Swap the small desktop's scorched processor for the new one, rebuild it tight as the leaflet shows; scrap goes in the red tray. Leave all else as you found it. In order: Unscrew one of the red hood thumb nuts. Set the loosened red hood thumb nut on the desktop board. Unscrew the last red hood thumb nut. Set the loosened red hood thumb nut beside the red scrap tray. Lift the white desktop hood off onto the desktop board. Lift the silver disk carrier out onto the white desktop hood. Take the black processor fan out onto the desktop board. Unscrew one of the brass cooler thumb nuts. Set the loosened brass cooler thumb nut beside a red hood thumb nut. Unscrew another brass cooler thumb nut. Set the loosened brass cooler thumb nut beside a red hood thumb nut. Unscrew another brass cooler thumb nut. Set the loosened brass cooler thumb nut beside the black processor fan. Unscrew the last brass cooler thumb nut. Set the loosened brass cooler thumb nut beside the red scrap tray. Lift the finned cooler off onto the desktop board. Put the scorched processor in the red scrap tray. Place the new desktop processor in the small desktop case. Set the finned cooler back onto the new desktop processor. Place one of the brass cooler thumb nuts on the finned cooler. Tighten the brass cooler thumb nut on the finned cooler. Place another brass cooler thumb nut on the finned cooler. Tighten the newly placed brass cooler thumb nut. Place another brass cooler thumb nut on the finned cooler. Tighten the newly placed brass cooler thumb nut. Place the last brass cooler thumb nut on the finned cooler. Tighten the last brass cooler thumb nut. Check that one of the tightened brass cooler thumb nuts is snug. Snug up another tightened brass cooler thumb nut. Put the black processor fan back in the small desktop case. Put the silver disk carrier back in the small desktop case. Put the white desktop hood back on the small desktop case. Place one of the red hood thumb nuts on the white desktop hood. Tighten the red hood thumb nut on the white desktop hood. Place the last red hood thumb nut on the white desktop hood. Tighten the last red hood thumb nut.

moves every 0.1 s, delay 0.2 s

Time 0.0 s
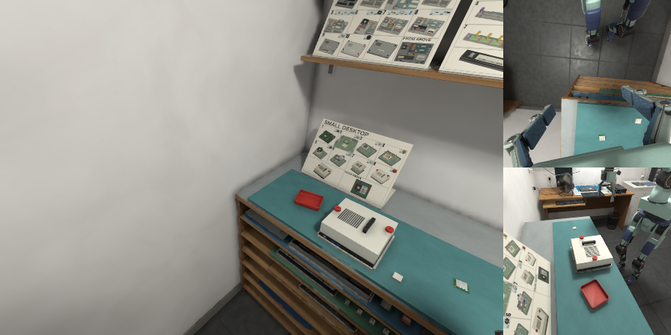C533 R631632287500600500409500541138e568510254

hold
B501501499
B505505495
B510511489
B514516484
B518521480
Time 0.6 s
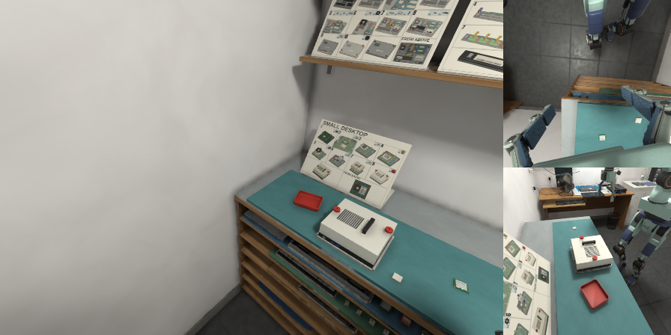C533 R631632287500600500409500541138e568510253

B522525476
B526529472
B529531470
B531533468
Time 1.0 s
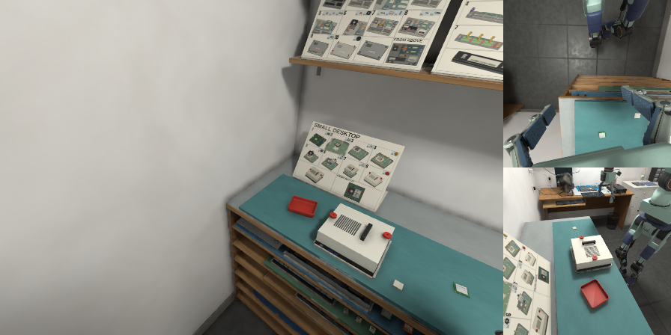C533 R631632287500600500409500541138e568510254

B532534466
B532535465
B532535465
B532534466
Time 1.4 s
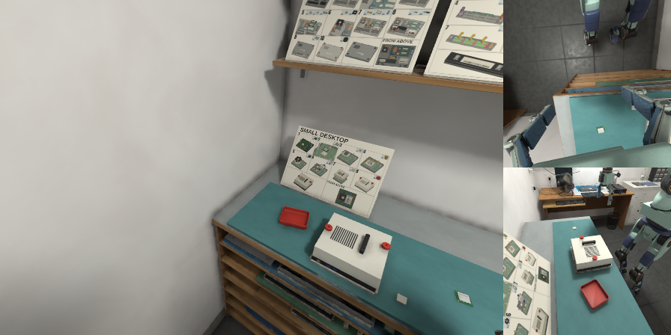C533 R631632287500600500409500541138e568510254

B529531469
B527529471
B523525475
B520522479
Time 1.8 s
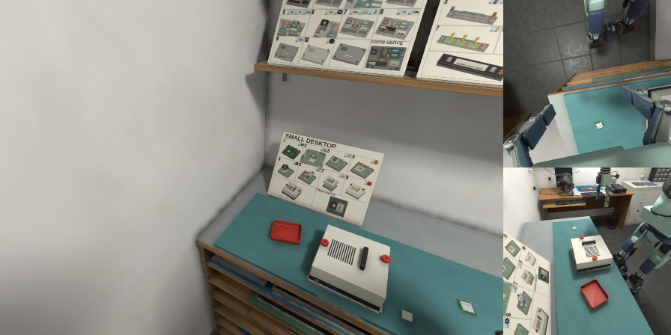C533 R631632287500600500409500541138e568510253

B516518483
B512513487
B507508492
hold
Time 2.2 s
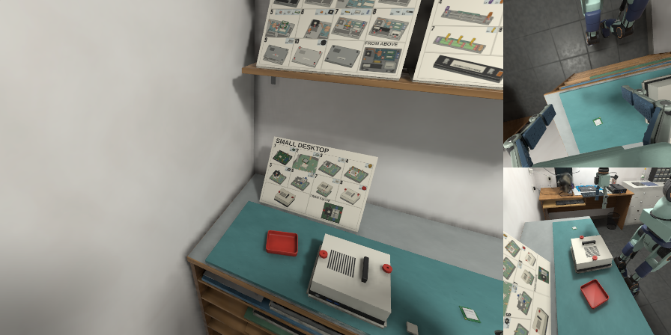C533 R631632287500600500409500541138e568510253

hold
hold
hold
R500498501500501500500
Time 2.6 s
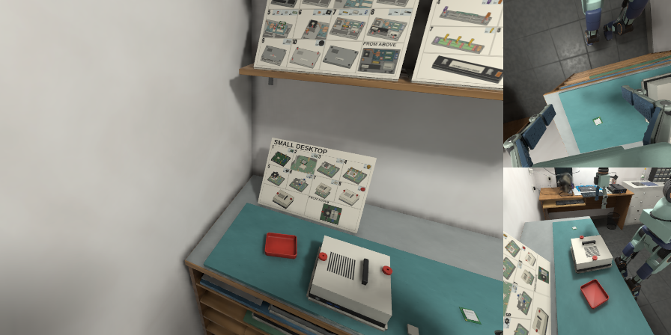C533 R631632287500600500409500541138e568510254

R499488501500507500500
R498478505500515500460
R493474517500529500460
R487476530500542500460
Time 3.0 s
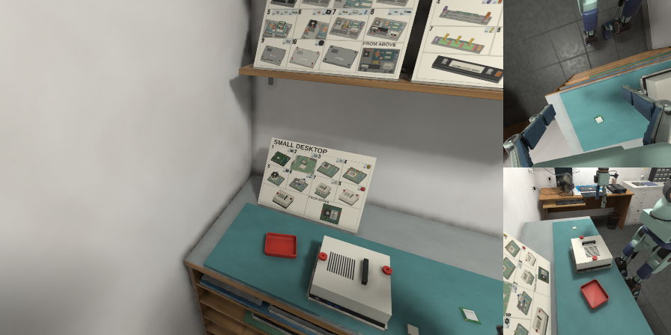C533 R630628287500600500412500548138e566510253

R483482540500547500460
R481490544500549500460
R482495545500549501460
R481498546501550501460
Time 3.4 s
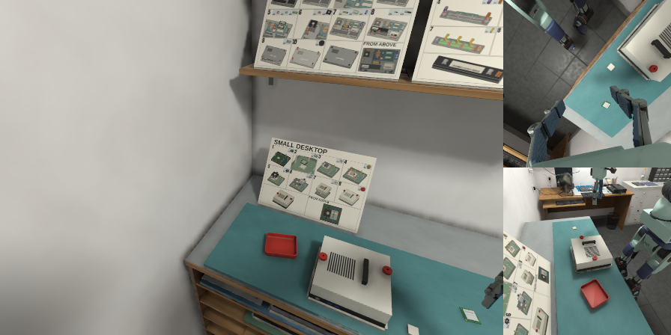C533 R623619304501600500467501594088e561509256

R481499546501550500462
R480500546500550500500
R480501547500550500500
R481501546501549500500
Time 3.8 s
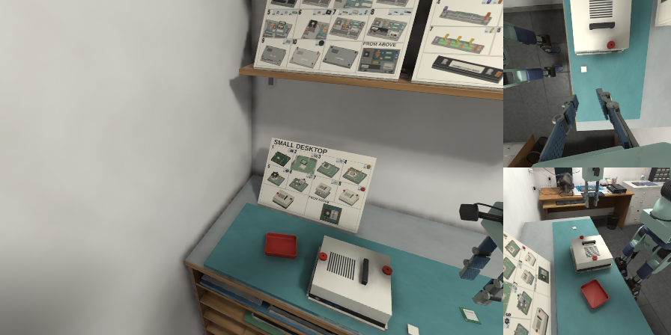C533 R615618324500600499541501591035e561512266

R481502545501550499500
R481504545501550499500
R482507542501547500500
R485510536501541500500
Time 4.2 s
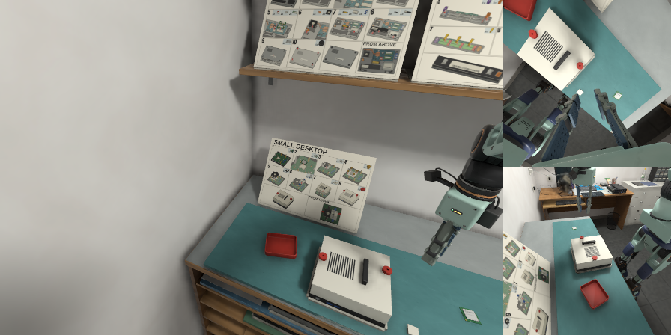C533 R606619344500600499592500539035e558517279

R490513522501528500500
R496514509501514500500
R500509501501505500500
hold
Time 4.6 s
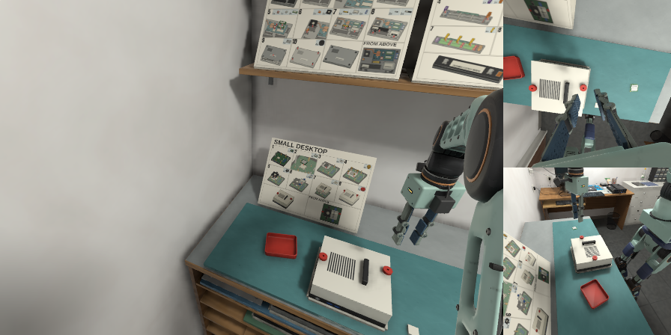C533 R602624354500600499600500496035e556522287

hold
hold
hold
R495505497500498500500
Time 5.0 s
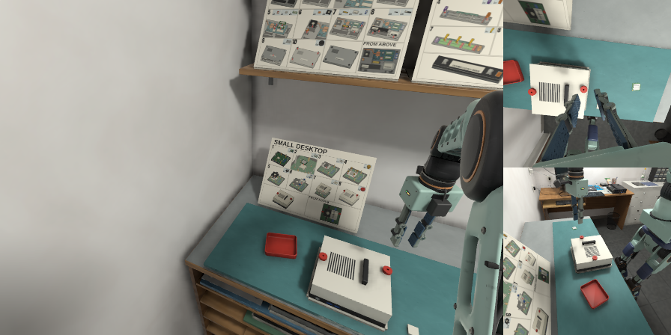C533 R602625355500600500600500495035e556522287

R489512494500496500500
R489523493500493499500
R493532495500491499500
R496534498500492500500
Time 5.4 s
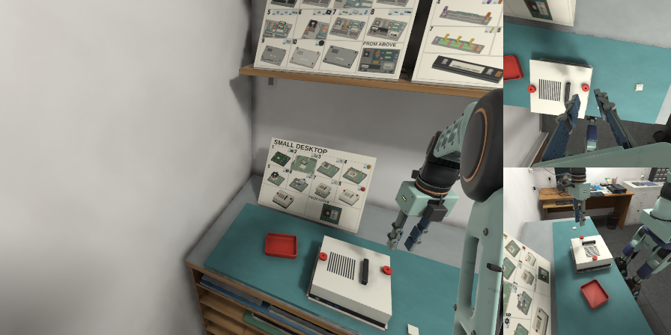C533 R598631353500600500600500501035e555521287

R498529500500493501500
R500521500
R501514499500499500500
R500507499
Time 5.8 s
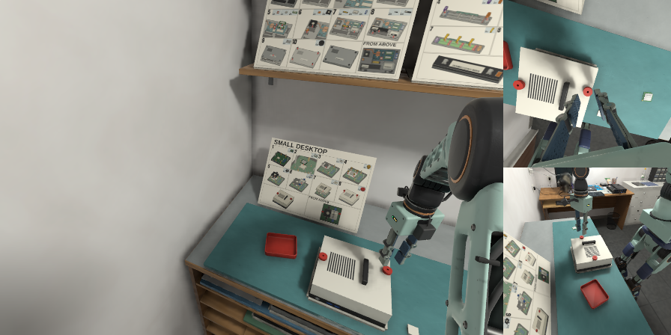C533 R597643352500600500599500511035e557525291

hold
hold
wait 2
R500507500
R500514500
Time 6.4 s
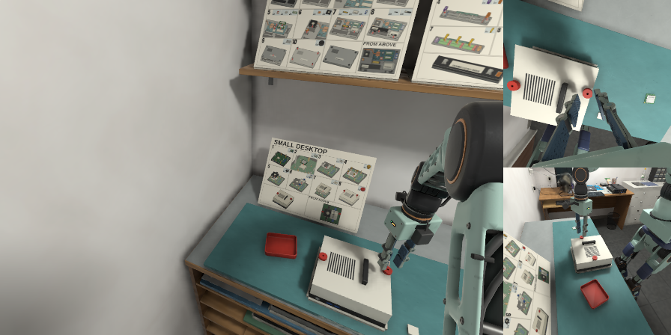C533 R597645352500600500599500511035e557525292

R501515500
R501512499
R500507499
R500502500500500500478
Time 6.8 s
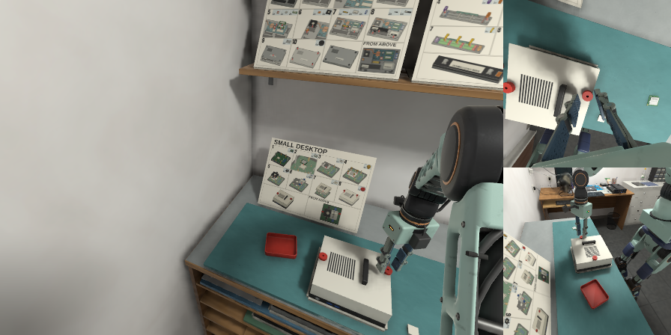C533 R597650352500600500599500511035e558527294

R500500501500501500500
R500500500500498500500
R500500500500479500500
R500500500500457500500
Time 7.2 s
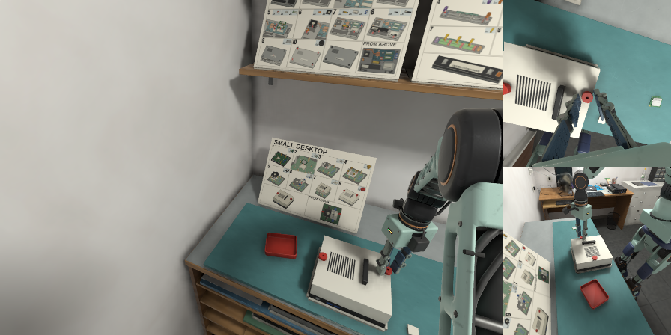C533 R597652352500600500599500511024e558528295

R500500500500448500500e517497491
R500500500500446500500
R500500500500445500500
R500500500500446501500
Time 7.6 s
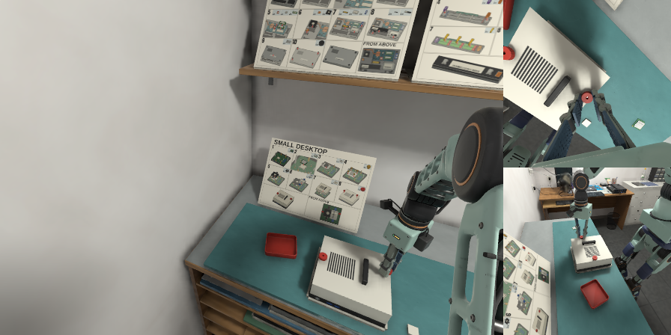C533 R597652352500600500573500568024e565527291

R500500500500445501500
R500500500500445501500
R500500500500447500500
R500500500500445500500
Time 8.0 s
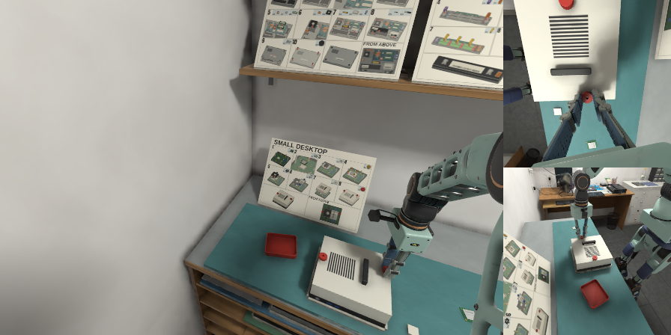C533 R597652352500600500499500600024e571527288

R500500500499445500500
R500501500499445500500
R500501500499446500500e519505492
R500501500499446500500
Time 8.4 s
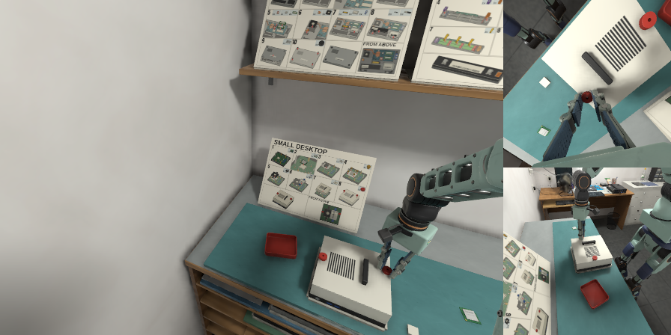C533 R597652352500600500433500574024e575527286

R500501500500446501500
R500501500500446501500
R500501500500446500500
R500501500499445500500
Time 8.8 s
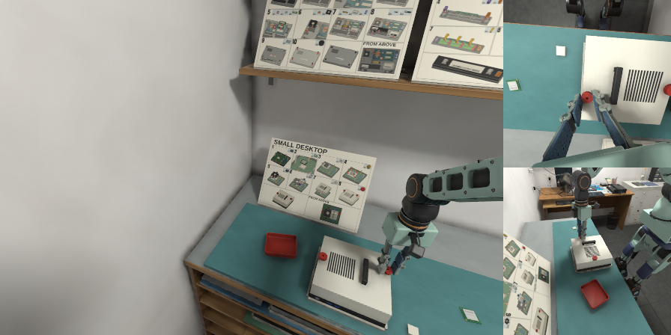C533 R597651352500600500401500490024e584529282

R500501500499445501500
R500501500500446501500
R499501500500445501500
R499501500499446501500
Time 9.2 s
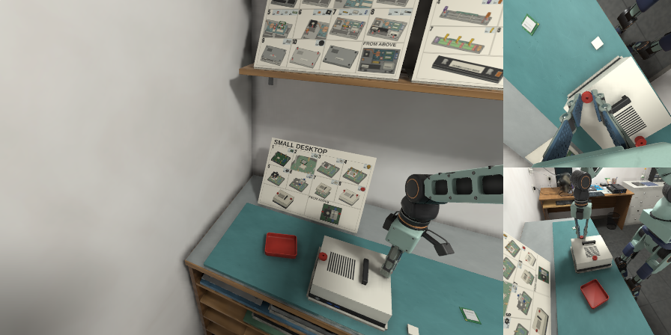C533 R597651352500600500441500419024e591532279

R499501500499446501500e520512493
R499501500500445501500
R499501500500445501500
R499501500500450500500
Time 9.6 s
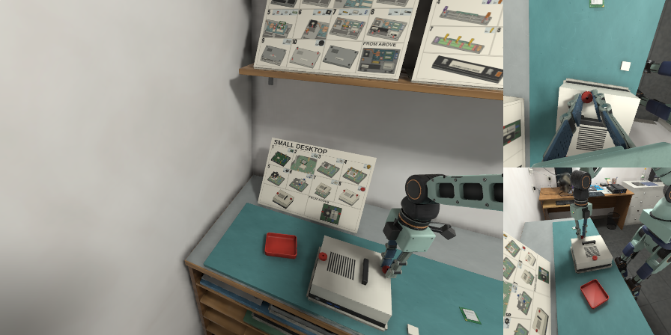C533 R597651352500600500520500402024e599537276

R499501499500467500500
R499501499499491501510
R499501499499520501508
R500501500500543500500
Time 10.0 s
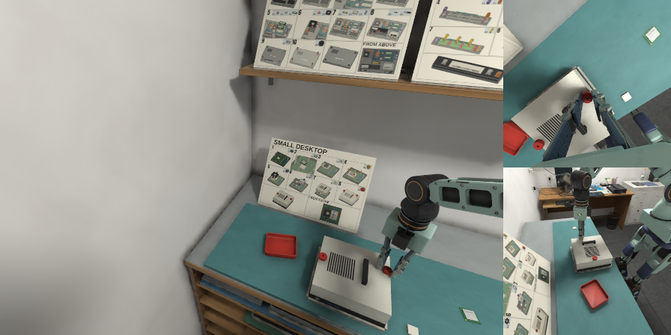C533 R597651352500600500572500430024e603540274

R501500500500553499500e486490505
R500500501500554499500
R500499500500554500500
R500499500501554500500
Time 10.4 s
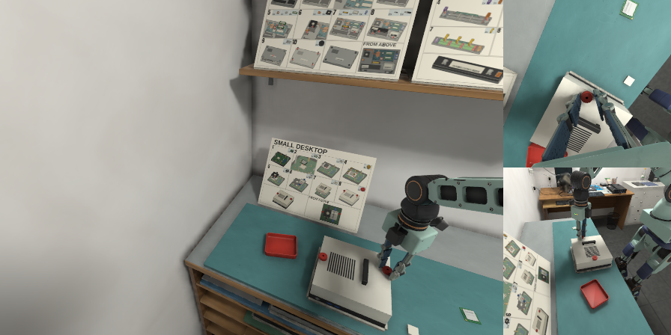C533 R597652352500600500526500403032e599537276

R500500500500553499500
R500500500500553500500
R500500501500555500500
R500499500500555500500
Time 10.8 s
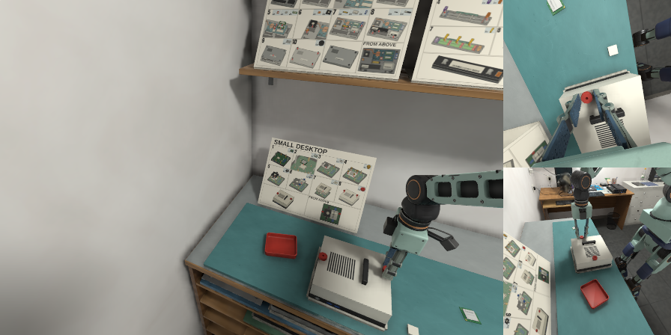C533 R597652352500600500438500421032e589531280

R500499500500554500500
R500500500500553499500e487496506
R500500500500554499500
R500500500500555500500
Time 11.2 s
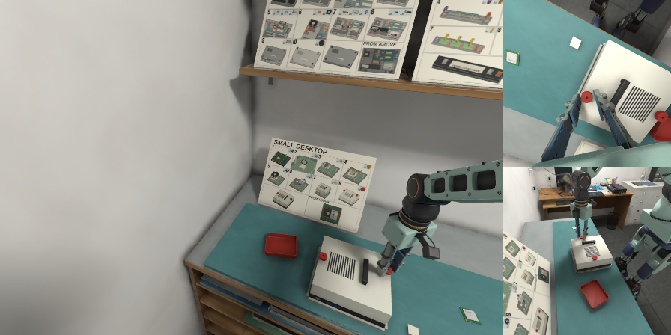C533 R597651352500600500400500493032e582529283

R500500500500555500500
R500500500500554500500
R500499500500554500500
R500499500500554500500
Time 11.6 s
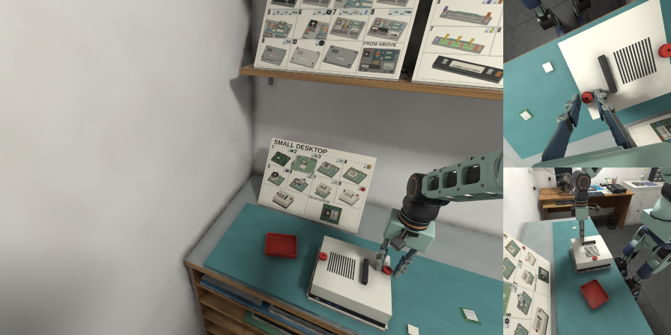C533 R597652352500600500428500570032e575527286

R500500500500554499500
R500500500500555499500
R500500500500554500500
R500500500500555500500
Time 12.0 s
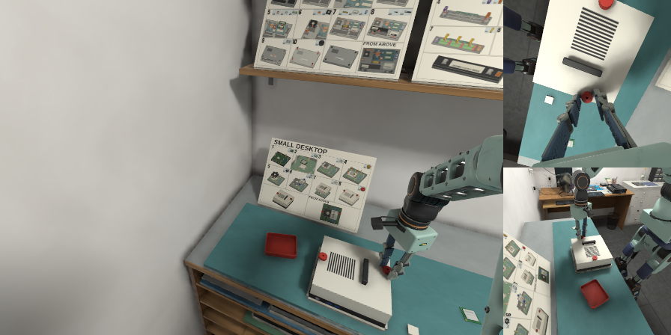C533 R597651352500600500503500600032e568527289

R500500500500554500500e488500506
R500500500500553499500
R500500500500553499500
R499500500500550500500
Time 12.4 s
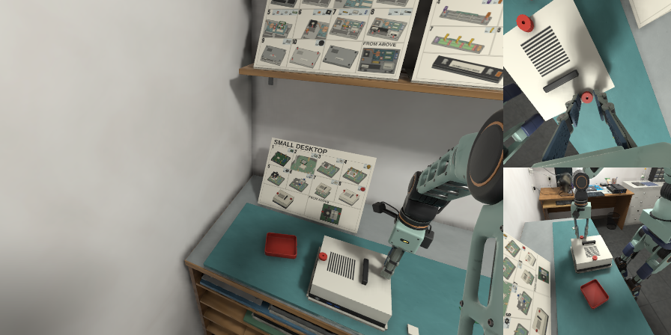C533 R597651352500600500577500564032e563527292

R500500500500532500500
hold
R500500500500501500500
R500500500
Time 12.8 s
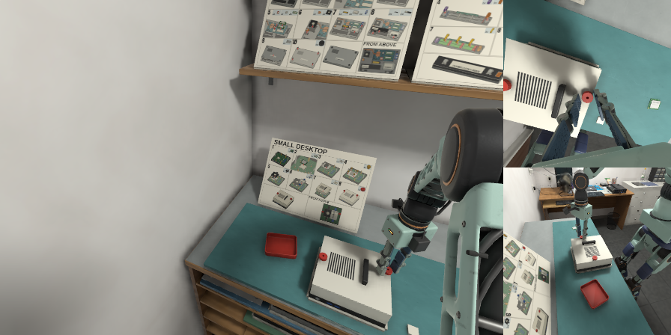C533 R597651352500600500599500511032e559528294

R500500500500500500487
R500500500500501500500
R500500500500499500500
R500500500500479500500
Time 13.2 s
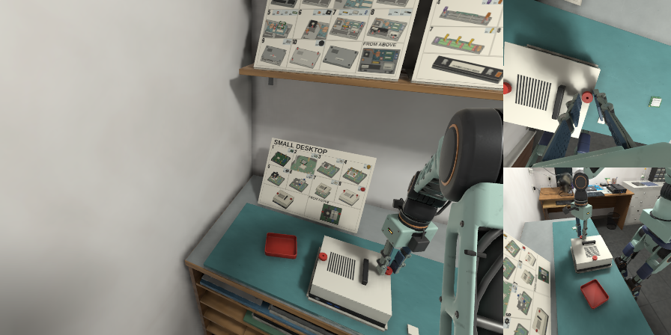C533 R597651352500600500599500511024e558528294

R500500500500457500500
R500500500500448500500
R500500500500445500500e517498491
R500500500500445500500
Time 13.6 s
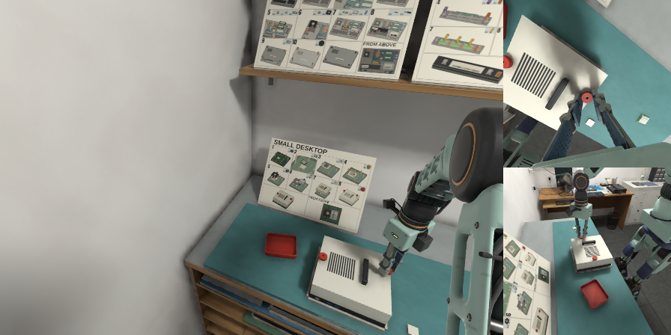C533 R597651352500600500581500559024e562527293

R500500500500446501500
R500500500500445501500
R500501500500446501500
R500501500500445500500
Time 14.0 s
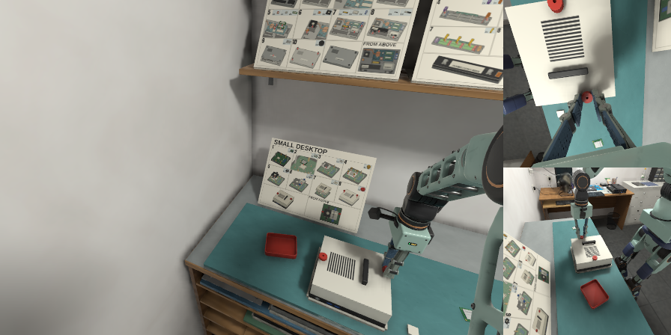C533 R597651352500600500520500598024e567527290

R500501500500446500500
R500501500499445500500
R500501500499446501500e519504493
R500501500499447501500
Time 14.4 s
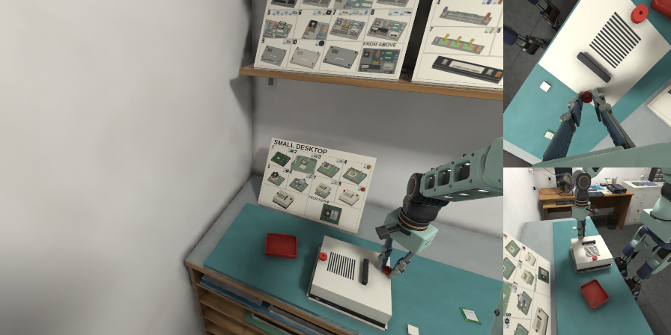C533 R597651352501600500432500573024e575527286

R500501500500445501500
R500501500500445500500
R500501500500446500500
R500501500500446501500
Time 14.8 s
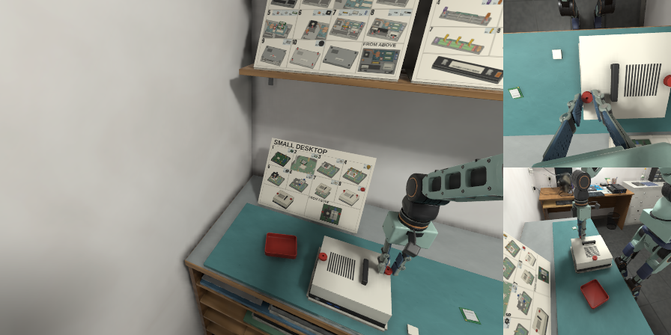C533 R597651352500600500400500500024e582529283

R500501500500446501500
R500501500500446500500e519509492
R500501500500446500500
R500501500500445501500
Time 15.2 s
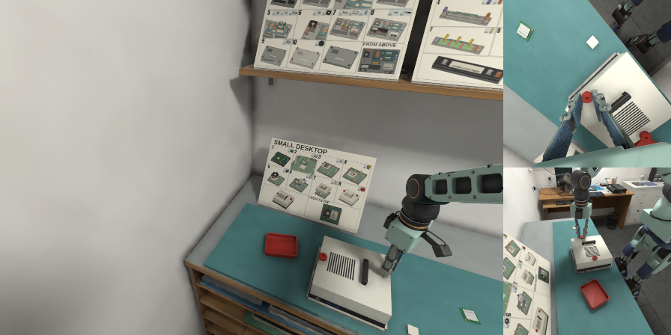C533 R597651352500600500426500433024e587531281

R499501500500446501500
R499501500500446500500
R499501500500447500500
R499501500499446501500
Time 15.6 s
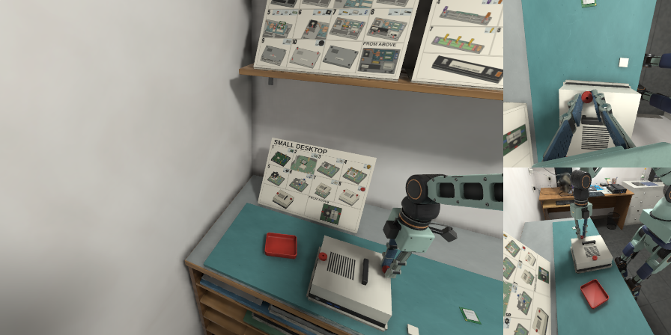C533 R597651352500600500510500400024e597535276

R500501500499449501500e518514494
R500501500500468501500
R500501500501490500510
R500501500500520500509
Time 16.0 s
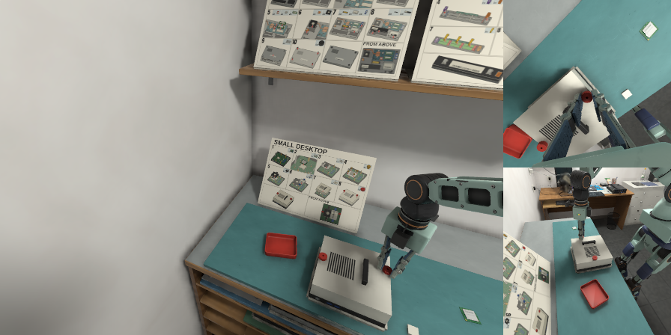C533 R597651352500600500571500430023e603540274

R500501500500544500500
R500500500500553500500
R500500500500554500500
R500499500500555500500
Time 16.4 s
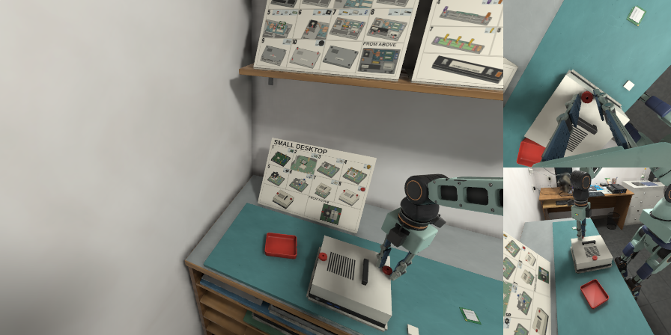C533 R597651352500600500536500407032e600538275

R500499500501555499500e485491505
R500500500500554499500
R500500500500553500500
R500500501500554500500
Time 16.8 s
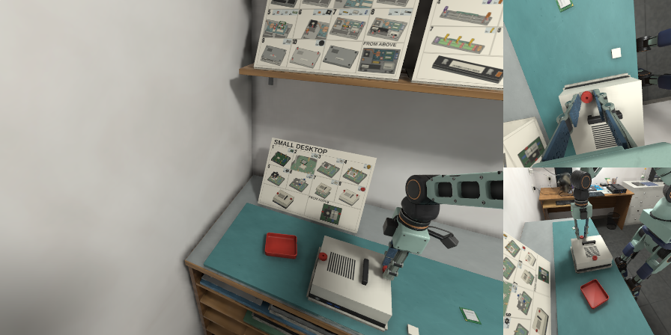C533 R597651352500600500455500411032e593533278

R500499500500554500500
R500499500500554500500
R500500500500554500500
R500500500500554499500
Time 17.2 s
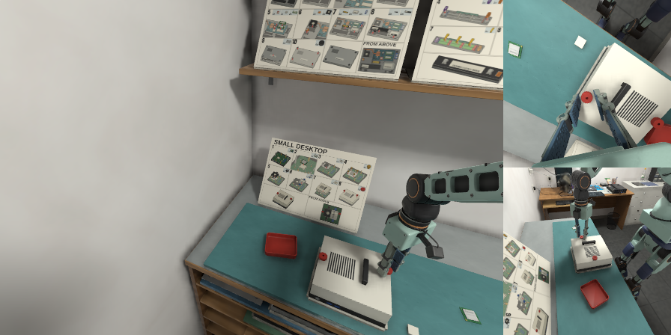C533 R597651352500600500404500473032e586530281

R500500500500554499500
R500500500500553500500
R500500500500554500500
R500499500500554500500e488498505
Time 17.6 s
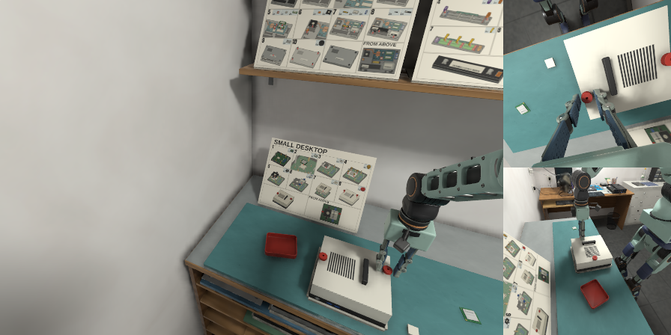C533 R597651352500600500415500553032e578528285

R500499500500554500500
R500500500500554500500
R499500501500555499500
R500500500500555499500
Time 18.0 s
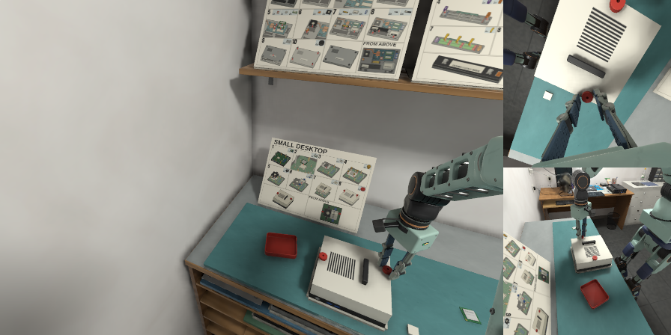C533 R597651352499600500482500598032e572527287

R500500500500554500500
R500500500500553500500
R500500500500554500500
R500500500500554499500
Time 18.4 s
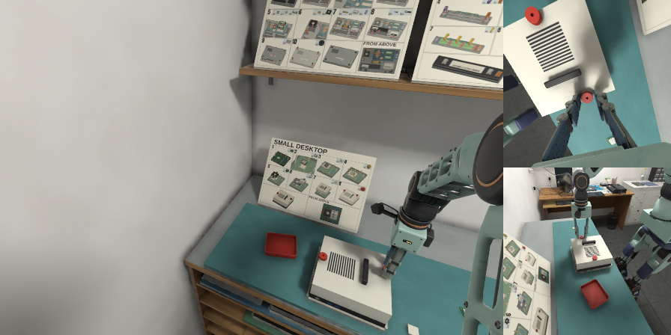C533 R597651352500600500569500572032e564527292

R500500500500550499500e488501505
R500500500500531500500
R500500500500511500500
hold
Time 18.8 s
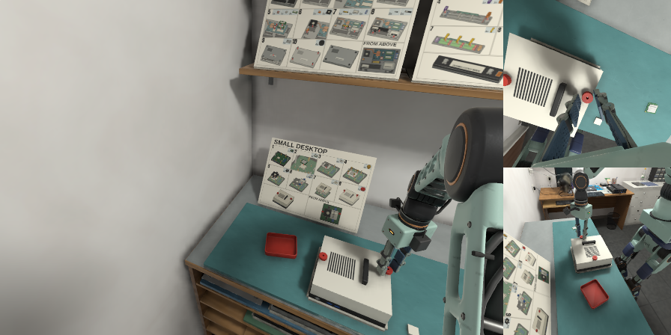C533 R597651352500600500599500513032e559527294

R500500500500500500500
R500500500500500500486
R500500500500501500500
R500500500500499500500
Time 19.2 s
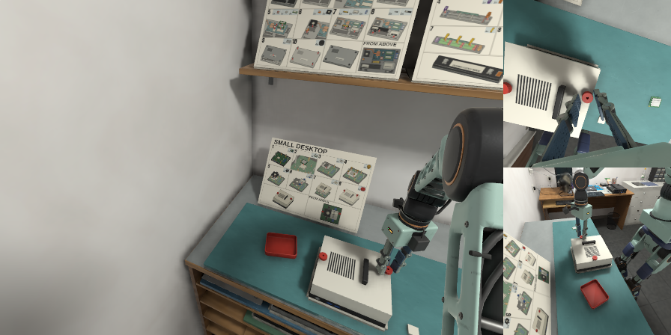C533 R597651352500600500599500511032e559527294

R500500500500479500500
R500500499500457500500
R500500499500448500500
R500500500500445500500
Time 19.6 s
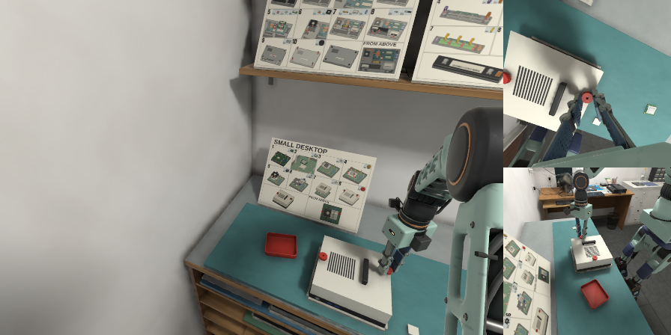C533 R597651352500600500591500541024e561527293

R500500500500446500500
R500500500500445501500
R501500500500445501500
R501500500499446500500
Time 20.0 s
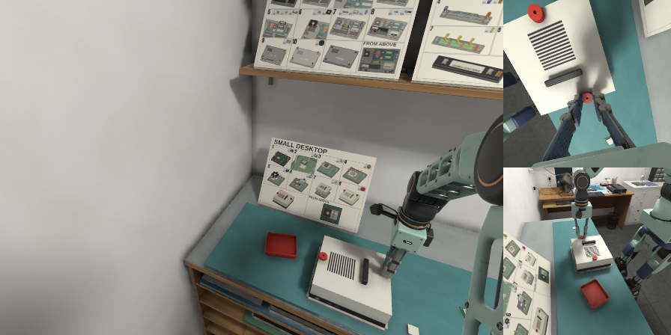C533 R597651352500600500530500595024e567526290

R501501500499447500500e517501493
R501501500500446500500
R501501500500446501500
R500501500500446501500
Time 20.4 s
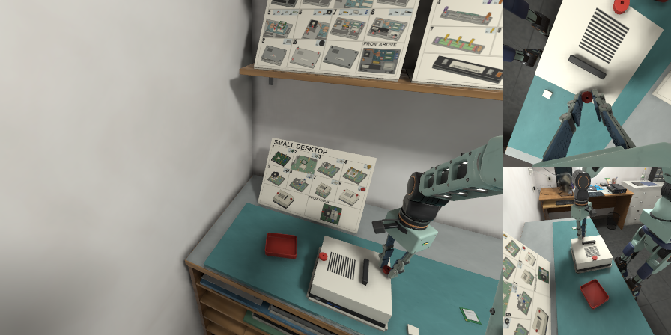C533 R597651352500600500458500591024e573527287

R500501500500446500500
R500501500500445500500
R500501501500446500500
R500501501499445500500
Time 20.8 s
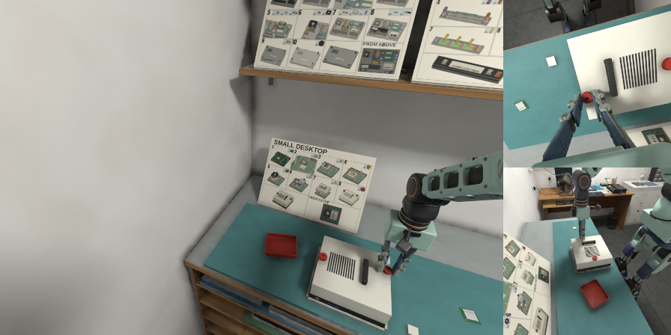C533 R597651352500600500402500521024e580528283

R500501501499446500500e519508492
R500501500500447501500
R500501500500446501500
R499501500500446501500
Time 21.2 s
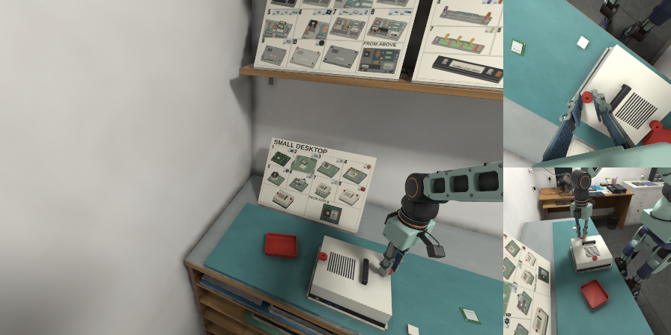C533 R597651352501600500413501450024e586530281

R499501500500445501500
R499501500499445501500
R499501500499446501500
R499501500500446501500
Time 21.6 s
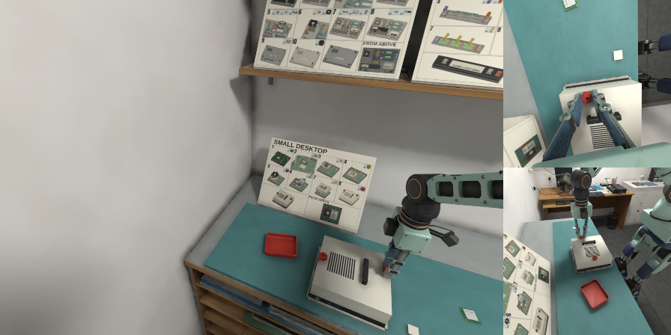C533 R597651352500600500489500401024e595534277

R499501500500445501500
R499501499500449500500e518513494
R499501499500467500500
R499502499500490501510
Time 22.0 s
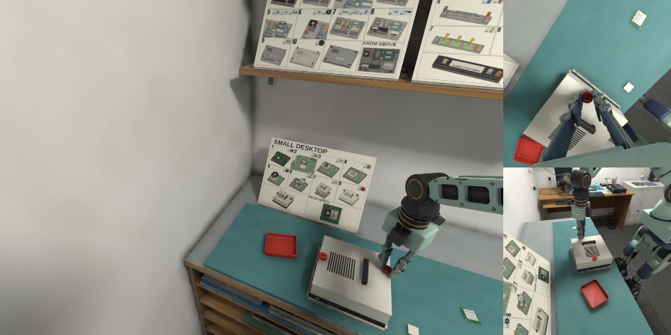C533 R597651352501600500564500423024e602539274

R499502499500520501508
R500501500500544500500
R500499501500553500500
R500499500500555500500
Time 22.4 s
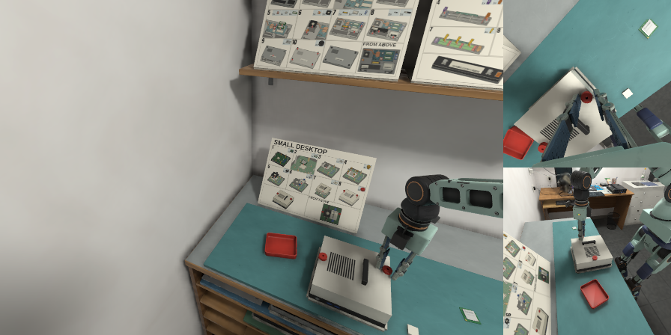C533 R597651352500600500546500411032e600538275

R500500499500555500500
R500500500500554500500
R500500500500554500500
R500499501500554500500e485493506
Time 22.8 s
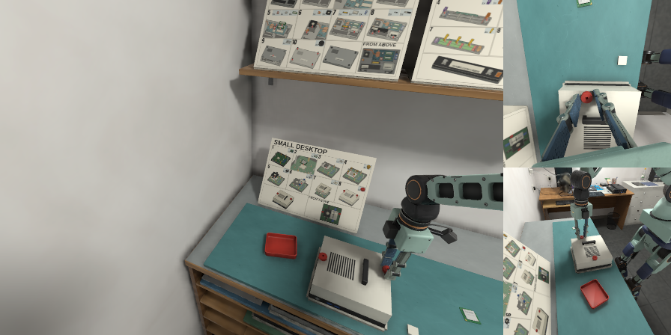C533 R597651351500600500475500403032e595534277

R500499500500555500500
R500500500500554500500
R500500500500554499500
R500499500500554499500
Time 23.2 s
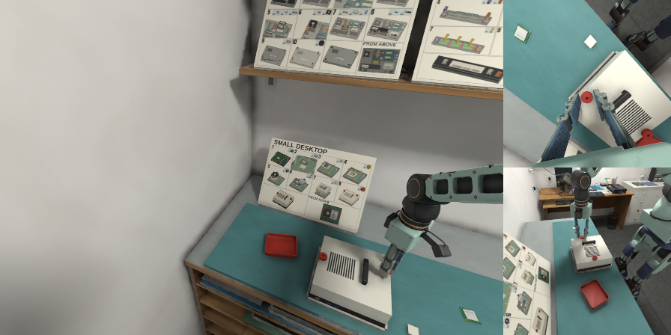C533 R597651352500600500407500463032e586530281

R500499500500554500500
R500500500500554500500
R500500500500554500500e488498506
R500500500500553500500
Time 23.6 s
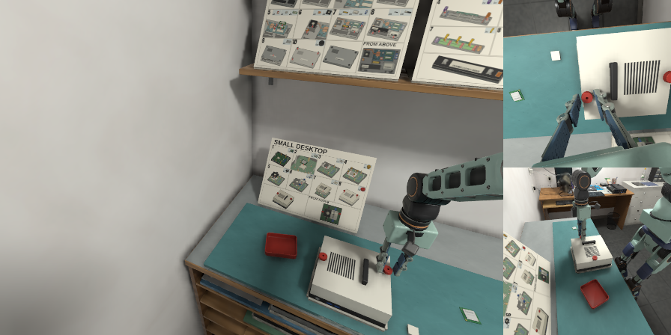C533 R597651352500600500411500545032e578528285

R500500500500555500500
R500500501500555500500
R500500501500553499500
R500500500500554499500
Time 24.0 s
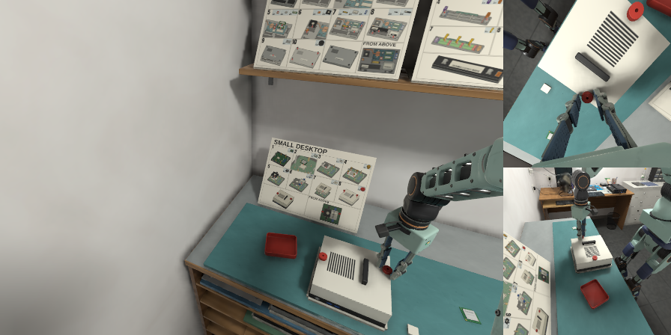C533 R597651352499600500473500596032e572527287

R500500499500554500500
R500500500500555500500
R500500500500554500500
R499500500500553499500e488500505
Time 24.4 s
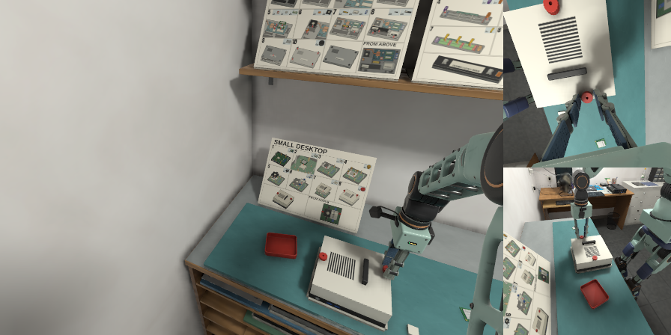C533 R597651352500600500553500585032e565527291

R500500500500554499500
R500500500500551500500
R500500500500532500500
hold
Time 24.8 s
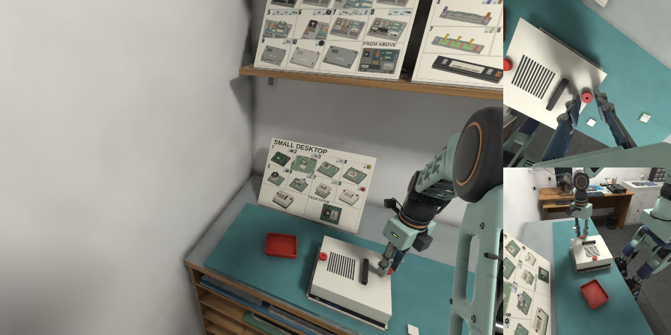C533 R597651352500600500598500520032e560527294

hold
hold
R500500500500501500486
R500500500500499500500
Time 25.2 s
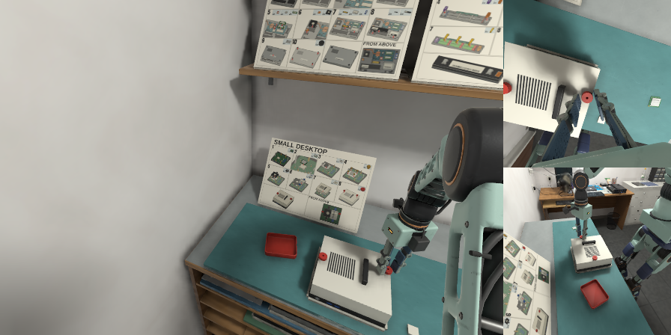C533 R597651352500600500599500511032e559527294

R500500500500479500500
R500500500500457500500
R500500500500448500500
R500500500500446500500
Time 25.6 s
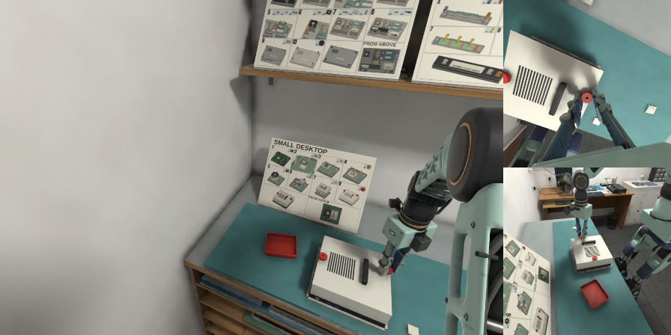C533 R597651352500600500591500542024e561527293

R500500500500445501500
R500500500500445501500
R500500500500445500500
R500500500500446500500
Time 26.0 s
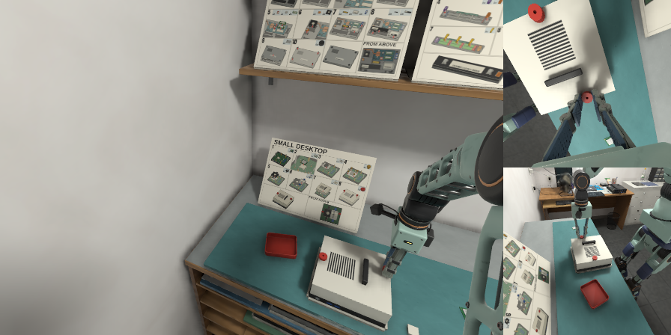C533 R597651352500600500539500592024e566527290

R500500500499446501500e518502492
R500500500499446501500
R500500500500446500500
R500500500500446500500
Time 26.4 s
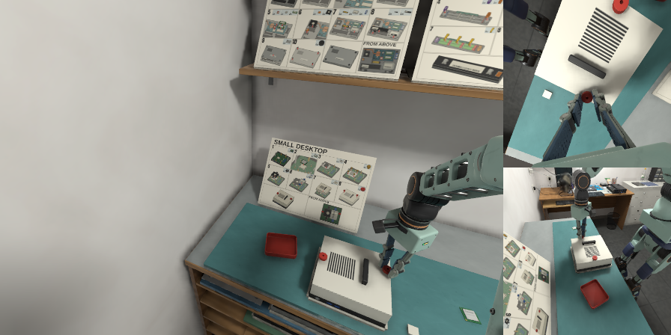C533 R597651352500600500458500591024e572527287

R500500500500445501500
R500500500499445501500
R500500500500446500500
R500500500500447500500e518505492
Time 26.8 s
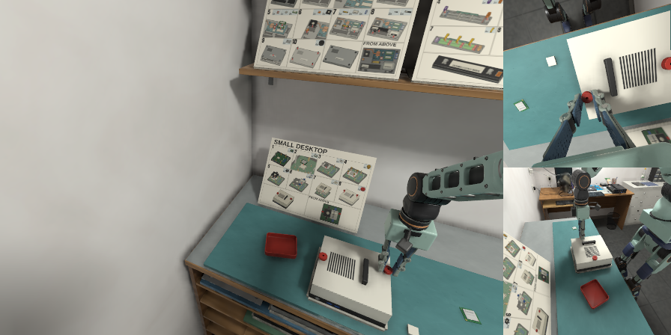C533 R597651352500600500402500520024e580528283

R500501500500446500500
R500501500500445501500
R500501500500446501500
R500501500500447500500
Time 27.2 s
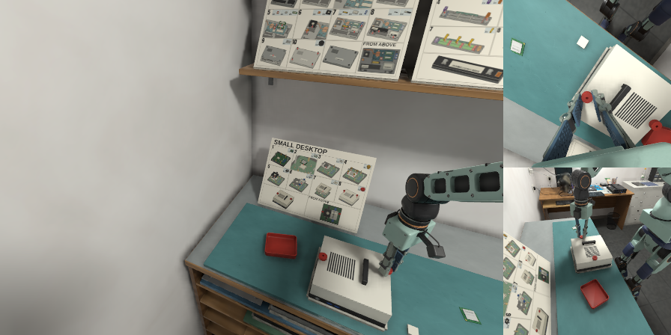C533 R597651352500600500414500449024e586530281

R500501500500446500500
R500501500500446501500
R500501500500445501500e519512492
R500501500500446500500
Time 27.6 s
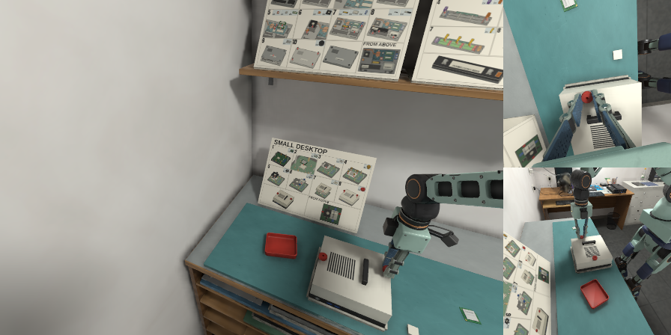C533 R597651352500600500479500402023e593533278

R500501500500445500500
R499501500499449501500
R499501499500468501500
R499501499500491500510
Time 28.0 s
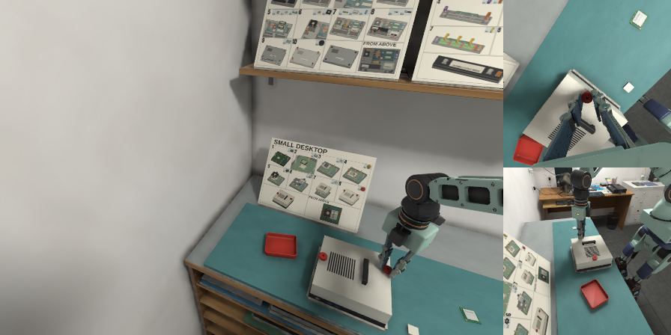C533 R597651352500600500558500418023e600538275

R499501499500520500509e497498502
R500500500500543500500
R501500500500552500500
R500500501500554500500
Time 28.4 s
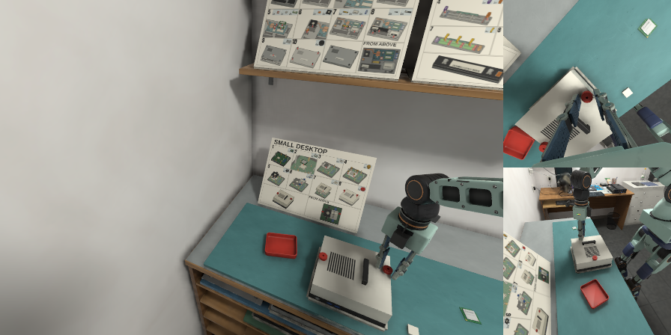C533 R597651351500600500546500411032e600538275

R500499501500556500500
R500499500500554500500
R500500499500554499500
R500500500500554499500
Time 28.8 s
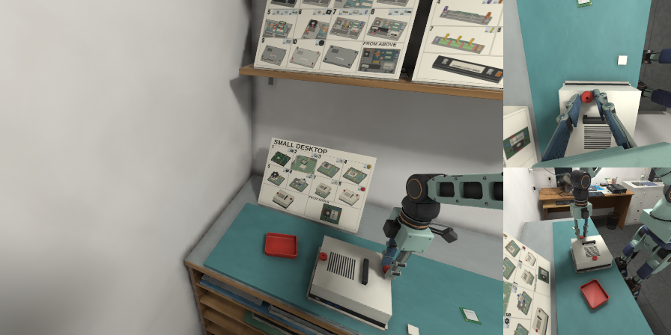C533 R597651352500600500465500406032e593533278

R500499501500555500500e486493506
R500500500500554500500
R500500500500553500500
R499500500500554500500
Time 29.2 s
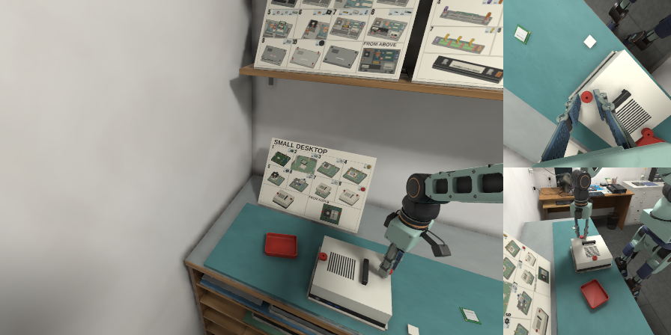C533 R597651352500600500407500464032e586530281

R500500500500554499500
R501499500500554499500
R500499500500554500500
R500500500500555500500e488498505
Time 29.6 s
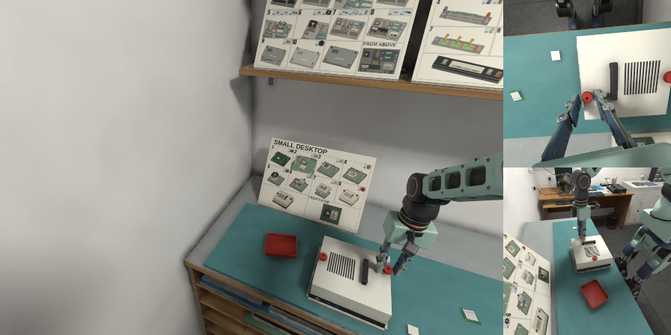C533 R597651352500600500406500534032e580528284

R500500500500555500500
R500500500500554500500
R500500501500554499500
R500500500500554499500
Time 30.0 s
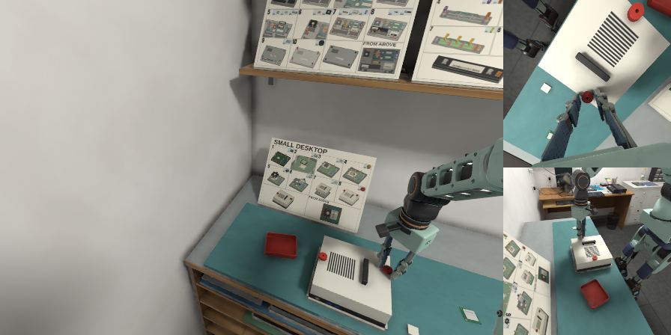C533 R597651352500600500472500596032e573527287

R500500500500554500500
R500500500500554500500
R499500500500554500500
R499500500500554499500
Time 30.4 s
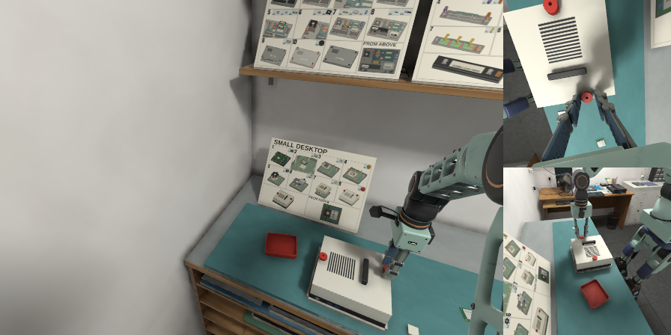C533 R597651352500600500543500590032e567527290

R500500500500553499500
R500500500500550500500e490501505
R500500500500531500500
R500500500500510500500
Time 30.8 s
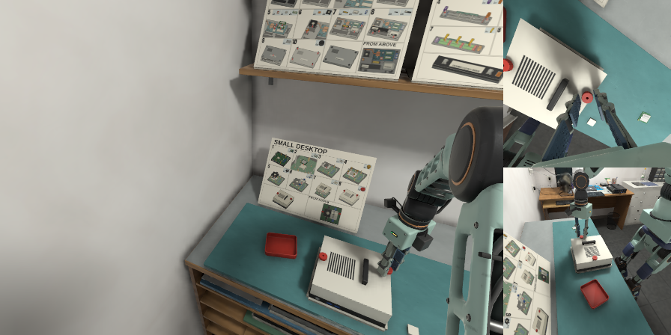C533 R597651352500600500596500529032e560527293

hold
hold
R501500500500501500486
R501500500500499500500
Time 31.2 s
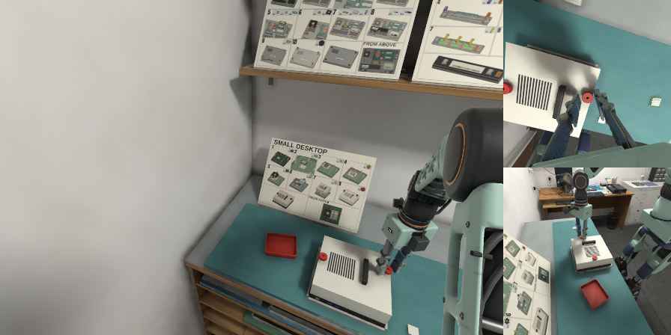C533 R597651352500600500599500511032e559527294

R500500500500479500500
R500500500500457500500
R500500500500446500500
R500499500500446500500
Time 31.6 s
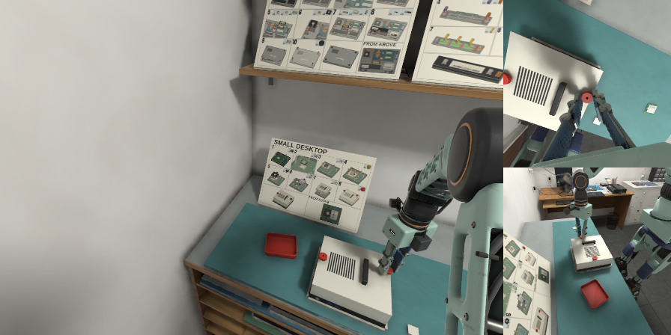C533 R597651352500600500595500533024e560527293

R500499500500445500500
R500499500500445501500
R500499500500445501500
R500499500500446500500
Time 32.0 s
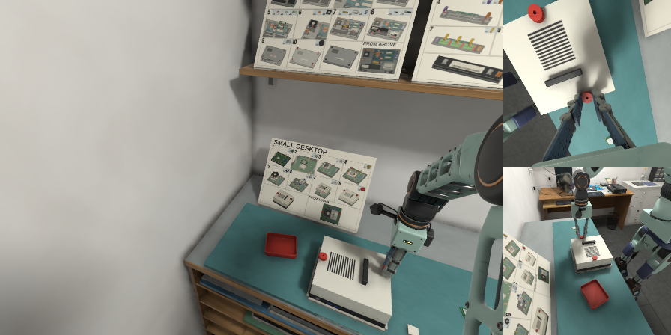C533 R597651352500600500530500595024e567526290

R500499500500446500500e517501491
R500499500500446501500
R500499500500445501500
R500499500500445500500
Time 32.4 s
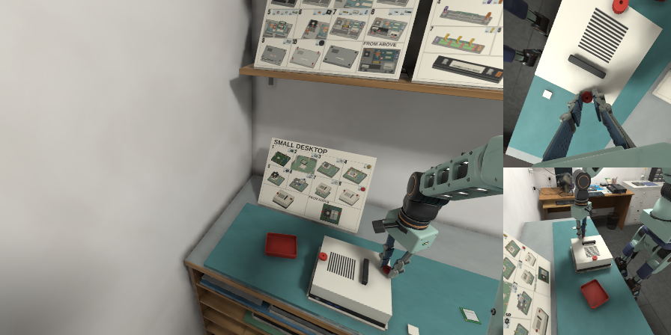C533 R597651352500600500459500591024e572526287

R500499500500445500500
R500499500500446500500
R500499500500446500500
R500499500499446500500
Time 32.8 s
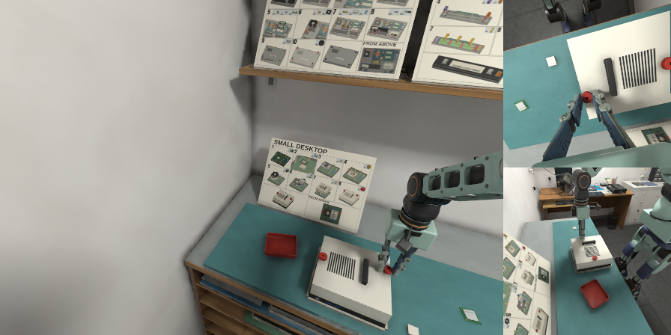C533 R597651351500600500402500520024e580528283

R500499500499446500500e518506493
R500499500500445500500
R500499500500445501500
R500499500500446501500
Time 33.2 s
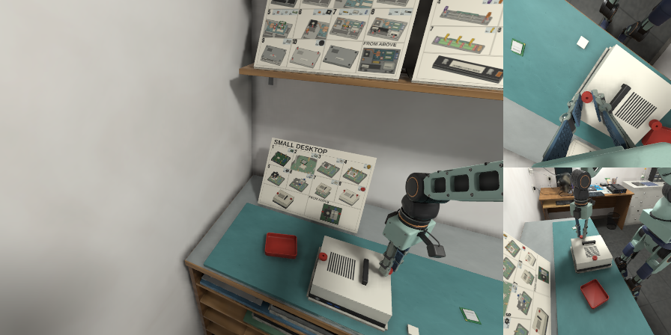C533 R597651351501600500413500450024e586530281

R500499500500446501500
R500500499500446501500
R499500500500446500500
R499500500500446500500e518512493
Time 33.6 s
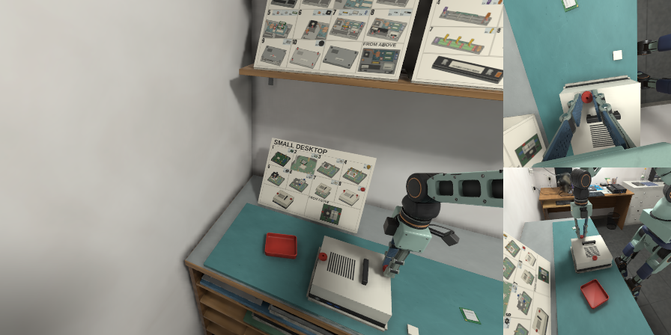C533 R597650352500600500489500401024e595534277

R499501500500446500500
R500501500500450501500
R500500500500468500500
R500500500500487500500
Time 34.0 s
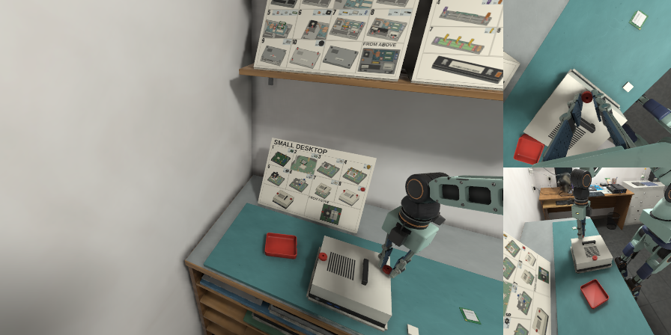C533 R597650352500600500565500424024e602539274

hold
hold
hold
hold
hold
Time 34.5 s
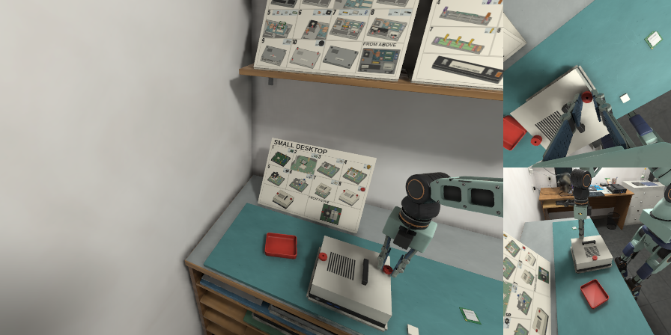C533 R597650352500600500573500432024e603540274

R500495500
R500489501500502500500
R501485507500514500500
R502485515500527500500
R503489525499537500500
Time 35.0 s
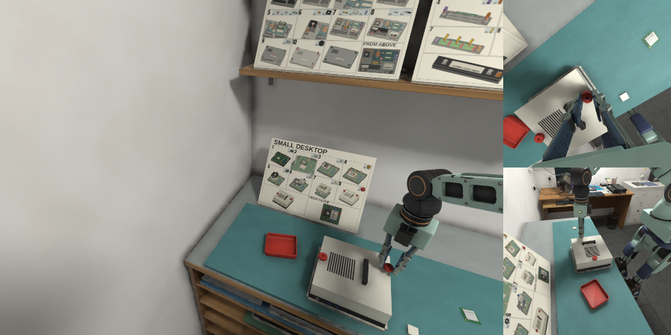C533 R597647352500600500570500428024e602539273

R504493534500544500500
R504497538500547499500e488513530
R504500538500548499500
R504503536501547499500
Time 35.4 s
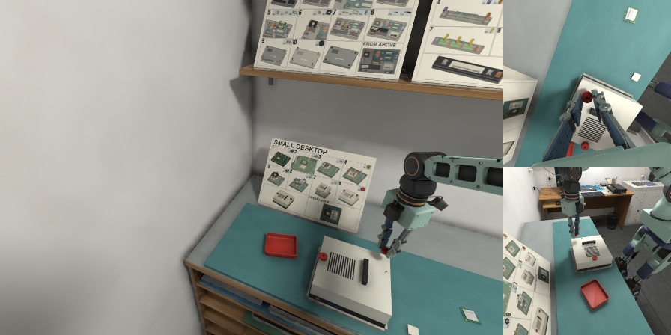C533 R599643364499600500517500401024e597539281

R504507535501546499500
R504516532501547499500
R503525526501547499500
R502531517501548499500
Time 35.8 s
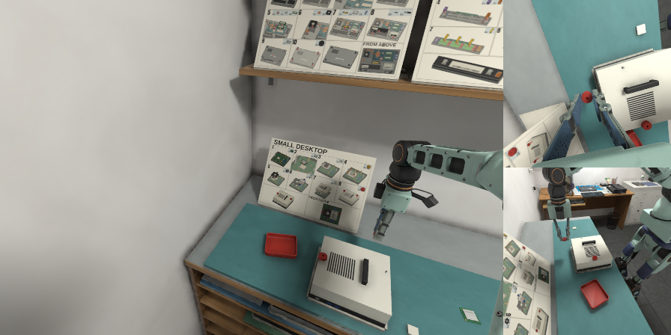C533 R601645380499600499448499415024e591548296

R502535509501547499500
R501534503501542499500
R501530500501538499500e499512508
R500523500500525500500e499509503
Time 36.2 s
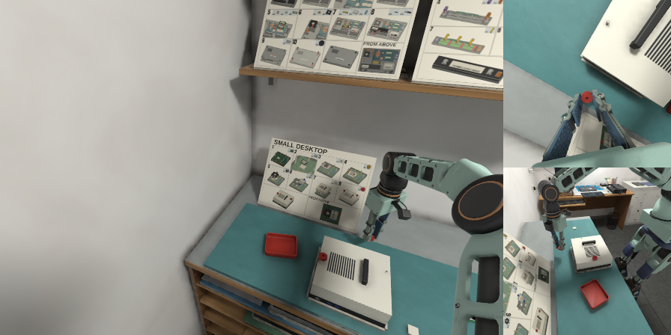C533 R602661387500600500403500477024e586559307

R500517499500513500500e500507503
R500508500500505500500
hold
hold
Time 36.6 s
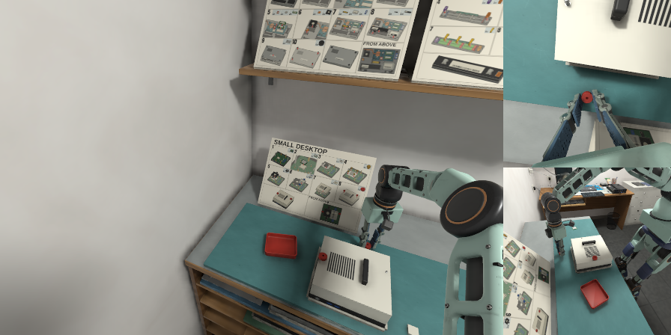C533 R601668387500600500400500503024e586562308

hold
R500501500
R500503500
R500504500
R500505500
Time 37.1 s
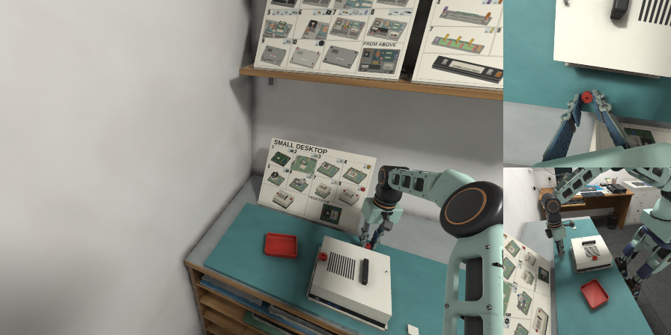C533 R602669387500600500400500502024e586563309

R500505500
R500500500
hold
hold
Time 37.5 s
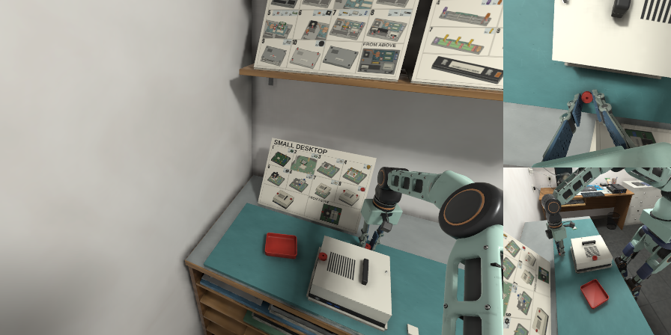C533 R602669387500600500400500502024e586563309

hold
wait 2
R500500500500500500511
hold
hold
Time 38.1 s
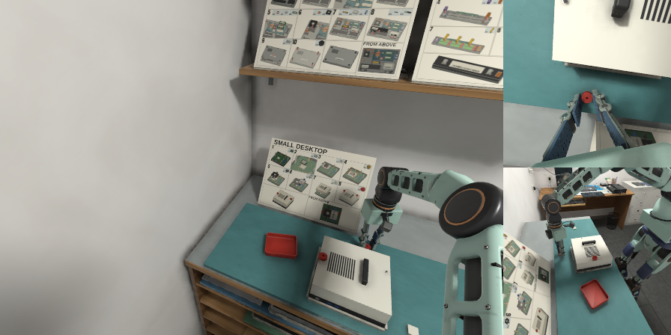C533 R602669387500600500400500502024e586563309

hold
hold
hold
R500489500500504500500
R500477500501511500500
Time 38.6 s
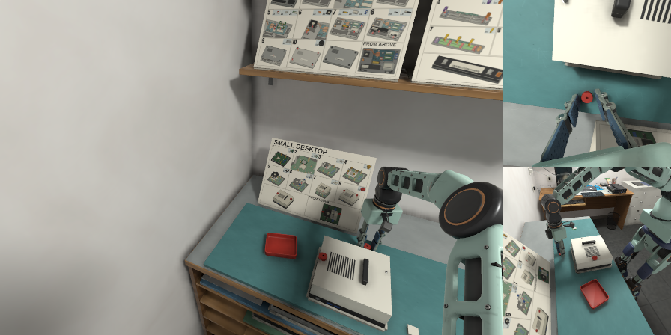C533 R602669387500600500400500502035e586563309

R498464499501525500500
R496458498500539500500
R489457495500545500500
R482461491500546500500
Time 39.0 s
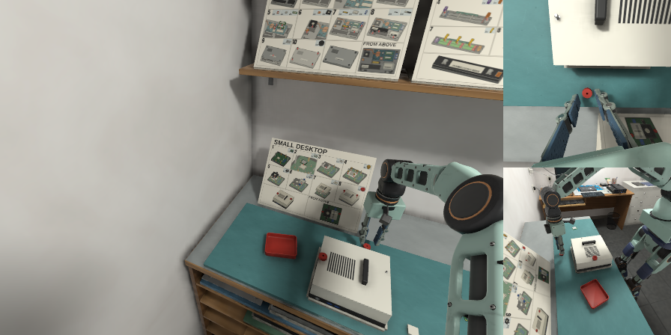C533 R601658387500600501405500530035e582554306

R473469487500546500500
R466478484500547501500
R462487482500547501500
R460494481499547500500e473476488
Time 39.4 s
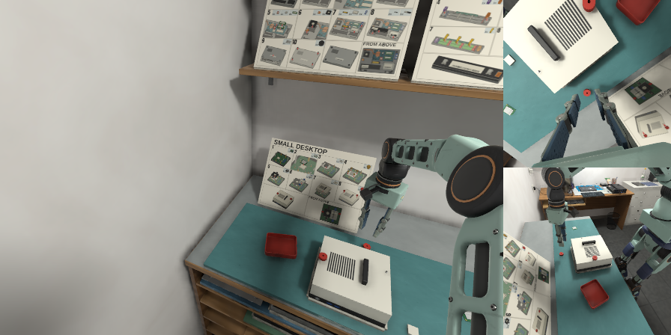C533 R594643383500600501440499580035e575542302

R458498480499546500500
R458500480500547501500
R458501480500548501500
R460504480499547500500
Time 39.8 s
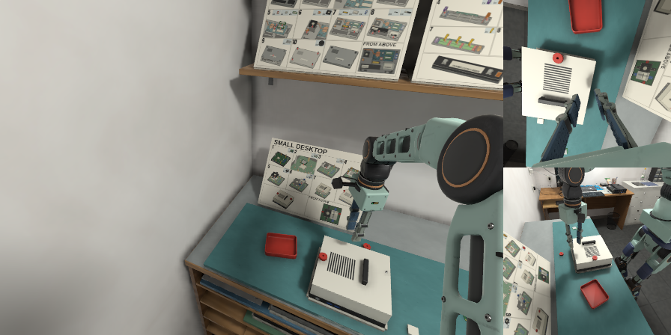C533 R574640373500600501516499599035e559528295

R464508483499542500500
R470511486500536501500
R482514491500524500500
R494513497500512500500
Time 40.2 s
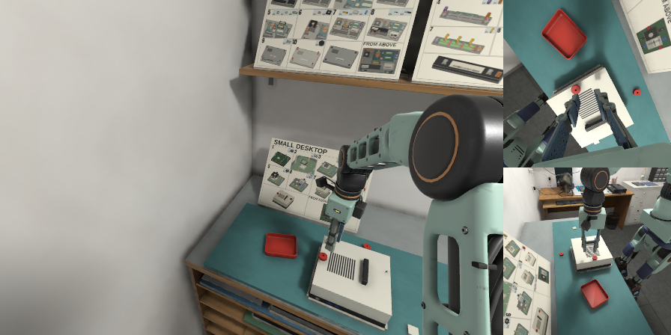C533 R557643365500600500574499567035e547524292

R499509500
hold
hold
hold
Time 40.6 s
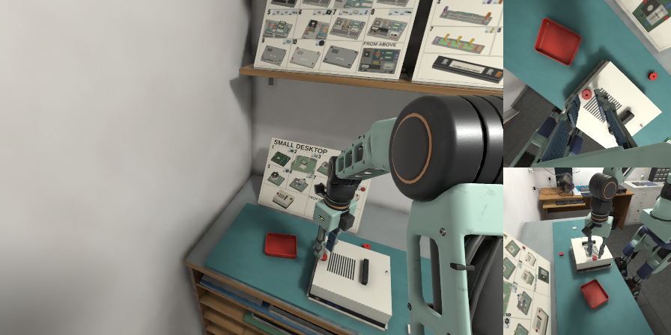C533 R554647363500600501585499553035e545524293

hold
R500505499
R499510499
R499511499
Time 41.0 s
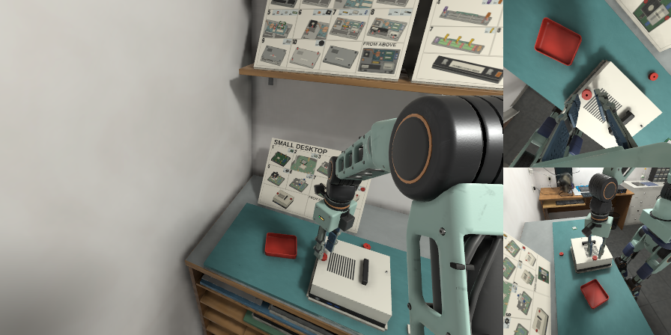C533 R554647363500600501584500554035e545525293

R500509500
R500505500
R500502500500501500478
R500500500500502500500
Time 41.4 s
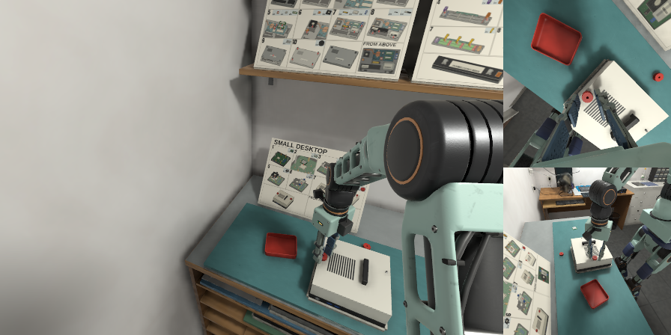C533 R554652363500600500584500554035e545526295

R500500500500498500500
R500500500500478500500
R500500500500457500500
R500500500499448500500e518501499
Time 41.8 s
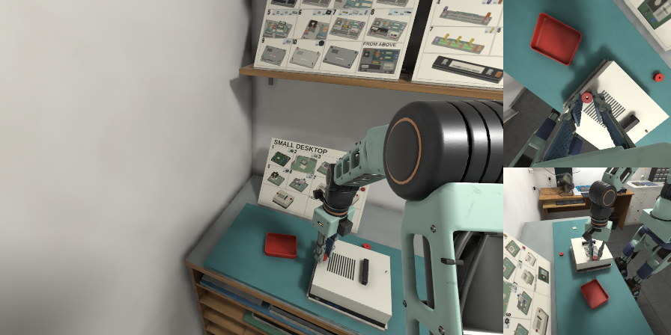C533 R554652363500600501577499564023e546526295

R500500500499445500500
R500500500500446500500
R500500500500447500500
R500500500499445500500
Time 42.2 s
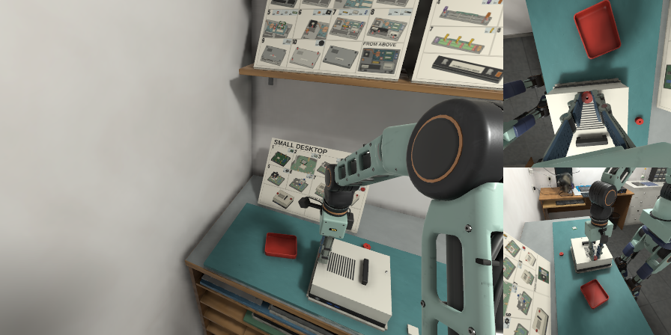C533 R554652363501600501506499600023e554526294

R500500500499445500500
R500500500499446500500e520505499
R500500500499446500500
R500500500499446500500
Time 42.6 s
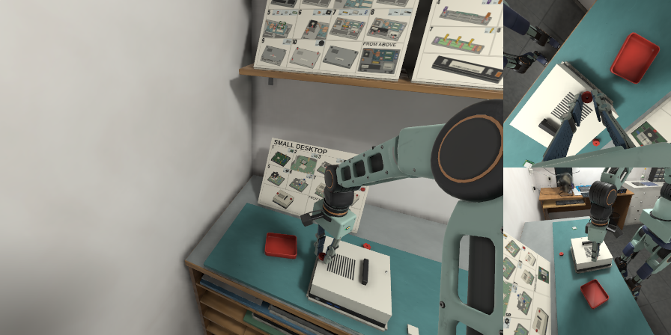C533 R554652363500600501438500578023e559527294

R500500500499445500500
R500500500499446500500
R500501500500446500500
R500501500500446500500e520508500
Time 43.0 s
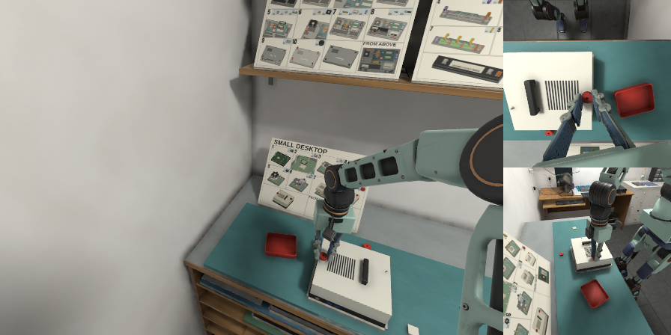C533 R554651363500600500400500507023e567529293

R500501500500446500500
R500501500499445500500
R499501500499446500500
R499501500500446500500
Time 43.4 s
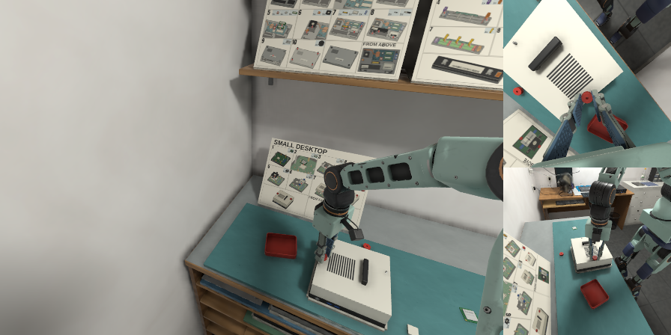C533 R554651363500600500435501424023e577534293

R499501500500445500500e521513499
R499501500499445500500
R499501500499446501500
R499501500499446501500
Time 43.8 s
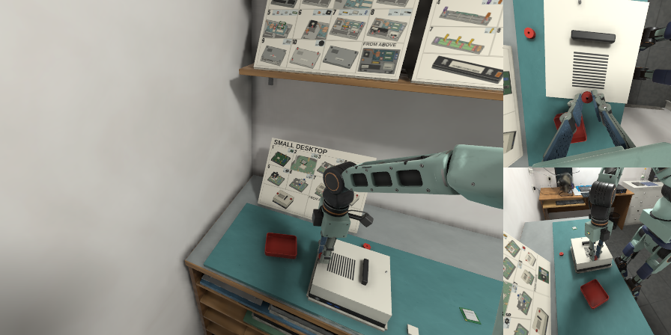C533 R554651363501600501514501401023e585539293

R499501499499445500500
R499501499499446500500e516516501
R499501499499450500500
R499501499499467500500
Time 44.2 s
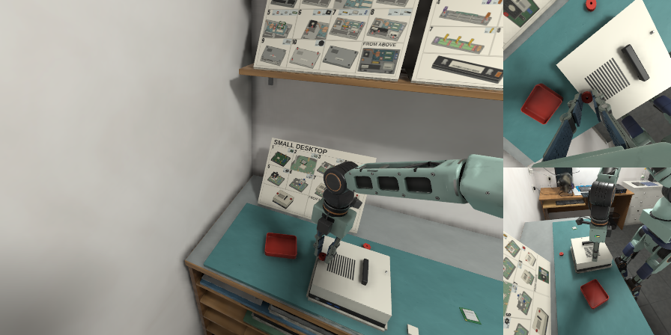C533 R554651363500600501576500435023e590543292

R500501499499490500510
R500501499499520500509
R500501500500544500500
R499500500501553500500e487487500
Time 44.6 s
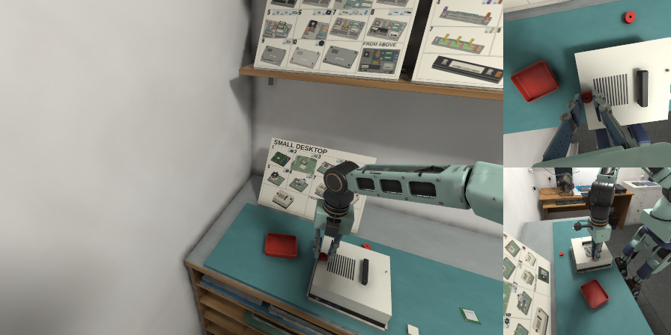C533 R554652363500600500590500456032e593546293

R499500500500555500500
R500500500500554500500
R500499501500555500500
R500499500501555500500
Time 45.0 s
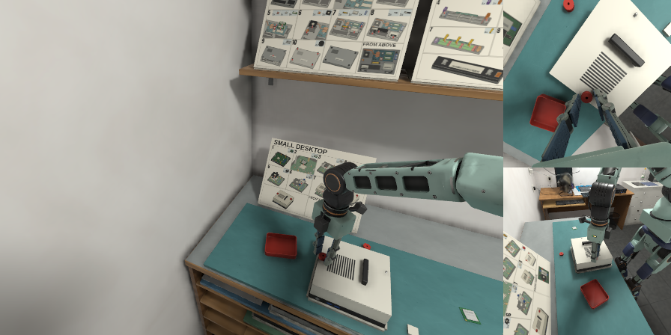C533 R553652363500600500540500408032e588542293

R501499500501554500500
R500500500500555500500e485491500
R500500500500554500500
R500500500500554500500
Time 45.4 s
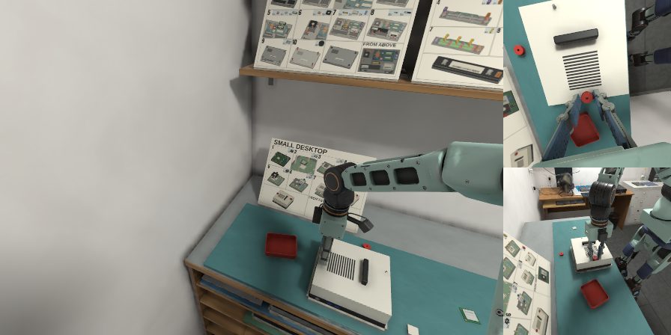C533 R554652363500600501458501409032e580535293

R500499500500553500500
R500500500500554500500
R500500500500554500500
R500500500500554500500
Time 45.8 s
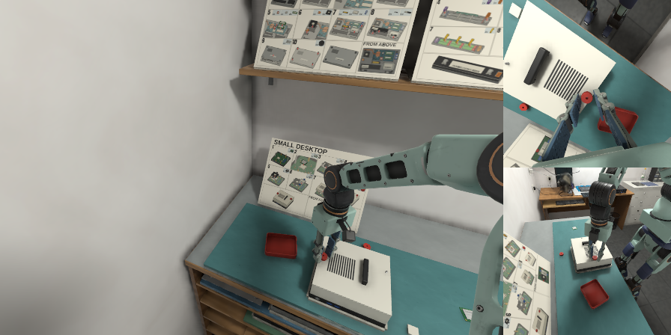C533 R554652363500600500402500480032e570531293

R500499500501555500500e485494500
R500500500501555500500
R500500500500554500500
R500500500500553500500
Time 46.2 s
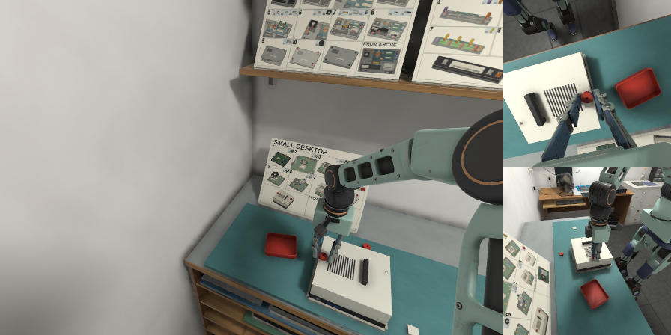C533 R554652363500600501420500560032e563528294

R500500500500554500500
R500499500500554500500
R500499500500554500500
R500500500500555500500e486498500
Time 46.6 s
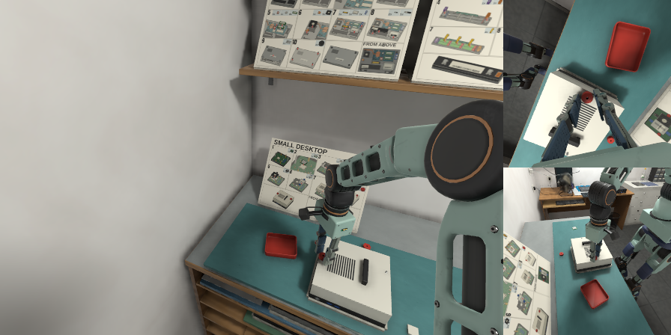C533 R554652363500600500479500598032e557527294

R500500500501554500500
R500500500500554500500
R499500500500550500500
R500500500500530499500
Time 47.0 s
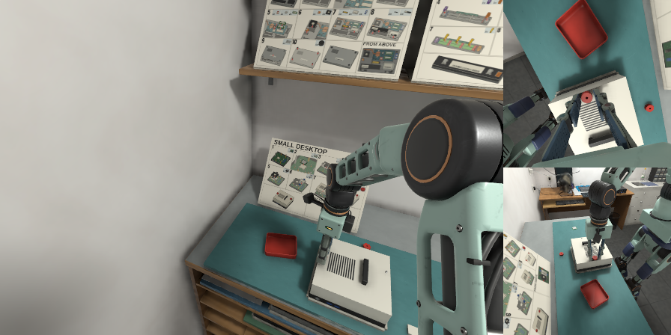C533 R554651363499600500567500574032e548526295

R500500500500511499500
hold
hold
R500500500500500500486
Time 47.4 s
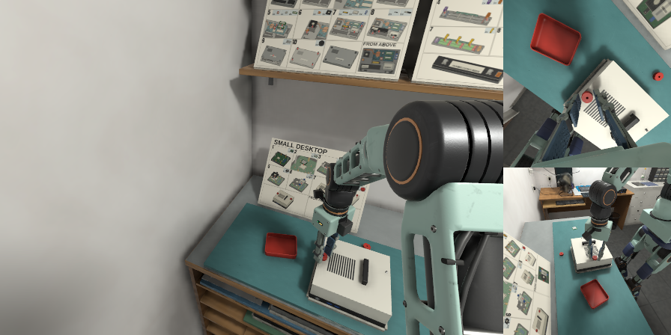C533 R554651363500600500585500553032e545526295

R500500500500498500500
R500500500500479500500
R500500500500457500500
R500500500500447500500e519501498
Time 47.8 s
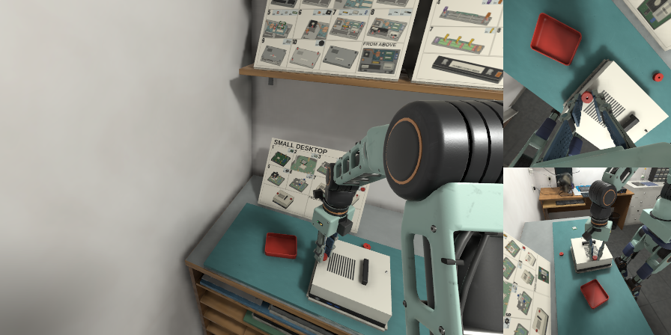C533 R554651363500600500582499557024e546526295

R500500500499446500500
R500500500499446500500
R500500500499446500500
R501501500499446501500
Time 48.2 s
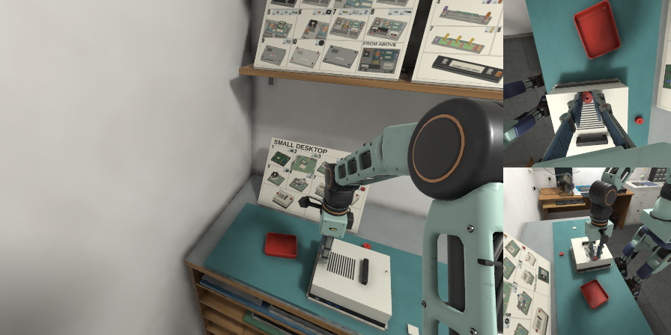C533 R553651363501600500516500599024e552526294

R501501500499445501500
R500501500500446500500e520504499
R500501500500446500500
R500501500499446500500
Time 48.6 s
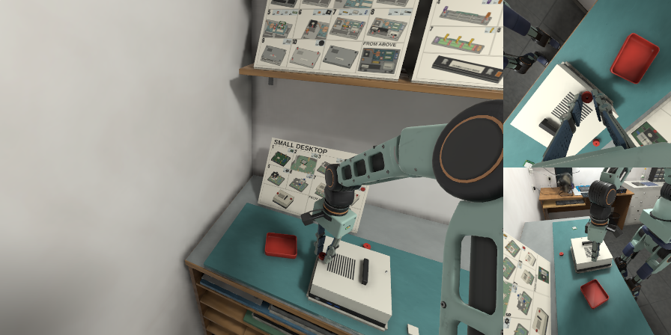C533 R554651363500600500438500579024e559527294

R500501501499446500500
R500501501500446500500
R500501500500445500500
R500501500500445500500e520509500
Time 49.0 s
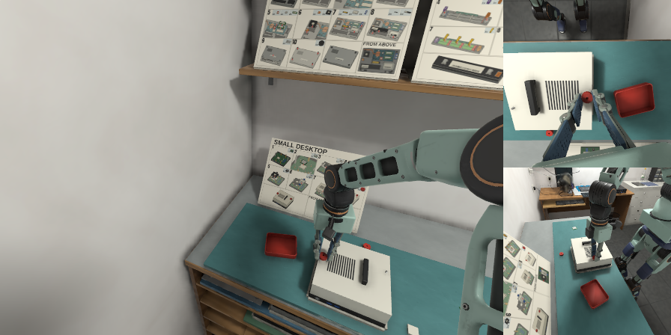C533 R554651363500600500400500507024e567529293

R500501500499446500500
R500501500499446500500
R499501500500446500500
R499501500500446500500
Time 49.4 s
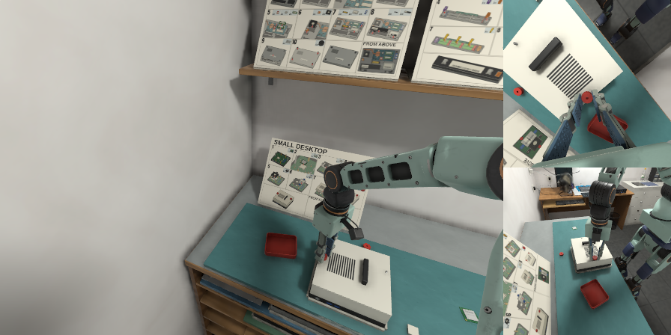C533 R554651363501600500435501424024e577533293

R499501500499445500500e521514500
R499501500499445501500
R499501500499445501500
R499502500499446501500
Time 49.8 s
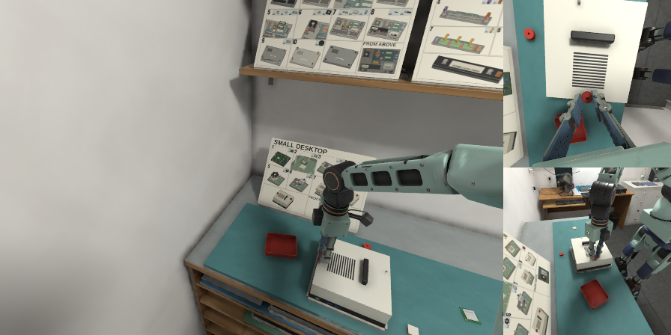C533 R554651363501600500503500400024e583537293

R499502499499446500500
R499502499500446500500
R499502499500450500500e516516500
R499502499499468501500
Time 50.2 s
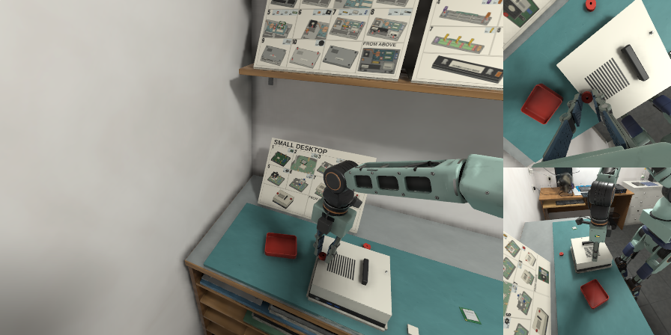C533 R554651363501600501576500435024e590543293

R499502499499491501510
R499502499500520500508
R500501499500543500500
R500499500500552500500
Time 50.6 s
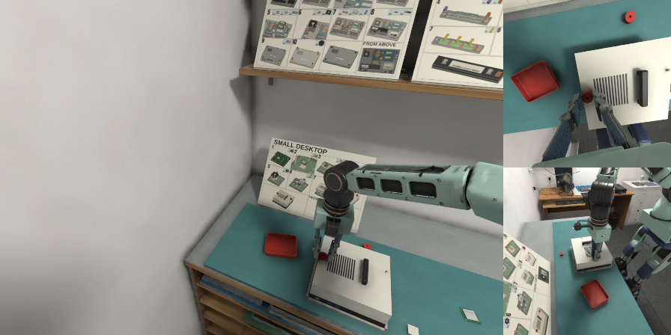C533 R554651363500600501593500463030e594547293

R500499500500555500500
R500500500500555500500e486488500
R500500500501555500500
R500500500501555500500
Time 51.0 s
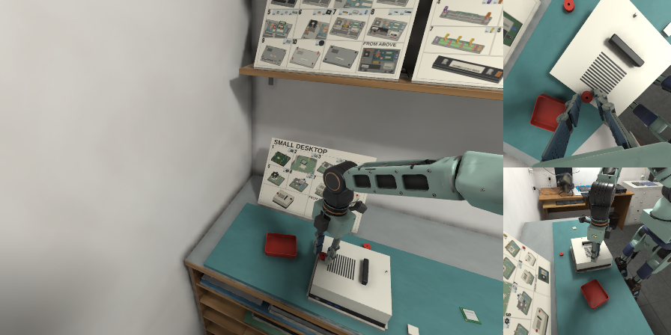C533 R554651363500600500530500405032e586540293

R500499500500554500500
R500499500500555500500
R500500501500554500500
R500500500500553500500e486492501
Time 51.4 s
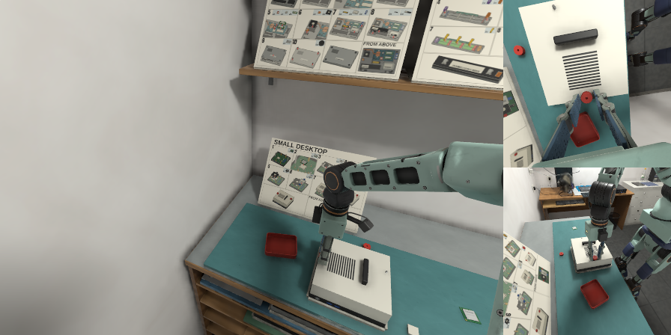C533 R554651363500600500458500409032e580536293

R500500500501554500500
R500500499500555500500
R500499500500554500500
R500500501500553500500
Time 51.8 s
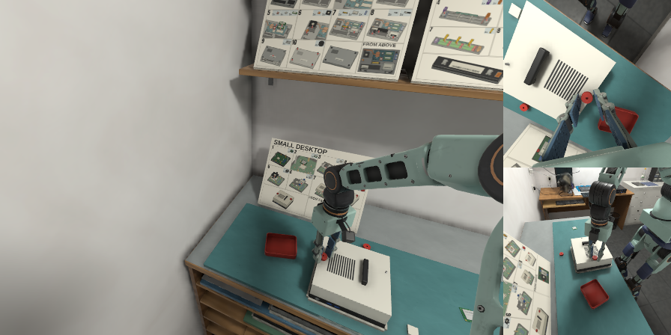C533 R554652363500600500404500471032e573532293

R500500500501554500500
R500500500501553500500e485496500
R500499500500554500500
R501500500500555500500
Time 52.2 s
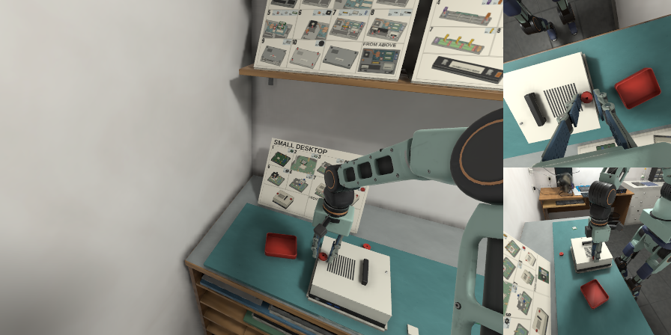C533 R554652363500600500413500550032e564529294

R500500500500554500500
R500500500500554500500
R500499500501554500500
R500500500501554500500
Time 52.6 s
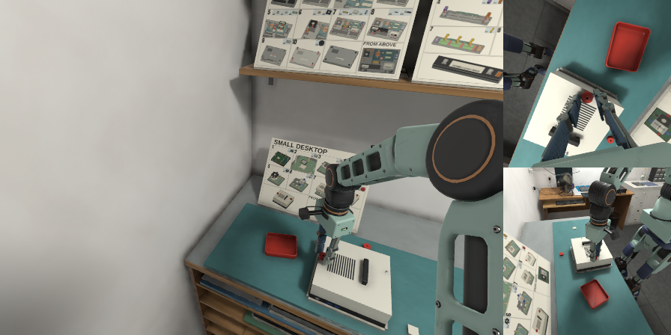C533 R554651363500600500489500599032e555527294

R500500500500555500500e486499502
R500500500500555500500
R500500500500550500500
R499500500500530500500
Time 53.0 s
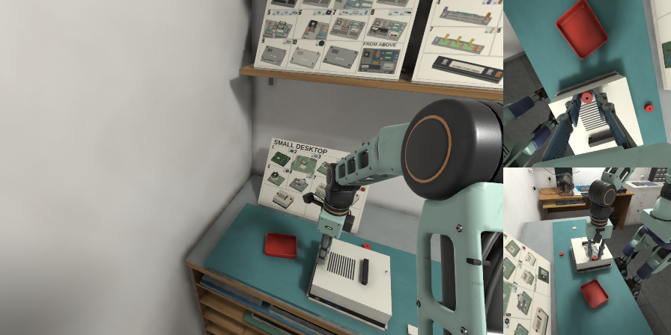C533 R554651363500600500567500574032e548526295

R500500500500510500500
hold
hold
R500500500500501500486
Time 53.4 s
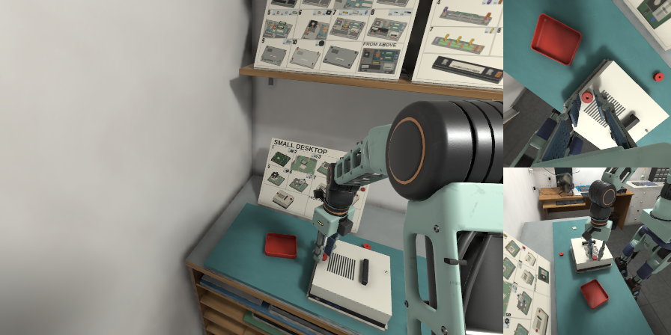C533 R554651363500600500585500553032e546526295

R500500500500499500500
R500500500500479499500
R500500500500456499500
R500500500500447500500
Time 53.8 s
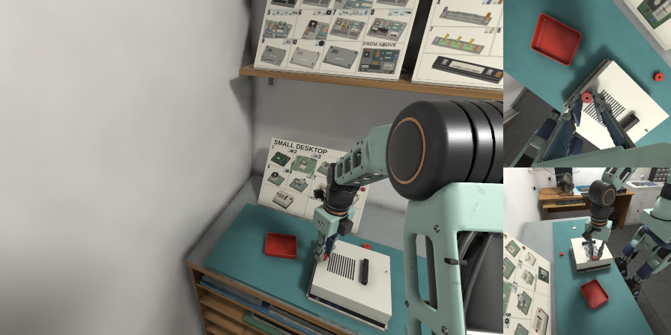C533 R554651363500600500577500563024e547526295

R500500500499445500500e520502498
R500500500499445500500
R500500500499447501500
R500500500499446501500
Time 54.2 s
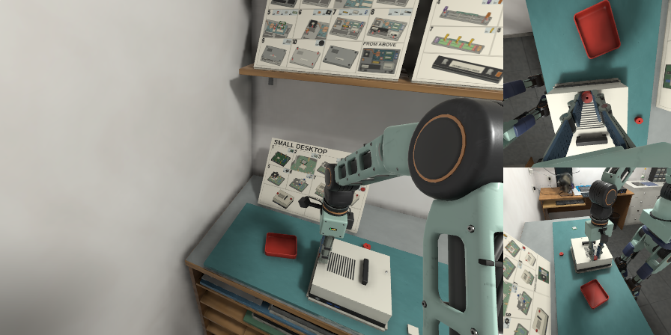C533 R554651363501600500506500600023e554526294

R500500500499445500500
R500500500500446500500
R500501500500447500500
R500501500499446500500e520506500
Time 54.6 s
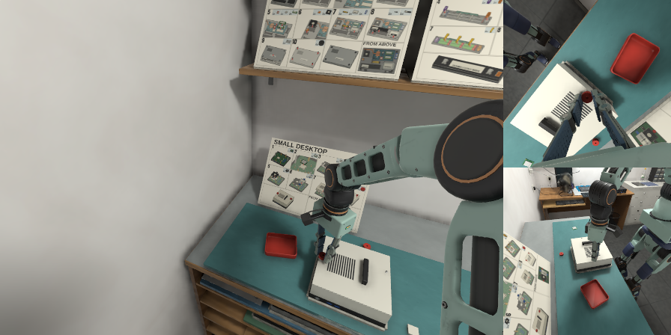C533 R554651363501600501438500578023e559527294

R500501500499445500500
R500501500499445500500
R500501500499446500500
R500501500499445500500
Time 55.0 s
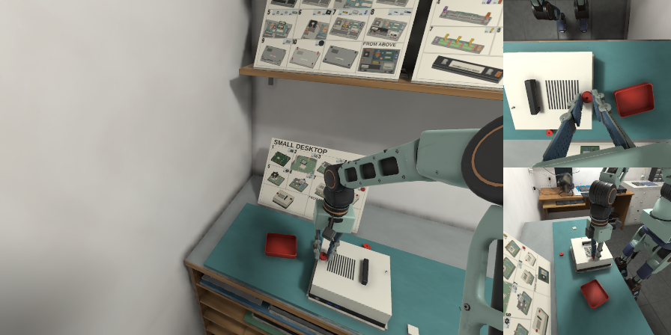C533 R554651363500600501400500507023e567529293

R500501500500446500500e521509499
R500501500500446500500
R500501500499446500500
R500501500499446500500
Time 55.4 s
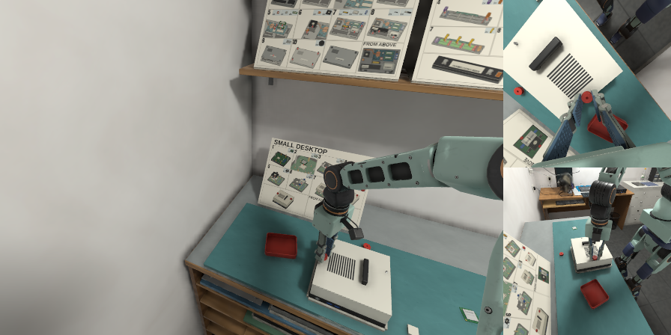C533 R554651363501600501436501424023e577534293

R500501500499446501500
R500501500499446501500
R500501500500446500500e520515500
R500501500500446500500
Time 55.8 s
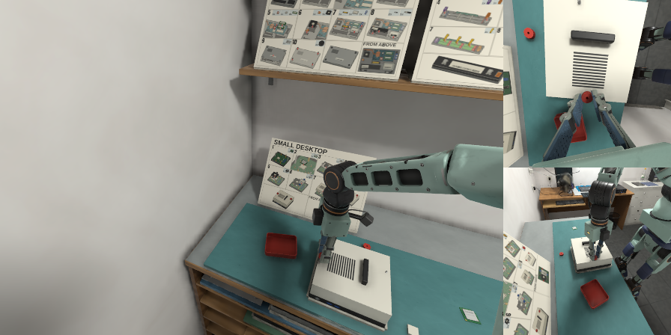C533 R554651363500600500503500400023e583537293

R500501500499446501500
R500502500499446500500
R500502499500450500500
R500502499500467500500
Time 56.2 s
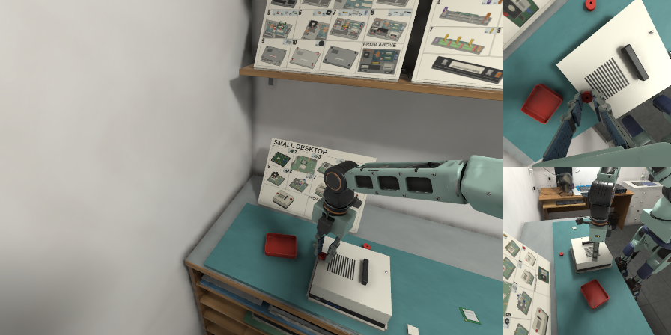C533 R554651363500600500582500443023e592545293

R500502500499490500510
R500502500500520500509e497498501
R500501499500544500500
R499500499500553500500
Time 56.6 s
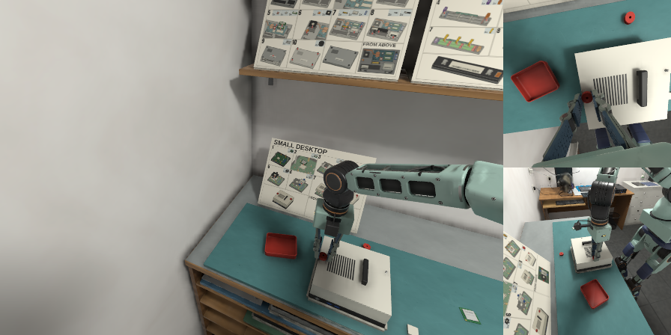C533 R554651363501600501590500457030e593546293

R499499500500555500500
R500500500500555500500
R500500500501554500500e486488499
R500499500501555500500
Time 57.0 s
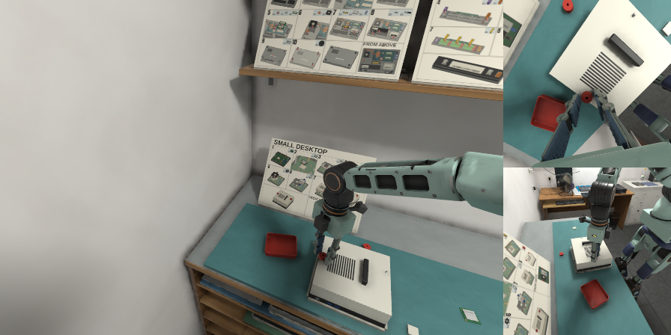C533 R554651363500600500539500408032e588541293

R501499500500554500500
R500499501500555500500
R499500500500554500500
R500500500500554500500
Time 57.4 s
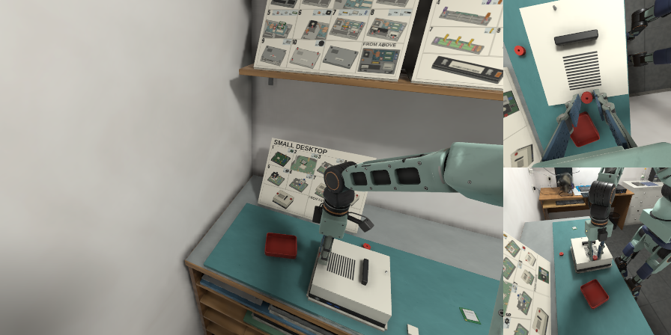C533 R554651363500600500458500409032e581536293

R500500500501554500500e484492500
R500500500501555500500
R500500500500555500500
R500499500500555500500
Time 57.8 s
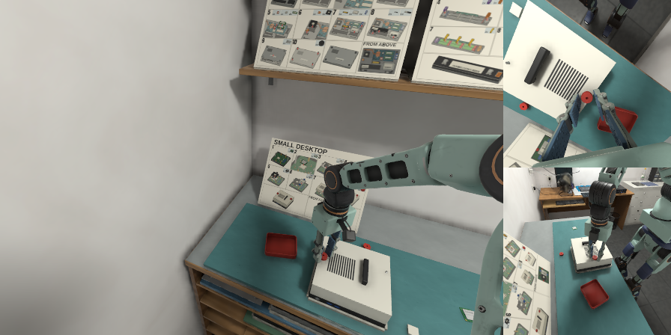C533 R554651363500600501402500479032e571531293

R500499500500555500500
R500500499500554500500
R500500500500554500500e485496501
R500500500501554500500
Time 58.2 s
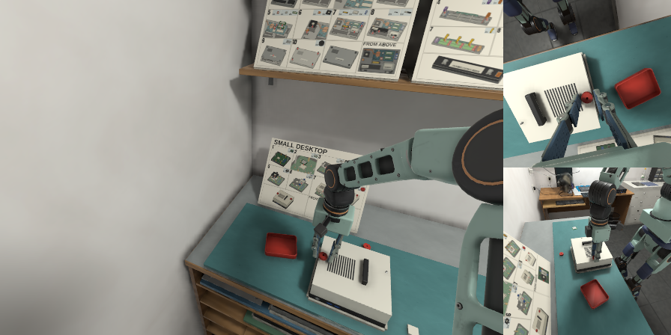C533 R554651363500600500419500559032e563528294

R500500501501554500500
R500500500500554500500
R500500500500554500500
R500500500500554500500e486499501
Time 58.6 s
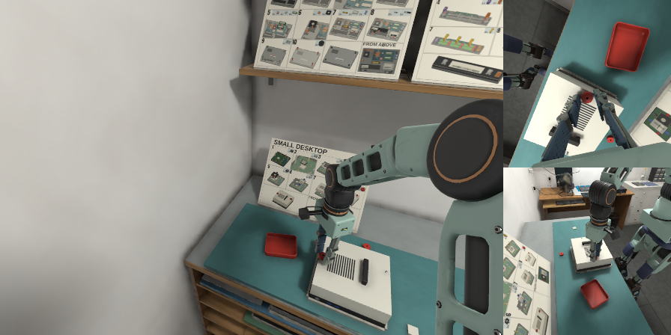C533 R554651363500600500480500598032e557527294

R500500500500553500500
R500500500500554500500
R499500500501551500500
R500500500501532500500
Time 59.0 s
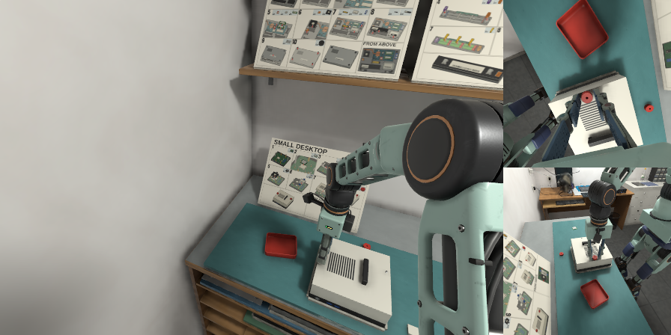C533 R554651363500600500566500575032e549526295

hold
hold
hold
R499499500499501500486
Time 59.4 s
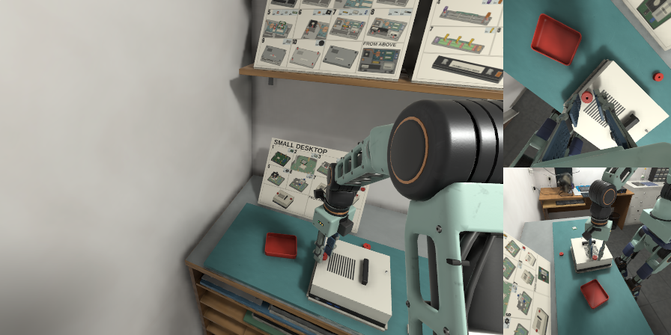C533 R554651363500600501584500554032e546526295

R500499500499499500500
R500500500500479499500
R500501499500457499500
R500501500500448500500e519501499
R500501500500446500500
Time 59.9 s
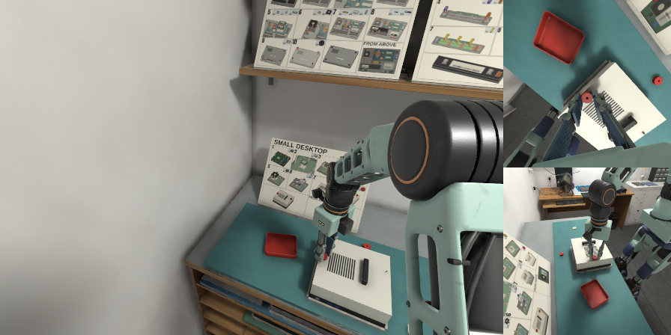C533 R554651363500600500577500564024e547526295

R501501500499446500500
R501501500499446500500
R501501500499446500500
R501501500499445500500
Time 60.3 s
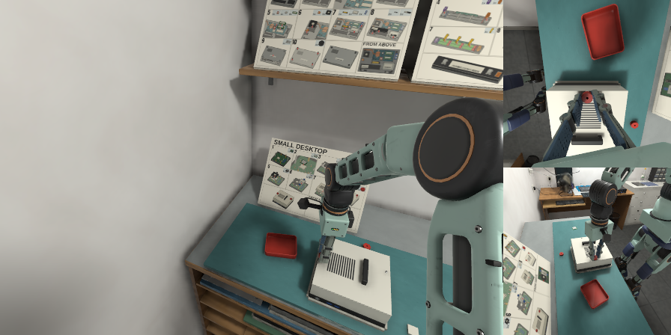C533 R554651363501600500506500600024e554526294

R501501500499446500500
R500501500499447500500e520505499
R500501500500445500500
R500501501499445500500
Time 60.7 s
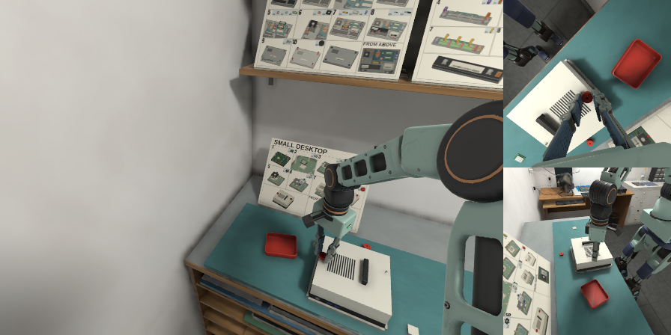C533 R554651363501600500424500565024e563528293

R500501501499447500500
R500501501500445500500
R500501500500446501500
R500502501499446500500e521510500
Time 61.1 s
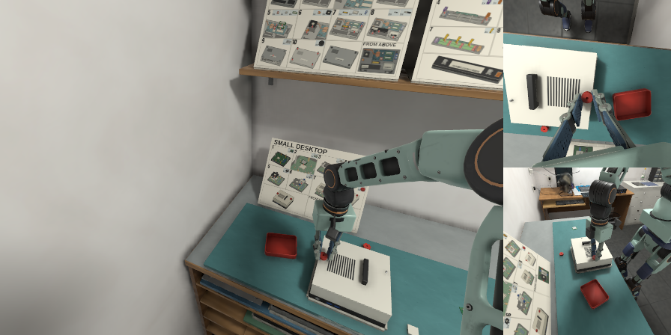C533 R554651363501600500400501497024e569530293

R500502500499445500500
R499502500500445501500
R499502500500446501500
R499502500499445500500
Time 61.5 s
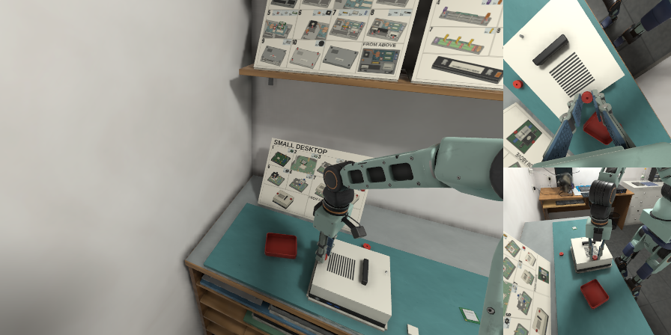C533 R554651363501600500443501418024e579535292

R499502500499446500500e519515501
R499502500499446500500
R499502499499446501500
R499502499499446501500
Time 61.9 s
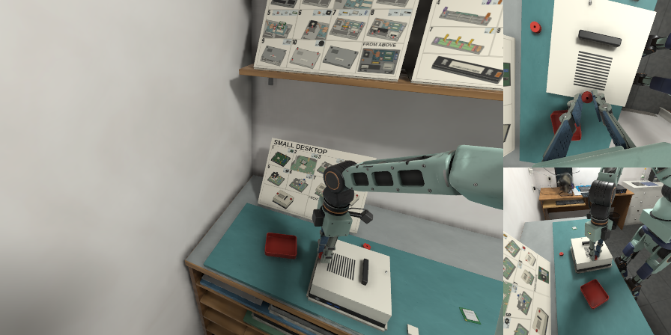C533 R554651363501600501524500403024e587540293

R499502499499445500500e517517501
R499502499499449500500
R499502499499468501500
R499502499499491501510
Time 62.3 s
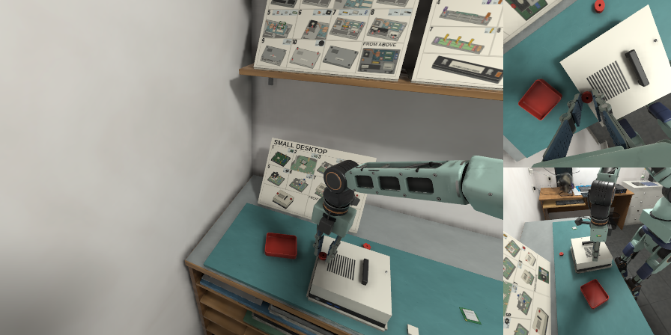C533 R554650363501600501587500451024e594546292

R499502499500519500508
R500501499500543500500
R500500499500554500500e487487499
R500500500500554500500
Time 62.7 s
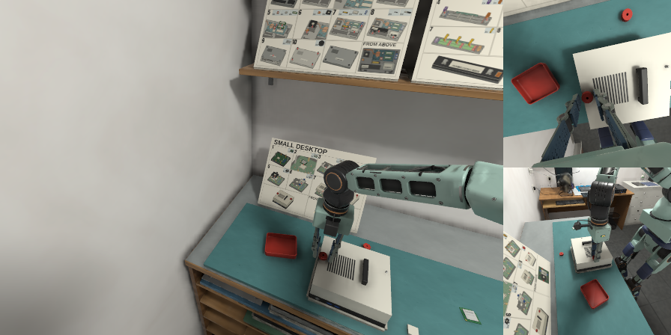C533 R554651363500600500586500448032e592544292

R500500500500554500500
R499499501501554500500
R500499500501554500500
R500500500500554500500e485489501
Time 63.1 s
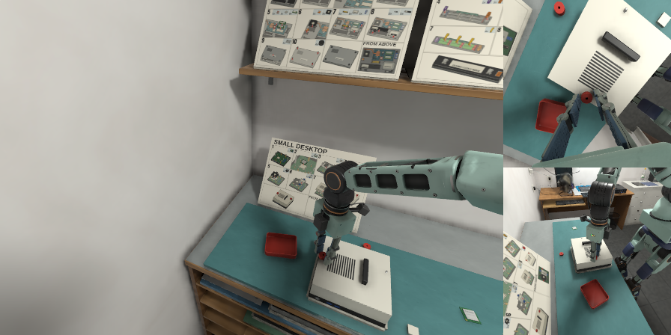C533 R554651363500600500519500402032e584538292

R500500500500555500500
R500500500500554500500
R500499500500553500500
R500499501500554500500
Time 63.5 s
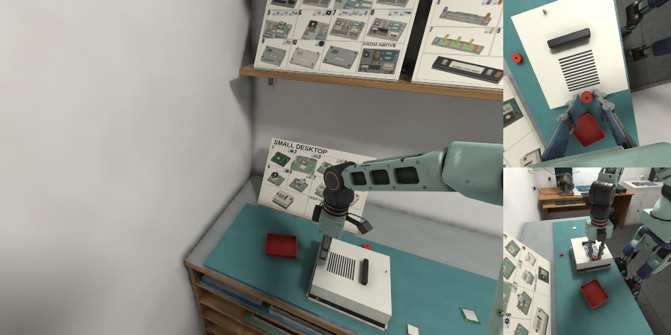C533 R554651363500600501448501414032e579535293

R500500500500555500500e484493500
R500500500501553500500
R500500499500554500500
R500499500500554500500
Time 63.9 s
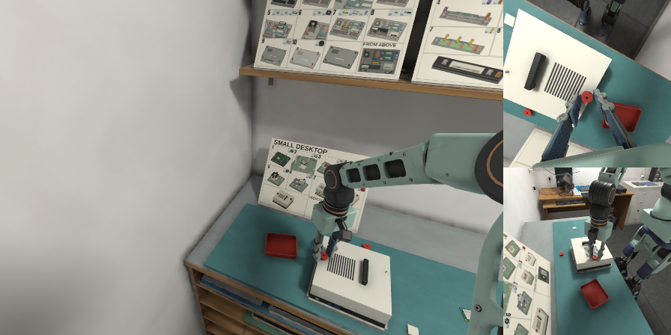C533 R554651363500600500400500491032e569530293

R500500500500554500500
R500500500500554500500
R500500500501554500500e486497501
R500500500501555500500
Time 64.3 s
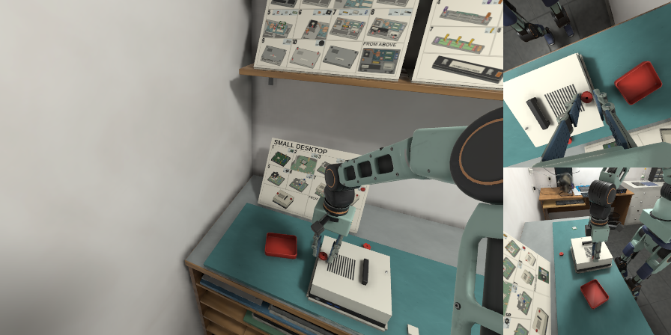C533 R554651363500600500419500559032e563528293

R500500500500555500500
R500499500500554500500
R500500500500554500500
R500500500500554500500
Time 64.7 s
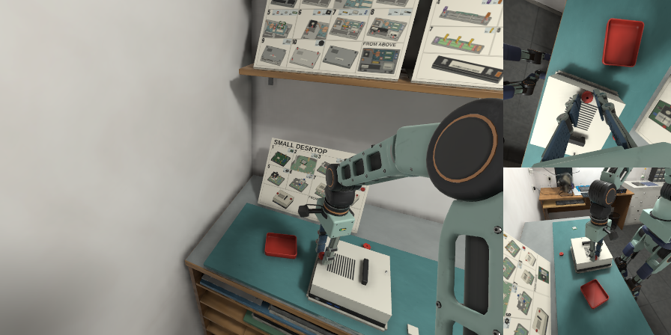C533 R554651363500600500500500600032e554526294

R500500501500554500500
R500500500500551500500
R500500500500531500500e493499500
R500500500500510499500
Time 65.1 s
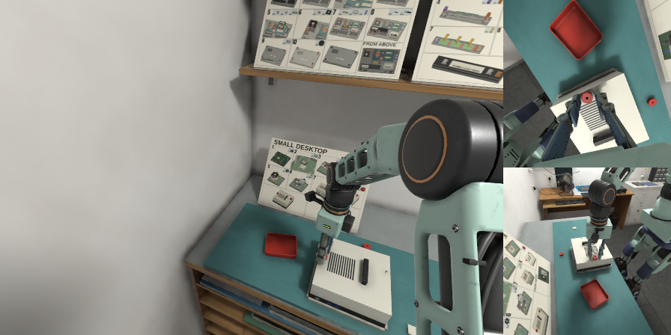C533 R554651363500600500574500568032e547526295

hold
hold
R500500500500501500486
R500500500500499500500
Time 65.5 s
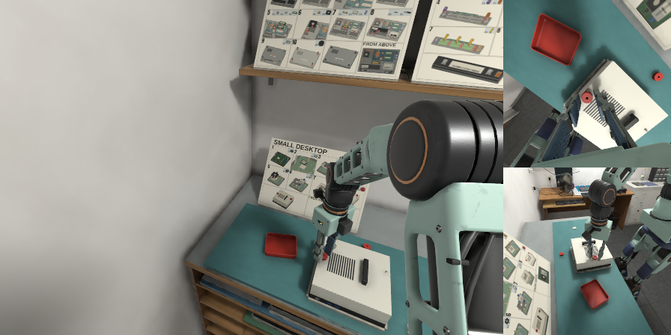C533 R554651363500600500585500553032e546526295

R500500499500479500500
R500500499500457500500
R500500499500447500500
R500500500500446500500
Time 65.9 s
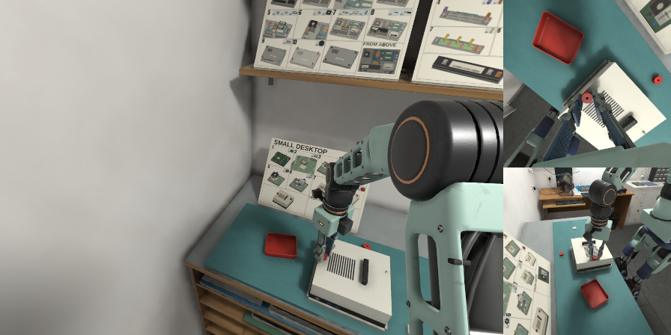C533 R554651363500600500577499563024e547526295

R500500500499445500500e520502499
R501500500499446500500
R501500500499446501500
R500500500500446500500
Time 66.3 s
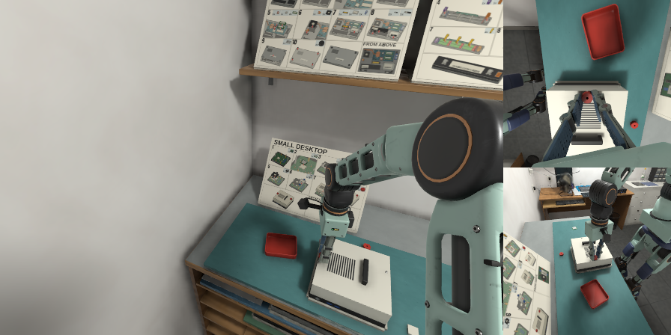C533 R554651363501600500496500600024e556527294

R500500500500446500500
R500499500499446500500
R500499500499446500500e520506499
R500499500500445500500
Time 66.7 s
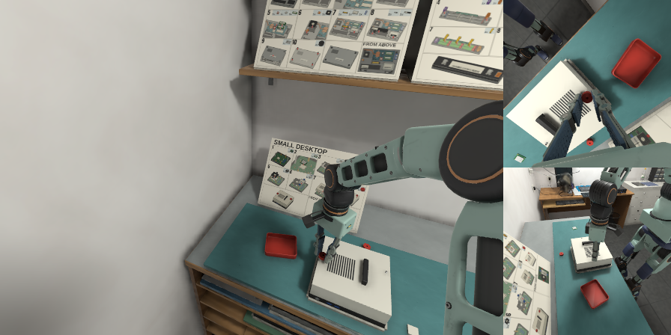C533 R554651363501600501430500572023e562528293

R500499500500445500500
R500499500499445500500
R500499500499446500500
R500499500500445500500
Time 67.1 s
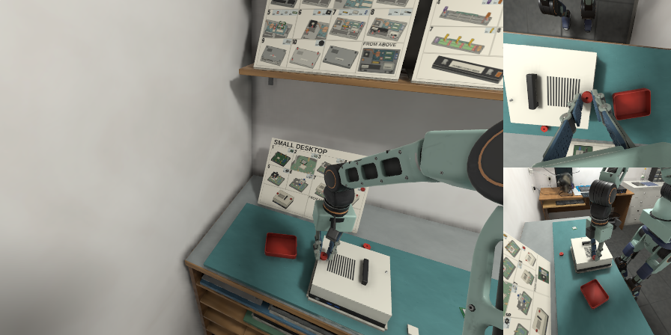C533 R554651363501600501401501487023e571531293

R500499500500446500500e520510499
R500499500499445500500
R500499500499447501500
R500499500500445501500
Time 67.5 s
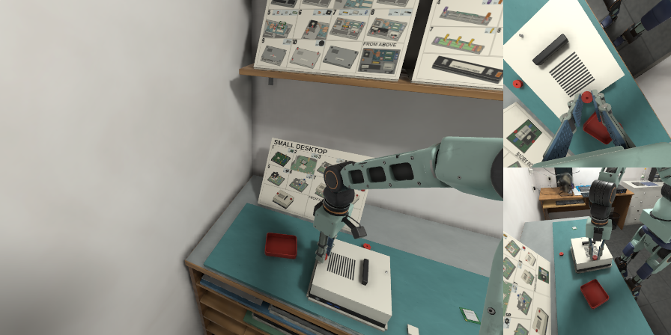C533 R554651363501600500443501418023e579535292

R499499499500445500500
R499501499500446500500e518514500
R500501500499445500500
R500501500499446500500
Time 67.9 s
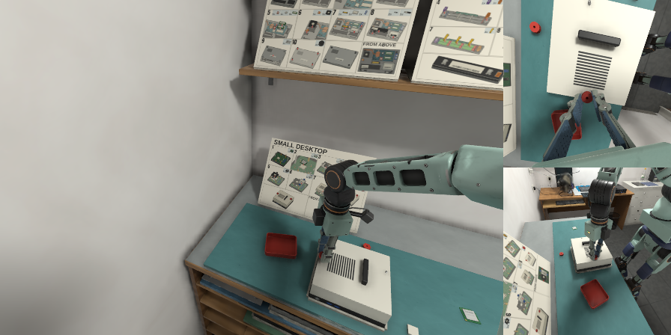C533 R554650363501600501523501403023e587540292

R499500500500446500500
R499500499500449500500e515515500
R500500499499467501500
R500500500499487501500
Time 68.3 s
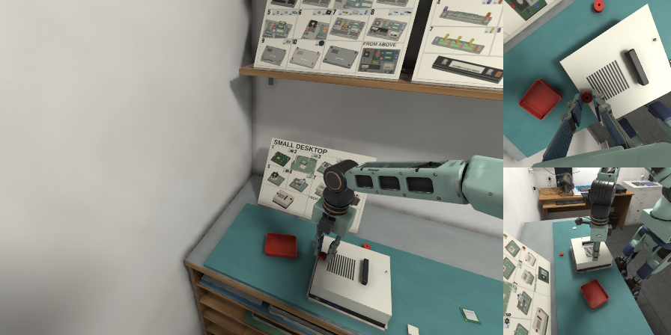C533 R554650363501600501582500443023e592544292

hold
hold
hold
hold
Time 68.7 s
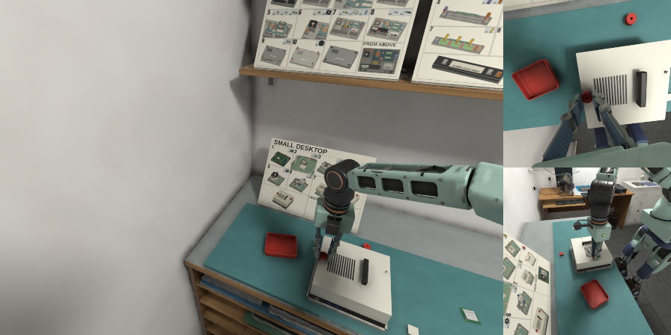C533 R554650363500600500595500470023e595548292

hold
R500496499
R499491499500502500500
R493486500500512500500
R484486500500525500500
R473491500500536500500
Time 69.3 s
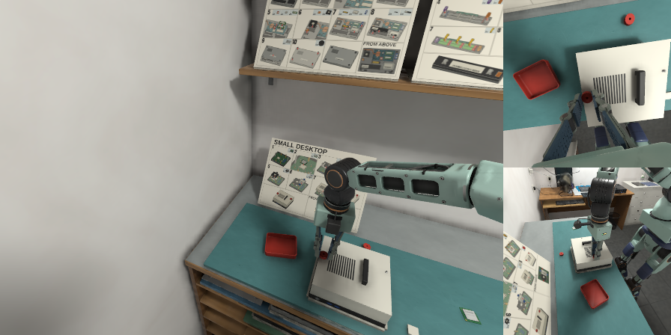C533 R553647363500600500594500467023e593545292

R466498499500542500500
R466510499500546499500e472492513
R472522500500547500500
R482531500501547501500
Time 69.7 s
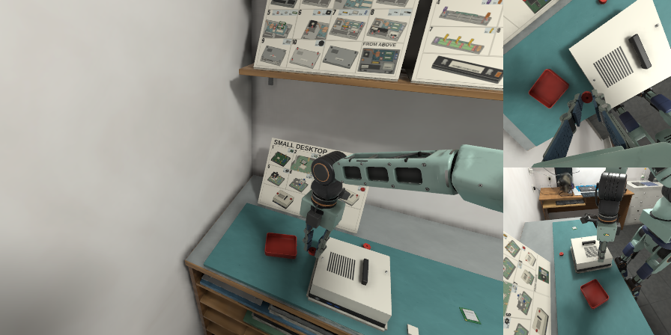C533 R541645363500600500561500421023e582539295

R491535500501546500500
R497534500501543500500
R499531500501537500500
R500524500501524500500
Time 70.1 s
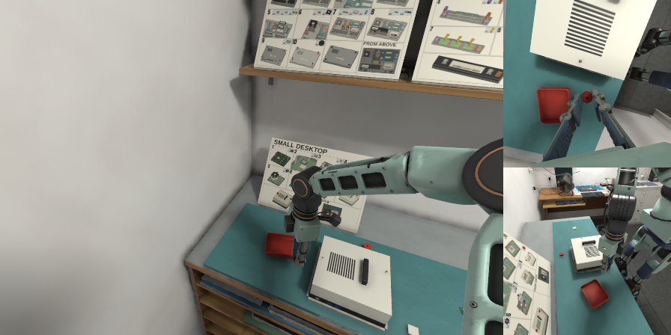C533 R534657363500600500504500400023e575540300

R500517500500512500500
R500508499500505500500
hold
hold
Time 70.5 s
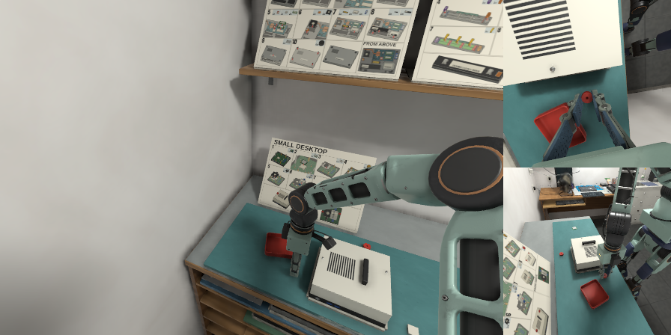C533 R534668363500600500465500406023e570543305

hold
R501500501
R501502501
R500503500
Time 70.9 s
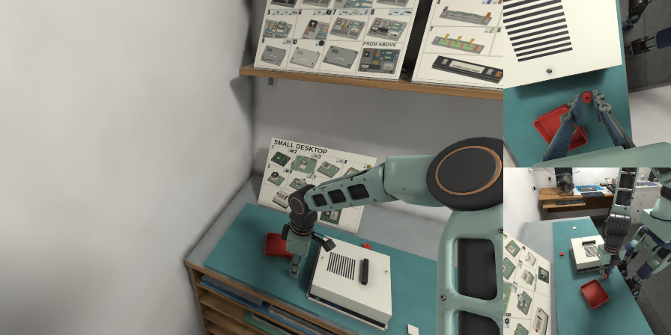C533 R534669362500600500464500407023e570543305

R499504500
R500504499
R500500500
hold
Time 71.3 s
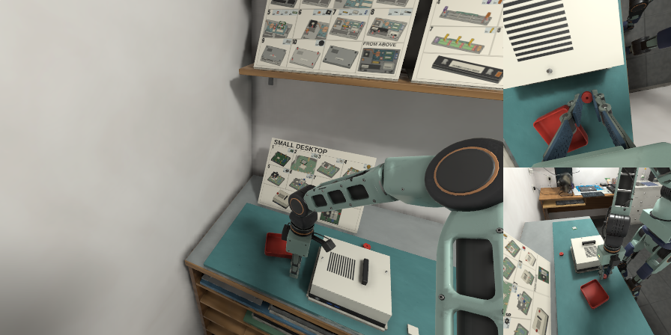C533 R534669363500600500464501407023e570543305

hold
hold
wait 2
R500500500500500500512
hold
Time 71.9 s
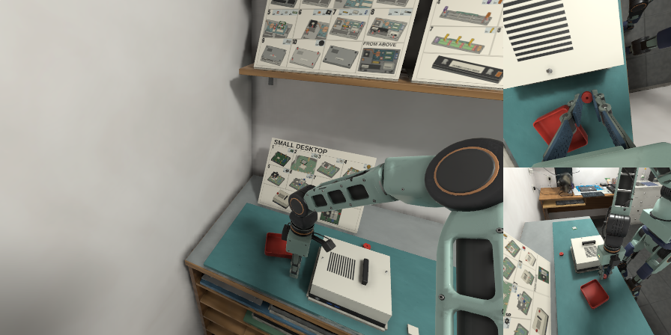C533 R534669363500600500464500407023e570543305

hold
hold
hold
hold
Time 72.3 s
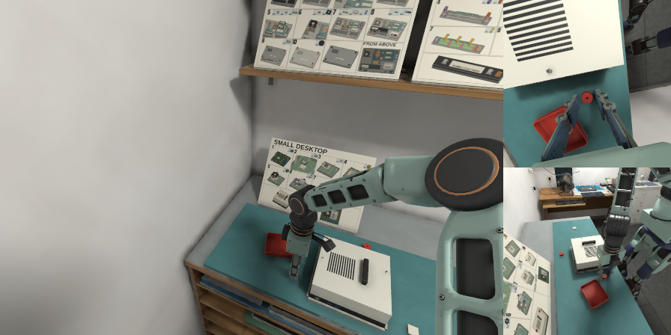C533 R534669363500600500464500407035e570543305

R500488499500503500500
R500475499500508500495
R501462500500519500500
R503454500500529500500
R512453497500534500500
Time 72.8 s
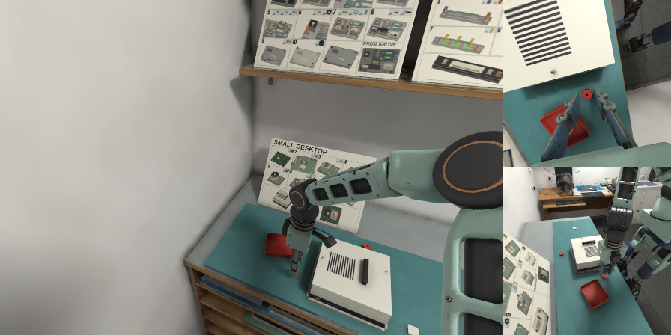C533 R534662362500600500455501411031e570540303

R522458494500534501500
R534468491499535501500
R543480489499535500500
R549490488499535500500e509489480
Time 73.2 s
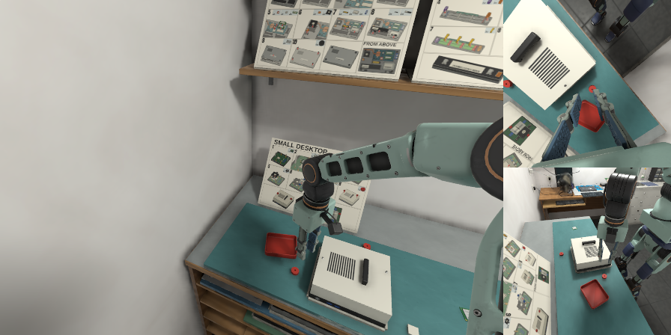C533 R541642361500600501417501444030e567528291

R550497487500535500500e511493483
R550502487500534500500
R548503488500533500500
R544507489499531500500
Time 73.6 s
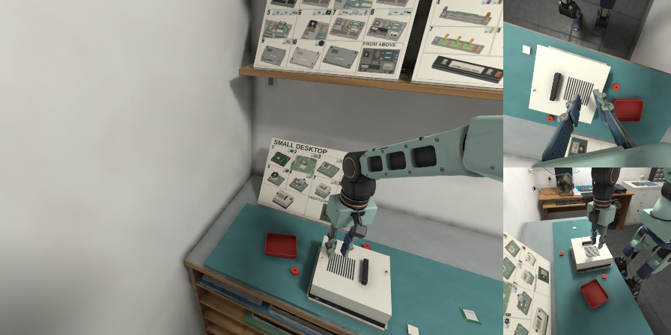C533 R562639355500600501400500494030e570522282

R536511491499526500500
R521515495500518499500
R508515497500509499500
R501509499
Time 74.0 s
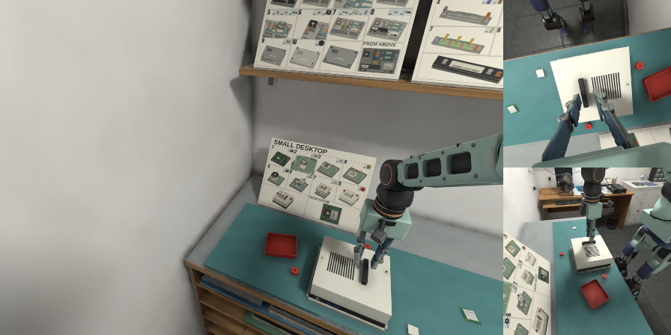C533 R580643351499600500407499537030e574522279

hold
hold
hold
hold
R499507501
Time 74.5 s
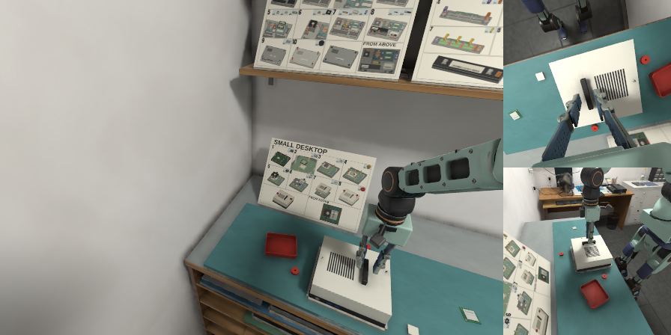C533 R581646350500600500409500542030e574523281

R499513501
R500514501
R500511500
R500506500
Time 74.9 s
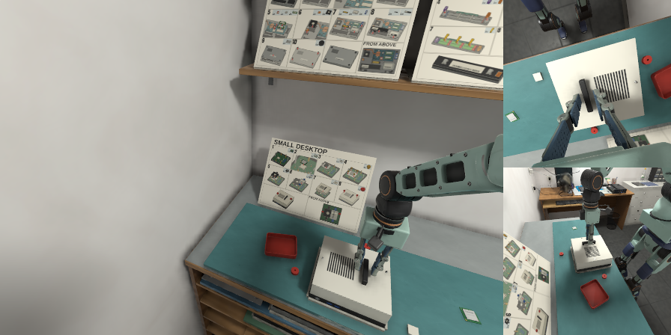C533 R580649351500600500409500541030e575524282

R500502500
hold
R500500500500500500470
hold
hold
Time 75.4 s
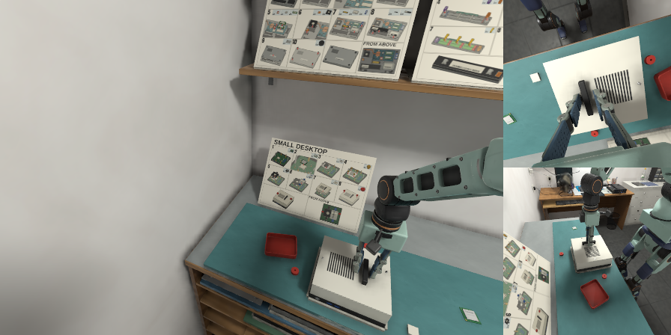C533 R580652351500600500409500541030e575526284

hold
hold
hold
hold
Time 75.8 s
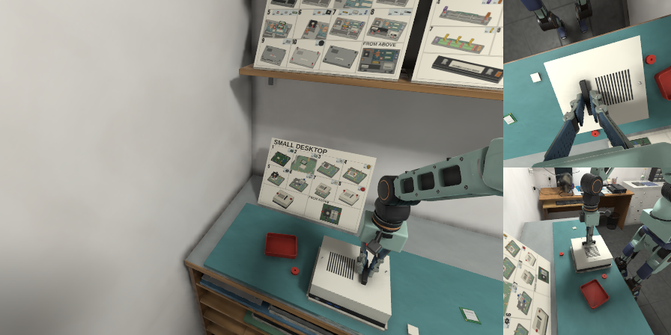C533 R581652351500600500409500542014e575526284

hold
R499495500
R499489500
R499478501
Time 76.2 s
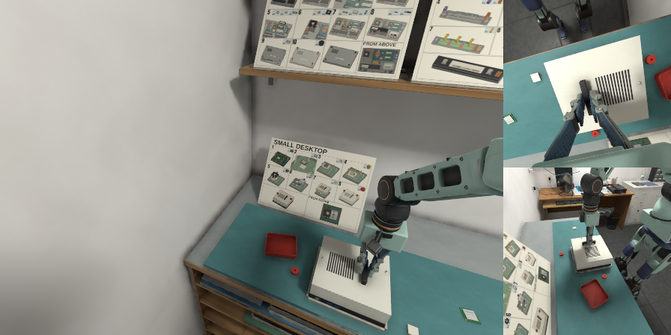C533 R581652351500600500409500542013e575526284

R500470501
R501463500
R504460501
R516469504500498500500
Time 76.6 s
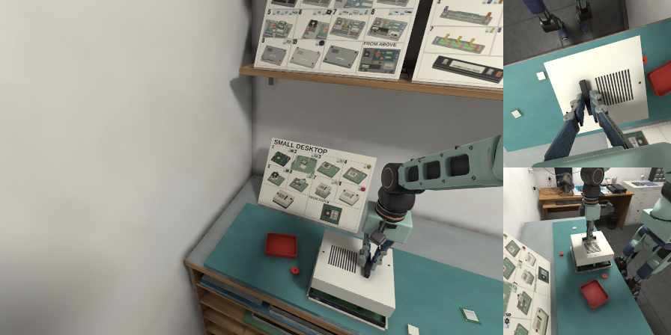C533 R581642351500600500409500541013e573522280

R531482508500496500500
R541492510500495501500
R547494512501495500500e525515506
R548497512501495500500
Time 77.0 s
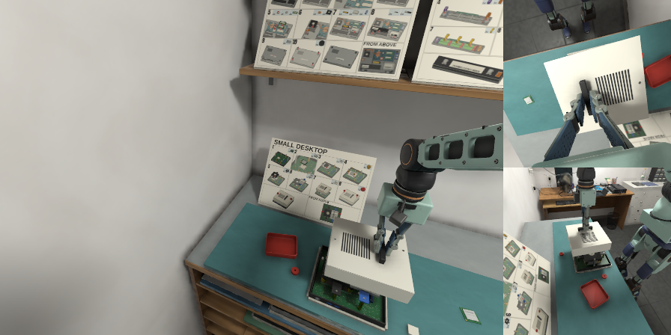C533 R592630354500600499407500536013e576522277

R549498512501494500500
R548499512501494499500
R547500512501495499500
R547502513500495499500
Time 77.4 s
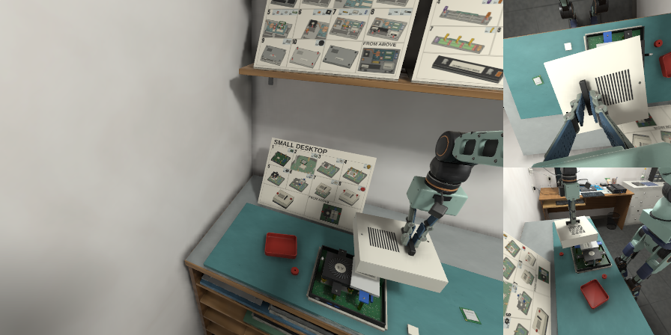C533 R614629359499600500404500528013e587531281

R547505512500494500500
R545512512501494500500
R543520511501494499500
R535530510501494499500
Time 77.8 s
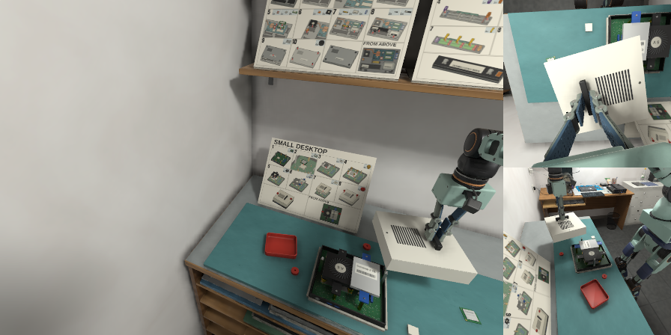C533 R634632365499600499402499519013e597545288

R525537508501495499500
R516539505501495499500
R508536502501496499500
R503527501501497500500
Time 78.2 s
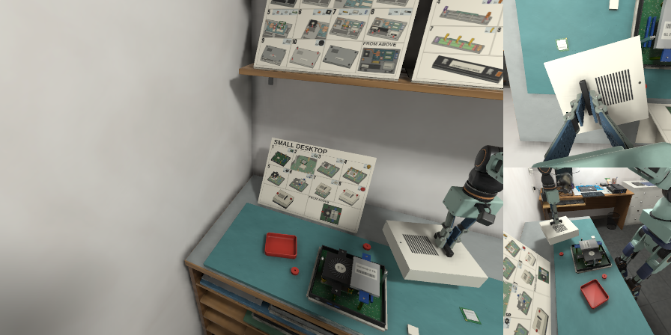C533 R646648368499600500401500511013e602561294

R500516500
R499507500500500500500
hold
hold
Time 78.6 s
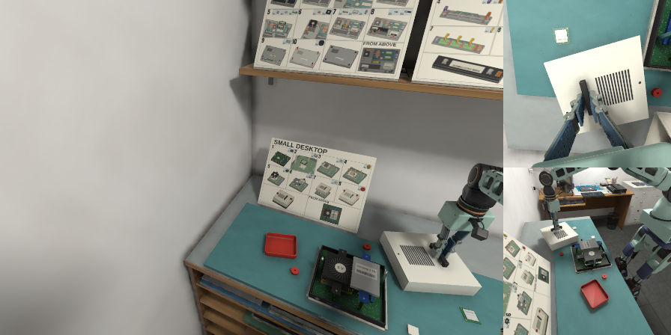C533 R647657368500600500400500508013e604564295

hold
R500499500
R500500500
R500502500
R500503500
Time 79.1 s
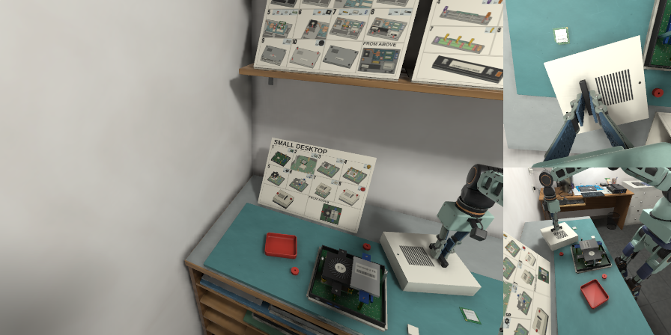C533 R647657368500600500400500508013e604565295

R500503500
R500499500
hold
hold
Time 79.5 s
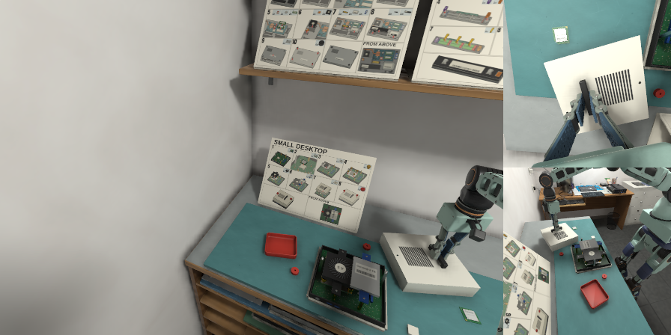C533 R648658368500600500400500508013e604566296

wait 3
R500499500500500500516
hold
R499500499
hold
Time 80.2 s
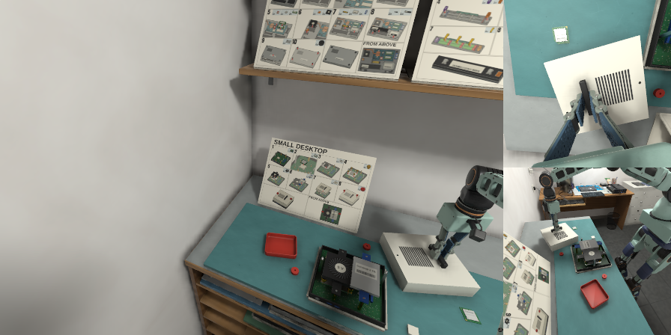C533 R648657369500600500400500508018e604565296

hold
R500500500
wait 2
R500490500
R498479499500500500540
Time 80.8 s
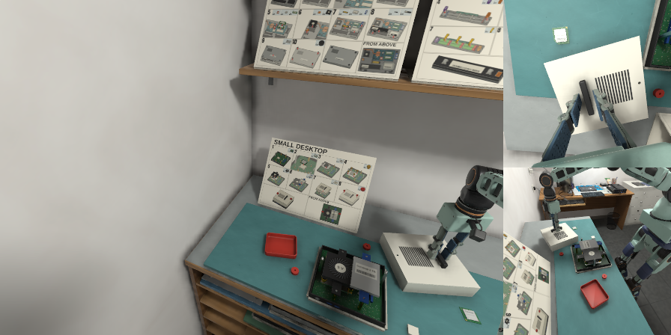C533 R647657368500600500400500508029e604565295

R489474497500502500540
R478476494500505500540
R466482490500506500540
R457488488500506500538
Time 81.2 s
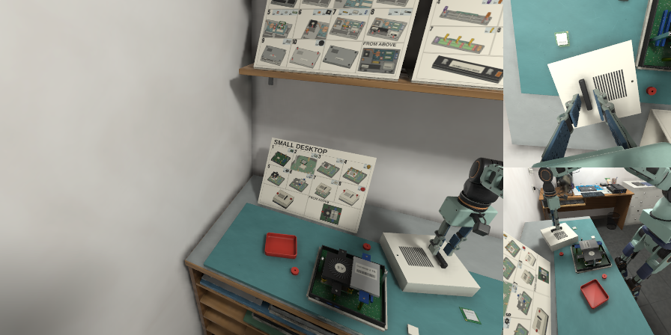C533 R644649367500600500401500510042e601556292

R453493487500507501500
R452497487500507501500
R453499487499507501500
R453499487499507501500
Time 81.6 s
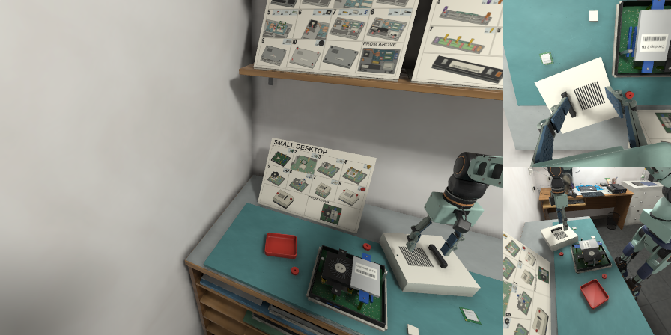C533 R625644362501600501402500521086e592539286

R453500487500507501500
R453501486500506501500
R452502487499506501500
R455503488499507500500e482487495
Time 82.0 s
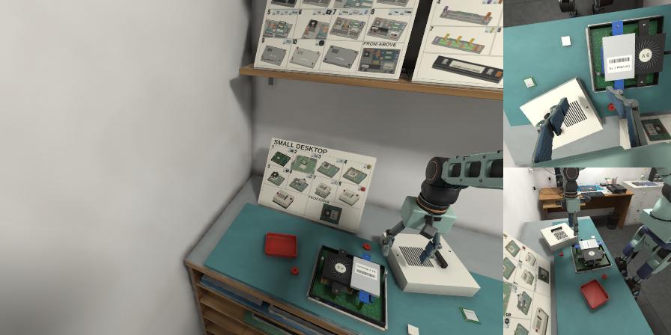C533 R604644356500600501405500531086e582528283

R460507489500506501500
R468511490500504501500
R481513495499503501500
R493513499
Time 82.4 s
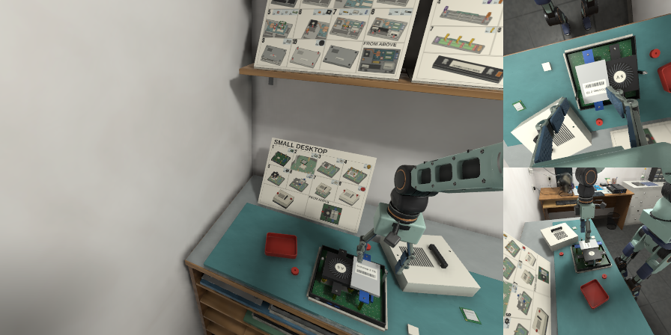C533 R585647351500600501408500540086e575524281

R499509500
hold
hold
hold
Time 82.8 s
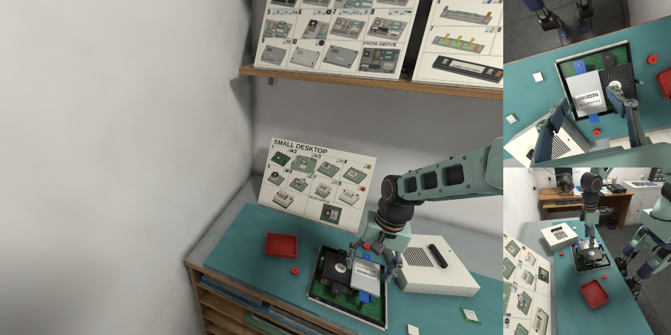C533 R582651350500600500409500541086e575525283

hold
R501505500
R501509501
R500510501
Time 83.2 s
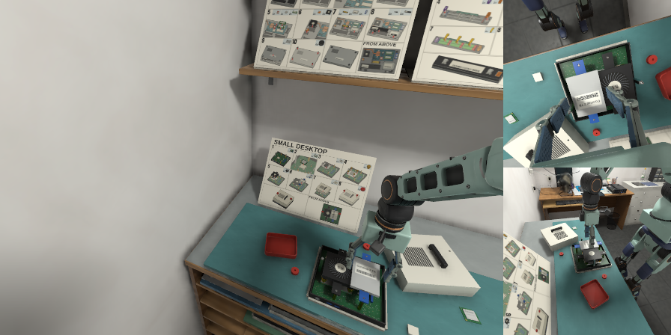C533 R582651350500600500409500541086e575525283

R499508501
R499505500
hold
hold
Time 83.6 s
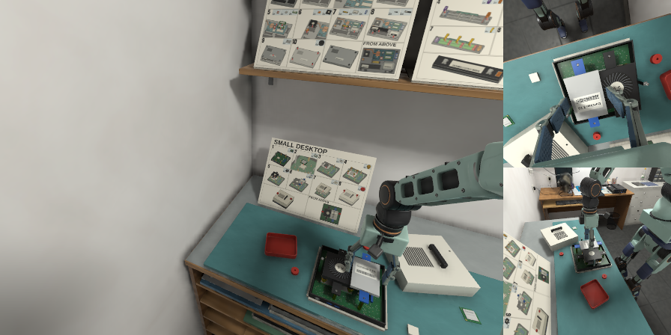C533 R582655350500600500409500541086e576527285

R501500500501500500476
hold
hold
hold
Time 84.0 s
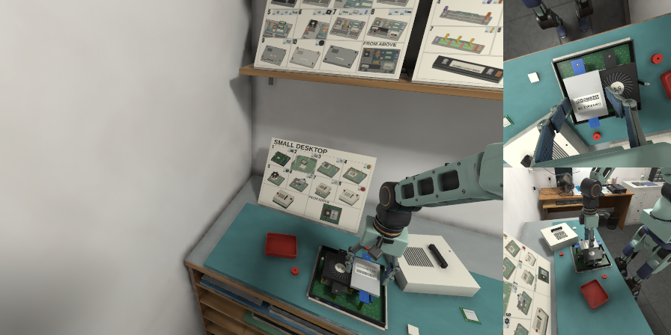C533 R582656350499600500409499541074e576527285

hold
hold
hold
hold
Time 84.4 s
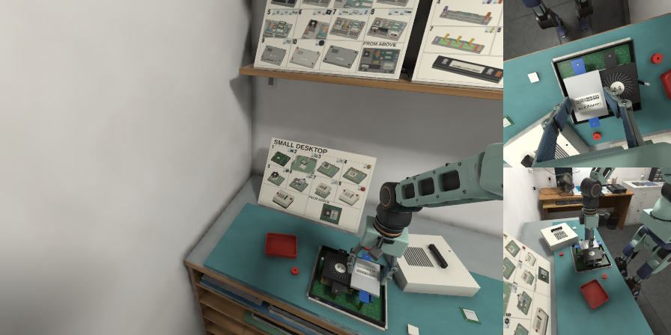C533 R582656350499600500409499541073e576527285

R500495500
R500490500
R503484501500499500500
R509481504499497500500
R523484510499495500500
R535489515500493500500
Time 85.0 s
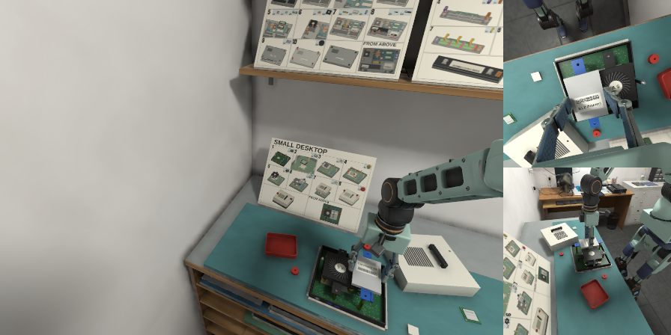C533 R583652350500600501409499541073e575525283

R542495518500492500500
R544498519500492499500
R544500519501492499500
R544501519501491500500
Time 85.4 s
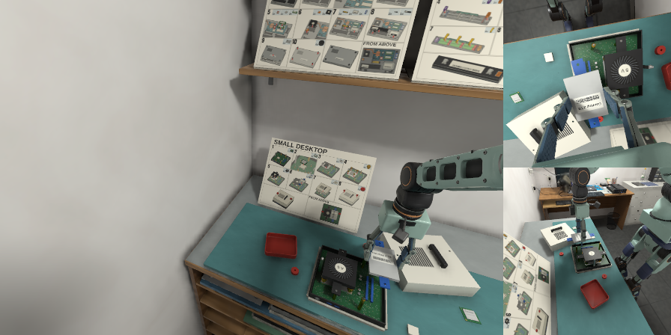C533 R599646358499600499404500530073e584532286

R544504519500491500500
R543508519500491499500
R534515515501492499500
R525521511501494499500
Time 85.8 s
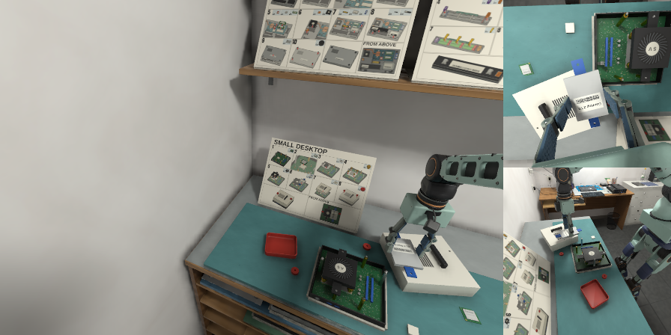C533 R618647366499600499401499516073e593545291

R513520506501496499500
R504516502
R500508500501499499500
hold
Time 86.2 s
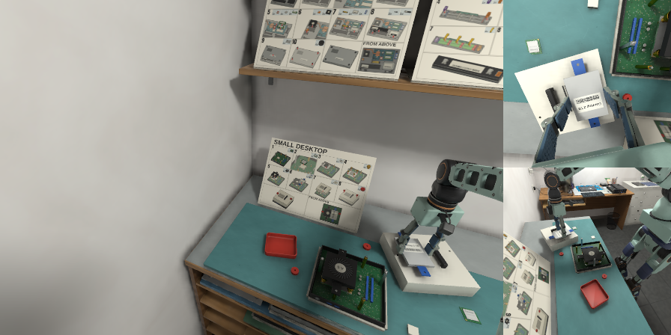C533 R627656370499600500400499508073e597553295

hold
hold
R500501500
R500503500
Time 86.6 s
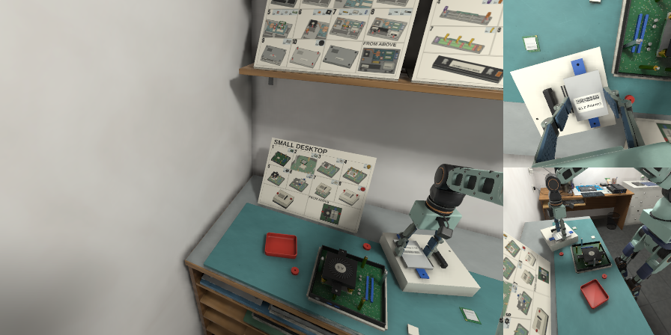C533 R628657370500600500400500508073e597553295

R500504500
R499504500
R499504500
R500500500
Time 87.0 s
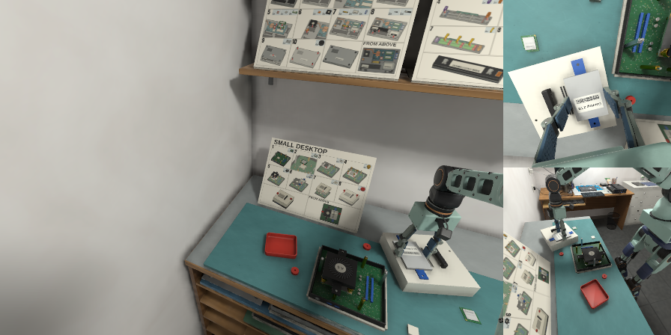C533 R628658370500600500400500508073e597554295

hold
hold
hold
hold
hold
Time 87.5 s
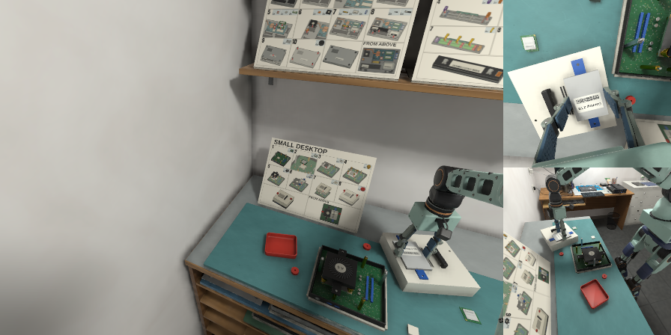C533 R628658370500600500400500508073e597554295

R500500500500500500513
hold
hold
hold
hold
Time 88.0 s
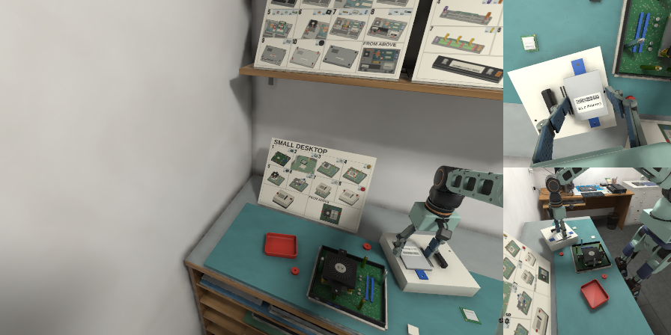C533 R628658370500600500400500508086e597554295

hold
R498490500500501500500
R495480499500502500518
R483477498500504500500
R469482496499506500500
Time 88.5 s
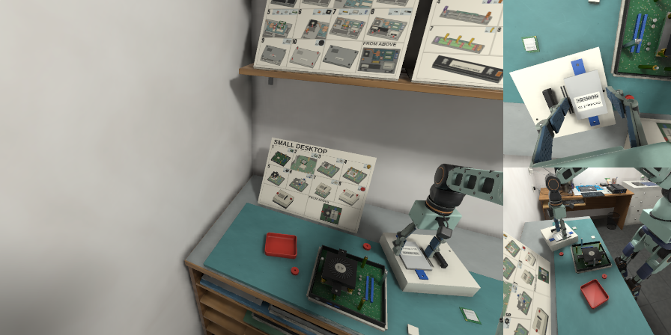C533 R627654370500600501400500509086e596551294

R459488495499507500500
R454493494500507500500
R452496493500507500500
R451498493499508500500
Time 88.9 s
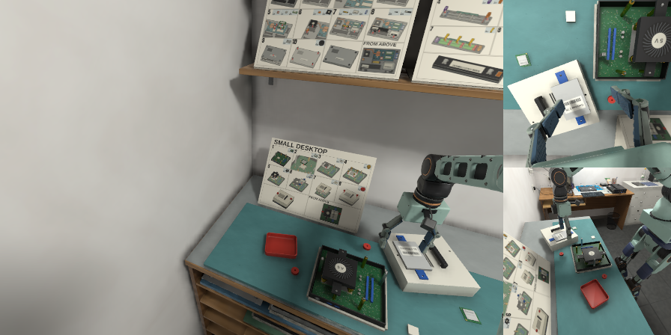C533 R610648368500600500402500519104e588540292

R451500494499508501500
R452501494500508501500
R453502494500508501500
R454503494499507501500
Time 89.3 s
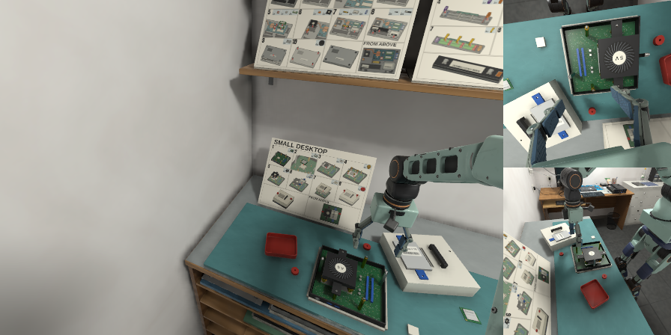C533 R591648365500600500404500529104e580534291

R458507495499506500500
R467511496500505500500e489499504
R481513497500504501500
R493514499
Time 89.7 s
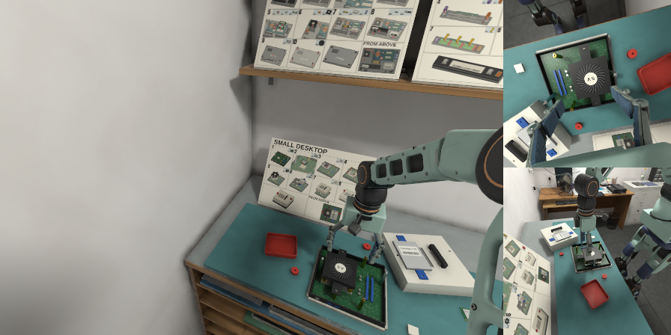C533 R572650363501600499408501539104e570529292

R499509500
hold
hold
hold
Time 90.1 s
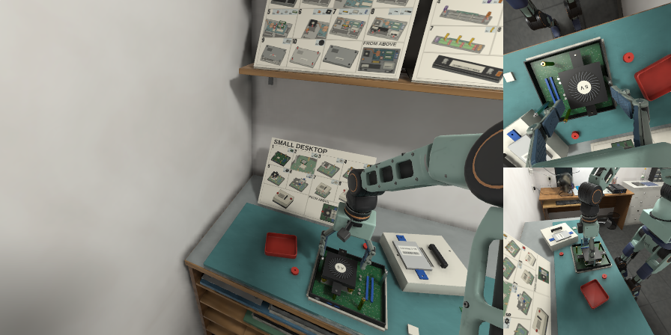C533 R568655362500600499409500542104e569530294

hold
R500505500
R501510500
R501512499
R500510500
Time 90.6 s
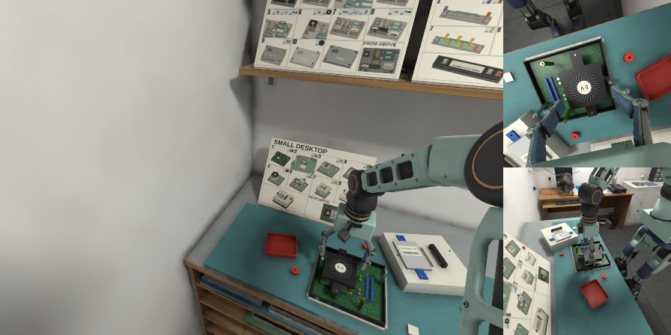C533 R568656362500600499409500542104e569531294

hold
hold
hold
R500500499500500500476
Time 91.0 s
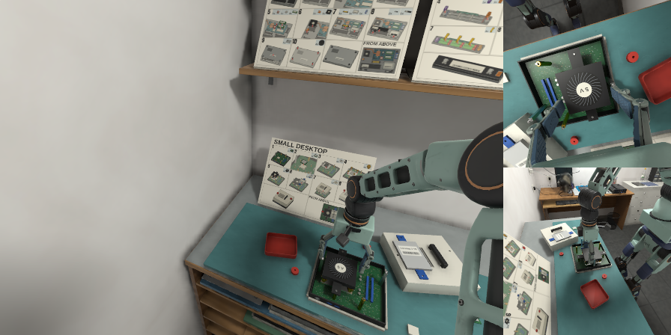C533 R568659362500600500409500542104e570533296

hold
hold
hold
hold
hold
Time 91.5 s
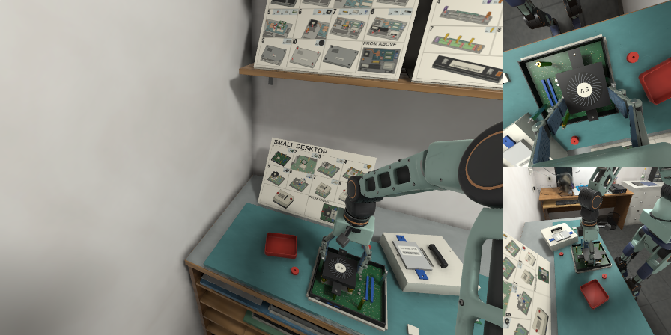C533 R569660362500600499409500542092e570532296

hold
hold
R500496501
R500490501
R500479500
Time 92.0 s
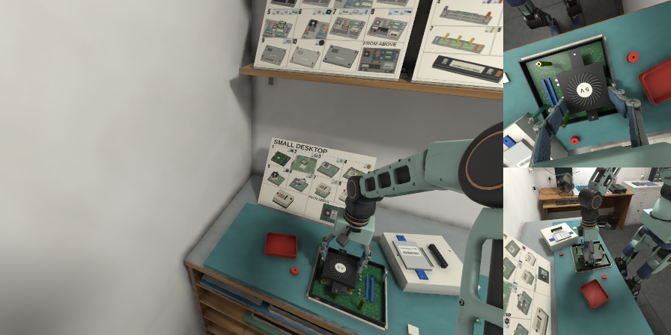C533 R568659362500600500409500542091e570532295

R502475498500498500500
R512477491500493500500
R524483482500489500500
R533491475499486500500
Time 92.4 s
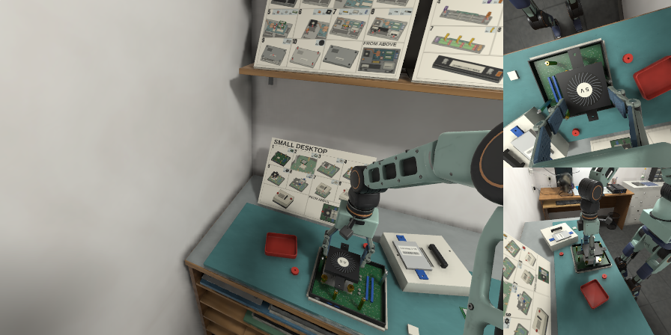C533 R571650360500600500407500537091e570527290

R538494472499483500500
R539497470499483501500
R540498469500483501500
R540499470500483500500
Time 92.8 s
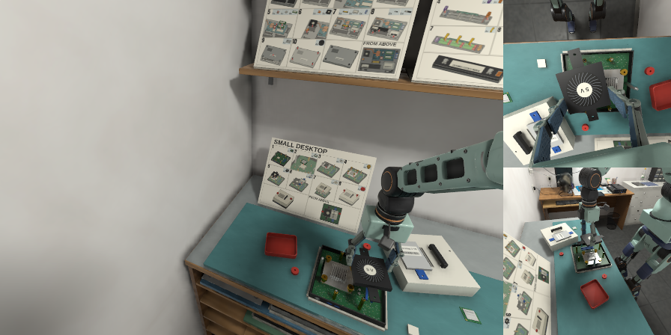C533 R587647348500600500401500514091e576523279

R540500471499483499500e519498478
R540501470499482500500e520500478
R540503469499482500500
R538507470500483500500
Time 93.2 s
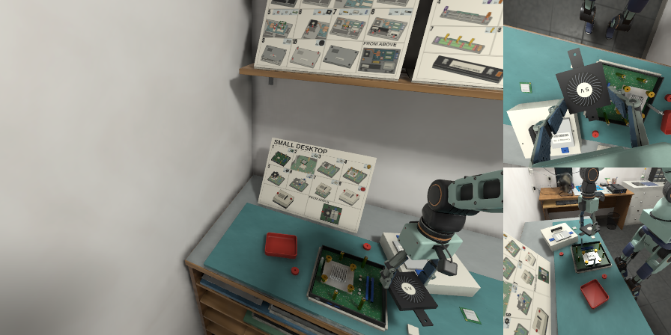C533 R604647335500600500401500487091e584522269

R537513472500483500500
R535522474499483500500
R529530478499483499500
R519534486500484499500
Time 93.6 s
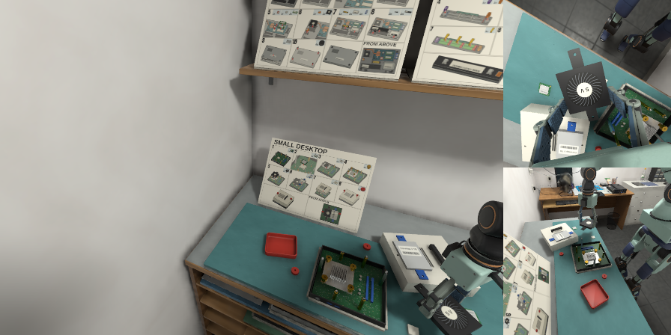C533 R619651324499600500407499464091e591524264

R510534492500487499500
R504527497500492499500
R501518499500496500500
R500509500
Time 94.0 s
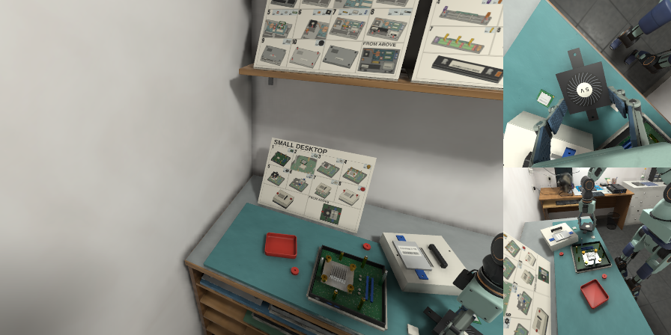C533 R626666318500600499417499444091e601532263

hold
hold
hold
hold
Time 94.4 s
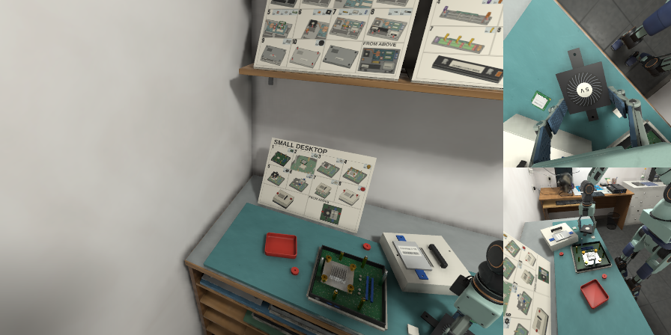C533 R627669319500600499418499443091e603535265

R500501500
R500503500
R500504500
R500504500
R500504500
R500499500
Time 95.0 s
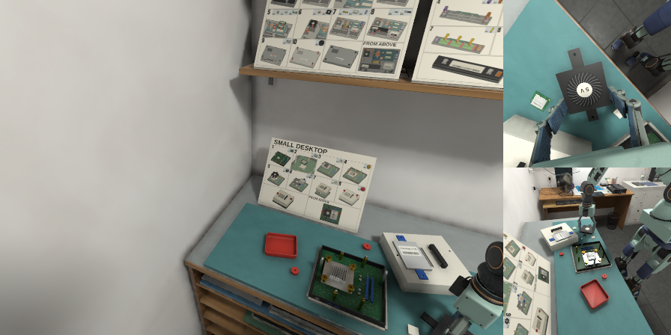C533 R627670319500600499418499443091e603535265

hold
hold
hold
R500500500
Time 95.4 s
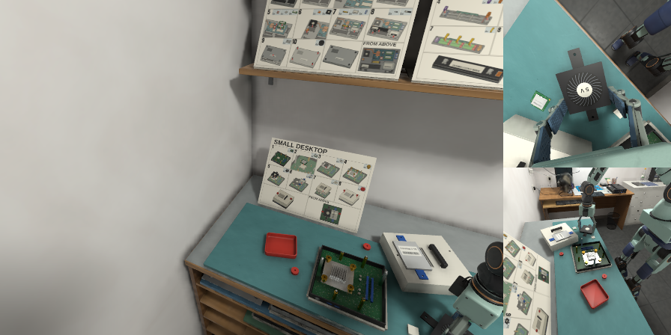C533 R627670319500600499418499443091e603535265

hold
R500500499500500500513
hold
hold
hold
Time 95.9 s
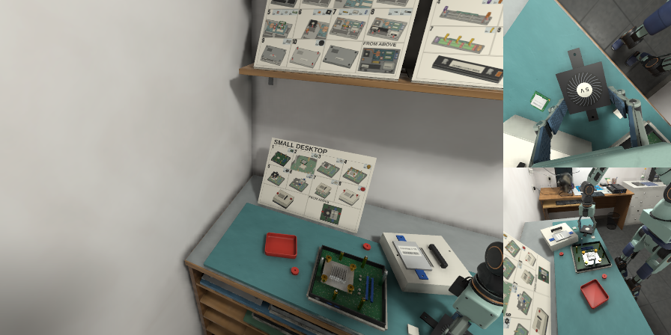C533 R627670318500600499418499443098e603535265

hold
hold
R500490500500503500500
R499478501500508500460
R495467505501522500460
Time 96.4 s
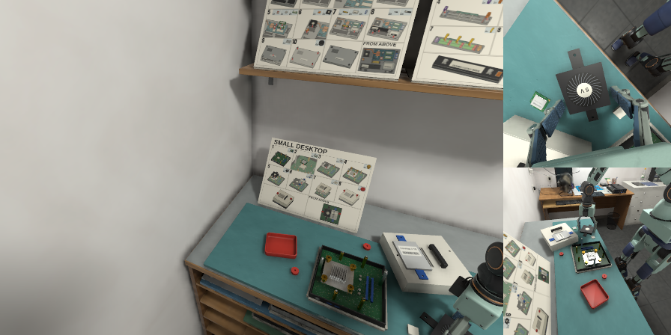C533 R627670318500600499418499443104e602534264

R490463509500536500460
R482466516500543500460
R475473522500544500460
R471482526500545500460
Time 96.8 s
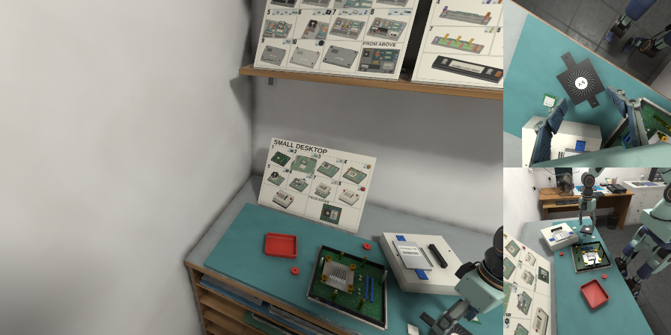C533 R624655321500600500402500481077e591525265

R469489529500545500469
R467495531500545500500
R466498531500545500500
R466499530501545500500
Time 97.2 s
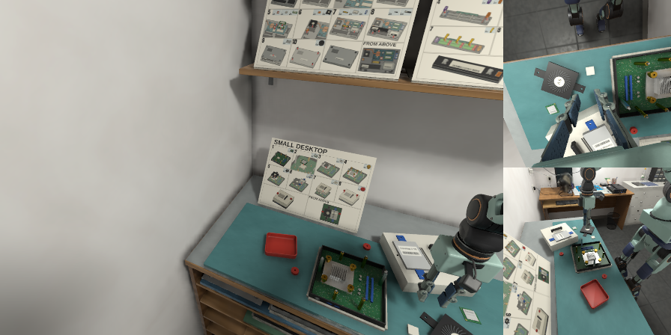C533 R612649331500600500408500539027e582522271

R466500531501546500500e480503520
R467501531500546500500
R467503530500545500500
R467504530501545500500
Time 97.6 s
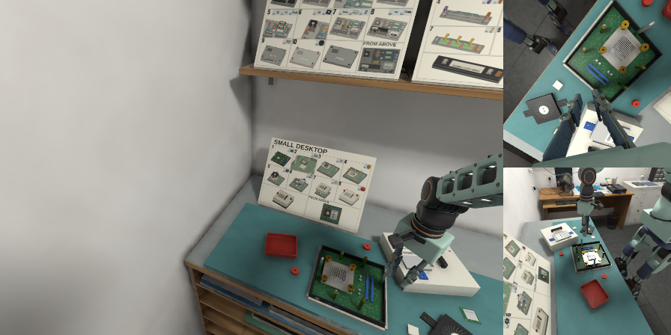C533 R597648345500600501455500589025e573523281

R469507528501543500500
R476514521501536500500
R484519514501527500500
R493518507500515500500
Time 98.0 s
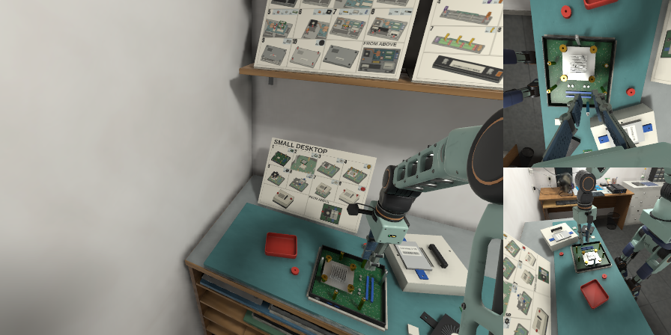C533 R583650358500600500520500598025e563526291

R499515502
R500509500
R500503499501500500500
R500499500
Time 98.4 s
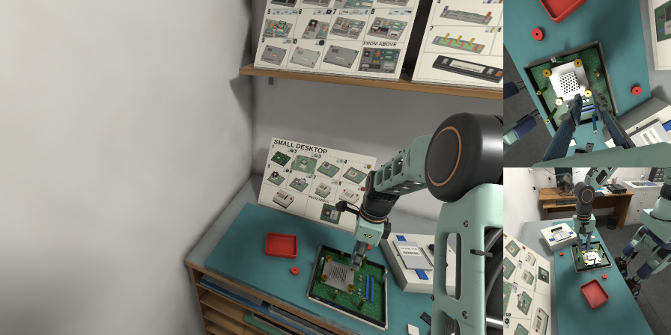C533 R579658361500600499545500589025e559531298

hold
R500500500
hold
hold
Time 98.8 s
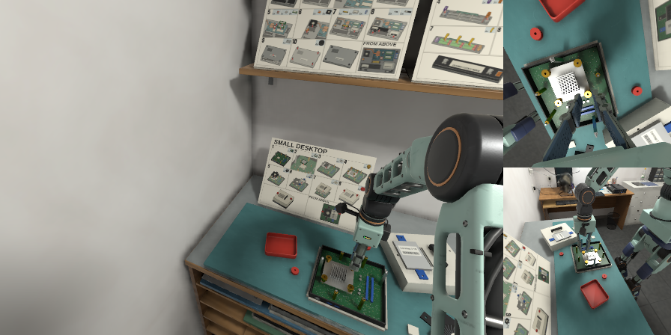C533 R579658362500600500545499589025e559531298

R500506501
R501511502
R501512501
R501509500
R500506500
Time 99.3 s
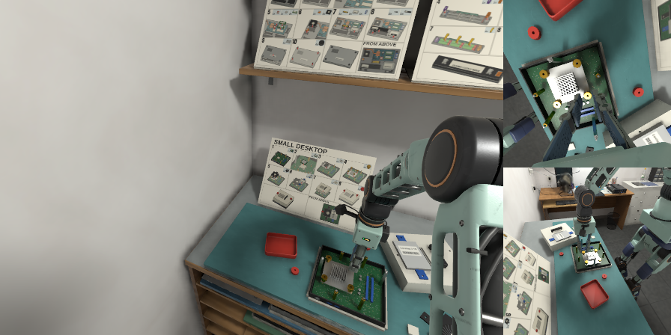C533 R579661362500600500545500589025e560533299

R500502501500500500483
R500500500500501500500
R500499500500499500500
R500500500500479500500
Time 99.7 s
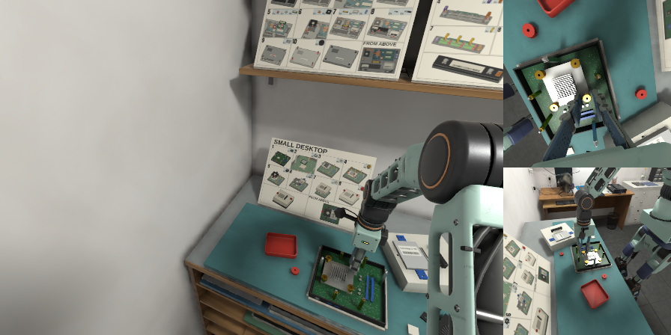C533 R579663362500600500545500589025e560534300

R500500500500457500500
R500500499500448500500e520501494
R500500500500445500500
R500500500499445500500
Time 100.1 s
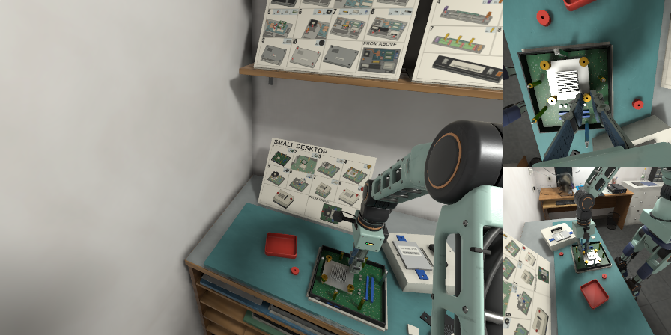C533 R579663362500600500515500599017e563534299

R500500500499445500500
R500500500499446500500
R500500500499449500500
R500500500499468500500
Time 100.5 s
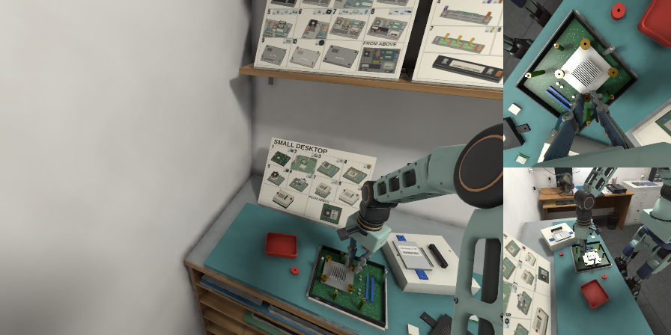C533 R579663362501600501428500570017e573535296

R500500500500491500510
R500500499500520500507e497499501
R500500499500543500500
R500500500500552500500
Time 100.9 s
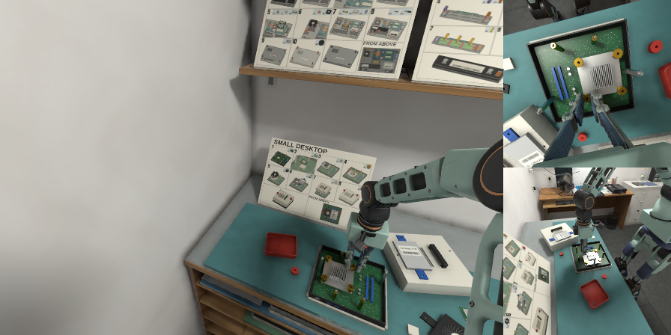C533 R579663362500600501409500542022e575535296

R500500501500555500500
R500500501501555500500
R500500500501554500500
R500499500500555500500
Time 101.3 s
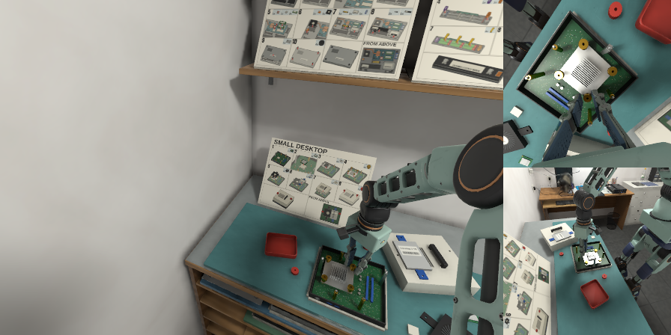C533 R579663362500600500457500591024e569534298

R500499500500550500488
R500500500500534500500
R500500500500510500500
R500500500500480500500e510500497
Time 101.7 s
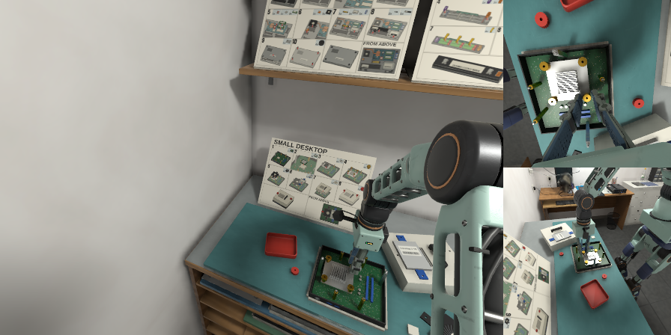C533 R579663362500600500536500593024e561534300

R500500500500456500500
R500500500500446500500
R500500500500446500500
R500500500500446500500
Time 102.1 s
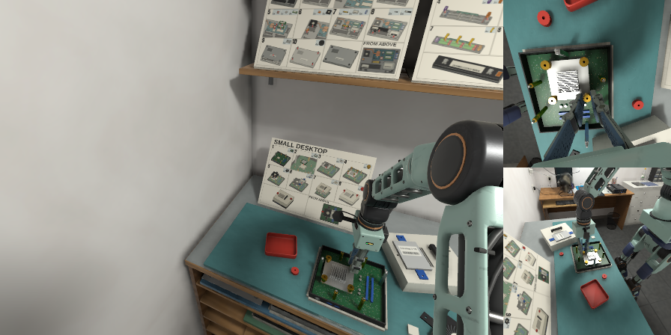C533 R579663362500600500503500600017e565534299

R500500500499445500500
R500501500499445500500e521505495
R500501500499449500500
R500501500500467501500
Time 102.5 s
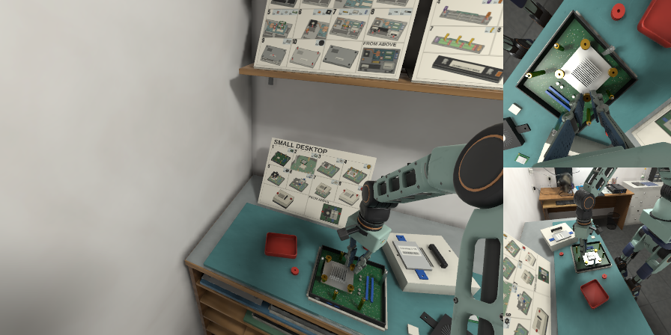C533 R579663362501600500428500570017e573535296

R500501500500491501510
R500501500500520500506
R500500500500544500500
R500499500500554500500
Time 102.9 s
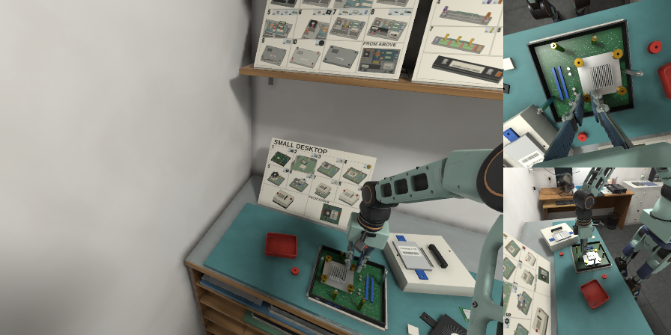C533 R579663362500600500407500538017e576536295

R500499500500554500500
R500500500501555500500
R500500500501555500500
R500500500500555500500e484499505
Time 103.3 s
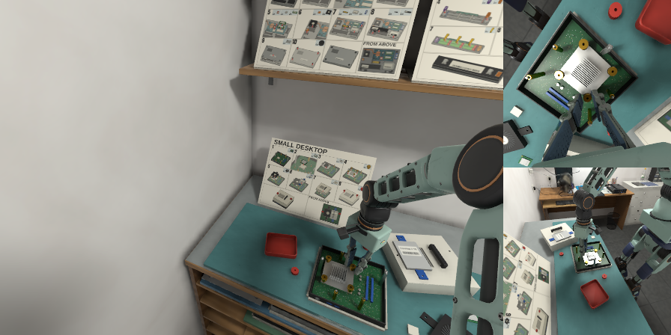C533 R579663362500600500457500590023e569534298

R500500500500551500489
R500500500500533500500
R500499500500509500500
R500499500500480499500
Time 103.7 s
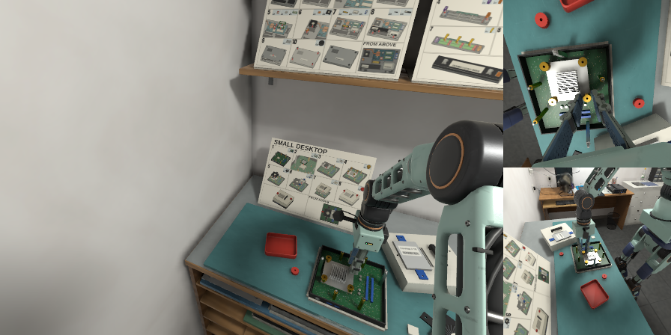C533 R579664362500600500542500591018e561534300

R500499500500457499500
R500499500500447500500
R500500500499445500500
R500500500499446500500e522503494
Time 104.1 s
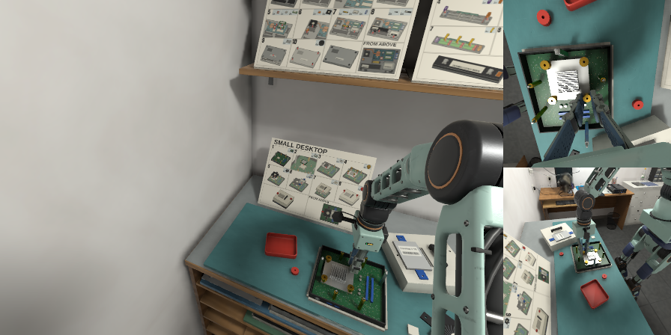C533 R579664362501600501504499600017e565534299

R500500500499445501500
R500500500499445501500
R500500500500449500500
R500500500500467500500
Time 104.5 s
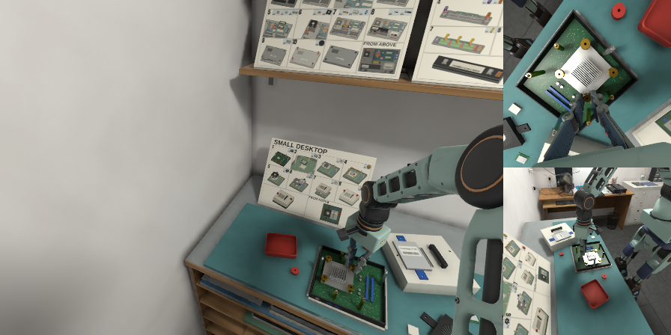C533 R579664362501600500436500577017e572535297

R500500500500490500510
R500500500500520500507
R500500500500544500500
R500500500500553500500
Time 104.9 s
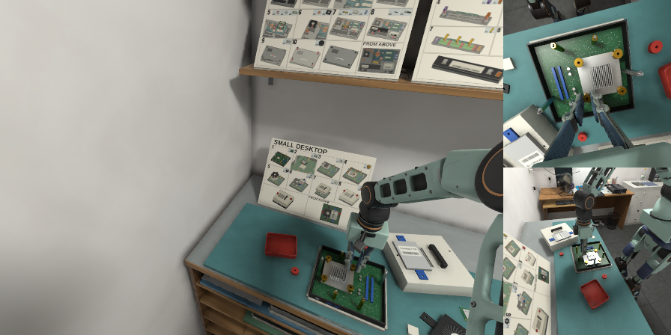C533 R579664362501600501409500542018e575535296

R500499500501554500500
R500499500501554500500
R500500500500555500500e485499504
R500500500500555500500
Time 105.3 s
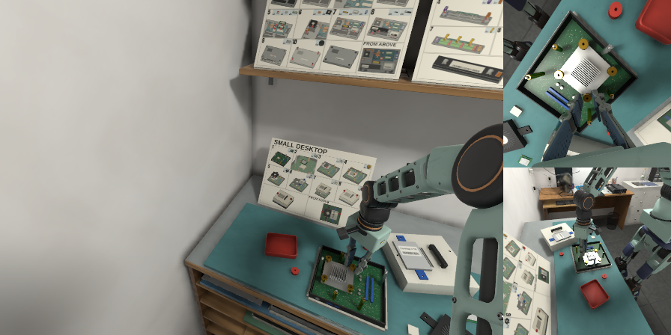C533 R579663362500600500457500590024e569534298

R500500500501551500500
R500499501501531500500
R500500500500510500500
hold
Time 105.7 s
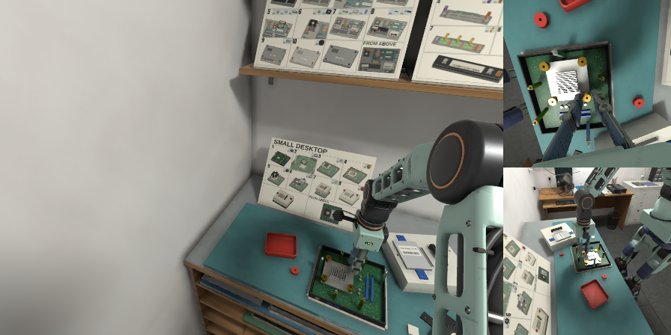C533 R579663362500600501537499593024e562533300

hold
R500500500500501500488
R500500500500498500500
R500500500500478500500
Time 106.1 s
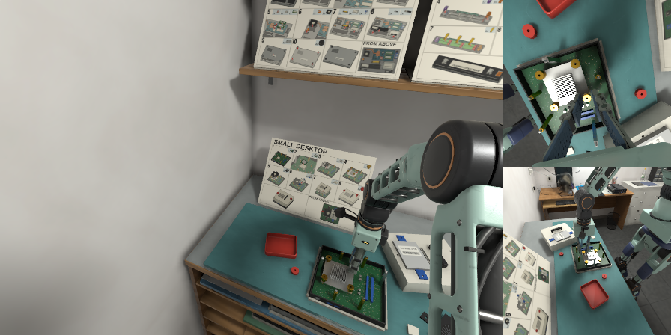C533 R579663362500600501545499589024e561533300

R500500500500457500500
R500500500499447500500
R500500500499446500500
R500500500500446500500
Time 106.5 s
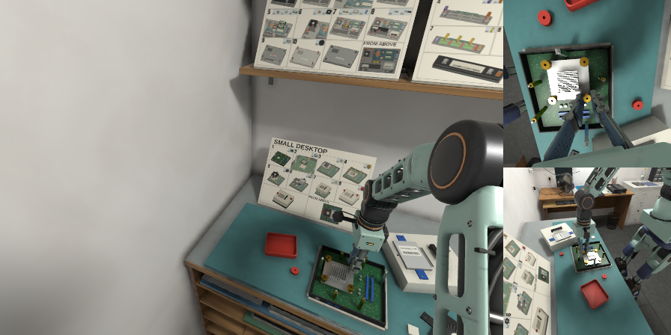C533 R579663362500600501514499599017e564533299

R500500500500446500500e521503494
R500500500499447500500
R500500500499449500500
R500500500500467500500
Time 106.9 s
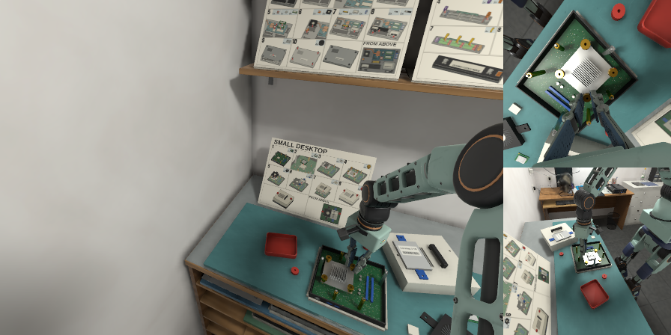C533 R579663362501600501429500570017e573535296

R500500500500491501510
R500500500500520501506
R500500500500543500500
R500500500500552500500
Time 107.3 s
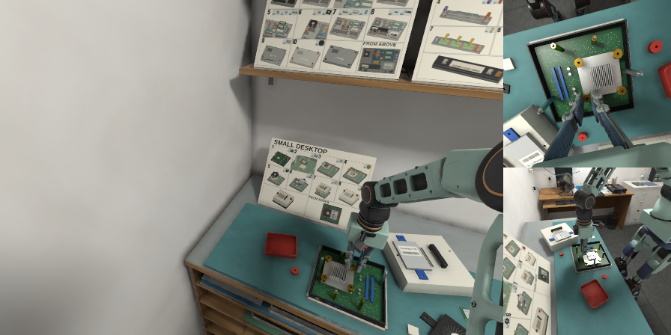C533 R579663362500600500410500543021e575535296

R500500500500555500500
R500500500500554500500e484497504
R500499501501554500500
R500500500501555499500
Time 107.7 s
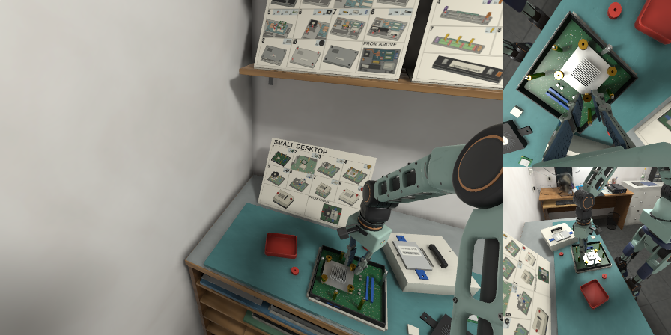C533 R579663362500600500458500591023e569534298

R500500500500551500489
R500500500500532500500
R501500500500509500500
R500500500500480500500
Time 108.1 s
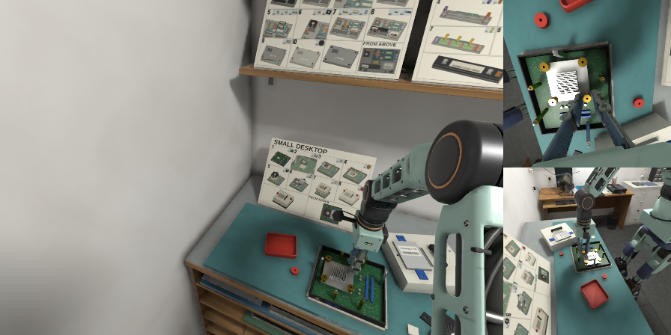C533 R579663362500600500537500593022e562534300

R500500500500456500500
R500500500500446500500e519501494
R500500500500445500500
R500500500500445500500
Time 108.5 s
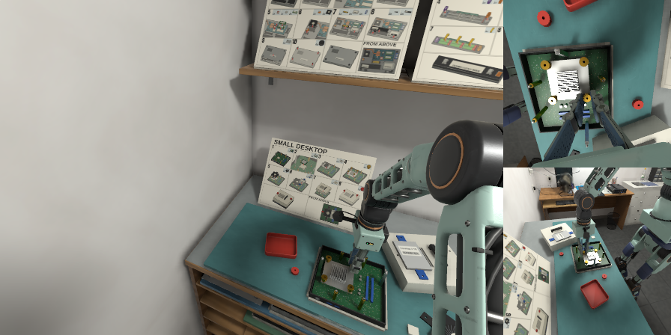C533 R579663362500600500504500600017e565534299

R500500500499446500500
R500500500499446500500e521505495
R500500500500449500500
R500500499500467501500
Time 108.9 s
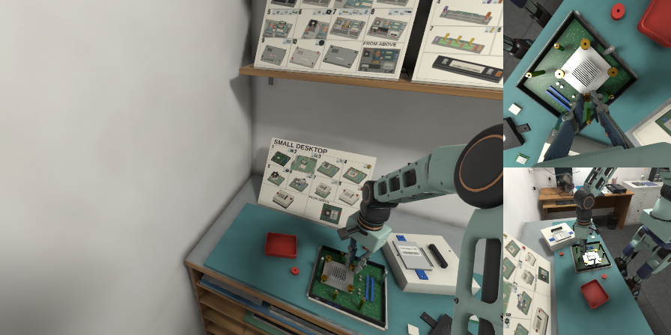C533 R579663362501600500436500577017e571534297

R500500500500490500510
R500500500500520500507
R500500500500544500500
R500500500500554500500
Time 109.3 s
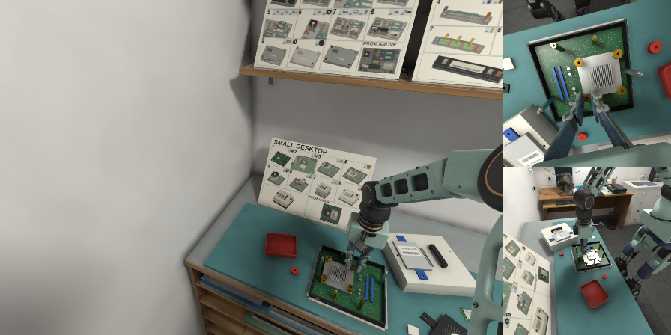C533 R579663362501600501409500541019e575535296

R500500500500555500500
R500500500501554500500
R500500500501555500500
R500499500500555500500e485499504
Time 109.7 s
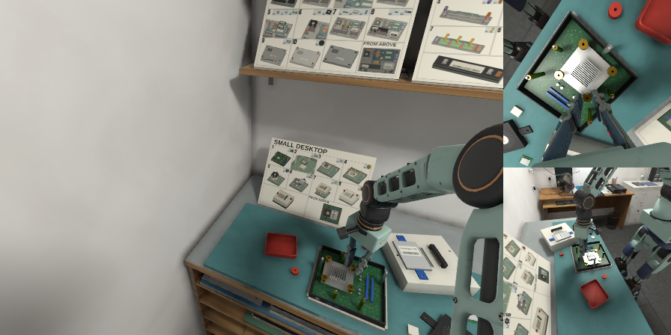C533 R579663362500600500467500594024e567534298

R500499500500551500488
R500500500500532500500
R500500501500509500500
R500500500500480500500
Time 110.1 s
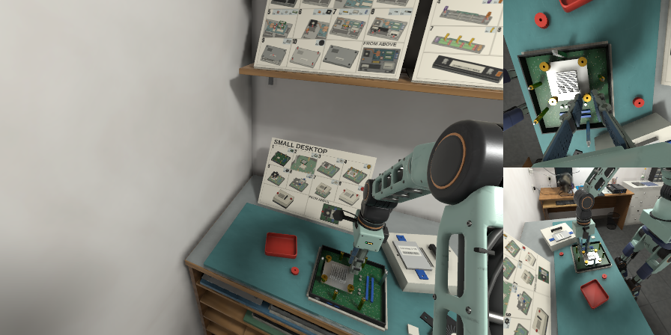C533 R579663362500600500537500593023e562533300

R500500500500456500500
R500500500500446500500
R500500500500445500500
R500501500500446500500
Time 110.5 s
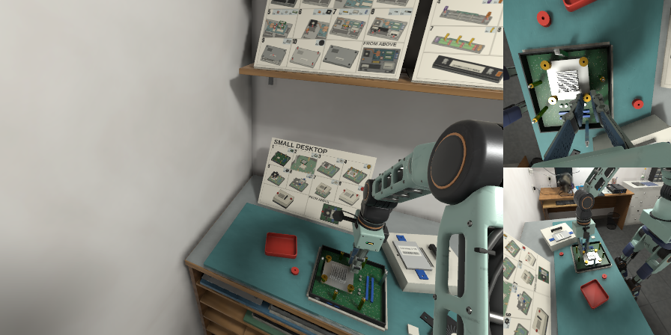C533 R579663362500600500504500600017e565534298

R500501500499446500500
R500501500499445500500e522505494
R500501500499450500500
R500501500500468501500
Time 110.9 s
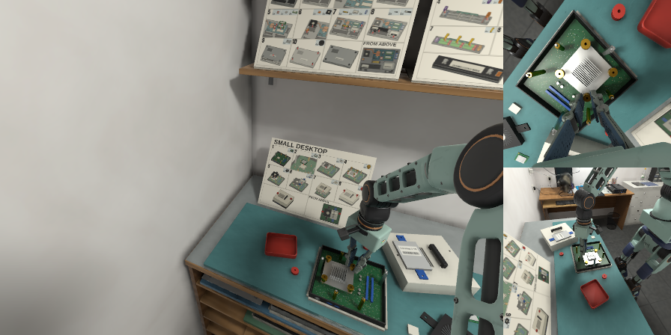C533 R579663362501600501436500576017e571534297

R500501500500491501510
R500501500500520500506
R500500500500544500500
R499499500500554500500
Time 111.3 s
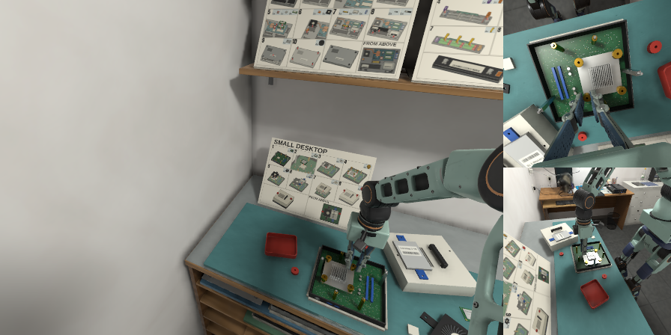C533 R579663362500600500409500542022e575535296

R500499500500555500500
R500500500501555500500
R500500500501555500500
R500500500500555500500
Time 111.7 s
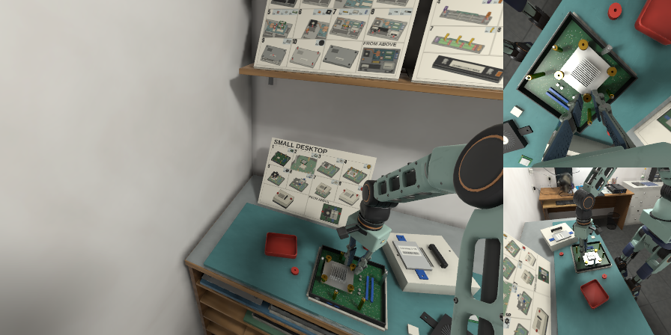C533 R579663362500600500466500594023e567534298

R500499500500551500489e486499505
R500500500500532500500
R501500500500509500500
R500500500500480500500
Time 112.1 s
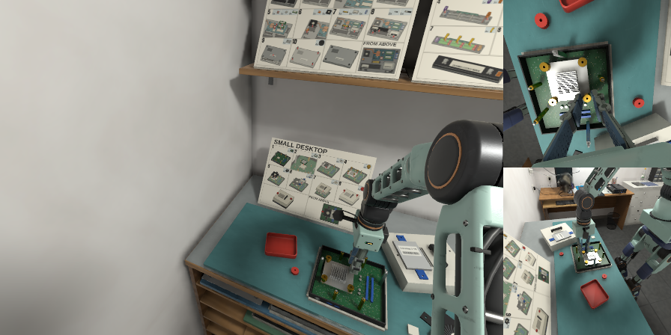C533 R579663362500600500537500593023e562533300

R500501500500456499500
R500501500500447500500
R500501500499445500500
R500501500499446500500
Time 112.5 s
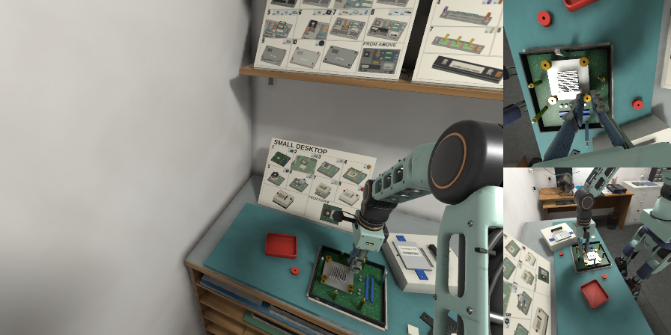C533 R579663362501600501503499600017e565534299

R500501500500446500500e521504494
R500501500500446501500
R500501500499450501500
R500501500499468500500
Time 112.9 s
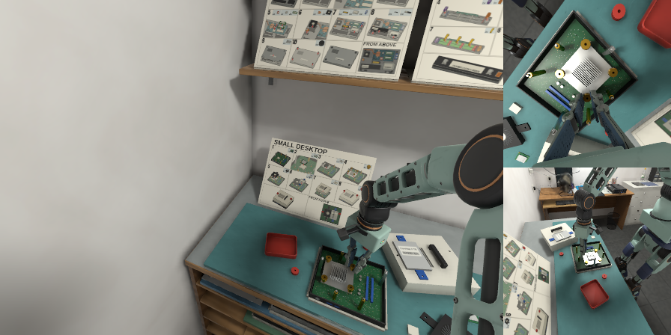C533 R579663362501600501428500570017e574535296

R500501500500487500500
R500501500500496500500
hold
hold
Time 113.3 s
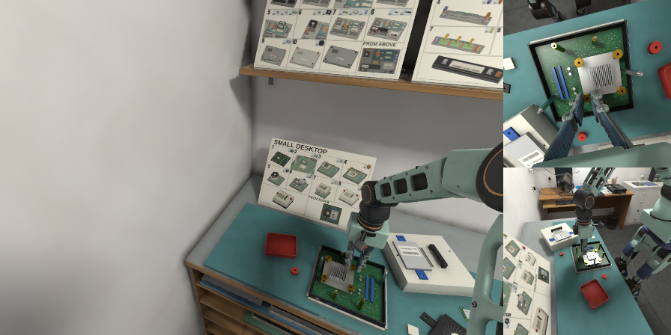C533 R579663362500600500407500536017e577536295

R500501500500524500510
R500501500500547500506
R500500500500554500500
R500499500501555500500
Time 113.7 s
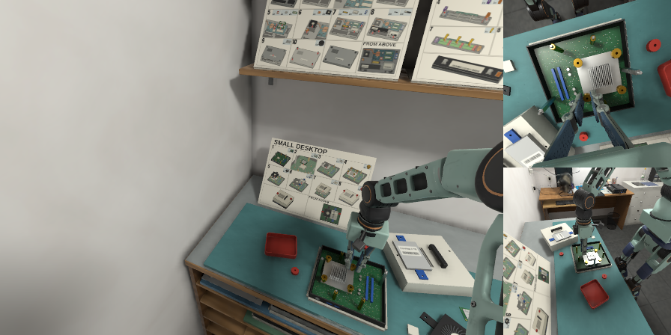C533 R579663362500600500418500557025e573535297

R500499500501555500500e484497504
R500500500500554500500
R501500501500553500500
R500499501500551500489
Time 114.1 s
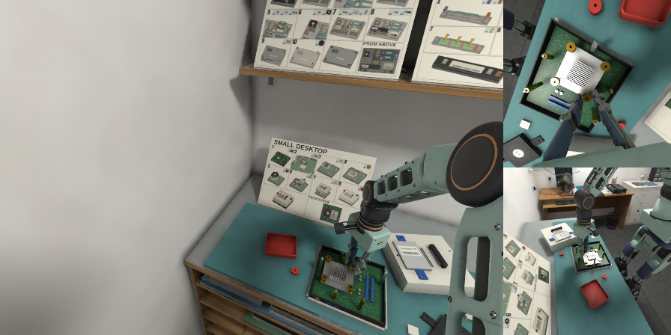C533 R579663362500600500487500599023e566534299

R500499500500533500500
R500500500500509499500
R500500500500480499500
R500500500500457500500
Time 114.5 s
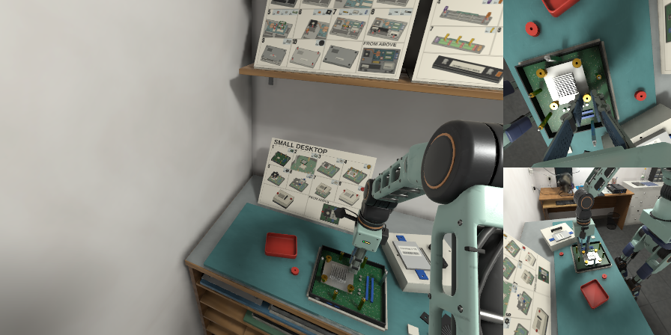C533 R579663362500600500546500589017e560534300

R500500500500447500500e521501494
R500500500500444500500
R500501500499444501500
R500501500499445501500
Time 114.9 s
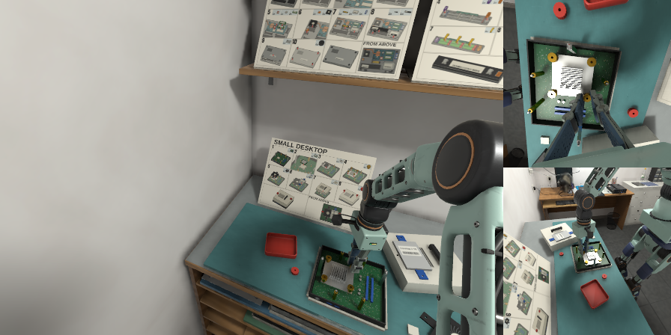C533 R579663362501600501484500599017e567534298

R500501500500446500500
R500501500500449500500
R500501500499467500500
R500501500499491500510
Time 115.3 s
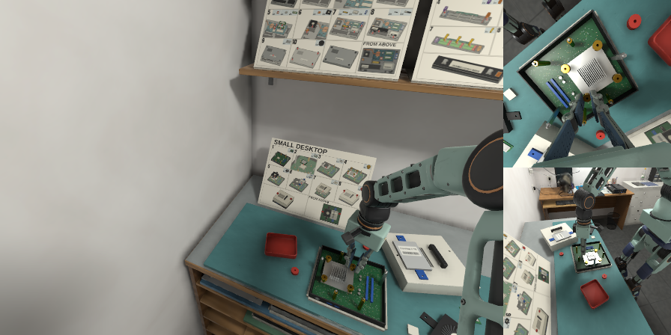C533 R579663362501600501416500554017e575535296

R500501500500520500507
R500500500501544500500
R500499500501553500500e486496503
R500499500500554500500
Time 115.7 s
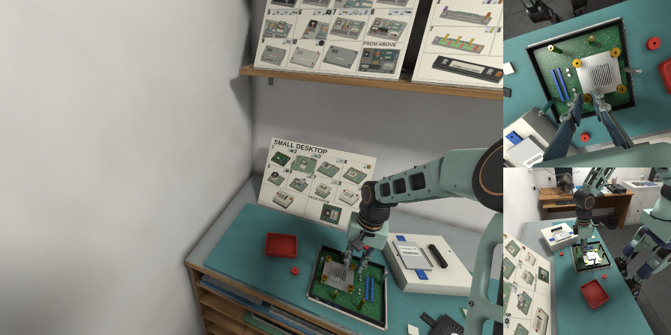C533 R579663362500600500418500557024e573535296

R500500500500555500500
R500500501501554500500
R500500500501554500500
R500500500500551500488
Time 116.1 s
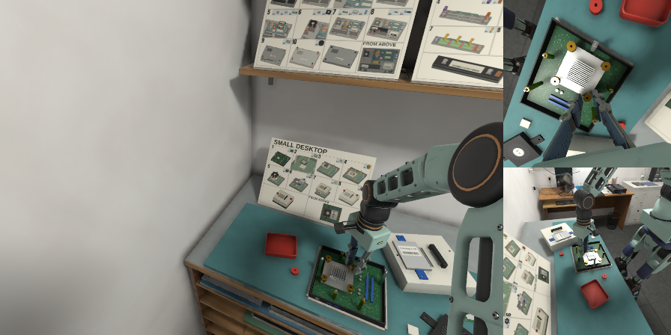C533 R579663362500600500487500599024e565534299

R500500500500532500500
R500500500500509500500
R500500500500480500500
R500500500500456500500
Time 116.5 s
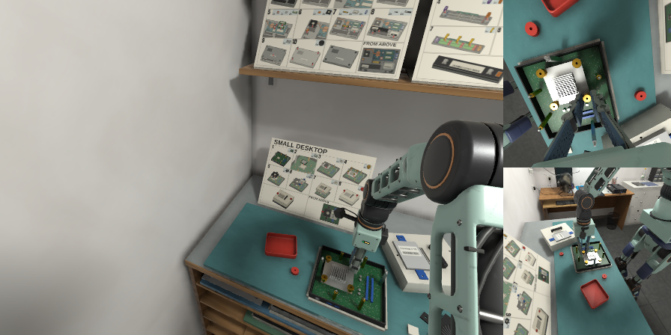C533 R579663362500600500545500589018e561533300

R500500500500447500500
R500500500500446500500e521502494
R500500500499445500500
R500500500499445500500
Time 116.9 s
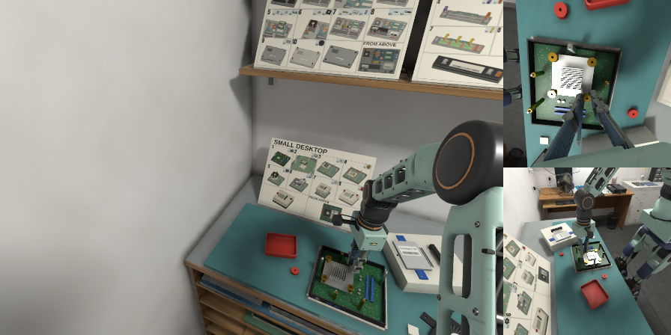C533 R579663362500600500494500600017e565534299

R500500500499446500500
R500500500500450500500
R500500500500467500500
R500500500500490501510
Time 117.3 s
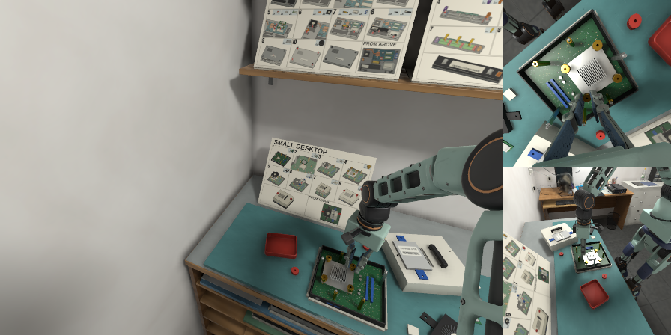C533 R579663362501600500416500554017e575535296

R500500500500520501506
R500500500500544500500
R500500500500554500500e484497505
R500500500500554500500
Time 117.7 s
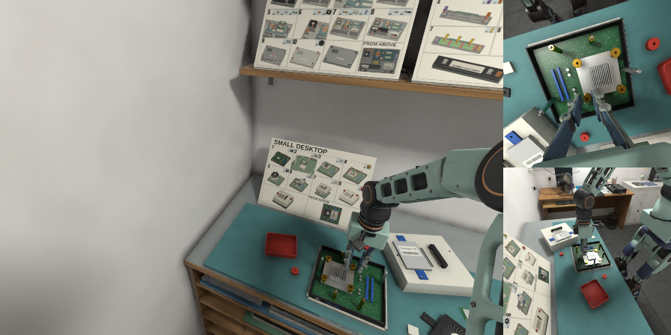C533 R579663362500600501418500557023e573535296

R501500500500555500500
R500499501500555500500
R500499500501554500500
R500500500501551500489
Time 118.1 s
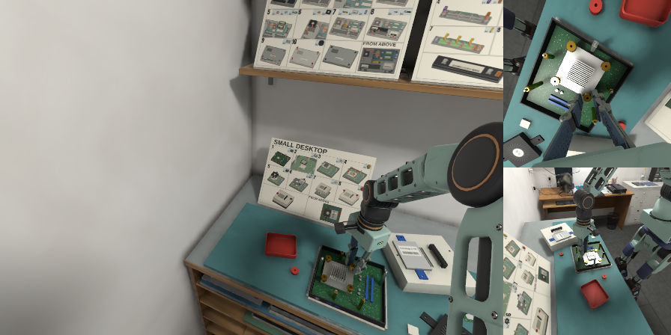C533 R579663362500600500478500597023e567534298

R500500500500532500500
R500500500499509499500e499500501
R500500500500480499500
R500500500500456500500
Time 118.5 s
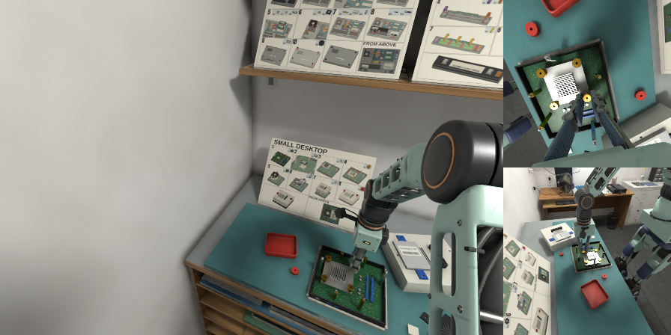C533 R579663362500600501545500589017e561533300

R500500500500446500500
R500500500499446500500
R500500500499446500500
R500500500499446501500
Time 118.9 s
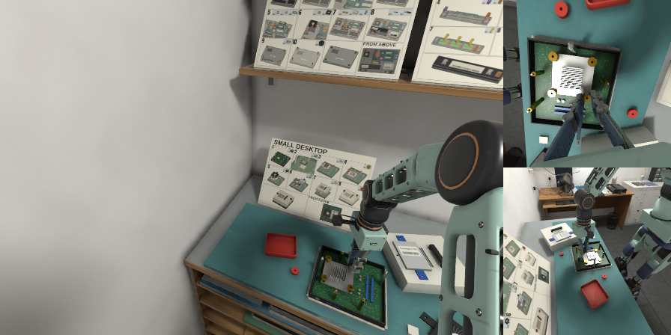C533 R579663362501600501483500598017e567534298

R500501500499445501500
R500501500500449500500e520505494
R500501499500468500500
R500501500500491501510
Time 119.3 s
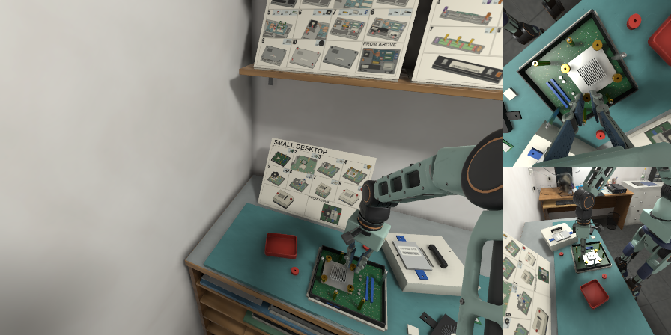C533 R579663362500600500421500562017e573535296

R500501500500520501507
R500500500500544500500
R499499500500553500500
R500499500500554500500
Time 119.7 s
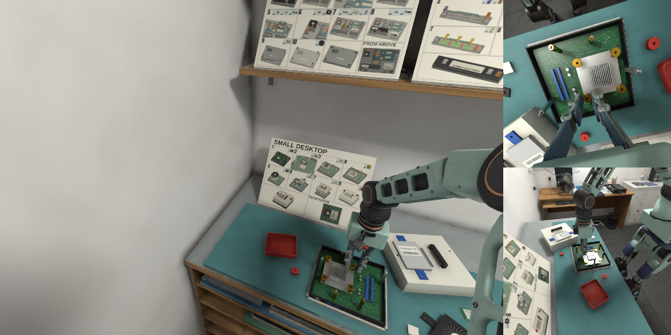C533 R579663362500600501413500549024e576535296

R501500500500555500500
R500500501501554500500
R500500500501554500500
R500499500500550500500e486499504
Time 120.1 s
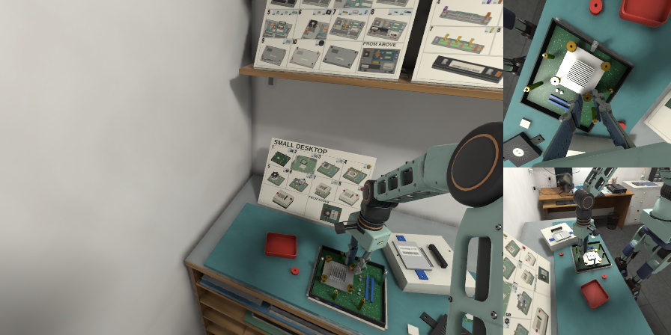C533 R579663362500600500477500597024e567534298

R500499500500531500500
R500500500
hold
hold
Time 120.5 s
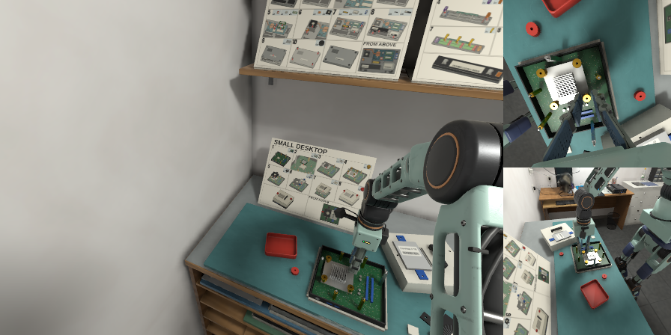C533 R579663362500600500544500590024e561533300

R500500500500501500488
R500500500500499500500
R500500500500479500500
R500500500500457500500
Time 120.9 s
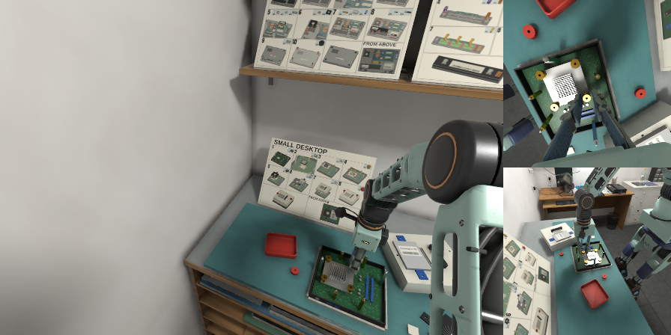C533 R579663362500600500545500589018e561533300

R500500500499447500500
R500500500499445500500
R500501500500445500500
R500501500500446500500e521504494
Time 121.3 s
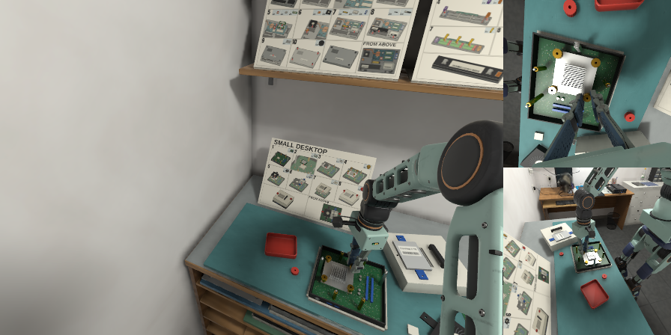C533 R579663362500600500473500596017e567534298

R500501500500445500500
R500501500499449500500
R500501500499468500500
R500501500500491501510
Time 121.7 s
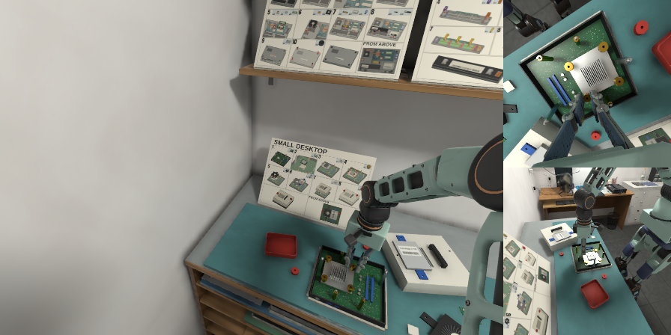C533 R579663362501600501411500546017e575535296

R500501500500520501506
R500501500500543500500
R500499501500553500500
R500499500500554500500
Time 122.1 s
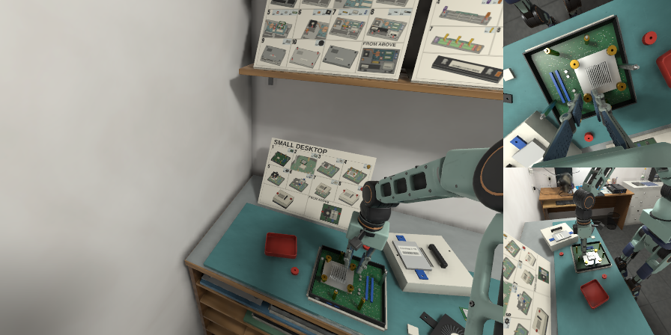C533 R579663362500600500424500565023e573535296

R500499500501555500500
R500500500501555500500e484497504
R500500500500555500500
R500500500500551500489
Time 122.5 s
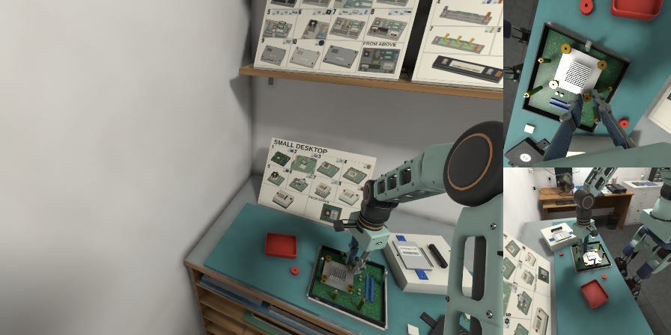C533 R579663362500600501487499599023e567534298

R499500500500533500500
R500499500500509500500
R500500500500480500500
R500500500500456499500
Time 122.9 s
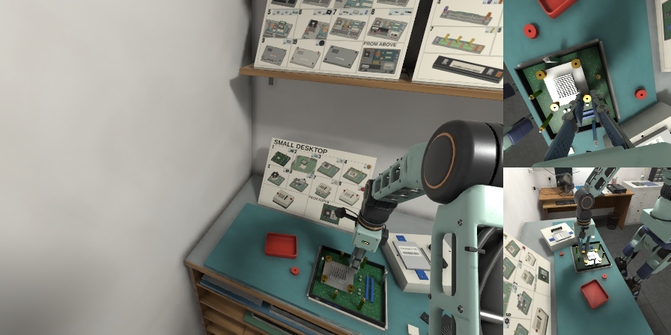C533 R579663362500600500545500589017e561533300

R501500500500447499500
R501500500499445500500e522503494
R501500500499445500500
R501500500499445501500
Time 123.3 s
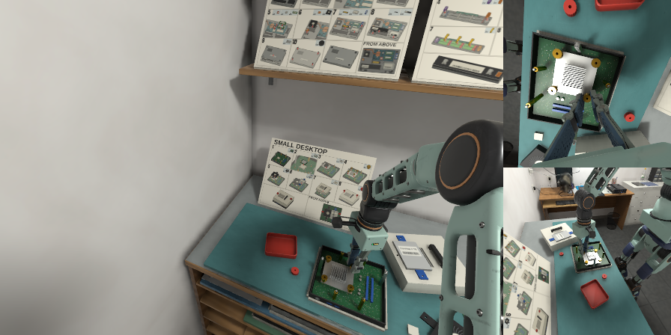C533 R579663362501600501484500599017e565533299

R500500500500446501500
R500500500500449500500
R500500499500468500500
R500500499500490500510
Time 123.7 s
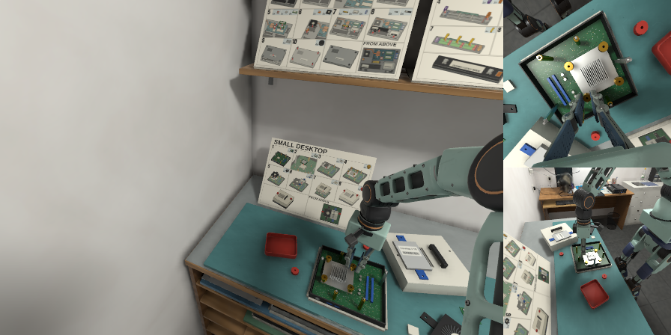C533 R579663362500600501411500546017e575535296

R500500499500520500507
R500500500500544500500
R499500501500554500500
R499500501500554500500e485497505
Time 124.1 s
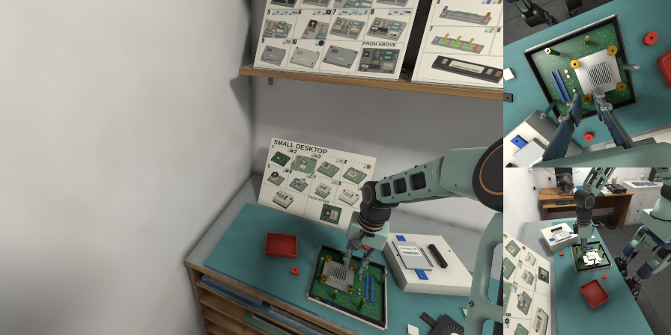C533 R579663362500600501418500557025e575535296

R500500500501554500500
R501500500501555500500
R500499500500555500500
R500499500500550500488
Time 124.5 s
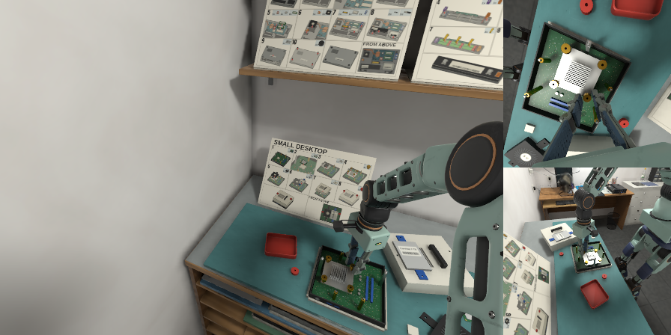C533 R579663362500600501487499599024e568534298

R500500500500532500500
R500500500500509500500
R500500500500480500500
R500500500500457500500
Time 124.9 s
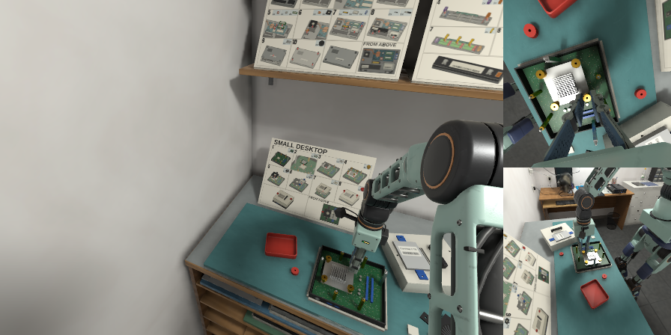C533 R579663362500600500545500589017e561534300

R500500500500447500500
R500500500500444500500e521502493
R500500500500445500500
R500500500499446500500
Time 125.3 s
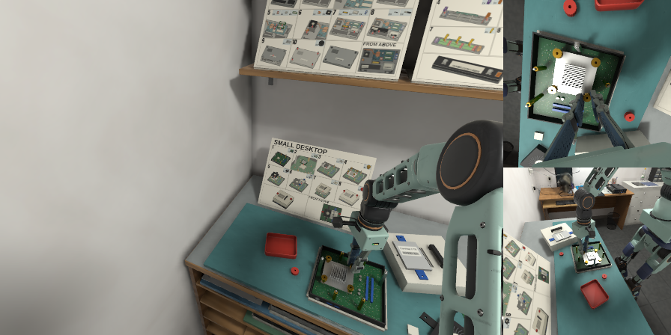C533 R579663362501600501473500596017e568534298

R500500500499445500500
R500501500499449500500
R500501499500468500500
R500501499500491500510
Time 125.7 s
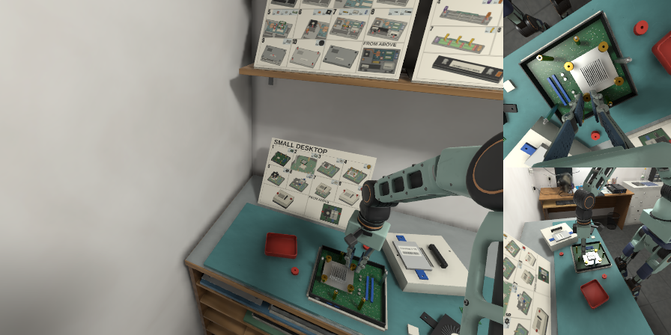C533 R579663362501600501411500546017e575535296

R500501499500520501506
R500500500500544501500e490498504
R500499501500553500500
R500499501500554500500
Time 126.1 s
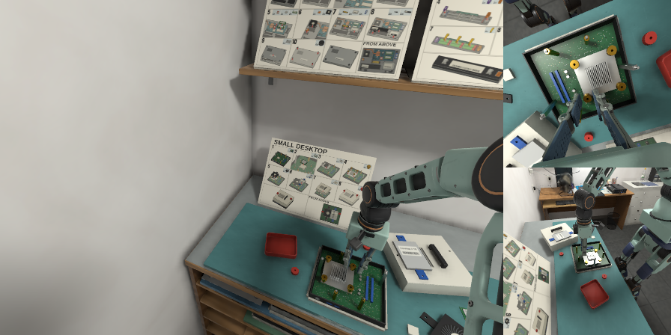C533 R579663362500600501418500557026e575535296

R500500500500555500500
R500500500500555500500
R500500501501555500500
R500499501501552500489
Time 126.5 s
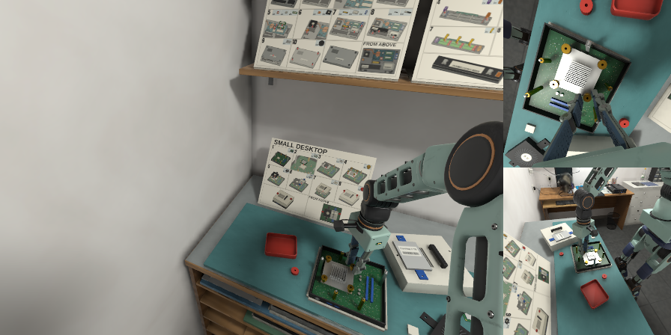C533 R579663362500600500487500599023e568534298

R500499500500532500500
R500500499500508499500
R500500500500480499500e509500497
R500500500499457500500
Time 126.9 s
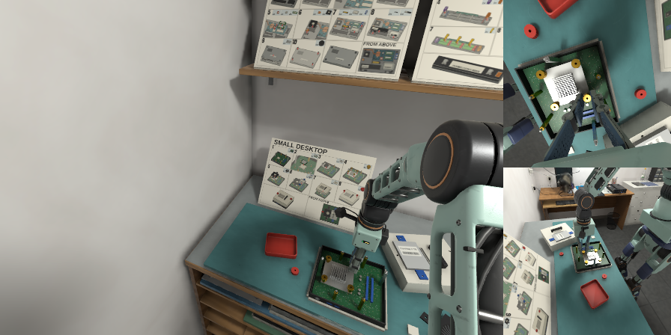C533 R579663362500600501545499589017e560533300

R500500500499447500500
R500500500500444500500
R500500500500445501500
R500500500499446501500
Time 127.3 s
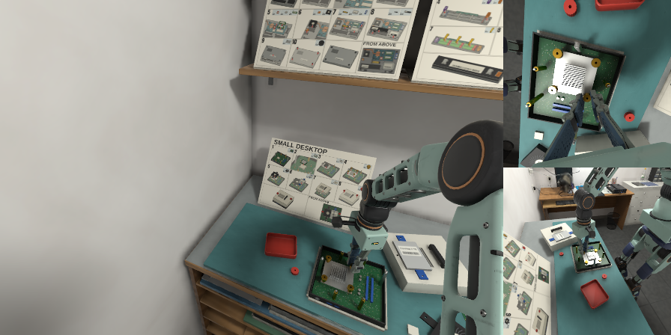C533 R579663362501600500473500596017e568534298

R500500500499446500500
R500501500500449500500
R500501500500466500500
R500501499500487500500
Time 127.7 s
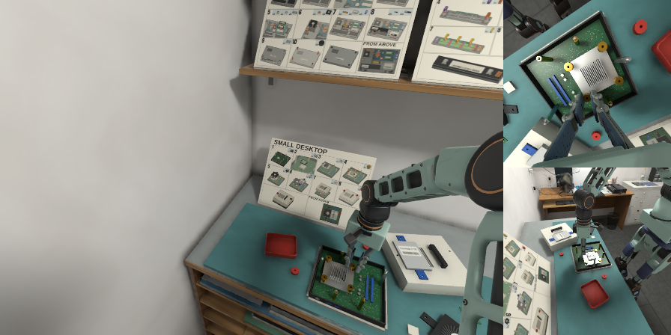C533 R579663362501600501411500546017e575535296

R500501499500497500500
hold
hold
R500501500499523500510e497500502
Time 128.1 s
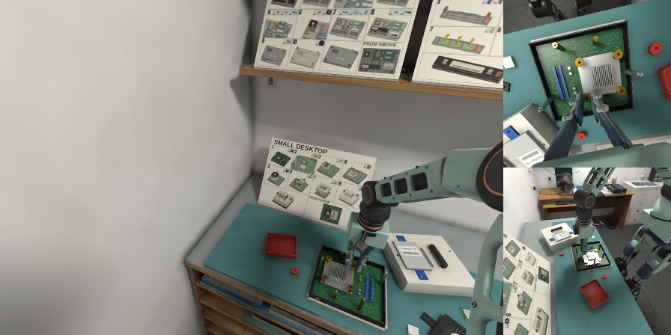C533 R579663362501600501406500535017e576535295

R500500500500546501507
R500500500500554500500
R500499500500555500500
R500500500501554500500
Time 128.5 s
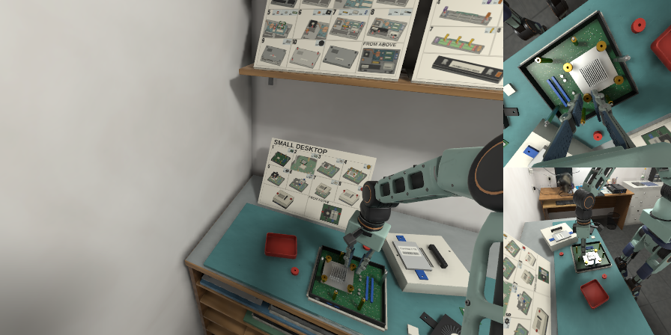C533 R579663362500600500431500573024e574535296

R500500500501555500500
R500499501500555500500
R500499501500551500488
R500500500500533500500
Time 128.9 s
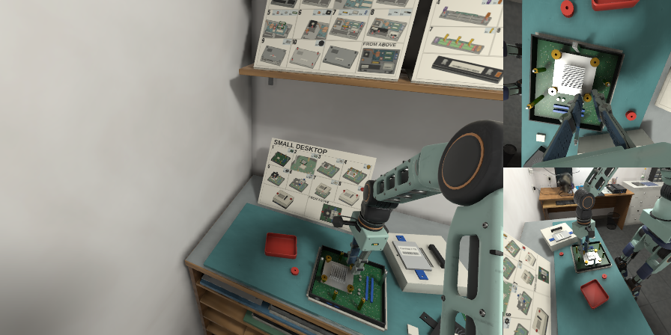C533 R579663362500600500519500598024e564534299

R500500500500509500500
R500500500500480499500
R500500500500456499500e516501494
R500500500500446500500
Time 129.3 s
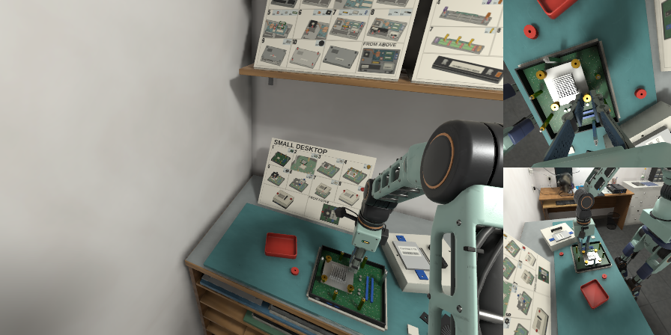C533 R579663362500600500534500594017e561533300

R500500500500445501500
R500500500499445500500
R500501500499446500500
R500501500499445500500
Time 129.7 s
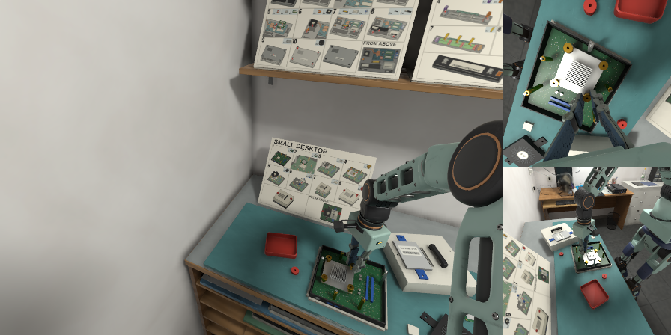C533 R579663362500600501463500593017e568533297

R500501500499450501500
R500501500500467500500
R500501500500490500510
R500501500500520500506
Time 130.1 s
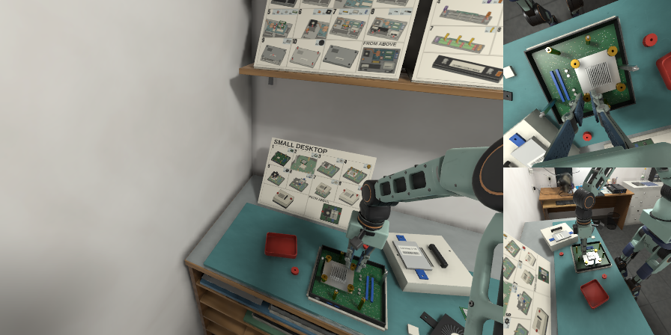C533 R579662362501600500408500538017e576535295

R500501500500544500500e489497504
R500499500501553500500
R501499500501555500500
R500500500500555500500
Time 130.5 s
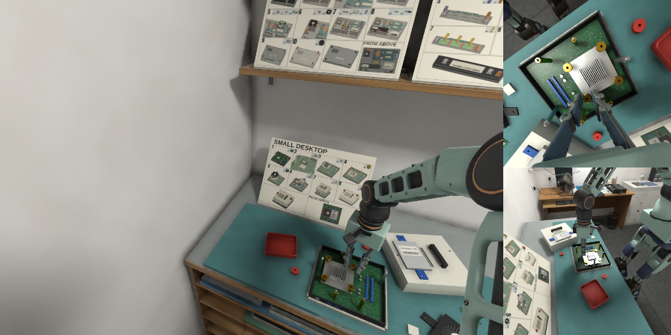C533 R579663362501600501439500579023e572534296

R499500500500554500500
R500499500501554500500
R500499500501552500489
R500500500500532500500
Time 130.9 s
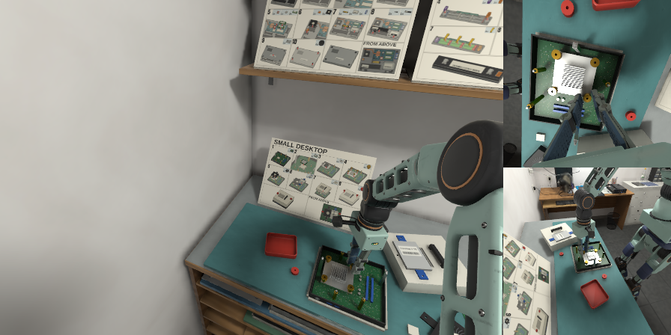C533 R579663362500600500519499598023e563533299

R500500500500510500500
R500500500500480500500
R500500500499456500500e517501495
R500500500499446500500
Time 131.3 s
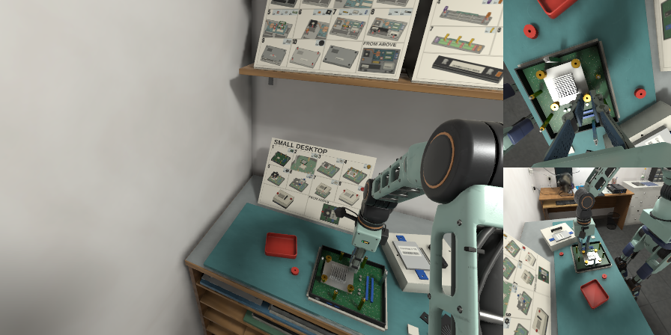C533 R579663362500600501541499591017e561533300

R500499500500446500500
R500499500500446500500
R500499500499445500500
R500498500499447500500
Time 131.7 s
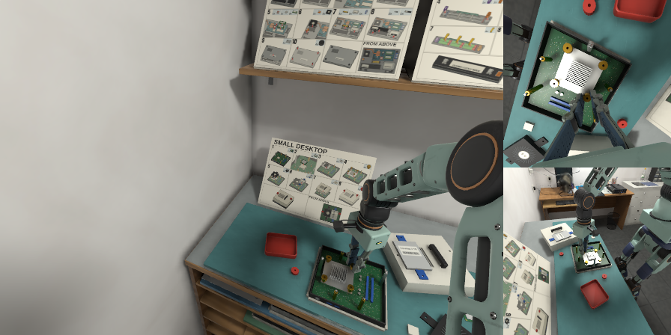C533 R579663362501600501463500593017e568533297

R500498500499450501500
R500498500500467501500e515503495
R501500500500487500500
hold
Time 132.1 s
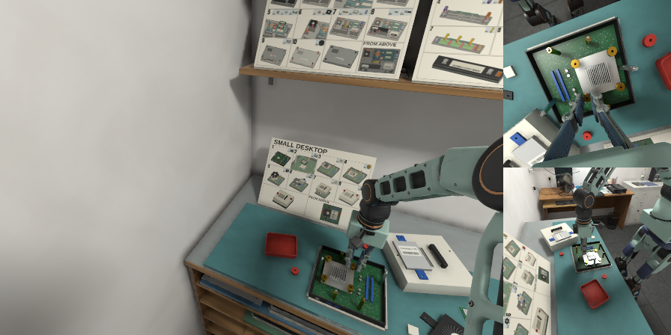C533 R579662362500600500408500538017e576535295

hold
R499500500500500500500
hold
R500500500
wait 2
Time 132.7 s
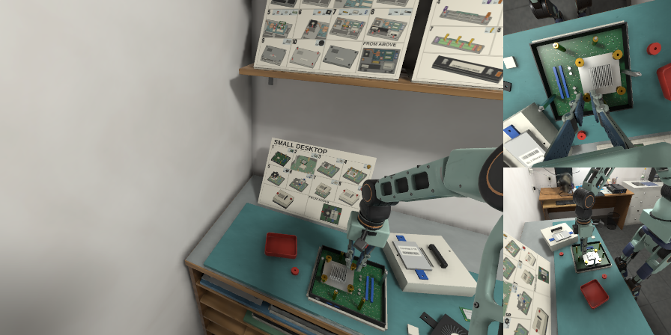C533 R579662362500600500406500535017e577535295

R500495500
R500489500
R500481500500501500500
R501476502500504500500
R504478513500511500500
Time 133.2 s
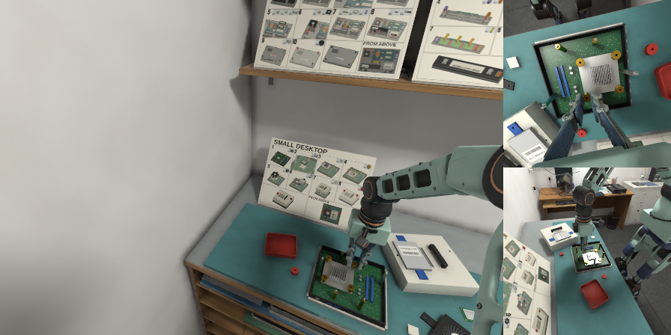C533 R579659362500600500407500536017e576534294

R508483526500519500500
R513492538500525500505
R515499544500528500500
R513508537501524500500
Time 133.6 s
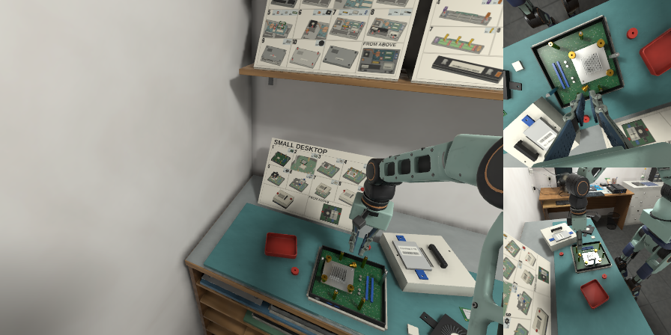C533 R582650370500600500417500555012e574533294

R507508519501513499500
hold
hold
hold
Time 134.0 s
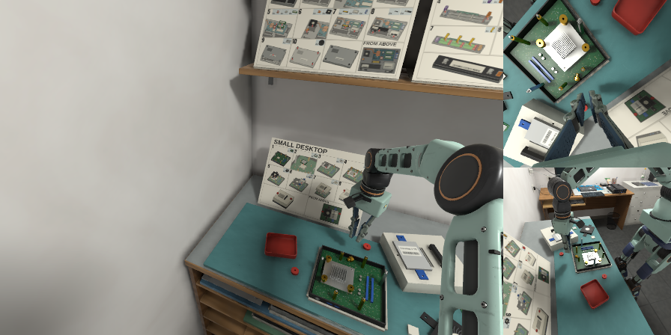C533 R586652382500600499435501576012e573544304

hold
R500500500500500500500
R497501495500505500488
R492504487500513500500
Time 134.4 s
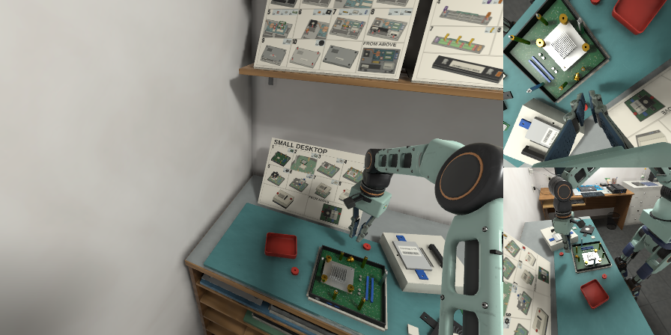C533 R586652382501600500435500576012e573544304

R489511483500521500500
R491520485500526500500
R494524490500523501500
R497520495500515501500
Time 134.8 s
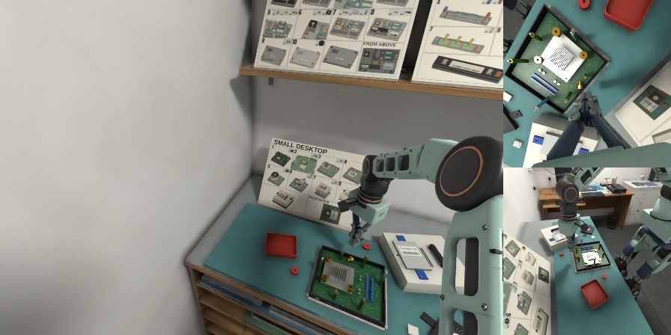C533 R582657376501600500459500591000e570540303

R500512498500507500500
R500506499500503500500
R500501500
hold
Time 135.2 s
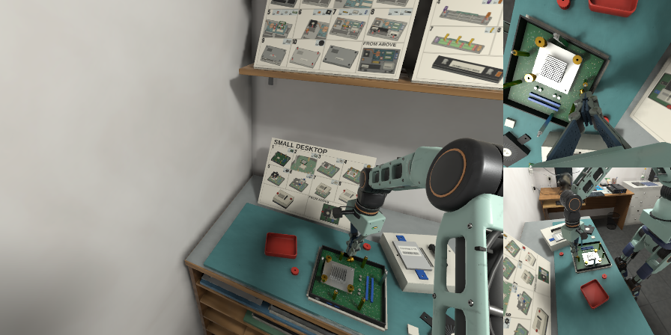C533 R581663375500600500474500596000e569542304

hold
R500501500
R500503500
R500504500
R500505500
R500505500
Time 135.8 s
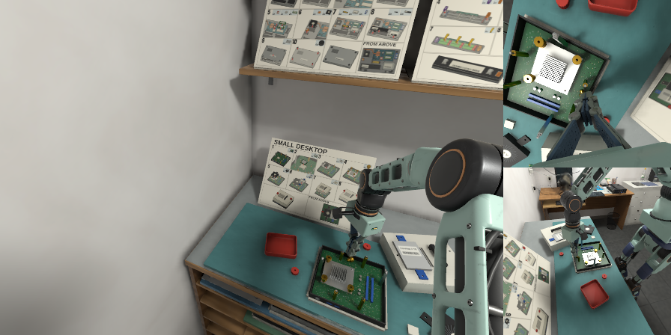C533 R581664375500600500474500596000e569542305

R500505500
R500504500
R500500500
hold
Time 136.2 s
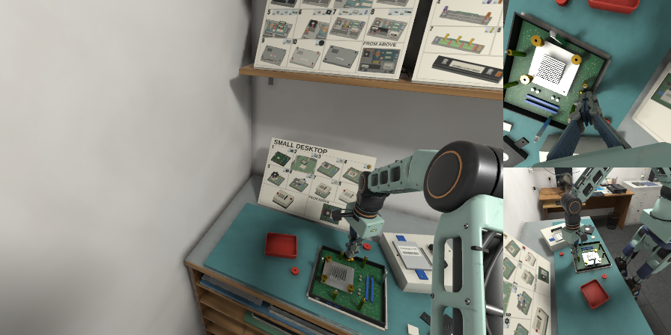C533 R581665375500600500474500596000e569543305

hold
hold
hold
hold
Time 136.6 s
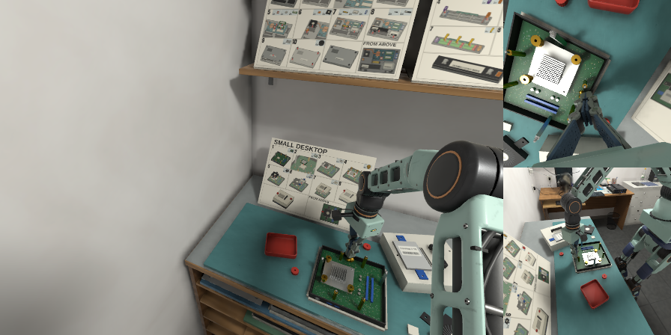C533 R581665375500600500474500596000e569543305

R501500496
R502500493
R502500492
R502500493
R502500493
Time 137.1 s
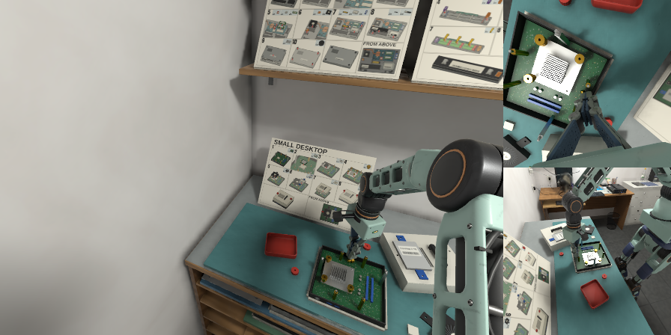C533 R582665373500600500474500596000e570542304

R502500492
R502500492
R502500493
R502501493
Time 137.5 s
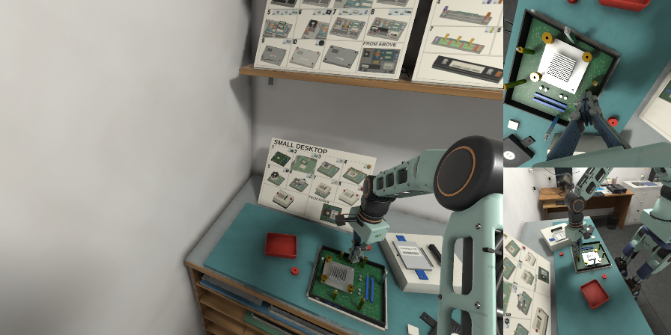C533 R583665369500600500474500596000e570540302

R502501493
R502501492
R502500493
R502497497500499500500
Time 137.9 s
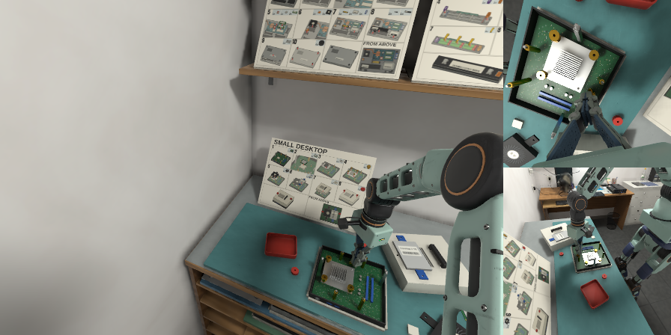C533 R584665366500600500474500596000e571538301

R500494500500498500524
R499492505500494500500
R498492508500491500500
R498496505499494500500
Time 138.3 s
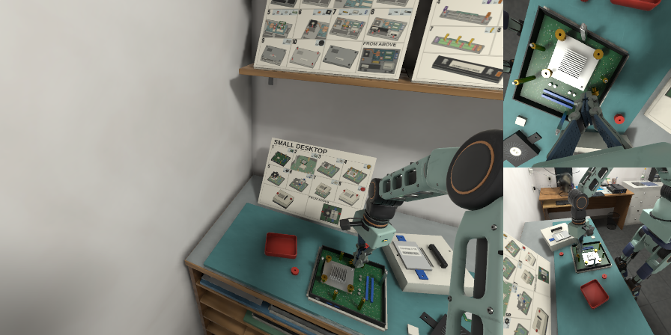C533 R584663366500600500469500595006e571537300

R499499502
R500500501500499500500
hold
hold
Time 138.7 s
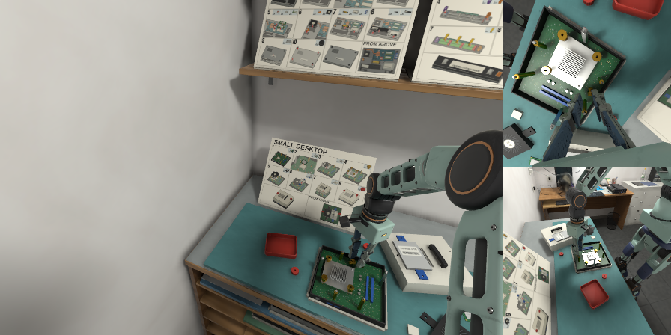C533 R583662367500600500464500593024e571537300

hold
R499501500
R498502500
R498504501
R498505501
R499505500
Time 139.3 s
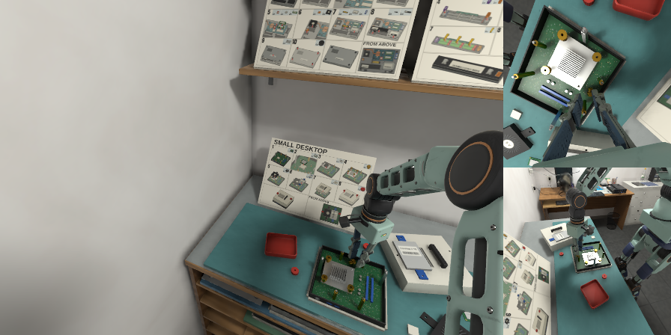C533 R583663368500600500463500593024e571538300

R500505500
R500505500
R500505500
R500504500
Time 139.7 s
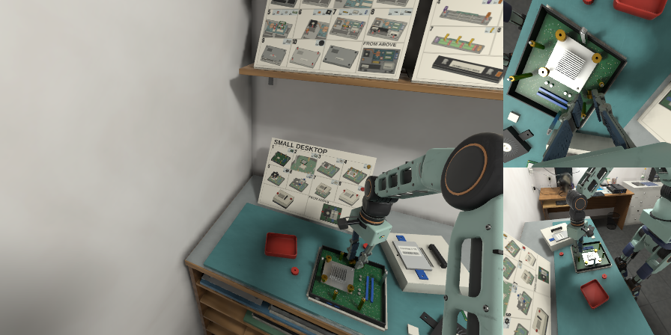C533 R583665368500600500464500593024e571539301

R500499499
hold
hold
hold
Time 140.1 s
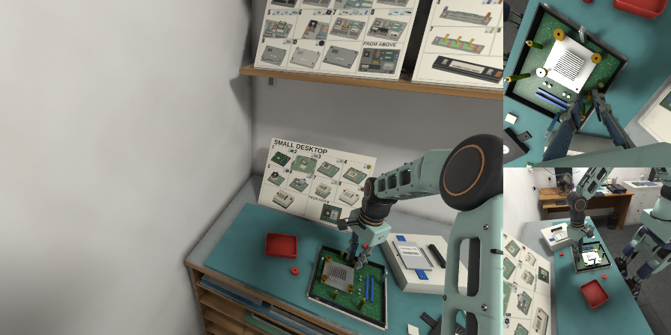C533 R582665368500600500463500593024e571539301

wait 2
R501500498
R502499495
R502499494
R501499495
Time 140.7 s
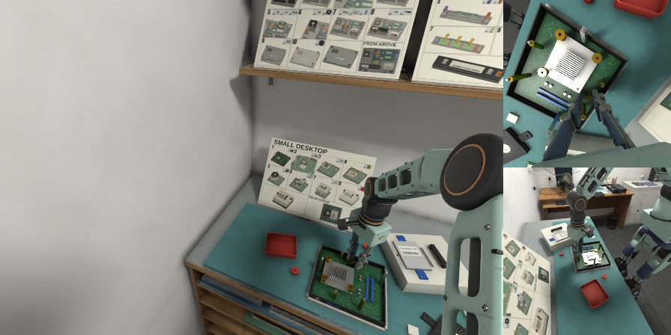C533 R583665367500600500463500593024e571538301

R501499494
R501500494
R502500494
R502500495
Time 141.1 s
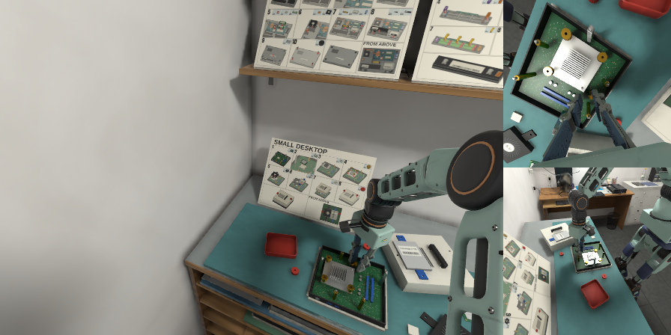C533 R583665364500600500464500593024e571537299

R501499497
R500497500
R498495504
R497495509500500500504
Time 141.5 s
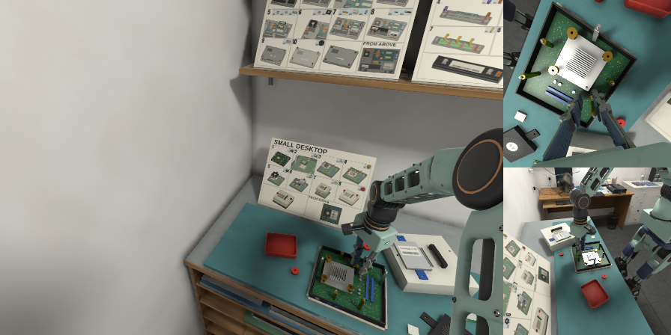C533 R584664363500600500464500593024e571536298

R497497511
R498499509
R499500505
hold
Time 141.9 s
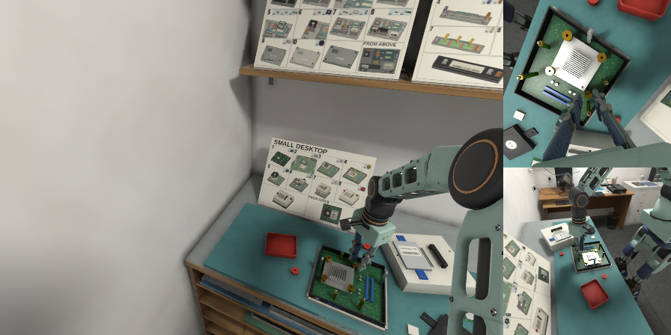C533 R583662366500600500463500593028e570537299

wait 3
R500501500
R501503499
R501505498
R501506498
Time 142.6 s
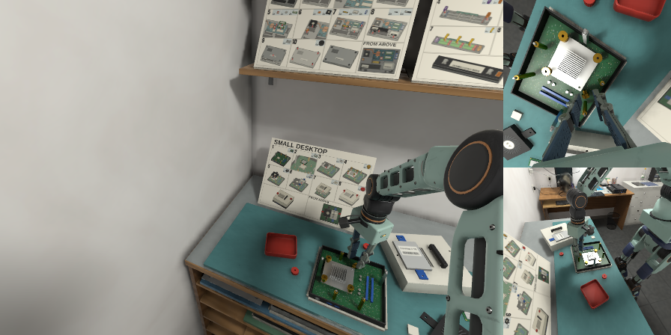C533 R583663367500600500464500593028e570537300

R501505498
R501505499
R500505499
R500506500
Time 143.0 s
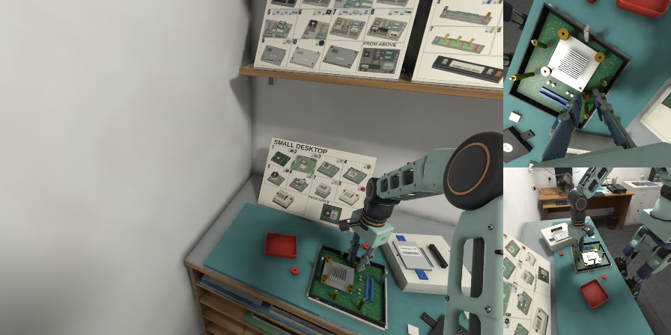C533 R583665366500600500464500593028e571538300

R500506500
R500506500
hold
hold
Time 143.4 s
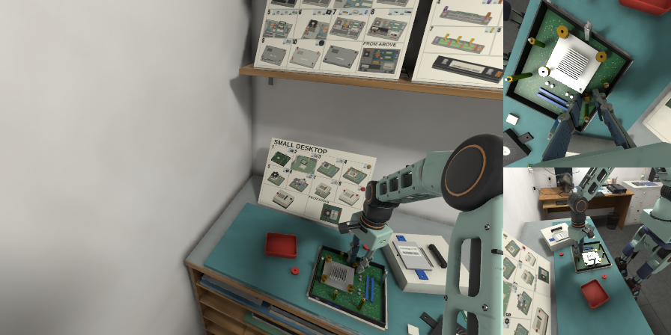C533 R583667366500600500464500593028e571539301

hold
R500500500500500500484
hold
hold
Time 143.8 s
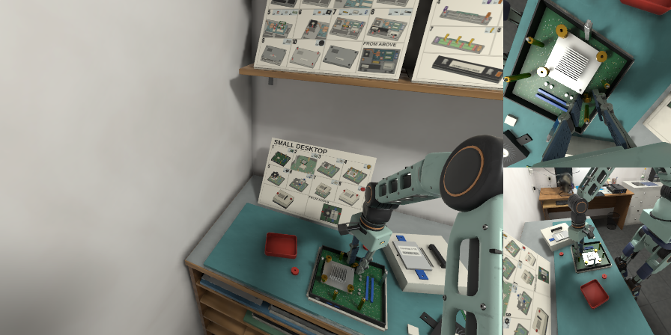C533 R583668366500600500464500593026e571540302

hold
hold
hold
hold
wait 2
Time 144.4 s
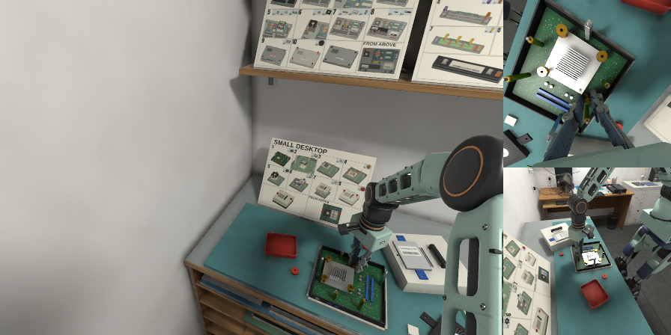C533 R583668366500600500463500593017e571540302

hold
R500489500
R499476500
R497466500
R492464499
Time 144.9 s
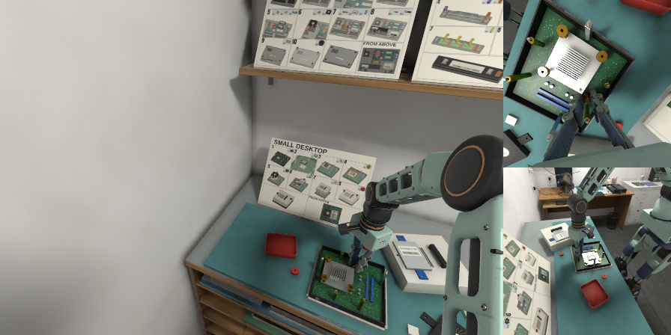C533 R583667366500600500463500593017e571539301

R477471498
R462480496
R454488496
R450493495
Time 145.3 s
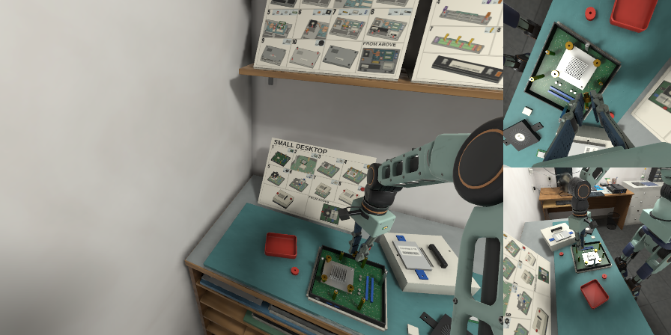C533 R576651365500600500464500593017e564529294

R449498495
R449499495
R449500495e482496499
R450501495e483497500
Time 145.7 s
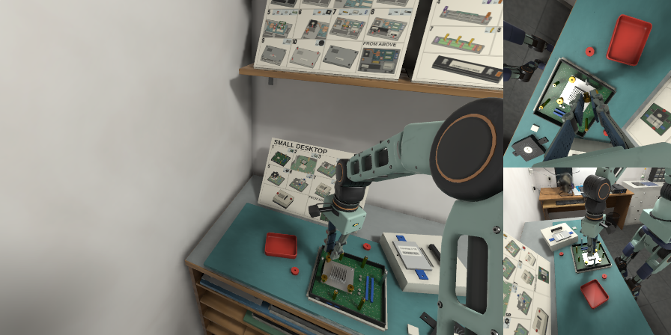C533 R557649363500600500464500593017e556526293

R450504495e480500502
R450509495e479503505
R453517495e479507509
R460525496e481511513
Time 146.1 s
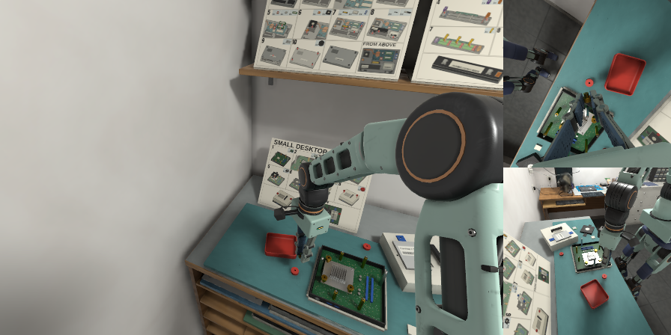C533 R531650361500600500464500593017e544525294

R472532498e485515516
R483535499e489517517
R493528500e495513513
R498519499e498509508
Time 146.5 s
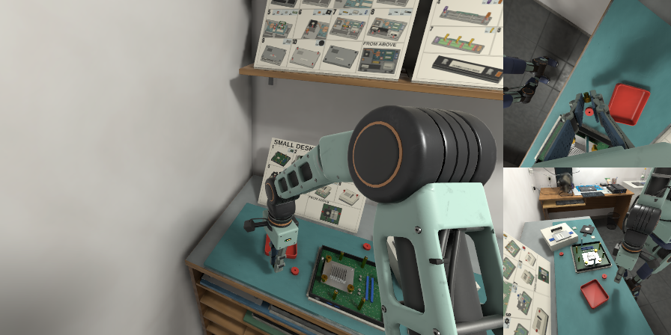C533 R517660359500600499463501593017e538530299

R500509499501500500500e499504503
Re500501501
hold
hold
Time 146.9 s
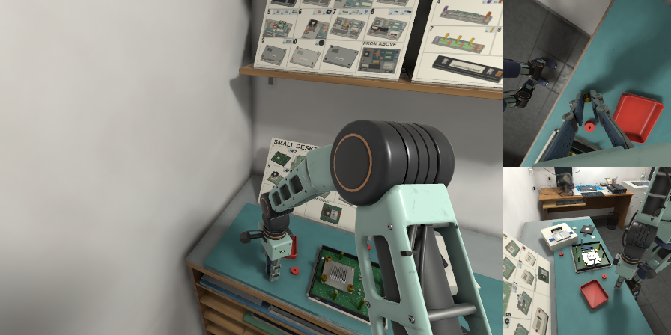C533 R515669359500600500464500593017e537534303

hold
R500502500
R500504500
R500504501
R500504501
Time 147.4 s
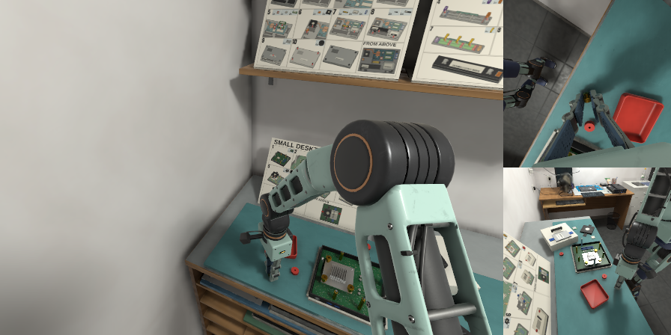C533 R515669359500600500464500593017e537534304

R500500500
hold
hold
hold
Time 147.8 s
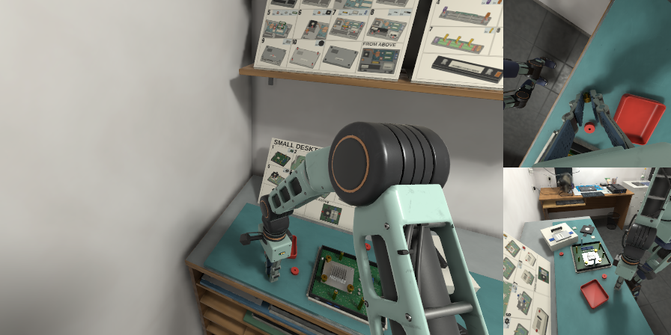C533 R515670359500600500464500593017e536535304

hold
hold
R500500500500500500510
R500500500500500500508
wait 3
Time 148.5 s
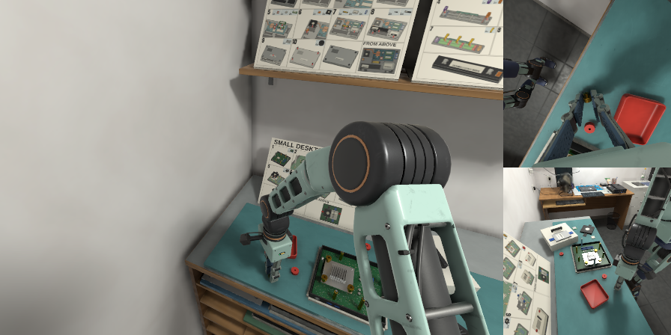C533 R515670359500600500464500593024e536535304

hold
R500491500
R500482500500500501500
R500484500497500506500
R500491500494500513503
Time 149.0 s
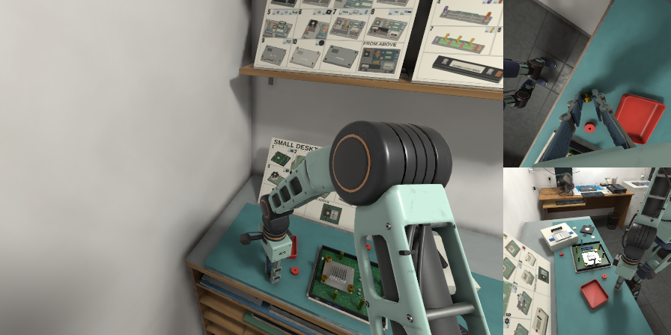C533 R515667359500600500463500593025e537533302

R501495500493500518500
R502494500492500520500
R503494501492500521500
R505497503492500522500
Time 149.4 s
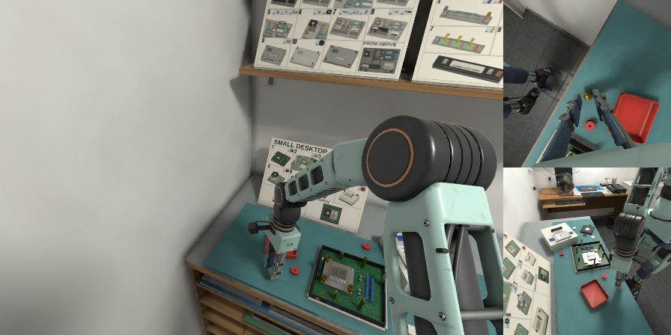C533 R515663359480598492464500593028e554536304

R506499503491500522500
R506500502492500522500
R505501501493501519500
R504503501494501516500
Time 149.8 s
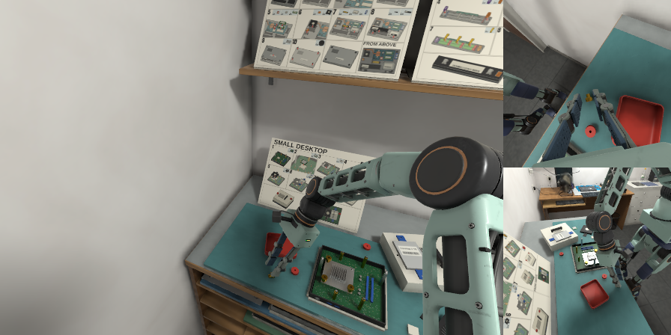C533 R517661360451585480463500593028e572549308

R502506501496500511500
R500509500498500505500
R500506500
hold
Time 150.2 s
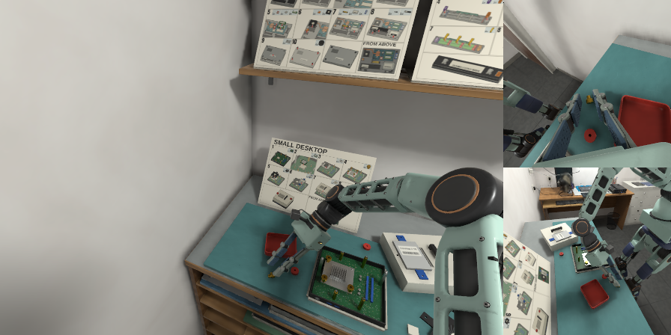C533 R519663360435572475464500593028e580558310

R500500500500500500500
hold
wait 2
R500502500
R499505500
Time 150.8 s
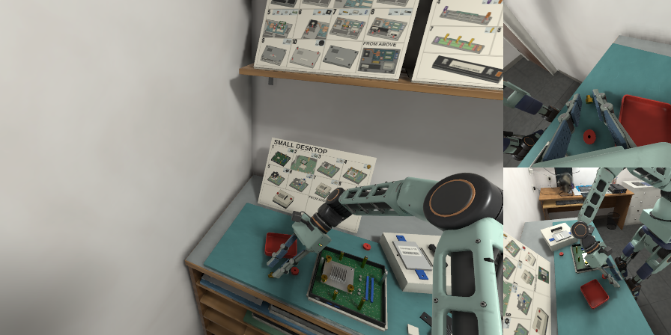C533 R519664360434571474464500593028e580560311

R499506500
R500505500
R500505499
R500506499
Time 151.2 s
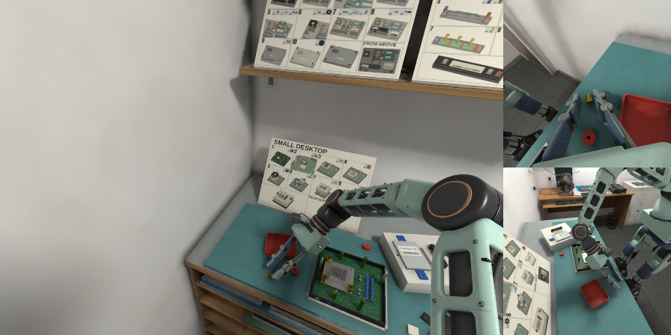C533 R518666360434571474464500593028e580562311

R500506500
R500506500
R500505500
R500505500
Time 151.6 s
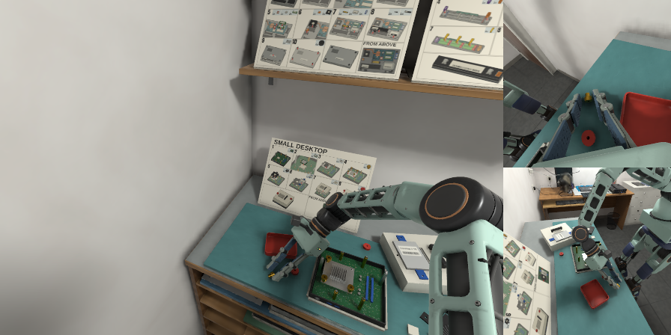C533 R518668360434571474464500593028e580563312

R500505500
R500506500
R500500500500500500497
hold
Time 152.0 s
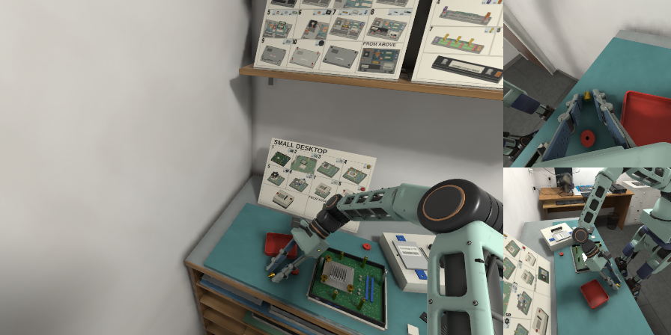C533 R518670361434571474464500593028e580565313

hold
hold
hold
hold
R500500500500500500487
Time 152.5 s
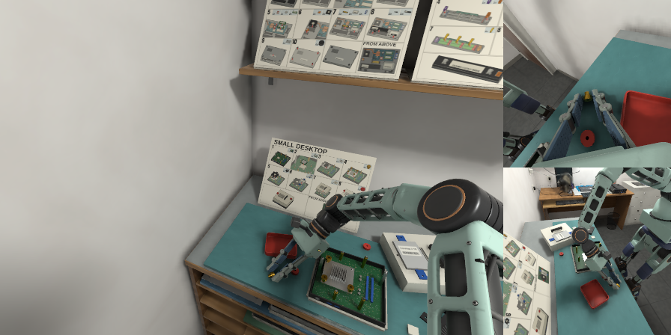C533 R518670360434571474464500593025e580564312

hold
hold
hold
hold
hold
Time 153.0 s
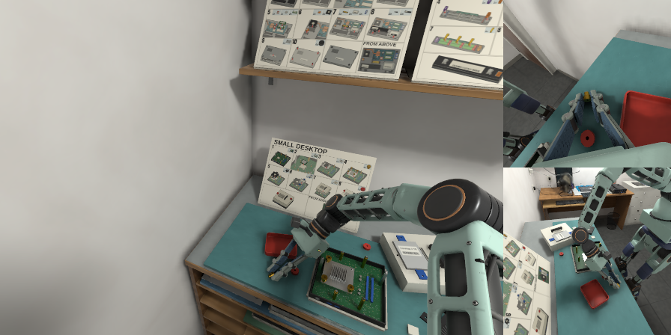C533 R518670360434571474464500593017e580564312

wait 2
R500488500
R500478500501500499500
R500481500503500492500
R499490500505500484500
R497495500507499479500
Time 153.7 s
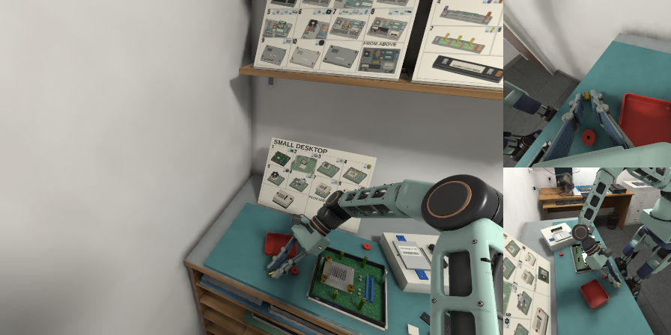C533 R518665360435571475464499593017e580560311

R497496499508499478500
R497497498509499477500
R496497498509499478500
R495498498509500477500
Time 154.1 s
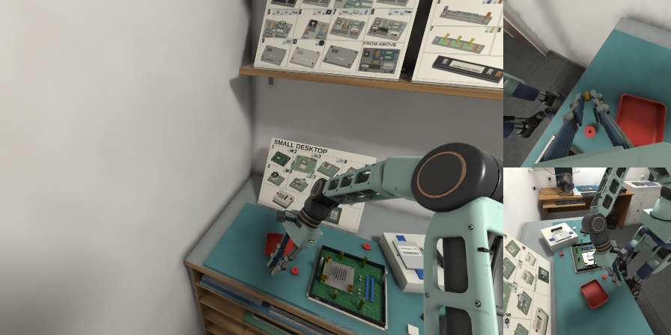C533 R518662360461591484463500593017e561540306

R496499499509500477500
R496499499509499477500
R496499498509499477500
R495499498509500477500
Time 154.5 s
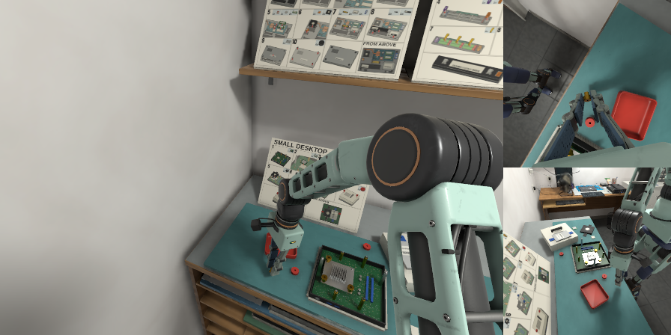C533 R516662359494600497463500593017e538531300

R495500499509500477500
R495501498509500477500
R495501498509499477500
R496501498509499477500e448519489
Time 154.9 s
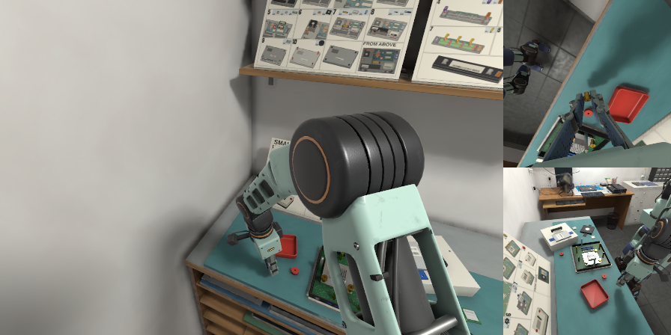C533 R514661358527596511462500593017e514531294

R496502499509500477500e450525491
R498506499509500479500e456528493
R499509500507499483500e463529495
R500512500504499491500e477522499
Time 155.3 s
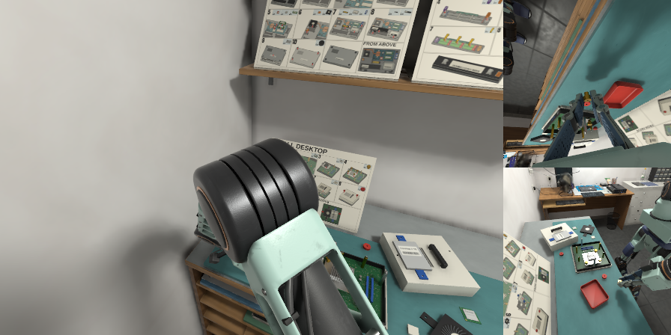C533 R512662357556579523462500593017e493541290

R500514500501500497500
R501510500
hold
hold
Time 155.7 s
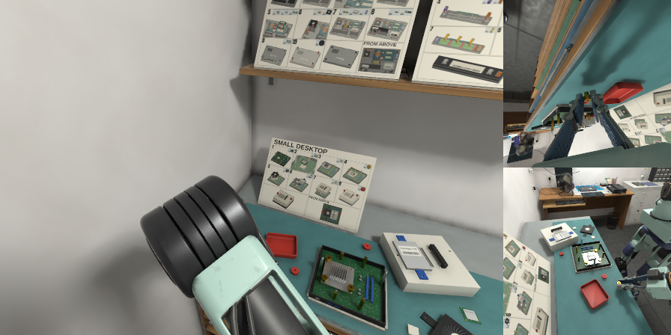C533 R512667357566571527462500592017e487547290

hold
hold
R500502500
R500504500
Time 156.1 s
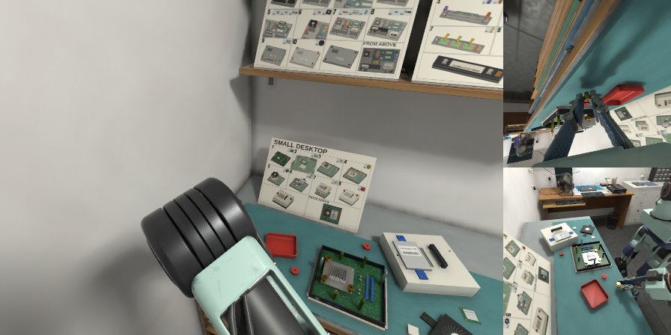C533 R512668357565571527462500592017e487548290

R500505500
R499505500
R499505500
R500505500
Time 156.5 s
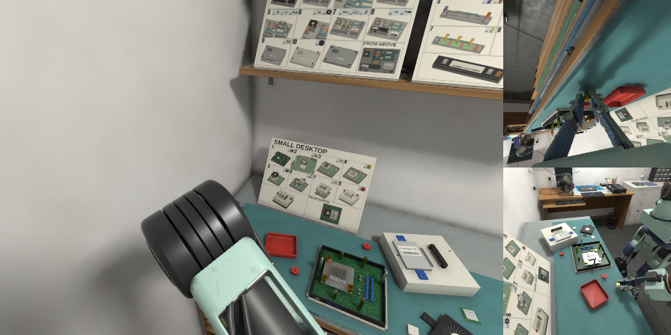C533 R512670357565571527462501592017e486549291

R500505500
R500500500
hold
hold
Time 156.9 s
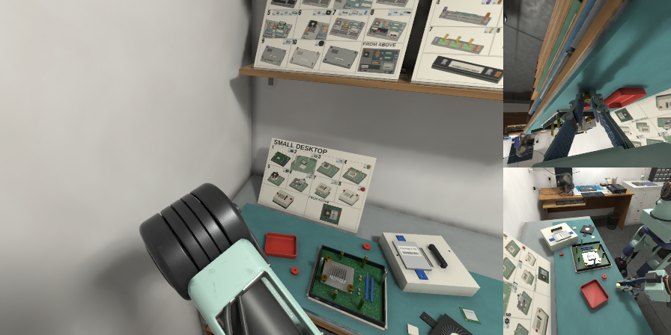C533 R511670357566570527462500592017e486550291

hold
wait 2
R500500500500500500510
R500500500501500500508
hold
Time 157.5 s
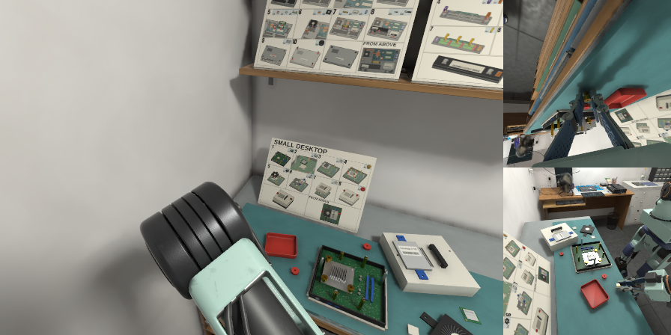C533 R512670357565571527462500592017e486550291

hold
hold
hold
R500489500
R501477499499501501500
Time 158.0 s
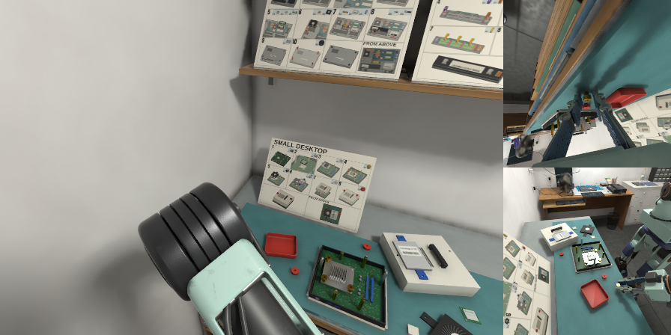C533 R512670357565571527462500592025e485550291

R503470499498506506500
R508470498496512510500
R516473498496516513500
R524479497496517514500
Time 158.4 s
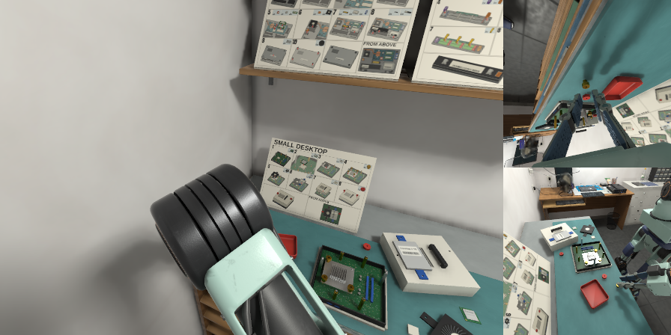C533 R513658357561577520470500595025e494539290

R530486496497517515500
R532492496498516515500
R533497497499516515500
R534499497500517515500
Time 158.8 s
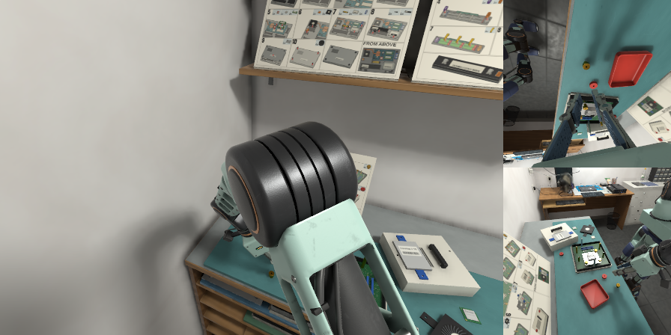C533 R525652355545589502495500600025e512530291

R535500496502517515500
R534501496503516515500
R534503496503516515500
R533505497504516514500
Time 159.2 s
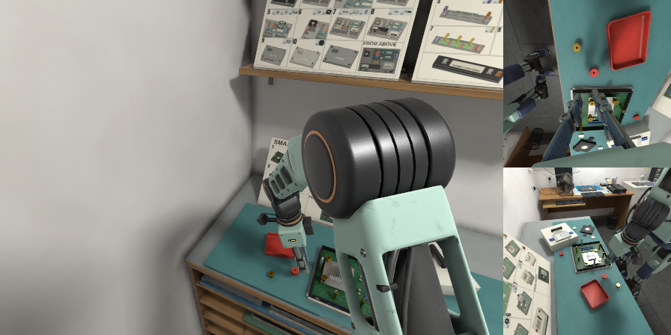C533 R540651354523597496520499598025e528525292

R528508498504515512500
R522511498504513511500
R514513499503508507500
R506513499502504503500
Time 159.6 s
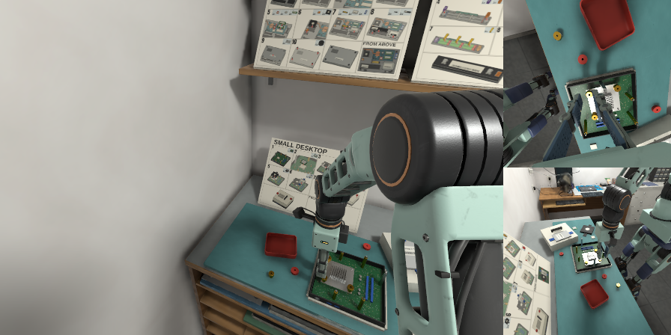C533 R552654353505600498540500592025e540523291

R500508500
hold
R500500500
hold
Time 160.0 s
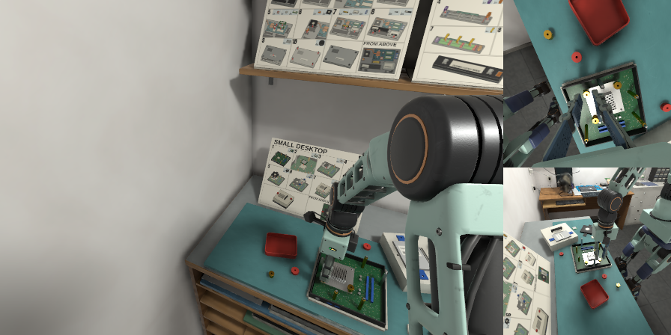C533 R554658353500600500545499589025e545524293

hold
R500506499
R500511499
R500512499
R500509500
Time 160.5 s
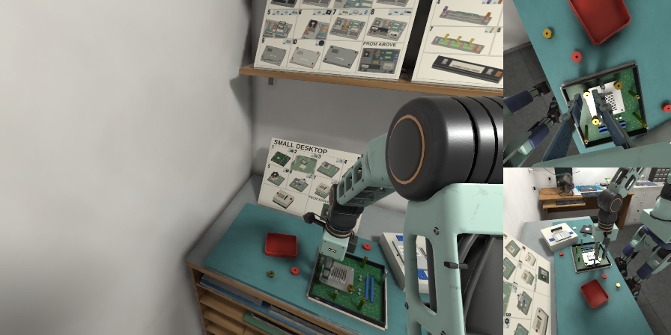C533 R554661352500600500545500589025e545526294

R500505500
R500502500500500500483
R500500500500502500500
R500500500500499500500
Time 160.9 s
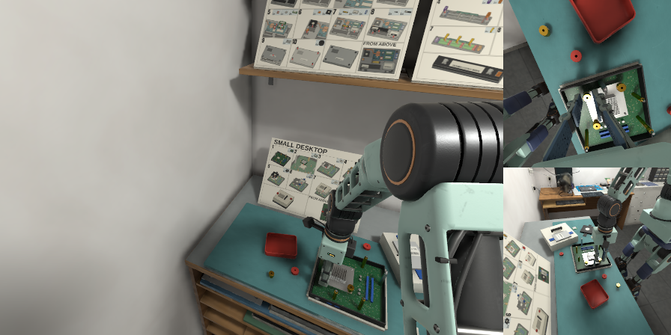C533 R554664352500600500545500589024e545527296

R500500500500478500500
R500500500500457500500
R500500500500448500500e521500498
R500500500499446500500
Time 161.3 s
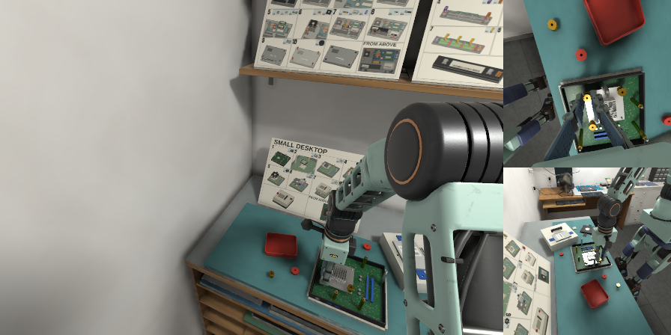C533 R554663352500600500525499597016e546527296

R500500500499446500500
R500500499499446500500
R500500499499446500500
R500500499499449500500
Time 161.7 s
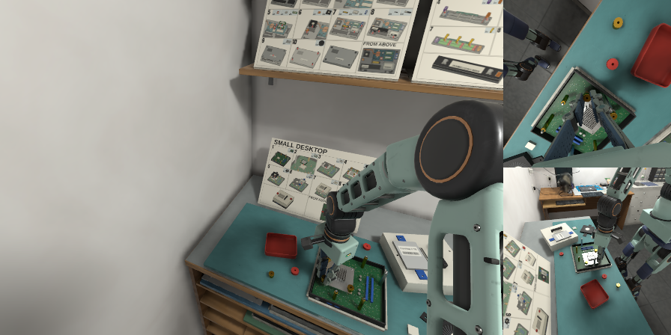C533 R554664353501600501445500584016e554527295

R500500499499468500500
R500500499499491500510
R500500499499520500507
R500500499500544500500
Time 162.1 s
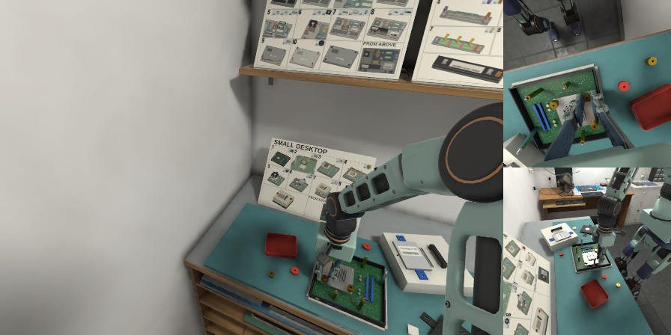C533 R554663353500600501408500538016e561528294

R500500499500553500500
R500500499500555500500e485499502
R500500500500555500500
R500500501500554500500
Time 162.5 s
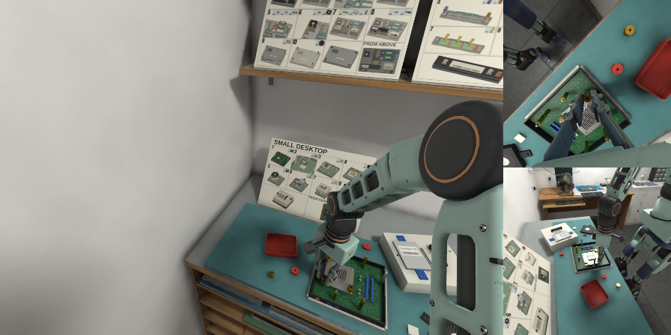C533 R554664352500600500458500591023e554527295

R500499501501554500500
R500499501501550500489
R500500500500532500500
R500501500500509500500
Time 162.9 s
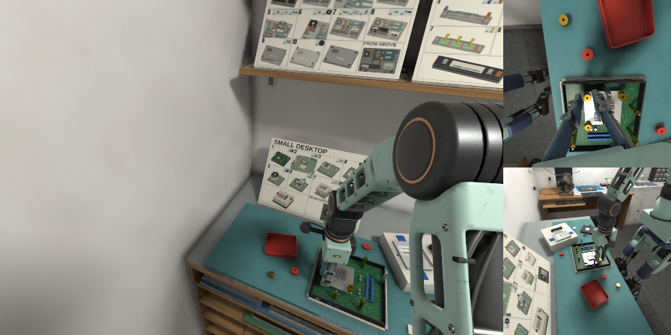C533 R554663353500600501537499593018e547527296

R500501500500480500500
R500501500500456500500
R500501500500446500500
R500501500500445500500
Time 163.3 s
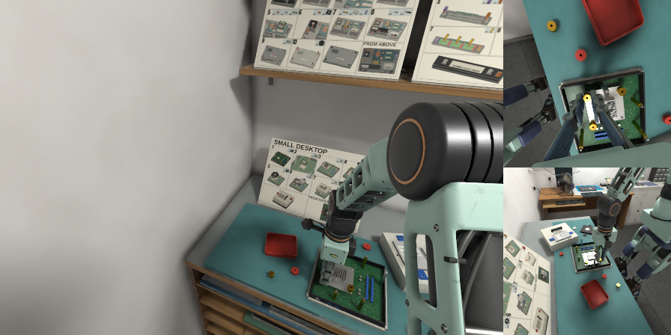C533 R554663353500600500526500597017e547527296

R500501500499444500500
R500501500499445500500
R500501500500446500500e522503498
R500501500500448500500
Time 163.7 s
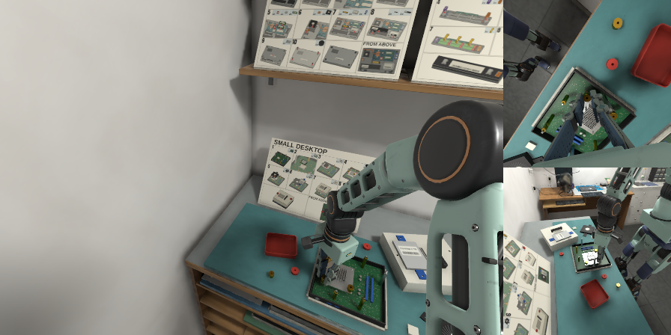C533 R554663353500600500437500578017e556527295

R500501500499466500500
R500501500499491500510
R500501500500520500507
R500500500501544500500
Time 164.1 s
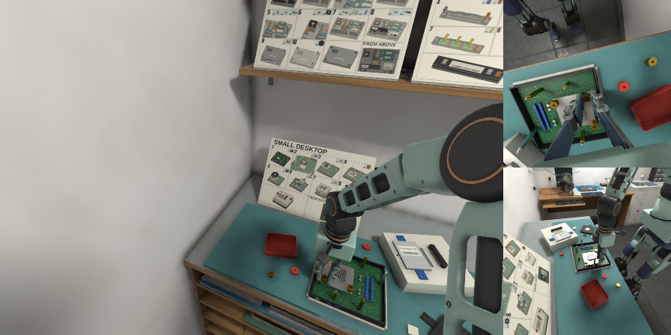C533 R554663353500600500408500538018e562528294

R500499500501553500500
R500499500500555500500
R500500500500555500500
R500500500501554500500
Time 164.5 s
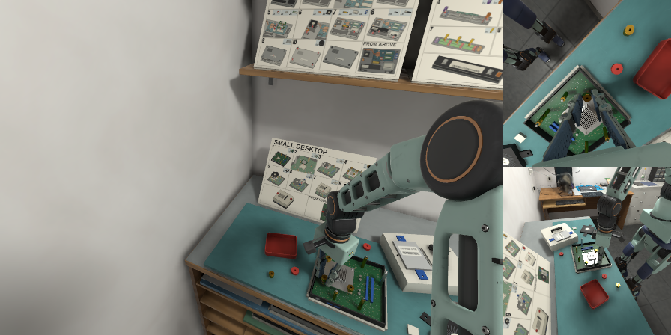C533 R554663352500600500449500586024e556527295

R500500500501554500500
R500500500500551500488e486500501
R500500500500533500500
R501500500500510500500
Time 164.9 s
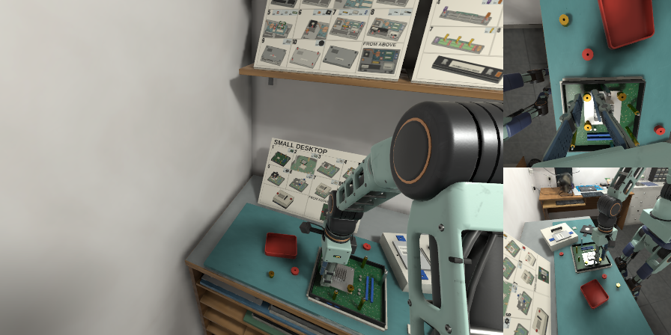C533 R554663352500600500537500593024e547527296

R500500500500480500500
R500500500500456500500
R500500500500447500500
R500500500499445500500
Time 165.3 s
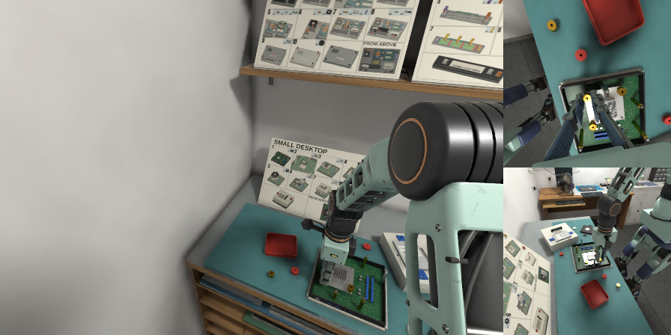C533 R554663352500600501525499597017e547527295

R500500500499446500500
R500500500500446500500
R500500500500445500500
R500500500499449500500
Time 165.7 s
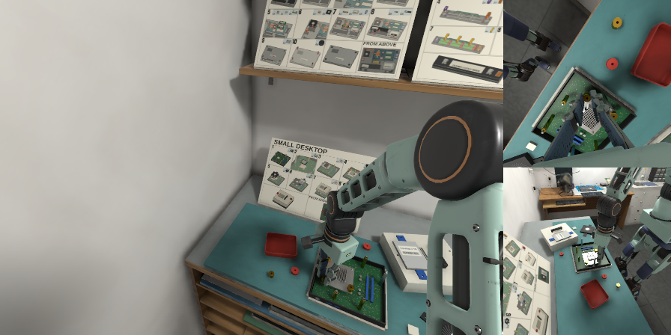C533 R554663353500600500445500583017e554527295

R500500500499468500500e515503499
R500500500500492500510
R500500499500520500506
R500500500500543500500
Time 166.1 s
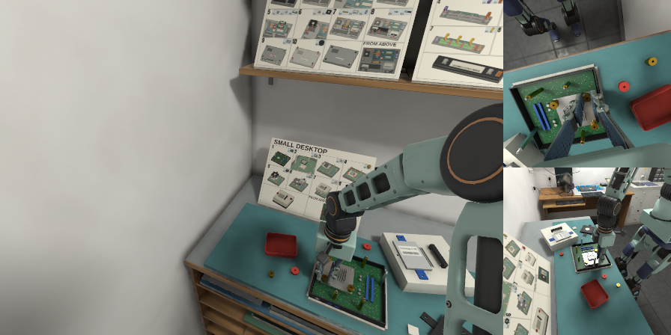C533 R554663353500600501408500539019e562528294

R500500501500553500500
R500500500501555500500
R500500500501554500500
R500499500500555500500
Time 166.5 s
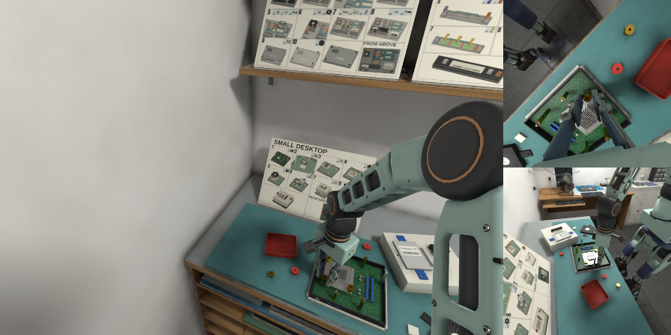C533 R554663352500600500457500590023e554527295

R500500500500555500500
R500500500501551500500
R500500500501532500500
hold
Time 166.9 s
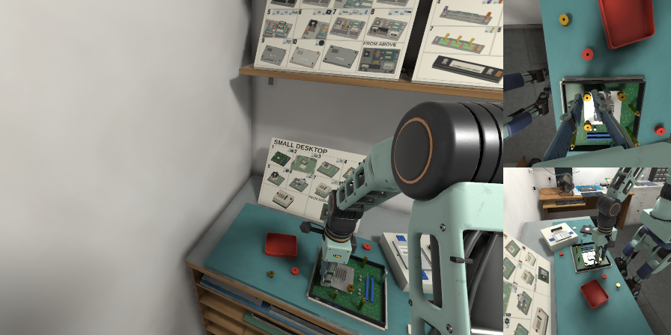C533 R554663352500600501537499593023e546527295

hold
hold
R499500500499501500489
R500500500499499500500
R500500500500479500500
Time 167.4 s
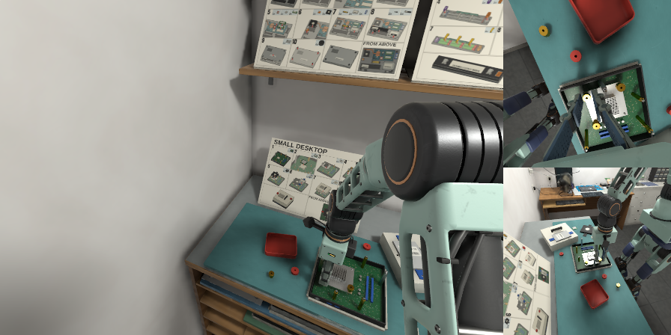C533 R554663352500600501545499589023e545527296

R500500500500457500500e518499497
R500500500500447500500
R500500500500446500500
R500500500500446500500
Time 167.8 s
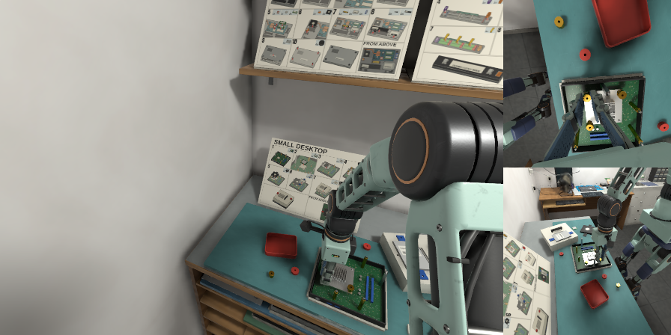C533 R554663353500600500515500599017e549527295

R500500500499445500500
R501500500499446500500
R501500500499449500500
R500500500500467500500
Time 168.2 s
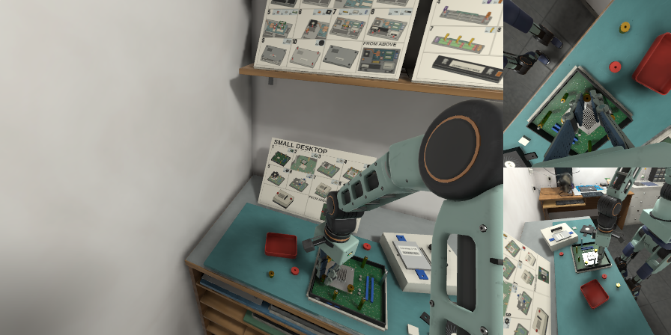C533 R554663353501600500429500571017e558527294

R500500500500491500510
R500500500500520500507
R500500500500543501500
R500500500500553500500e486497501
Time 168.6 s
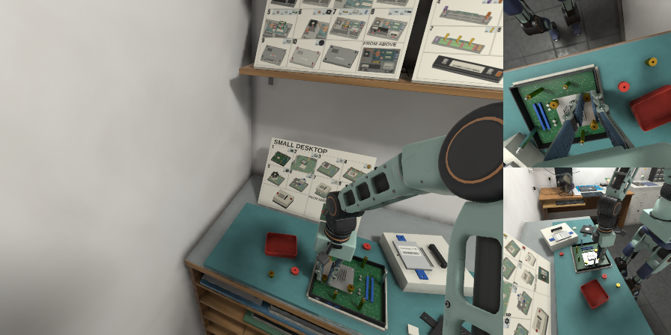C533 R554663353500600500409500542025e560528294

R500500500500555500500
R500500500501555500500
R500499500501554500500
R500499500500555500500
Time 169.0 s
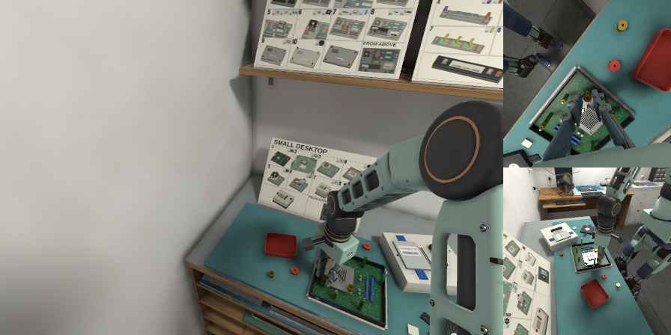C533 R554663352500600500458500591024e555527295

R500500500500550500488
R500501500500532500500
R500500500500510500500
R500500500500480500500
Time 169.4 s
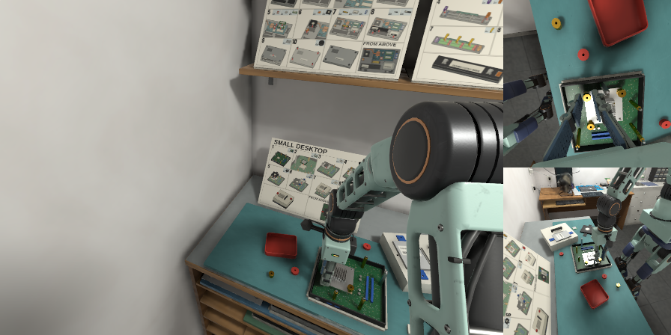C533 R554663352500600500542500591018e546527296

R500500500500456499500
R500500500500446500500
R500500500500445500500
R500500500499446500500e522502498
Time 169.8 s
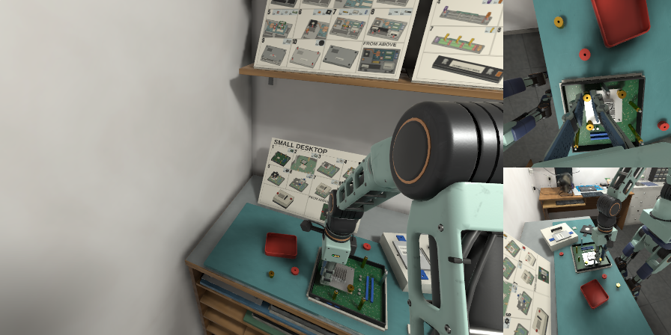C533 R554663352501600500505500600017e550527295

R500501500499446500500
R500501499499446500500
R500501499499449500500
R500501499499468500500
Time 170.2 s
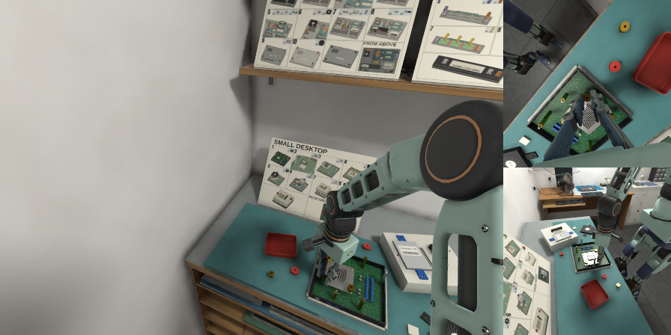C533 R554663353501600501429500570017e559527294

R500501499500490501510
R500501499500520501506
R500501499500544500500
R499499501500553500500
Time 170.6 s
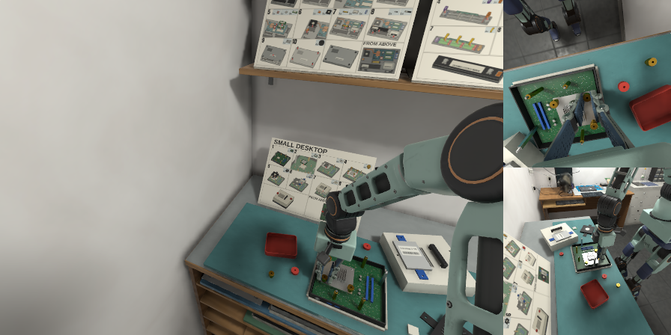C533 R554663352500600501409499542019e561528294

R500499501500555500500
R501499501500555500500
R500500500500554500500
R500500500500555500500e484499502
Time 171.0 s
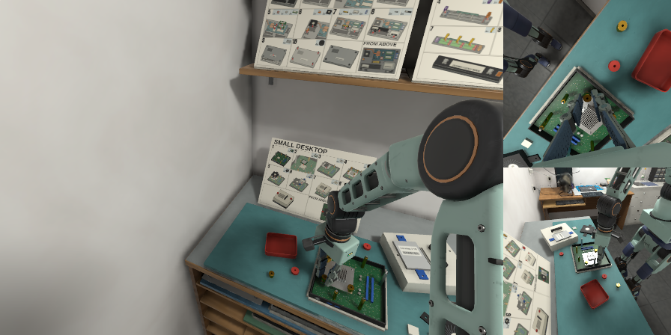C533 R554663352500600500458500591023e554527295

R500500500500552500489
R500500500500532500500
R500500500500509500500
R500500500500480500500
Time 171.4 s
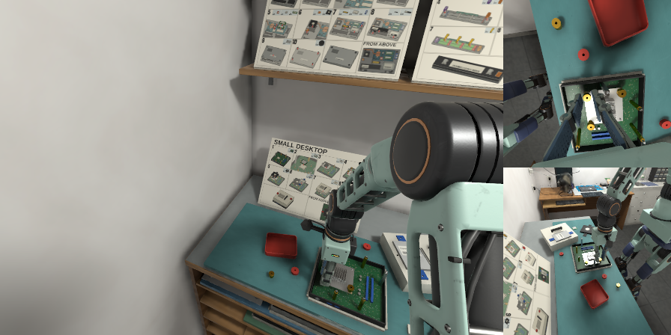C533 R554663352500600500537500593022e547527296

R500500500500457499500
R500500500500447500500
R500500500500445500500
R500500500500445500500
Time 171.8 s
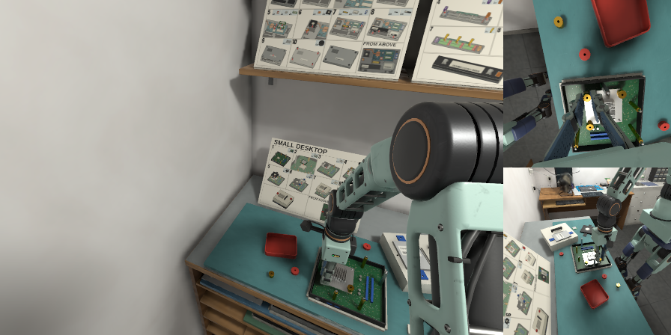C533 R554663352501600500505500600017e550527295

R500500499499446500500e522502497
R500500499499446500500
R500500499499450501500
R500500499499467501500
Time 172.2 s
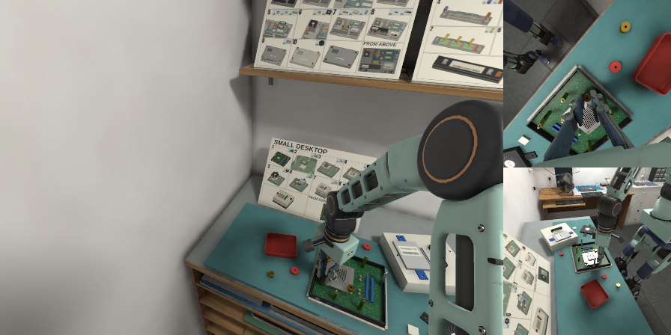C533 R554663353501600501429500570017e559527294

R500500499500491500510
R500500499500520500507
R500500499500543500500
R500500499500554500500
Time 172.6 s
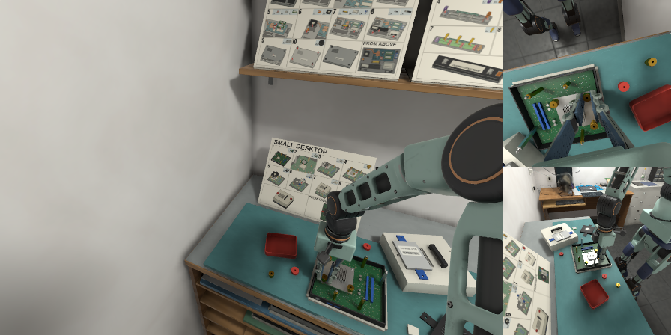C533 R554663353500600501409500542017e560528294

R500500499500556500500
R500500499500556500500
R500500500500556500500
R500499501501554500500
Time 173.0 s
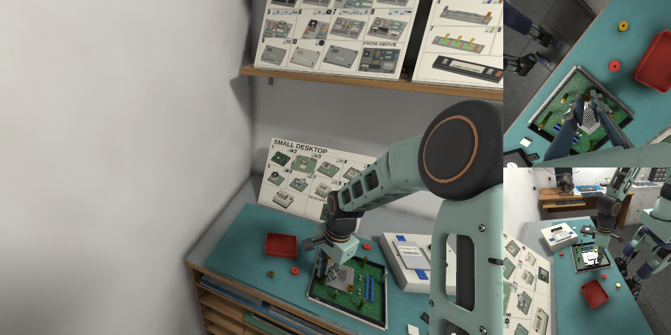C533 R554663352500600500467500594021e552527295

R500500501501551500488e486500501
R500500500500532500500
R500500500500509500500
R500500500500480500500
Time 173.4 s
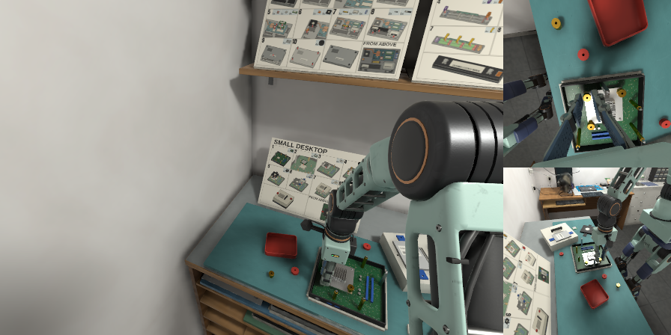C533 R554663352500600501537499593018e547526295

R500500500500456500500
R500500500500448500500
R500500500499446500500
R500500500499446500500
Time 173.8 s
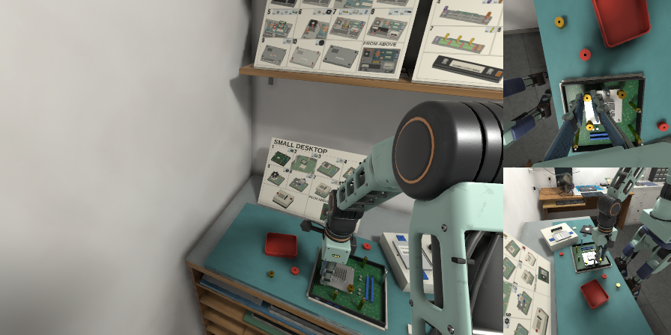C533 R554663352500600501515499599017e549526295

R500500500500446500500
R500500500500446500500
R500500500499449500500e521503498
R500500500499467500500
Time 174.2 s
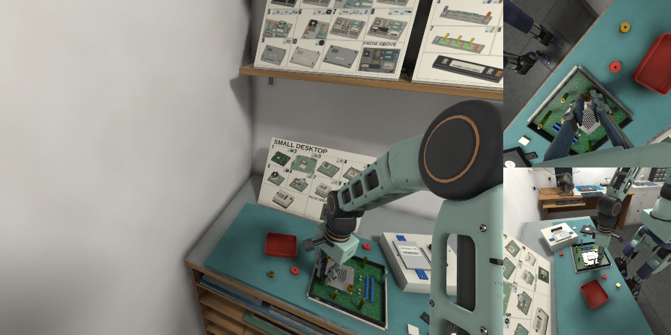C533 R554663353500600501429500571017e558527294

R500500500500487500500
hold
hold
R500500500500523500510
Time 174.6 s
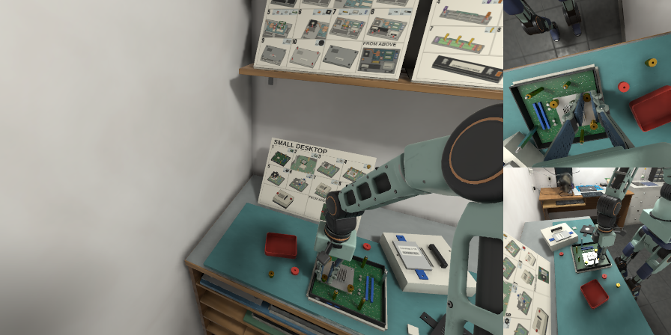C533 R554663353500600500407500536017e562528294

R500500500500546500506
R500500500500555500500
R500500500501554500500
R500500500501554500500
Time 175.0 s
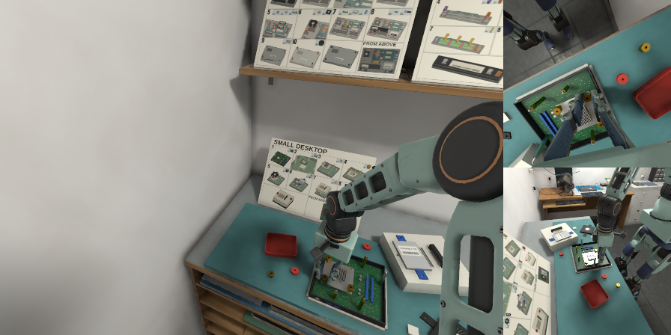C533 R554663352500600500425500566023e558527294

R500500500500555500500
R500500500500554500500
R500500500501550500489
R500500500501532500500
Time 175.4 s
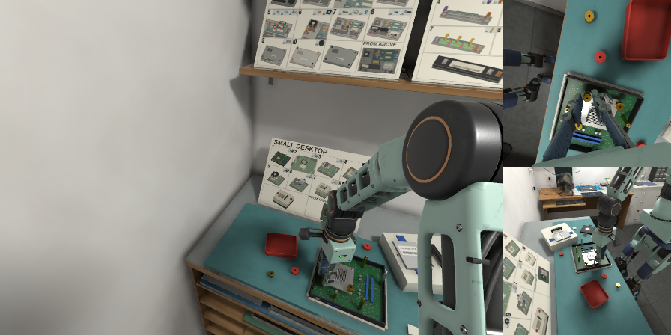C533 R554663353500600500499500600023e550527295

R500500500500510500500
R500500500500481500500e510500499
R500500500500456500500
R500500500499447500500
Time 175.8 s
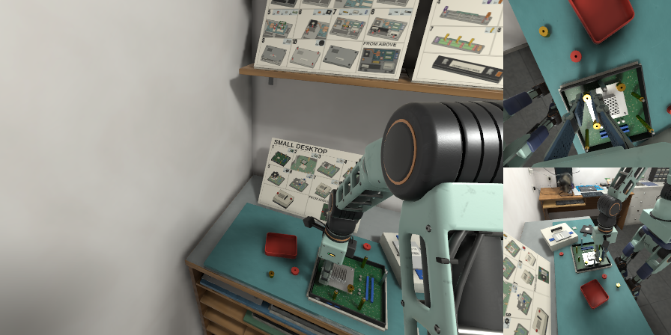C533 R554663352500600500541500591017e547527295

R500500500499445500500
R500500500500445500500
R500500500500445500500
R500500500499445500500
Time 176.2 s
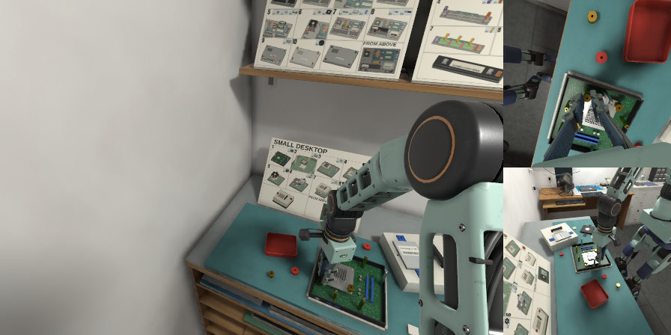C533 R554663352500600500464500593017e554527294

R500500500499450500500
R501500500500467500500e515503499
R501500500500490500510
R500500500500520500507
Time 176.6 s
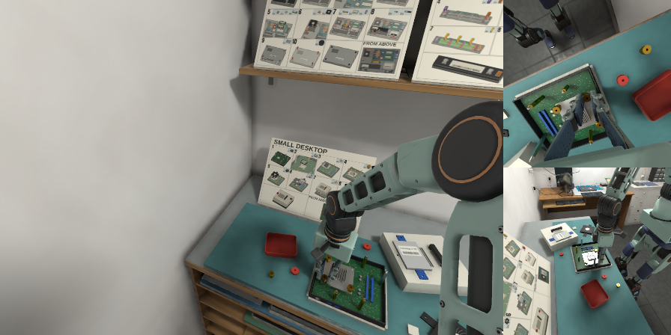C533 R554663353500600500412500547017e560528294

R500500500500544500500
R499500500500553500500
R500500500501555500500
R500500500501554500500
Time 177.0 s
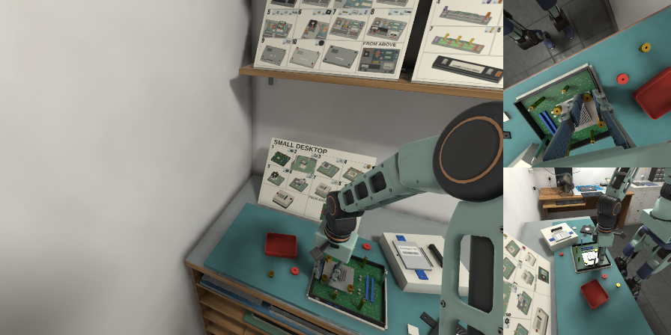C533 R554663352500600500432500573027e556527295

R500499500500554500500
R500500500500554500500
R500500500501550500488
R500500500501532500500
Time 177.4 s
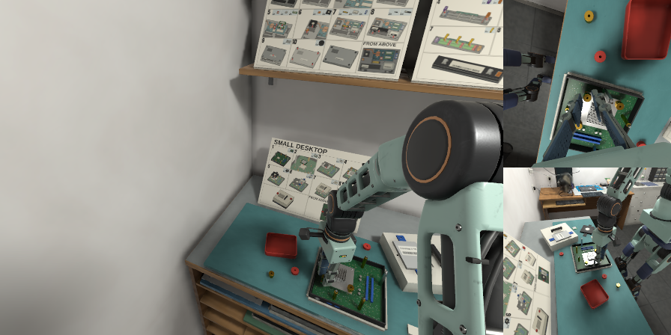C533 R554663352500600500499500600024e550527295

R500500500500509500500
R500500500500480500500e510500499
R500500500500457500500
R500500500500446500500
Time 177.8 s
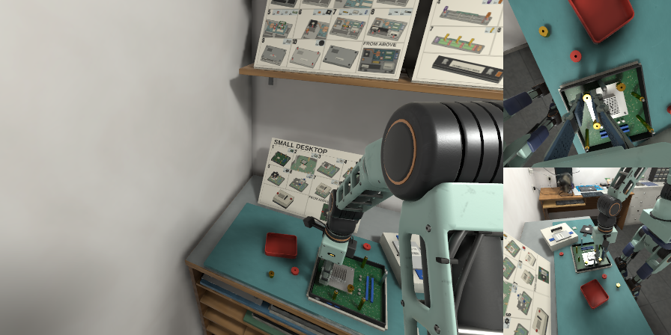C533 R554663352500600500545500589017e545527296

R500500500499444500500
R500500500499445500500
R500500500500446500500
R500500499500446500500
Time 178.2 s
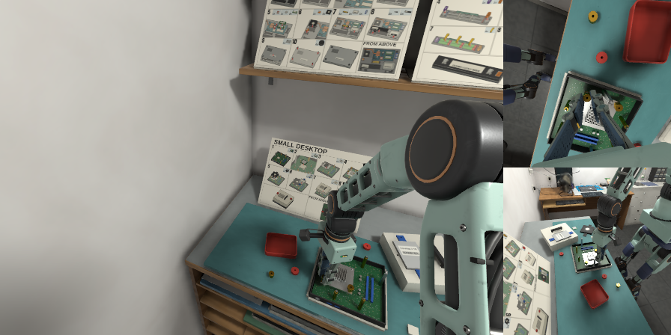C533 R554663353500600500463500593017e554527295

R500500499499450500500e521503498
R500500499499467500500
R500500499499492500510
R500500499500520500506
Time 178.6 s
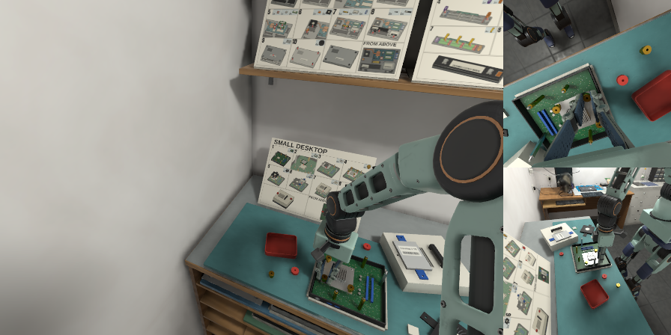C533 R554663353501600501411500546017e561528294

R500500500500543501500
R500500501500553501500
R500500501500555500500
R500499500501554499500
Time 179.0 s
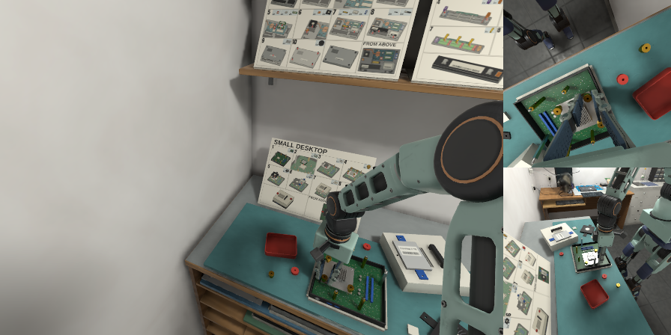C533 R554663352500600500432500573023e557527295

R500499500501554500500
R500500500500554500500
R500500500500551500489
R499500500500532500500
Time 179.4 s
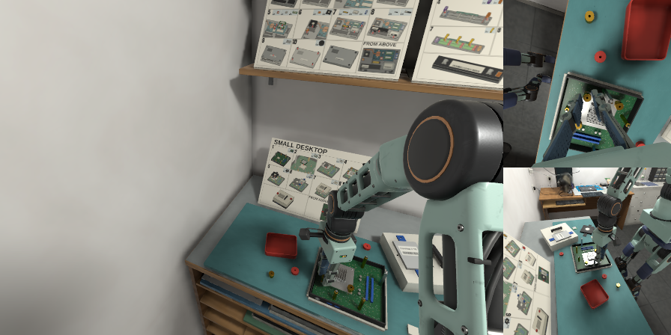C533 R554663352500600501509499600023e548527295

R500500500500509500500
R501500500500480500500e510500499
R501500500500456500500
R501500500500447500500
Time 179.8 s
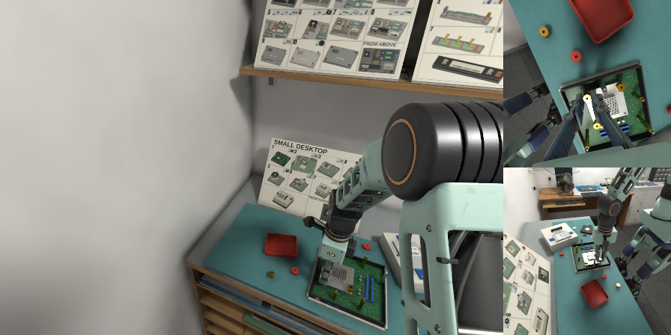C533 R554663353500600500541500591017e547527295

R501500500500446499500
R501501500500445499500
R501501500499444500500
R501501500499447500500
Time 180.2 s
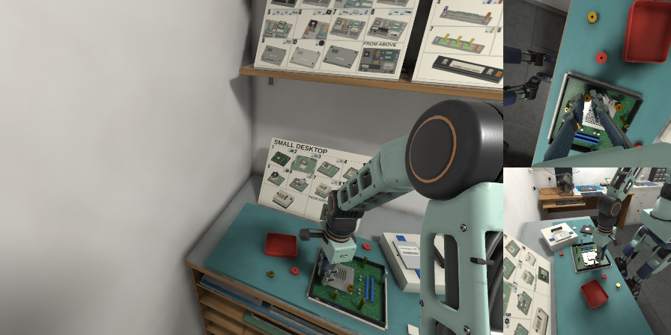C533 R554663352501600501463499593017e554527294

R501501500499449500500e521504498
R501501500500467500500
R501501500500490500510
R501501500500520500507
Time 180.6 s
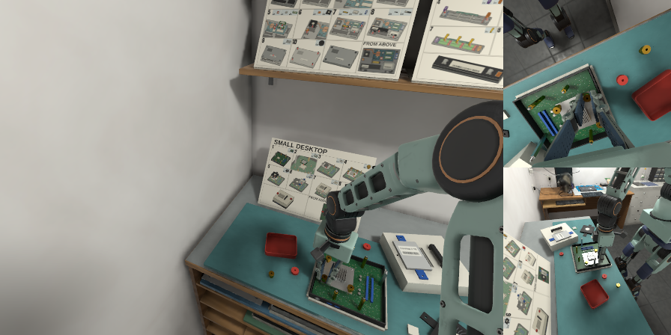C533 R554663353500600500409500542017e562528294

R500500500500544500500
R499499500500553500500
R499499500500554500500
R500500501501554500500
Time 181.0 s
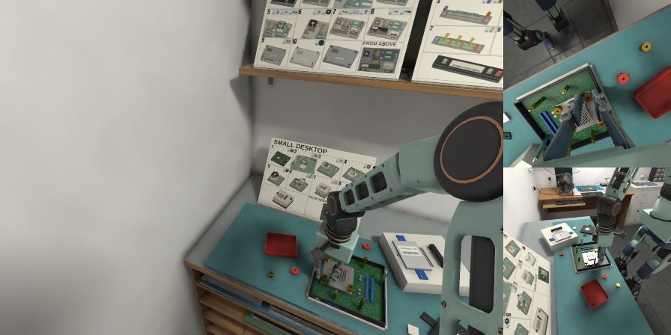C533 R554663352500600500425500566024e558527294

R500500501501555500500
R500500500500554500500
R500500500500550500500e486500502
R499500500500530500500
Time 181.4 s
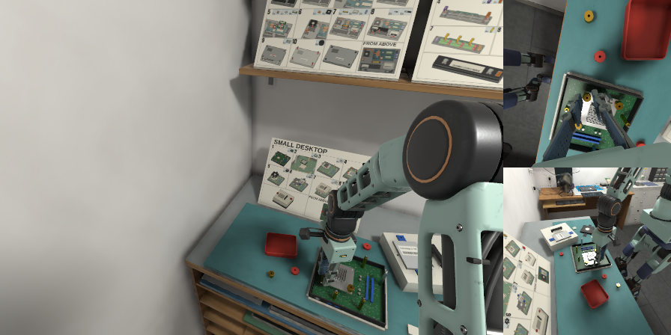C533 R554663353500600500509500600024e548527295

R500500499500510500500
hold
R500500500
R500500500500500500488
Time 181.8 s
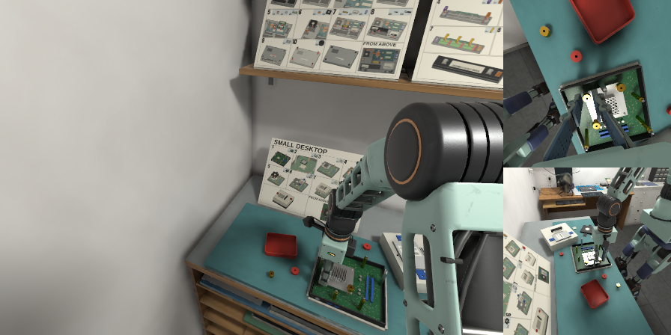C533 R554663352500600500546500589024e546527295

R500500500500501500500
R500500500500498500500
R500500500500479500500
R500500500500457500500
R500500500500448500500
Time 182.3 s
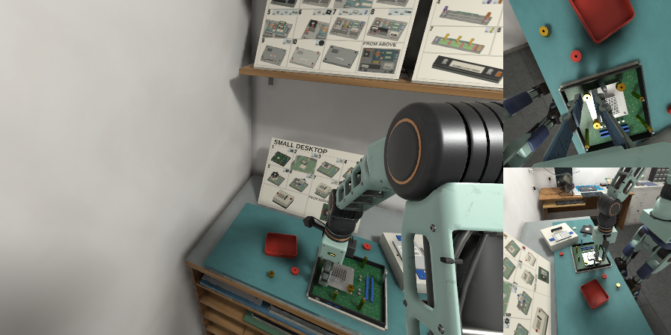C533 R554663352500600500545500589024e546527295

R500500500500446500500
R500500500500445500500
R500500500499446500500
R500500500499446500500
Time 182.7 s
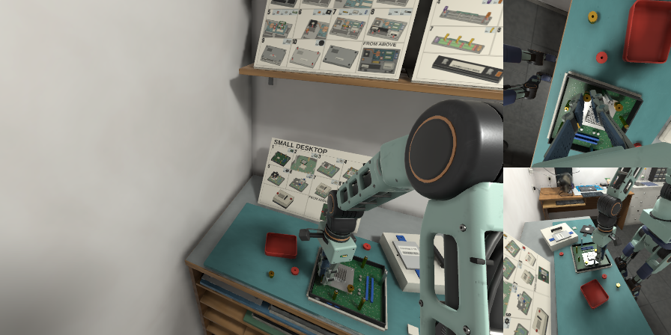C533 R554663352500600501473500596017e552527295

R500500500500449500500e521503498
R500500500500467500500
R501500500500490500510
R500500500500520500507
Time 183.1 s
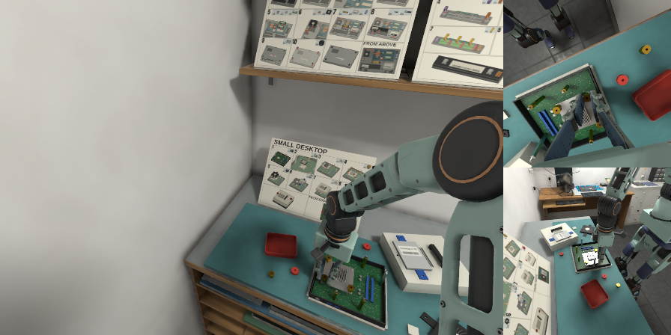C533 R554663353500600501409500541017e562528294

R500500500500544501500
R499500500500553501500
R500500500500555500500
R500500500500554500500
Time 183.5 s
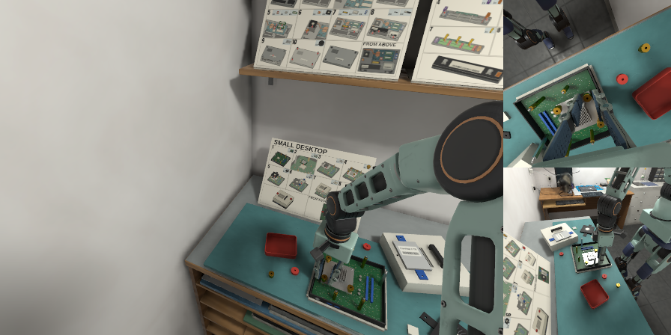C533 R554663352500600500424500565027e559527294

R500500500500555500500
R500500500500555500500
R500499500501550500488
R500499500500532499500e491500500
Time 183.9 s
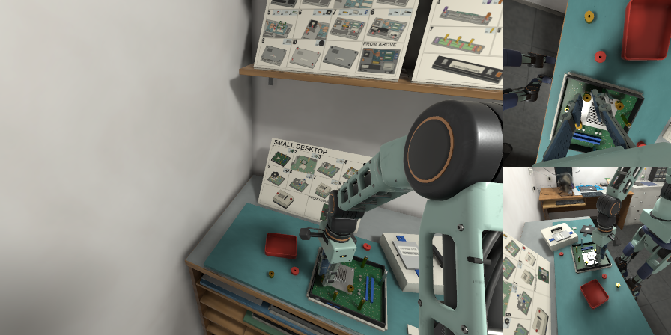C533 R554663352500600500509500600024e548527295

R500500500500510499500
R500500500500480500500
R500500500500456500500
R500500500500447500500
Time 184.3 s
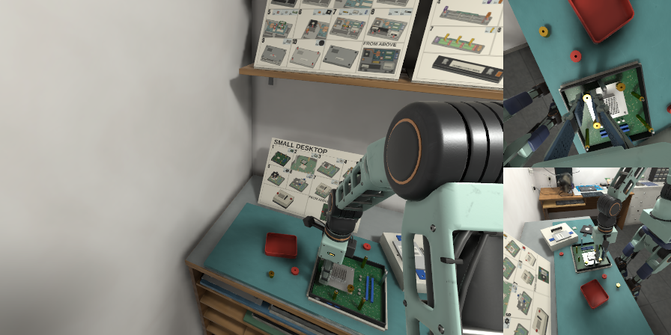C533 R554663352500600500542500591017e547526295

R500500500500445500500
R500500500499445500500
R500500500499445500500
R500500500499446500500
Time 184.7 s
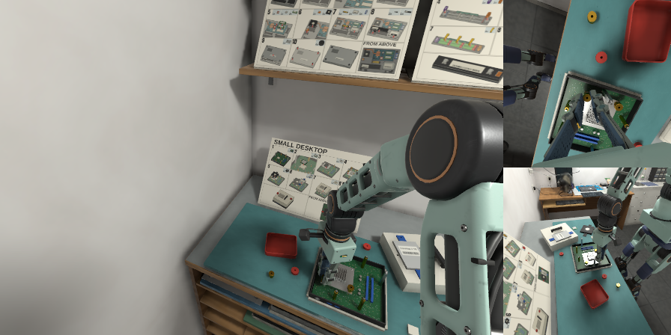C533 R554663353501600501464499593017e554527294

R500500500499449500500
R500500500500467500500
R500500500500490500510
R500500500500520500506
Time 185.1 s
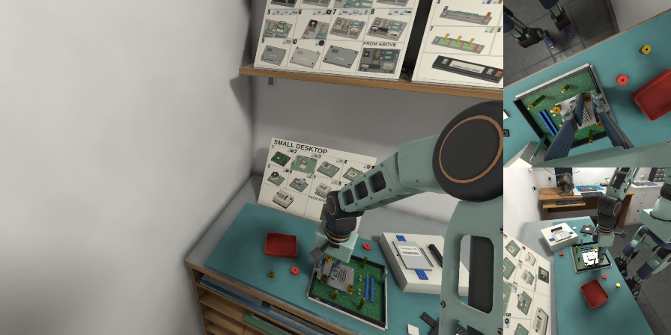C533 R554663353501600500412500547017e560527294

R500500500500544501500e490499501
R500500500500553500500
R501500500500554500500
R500500500501555500500
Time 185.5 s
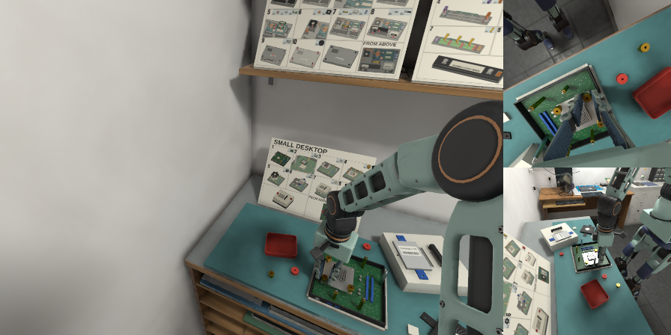C533 R554663352500600500432500573023e557527294

R500500500501555500500
R500500500500555500500
R500500500500550500489
R500500500500532500500
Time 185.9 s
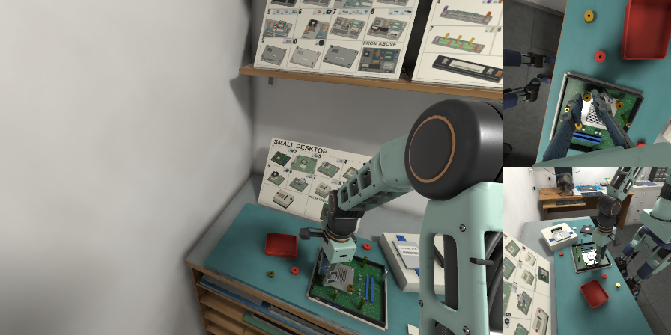C533 R554663353500600501509499600023e548526295

R500500500500509500500
R500500500500480500500
R500500500500456500500e517499498
R500500500500447500500
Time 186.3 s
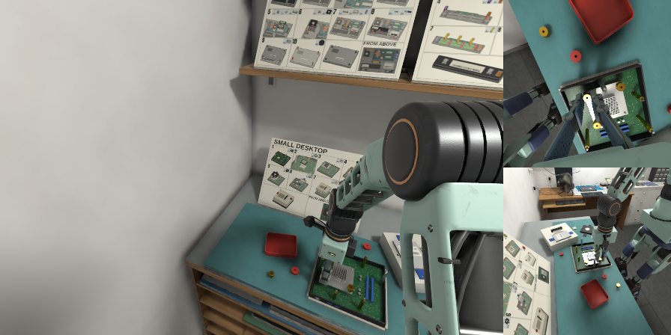C533 R554663352500600500546500589017e545526295

R500500500500446500500
R500500500500446500500
R500500500500445500500
R500500500499446500500
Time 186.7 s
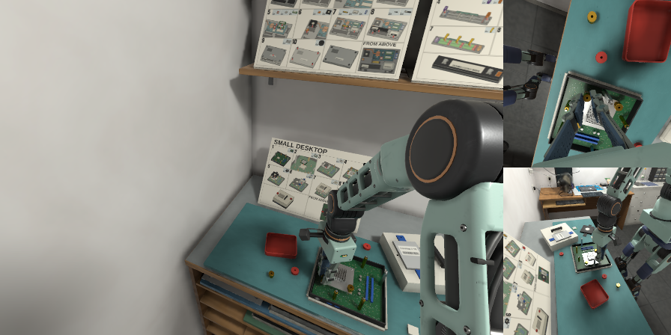C533 R554663353500600501464500593017e555527294

R500500500499450500500e520504498
R500500499500467500500
R500500499500490500510
R500500499500520500507
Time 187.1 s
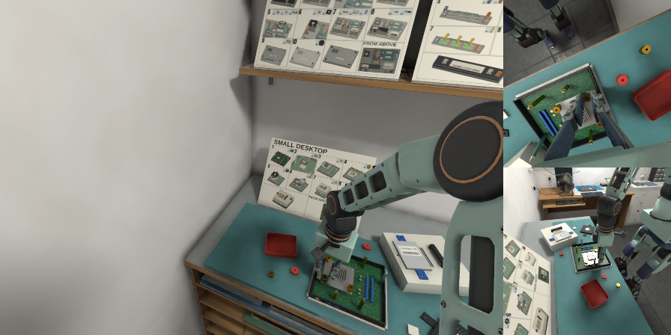C533 R554663353500600500409500541017e562528293

R500500500500544500500
R500500501500554500500
R500500501500555500500
R500500500501554500500
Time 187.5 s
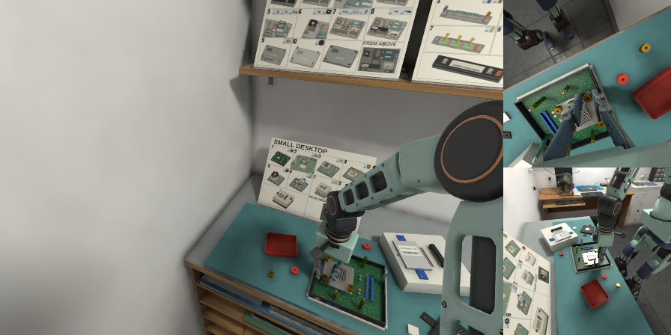C533 R554663352501600500424500565024e558527294

R500499500501553500500
R500500500500553500500
R500500500500551500488e487500502
R500500500501533500500
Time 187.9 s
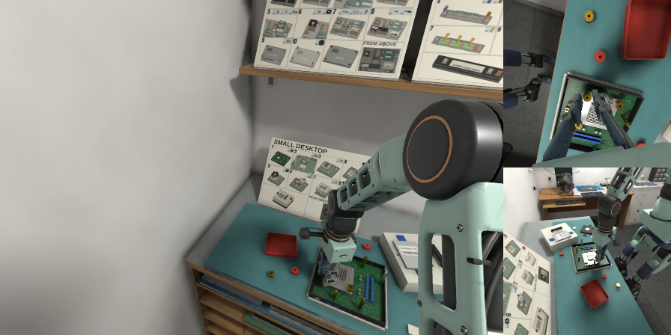C533 R554663352500600500508500600024e548526295

R500500500501509500500
R500500500500480500500
R500500500499456500500
R500500500499446500500
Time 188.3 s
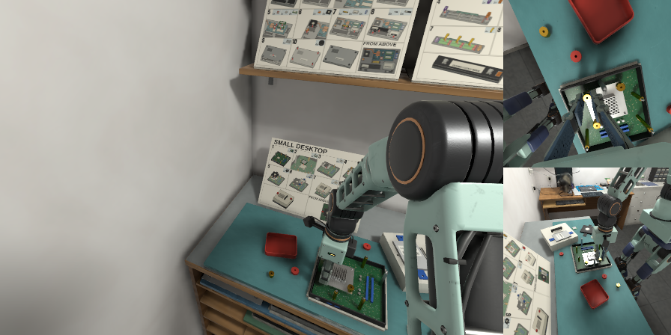C533 R554663353500600501546499589017e546526295

R500500500500444500500
R500500500500446500500
R500500500500446500500
R500500500499445500500
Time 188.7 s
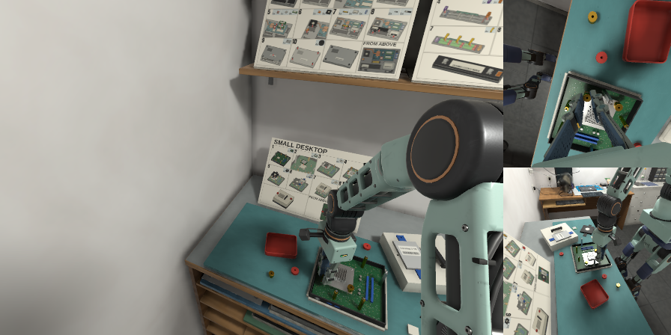C533 R554663353500600501463500593017e555527294

R500500500499448500500
R500500499500468500500
R500501499500487500500
hold
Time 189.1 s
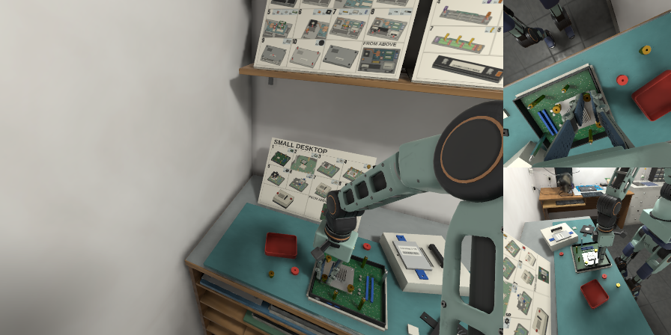C533 R554663353500600500412500547017e560527294

hold
R500501499500523500510
R500500499500546500506e488498502
R500500500500554500500
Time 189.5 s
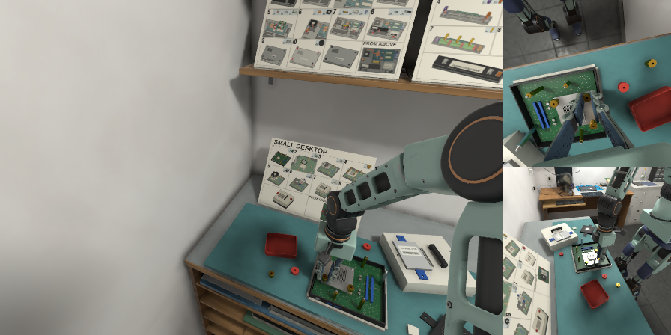C533 R554663353500600501409500541017e560527294

R501500501500555500500
R500500501500556500500
R500499501501556500500
R500499500501554500500
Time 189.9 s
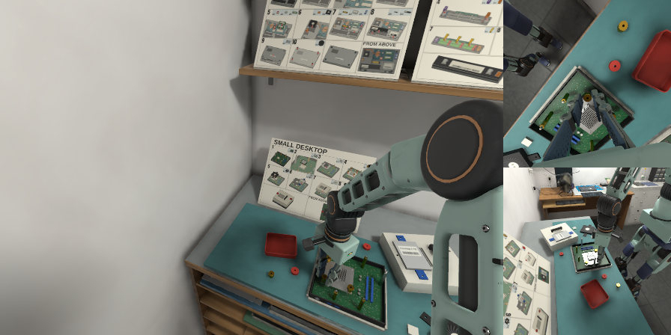C533 R554663352500600500457500590023e555527295

R500500500500551500489
R500500500500533500500
R500500500500509500500
R500500500500480500500
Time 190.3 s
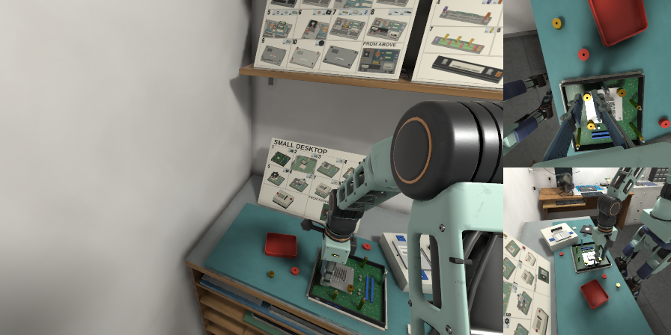C533 R554663353500600500537500593020e547527295

R500500500500456500500
R500500500500447500500
R500500500500445500500
R500500500500446500500e521502498
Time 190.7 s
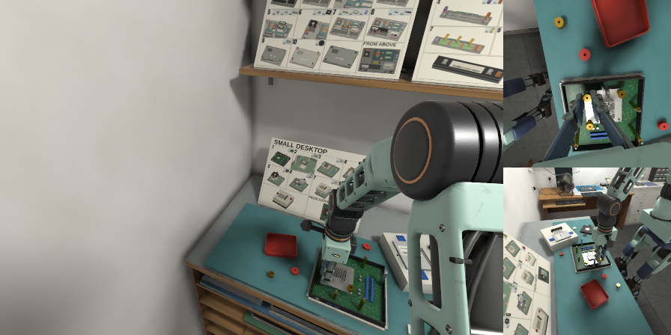C533 R554663352500600500515500599017e549526295

R500500500500446500500
R500500499499447500500
R500500499499449500500
R500500499499467500500
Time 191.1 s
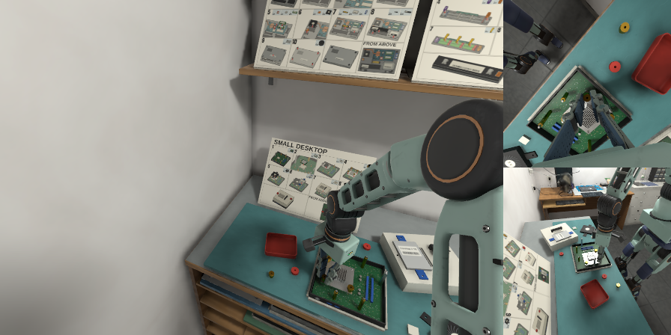C533 R554663353500600501429500570017e559527294

R500500499500490500510
R500500499500520500507
R500500500500544500500
R500500501500554500500
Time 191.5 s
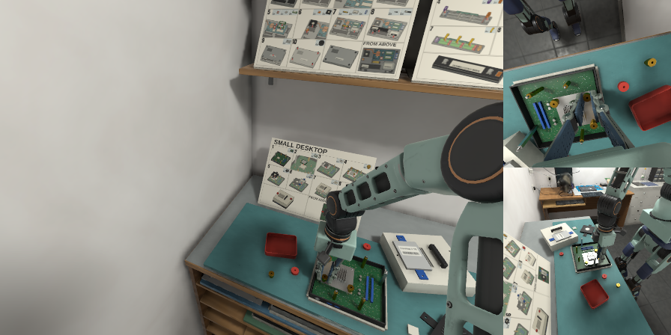C533 R554663352500600501409500542023e560527294

R500500501500555500500e485499502
R500500500501555500500
R500500500501554500500
R499500500500555500500
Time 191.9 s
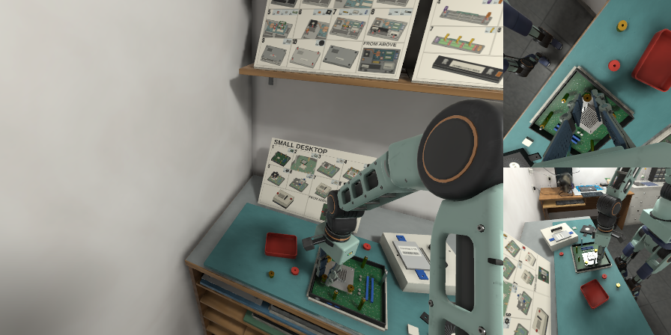C533 R554663353500600500467500594024e553527294

R500500500500551500488
R500500500500533500500
R500499500500510500500
R500500500500480500500
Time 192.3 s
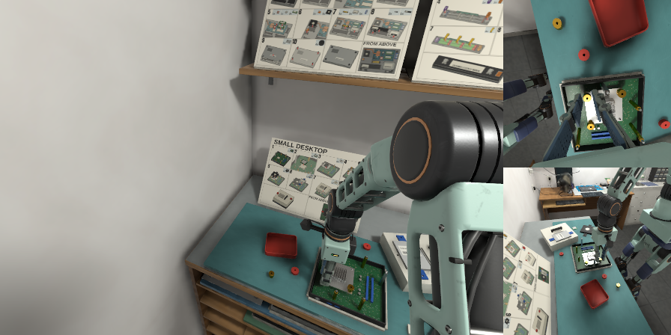C533 R554663352500600500536500593024e547526295

R500499500500456500500
R500499500500446500500
R501499500500446500500
R501498500500446500500e522501497
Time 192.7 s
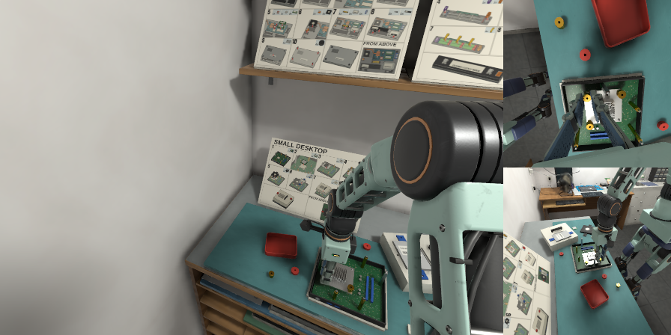C533 R554663352500600500515500599017e548526295

R501498500499445500500
R500498500499445500500
R500498500500450500500
R501498500500467500500
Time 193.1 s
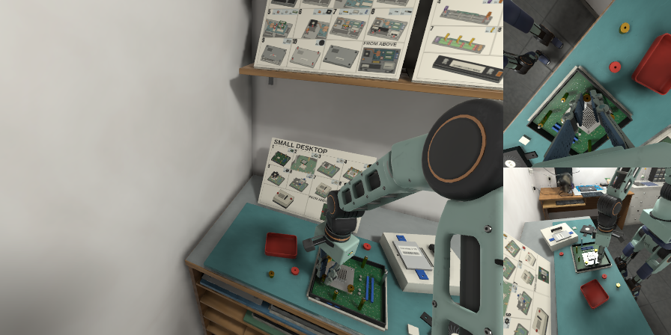C533 R554663352500600500429500570017e559527294

R501498500500487500500
hold
hold
hold
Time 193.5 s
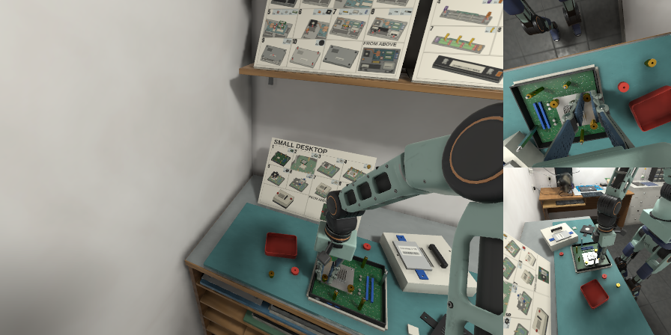C533 R554663352500600500407500536017e562528293

hold
hold
R500500500500500500500
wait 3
R500499500500524500510
R501498500500547500506
R500499500501555500500
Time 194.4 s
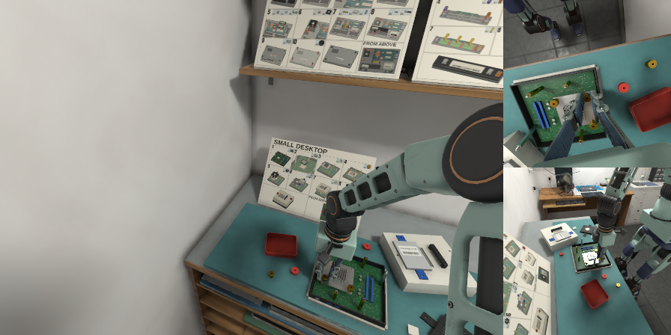C533 R554663352500600500408500540017e562528294

R500500500501554500500
R500501500500555500500
R499501500500554500500
R499501500500554500500
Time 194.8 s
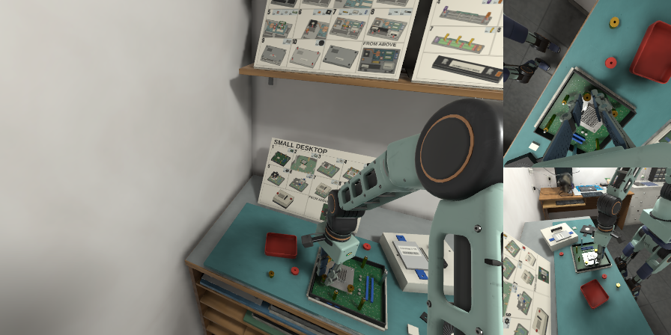C533 R554662353500600500477500597023e552526294

R500500500500550500489
R500500500500533500500
R500500500500510500500
R500500500500480500500e510499498
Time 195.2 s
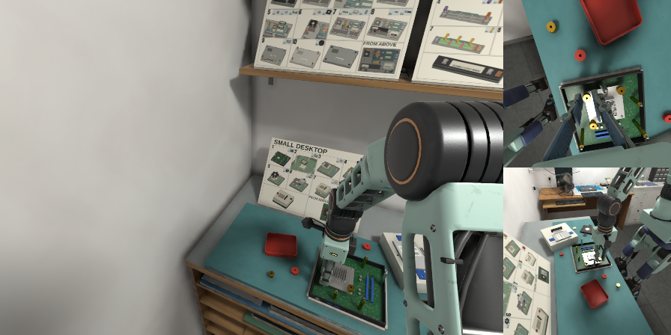C533 R554663353500600500542500591021e546526295

R500500500500456500500
R500499500500446500500
R500499500500445500500
R500499500500445500500
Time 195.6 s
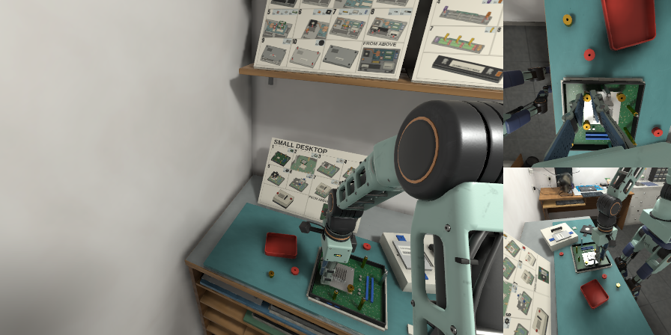C533 R554663352500600500494500600017e550526295

R501498500500447500500
R501498500500446500500
R500498500499450500500
R500498500499467500500e515502498
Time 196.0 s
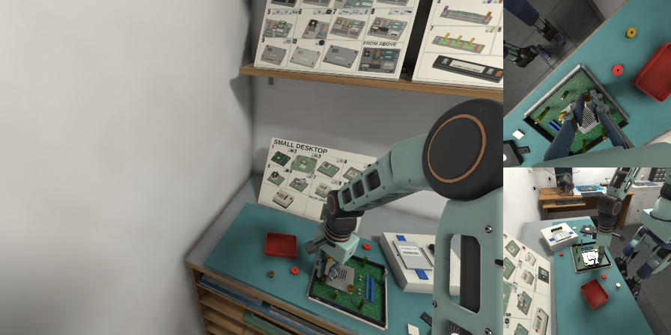C533 R554662352500600501422500563017e558527293

R500500500500486500500
hold
hold
hold
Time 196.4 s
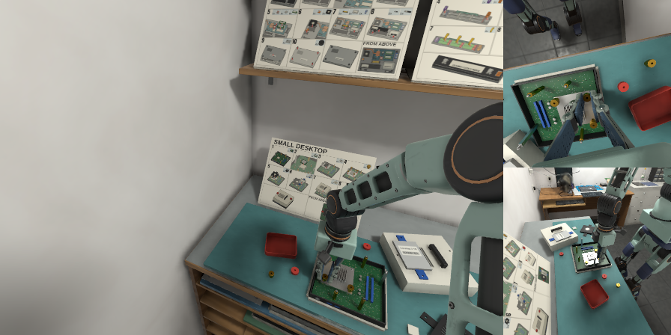C533 R554662352501600501407500536017e562527293

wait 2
R500495500
R499491500
R494486499
R487485498500501500500
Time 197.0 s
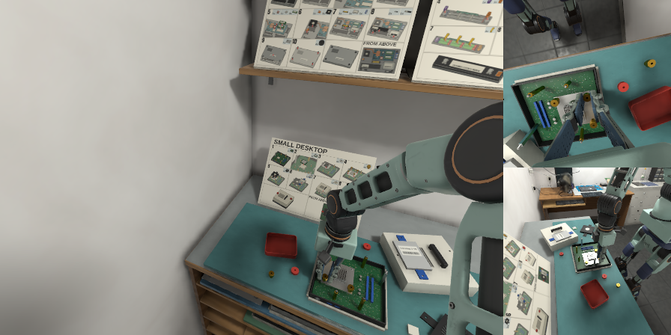C533 R554661352501600501407500536017e561526292

R473487497
R461493496499502500500
R457502496
R460511496500502501500
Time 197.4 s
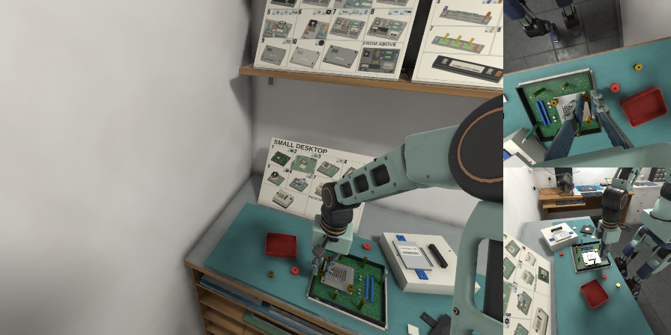C533 R545655351500600501407500537017e555523290

R471521497
R484526498500501500500
R493523499500501500500
R497515500
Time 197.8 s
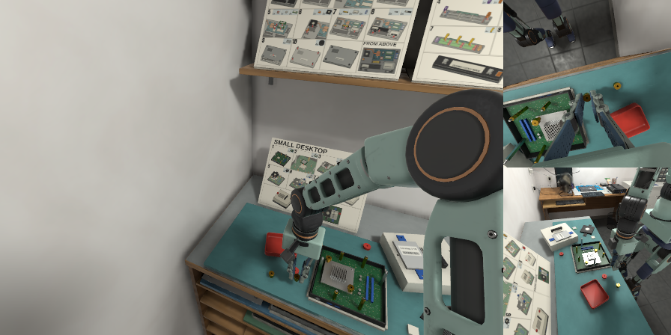C533 R531661350500600500408500540017e549527295

R500507500
hold
R500500500
hold
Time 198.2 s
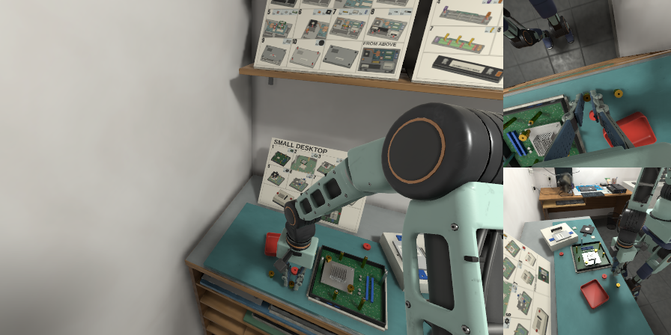C533 R529667350500600500408500540017e548529298

hold
R500502500
R500504500
R500504500
R500504500
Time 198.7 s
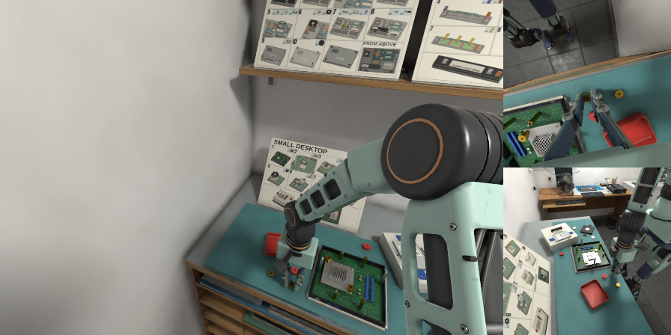C533 R529668350500600500408500540017e548529298

R500500500
hold
hold
hold
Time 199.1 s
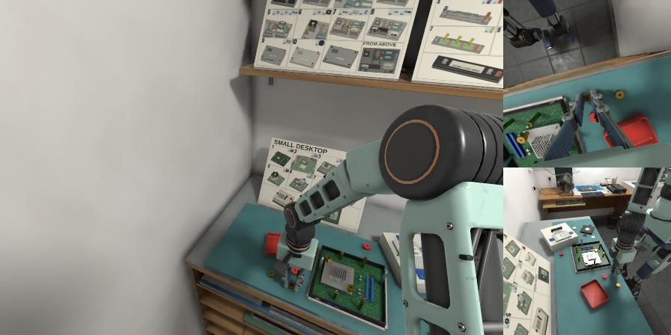C533 R529668350500600500408500540017e548529298

hold
hold
R500500500500500500510
R500500500500500500508
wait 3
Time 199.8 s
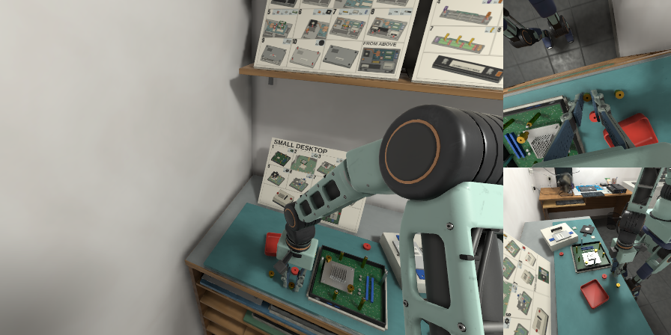C533 R529668350500600500408500540025e548529298

hold
R501490500
R502478500
R508469498500501500500
R517466497500502500500
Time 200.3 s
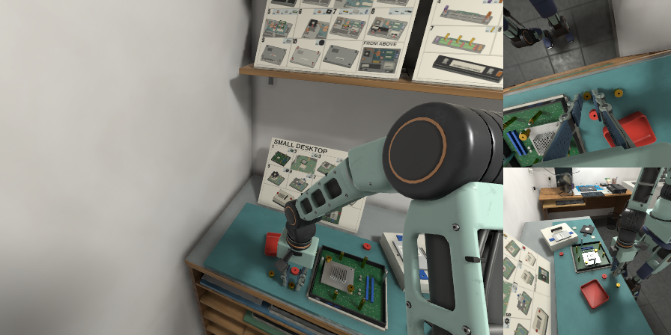C533 R530665350500600500408500540025e548528297

R530473496
R540483495500501501500
R546492495499502501500
R547498494
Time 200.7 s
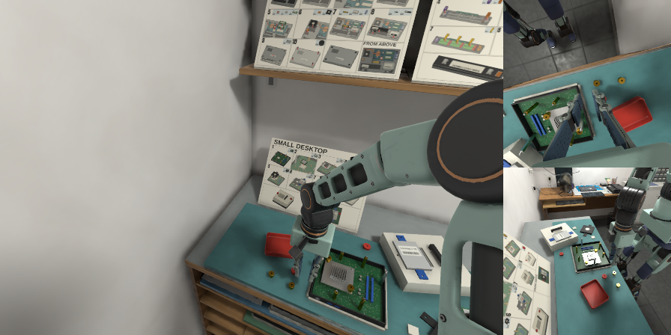C533 R540653348500600501409500542025e552521288

R547501495500501499500
R545504494500502499500
R540508495
R532512496500501500500
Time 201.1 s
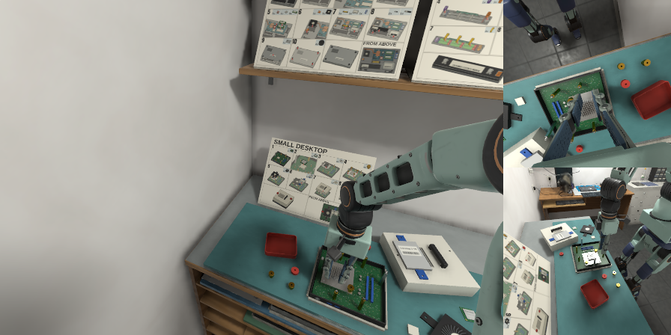C533 R560652346500600501410500544025e560520283

R516514498
R506514499
R501508500
hold
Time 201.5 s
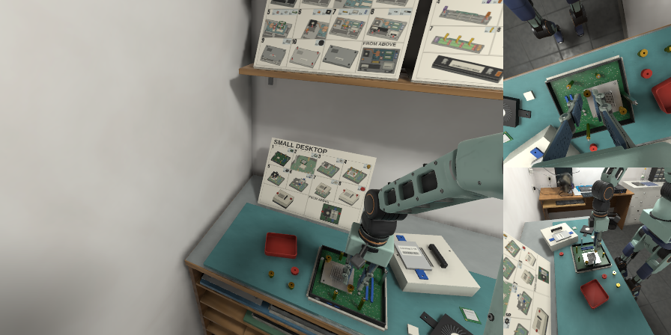C533 R571657345499600500411499545025e566522284

hold
hold
hold
R499505501
R499510502
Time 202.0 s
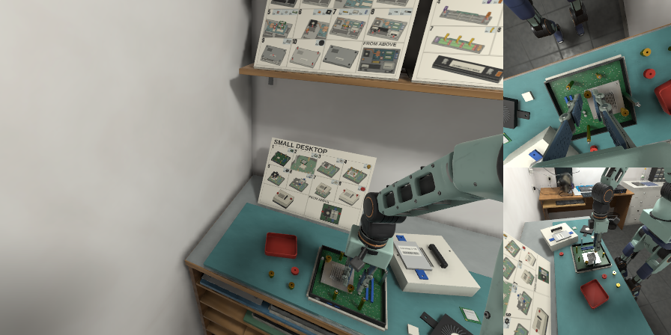C533 R571658345500600500411500545025e567523285

R499512501
R500510500
hold
R500501500500501500484
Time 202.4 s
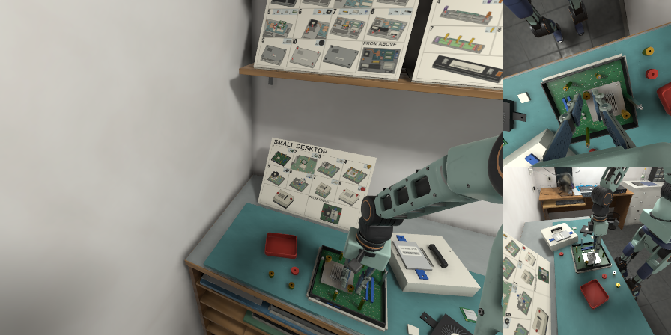C533 R571662345500600500411500545025e567526288

R500500500500502500500
R500500500500499500500
R500500501500478500500
R500500501500456500500e518504496
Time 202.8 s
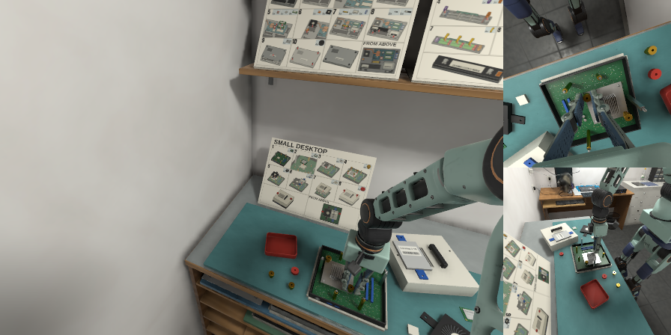C533 R571663345500600500411500546017e567526289

R500500500500448500500
R500500500500446500500
R499500500500445500500
R499500500500445500500
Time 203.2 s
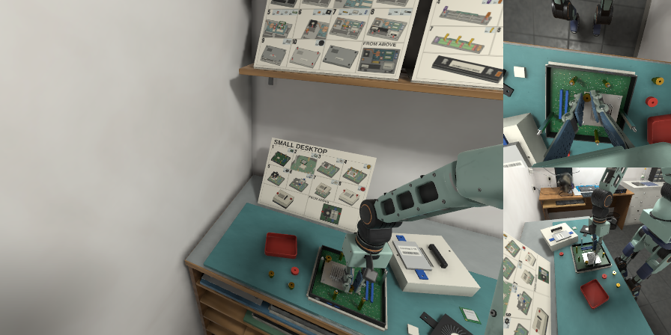C533 R571663345500600500400500495017e573527287

R499500500500446500500
R500500500500450500500
R500500500500467500500
R500500500500490500510
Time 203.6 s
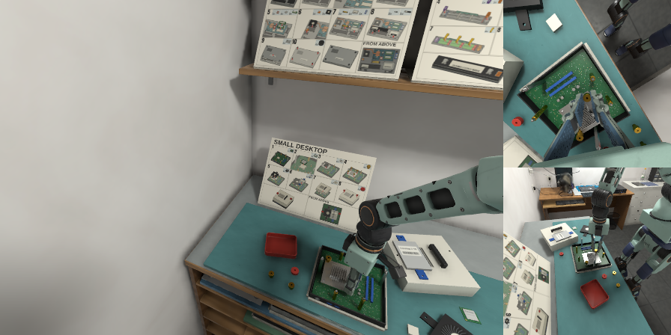C533 R571663345500600500445500416017e583530284

R500500500500520500507e497499501
R500500500500544500500
R500500500500553500500
R499500501500555500500
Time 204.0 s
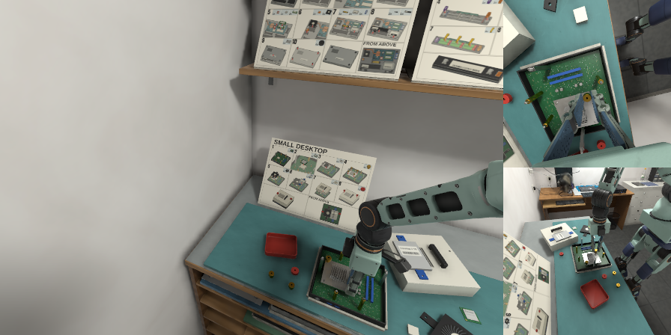C533 R571663345500600500443500418024e581530285

R500500501500556500500
R500500500500554500500
R500500500501554500500
R500499500500552500488
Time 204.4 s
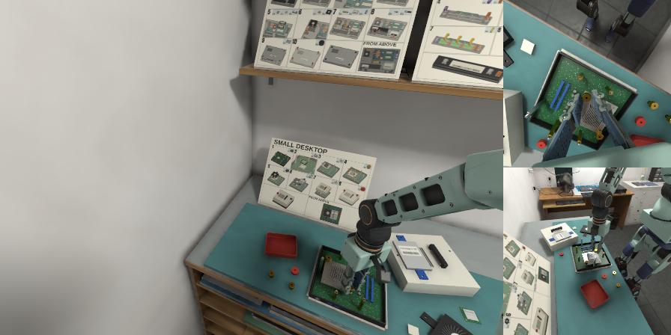C533 R571663345500600500401500488024e573527287

R500499500500533500500
R500500500500509500500
R499500500500480500500
R499500500500456500500
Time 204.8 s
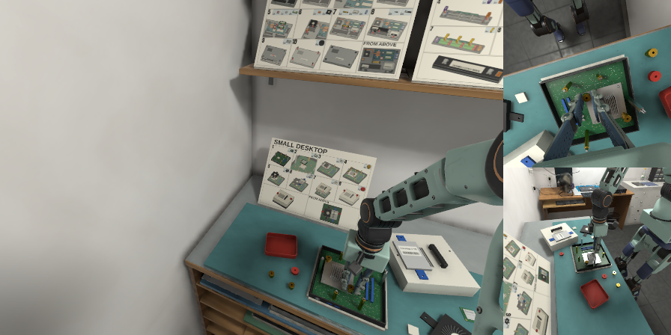C533 R571663345500600500411500546017e568526289

R500501500500446500500
R500501500500444500500e523506494
R500501500500445501500
R500501500500445501500
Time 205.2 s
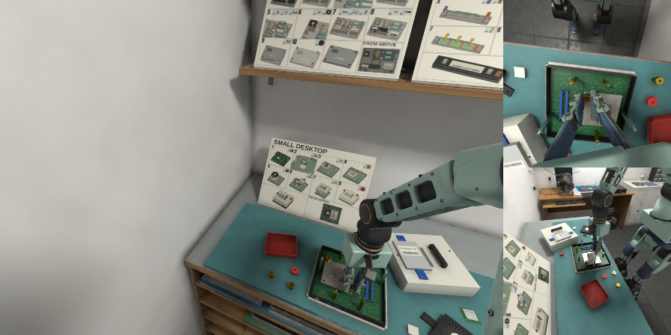C533 R571663345500600500401500484017e575527287

R500501500500445500500
R500501500500449500500
R500501500500468500500
R500501500500490500510
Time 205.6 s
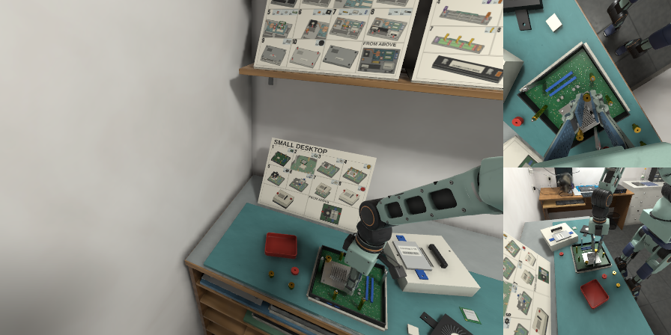C533 R571663345500600500445500416017e583530284

R500501500500519500507
R500500500500543500500
R499499501500554500500
R500500500500554500500
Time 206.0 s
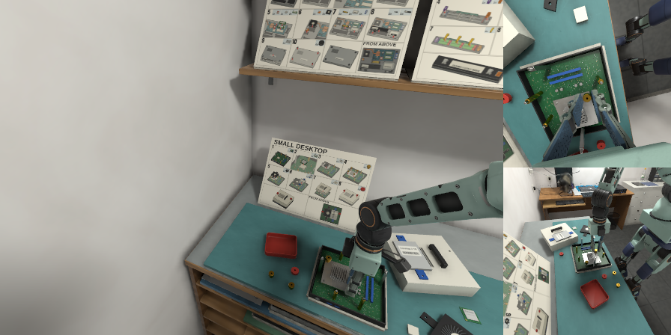C533 R571663345500600500442500418024e581529285

R501500500500554500500
R500499500500554500500
R500499500500554500500e484496504
R500500500500550500488
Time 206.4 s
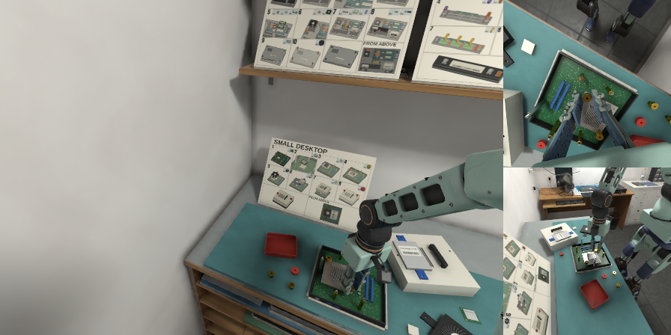C533 R571663345500600500402500478024e574527287

R500500500500534500500
R500500500500510500500
R500500500500480500500
R500500500500456500500
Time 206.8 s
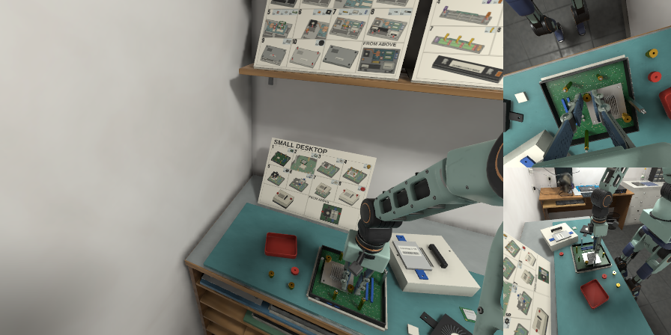C533 R571663345500600500411500546018e568526288

R500500500500447500500
R500500500500445500500
R500500500500446500500e522506494
R500500500500445500500
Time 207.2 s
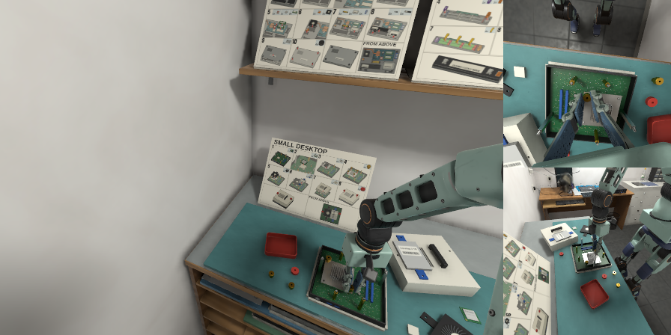C533 R571663345500600500401500484017e575527287

R500500500500446501500
R500500500500450501500
R500500500500467500500
R500500500500491500510
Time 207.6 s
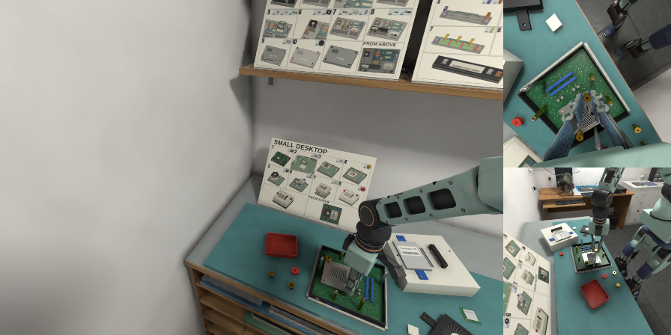C533 R571663345500600500437500422017e582530285

R500500500500520500506
R500500500500544500500
R499500501500553500500
R500500500500555500500
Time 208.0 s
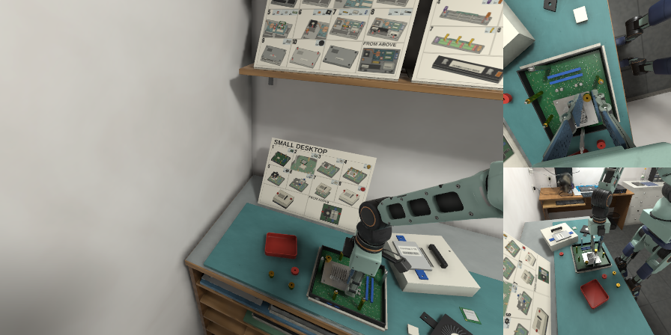C533 R571663345500600500443500418023e581530285

R500500500500555500500
R500499500500555500500
R500500500500554500500e484496503
R500500500500551500500
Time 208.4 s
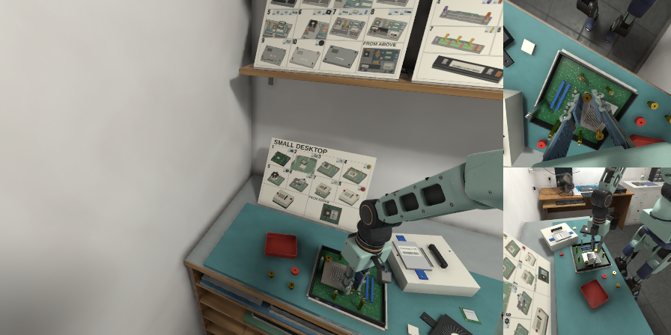C533 R571663345500600500402500478023e574527287

R500500500500531500500
R500499500500511499500
hold
R500500500
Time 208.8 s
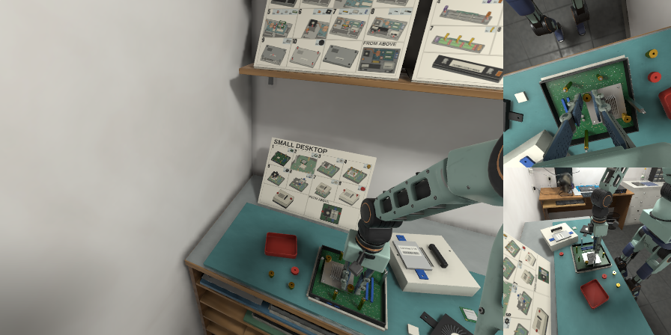C533 R571663345499600500410499544023e568526288

R500501500500500500489
R500500500500501500500
R500500500500498500500
R500500500500479500500
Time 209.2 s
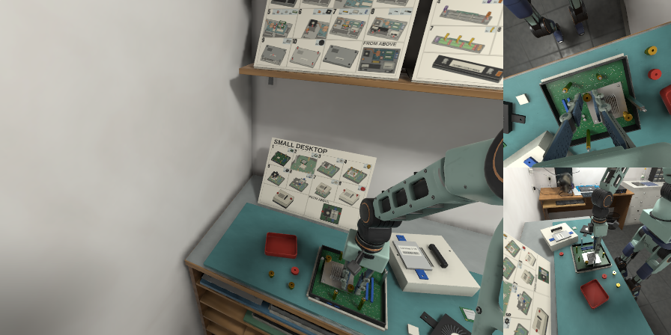C533 R571663345500600500411500546022e568526288

R500500500500457500500
R500500500500446501500
R500500500500445501500
R500500500500445500500e522506495
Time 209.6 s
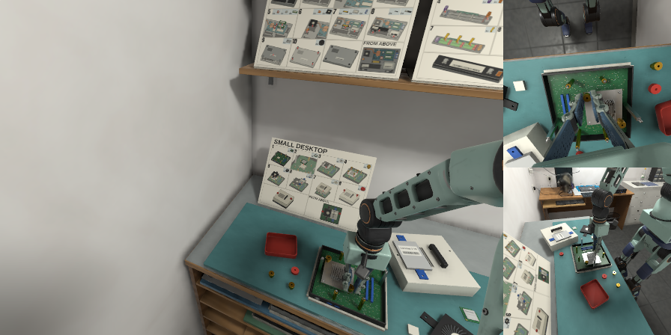C533 R571663345500600500400500505017e573527287

R500500500500446500500
R500500500500446500500
R500500500500449500500
R500500500500468500500
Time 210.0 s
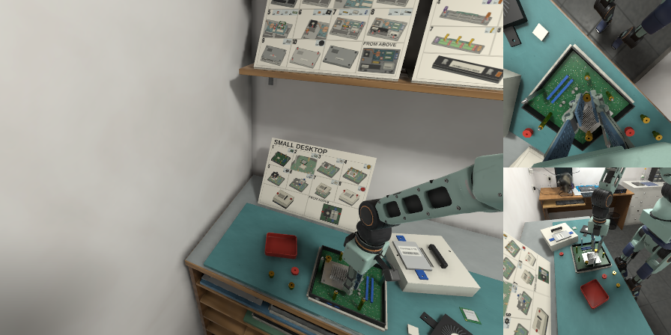C533 R571663345500600500430500429017e581530285

R500500500500491501510
R500500500500520501506
R500500500500543500500
R499500500500553500500
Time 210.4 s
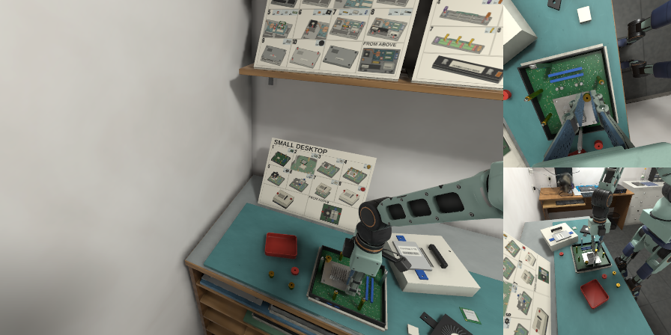C533 R571663345500600500457500410021e583530284

R500500500500555500500
R500500500500555500500e483495504
R500499501500555500500
R500499500500555500500
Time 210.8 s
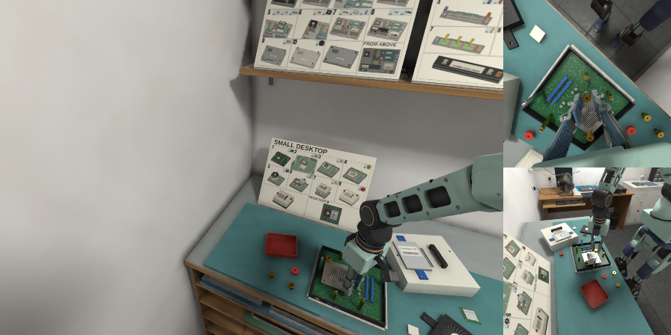C533 R571663345500600500406500467023e575528286

R500499500500551500489
R500500500500532500500
R500500500500509500500
R500500500500480500500
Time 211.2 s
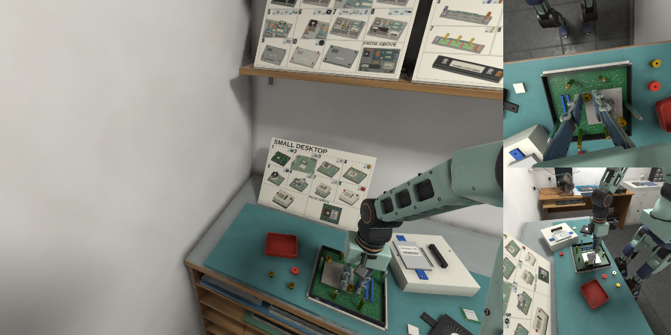C533 R571663345500600500410500543021e568526288

R500500500500456500500
R500500500500447500500
R500500500500445500500
R500500500500445500500e522507495
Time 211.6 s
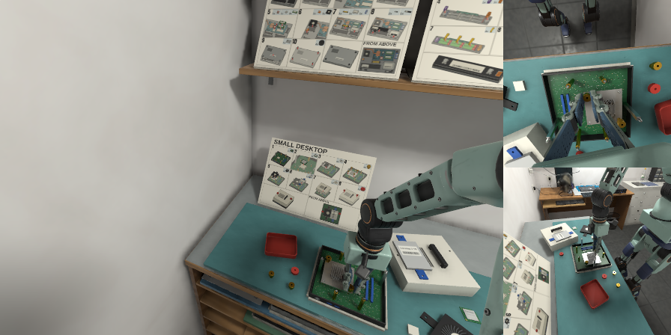C533 R571663345500600500400500505017e573527287

R500501500500445500500
R500501500500445500500
R500501500500450500500
R500501500500468500500
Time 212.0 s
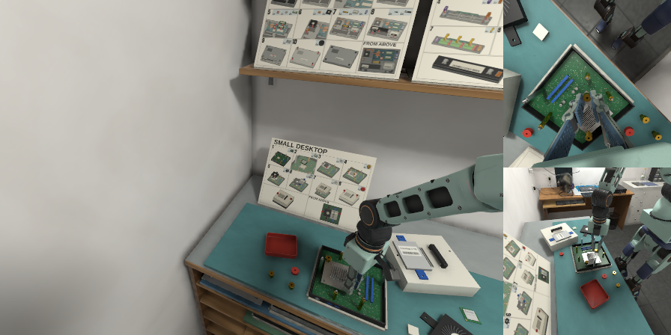C533 R571663345500600500423500436017e580529285

R500501500500491500510
R500501500500520500507
R500500500500544500500
R499499501500554500500
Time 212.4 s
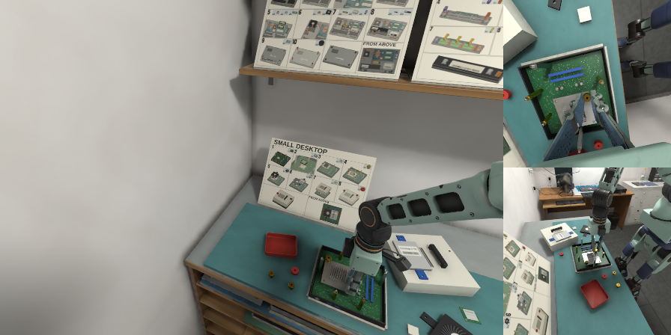C533 R571663345500600500458500409022e583530284

R500499500500554500500
R501500500500555500500
R500500500500554500500e485496504
R500500501500555500500
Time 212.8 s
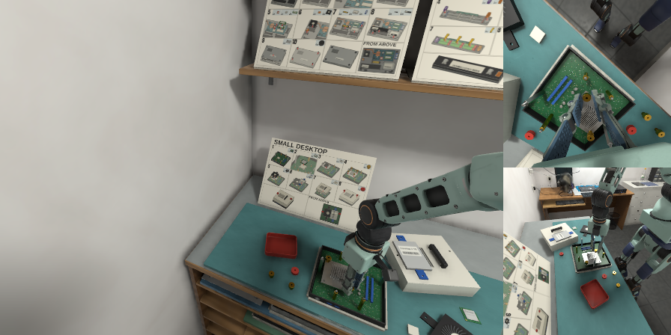C533 R571663345500600500405500468024e574527287

R500499500500551500488
R500499500500533500500
R500500500500509500500
R500501500500480500500
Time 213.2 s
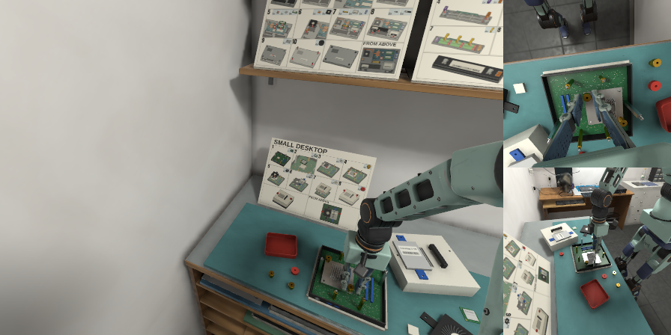C533 R571663345500600500410500543024e569526288

R500501500500456500500
R500500499500447500500
R500500500500445500500
R500500500500445500500
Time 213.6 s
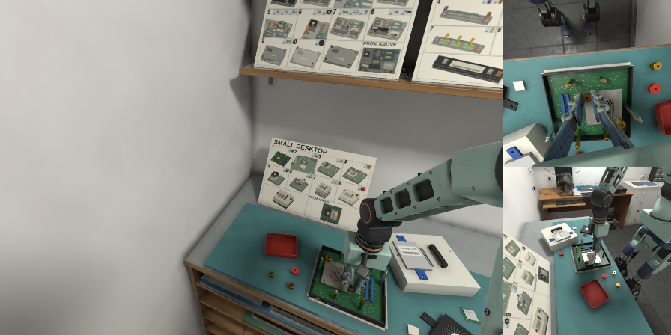C533 R571663345500600500400500505017e573527287

R500500500500445500500e522507494
R500500500500446500500
R500500500500450501500
R500500500500469501500
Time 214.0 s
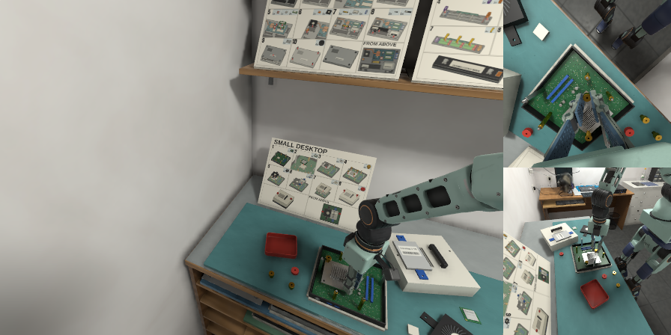C533 R571663345501600500430500428017e582530285

R500500500500491500510
R500500500500520500507
R500500500500543500500
R500500500500553500500
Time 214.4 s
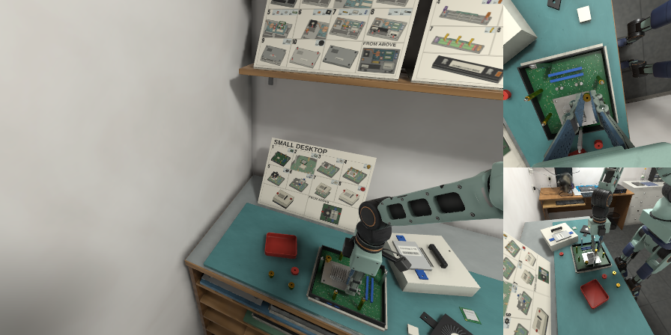C533 R571663345500600500461500408018e584531284

R500500500500556500500
R500500500500554500500
R500499500500554500500
R500499501500555500500
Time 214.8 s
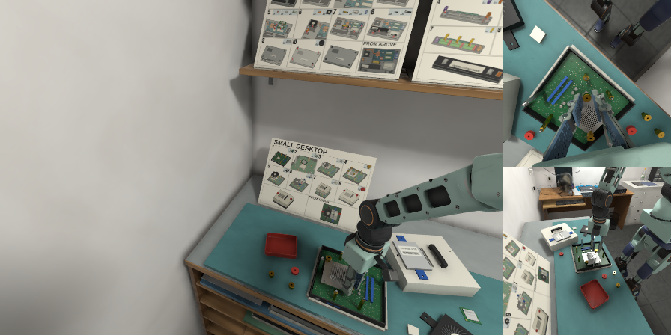C533 R571663345500600500406500467024e575527287

R500500500500551500488e485497503
R500500500500533500500
R500500500500509500500
R499500500500480500500
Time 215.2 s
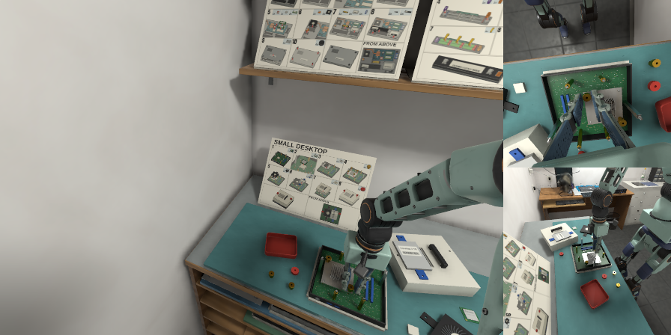C533 R571663345500600500407500537018e569526288

R499500500500456500500
R500500500500446500500
R500500500500446500500
R500500499500446500500e522506495
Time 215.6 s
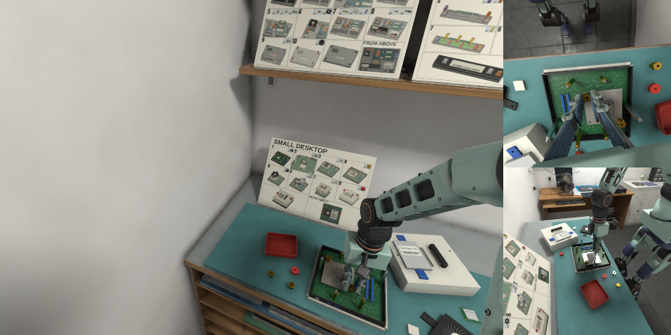C533 R571663345500600500400500504017e573527287

R500500500500446500500
R500500500500445500500
R500500500500449500500
R500500500500467500500
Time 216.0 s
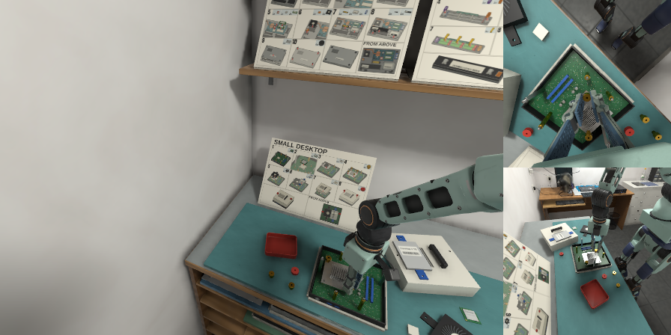C533 R571663345500600500423500437017e580529285

R501500500500488501500
R501500500500497501500
hold
hold
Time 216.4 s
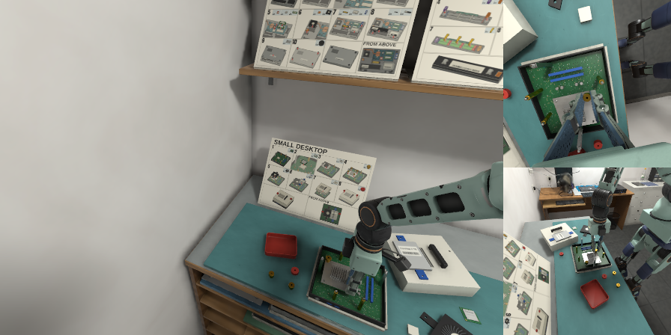C533 R571663345499600501464500407017e585531284

R500500500500523499510
R500500500499547499506
R500500500500555500500
R500500500500554500500
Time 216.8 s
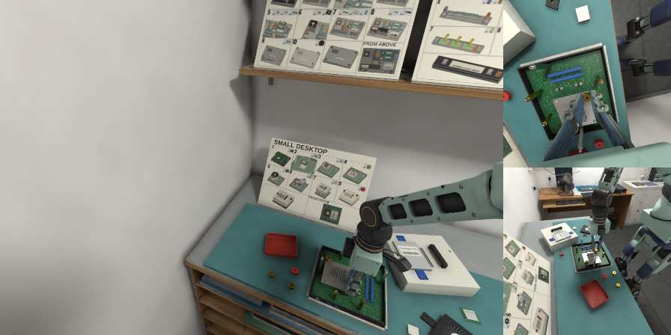C533 R571663345500600500443500418023e581530285

R500500500500555500500
R500500501500554500500e484496504
R500500500500554500500
R500499500500551500489
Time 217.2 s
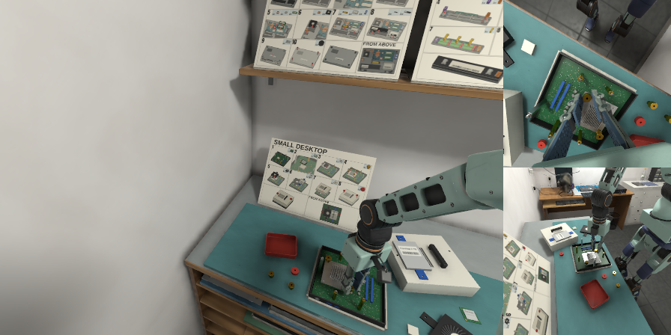C533 R571663345500600500401500488023e573527287

R499499500500533500500
R500500500500509499500
R501500500500480499500
R500500500500456500500
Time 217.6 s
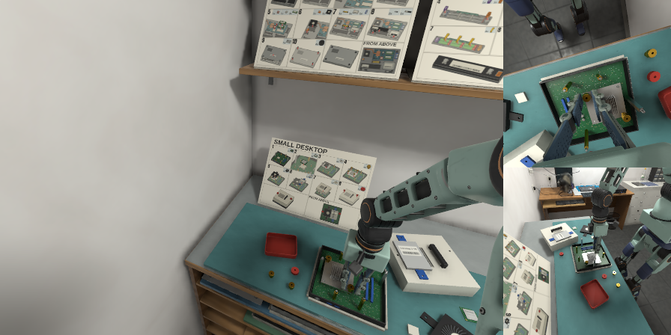C533 R571663345500600500411500546023e568526288

R500501499500447501500
R500501500500446501500
R500501500500446500500e522507495
R500501500500446500500
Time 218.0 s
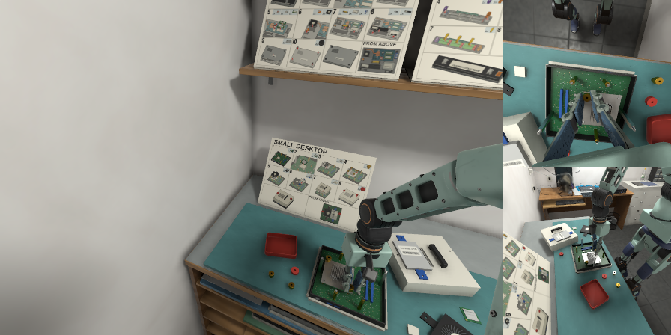C533 R571663345500600500400500494017e573527287

R500501500499444500500
R500501500499449500500
R500501500500468501500
R500501500500490501510
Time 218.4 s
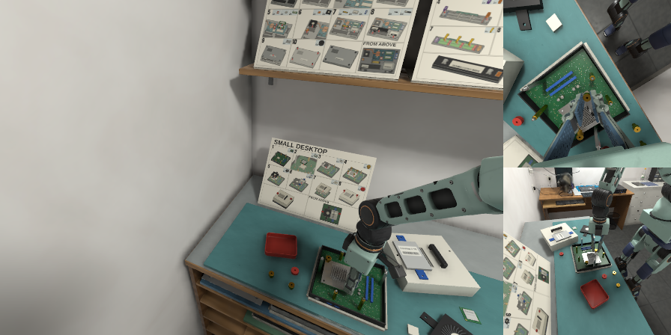C533 R571663345500600500438500422017e581530285

R500501500500520500506
R500501500500544500500
R500499500500553500500
R500499500500554500500
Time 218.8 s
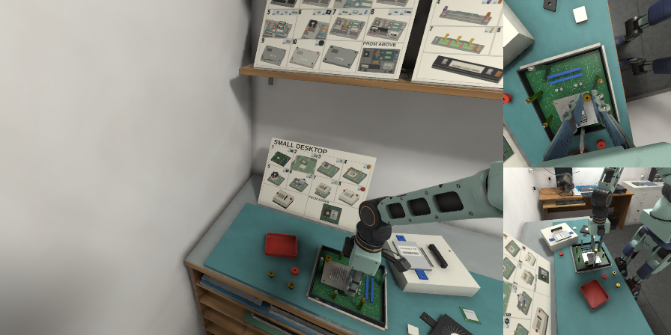C533 R571663345500600500442500418023e581530285

R500500501500555500500e483494504
R500500500500554500500
R500499500500554500500
R500499500500550499489
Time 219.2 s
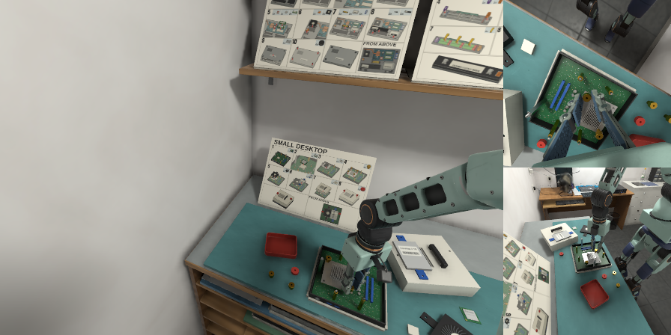C533 R571663345500600500403500478023e575528286

R500500500500533499500
R500500500500510500500
R500500500500480500500
R500500500500456500500
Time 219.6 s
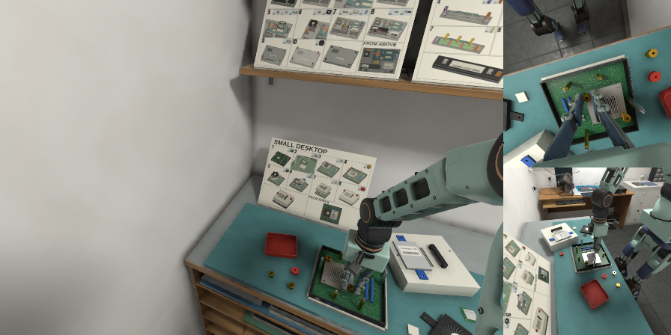C533 R571663345500600500411500546017e568526288

R500500500500446500500e522505494
R500500500500445500500
R500500500500446501500
R500500500499446501500
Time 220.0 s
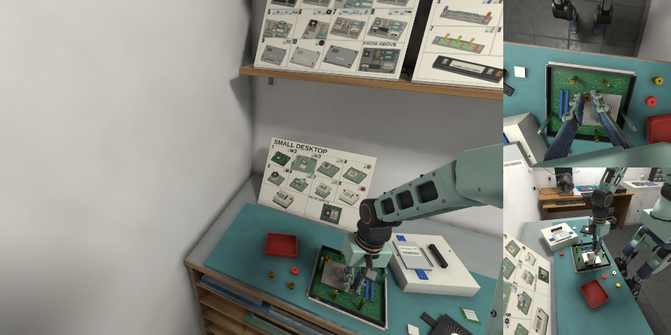C533 R571663345501600500401501483017e576527286

R500501500500446500500
R500501500500450500500
R500501500500468500500
R500501500500491500510
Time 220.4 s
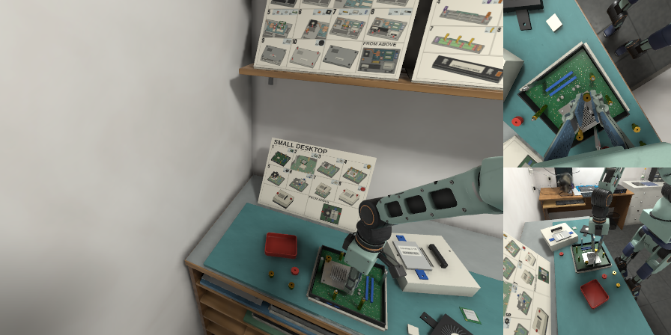C533 R571663345500600500438500422017e582530285

R500501500500520500507
R500500500500543500500
R500499501500552500500
R500499500500555500500
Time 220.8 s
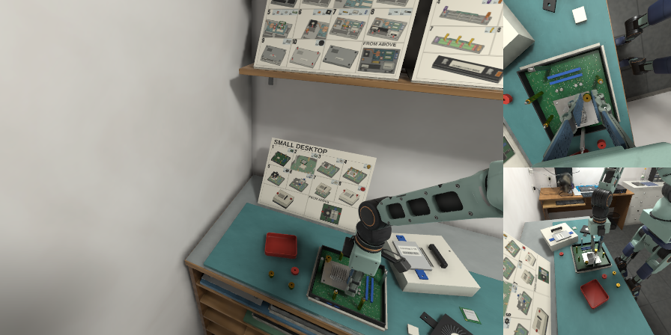C533 R571663345500600500450500414024e583530284

R500500500501555500500e484494503
R500500500501555500500
R500500500500554500500
R500499500500551500488
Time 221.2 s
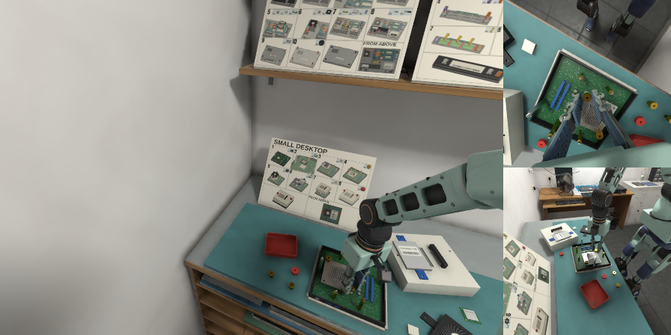C533 R571663345500600500402500478024e575527286

R500499500500532500500
R500500500500509500500
R500500500500480500500
R500500500500457500500
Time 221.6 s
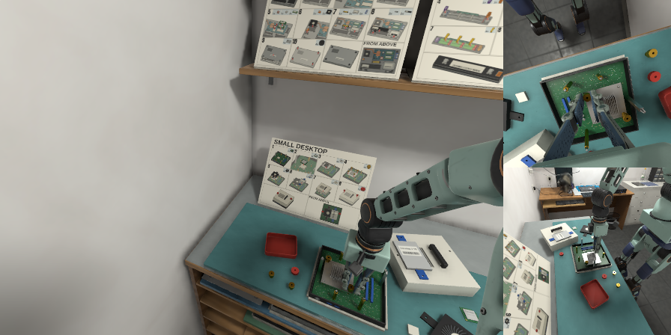C533 R571663345500600500411500545018e569526288

R500500500500447500500
R500500500500445500500
R500500500500445500500
R500501500500445500500e522508495
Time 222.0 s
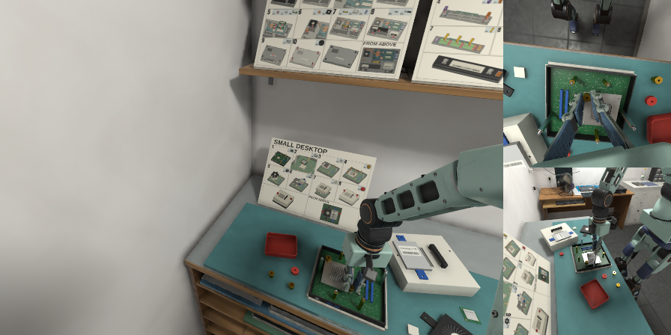C533 R571663345500600500401500484017e575527286

R500501500500446500500
R500501500500450500500
R500501500500467500500
R501501500500490500510
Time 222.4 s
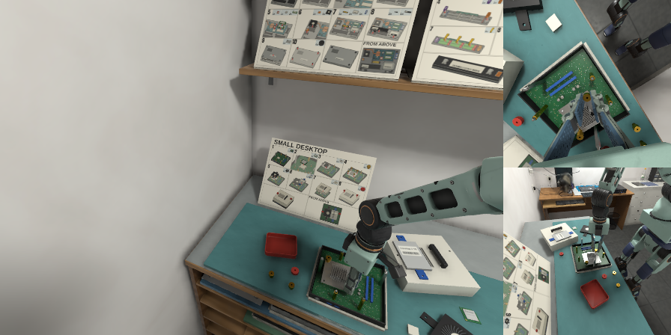C533 R571663345500600500445500417017e584530284

R501501500500520500506
R500500500500543500500
R499499500500553500500
R499499500500555500500
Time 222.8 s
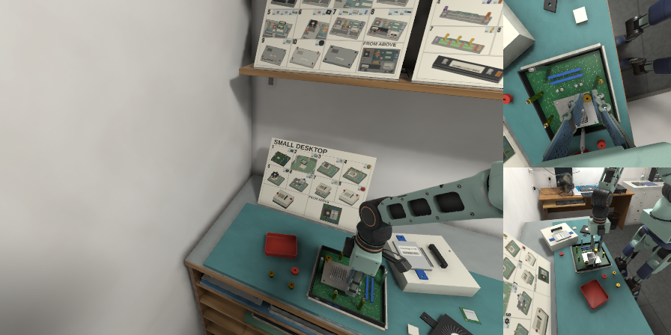C533 R571663345500600500442500418024e581529285

R500500501500554500500
R500500500500554500500e485496504
R500500500500555500500
R500499500500551500500
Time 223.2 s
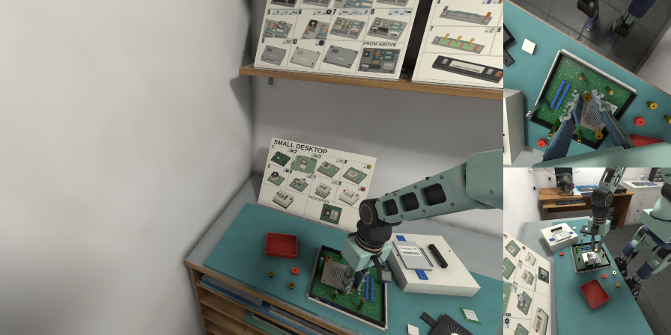C533 R571663345500600500401500488023e573527287

R500499500500531500500
R500500500
R501501500500501500500
hold
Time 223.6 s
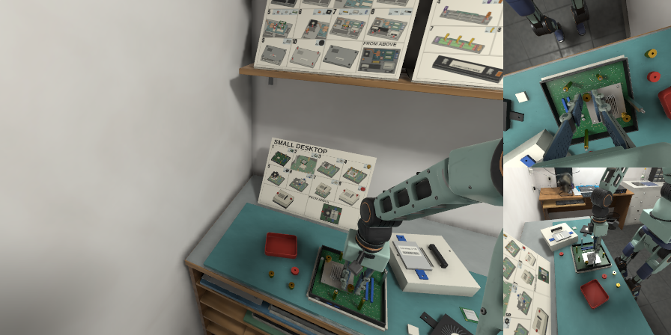C533 R571663345500600500411500546023e569526288

R500500500500500500489
R499500500500501500500
R500500500500498500500
R500500500500478500500
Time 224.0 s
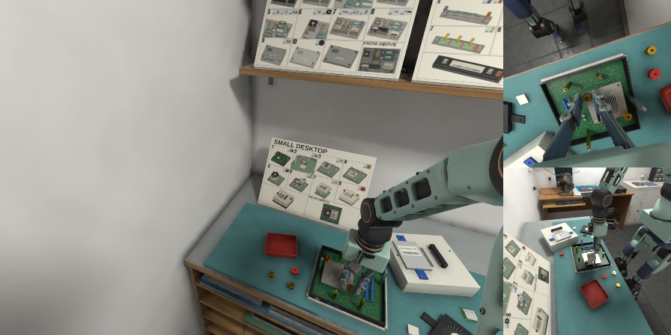C533 R571663345500600500411500546019e569526288

R500500500500457500500
R500500500500448500500
R500500500500446500500
R500500500500445500500
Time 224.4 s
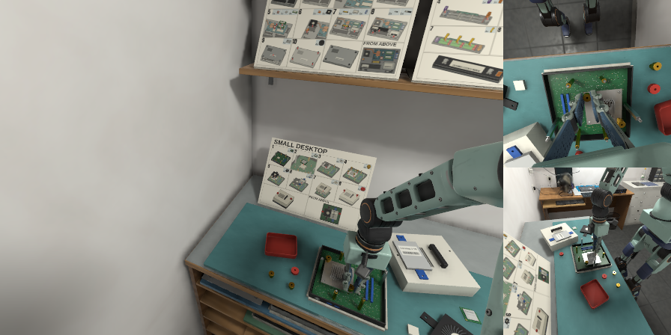C533 R571663345500600500400500505017e573527287

R500500500500445500500e523508494
R500500500500446500500
R501500500500449501500
R501500500500468501500
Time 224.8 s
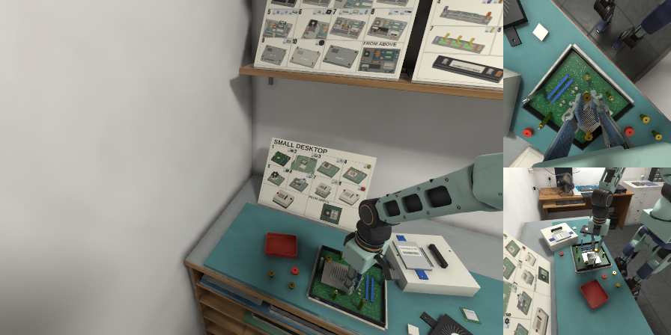C533 R571663345500600500422500437017e580529285

R501500500500490500510
R500500500500520500506
R500500500500544500500
R500500500500553500500
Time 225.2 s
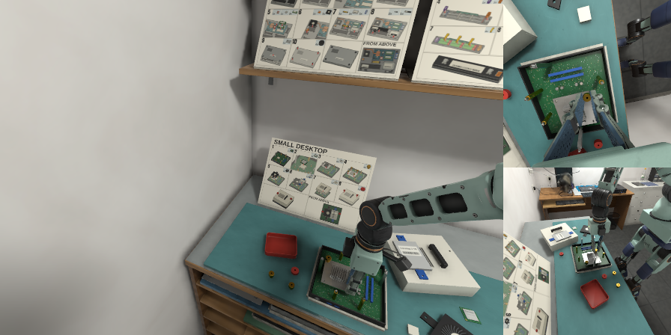C533 R571663345500600500462500408017e585531283

R500500500500555499500
R500500500500556499500
R500500500500555500500
R500500500500554500500
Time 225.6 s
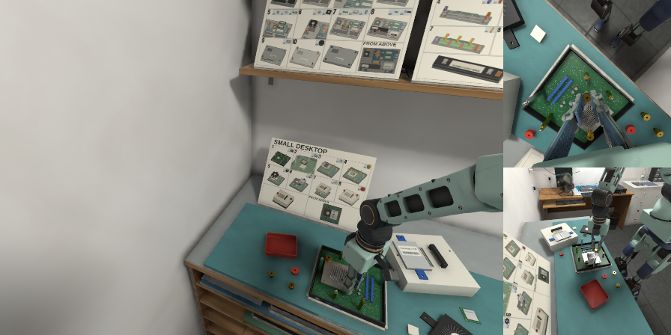C533 R571663345500600500405500468022e575527286

R500499500500551500489
R500499500500532500500
R500500500500509500500
R500500500500480500500e510502498
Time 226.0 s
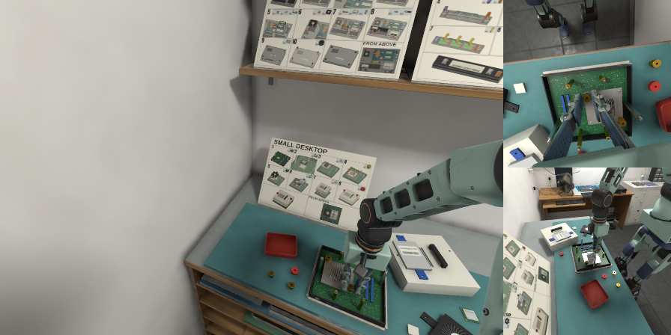C533 R571663345500600500410500543018e568526288

R500500500500456500500
R500500500500446500500
R500500500500445500500
R500500500500445500500
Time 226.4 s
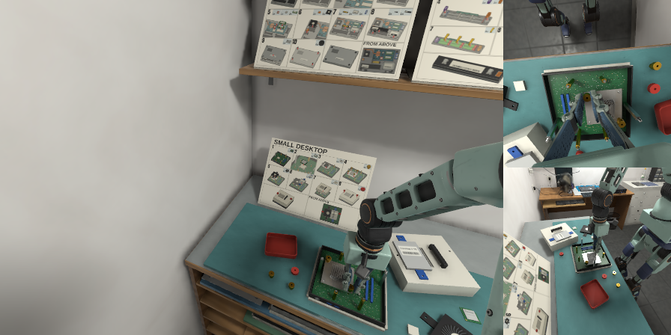C533 R571663345500600500400500505017e573527287

R500500500500447500500
R500500500500446500500
R500500500500449500500e521510494
R500500500500467500500
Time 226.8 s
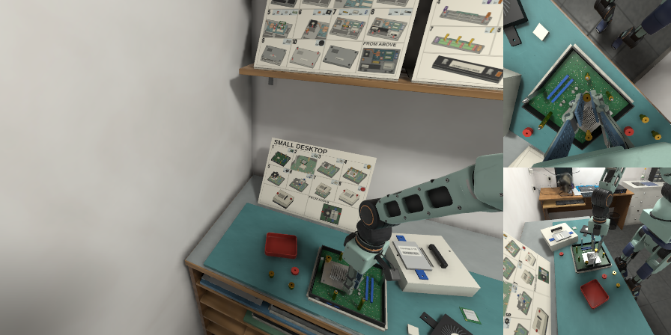C533 R571663345500600500429500429017e581529284

R501500500500491501510
R500500500500520500506
R500500500500543500500
R499500500500553500500
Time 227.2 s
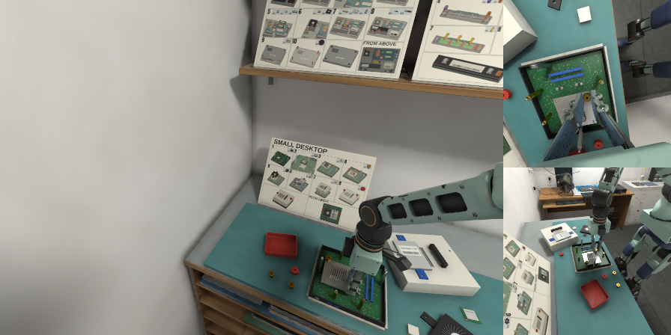C533 R571662345500600500461500408017e585531283

R500500500500556500500
R500500501500554500500
R500500500500554500500
R500499500500555500500
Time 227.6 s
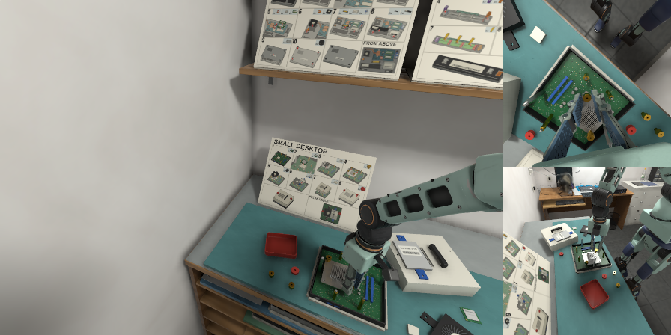C533 R571663345500600500409500458023e577528286

R500499500500550500489
R500500500500533500500
R500500500500509500500
R500500500500480500500
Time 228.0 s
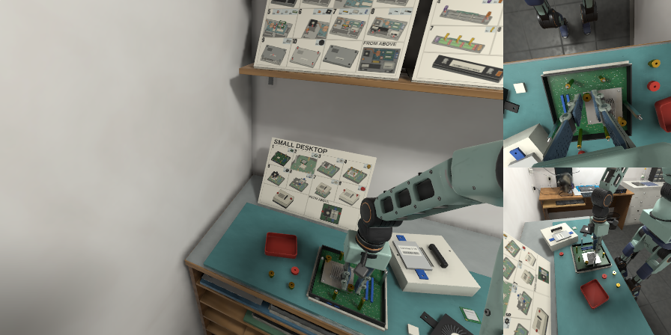C533 R571662345500600500407500537023e569526288

R500500500500456500500e518503496
R500500500500447500500
R500500500500445500500
R500500500500445500500
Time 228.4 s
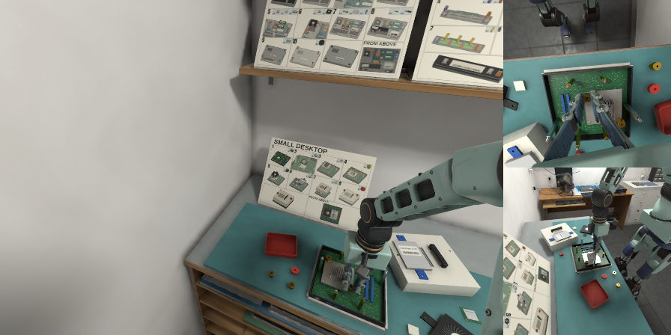C533 R571663345500600500401500515017e572526287

R500500500500445500500
R500500500500445500500
R500500500500450500500e521510494
R501500500500467500500
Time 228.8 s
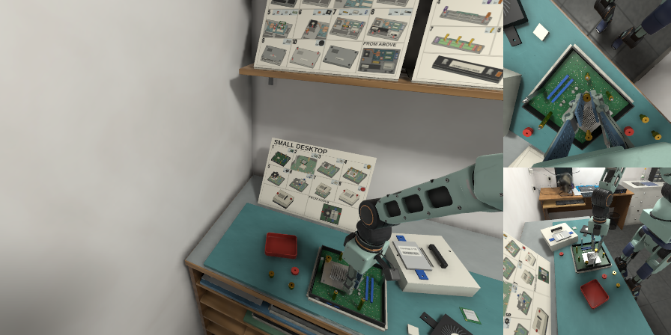C533 R571663345500600500430500429017e581529284

R501500500500491501510
R501500500500520500506
R500500500500544500500
R498500500500553500500
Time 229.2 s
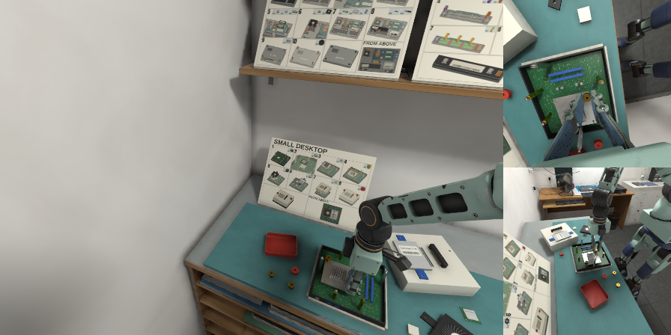C533 R571662345500600500462500408017e586531283

R500500500500555500500
R501500500500555500500
R500499501500554500500
R500500500500555500500
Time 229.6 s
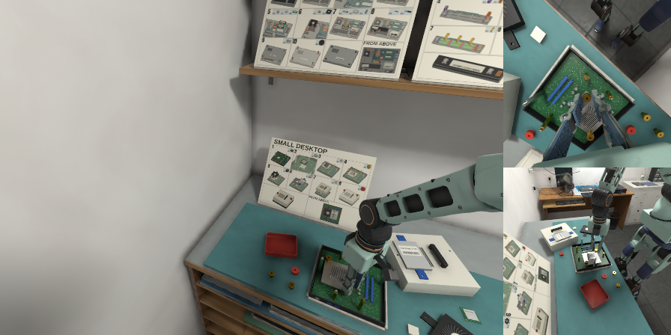C533 R571662345500600500405500467023e575527286

R500500500500552500489
R500500500500532500500
R500499500500508500500
R500500500500480500500
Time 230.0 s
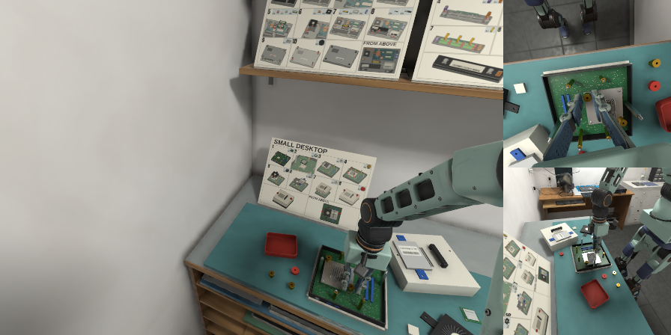C533 R571663345500600500407500538023e569526288

R500500500500457500500
R500500500500447500500e521505495
R500500500500445500500
R500500500500445500500
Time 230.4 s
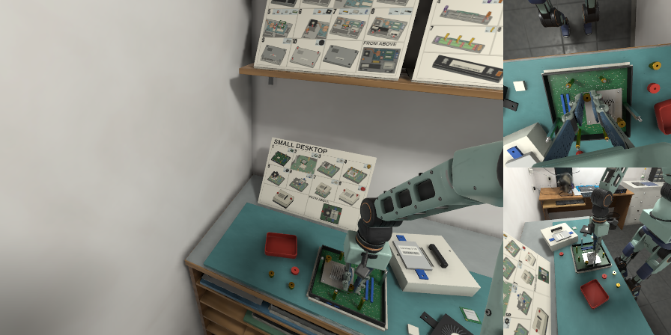C533 R571662345500600500401500516017e571526287

R500500500500445500500
R501500500500446500500
R501500500500450501500
R501500500500467501500
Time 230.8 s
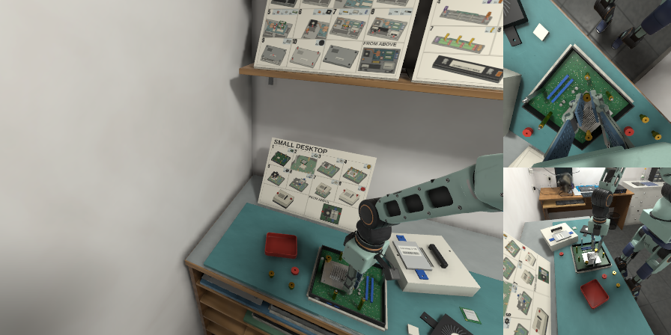C533 R571663345500600500430500429017e582530284

R501500500500487500500
hold
hold
R501500500500524500510
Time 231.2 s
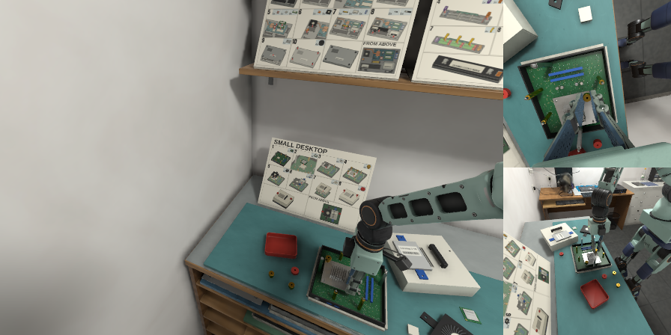C533 R571662345500600500464500407017e585531283

R501500500500547500507e485494504
R500500500500555499500
R499500500500556499500
R499500500500554500500
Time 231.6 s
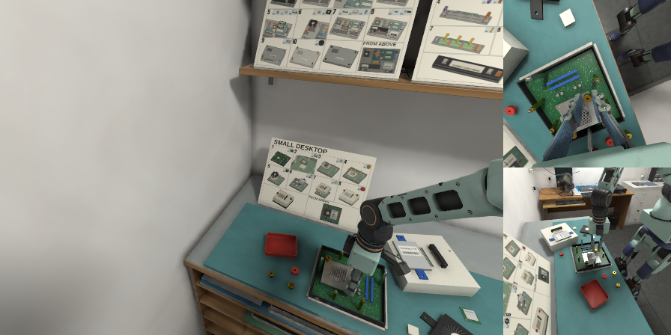C533 R571663345499600500435500424025e582530284

R500499500500554500500
R500499500500555500500
R500500501500551500488
R500500500500532500500
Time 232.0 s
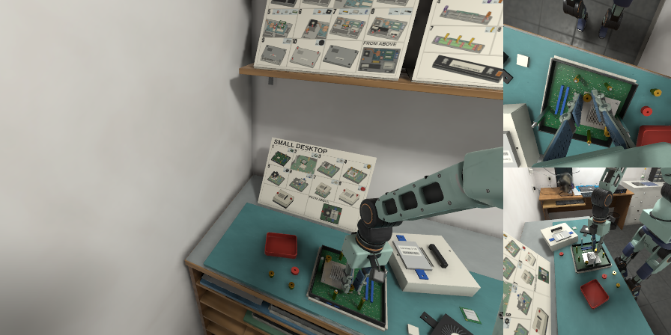C533 R571662345500600500400500498024e573527287

R500500500500509500500
R500500500500480500500e510501497
R500500500500457500500
R500500500500447500500
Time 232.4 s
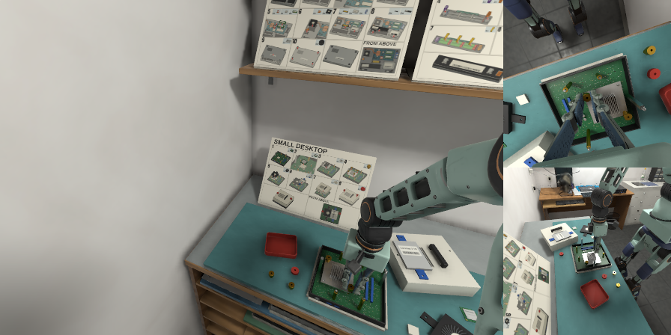C533 R571662345500600500409500541017e570526288

R500500499500445500500
R500500499500446500500
R500500499500446500500
R501500500500446500500
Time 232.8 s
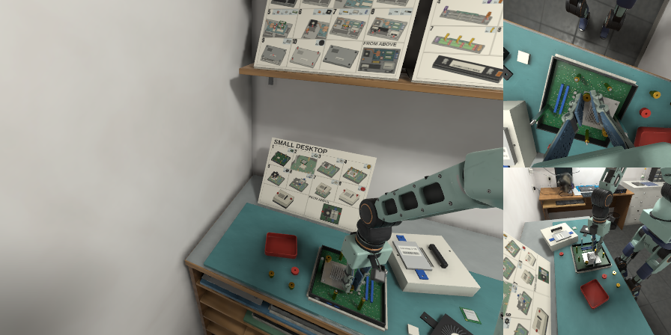C533 R571663345500600500407500463017e578528285

R501500500500449500500e522510495
R501500500500467500500
R501500500500492500510
R501500500500520500506
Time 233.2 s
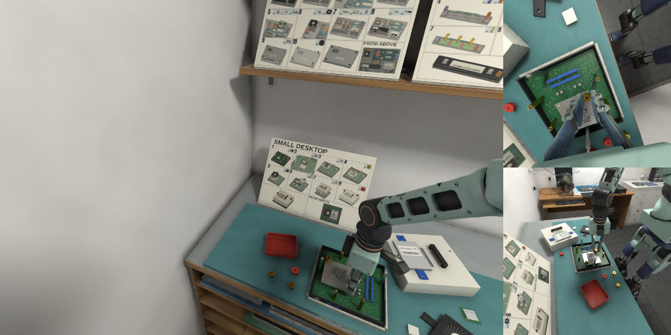C533 R571662345500600500459501409017e585531283

R500500500500544500500
R499500500500554500500
R499499501500555500500
R500500500500554500500
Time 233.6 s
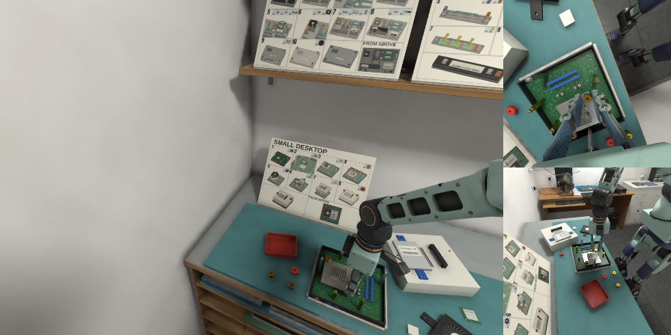C533 R571663345500600500434500424023e582530284

R500500500500554500500
R500500500500555500500
R500499501500551500489
R500499500500532500500
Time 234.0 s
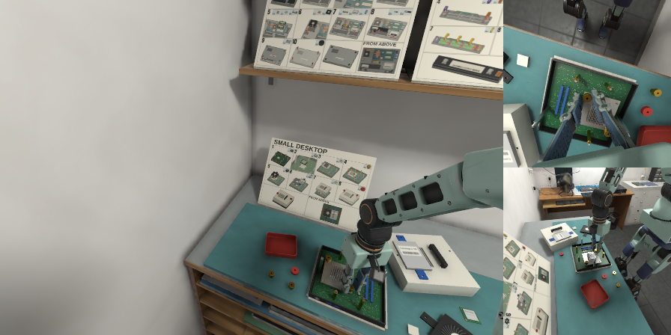C533 R571663345500600500400500498023e573527287

R500500500500509500500
R500500500500480500500
R500499500500456500500e517503494
R500499500500447500500
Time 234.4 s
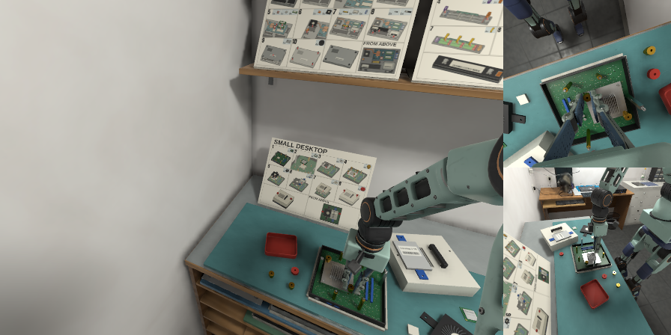C533 R571663345500600500409500542017e569526288

R500499500500446500500
R500499500500445500500
R500498500500445500500
R501498500500446501500
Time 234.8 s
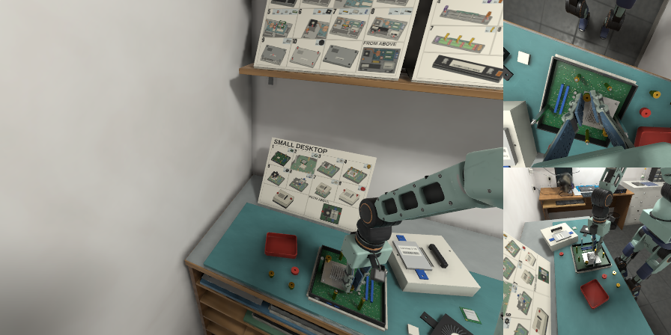C533 R571662345500600500403500474017e576527286

R501498500500450501500e522508493
R501498500500467500500
R500498500500486500500
hold
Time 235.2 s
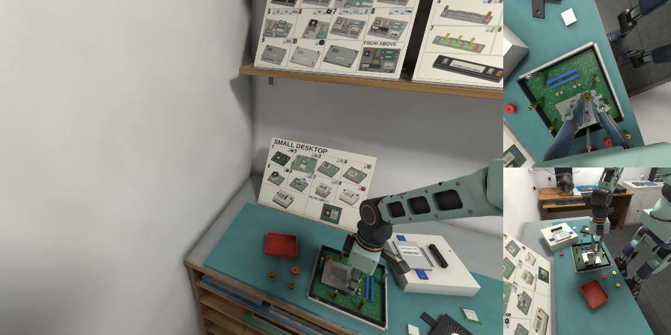C533 R571662345500600500458500409017e585531283

hold
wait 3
R500500500
hold
hold
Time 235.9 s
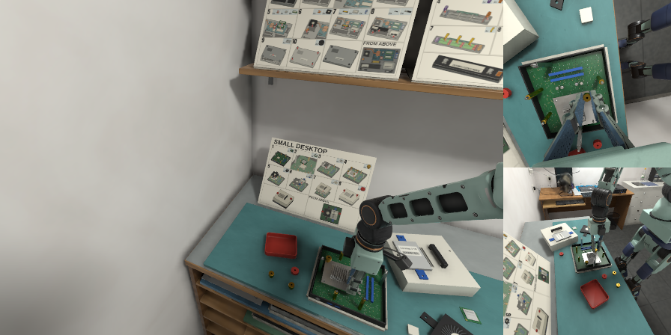C533 R571662345500600500464500407017e585531283

hold
R500499500500523500510
R499499500500546500507
R499499500500554499500
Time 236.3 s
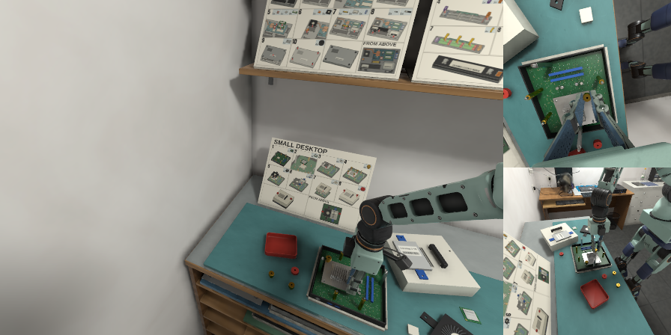C533 R571662345500600500459500409017e586531283

R500500500500554499500
R500500500500554500500
R500500500500555500500
R500500500500554500500
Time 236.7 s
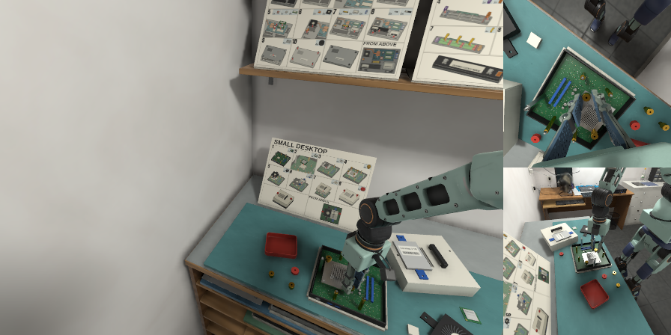C533 R571662345500600500406500467024e577528286

R500500500501550500488
R500501499500533500500
R500500500500509500500
R499500501500480500500e510502497
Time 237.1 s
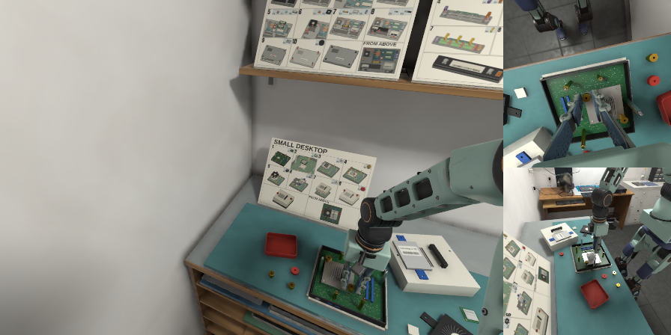C533 R571662345500600500409500542020e569526288

R499500500500456500500
R499499500500446500500
R499499500500445500500
R499499500500444500500
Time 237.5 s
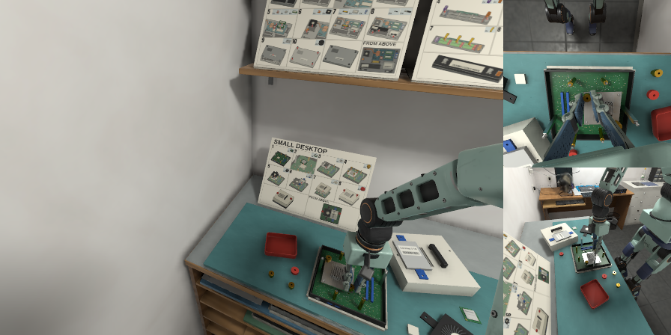C533 R571662345500600500400500495017e573527286

R499498500500445501500
R499499500499445501500
R499500500500450500500
R500500500500467500500
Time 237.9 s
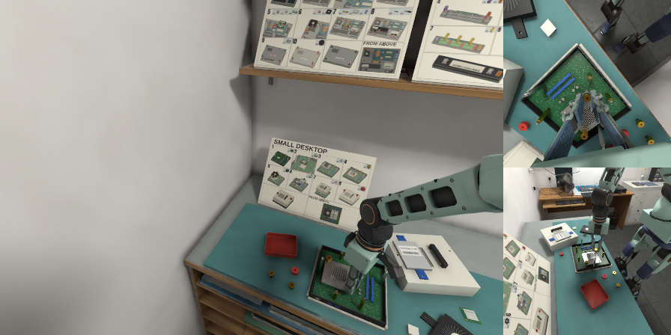C533 R571662345500600500430500429017e579528284

R500500500500486500500e509504498
hold
hold
hold
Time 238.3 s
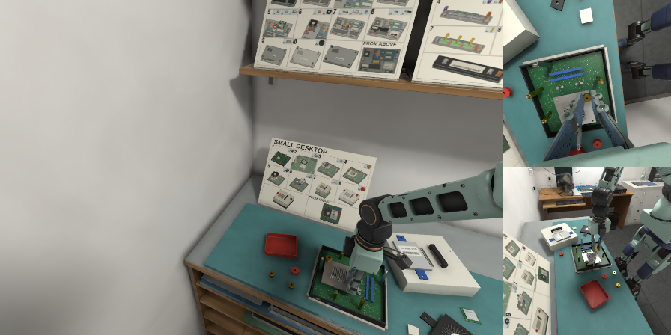C533 R571662345500600500464500407017e585531283

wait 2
R500496500
R501491500500501500500
R507486498500506500500
R515483496500512501500
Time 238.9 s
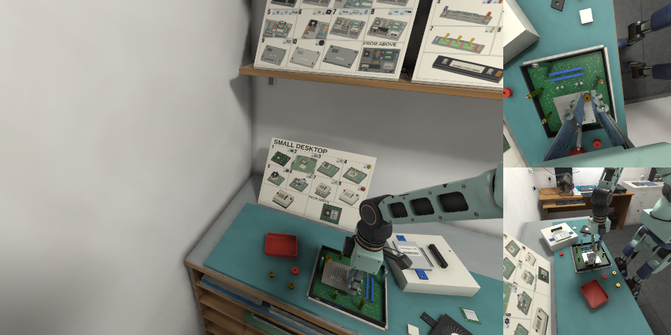C533 R571661345500600500464500407017e585530282

R529487492500518501500
R541492489500522500500
R545497488500524500500
R546500487499524500500
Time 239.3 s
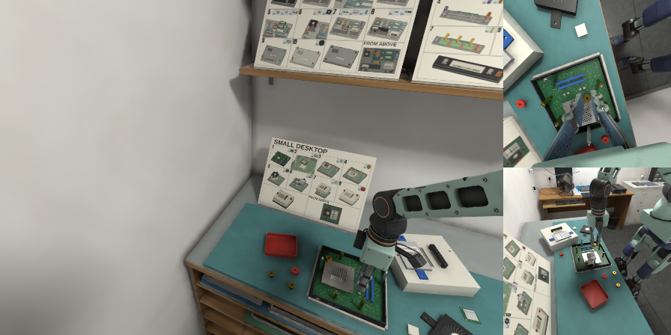C533 R581655342500600500445500417017e586527275

R545506488499524500500
R542512489500524499500
R532521491500522499500
R519526495500518499500
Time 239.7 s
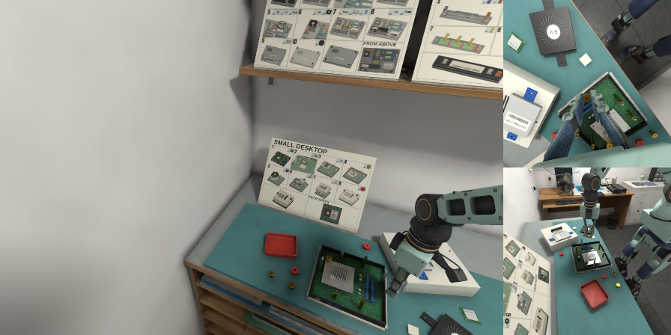C533 R601656337499600500418499443017e591528272

R509524498500512499500
R503516499500505499500
R500508500
hold
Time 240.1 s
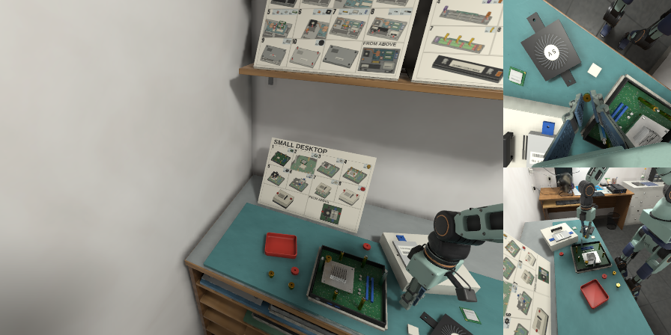C533 R608666335500600500407499463017e594533276

hold
hold
R500501500
R500503500
R500504500
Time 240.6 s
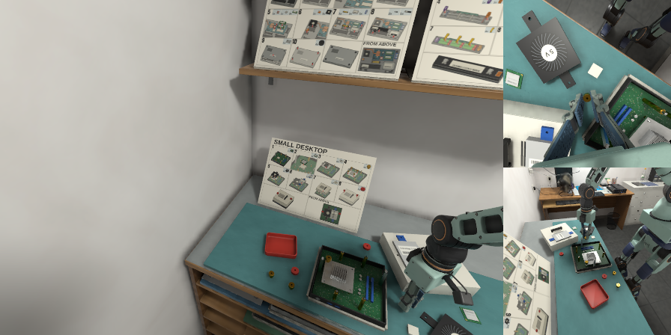C533 R608667335500600500407500463017e594533277

R500504500
R500504500
R500500500
hold
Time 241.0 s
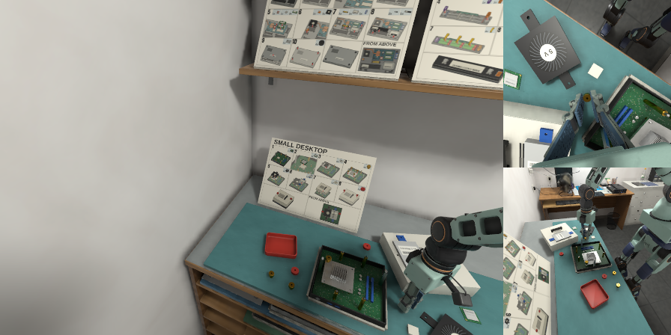C533 R608668335500600500407500463017e595534277

hold
hold
hold
hold
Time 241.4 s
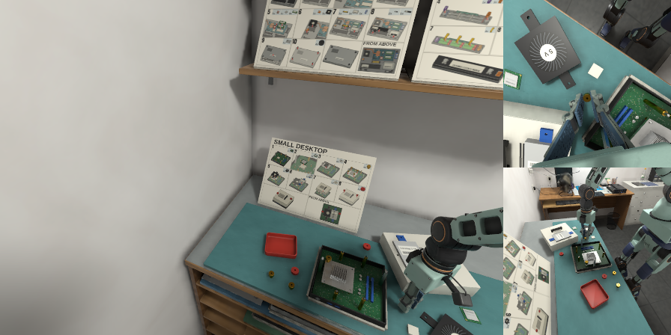C533 R608668335500600500407500463017e594534277

R500500500500501500510
R500500500500501500508
hold
hold
hold
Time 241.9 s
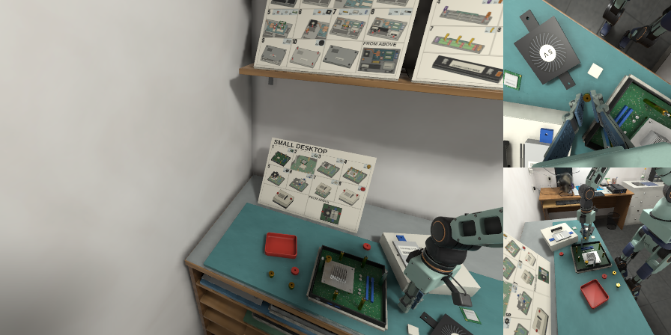C533 R608668335500600500407500464017e594534277

hold
hold
hold
hold
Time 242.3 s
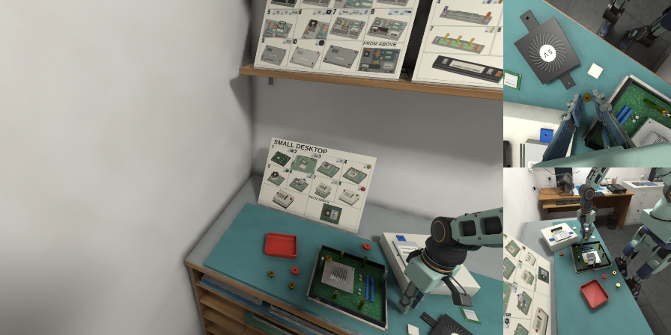C533 R608668335500600500407500464025e594534277

hold
R499488500501501500500
R498475501501504500500
R492464506500510500500
R483461513499515500500
R473468521499517500500
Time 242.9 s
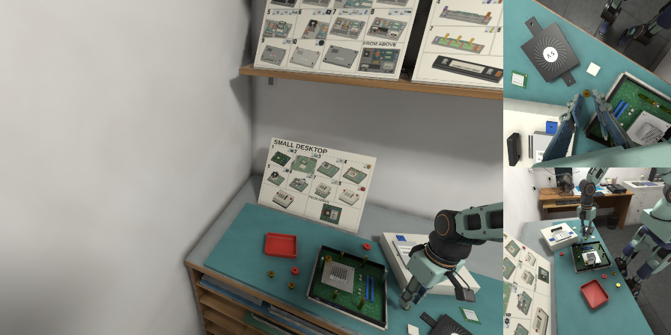C533 R607659336500600501404500472025e590528274

R465478526500518500500
R460489530500518501500
R459495532500517501500
R459499531500517500500
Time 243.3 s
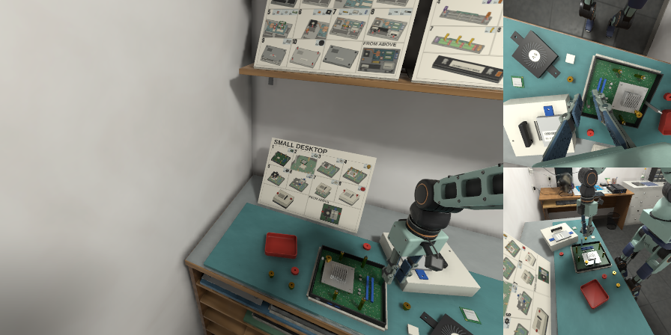C533 R592648347500600500400500498025e580524278

R458500531500518500500
R459503531500517500500
R461507530501517500500
R465514527501516500500e486514523
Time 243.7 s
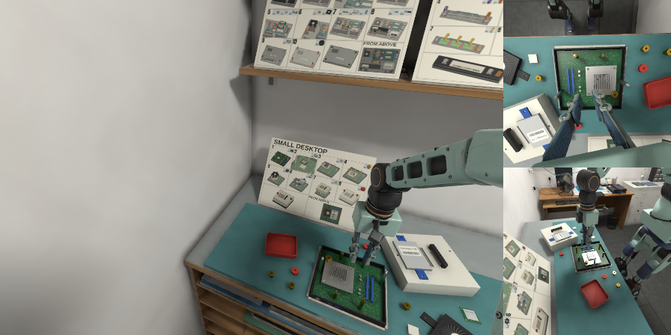C533 R576648359500600500402500522025e573526286

R474519520501514500500
R485520512501509500500
R495517504501504500500
R500509500
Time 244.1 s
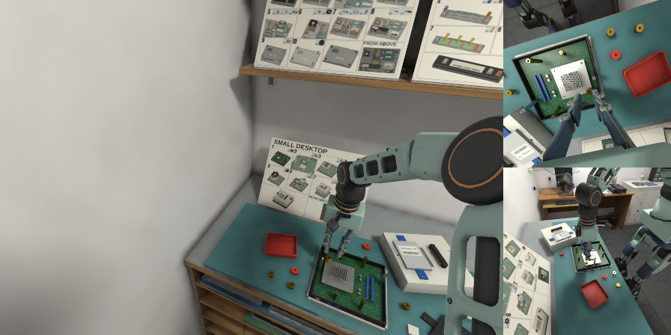C533 R562656369500600500410500544025e565534299

hold
R500500500
R500500500500500500500
hold
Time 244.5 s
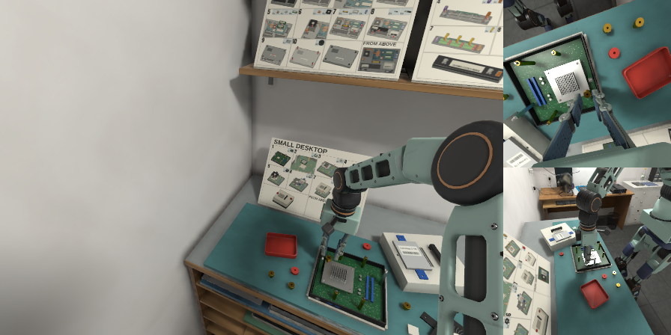C533 R562658370500600501411500545025e566535300

hold
R499506501
R499512501
R500513500
R500510500
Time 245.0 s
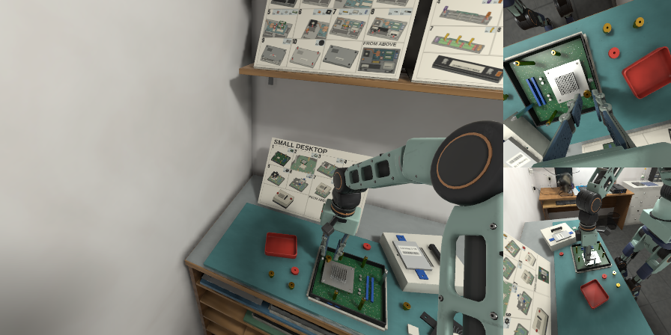C533 R562660370500600500411500545025e566536301

R500505500
R500501500500501500483
R500500500500502500500
R500500500500498500500
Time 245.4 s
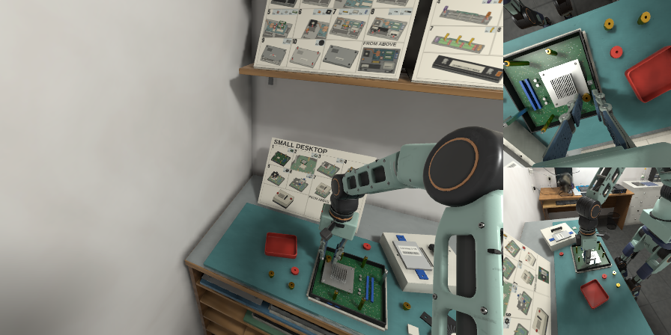C533 R562663370500600500411500545025e566537302

R500500501500478500500
R500500500500457500500
R500500500500447500500
R500500500500445500500
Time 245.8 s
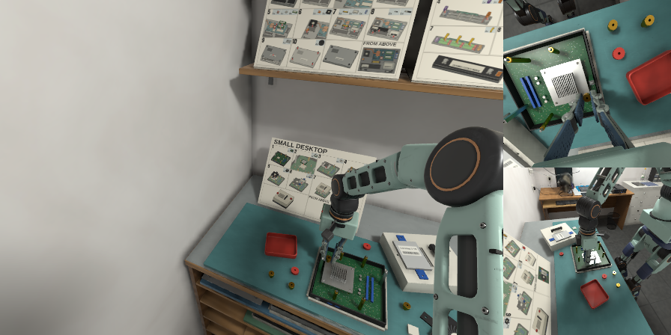C533 R562663370500600500403500525017e568538302

R500500500500446500500e521508497
R500500500500446500500
R500500500499446500500
R500500500499450500500
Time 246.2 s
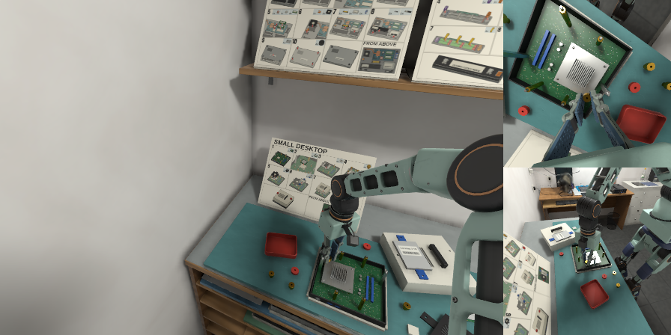C533 R562663370500600501411500454017e575540300

R500500500500467500500
R500500500500491501510
R500500501500519501507
R500500500500543500500
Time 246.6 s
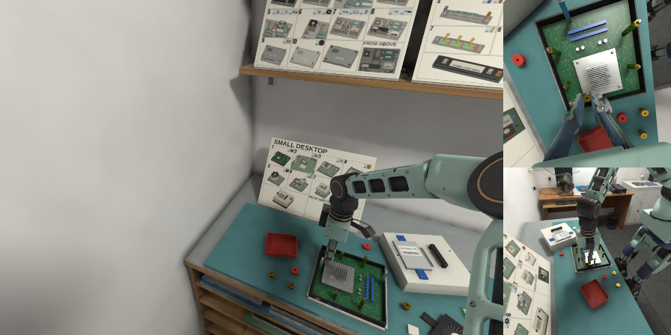C533 R562663370500600500462501408017e581543300

R500500500500553500500
R500500500500554500500e485493502
R501500500500556500500
R500500500500555500500
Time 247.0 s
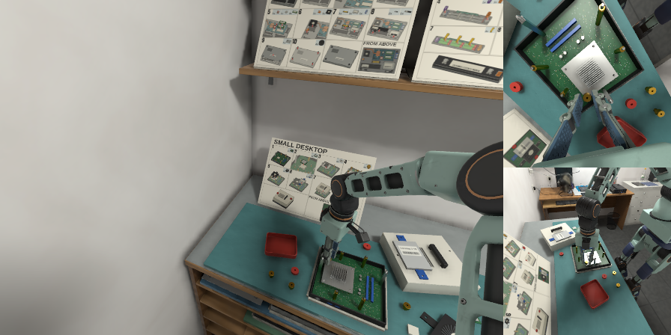C533 R562663370500600500415500448024e575540301

R499500500501554500500
R500499500500550500488
R500499500500533500500
R500500501500510499500
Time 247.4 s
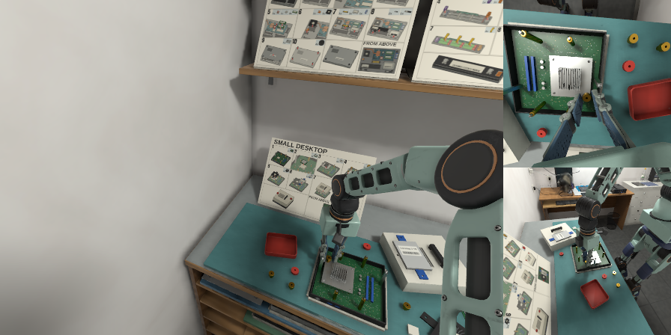C533 R562663370500600501404500528024e567538302

R500500500500480500500
R500500500500456500500e518505497
R500500500500446500500
R500500500500446500500
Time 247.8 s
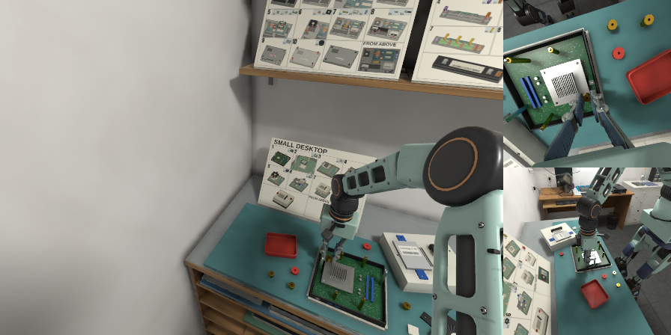C533 R562663370500600500406500534017e567537302

R500500500500445500500
R500501500499445500500
R500501500499446500500
R501501500500450500500
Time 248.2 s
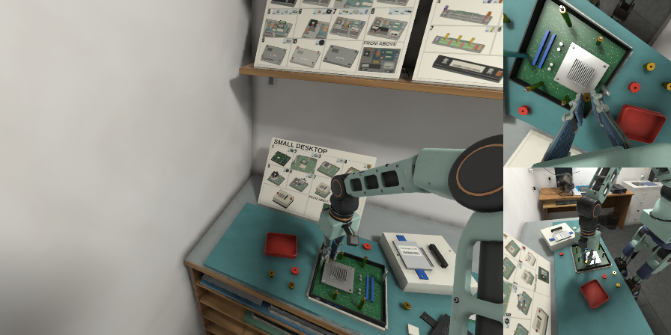C533 R562663370500600501411501453017e575540300

R501501500500468501500e514507498
R501501500500490500510
R501501500500520500507
R500500500500544500500
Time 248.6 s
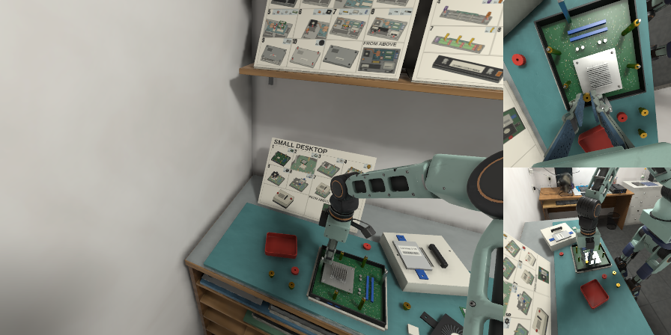C533 R562663370500600500462500408017e581544300

R499499501500552500500
R500499500500554500500
R500500500501555500500e485493502
R500500500501556500500
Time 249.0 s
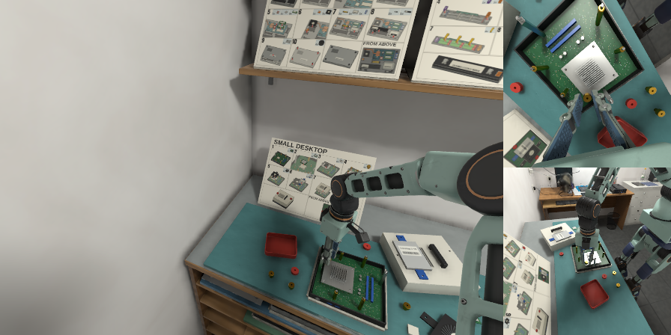C533 R562663370500600500420500440024e576541301

R500500500500555500500
R500499500500550500488
R500500500500533500500
R500500500500509500500
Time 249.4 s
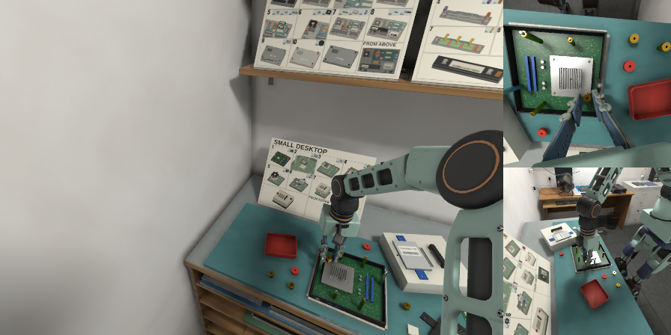C533 R562663370500600500404500529024e567538302

R500500500500480500500
R500500500500456500500
R500500500500446500500
R500500500500445500500
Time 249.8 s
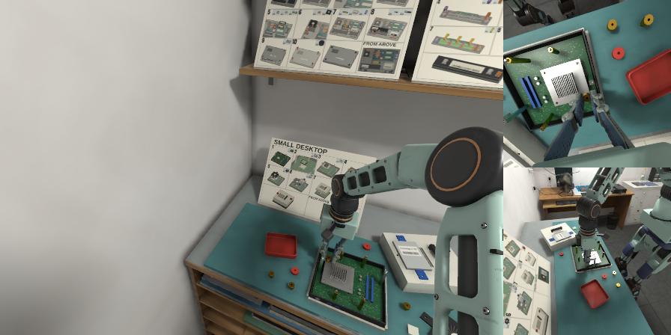C533 R562663370500600500406500535017e567538302

R500500500500446500500e521509497
R500500500499446500500
R500500500499446500500
R500500500500450500500
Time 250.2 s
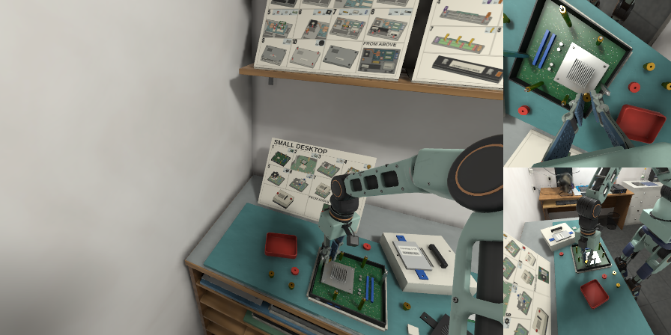C533 R562663370500600501417500445017e577541300

R501500500500467501500
R501500500500491501510
R501500500500520500506
R500501500500544500500
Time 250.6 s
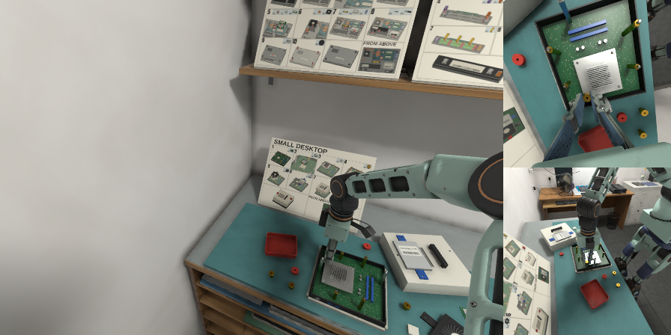C533 R562663370500600500462500407017e582544299

R499500501500553500500
R500500500500555500500e484492503
R500499500500556500500
R500500500500554500500
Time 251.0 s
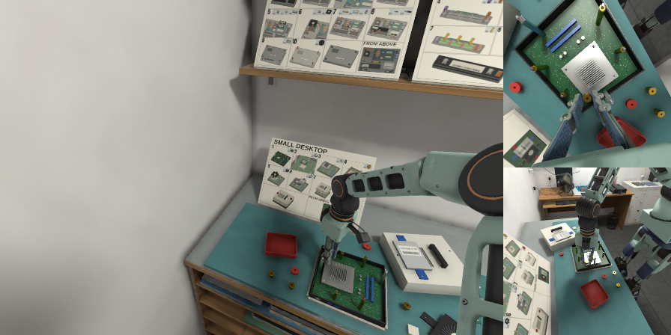C533 R562663370500600500414500449023e575540301

R499500501500554500500
R500499500500550500500
R500499500500532500500
hold
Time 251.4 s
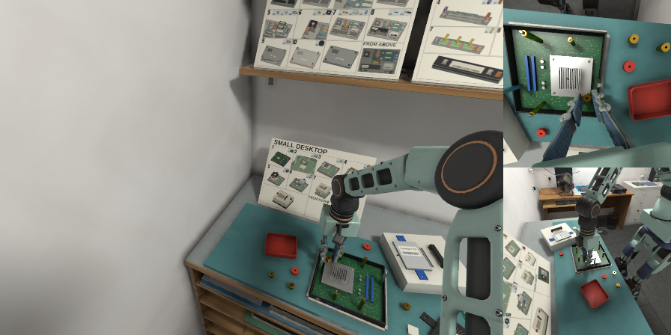C533 R562664370500600500402500519023e569538302

R500500500500501499500
hold
R500500500
R501500500500500500489
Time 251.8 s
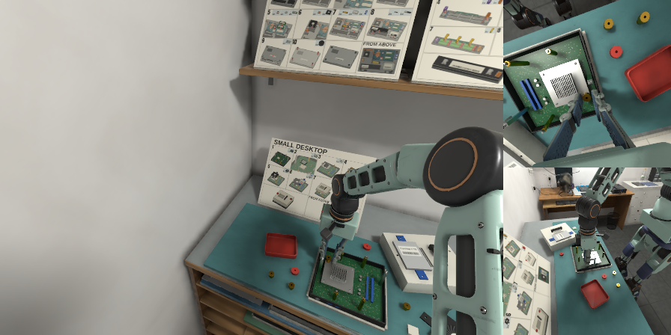C533 R562663370500600500411500546023e565537302

R500500500500501500500
R500500500500499500500
R500500500500479500500e511503498
R500500500500457500500
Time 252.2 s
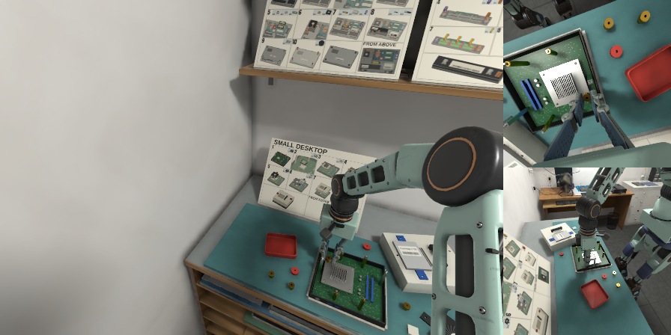C533 R562663370500600500411500546017e565537302

R500500500500447500500
R500500500500446500500
R500501500499446500500
R500501500499445500500
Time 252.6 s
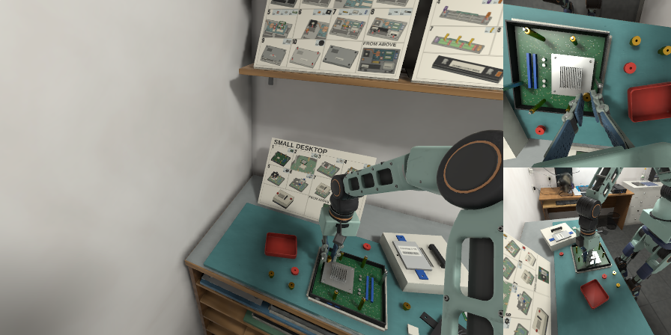C533 R562663370500600501400500494017e571539301

R501501500500446500500
R501501500500450501500e520510496
R501501500500467500500
R501501500500490500510
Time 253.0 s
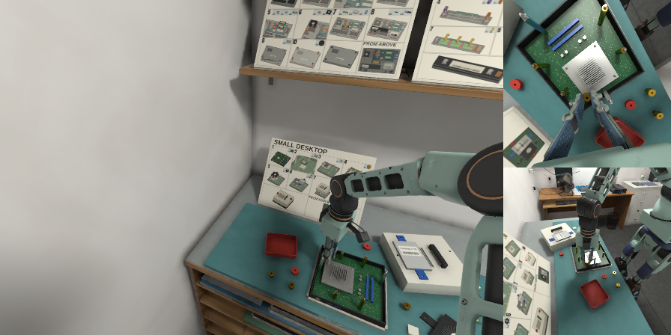C533 R562663370500600501445501416017e581543300

R501501500500520500506
R501501500500544500500
R499499500500553500500
R499499500500555500500
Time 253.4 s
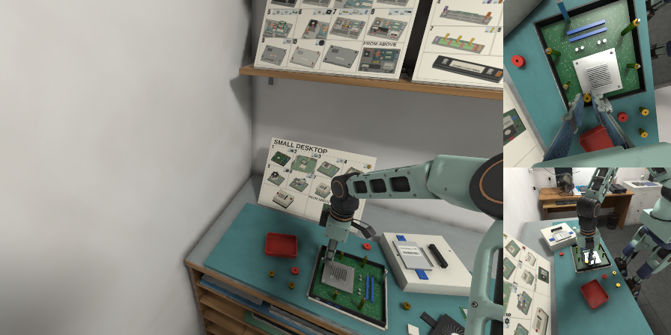C533 R562663370500600500443500418023e578542300

R500500501500554500500e485493502
R500500500500554500500
R500500500500554500500
R500499500500550500489
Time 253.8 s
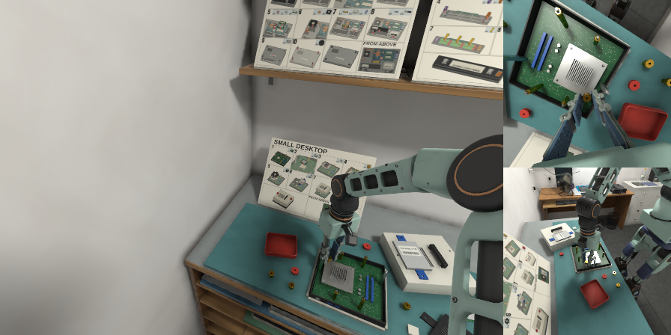C533 R562663370500600500403500478023e573540301

R500499500501533500500
R500500500501510500500
R500500500500480500500
R500500500499456500500
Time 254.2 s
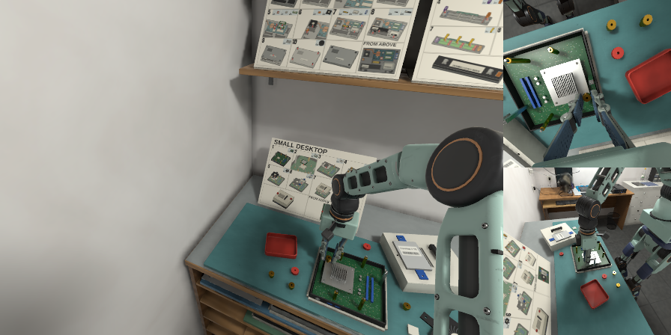C533 R562663370500600501411499546017e566537302

R500500500499447500500
R500500500500446500500e520508497
R500500500500445500500
R500501500500446500500
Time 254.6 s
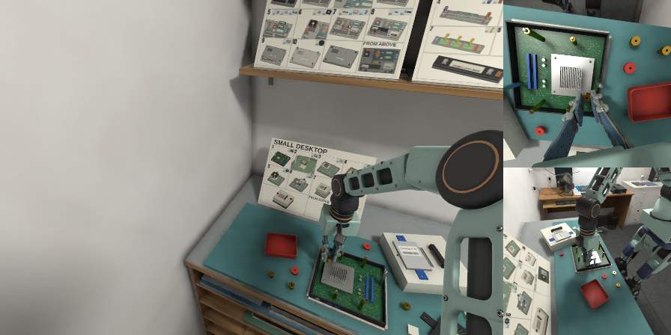C533 R562663370500600500400500494017e571539301

R501501500500445500500
R501501500500449500500
R501501500500467500500
R501501500500490500510
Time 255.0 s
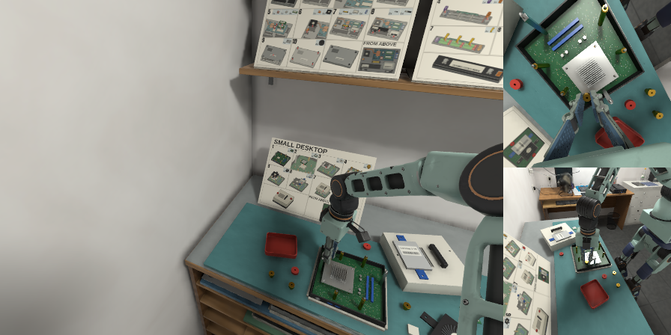C533 R562663370500600500438500422017e579542300

R501501500500520500507e497498501
R501501500500544500500
R500500500500554500500
R499499500500554500500
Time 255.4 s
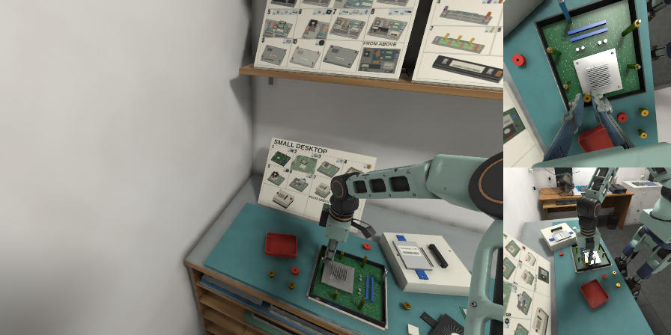C533 R562663370500600500451500413024e581543300

R500499501501554500500
R500499501501556500500
R499500500500554500500
R500500500500551500488e486496502
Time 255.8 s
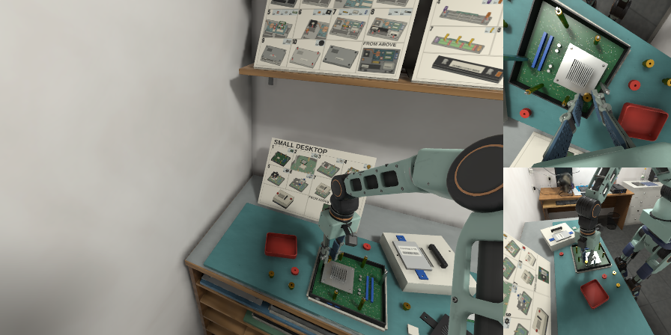C533 R562663370500600501401500488024e570539301

R500500500500533500500
R501500499500509500500
R500500500500480500500
R500500500500456500500
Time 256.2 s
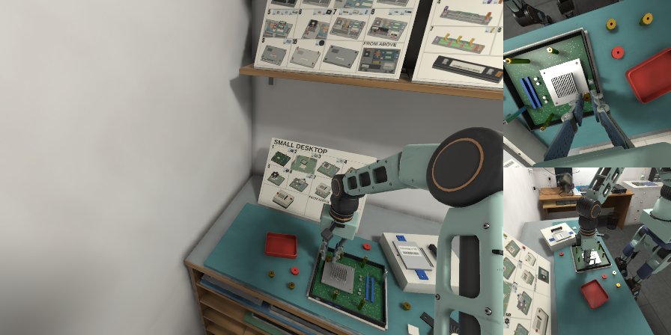C533 R562663370500600500411500545018e566538302

R500500500500447500500
R500500500499446500500
R500500499499445500500
R500500499500445500500
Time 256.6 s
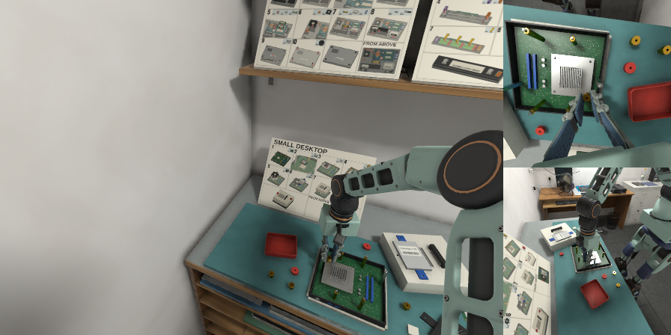C533 R562663370500600501400500495017e571539301

R501500499500446500500e521510496
R501500500499450500500
R501500500500468500500
R501500500500491501510
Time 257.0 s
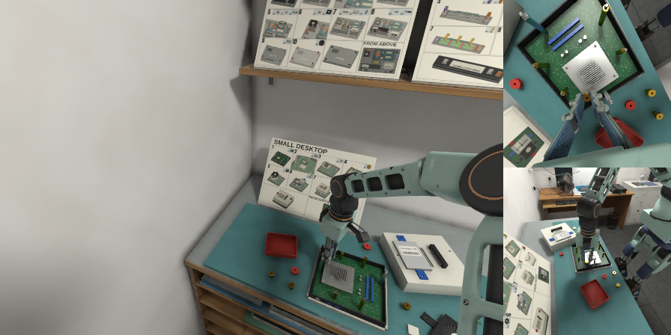C533 R562663370500600501446501416017e581543300

R501500500500520500506
R500500500500544500500
R499500501500553500500
R500500500500554500500
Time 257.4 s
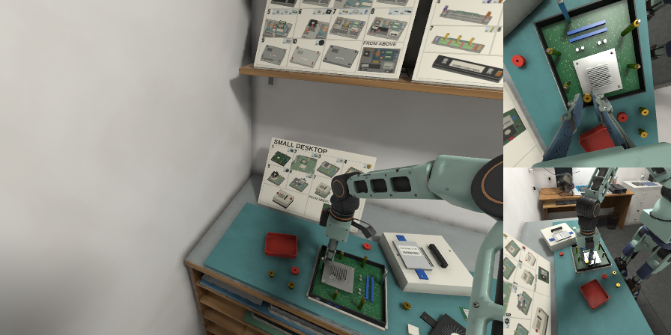C533 R562663370500600500442500418023e579542300

R500499500501554500500
R500499500501555500500
R500500500500555500500e485495503
R500500500500551500489
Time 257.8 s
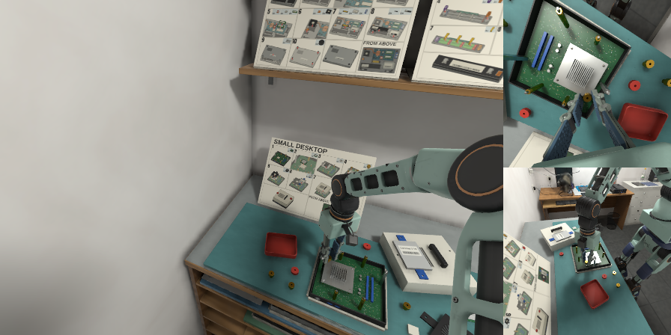C533 R562663370500600501401500488023e570538301

R500500501500532500500
R499500500500510500500
R500500500500481500500
R500500500500456500500
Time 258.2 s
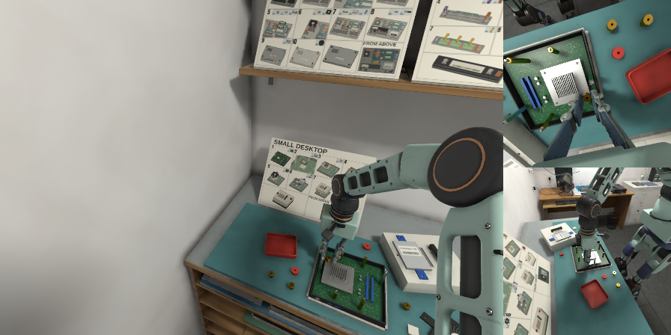C533 R562663370500600500411500546017e567537302

R500500500500446500500
R500500500500445500500
R500500500499445500500
R500500500499446500500e521510497
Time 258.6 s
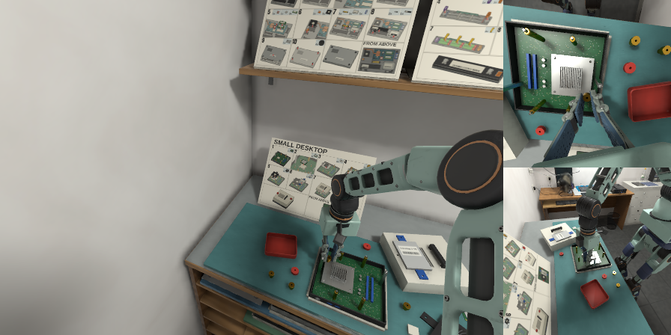C533 R562663370500600501401500483017e573539301

R501500500500446500500
R501500500500449501500
R501500500500468501500
R501501500500487500500
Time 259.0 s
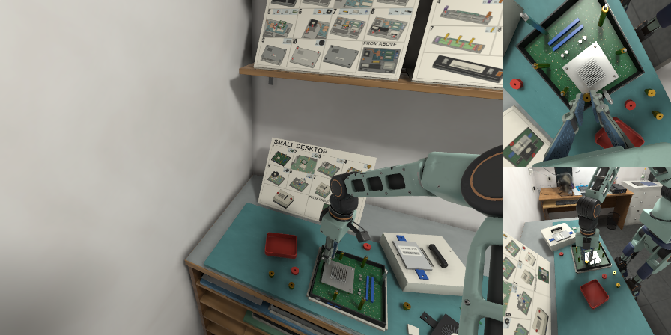C533 R562663370500600500446500416017e581543300

hold
hold
R501501500500523500510
R501500500500547500507
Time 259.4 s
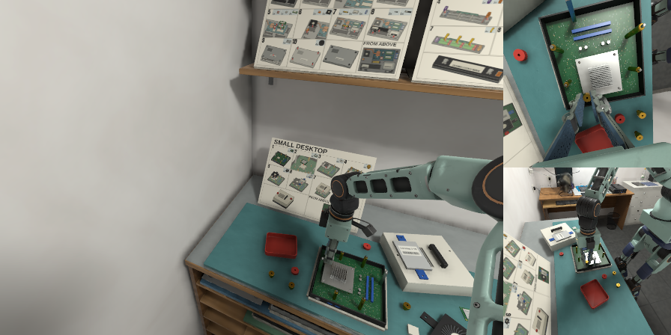C533 R562663370500600500464500407017e582544300

R500500500500555500500
R499499500500555500500
R500500501500555500500e483493503
R500500501500554499500
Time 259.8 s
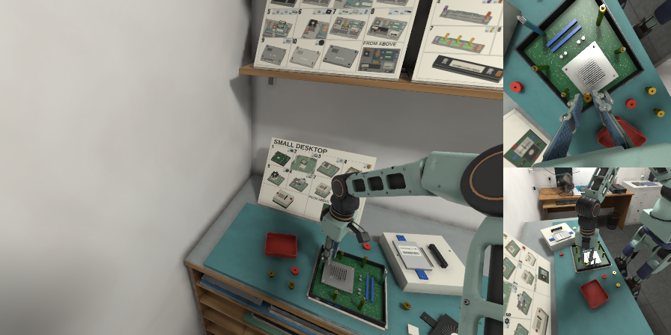C533 R562663370500600500421500439024e577541300

R500500500500554500500
R499499500501552500488
R500500499500533500500
R500500500500510500500
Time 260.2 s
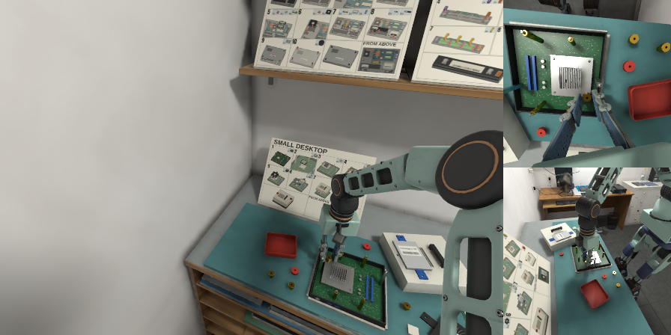C533 R562663370500600500404500528023e567538302

R500500500500480500500
R500500500500456500500e517505497
R500500500500447500500
R500500500500446500500
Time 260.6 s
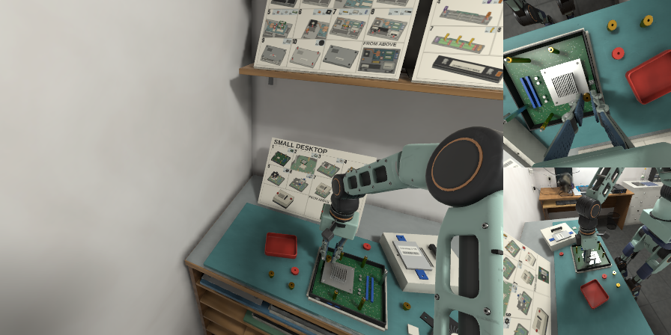C533 R562663370500600500403500525017e569538301

R500500500500446500500
R500500500500445500500
R501500500500446500500e520510498
R501500500500449500500
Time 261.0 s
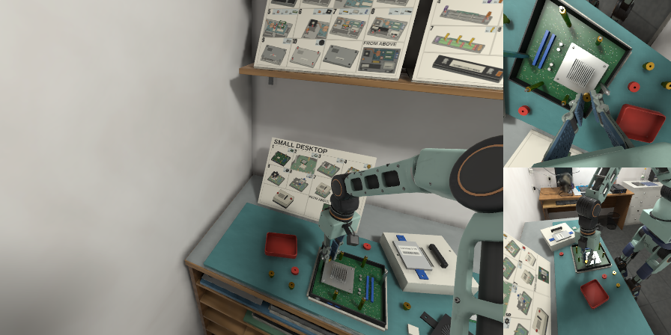C533 R562663370500600500416500445017e577541300

R501500500500468500500
R501500500500491500510
R501500500500520500506
R501500500500544500500
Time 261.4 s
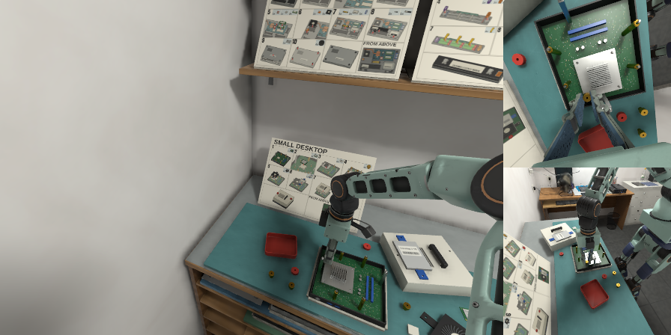C533 R562663370500600501461500408017e582544299

R499500501500553500500
R499500500500555500500e484493503
R500500500500554500500
R500500500500554500500
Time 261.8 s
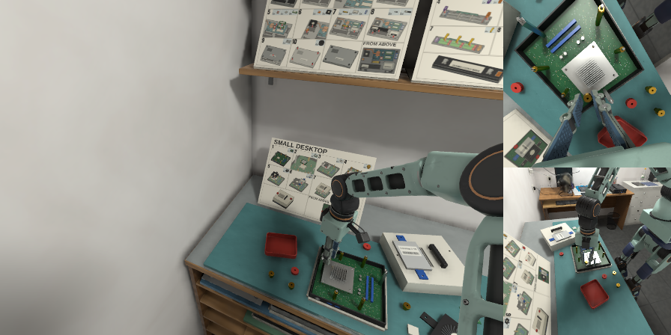C533 R562663370500600500414500449023e575540301

R499500500501555500500
R500499500501552500489
R500499500500533500500
R500500501500509500500
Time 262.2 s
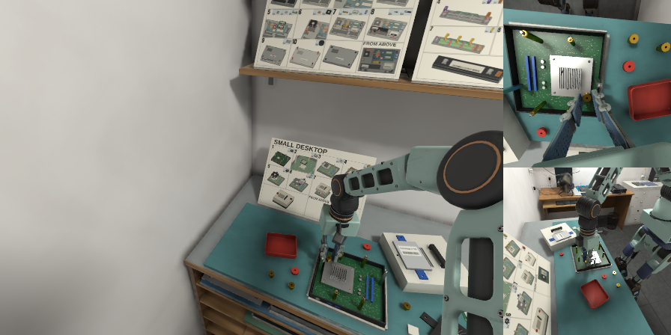C533 R562663370500600501404500529023e567537301

R500500500500479500500
R500500500500457500500
R500500500499447500500e520507497
R500500500499445500500
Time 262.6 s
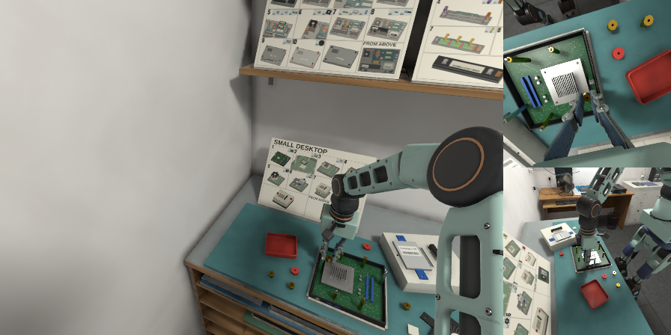C533 R562663370500600501406500534017e567538302

R500501500500445500500
R501501500500445500500
R501501500500445500500
R501501500500450500500e519510497
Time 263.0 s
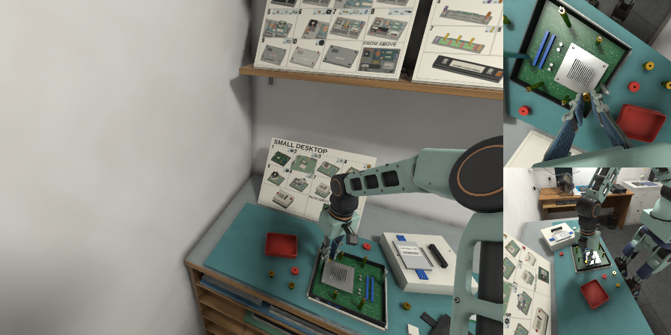C533 R562663370500600501417501445017e577541300

R501501500500468500500
R501501500500491500510
R501501500500520500507
R501501500500544500500
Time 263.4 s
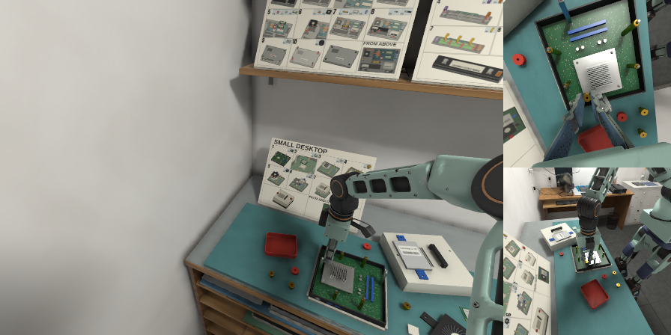C533 R561663370500600501461501408017e582544299

R500500501500554500500
R499499500500555500500
R500499500501554500500
R500499500501554500500
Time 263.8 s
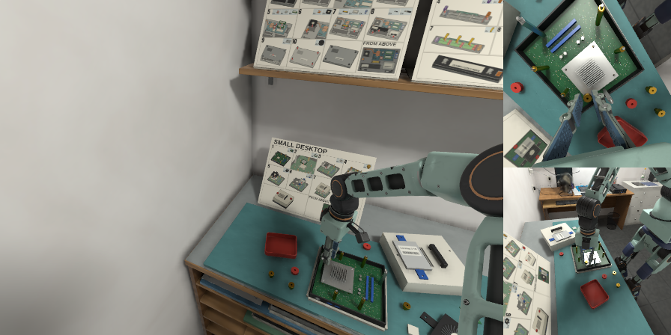C533 R562663370500600500414500449024e575540301

R500500500500554500500e486495502
R500500500500551500488
R500500500500532500500
R499500500500509500500
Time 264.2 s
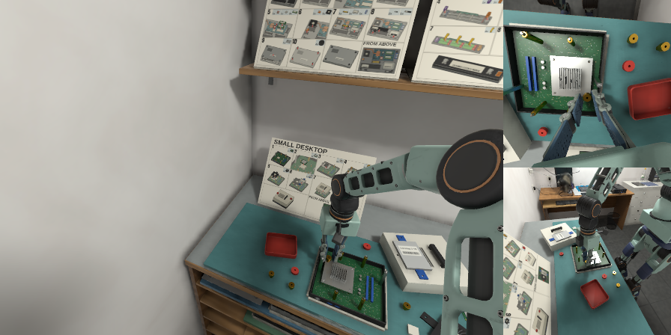C533 R562663370500600500402500520024e569538301

R500500500500480500500
R500500500500456500500
R500500500500447500500
R500500500500446500500
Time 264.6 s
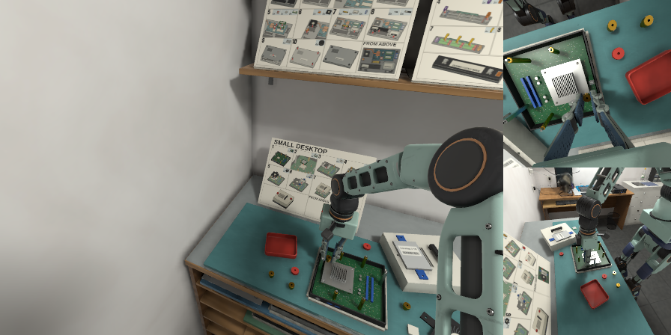C533 R562663370500600500403500525017e569538301

R500500500499446500500
R501500500499445500500
R501500500500445500500e521511497
R501500500500450501500
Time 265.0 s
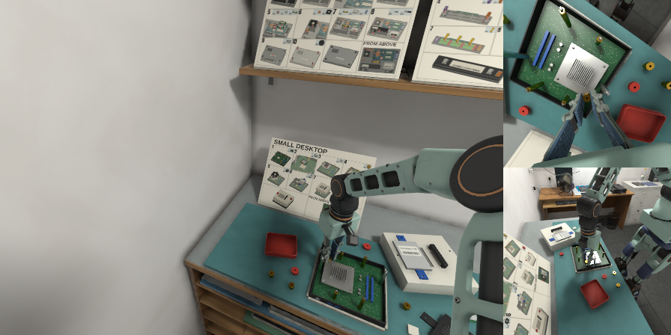C533 R562663370501600500417501445017e577541300

R501500500500467501500
R501500500500491500510
R501500500500520500506
R500500500500544500500
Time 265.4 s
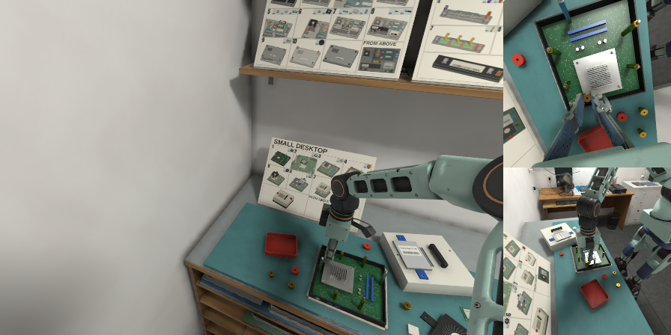C533 R562662370500600500462500407017e582544299

R499500501500554500500
R499500501500555500500
R500500500500555500500
R500499500500554500500e484493502
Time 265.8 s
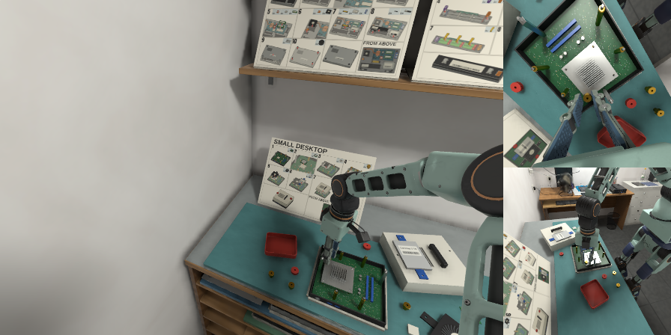C533 R562663370500600500420500440023e577541300

R500500500500554500500
R500500500500550500500
R500500500500532500500
hold
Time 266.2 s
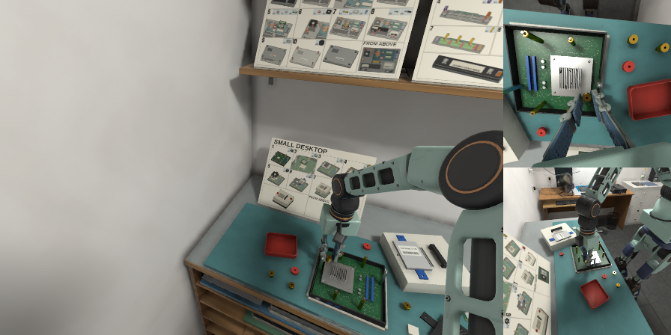C533 R562663370500600500404500528023e568538302

hold
R500500500500500500500
hold
hold
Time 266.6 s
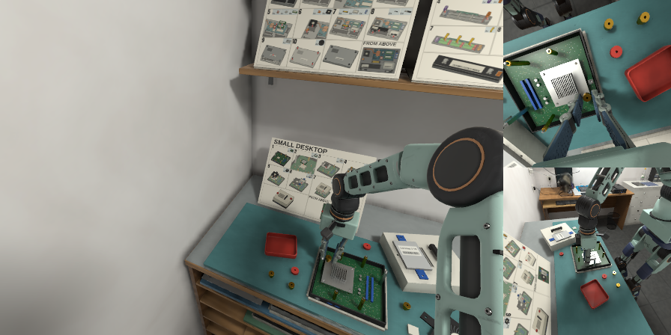C533 R562663370500600500411500546023e567537302

R500500500500501500489
R500500500500499500500
R500500500500479499500
R500500500500456499500
R500500500500447500500e521506497
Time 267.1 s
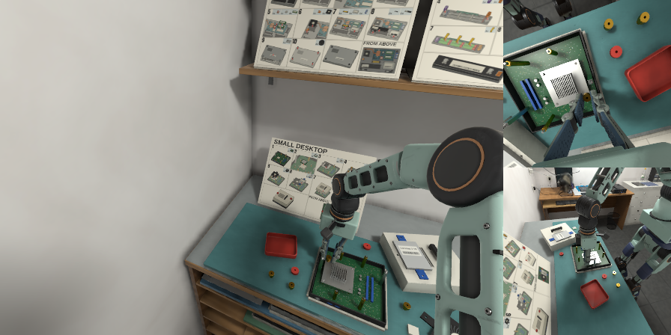C533 R562663370500600500406500534017e567538302

R500500500500446500500
R500500500499445500500
R501500500499446500500
R501500500500445500500
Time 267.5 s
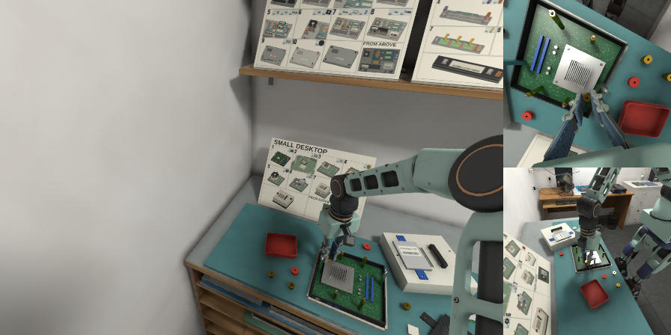C533 R561663370500600501407501464017e574540301

R501500500500450501500
R501500500500468500500
R501500500500491500510
R501500500500520500506
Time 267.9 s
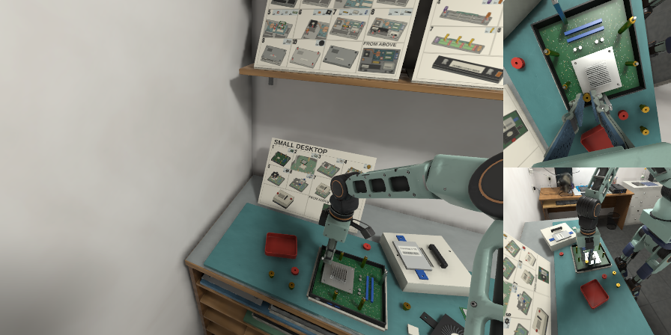C533 R561663370500600500459500409017e581543300

R501500500500544500500e489494501
R499500500500554500500
R499500500500555500500
R500499501500555500500
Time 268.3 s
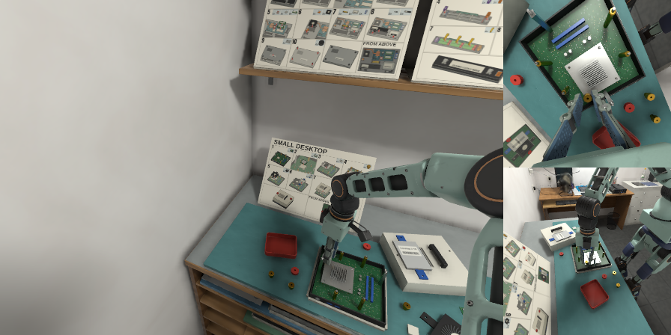C533 R562663370500600500427500431023e579542300

R500499500500555500500
R500500500500555500500
R500500500501550500489
R500500500500533500500
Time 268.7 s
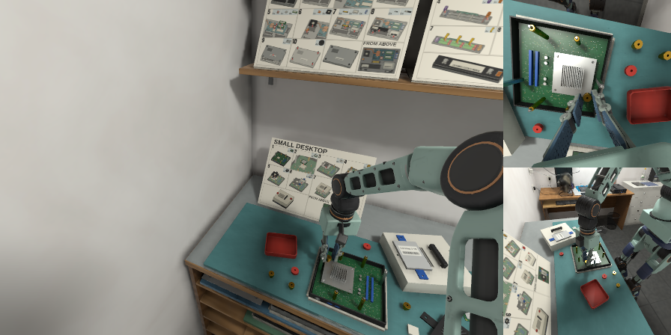C533 R562663370500600500402500519023e569538301

R500500500500509500500
R500500500500480500500e509502499
R500500500500456500500
R500500500500446500500
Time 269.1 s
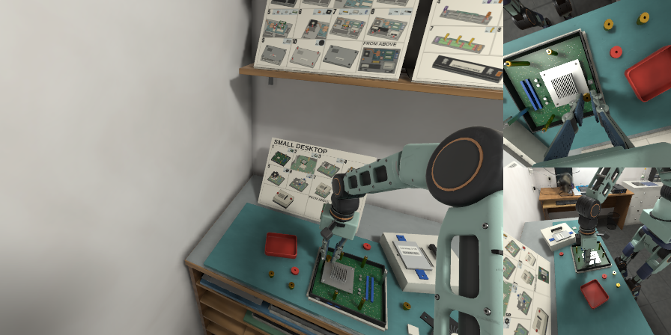C533 R562663370500600500406500534017e568538301

R500500500500445500500
R500500500500446500500e520508497
R500500500500446500500
R501500500500445500500
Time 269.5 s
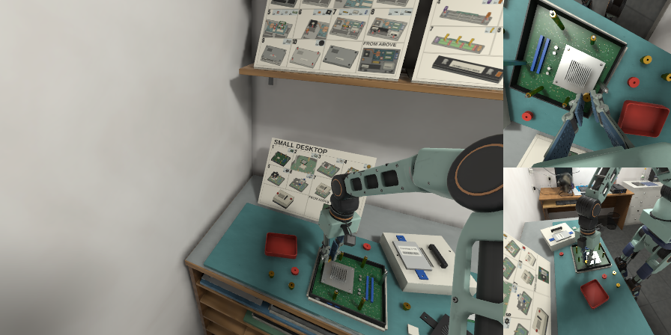C533 R562663370500600500407500464017e573540301

R501500500500450500500
R501500500500468500500
R501500500500490500510
R501500500500520500507
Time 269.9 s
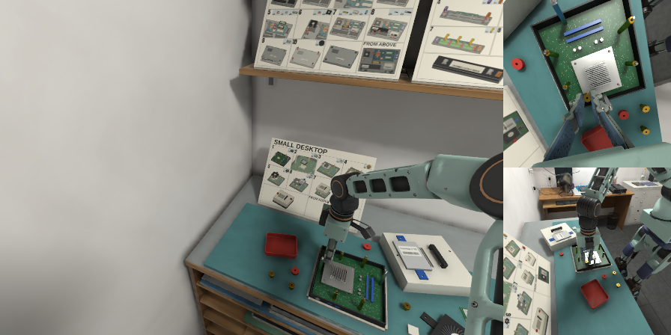C533 R562663370500600501461500408017e582544299

R501500500500544500500e488494502
R499500501500554500500
R499500500500555500500
R499500500500554500500
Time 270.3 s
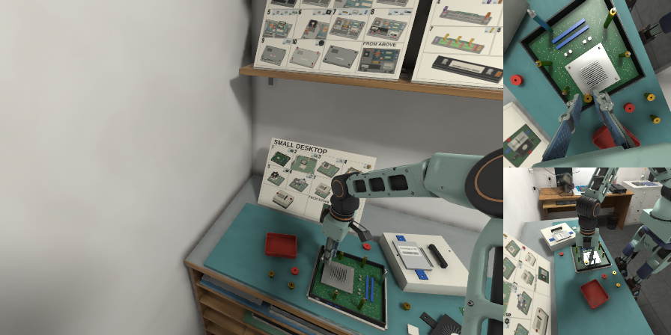C533 R562663370500600500427500432027e579542300

R500499500500555500500
R500500500500555500500
R500500500501551500488
R500500500500532500500e492497500
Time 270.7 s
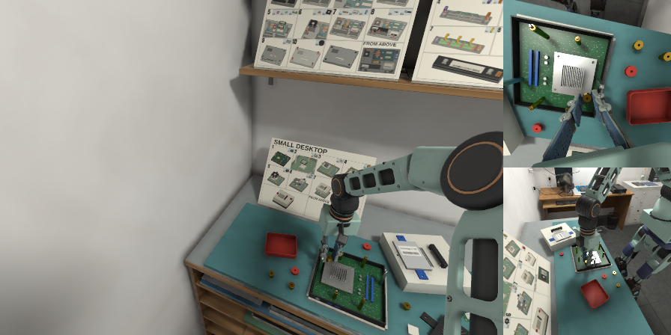C533 R562663370500600500402500520024e569538301

R500499500500509500500
R500499500500480500500
R500499500500456500500
R500499500500447500500
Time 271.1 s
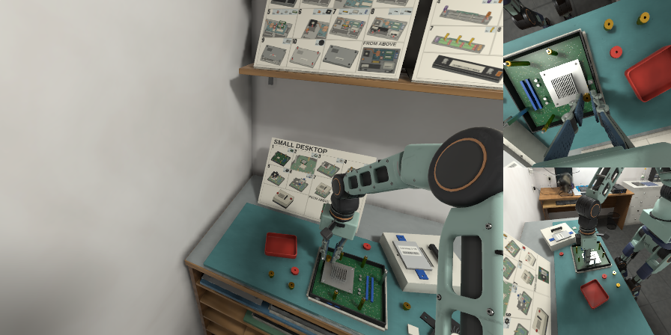C533 R562663370500600500406500534017e568538301

R500500500500445500500
R500500500500446500500e520508497
R500500500500446500500
R501500500500446500500
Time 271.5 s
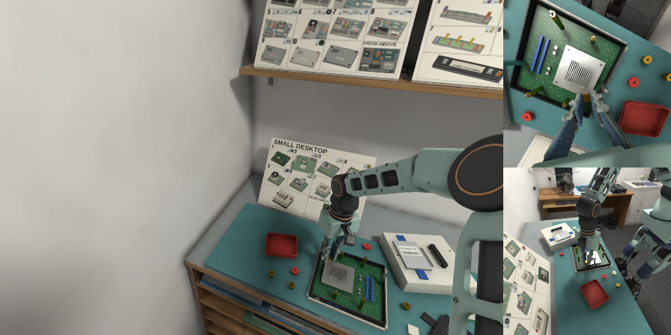C533 R562663370500600500407500464017e573540301

R501500500500449500500
R501500500500467500500
R501500500500491500510
R501500500500520500506
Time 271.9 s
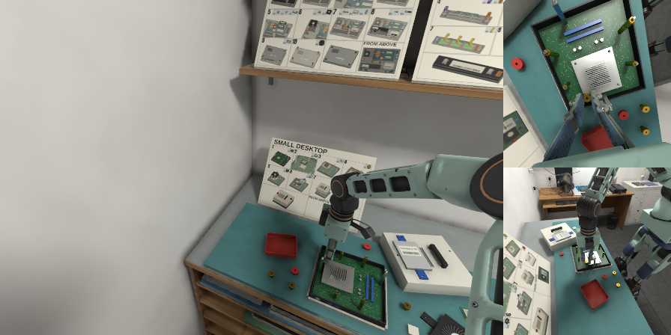C533 R562663370500600501462500408017e582544299

R501500500500544500500e489494502
R499500500500553500500
R499500500500555500500
R499499500500554500500
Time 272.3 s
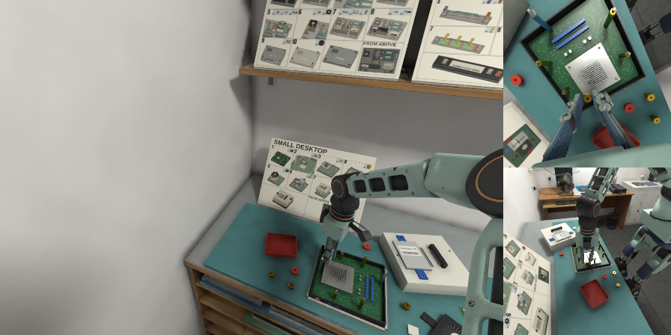C533 R562663370500600500420500440023e578542300

R500499501500554500500
R500500500500555500500
R500500500501551500489
R500500500500533500500
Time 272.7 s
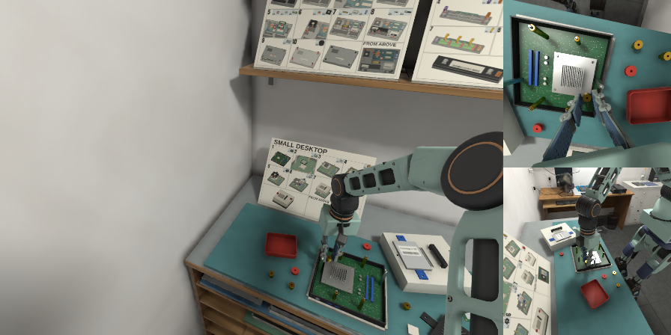C533 R562663370500600500402500519023e569538301

R500500500500510500500
R500500500500480500500
R500500500500456500500e518505497
R500500500500446500500
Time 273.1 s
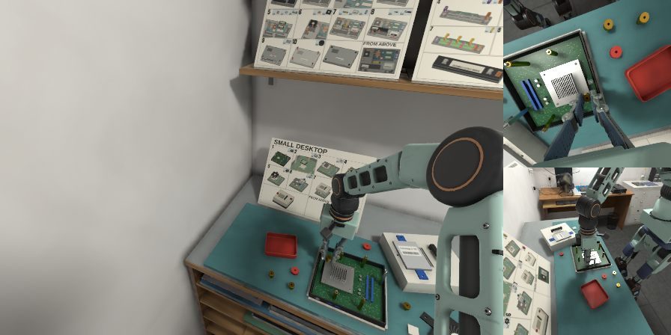C533 R562663370500600500409500542017e566537302

R500500500500445500500
R500500500500446500500
R500500500500445500500
R501500500500446500500
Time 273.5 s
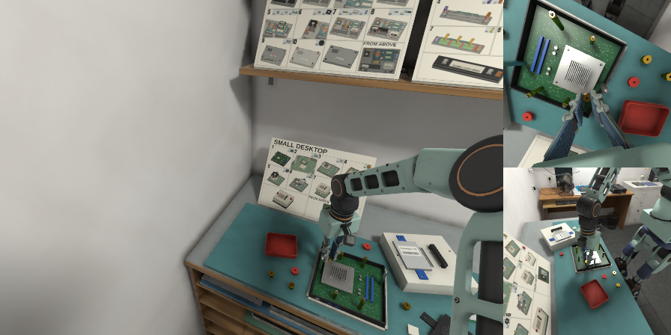C533 R562663370500600501407500464017e574540300

R501500500500449500500e519511498
R501500500500467500500
R501500500500486500500
hold
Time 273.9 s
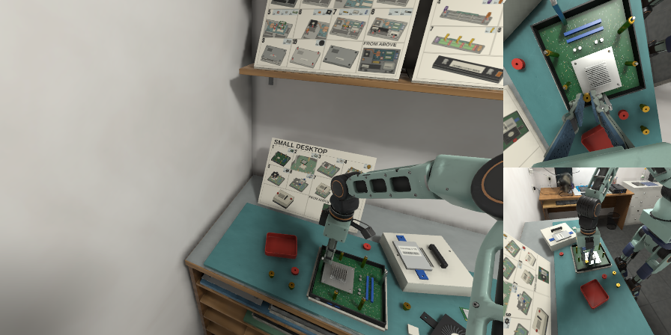C533 R562663370500600501461501408017e583544299

hold
R501500500500524500510
R501500500500547500507
R499500501500555500500
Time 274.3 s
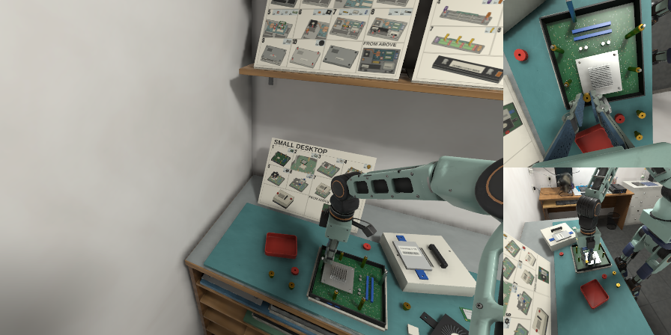C533 R562663370500600501452500412020e582543299

R499500500500555500500
R500500500500555500500
R500499500500554500500e484494502
R500500500500554500500
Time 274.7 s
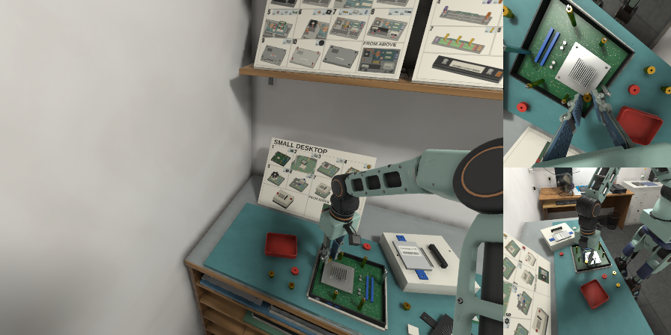C533 R562663370500600500402500478024e573539301

R500500500500552500488
R499500500500532500500
R500500500500509500500
R500500500500480500500
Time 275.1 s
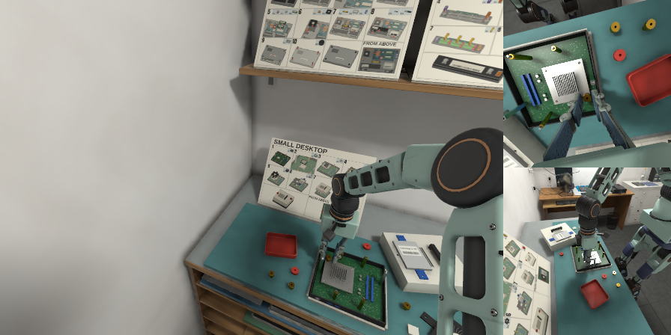C533 R562663370500600500410500543020e568538301

R500500500500457500500
R500500500500447500500
R500500500500445500500e521507497
R500500500500446500500
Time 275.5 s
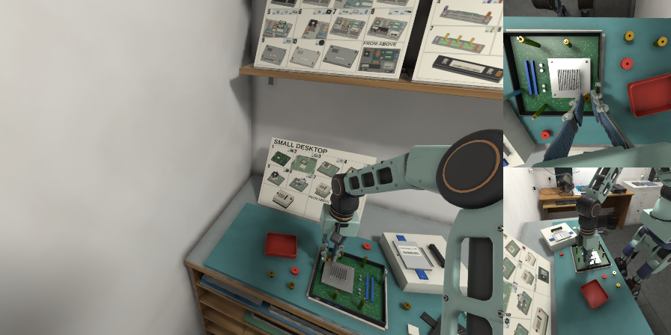C533 R562663370500600500400500494017e571539301

R500500500500445500500
R501500500500445500500
R501500500500450500500
R501500500500468500500
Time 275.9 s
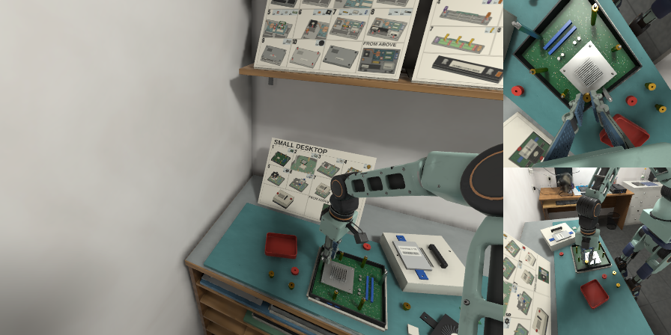C533 R562663370500600501430501428017e578542300

R501500500500490500510
R501500500500520500506e496499501
R500500500500544500500
R499500501500553500500
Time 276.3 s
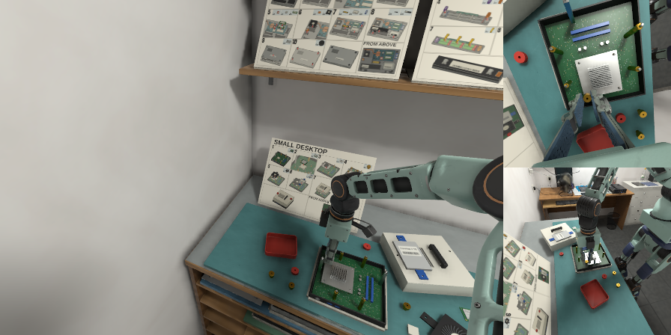C533 R562663370500600501450500413027e581543299

R499499501500555500500
R500500500500554500500
R500500500500554500500
R500500500500555500500e485494502
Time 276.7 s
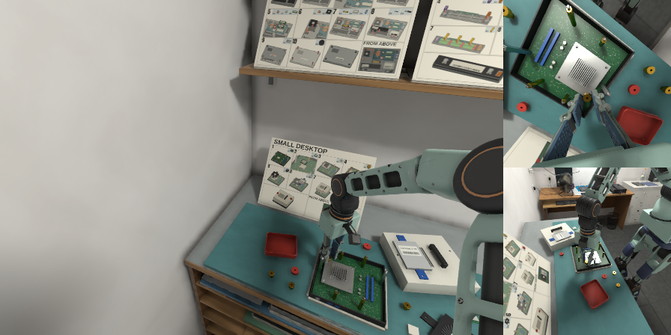C533 R562662370500600500403500477023e573540301

R500499500501551500489
R500500500500533500500
R500500500500509500500
R500500500500481500500
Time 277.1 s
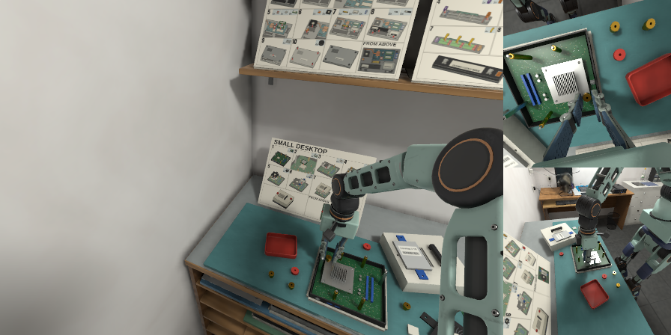C533 R562663370500600500409500542019e568538301

R500500500500457500500
R500499500500446500500
R500499500500444500500
R500499500500446500500
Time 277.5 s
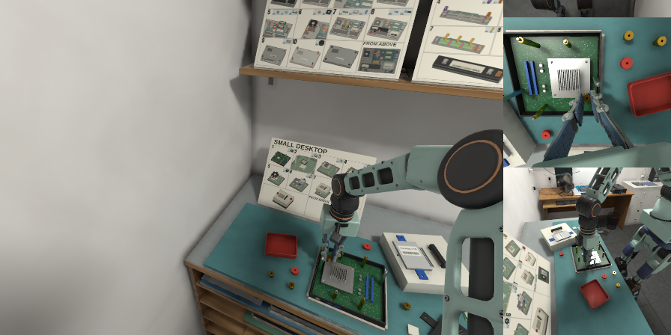C533 R562663370500600500400500505017e570538301

R500498500500446500500e520509497
R500498500500445500500
R501499500500450500500
R500501500500468500500
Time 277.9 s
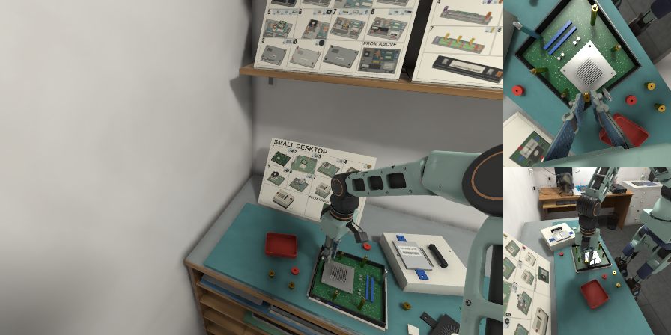C533 R562662370500600501438501422017e580542299

R500500500500487500500
hold
hold
hold
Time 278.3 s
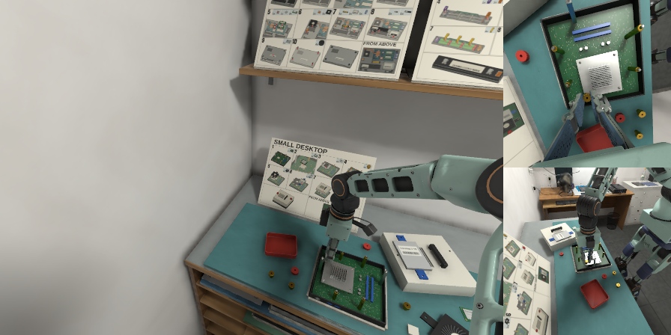C533 R562662370500600501464501407017e583544299

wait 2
R500496500
R499491501500501500500
R497486506500507500500
R495484514500514500500
R490487527499522500500
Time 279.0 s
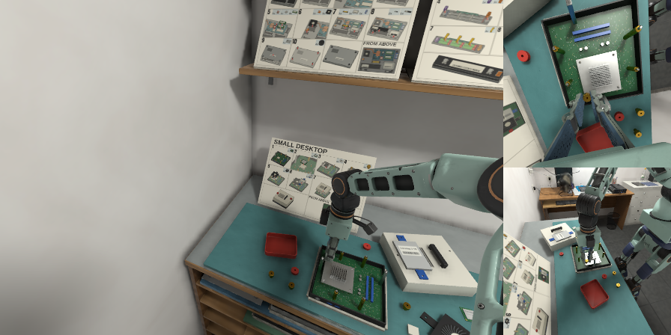C533 R562660370500600501463501407017e582543298

R484493538500528500500
R482502542500531499500
R484510539501531499500
R488520530501528500500
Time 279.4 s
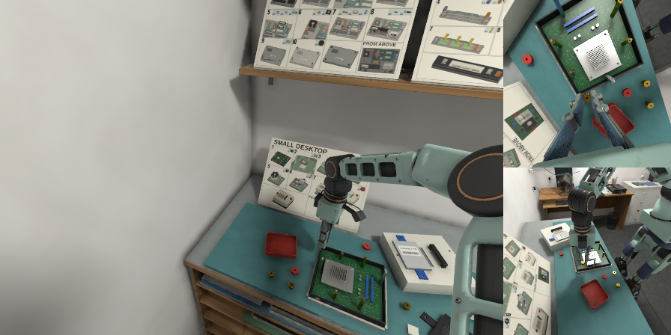C533 R556655383500600500431499427017e572549308

R493526519501523500500e490524516
R497523509502515500500e497515508
R499516503502507500500e500508504
R500508499501502500500
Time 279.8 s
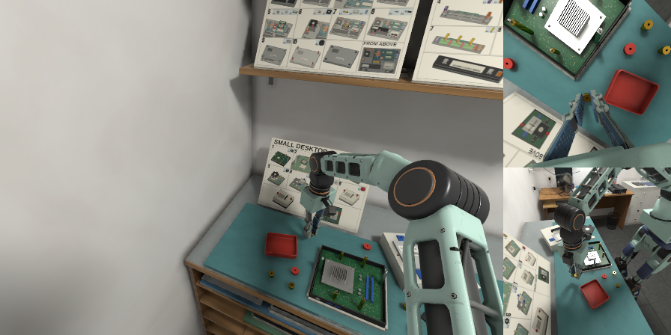C533 R552664395500600499409500459017e567559316

R501503499
hold
hold
hold
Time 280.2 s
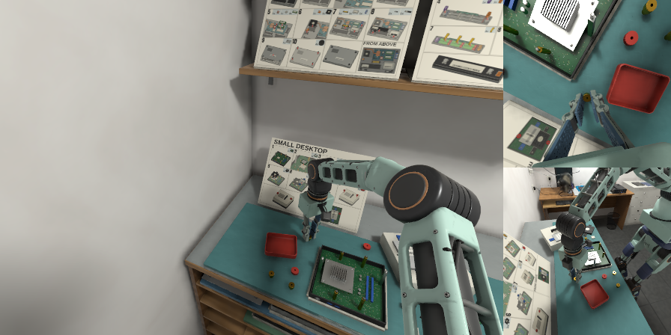C533 R551667395500600501407500463017e567560316

R500502500
R500504500
R500505500
R500504500
R500504500
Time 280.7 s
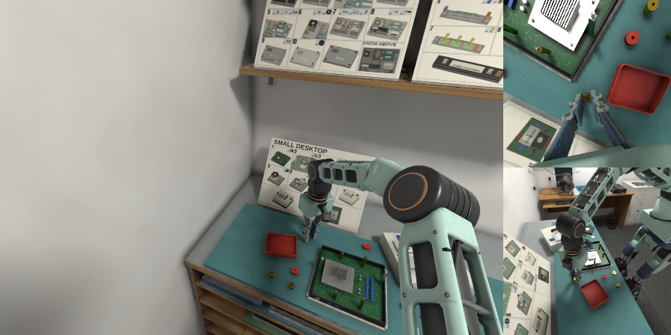C533 R552668395500600501407500463017e567561316

R500505500
R500500500
hold
hold
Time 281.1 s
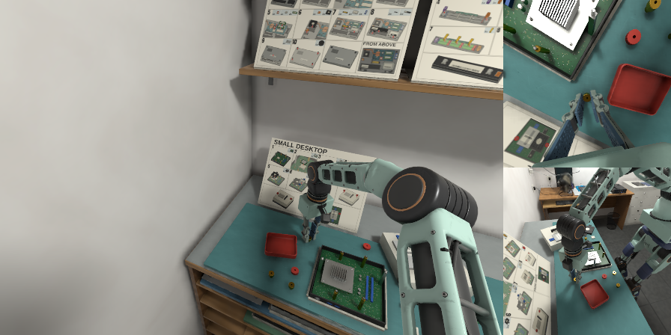C533 R552668395500600501407500462017e567561317

hold
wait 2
R500500500500500500510
R500500500500500500508
hold
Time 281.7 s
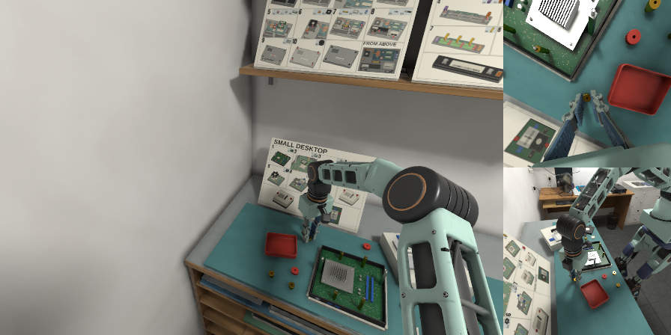C533 R551668395500600501407500463017e567561317

hold
hold
hold
R500490500500502500500
R500478500500504500529
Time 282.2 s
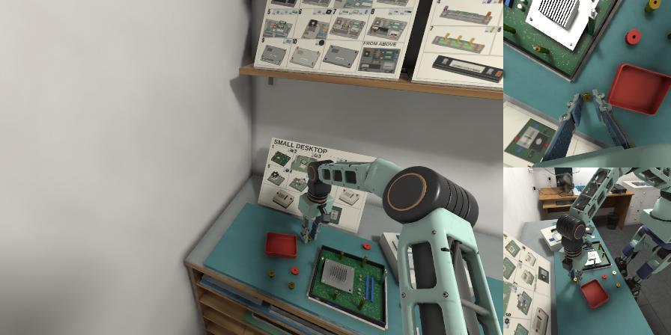C533 R551668395500600501407500463025e567561317

R502465497500510500500
R503460491499517500500
R507463480499519500500
R512471470500520500500
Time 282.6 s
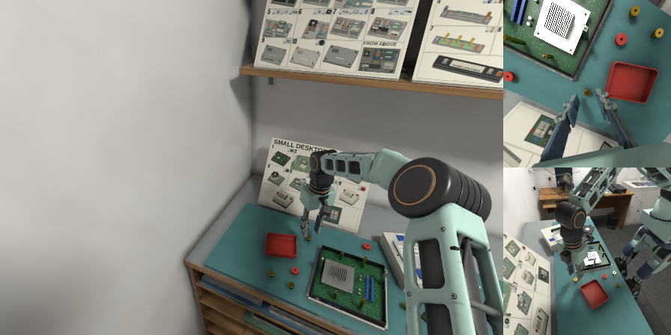C533 R552657394500600501404500474045e566555314

R515483462500520500500
R516493458499520500500
R518499455499520500500
R518501456499520500500
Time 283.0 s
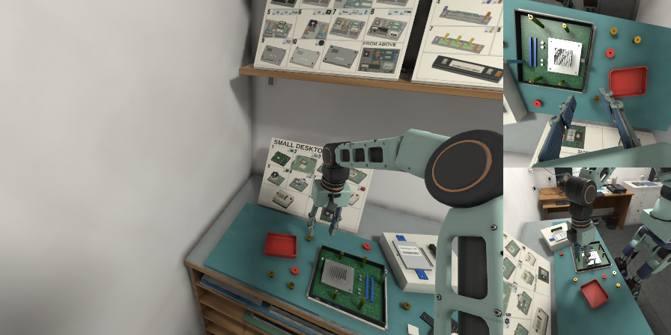C533 R557646380500600501400500504054e568539303

R516505460499519500500
R513510466499516501500
R508517479499511501500e506499495
R504523491499507500500e506507506
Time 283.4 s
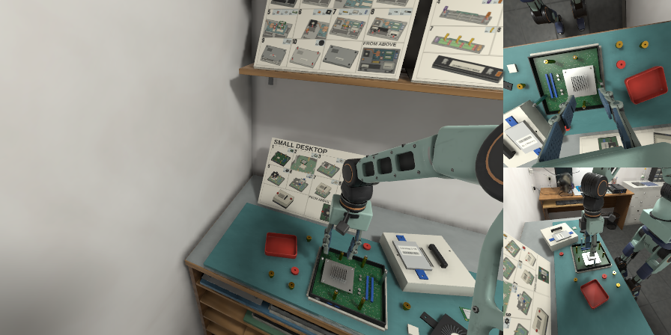C533 R565649360500600501407500536054e569526289

R501523497
R499516499
R500508499
hold
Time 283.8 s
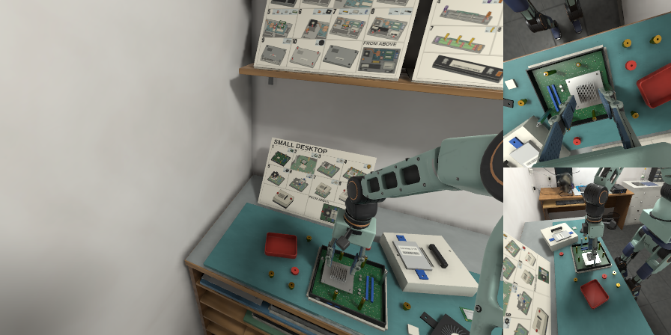C533 R566658357500600500409500542054e570529292

hold
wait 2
R501506501
R501512502500499500500
R500514502
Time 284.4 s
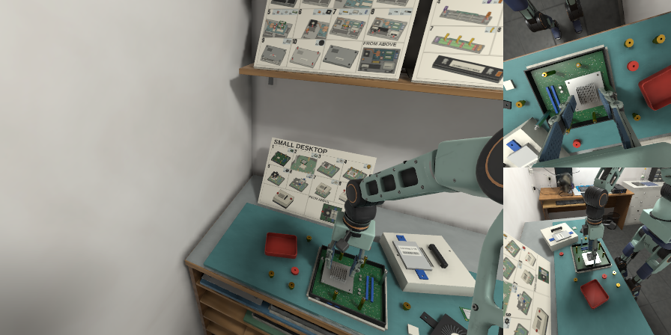C533 R566658357500600500409500541054e570529292

R500511501
R500506500
hold
hold
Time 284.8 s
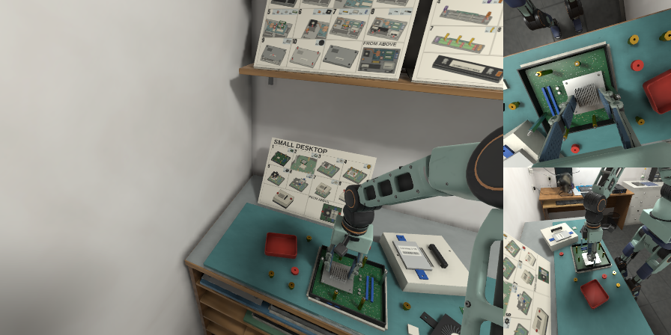C533 R567663358500600500409500541054e571532295

R500500499500500500482
hold
R500500500
hold
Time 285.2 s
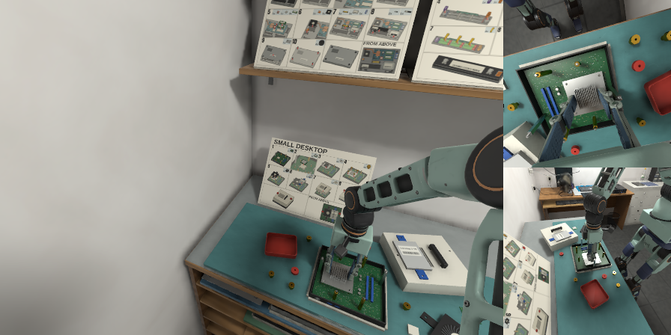C533 R567664358500600500409500541044e571533295

hold
hold
R500499500500500500504
hold
hold
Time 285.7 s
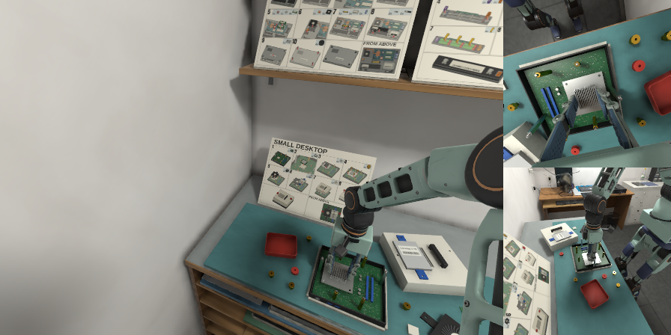C533 R567664358500600500409500541043e571533295

R500500500
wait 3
R500495500
R500488500
R500478500
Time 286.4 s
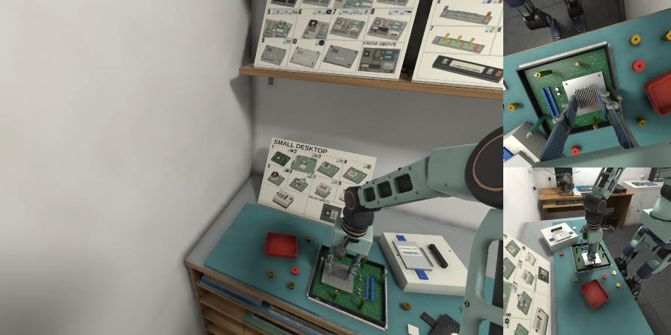C533 R567664358500600500409500541043e571533295

R499470501
R498464501
R494464501
R480474503
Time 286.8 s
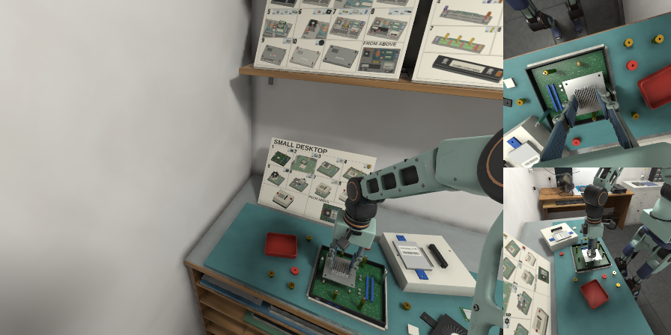C533 R566655358500600500409500541043e570528291

R465484506
R455492508
R450495509
R450498509e483504511
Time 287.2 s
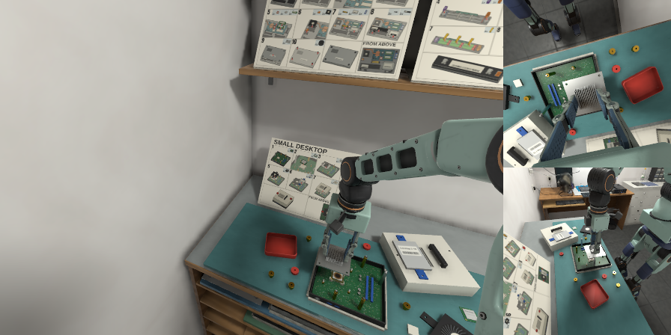C533 R558643359500600500409500541043e565524287

R450500509500501500500e484506512
R449500509
R449500509
R449501508501500501500
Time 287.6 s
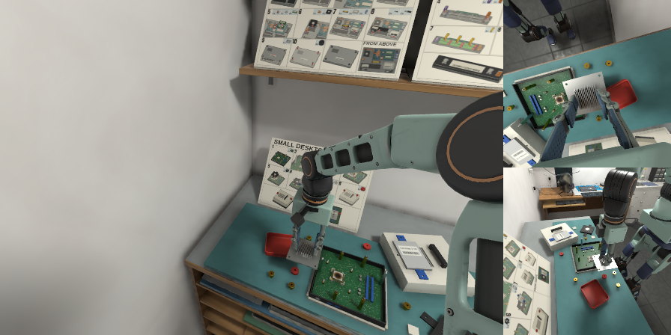C533 R536642363501600499409501541043e556525292

R451504508
R452509509
R452515509
R458525507
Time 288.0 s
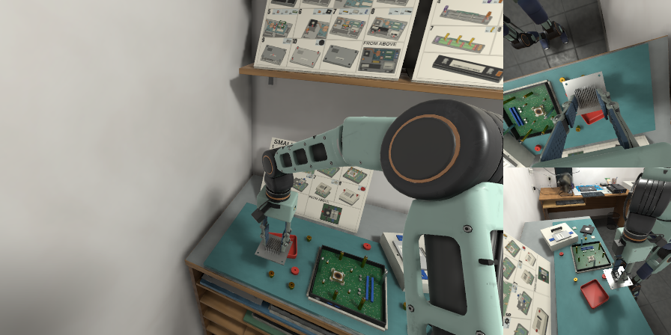C533 R511643367500600500409500542043e543531300

R467533505
R478538504
R487537502501501500500
R495528500
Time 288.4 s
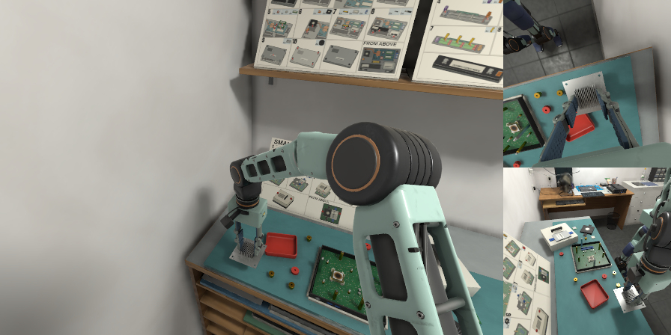C533 R494656370500600499409500542043e534541309

R499518500
R501509500
hold
hold
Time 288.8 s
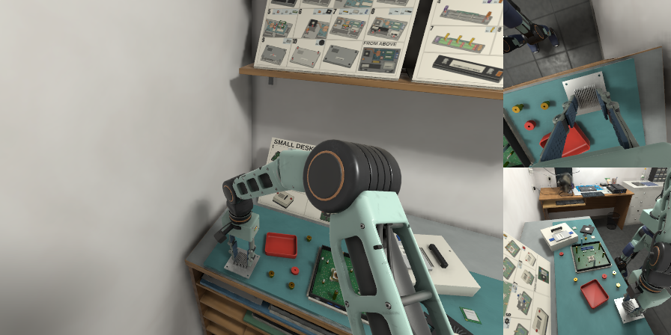C533 R492666370501600500409500543043e532545311

hold
R500500500
R500502500
R500504500
R500504500
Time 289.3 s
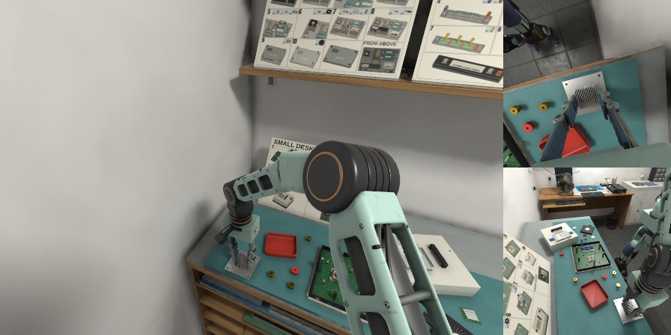C533 R492667370500600500410500543043e532545311

R500500500
hold
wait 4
R500500500500500500511
hold
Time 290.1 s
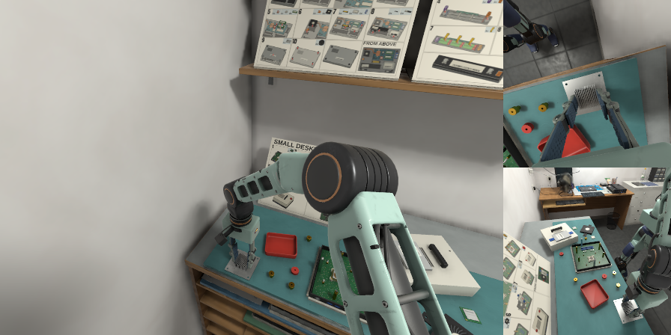C533 R492668370500600500410500543043e531546312

hold
hold
hold
hold
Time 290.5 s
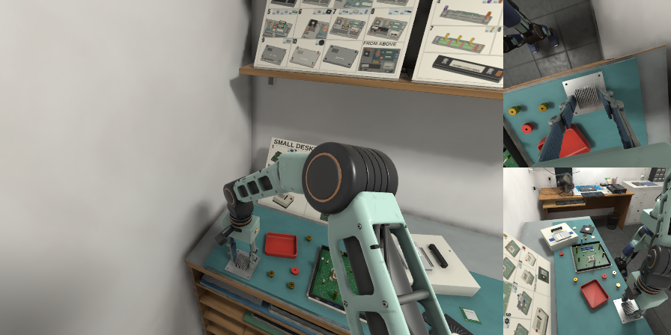C533 R492668370500600500410500543054e532546312

R500488500
R502476500499500500479
R508465498498500501500
R517460497497500502500
R529464495497500502500
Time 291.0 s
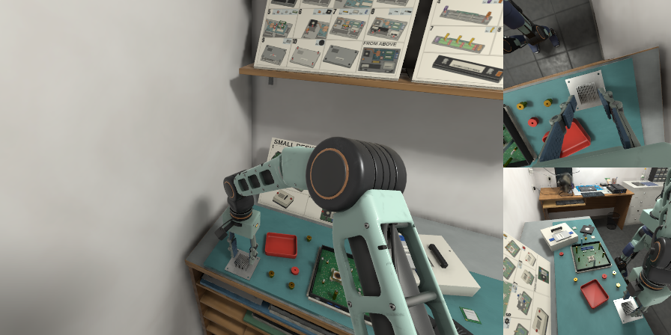C533 R493659370500600499410500543042e534541309

R539473493497500501500
R545483491496499501500
R549490491496499501500
R550495491496500501500
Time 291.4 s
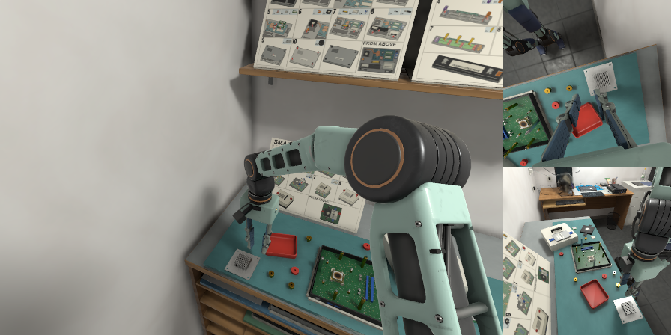C533 R509646367498600495409500542033e544533302

R550498491496500501500e529496492
R550500491497500501500
R551501491497500501500
R550501490496500501500
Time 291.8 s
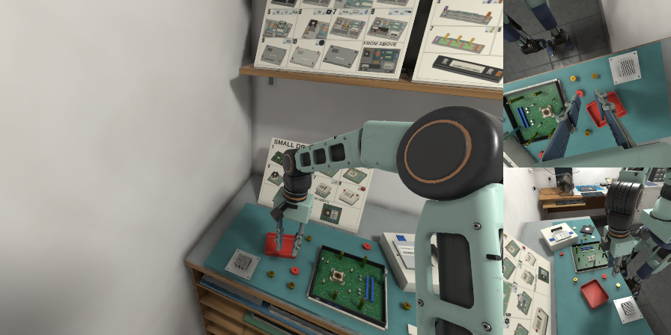C533 R528645364496599490409500542033e554531299

R549501491496500501500
R549504492497500501500
R549507491497499501500
R539512492497499501500
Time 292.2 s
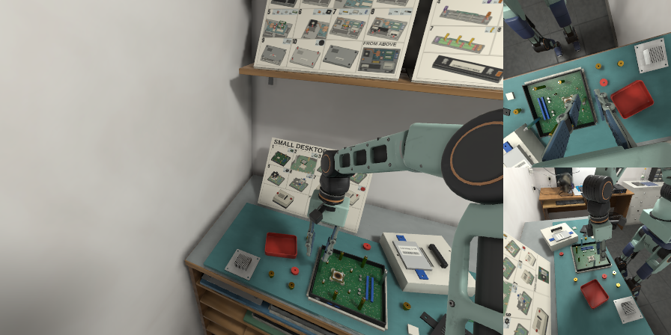C533 R551645360494599486409500542033e564530296

R526518495498500501500
R514528498
R504534500
R500529500
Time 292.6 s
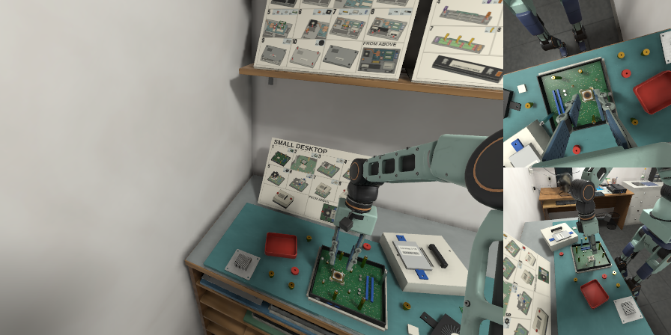C533 R566654357491598482409499541033e573536297

R500519499
R499508500
R499502500
hold
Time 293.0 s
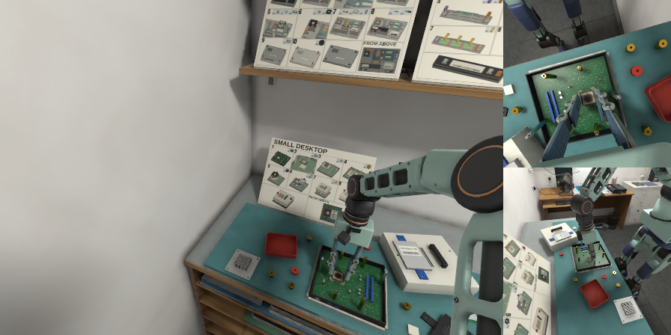C533 R566663357492598482409500541033e574540300

hold
hold
R500501500
R500503500
R500504500
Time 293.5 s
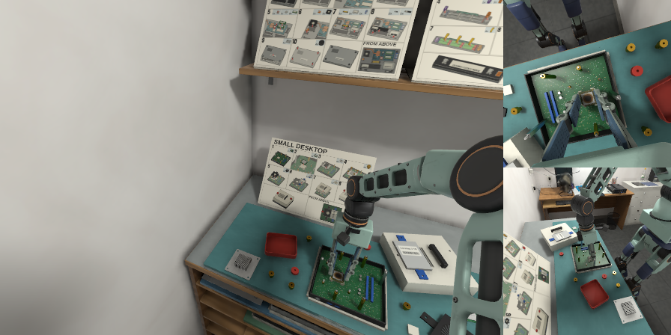C533 R566663357492598482409500541033e574540300

R500505500e504504501
R500505500
R500505500
R500505500
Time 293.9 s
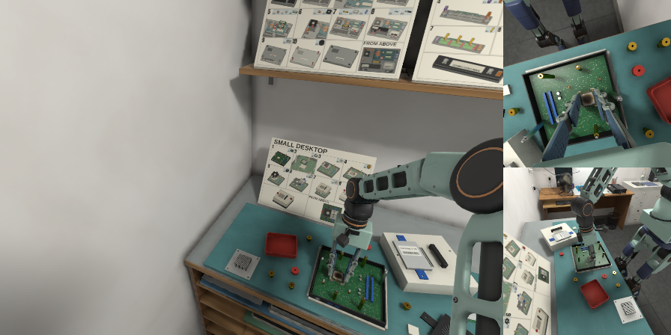C533 R566665357492598482409500541033e575541301

R500505500
R500500500
hold
hold
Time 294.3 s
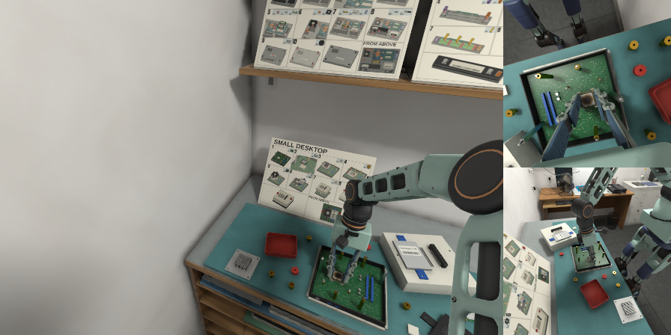C533 R566666357492598482409500541033e575542302

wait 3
R501500500500500500490
R501500500500500500490
R501500500500500500490
R501500499500500500490
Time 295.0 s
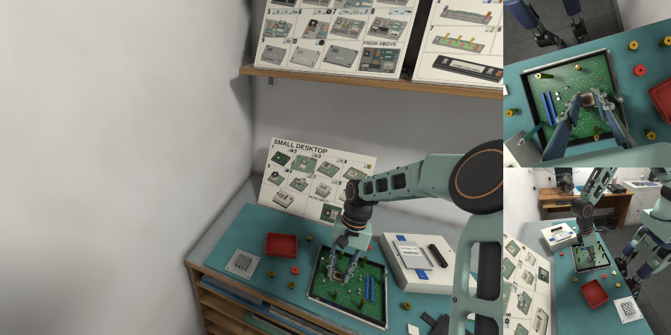C533 R566666357492598483409500541032e575542301

hold
hold
hold
hold
hold
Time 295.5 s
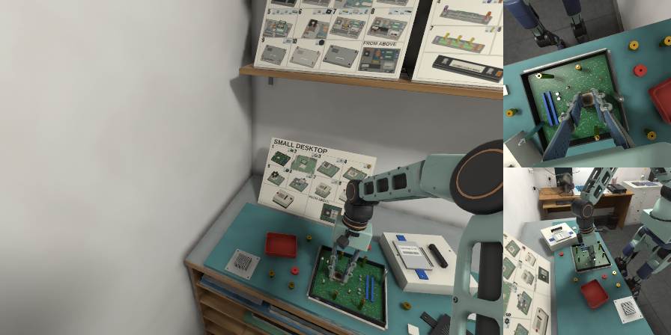C533 R566666357492598483409500541027e575541301

hold
R500495500
R500489500
R500478500
R499470500
R497468503500499500500
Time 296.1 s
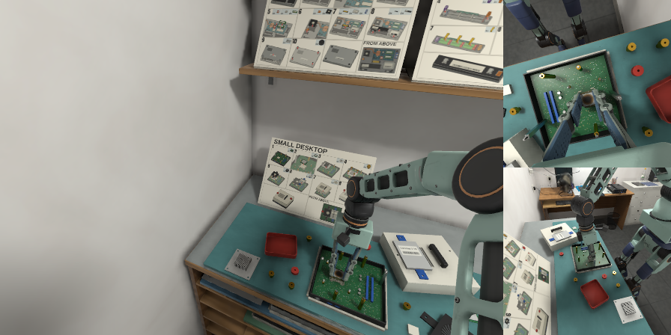C533 R566661356492598483409500541027e575539299

R492471507499497500500
R479479515499495500500
R467487524500494500500
R460495529500493499500
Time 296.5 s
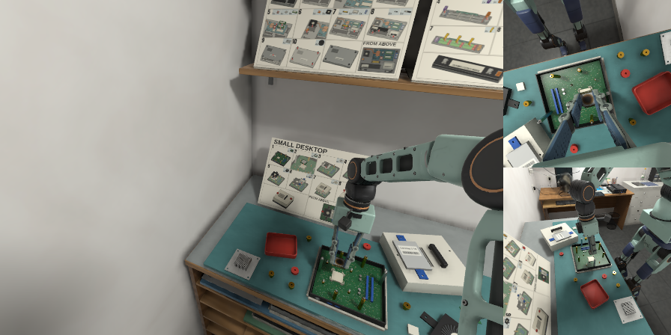C533 R563649359492598482408500538027e572535297

R459499531500492500500
R459501531501492500500
R459502530501493500500
R458507530501492500500
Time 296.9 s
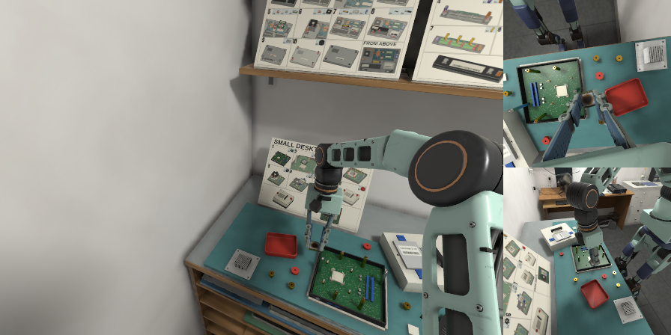C533 R546647371495598481404500527027e564540305

R461514529501492500500
R471524522501493500500e483533520
R480530515501494500500
R491527507501496501500
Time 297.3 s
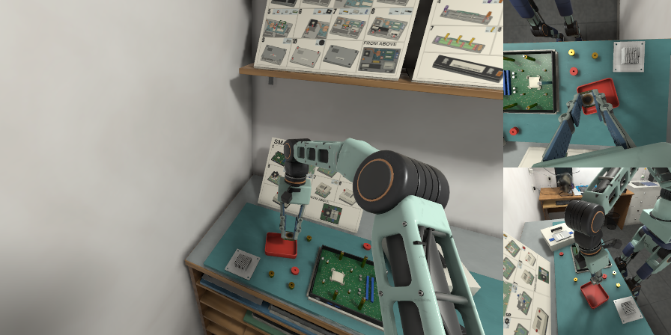C533 R529651384497598480401501516027e553552316

R498519502
R501510500
R501503500500500500500
R500500500
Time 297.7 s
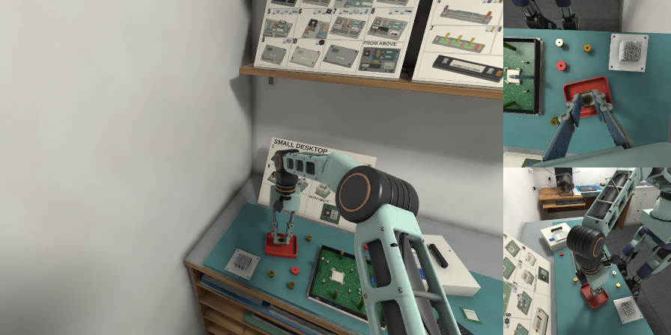C533 R525661387498598481401500511027e549562321

hold
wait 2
R500501500
R500503500
R500505500
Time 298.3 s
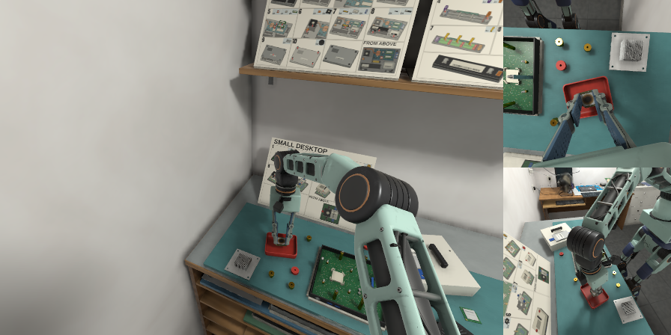C533 R525662387498598481401500511027e549563321

R500505500
R500505500
R500505500
R500505500
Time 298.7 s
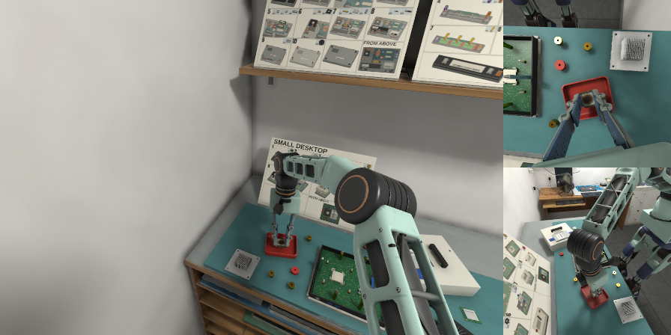C533 R525664387498598481401500511027e549564321

R500505500
R500505500
R500505500
R500505500
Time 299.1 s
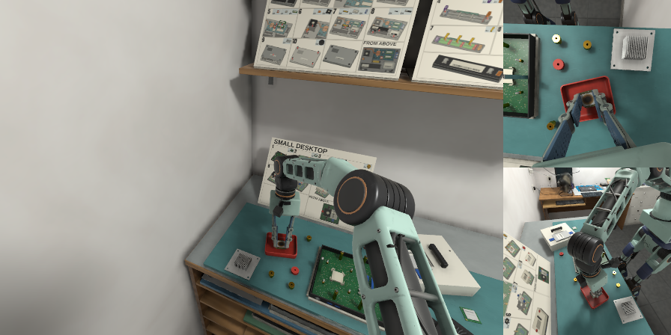C533 R525666387498598481401500511027e549565322

R500505500
R500505500
R500505500
R500500500
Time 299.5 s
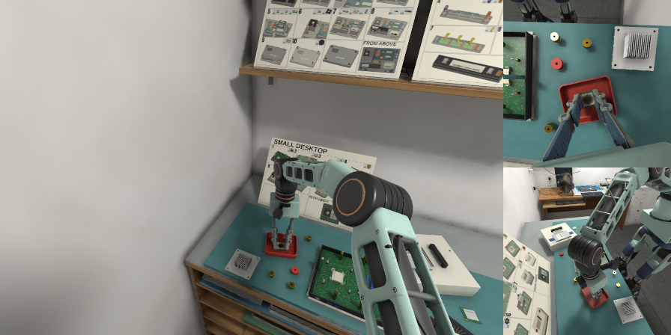C533 R525668387498598481401500511027e549566322

hold
hold
hold
hold
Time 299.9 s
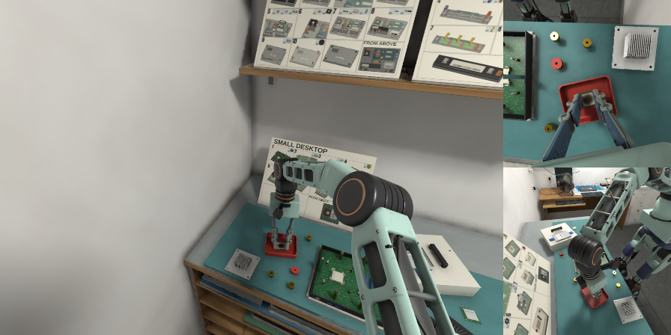C533 R525668387498598481401500511027e549566322

hold
R500500501500500500510
R500500501500500500507
hold
hold
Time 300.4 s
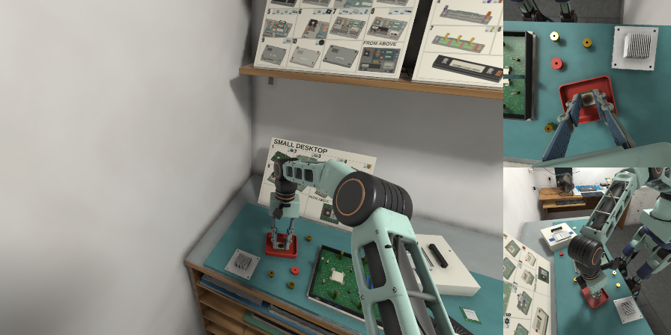C533 R525668387498598481401500511036e549566322

hold
hold
R500488500
R502475499
R511467494
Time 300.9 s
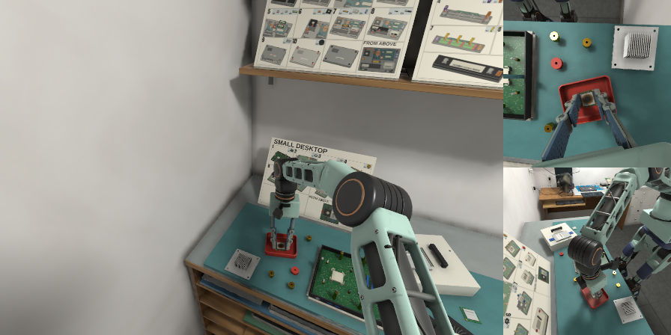C533 R525668387498598481401500511034e549566322

R522466490500501500500
R533472485
R542480481500501500500
R547487478499502500500
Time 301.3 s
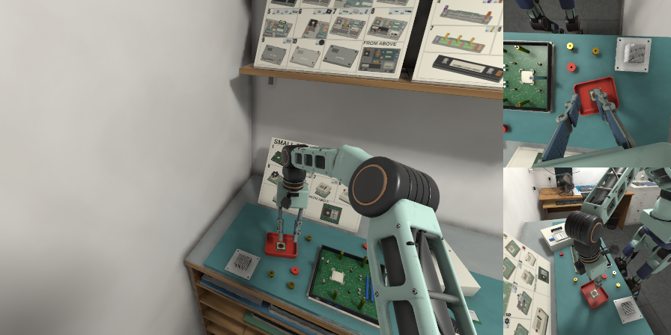C533 R534653383498598482401500512034e555553316

R546491478
R547494479499501500500
R549495478499502500500e526487481
R547497479e525490482
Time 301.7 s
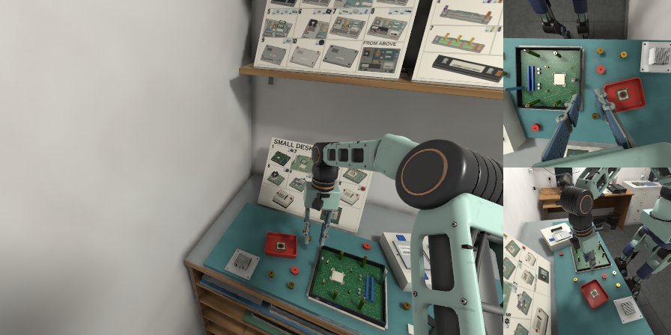C533 R552649374497598482401500514034e563545309

R548498478500501500500e523490482
R547499479500501500500e520492483
R547500478499502499500e519494484
R548500478
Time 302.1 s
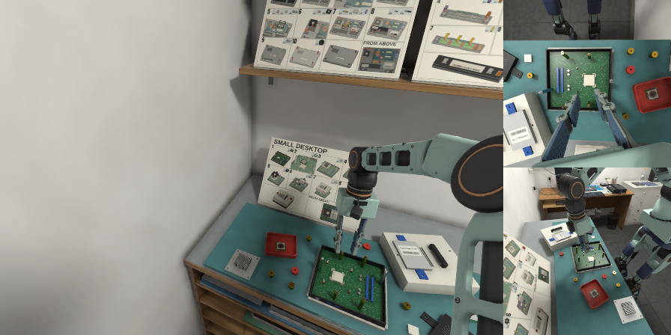C533 R573647365497598482401499516034e574539300

R547500478500501500500
R547500478500502500500
R549500478
R549500479
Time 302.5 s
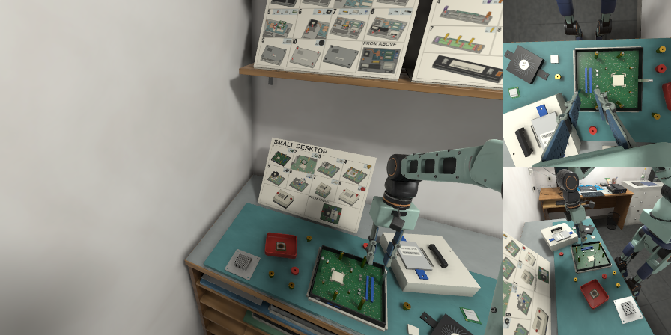C533 R597648354496598482402500519034e584537291

R547501479500501500500
R548503478500502500500
R548505478
R546507479499501499500
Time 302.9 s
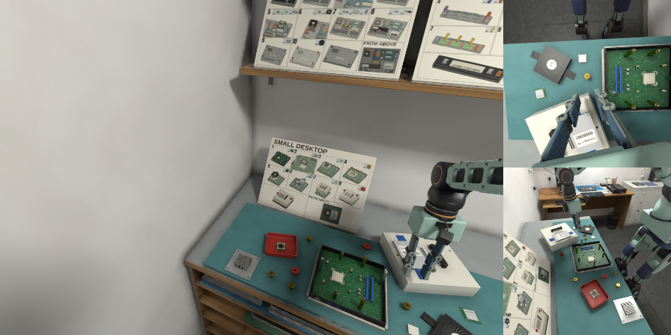C533 R616648346496598482402500520034e590537287

R546509478499502499500e521513490
R545513479
R543518480500501500500
R534525485500501499500
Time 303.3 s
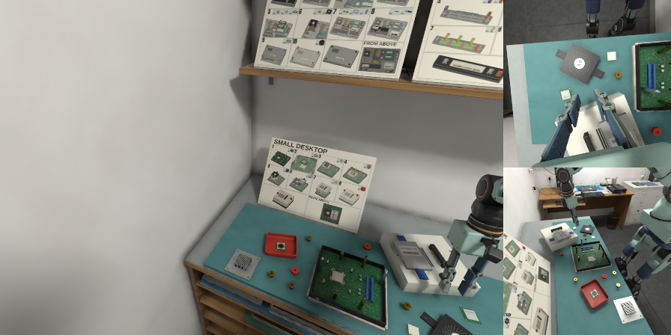C533 R639652335495598481403500523034e602544281

R524529489500501499500
R513526494
R505519498
R500509501
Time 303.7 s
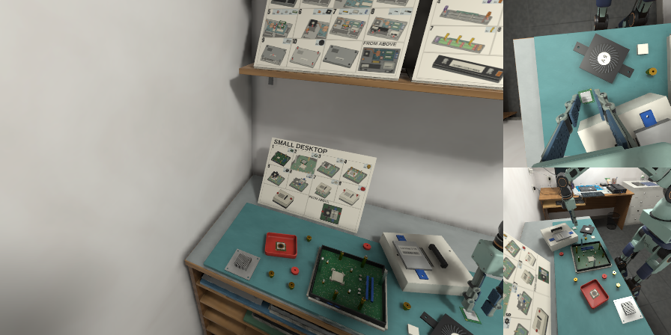C533 R650663330495598481403500524034e607551281

R499503501
hold
hold
hold
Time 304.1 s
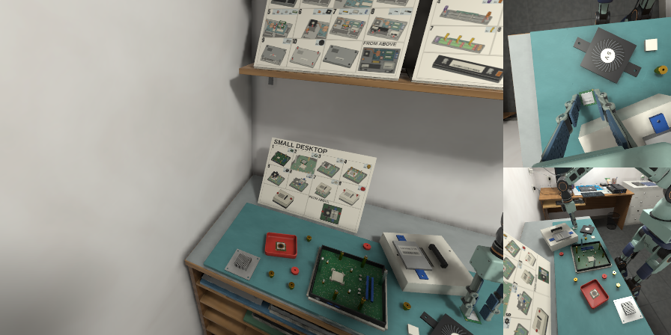C533 R651666330495598481403500524034e609554282

R500501500
R500503500
R500504500
R500504500
R501505500
R500505500
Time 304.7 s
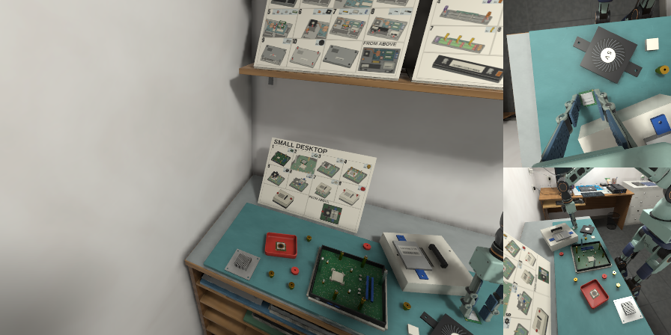C533 R651667330496598481403500524034e609555282

R500505500
R500505499
R500505499
R500500500
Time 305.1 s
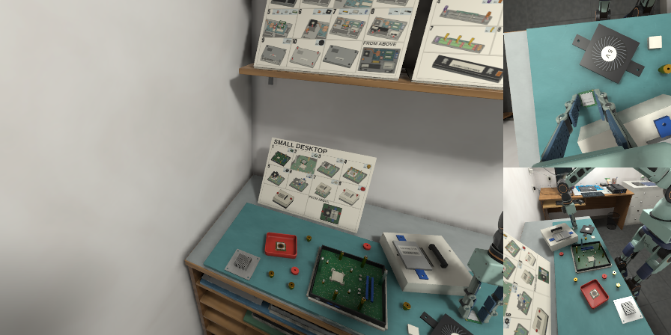C533 R651670330495598481403500524034e609556282

hold
hold
hold
hold
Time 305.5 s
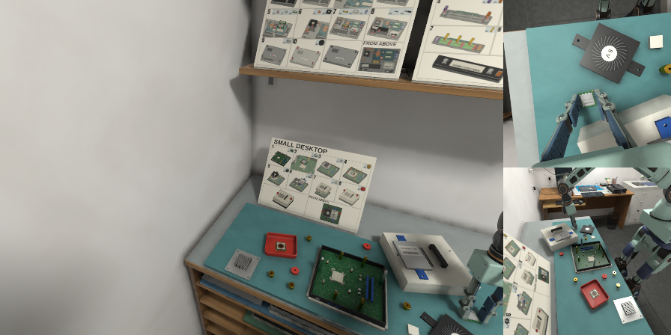C533 R651670330496598481403500524034e609556282

hold
R500500500500501500490
R500500499500501500490
R500500499500500500490
R500500500500500500493
hold
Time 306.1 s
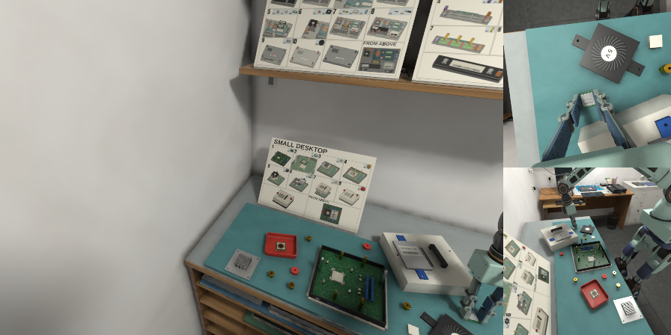C533 R651670330495598481403500525027e609556282

hold
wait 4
R500494500
R499486500
R494473502500501500500
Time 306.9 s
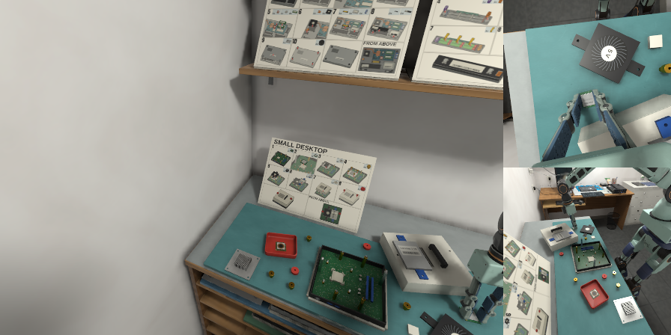C533 R651670330495598481403500525027e609556282

R487464504500502500500
R475463508500502500500
R464468512500503501500
R456477515500503501500
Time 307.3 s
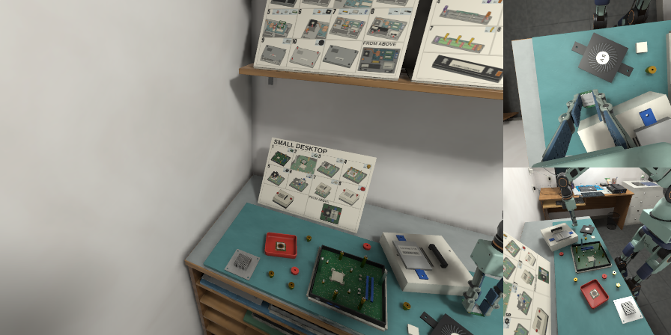C533 R646657331496598482404501527027e603545280

R452485516
R449491517499503500500
R450495516499503500500
R450499516500503501500e484492506
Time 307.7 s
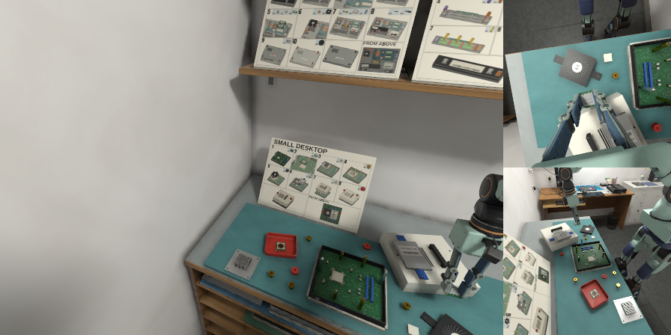C533 R629648337495598482404500529027e596538281

R448500517501503501500e485493506
R448500517500503501500
R449500517500502501500
R450503517500502500500
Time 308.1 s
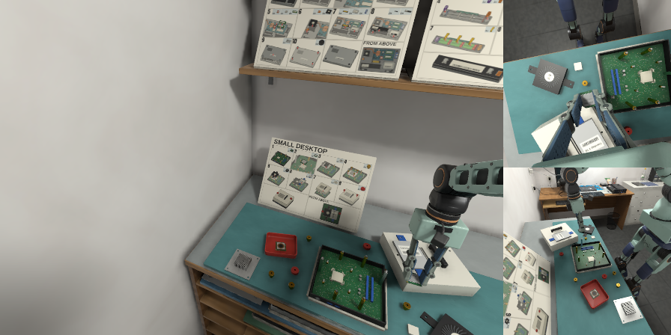C533 R604647345494598482406500535027e585533286

R450506516500503500500
R451511516500503501500
R453516515501503501500
R462524513
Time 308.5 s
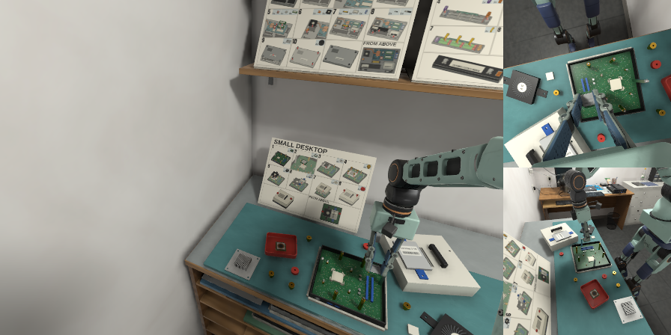C533 R582649352493598482408501538027e577533292

R473530509500502500500
R486527505
R496520502
R500509500
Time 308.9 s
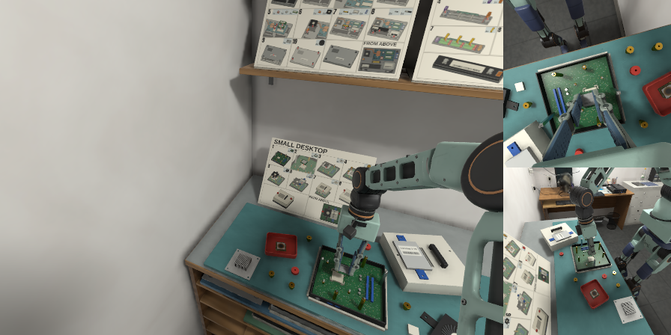C533 R568658356493598482409501541027e573537298

R501502500
hold
hold
hold
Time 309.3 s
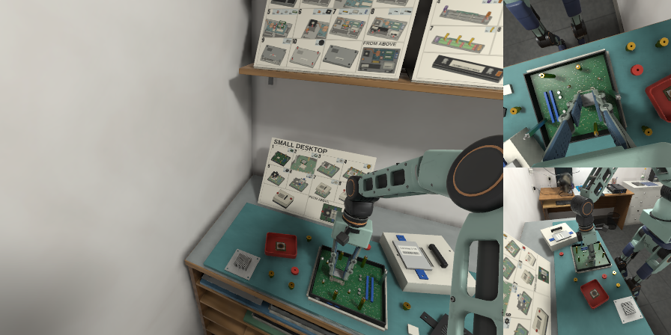C533 R566664357492598483409500541027e573540301

R500501499
R499503499
R499504499
R500505499
R500505499
R500505499
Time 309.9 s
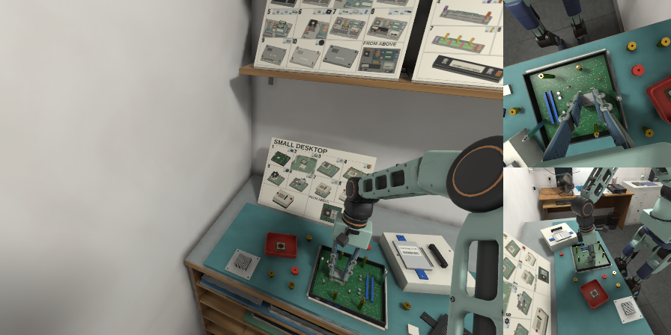C533 R566665357492598483409500541027e574540301

R500505500
R500505500
R500500500
hold
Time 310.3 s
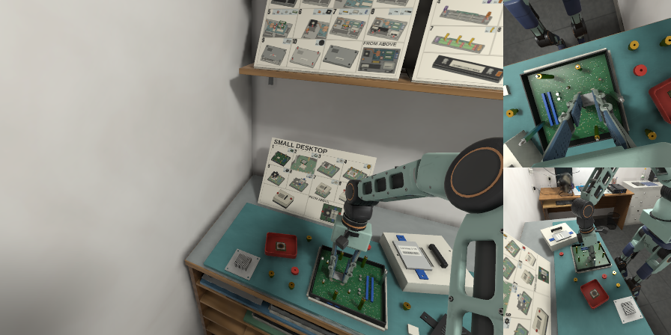C533 R566666357492598483409500541027e574541302

hold
hold
hold
hold
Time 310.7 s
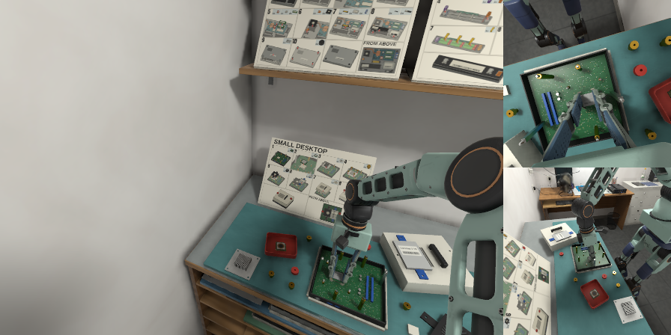C533 R566666356492598483409500541027e574541302

R500500500500500500510
R500500500500500500507
hold
hold
hold
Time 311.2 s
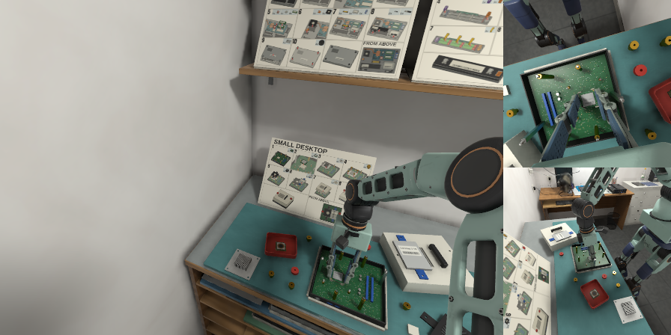C533 R566666356492598483409500541034e574541302

hold
R500489500
R500477500
R500466500
R498462500
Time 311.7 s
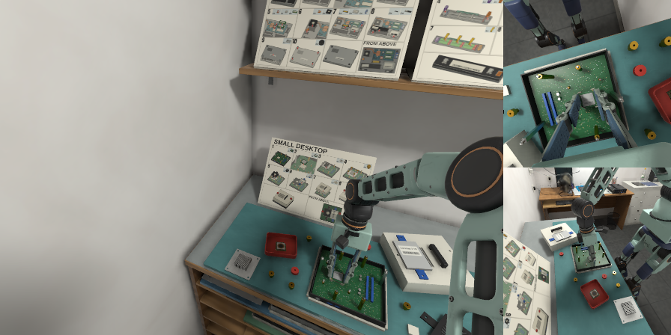C533 R566663356492598483409500541034e573538299

R488469502501500500500
R476478504502500499520
R463488507502500499500
R454493509502500499500
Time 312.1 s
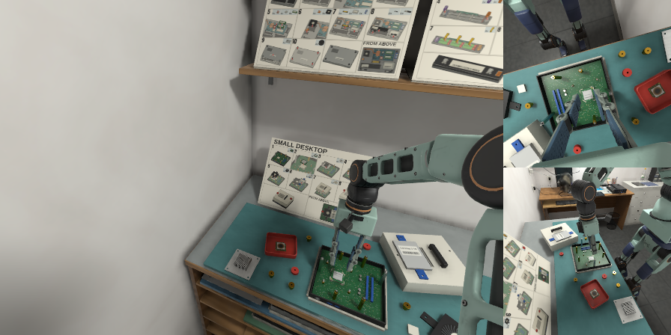C533 R564650357492598484409500542034e570532295

R451497510503500499500
R452498509503500499500
R450499509503500499500
R450500510503500499500
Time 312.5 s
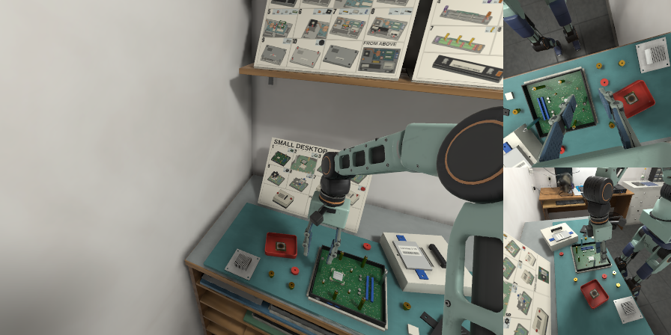C533 R546646360494599488409500541054e561529296

R450501509503501499500e479504508
R452501509503501499500e479505508
R453502509504500499500e477506508
R451505509504500499500
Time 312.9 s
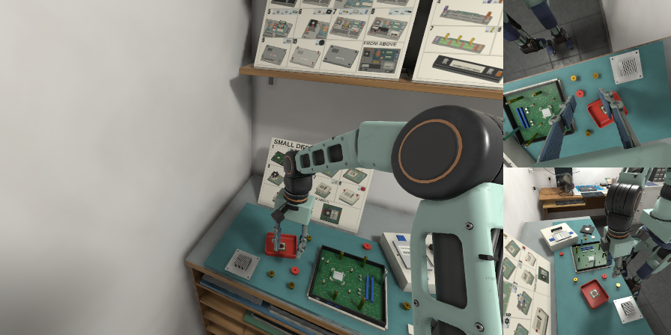C533 R523646364496600492409500542054e551530299

R453512508503500499500
R456518509503500499500
R467525507503500499500
R478528504503500499500
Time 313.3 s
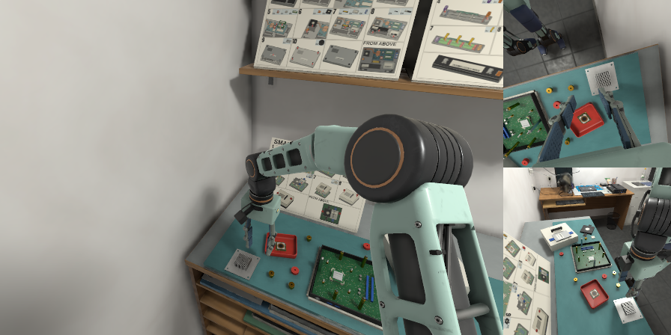C533 R500650368499600497409500542054e536536305

R490525502
R498517501
R500509500501500501500
hold
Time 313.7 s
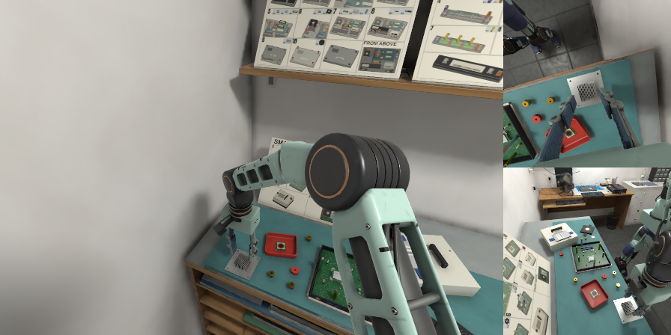C533 R492661370500600499410501543054e531542309

hold
hold
hold
R500506500
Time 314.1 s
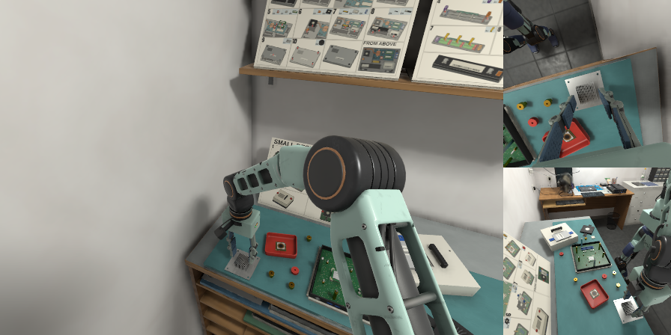C533 R492662370500600500410500543054e531542309

R500512500
R500514500
R500512500
hold
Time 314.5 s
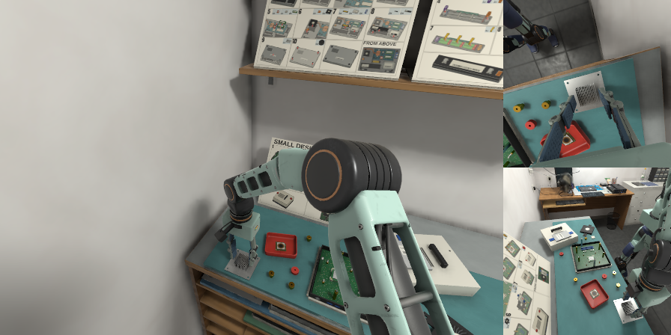C533 R492666370500600500410500543054e531544310

R500502500
R500500500500500500482
hold
hold
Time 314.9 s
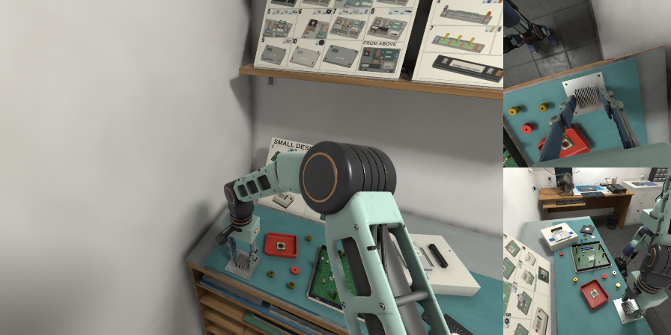C533 R492668370500600500410500543054e530545311

hold
hold
hold
hold
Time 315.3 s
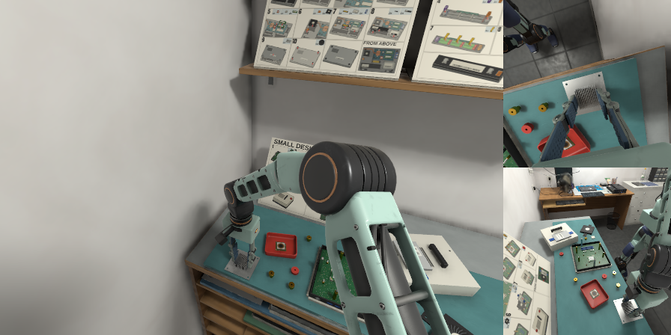C533 R492668370500600500410500543043e530545311

R500500500500500500504
hold
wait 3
R500494500
R501486500
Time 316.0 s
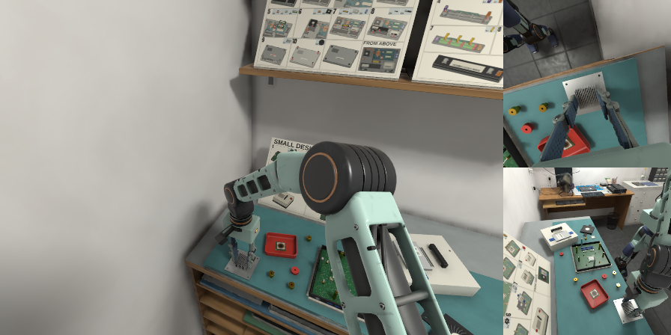C533 R492668370500600500410500543043e530545311

R505473499
R510462498
R521459496
R532463494
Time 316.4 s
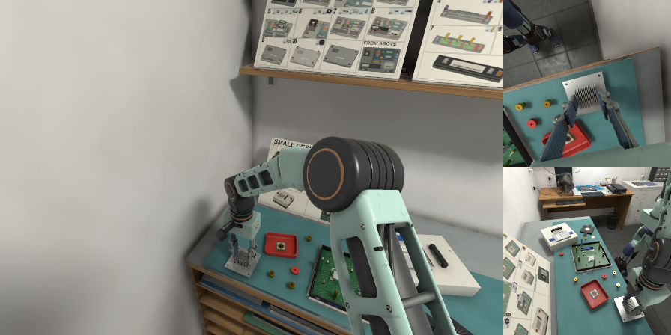C533 R493659370500600500410500543043e533539306

R541472493e526479482
R547481492e528482483
R551490491
R551496491
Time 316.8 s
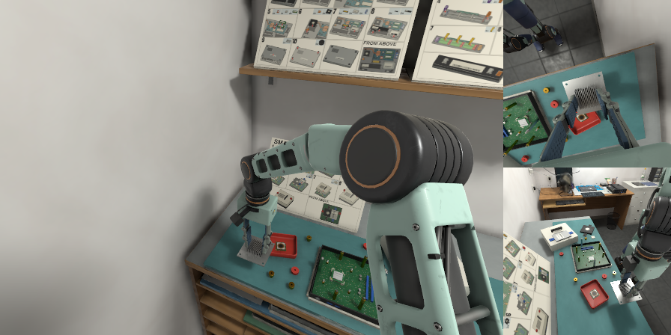C533 R506646368500600501410499543043e540531300

R551499491500499499500
R551499491
R551500491
R552501491499500500500
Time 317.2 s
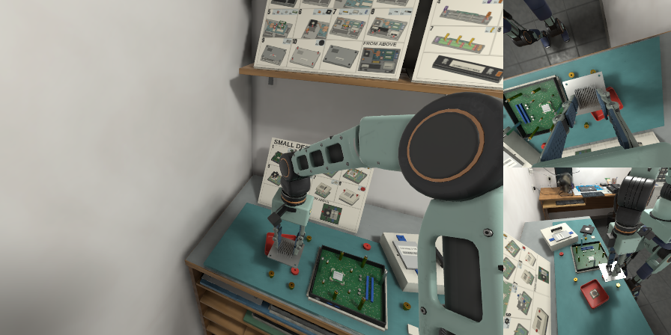C533 R528643364500600501409499542043e551525293

R553502491
R551504491
R544509492
R534515494
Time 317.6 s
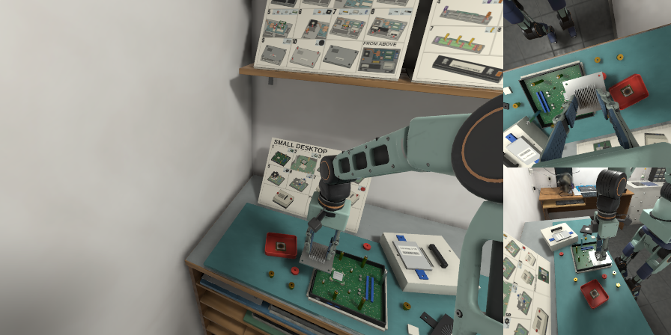C533 R551644360500600500409499541043e560523288

R519525496
R505532499e509514514
R500529500
R500519500
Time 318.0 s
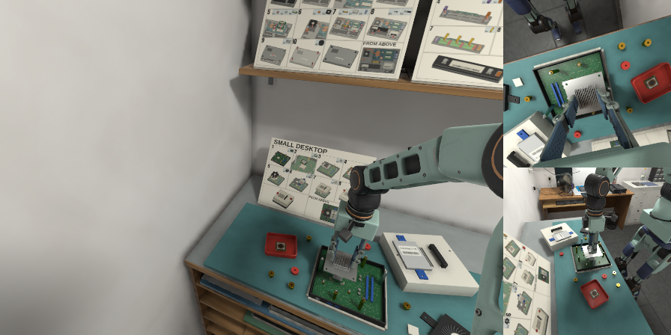C533 R566653357500600500409500542043e568528291

R500509500
hold
hold
hold
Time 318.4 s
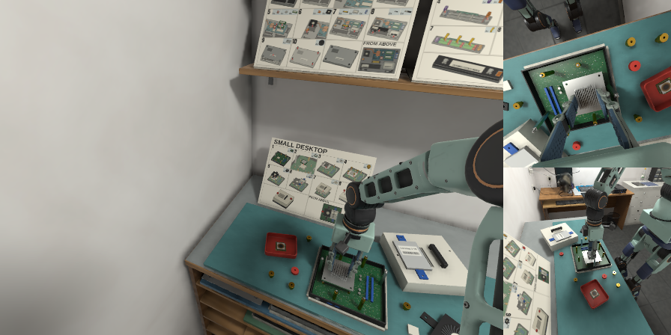C533 R566660357500600500409500542043e569530293

hold
R499501500
R499503499500499500500
R500504499
R500505500
R500505500
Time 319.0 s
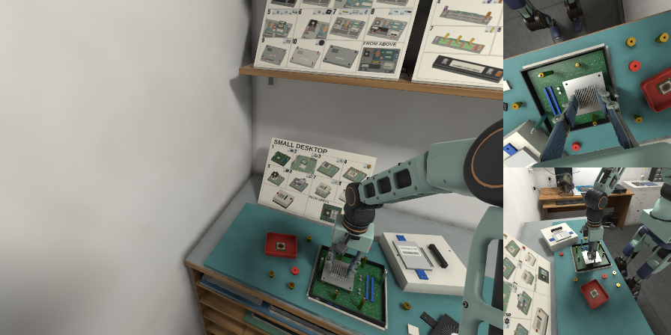C533 R566661357500600500409500541043e569530294

R500505500
R500504500
R500504500
R500505500
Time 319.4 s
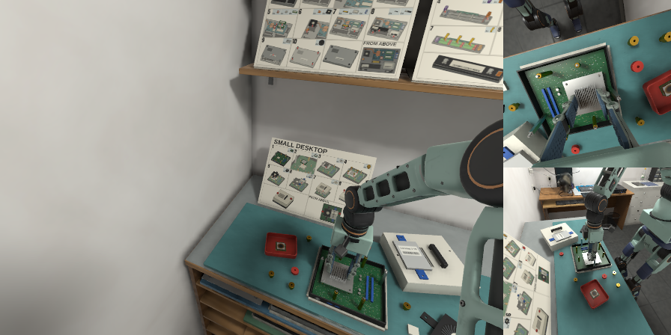C533 R566663357500600500409500541043e569531295

R500500500
hold
hold
hold
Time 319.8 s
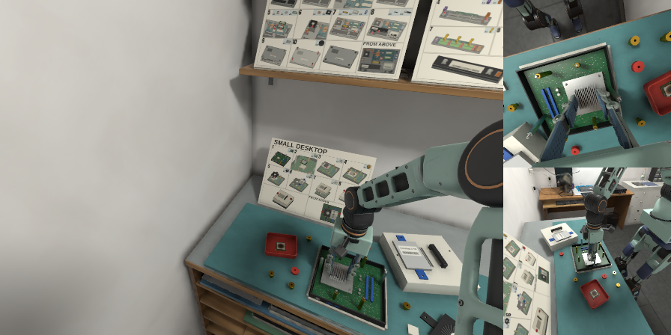C533 R566664357500600500409500541043e569531295

hold
hold
R500500500500500500511
hold
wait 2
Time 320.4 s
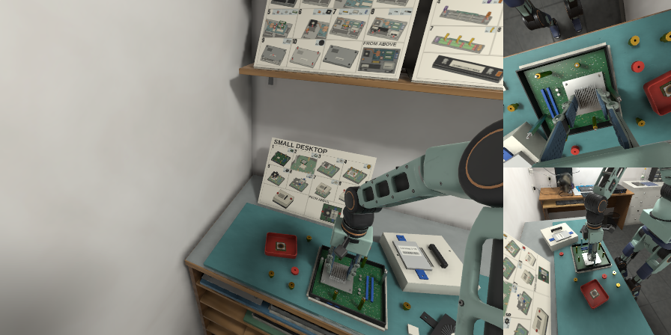C533 R566664357500600500409500541049e569532295

hold
hold
R500488500
R499475500
R497467500
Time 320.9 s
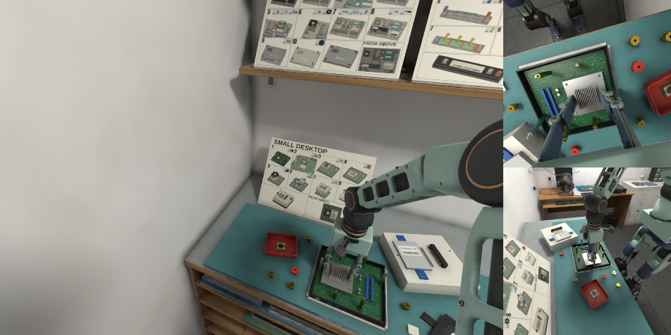C533 R566662357500600500409500541054e569531294

R492467500500500500471
R477475501
R460486502
R450494502
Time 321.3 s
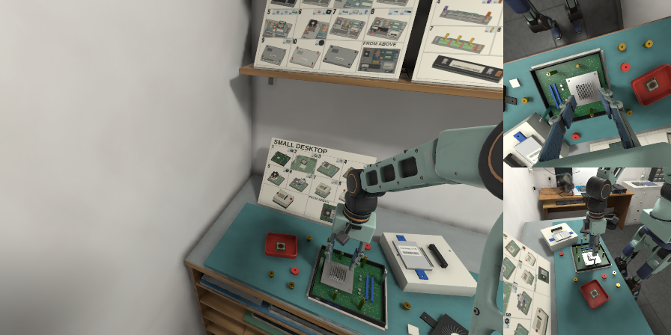C533 R561648357500600501409499541044e564524288

R448498502499499500500
R447500502
R447502502500499500500
R447509502
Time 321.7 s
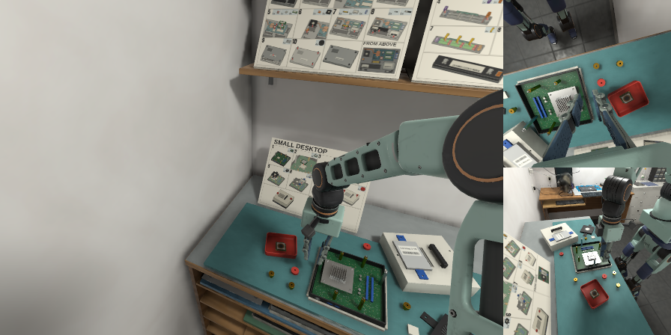C533 R539647358500600500408500540025e555524290

R452517502
R464528502
R477534501500499501500e492518520
R489529501e497515516
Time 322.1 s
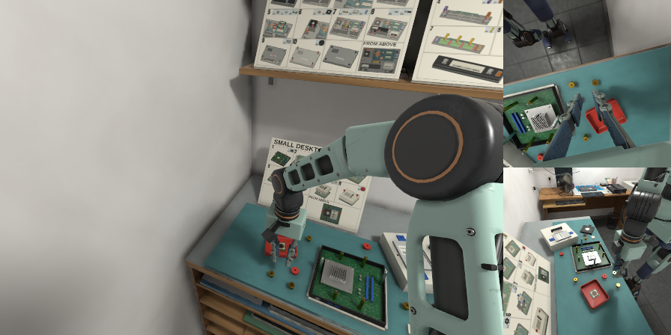C533 R519654359501600500408501539025e545528297

R497519500e499509510
R500509499501500500500e500504504
R500504500
hold
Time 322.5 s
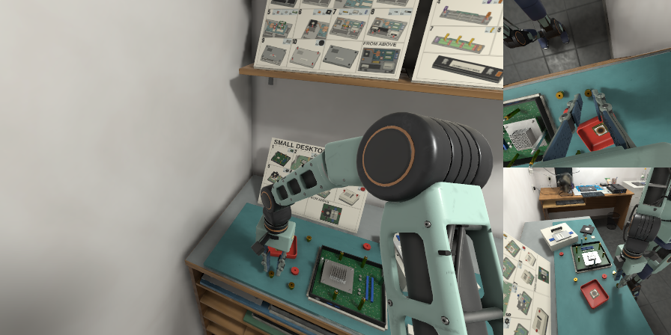C533 R516664359500600500408500539025e544533302

hold
hold
R499504500
R497509501
R498511501
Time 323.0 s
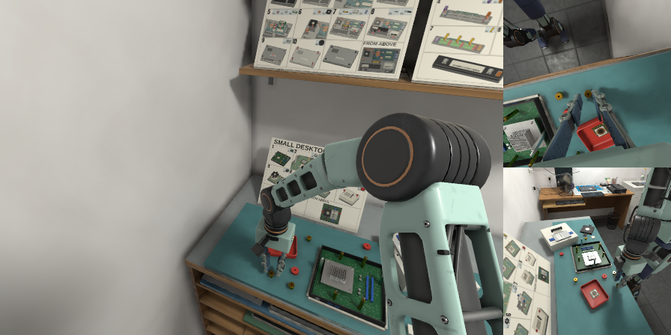C533 R515664359500600500408500539025e544533303

R499510500
R500505500
hold
hold
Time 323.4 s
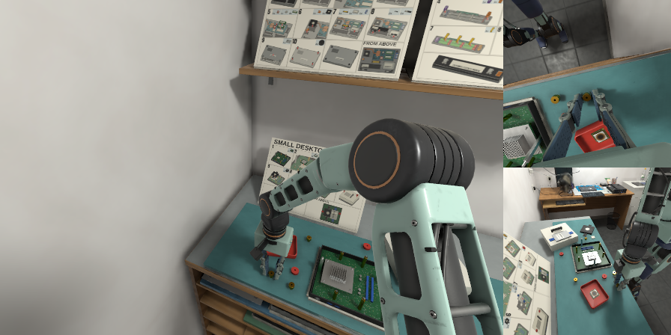C533 R515668359500600500408500539025e543535305

R500500500500500500487
hold
hold
hold
hold
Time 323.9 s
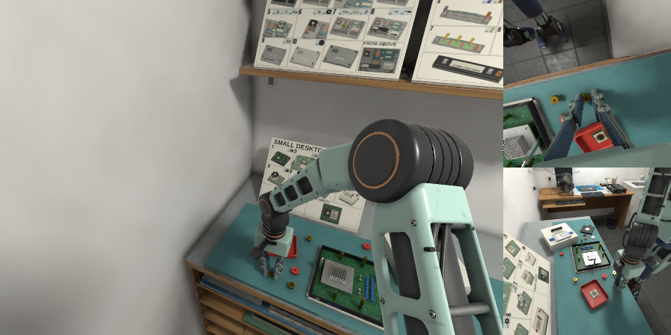C533 R515668359500600500408500539018e543535305

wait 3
R500494500
R501485500
R505472500
R511463500
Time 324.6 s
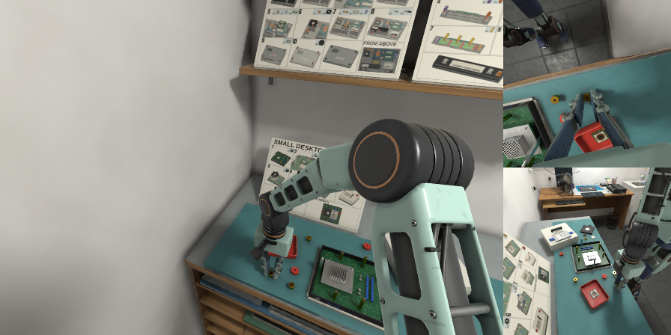C533 R515667359500600500408500539017e543535304

R523462500
R535467501
R546476502499499500500
R551486502
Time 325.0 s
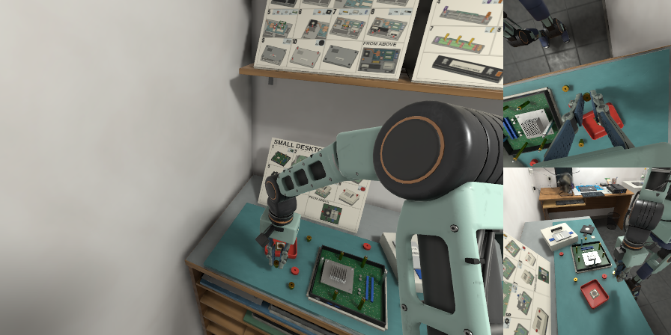C533 R522651359500600501408500538017e549526294

R552494503
R554498502
R552501502
R553502502
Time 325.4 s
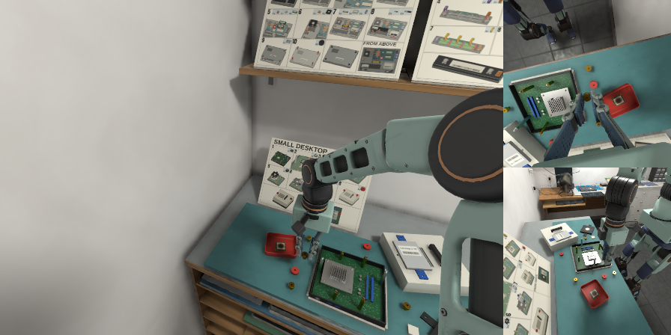C533 R542646360500600500407500538017e556524291

R553506502e526508500
R551512502e527511502
R542521502500499500500e521514507
R530527502e516515510
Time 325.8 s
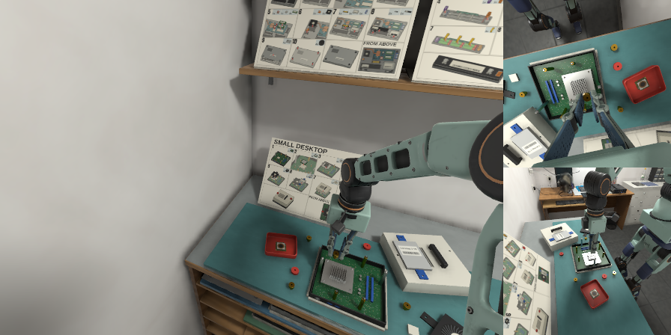C533 R568647362500600500407500538017e570528290

R516525501
R506519500
R500509500
hold
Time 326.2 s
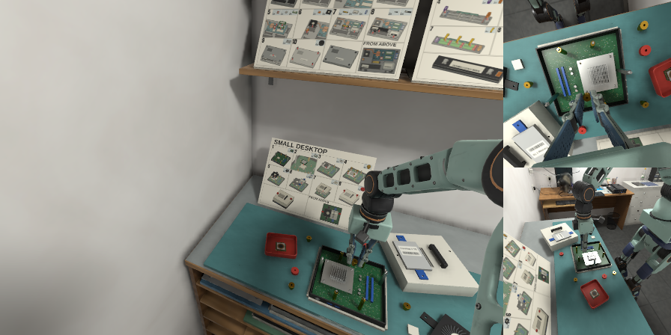C533 R579657362500600500407500537017e574533293

R500500500
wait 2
R500501500
R500503500
R500504500
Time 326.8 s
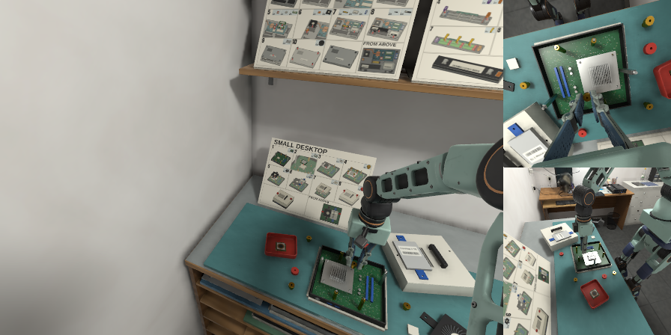C533 R579660362500600500407500537017e575534294

R500504500
R500504500
R500505500
R500505500
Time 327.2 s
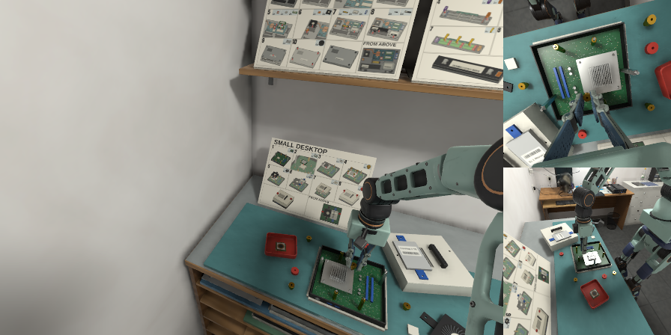C533 R579661362500600500407500537017e575534295

R500500500
hold
hold
hold
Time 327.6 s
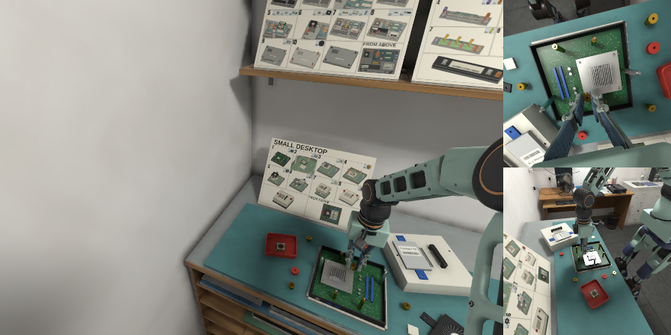C533 R579662362500600500407500537017e575535295

hold
hold
R501501501500503500500
R501502502500509500500
R500502501500526500500
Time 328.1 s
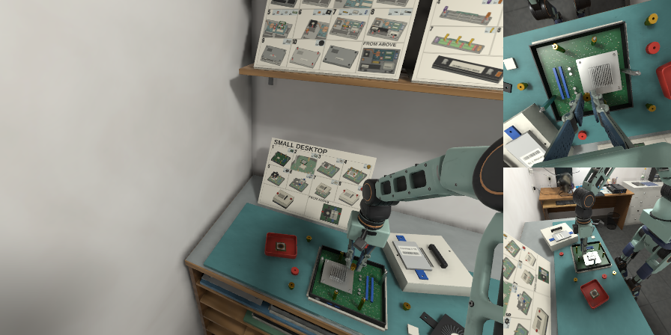C533 R579662362500600500408500539017e575535296

R500501500500544499500
R500499500500552499500
R500499500500552499500
R500499500500553499500
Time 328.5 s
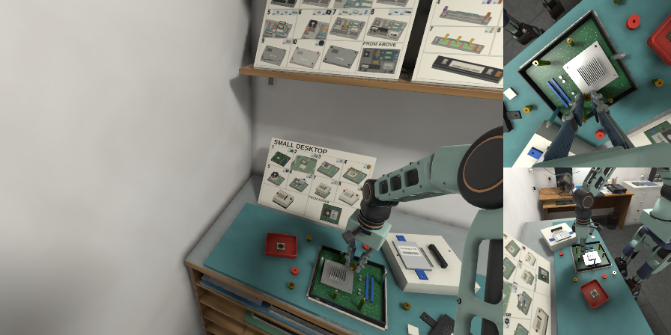C533 R579663362500600500443500582017e569534297

R500499500500552499500
R500499500500552500500
R499499501501549500500
R499499501500531499500e492499502
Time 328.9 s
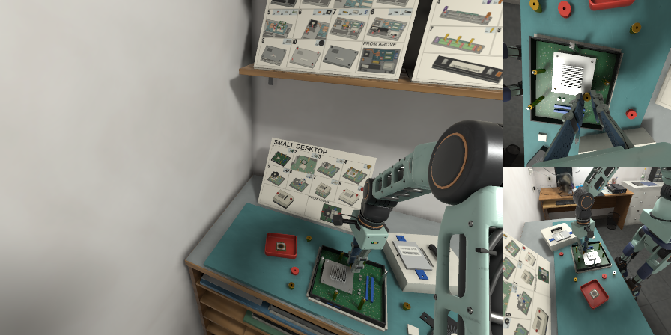C533 R579663362500600499510501599017e563534299

R499499501500512499500
R500499501501503500500
hold
hold
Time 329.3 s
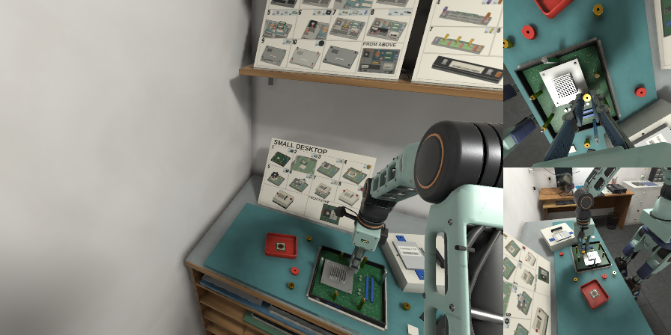C533 R579663362501600499548500588017e559534301

R499499501500477500510
R499500501500454500506
R499500501500445501500
R499500501500444501500
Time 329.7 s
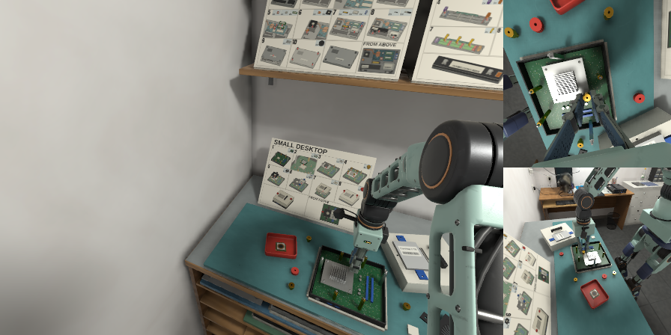C533 R579663362501600500527500596017e560534300

R499500501500445500500
R499501501500445500500
R501501499499446501500
R501501499499450501489
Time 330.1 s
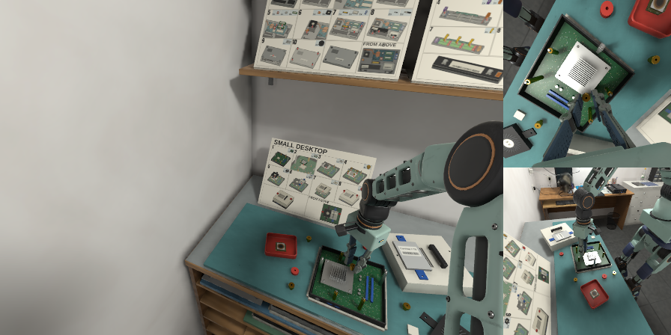C533 R579663363501600500437500578023e569534298

R500501500500467500500
R500500500500490500500
R500500500500519500500
R500500500500543500500e489498503
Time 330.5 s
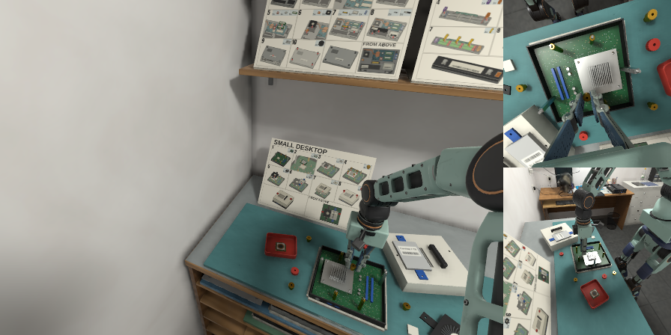C533 R579663362501600500408500539017e574535296

R500500500500553500500
R499500500500555500500
R499500500500554499500
R499500501500555499500
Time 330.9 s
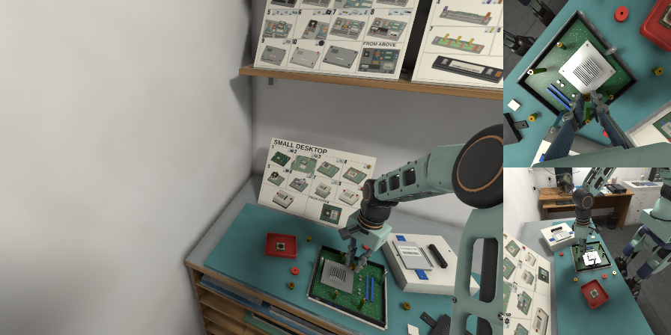C533 R579663362500600500458500591017e568534298

R499500501500555499500
R499500501501550500500
R499500501501531500500
R499500502500509499510
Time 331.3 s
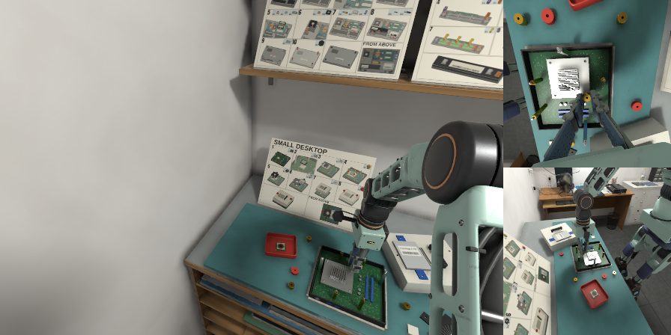C533 R579663362500600500537501593017e560534301

R499500502500480500507
R499500501500456500500e517500495
R501500499500447500500
R501500500500446500500
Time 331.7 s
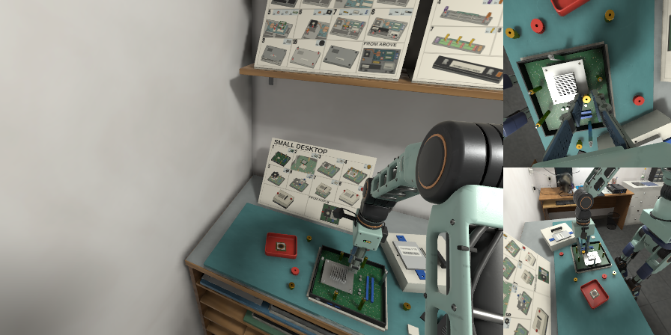C533 R579663362500600499515501599024e562534300

R500500500500446500500
R500500500500447500500
R500500499500445501500
R500501499499450501488
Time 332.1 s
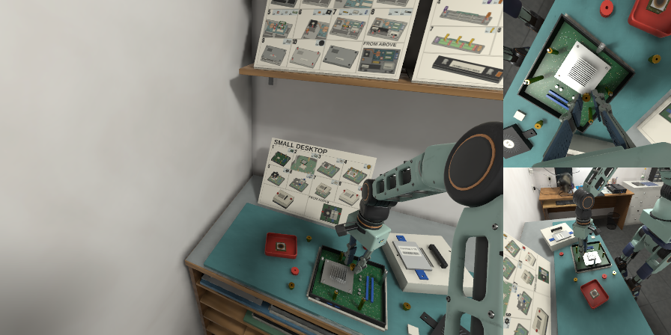C533 R579663362501600500437500577024e569534297

R500501500500468500500
R500500501500490500500
R500500501500519500500
R500499501500544500500e488497503
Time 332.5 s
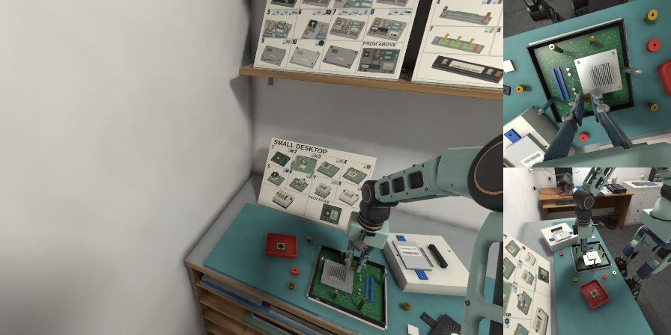C533 R579663362500600500408500539017e574535296

R500499501500553500500
R500499501500554500500
R500499501500555499500
R500499501500554499500
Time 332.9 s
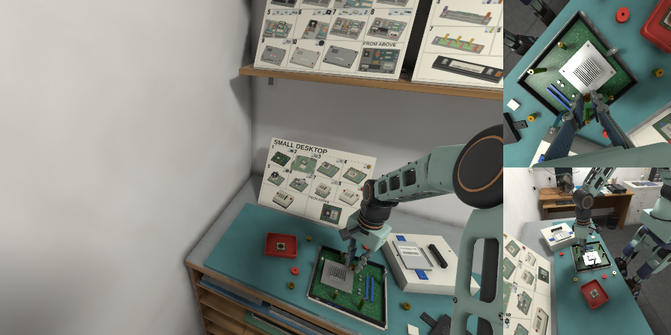C533 R579663362499600499458500591017e568534298

R500499501500554499500
R500499501500551499500
R500499501500532499500
R500499501501510499510
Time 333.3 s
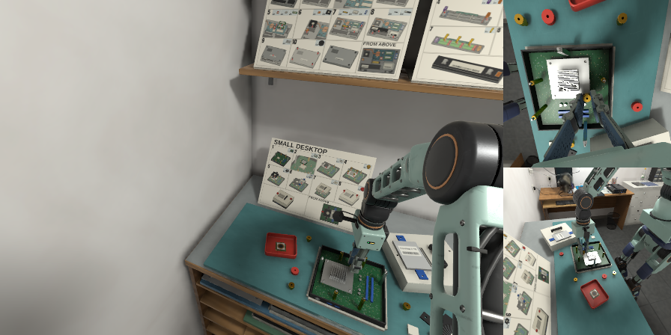C533 R579663362499600499537501593017e560534301

R500499501501480500506
R500500500500456500500e517500495
R501501500499447500500
R500500500500445500500
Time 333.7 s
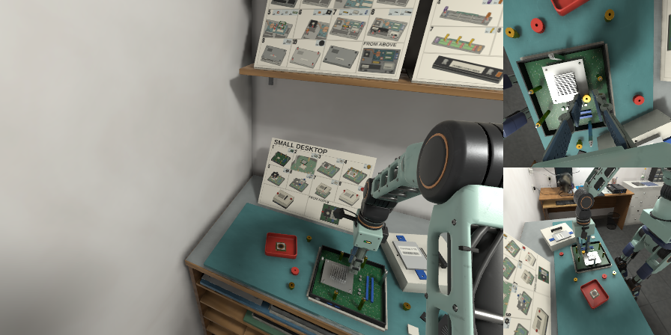C533 R579663362500600500516500599023e562534300

R499500500500446500500
R500500499500446500500
R500501500500445500500
R500501499499449500489
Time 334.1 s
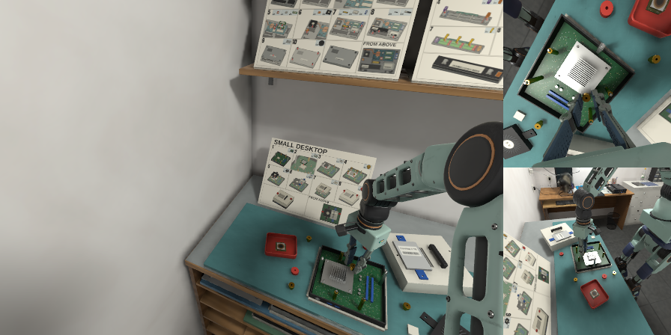C533 R579663363500600500446500584023e568534298

R500500500499468500500e514504496
R500500500500491501500
R500500501501520501500
R500500501500543500500
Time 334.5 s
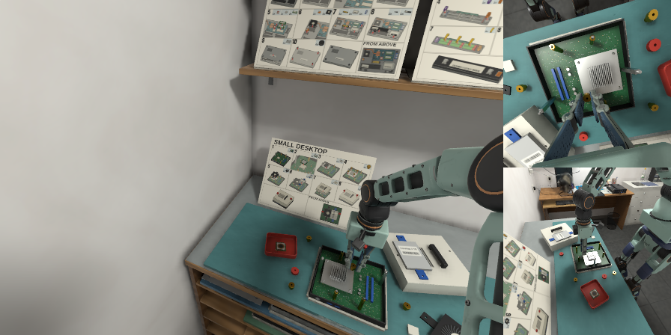C533 R579663362500600500408500539017e575535296

R500500501500553499500
R500499501500555499500
R500499501500555500500
R500499501500555500500
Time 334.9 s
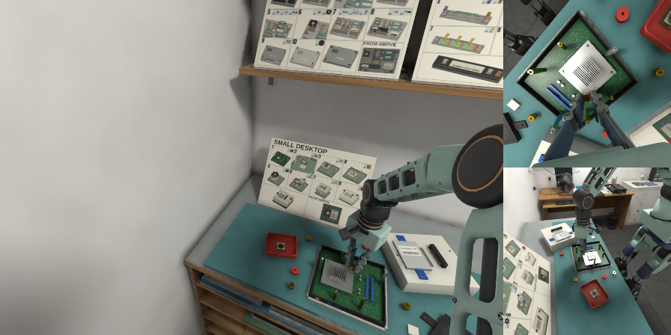C533 R579663362500600500448500586017e570535298

R500499501501555499500
R499499501500550499500
R500499501500533499500
R500499501500509499510
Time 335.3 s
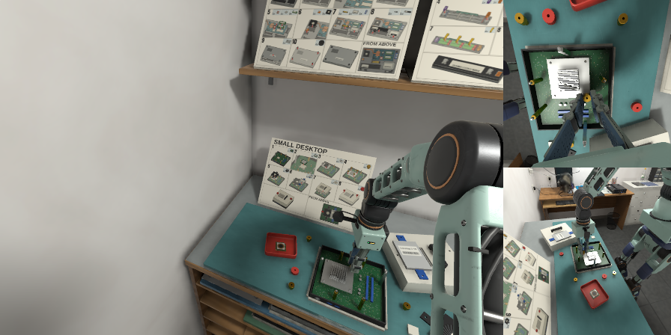C533 R579663362499600500529500596017e562534300

R500499501501480500507
R500499501500456500500e517499494
R500500500500447500500
R500501500500446500500
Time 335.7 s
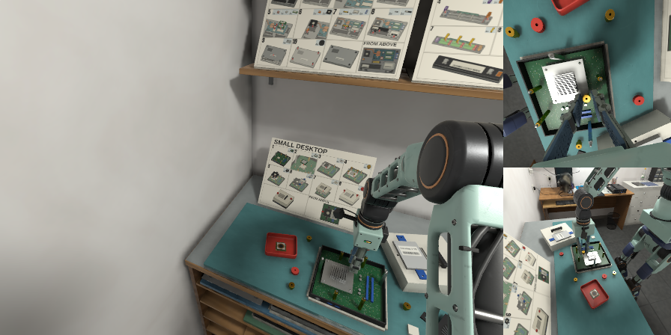C533 R579663362500600500515500599024e562534300

R500501499500446500500
R500500500500446500500
R500500500499446500500
R500501499499450500500
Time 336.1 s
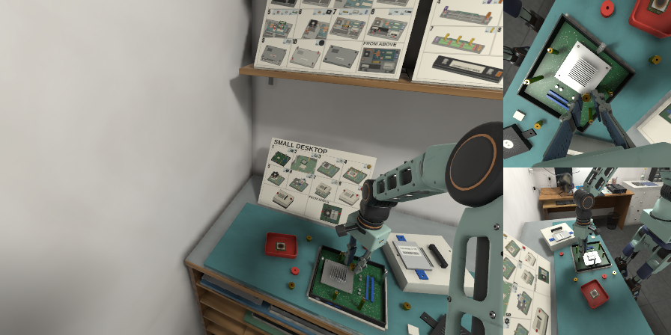C533 R579663363500600501437500577024e570534297

R500500500500469501500
hold
R500500500500499500500
hold
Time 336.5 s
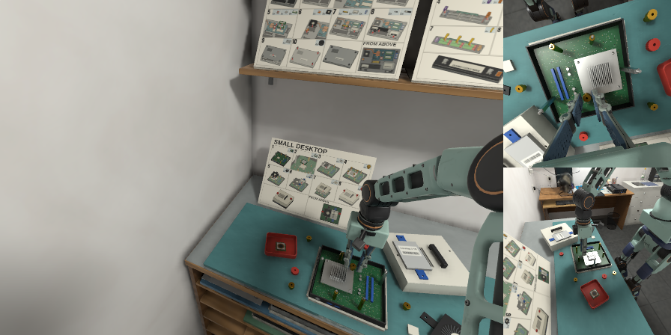C533 R579663362500600500408500539024e574535296

R500500500500500500488
R500500500500499500500
R500500500500502500500
R500500500500522500500
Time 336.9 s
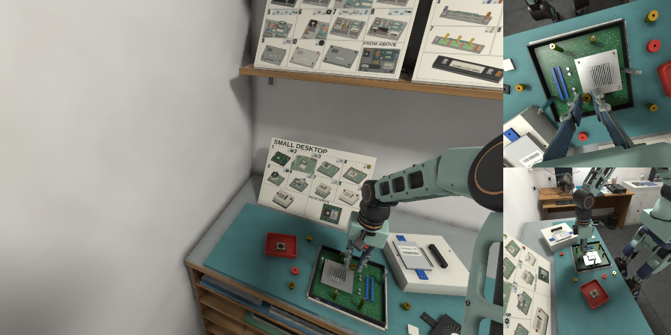C533 R579663362500600500408500538020e574535296

R500500500500543500500e489497504
R500500500500552500500
R500500500500555500500
R500500501500555499500
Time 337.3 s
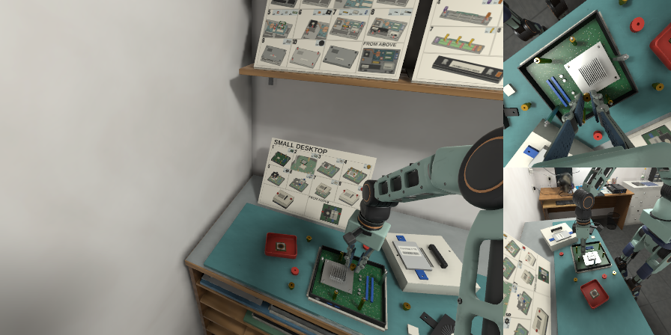C533 R579663362500600500432500573017e572535297

R499500501500554499500
R499500501500554499500
R499499501500550500500
R499499501501531500500
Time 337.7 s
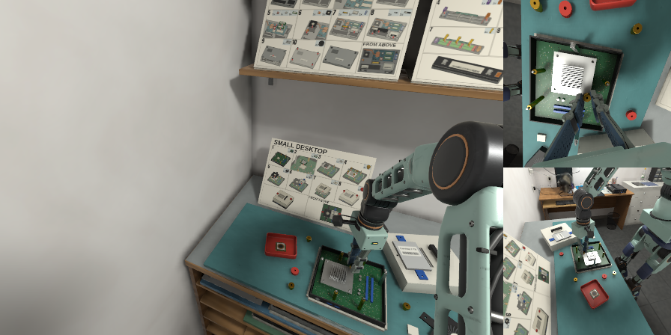C533 R579663362500600499520501598017e561534300

R499499501501508499510
R500499501500480500506
R500500501500457500500e517501495
R501501500500448500500
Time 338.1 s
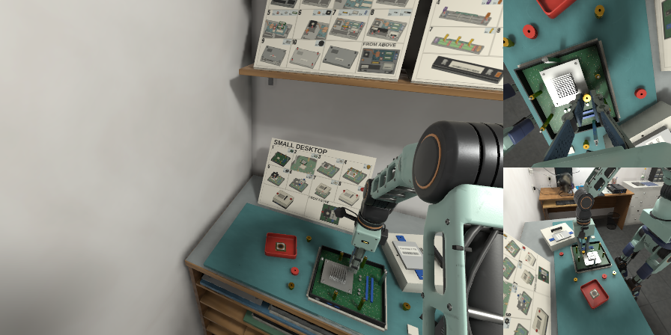C533 R579663362500600500541500591021e559534301

R500500500500445500500
R500500500500445500500
R500501499499445500500
R500500500499446500500
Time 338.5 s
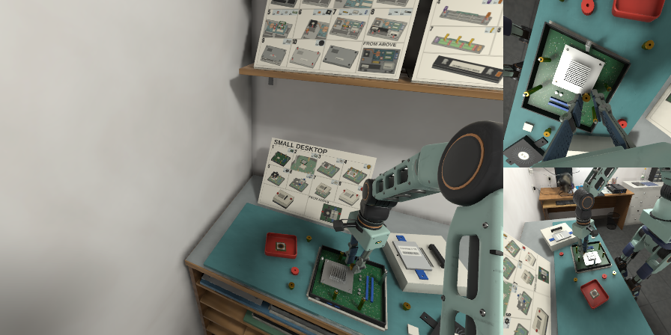C533 R579663363500600500464500593023e566534299

R500500500500450501489
R500500500500468501500e515503495
R500500500500491500500
R500500500500520500500
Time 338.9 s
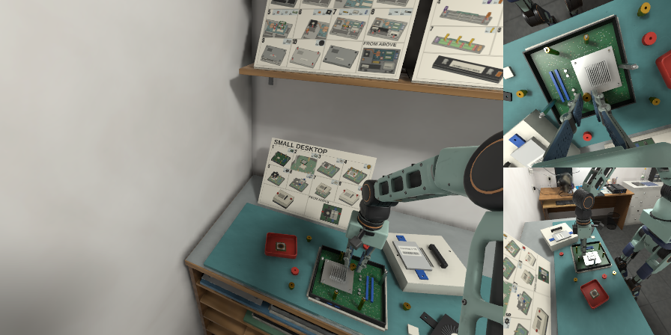C533 R579663362500600500408500539017e575535296

R500500500500543500500
R500500500500553500500
R500500501500555500500
R500500501500554499500
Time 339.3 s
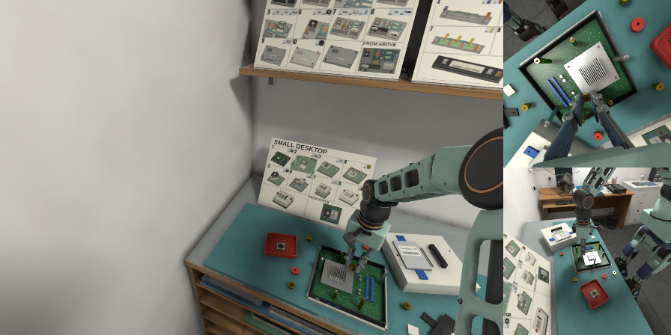C533 R579663362500600500440500580017e570534298

R499500501500554499500
R499500501501554499500
R499499501501551499500e485499504
R500499501500533500500
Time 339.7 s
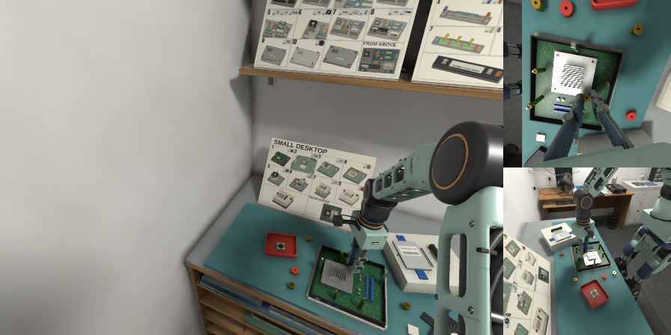C533 R579663362500600500519500598017e561534300

R500499501500509500510
R500499501500480500506
R500500501500456500500
R500501500500446500500
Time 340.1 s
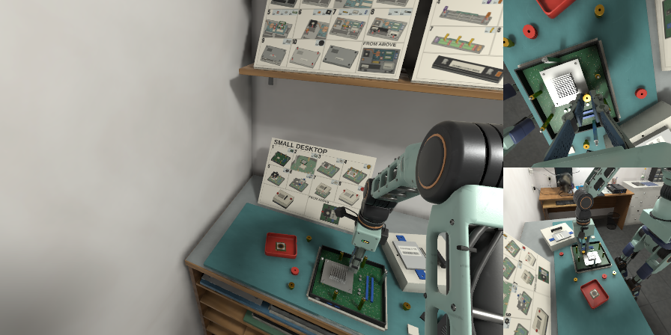C533 R579663362500600500535500594024e561534300

R500500500500445500500
R500500500500446500500
R500501499500446501500
R500501499499445501500
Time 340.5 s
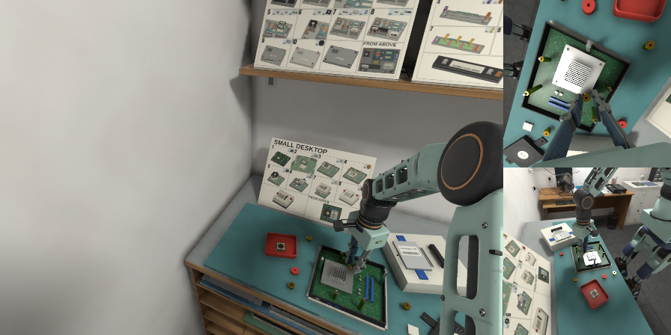C533 R579663363501600500455500589023e568534298

R500500500500450500489e519504495
R500500501500467500500
R500500500500490500500
R500500500500520500500
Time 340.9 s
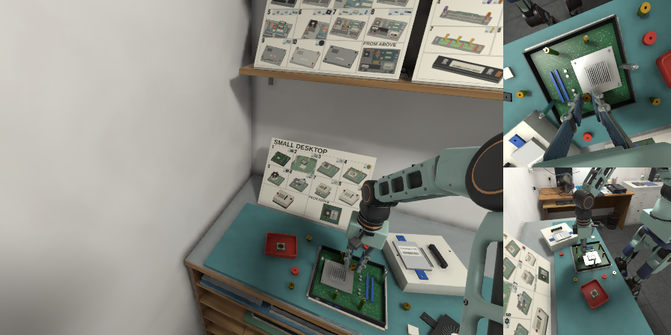C533 R579663362500600500408500539017e575536296

R500500500500544500500
R500500500500553500500
R500500500500554500500
R499499501500554499500
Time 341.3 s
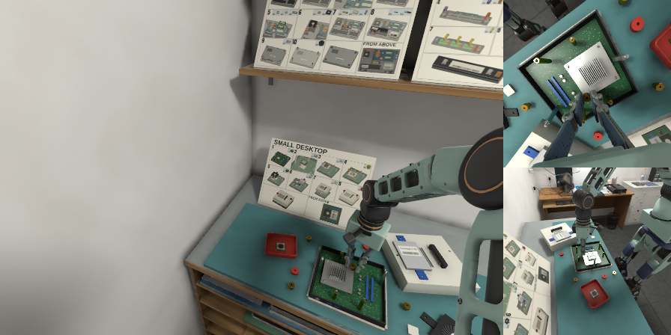C533 R579663362500600500432500573017e572535297

R499499501500555499500
R499499501500554499500e484499504
R499499501500550500500
R499499501501532500500
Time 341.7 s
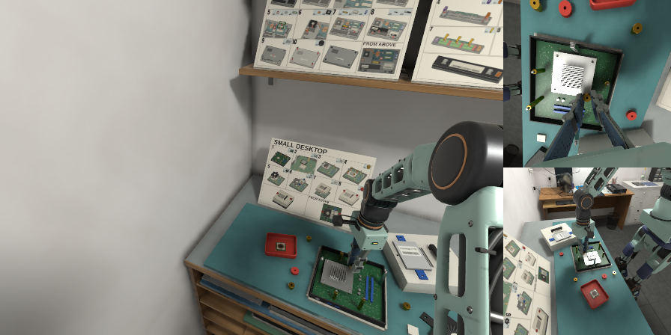C533 R579663362500600499520501598017e562534300

R499499501501509500510
R499499501500480500506
R500499501500456500500
R501501500500447500500
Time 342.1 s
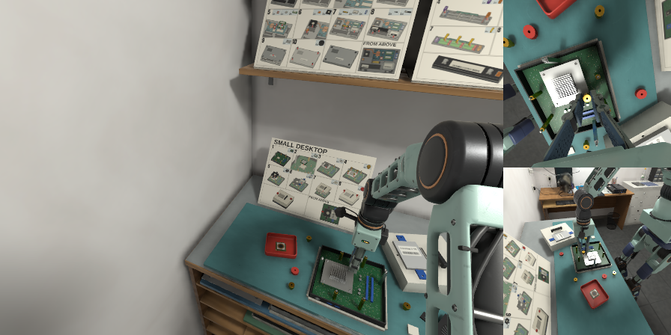C533 R579663362500600500541500591022e560534300

R501501500500445500500
R500500500500446500500
R500500499500445500500
R500500499500446500500
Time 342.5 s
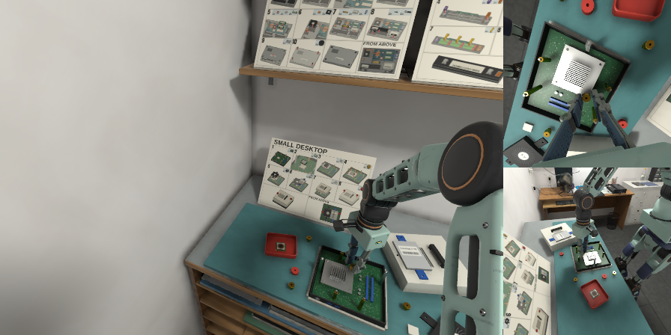C533 R579663363500600500454500589023e568534298

R500500500499449500489
R500500500499467500500e514504497
R500500500500490500500
R500500500500520500500
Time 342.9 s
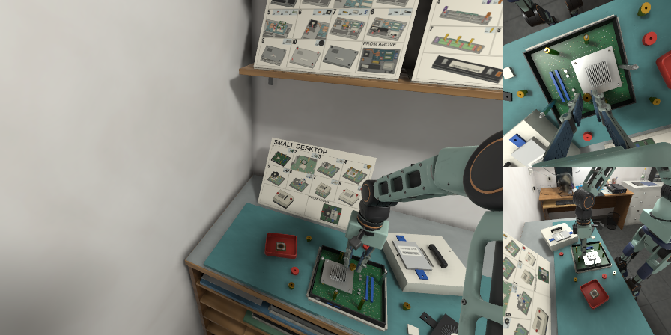C533 R579663362501600500409501542019e573535296

R500500500500544500500
R500500500501553500500
R500500501501554500500
R500500501500555500500
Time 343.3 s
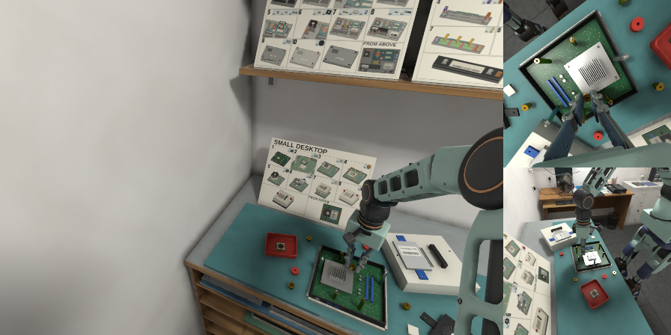C533 R579663362500600500440500580017e570534297

R500500501500555500500
R500500501500553499500
R500500501500550499500
R500500501500533499500
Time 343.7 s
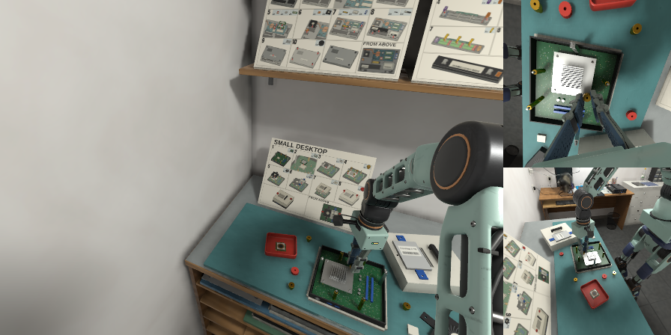C533 R579663362499600500509500600017e564534300

R500500501500513499500
hold
R500500501501500500500
hold
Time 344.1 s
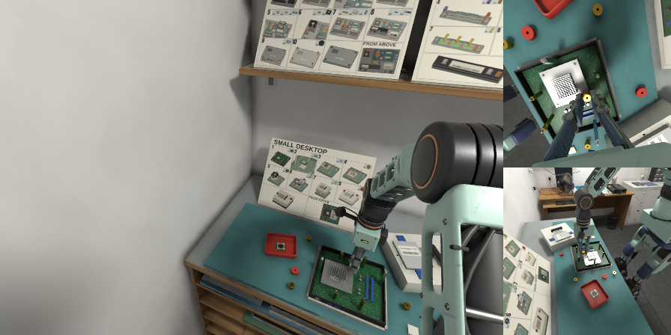C533 R579663362500600499548501588017e558534301

hold
R500500501500476500510e512500497
R500500501500453500506
R501500500500445500500
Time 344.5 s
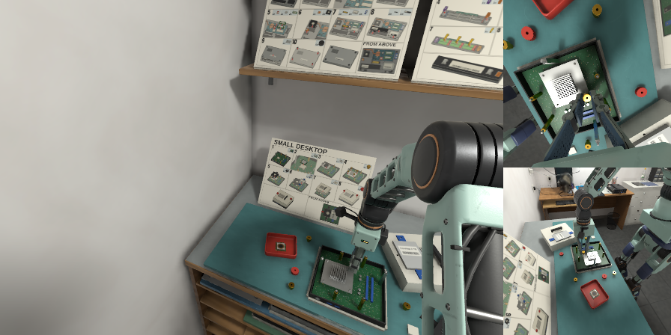C533 R579663362500600500536500593020e560534301

R500500500500445500500
R499500500500445500500
R500500499499447500500
R500500499499446501500
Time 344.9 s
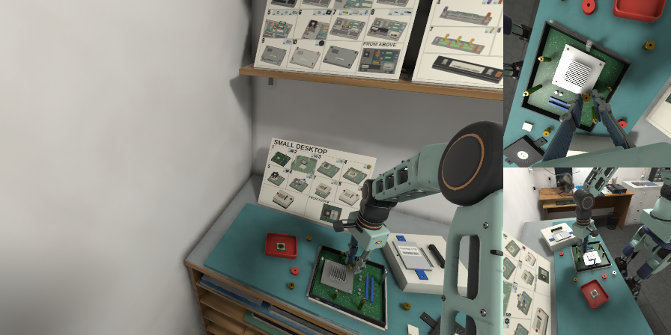C533 R579663363501600500464500593023e566534299

R500501500500449501489
R501501500500468500500
R500500500500491500500
R500499500500520500500e497499501
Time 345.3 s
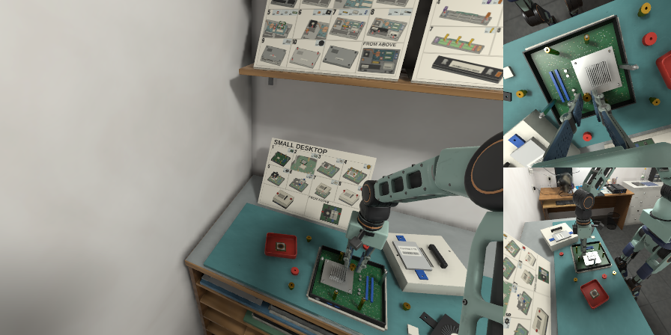C533 R579663362500600500408500539017e574535296

R500499500500543500500
R500499500500553500500
R500499500500555500500
R499499501500555500500
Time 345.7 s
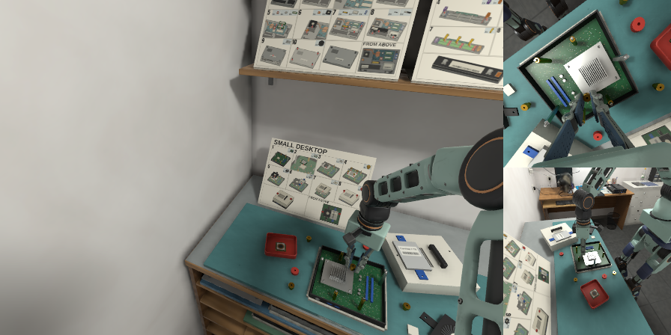C533 R579663362500600500431500573017e572535297

R499499501500554499500
R499499501500555499500
R499499501500552499500
R499499501501533499500
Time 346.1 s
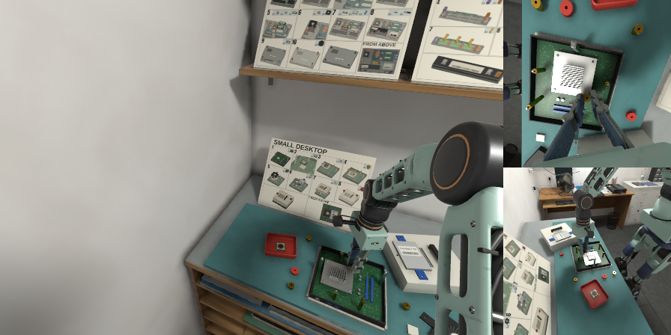C533 R579664362500600499519501598017e562534300

R499499501501509500510
R499499502500480500507
R500499501500457500500e517500495
R501501499500447500500
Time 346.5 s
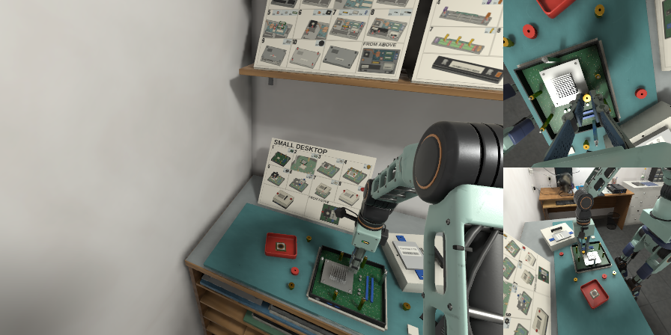C533 R579663362500600500542500591020e559534301

R501500499500445500500
R499500500500446500500
R500500500500446500500
R501501500499445500500
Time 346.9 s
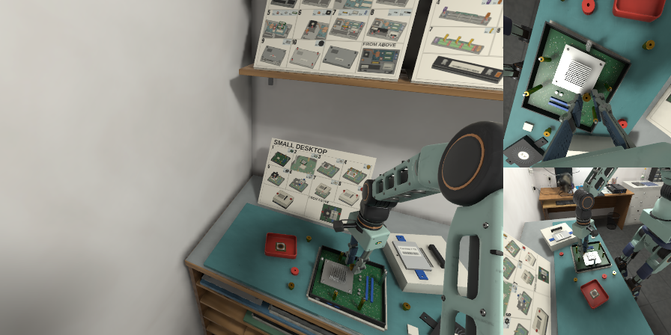C533 R579663362501600500455500589024e568534298

R500501500499449500488
R500500500500467501500
R500499500500491501500
R500499500500520500500e496499501
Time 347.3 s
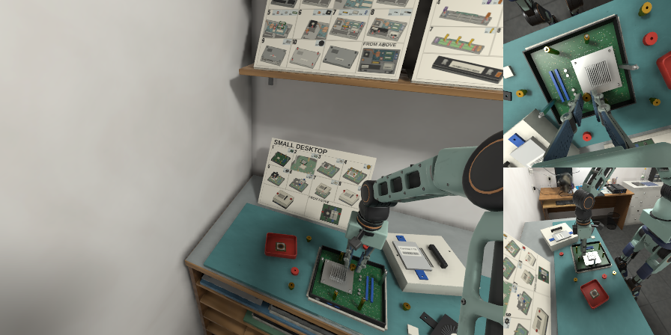C533 R579663362500600500408500539018e574535296

R500499500500544500500
R500499500500554500500
R499499500500555499500
R499499500500554499500
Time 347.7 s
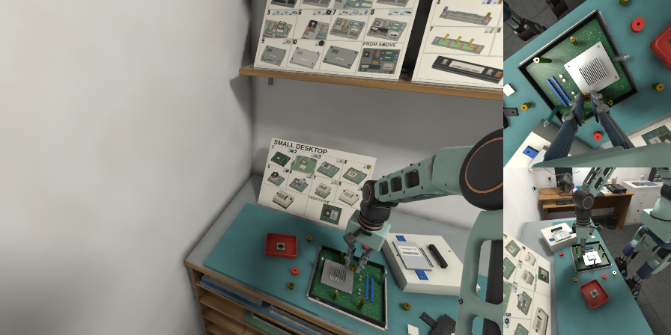C533 R579663362500600500432500573017e572535297

R499499501500554500500
R499499501500554500500
R499499501500551499500e485500504
R499499501500532499500
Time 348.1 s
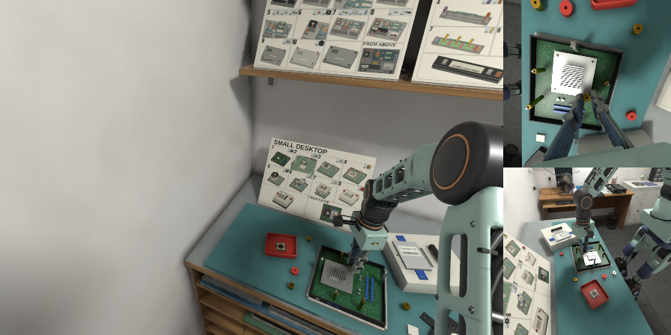C533 R579664362499600500509500600017e564534300

R499499502501510500510
R499499502501480500506
R500500500500456500500
R501500499499446500500
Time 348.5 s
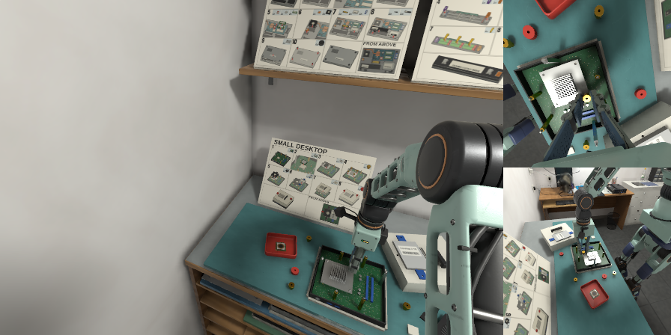C533 R579663363500600500535500594023e561534300

R501500499500445500500
R500500500500446500500
R500500500500446500500
R500501500499445501500
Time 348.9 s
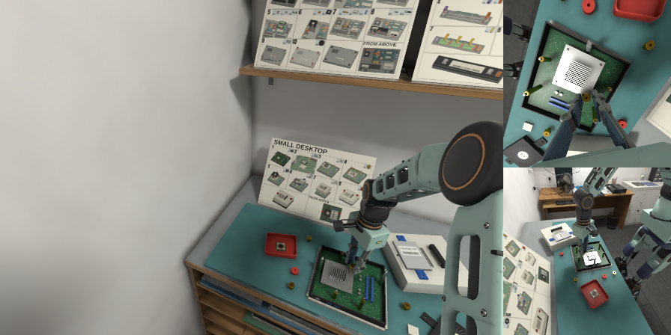C533 R579663362500600500464500593023e566534299

R500501499499450500489
R500500500500468500500
R500499500500491500500
R500500500500520500500e498499501
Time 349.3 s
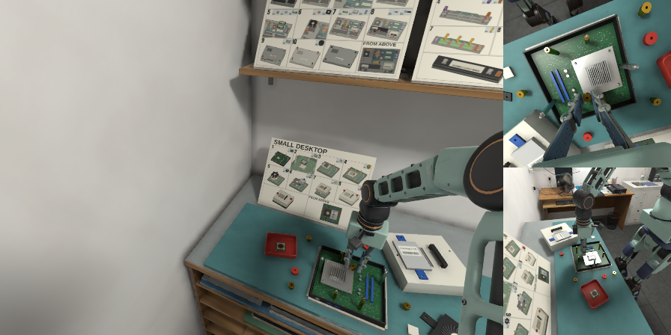C533 R579663362501600500409500542018e573535297

R500500500500543500500
R500499500500552500500
R500499501500554500500
R500499501501555500500
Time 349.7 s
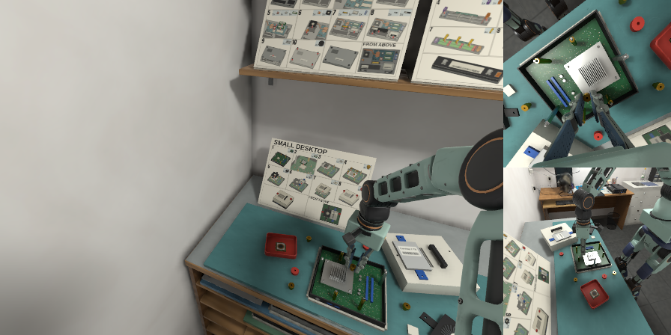C533 R579663362500600500440500580017e570535298

R499499501501554499500
R499499501500554499500
R499499501500551499500
R499499501500532500500
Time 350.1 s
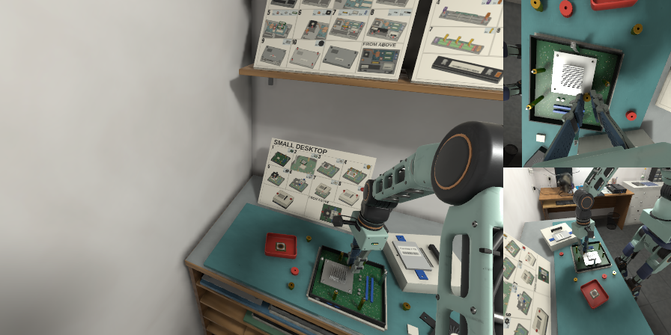C533 R579663362500600500519500598017e562534300

R499499501500509500510
R499499501500481500507
R499499501500456500500
R500499501500446500500e520500493
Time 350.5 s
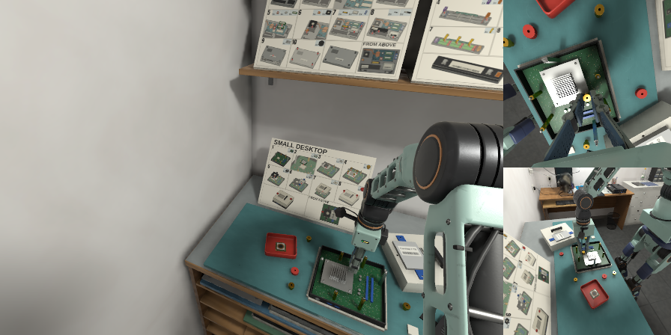C533 R579664362500600499542501591017e559534301

R500499501500444501500
R500499501500445501500
R500500500500444501500
R500501499500446500500
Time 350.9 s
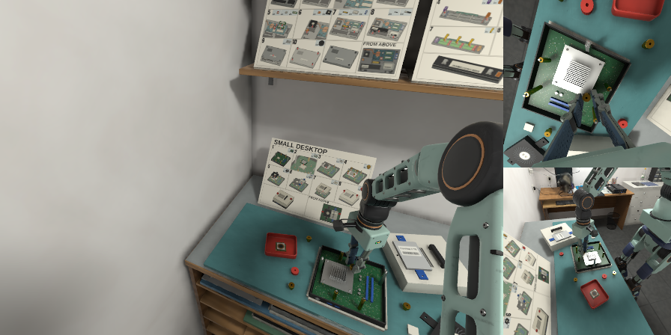C533 R579663363501600500454500589024e568534298

R500501499500450500500
R500500500500468500500
R500500500
hold
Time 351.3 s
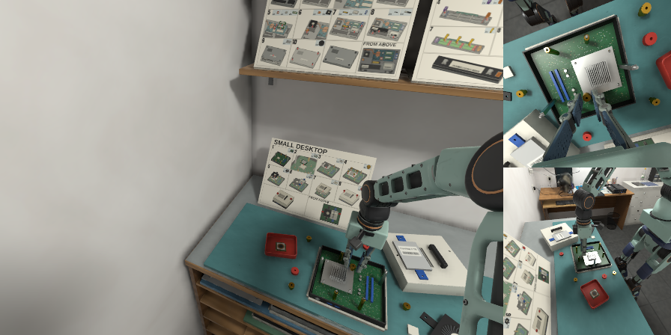C533 R579663362500600500409500542024e573535296

R500500500
R501500500500500500488
R500500500500498500500
R500500500500501500500
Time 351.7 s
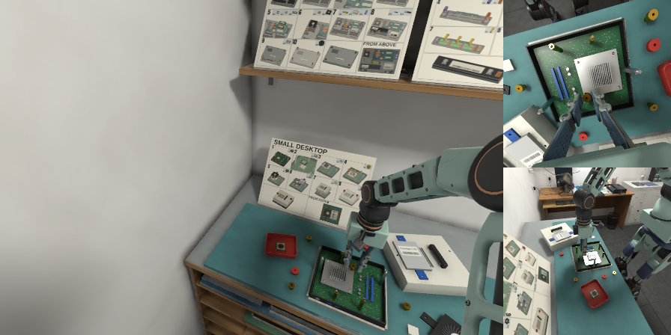C533 R579663362501600500408500539023e574535296

R500500500500522500500
R500500500500543500500
R500500500500553500500e486498505
R499500500500555500500
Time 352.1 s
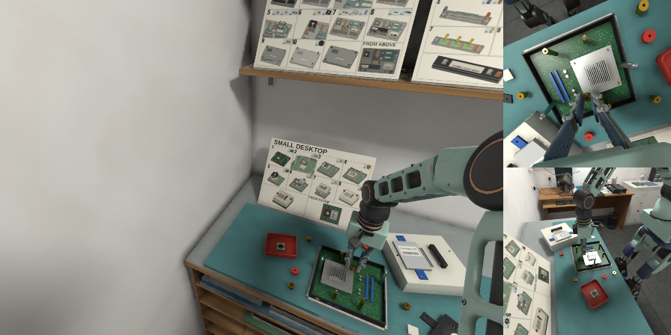C533 R579663362500600500418500558017e573535297

R499500500500554500500
R499500501500555500500
R499500501500554500500
R499499501500550500500
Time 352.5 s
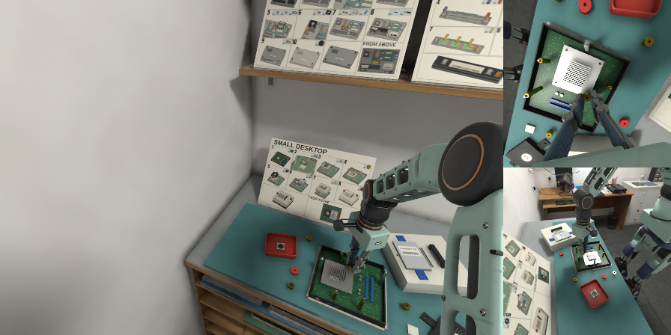C533 R579663362500600500488500599017e566534299

R499499501500533499500
R499499502500510499510
R499499502501480500506
R499499501501456500500
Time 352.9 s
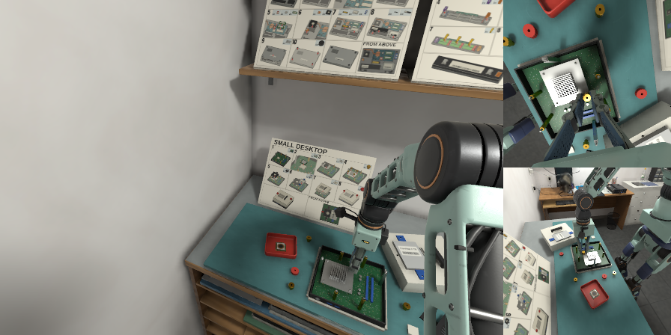C533 R579663362500600499546501589017e559534301

R501501499500446500500
R500500500500445500500e522502494
R500500500499447500500
R501500500499447500500
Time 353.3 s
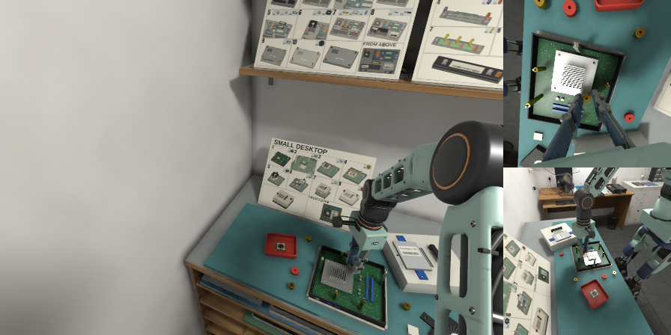C533 R579663362500600500483500599023e564534299

R500501500500445501500
R500501499500449501489
R500500500500467500500
R500499501500490500500
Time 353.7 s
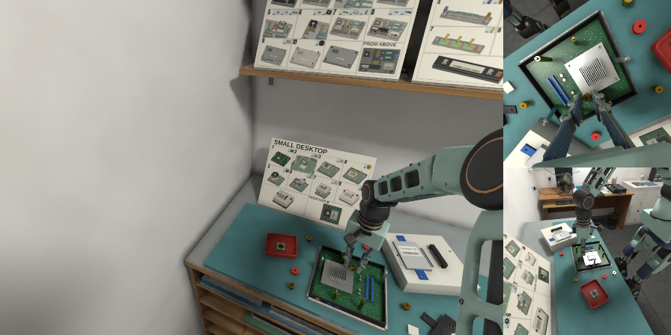C533 R579663362500600500417500555023e572535297

R500500500500520500500
R500500500500544500500
R500500500500554500500
R500500501500554500500
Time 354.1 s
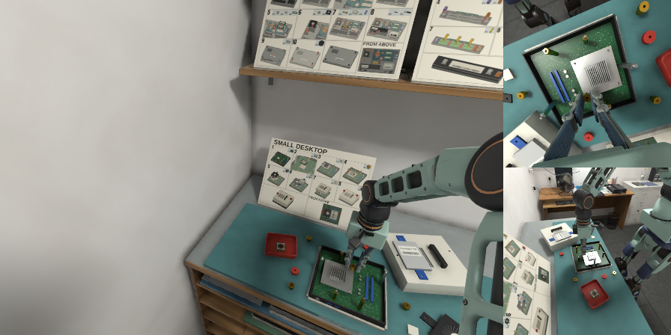C533 R579663362500600500425500566017e572535297

R500499501500555499500e484498505
R499499501500555499500
R499499501501554499500
R499499501501550500500
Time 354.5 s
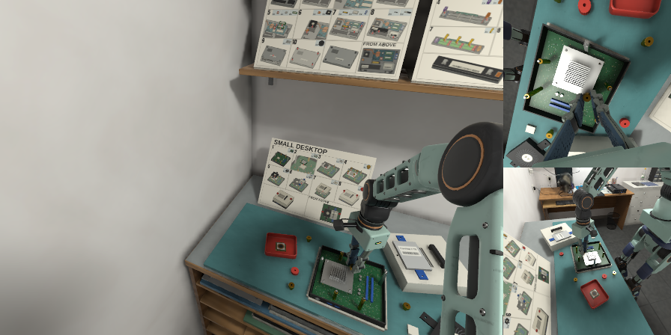C533 R579663362500600499499501600017e564534299

R500499501500532500500
R500499501500508500510
R499499501500480500506
R500500501500457500500
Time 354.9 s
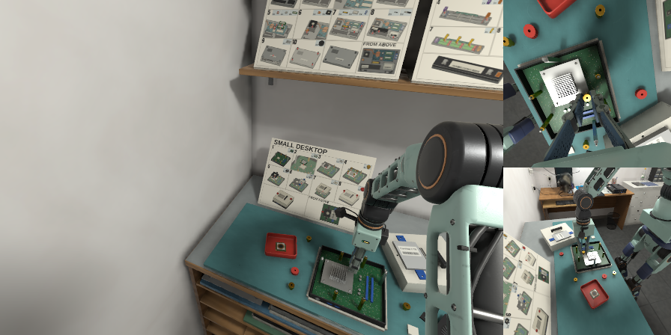C533 R579663362500600499546501589017e560534301

R501501500500448500500
R500500499500445500500
R500500499500445500500
R500500500500445500500
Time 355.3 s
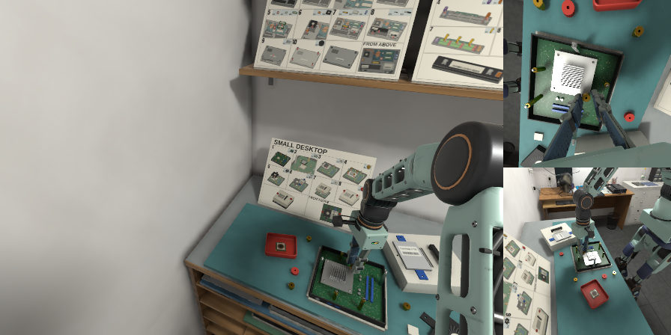C533 R579663362500600500485500599023e564534299

R500501500500447500500e521504494
R500500500500449500489
R501500500500467500500
R500500500500491500500
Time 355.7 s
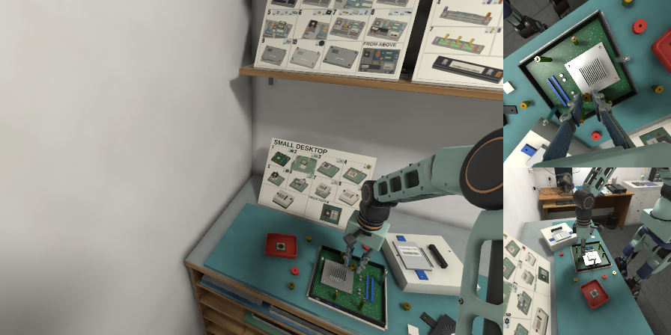C533 R579663362501600500412500547022e574535296

R500500500499520500500
R500500500500543500500
R499500500500553500500
R499500500500555500500
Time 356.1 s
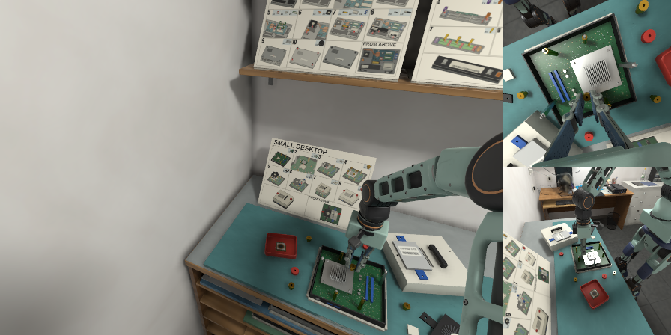C533 R579663362500600500425500566017e572535297

R499500500500554500500
R499500500500554500500
R499500501500554499500
R499500501500551499500e484500504
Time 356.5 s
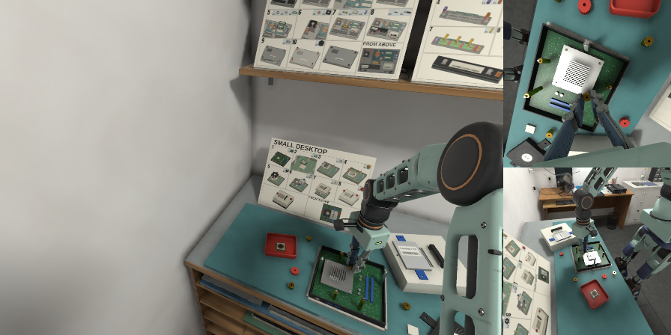C533 R579663362500600500498500600017e564534299

R499500501500533500500
R499500502501510500510
R499500502501480500507
R499500502500456500500
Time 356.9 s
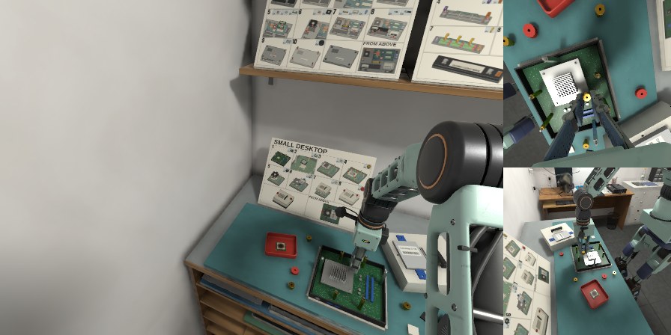C533 R579663362500600499546500589017e560534301

R501500500500447500500
R500500499500445500500
R500500499500445500500
R500500500500445500500
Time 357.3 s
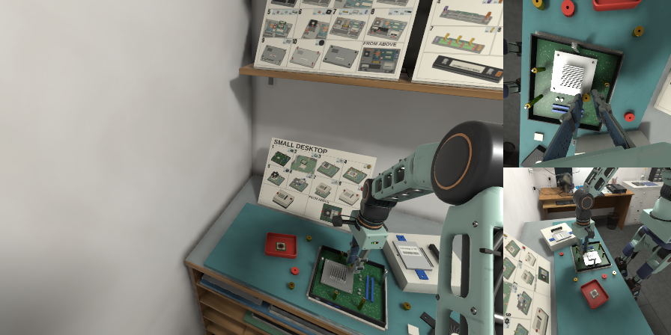C533 R579663362500600500484500599024e564534299

R500500500499445501500
R500500500499449500488e521505495
R501500500500468500500
R500500500500491500500
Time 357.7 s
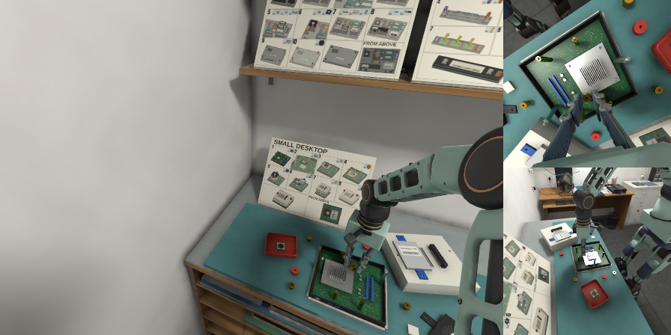C533 R579663362500600500416500555024e572535297

R500500500500520500500
R500500500500544500500
R500500500500553500500
R500500500500555500500
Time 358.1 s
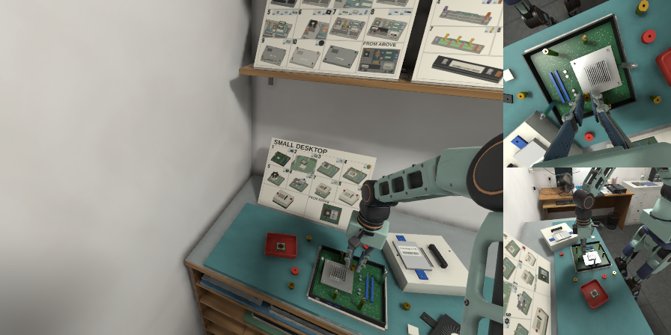C533 R579663362500600500425500566017e572535297

R500500501501553500500
R499500501500554499500
R499500501500555499500
R499500501501550499500
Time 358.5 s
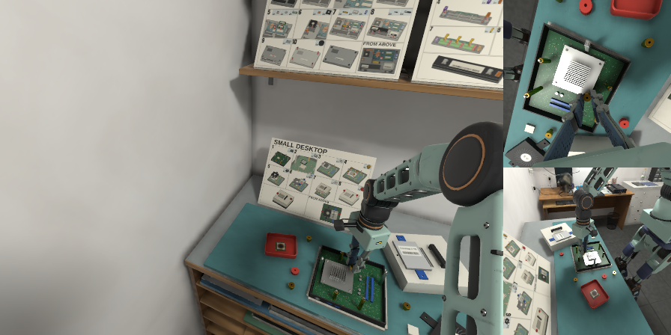C533 R579663362500600499499501600017e564534300

R499500501501533500500
R499499501500513500500
R499499502500503500500
hold
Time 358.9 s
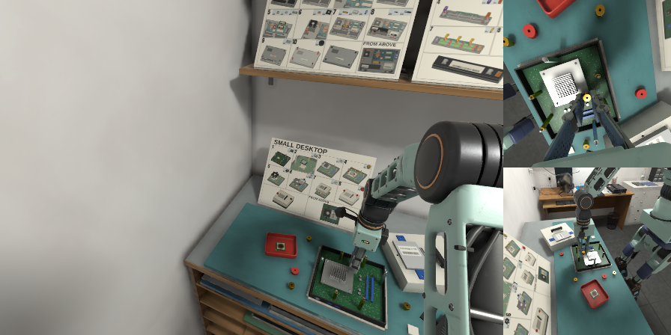C533 R579663362500600499548501588017e559534301

hold
R500500500500500500500
hold
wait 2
R500500501500476500510
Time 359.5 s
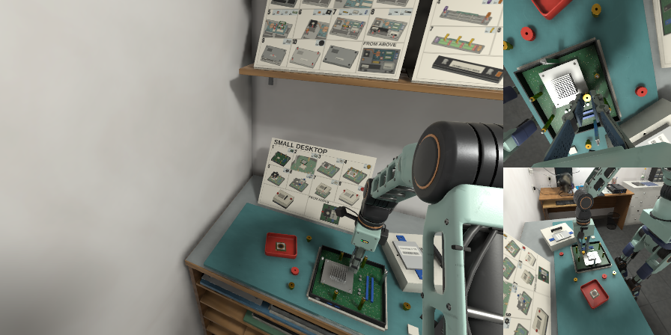C533 R579663362500600499549501587017e559534301

R499500501500452500506
R500500501500445500500
R500500500500446501500
R500500500500445501500
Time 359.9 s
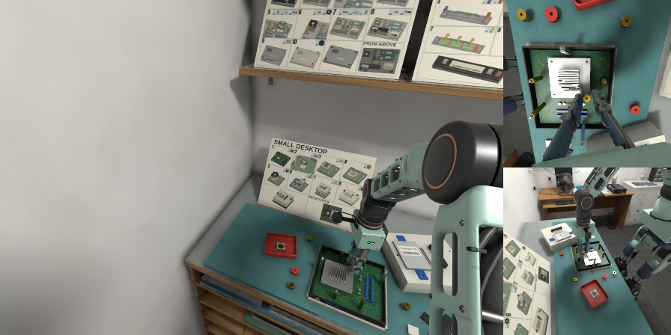C533 R579663362501600500495500600023e563534300

R501500500500447500500
R500500499500447500500
R500500500500449500489e520504494
R500500500500467500500
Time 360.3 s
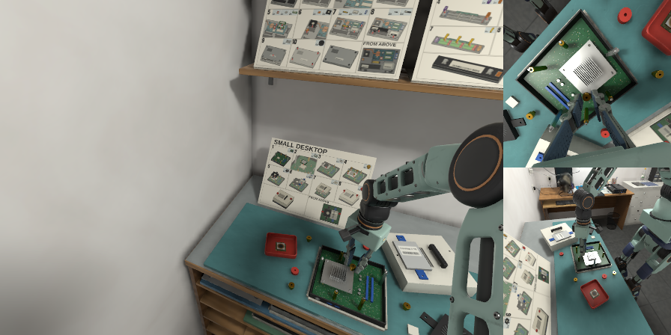C533 R579663362500600500422500563023e571534297

R500500500500491500500
R500500500500520500500
R500500500500544500500
R499500500500553500500
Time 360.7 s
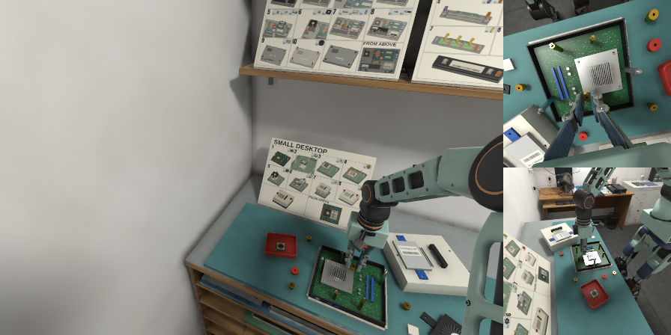C533 R579663362500600501410500543017e574535296

R499500500500554500500
R499500500500554500500
R499500501500555500500
R499500501500554500500
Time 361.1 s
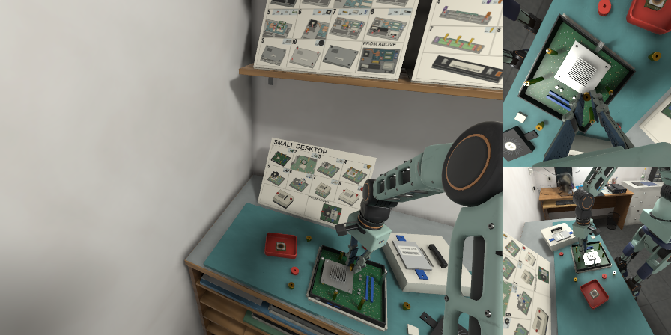C533 R579663362500600500478500598017e565534299

R499500501500551500500
R499500501500532499500
R499500502500509499510
R499500502500480500507e509499497
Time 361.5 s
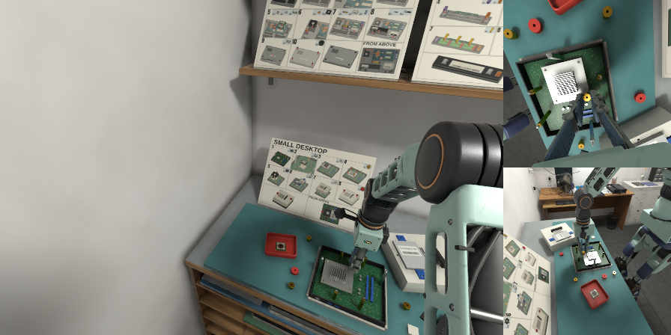C533 R579663362500600499543501590017e559534301

R499500501500456500500
R501500499500448500500
R500500499500445501500
R500500500500446501500
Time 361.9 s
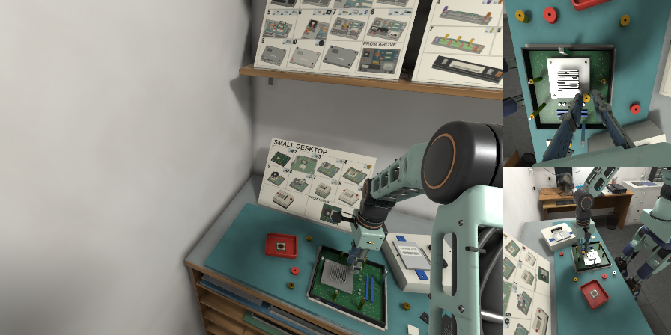C533 R579663362501600500494500600024e563534300

R501500500500446500500
R500500500500446500500
R500500500500449500488
R500500500500468500500
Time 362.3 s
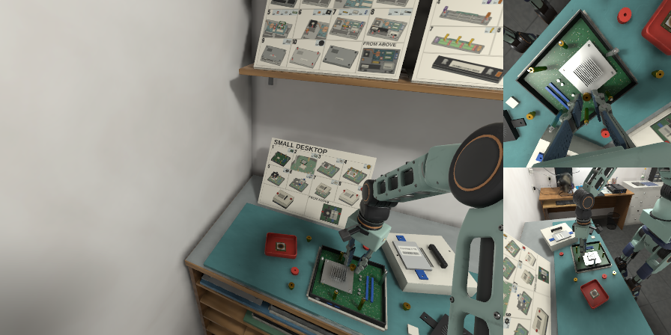C533 R579663362500600500429500570024e569534298

R500500500500491500500e507502498
R500500500500520500500
R500500500500543500500
R499500500500553500500
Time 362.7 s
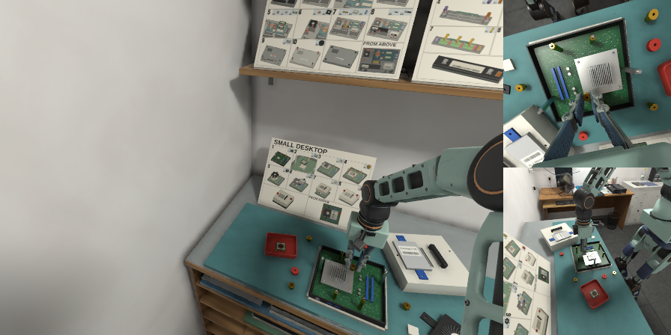C533 R579663362500600500413500550017e573535296

R499500500500554500500
R499500500500554500500
R499500501500554500500
R499500501500554500500
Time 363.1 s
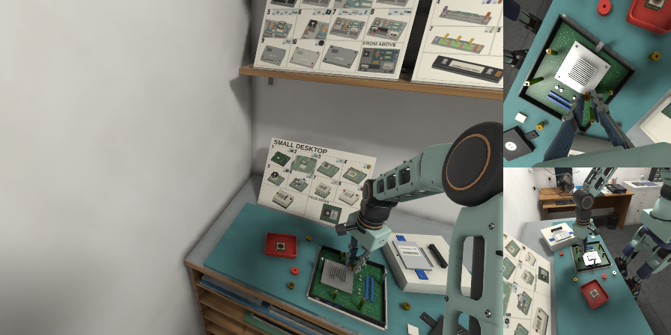C533 R579663362500600500468500595017e567534298

R499500501500550500500
R499500501500533499500
R499500502500513499500
hold
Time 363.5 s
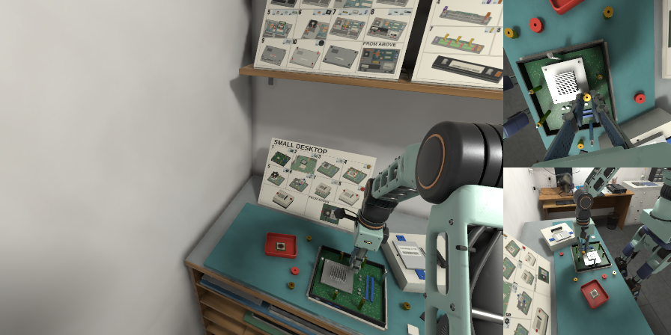C533 R579663362500600499542501591017e560534301

hold
R500500500500500500500
hold
hold
hold
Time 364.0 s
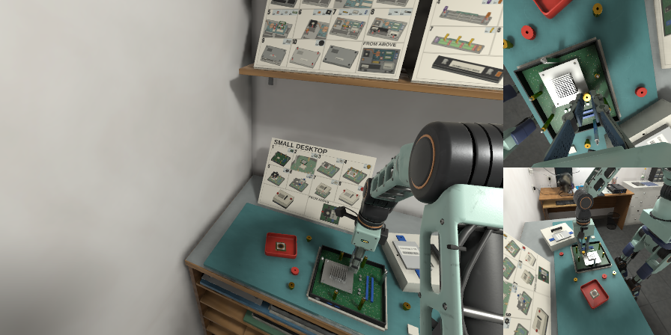C533 R579663362500600499548501588017e558534301

R500500500500499500510
R500500500500500500508
hold
hold
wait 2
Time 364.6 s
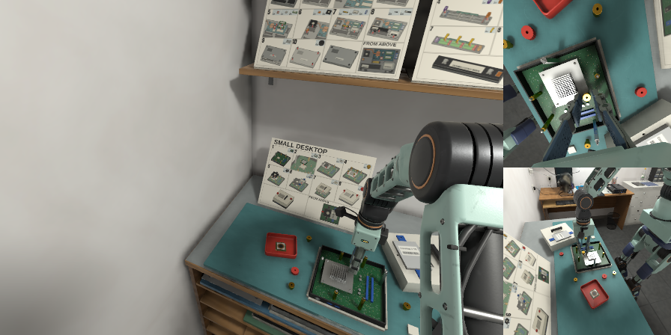C533 R579663362500600499548501588025e558534301

R499489501501498500500
R497478501501495500500
R488471498500491500500
R477471495500486501500
R466478491500483500500
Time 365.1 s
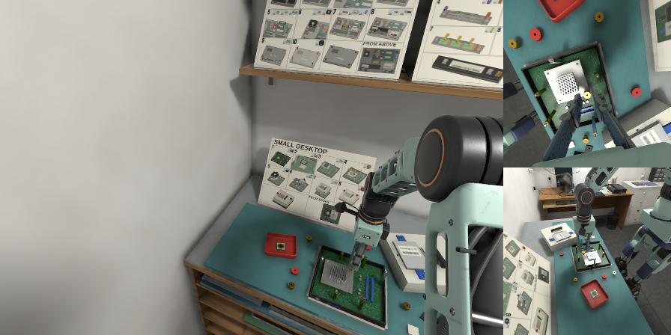C533 R577655362500600500541500591025e556529297

R458487489500482500500
R453494489499482500500
R453498489499482500500
R453501488499482500500
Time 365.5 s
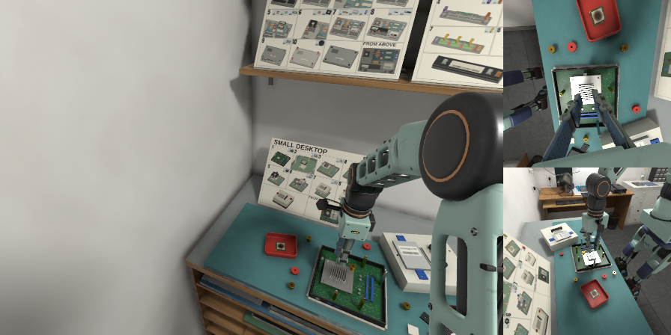C533 R562648358500600501518499598025e552524291

R453503488500481501500
R456510489500482501500
R459517490499482500500
R470525493499484500500
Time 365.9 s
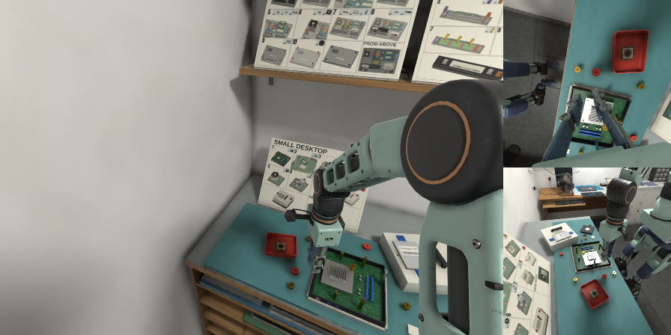C533 R539650352500600500486500599025e543520288

R481530495500486501500
R492525498500491501500
R498517499500496500500
R500509500
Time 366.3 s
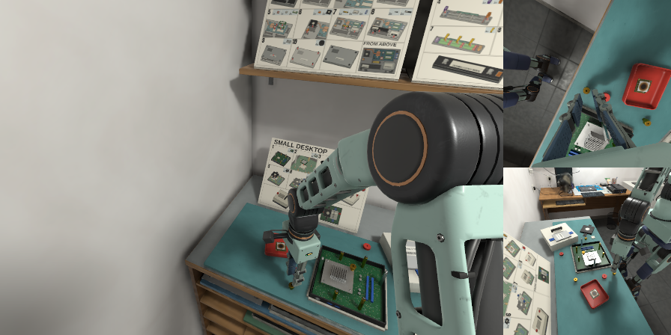C533 R529661350500600500467500594025e540525293

hold
hold
hold
hold
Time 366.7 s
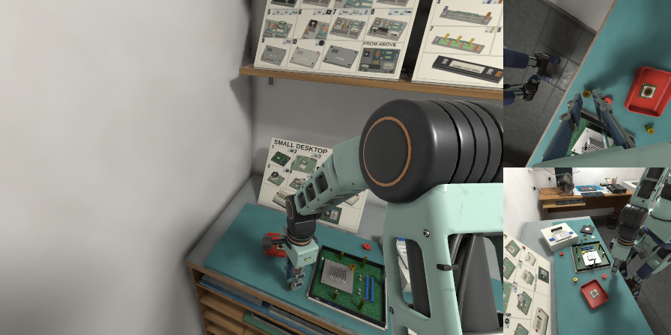C533 R530664350500600500466500594025e540526295

R500505499
R499511498
R499512499
R500509500
R501505500
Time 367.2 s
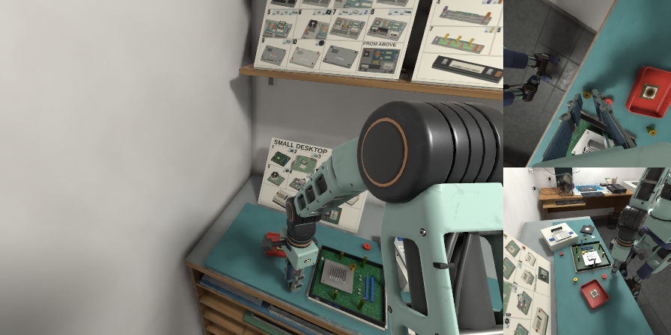C533 R529667349500600500466500594025e539528297

hold
hold
R500500500500499500487
hold
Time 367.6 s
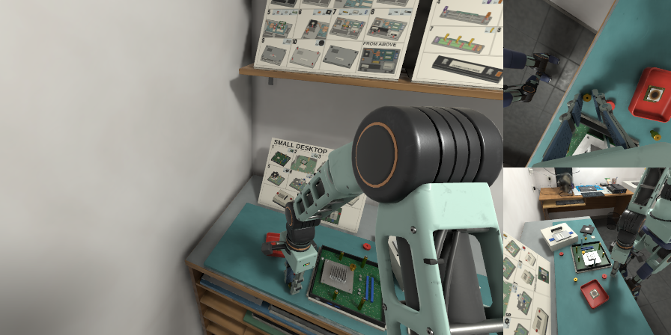C533 R529668349500600500466500594025e539528298

hold
hold
hold
hold
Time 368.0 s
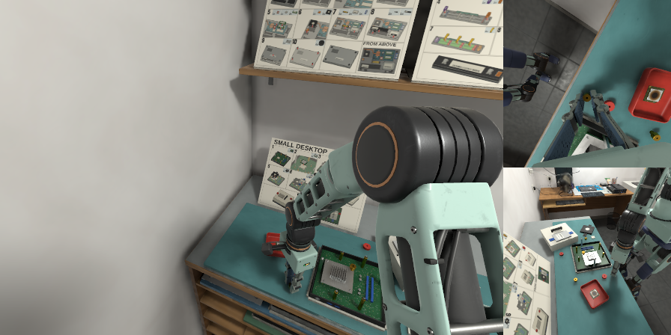C533 R529668349500600500465500594017e540528298

R500495500500499500500
R500488500500496500500
R503479500500489500500
R508472501500481501500
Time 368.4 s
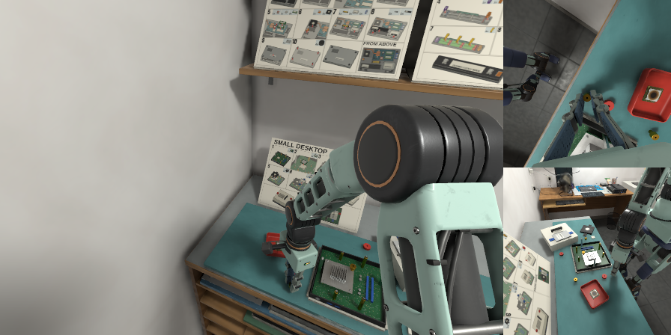C533 R529667349500600500464500593017e540528297

R518471502499476501500
R529475504499473500500
R538486506500471500500e529497493
R542497506500470500500e532503498
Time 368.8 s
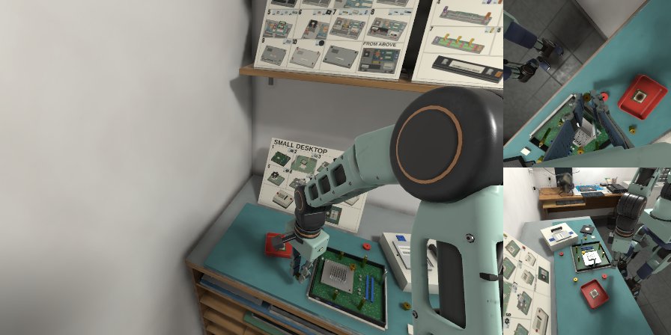C533 R535655350500600500437500578017e545523291

R537507505500474500500
R528513504500479500500
R515515502500487499500
R505514501500493499500
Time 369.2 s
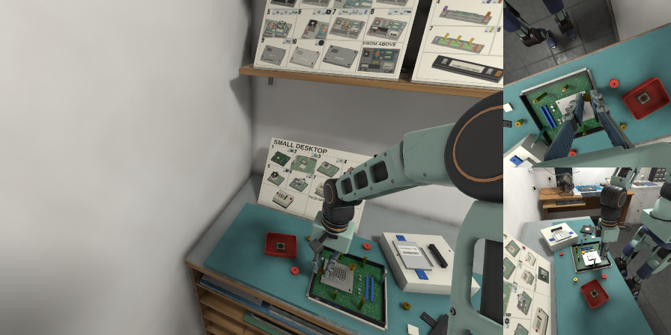C533 R553656353499600500410499543017e560525290

R500508500
hold
hold
hold
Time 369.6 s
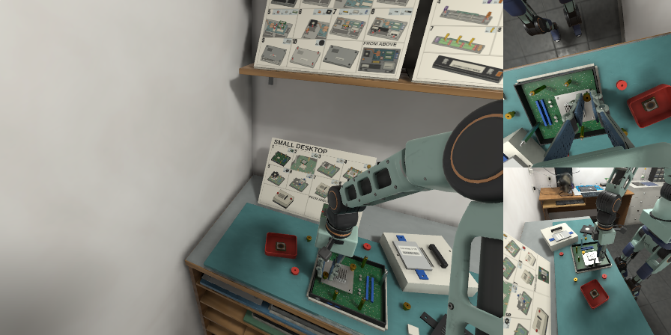C533 R554660353500600500407500537017e561527292

hold
R500501500
R500503500
R499504499
R499504499
R500504500
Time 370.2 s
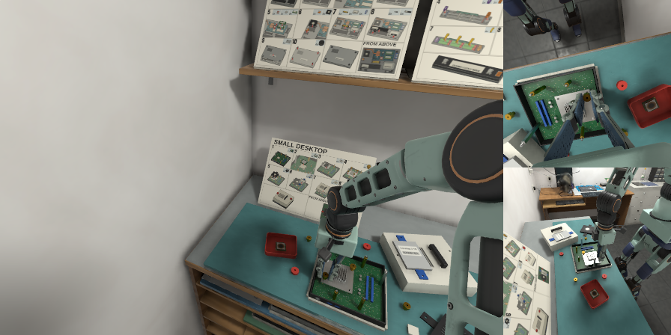C533 R554661353500600500407500537017e561527293

R500504500
R500504500
R500504500
R500500500
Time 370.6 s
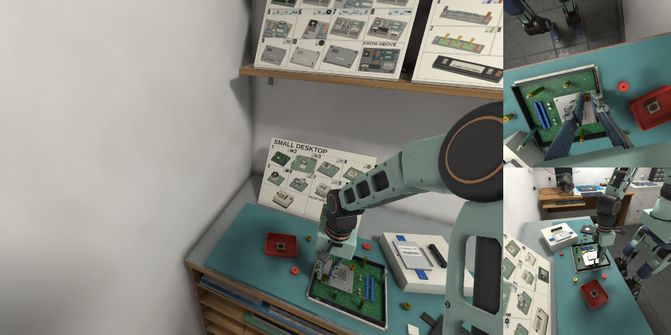C533 R554662353500600500407500537017e560528294

hold
hold
hold
hold
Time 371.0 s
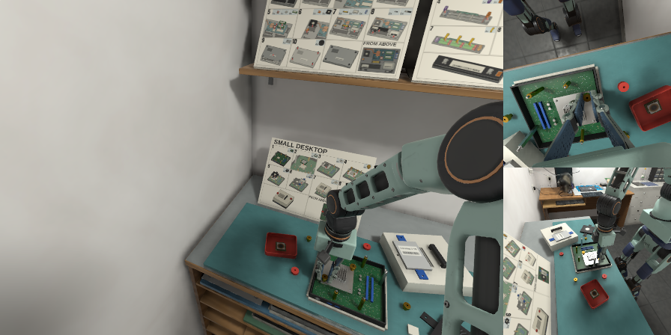C533 R554662353500600500407500537017e561528294

hold
R499500500500503500500
R499501499500509500500
R499501499500526500500
R499501499500544500500
R499501499500551500500
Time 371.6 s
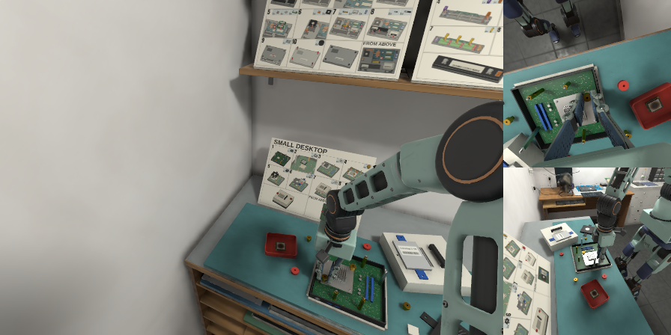C533 R554662353500600500412500548017e558527294

R499501499500552500500
R499501499500554500500
R499501499500553500500
R498501499500553500500
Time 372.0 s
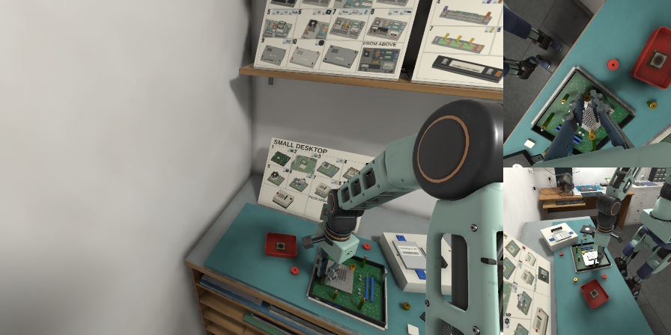C533 R554663353500600500470500595017e551527295

R498501499500549500500
R498501499500532500500
R498501499500514500500
hold
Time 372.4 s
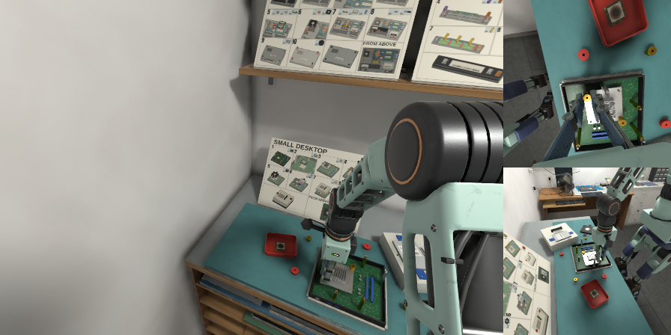C533 R554663352499600500542500591017e544527296

R498501499500501500500
hold
hold
R500500500
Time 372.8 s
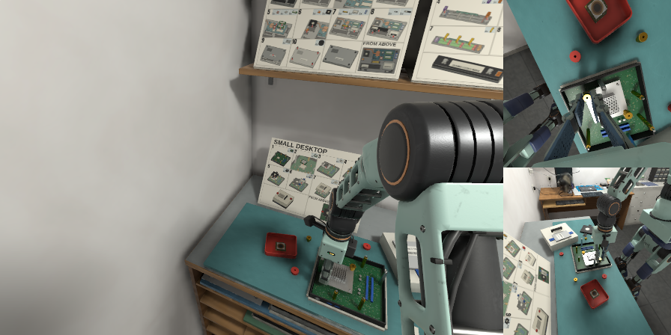C533 R554663352500600500548500587017e544527295

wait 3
R499500500500476500510
R498501500500453500506
R498501499500447500500
R500500499500445500500
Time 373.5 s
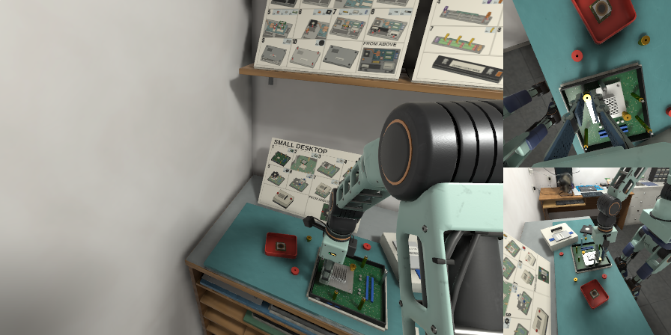C533 R554663352500600500526500597020e547526295

R501499500500446500500
R501500500499446500500
R500500500499445500500
R500500500500449500489
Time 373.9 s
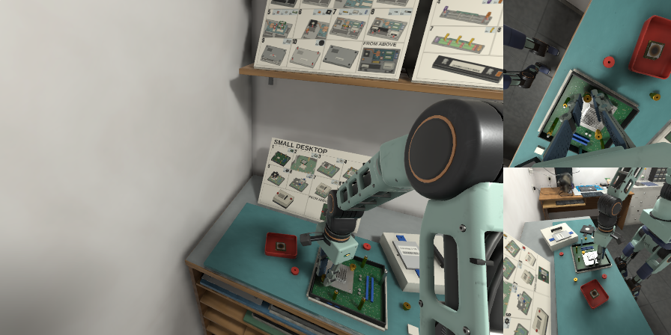C533 R554663352500600500455500589023e552526294

R500500500500467500500
R500500500500491501500
R499500501500520501500
R499500501500544500500e488499502
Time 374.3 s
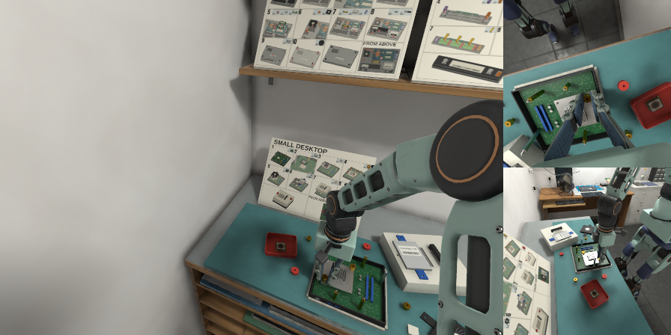C533 R554663352500600500408500538017e559527294

R499500501500553500500
R500500500500555500500
R500500500500554500500
R500500500500555499500
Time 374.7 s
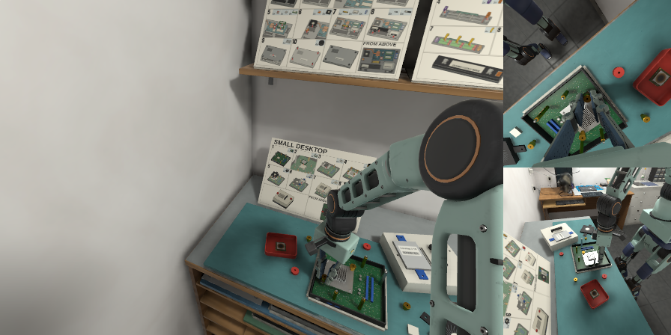C533 R554663352500600500441500581017e554527294

R500500500500554499500
R500500500500551500500
R500500499500533500500
R500500499500509499510
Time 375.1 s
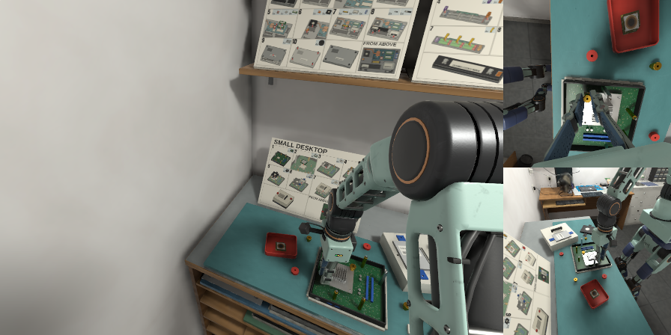C533 R554663353499600500529500596017e545527295

R500500499500480499507
R500500499500457500500
R501500500500447500500
R500500500500445500500
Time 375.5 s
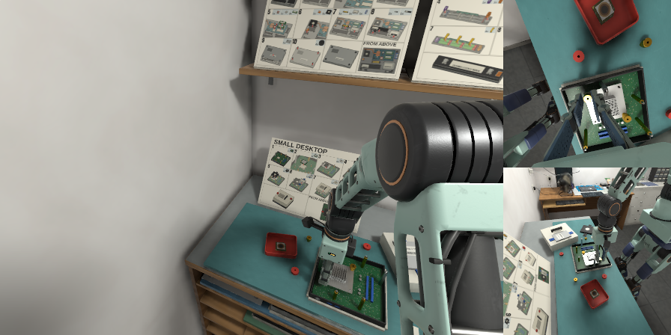C533 R554663352500600500534500594024e544526295

R499500500500446500500e521501498
R500500500500446500500
R501500500499446500500
R500500500499450500488
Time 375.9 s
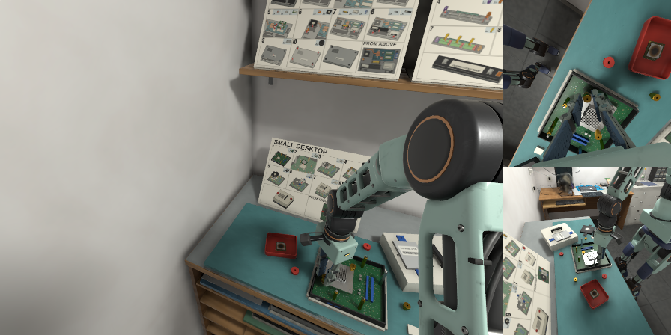C533 R554663352500600500455500589024e552526294

R500500500500468500500
R500500500500491500500
R499500501500520500500
R499500501500544500500
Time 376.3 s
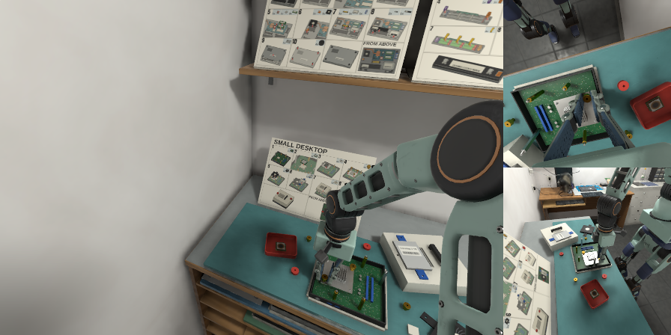C533 R554663352500600500408500539018e559527294

R500500500501554500500
R500500500501554500500
R500500500500554500500
R500500500500554500500
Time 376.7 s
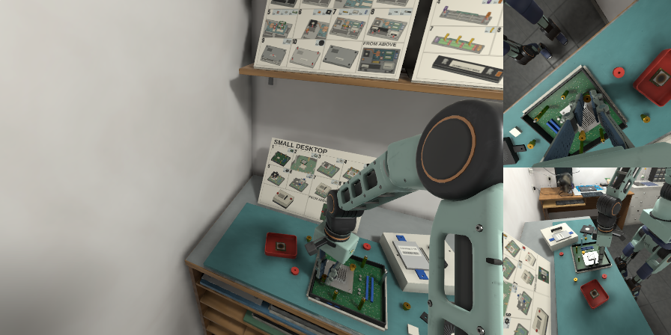C533 R554663352500600500449500586017e552527295

R500500500500554500500e485500501
R500500500500551500500
R500500499500532500500
R500499499500509499510
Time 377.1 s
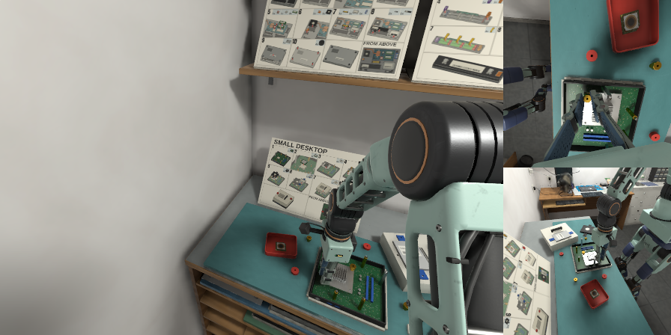C533 R554663353499600500529500596017e545527295

R500500499500480499506
R500500499500456500500
R500500500499447500500
R500500500500446500500
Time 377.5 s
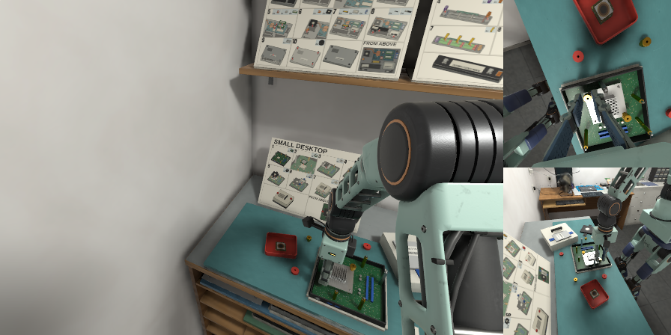C533 R554663352500600500535500594023e545526295

R500500500500445500500
R501500500500446500500
R500500500500446500500
R500500500500449500489e521503499
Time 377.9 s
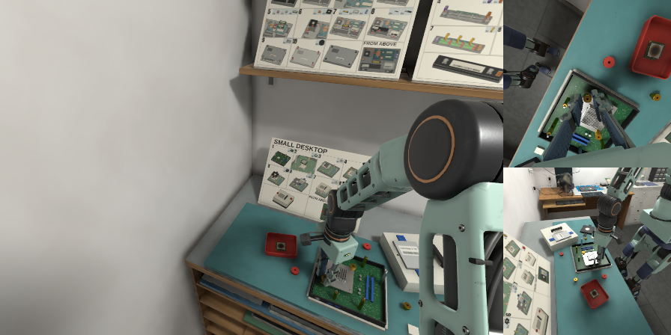C533 R554663352500600500455500589023e552526294

R500500500500467500500
R500500500500492500500
R499500500500520500500
R499500500500543501500
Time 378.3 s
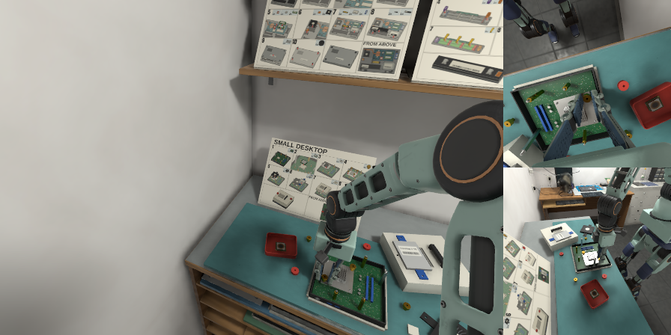C533 R554663352500600500408500539017e559527294

R499500500500552501500
R499500500500555500500
R499500500500555500500
R500500500500554500500
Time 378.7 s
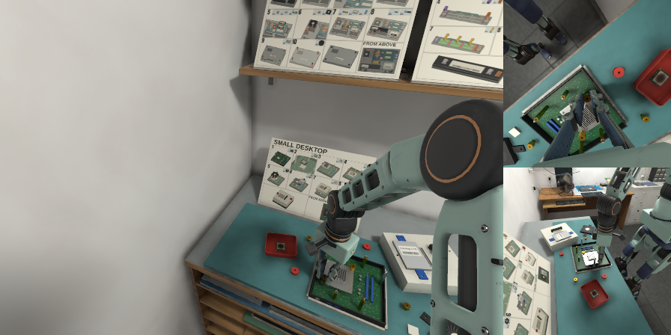C533 R554663352499600500449500586017e552527295

R500500500500555500500
R500500500500551500500
R500500499500533499500
R500500499499508499510
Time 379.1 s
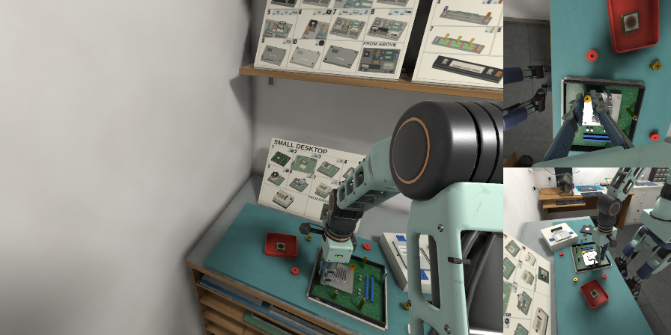C533 R554663352499600500519500598017e546526295

R500500499499480500507
R500500499500457500500
R501500500500447500500e521499497
R500500500500445500500
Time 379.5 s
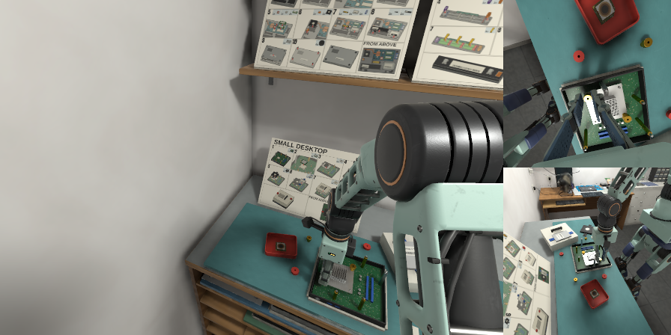C533 R554663352500600499534501594024e544527296

R501500501500446500500
R500500500500445500500
R500500500500445500500
R500500500499450500500
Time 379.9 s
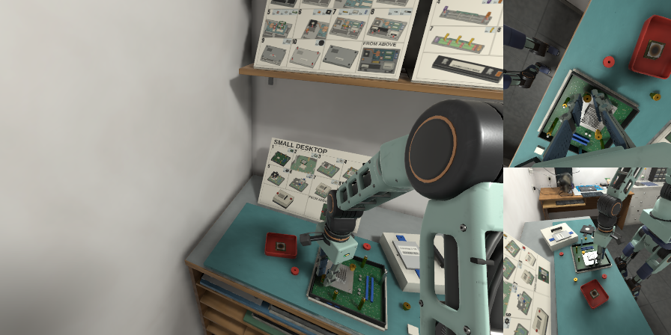C533 R554663352500600500455500589024e552527295

R500500500499470500500
R500500500500490501500
hold
hold
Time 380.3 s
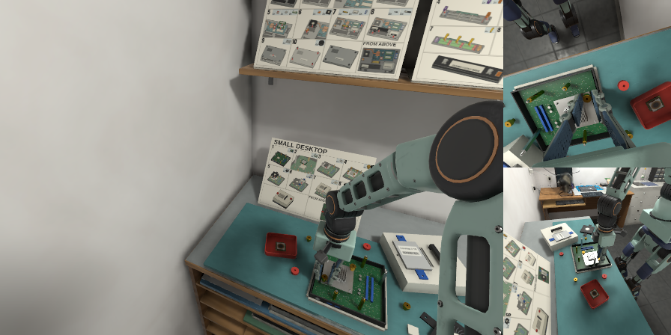C533 R554663352501600500408501540024e559527294

R500500501500499500488
R500500500500502500500
R500500500500521500500
R500500500500543500500
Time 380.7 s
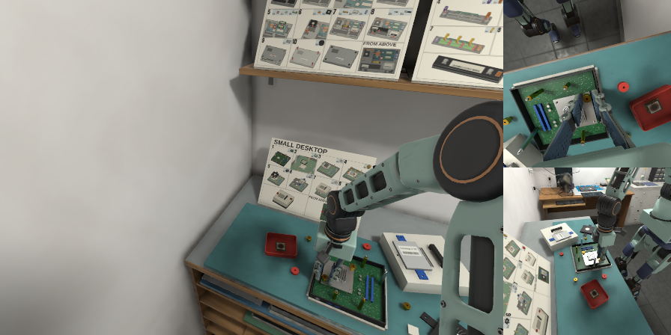C533 R554663352500600500408500539024e559527294

R499500501500553500500
R500500500500554499500
R500500500500553499500
R500499500500554500500e485499501
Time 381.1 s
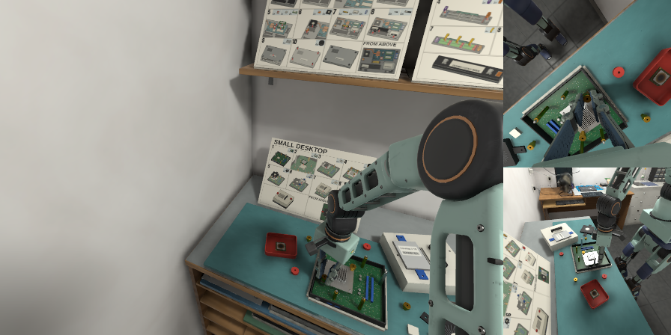C533 R554663352499600500450500586017e552527295

R500499500500555500500
R500499500500551500500
R500499499500532499500
R500499499500510499510
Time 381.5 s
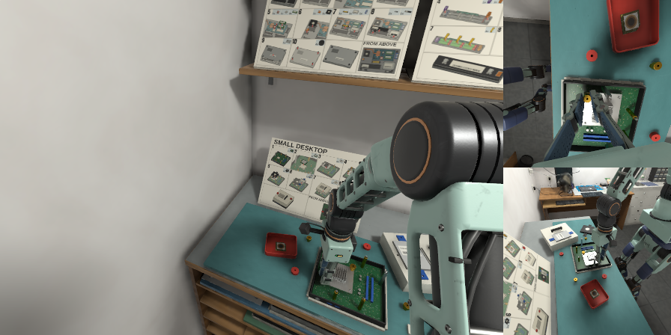C533 R554663352499600500529500596017e545527296

R500499499500481500507
R500500499500456500500
R500501500500446500500
R500500500500446500500
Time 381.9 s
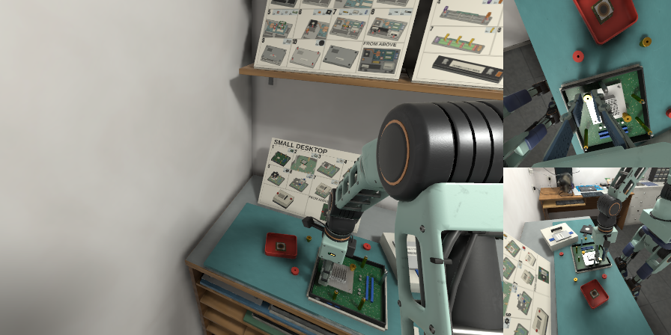C533 R554663352500600500526500597024e546526295

R500500500500446500500
R500500500500446500500
R500500500500445500500e522503498
R500500500499450500488
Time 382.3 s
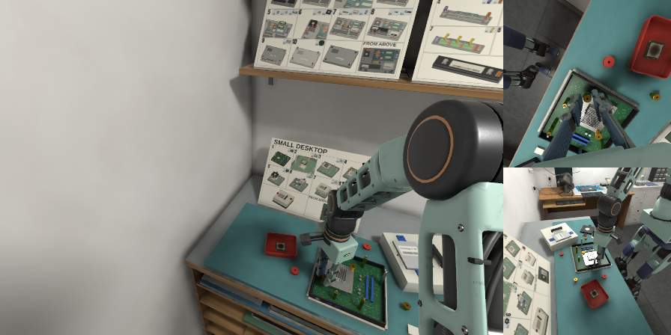C533 R554663352500600500455500589024e552527295

R501500500500467500500
R500500501500491500500
R499500500500520500500
R499500500500544500500
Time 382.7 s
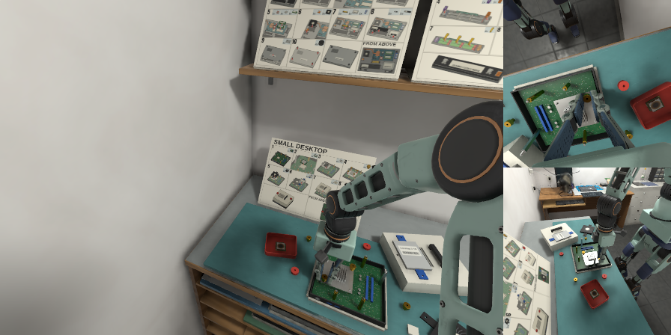C533 R554663352500600500408500539018e559527294

R500500500500553500500
R500500500500554500500
R500500500500554500500
R500500500500554500500
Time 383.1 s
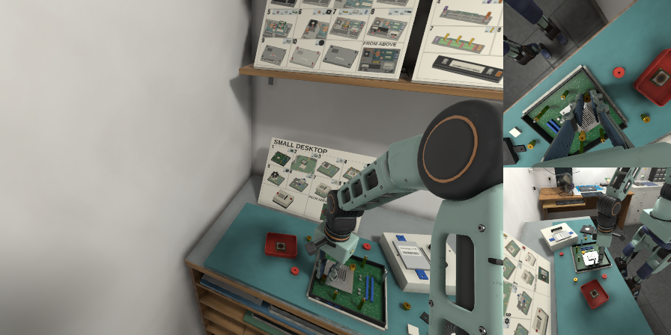C533 R554663352500600500440500580017e554527295

R500500500500554499500
R500500499500551499500
R500500499500532499500
R500500499500509500510
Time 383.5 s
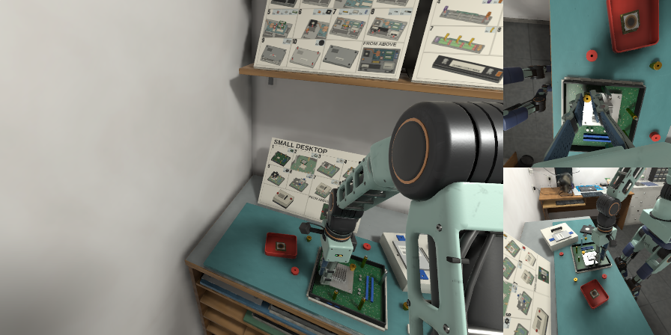C533 R554663353499600500529500596017e544527296

R500500499500480500506
R500500499500456500500e517499498
R500500500500446500500
R500500500500446500500
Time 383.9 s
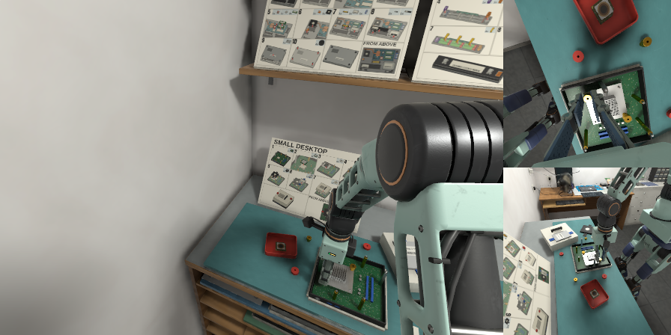C533 R554663352500600500525500597023e547527295

R500500500500446500500
R500500500500446500500
R500500500500446500500
R500500500500449500489
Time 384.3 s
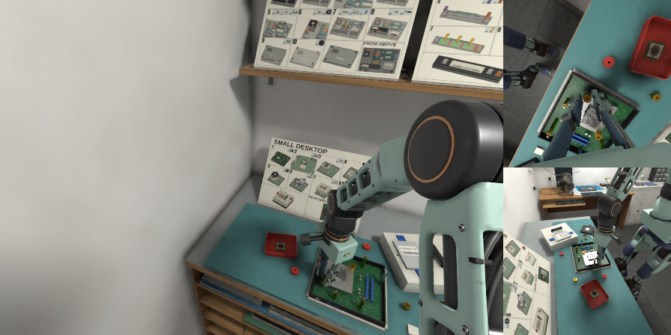C533 R554663352500600500455500589023e552527295

R500500500500467500500
R500500500500491500500
R499500500500520500500
R499500500500543500500e490499501
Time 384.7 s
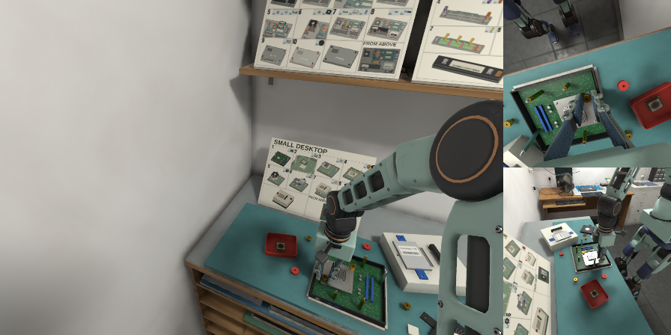C533 R554663352500600500408500539017e558527294

R500500500500553500500
R500500500500555500500
R500500500500555500500
R500500500500554500500
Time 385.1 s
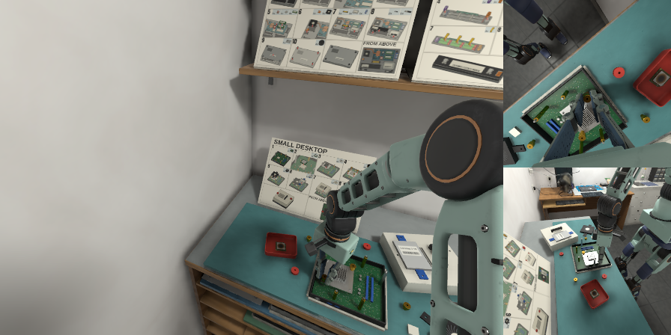C533 R554663352500600500449500586017e553527295

R500500500500554500500
R500500499500550499500
R500500499500532499500
R500500499500510500510
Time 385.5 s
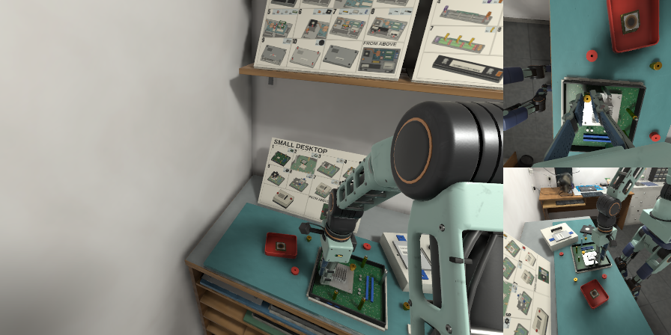C533 R554663352499600500520500598017e547527295

R500500499500480500507
R500500499500456500500
R500500500500447500500
R500500500500445500500
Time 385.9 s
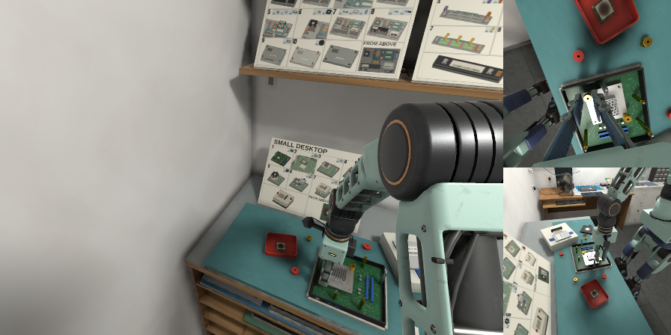C533 R554663352500600500526500597025e546527295

R500500500500446500500
R500500500500446500500
R501500500500446500500
R501500500500450500488e520503498
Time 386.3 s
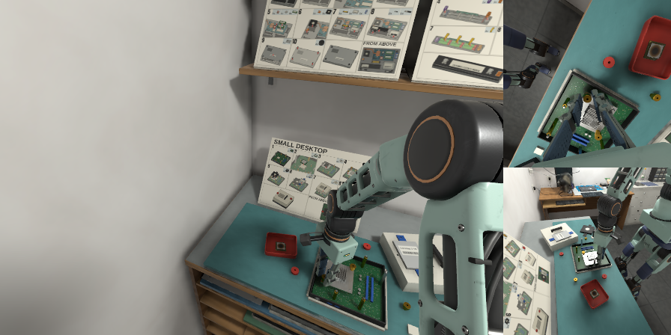C533 R554663352500600500455500589024e552527295

R500500500500468500500
R500500500500491500500
R499500500500520500500
R499500500500544500500
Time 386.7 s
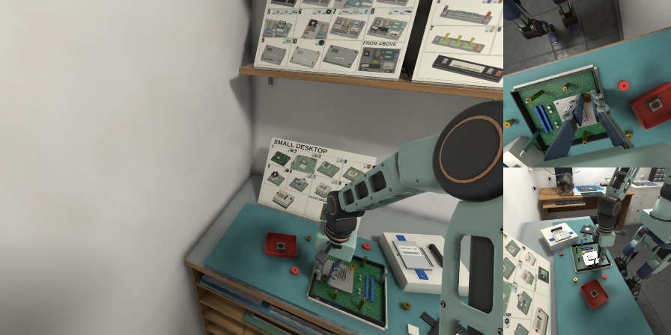C533 R554663352500600500408500539017e559527294

R500500500500553500500
R500500500500555500500
R500500500500554500500
R500500500500554500500
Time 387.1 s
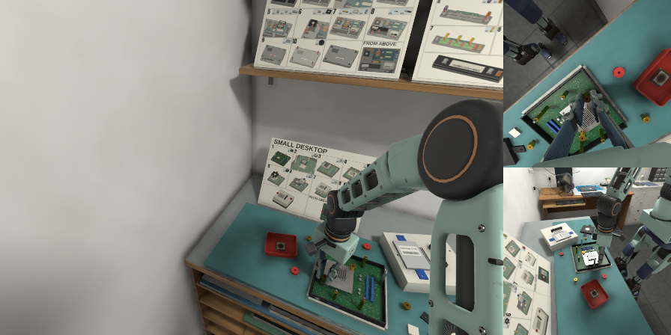C533 R554663352500600500449500586017e552527295

R500499500500555500500
R500499499500551500500
R500499499500532499500
R500499499500512499500e498500501
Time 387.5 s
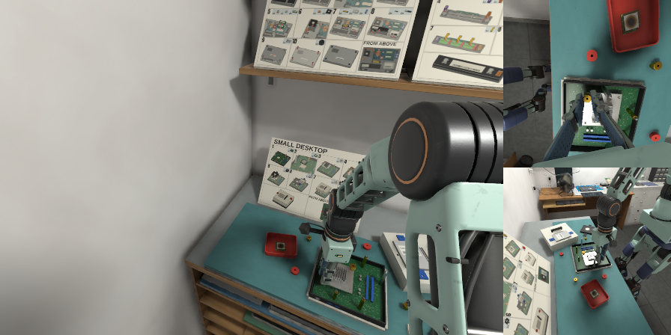C533 R554663352499600500520500598017e546527295

hold
hold
hold
R500499499499476500510
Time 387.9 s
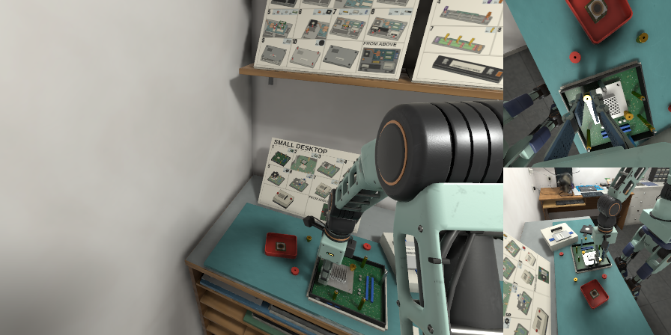C533 R554663352500600500548500588017e543527296

R500499499499453500506
R500500500500446500500
R500500500500446500500
R500500500500446500500
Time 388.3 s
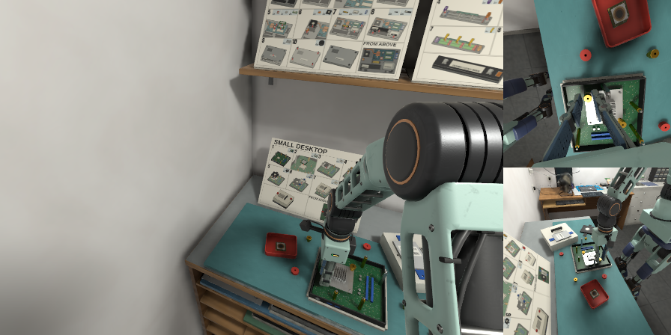C533 R554663352500600500505500600025e548527295

R500500500500446501500
R500501500500446501500
R501500500500450500489
R500500500500467500500
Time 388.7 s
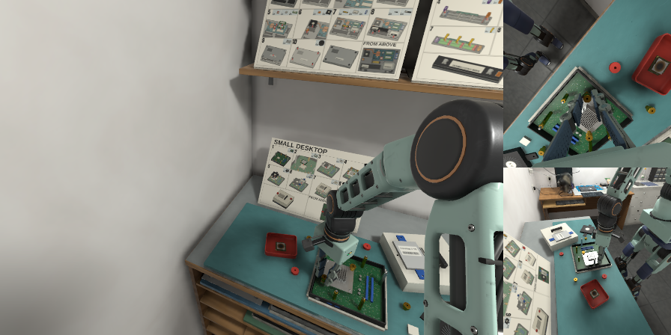C533 R554663352500600500430500571023e556527294

R500500500500490500500
R500500500500520500500
R499500500500544500500
R500500500500553500500e485499502
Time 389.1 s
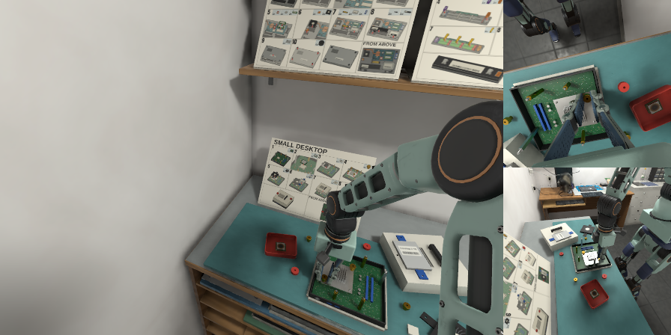C533 R554663352500600500410500543017e558527294

R500500500500554500500
R500500500500555500500
R500500500500554500500
R500500500500554500500
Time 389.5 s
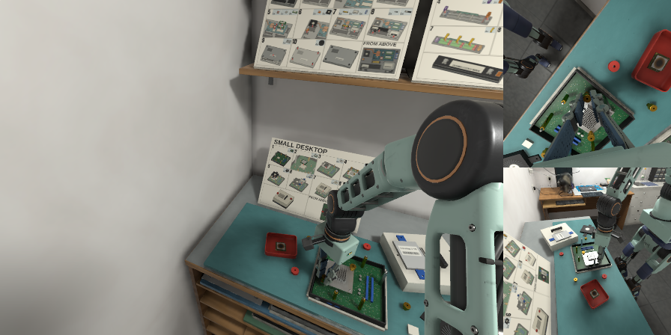C533 R554663352500600500468500595017e550527295

R500500500500551499500
R500500499500532499500
R500500499500510500510
R500500499500481500506
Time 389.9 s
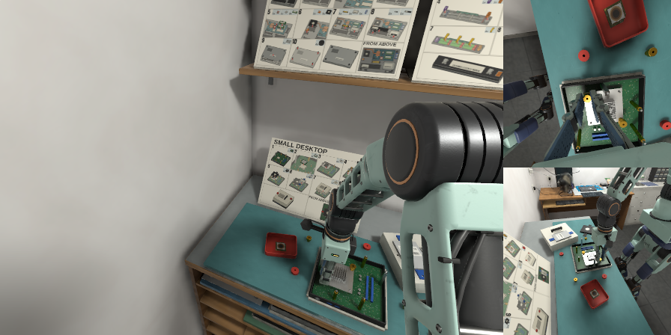C533 R554663353499600500537500593017e544527296

R500500499500457500500
R500500500500447500500
R500500500500445500500e521501498
R500500500500445500500
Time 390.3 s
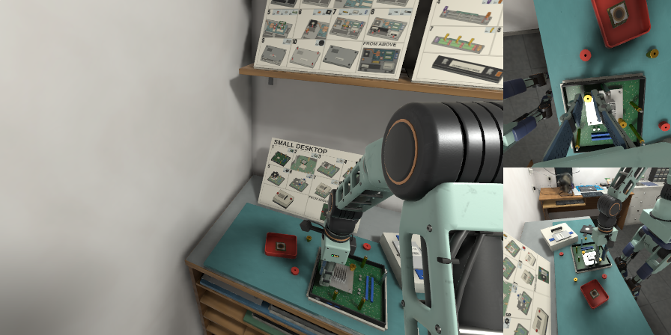C533 R554663352500600500506500600023e548527295

R501500500500446500500
R500500500500446500500
R500500500500449500489
R500500500500468500500
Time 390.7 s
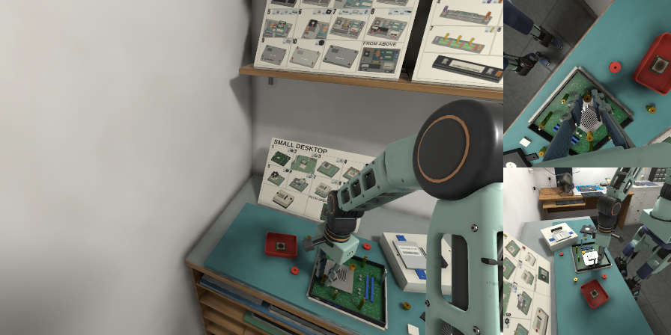C533 R554663352500600500429500571023e557527294

R500500500500490500500
R499500500500520500500
R499500500500544500500
R500500500500552500500
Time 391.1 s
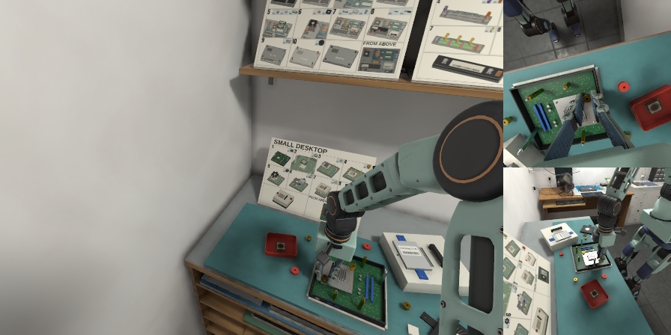C533 R554663352500600500410500544017e558527294

R500500500500554500500
R500500500500555500500e485499502
R500500500500554500500
R500500500500555500500
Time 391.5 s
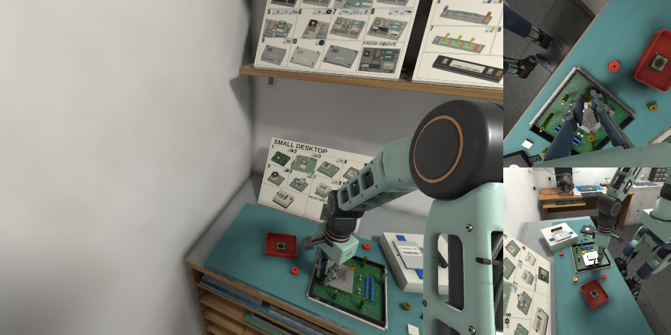C533 R554663352500600500459500591017e552527295

R500500500500551500500
R500499499500533500500
R500499499500509500510
R500499499499480499506
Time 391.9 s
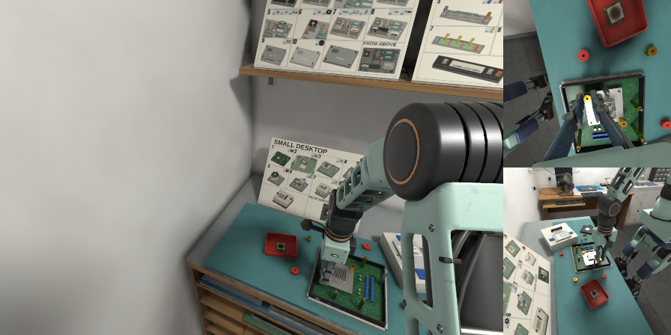C533 R554663353499600500543500590017e544527296

R500500499499456499500
R500500500500446500500
R500500500500446501500
R500500500500446500500
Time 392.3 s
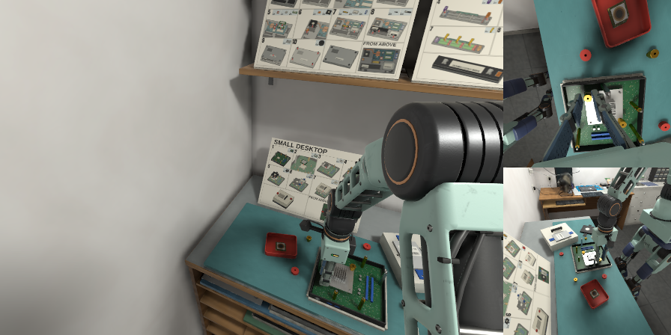C533 R554663352500600500516500599023e546527296

R500500500500446500500
R500500500500446500500
R501500500500450500489e521503498
R500500500500468500500
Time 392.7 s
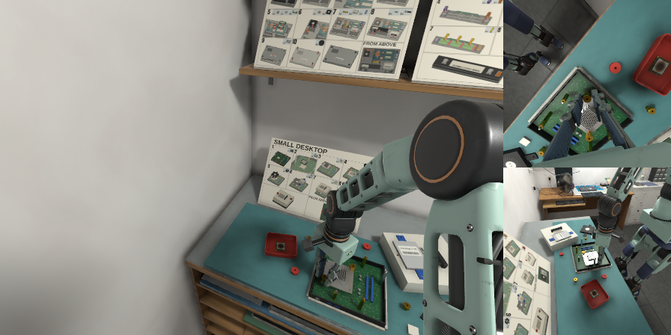C533 R554663352500600500429500571023e556527294

R500500501500491500500
R499500500500520500500
R500500500500543500500
R500500500500554500500
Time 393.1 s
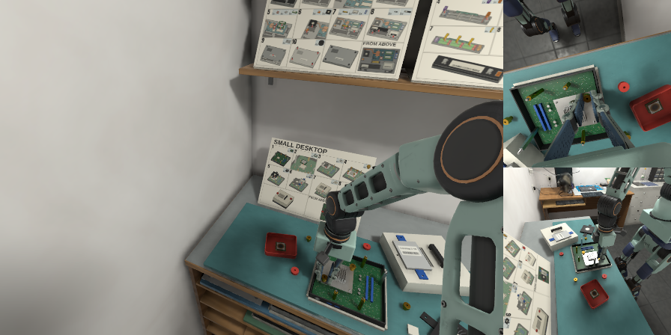C533 R554663352500600500410500543017e558527294

R500500500500555500500
R500500500500555500500
R500500500500554500500
R500500500500553500500
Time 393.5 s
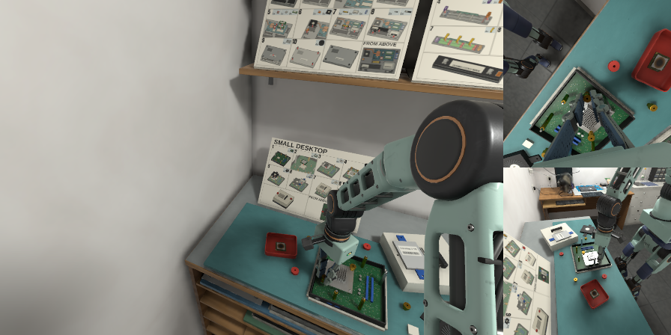C533 R554663352500600500459500591017e552527295

R500500499500550499500
R500500499500532499500
R500500499500510500510
R500500499500480500506
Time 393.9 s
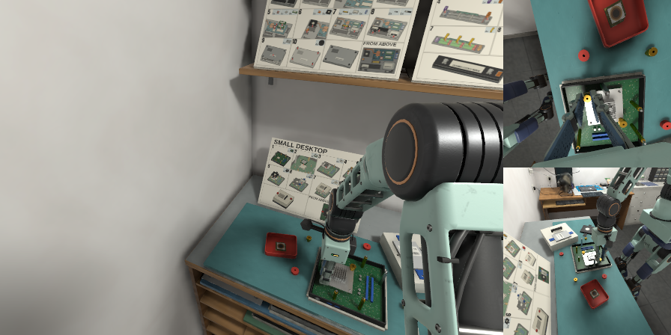C533 R554663352499600500537500593017e544527296

R500500500500456500500
R500500500500447500500
R500500500500446500500e521500497
R500500500500446500500
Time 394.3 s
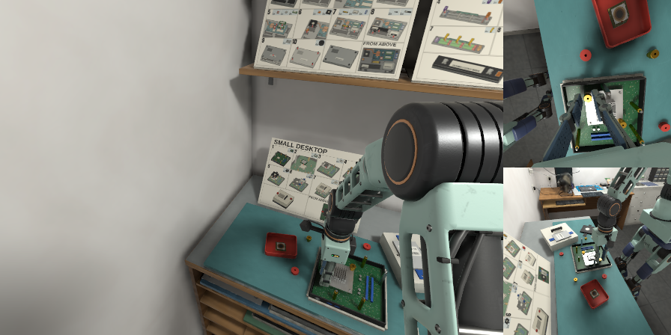C533 R554663352500600500515500599023e546527296

R501500500500445500500
R500500500500445500500
R500500500500449500500
R500500500500469500500
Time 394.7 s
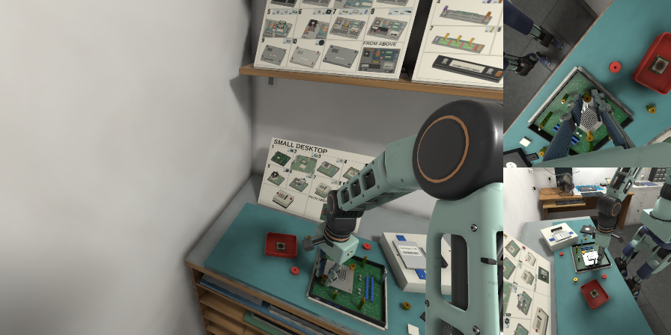C533 R554663352500600500429500571023e557527294

hold
hold
hold
R500500500500499500489
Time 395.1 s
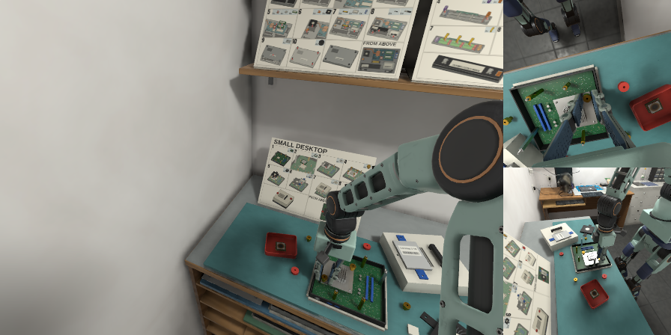C533 R554663352500600500408500539023e559527294

R500500500500501500500
R500500500500521500500
R499500500500543500500
R499500500500552500500
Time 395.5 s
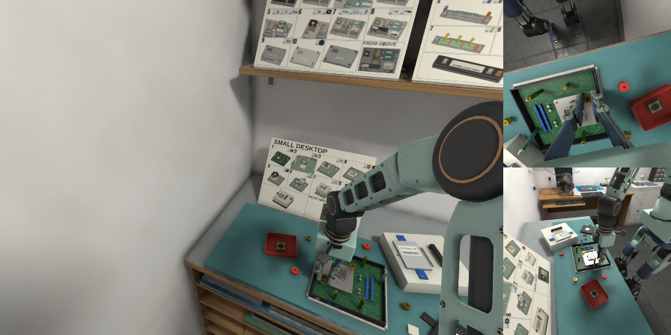C533 R554663352500600500414500551017e558527294

R500500500500555500500
R500500500500554500500
R500500500500553500500
R500499500500555500500e485500502
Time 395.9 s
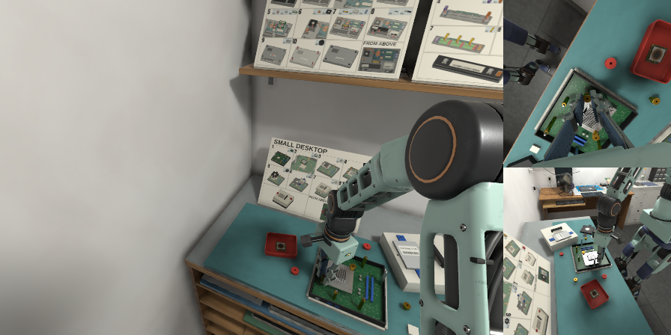C533 R554663352500600500468500595017e552527295

R500499499500551500500
R500499499500533500500
R500499499500510499510
R500499499500480499507
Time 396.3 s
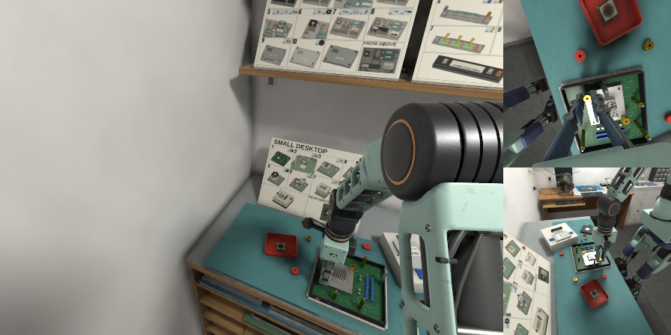C533 R554663352499600500546500589017e544527296

R500500499500456500500
R500501500499447500500
R500500500500445500500
R500500500500445500500
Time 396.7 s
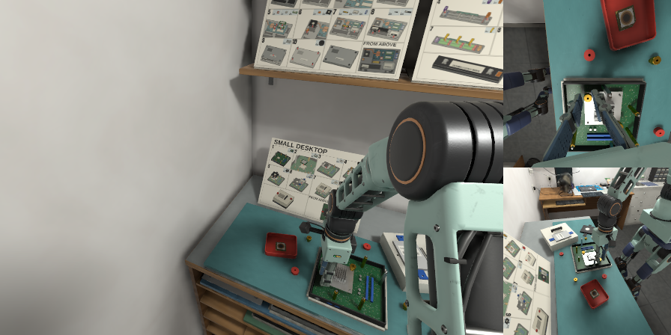C533 R554663352500600500496500600024e548527295

R501500500500446500500
R500500501500446500500
R500500500500449500488
R500500499499468500500e515503499
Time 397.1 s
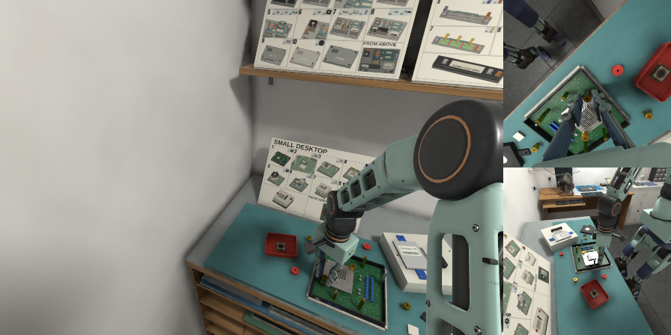C533 R554663352500600500429500571024e554527295

R500500500499491500500
R500500500500520500500
R500500500501543500500
R500500500500553500500
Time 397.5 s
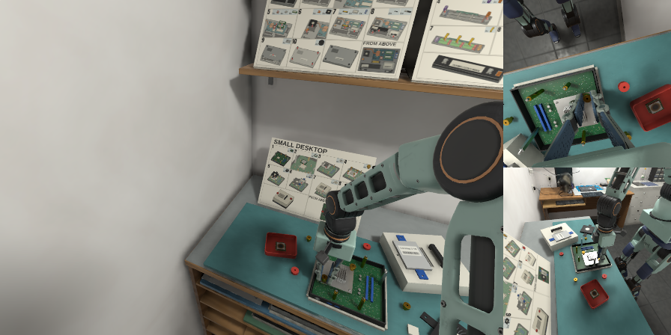C533 R554663352500600500413500550017e558527294

R500500500500555500500
R500500500500555500500
R500500500500555500500
R500500500500554499500
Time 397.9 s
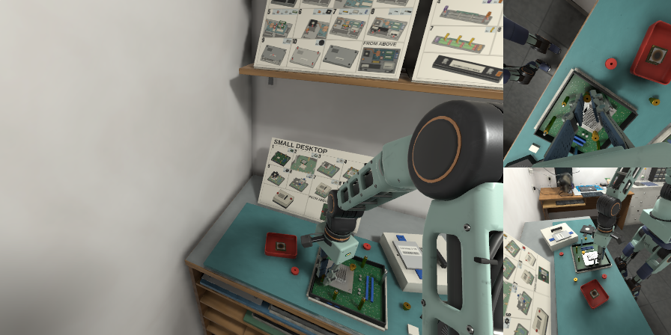C533 R554663352500600500468500595017e553527295

R500500499500550499500
R500499499500533500500
R500499499500509500510
R500499499500480500506
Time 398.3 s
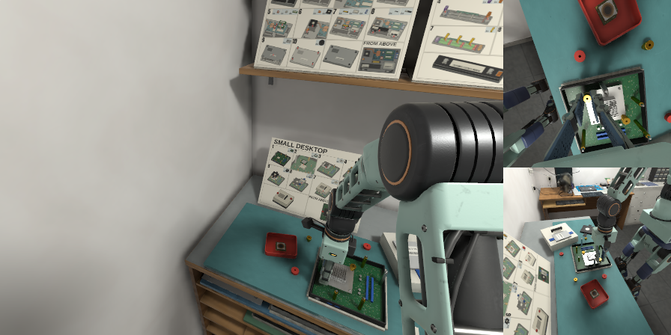C533 R554663352499600500546500589017e544527296

R500500499500456499500
R500500500500447500500
R500500500500445500500
R501500500500445500500e522501498
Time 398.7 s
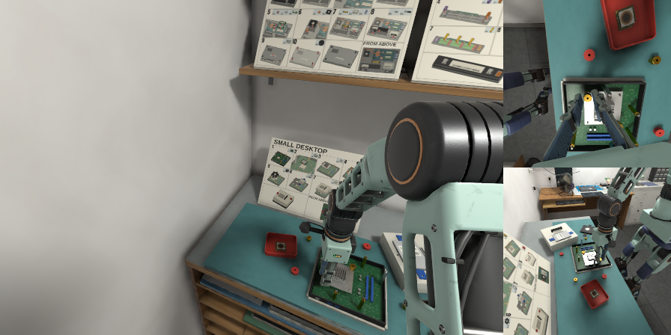C533 R554663352500600500506500600023e546527295

R500500500500446500500
R500500500500445500500
R500500500500449500489
R500500500500467500500
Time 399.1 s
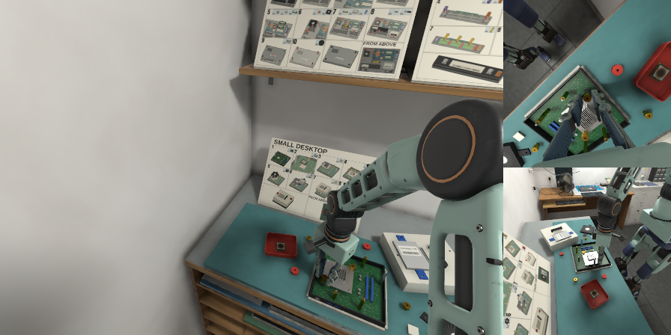C533 R554663352500600500423500563023e556527294

R500500500499491500500
R499500500500520500500
R499500500500543500500
R499500500500553500500
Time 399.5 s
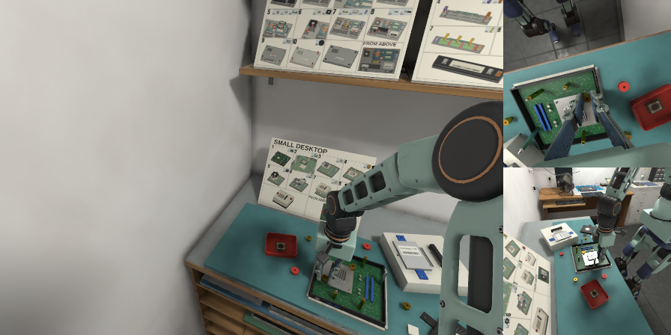C533 R554663352500600500410500543017e559527294

R500500500500554500500
R500500500500554500500
R500500500500555500500
R500500500500554499500e484500501
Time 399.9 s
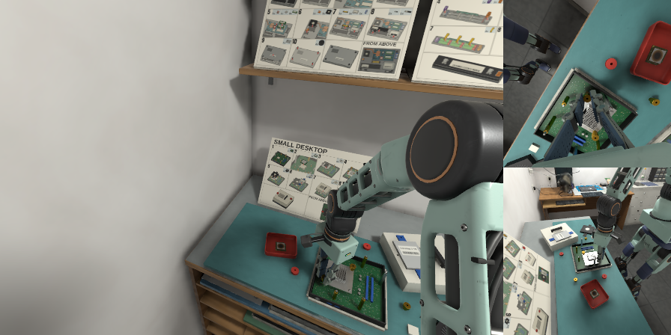C533 R554663352499600500478500598017e550527295

R500500499500550499500
R500500499500533500500
R500500499500510500510
R500500499500480500507
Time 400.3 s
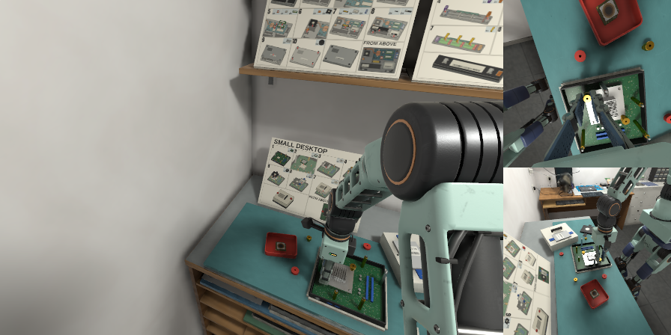C533 R554663352500600500545500589017e544527295

R500500500500456500500
R501500500500447500500
R500500500500446500500
R500500500500446500500
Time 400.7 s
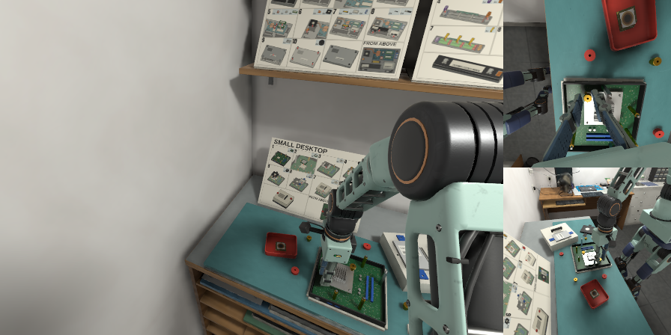C533 R554663352500600500505500600024e547527295

R500500500500445500500
R500500500500446500500
R500500500500450500488
R500500500500468500500
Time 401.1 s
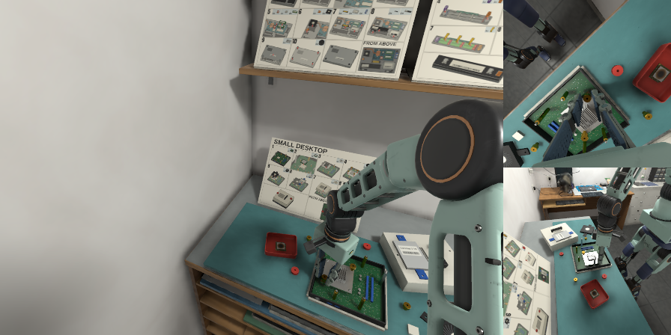C533 R554663352500600500422500562024e556527294

R500500500500491500500
R499500500500520500500
R499500500500544500500
R500500500500553500500e486498502
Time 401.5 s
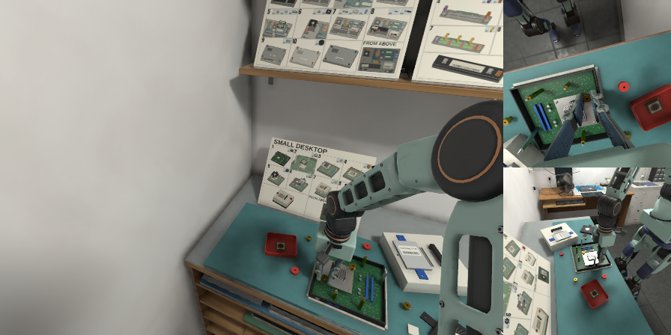C533 R554663352500600500410500543017e559527294

R500500500500554500500
R500500500500554500500
R500500500500555500500
R500500500500555500500
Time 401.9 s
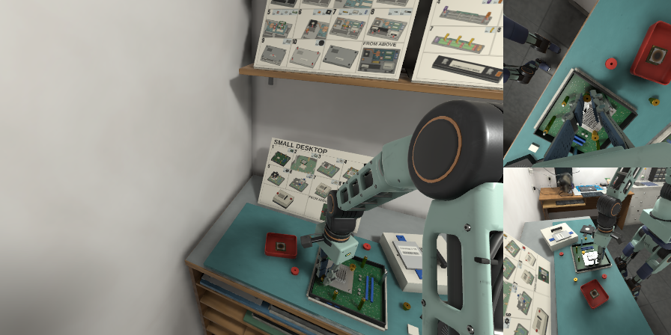C533 R554663352500600500477500597017e551527295

R500500499500550500500
R500499499500532500500
R500499499500513499500
R500499499500504499500
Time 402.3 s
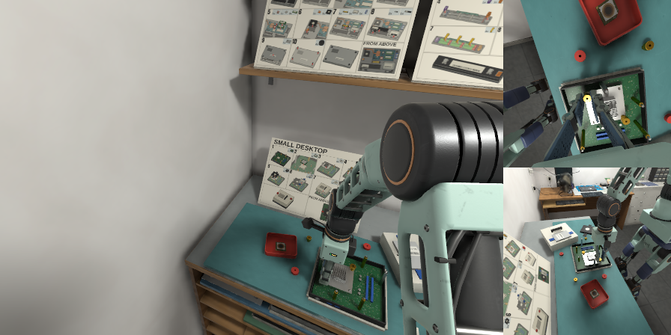C533 R554663352499600500545500589017e544527296

hold
hold
R500500499500476500510
R500500499500453500506
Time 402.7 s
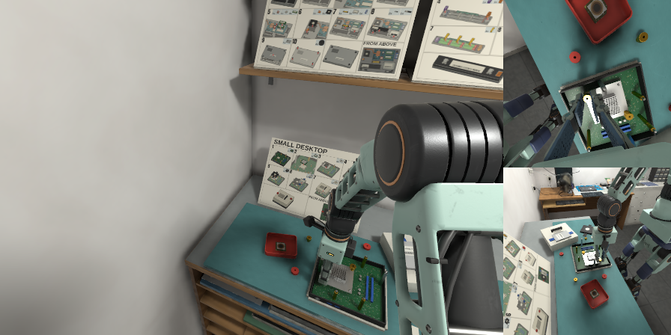C533 R554663352500600500549500587017e543527296

R500500499500446500500
R500500500500446500500
R500500500499446500500
R500500500499446500500e522502498
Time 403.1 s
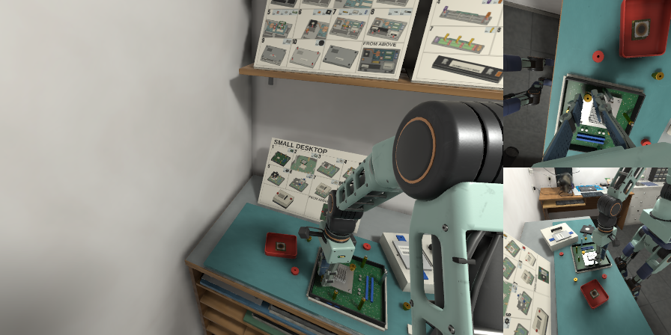C533 R554663352500600500474500597023e550527295

R500500501500445500500
R501500500500449500489
R500500500500468500500
R500500500500491501500
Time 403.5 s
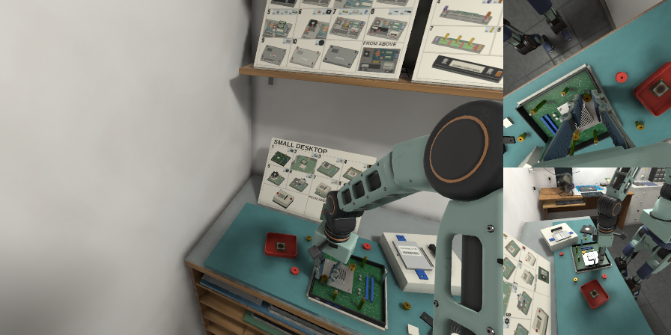C533 R554663352500600500412500548023e558527294

R500500500500520501500
R499500500500543500500
R500500500500553499500
R500500500500555500500
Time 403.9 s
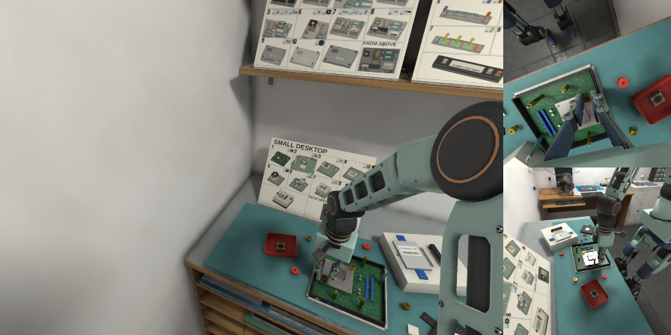C533 R554663352500600500419500558017e559527294

R500500500500554500500
R500500500500554500500
R500499500500555499500
R500499500500551499500
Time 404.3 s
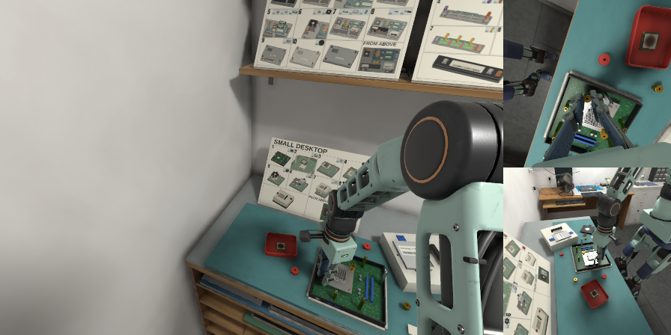C533 R554663352499600500499500600017e548527295

R500499499500533500500
R500499499500509500510
R500499499500481500507
R500500499500457500500
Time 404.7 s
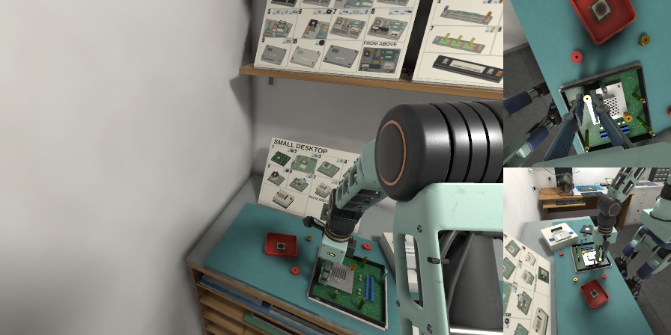C533 R554663352499600500546500589017e543527296

R501501500500448500500e520500499
R500500500500445500500
R500500500500446500500
R500500500500445500500
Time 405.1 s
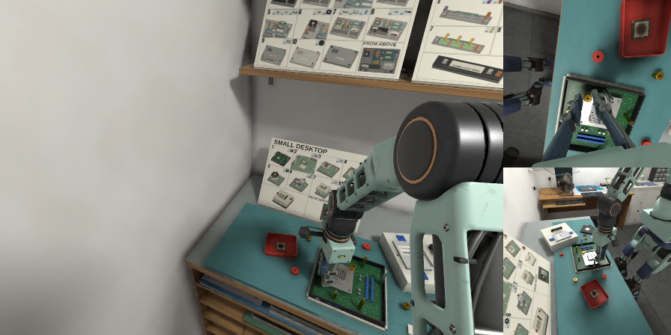C533 R554663352500600500475500597024e551527295

R500500500500446500500
R500500500500449500500
R500500500500470500500
R500500500500490500500
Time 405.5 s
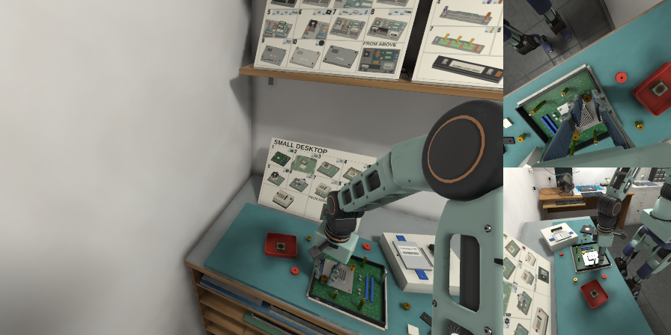C533 R554663352500600500416500555024e556527294

hold
R500500500
R500500500500501500476
hold
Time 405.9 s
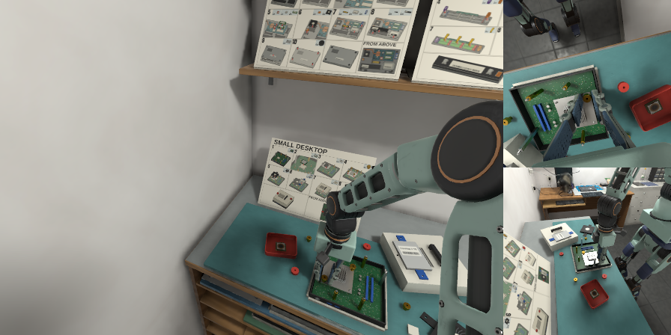C533 R554663352500600500408500539024e559527294

hold
hold
hold
hold
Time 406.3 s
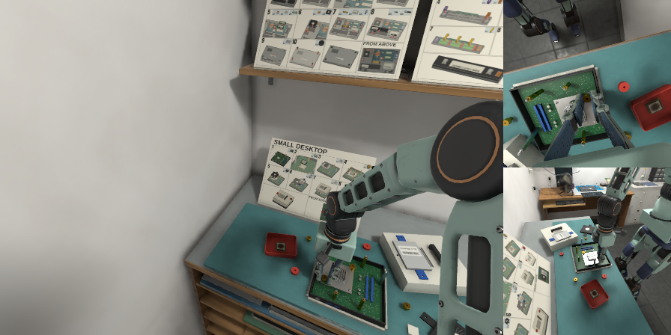C533 R554663352500600500408500540017e559527294

R500500501500502500500
R500500501500515500500
R500499501500528500500e494500500
R500499500500526500500
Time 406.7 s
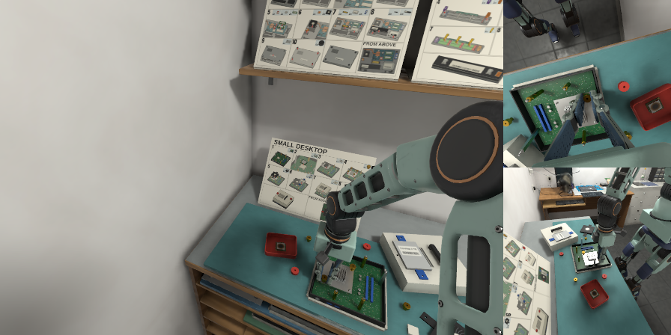C533 R554663352500600500412500548017e558527294

R500499500500517500500
R500499500500514500500
R500500500500500500500
hold
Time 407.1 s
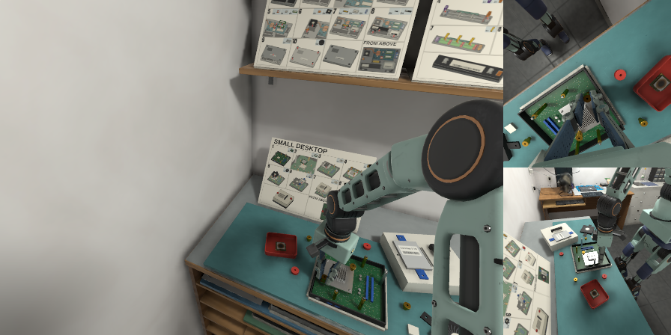C533 R554663352500600500431500572017e556527294

hold
hold
hold
R500500500500502500500
R500500500500513500500
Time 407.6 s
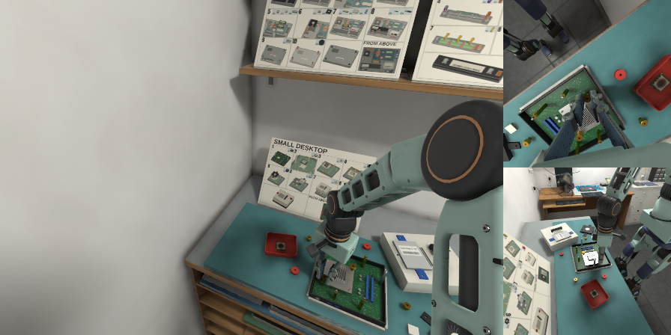C533 R554663352500600500428500569017e556527294

R500500500500523500500
R500500500500518500500
R500500500500507500510
R500500500500501500508
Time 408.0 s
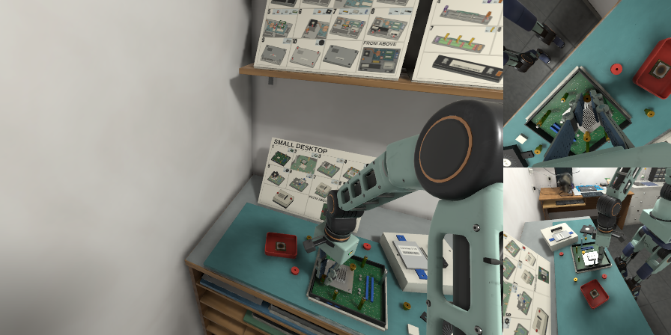C533 R554663352500600500445500583017e554527295

R500500500500500500500
hold
hold
hold
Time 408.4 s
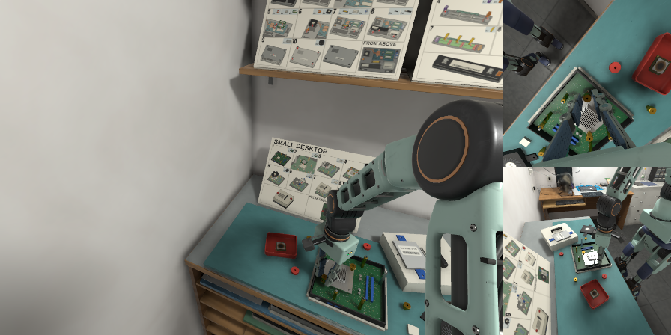C533 R554663352500600500446500584025e554527295

R500489499
R502478499500499500500
R510476497500493500500
R522481493500486500500
R535488489500480500500
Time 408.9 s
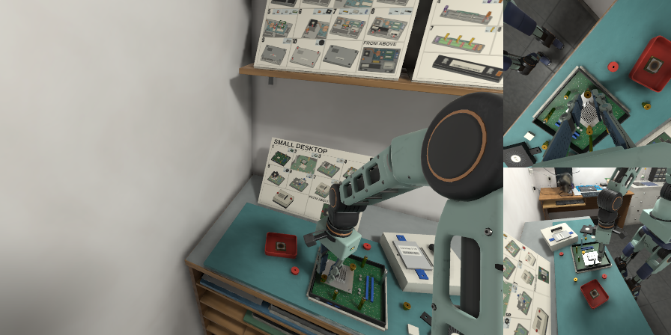C533 R556656352500600500442500582025e554523290

R544493486500476500500
R548497485499475500500
R549499484499475500500
R549500485500475500500
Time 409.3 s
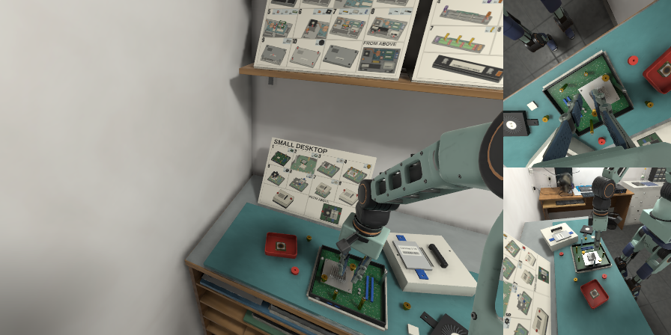C533 R571652347500600500421500561025e561521285

R549501485500474500500
R547504485500474500500
R546509485500475500500
R540516487500477499500
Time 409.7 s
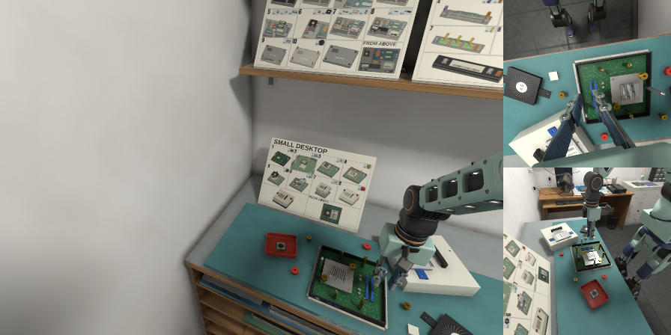C533 R595653339500600500402500522025e576522278

R530522491500480499500
R515522495500487500500e519514502
R506518498500493499500e512510504
R501509500500497499500
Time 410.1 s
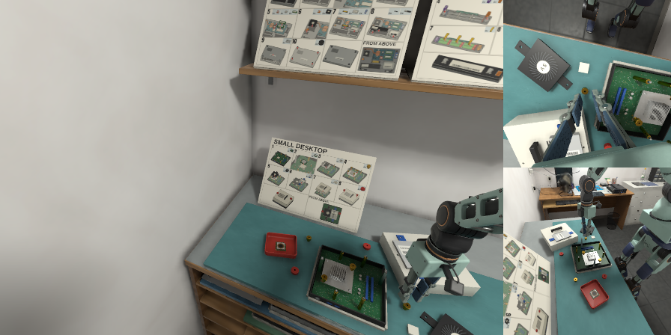C533 R608661335499600500400499493025e587528277

hold
hold
hold
hold
R499505500
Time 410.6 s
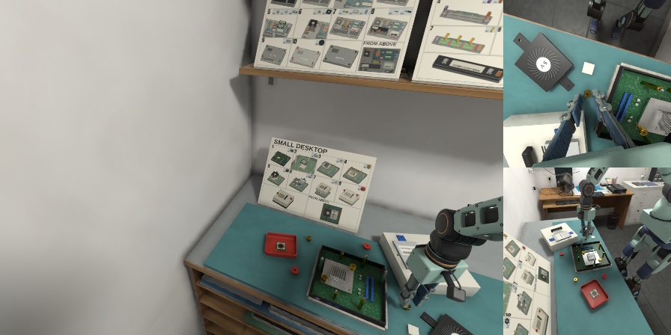C533 R609663335500600500400500490025e588530278

R498510499
R499512499
R500509500
R500505500
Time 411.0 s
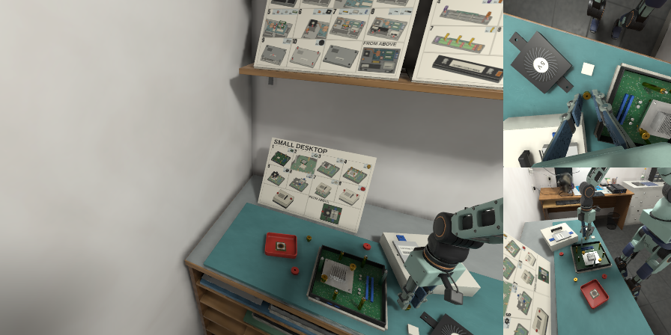C533 R608667335500600500400500490025e589531280

hold
hold
R500500500500500500487
hold
hold
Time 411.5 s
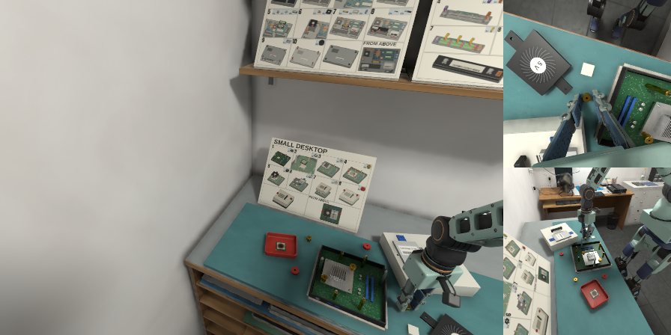C533 R608668335500600500400500490025e589532281

hold
hold
hold
R500495500500499500500
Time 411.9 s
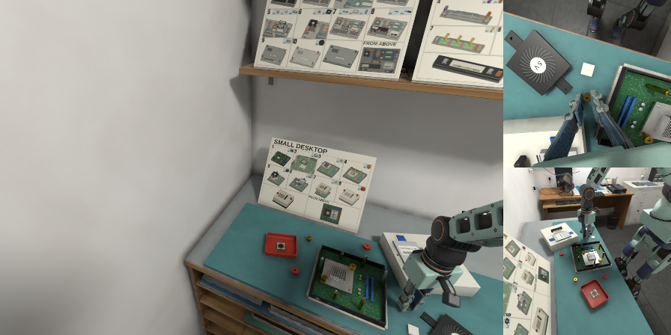C533 R608668335500600500400500490017e589532281

R499488500500496500500
R496479501500489500500
R491472503500481500500
R480471505499475500500
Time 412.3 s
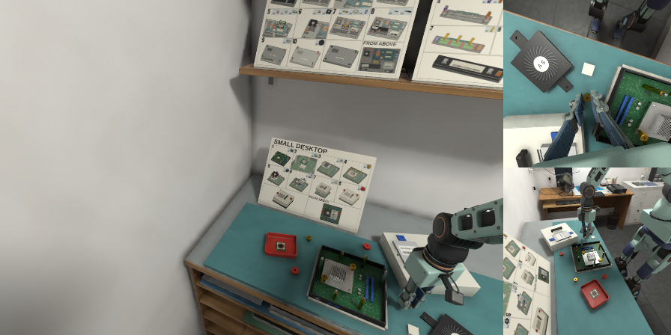C533 R608665335500600500401500485017e588530279

R468476508499472500500
R460486511500470500500
R456494513500469501500
R454500513499469501500
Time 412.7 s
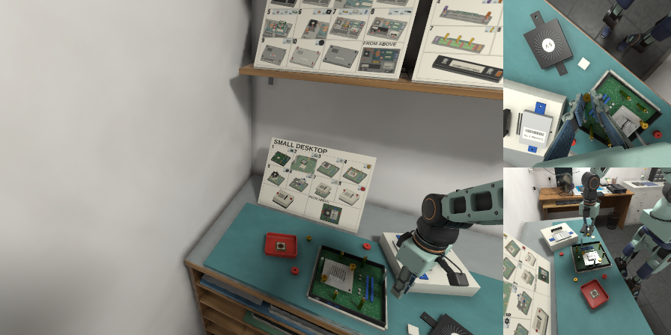C533 R595653339501600500418501443017e582524274

R455503512500470501500
R462508510500474501500
R471513507500478500500
R483515505500486500500
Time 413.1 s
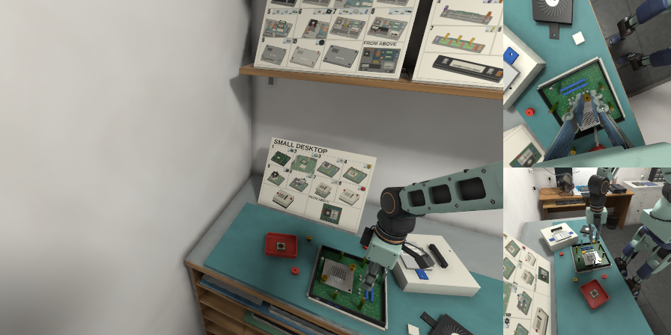C533 R576654344500600500450500413017e580525279

R494513502501494501500
R500507500501498501500
hold
R500500500
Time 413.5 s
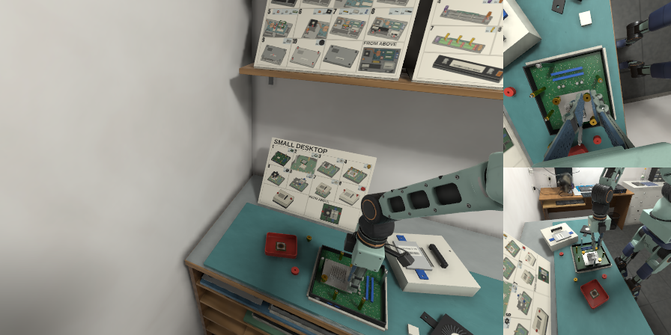C533 R571659345500600500463500407017e580528283

hold
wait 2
R499502501
R499504501
R500505501
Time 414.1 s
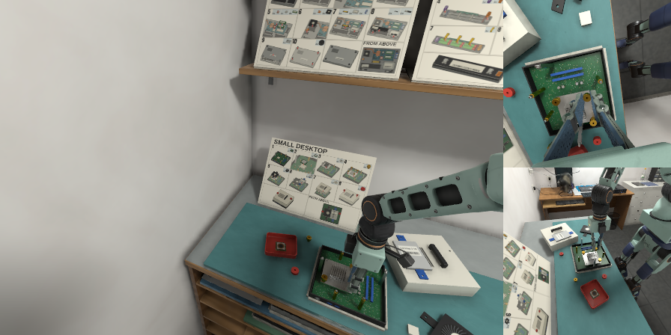C533 R571659345500600500463500407017e580528283

R500504501
R500504501
R500504500
R500499500
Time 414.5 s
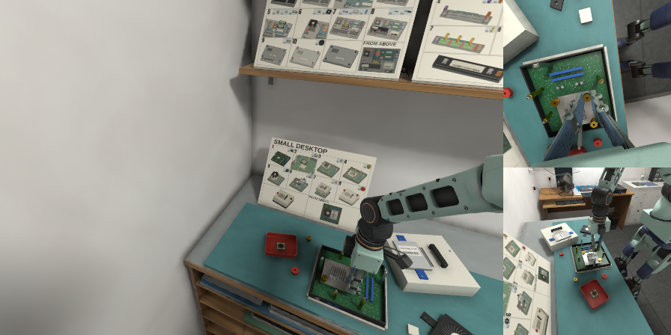C533 R571662345500600500463500407017e580529284

hold
hold
hold
hold
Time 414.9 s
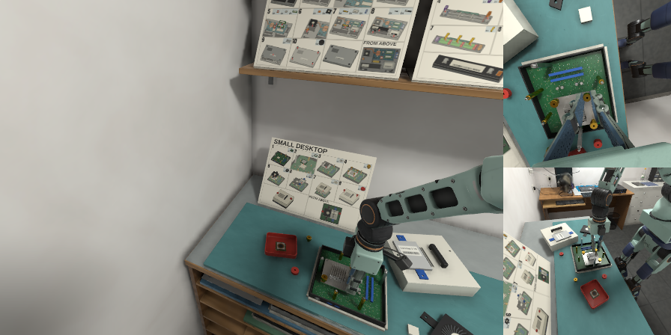C533 R571662345500600500463500407017e580529284

hold
R500502500500503500500
R500503500500509500500
R500502501501526499500
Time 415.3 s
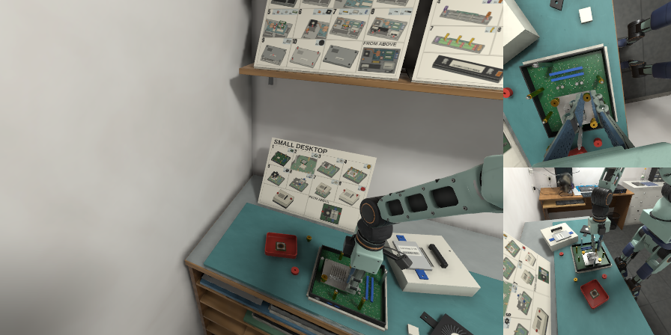C533 R571661345500600500463500407017e580529284

R500501500500543499500
R500501500500551500500
R500501500500553500500
R500501500500553500500
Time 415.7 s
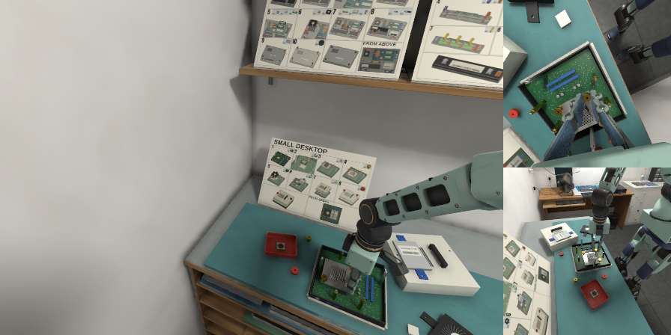C533 R571662345500600500431501428017e576527286

R500500500500552500500
R500500500500552499500
R500500500500549499500
R500500500500532500500
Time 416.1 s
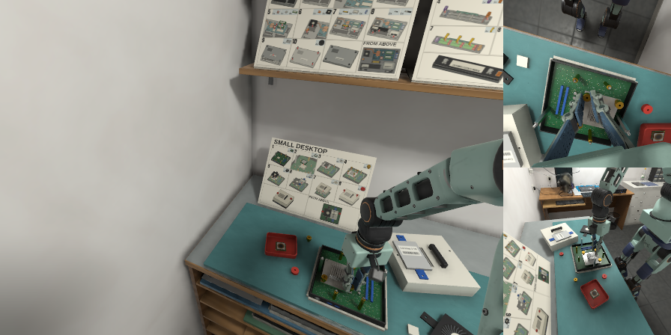C533 R571662345500600500400500510017e566525289

R500500500500513500500
hold
hold
R500500500500477500510
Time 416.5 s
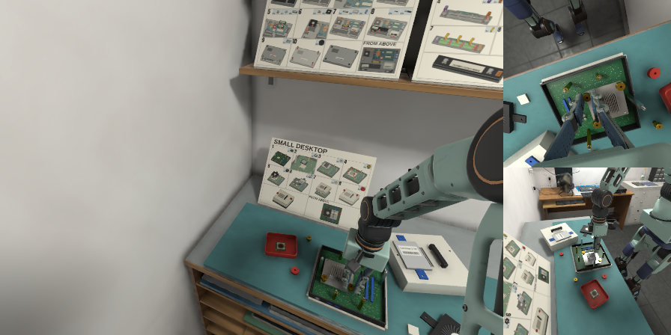C533 R571662345500600500412500548017e563525289

R499501500500454500507
R499501500500447500500
R500500500500446500500
R500500500499445500500
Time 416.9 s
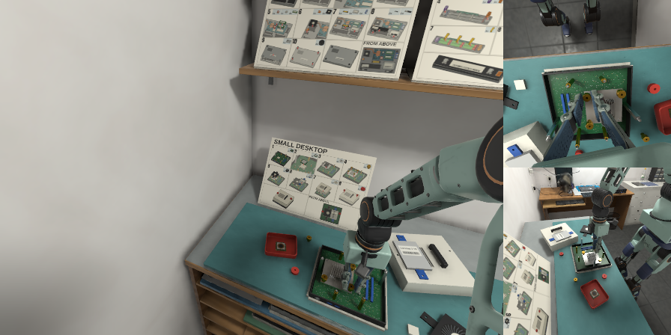C533 R571663345500600500400500505024e568526288

R500500500499446500500e522506495
R500500500500445501500
R501500500500449501488
R500501500500468500500
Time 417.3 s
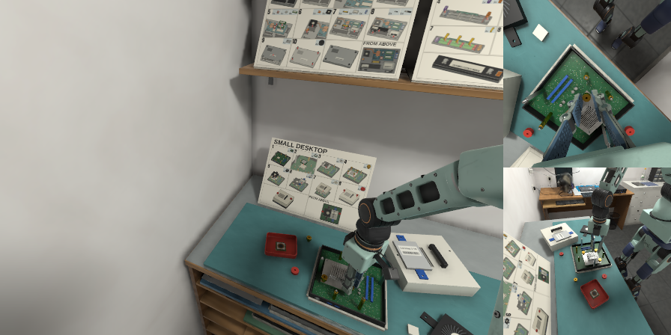C533 R571662345500600500430500429024e577528285

R500500500500492500500
R500500500500520500500
R500500500500543500500
R500500500500553500500
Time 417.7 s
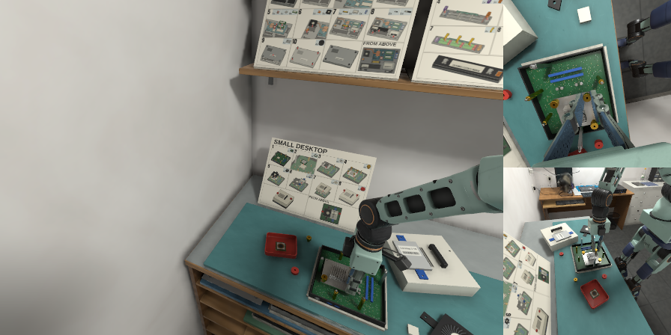C533 R571662345500600500457500410017e579529285

R500500500500555499500
R500500500500554499500
R500500500500554499500
R500500500501554499500
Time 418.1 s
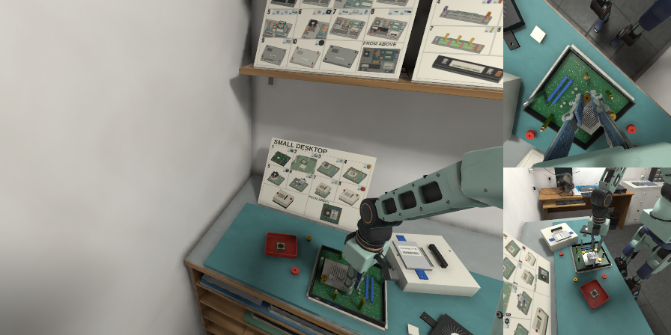C533 R571663345500600500405500468017e570526288

R499500500501551499500
R499500500500532500500
R499500500500510500510
R499500500500480500506
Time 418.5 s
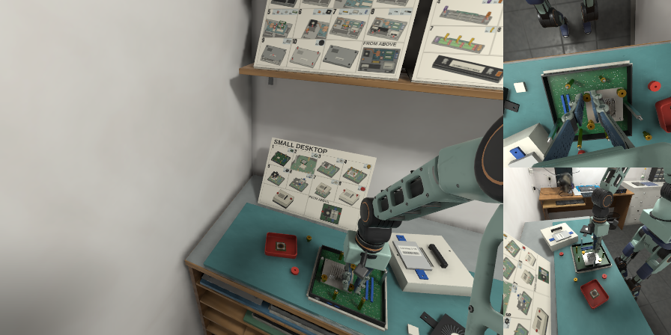C533 R571663345501600500407500537017e564525289

R500500500499457500500
R501500500499447500500
R500500500500445500500e522504494
R500500500500445500500
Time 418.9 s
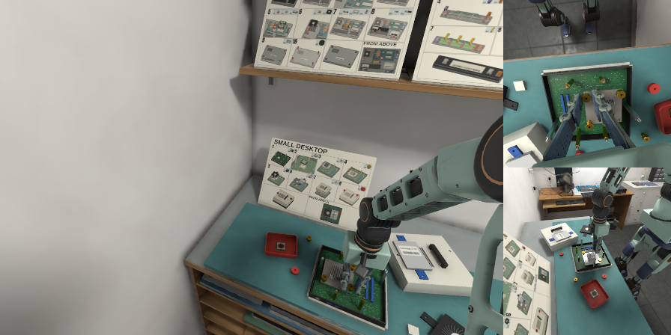C533 R571663345501600500401501516023e566525289

R501500500499445501500
R500500500499445501500
R500500500500449500489
R500500500500467500500
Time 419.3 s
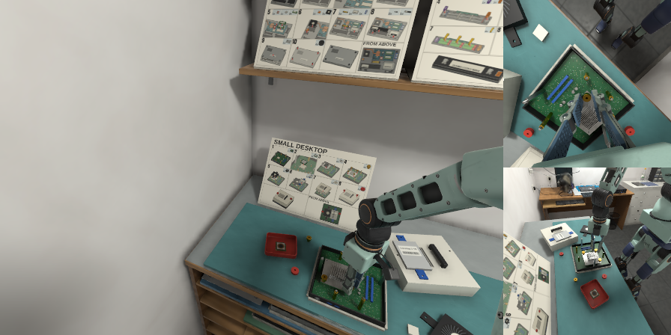C533 R571662345500600500429500429023e577528286

R500500500500491500500
R500500500500520500500
R500500500500543500500
R500500500501554500500
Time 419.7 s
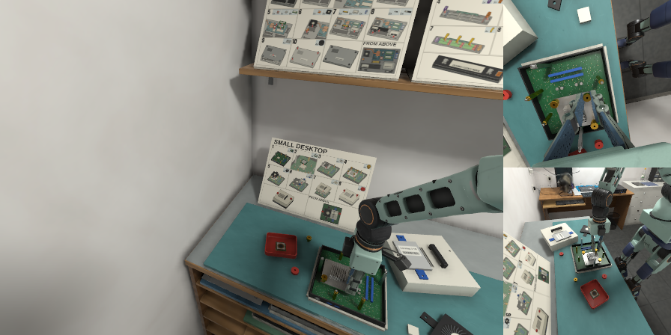C533 R571663345500600500457500410017e579529285

R500500500501555500500
R500500500500554499500
R500500500500554499500
R500500500500555500500
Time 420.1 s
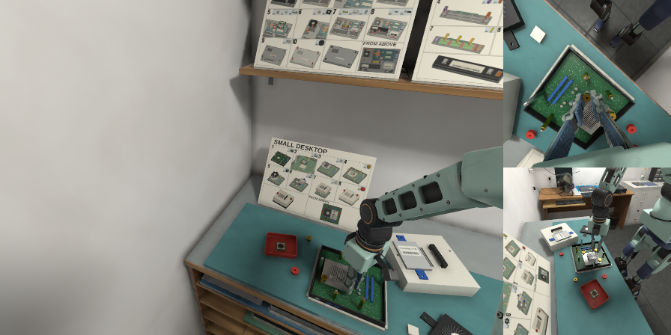C533 R571663345500600501409500458017e573527287

R500500500500551500500
R499500500500532499500
R499500500500509499510
R499500500500480500507
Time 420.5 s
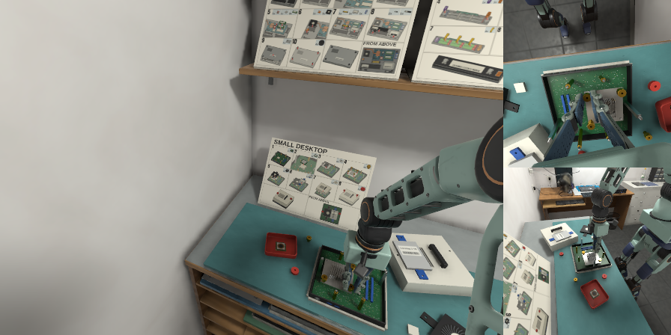C533 R571663345500600500407500537017e564525289

R500500500500457500500
R501500500499448500500
R500500500499446500500e522505494
R500500500500446501500
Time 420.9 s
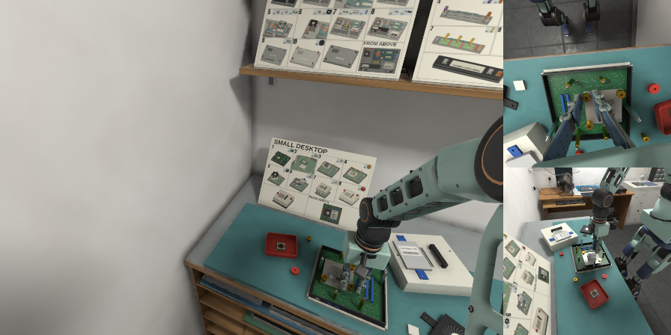C533 R571663345501600500400501505024e568526288

R501500499500445501500
R500500500500446500500
R499501501500450500488
R500501500499467500500
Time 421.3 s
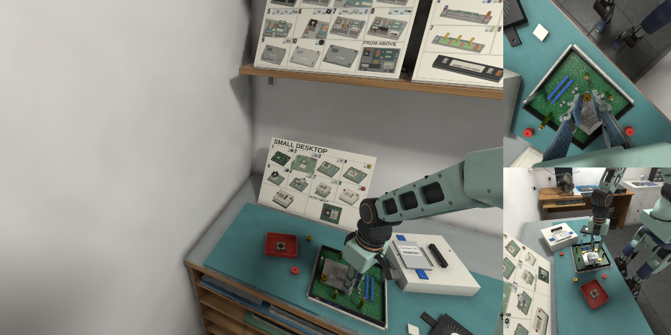C533 R571662345500600500429500430024e577528285

R501500500500491500500
R500500500500520500500
R500500500500543500500
R500500500500553500500
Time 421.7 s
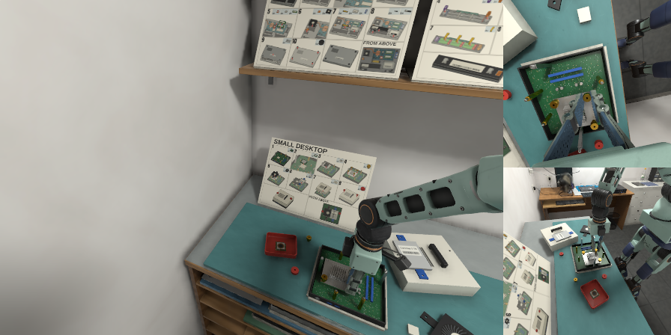C533 R571662345500600500457500410017e579529285

R500500500501555500500
R500499500501555499500
R500499500500554499500
R499499500500554499500
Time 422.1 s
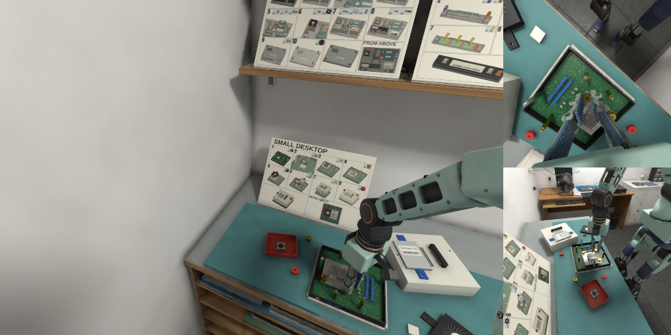C533 R571663345500600501405500468017e570526287

R499499500500551500500
R499499500500532500500
R499499500500509500510
R499499500500480500506
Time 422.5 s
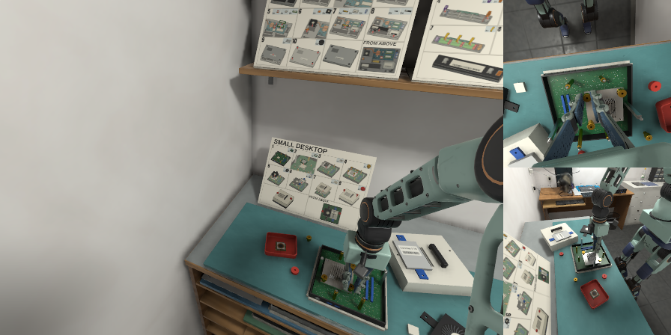C533 R571663345500600500410500543017e563525289

R499499500500457500500
R499499500500446500500
R499500500499445500500
R500500500499444500500e523505495
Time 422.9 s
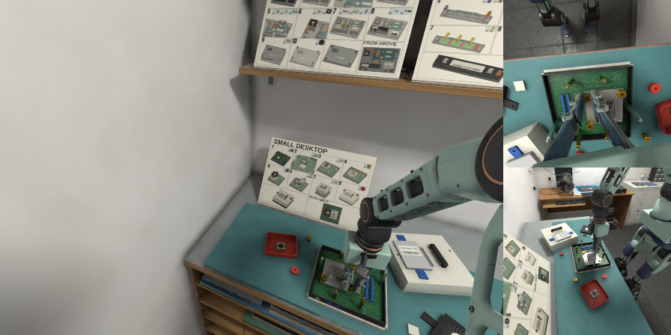C533 R571663345501600500401500516017e566525288

R501500500500445501500
R501500500500445501500
R500500500500449500500
R500500500500468500500
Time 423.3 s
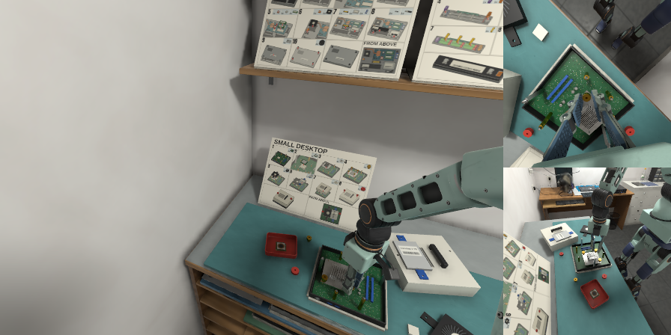C533 R571663345500600500429500430023e577528286

R500500500
R500500500500499500500
hold
R500500500500500500489
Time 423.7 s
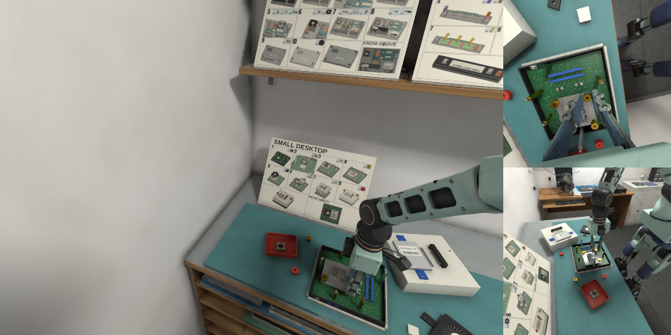C533 R571662345500600500461500408023e580529285

R500500500500499500500
R500500500500502500500
R500500500500522500500
R500500500500543500500
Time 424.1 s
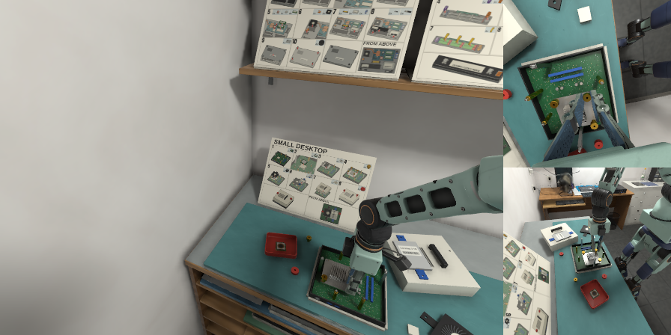C533 R571663345500600500462500408018e580529285

R500500500500552500500
R500500500500554500500
R500500500500555499500
R500500500500554499500
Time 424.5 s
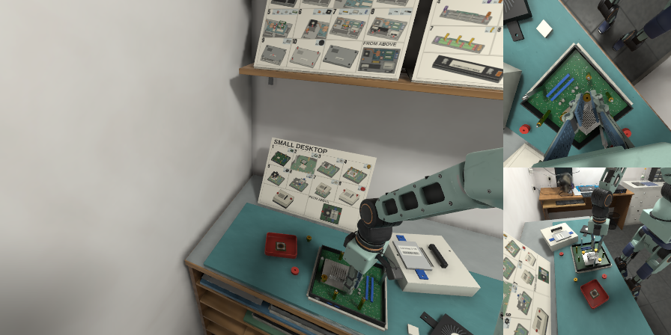C533 R571663345500600500409500458017e573527287

R500500500500553499500
R499500500500550500500
R499500500500533500500
R499500500500509499510
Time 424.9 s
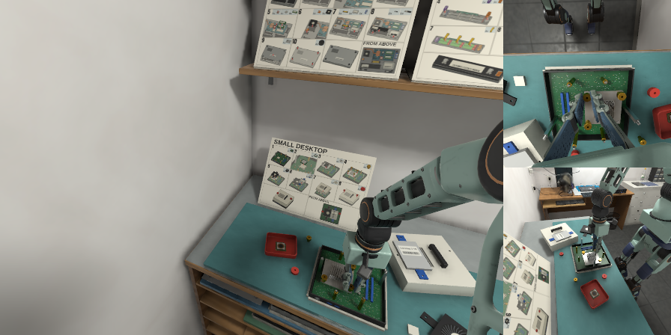C533 R571663345500600500407500538017e564525289

R499500500500480500506
R500500500500456500500
R501500500500447500500e521503494
R500500500500446500500
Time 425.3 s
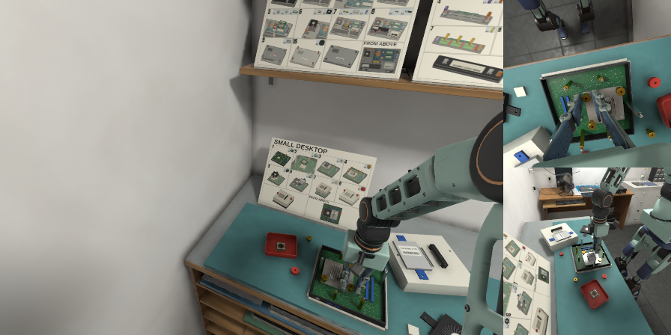C533 R571663345501600500403501525023e564525289

R500500500499445500500
R500501500499445501500
R500501500500445501500
R501500500500449500489
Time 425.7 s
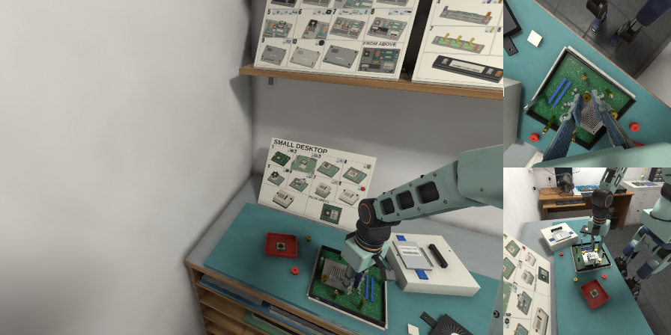C533 R571663345500600500422500437023e575527287

R500500500500467500500
R500500501500491500500
R500500500500520500500
R500500500500543500500
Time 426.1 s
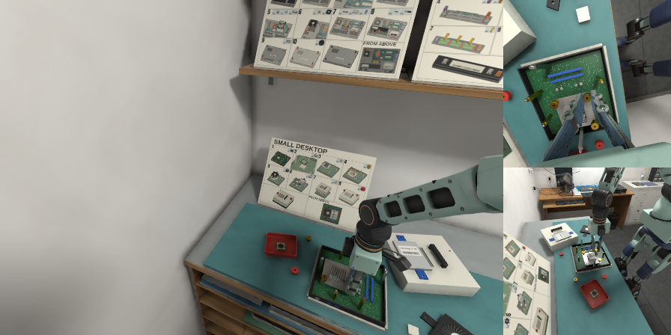C533 R571663345500600500461500408017e580529285

R500500500500553500500
R500500500500555500500
R500500500500555499500
R500500500500554499500
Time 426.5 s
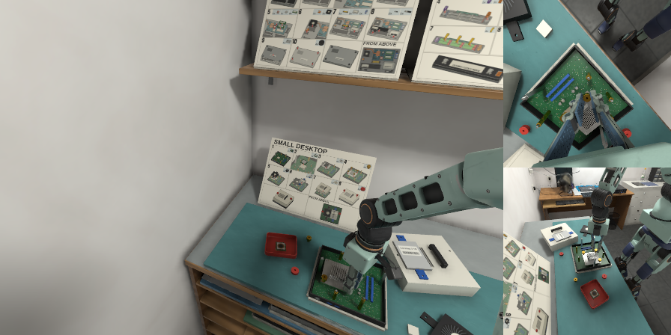C533 R571663345500600500414500449017e575527287

R500499500500553499500
R499499500501551499500
R499499500501532499500
R499499500500509500510
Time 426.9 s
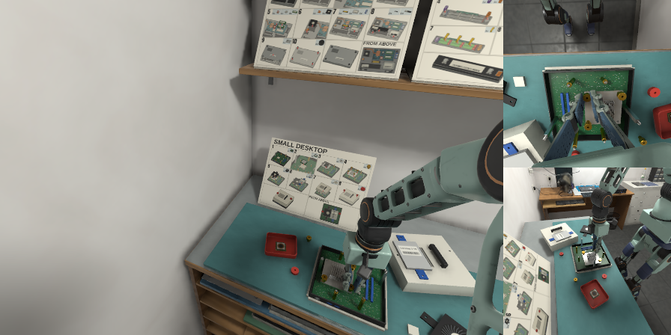C533 R571663345500600500407500538017e564525289

R499499500499480500507
R499500500499456500500e518503495
R501501500500447500500
R502500500500446501500
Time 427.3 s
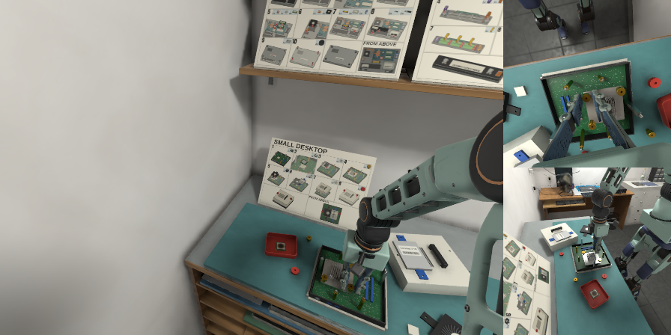C533 R571663345501600500401501515024e567525289

R500500500499447501500
R500500500499445500500
R500500500500445500500
R500500500500449500488
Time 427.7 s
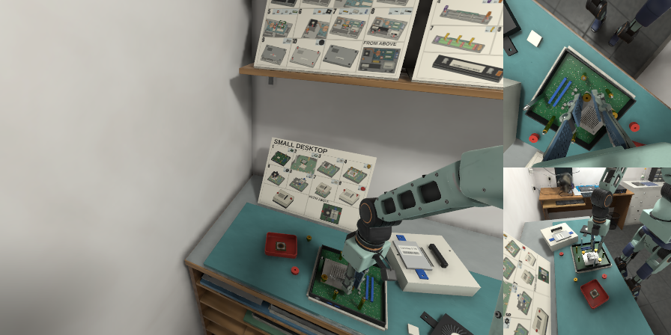C533 R571663345500600500416500446024e573527287

R500501500500467500500
R500500500500491501500
R500500500500520500500
R500500500500544500500
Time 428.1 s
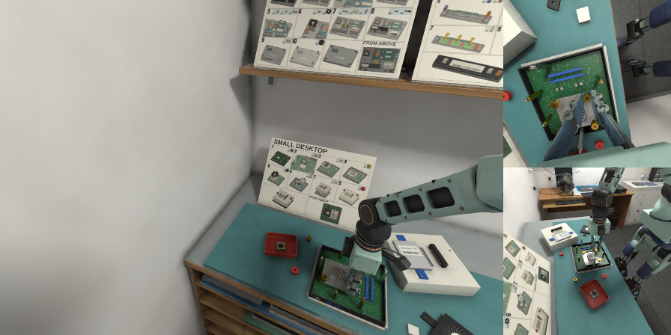C533 R571662345500600500461500408017e580529285

R500500500500553500500
R500500500501554499500
R500500500500553499500
R500500500500554500500
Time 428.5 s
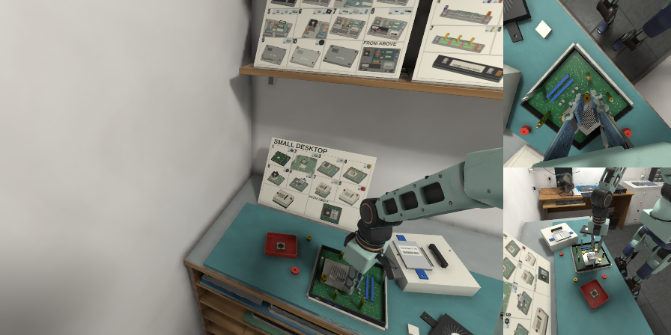C533 R571663345500600500414500449017e575527286

R500500500500554500500
R499500500500551499500
R499500500500533499500
R499500500500509500510
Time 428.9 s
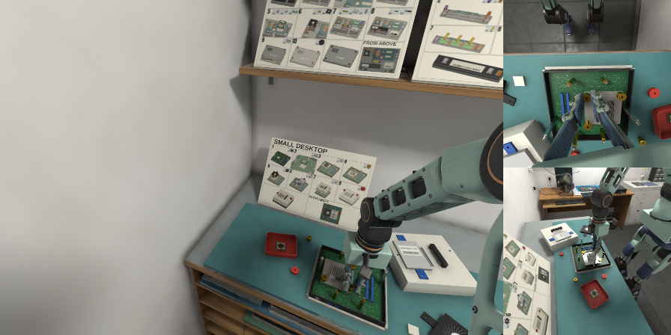C533 R571663345500600500407500537017e564525289

R499500500500480500506
R500500500500457500500e517502496
R501500500500447500500
R501500500500445500500
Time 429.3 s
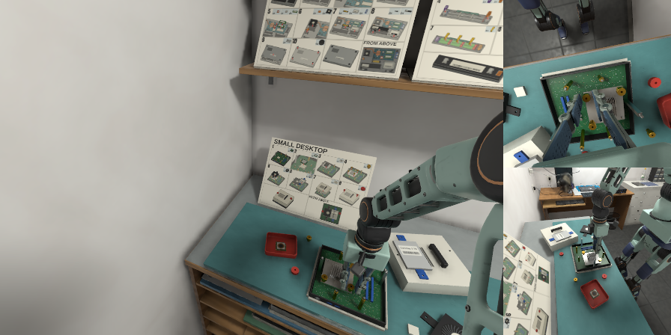C533 R571663345500600500401500516023e567525289

R500500500499445500500
R500500500499446500500
R500500500500445501500
R500500500500449501489
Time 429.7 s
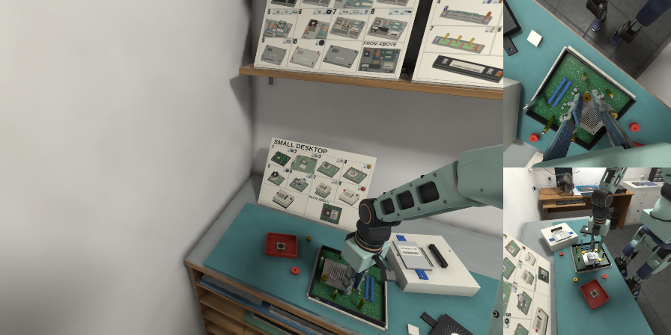C533 R571663345501600500416500446023e573527287

R500500500500467500500
R500500501500491500500
R500500500500520500500
R500500500500543500500
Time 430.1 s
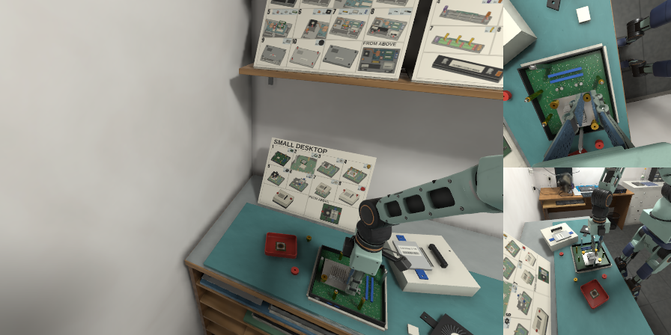C533 R571663345500600500461500408017e580529285

R500500500500554500500
R500500500500556499500e482495505
R500500500500554499500
R500500500501554499500
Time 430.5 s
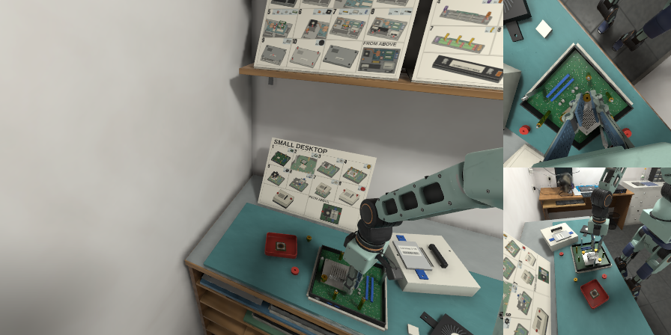C533 R571663345500600500409500458017e573527287

R500500500501554499500
R500500500500550500500
R499500500500533500500
R499500500500514500500
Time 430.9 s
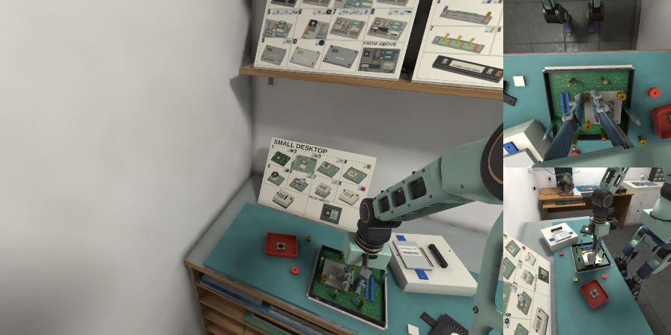C533 R571663345500600500407500537017e565525289

hold
hold
R499500500500476500510
R499500500500453500507
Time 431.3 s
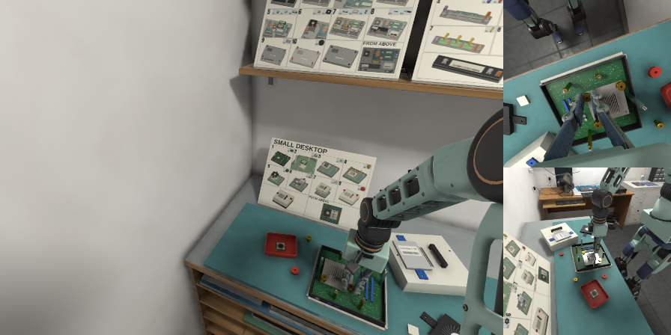C533 R571663345500600500412500548017e564525289

R500500500499446500500
R501500500499445500500
R500500501500446501500
R500500500500445501500
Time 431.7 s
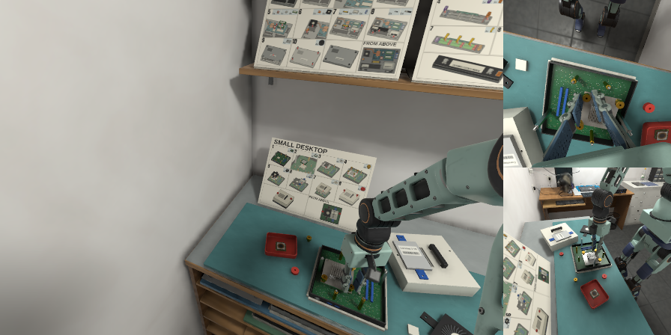C533 R571663345501600500401501484024e568526288

R500500500500445500500
R500500500500449500488e521507495
R500501499500467500500
R501500500500491500500
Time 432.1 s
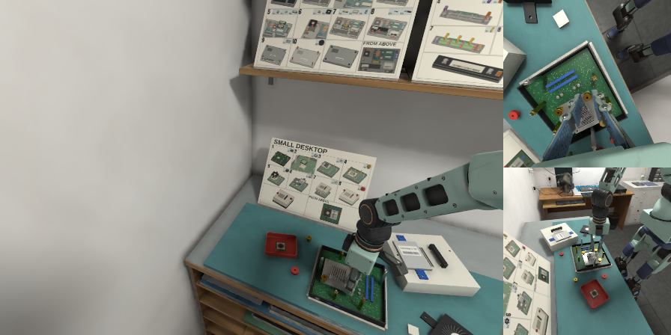C533 R571663345500600500453500412024e579529285

R499500500500520500500
R500500501500543500500
R500500501500553500500
R500500501500556500500
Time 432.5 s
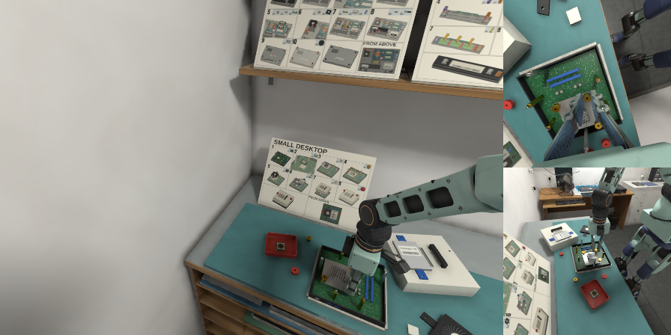C533 R571663345500600500435500424017e577528286

R499500501500555499500
R499500501501555499500
R500500500501554499500
R500500501500550500500
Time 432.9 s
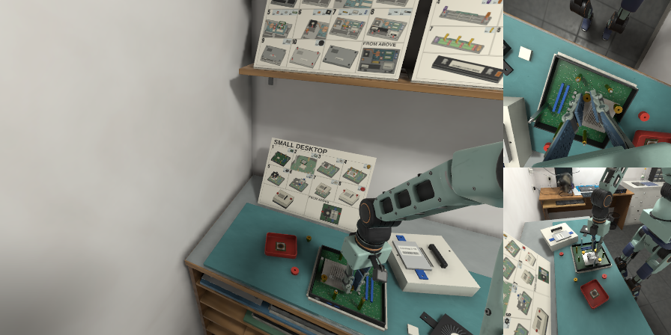C533 R571663345500600500400500499017e568526288

R500500501500533500500
R499500501500509499510
R499500501500480500506
R500500500500456500500
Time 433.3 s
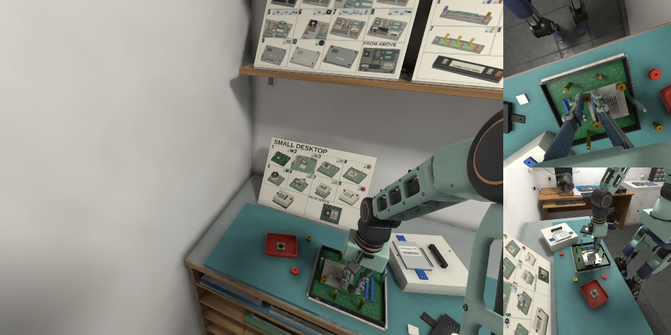C533 R571663345500600500412500547017e564525290

R501500499500447500500
R500500499500445500500
R500500500500446501500e523505493
R500500500499445501500
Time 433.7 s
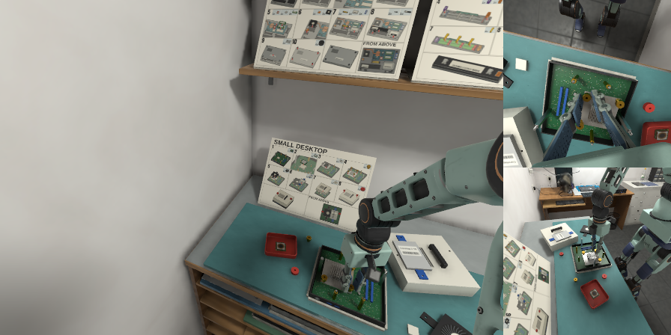C533 R571663345501600500403501475023e570526288

R501500500500445500500
R500501500500450500489
R500501499500468500500
R500500501500491500500
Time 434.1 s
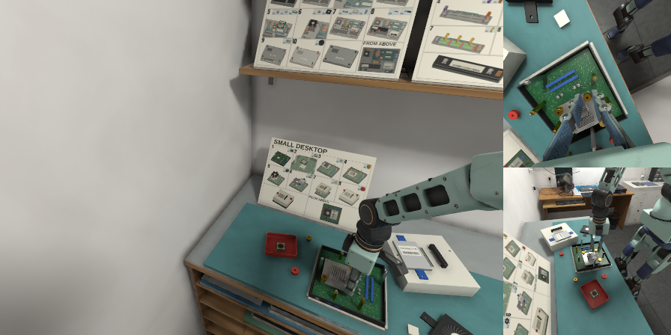C533 R571663345500600500445500416023e577528286

R500500500500520500500
R500500500500544500500
R500500500500553500500
R500500500500555500500
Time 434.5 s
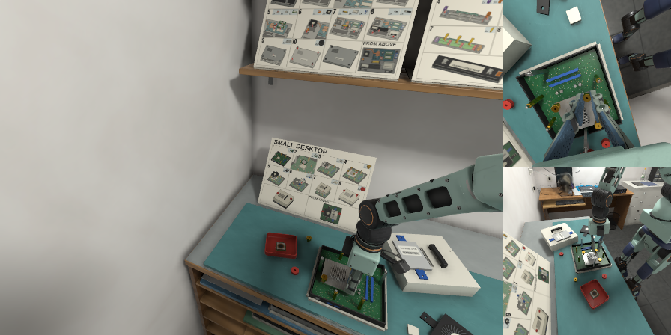C533 R571663345500600500434500424017e577528286

R500500500500554499500
R500499500500554499500
R500499500500554499500
R499499500501550499500
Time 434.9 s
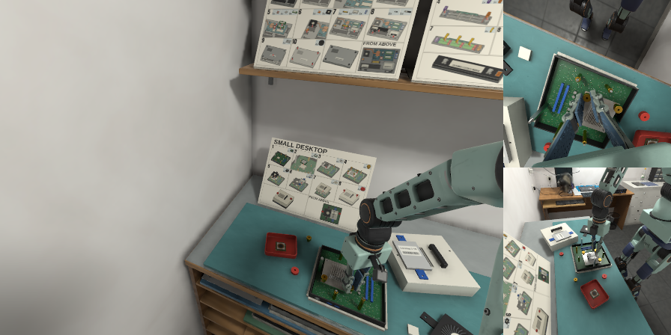C533 R571663345500600500401500488017e570526288

R499499500501532499500
R499499500500510500510e500500500
R500499500499480500507
R500500500500456500500
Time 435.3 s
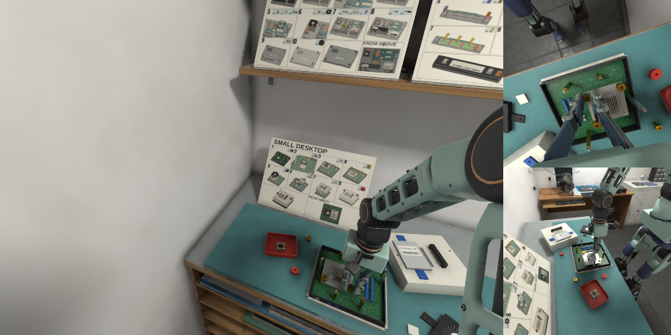C533 R571663345501600500411500546019e564525289

R500501500500447500500
R500500500499445500500
R500500500499445501500
R500500500500447501500
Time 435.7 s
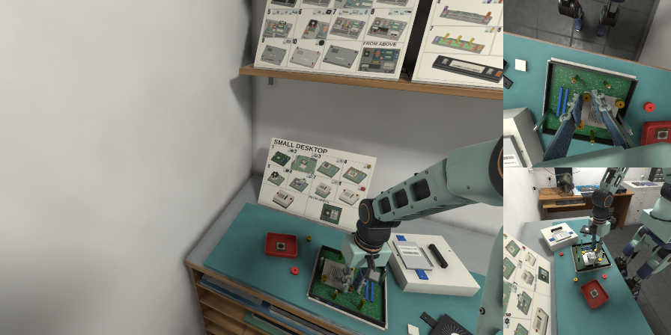C533 R571663345501600500404501473024e571526288

R501500500500446500500
R500500500500450500488
R500501500500468500500
R500500500500491500500
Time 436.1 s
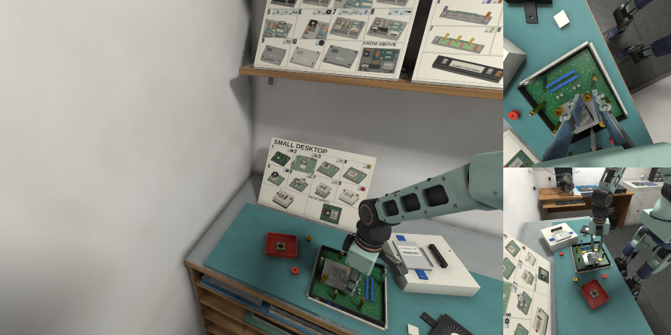C533 R571663345500600500453500412024e579529285

R500500500500519500500
R500500500500543500500
R500500500500553500500
R500500500500555500500e484495504
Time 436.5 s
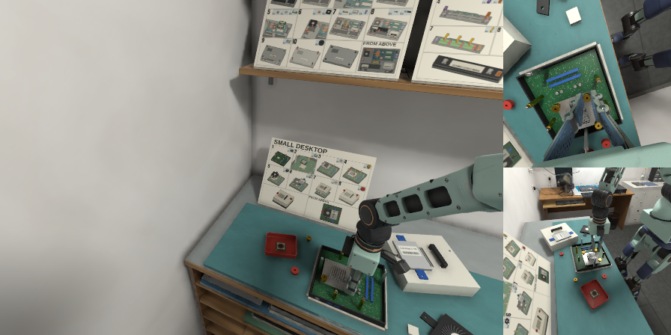C533 R571663345500600500434500425017e577528286

R500500500500555499500
R500500500500555499500
R500500500501555499500
R500500500501551499500
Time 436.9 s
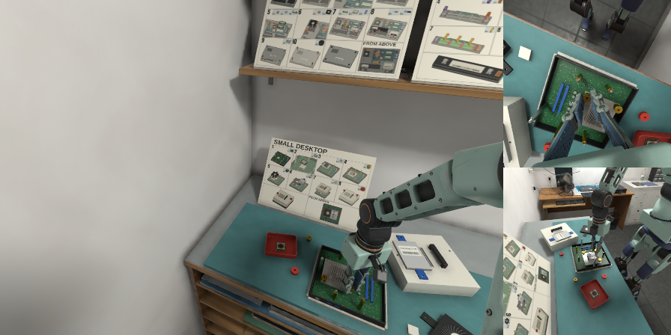C533 R571663345500600500401500488017e571527288

R499500501500531500500
R499500501500510500510
R499500500500481500506
R500500500500456500500
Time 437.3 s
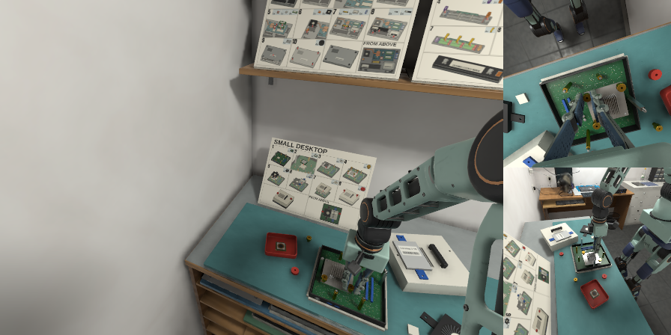C533 R571663345500600500411500546017e564525290

R501500500499446500500
R501500500499446500500
R500500500500447500500
R500500499500447501500e522506493
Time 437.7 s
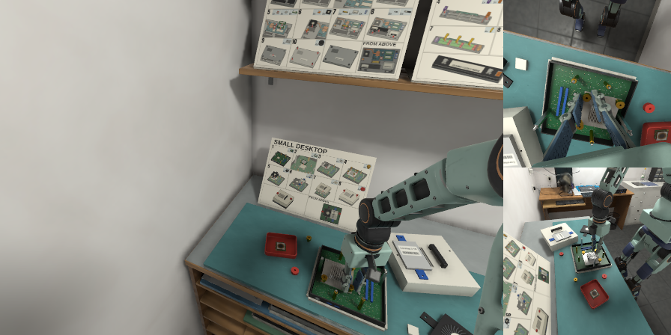C533 R571663345501600500404501473023e571526288

R500500500500445501500
R500500501500450500500
R500500500500469500500
R500500500500490500500
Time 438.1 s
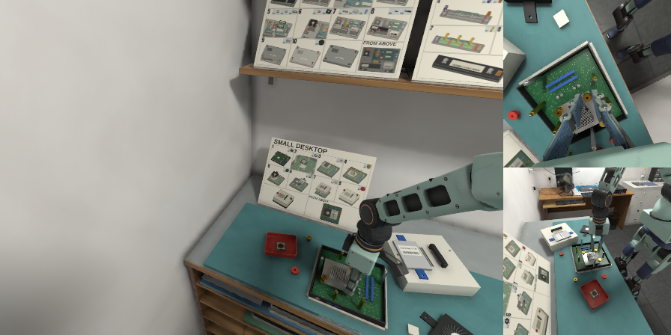C533 R571663345500600500453500412023e579529285

hold
hold
R500500500500500500489
R500500500500502500500
R500500500500521500500
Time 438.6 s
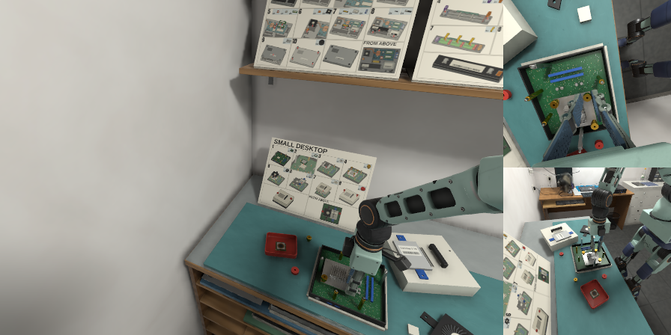C533 R571663345500600500461500408023e580529285

R500500500500543500500
R500500500500553500500
R500500500500555500500
R500500500500553499500
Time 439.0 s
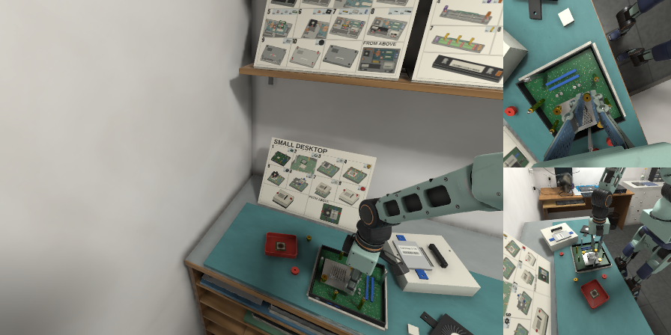C533 R571663345500600500426500433017e575527287

R500500500500553499500
R500500500500554499500
R500500500501550499500
R499500500501533499500
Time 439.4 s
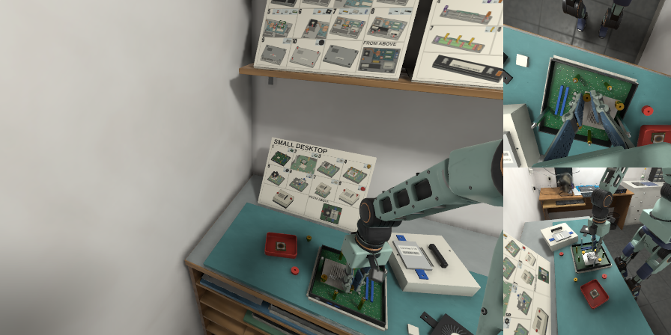C533 R571663345500600500400500499017e568526288

R499500500500509500510
R499500500499480500506e511502498
R500500500499456500500
R501500500500447500500
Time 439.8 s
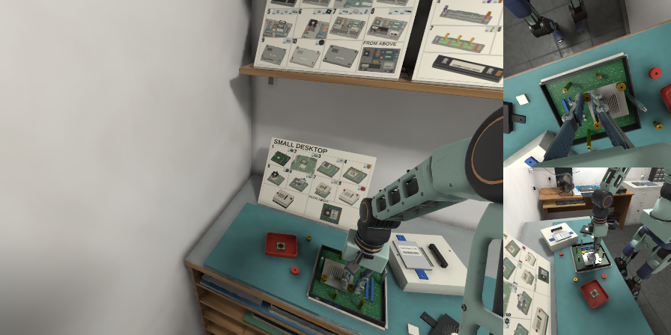C533 R571663345501600500409500542020e565525289

R500500500500446501500
R500500500499445501500
R501500500500446500500
R500500500500446500500
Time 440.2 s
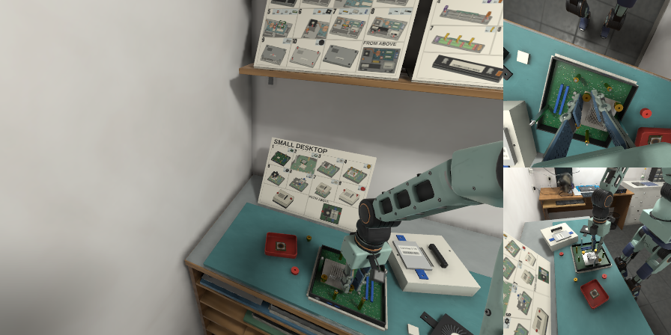C533 R571663345500600500404500474023e572526287

R499500500500449500489
R500501500500467500500
R500501500500491500500
R500500500500520500500
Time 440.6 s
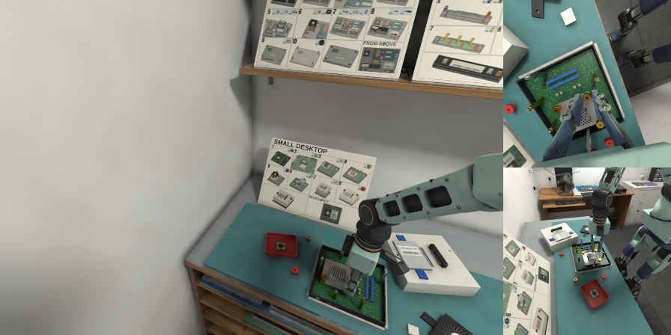C533 R571663345500600500458501409019e580529285

R500500500500543500500
R500500500500553500500
R500500500500555500500
R500500500500554500500
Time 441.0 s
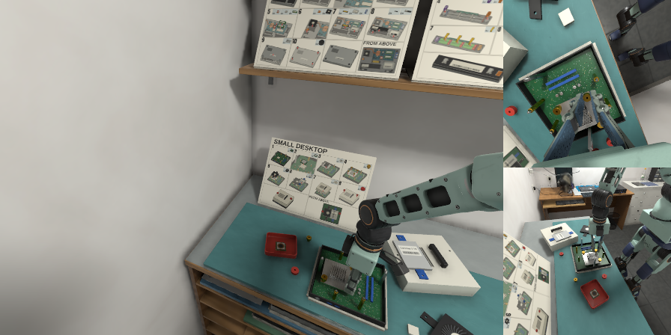C533 R571663345500600500427500432017e575527287

R500500500500555499500
R500500500500554499500
R500500500500551499500
R499500500500532500500
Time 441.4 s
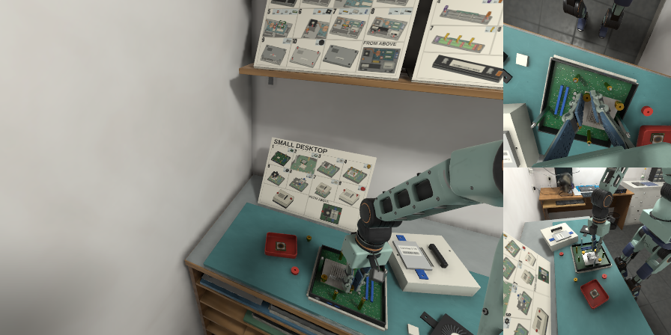C533 R571663345500600500400500509017e566526289

R499500500500510500510
R499500500500480500507
R500500500500456500500e518502495
R501500500500447500500
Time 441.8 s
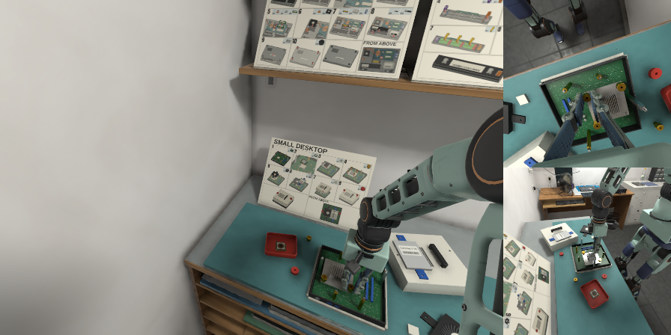C533 R571663345500600500409501542024e564525289

R501500500500446500500
R499500500500445501500
R500500500499446501500
R501500500499445500500
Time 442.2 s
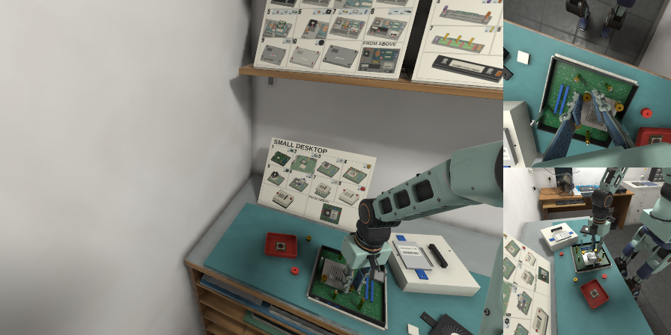C533 R571663345501600500403501474024e571526288

R500500500500450500488
R500500500500468500500
R500500500500491500500
R499501500500520500500
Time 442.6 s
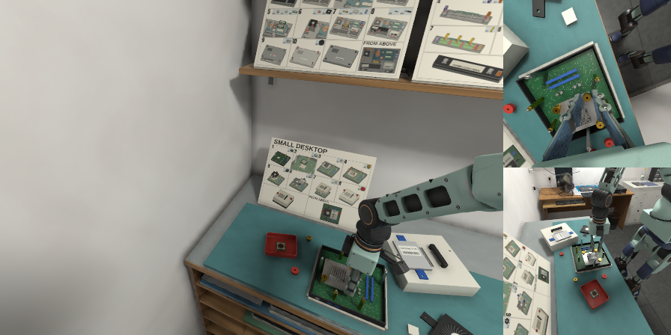C533 R571663345500600500458500409024e580529285

R500500500500543500500
R500499500501553500500
R500500500501555500500
R500500500500555500500
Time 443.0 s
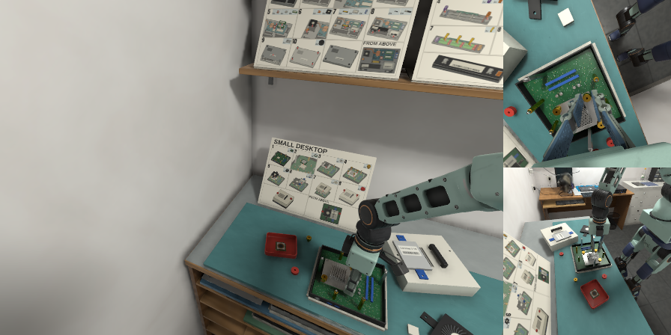C533 R571663345500600500434500425018e577528286

R500499500500554500500
R500499500500554499500
R500499500500551499500e485498505
R499499500500532500500
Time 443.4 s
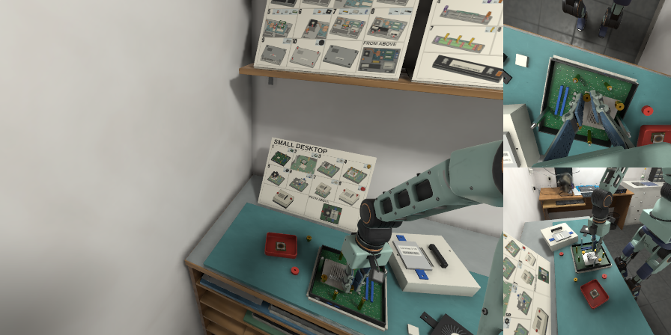C533 R571663345500600500400500499017e569526288

R499499500500509500510
R499499500500480500507
R500500500500456500500
R501501500499446500500
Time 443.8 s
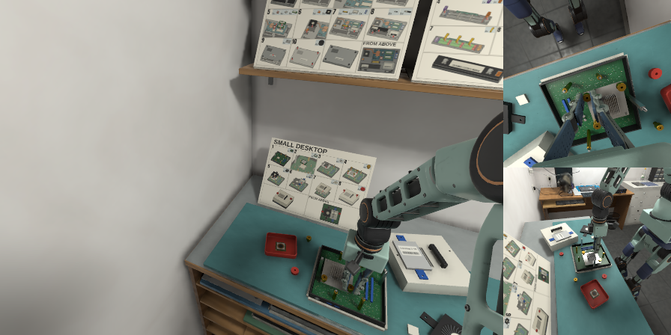C533 R571663345501600500409501542022e565525289

R500500500499445500500
R500500500500446501500
R501501499500446501500
R500500500500447500500
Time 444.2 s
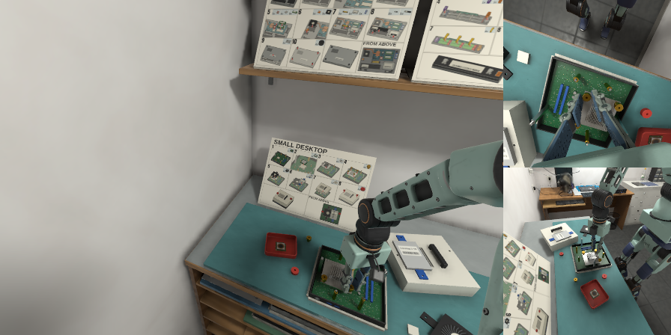C533 R571663345501600500404501474024e571527288

R499500500500449500488
R500500500499468500500
R501500500500491500500
R500500500500520500500
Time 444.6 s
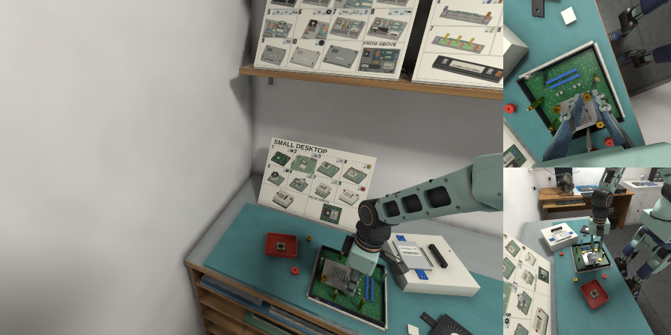C533 R571663345500600500453500412023e579529285

R500500500500543500500
R500500500500553500500
R500500500501555500500
R500500500500555499500
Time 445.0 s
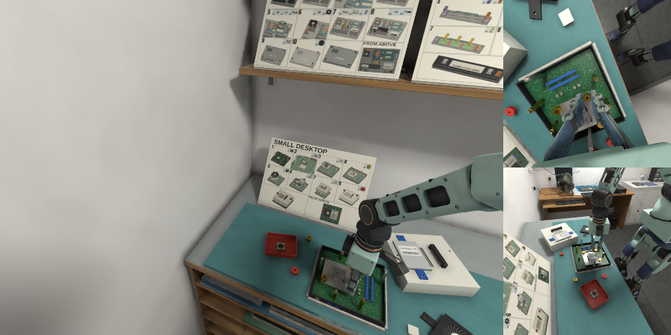C533 R571663345500600500427500432017e575528287

R500500500500555499500e483497505
R500500500500555499500
R500500500501550499500
R499500500500532500500
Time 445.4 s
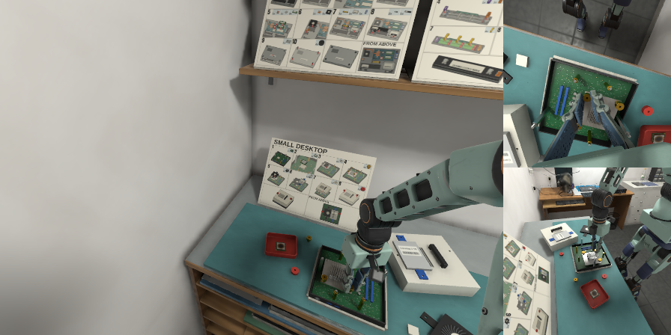C533 R571663345500600500400500499017e569526288

R499500500500513500500
hold
hold
R499500500500476500510
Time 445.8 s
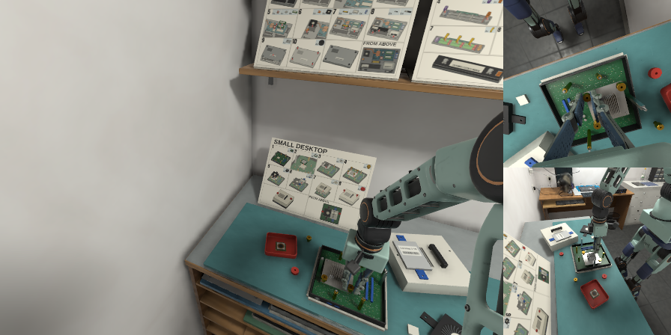C533 R571663345501600500412500548017e564525289

R499500500500453500506
R500500500499445500500
R501500500499446500500
R500500501500445501500
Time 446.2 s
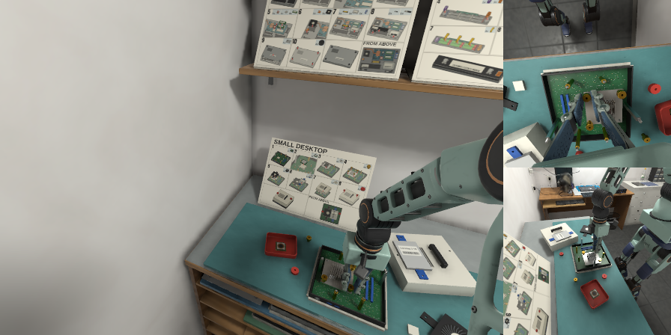C533 R571663345501600501401500515023e567526289

R500500500500446501500
R501500500500447500500
R500500500500449500489
R500500500500467500500
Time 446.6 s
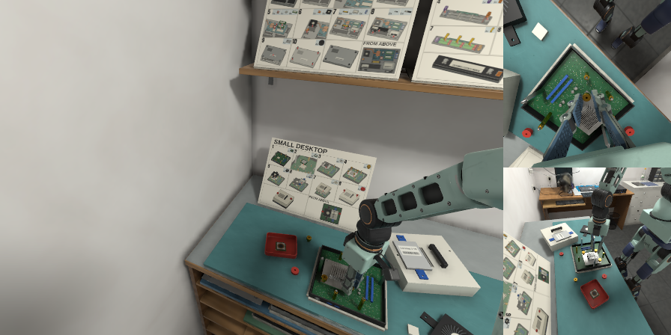C533 R571663345500600500429500429023e577528286

R500500500500491500500
R500500500500520500500
R500500500500543500500
R500500500500553500500
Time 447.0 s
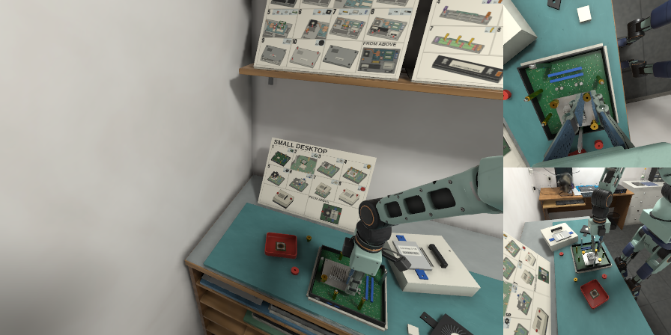C533 R571663345500600500461500408017e580529285

R500500500500554499500e483496505
R500500500500554499500
R500500500500554500500
R500500500501555500500
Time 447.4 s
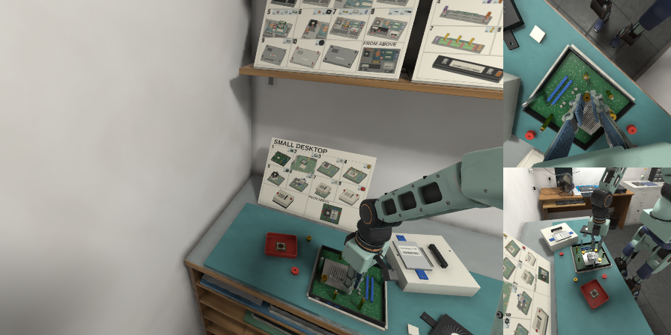C533 R571663345500600500406500467017e571527288

R500500500500550499500
R499500500500533499500
R499500500500509500510
R499500500500480500507
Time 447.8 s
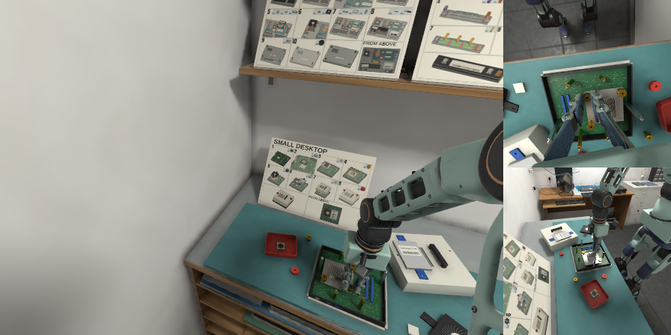C533 R571663345500600500407500537017e565526289

R499500500500457500500
R501500500500448500500
R501500500499446500500
R500500500499446500500
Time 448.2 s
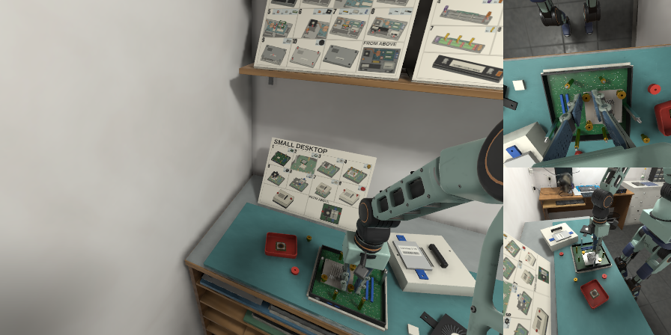C533 R571663345501600500400501505024e569526288

R500500500500446501500
R500500500500445501500
R500501500500450500488
R500501500500467500500
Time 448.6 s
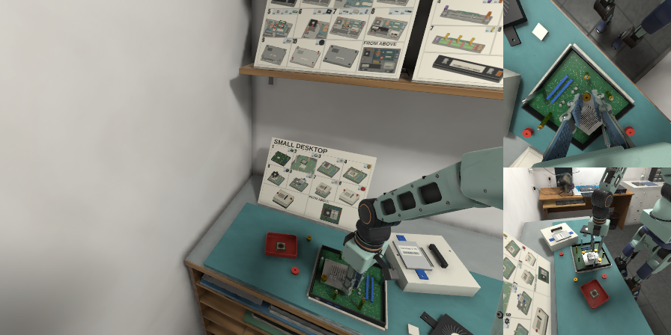C533 R571663345500600500429500429024e577528286

R500500500500490500500
R500500500500520500500e496499501
R500500500500544500500
R500499500500554500500
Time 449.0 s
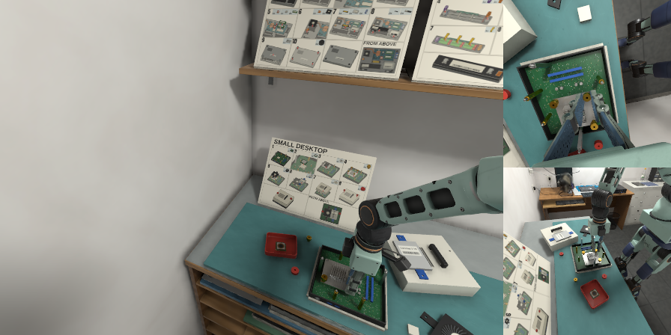C533 R571663345500600500458500409017e579529285

R500499500500554500500
R500499500500553499500
R500499500500554499500
R500499500500555499500
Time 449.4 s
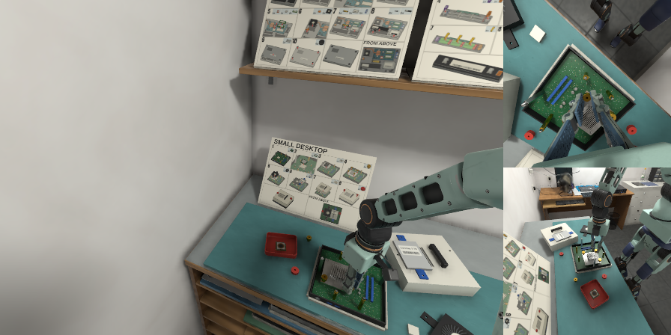C533 R571663345500600500409500458017e573527287

R500499500500550499500
R499499500500532500500
R499499500500513500500
hold
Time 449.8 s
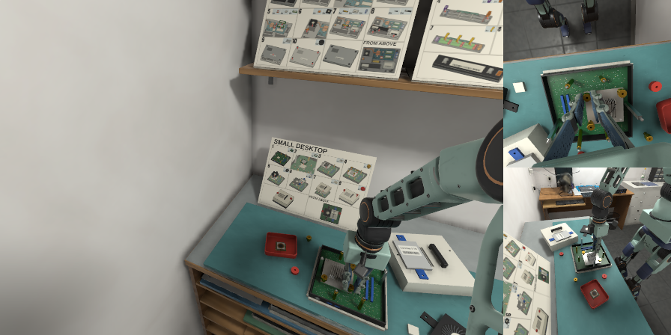C533 R571663345500600500407501536017e565526289

hold
R499499500500500500510
R499499500500500500508
hold
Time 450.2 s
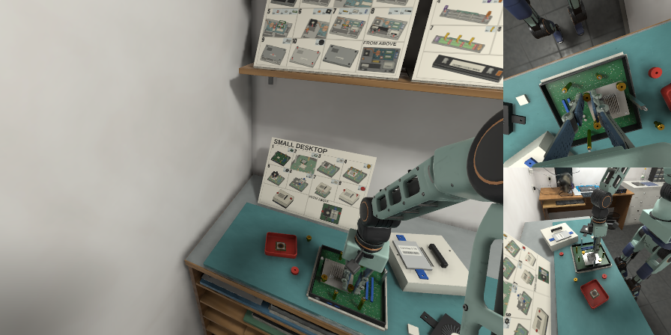C533 R571663345500600500412501547017e564525290

hold
hold
hold
R500489500500498500500
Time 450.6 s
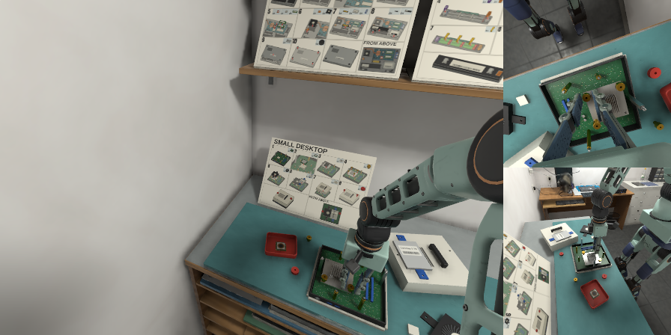C533 R571663345500600500412501547025e564525290

R499477502500496500500
R495471512500491500500
R491471524500486500500
R487479535500483500500
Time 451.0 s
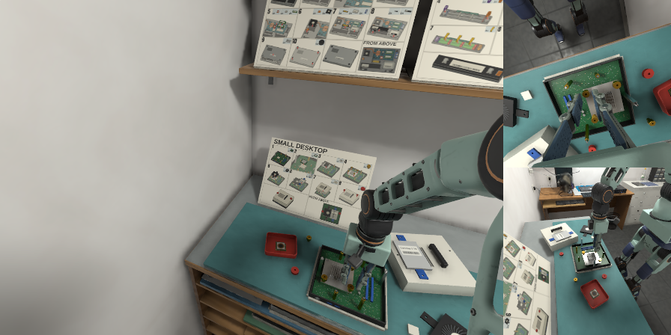C533 R570654348501600500409500541025e563522286

R484488542500482500500
R481495546499482500500
R481499547500482500500
R482502546501482500500
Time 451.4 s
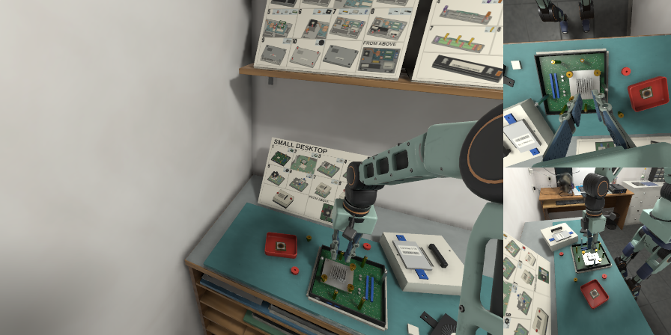C533 R564648363500600500402501518025e562525290

R483504546501482500500
R482510545500482500500
R484518541500482500500
R488527531501483500500
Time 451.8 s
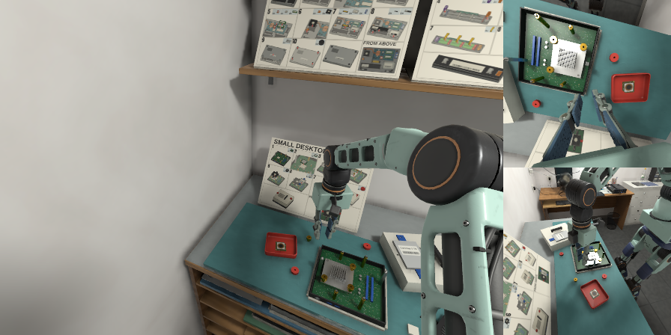C533 R556649383500600499400500491025e561537303

R493530519502486500500
R496526509502491500500
R499518503501496500500
R501509500
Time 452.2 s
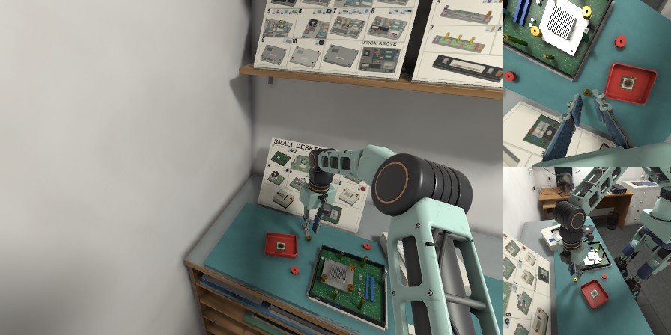C533 R551661395500600499406500467025e559555316

R501503500
hold
hold
hold
R500505500
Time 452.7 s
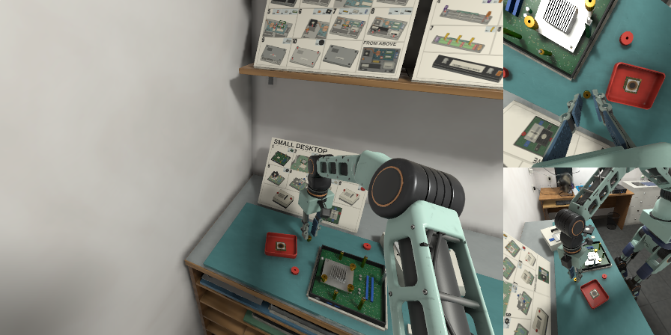C533 R551664395500600500406500466025e559556316

R500509499
R500510499
R500509500
hold
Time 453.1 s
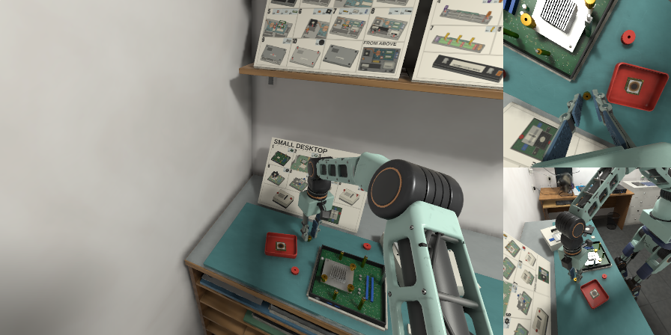C533 R551667395500600500406500466025e560557317

hold
R500500500500500500487
hold
hold
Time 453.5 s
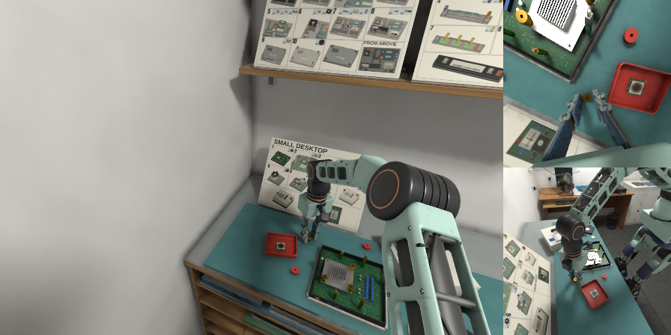C533 R551668395500600500406500466025e560558317

hold
hold
hold
R500494500500498500500
R501488499500496500500e505494496
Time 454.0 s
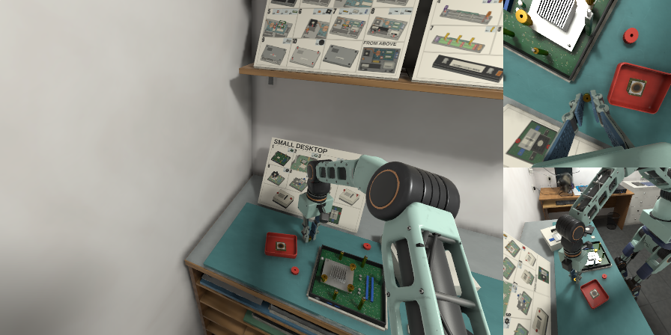C533 R551668395500600500406500466017e560558317

R502478497500489500500
R504471492500481500500
R507470481500476500500
R512476470499473500500
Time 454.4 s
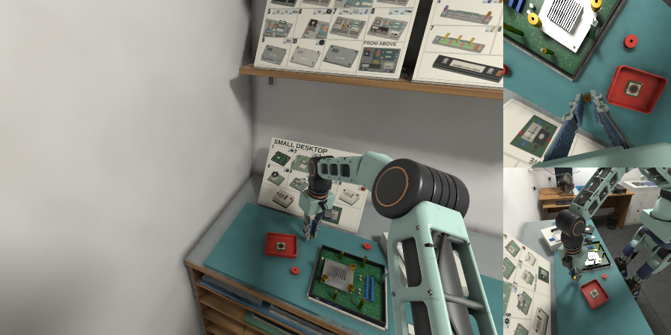C533 R552663394500600500409500458017e561555315

R515487463499471501500
R517497459499470501500
R515506463499474500500
R511512472499479500500
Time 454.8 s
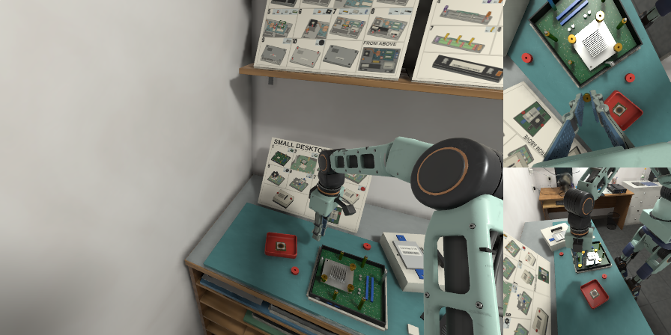C533 R558653380500600501438501421017e570539302

R506515484498486500500
R503514494499493500500
R500509500
hold
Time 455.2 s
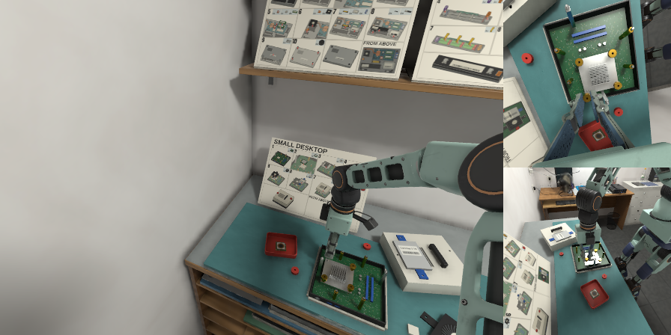C533 R562657370500600500462500408017e574538299

hold
hold
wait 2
R500502500
R500504500
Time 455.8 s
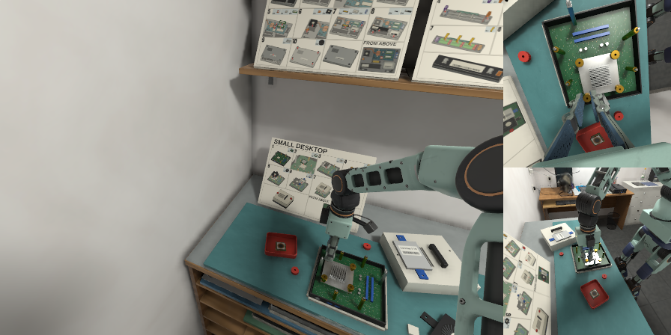C533 R562660370500600500463500407017e575539299

R500505500
R501505500
R501506500
R500506500
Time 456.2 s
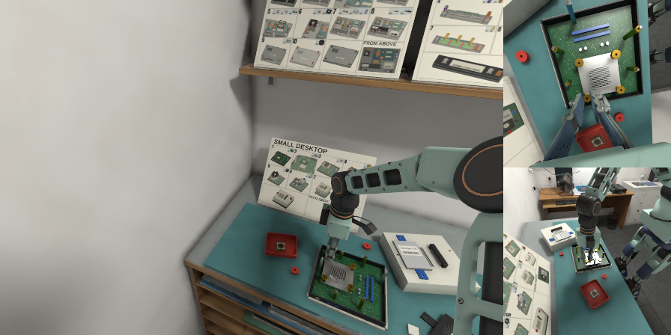C533 R562661370500600500463500407017e575540300

R500505500
R500500500
hold
hold
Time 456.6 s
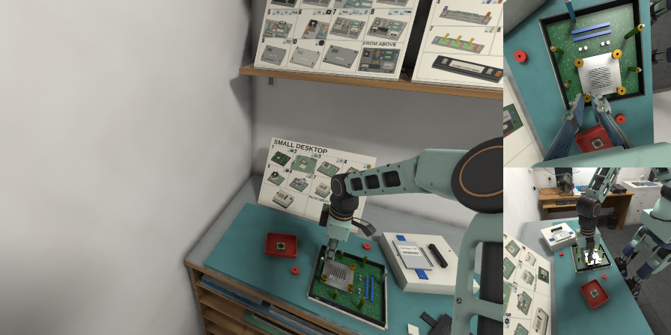C533 R562662370500600500463500407017e575540301

hold
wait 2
R501500499500503500500
R501499499500509500500
R501499499499526500500
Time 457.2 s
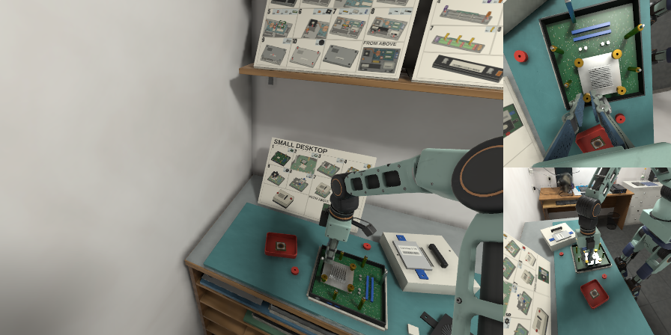C533 R562662370500600500463500407017e575540300

R501499499499543500500
R500499499500552499500
R500499499500554499500
R500499499500553499500
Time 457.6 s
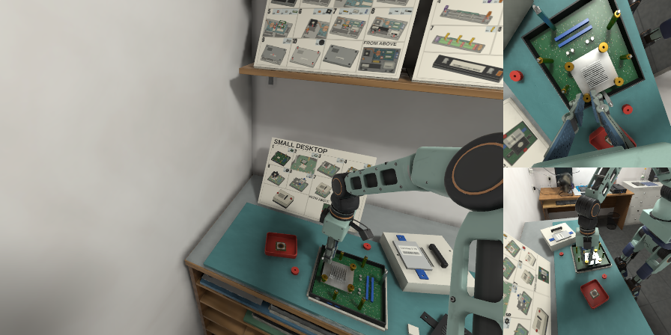C533 R562662370500600500424499435017e569538301

R500499499500553499500
R500499499500553499500
R500499499500549500500
R500499499500531500500
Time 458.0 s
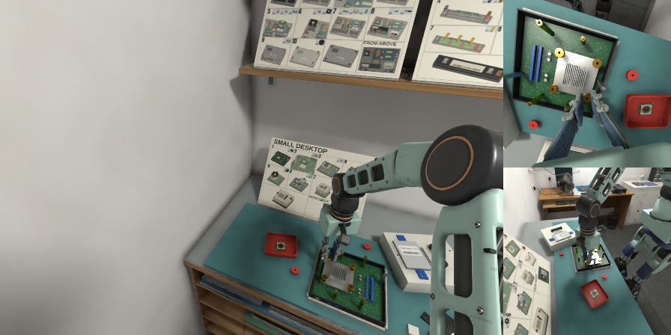C533 R562662370500600500400500500017e563536302

R500499499499514499500
hold
R500499499500500500500
hold
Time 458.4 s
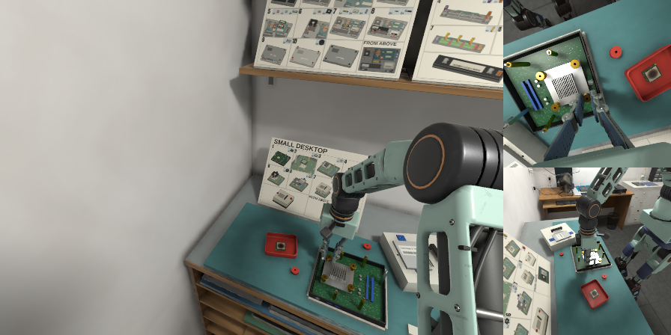C533 R562663370500600499412501548017e558536303

hold
R500499499499477500510
R500500499499454500507
R501500500500445500500
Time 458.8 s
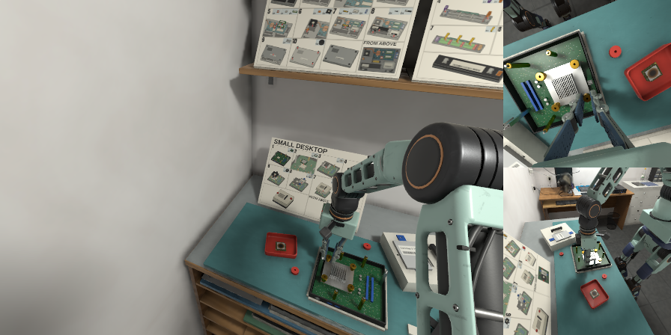C533 R562663369500600500410500544017e560536303

R500500500500445501500
R499501500500447501500
R500501501500445500500e521507497
R500500500500445500500
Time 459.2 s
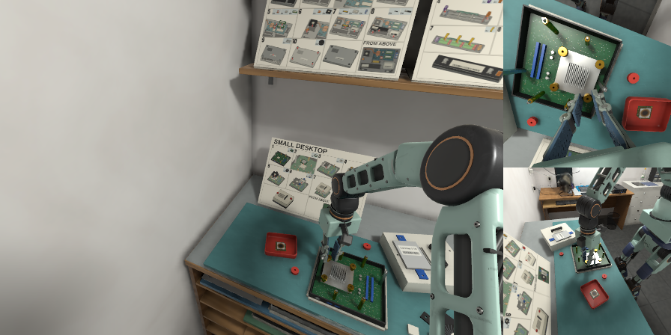C533 R562662369500600500407500464024e567537301

R500500500499449500488
R500500500500467500500
R500500500500491500500
R499500500500520500500
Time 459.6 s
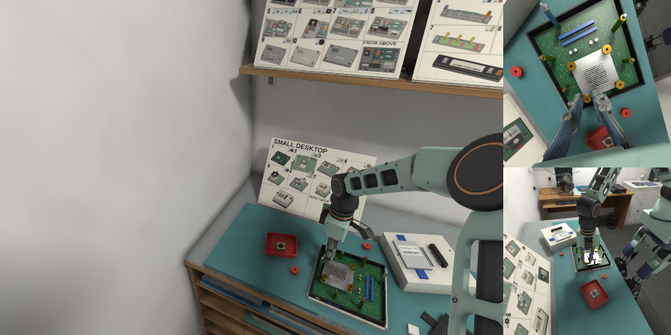C533 R562662370501600500458500409017e574540300

R499500500500543500500
R499500500500552500500
R500500500500555500500
R500500500500555500500
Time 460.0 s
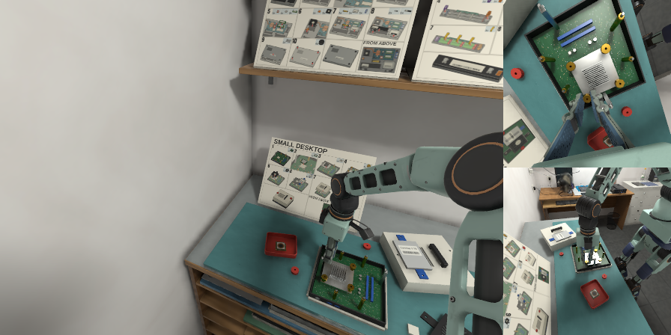C533 R562662370500600500435500424017e571539301

R500500500500555499500
R500500500500554499500
R500500501501551499500
R501500501501533499500
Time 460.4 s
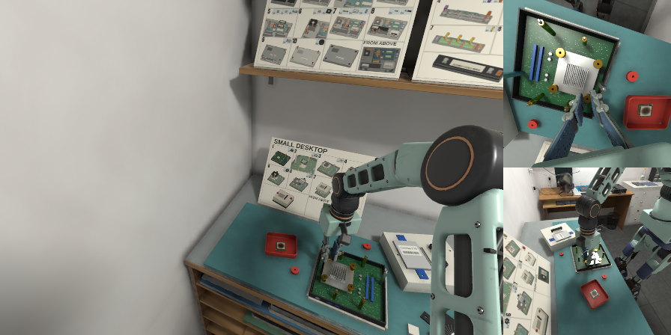C533 R562662369500600499400500508017e561536302

R501500500500510500510
R501500500500480500507
R501500500500457500500
R500500500500447500500
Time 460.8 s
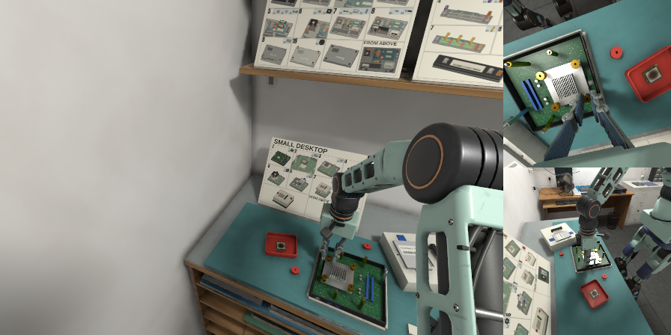C533 R562662370500600500411500545017e559536303

R500500500500446500500
R499500500499446500500e521505497
R499500500499446500500
R501500500500446500500
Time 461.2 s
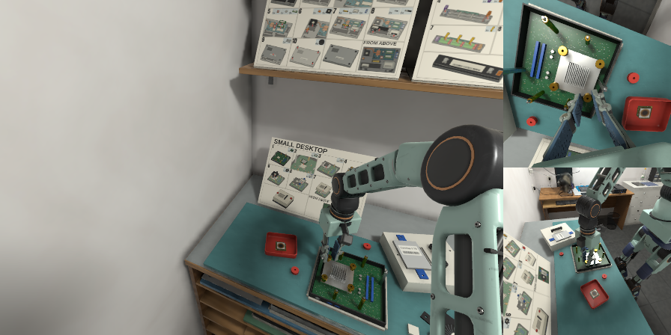C533 R562662370500600500407500464024e568538302

R500500500500450501488
R500500500500468501500
R500500500500490500500
R500500500500520500500
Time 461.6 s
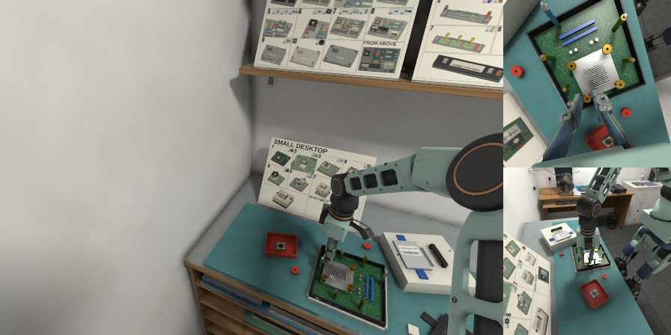C533 R562662370500600500458500409019e575540300

R500500500500544500500
R500500500500554499500
R500500500500555499500
R500500500500553499500
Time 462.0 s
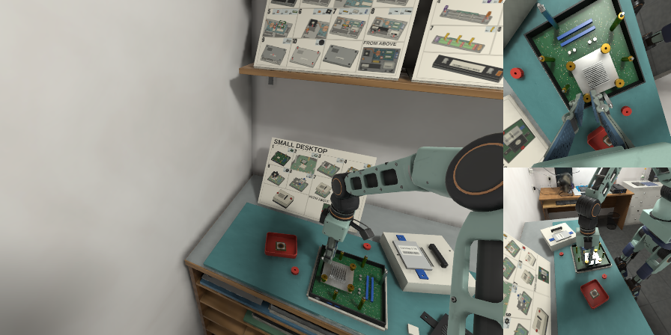C533 R562662370500600500426500432017e569538301

R500500500500553499500
R500500500500555499500
R500500500501551499500
R500500500501533499500
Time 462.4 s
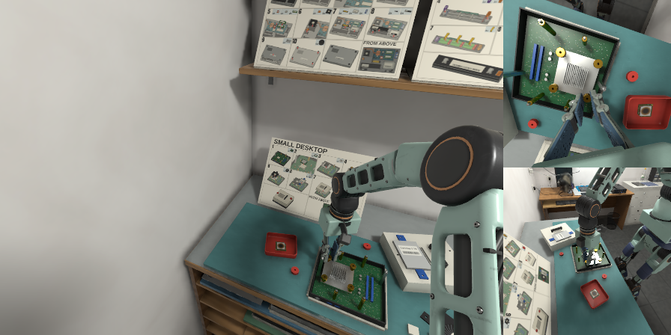C533 R562662370500600499400500498017e563537302

R501500500500509500510
R501500500499480500506
R501500500500457500500
R500500500500447500500
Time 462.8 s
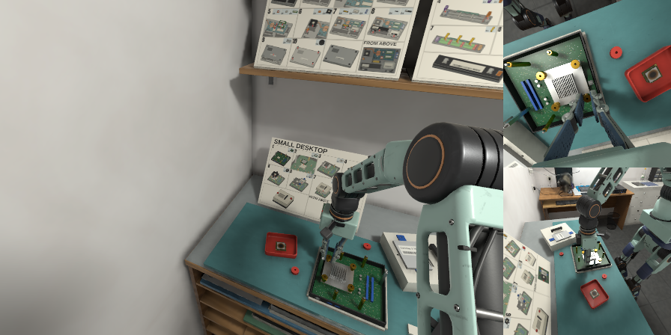C533 R562662370500600500411500545017e559536303

R500500500500446500500
R499500500500445500500e521505497
R500500500499446500500
R501500500499447500500
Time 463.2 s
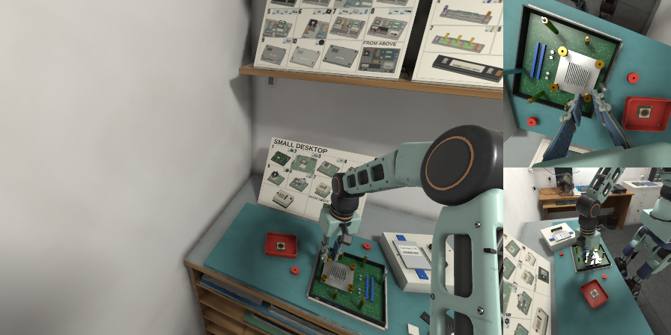C533 R562662370500600500407500463023e568538301

R500501500500449501489
R500500500500466501500
R500500500500490500500
R499500500500520500500
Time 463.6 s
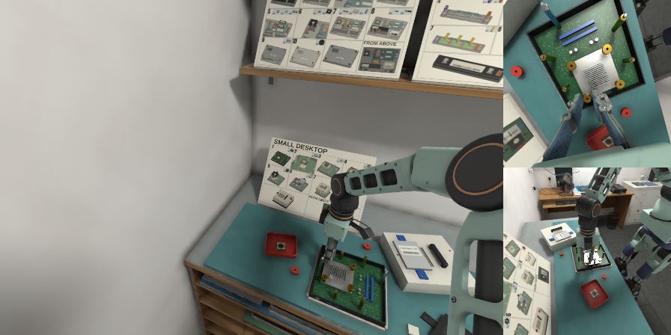C533 R562662370500600500453500412021e574540300

R499500500500544500500
R499500500500554500500
R500500500500554499500
R500500500500554499500
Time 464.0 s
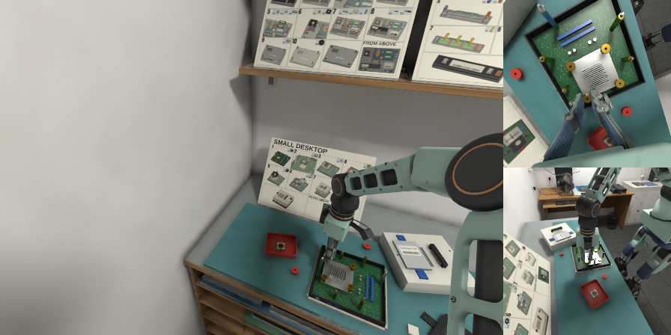C533 R562662370500600499427500432017e570538301

R500499500500554499500
R500499501501555499500
R500499501501551499500
R501499501501533500500
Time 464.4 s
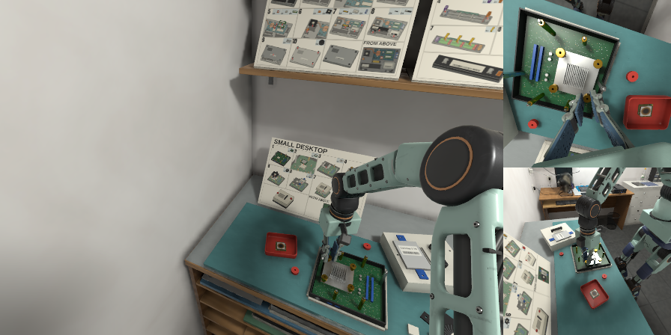C533 R562663369500600499400500508017e561536302

R501499501500510500510
R501499501500480499507
R500500499500456500500
R500501499500446500500e521504497
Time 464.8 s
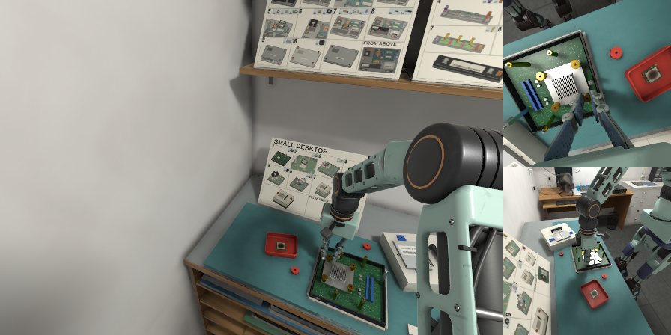C533 R562662370500600499409500542024e559536303

R500501500500446500500
R500501500499446500500
R500500500499446500500
R500500500500446501500
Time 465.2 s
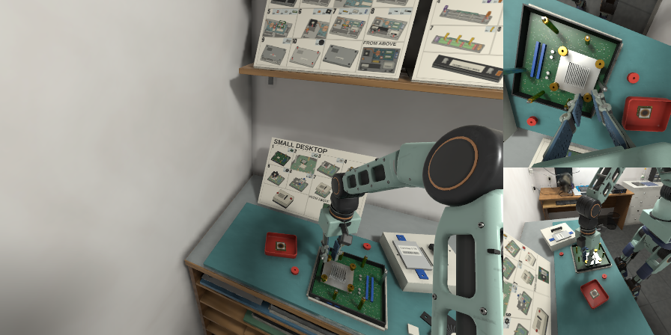C533 R562662370500600500407500464024e568538301

R500500500500450501500
R500500500500468500500
R500500500
hold
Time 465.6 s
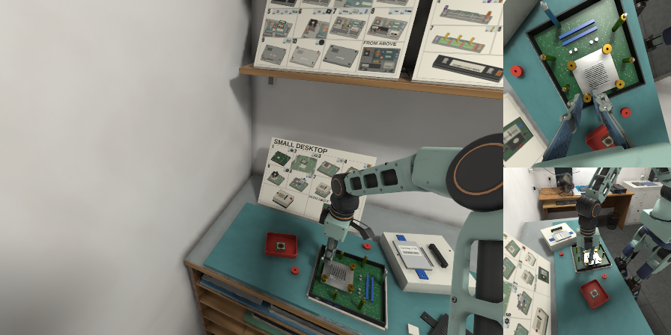C533 R562662370500600500458500409024e574540300

hold
R500500500500499500488
R500500500500501500500
R500500500500521500500
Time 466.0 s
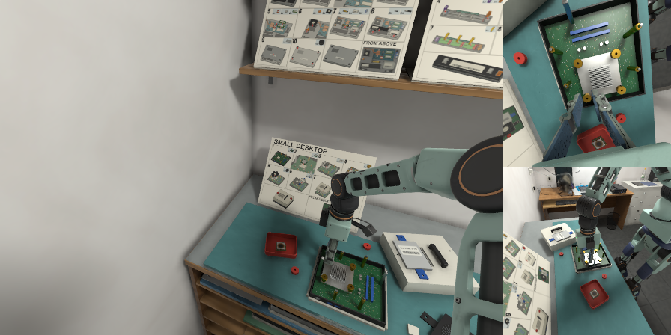C533 R562662370500600500461500408024e574540300

R500500500500543500500
R500500500500553500500
R500500500500554500500
R500500500500553499500
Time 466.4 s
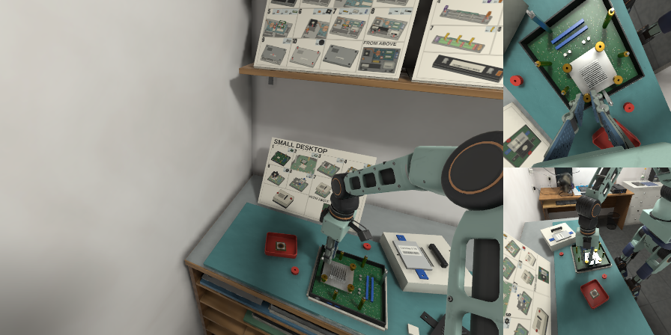C533 R562662370500600500419500441017e569538301

R500500500500554499500
R500499500500555499500
R500499500500550499500e486497502
R501499500500532499500
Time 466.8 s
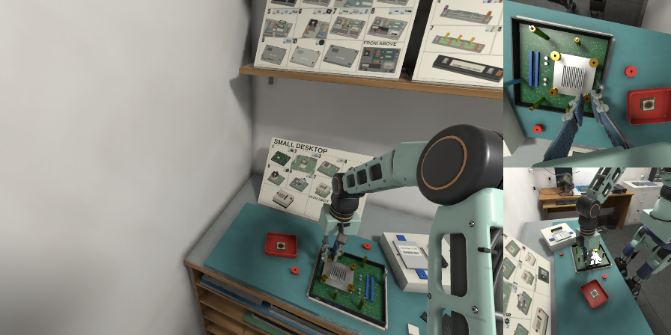C533 R562662369500600499402500519017e561536302

R501499500500509500510
R501499500500481500506
R500500500500457500500
R499501500500447500500
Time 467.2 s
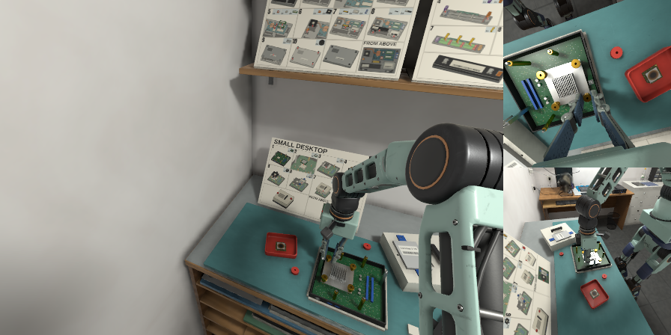C533 R562662370500600499406500534023e561536303

R500501500500445500500
R500500500500445500500
R500500500499447500500
R500500499499446500500
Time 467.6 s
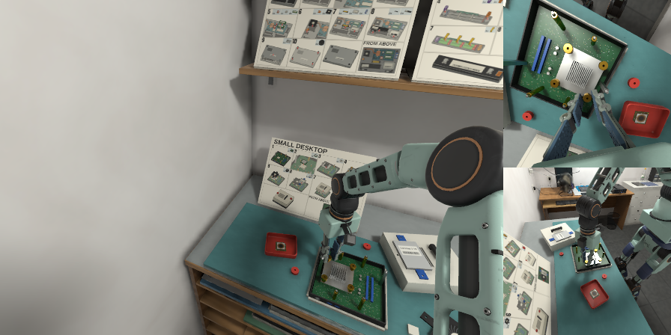C533 R562662370500600500411500454023e568538301

R500500500500450501489
R500500500500468501500
R500500500500491500500
R500501500500520500500
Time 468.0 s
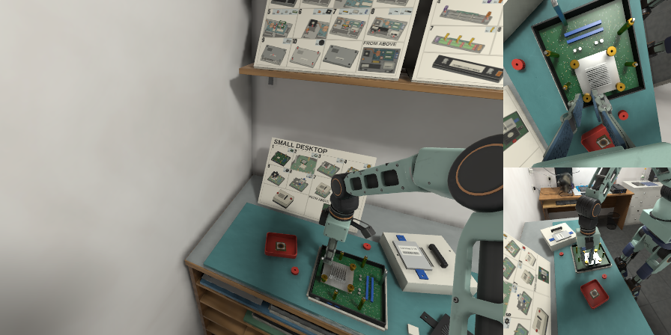C533 R562662370500600500461500408017e574540300

R500500500500543500500
R500500500500553499500
R500500500500555499500
R500500500500555499500
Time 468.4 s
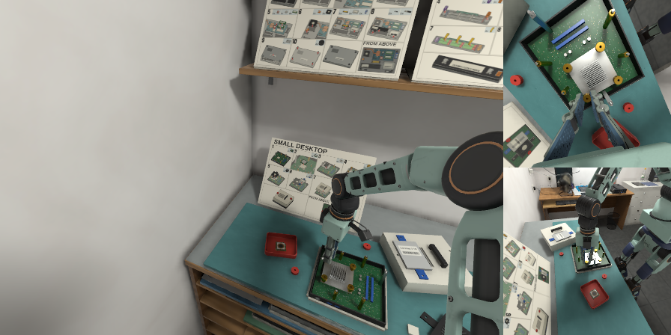C533 R562662370500600499420500440017e569538301

R500500500501555499500e485496502
R500500500501553499500
R501500501500550500500
R501500501500532500500
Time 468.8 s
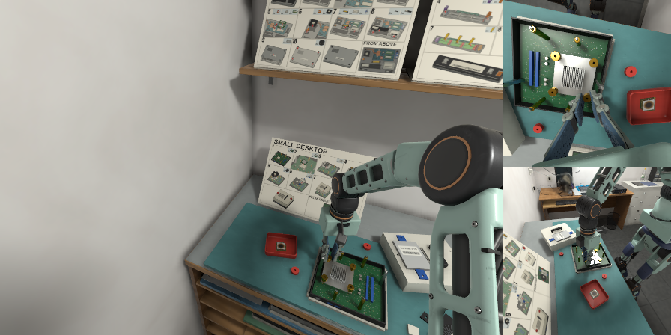C533 R562663369500600500400500509017e564537302

R501500501500510499510
R501500500500480500506
R501500500500457500500
R500500500500447500500
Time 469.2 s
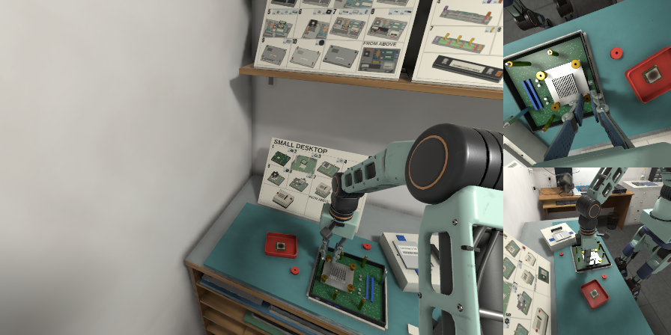C533 R562662370500600499409501542020e560536303

R499500500500445500500
R500500500500446500500
R500500500500446501500
R500500500499445501500
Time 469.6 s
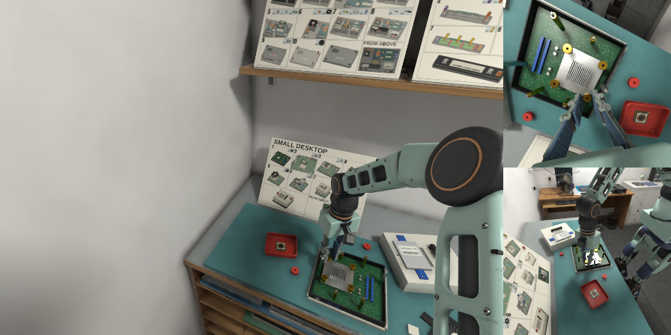C533 R562662370501600500411500455023e568538301

R500501500500450500489
R500500500500467500500
R500500499500491500500
R500500500500520500500
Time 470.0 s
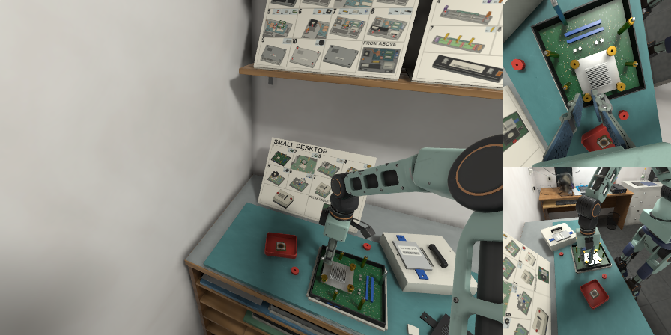C533 R562662370500600500461500408018e574540300

R500500500500543500500
R500500500500553500500
R500500500500554499500
R500500500500553499500
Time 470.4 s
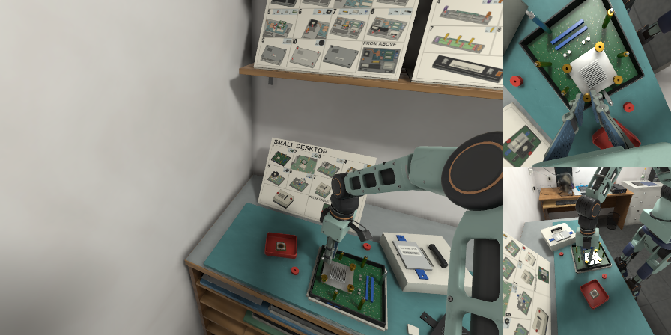C533 R562663370500600500420500441017e570538301

R500500501500554499500
R500500501500555499500
R501500501501551499500e486497501
R501500501501532499500
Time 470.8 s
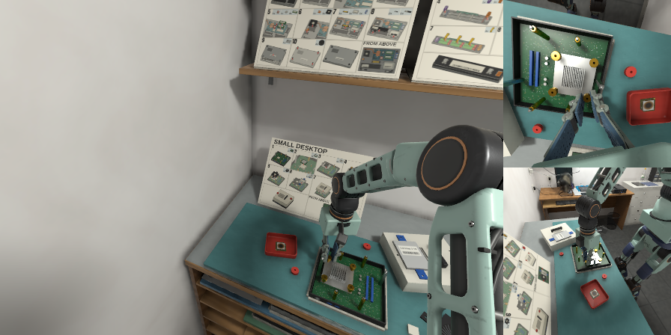C533 R562663370500600499402500519017e561537303

R501500501500509499510
R501500501500480500507
R501500500500457500500
R500500499500447500500
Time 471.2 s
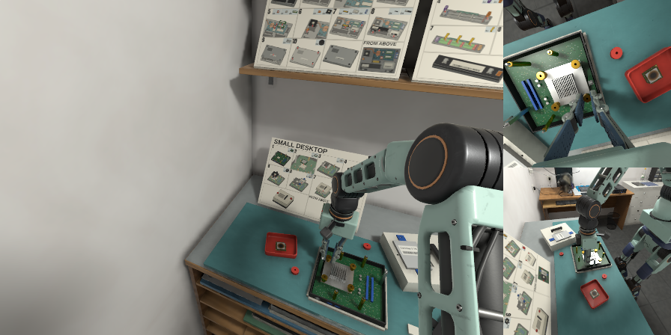C533 R562662370500600499409501541019e559536303

R500500500500445500500
R500500500500446500500
R500500500499446500500
R500500500499446500500
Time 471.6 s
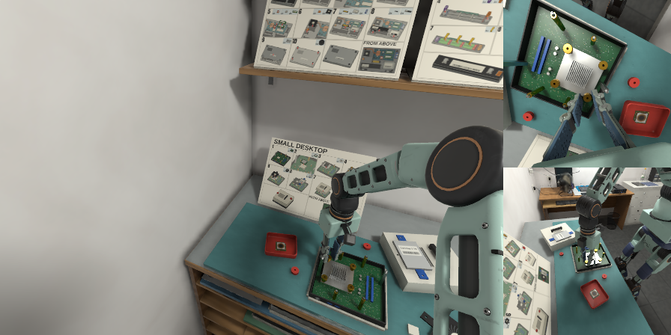C533 R562662370501600500407500464024e566537302

R500501500500449501488
R500500500500467501500
R500500500500490500500
R500500500500520500500
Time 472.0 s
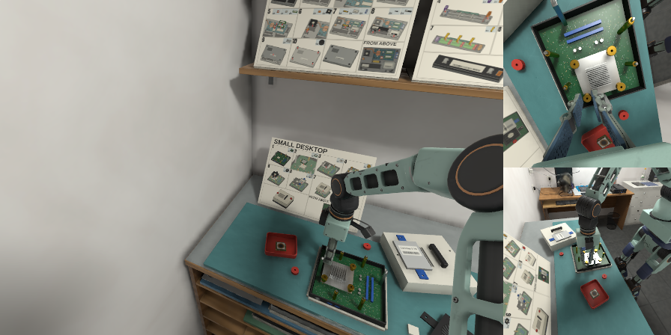C533 R562662370500600500461500408018e574540300

R500500500500544500500
R500500500500553499500
R500500500500554499500
R500499501500554499500e485495502
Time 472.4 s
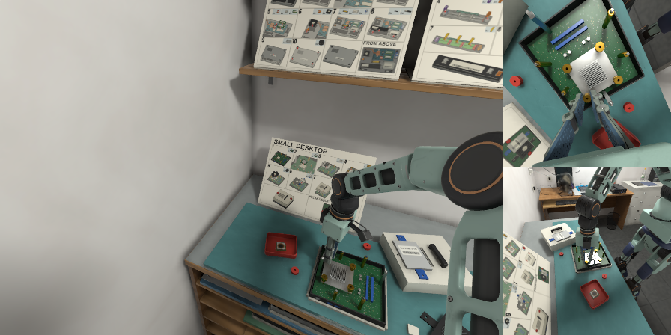C533 R562663370500600499426500432017e571539301

R500499501501554499500
R500499501501555499500
R501499501501551499500
R501499501500532499500
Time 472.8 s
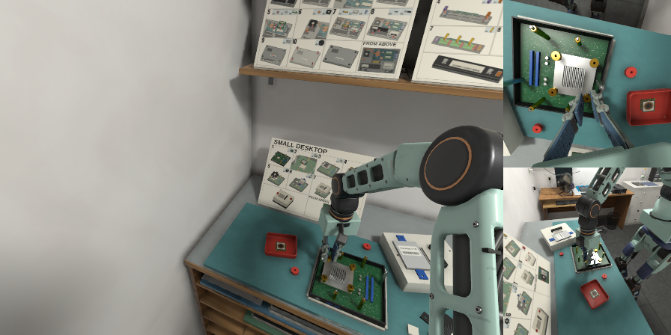C533 R562663369500600499400500509017e564537302

R501499501500513499500
hold
R501499501501501500500
hold
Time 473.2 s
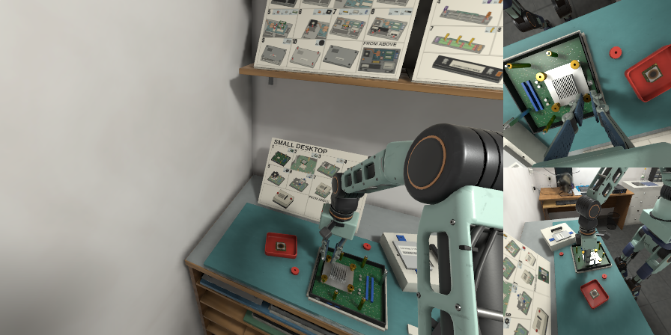C533 R562663369500600499412500548017e559536303

hold
R501499501500476500510
R501499501500452500506
R501500500500445500500
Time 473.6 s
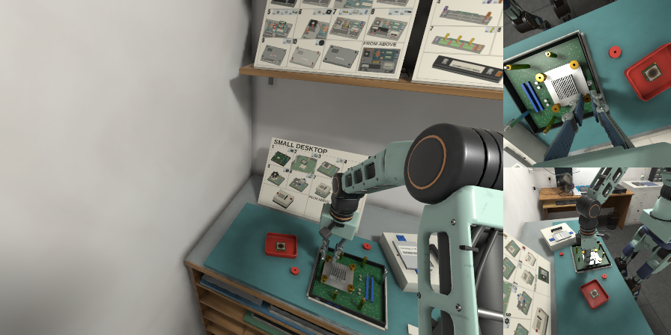C533 R562663370500600499407500536019e561536303

R500501499500445500500
R500501499500445500500
R500500500500445500500
R500500500499446500500
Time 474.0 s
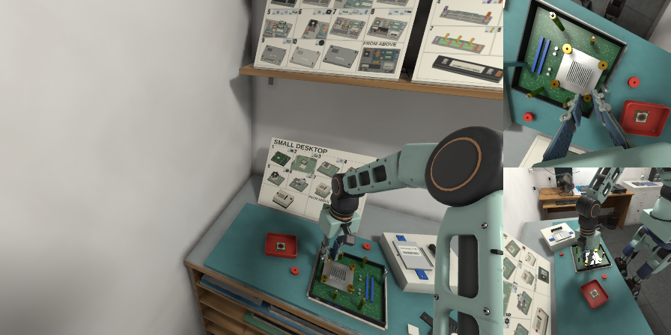C533 R562663370500600500407500464023e566537302

R500500500499449500489
R500500500500467501500
R500500500500491500500
R500500500500520500500
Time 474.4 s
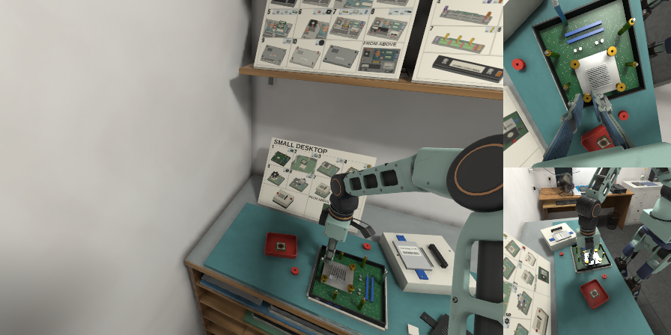C533 R562663370500600500458500409018e573540301

R500500500500544500500
R500500500500553499500e485495502
R500500500500555499500
R500500500501554499500
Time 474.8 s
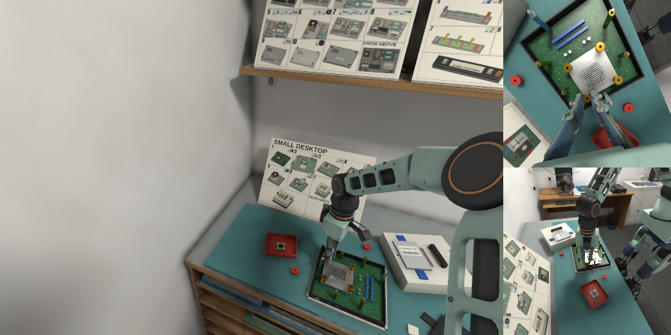C533 R562663370500600499420500441017e570538301

R500500500501554499500
R500500500500554500500
R500500500500550500500
R501500500500534499500
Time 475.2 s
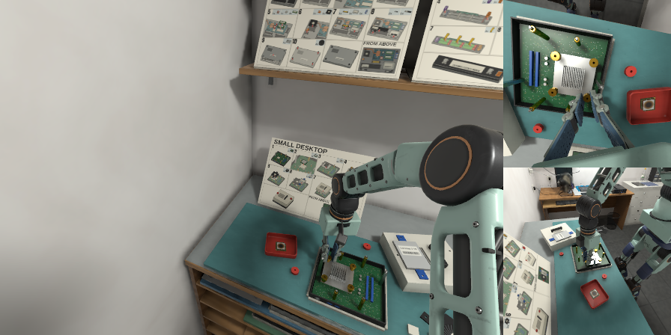C533 R562663369500600499402500518017e562536302

R501500500500509499510
R501500500500480500507
R501500500500456500500
R500500500500447500500
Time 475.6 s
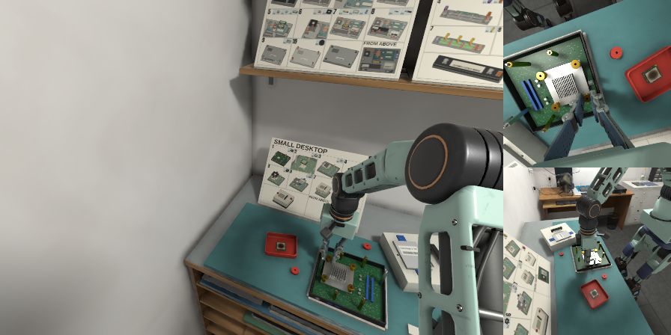C533 R562663370500600500406500534023e561536302

R499500500500445500500
R500500500499446500500
R500500500499445500500
R500500500500446500500
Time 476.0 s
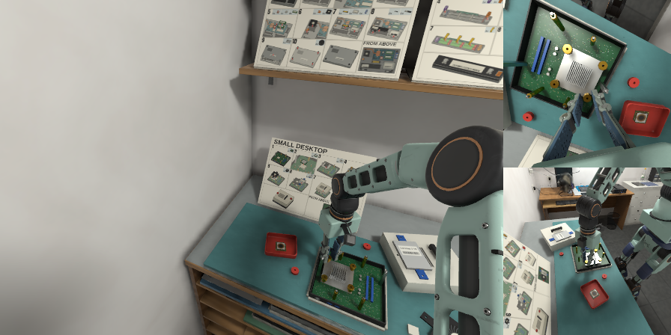C533 R562663369500600500407500464024e566537302

R500501500500449501488
R500500500500468501500
R500500500500491500500
R499500500500520500500
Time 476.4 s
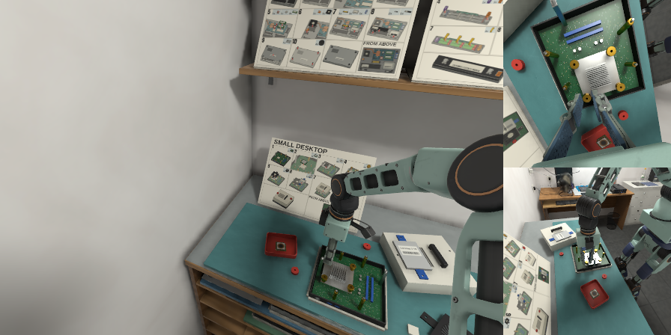C533 R562663370500600500461500408018e574540300

R500500500500543500500e489496502
R500500500500552499500
R500500500500555499500
R500500500500555499500
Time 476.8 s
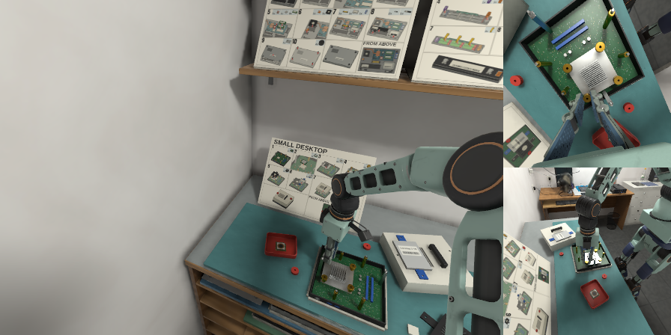C533 R562663370500600499420500440017e570538301

R500500501501555499500
R500500501501554499500
R500500501500551499500
R501499501500533499500
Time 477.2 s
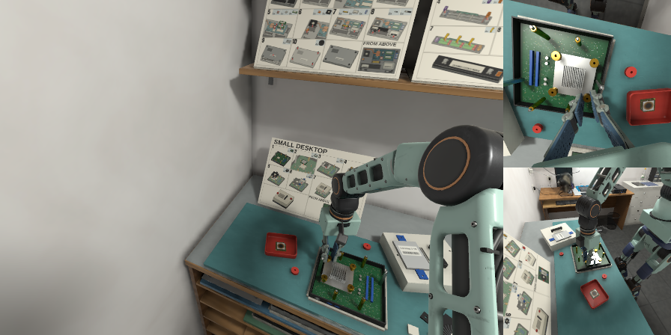C533 R562663370500600499402500519017e562536303

R501499501500509499510
R501500501501480500506
R500500500500456500500
R500501499500446500500
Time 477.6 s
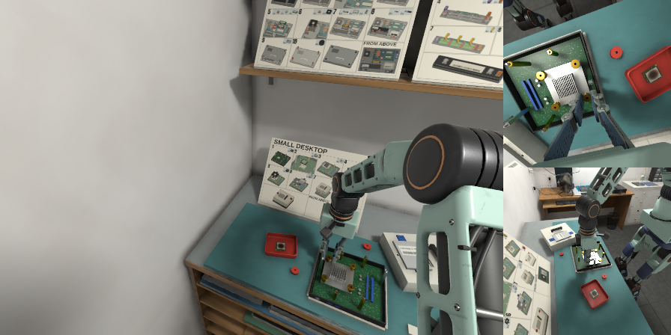C533 R562662370500600499409500542022e559536303

R500500500500445500500
R500500499500445500500e522506496
R500500500499445500500
R501500500499447500500
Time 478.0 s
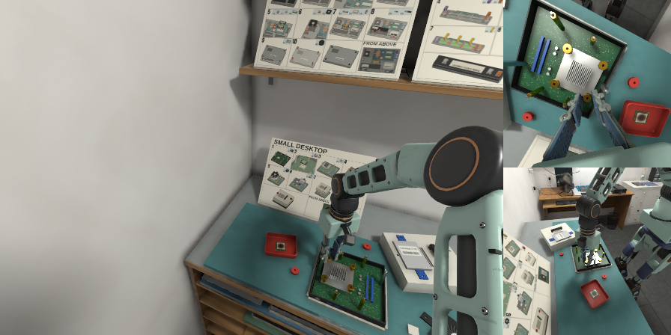C533 R562663370500600500407500463023e566537302

R500500500500450501489
R500500499500468501500
R500500500500491500500
R499501500500520500500
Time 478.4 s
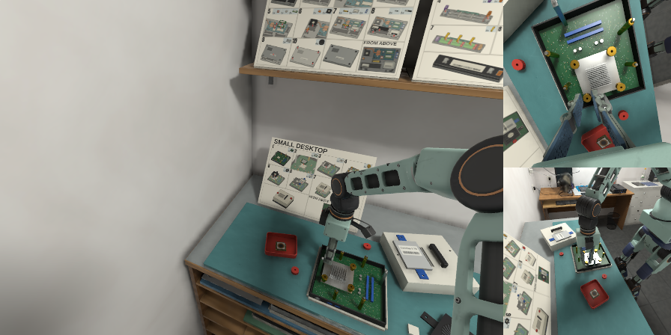C533 R562662370500600500461500408017e575540300

R499501500500543500500
R500500500500552500500
R500500500500555500500
R500500501500554499500
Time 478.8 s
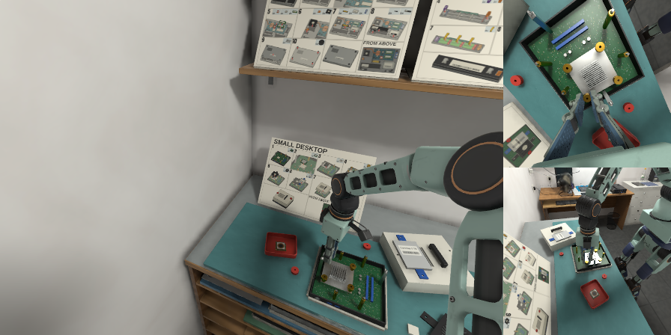C533 R562662369500600500420500440017e570538301

R500500501500554499500
R500500501500555499500
R501500501501551499500
R501500501501532499500
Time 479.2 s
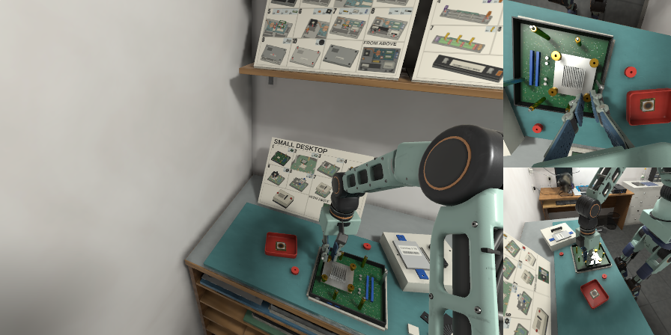C533 R562662369500600499400500509017e564537302

R501500501500510499510
R501500501500480500507
R501500500500456500500
R501500500500447500500
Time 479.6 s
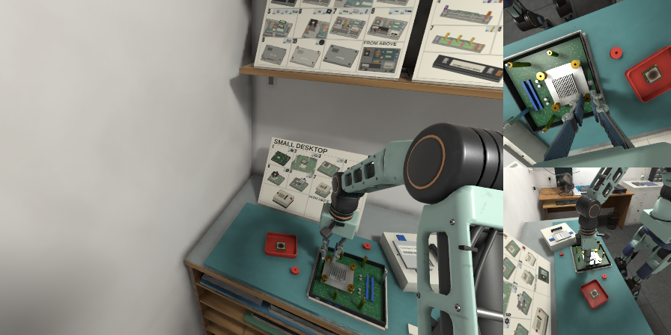C533 R562662369500600499409500542017e559536303

R501500501500444500500
R500500500500445501500e522505497
R500500500500446500500
R500500500500445500500
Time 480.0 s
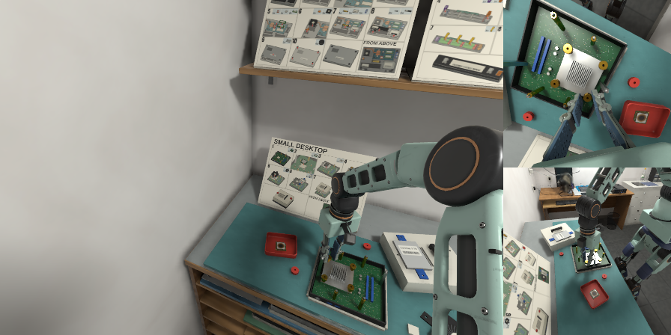C533 R562662370500600500407500464024e565537302

R499501500500449500500
R500500500500470500500
R500500499499490500500
R500500500
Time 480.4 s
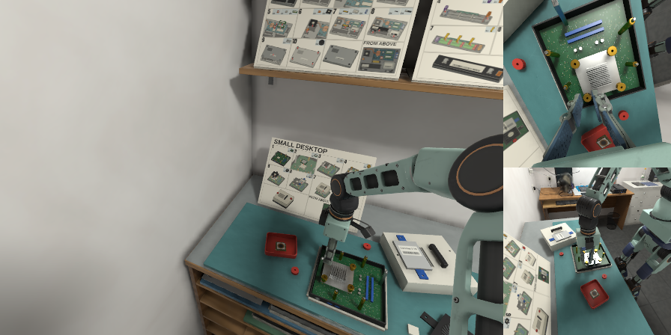C533 R562662370501600500458500409024e574540300

hold
R500500500500500501488
R500500500500499500500
R500500500501502500500
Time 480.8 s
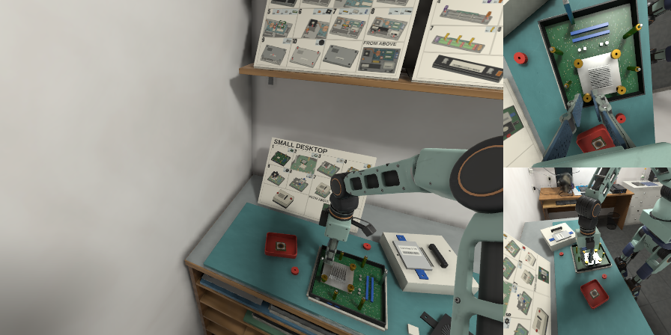C533 R562662370500600499462499408022e575540301

R500500500501521500500
R500500500500543500500
R500500500500552500500
R500500500500554499500
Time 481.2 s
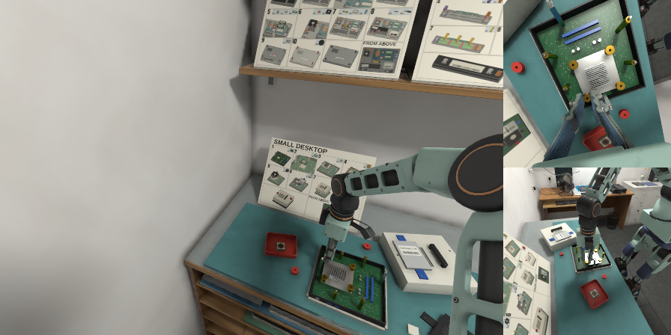C533 R562662370500600500434500425017e572539301

R500500500500554499500
R500500500500554499500e485497502
R501500500500553499500
R501500501500551500500
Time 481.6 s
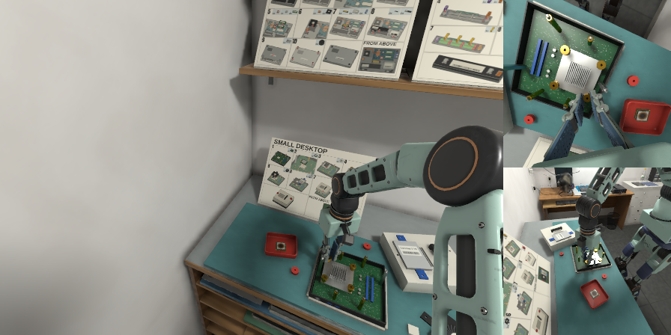C533 R562662369500600499401500488017e565537302

R501500501501532499500
R501500500501510499510
R501500500500480500507
R501500500499457500500
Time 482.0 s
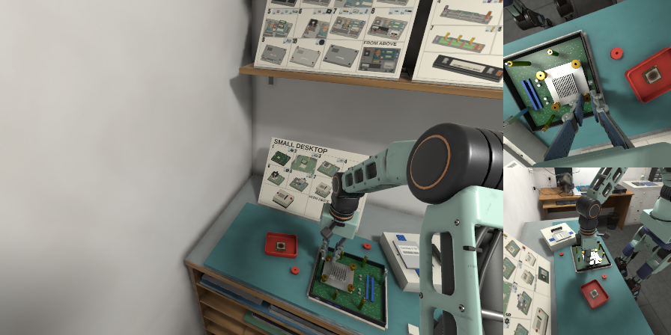C533 R562662370500600500411500545017e560536303

R500500500500447500500
R499500500500446500500
R500500500500446500500
R500500500500446500500
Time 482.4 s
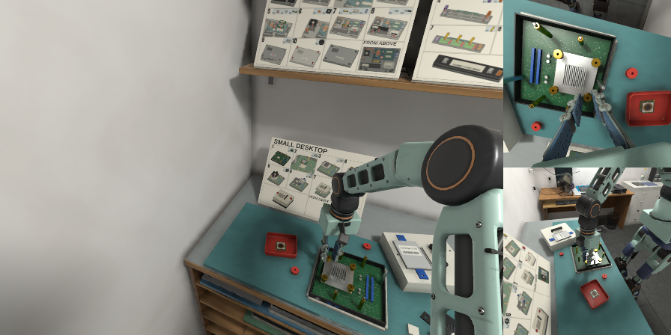C533 R562662370500600500404500473024e566537302

R500500500499445500500
R500501500499449501488
R500501500500468501500
R500500500500491500500
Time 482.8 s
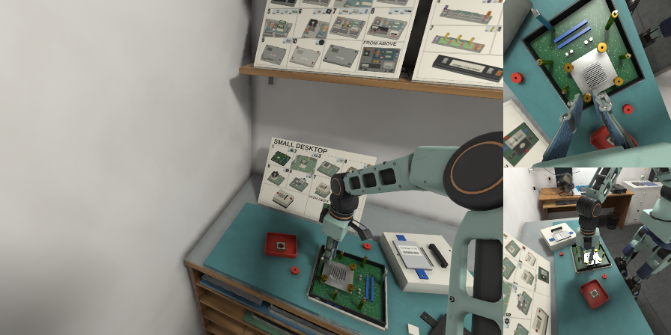C533 R562662370500600499453500412022e574540301

R499500500500520500500
R500500500500543500500
R500499500500552500500
R500499501500555499500
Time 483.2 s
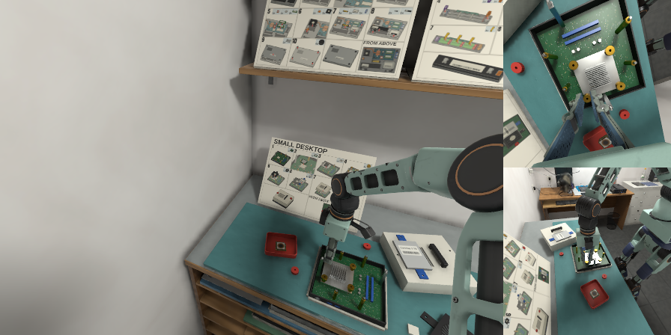C533 R562662370500600499434500424017e572539301

R500499501500554499500e484495503
R500499501501555499500
R500499501501554499500
R501499501500550499500
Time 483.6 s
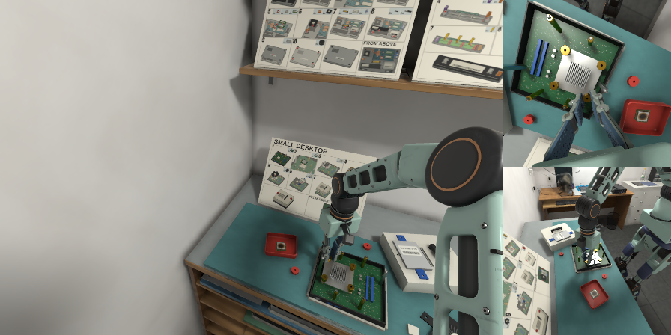C533 R562663369500600499401500488017e566538302

R501499501500533499500
R501499501501509499510
R501499501501480499506
R501500500500457500500
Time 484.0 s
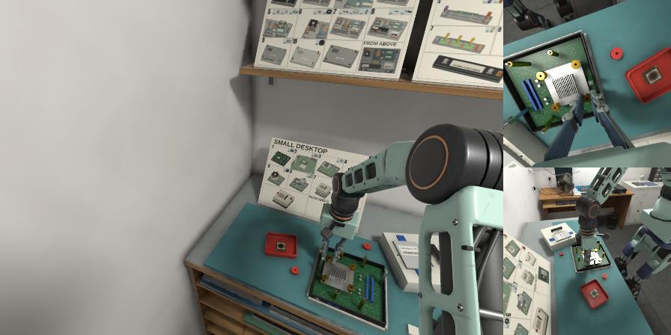C533 R562663370500600500411500545019e560536303

R500501499499447500500
R500500500499445500500
R500500500500445500500
R500500500500445501500
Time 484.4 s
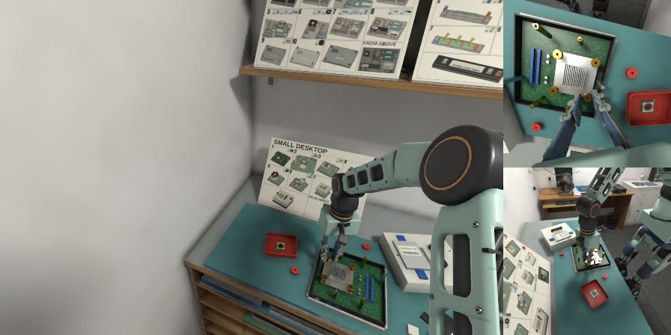C533 R562663370500600499401500485023e564537302

R500500499500446501500
R500501500500449500489e520508497
R500501500500467500500
R500500500500491500500
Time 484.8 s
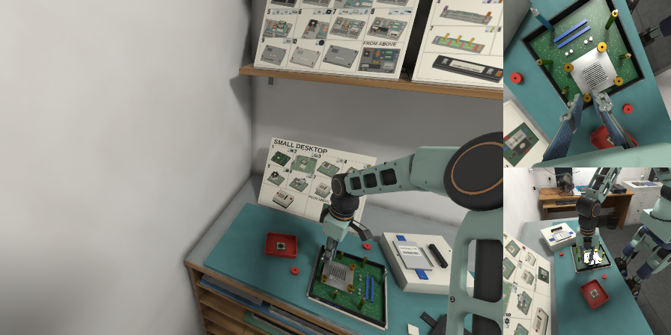C533 R562662370500600500453500412021e574540300

R500500500500520500500
R500500500500543500500
R500500500500552500500
R500500500500555499500
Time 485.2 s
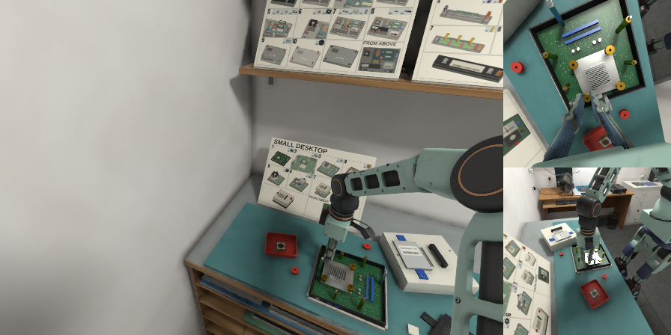C533 R562662370500600500442500418017e574540300

R500499500500555499500
R500499500500555499500
R501499500500555500500
R501499500500550500500
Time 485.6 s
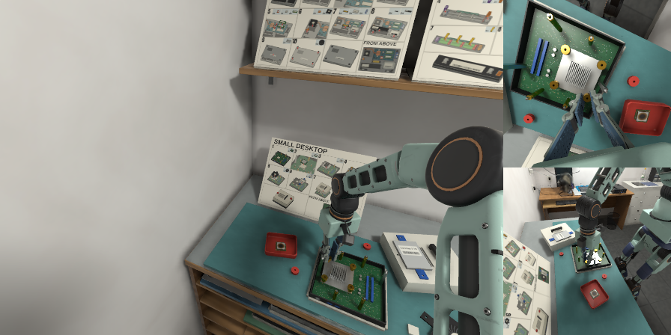C533 R562663369500600499401500488017e566537302

R501499500500532499500
R501499500500509499510
R501499500500481499507
R501499500500457500500
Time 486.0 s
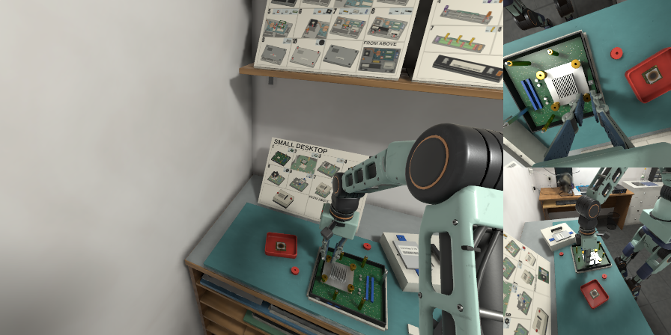C533 R562663369500600499411500545017e560536303

R499501500500447500500
R500501500500445500500
R500500500500445500500
R500500500499446501500e522506496
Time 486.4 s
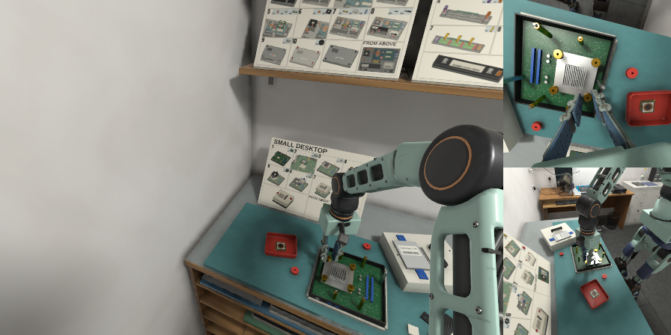C533 R562662370501600500403501474024e566537302

R500500500499446501500
R500501500500449500488
R500500500500468500500
R499500500500491500500
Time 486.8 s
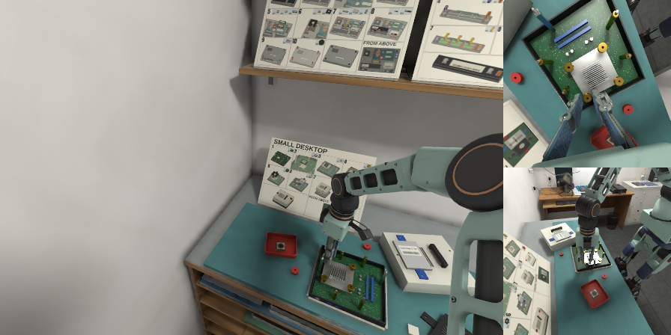C533 R562662370500600500445500416024e573539301

R500500500500520500500
R500500500500544500500
R500500500500553500500
R500500500501555500500
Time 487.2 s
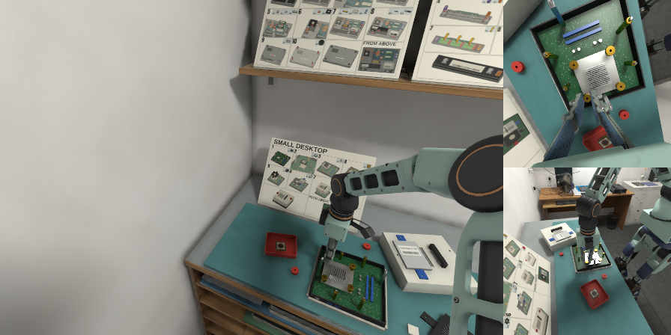C533 R562662370500600500442500418017e574540301

R500500501500555499500
R500500501500554499500
R500500501500554499500
R501499501501551499500
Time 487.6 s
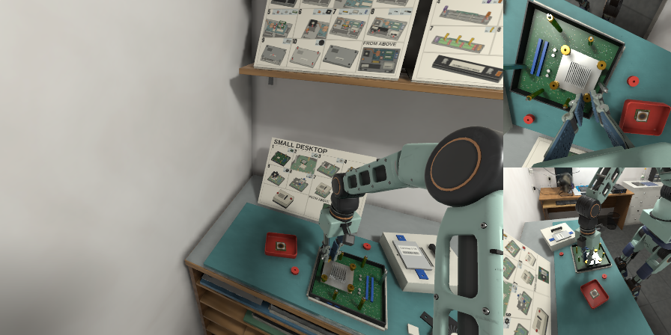C533 R562663370500600499401500488017e566537302

R501499501501533499500
R501499501500513499500
hold
hold
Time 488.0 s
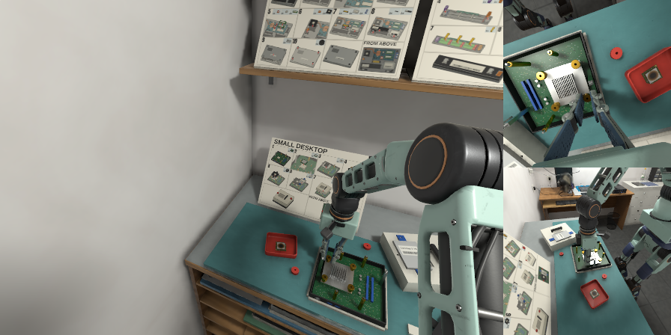C533 R562663369500600499412500547017e559536303

R501499501501477500510e511501498
R501500501500453500506
R501500499500445500500
R500501500500445500500
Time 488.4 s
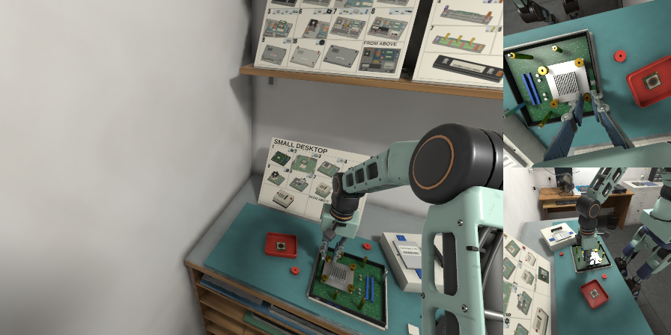C533 R562662370500600500403500526023e561536303

R500500500500445500500
R500500500500446500500
R500500499499446500500
R500500500499450500489
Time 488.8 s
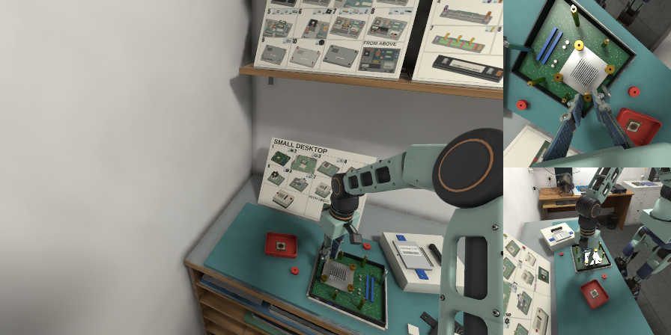C533 R562662370500600500416500445023e568538301

R500500501500468501500
R500500500500491501500
R500500500500520500500
R500500500500543499500
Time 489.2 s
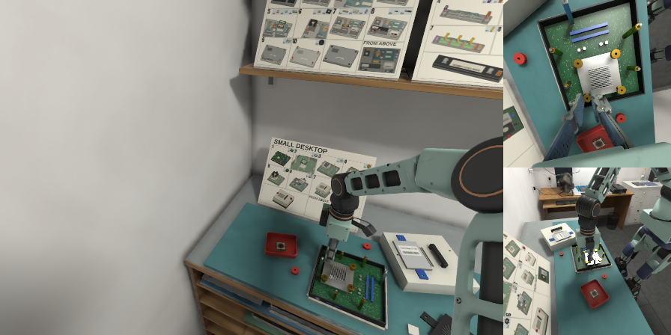C533 R562662370500600500462500408017e575540300

R500500500501554499500
R500500500501555499500e485495502
R500500500500553500500
R500500501500554500500
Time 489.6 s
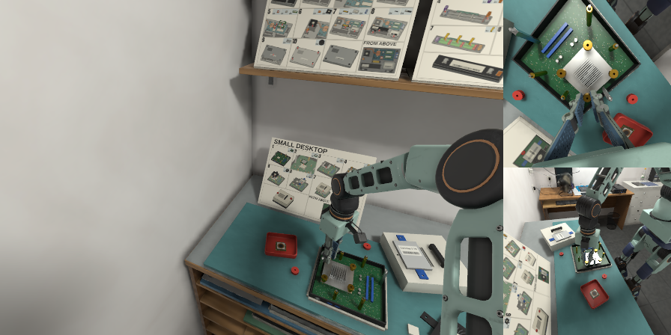C533 R562662370501600500409500458017e568538301

R500500501500554499500
R501500501500551499500
R501500501501533499500
R501499500501510499510
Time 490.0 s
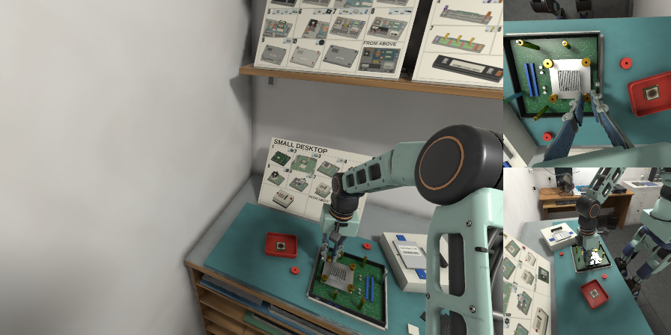C533 R562662370500600499404500528017e563537302

R501500500500480500507
R501500500500457500500
R500500500500447500500
R499500500500445500500
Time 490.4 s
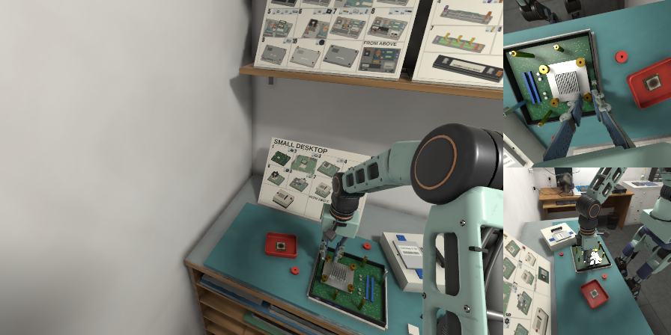C533 R562662370500600500401500516024e563536302

R500500500499446500500
R500500500499447500500
R500500500500446501500
R500501499500449501500
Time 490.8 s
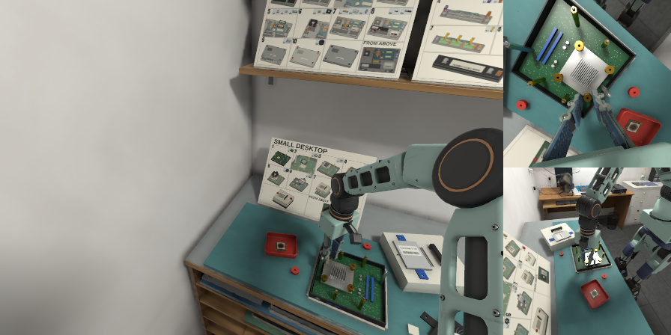C533 R562662370501600499422500437024e570538301

R500500500500469500500
R500500500500489500500
hold
hold
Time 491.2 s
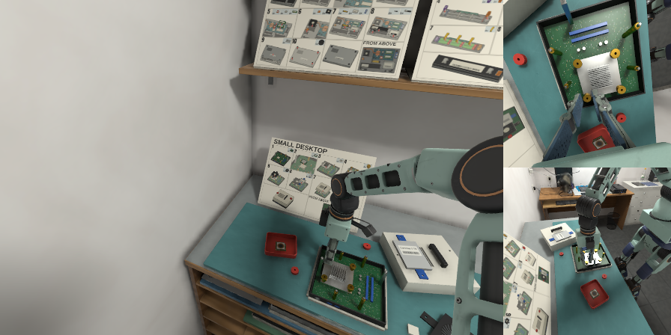C533 R562662370500600500461500408024e575540300

R500500500500501500476
hold
hold
hold
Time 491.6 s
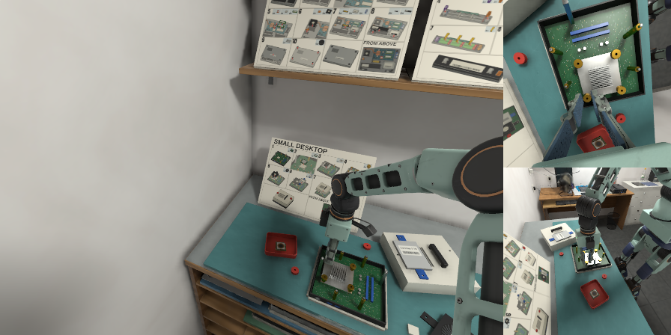C533 R562662370500600500461500408018e575540300

hold
hold
R500500500500503500500
R500500500500515500500
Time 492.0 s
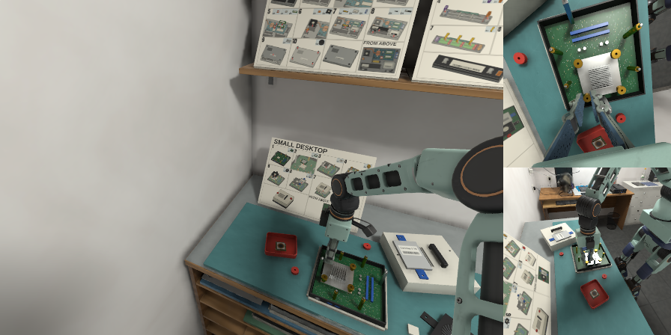C533 R562662370500600500461500408017e575540300

R500500500500529500500
R500500500500535500500
R500500500500535500500
R500500500500526500500
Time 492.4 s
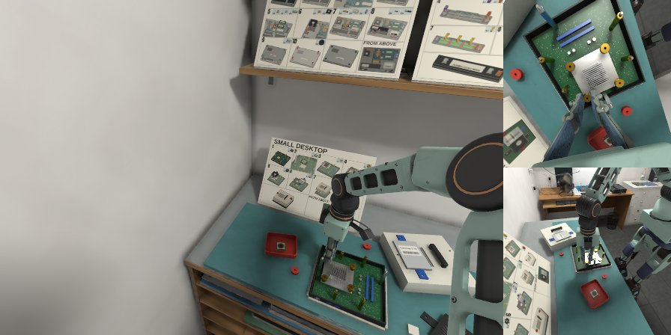C533 R562662370500600500430500428017e571539301

R500500501500517500500e497500501
R500500501500513500500
R500500501500512500500
R500500501500513500500
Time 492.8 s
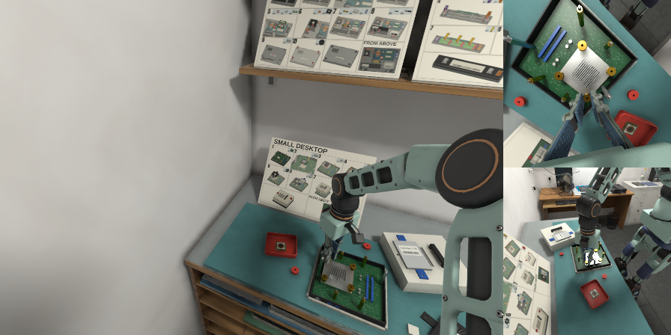C533 R562662370500600500412500453017e569538301

R500500501500513500500
R500500500500496500500
hold
hold
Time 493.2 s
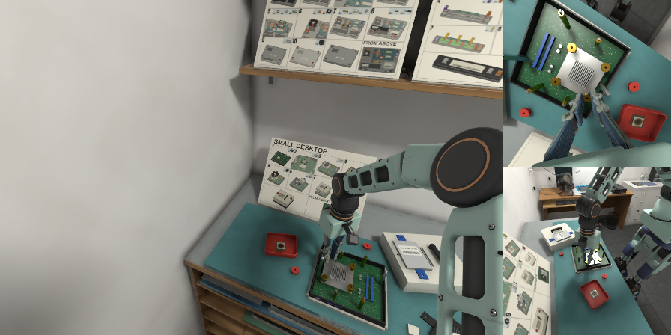C533 R562662370500600500406500465017e568537301

hold
hold
R500500500500513500500
R500500500500524500500
R500500500500518500500
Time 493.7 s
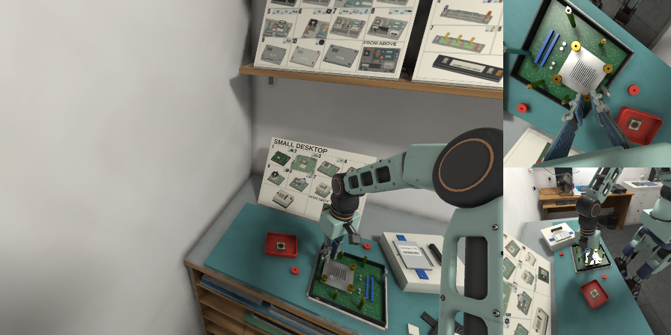C533 R562662370500600500408500461017e568538301

R500500500500507500510
R500500500500502500508
hold
R500500500
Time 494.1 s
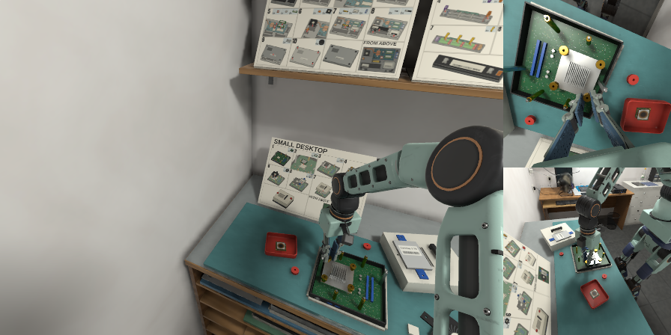C533 R562662369500600500402500481023e566537302

hold
hold
R500489500
R500477500500499500500
R501471497500495500500
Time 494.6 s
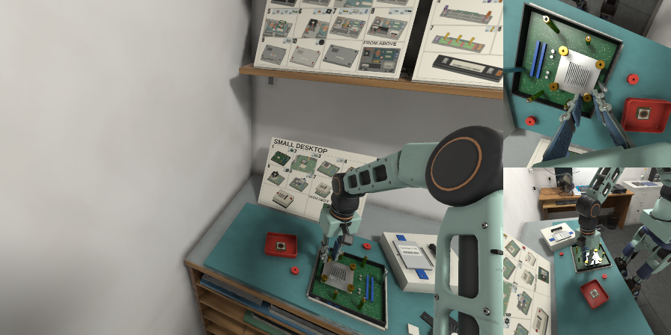C533 R562662369500600499402500482025e566537302

R502472493500488500500
R507479481500477500500
R513488467499467500500
R517496458499461500500
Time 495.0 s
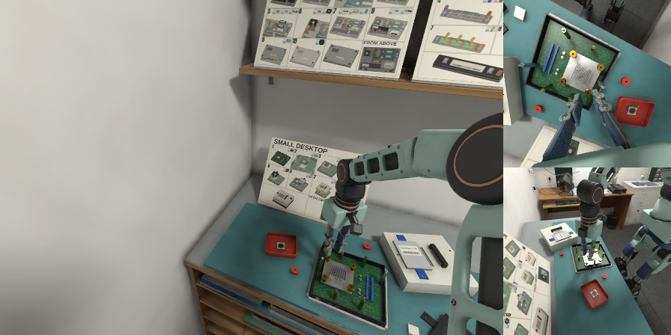C533 R563649365500600500407500462025e567529293

R516504457499458501500
R513514464499461501500
R509522476499468500500
R504522488500479500500
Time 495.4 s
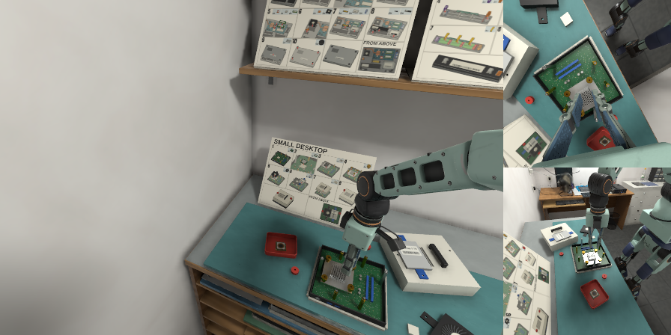C533 R570651348500600500445500417025e574523282

R501517496500489500500
R500509499
hold
R500500500
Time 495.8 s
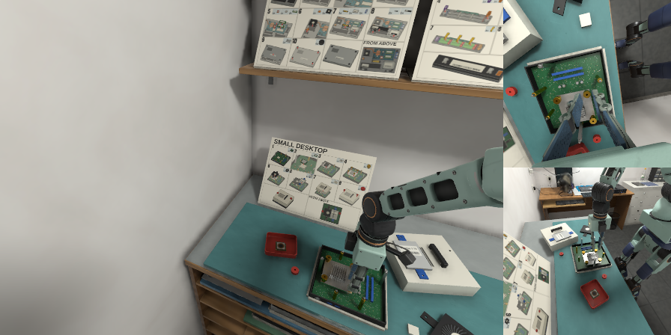C533 R571658345500600500464500407025e577526283

hold
hold
R500506500
R501511500
R501511500
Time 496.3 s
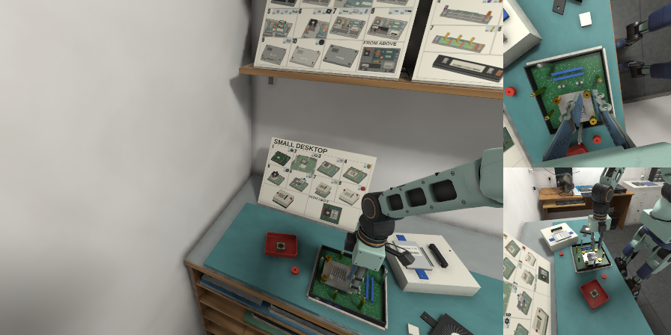C533 R571658345500600500463500407025e577526283

R500508501
R499505500
R500502500
hold
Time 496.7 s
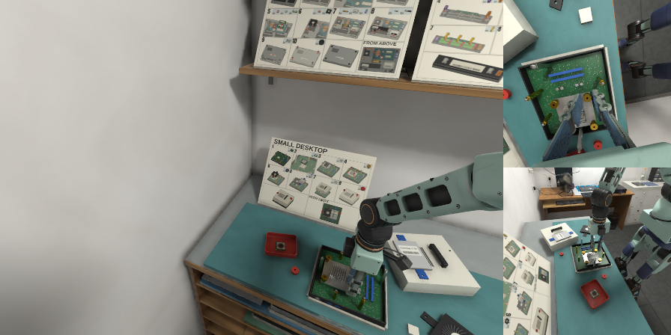C533 R571663345500600500463500407025e578528286

hold
R500500500500500500475
hold
hold
hold
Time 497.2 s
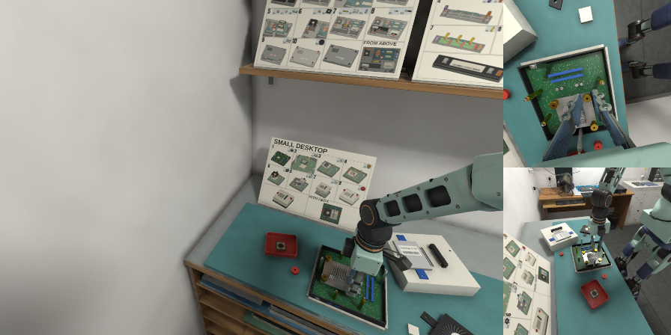C533 R571663345500600500463500407019e578528286

hold
hold
R500500500500508500500
R500500500500523500500
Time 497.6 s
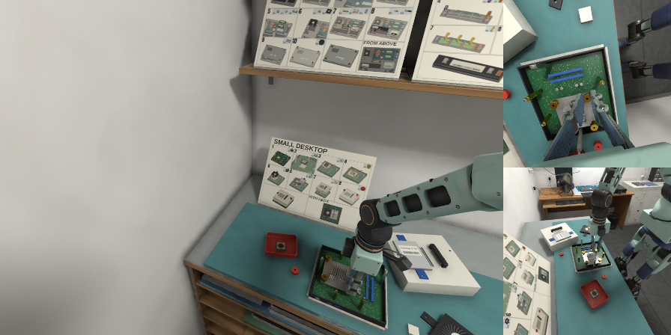C533 R571663345500600500463500407017e578528286

R500500500500533500500
R500499500500537500500
R500500500500486500500
hold
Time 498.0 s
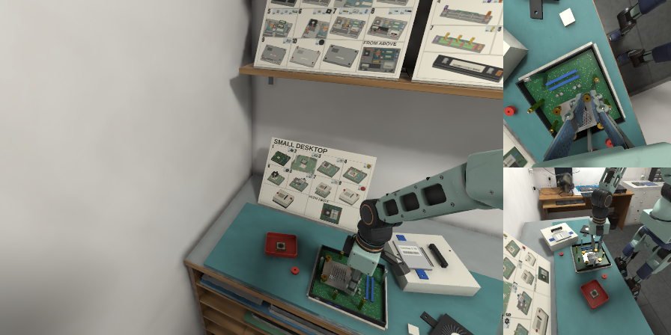C533 R571663345500600500432500426016e573527287

hold
hold
hold
R500500500500513500500
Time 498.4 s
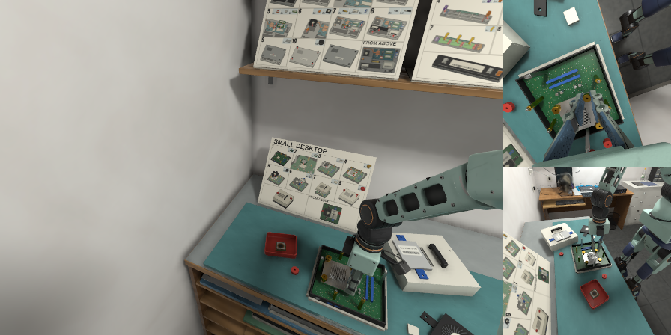C533 R571663345500600500448500415016e576528286

R500500500500524500500
R500500500500519500500
R500500500500508500510
R500500500500502500509
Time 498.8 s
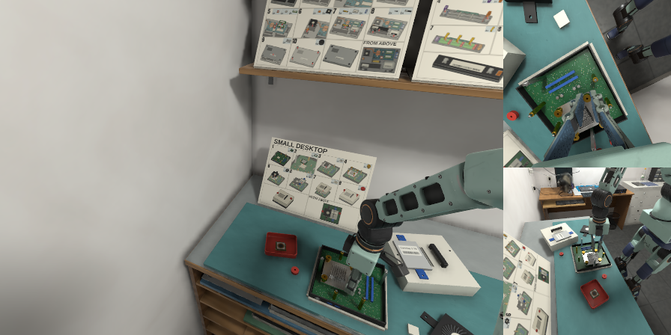C533 R571663345500600500431500427016e574527287

hold
hold
hold
hold
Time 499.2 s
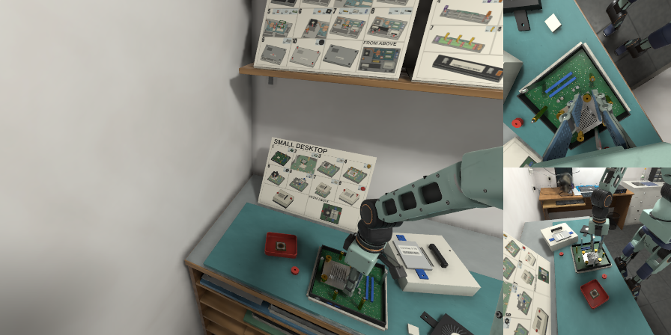C533 R571663345500600500429500430025e574527287

R500490500500504500500
R501479502500511500500
R504476509500526500500
R508479518500539500500
R511488526500545500500
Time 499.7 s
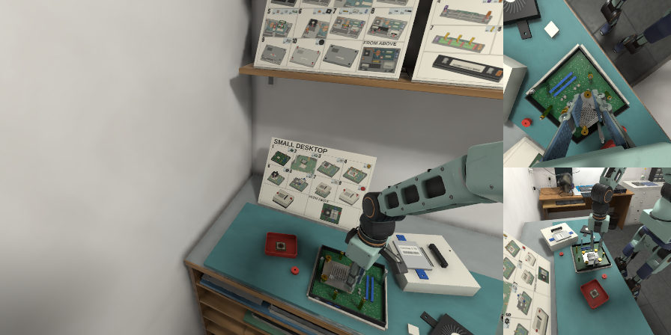C533 R572656347500600500416500446025e571524284

R513496530500547500500
R512504527500543500500
R510509523500538499500
R506512514500526499500
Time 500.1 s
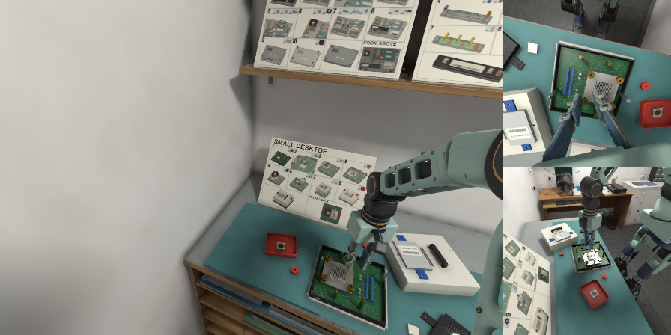C533 R577653357500600500400500503025e568526289

R502513505501513500500
R501508500501504500500
hold
hold
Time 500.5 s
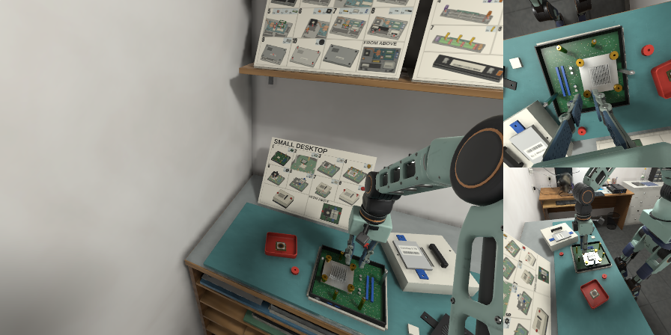C533 R579658362500600500407500536025e567532296

R499500500500500500500
hold
R500500500
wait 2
R500505501
R500511501
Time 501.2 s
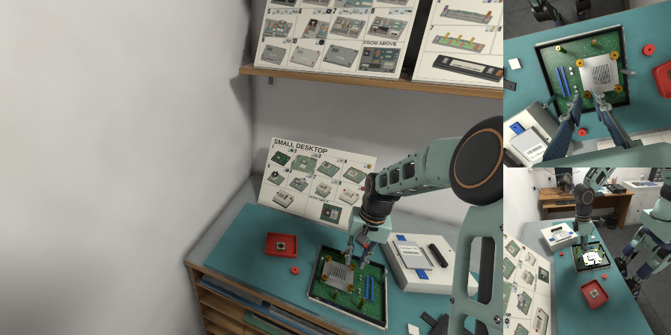C533 R579658362500600500407500536025e566531296

R501512501
R501509500
R500505500
hold
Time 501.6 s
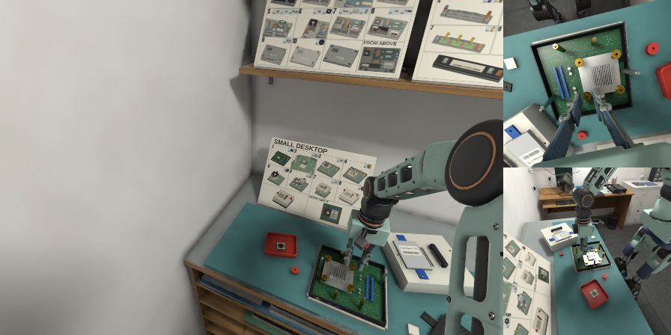C533 R579662362500600500407500536025e567533298

hold
hold
R500500500500500500475
hold
hold
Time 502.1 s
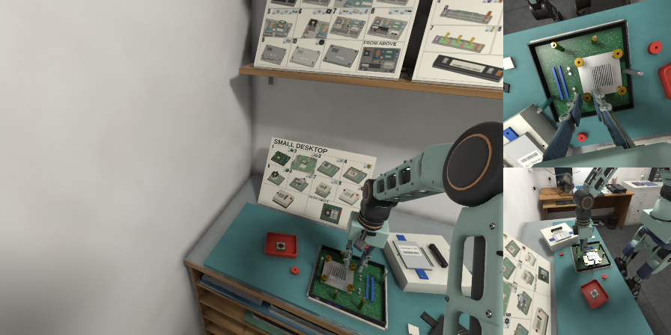C533 R579663362500600500407500536025e567534298

hold
hold
hold
R500500500500508500500
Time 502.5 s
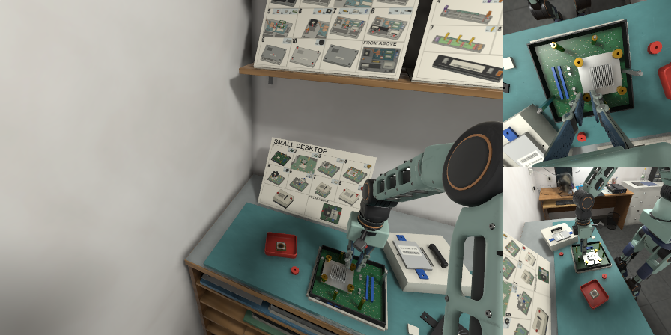C533 R579663362500600500407500536017e567534298

R500500500500523500500
R500500500500534500500
R500500500500536499500
R500500500500531499500
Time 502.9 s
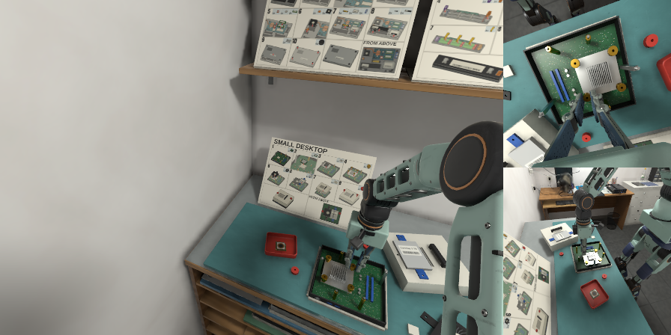C533 R579663362500600500418500557017e565534299

R500499500500521500500
R500500500500495500500
hold
hold
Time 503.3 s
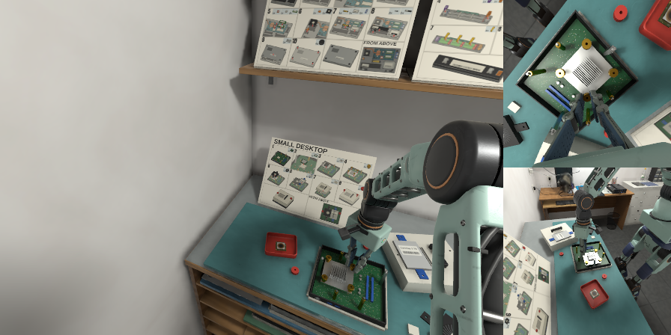C533 R579663362500600500443500582016e562534300

hold
hold
R500500500500513500500
R500500500500524500500
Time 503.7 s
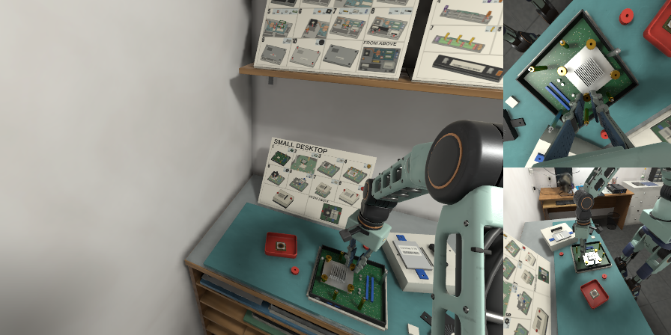C533 R579663362500600500436500577016e562534300

R500500500500518500500
R500500500500507500510
R500500500500502500509
hold
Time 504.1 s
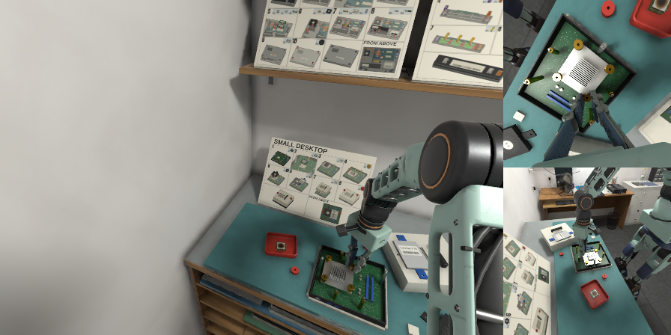C533 R579663362500600500456500590017e560534300

hold
hold
hold
R500489500500498500500
R503478498500495500540
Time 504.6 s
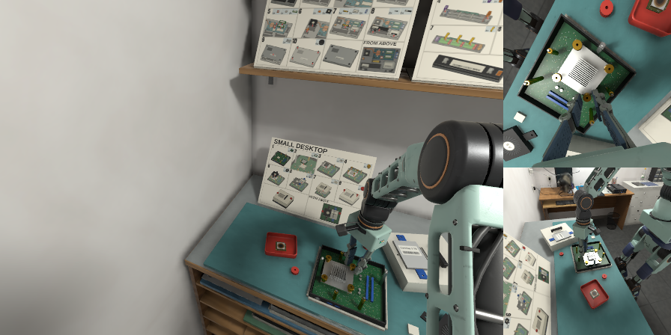C533 R579663362500600500456500590025e560534300

R513477488500485500540
R525485477500475500540
R534491469500468500540
R538495466499464500540
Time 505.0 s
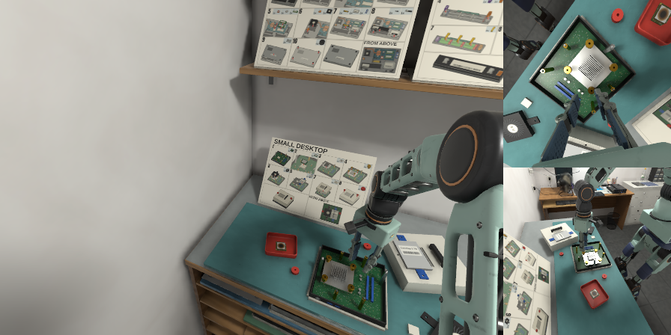C533 R585655357500600500437500578050e563528293

R540498464499462500540
R541499464499461501500
R541500463500461501500
R540502463500462500500
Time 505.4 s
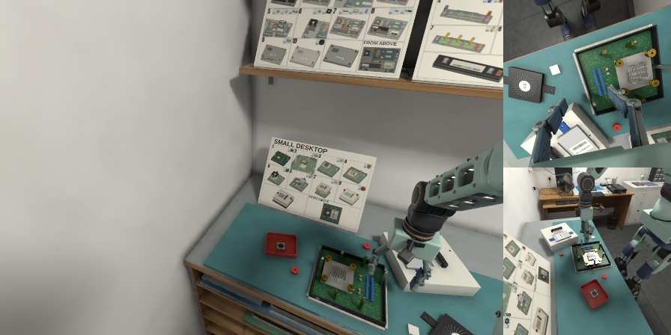C533 R600653343500600500408500538099e572525285

R540504464500461500500
R538508466499462500500
R533517470499465500500
R526524476500469500500
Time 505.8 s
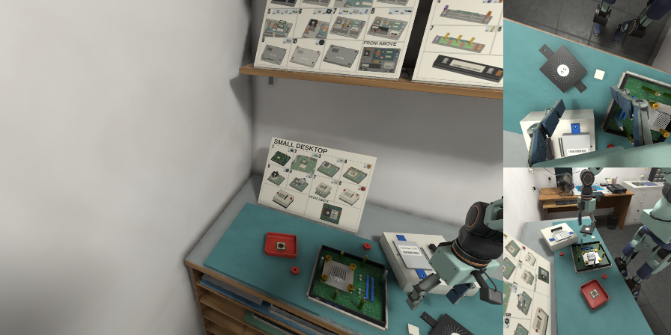C533 R618654328500600500402500480103e583524274

R515522487500479499500
R505518495500489499500
R500510500
R500503500
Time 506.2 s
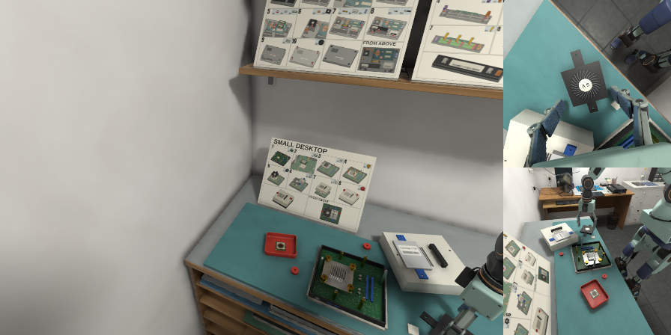C533 R627664319500600500418500442103e595530269

R500500500500500500500
hold
hold
R498506499
R497511499
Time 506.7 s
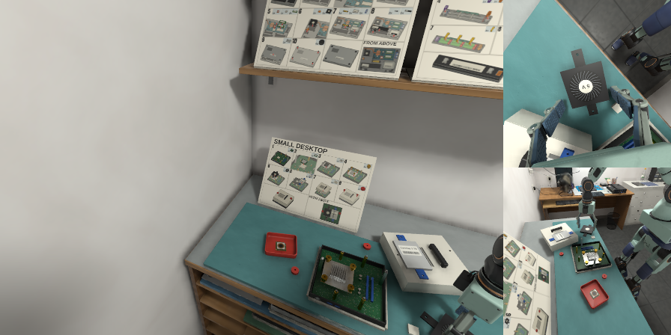C533 R627665319500600500419500442103e595530269

R498513499
R500511499
R500506500
hold
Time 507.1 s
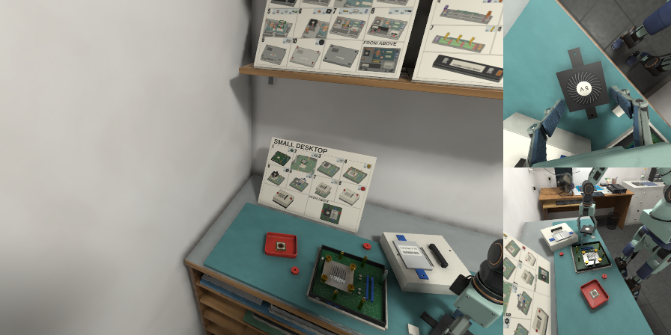C533 R626670319500600500418500442103e597532271

R500500500
R500500499500500500477
hold
hold
hold
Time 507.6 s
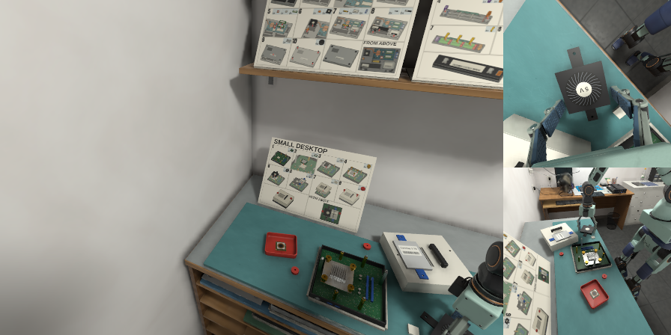C533 R626670319500600500418500442101e597532271

hold
hold
hold
hold
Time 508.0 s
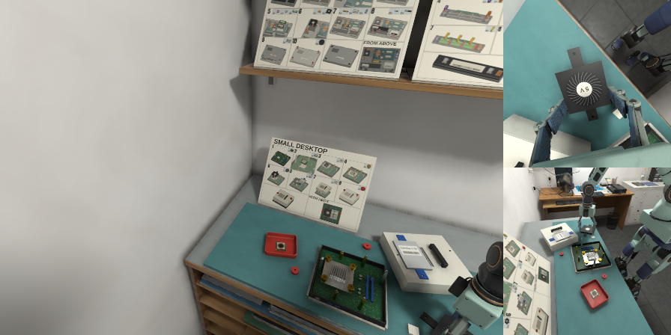C533 R626670319500600500418500442091e597532271

R500495500
R500488501500502500500
R497476503500507500500
R492467506500512500500
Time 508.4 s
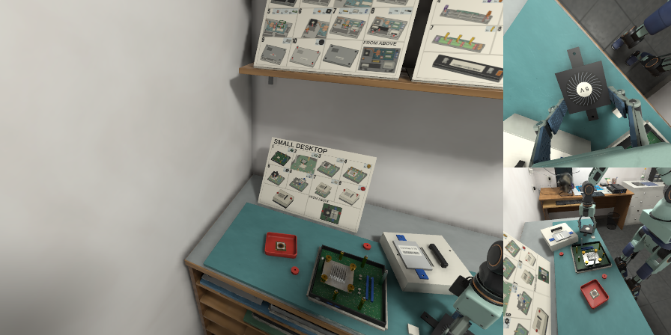C533 R626669319500600500418500442091e597532271

R483466513499515500500
R475469520499516500500
R468476525500517500500
R464484527500517500500
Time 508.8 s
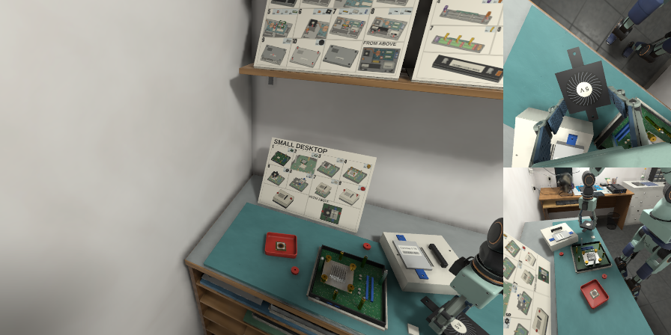C533 R619654324500600500407500462091e586523270

R462491529500517500500
R461496531500517501500
R461499529500517501500
R462500529500517500500
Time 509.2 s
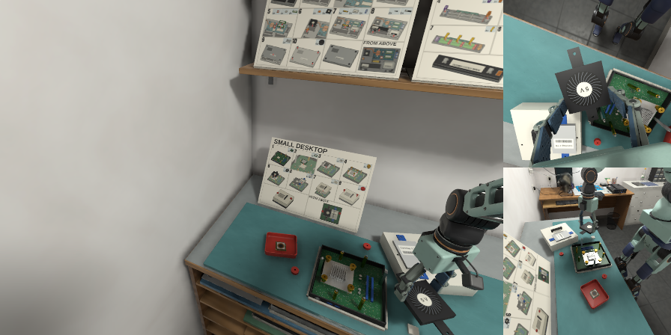C533 R605649335500600500401500485091e578521274

R461500530501517500500
R460501530501516500500
R461502529501516500500
R461504529500517500500
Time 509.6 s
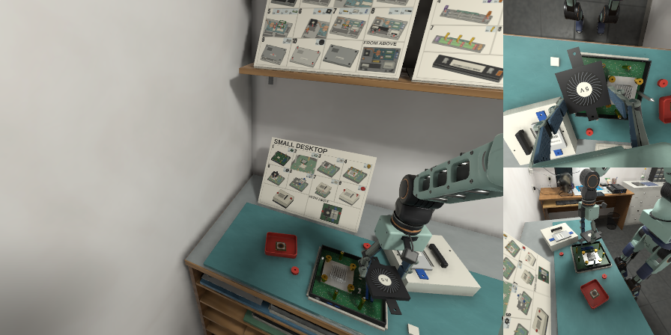C533 R585649350500600500401500514091e568523284

R466507527500516500500
R473511522501513500500e491511518
R484513512501508500500
R494513504501504500500
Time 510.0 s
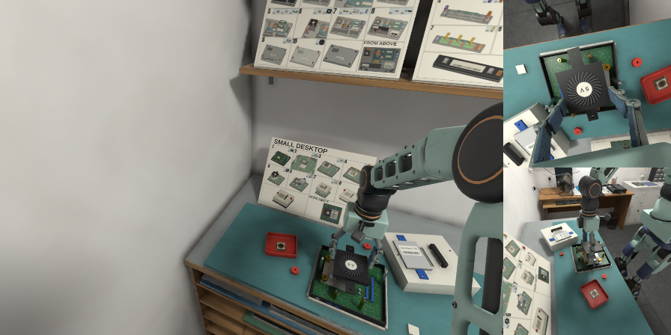C533 R572652360500600499406501535091e562526291

R499508501
R500502500500500501500
hold
hold
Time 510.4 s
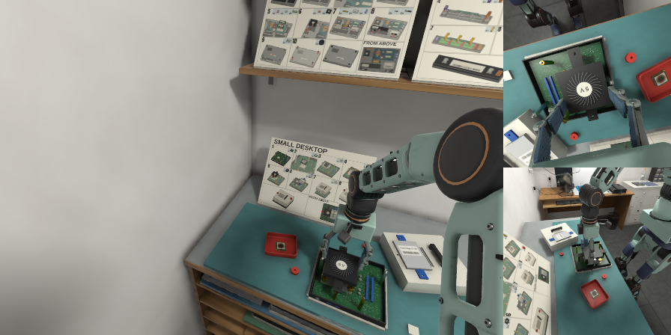C533 R569656362500600500408500540091e561529296

hold
R500501500
R500503500500501500500
R500504500
R500504500
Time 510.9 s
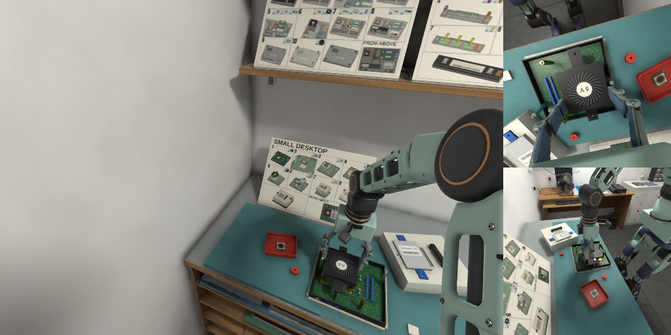C533 R569657362500600500409500541091e561530296

R500505500
R500505500
R500505500
R500504499
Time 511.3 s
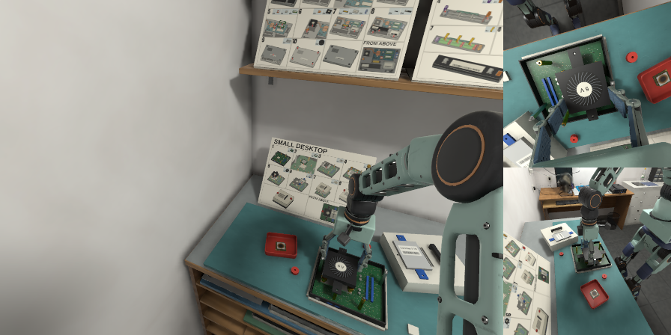C533 R569659362500600500409500541091e562530297

R500505499
R500508499
R500510499
R500512499
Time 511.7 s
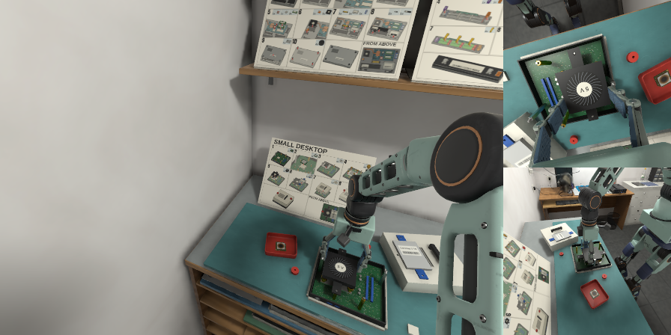C533 R569659363499600500409499541091e562531298

R500514499500501499500
R500501501500500500500
hold
hold
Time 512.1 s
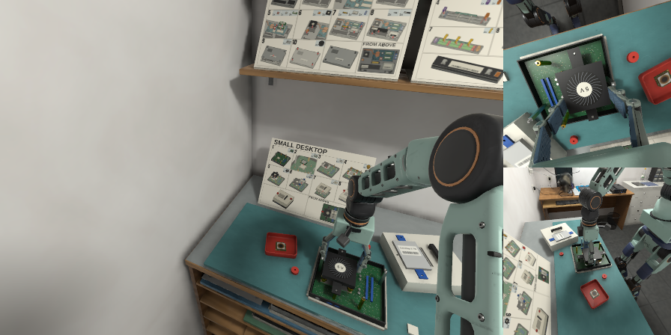C533 R569660362500600500409499541091e562531297

hold
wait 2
R500499500
R500498500
hold
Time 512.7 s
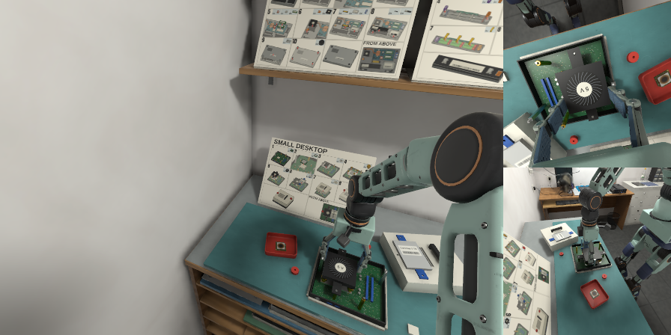C533 R569660362500600500409499541091e562531297

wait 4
R500500500500500500500
hold
hold
hold
R500500500500500500513
hold
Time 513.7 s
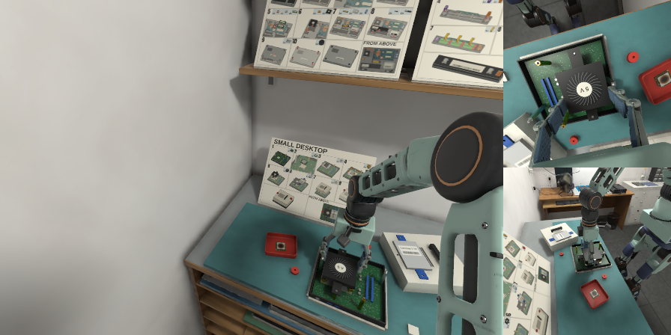C533 R569660362500600500409499541091e562531297

hold
hold
hold
hold
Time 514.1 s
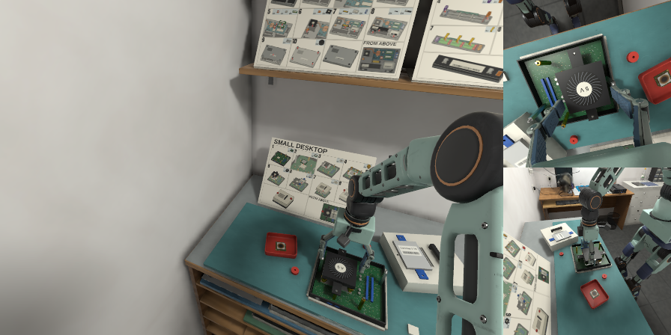C533 R569659362500600500409499541104e562531297

R500488500
R503477500499499500482
R515474501499497500500
R528478504500495500500
R539486505500494500500
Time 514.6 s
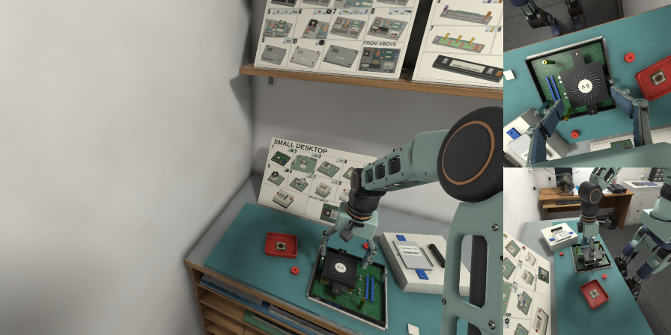C533 R572651363500600500408500539098e562528294

R546491506500493500500
R550496506499492500500
R550499506499492499500
R550501506500493499500
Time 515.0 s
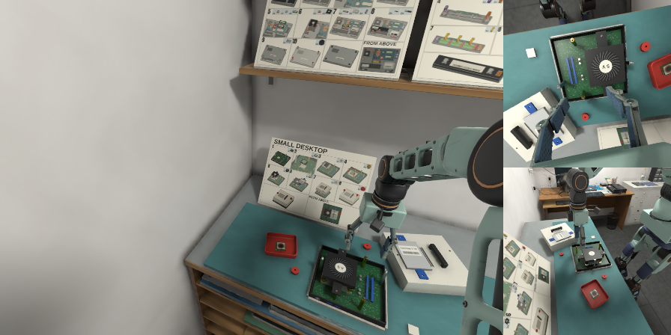C533 R588647365500600500405500530086e568529293

R549501506501493500500
R550502506500492500500
R548504506500492499500
R542508506500494499500
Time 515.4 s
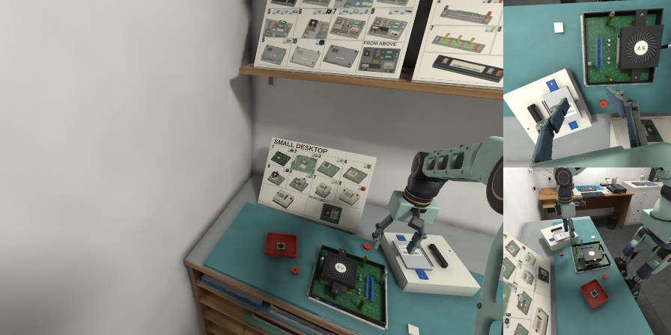C533 R613647368499600499401500517086e582539296

R535511504500495499500
R520514503501496499500
R508513501
R501508500
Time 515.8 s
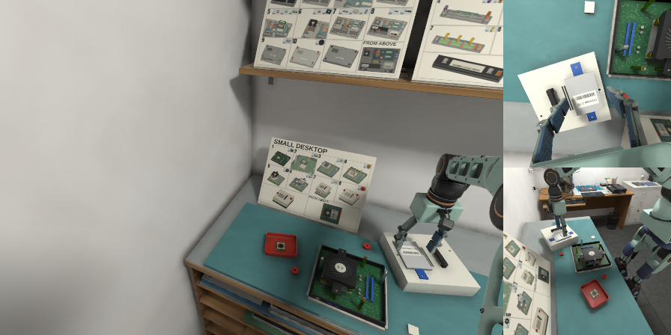C533 R627652370500600499400500509086e589549298

hold
R499500501500500500500
hold
hold
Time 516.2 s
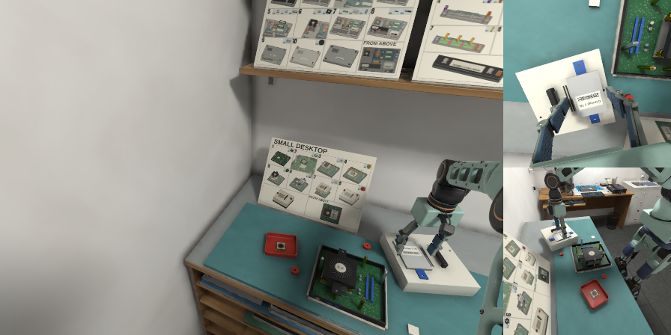C533 R628654370500600500400500509086e590550298

hold
R500505501
R500510501
R500511501
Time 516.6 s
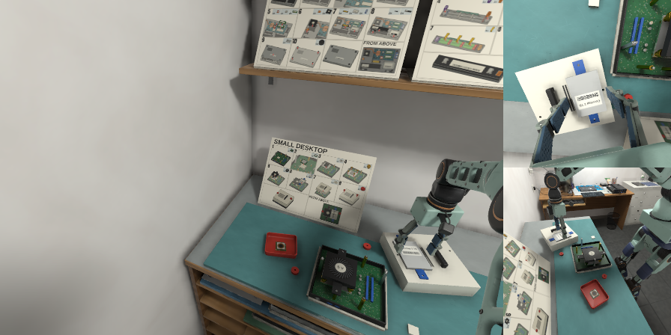C533 R628654370500600500400500509086e590550299

R499508500
R500504500
hold
hold
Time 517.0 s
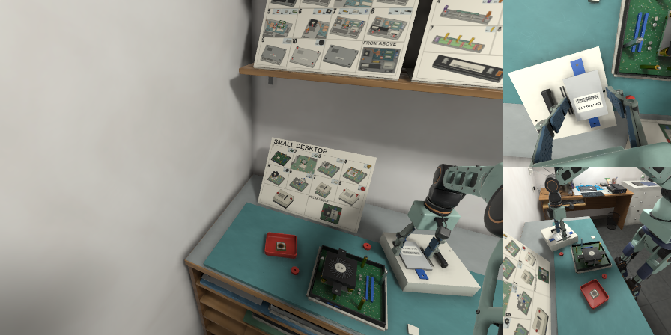C533 R627658370500600500400500509086e590552300

R500500500500500500476
hold
hold
hold
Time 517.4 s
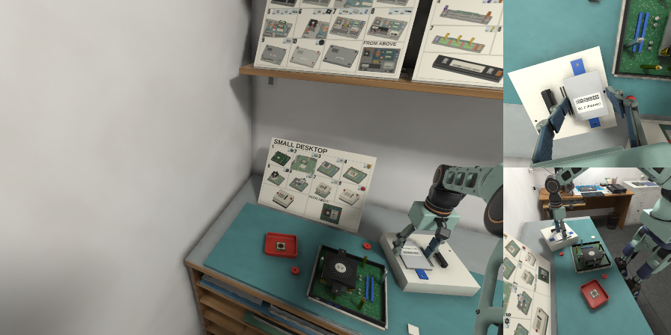C533 R627658370500600500400500509077e590552300

hold
hold
hold
hold
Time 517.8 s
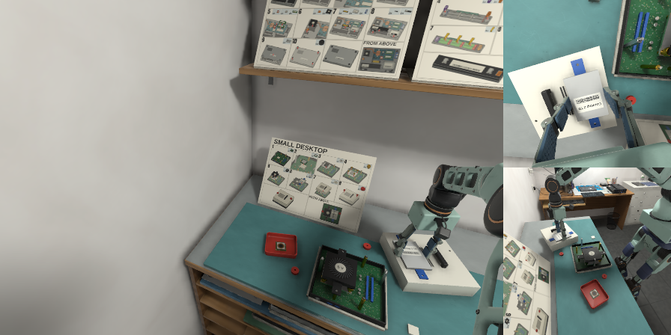C533 R627658370500600500400500509073e590552300

R499494500
R498486500500501500500
R490476496500504500500
R480471491500507500500
R468475486500508500500
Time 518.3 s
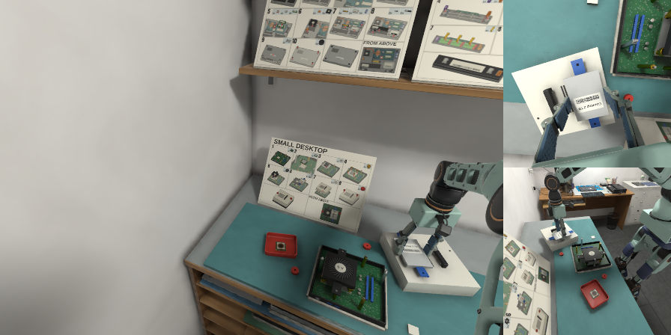C533 R626654370500600500401500510073e589550299

R458484481499509500500
R452493479499510500500
R452497478500509500500
R452500478500509501500
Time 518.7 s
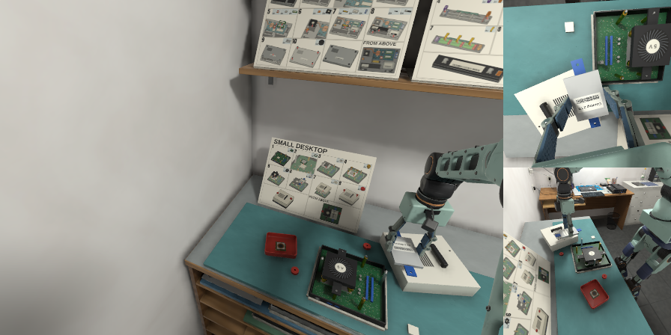C533 R608645362501600500403501525073e578533291

R453502479499509501500
R457507481499508501500
R464511484499507501500
R478514490500505501500
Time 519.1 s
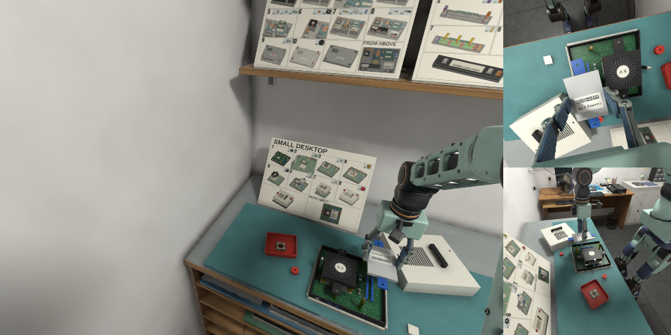C533 R588647353501600500407501538073e567523286

R491514496
R498509499
hold
R500500500500501500500
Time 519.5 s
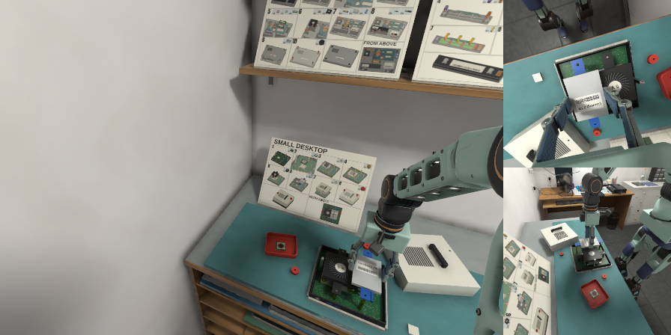C533 R582652350500600500409500542073e565523286

hold
hold
hold
hold
R501501501500499500500
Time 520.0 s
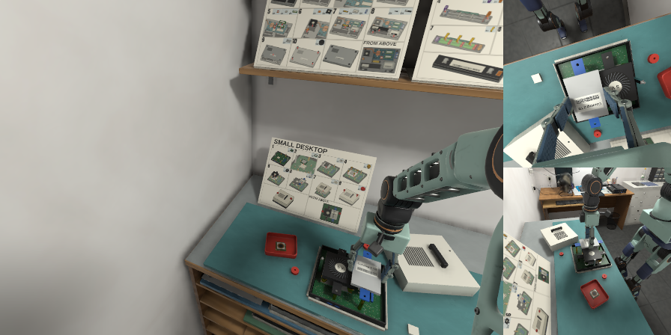C533 R582652350500600500410500543073e565524287

R502503502
R501504501500499500500
R500504500
R500504500
R500505500
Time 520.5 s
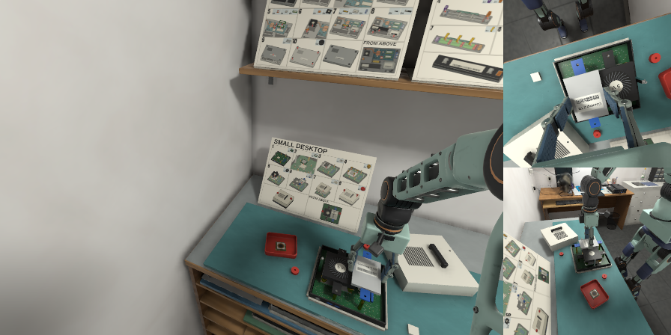C533 R582654350500600500409500541073e566525288

R500505500
R500504500
R500506500
R500509500
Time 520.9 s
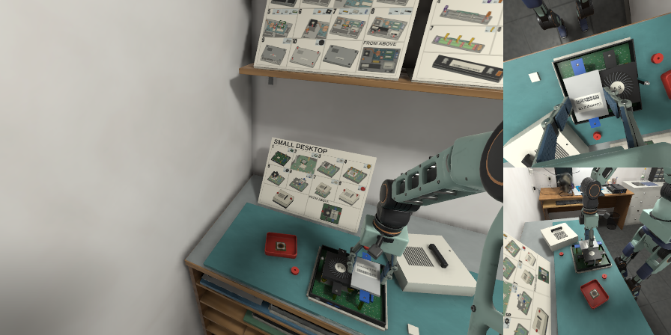C533 R582655350500600500409500541073e566525289

R500511500
R500513500
R501514500
R501501501
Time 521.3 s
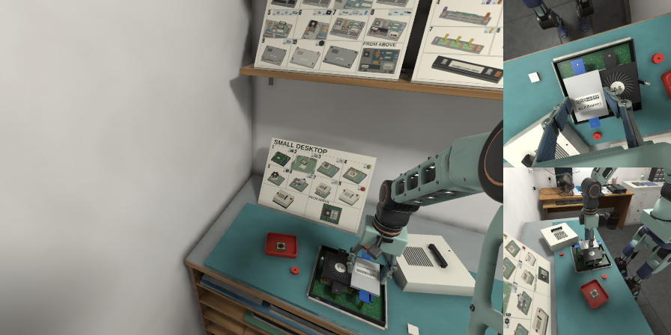C533 R582655351500600500409500541073e566526290

hold
hold
hold
hold
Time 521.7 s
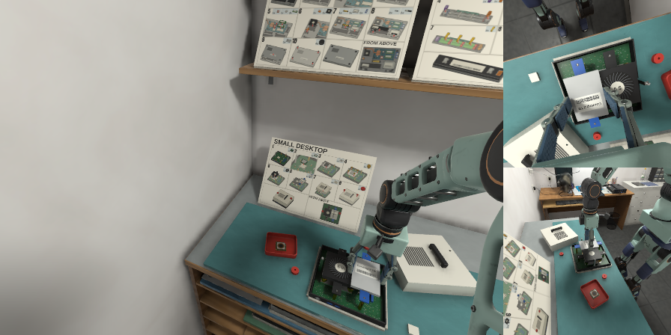C533 R582655350500600500409500541073e566525289

hold
R500499500
R500498500
hold
hold
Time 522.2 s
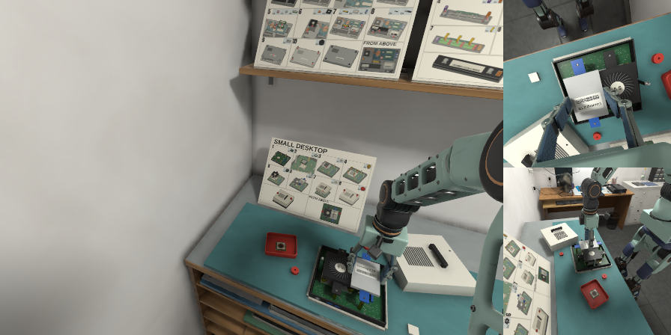C533 R582655350500600500409500541073e566525288

hold
hold
hold
R500499500
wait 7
R500500500500500500513
hold
hold
hold
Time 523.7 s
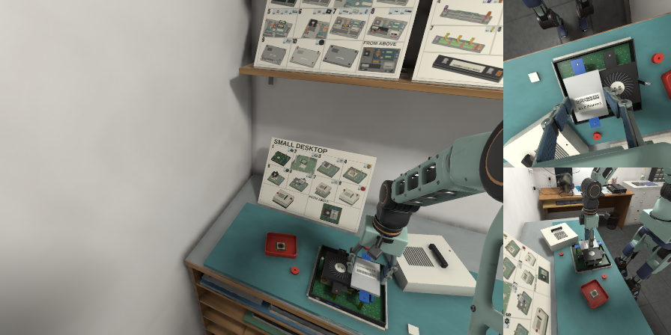C533 R582655350500600500409500541077e566525289

hold
hold
R502489500500499500500
R507477502500498500460
R521476506500496500460
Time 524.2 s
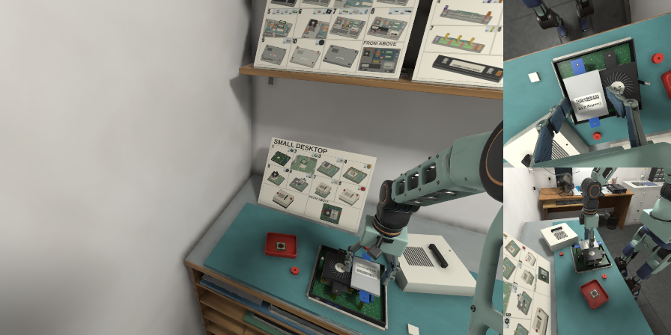C533 R582655350500600500409500541086e566525288

R536482510499495500460
R546490513499494500460
R550494514500493500461
R551498513500493500500
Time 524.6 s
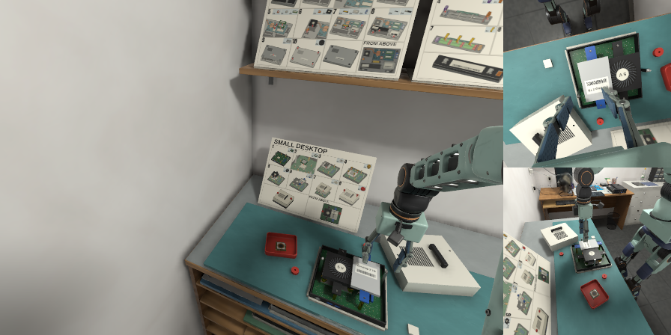C533 R594645354500600499406501535062e568524286

R551500514500493500500
R551501514500492500500
R550501514501492499500
R551502514501493499500
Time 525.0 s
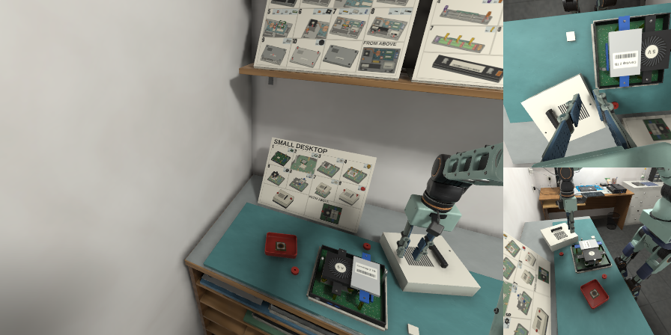C533 R616644360499600499403500524030e580533290

R550503514500493499500
R547507513500494499500
R538511512501495500500
R524514507501496499500
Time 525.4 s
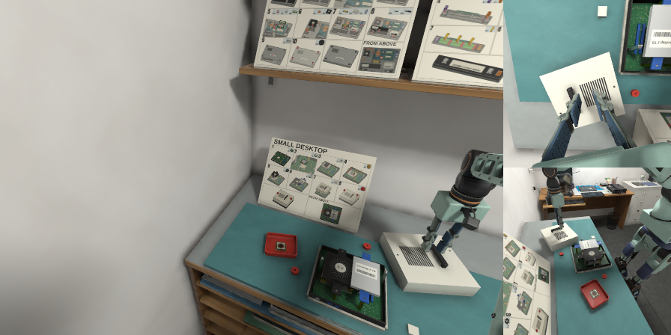C533 R638645366500600499401500513030e592548295

R510515503
R502508501
R500502501
hold
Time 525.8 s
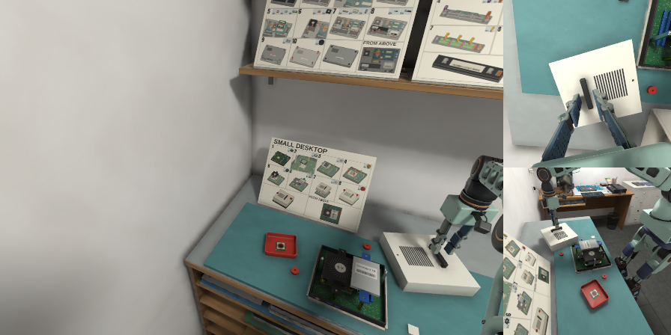C533 R647652368500600499400500509030e598561299

R500500500
hold
hold
R499507500
R499513500
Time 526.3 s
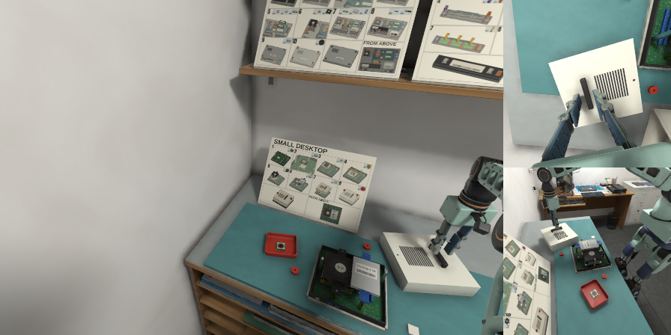C533 R647651369500600500400500509030e598561299

R500515501
R500511501
R500506500
hold
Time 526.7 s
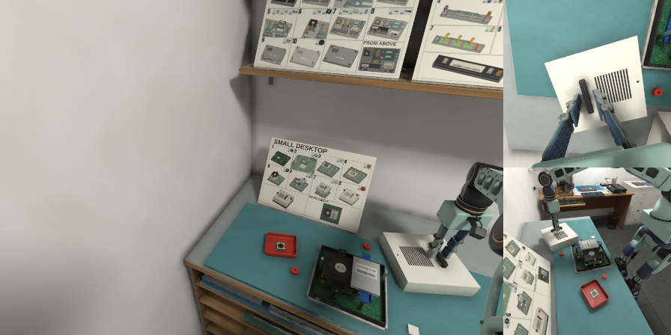C533 R647656369500600500400500509030e598563300

R500500500
R500500500500500500470
hold
hold
hold
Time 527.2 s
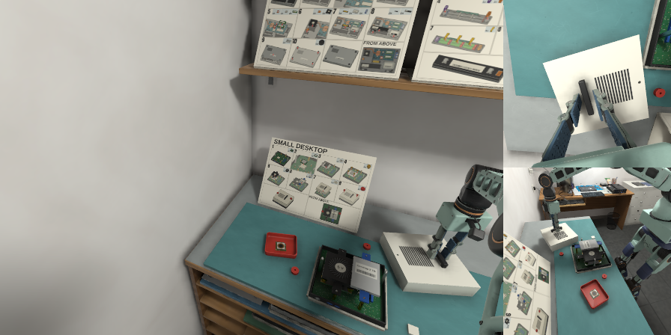C533 R647657369500600500400500509027e598563300

hold
hold
hold
hold
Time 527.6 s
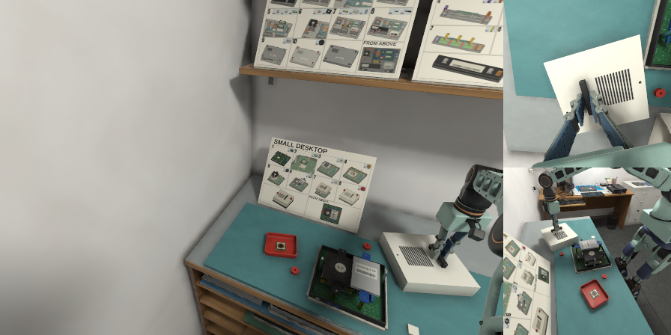C533 R647657369500600500400501509013e598563300

R499495500
R499488500
R497475500500502500500
R494465499500504501500
R485459496500505501500
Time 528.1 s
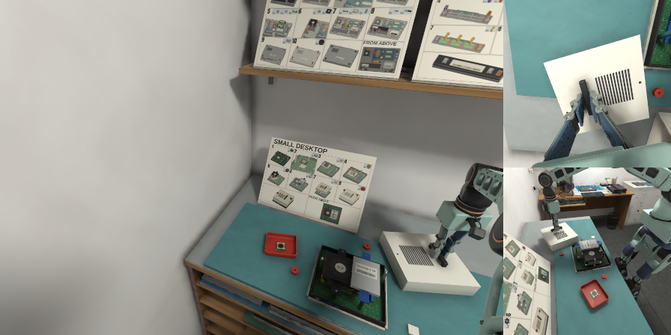C533 R647656368501600499400501509013e598562299

R475459493500506500500
R465467490500506500500
R459477489500506501500
R454486488500506501500
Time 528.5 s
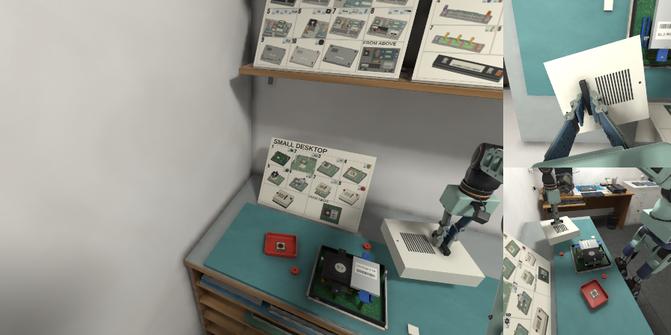C533 R640640367501600500401501517013e592549296

R452492487499505501500
R453496487499505501500
R452498487500506501500
R451499487500506501500
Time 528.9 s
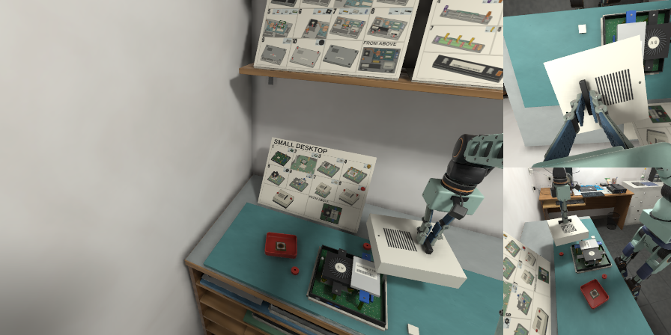C533 R618633361501600500403501526013e578530288

R452499487499506501500
R453501487499506501500
R454503487499505501500
R460508489500504501500
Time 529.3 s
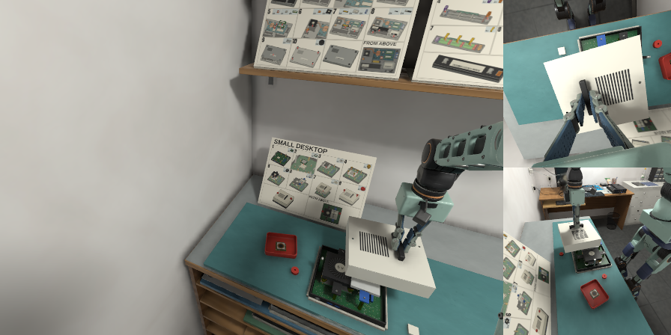C533 R600633356501600500406501534013e569523283

R468514492500504501500
R482523495
R495528499
R501525500
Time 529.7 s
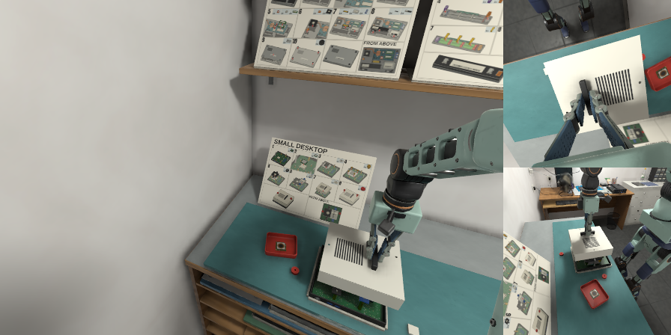C533 R581638351501600500409501542013e562519282

R501517500500500501500
R500507499
hold
R500499500
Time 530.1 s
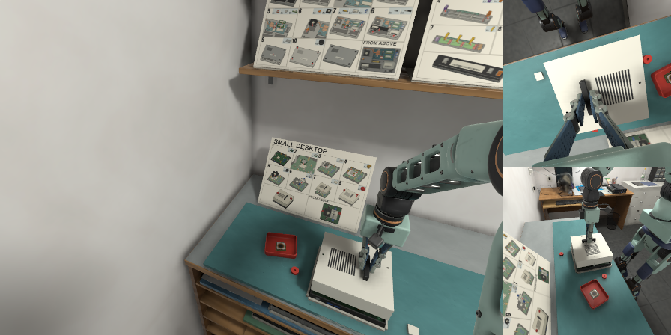C533 R581648351500600499409501542013e563522285

hold
hold
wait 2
R500501499
R500503499
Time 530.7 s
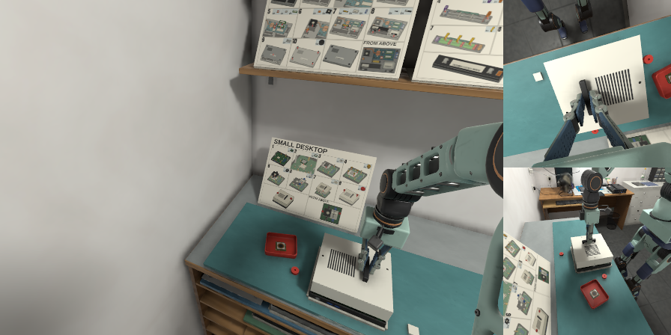C533 R581649351500600499409501542013e564522286

R500503499
R500503500
R500504500
R500504500
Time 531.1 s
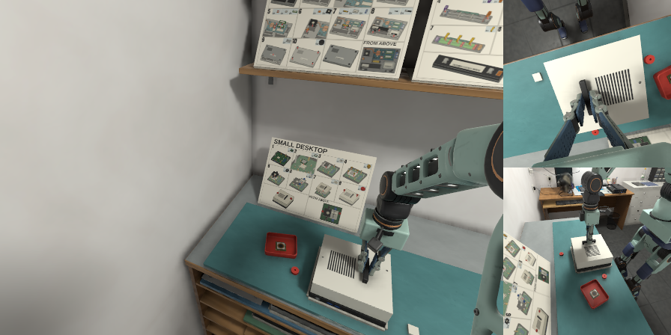C533 R581650351500600499409501542013e564523286

R500503500
R500503500
R500505500
R500499500
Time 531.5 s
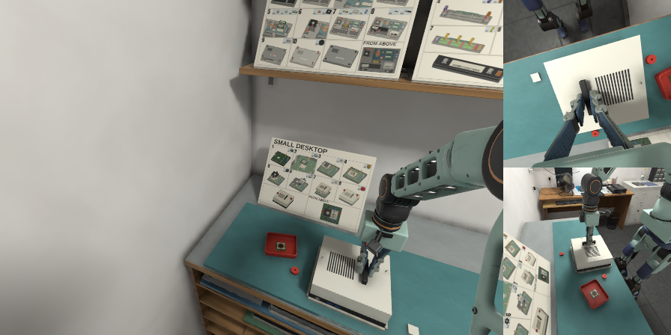C533 R581651351500600500409500542013e565524287

hold
hold
hold
hold
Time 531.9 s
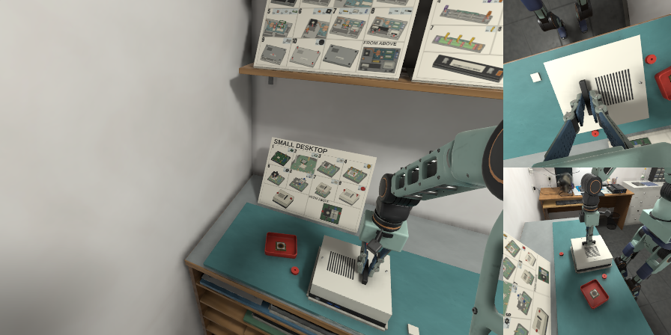C533 R581651351500600499409500542013e564523287

hold
R500500500500500500516
hold
hold
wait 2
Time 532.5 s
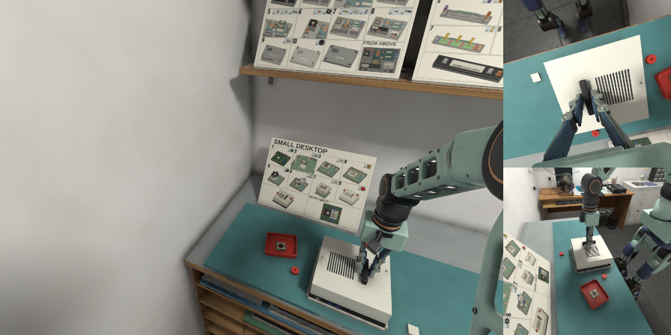C533 R581651351500600500409500542025e564524287

hold
R500489500500498500500
R501478502500495500506
R508477513500486500500
R516484527500476500500
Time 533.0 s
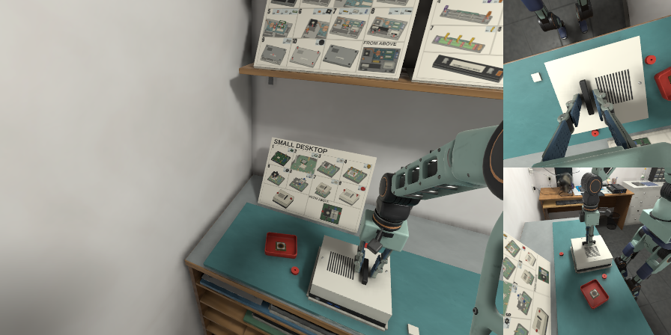C533 R581650351500600500409500541029e564523286

R522492538500468500500
R526497544500464500500
R526501547500463500500
R526506546500462500500
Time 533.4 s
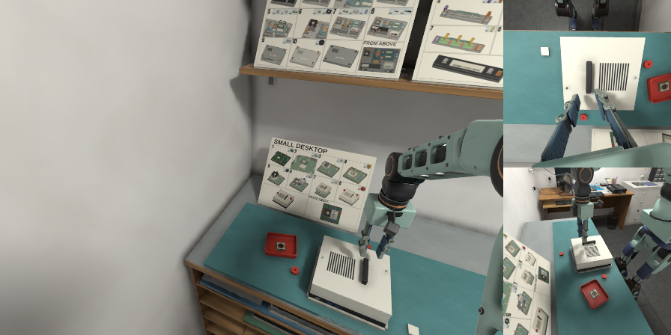C533 R588642364500600500400500501035e571530292

R523518540501462500500
R519531533501463500500
R512540521501465499500
R505542511501469499500
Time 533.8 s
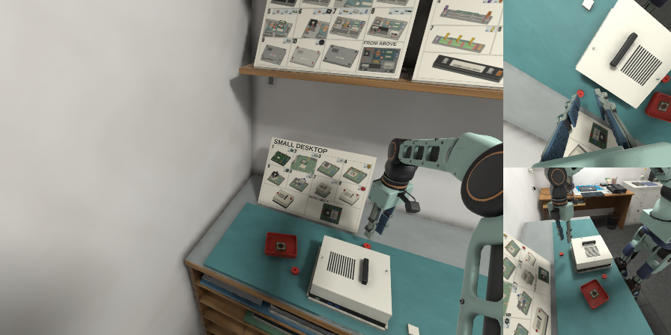C533 R599647382499600499415499447035e581549304

R501532504502479500500
R500522501501489500500
R500511500
R499503500501499499500
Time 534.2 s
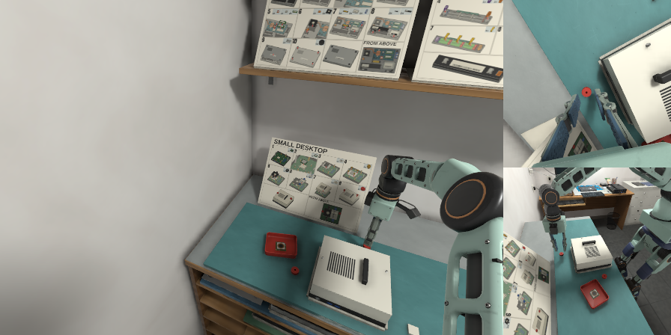C533 R602662387500600500442499418035e584559308

hold
hold
hold
R501506500
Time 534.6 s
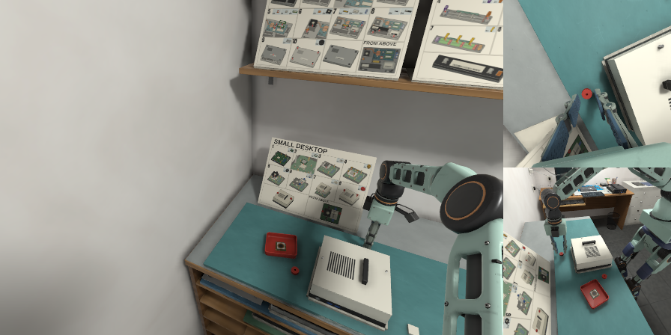C533 R601664387500600500444501417035e584559308

R501511500
R500513500
R500510500
R500506500
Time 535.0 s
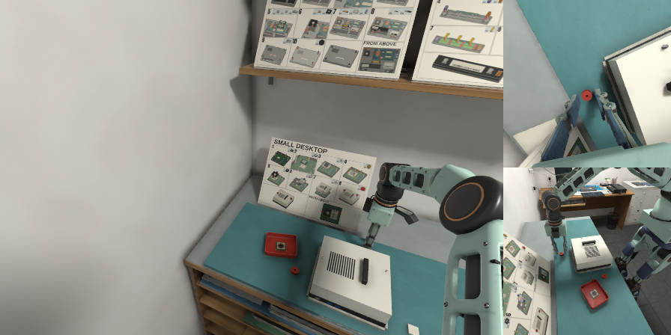C533 R602666387500600500444500417035e584560308

hold
hold
R500499500500500500483
hold
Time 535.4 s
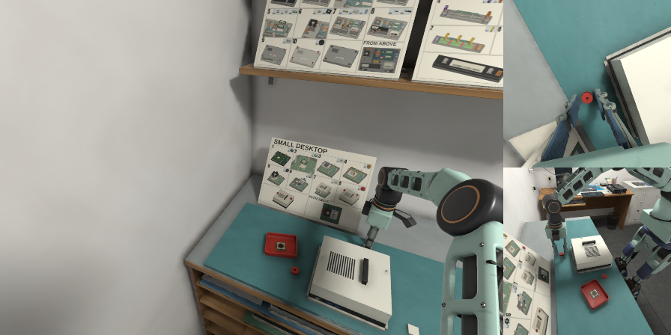C533 R602669387500600500444501417035e585561309

hold
hold
hold
hold
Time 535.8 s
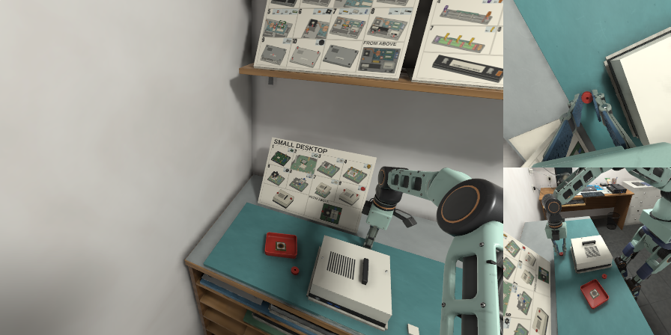C533 R602669387500600500444500417023e585561309

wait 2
R500494500500498500500
R500485500500494500500
R500472500500484500500
R499462499499474500500
R499453493499468500500
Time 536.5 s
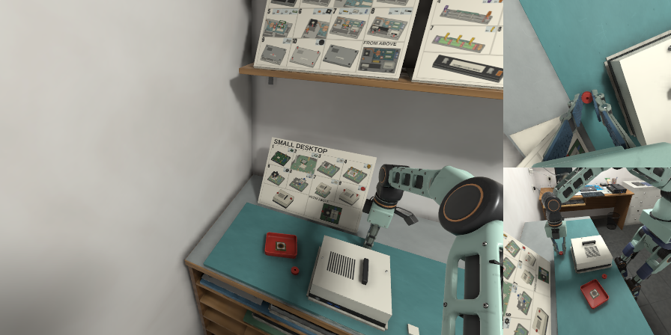C533 R602664387500600501450501413023e585558307

R498454484499466501500
R497465470499465501500
R496478458499465500500
R494489450500464501500
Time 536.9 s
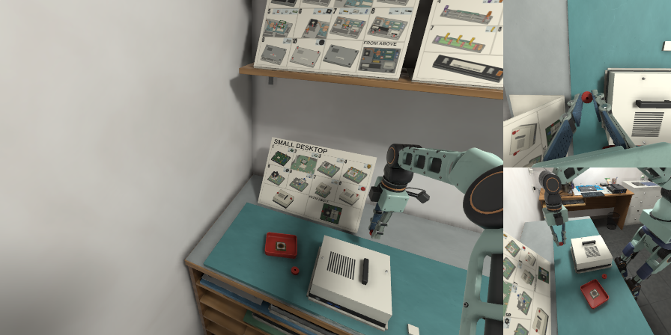C533 R601647383500600500491500400023e586549301

R493498448499464501500
R494507454499467501500e510482466
R495513462499472501500e510490474
R497516476499481500500e508498487
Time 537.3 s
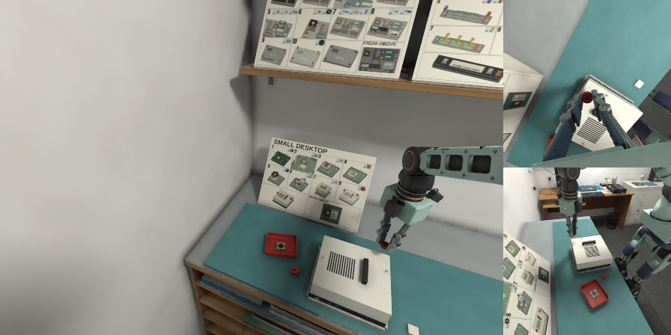C533 R599641363501600501544501410023e588533283

R499515490499490500500e506504499
R500510499
R500504500
hold
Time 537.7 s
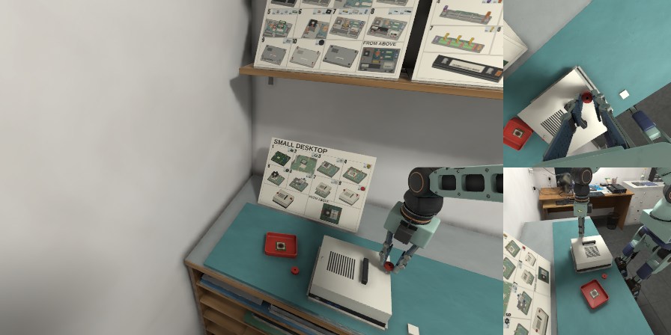C533 R597648351500600500570500428023e592532277

hold
hold
hold
R500502500
R500504501
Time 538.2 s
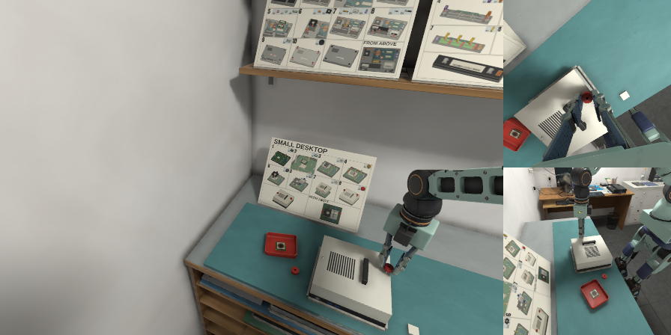C533 R597648352500600500570500428023e592532277

R500506501
R500505501
R500505500
R500505500
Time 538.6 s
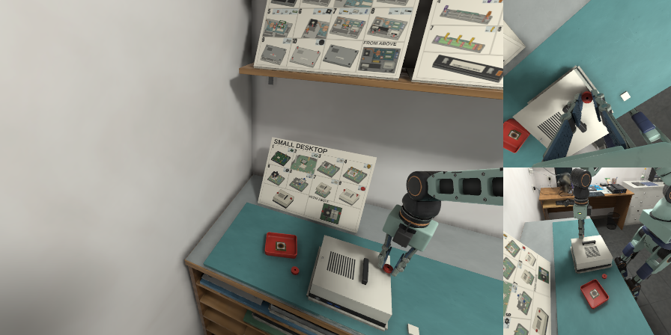C533 R597650352500600500570500428023e593533278

R500500500
hold
hold
hold
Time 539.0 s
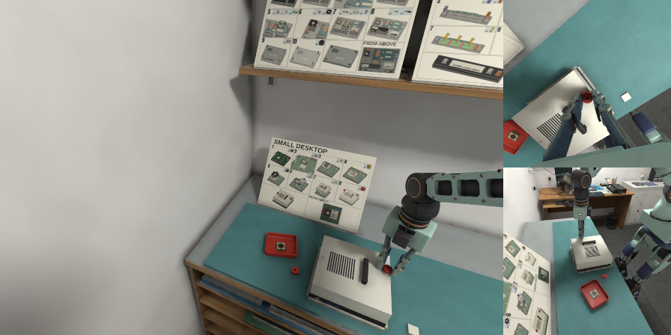C533 R597650352500600500570500428023e593533278

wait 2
R499500499500503500500
R499501499500509500500
R499501499500526500500
R499501499500545500500
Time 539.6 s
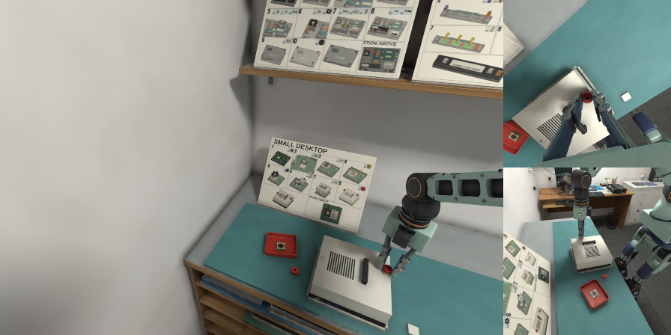C533 R597650352500600500567500426023e592532278

R499501499500552500500
R499501500500553500500
R499501500500554500500
R499501500500553500500
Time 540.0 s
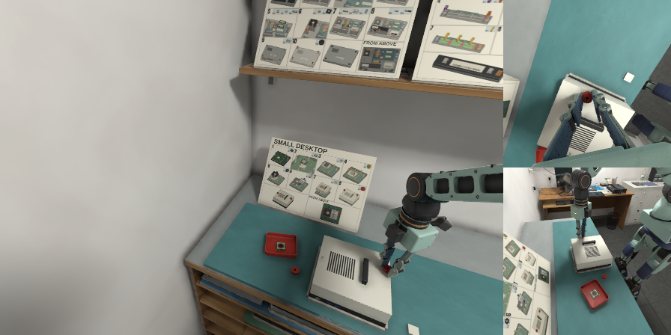C533 R597650352500600500507500400023e586530281

R499501500500555500500
R499501500500554500500
R499501500500554500500
R499500500500555500500
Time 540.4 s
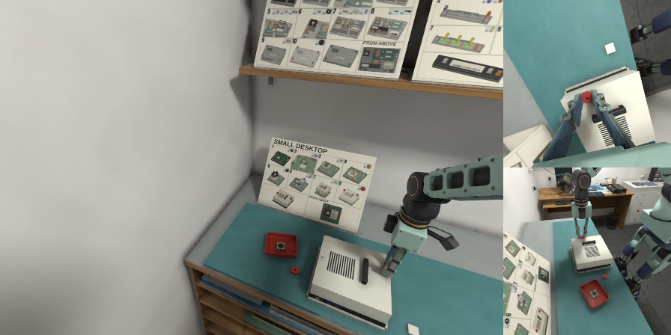C533 R597650352500600500432500427023e579528284

R499500500500553500500
R499500500500554500500
R499500500500553500500
R499500500500553500500
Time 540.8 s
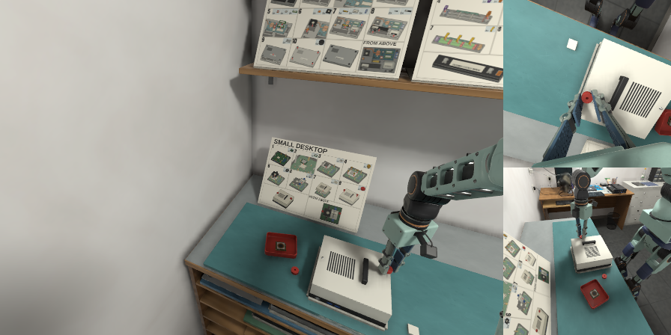C533 R597650352500600500400500501023e572526287

R499500500500553501500
R499500500500554501500
R499500500500554500500
R499500500500554500500
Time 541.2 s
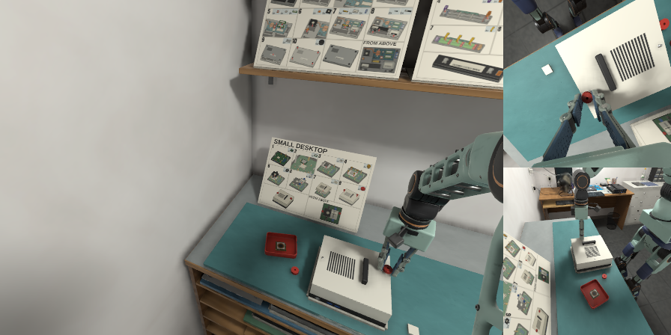C533 R597650352499600500433500574023e566526290

R499500500500553500500
R499500500500553500500
R499500500500554500500
R499500500500554500500
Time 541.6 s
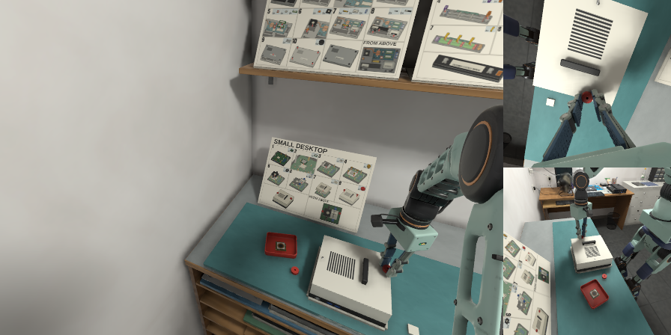C533 R597650352499600500498500600023e561527292

R499500500500553500500
R499500500500553500500
R499500500500554500500
R499500500499549500500
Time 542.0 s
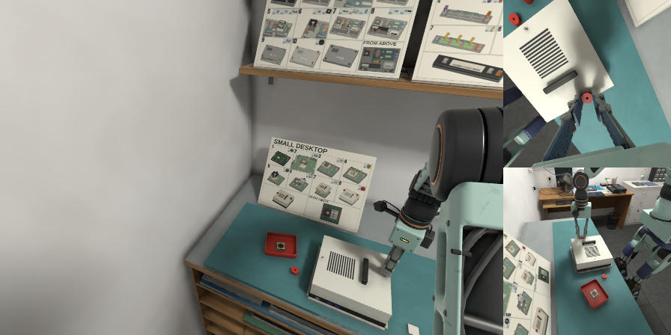C533 R597651352500600501579500561023e553528296

R499500500499532500500
R499499500500513500500
hold
R499499500500500500500
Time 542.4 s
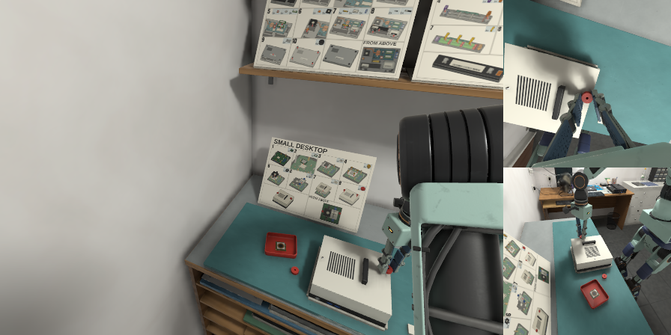C533 R597651352500600500600500506023e549530299

hold
hold
R500500500500500500500
hold
hold
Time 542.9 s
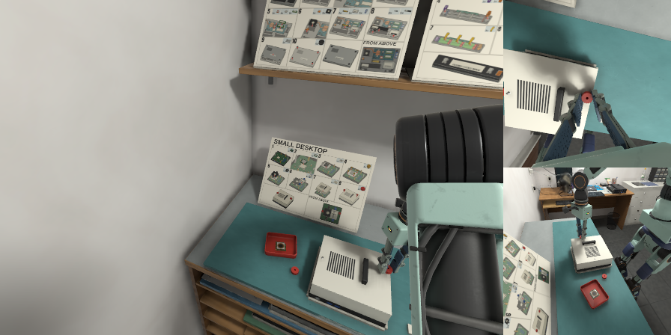C533 R597651352500600500600500504023e549530299

hold
R499500500500476500510
R499500500500453500509
R500500500500446500500
R500500499500446500500
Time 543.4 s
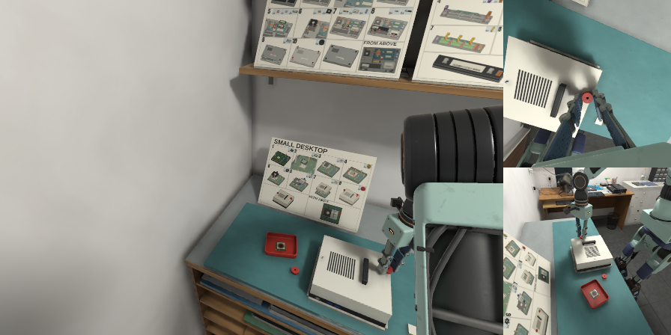C533 R597651352500600500596500529029e550529298

R500500500500447500500
R500500500500447500500
R501500500500445500500
R500500500500446500500
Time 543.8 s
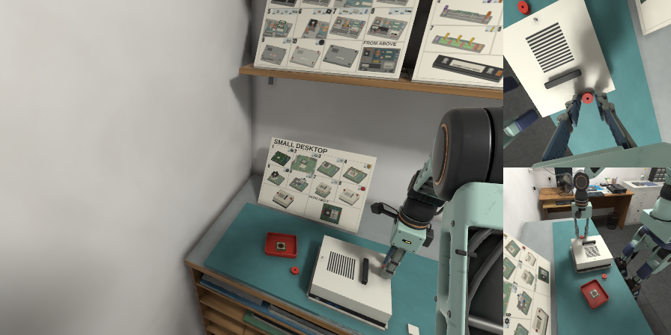C533 R597651352500600501534499594032e558527294

R500500500500446501500
R500500500499446501500
R500500499500446500500
R500500500500447500500
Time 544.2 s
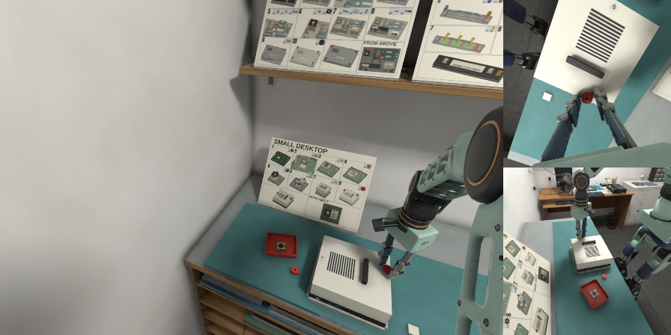C533 R597651352499600500452500588032e565527291

R500500500500447500500
R500501500500447500500
R500500500500445500500
R500500500500445500500
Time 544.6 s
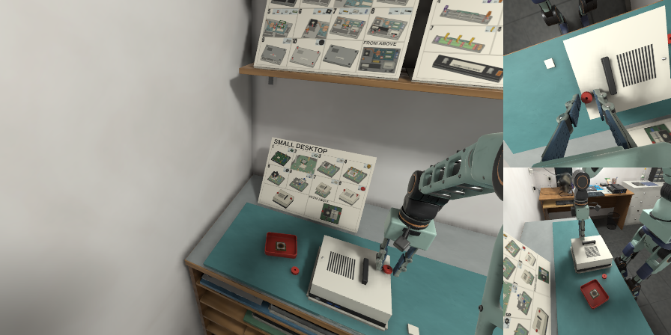C533 R597651352500600500403500526032e571527288

R500500500500445500500
R500500499500446500500
R500500500500446500500
R500501500500445500500
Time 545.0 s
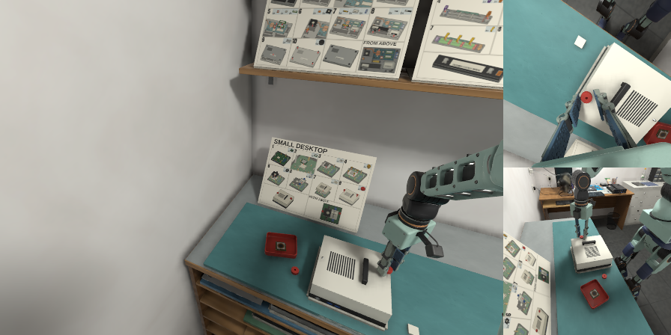C533 R597651352500600500411500454032e575527286

R501501500500446500500
R500500500499446500500
R500500500499447500500
R500500500500446501500
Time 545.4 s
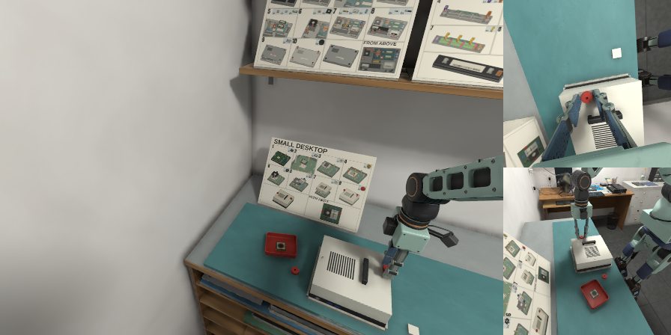C533 R597651352500600500484500401032e584529282

R500500499500445501500
R500500500500449500486
R500501501500467500500
R500501500500491500500
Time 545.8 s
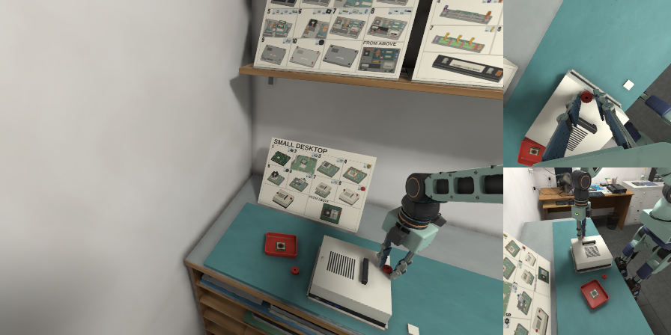C533 R597650352500600500561500421030e590532279

R500500500501520500500
R500500500500544500500
R500500500500553500500
R500500500500555500500
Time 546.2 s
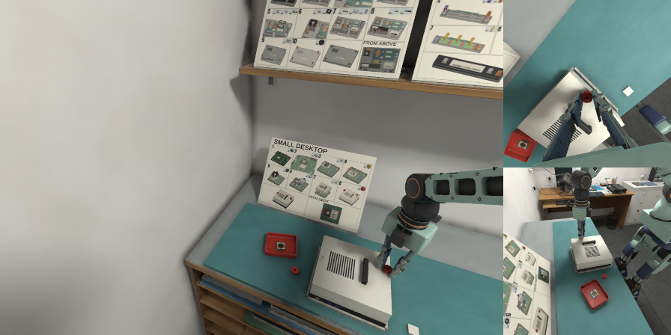C533 R597651352500600500551500414024e590531279

R500500500500555500500
R500500500500554500500
R500500499500554499500
R500500499500555499500
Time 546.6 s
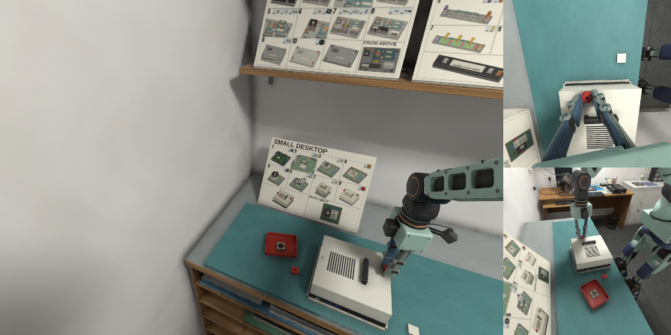C533 R597651352499600500461500408024e582529283

R500500499499555500500
R500500499499555500500
R500500499500554500500
R500500499500553500500
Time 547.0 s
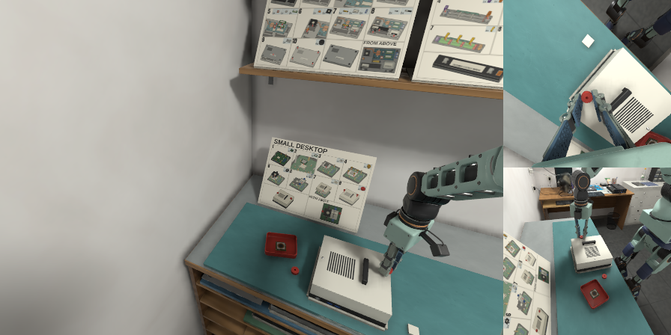C533 R597651352500600500405500468024e575527286

R499499499499554500500
R499499499499554500500
R499499499500553500500
R499499499500554500500
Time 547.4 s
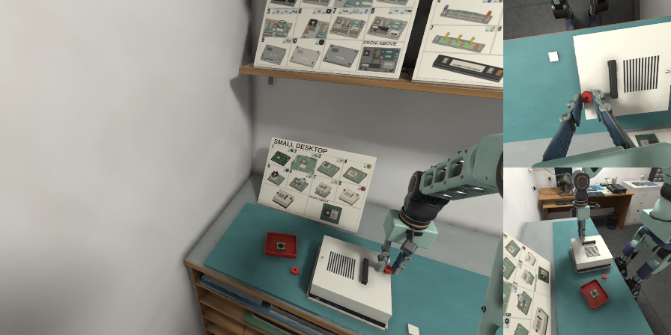C533 R597651352499600500408500539024e570527288

R499499499500555500500
R498499499500555500500
R498499500500553500500
R498499500500553500500
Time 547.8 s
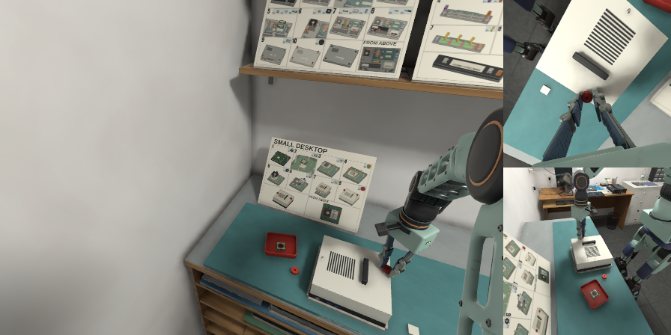C533 R597651352500600501467499595024e564526291

R498499500500554501500
R498499500500554501500
R498499501500555500500
R498499501500554500500
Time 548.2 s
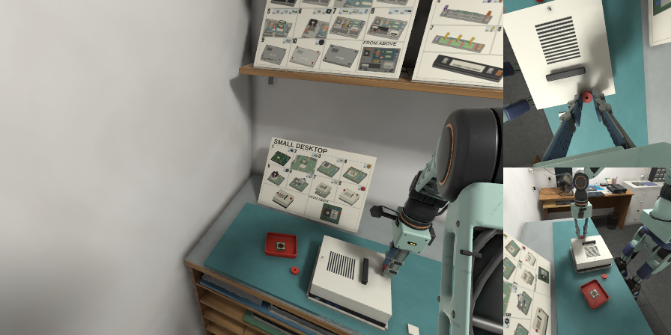C533 R597651351499600501547500588024e557527294

R498499501500554500500e487504506
R499499501500550500500
R499499501500532500500
R499499501500512500500
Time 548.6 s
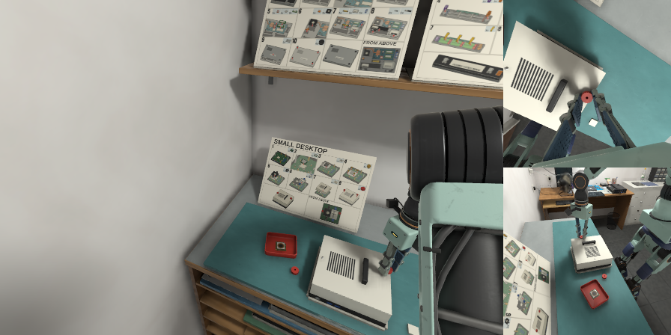C533 R597651351500600501599500516024e550529298

R499499501500503500500
hold
hold
R499499501500476500510
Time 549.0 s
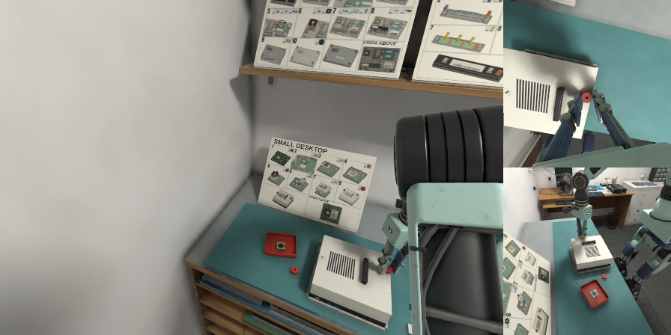C533 R597651351500600500600500504024e549530299

R499499501500453500508
R499499501500446500500
R500500500500444500500
R500500500500445500500
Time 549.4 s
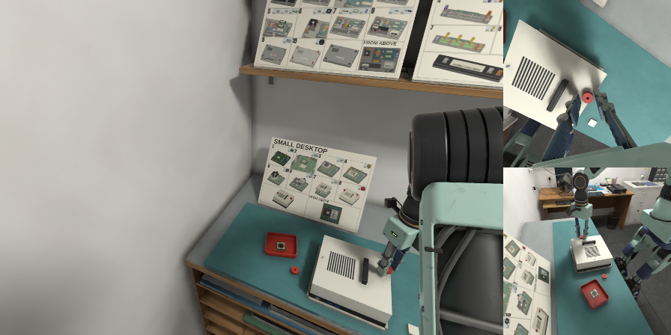C533 R597651352500600500588500547032e551529297

R500500500500446500500
R500500500500447501500
R500500500500445501500
R501500499500445500500
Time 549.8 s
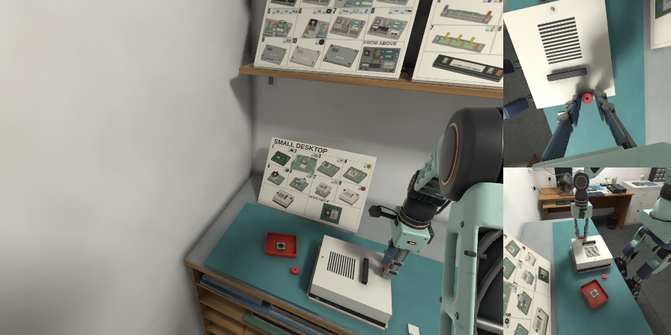C533 R597651352499600500514500599032e560527293

R500500500500447500500
R500500500500446500500
R500500500500447500500
R500500499500445500500
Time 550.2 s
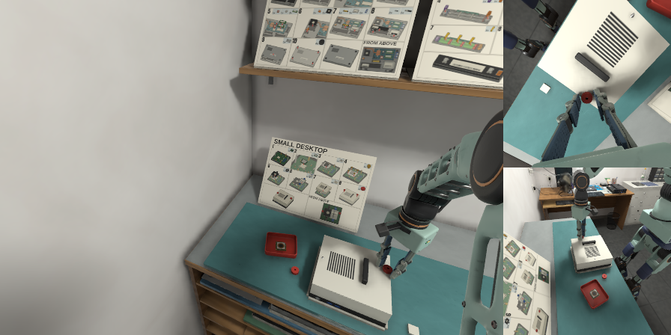C533 R597650352499600500444500583032e565526291

R500500499500446500500
R500501500500445500500
R500501500499446500500
R500500500499446500500
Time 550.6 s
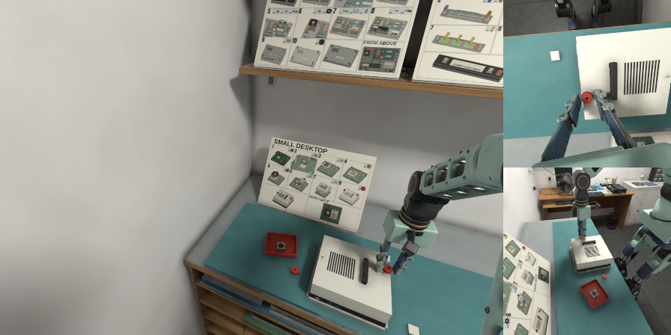C533 R597650352500600500401500514032e571526288

R500500500500447501500
R500500500500447501500
R501500500500446500500
R500500500500446500500
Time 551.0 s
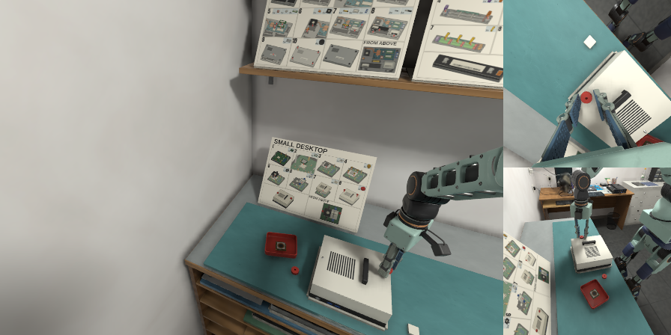C533 R597651352500600499429499429032e579528284

R500500500500446500500
R500500500500446500500
R500500500500446501500
R500501500500446501500
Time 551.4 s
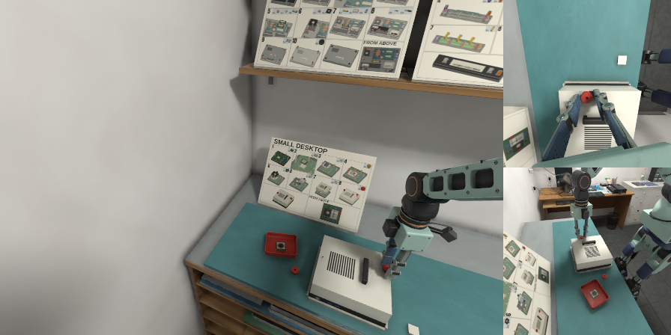C533 R597650352501600500495500400032e583529282

R500501500500449500486
R499500500500467500500
R500500500500491500500
R500500500500520500500
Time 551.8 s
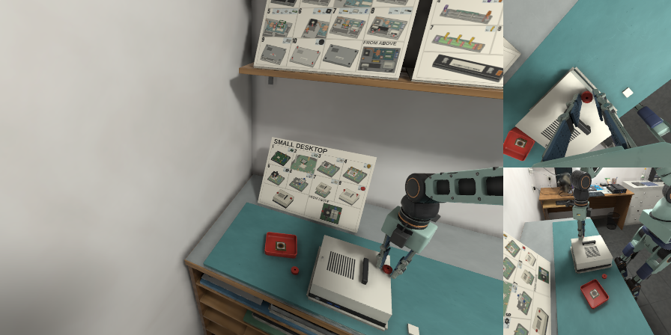C533 R597651352500600500566500425025e590532279

R500500500500543500500
R500500500500553500500
R500500500500554500500
R500500500500555499500
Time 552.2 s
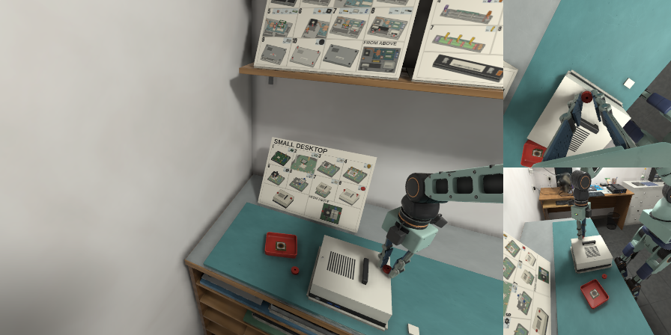C533 R597651352500600500532500405024e588531280

R500500499500555499500
R500499499500554500500
R500499499500555500500
R500499499499555499500
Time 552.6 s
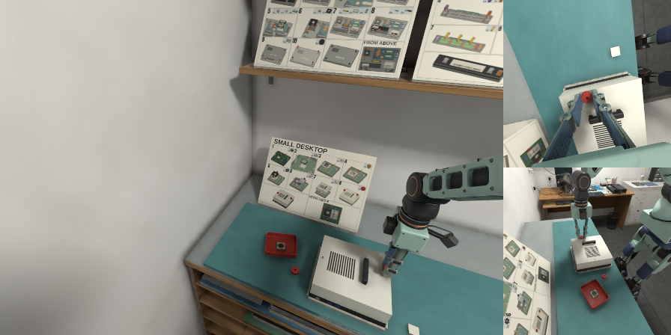C533 R597651352499600500443500418024e580528283

R500499499499554500500
R500499499500553500500
R499499499500554500500
R499499499499555500500
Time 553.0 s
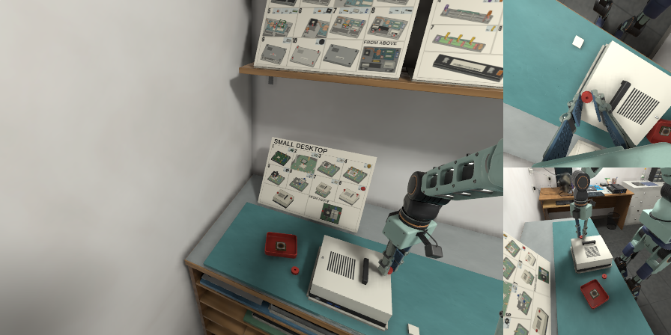C533 R597651352499600500403499477024e575527286

R499499499499554500500
R499499499499554500500
R499499499500554500500
R499499499500554500500
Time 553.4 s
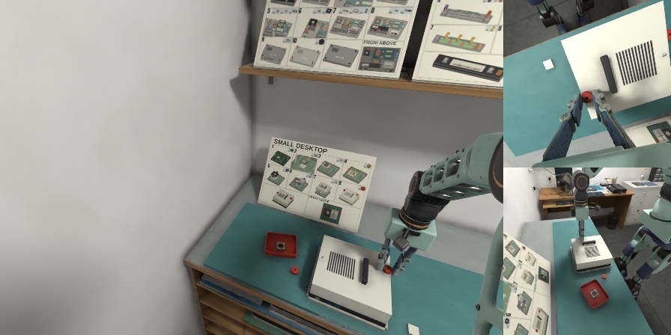C533 R597651352499600500424499565024e567527290

R498499500500555500500
R498499500499554500500
R498499500499554500500
R498499500500554500500e488501506
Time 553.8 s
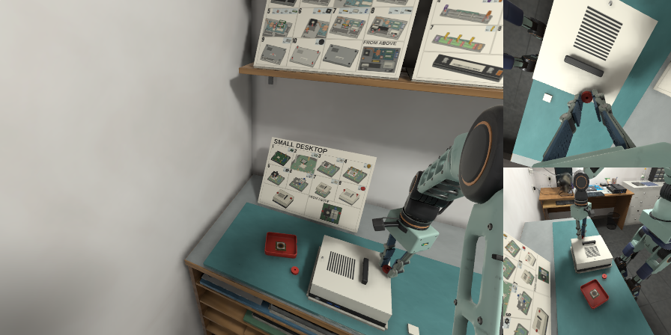C533 R597651352499600500497500600024e561527293

R498499500500554500500
R498499500500555500500
R498499501500555500500
R499498501500553500500
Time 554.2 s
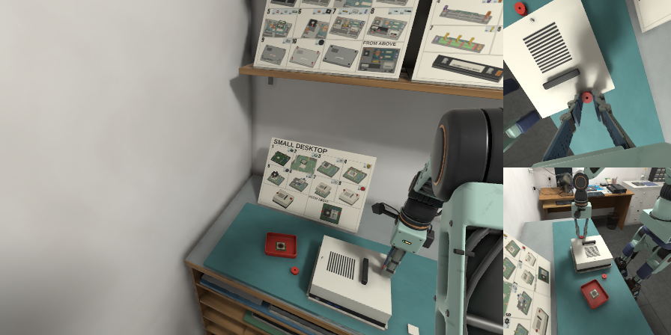C533 R597651351500600500565500576024e556528295

R499498501500550500500
R499498501500532500500
R499498501500513500500
hold
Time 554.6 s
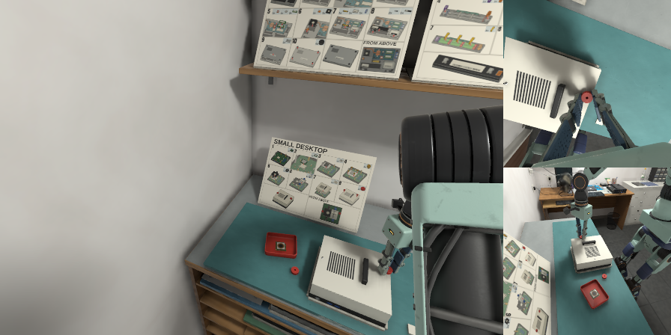C533 R597651351500600500599500510024e550530298

hold
R499498501500476500510
R499498501500453500508
R500500500500446500500
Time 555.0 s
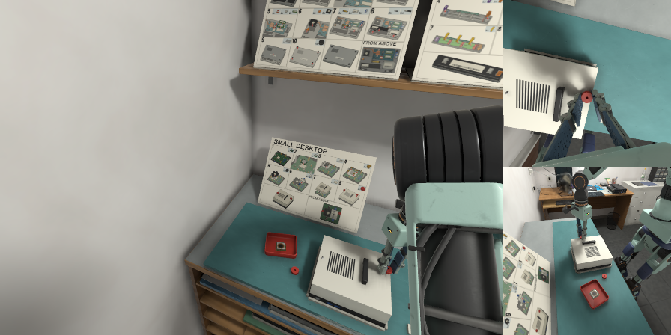C533 R597651352500600500598500518026e550530298

R501501500500446500500
R500500500500446500500
R500500500500445500500
R500500499500446501500
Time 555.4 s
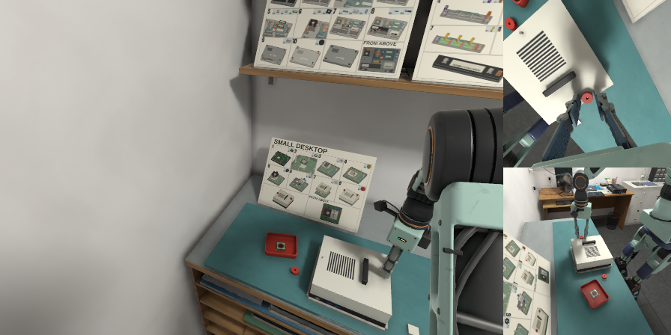C533 R597651352500600500552500585032e556528295

R500500500500447501500
R500500500500446500500
R500500500500446500500
R500500499500446500500
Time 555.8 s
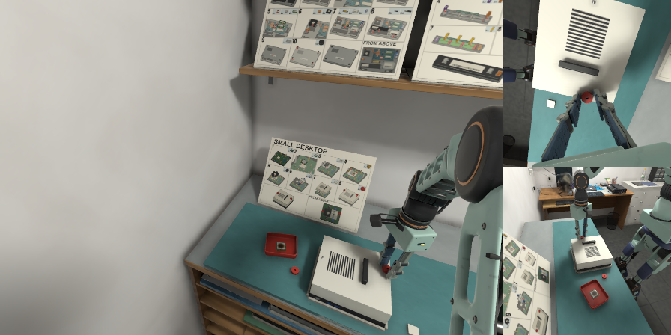C533 R597651352500600500472500596032e563527292

R500500499500447500500
R500500500500446500500
R500500500500446501500
R500500500499445501500
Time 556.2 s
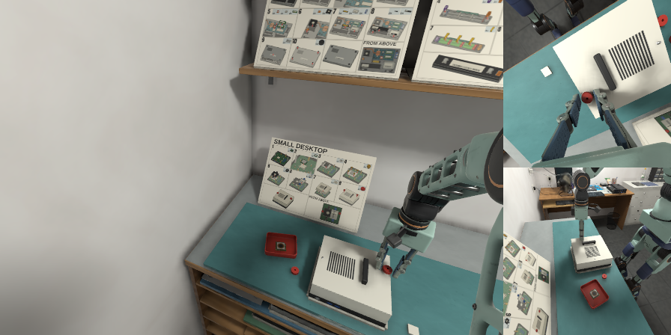C533 R597651352500600500416500554032e568526289

R500500500500446500500
R500500500500445500500
R500500500500446500500
R500500501500446500500
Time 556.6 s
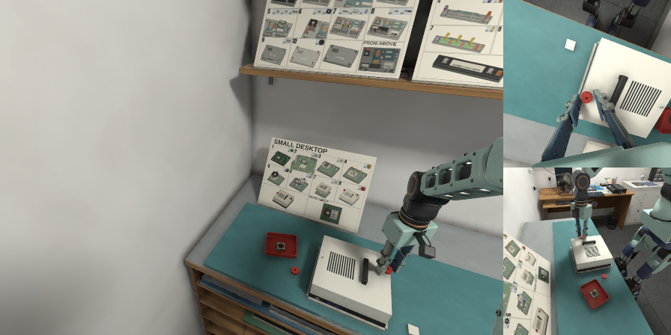C533 R597651352500600500404500473032e574527286

R500500500500445500500
R500500499500445500500
R500501499500447500500
R500501500500447501500
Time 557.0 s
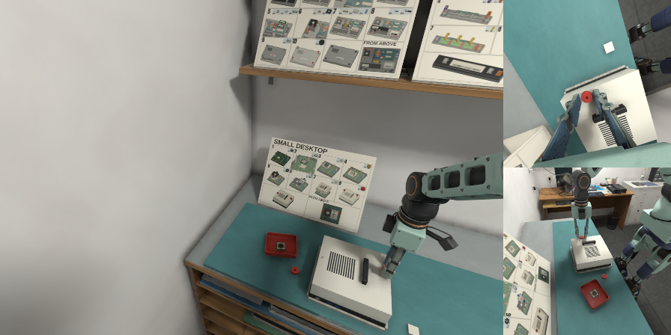C533 R597651352500600500465500406032e582528283

R500500500500446501500
R500500500500446500500
R500500500500450500487
R500500500500467500500
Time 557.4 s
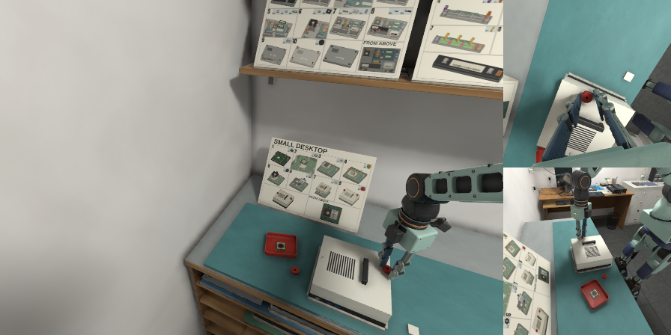C533 R597651352500600500535500406032e587530280

R501500500500491500500
R500500500500520500500
R500500500500544500500
R500500500500553500500
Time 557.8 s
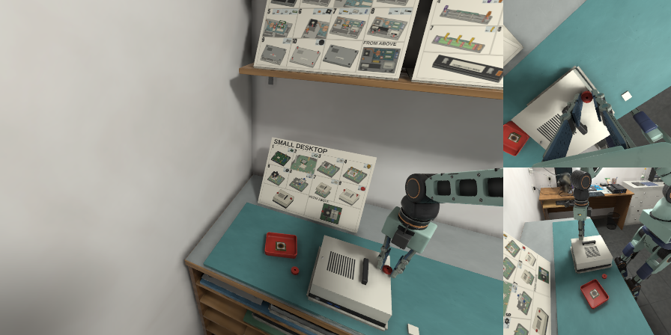C533 R597651352500600500558500419024e590532279

R500500500500554500500
R500500500500555500500
R500500500500554499500
R500500499500554499500
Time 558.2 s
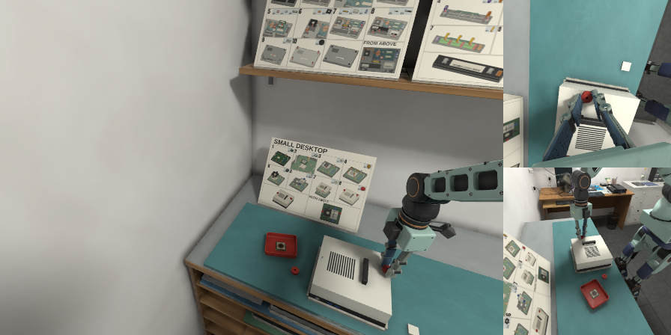C533 R597651352499600500480500402024e583529282

R500500499500554500500
R500500499500554500500
R500500499499555500500
R500500499499554500500
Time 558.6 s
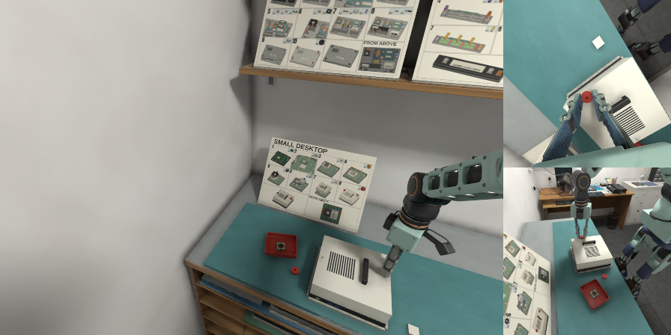C533 R597651352500600500420500440024e578528284

R499499499499553500500
R499499499500555500500
R499499499500554500500
R499499499499554500500
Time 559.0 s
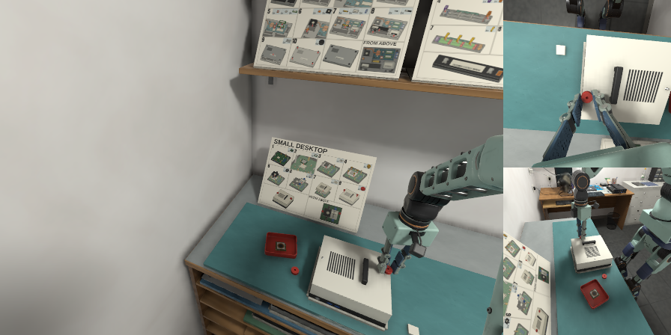C533 R597651352499600500404499529024e570526288

R499499499499554500500
R499499500500553500500
R499499500500553500500e489500505
R499499500500554500500
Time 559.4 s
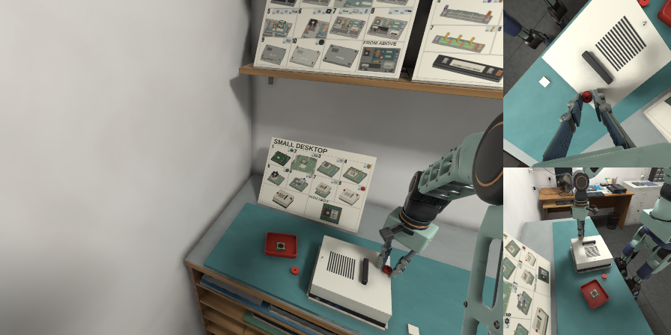C533 R597651352499600500457499590024e564527291

R499499500500554500500
R499499500500555500500
R499499500500554500500
R499499500500554500500
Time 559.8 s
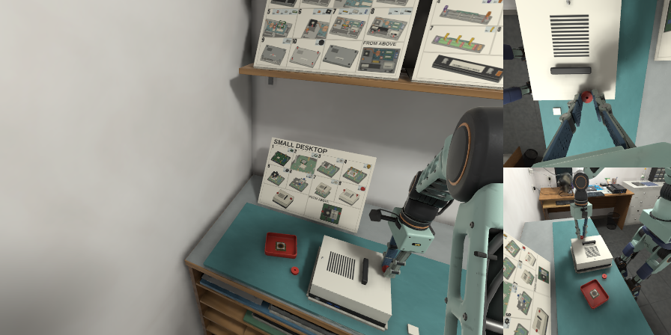C533 R597651352499600501538500592024e558527294

R499499501500554500500
R499499501500553500500
R499499501500551500500
R499499501500533500500
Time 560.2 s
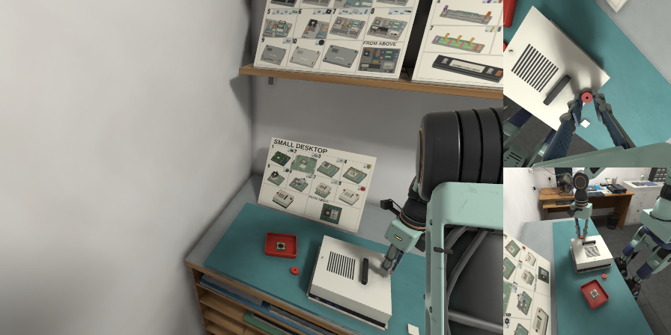C533 R597651351500600501590500544024e553528297

R499499501500512500500
R499499501500503500500
hold
hold
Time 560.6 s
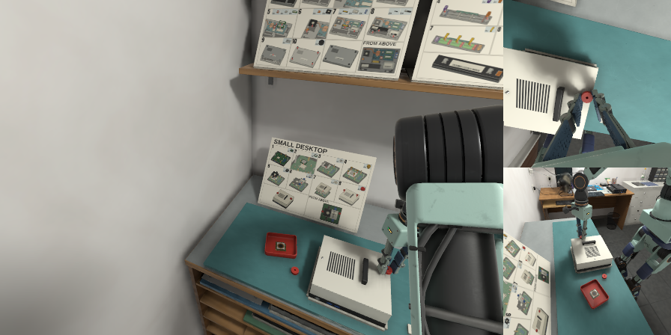C533 R597651351500600500600500505024e549530299

R499499501500476500510
R499499501500453500508
R499499501500445500500
R501500499500445500500
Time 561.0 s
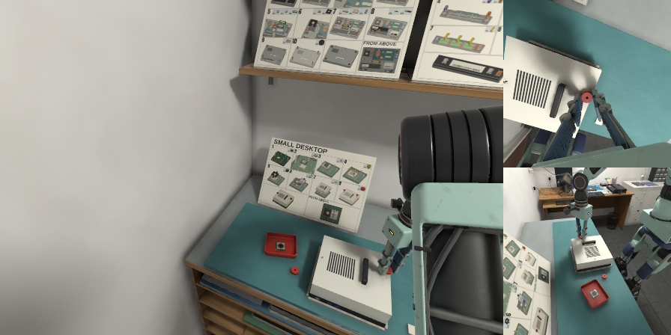C533 R597651352500600500593500538030e551529298

R501500499500445500500
R500500500500446500500
R500500500500446501500
R500500500500446501500
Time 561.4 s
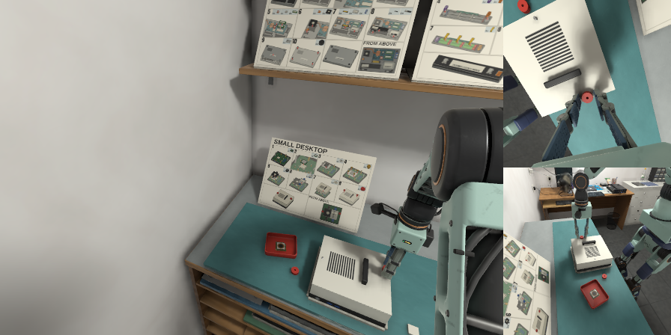C533 R597651352500600500534500594032e558527294

R500500500500446500500
R500500500500445500500
R500500500500446500500
R501500500500447500500
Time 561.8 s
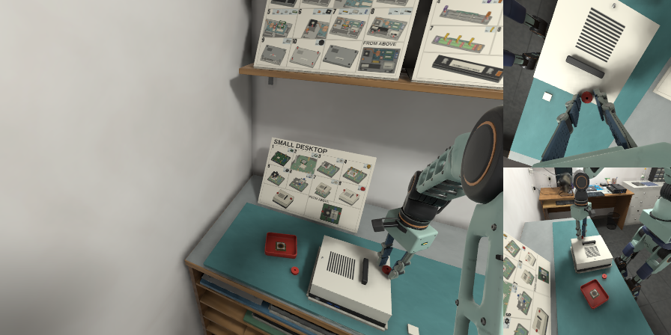C533 R597651352500600500462500592032e563527292

R500500499500447500500
R500500500500446500500
R500500500500445500500
R500500500499446500500
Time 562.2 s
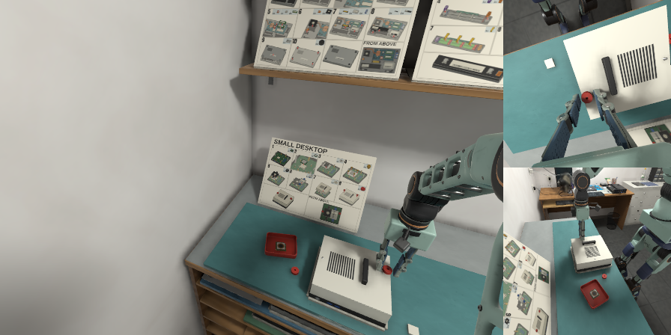C533 R597651352500600500403500525032e571527288

R500500499499446500500
R500500500500446501500
R500500500500447501500
R500500500500447500500
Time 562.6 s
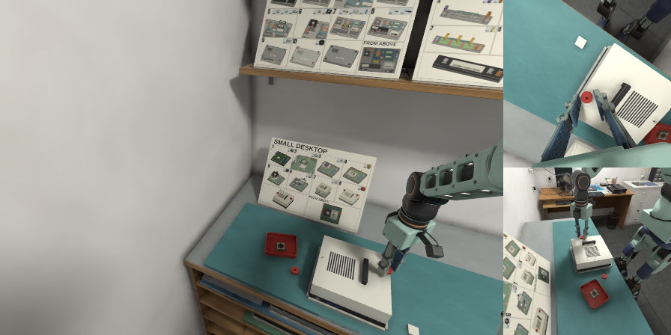C533 R597651352500600499417500444032e577528285

R500500500500445500500
R500501500500445500500
R500501500500445500500
R500500500500447500500
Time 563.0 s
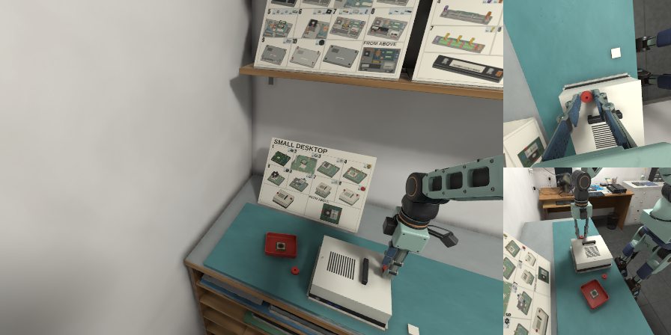C533 R597651352500600500475500403032e582529283

R500500500500446501500
R500500500500450501500
R500500500500469500500
hold
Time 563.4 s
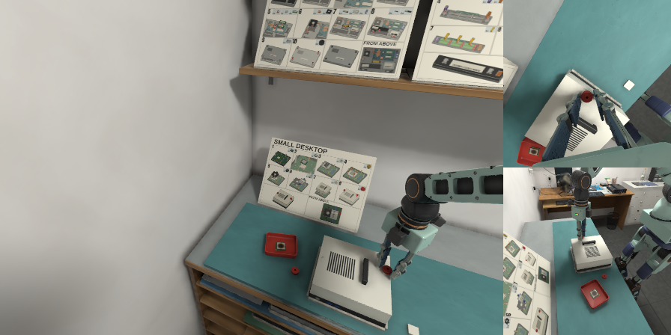C533 R597651352500600500561500421032e590532279

hold
hold
R500500500500500500468
R500500500
hold
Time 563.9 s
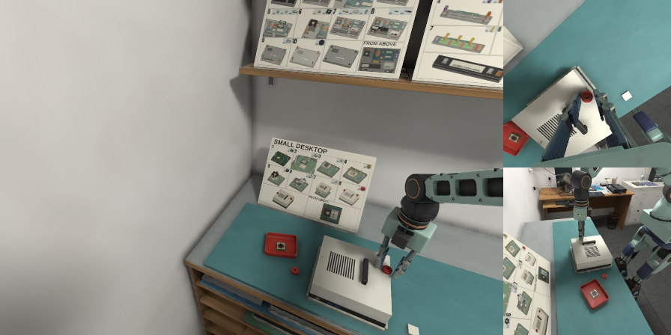C533 R597651352500600500568500427032e591532279

hold
hold
hold
R500500500500504500500
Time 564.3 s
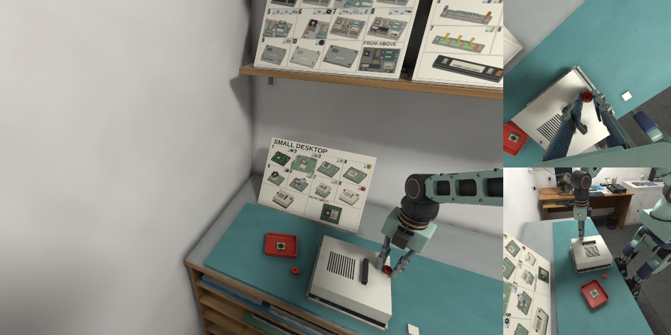C533 R597651352500600500568500427024e591532279

R500500500500523500500
R500500500500544500500
R500500500500552500500
R500500500500554500500
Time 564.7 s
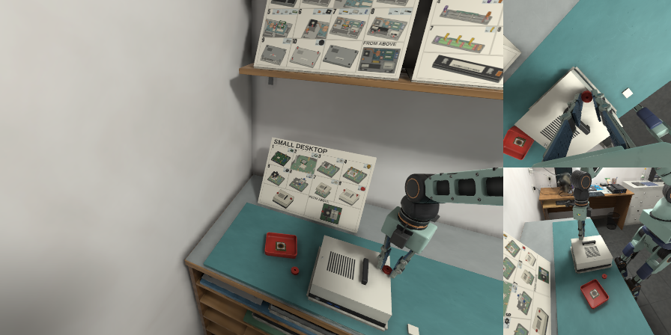C533 R597651352500600500556500417023e590532279

R500500500500553500500
R500500499500554499500
R500500499500554499500
R500500499500554500500
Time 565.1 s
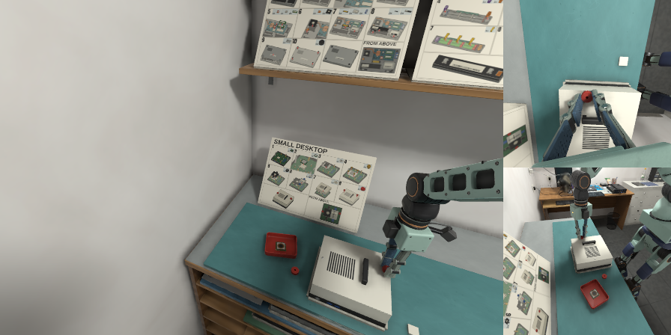C533 R597651352499600500478500402023e583529282

R500500499500555500500
R500500499499554499500
R500500499499555500500
R500500499500554500500
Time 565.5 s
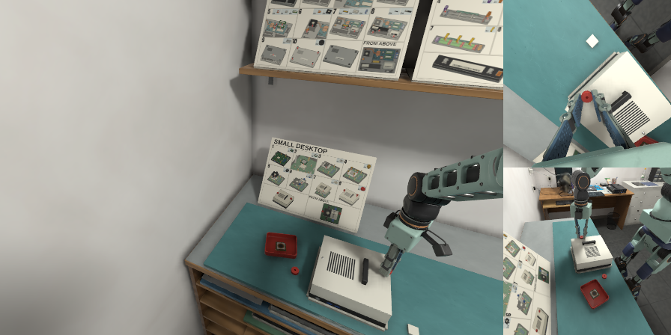C533 R597651352499600500414500450023e577527285

R499499499500553500500
R499499499499554500500
R499499499499554500500
R499499499500554500500e489500505
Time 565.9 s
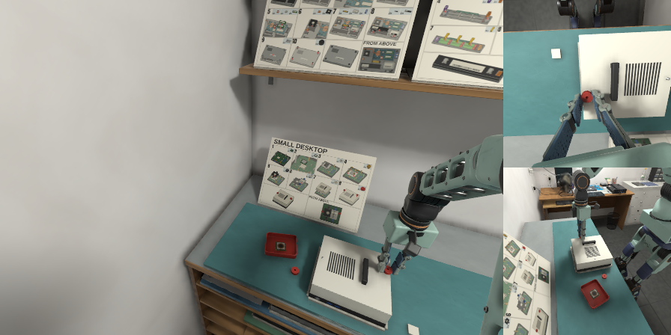C533 R597651352499600500408499540023e568527289

R499499499500555500500
R498499499500553500500
R498499500500545500500
R498499500500539500500
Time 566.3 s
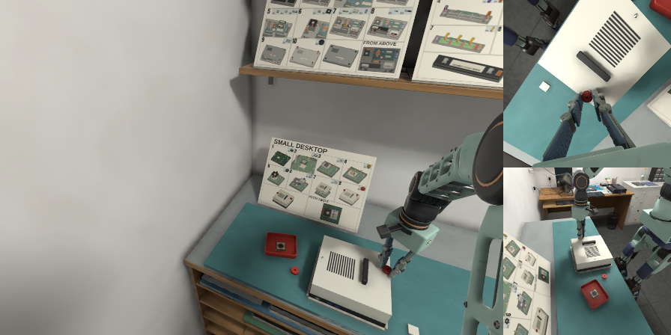C533 R597651352499600501468499595023e563527292

R498499500500537500500
R498499500500537500500
R498499500500537500500
R498499501500534500500
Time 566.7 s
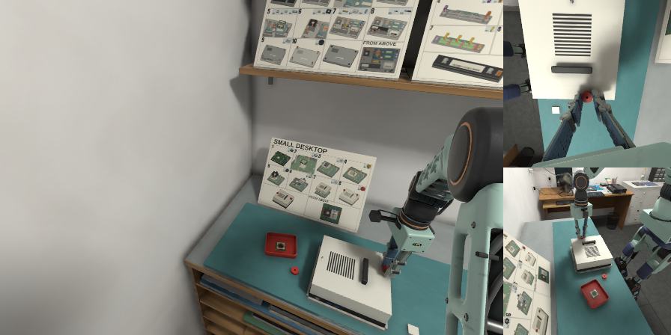C533 R597651352500600500529500596023e558527294

R498499501500525500500
R498499501500517501500
R500500500500497500500
hold
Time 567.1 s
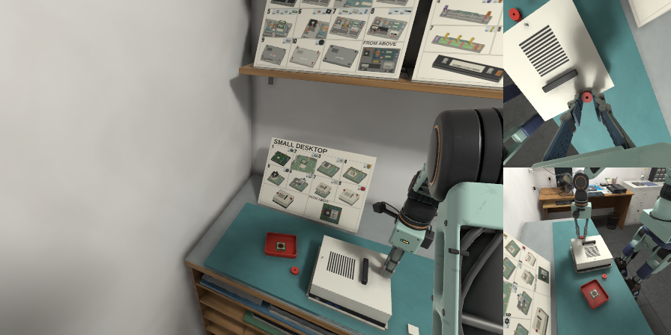C533 R597651351500600500567500575023e555528296

hold
hold
hold
R500500500500513500500
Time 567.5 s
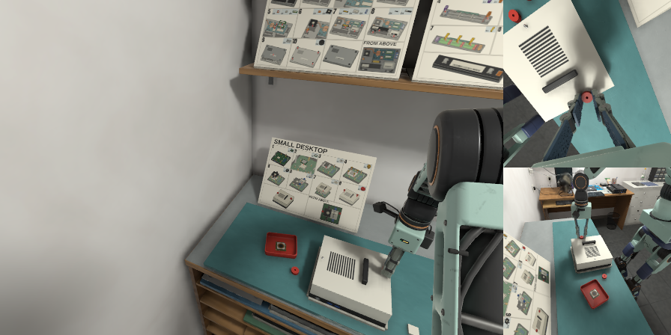C533 R597651352500600500563500578023e556528295

R500500500500525500500
R500500500500519500500
R500500500500507500512
hold
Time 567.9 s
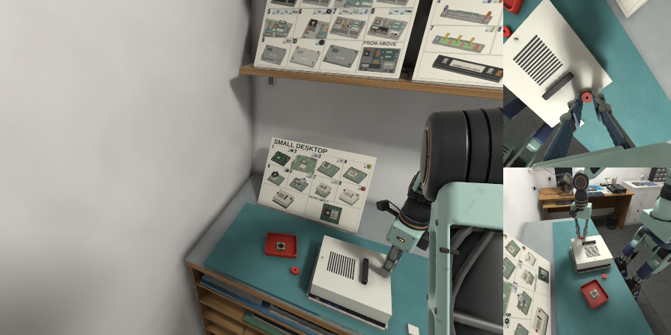C533 R597651351500600500578500562023e554528296

hold
hold
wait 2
R500489500500499500500
R497479500500495500500
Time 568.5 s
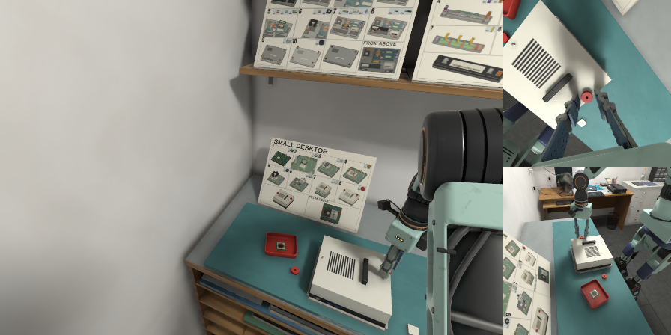C533 R597651352500600500580500560035e554528296

R484478502500482500500
R470484505500468500500
R458490508499459500500
R451494509499454500500
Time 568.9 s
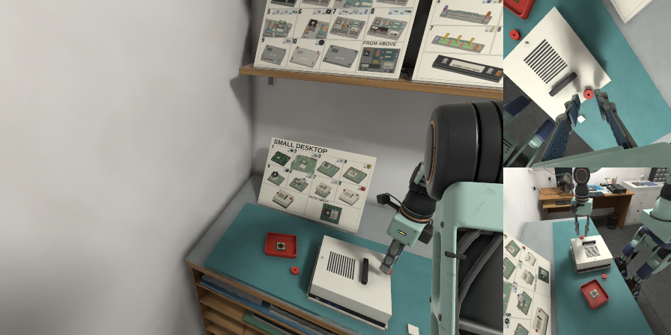C533 R594644352500600501571499570035e552525293

R448498509499452500500
R450500508500453500500
R450500509500452501500
R449501509500452501500
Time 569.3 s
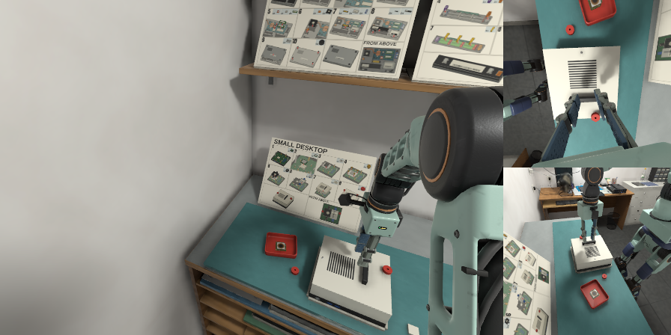C533 R571641356501600500503500600035e547521288

R450505509500453500500
R452511508500453500500
R455521508499452500500
R463530507499453500500
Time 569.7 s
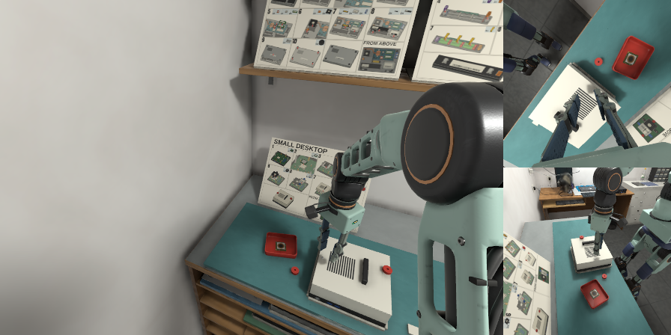C533 R549643360501600500435500576035e543522289

R475536505500456501500
R486536502500463501500
R494530500500475501500
R499519500501488501500
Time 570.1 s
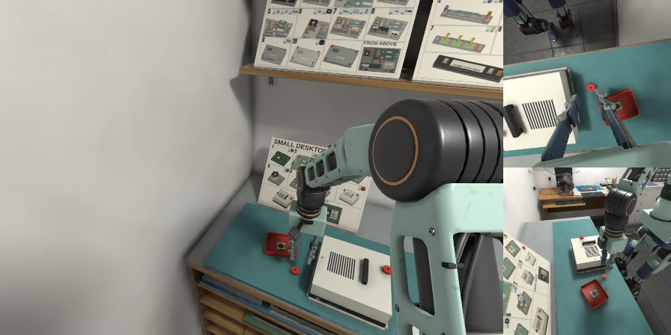C533 R535656362501600499401501516035e543529298

R500509499501495501500
R500503500500499500500
hold
hold
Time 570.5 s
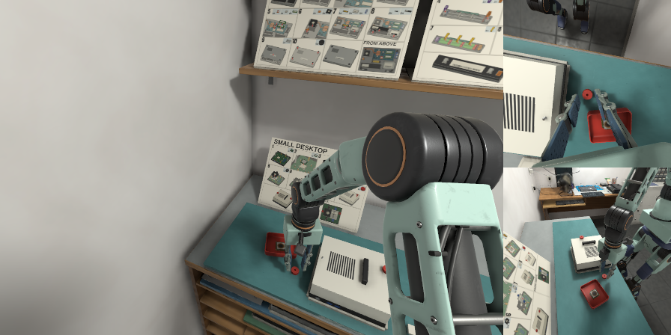C533 R534664362500600500400500498035e544532301

hold
R500505500
R500510500
R500511500
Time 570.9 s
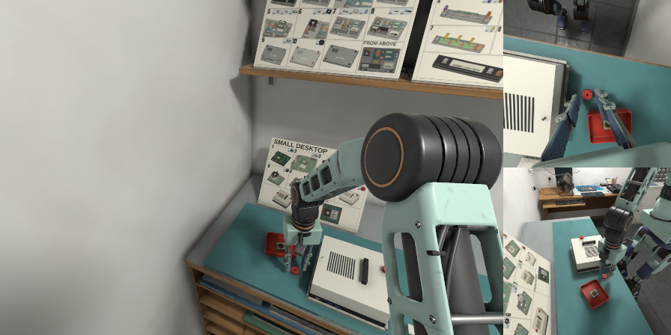C533 R534664362500600500400500498035e544532301

R500509500
R500505501
hold
hold
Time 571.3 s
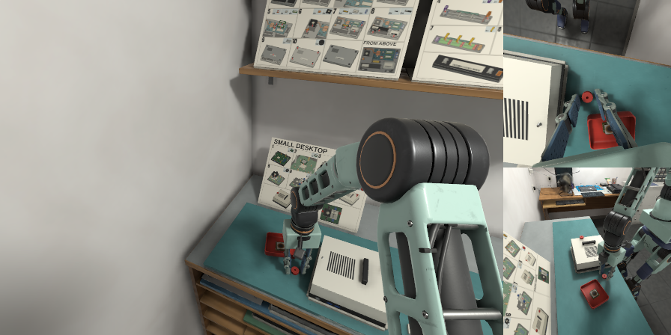C533 R534668362500600500400500499035e544534303

R500500499500500500483
hold
hold
hold
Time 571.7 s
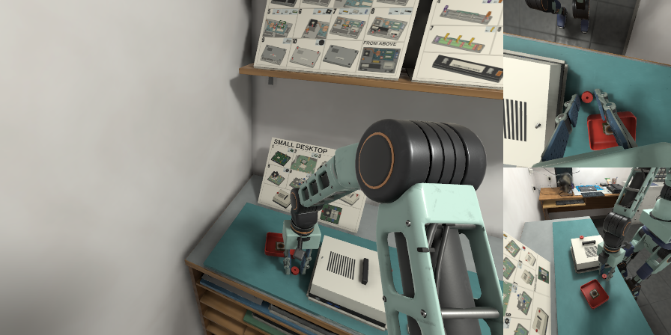C533 R534669362500600500400500499030e544534303

hold
hold
R500496500500498500500
R500491500500493500500
R500486500500482500500
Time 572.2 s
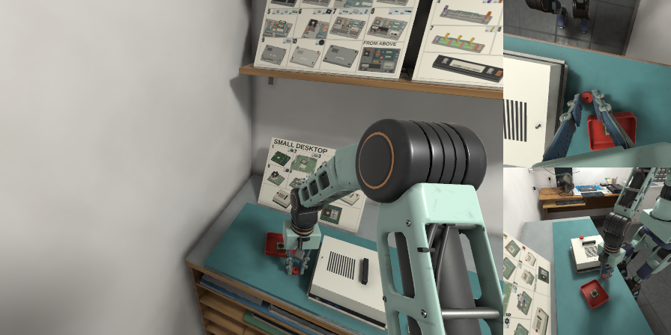C533 R534668362500600500400500499023e544534303

R500482500500470500500
R500479500500462500500
R500476501500456500500
R501476500499455500500
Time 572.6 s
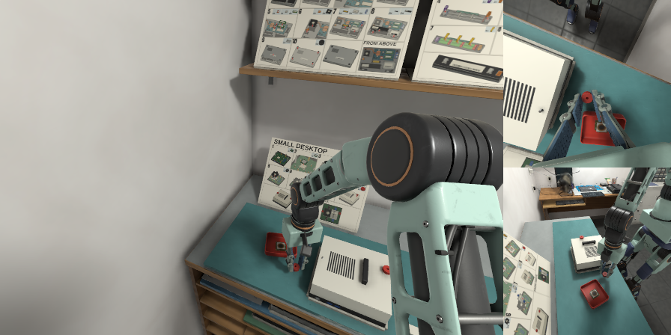C533 R534662362500600500407500464023e548530299

R502476500499455500500
R504476500499454501500
R507477500499454501500
R512480501500454500500
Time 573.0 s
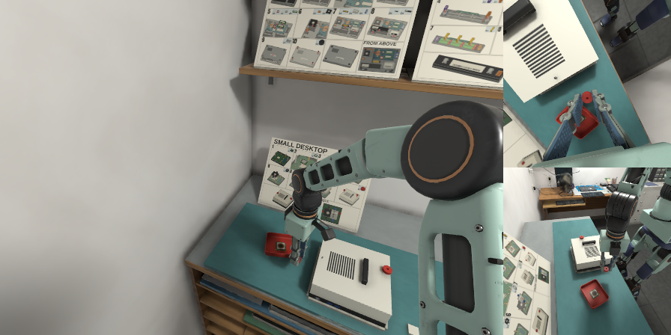C533 R534652362500600500444500417023e553528296

R516483501500455500500
R520489501499455500500
R523495501499454500500
R524501501500454500500
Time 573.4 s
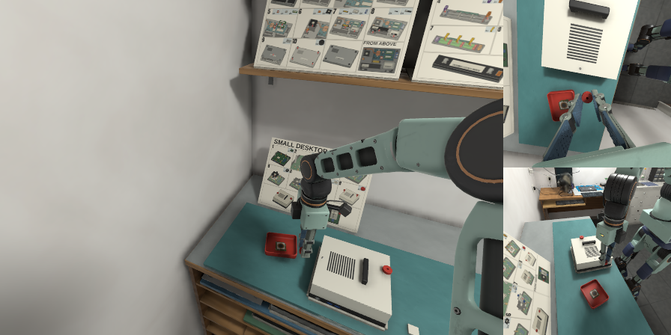C533 R540642363500600500519500402023e564526291

R524503501500455500500
R520507501500458500500
R515510501500465500500
R508512500500477500500
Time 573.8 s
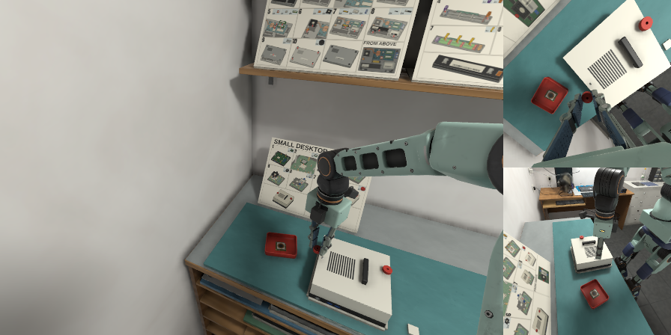C533 R550642363500600500572500431023e572529290

R502512500500489500500
R500507500500496500500
hold
hold
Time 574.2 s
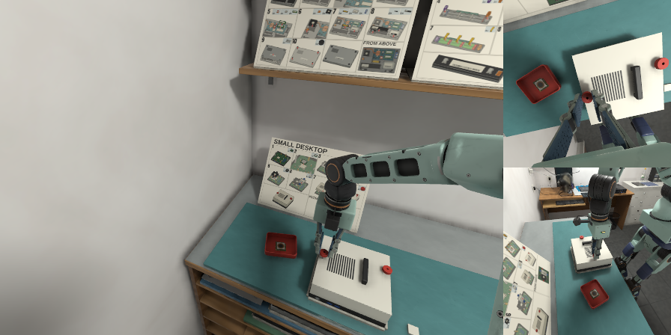C533 R554647363500600500593500462023e578533292

hold
hold
R500501500
R499503500
R499504500
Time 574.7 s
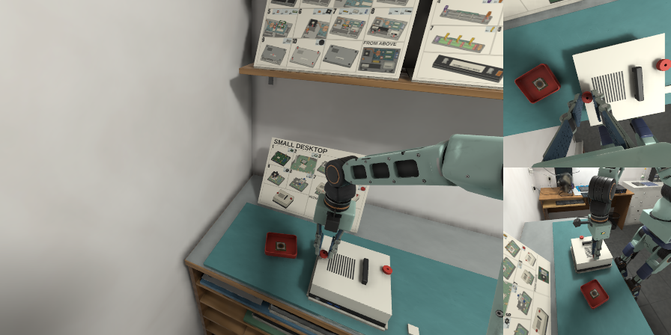C533 R554647363500600500593500462023e578533292

R500504500
R500504500
R500505500
R500499500
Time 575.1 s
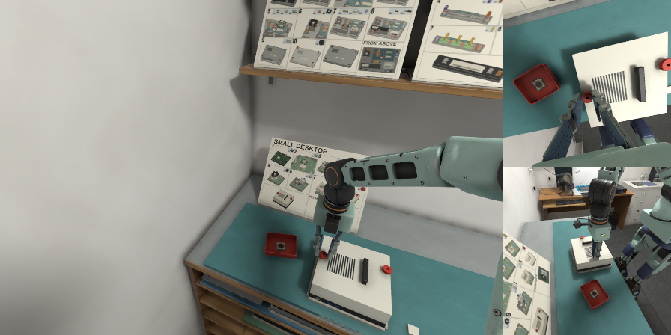C533 R554649363500600500593500462023e578534292

hold
hold
hold
hold
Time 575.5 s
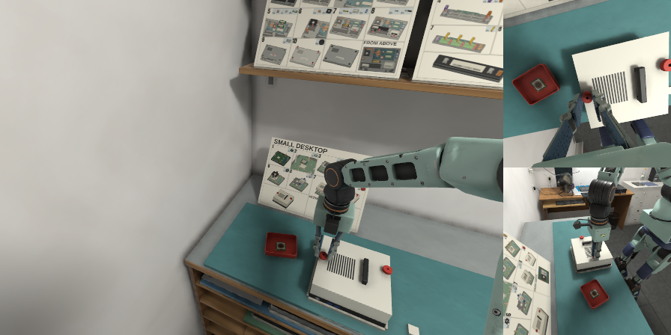C533 R554650363500600500593500462023e578534292

hold
R500502500500503500500
R500504500500509500500
R500503500500526500500
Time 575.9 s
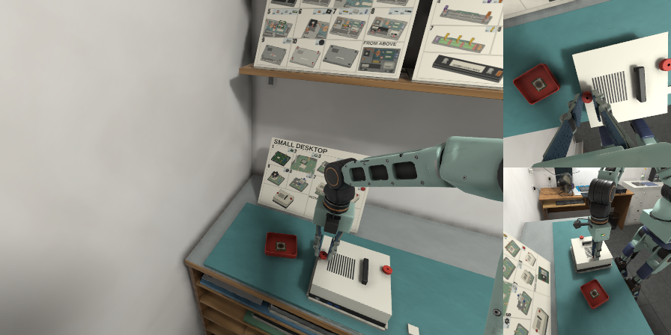C533 R554649363500600500592500460023e578534292

R500502500500544500500
R500502500500553500500
R500502500500555500500
R499502500500554500500
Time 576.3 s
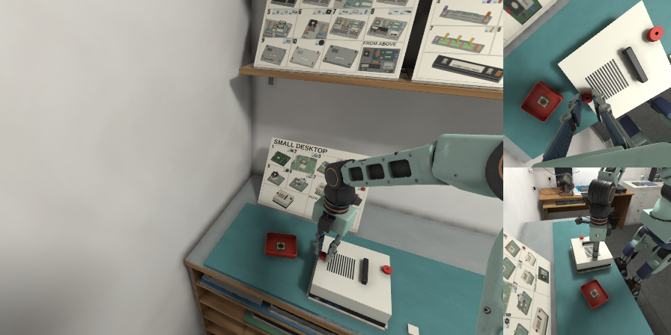C533 R554650363500600500555500416023e572531293

R499501500500554500500
R499501500500553499500
R499501501500555499500
R499501501500554500500
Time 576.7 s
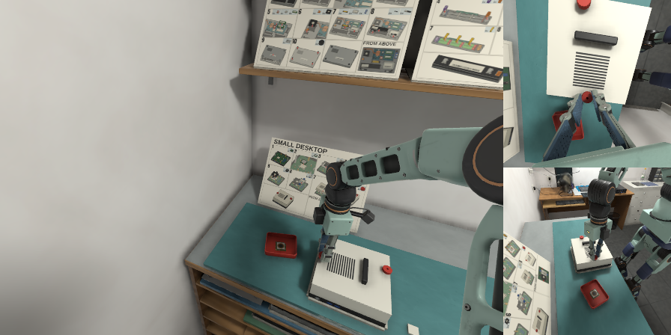C533 R554650363500600500477500403023e565528293

R500501501500554500500
R500501501500554500500
R500501501500554500500
R500501501501554500500
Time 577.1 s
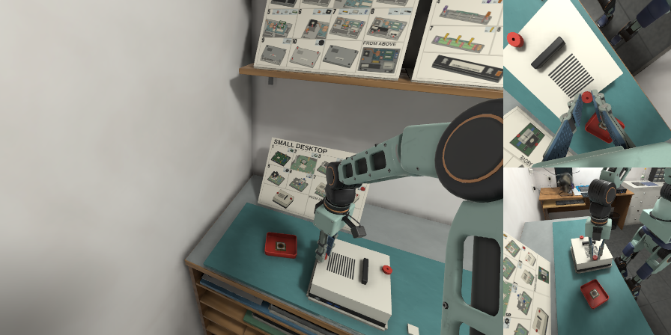C533 R554650363500600500413500452023e558526293

R500501501501553500500
R500501501500554500500
R500501502500553500500
R500501501500554500500
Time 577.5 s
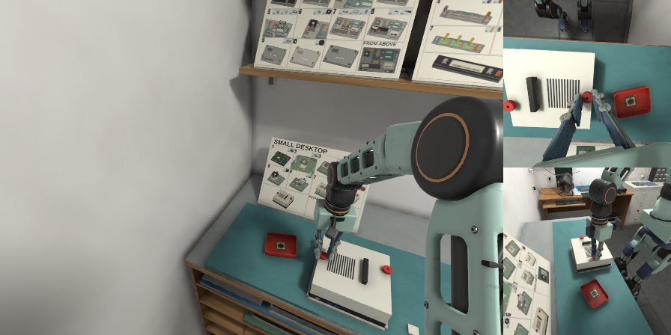C533 R554650363499600500405499531023e551526294

R500501501500553499500
R500501501500554499500
R500501501500553500500
R500501501500553500500
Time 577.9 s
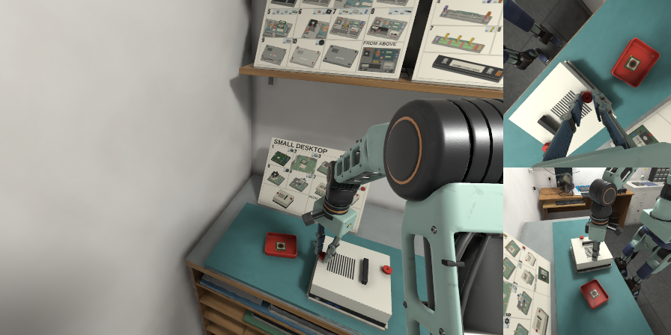C533 R553650363500600500459500591023e543526295

R500501501500554499500
R500500501501553499500
R500500501501553500500
R500500501500554500500
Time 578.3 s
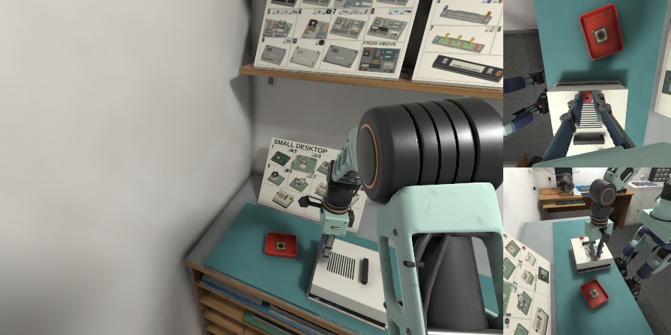C533 R553650363500600500529500596023e538527295

R500500501500551500500
R500500501500533499500
R500500500500513499500
hold
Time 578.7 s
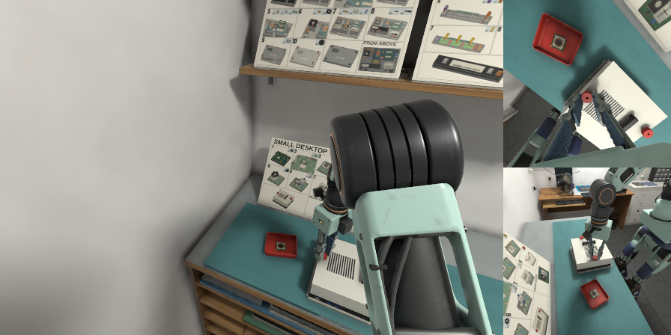C533 R554650363500600500587500549023e531528296

hold
R500500500500477500510
R500500500500454500509
R500501500500447500500
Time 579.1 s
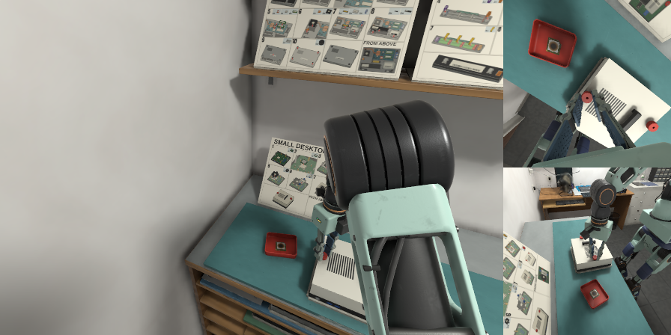C533 R554650363500600500587500549023e530528296

R500501500500446500500
R500500500500446500500
R500500500500446500500
R500500499500445500500
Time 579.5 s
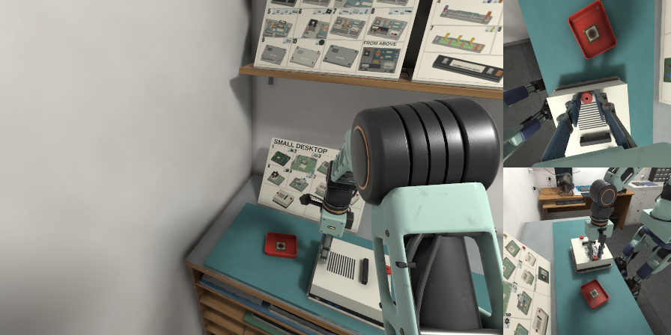C533 R553650363500600500515500599032e538526295

R500500500499446500500
R500500500499447500500
R500500500500446500500
R501500500500446501500
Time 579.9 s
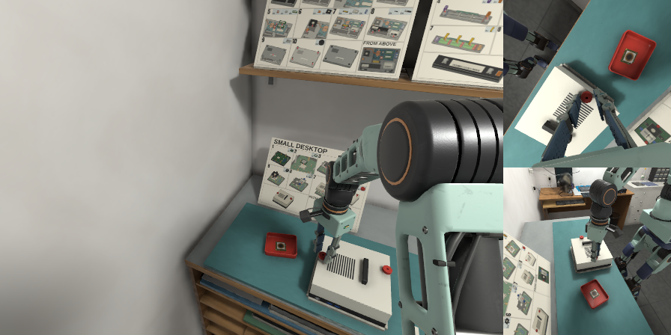C533 R553650363500600500444500583032e543526295

R501500500500445500500
R500501500500446500500
R499500500499446500500
R500500500499446500500
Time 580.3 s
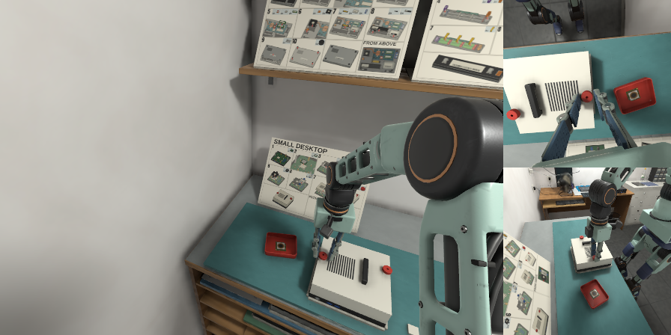C533 R553650363500600501400500505032e552526294

R500500500500445500500
R500501499500445500500
R500501499500446500500
R500500500500446500500
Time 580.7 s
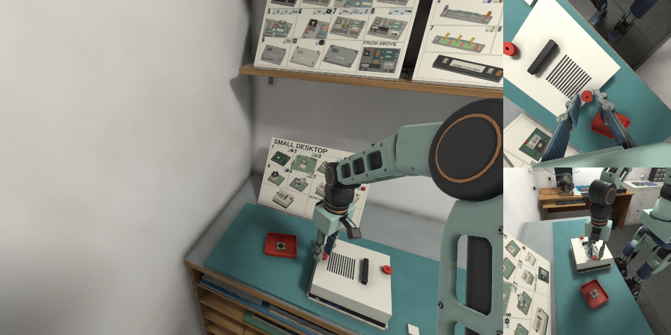C533 R553650363500600500422500437032e558527293

R501500500499447500500
R500500500499445500500
R500501500500445501500
R500500500500445501500
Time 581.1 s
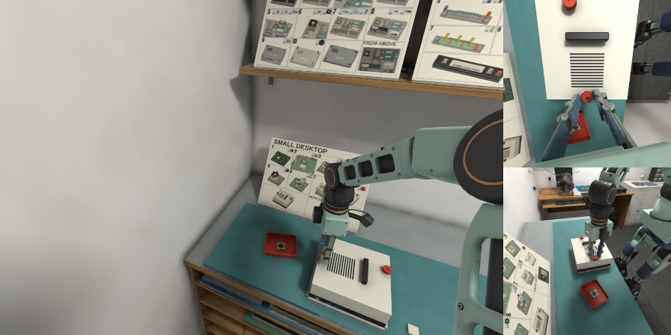C533 R554650363500600500504500400032e567529293

R500500500500447500500
R500500500500447500500
R500501499500450500486
R501500500500468500500
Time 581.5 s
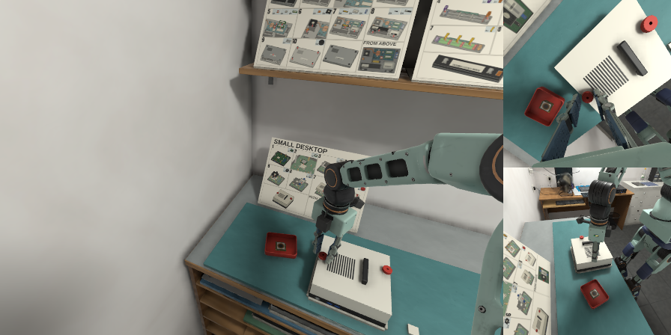C533 R554650363500600500577500437032e575532293

R500500500500490500500
R500500500500520500500
R500500500500544500500
R500500500500553500500
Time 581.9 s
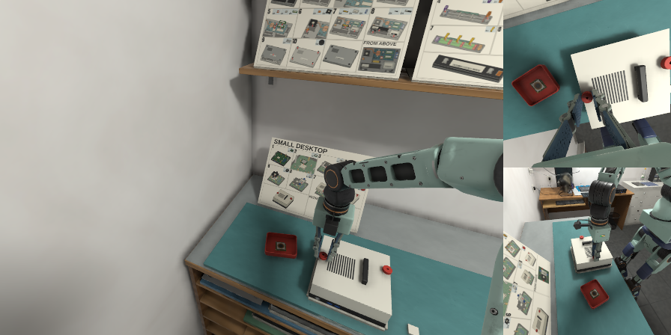C533 R554650363500600500586500449024e576533293

R500500500500554500500
R500500500500554500500
R500500500500555500500
R500500500500554499500
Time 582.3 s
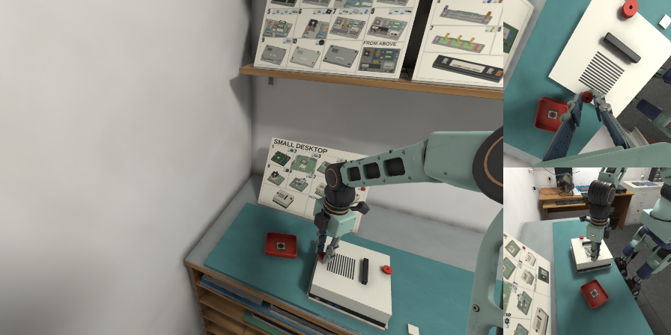C533 R554650363499600500521500402024e568530293

R500500501500554499500
R500500501500555500500
R500500501500555500500
R500500501500553500500
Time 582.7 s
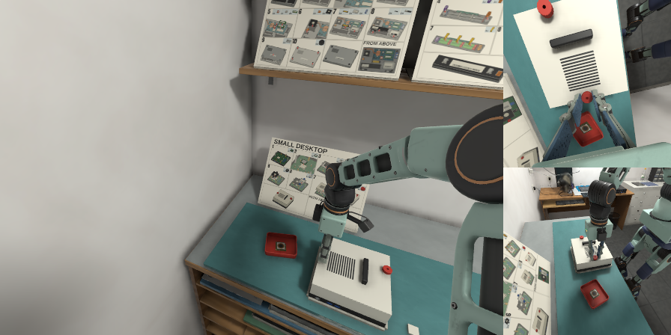C533 R554650363499600500450500413024e563528293

R500499501500554500500
R500499501500554499500
R500499501500554499500
R500499501500554500500
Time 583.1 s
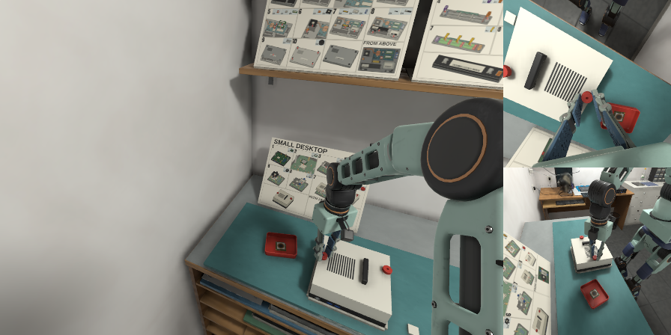C533 R554651363500600500401500488024e553526294

R500499501501554500500
R500499501501555499500
R500499501500554499500
R500499501500555500500
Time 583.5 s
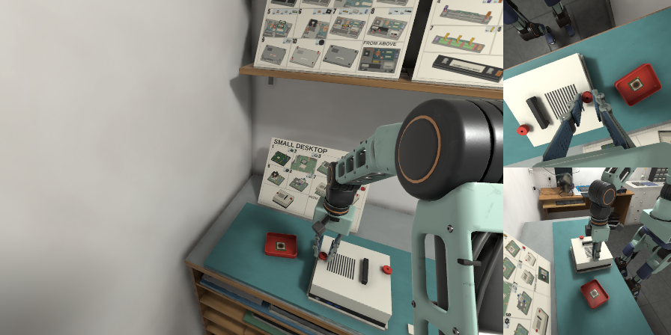C533 R554651363500600500424500565024e546526295

R500499501501554500500
R500499501501555499500
R500499501500554499500
R500499501500554500500
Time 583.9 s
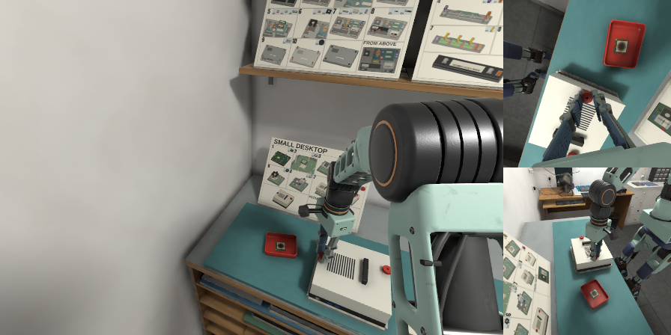C533 R554651363500600500498500600024e539526295

R500499501500554500500
R500499501500554500500
R500499501500551499500
R500499501500533499500
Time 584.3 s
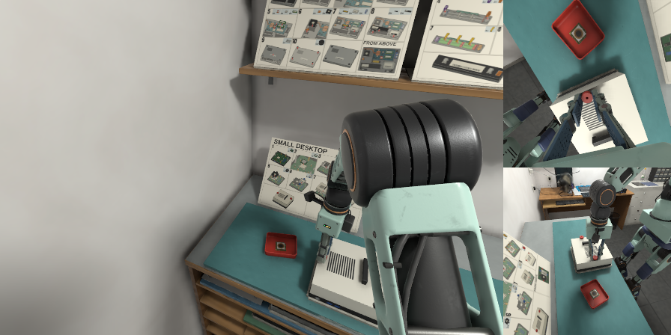C533 R554651363500600500572501570024e532528296

R500499501501513500500
hold
hold
R500499501500476499510
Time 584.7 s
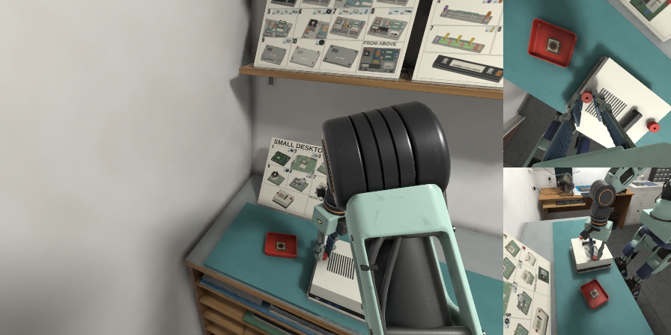C533 R554651363500600500590500544024e529529297

R500499501500453499508
R500499500500445500500
R500501499500445500500
R500501499500446500500
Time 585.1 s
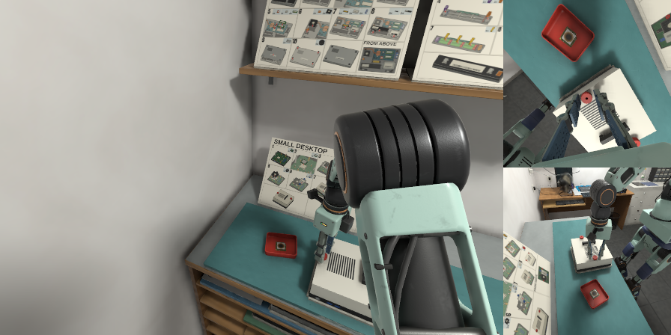C533 R554650363500600500561500579032e532528296

R500500499499446500500
R500500500499447500500
R500500500500445500500
R500500500500445500500
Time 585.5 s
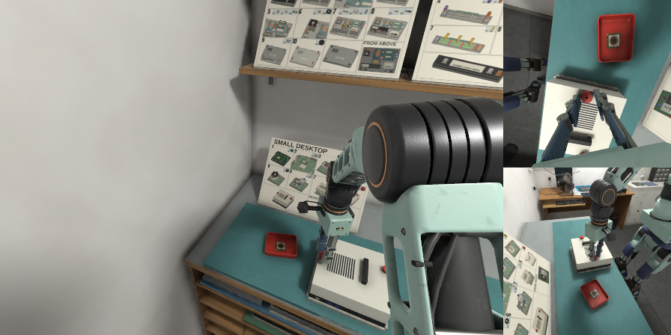C533 R554650363500600500473500596032e541526295

R500500500500446500500
R500500500500446500500
R500500500499447500500
R500500500499446500500
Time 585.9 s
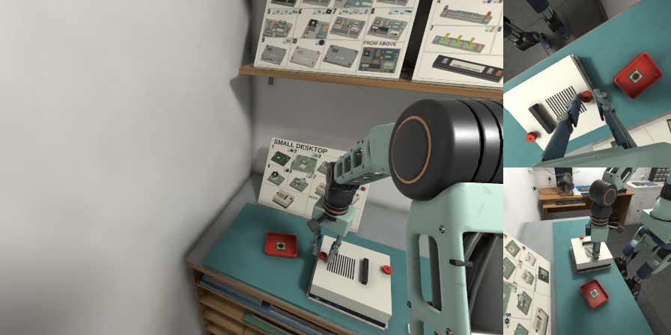C533 R554651363500600501411500545032e548526294

R500501500500446501500
R500501499500446501500
R501500500500446500500
R500500500500445500500
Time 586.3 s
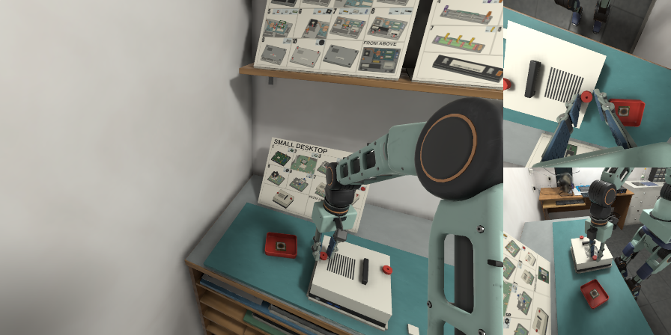C533 R554651363499600501403500474032e554526294

R500500500500446500500e520505499
R500500500500447500500
R500500500500445500500
R500501499500445500500
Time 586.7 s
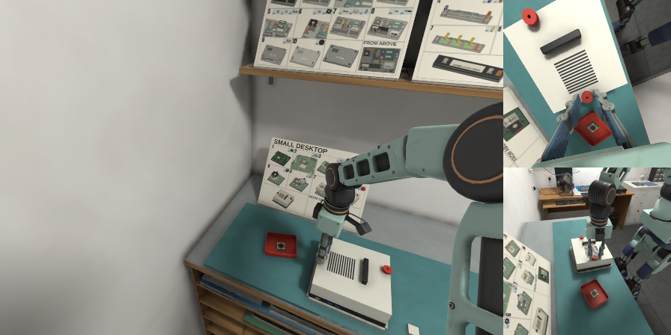C533 R554650363500600500454500411032e562527293

R500500500500445500500
R500500500500447500500
R500501500500447500500
R500501500500446500500
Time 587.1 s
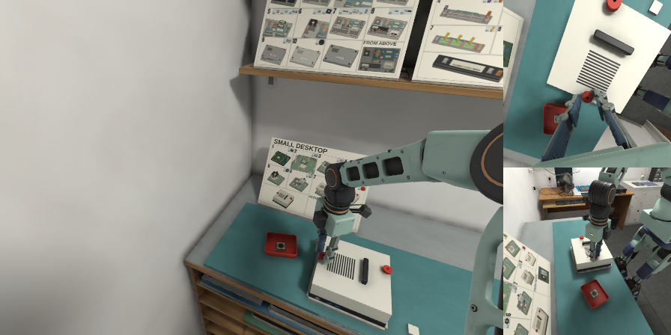C533 R554650363500600500545500411032e571531293

R500500500500449500486
R500500500500467500500
R500500500500491500500
R500500500500520500500
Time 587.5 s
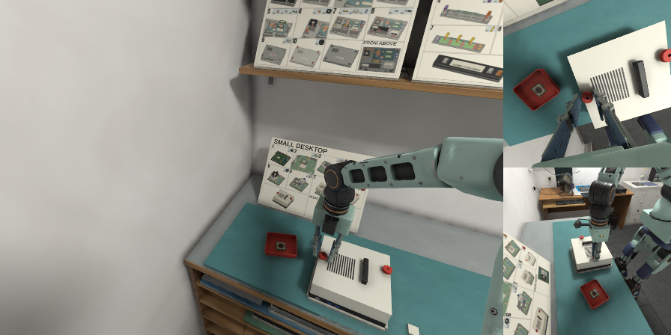C533 R553650363500600500591500459024e578534293

R500500500500544500500
R500500500500552500500
R500500500500553500500
R500500500500554500500
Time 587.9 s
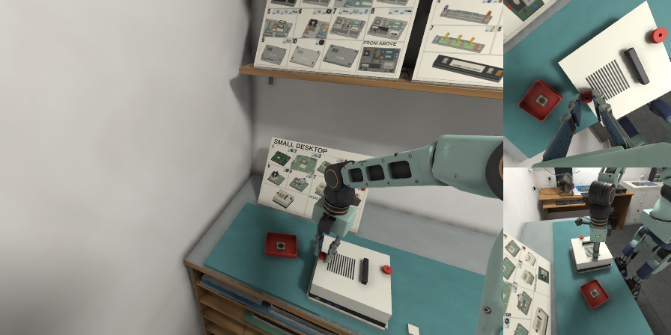C533 R554650363500600500567500426023e575532293

R500500500500554500500
R499500500500555499500
R499500501500554499500
R500500501500553500500
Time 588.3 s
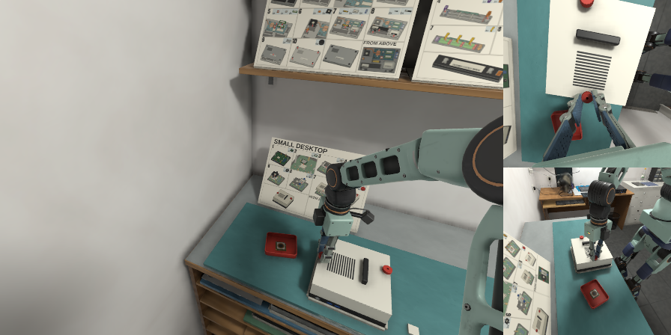C533 R554651363499600500479500402023e565528293

R500500501500555500500
R500499501500554500500
R500499501500553500500
R500499501500554500500
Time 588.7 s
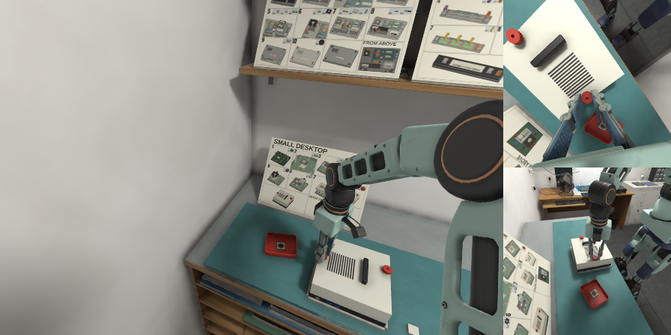C533 R554651363500600500420500441023e559527294

R500499501500554500500
R500499501501554499500
R500499501501554499500
R500499501500555500500
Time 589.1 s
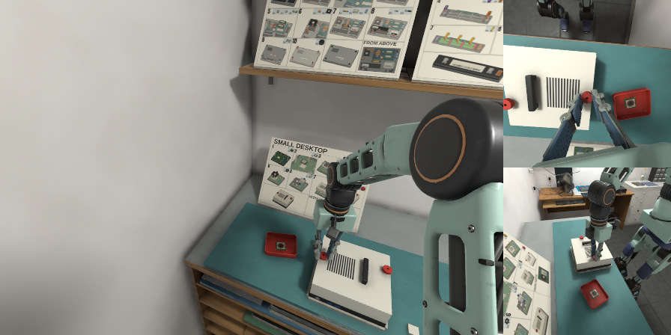C533 R554651363499600500402499518023e552526294

R500499501500554500500
R500499501500555499500
R500499501500553499500
R500499501501553500500
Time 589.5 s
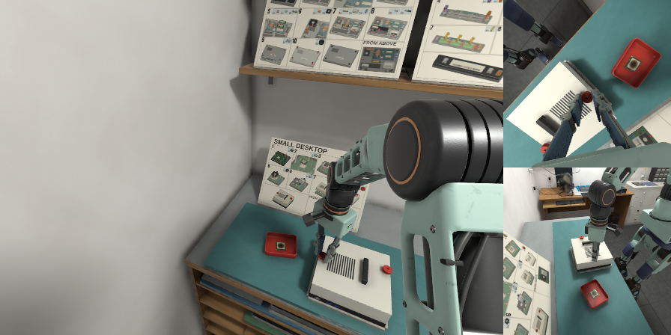C533 R554651363500600500458500591023e543526295

R500499501501554500500
R500499501500555500500
R500499501500554499500
R500499501500554499500
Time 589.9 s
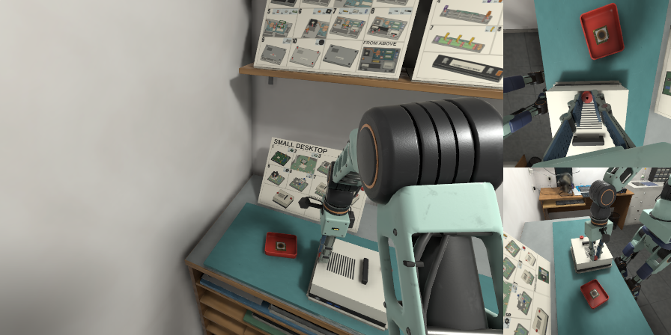C533 R554651363500600500528500596023e538527296

R500499501500550500500
R500499501501532500500
R500499501501514500500
hold
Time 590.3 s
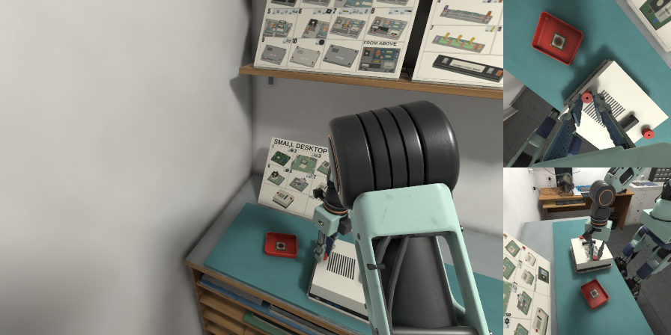C533 R554651363500600500588500547023e530529297

hold
R500500500500500500500
hold
hold
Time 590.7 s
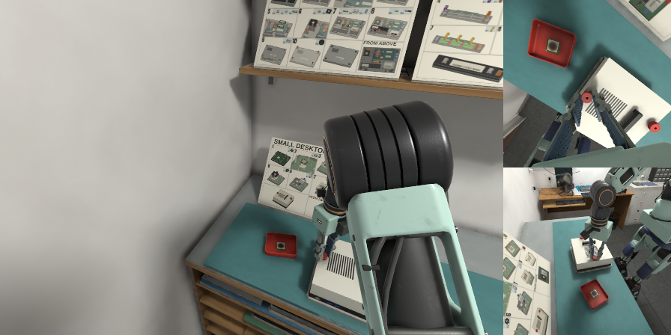C533 R554651363500600500590500543023e530529297

hold
R500499500500476499510
R500499501500453499509
R500499501500446500500
R500500500500446500500
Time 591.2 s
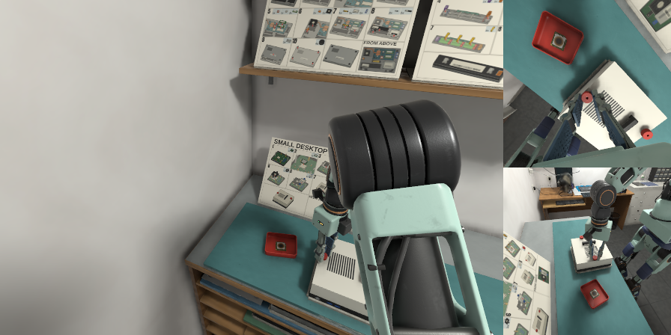C533 R554651363501600500569499572030e532528296

R500500499500446500500
R500500499499446500500
R500500500499446500500
R500500500500446500500
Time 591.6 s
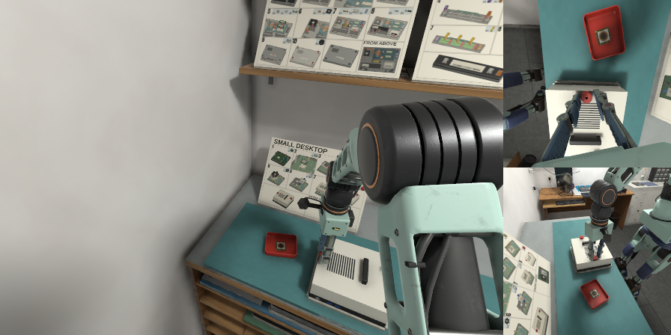C533 R554650363501600500493500600032e540526295

R500500500500447500500
R500500500499446500500
R500500500499446500500
R500501500500445501500
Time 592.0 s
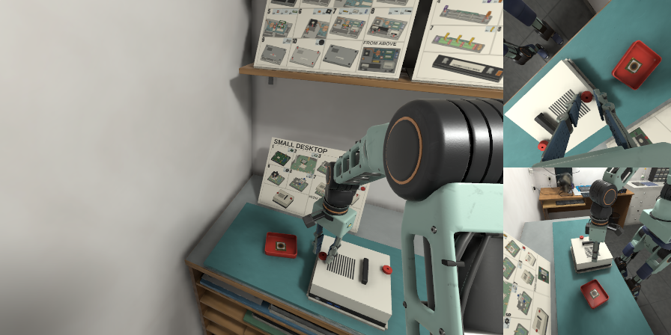C533 R554650363500600501429500570032e545526295

R500501499500446501500
R500500500500447500500
R500500500500446500500
R500500500500447500500
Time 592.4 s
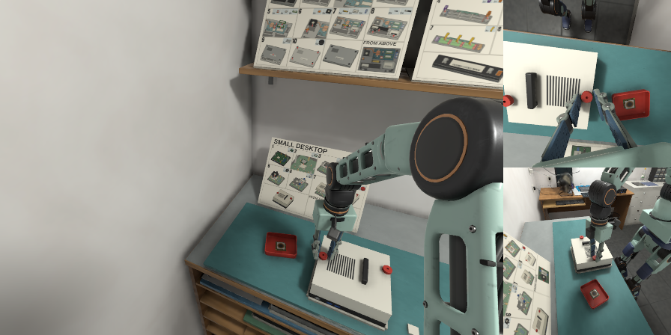C533 R553651363500600501401500483032e554526294

R501500500499445500500
R500500500499445500500
R500501500500447500500
R500501499500446500500
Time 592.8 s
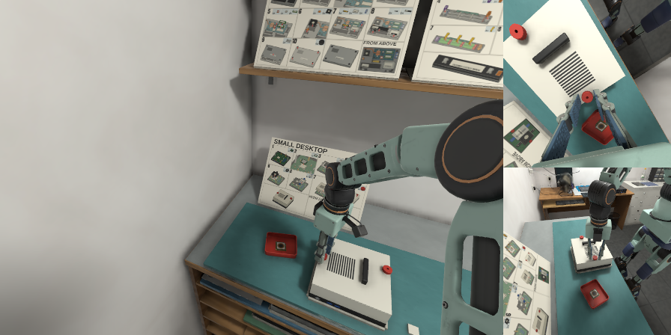C533 R554650363500600500445500416032e561528294

R500500499500445500500
R500500500500446500500
R500500500500446500500
R500501500500446500500
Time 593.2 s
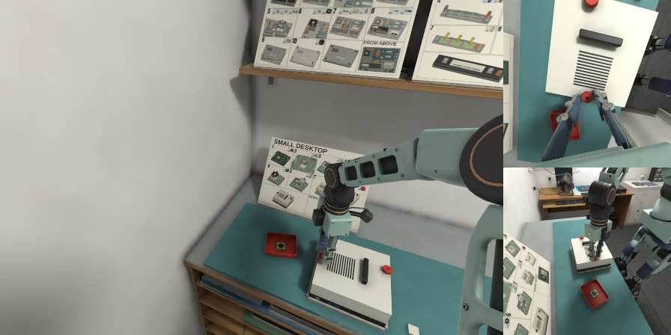C533 R554650363500600500515500401032e567529293

R500500500500447501500
R500500500499449501486
R501500500500467500500
R500501500500490500500
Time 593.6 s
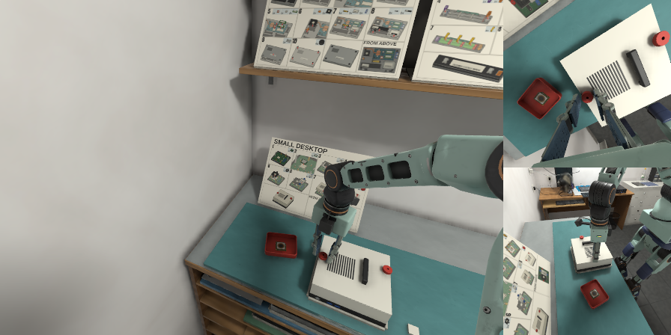C533 R554650363500600500587500451031e576533293

R500500500500520500500
R500500500500544500500
R499500500500553500500
R499500500500555500500
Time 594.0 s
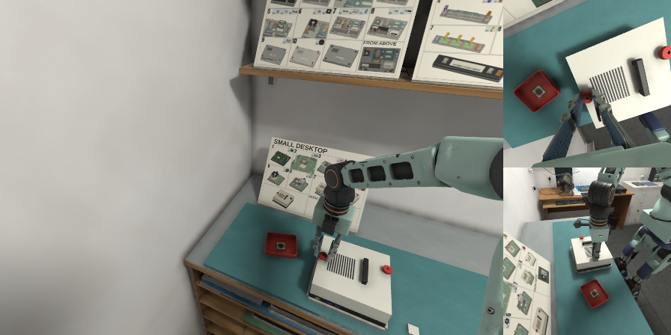C533 R554651363500600500581500441024e576533293

R499500500500554500500
R499500500500554499500
R499500500500555499500
R499500500500555500500
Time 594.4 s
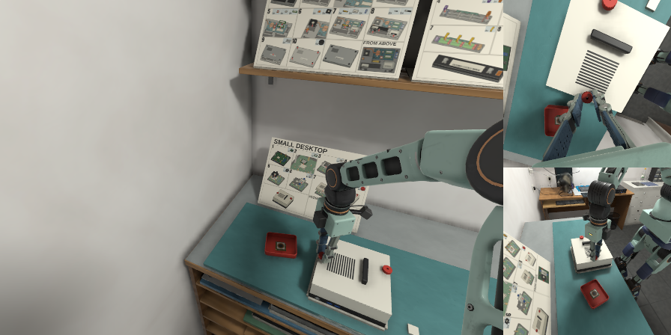C533 R554651363500600500501500400024e566529293

R499500501500555500500
R499500501500553500500
R499500501500554500500
R499500501500553500500
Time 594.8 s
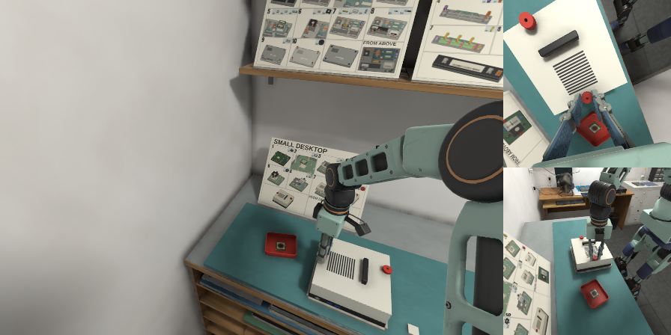C533 R554651363500600500426500433024e559527294

R499500501500555500500
R500499501501554500500
R500499501501554500500
R500499501500554500500
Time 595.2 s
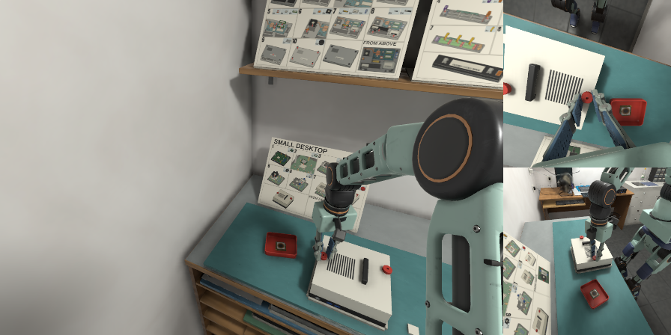C533 R554651363500600500400500509024e552526294

R500499502500555500500
R500499501500554499500
R500499501501553499500
R500499501501554500500
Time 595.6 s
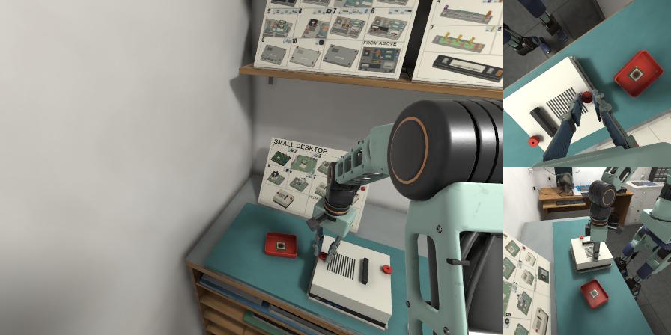C533 R554651363499600500432500573024e546526295

R500499501500554500500
R500499501500554500500
R500499501500554499500
R500499501500554499500
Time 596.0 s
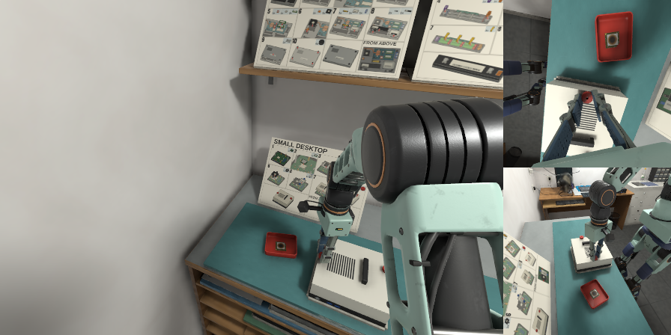C533 R553651363499600500519500598024e537527296

R500499501500553500500
R500499501501551500500
R500499500501533499500
R500499500500513499500
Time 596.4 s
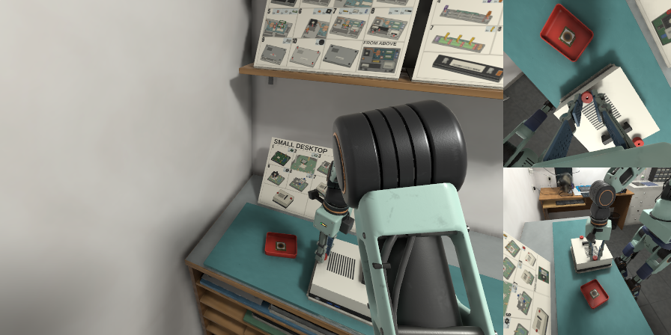C533 R554651363499600500578501562024e532528297

R500499500500503500500
hold
hold
R500499500500477500510
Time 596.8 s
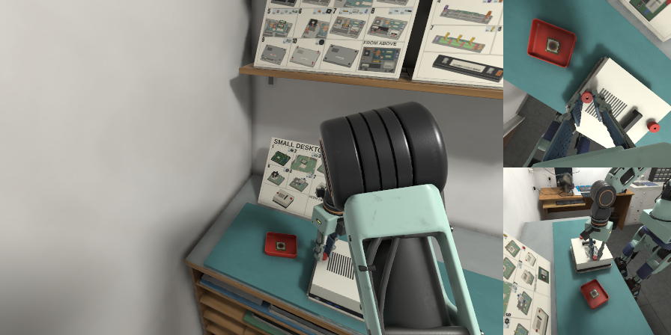C533 R554651363500600500590500544024e529529297

R500499500500454500508
R500500500500446500500
R500501500500446500500
R500500500499445500500
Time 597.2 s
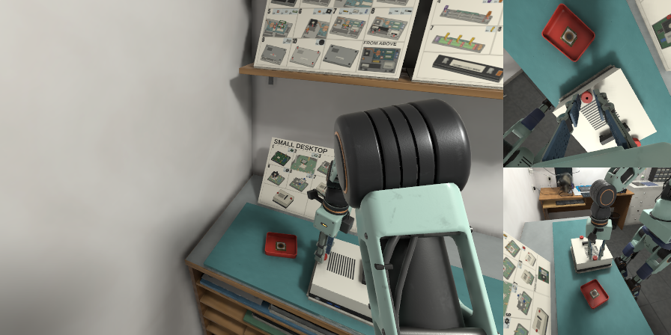C533 R554651363500600500562500578032e532528296

R500500499499446500500
R500500499500446500500
R500500499500445500500
R501500500500445500500
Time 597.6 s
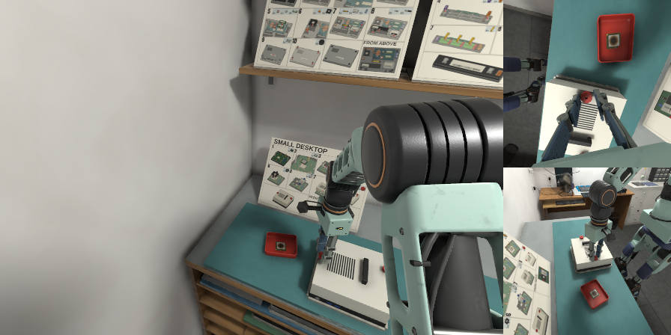C533 R553651363500600500473500596032e541526295

R500500501500446500500
R500500500500445500500
R500500500499447500500
R500500500499447500500
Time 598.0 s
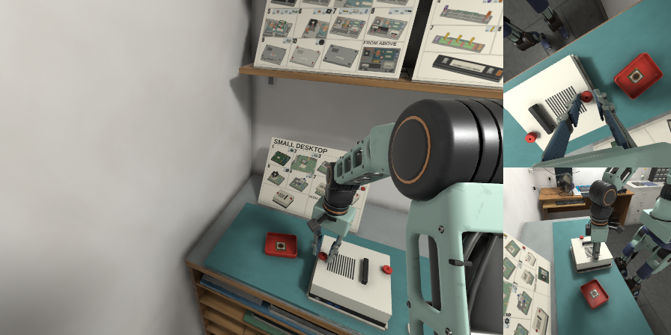C533 R553651363500600501415500553032e546526294

R500501500500446500500
R500501499500446501500
R500500500499446500500
R501500500500447500500
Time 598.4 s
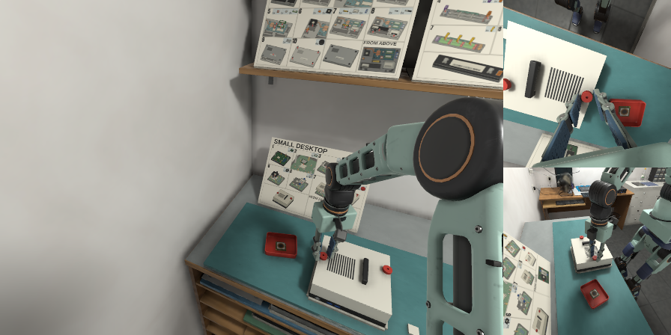C533 R553651363500600500407500463032e556526294

R500500500500445500500
R500500500500445500500
R500500500500446500500
R500501500499447500500
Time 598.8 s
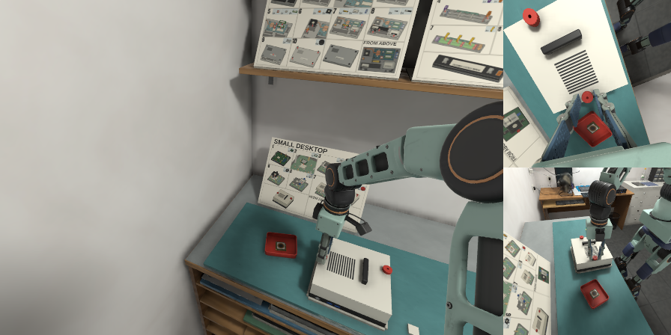C533 R554651363500600500455500411032e561527293

R500500499499446500500
R500500500500446500500
R500500500500445501500
R500500500500445501500
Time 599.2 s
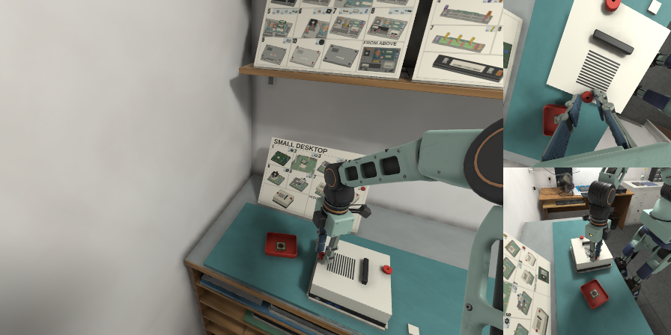C533 R554651363500600500544500410032e570530293

R500500500500449500500
R500500499500469500500
R499501500500489500500
R500501500
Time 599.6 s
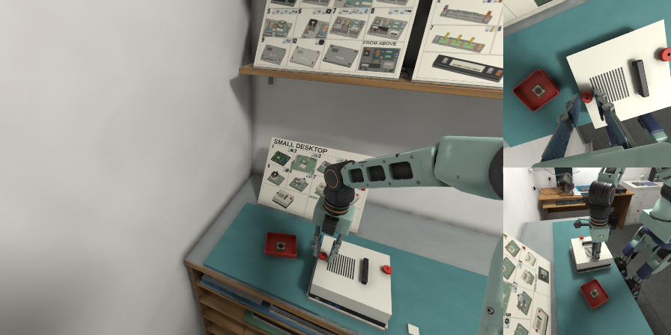C533 R554650363500600500591500459032e577533293

hold
R500499500500500500468
hold
hold
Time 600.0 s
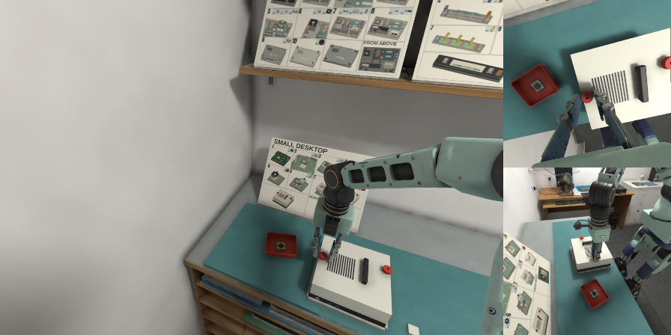C533 R554651363500600500592500460032e577533293

hold
hold
hold
R500500500500504500500
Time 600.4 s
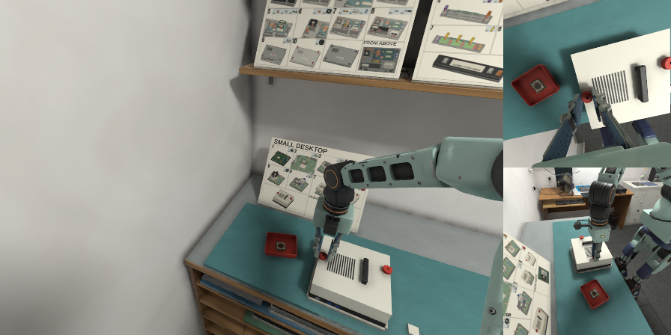C533 R554650363500600500592500460023e577533293

R500500500500523500500
R500500500500544500500
R500500500500553500500
R500500500500554500500
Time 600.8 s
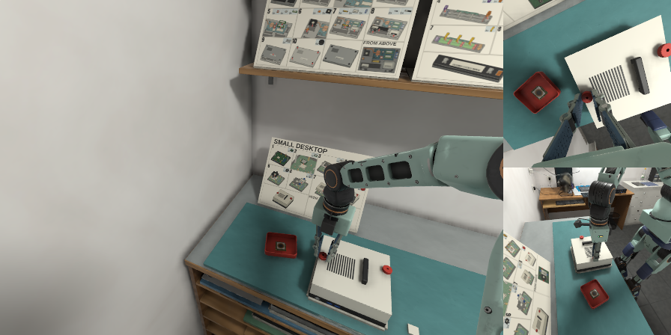C533 R554650363500600500579500439023e575533293

R500500500500554500500
R500500500500555499500
R500500500500554499500
R500500500500554500500
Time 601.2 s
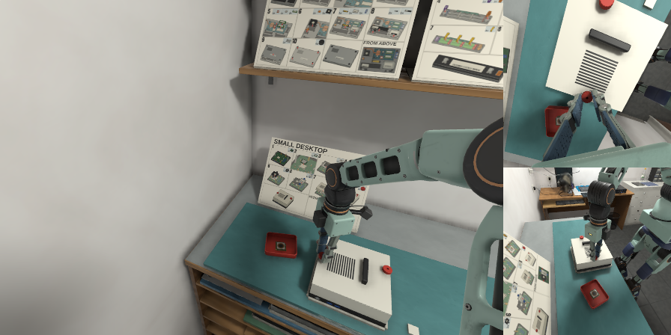C533 R554651363499600500498500400023e566529293

R500500500500554500500
R500500501500554499500
R500500501500554499500
R500500501500553500500
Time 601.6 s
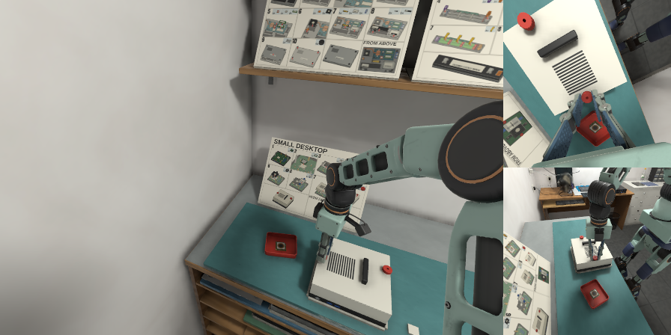C533 R554651363499600500425499434023e558527294

R500500501501554500500
R500500501501554499500
R500500501500554499500
R500500501500554500500
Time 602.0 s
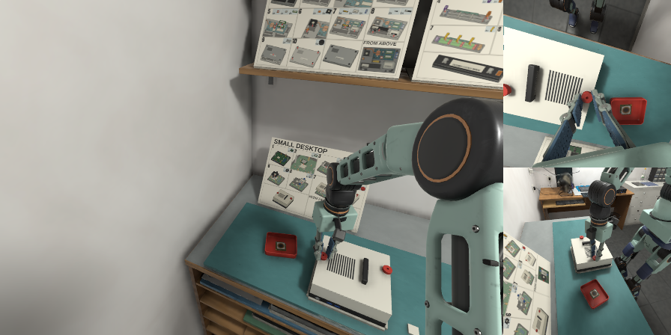C533 R554651363499600500400499500023e553526294

R500500501500554500500
R500500501500553499500
R500500501500547499500
R500500501500539500500
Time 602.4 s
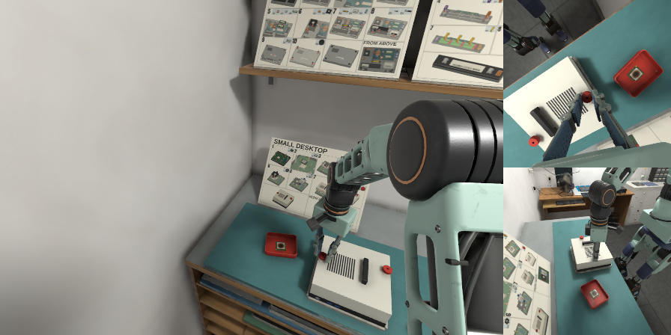C533 R554651363500600500440500580023e544526295

R500499501500537500500
R500499501500536500500
R500499501500536499500
R500499501500537499500
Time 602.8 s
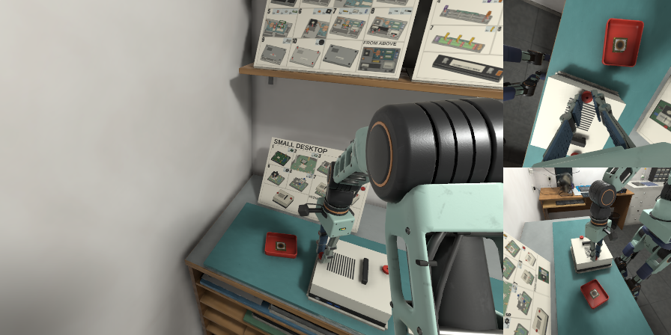C533 R554651363500600500487500599023e540526295

R500499501500537500500
R500499501501535500500
R500499501500526500500
R500499501500517500500
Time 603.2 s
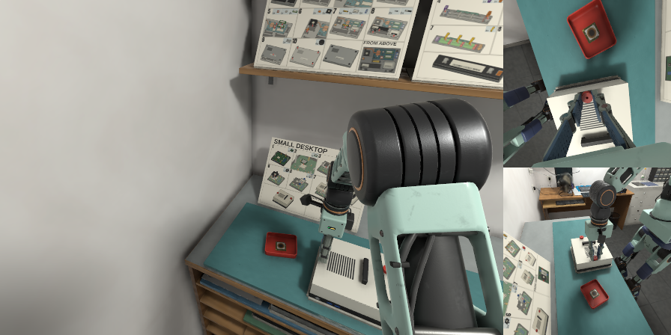C533 R554651363500600500542500591023e535527296

R500500500500498500500
hold
hold
hold
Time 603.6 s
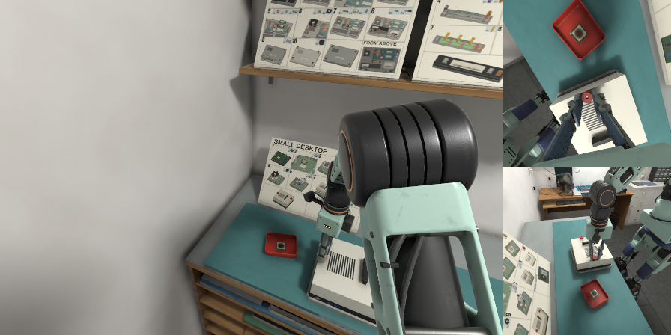C533 R554651363500600500554500584023e533528296

hold
R500500500500513500500
R500500500500524500500
R500500500500519500500
R500500500500508500512
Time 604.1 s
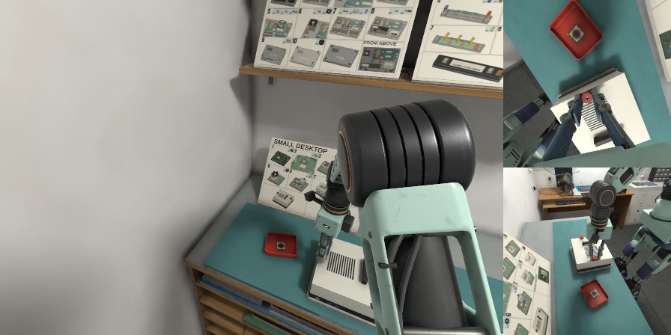C533 R554651363500600500563500577023e533528296

hold
hold
hold
hold
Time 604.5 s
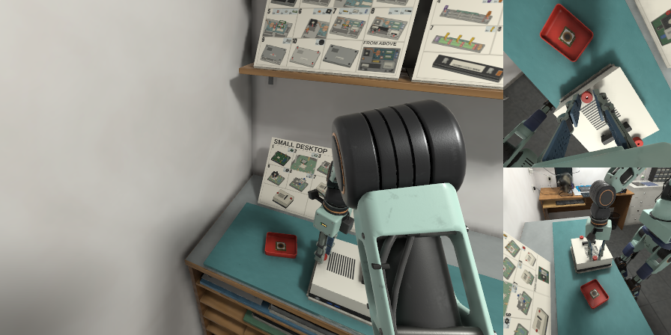C533 R554651363500600500572500570035e532528296

hold
R500488499
R500474497500500500540
R499463489500500500540
R498460479500500500540
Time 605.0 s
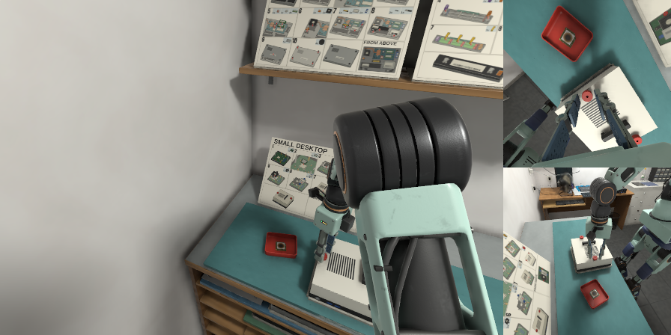C533 R553645362500600500572500569036e532526293

R497466470500500500540
R497475466499500500533
R497484472
R498492482
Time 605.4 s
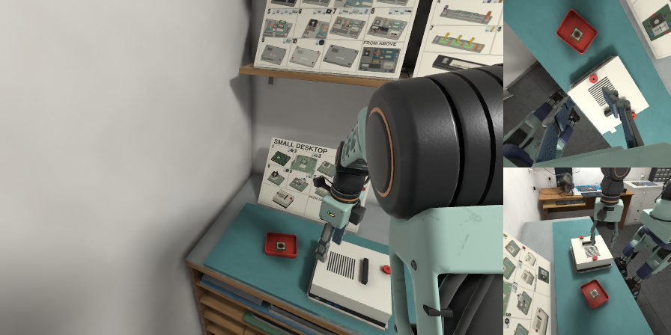C533 R552631351500600501572500569085e533515278

R499497491
hold
R500500500
hold
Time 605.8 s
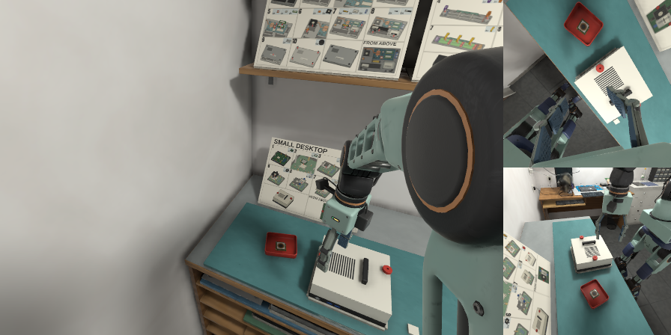C533 R552628346500600500572500569089e533513273

hold
hold
hold
hold
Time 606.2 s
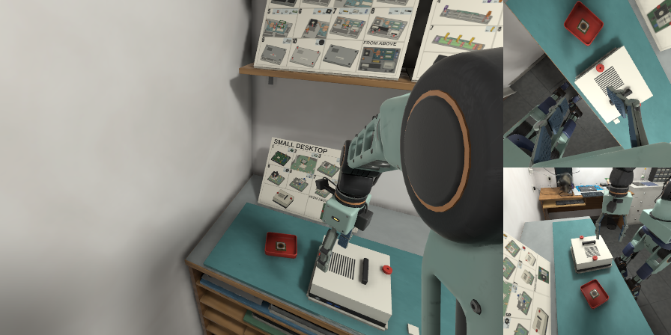C533 R552628346500600500572500569089e533513273

hold
hold
hold
hold
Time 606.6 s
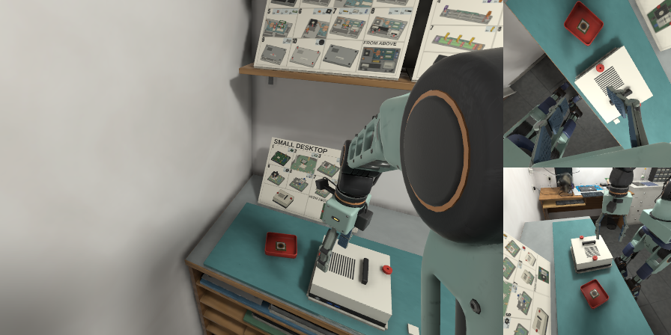C533 R552628346500600500572500569089e533513273

done
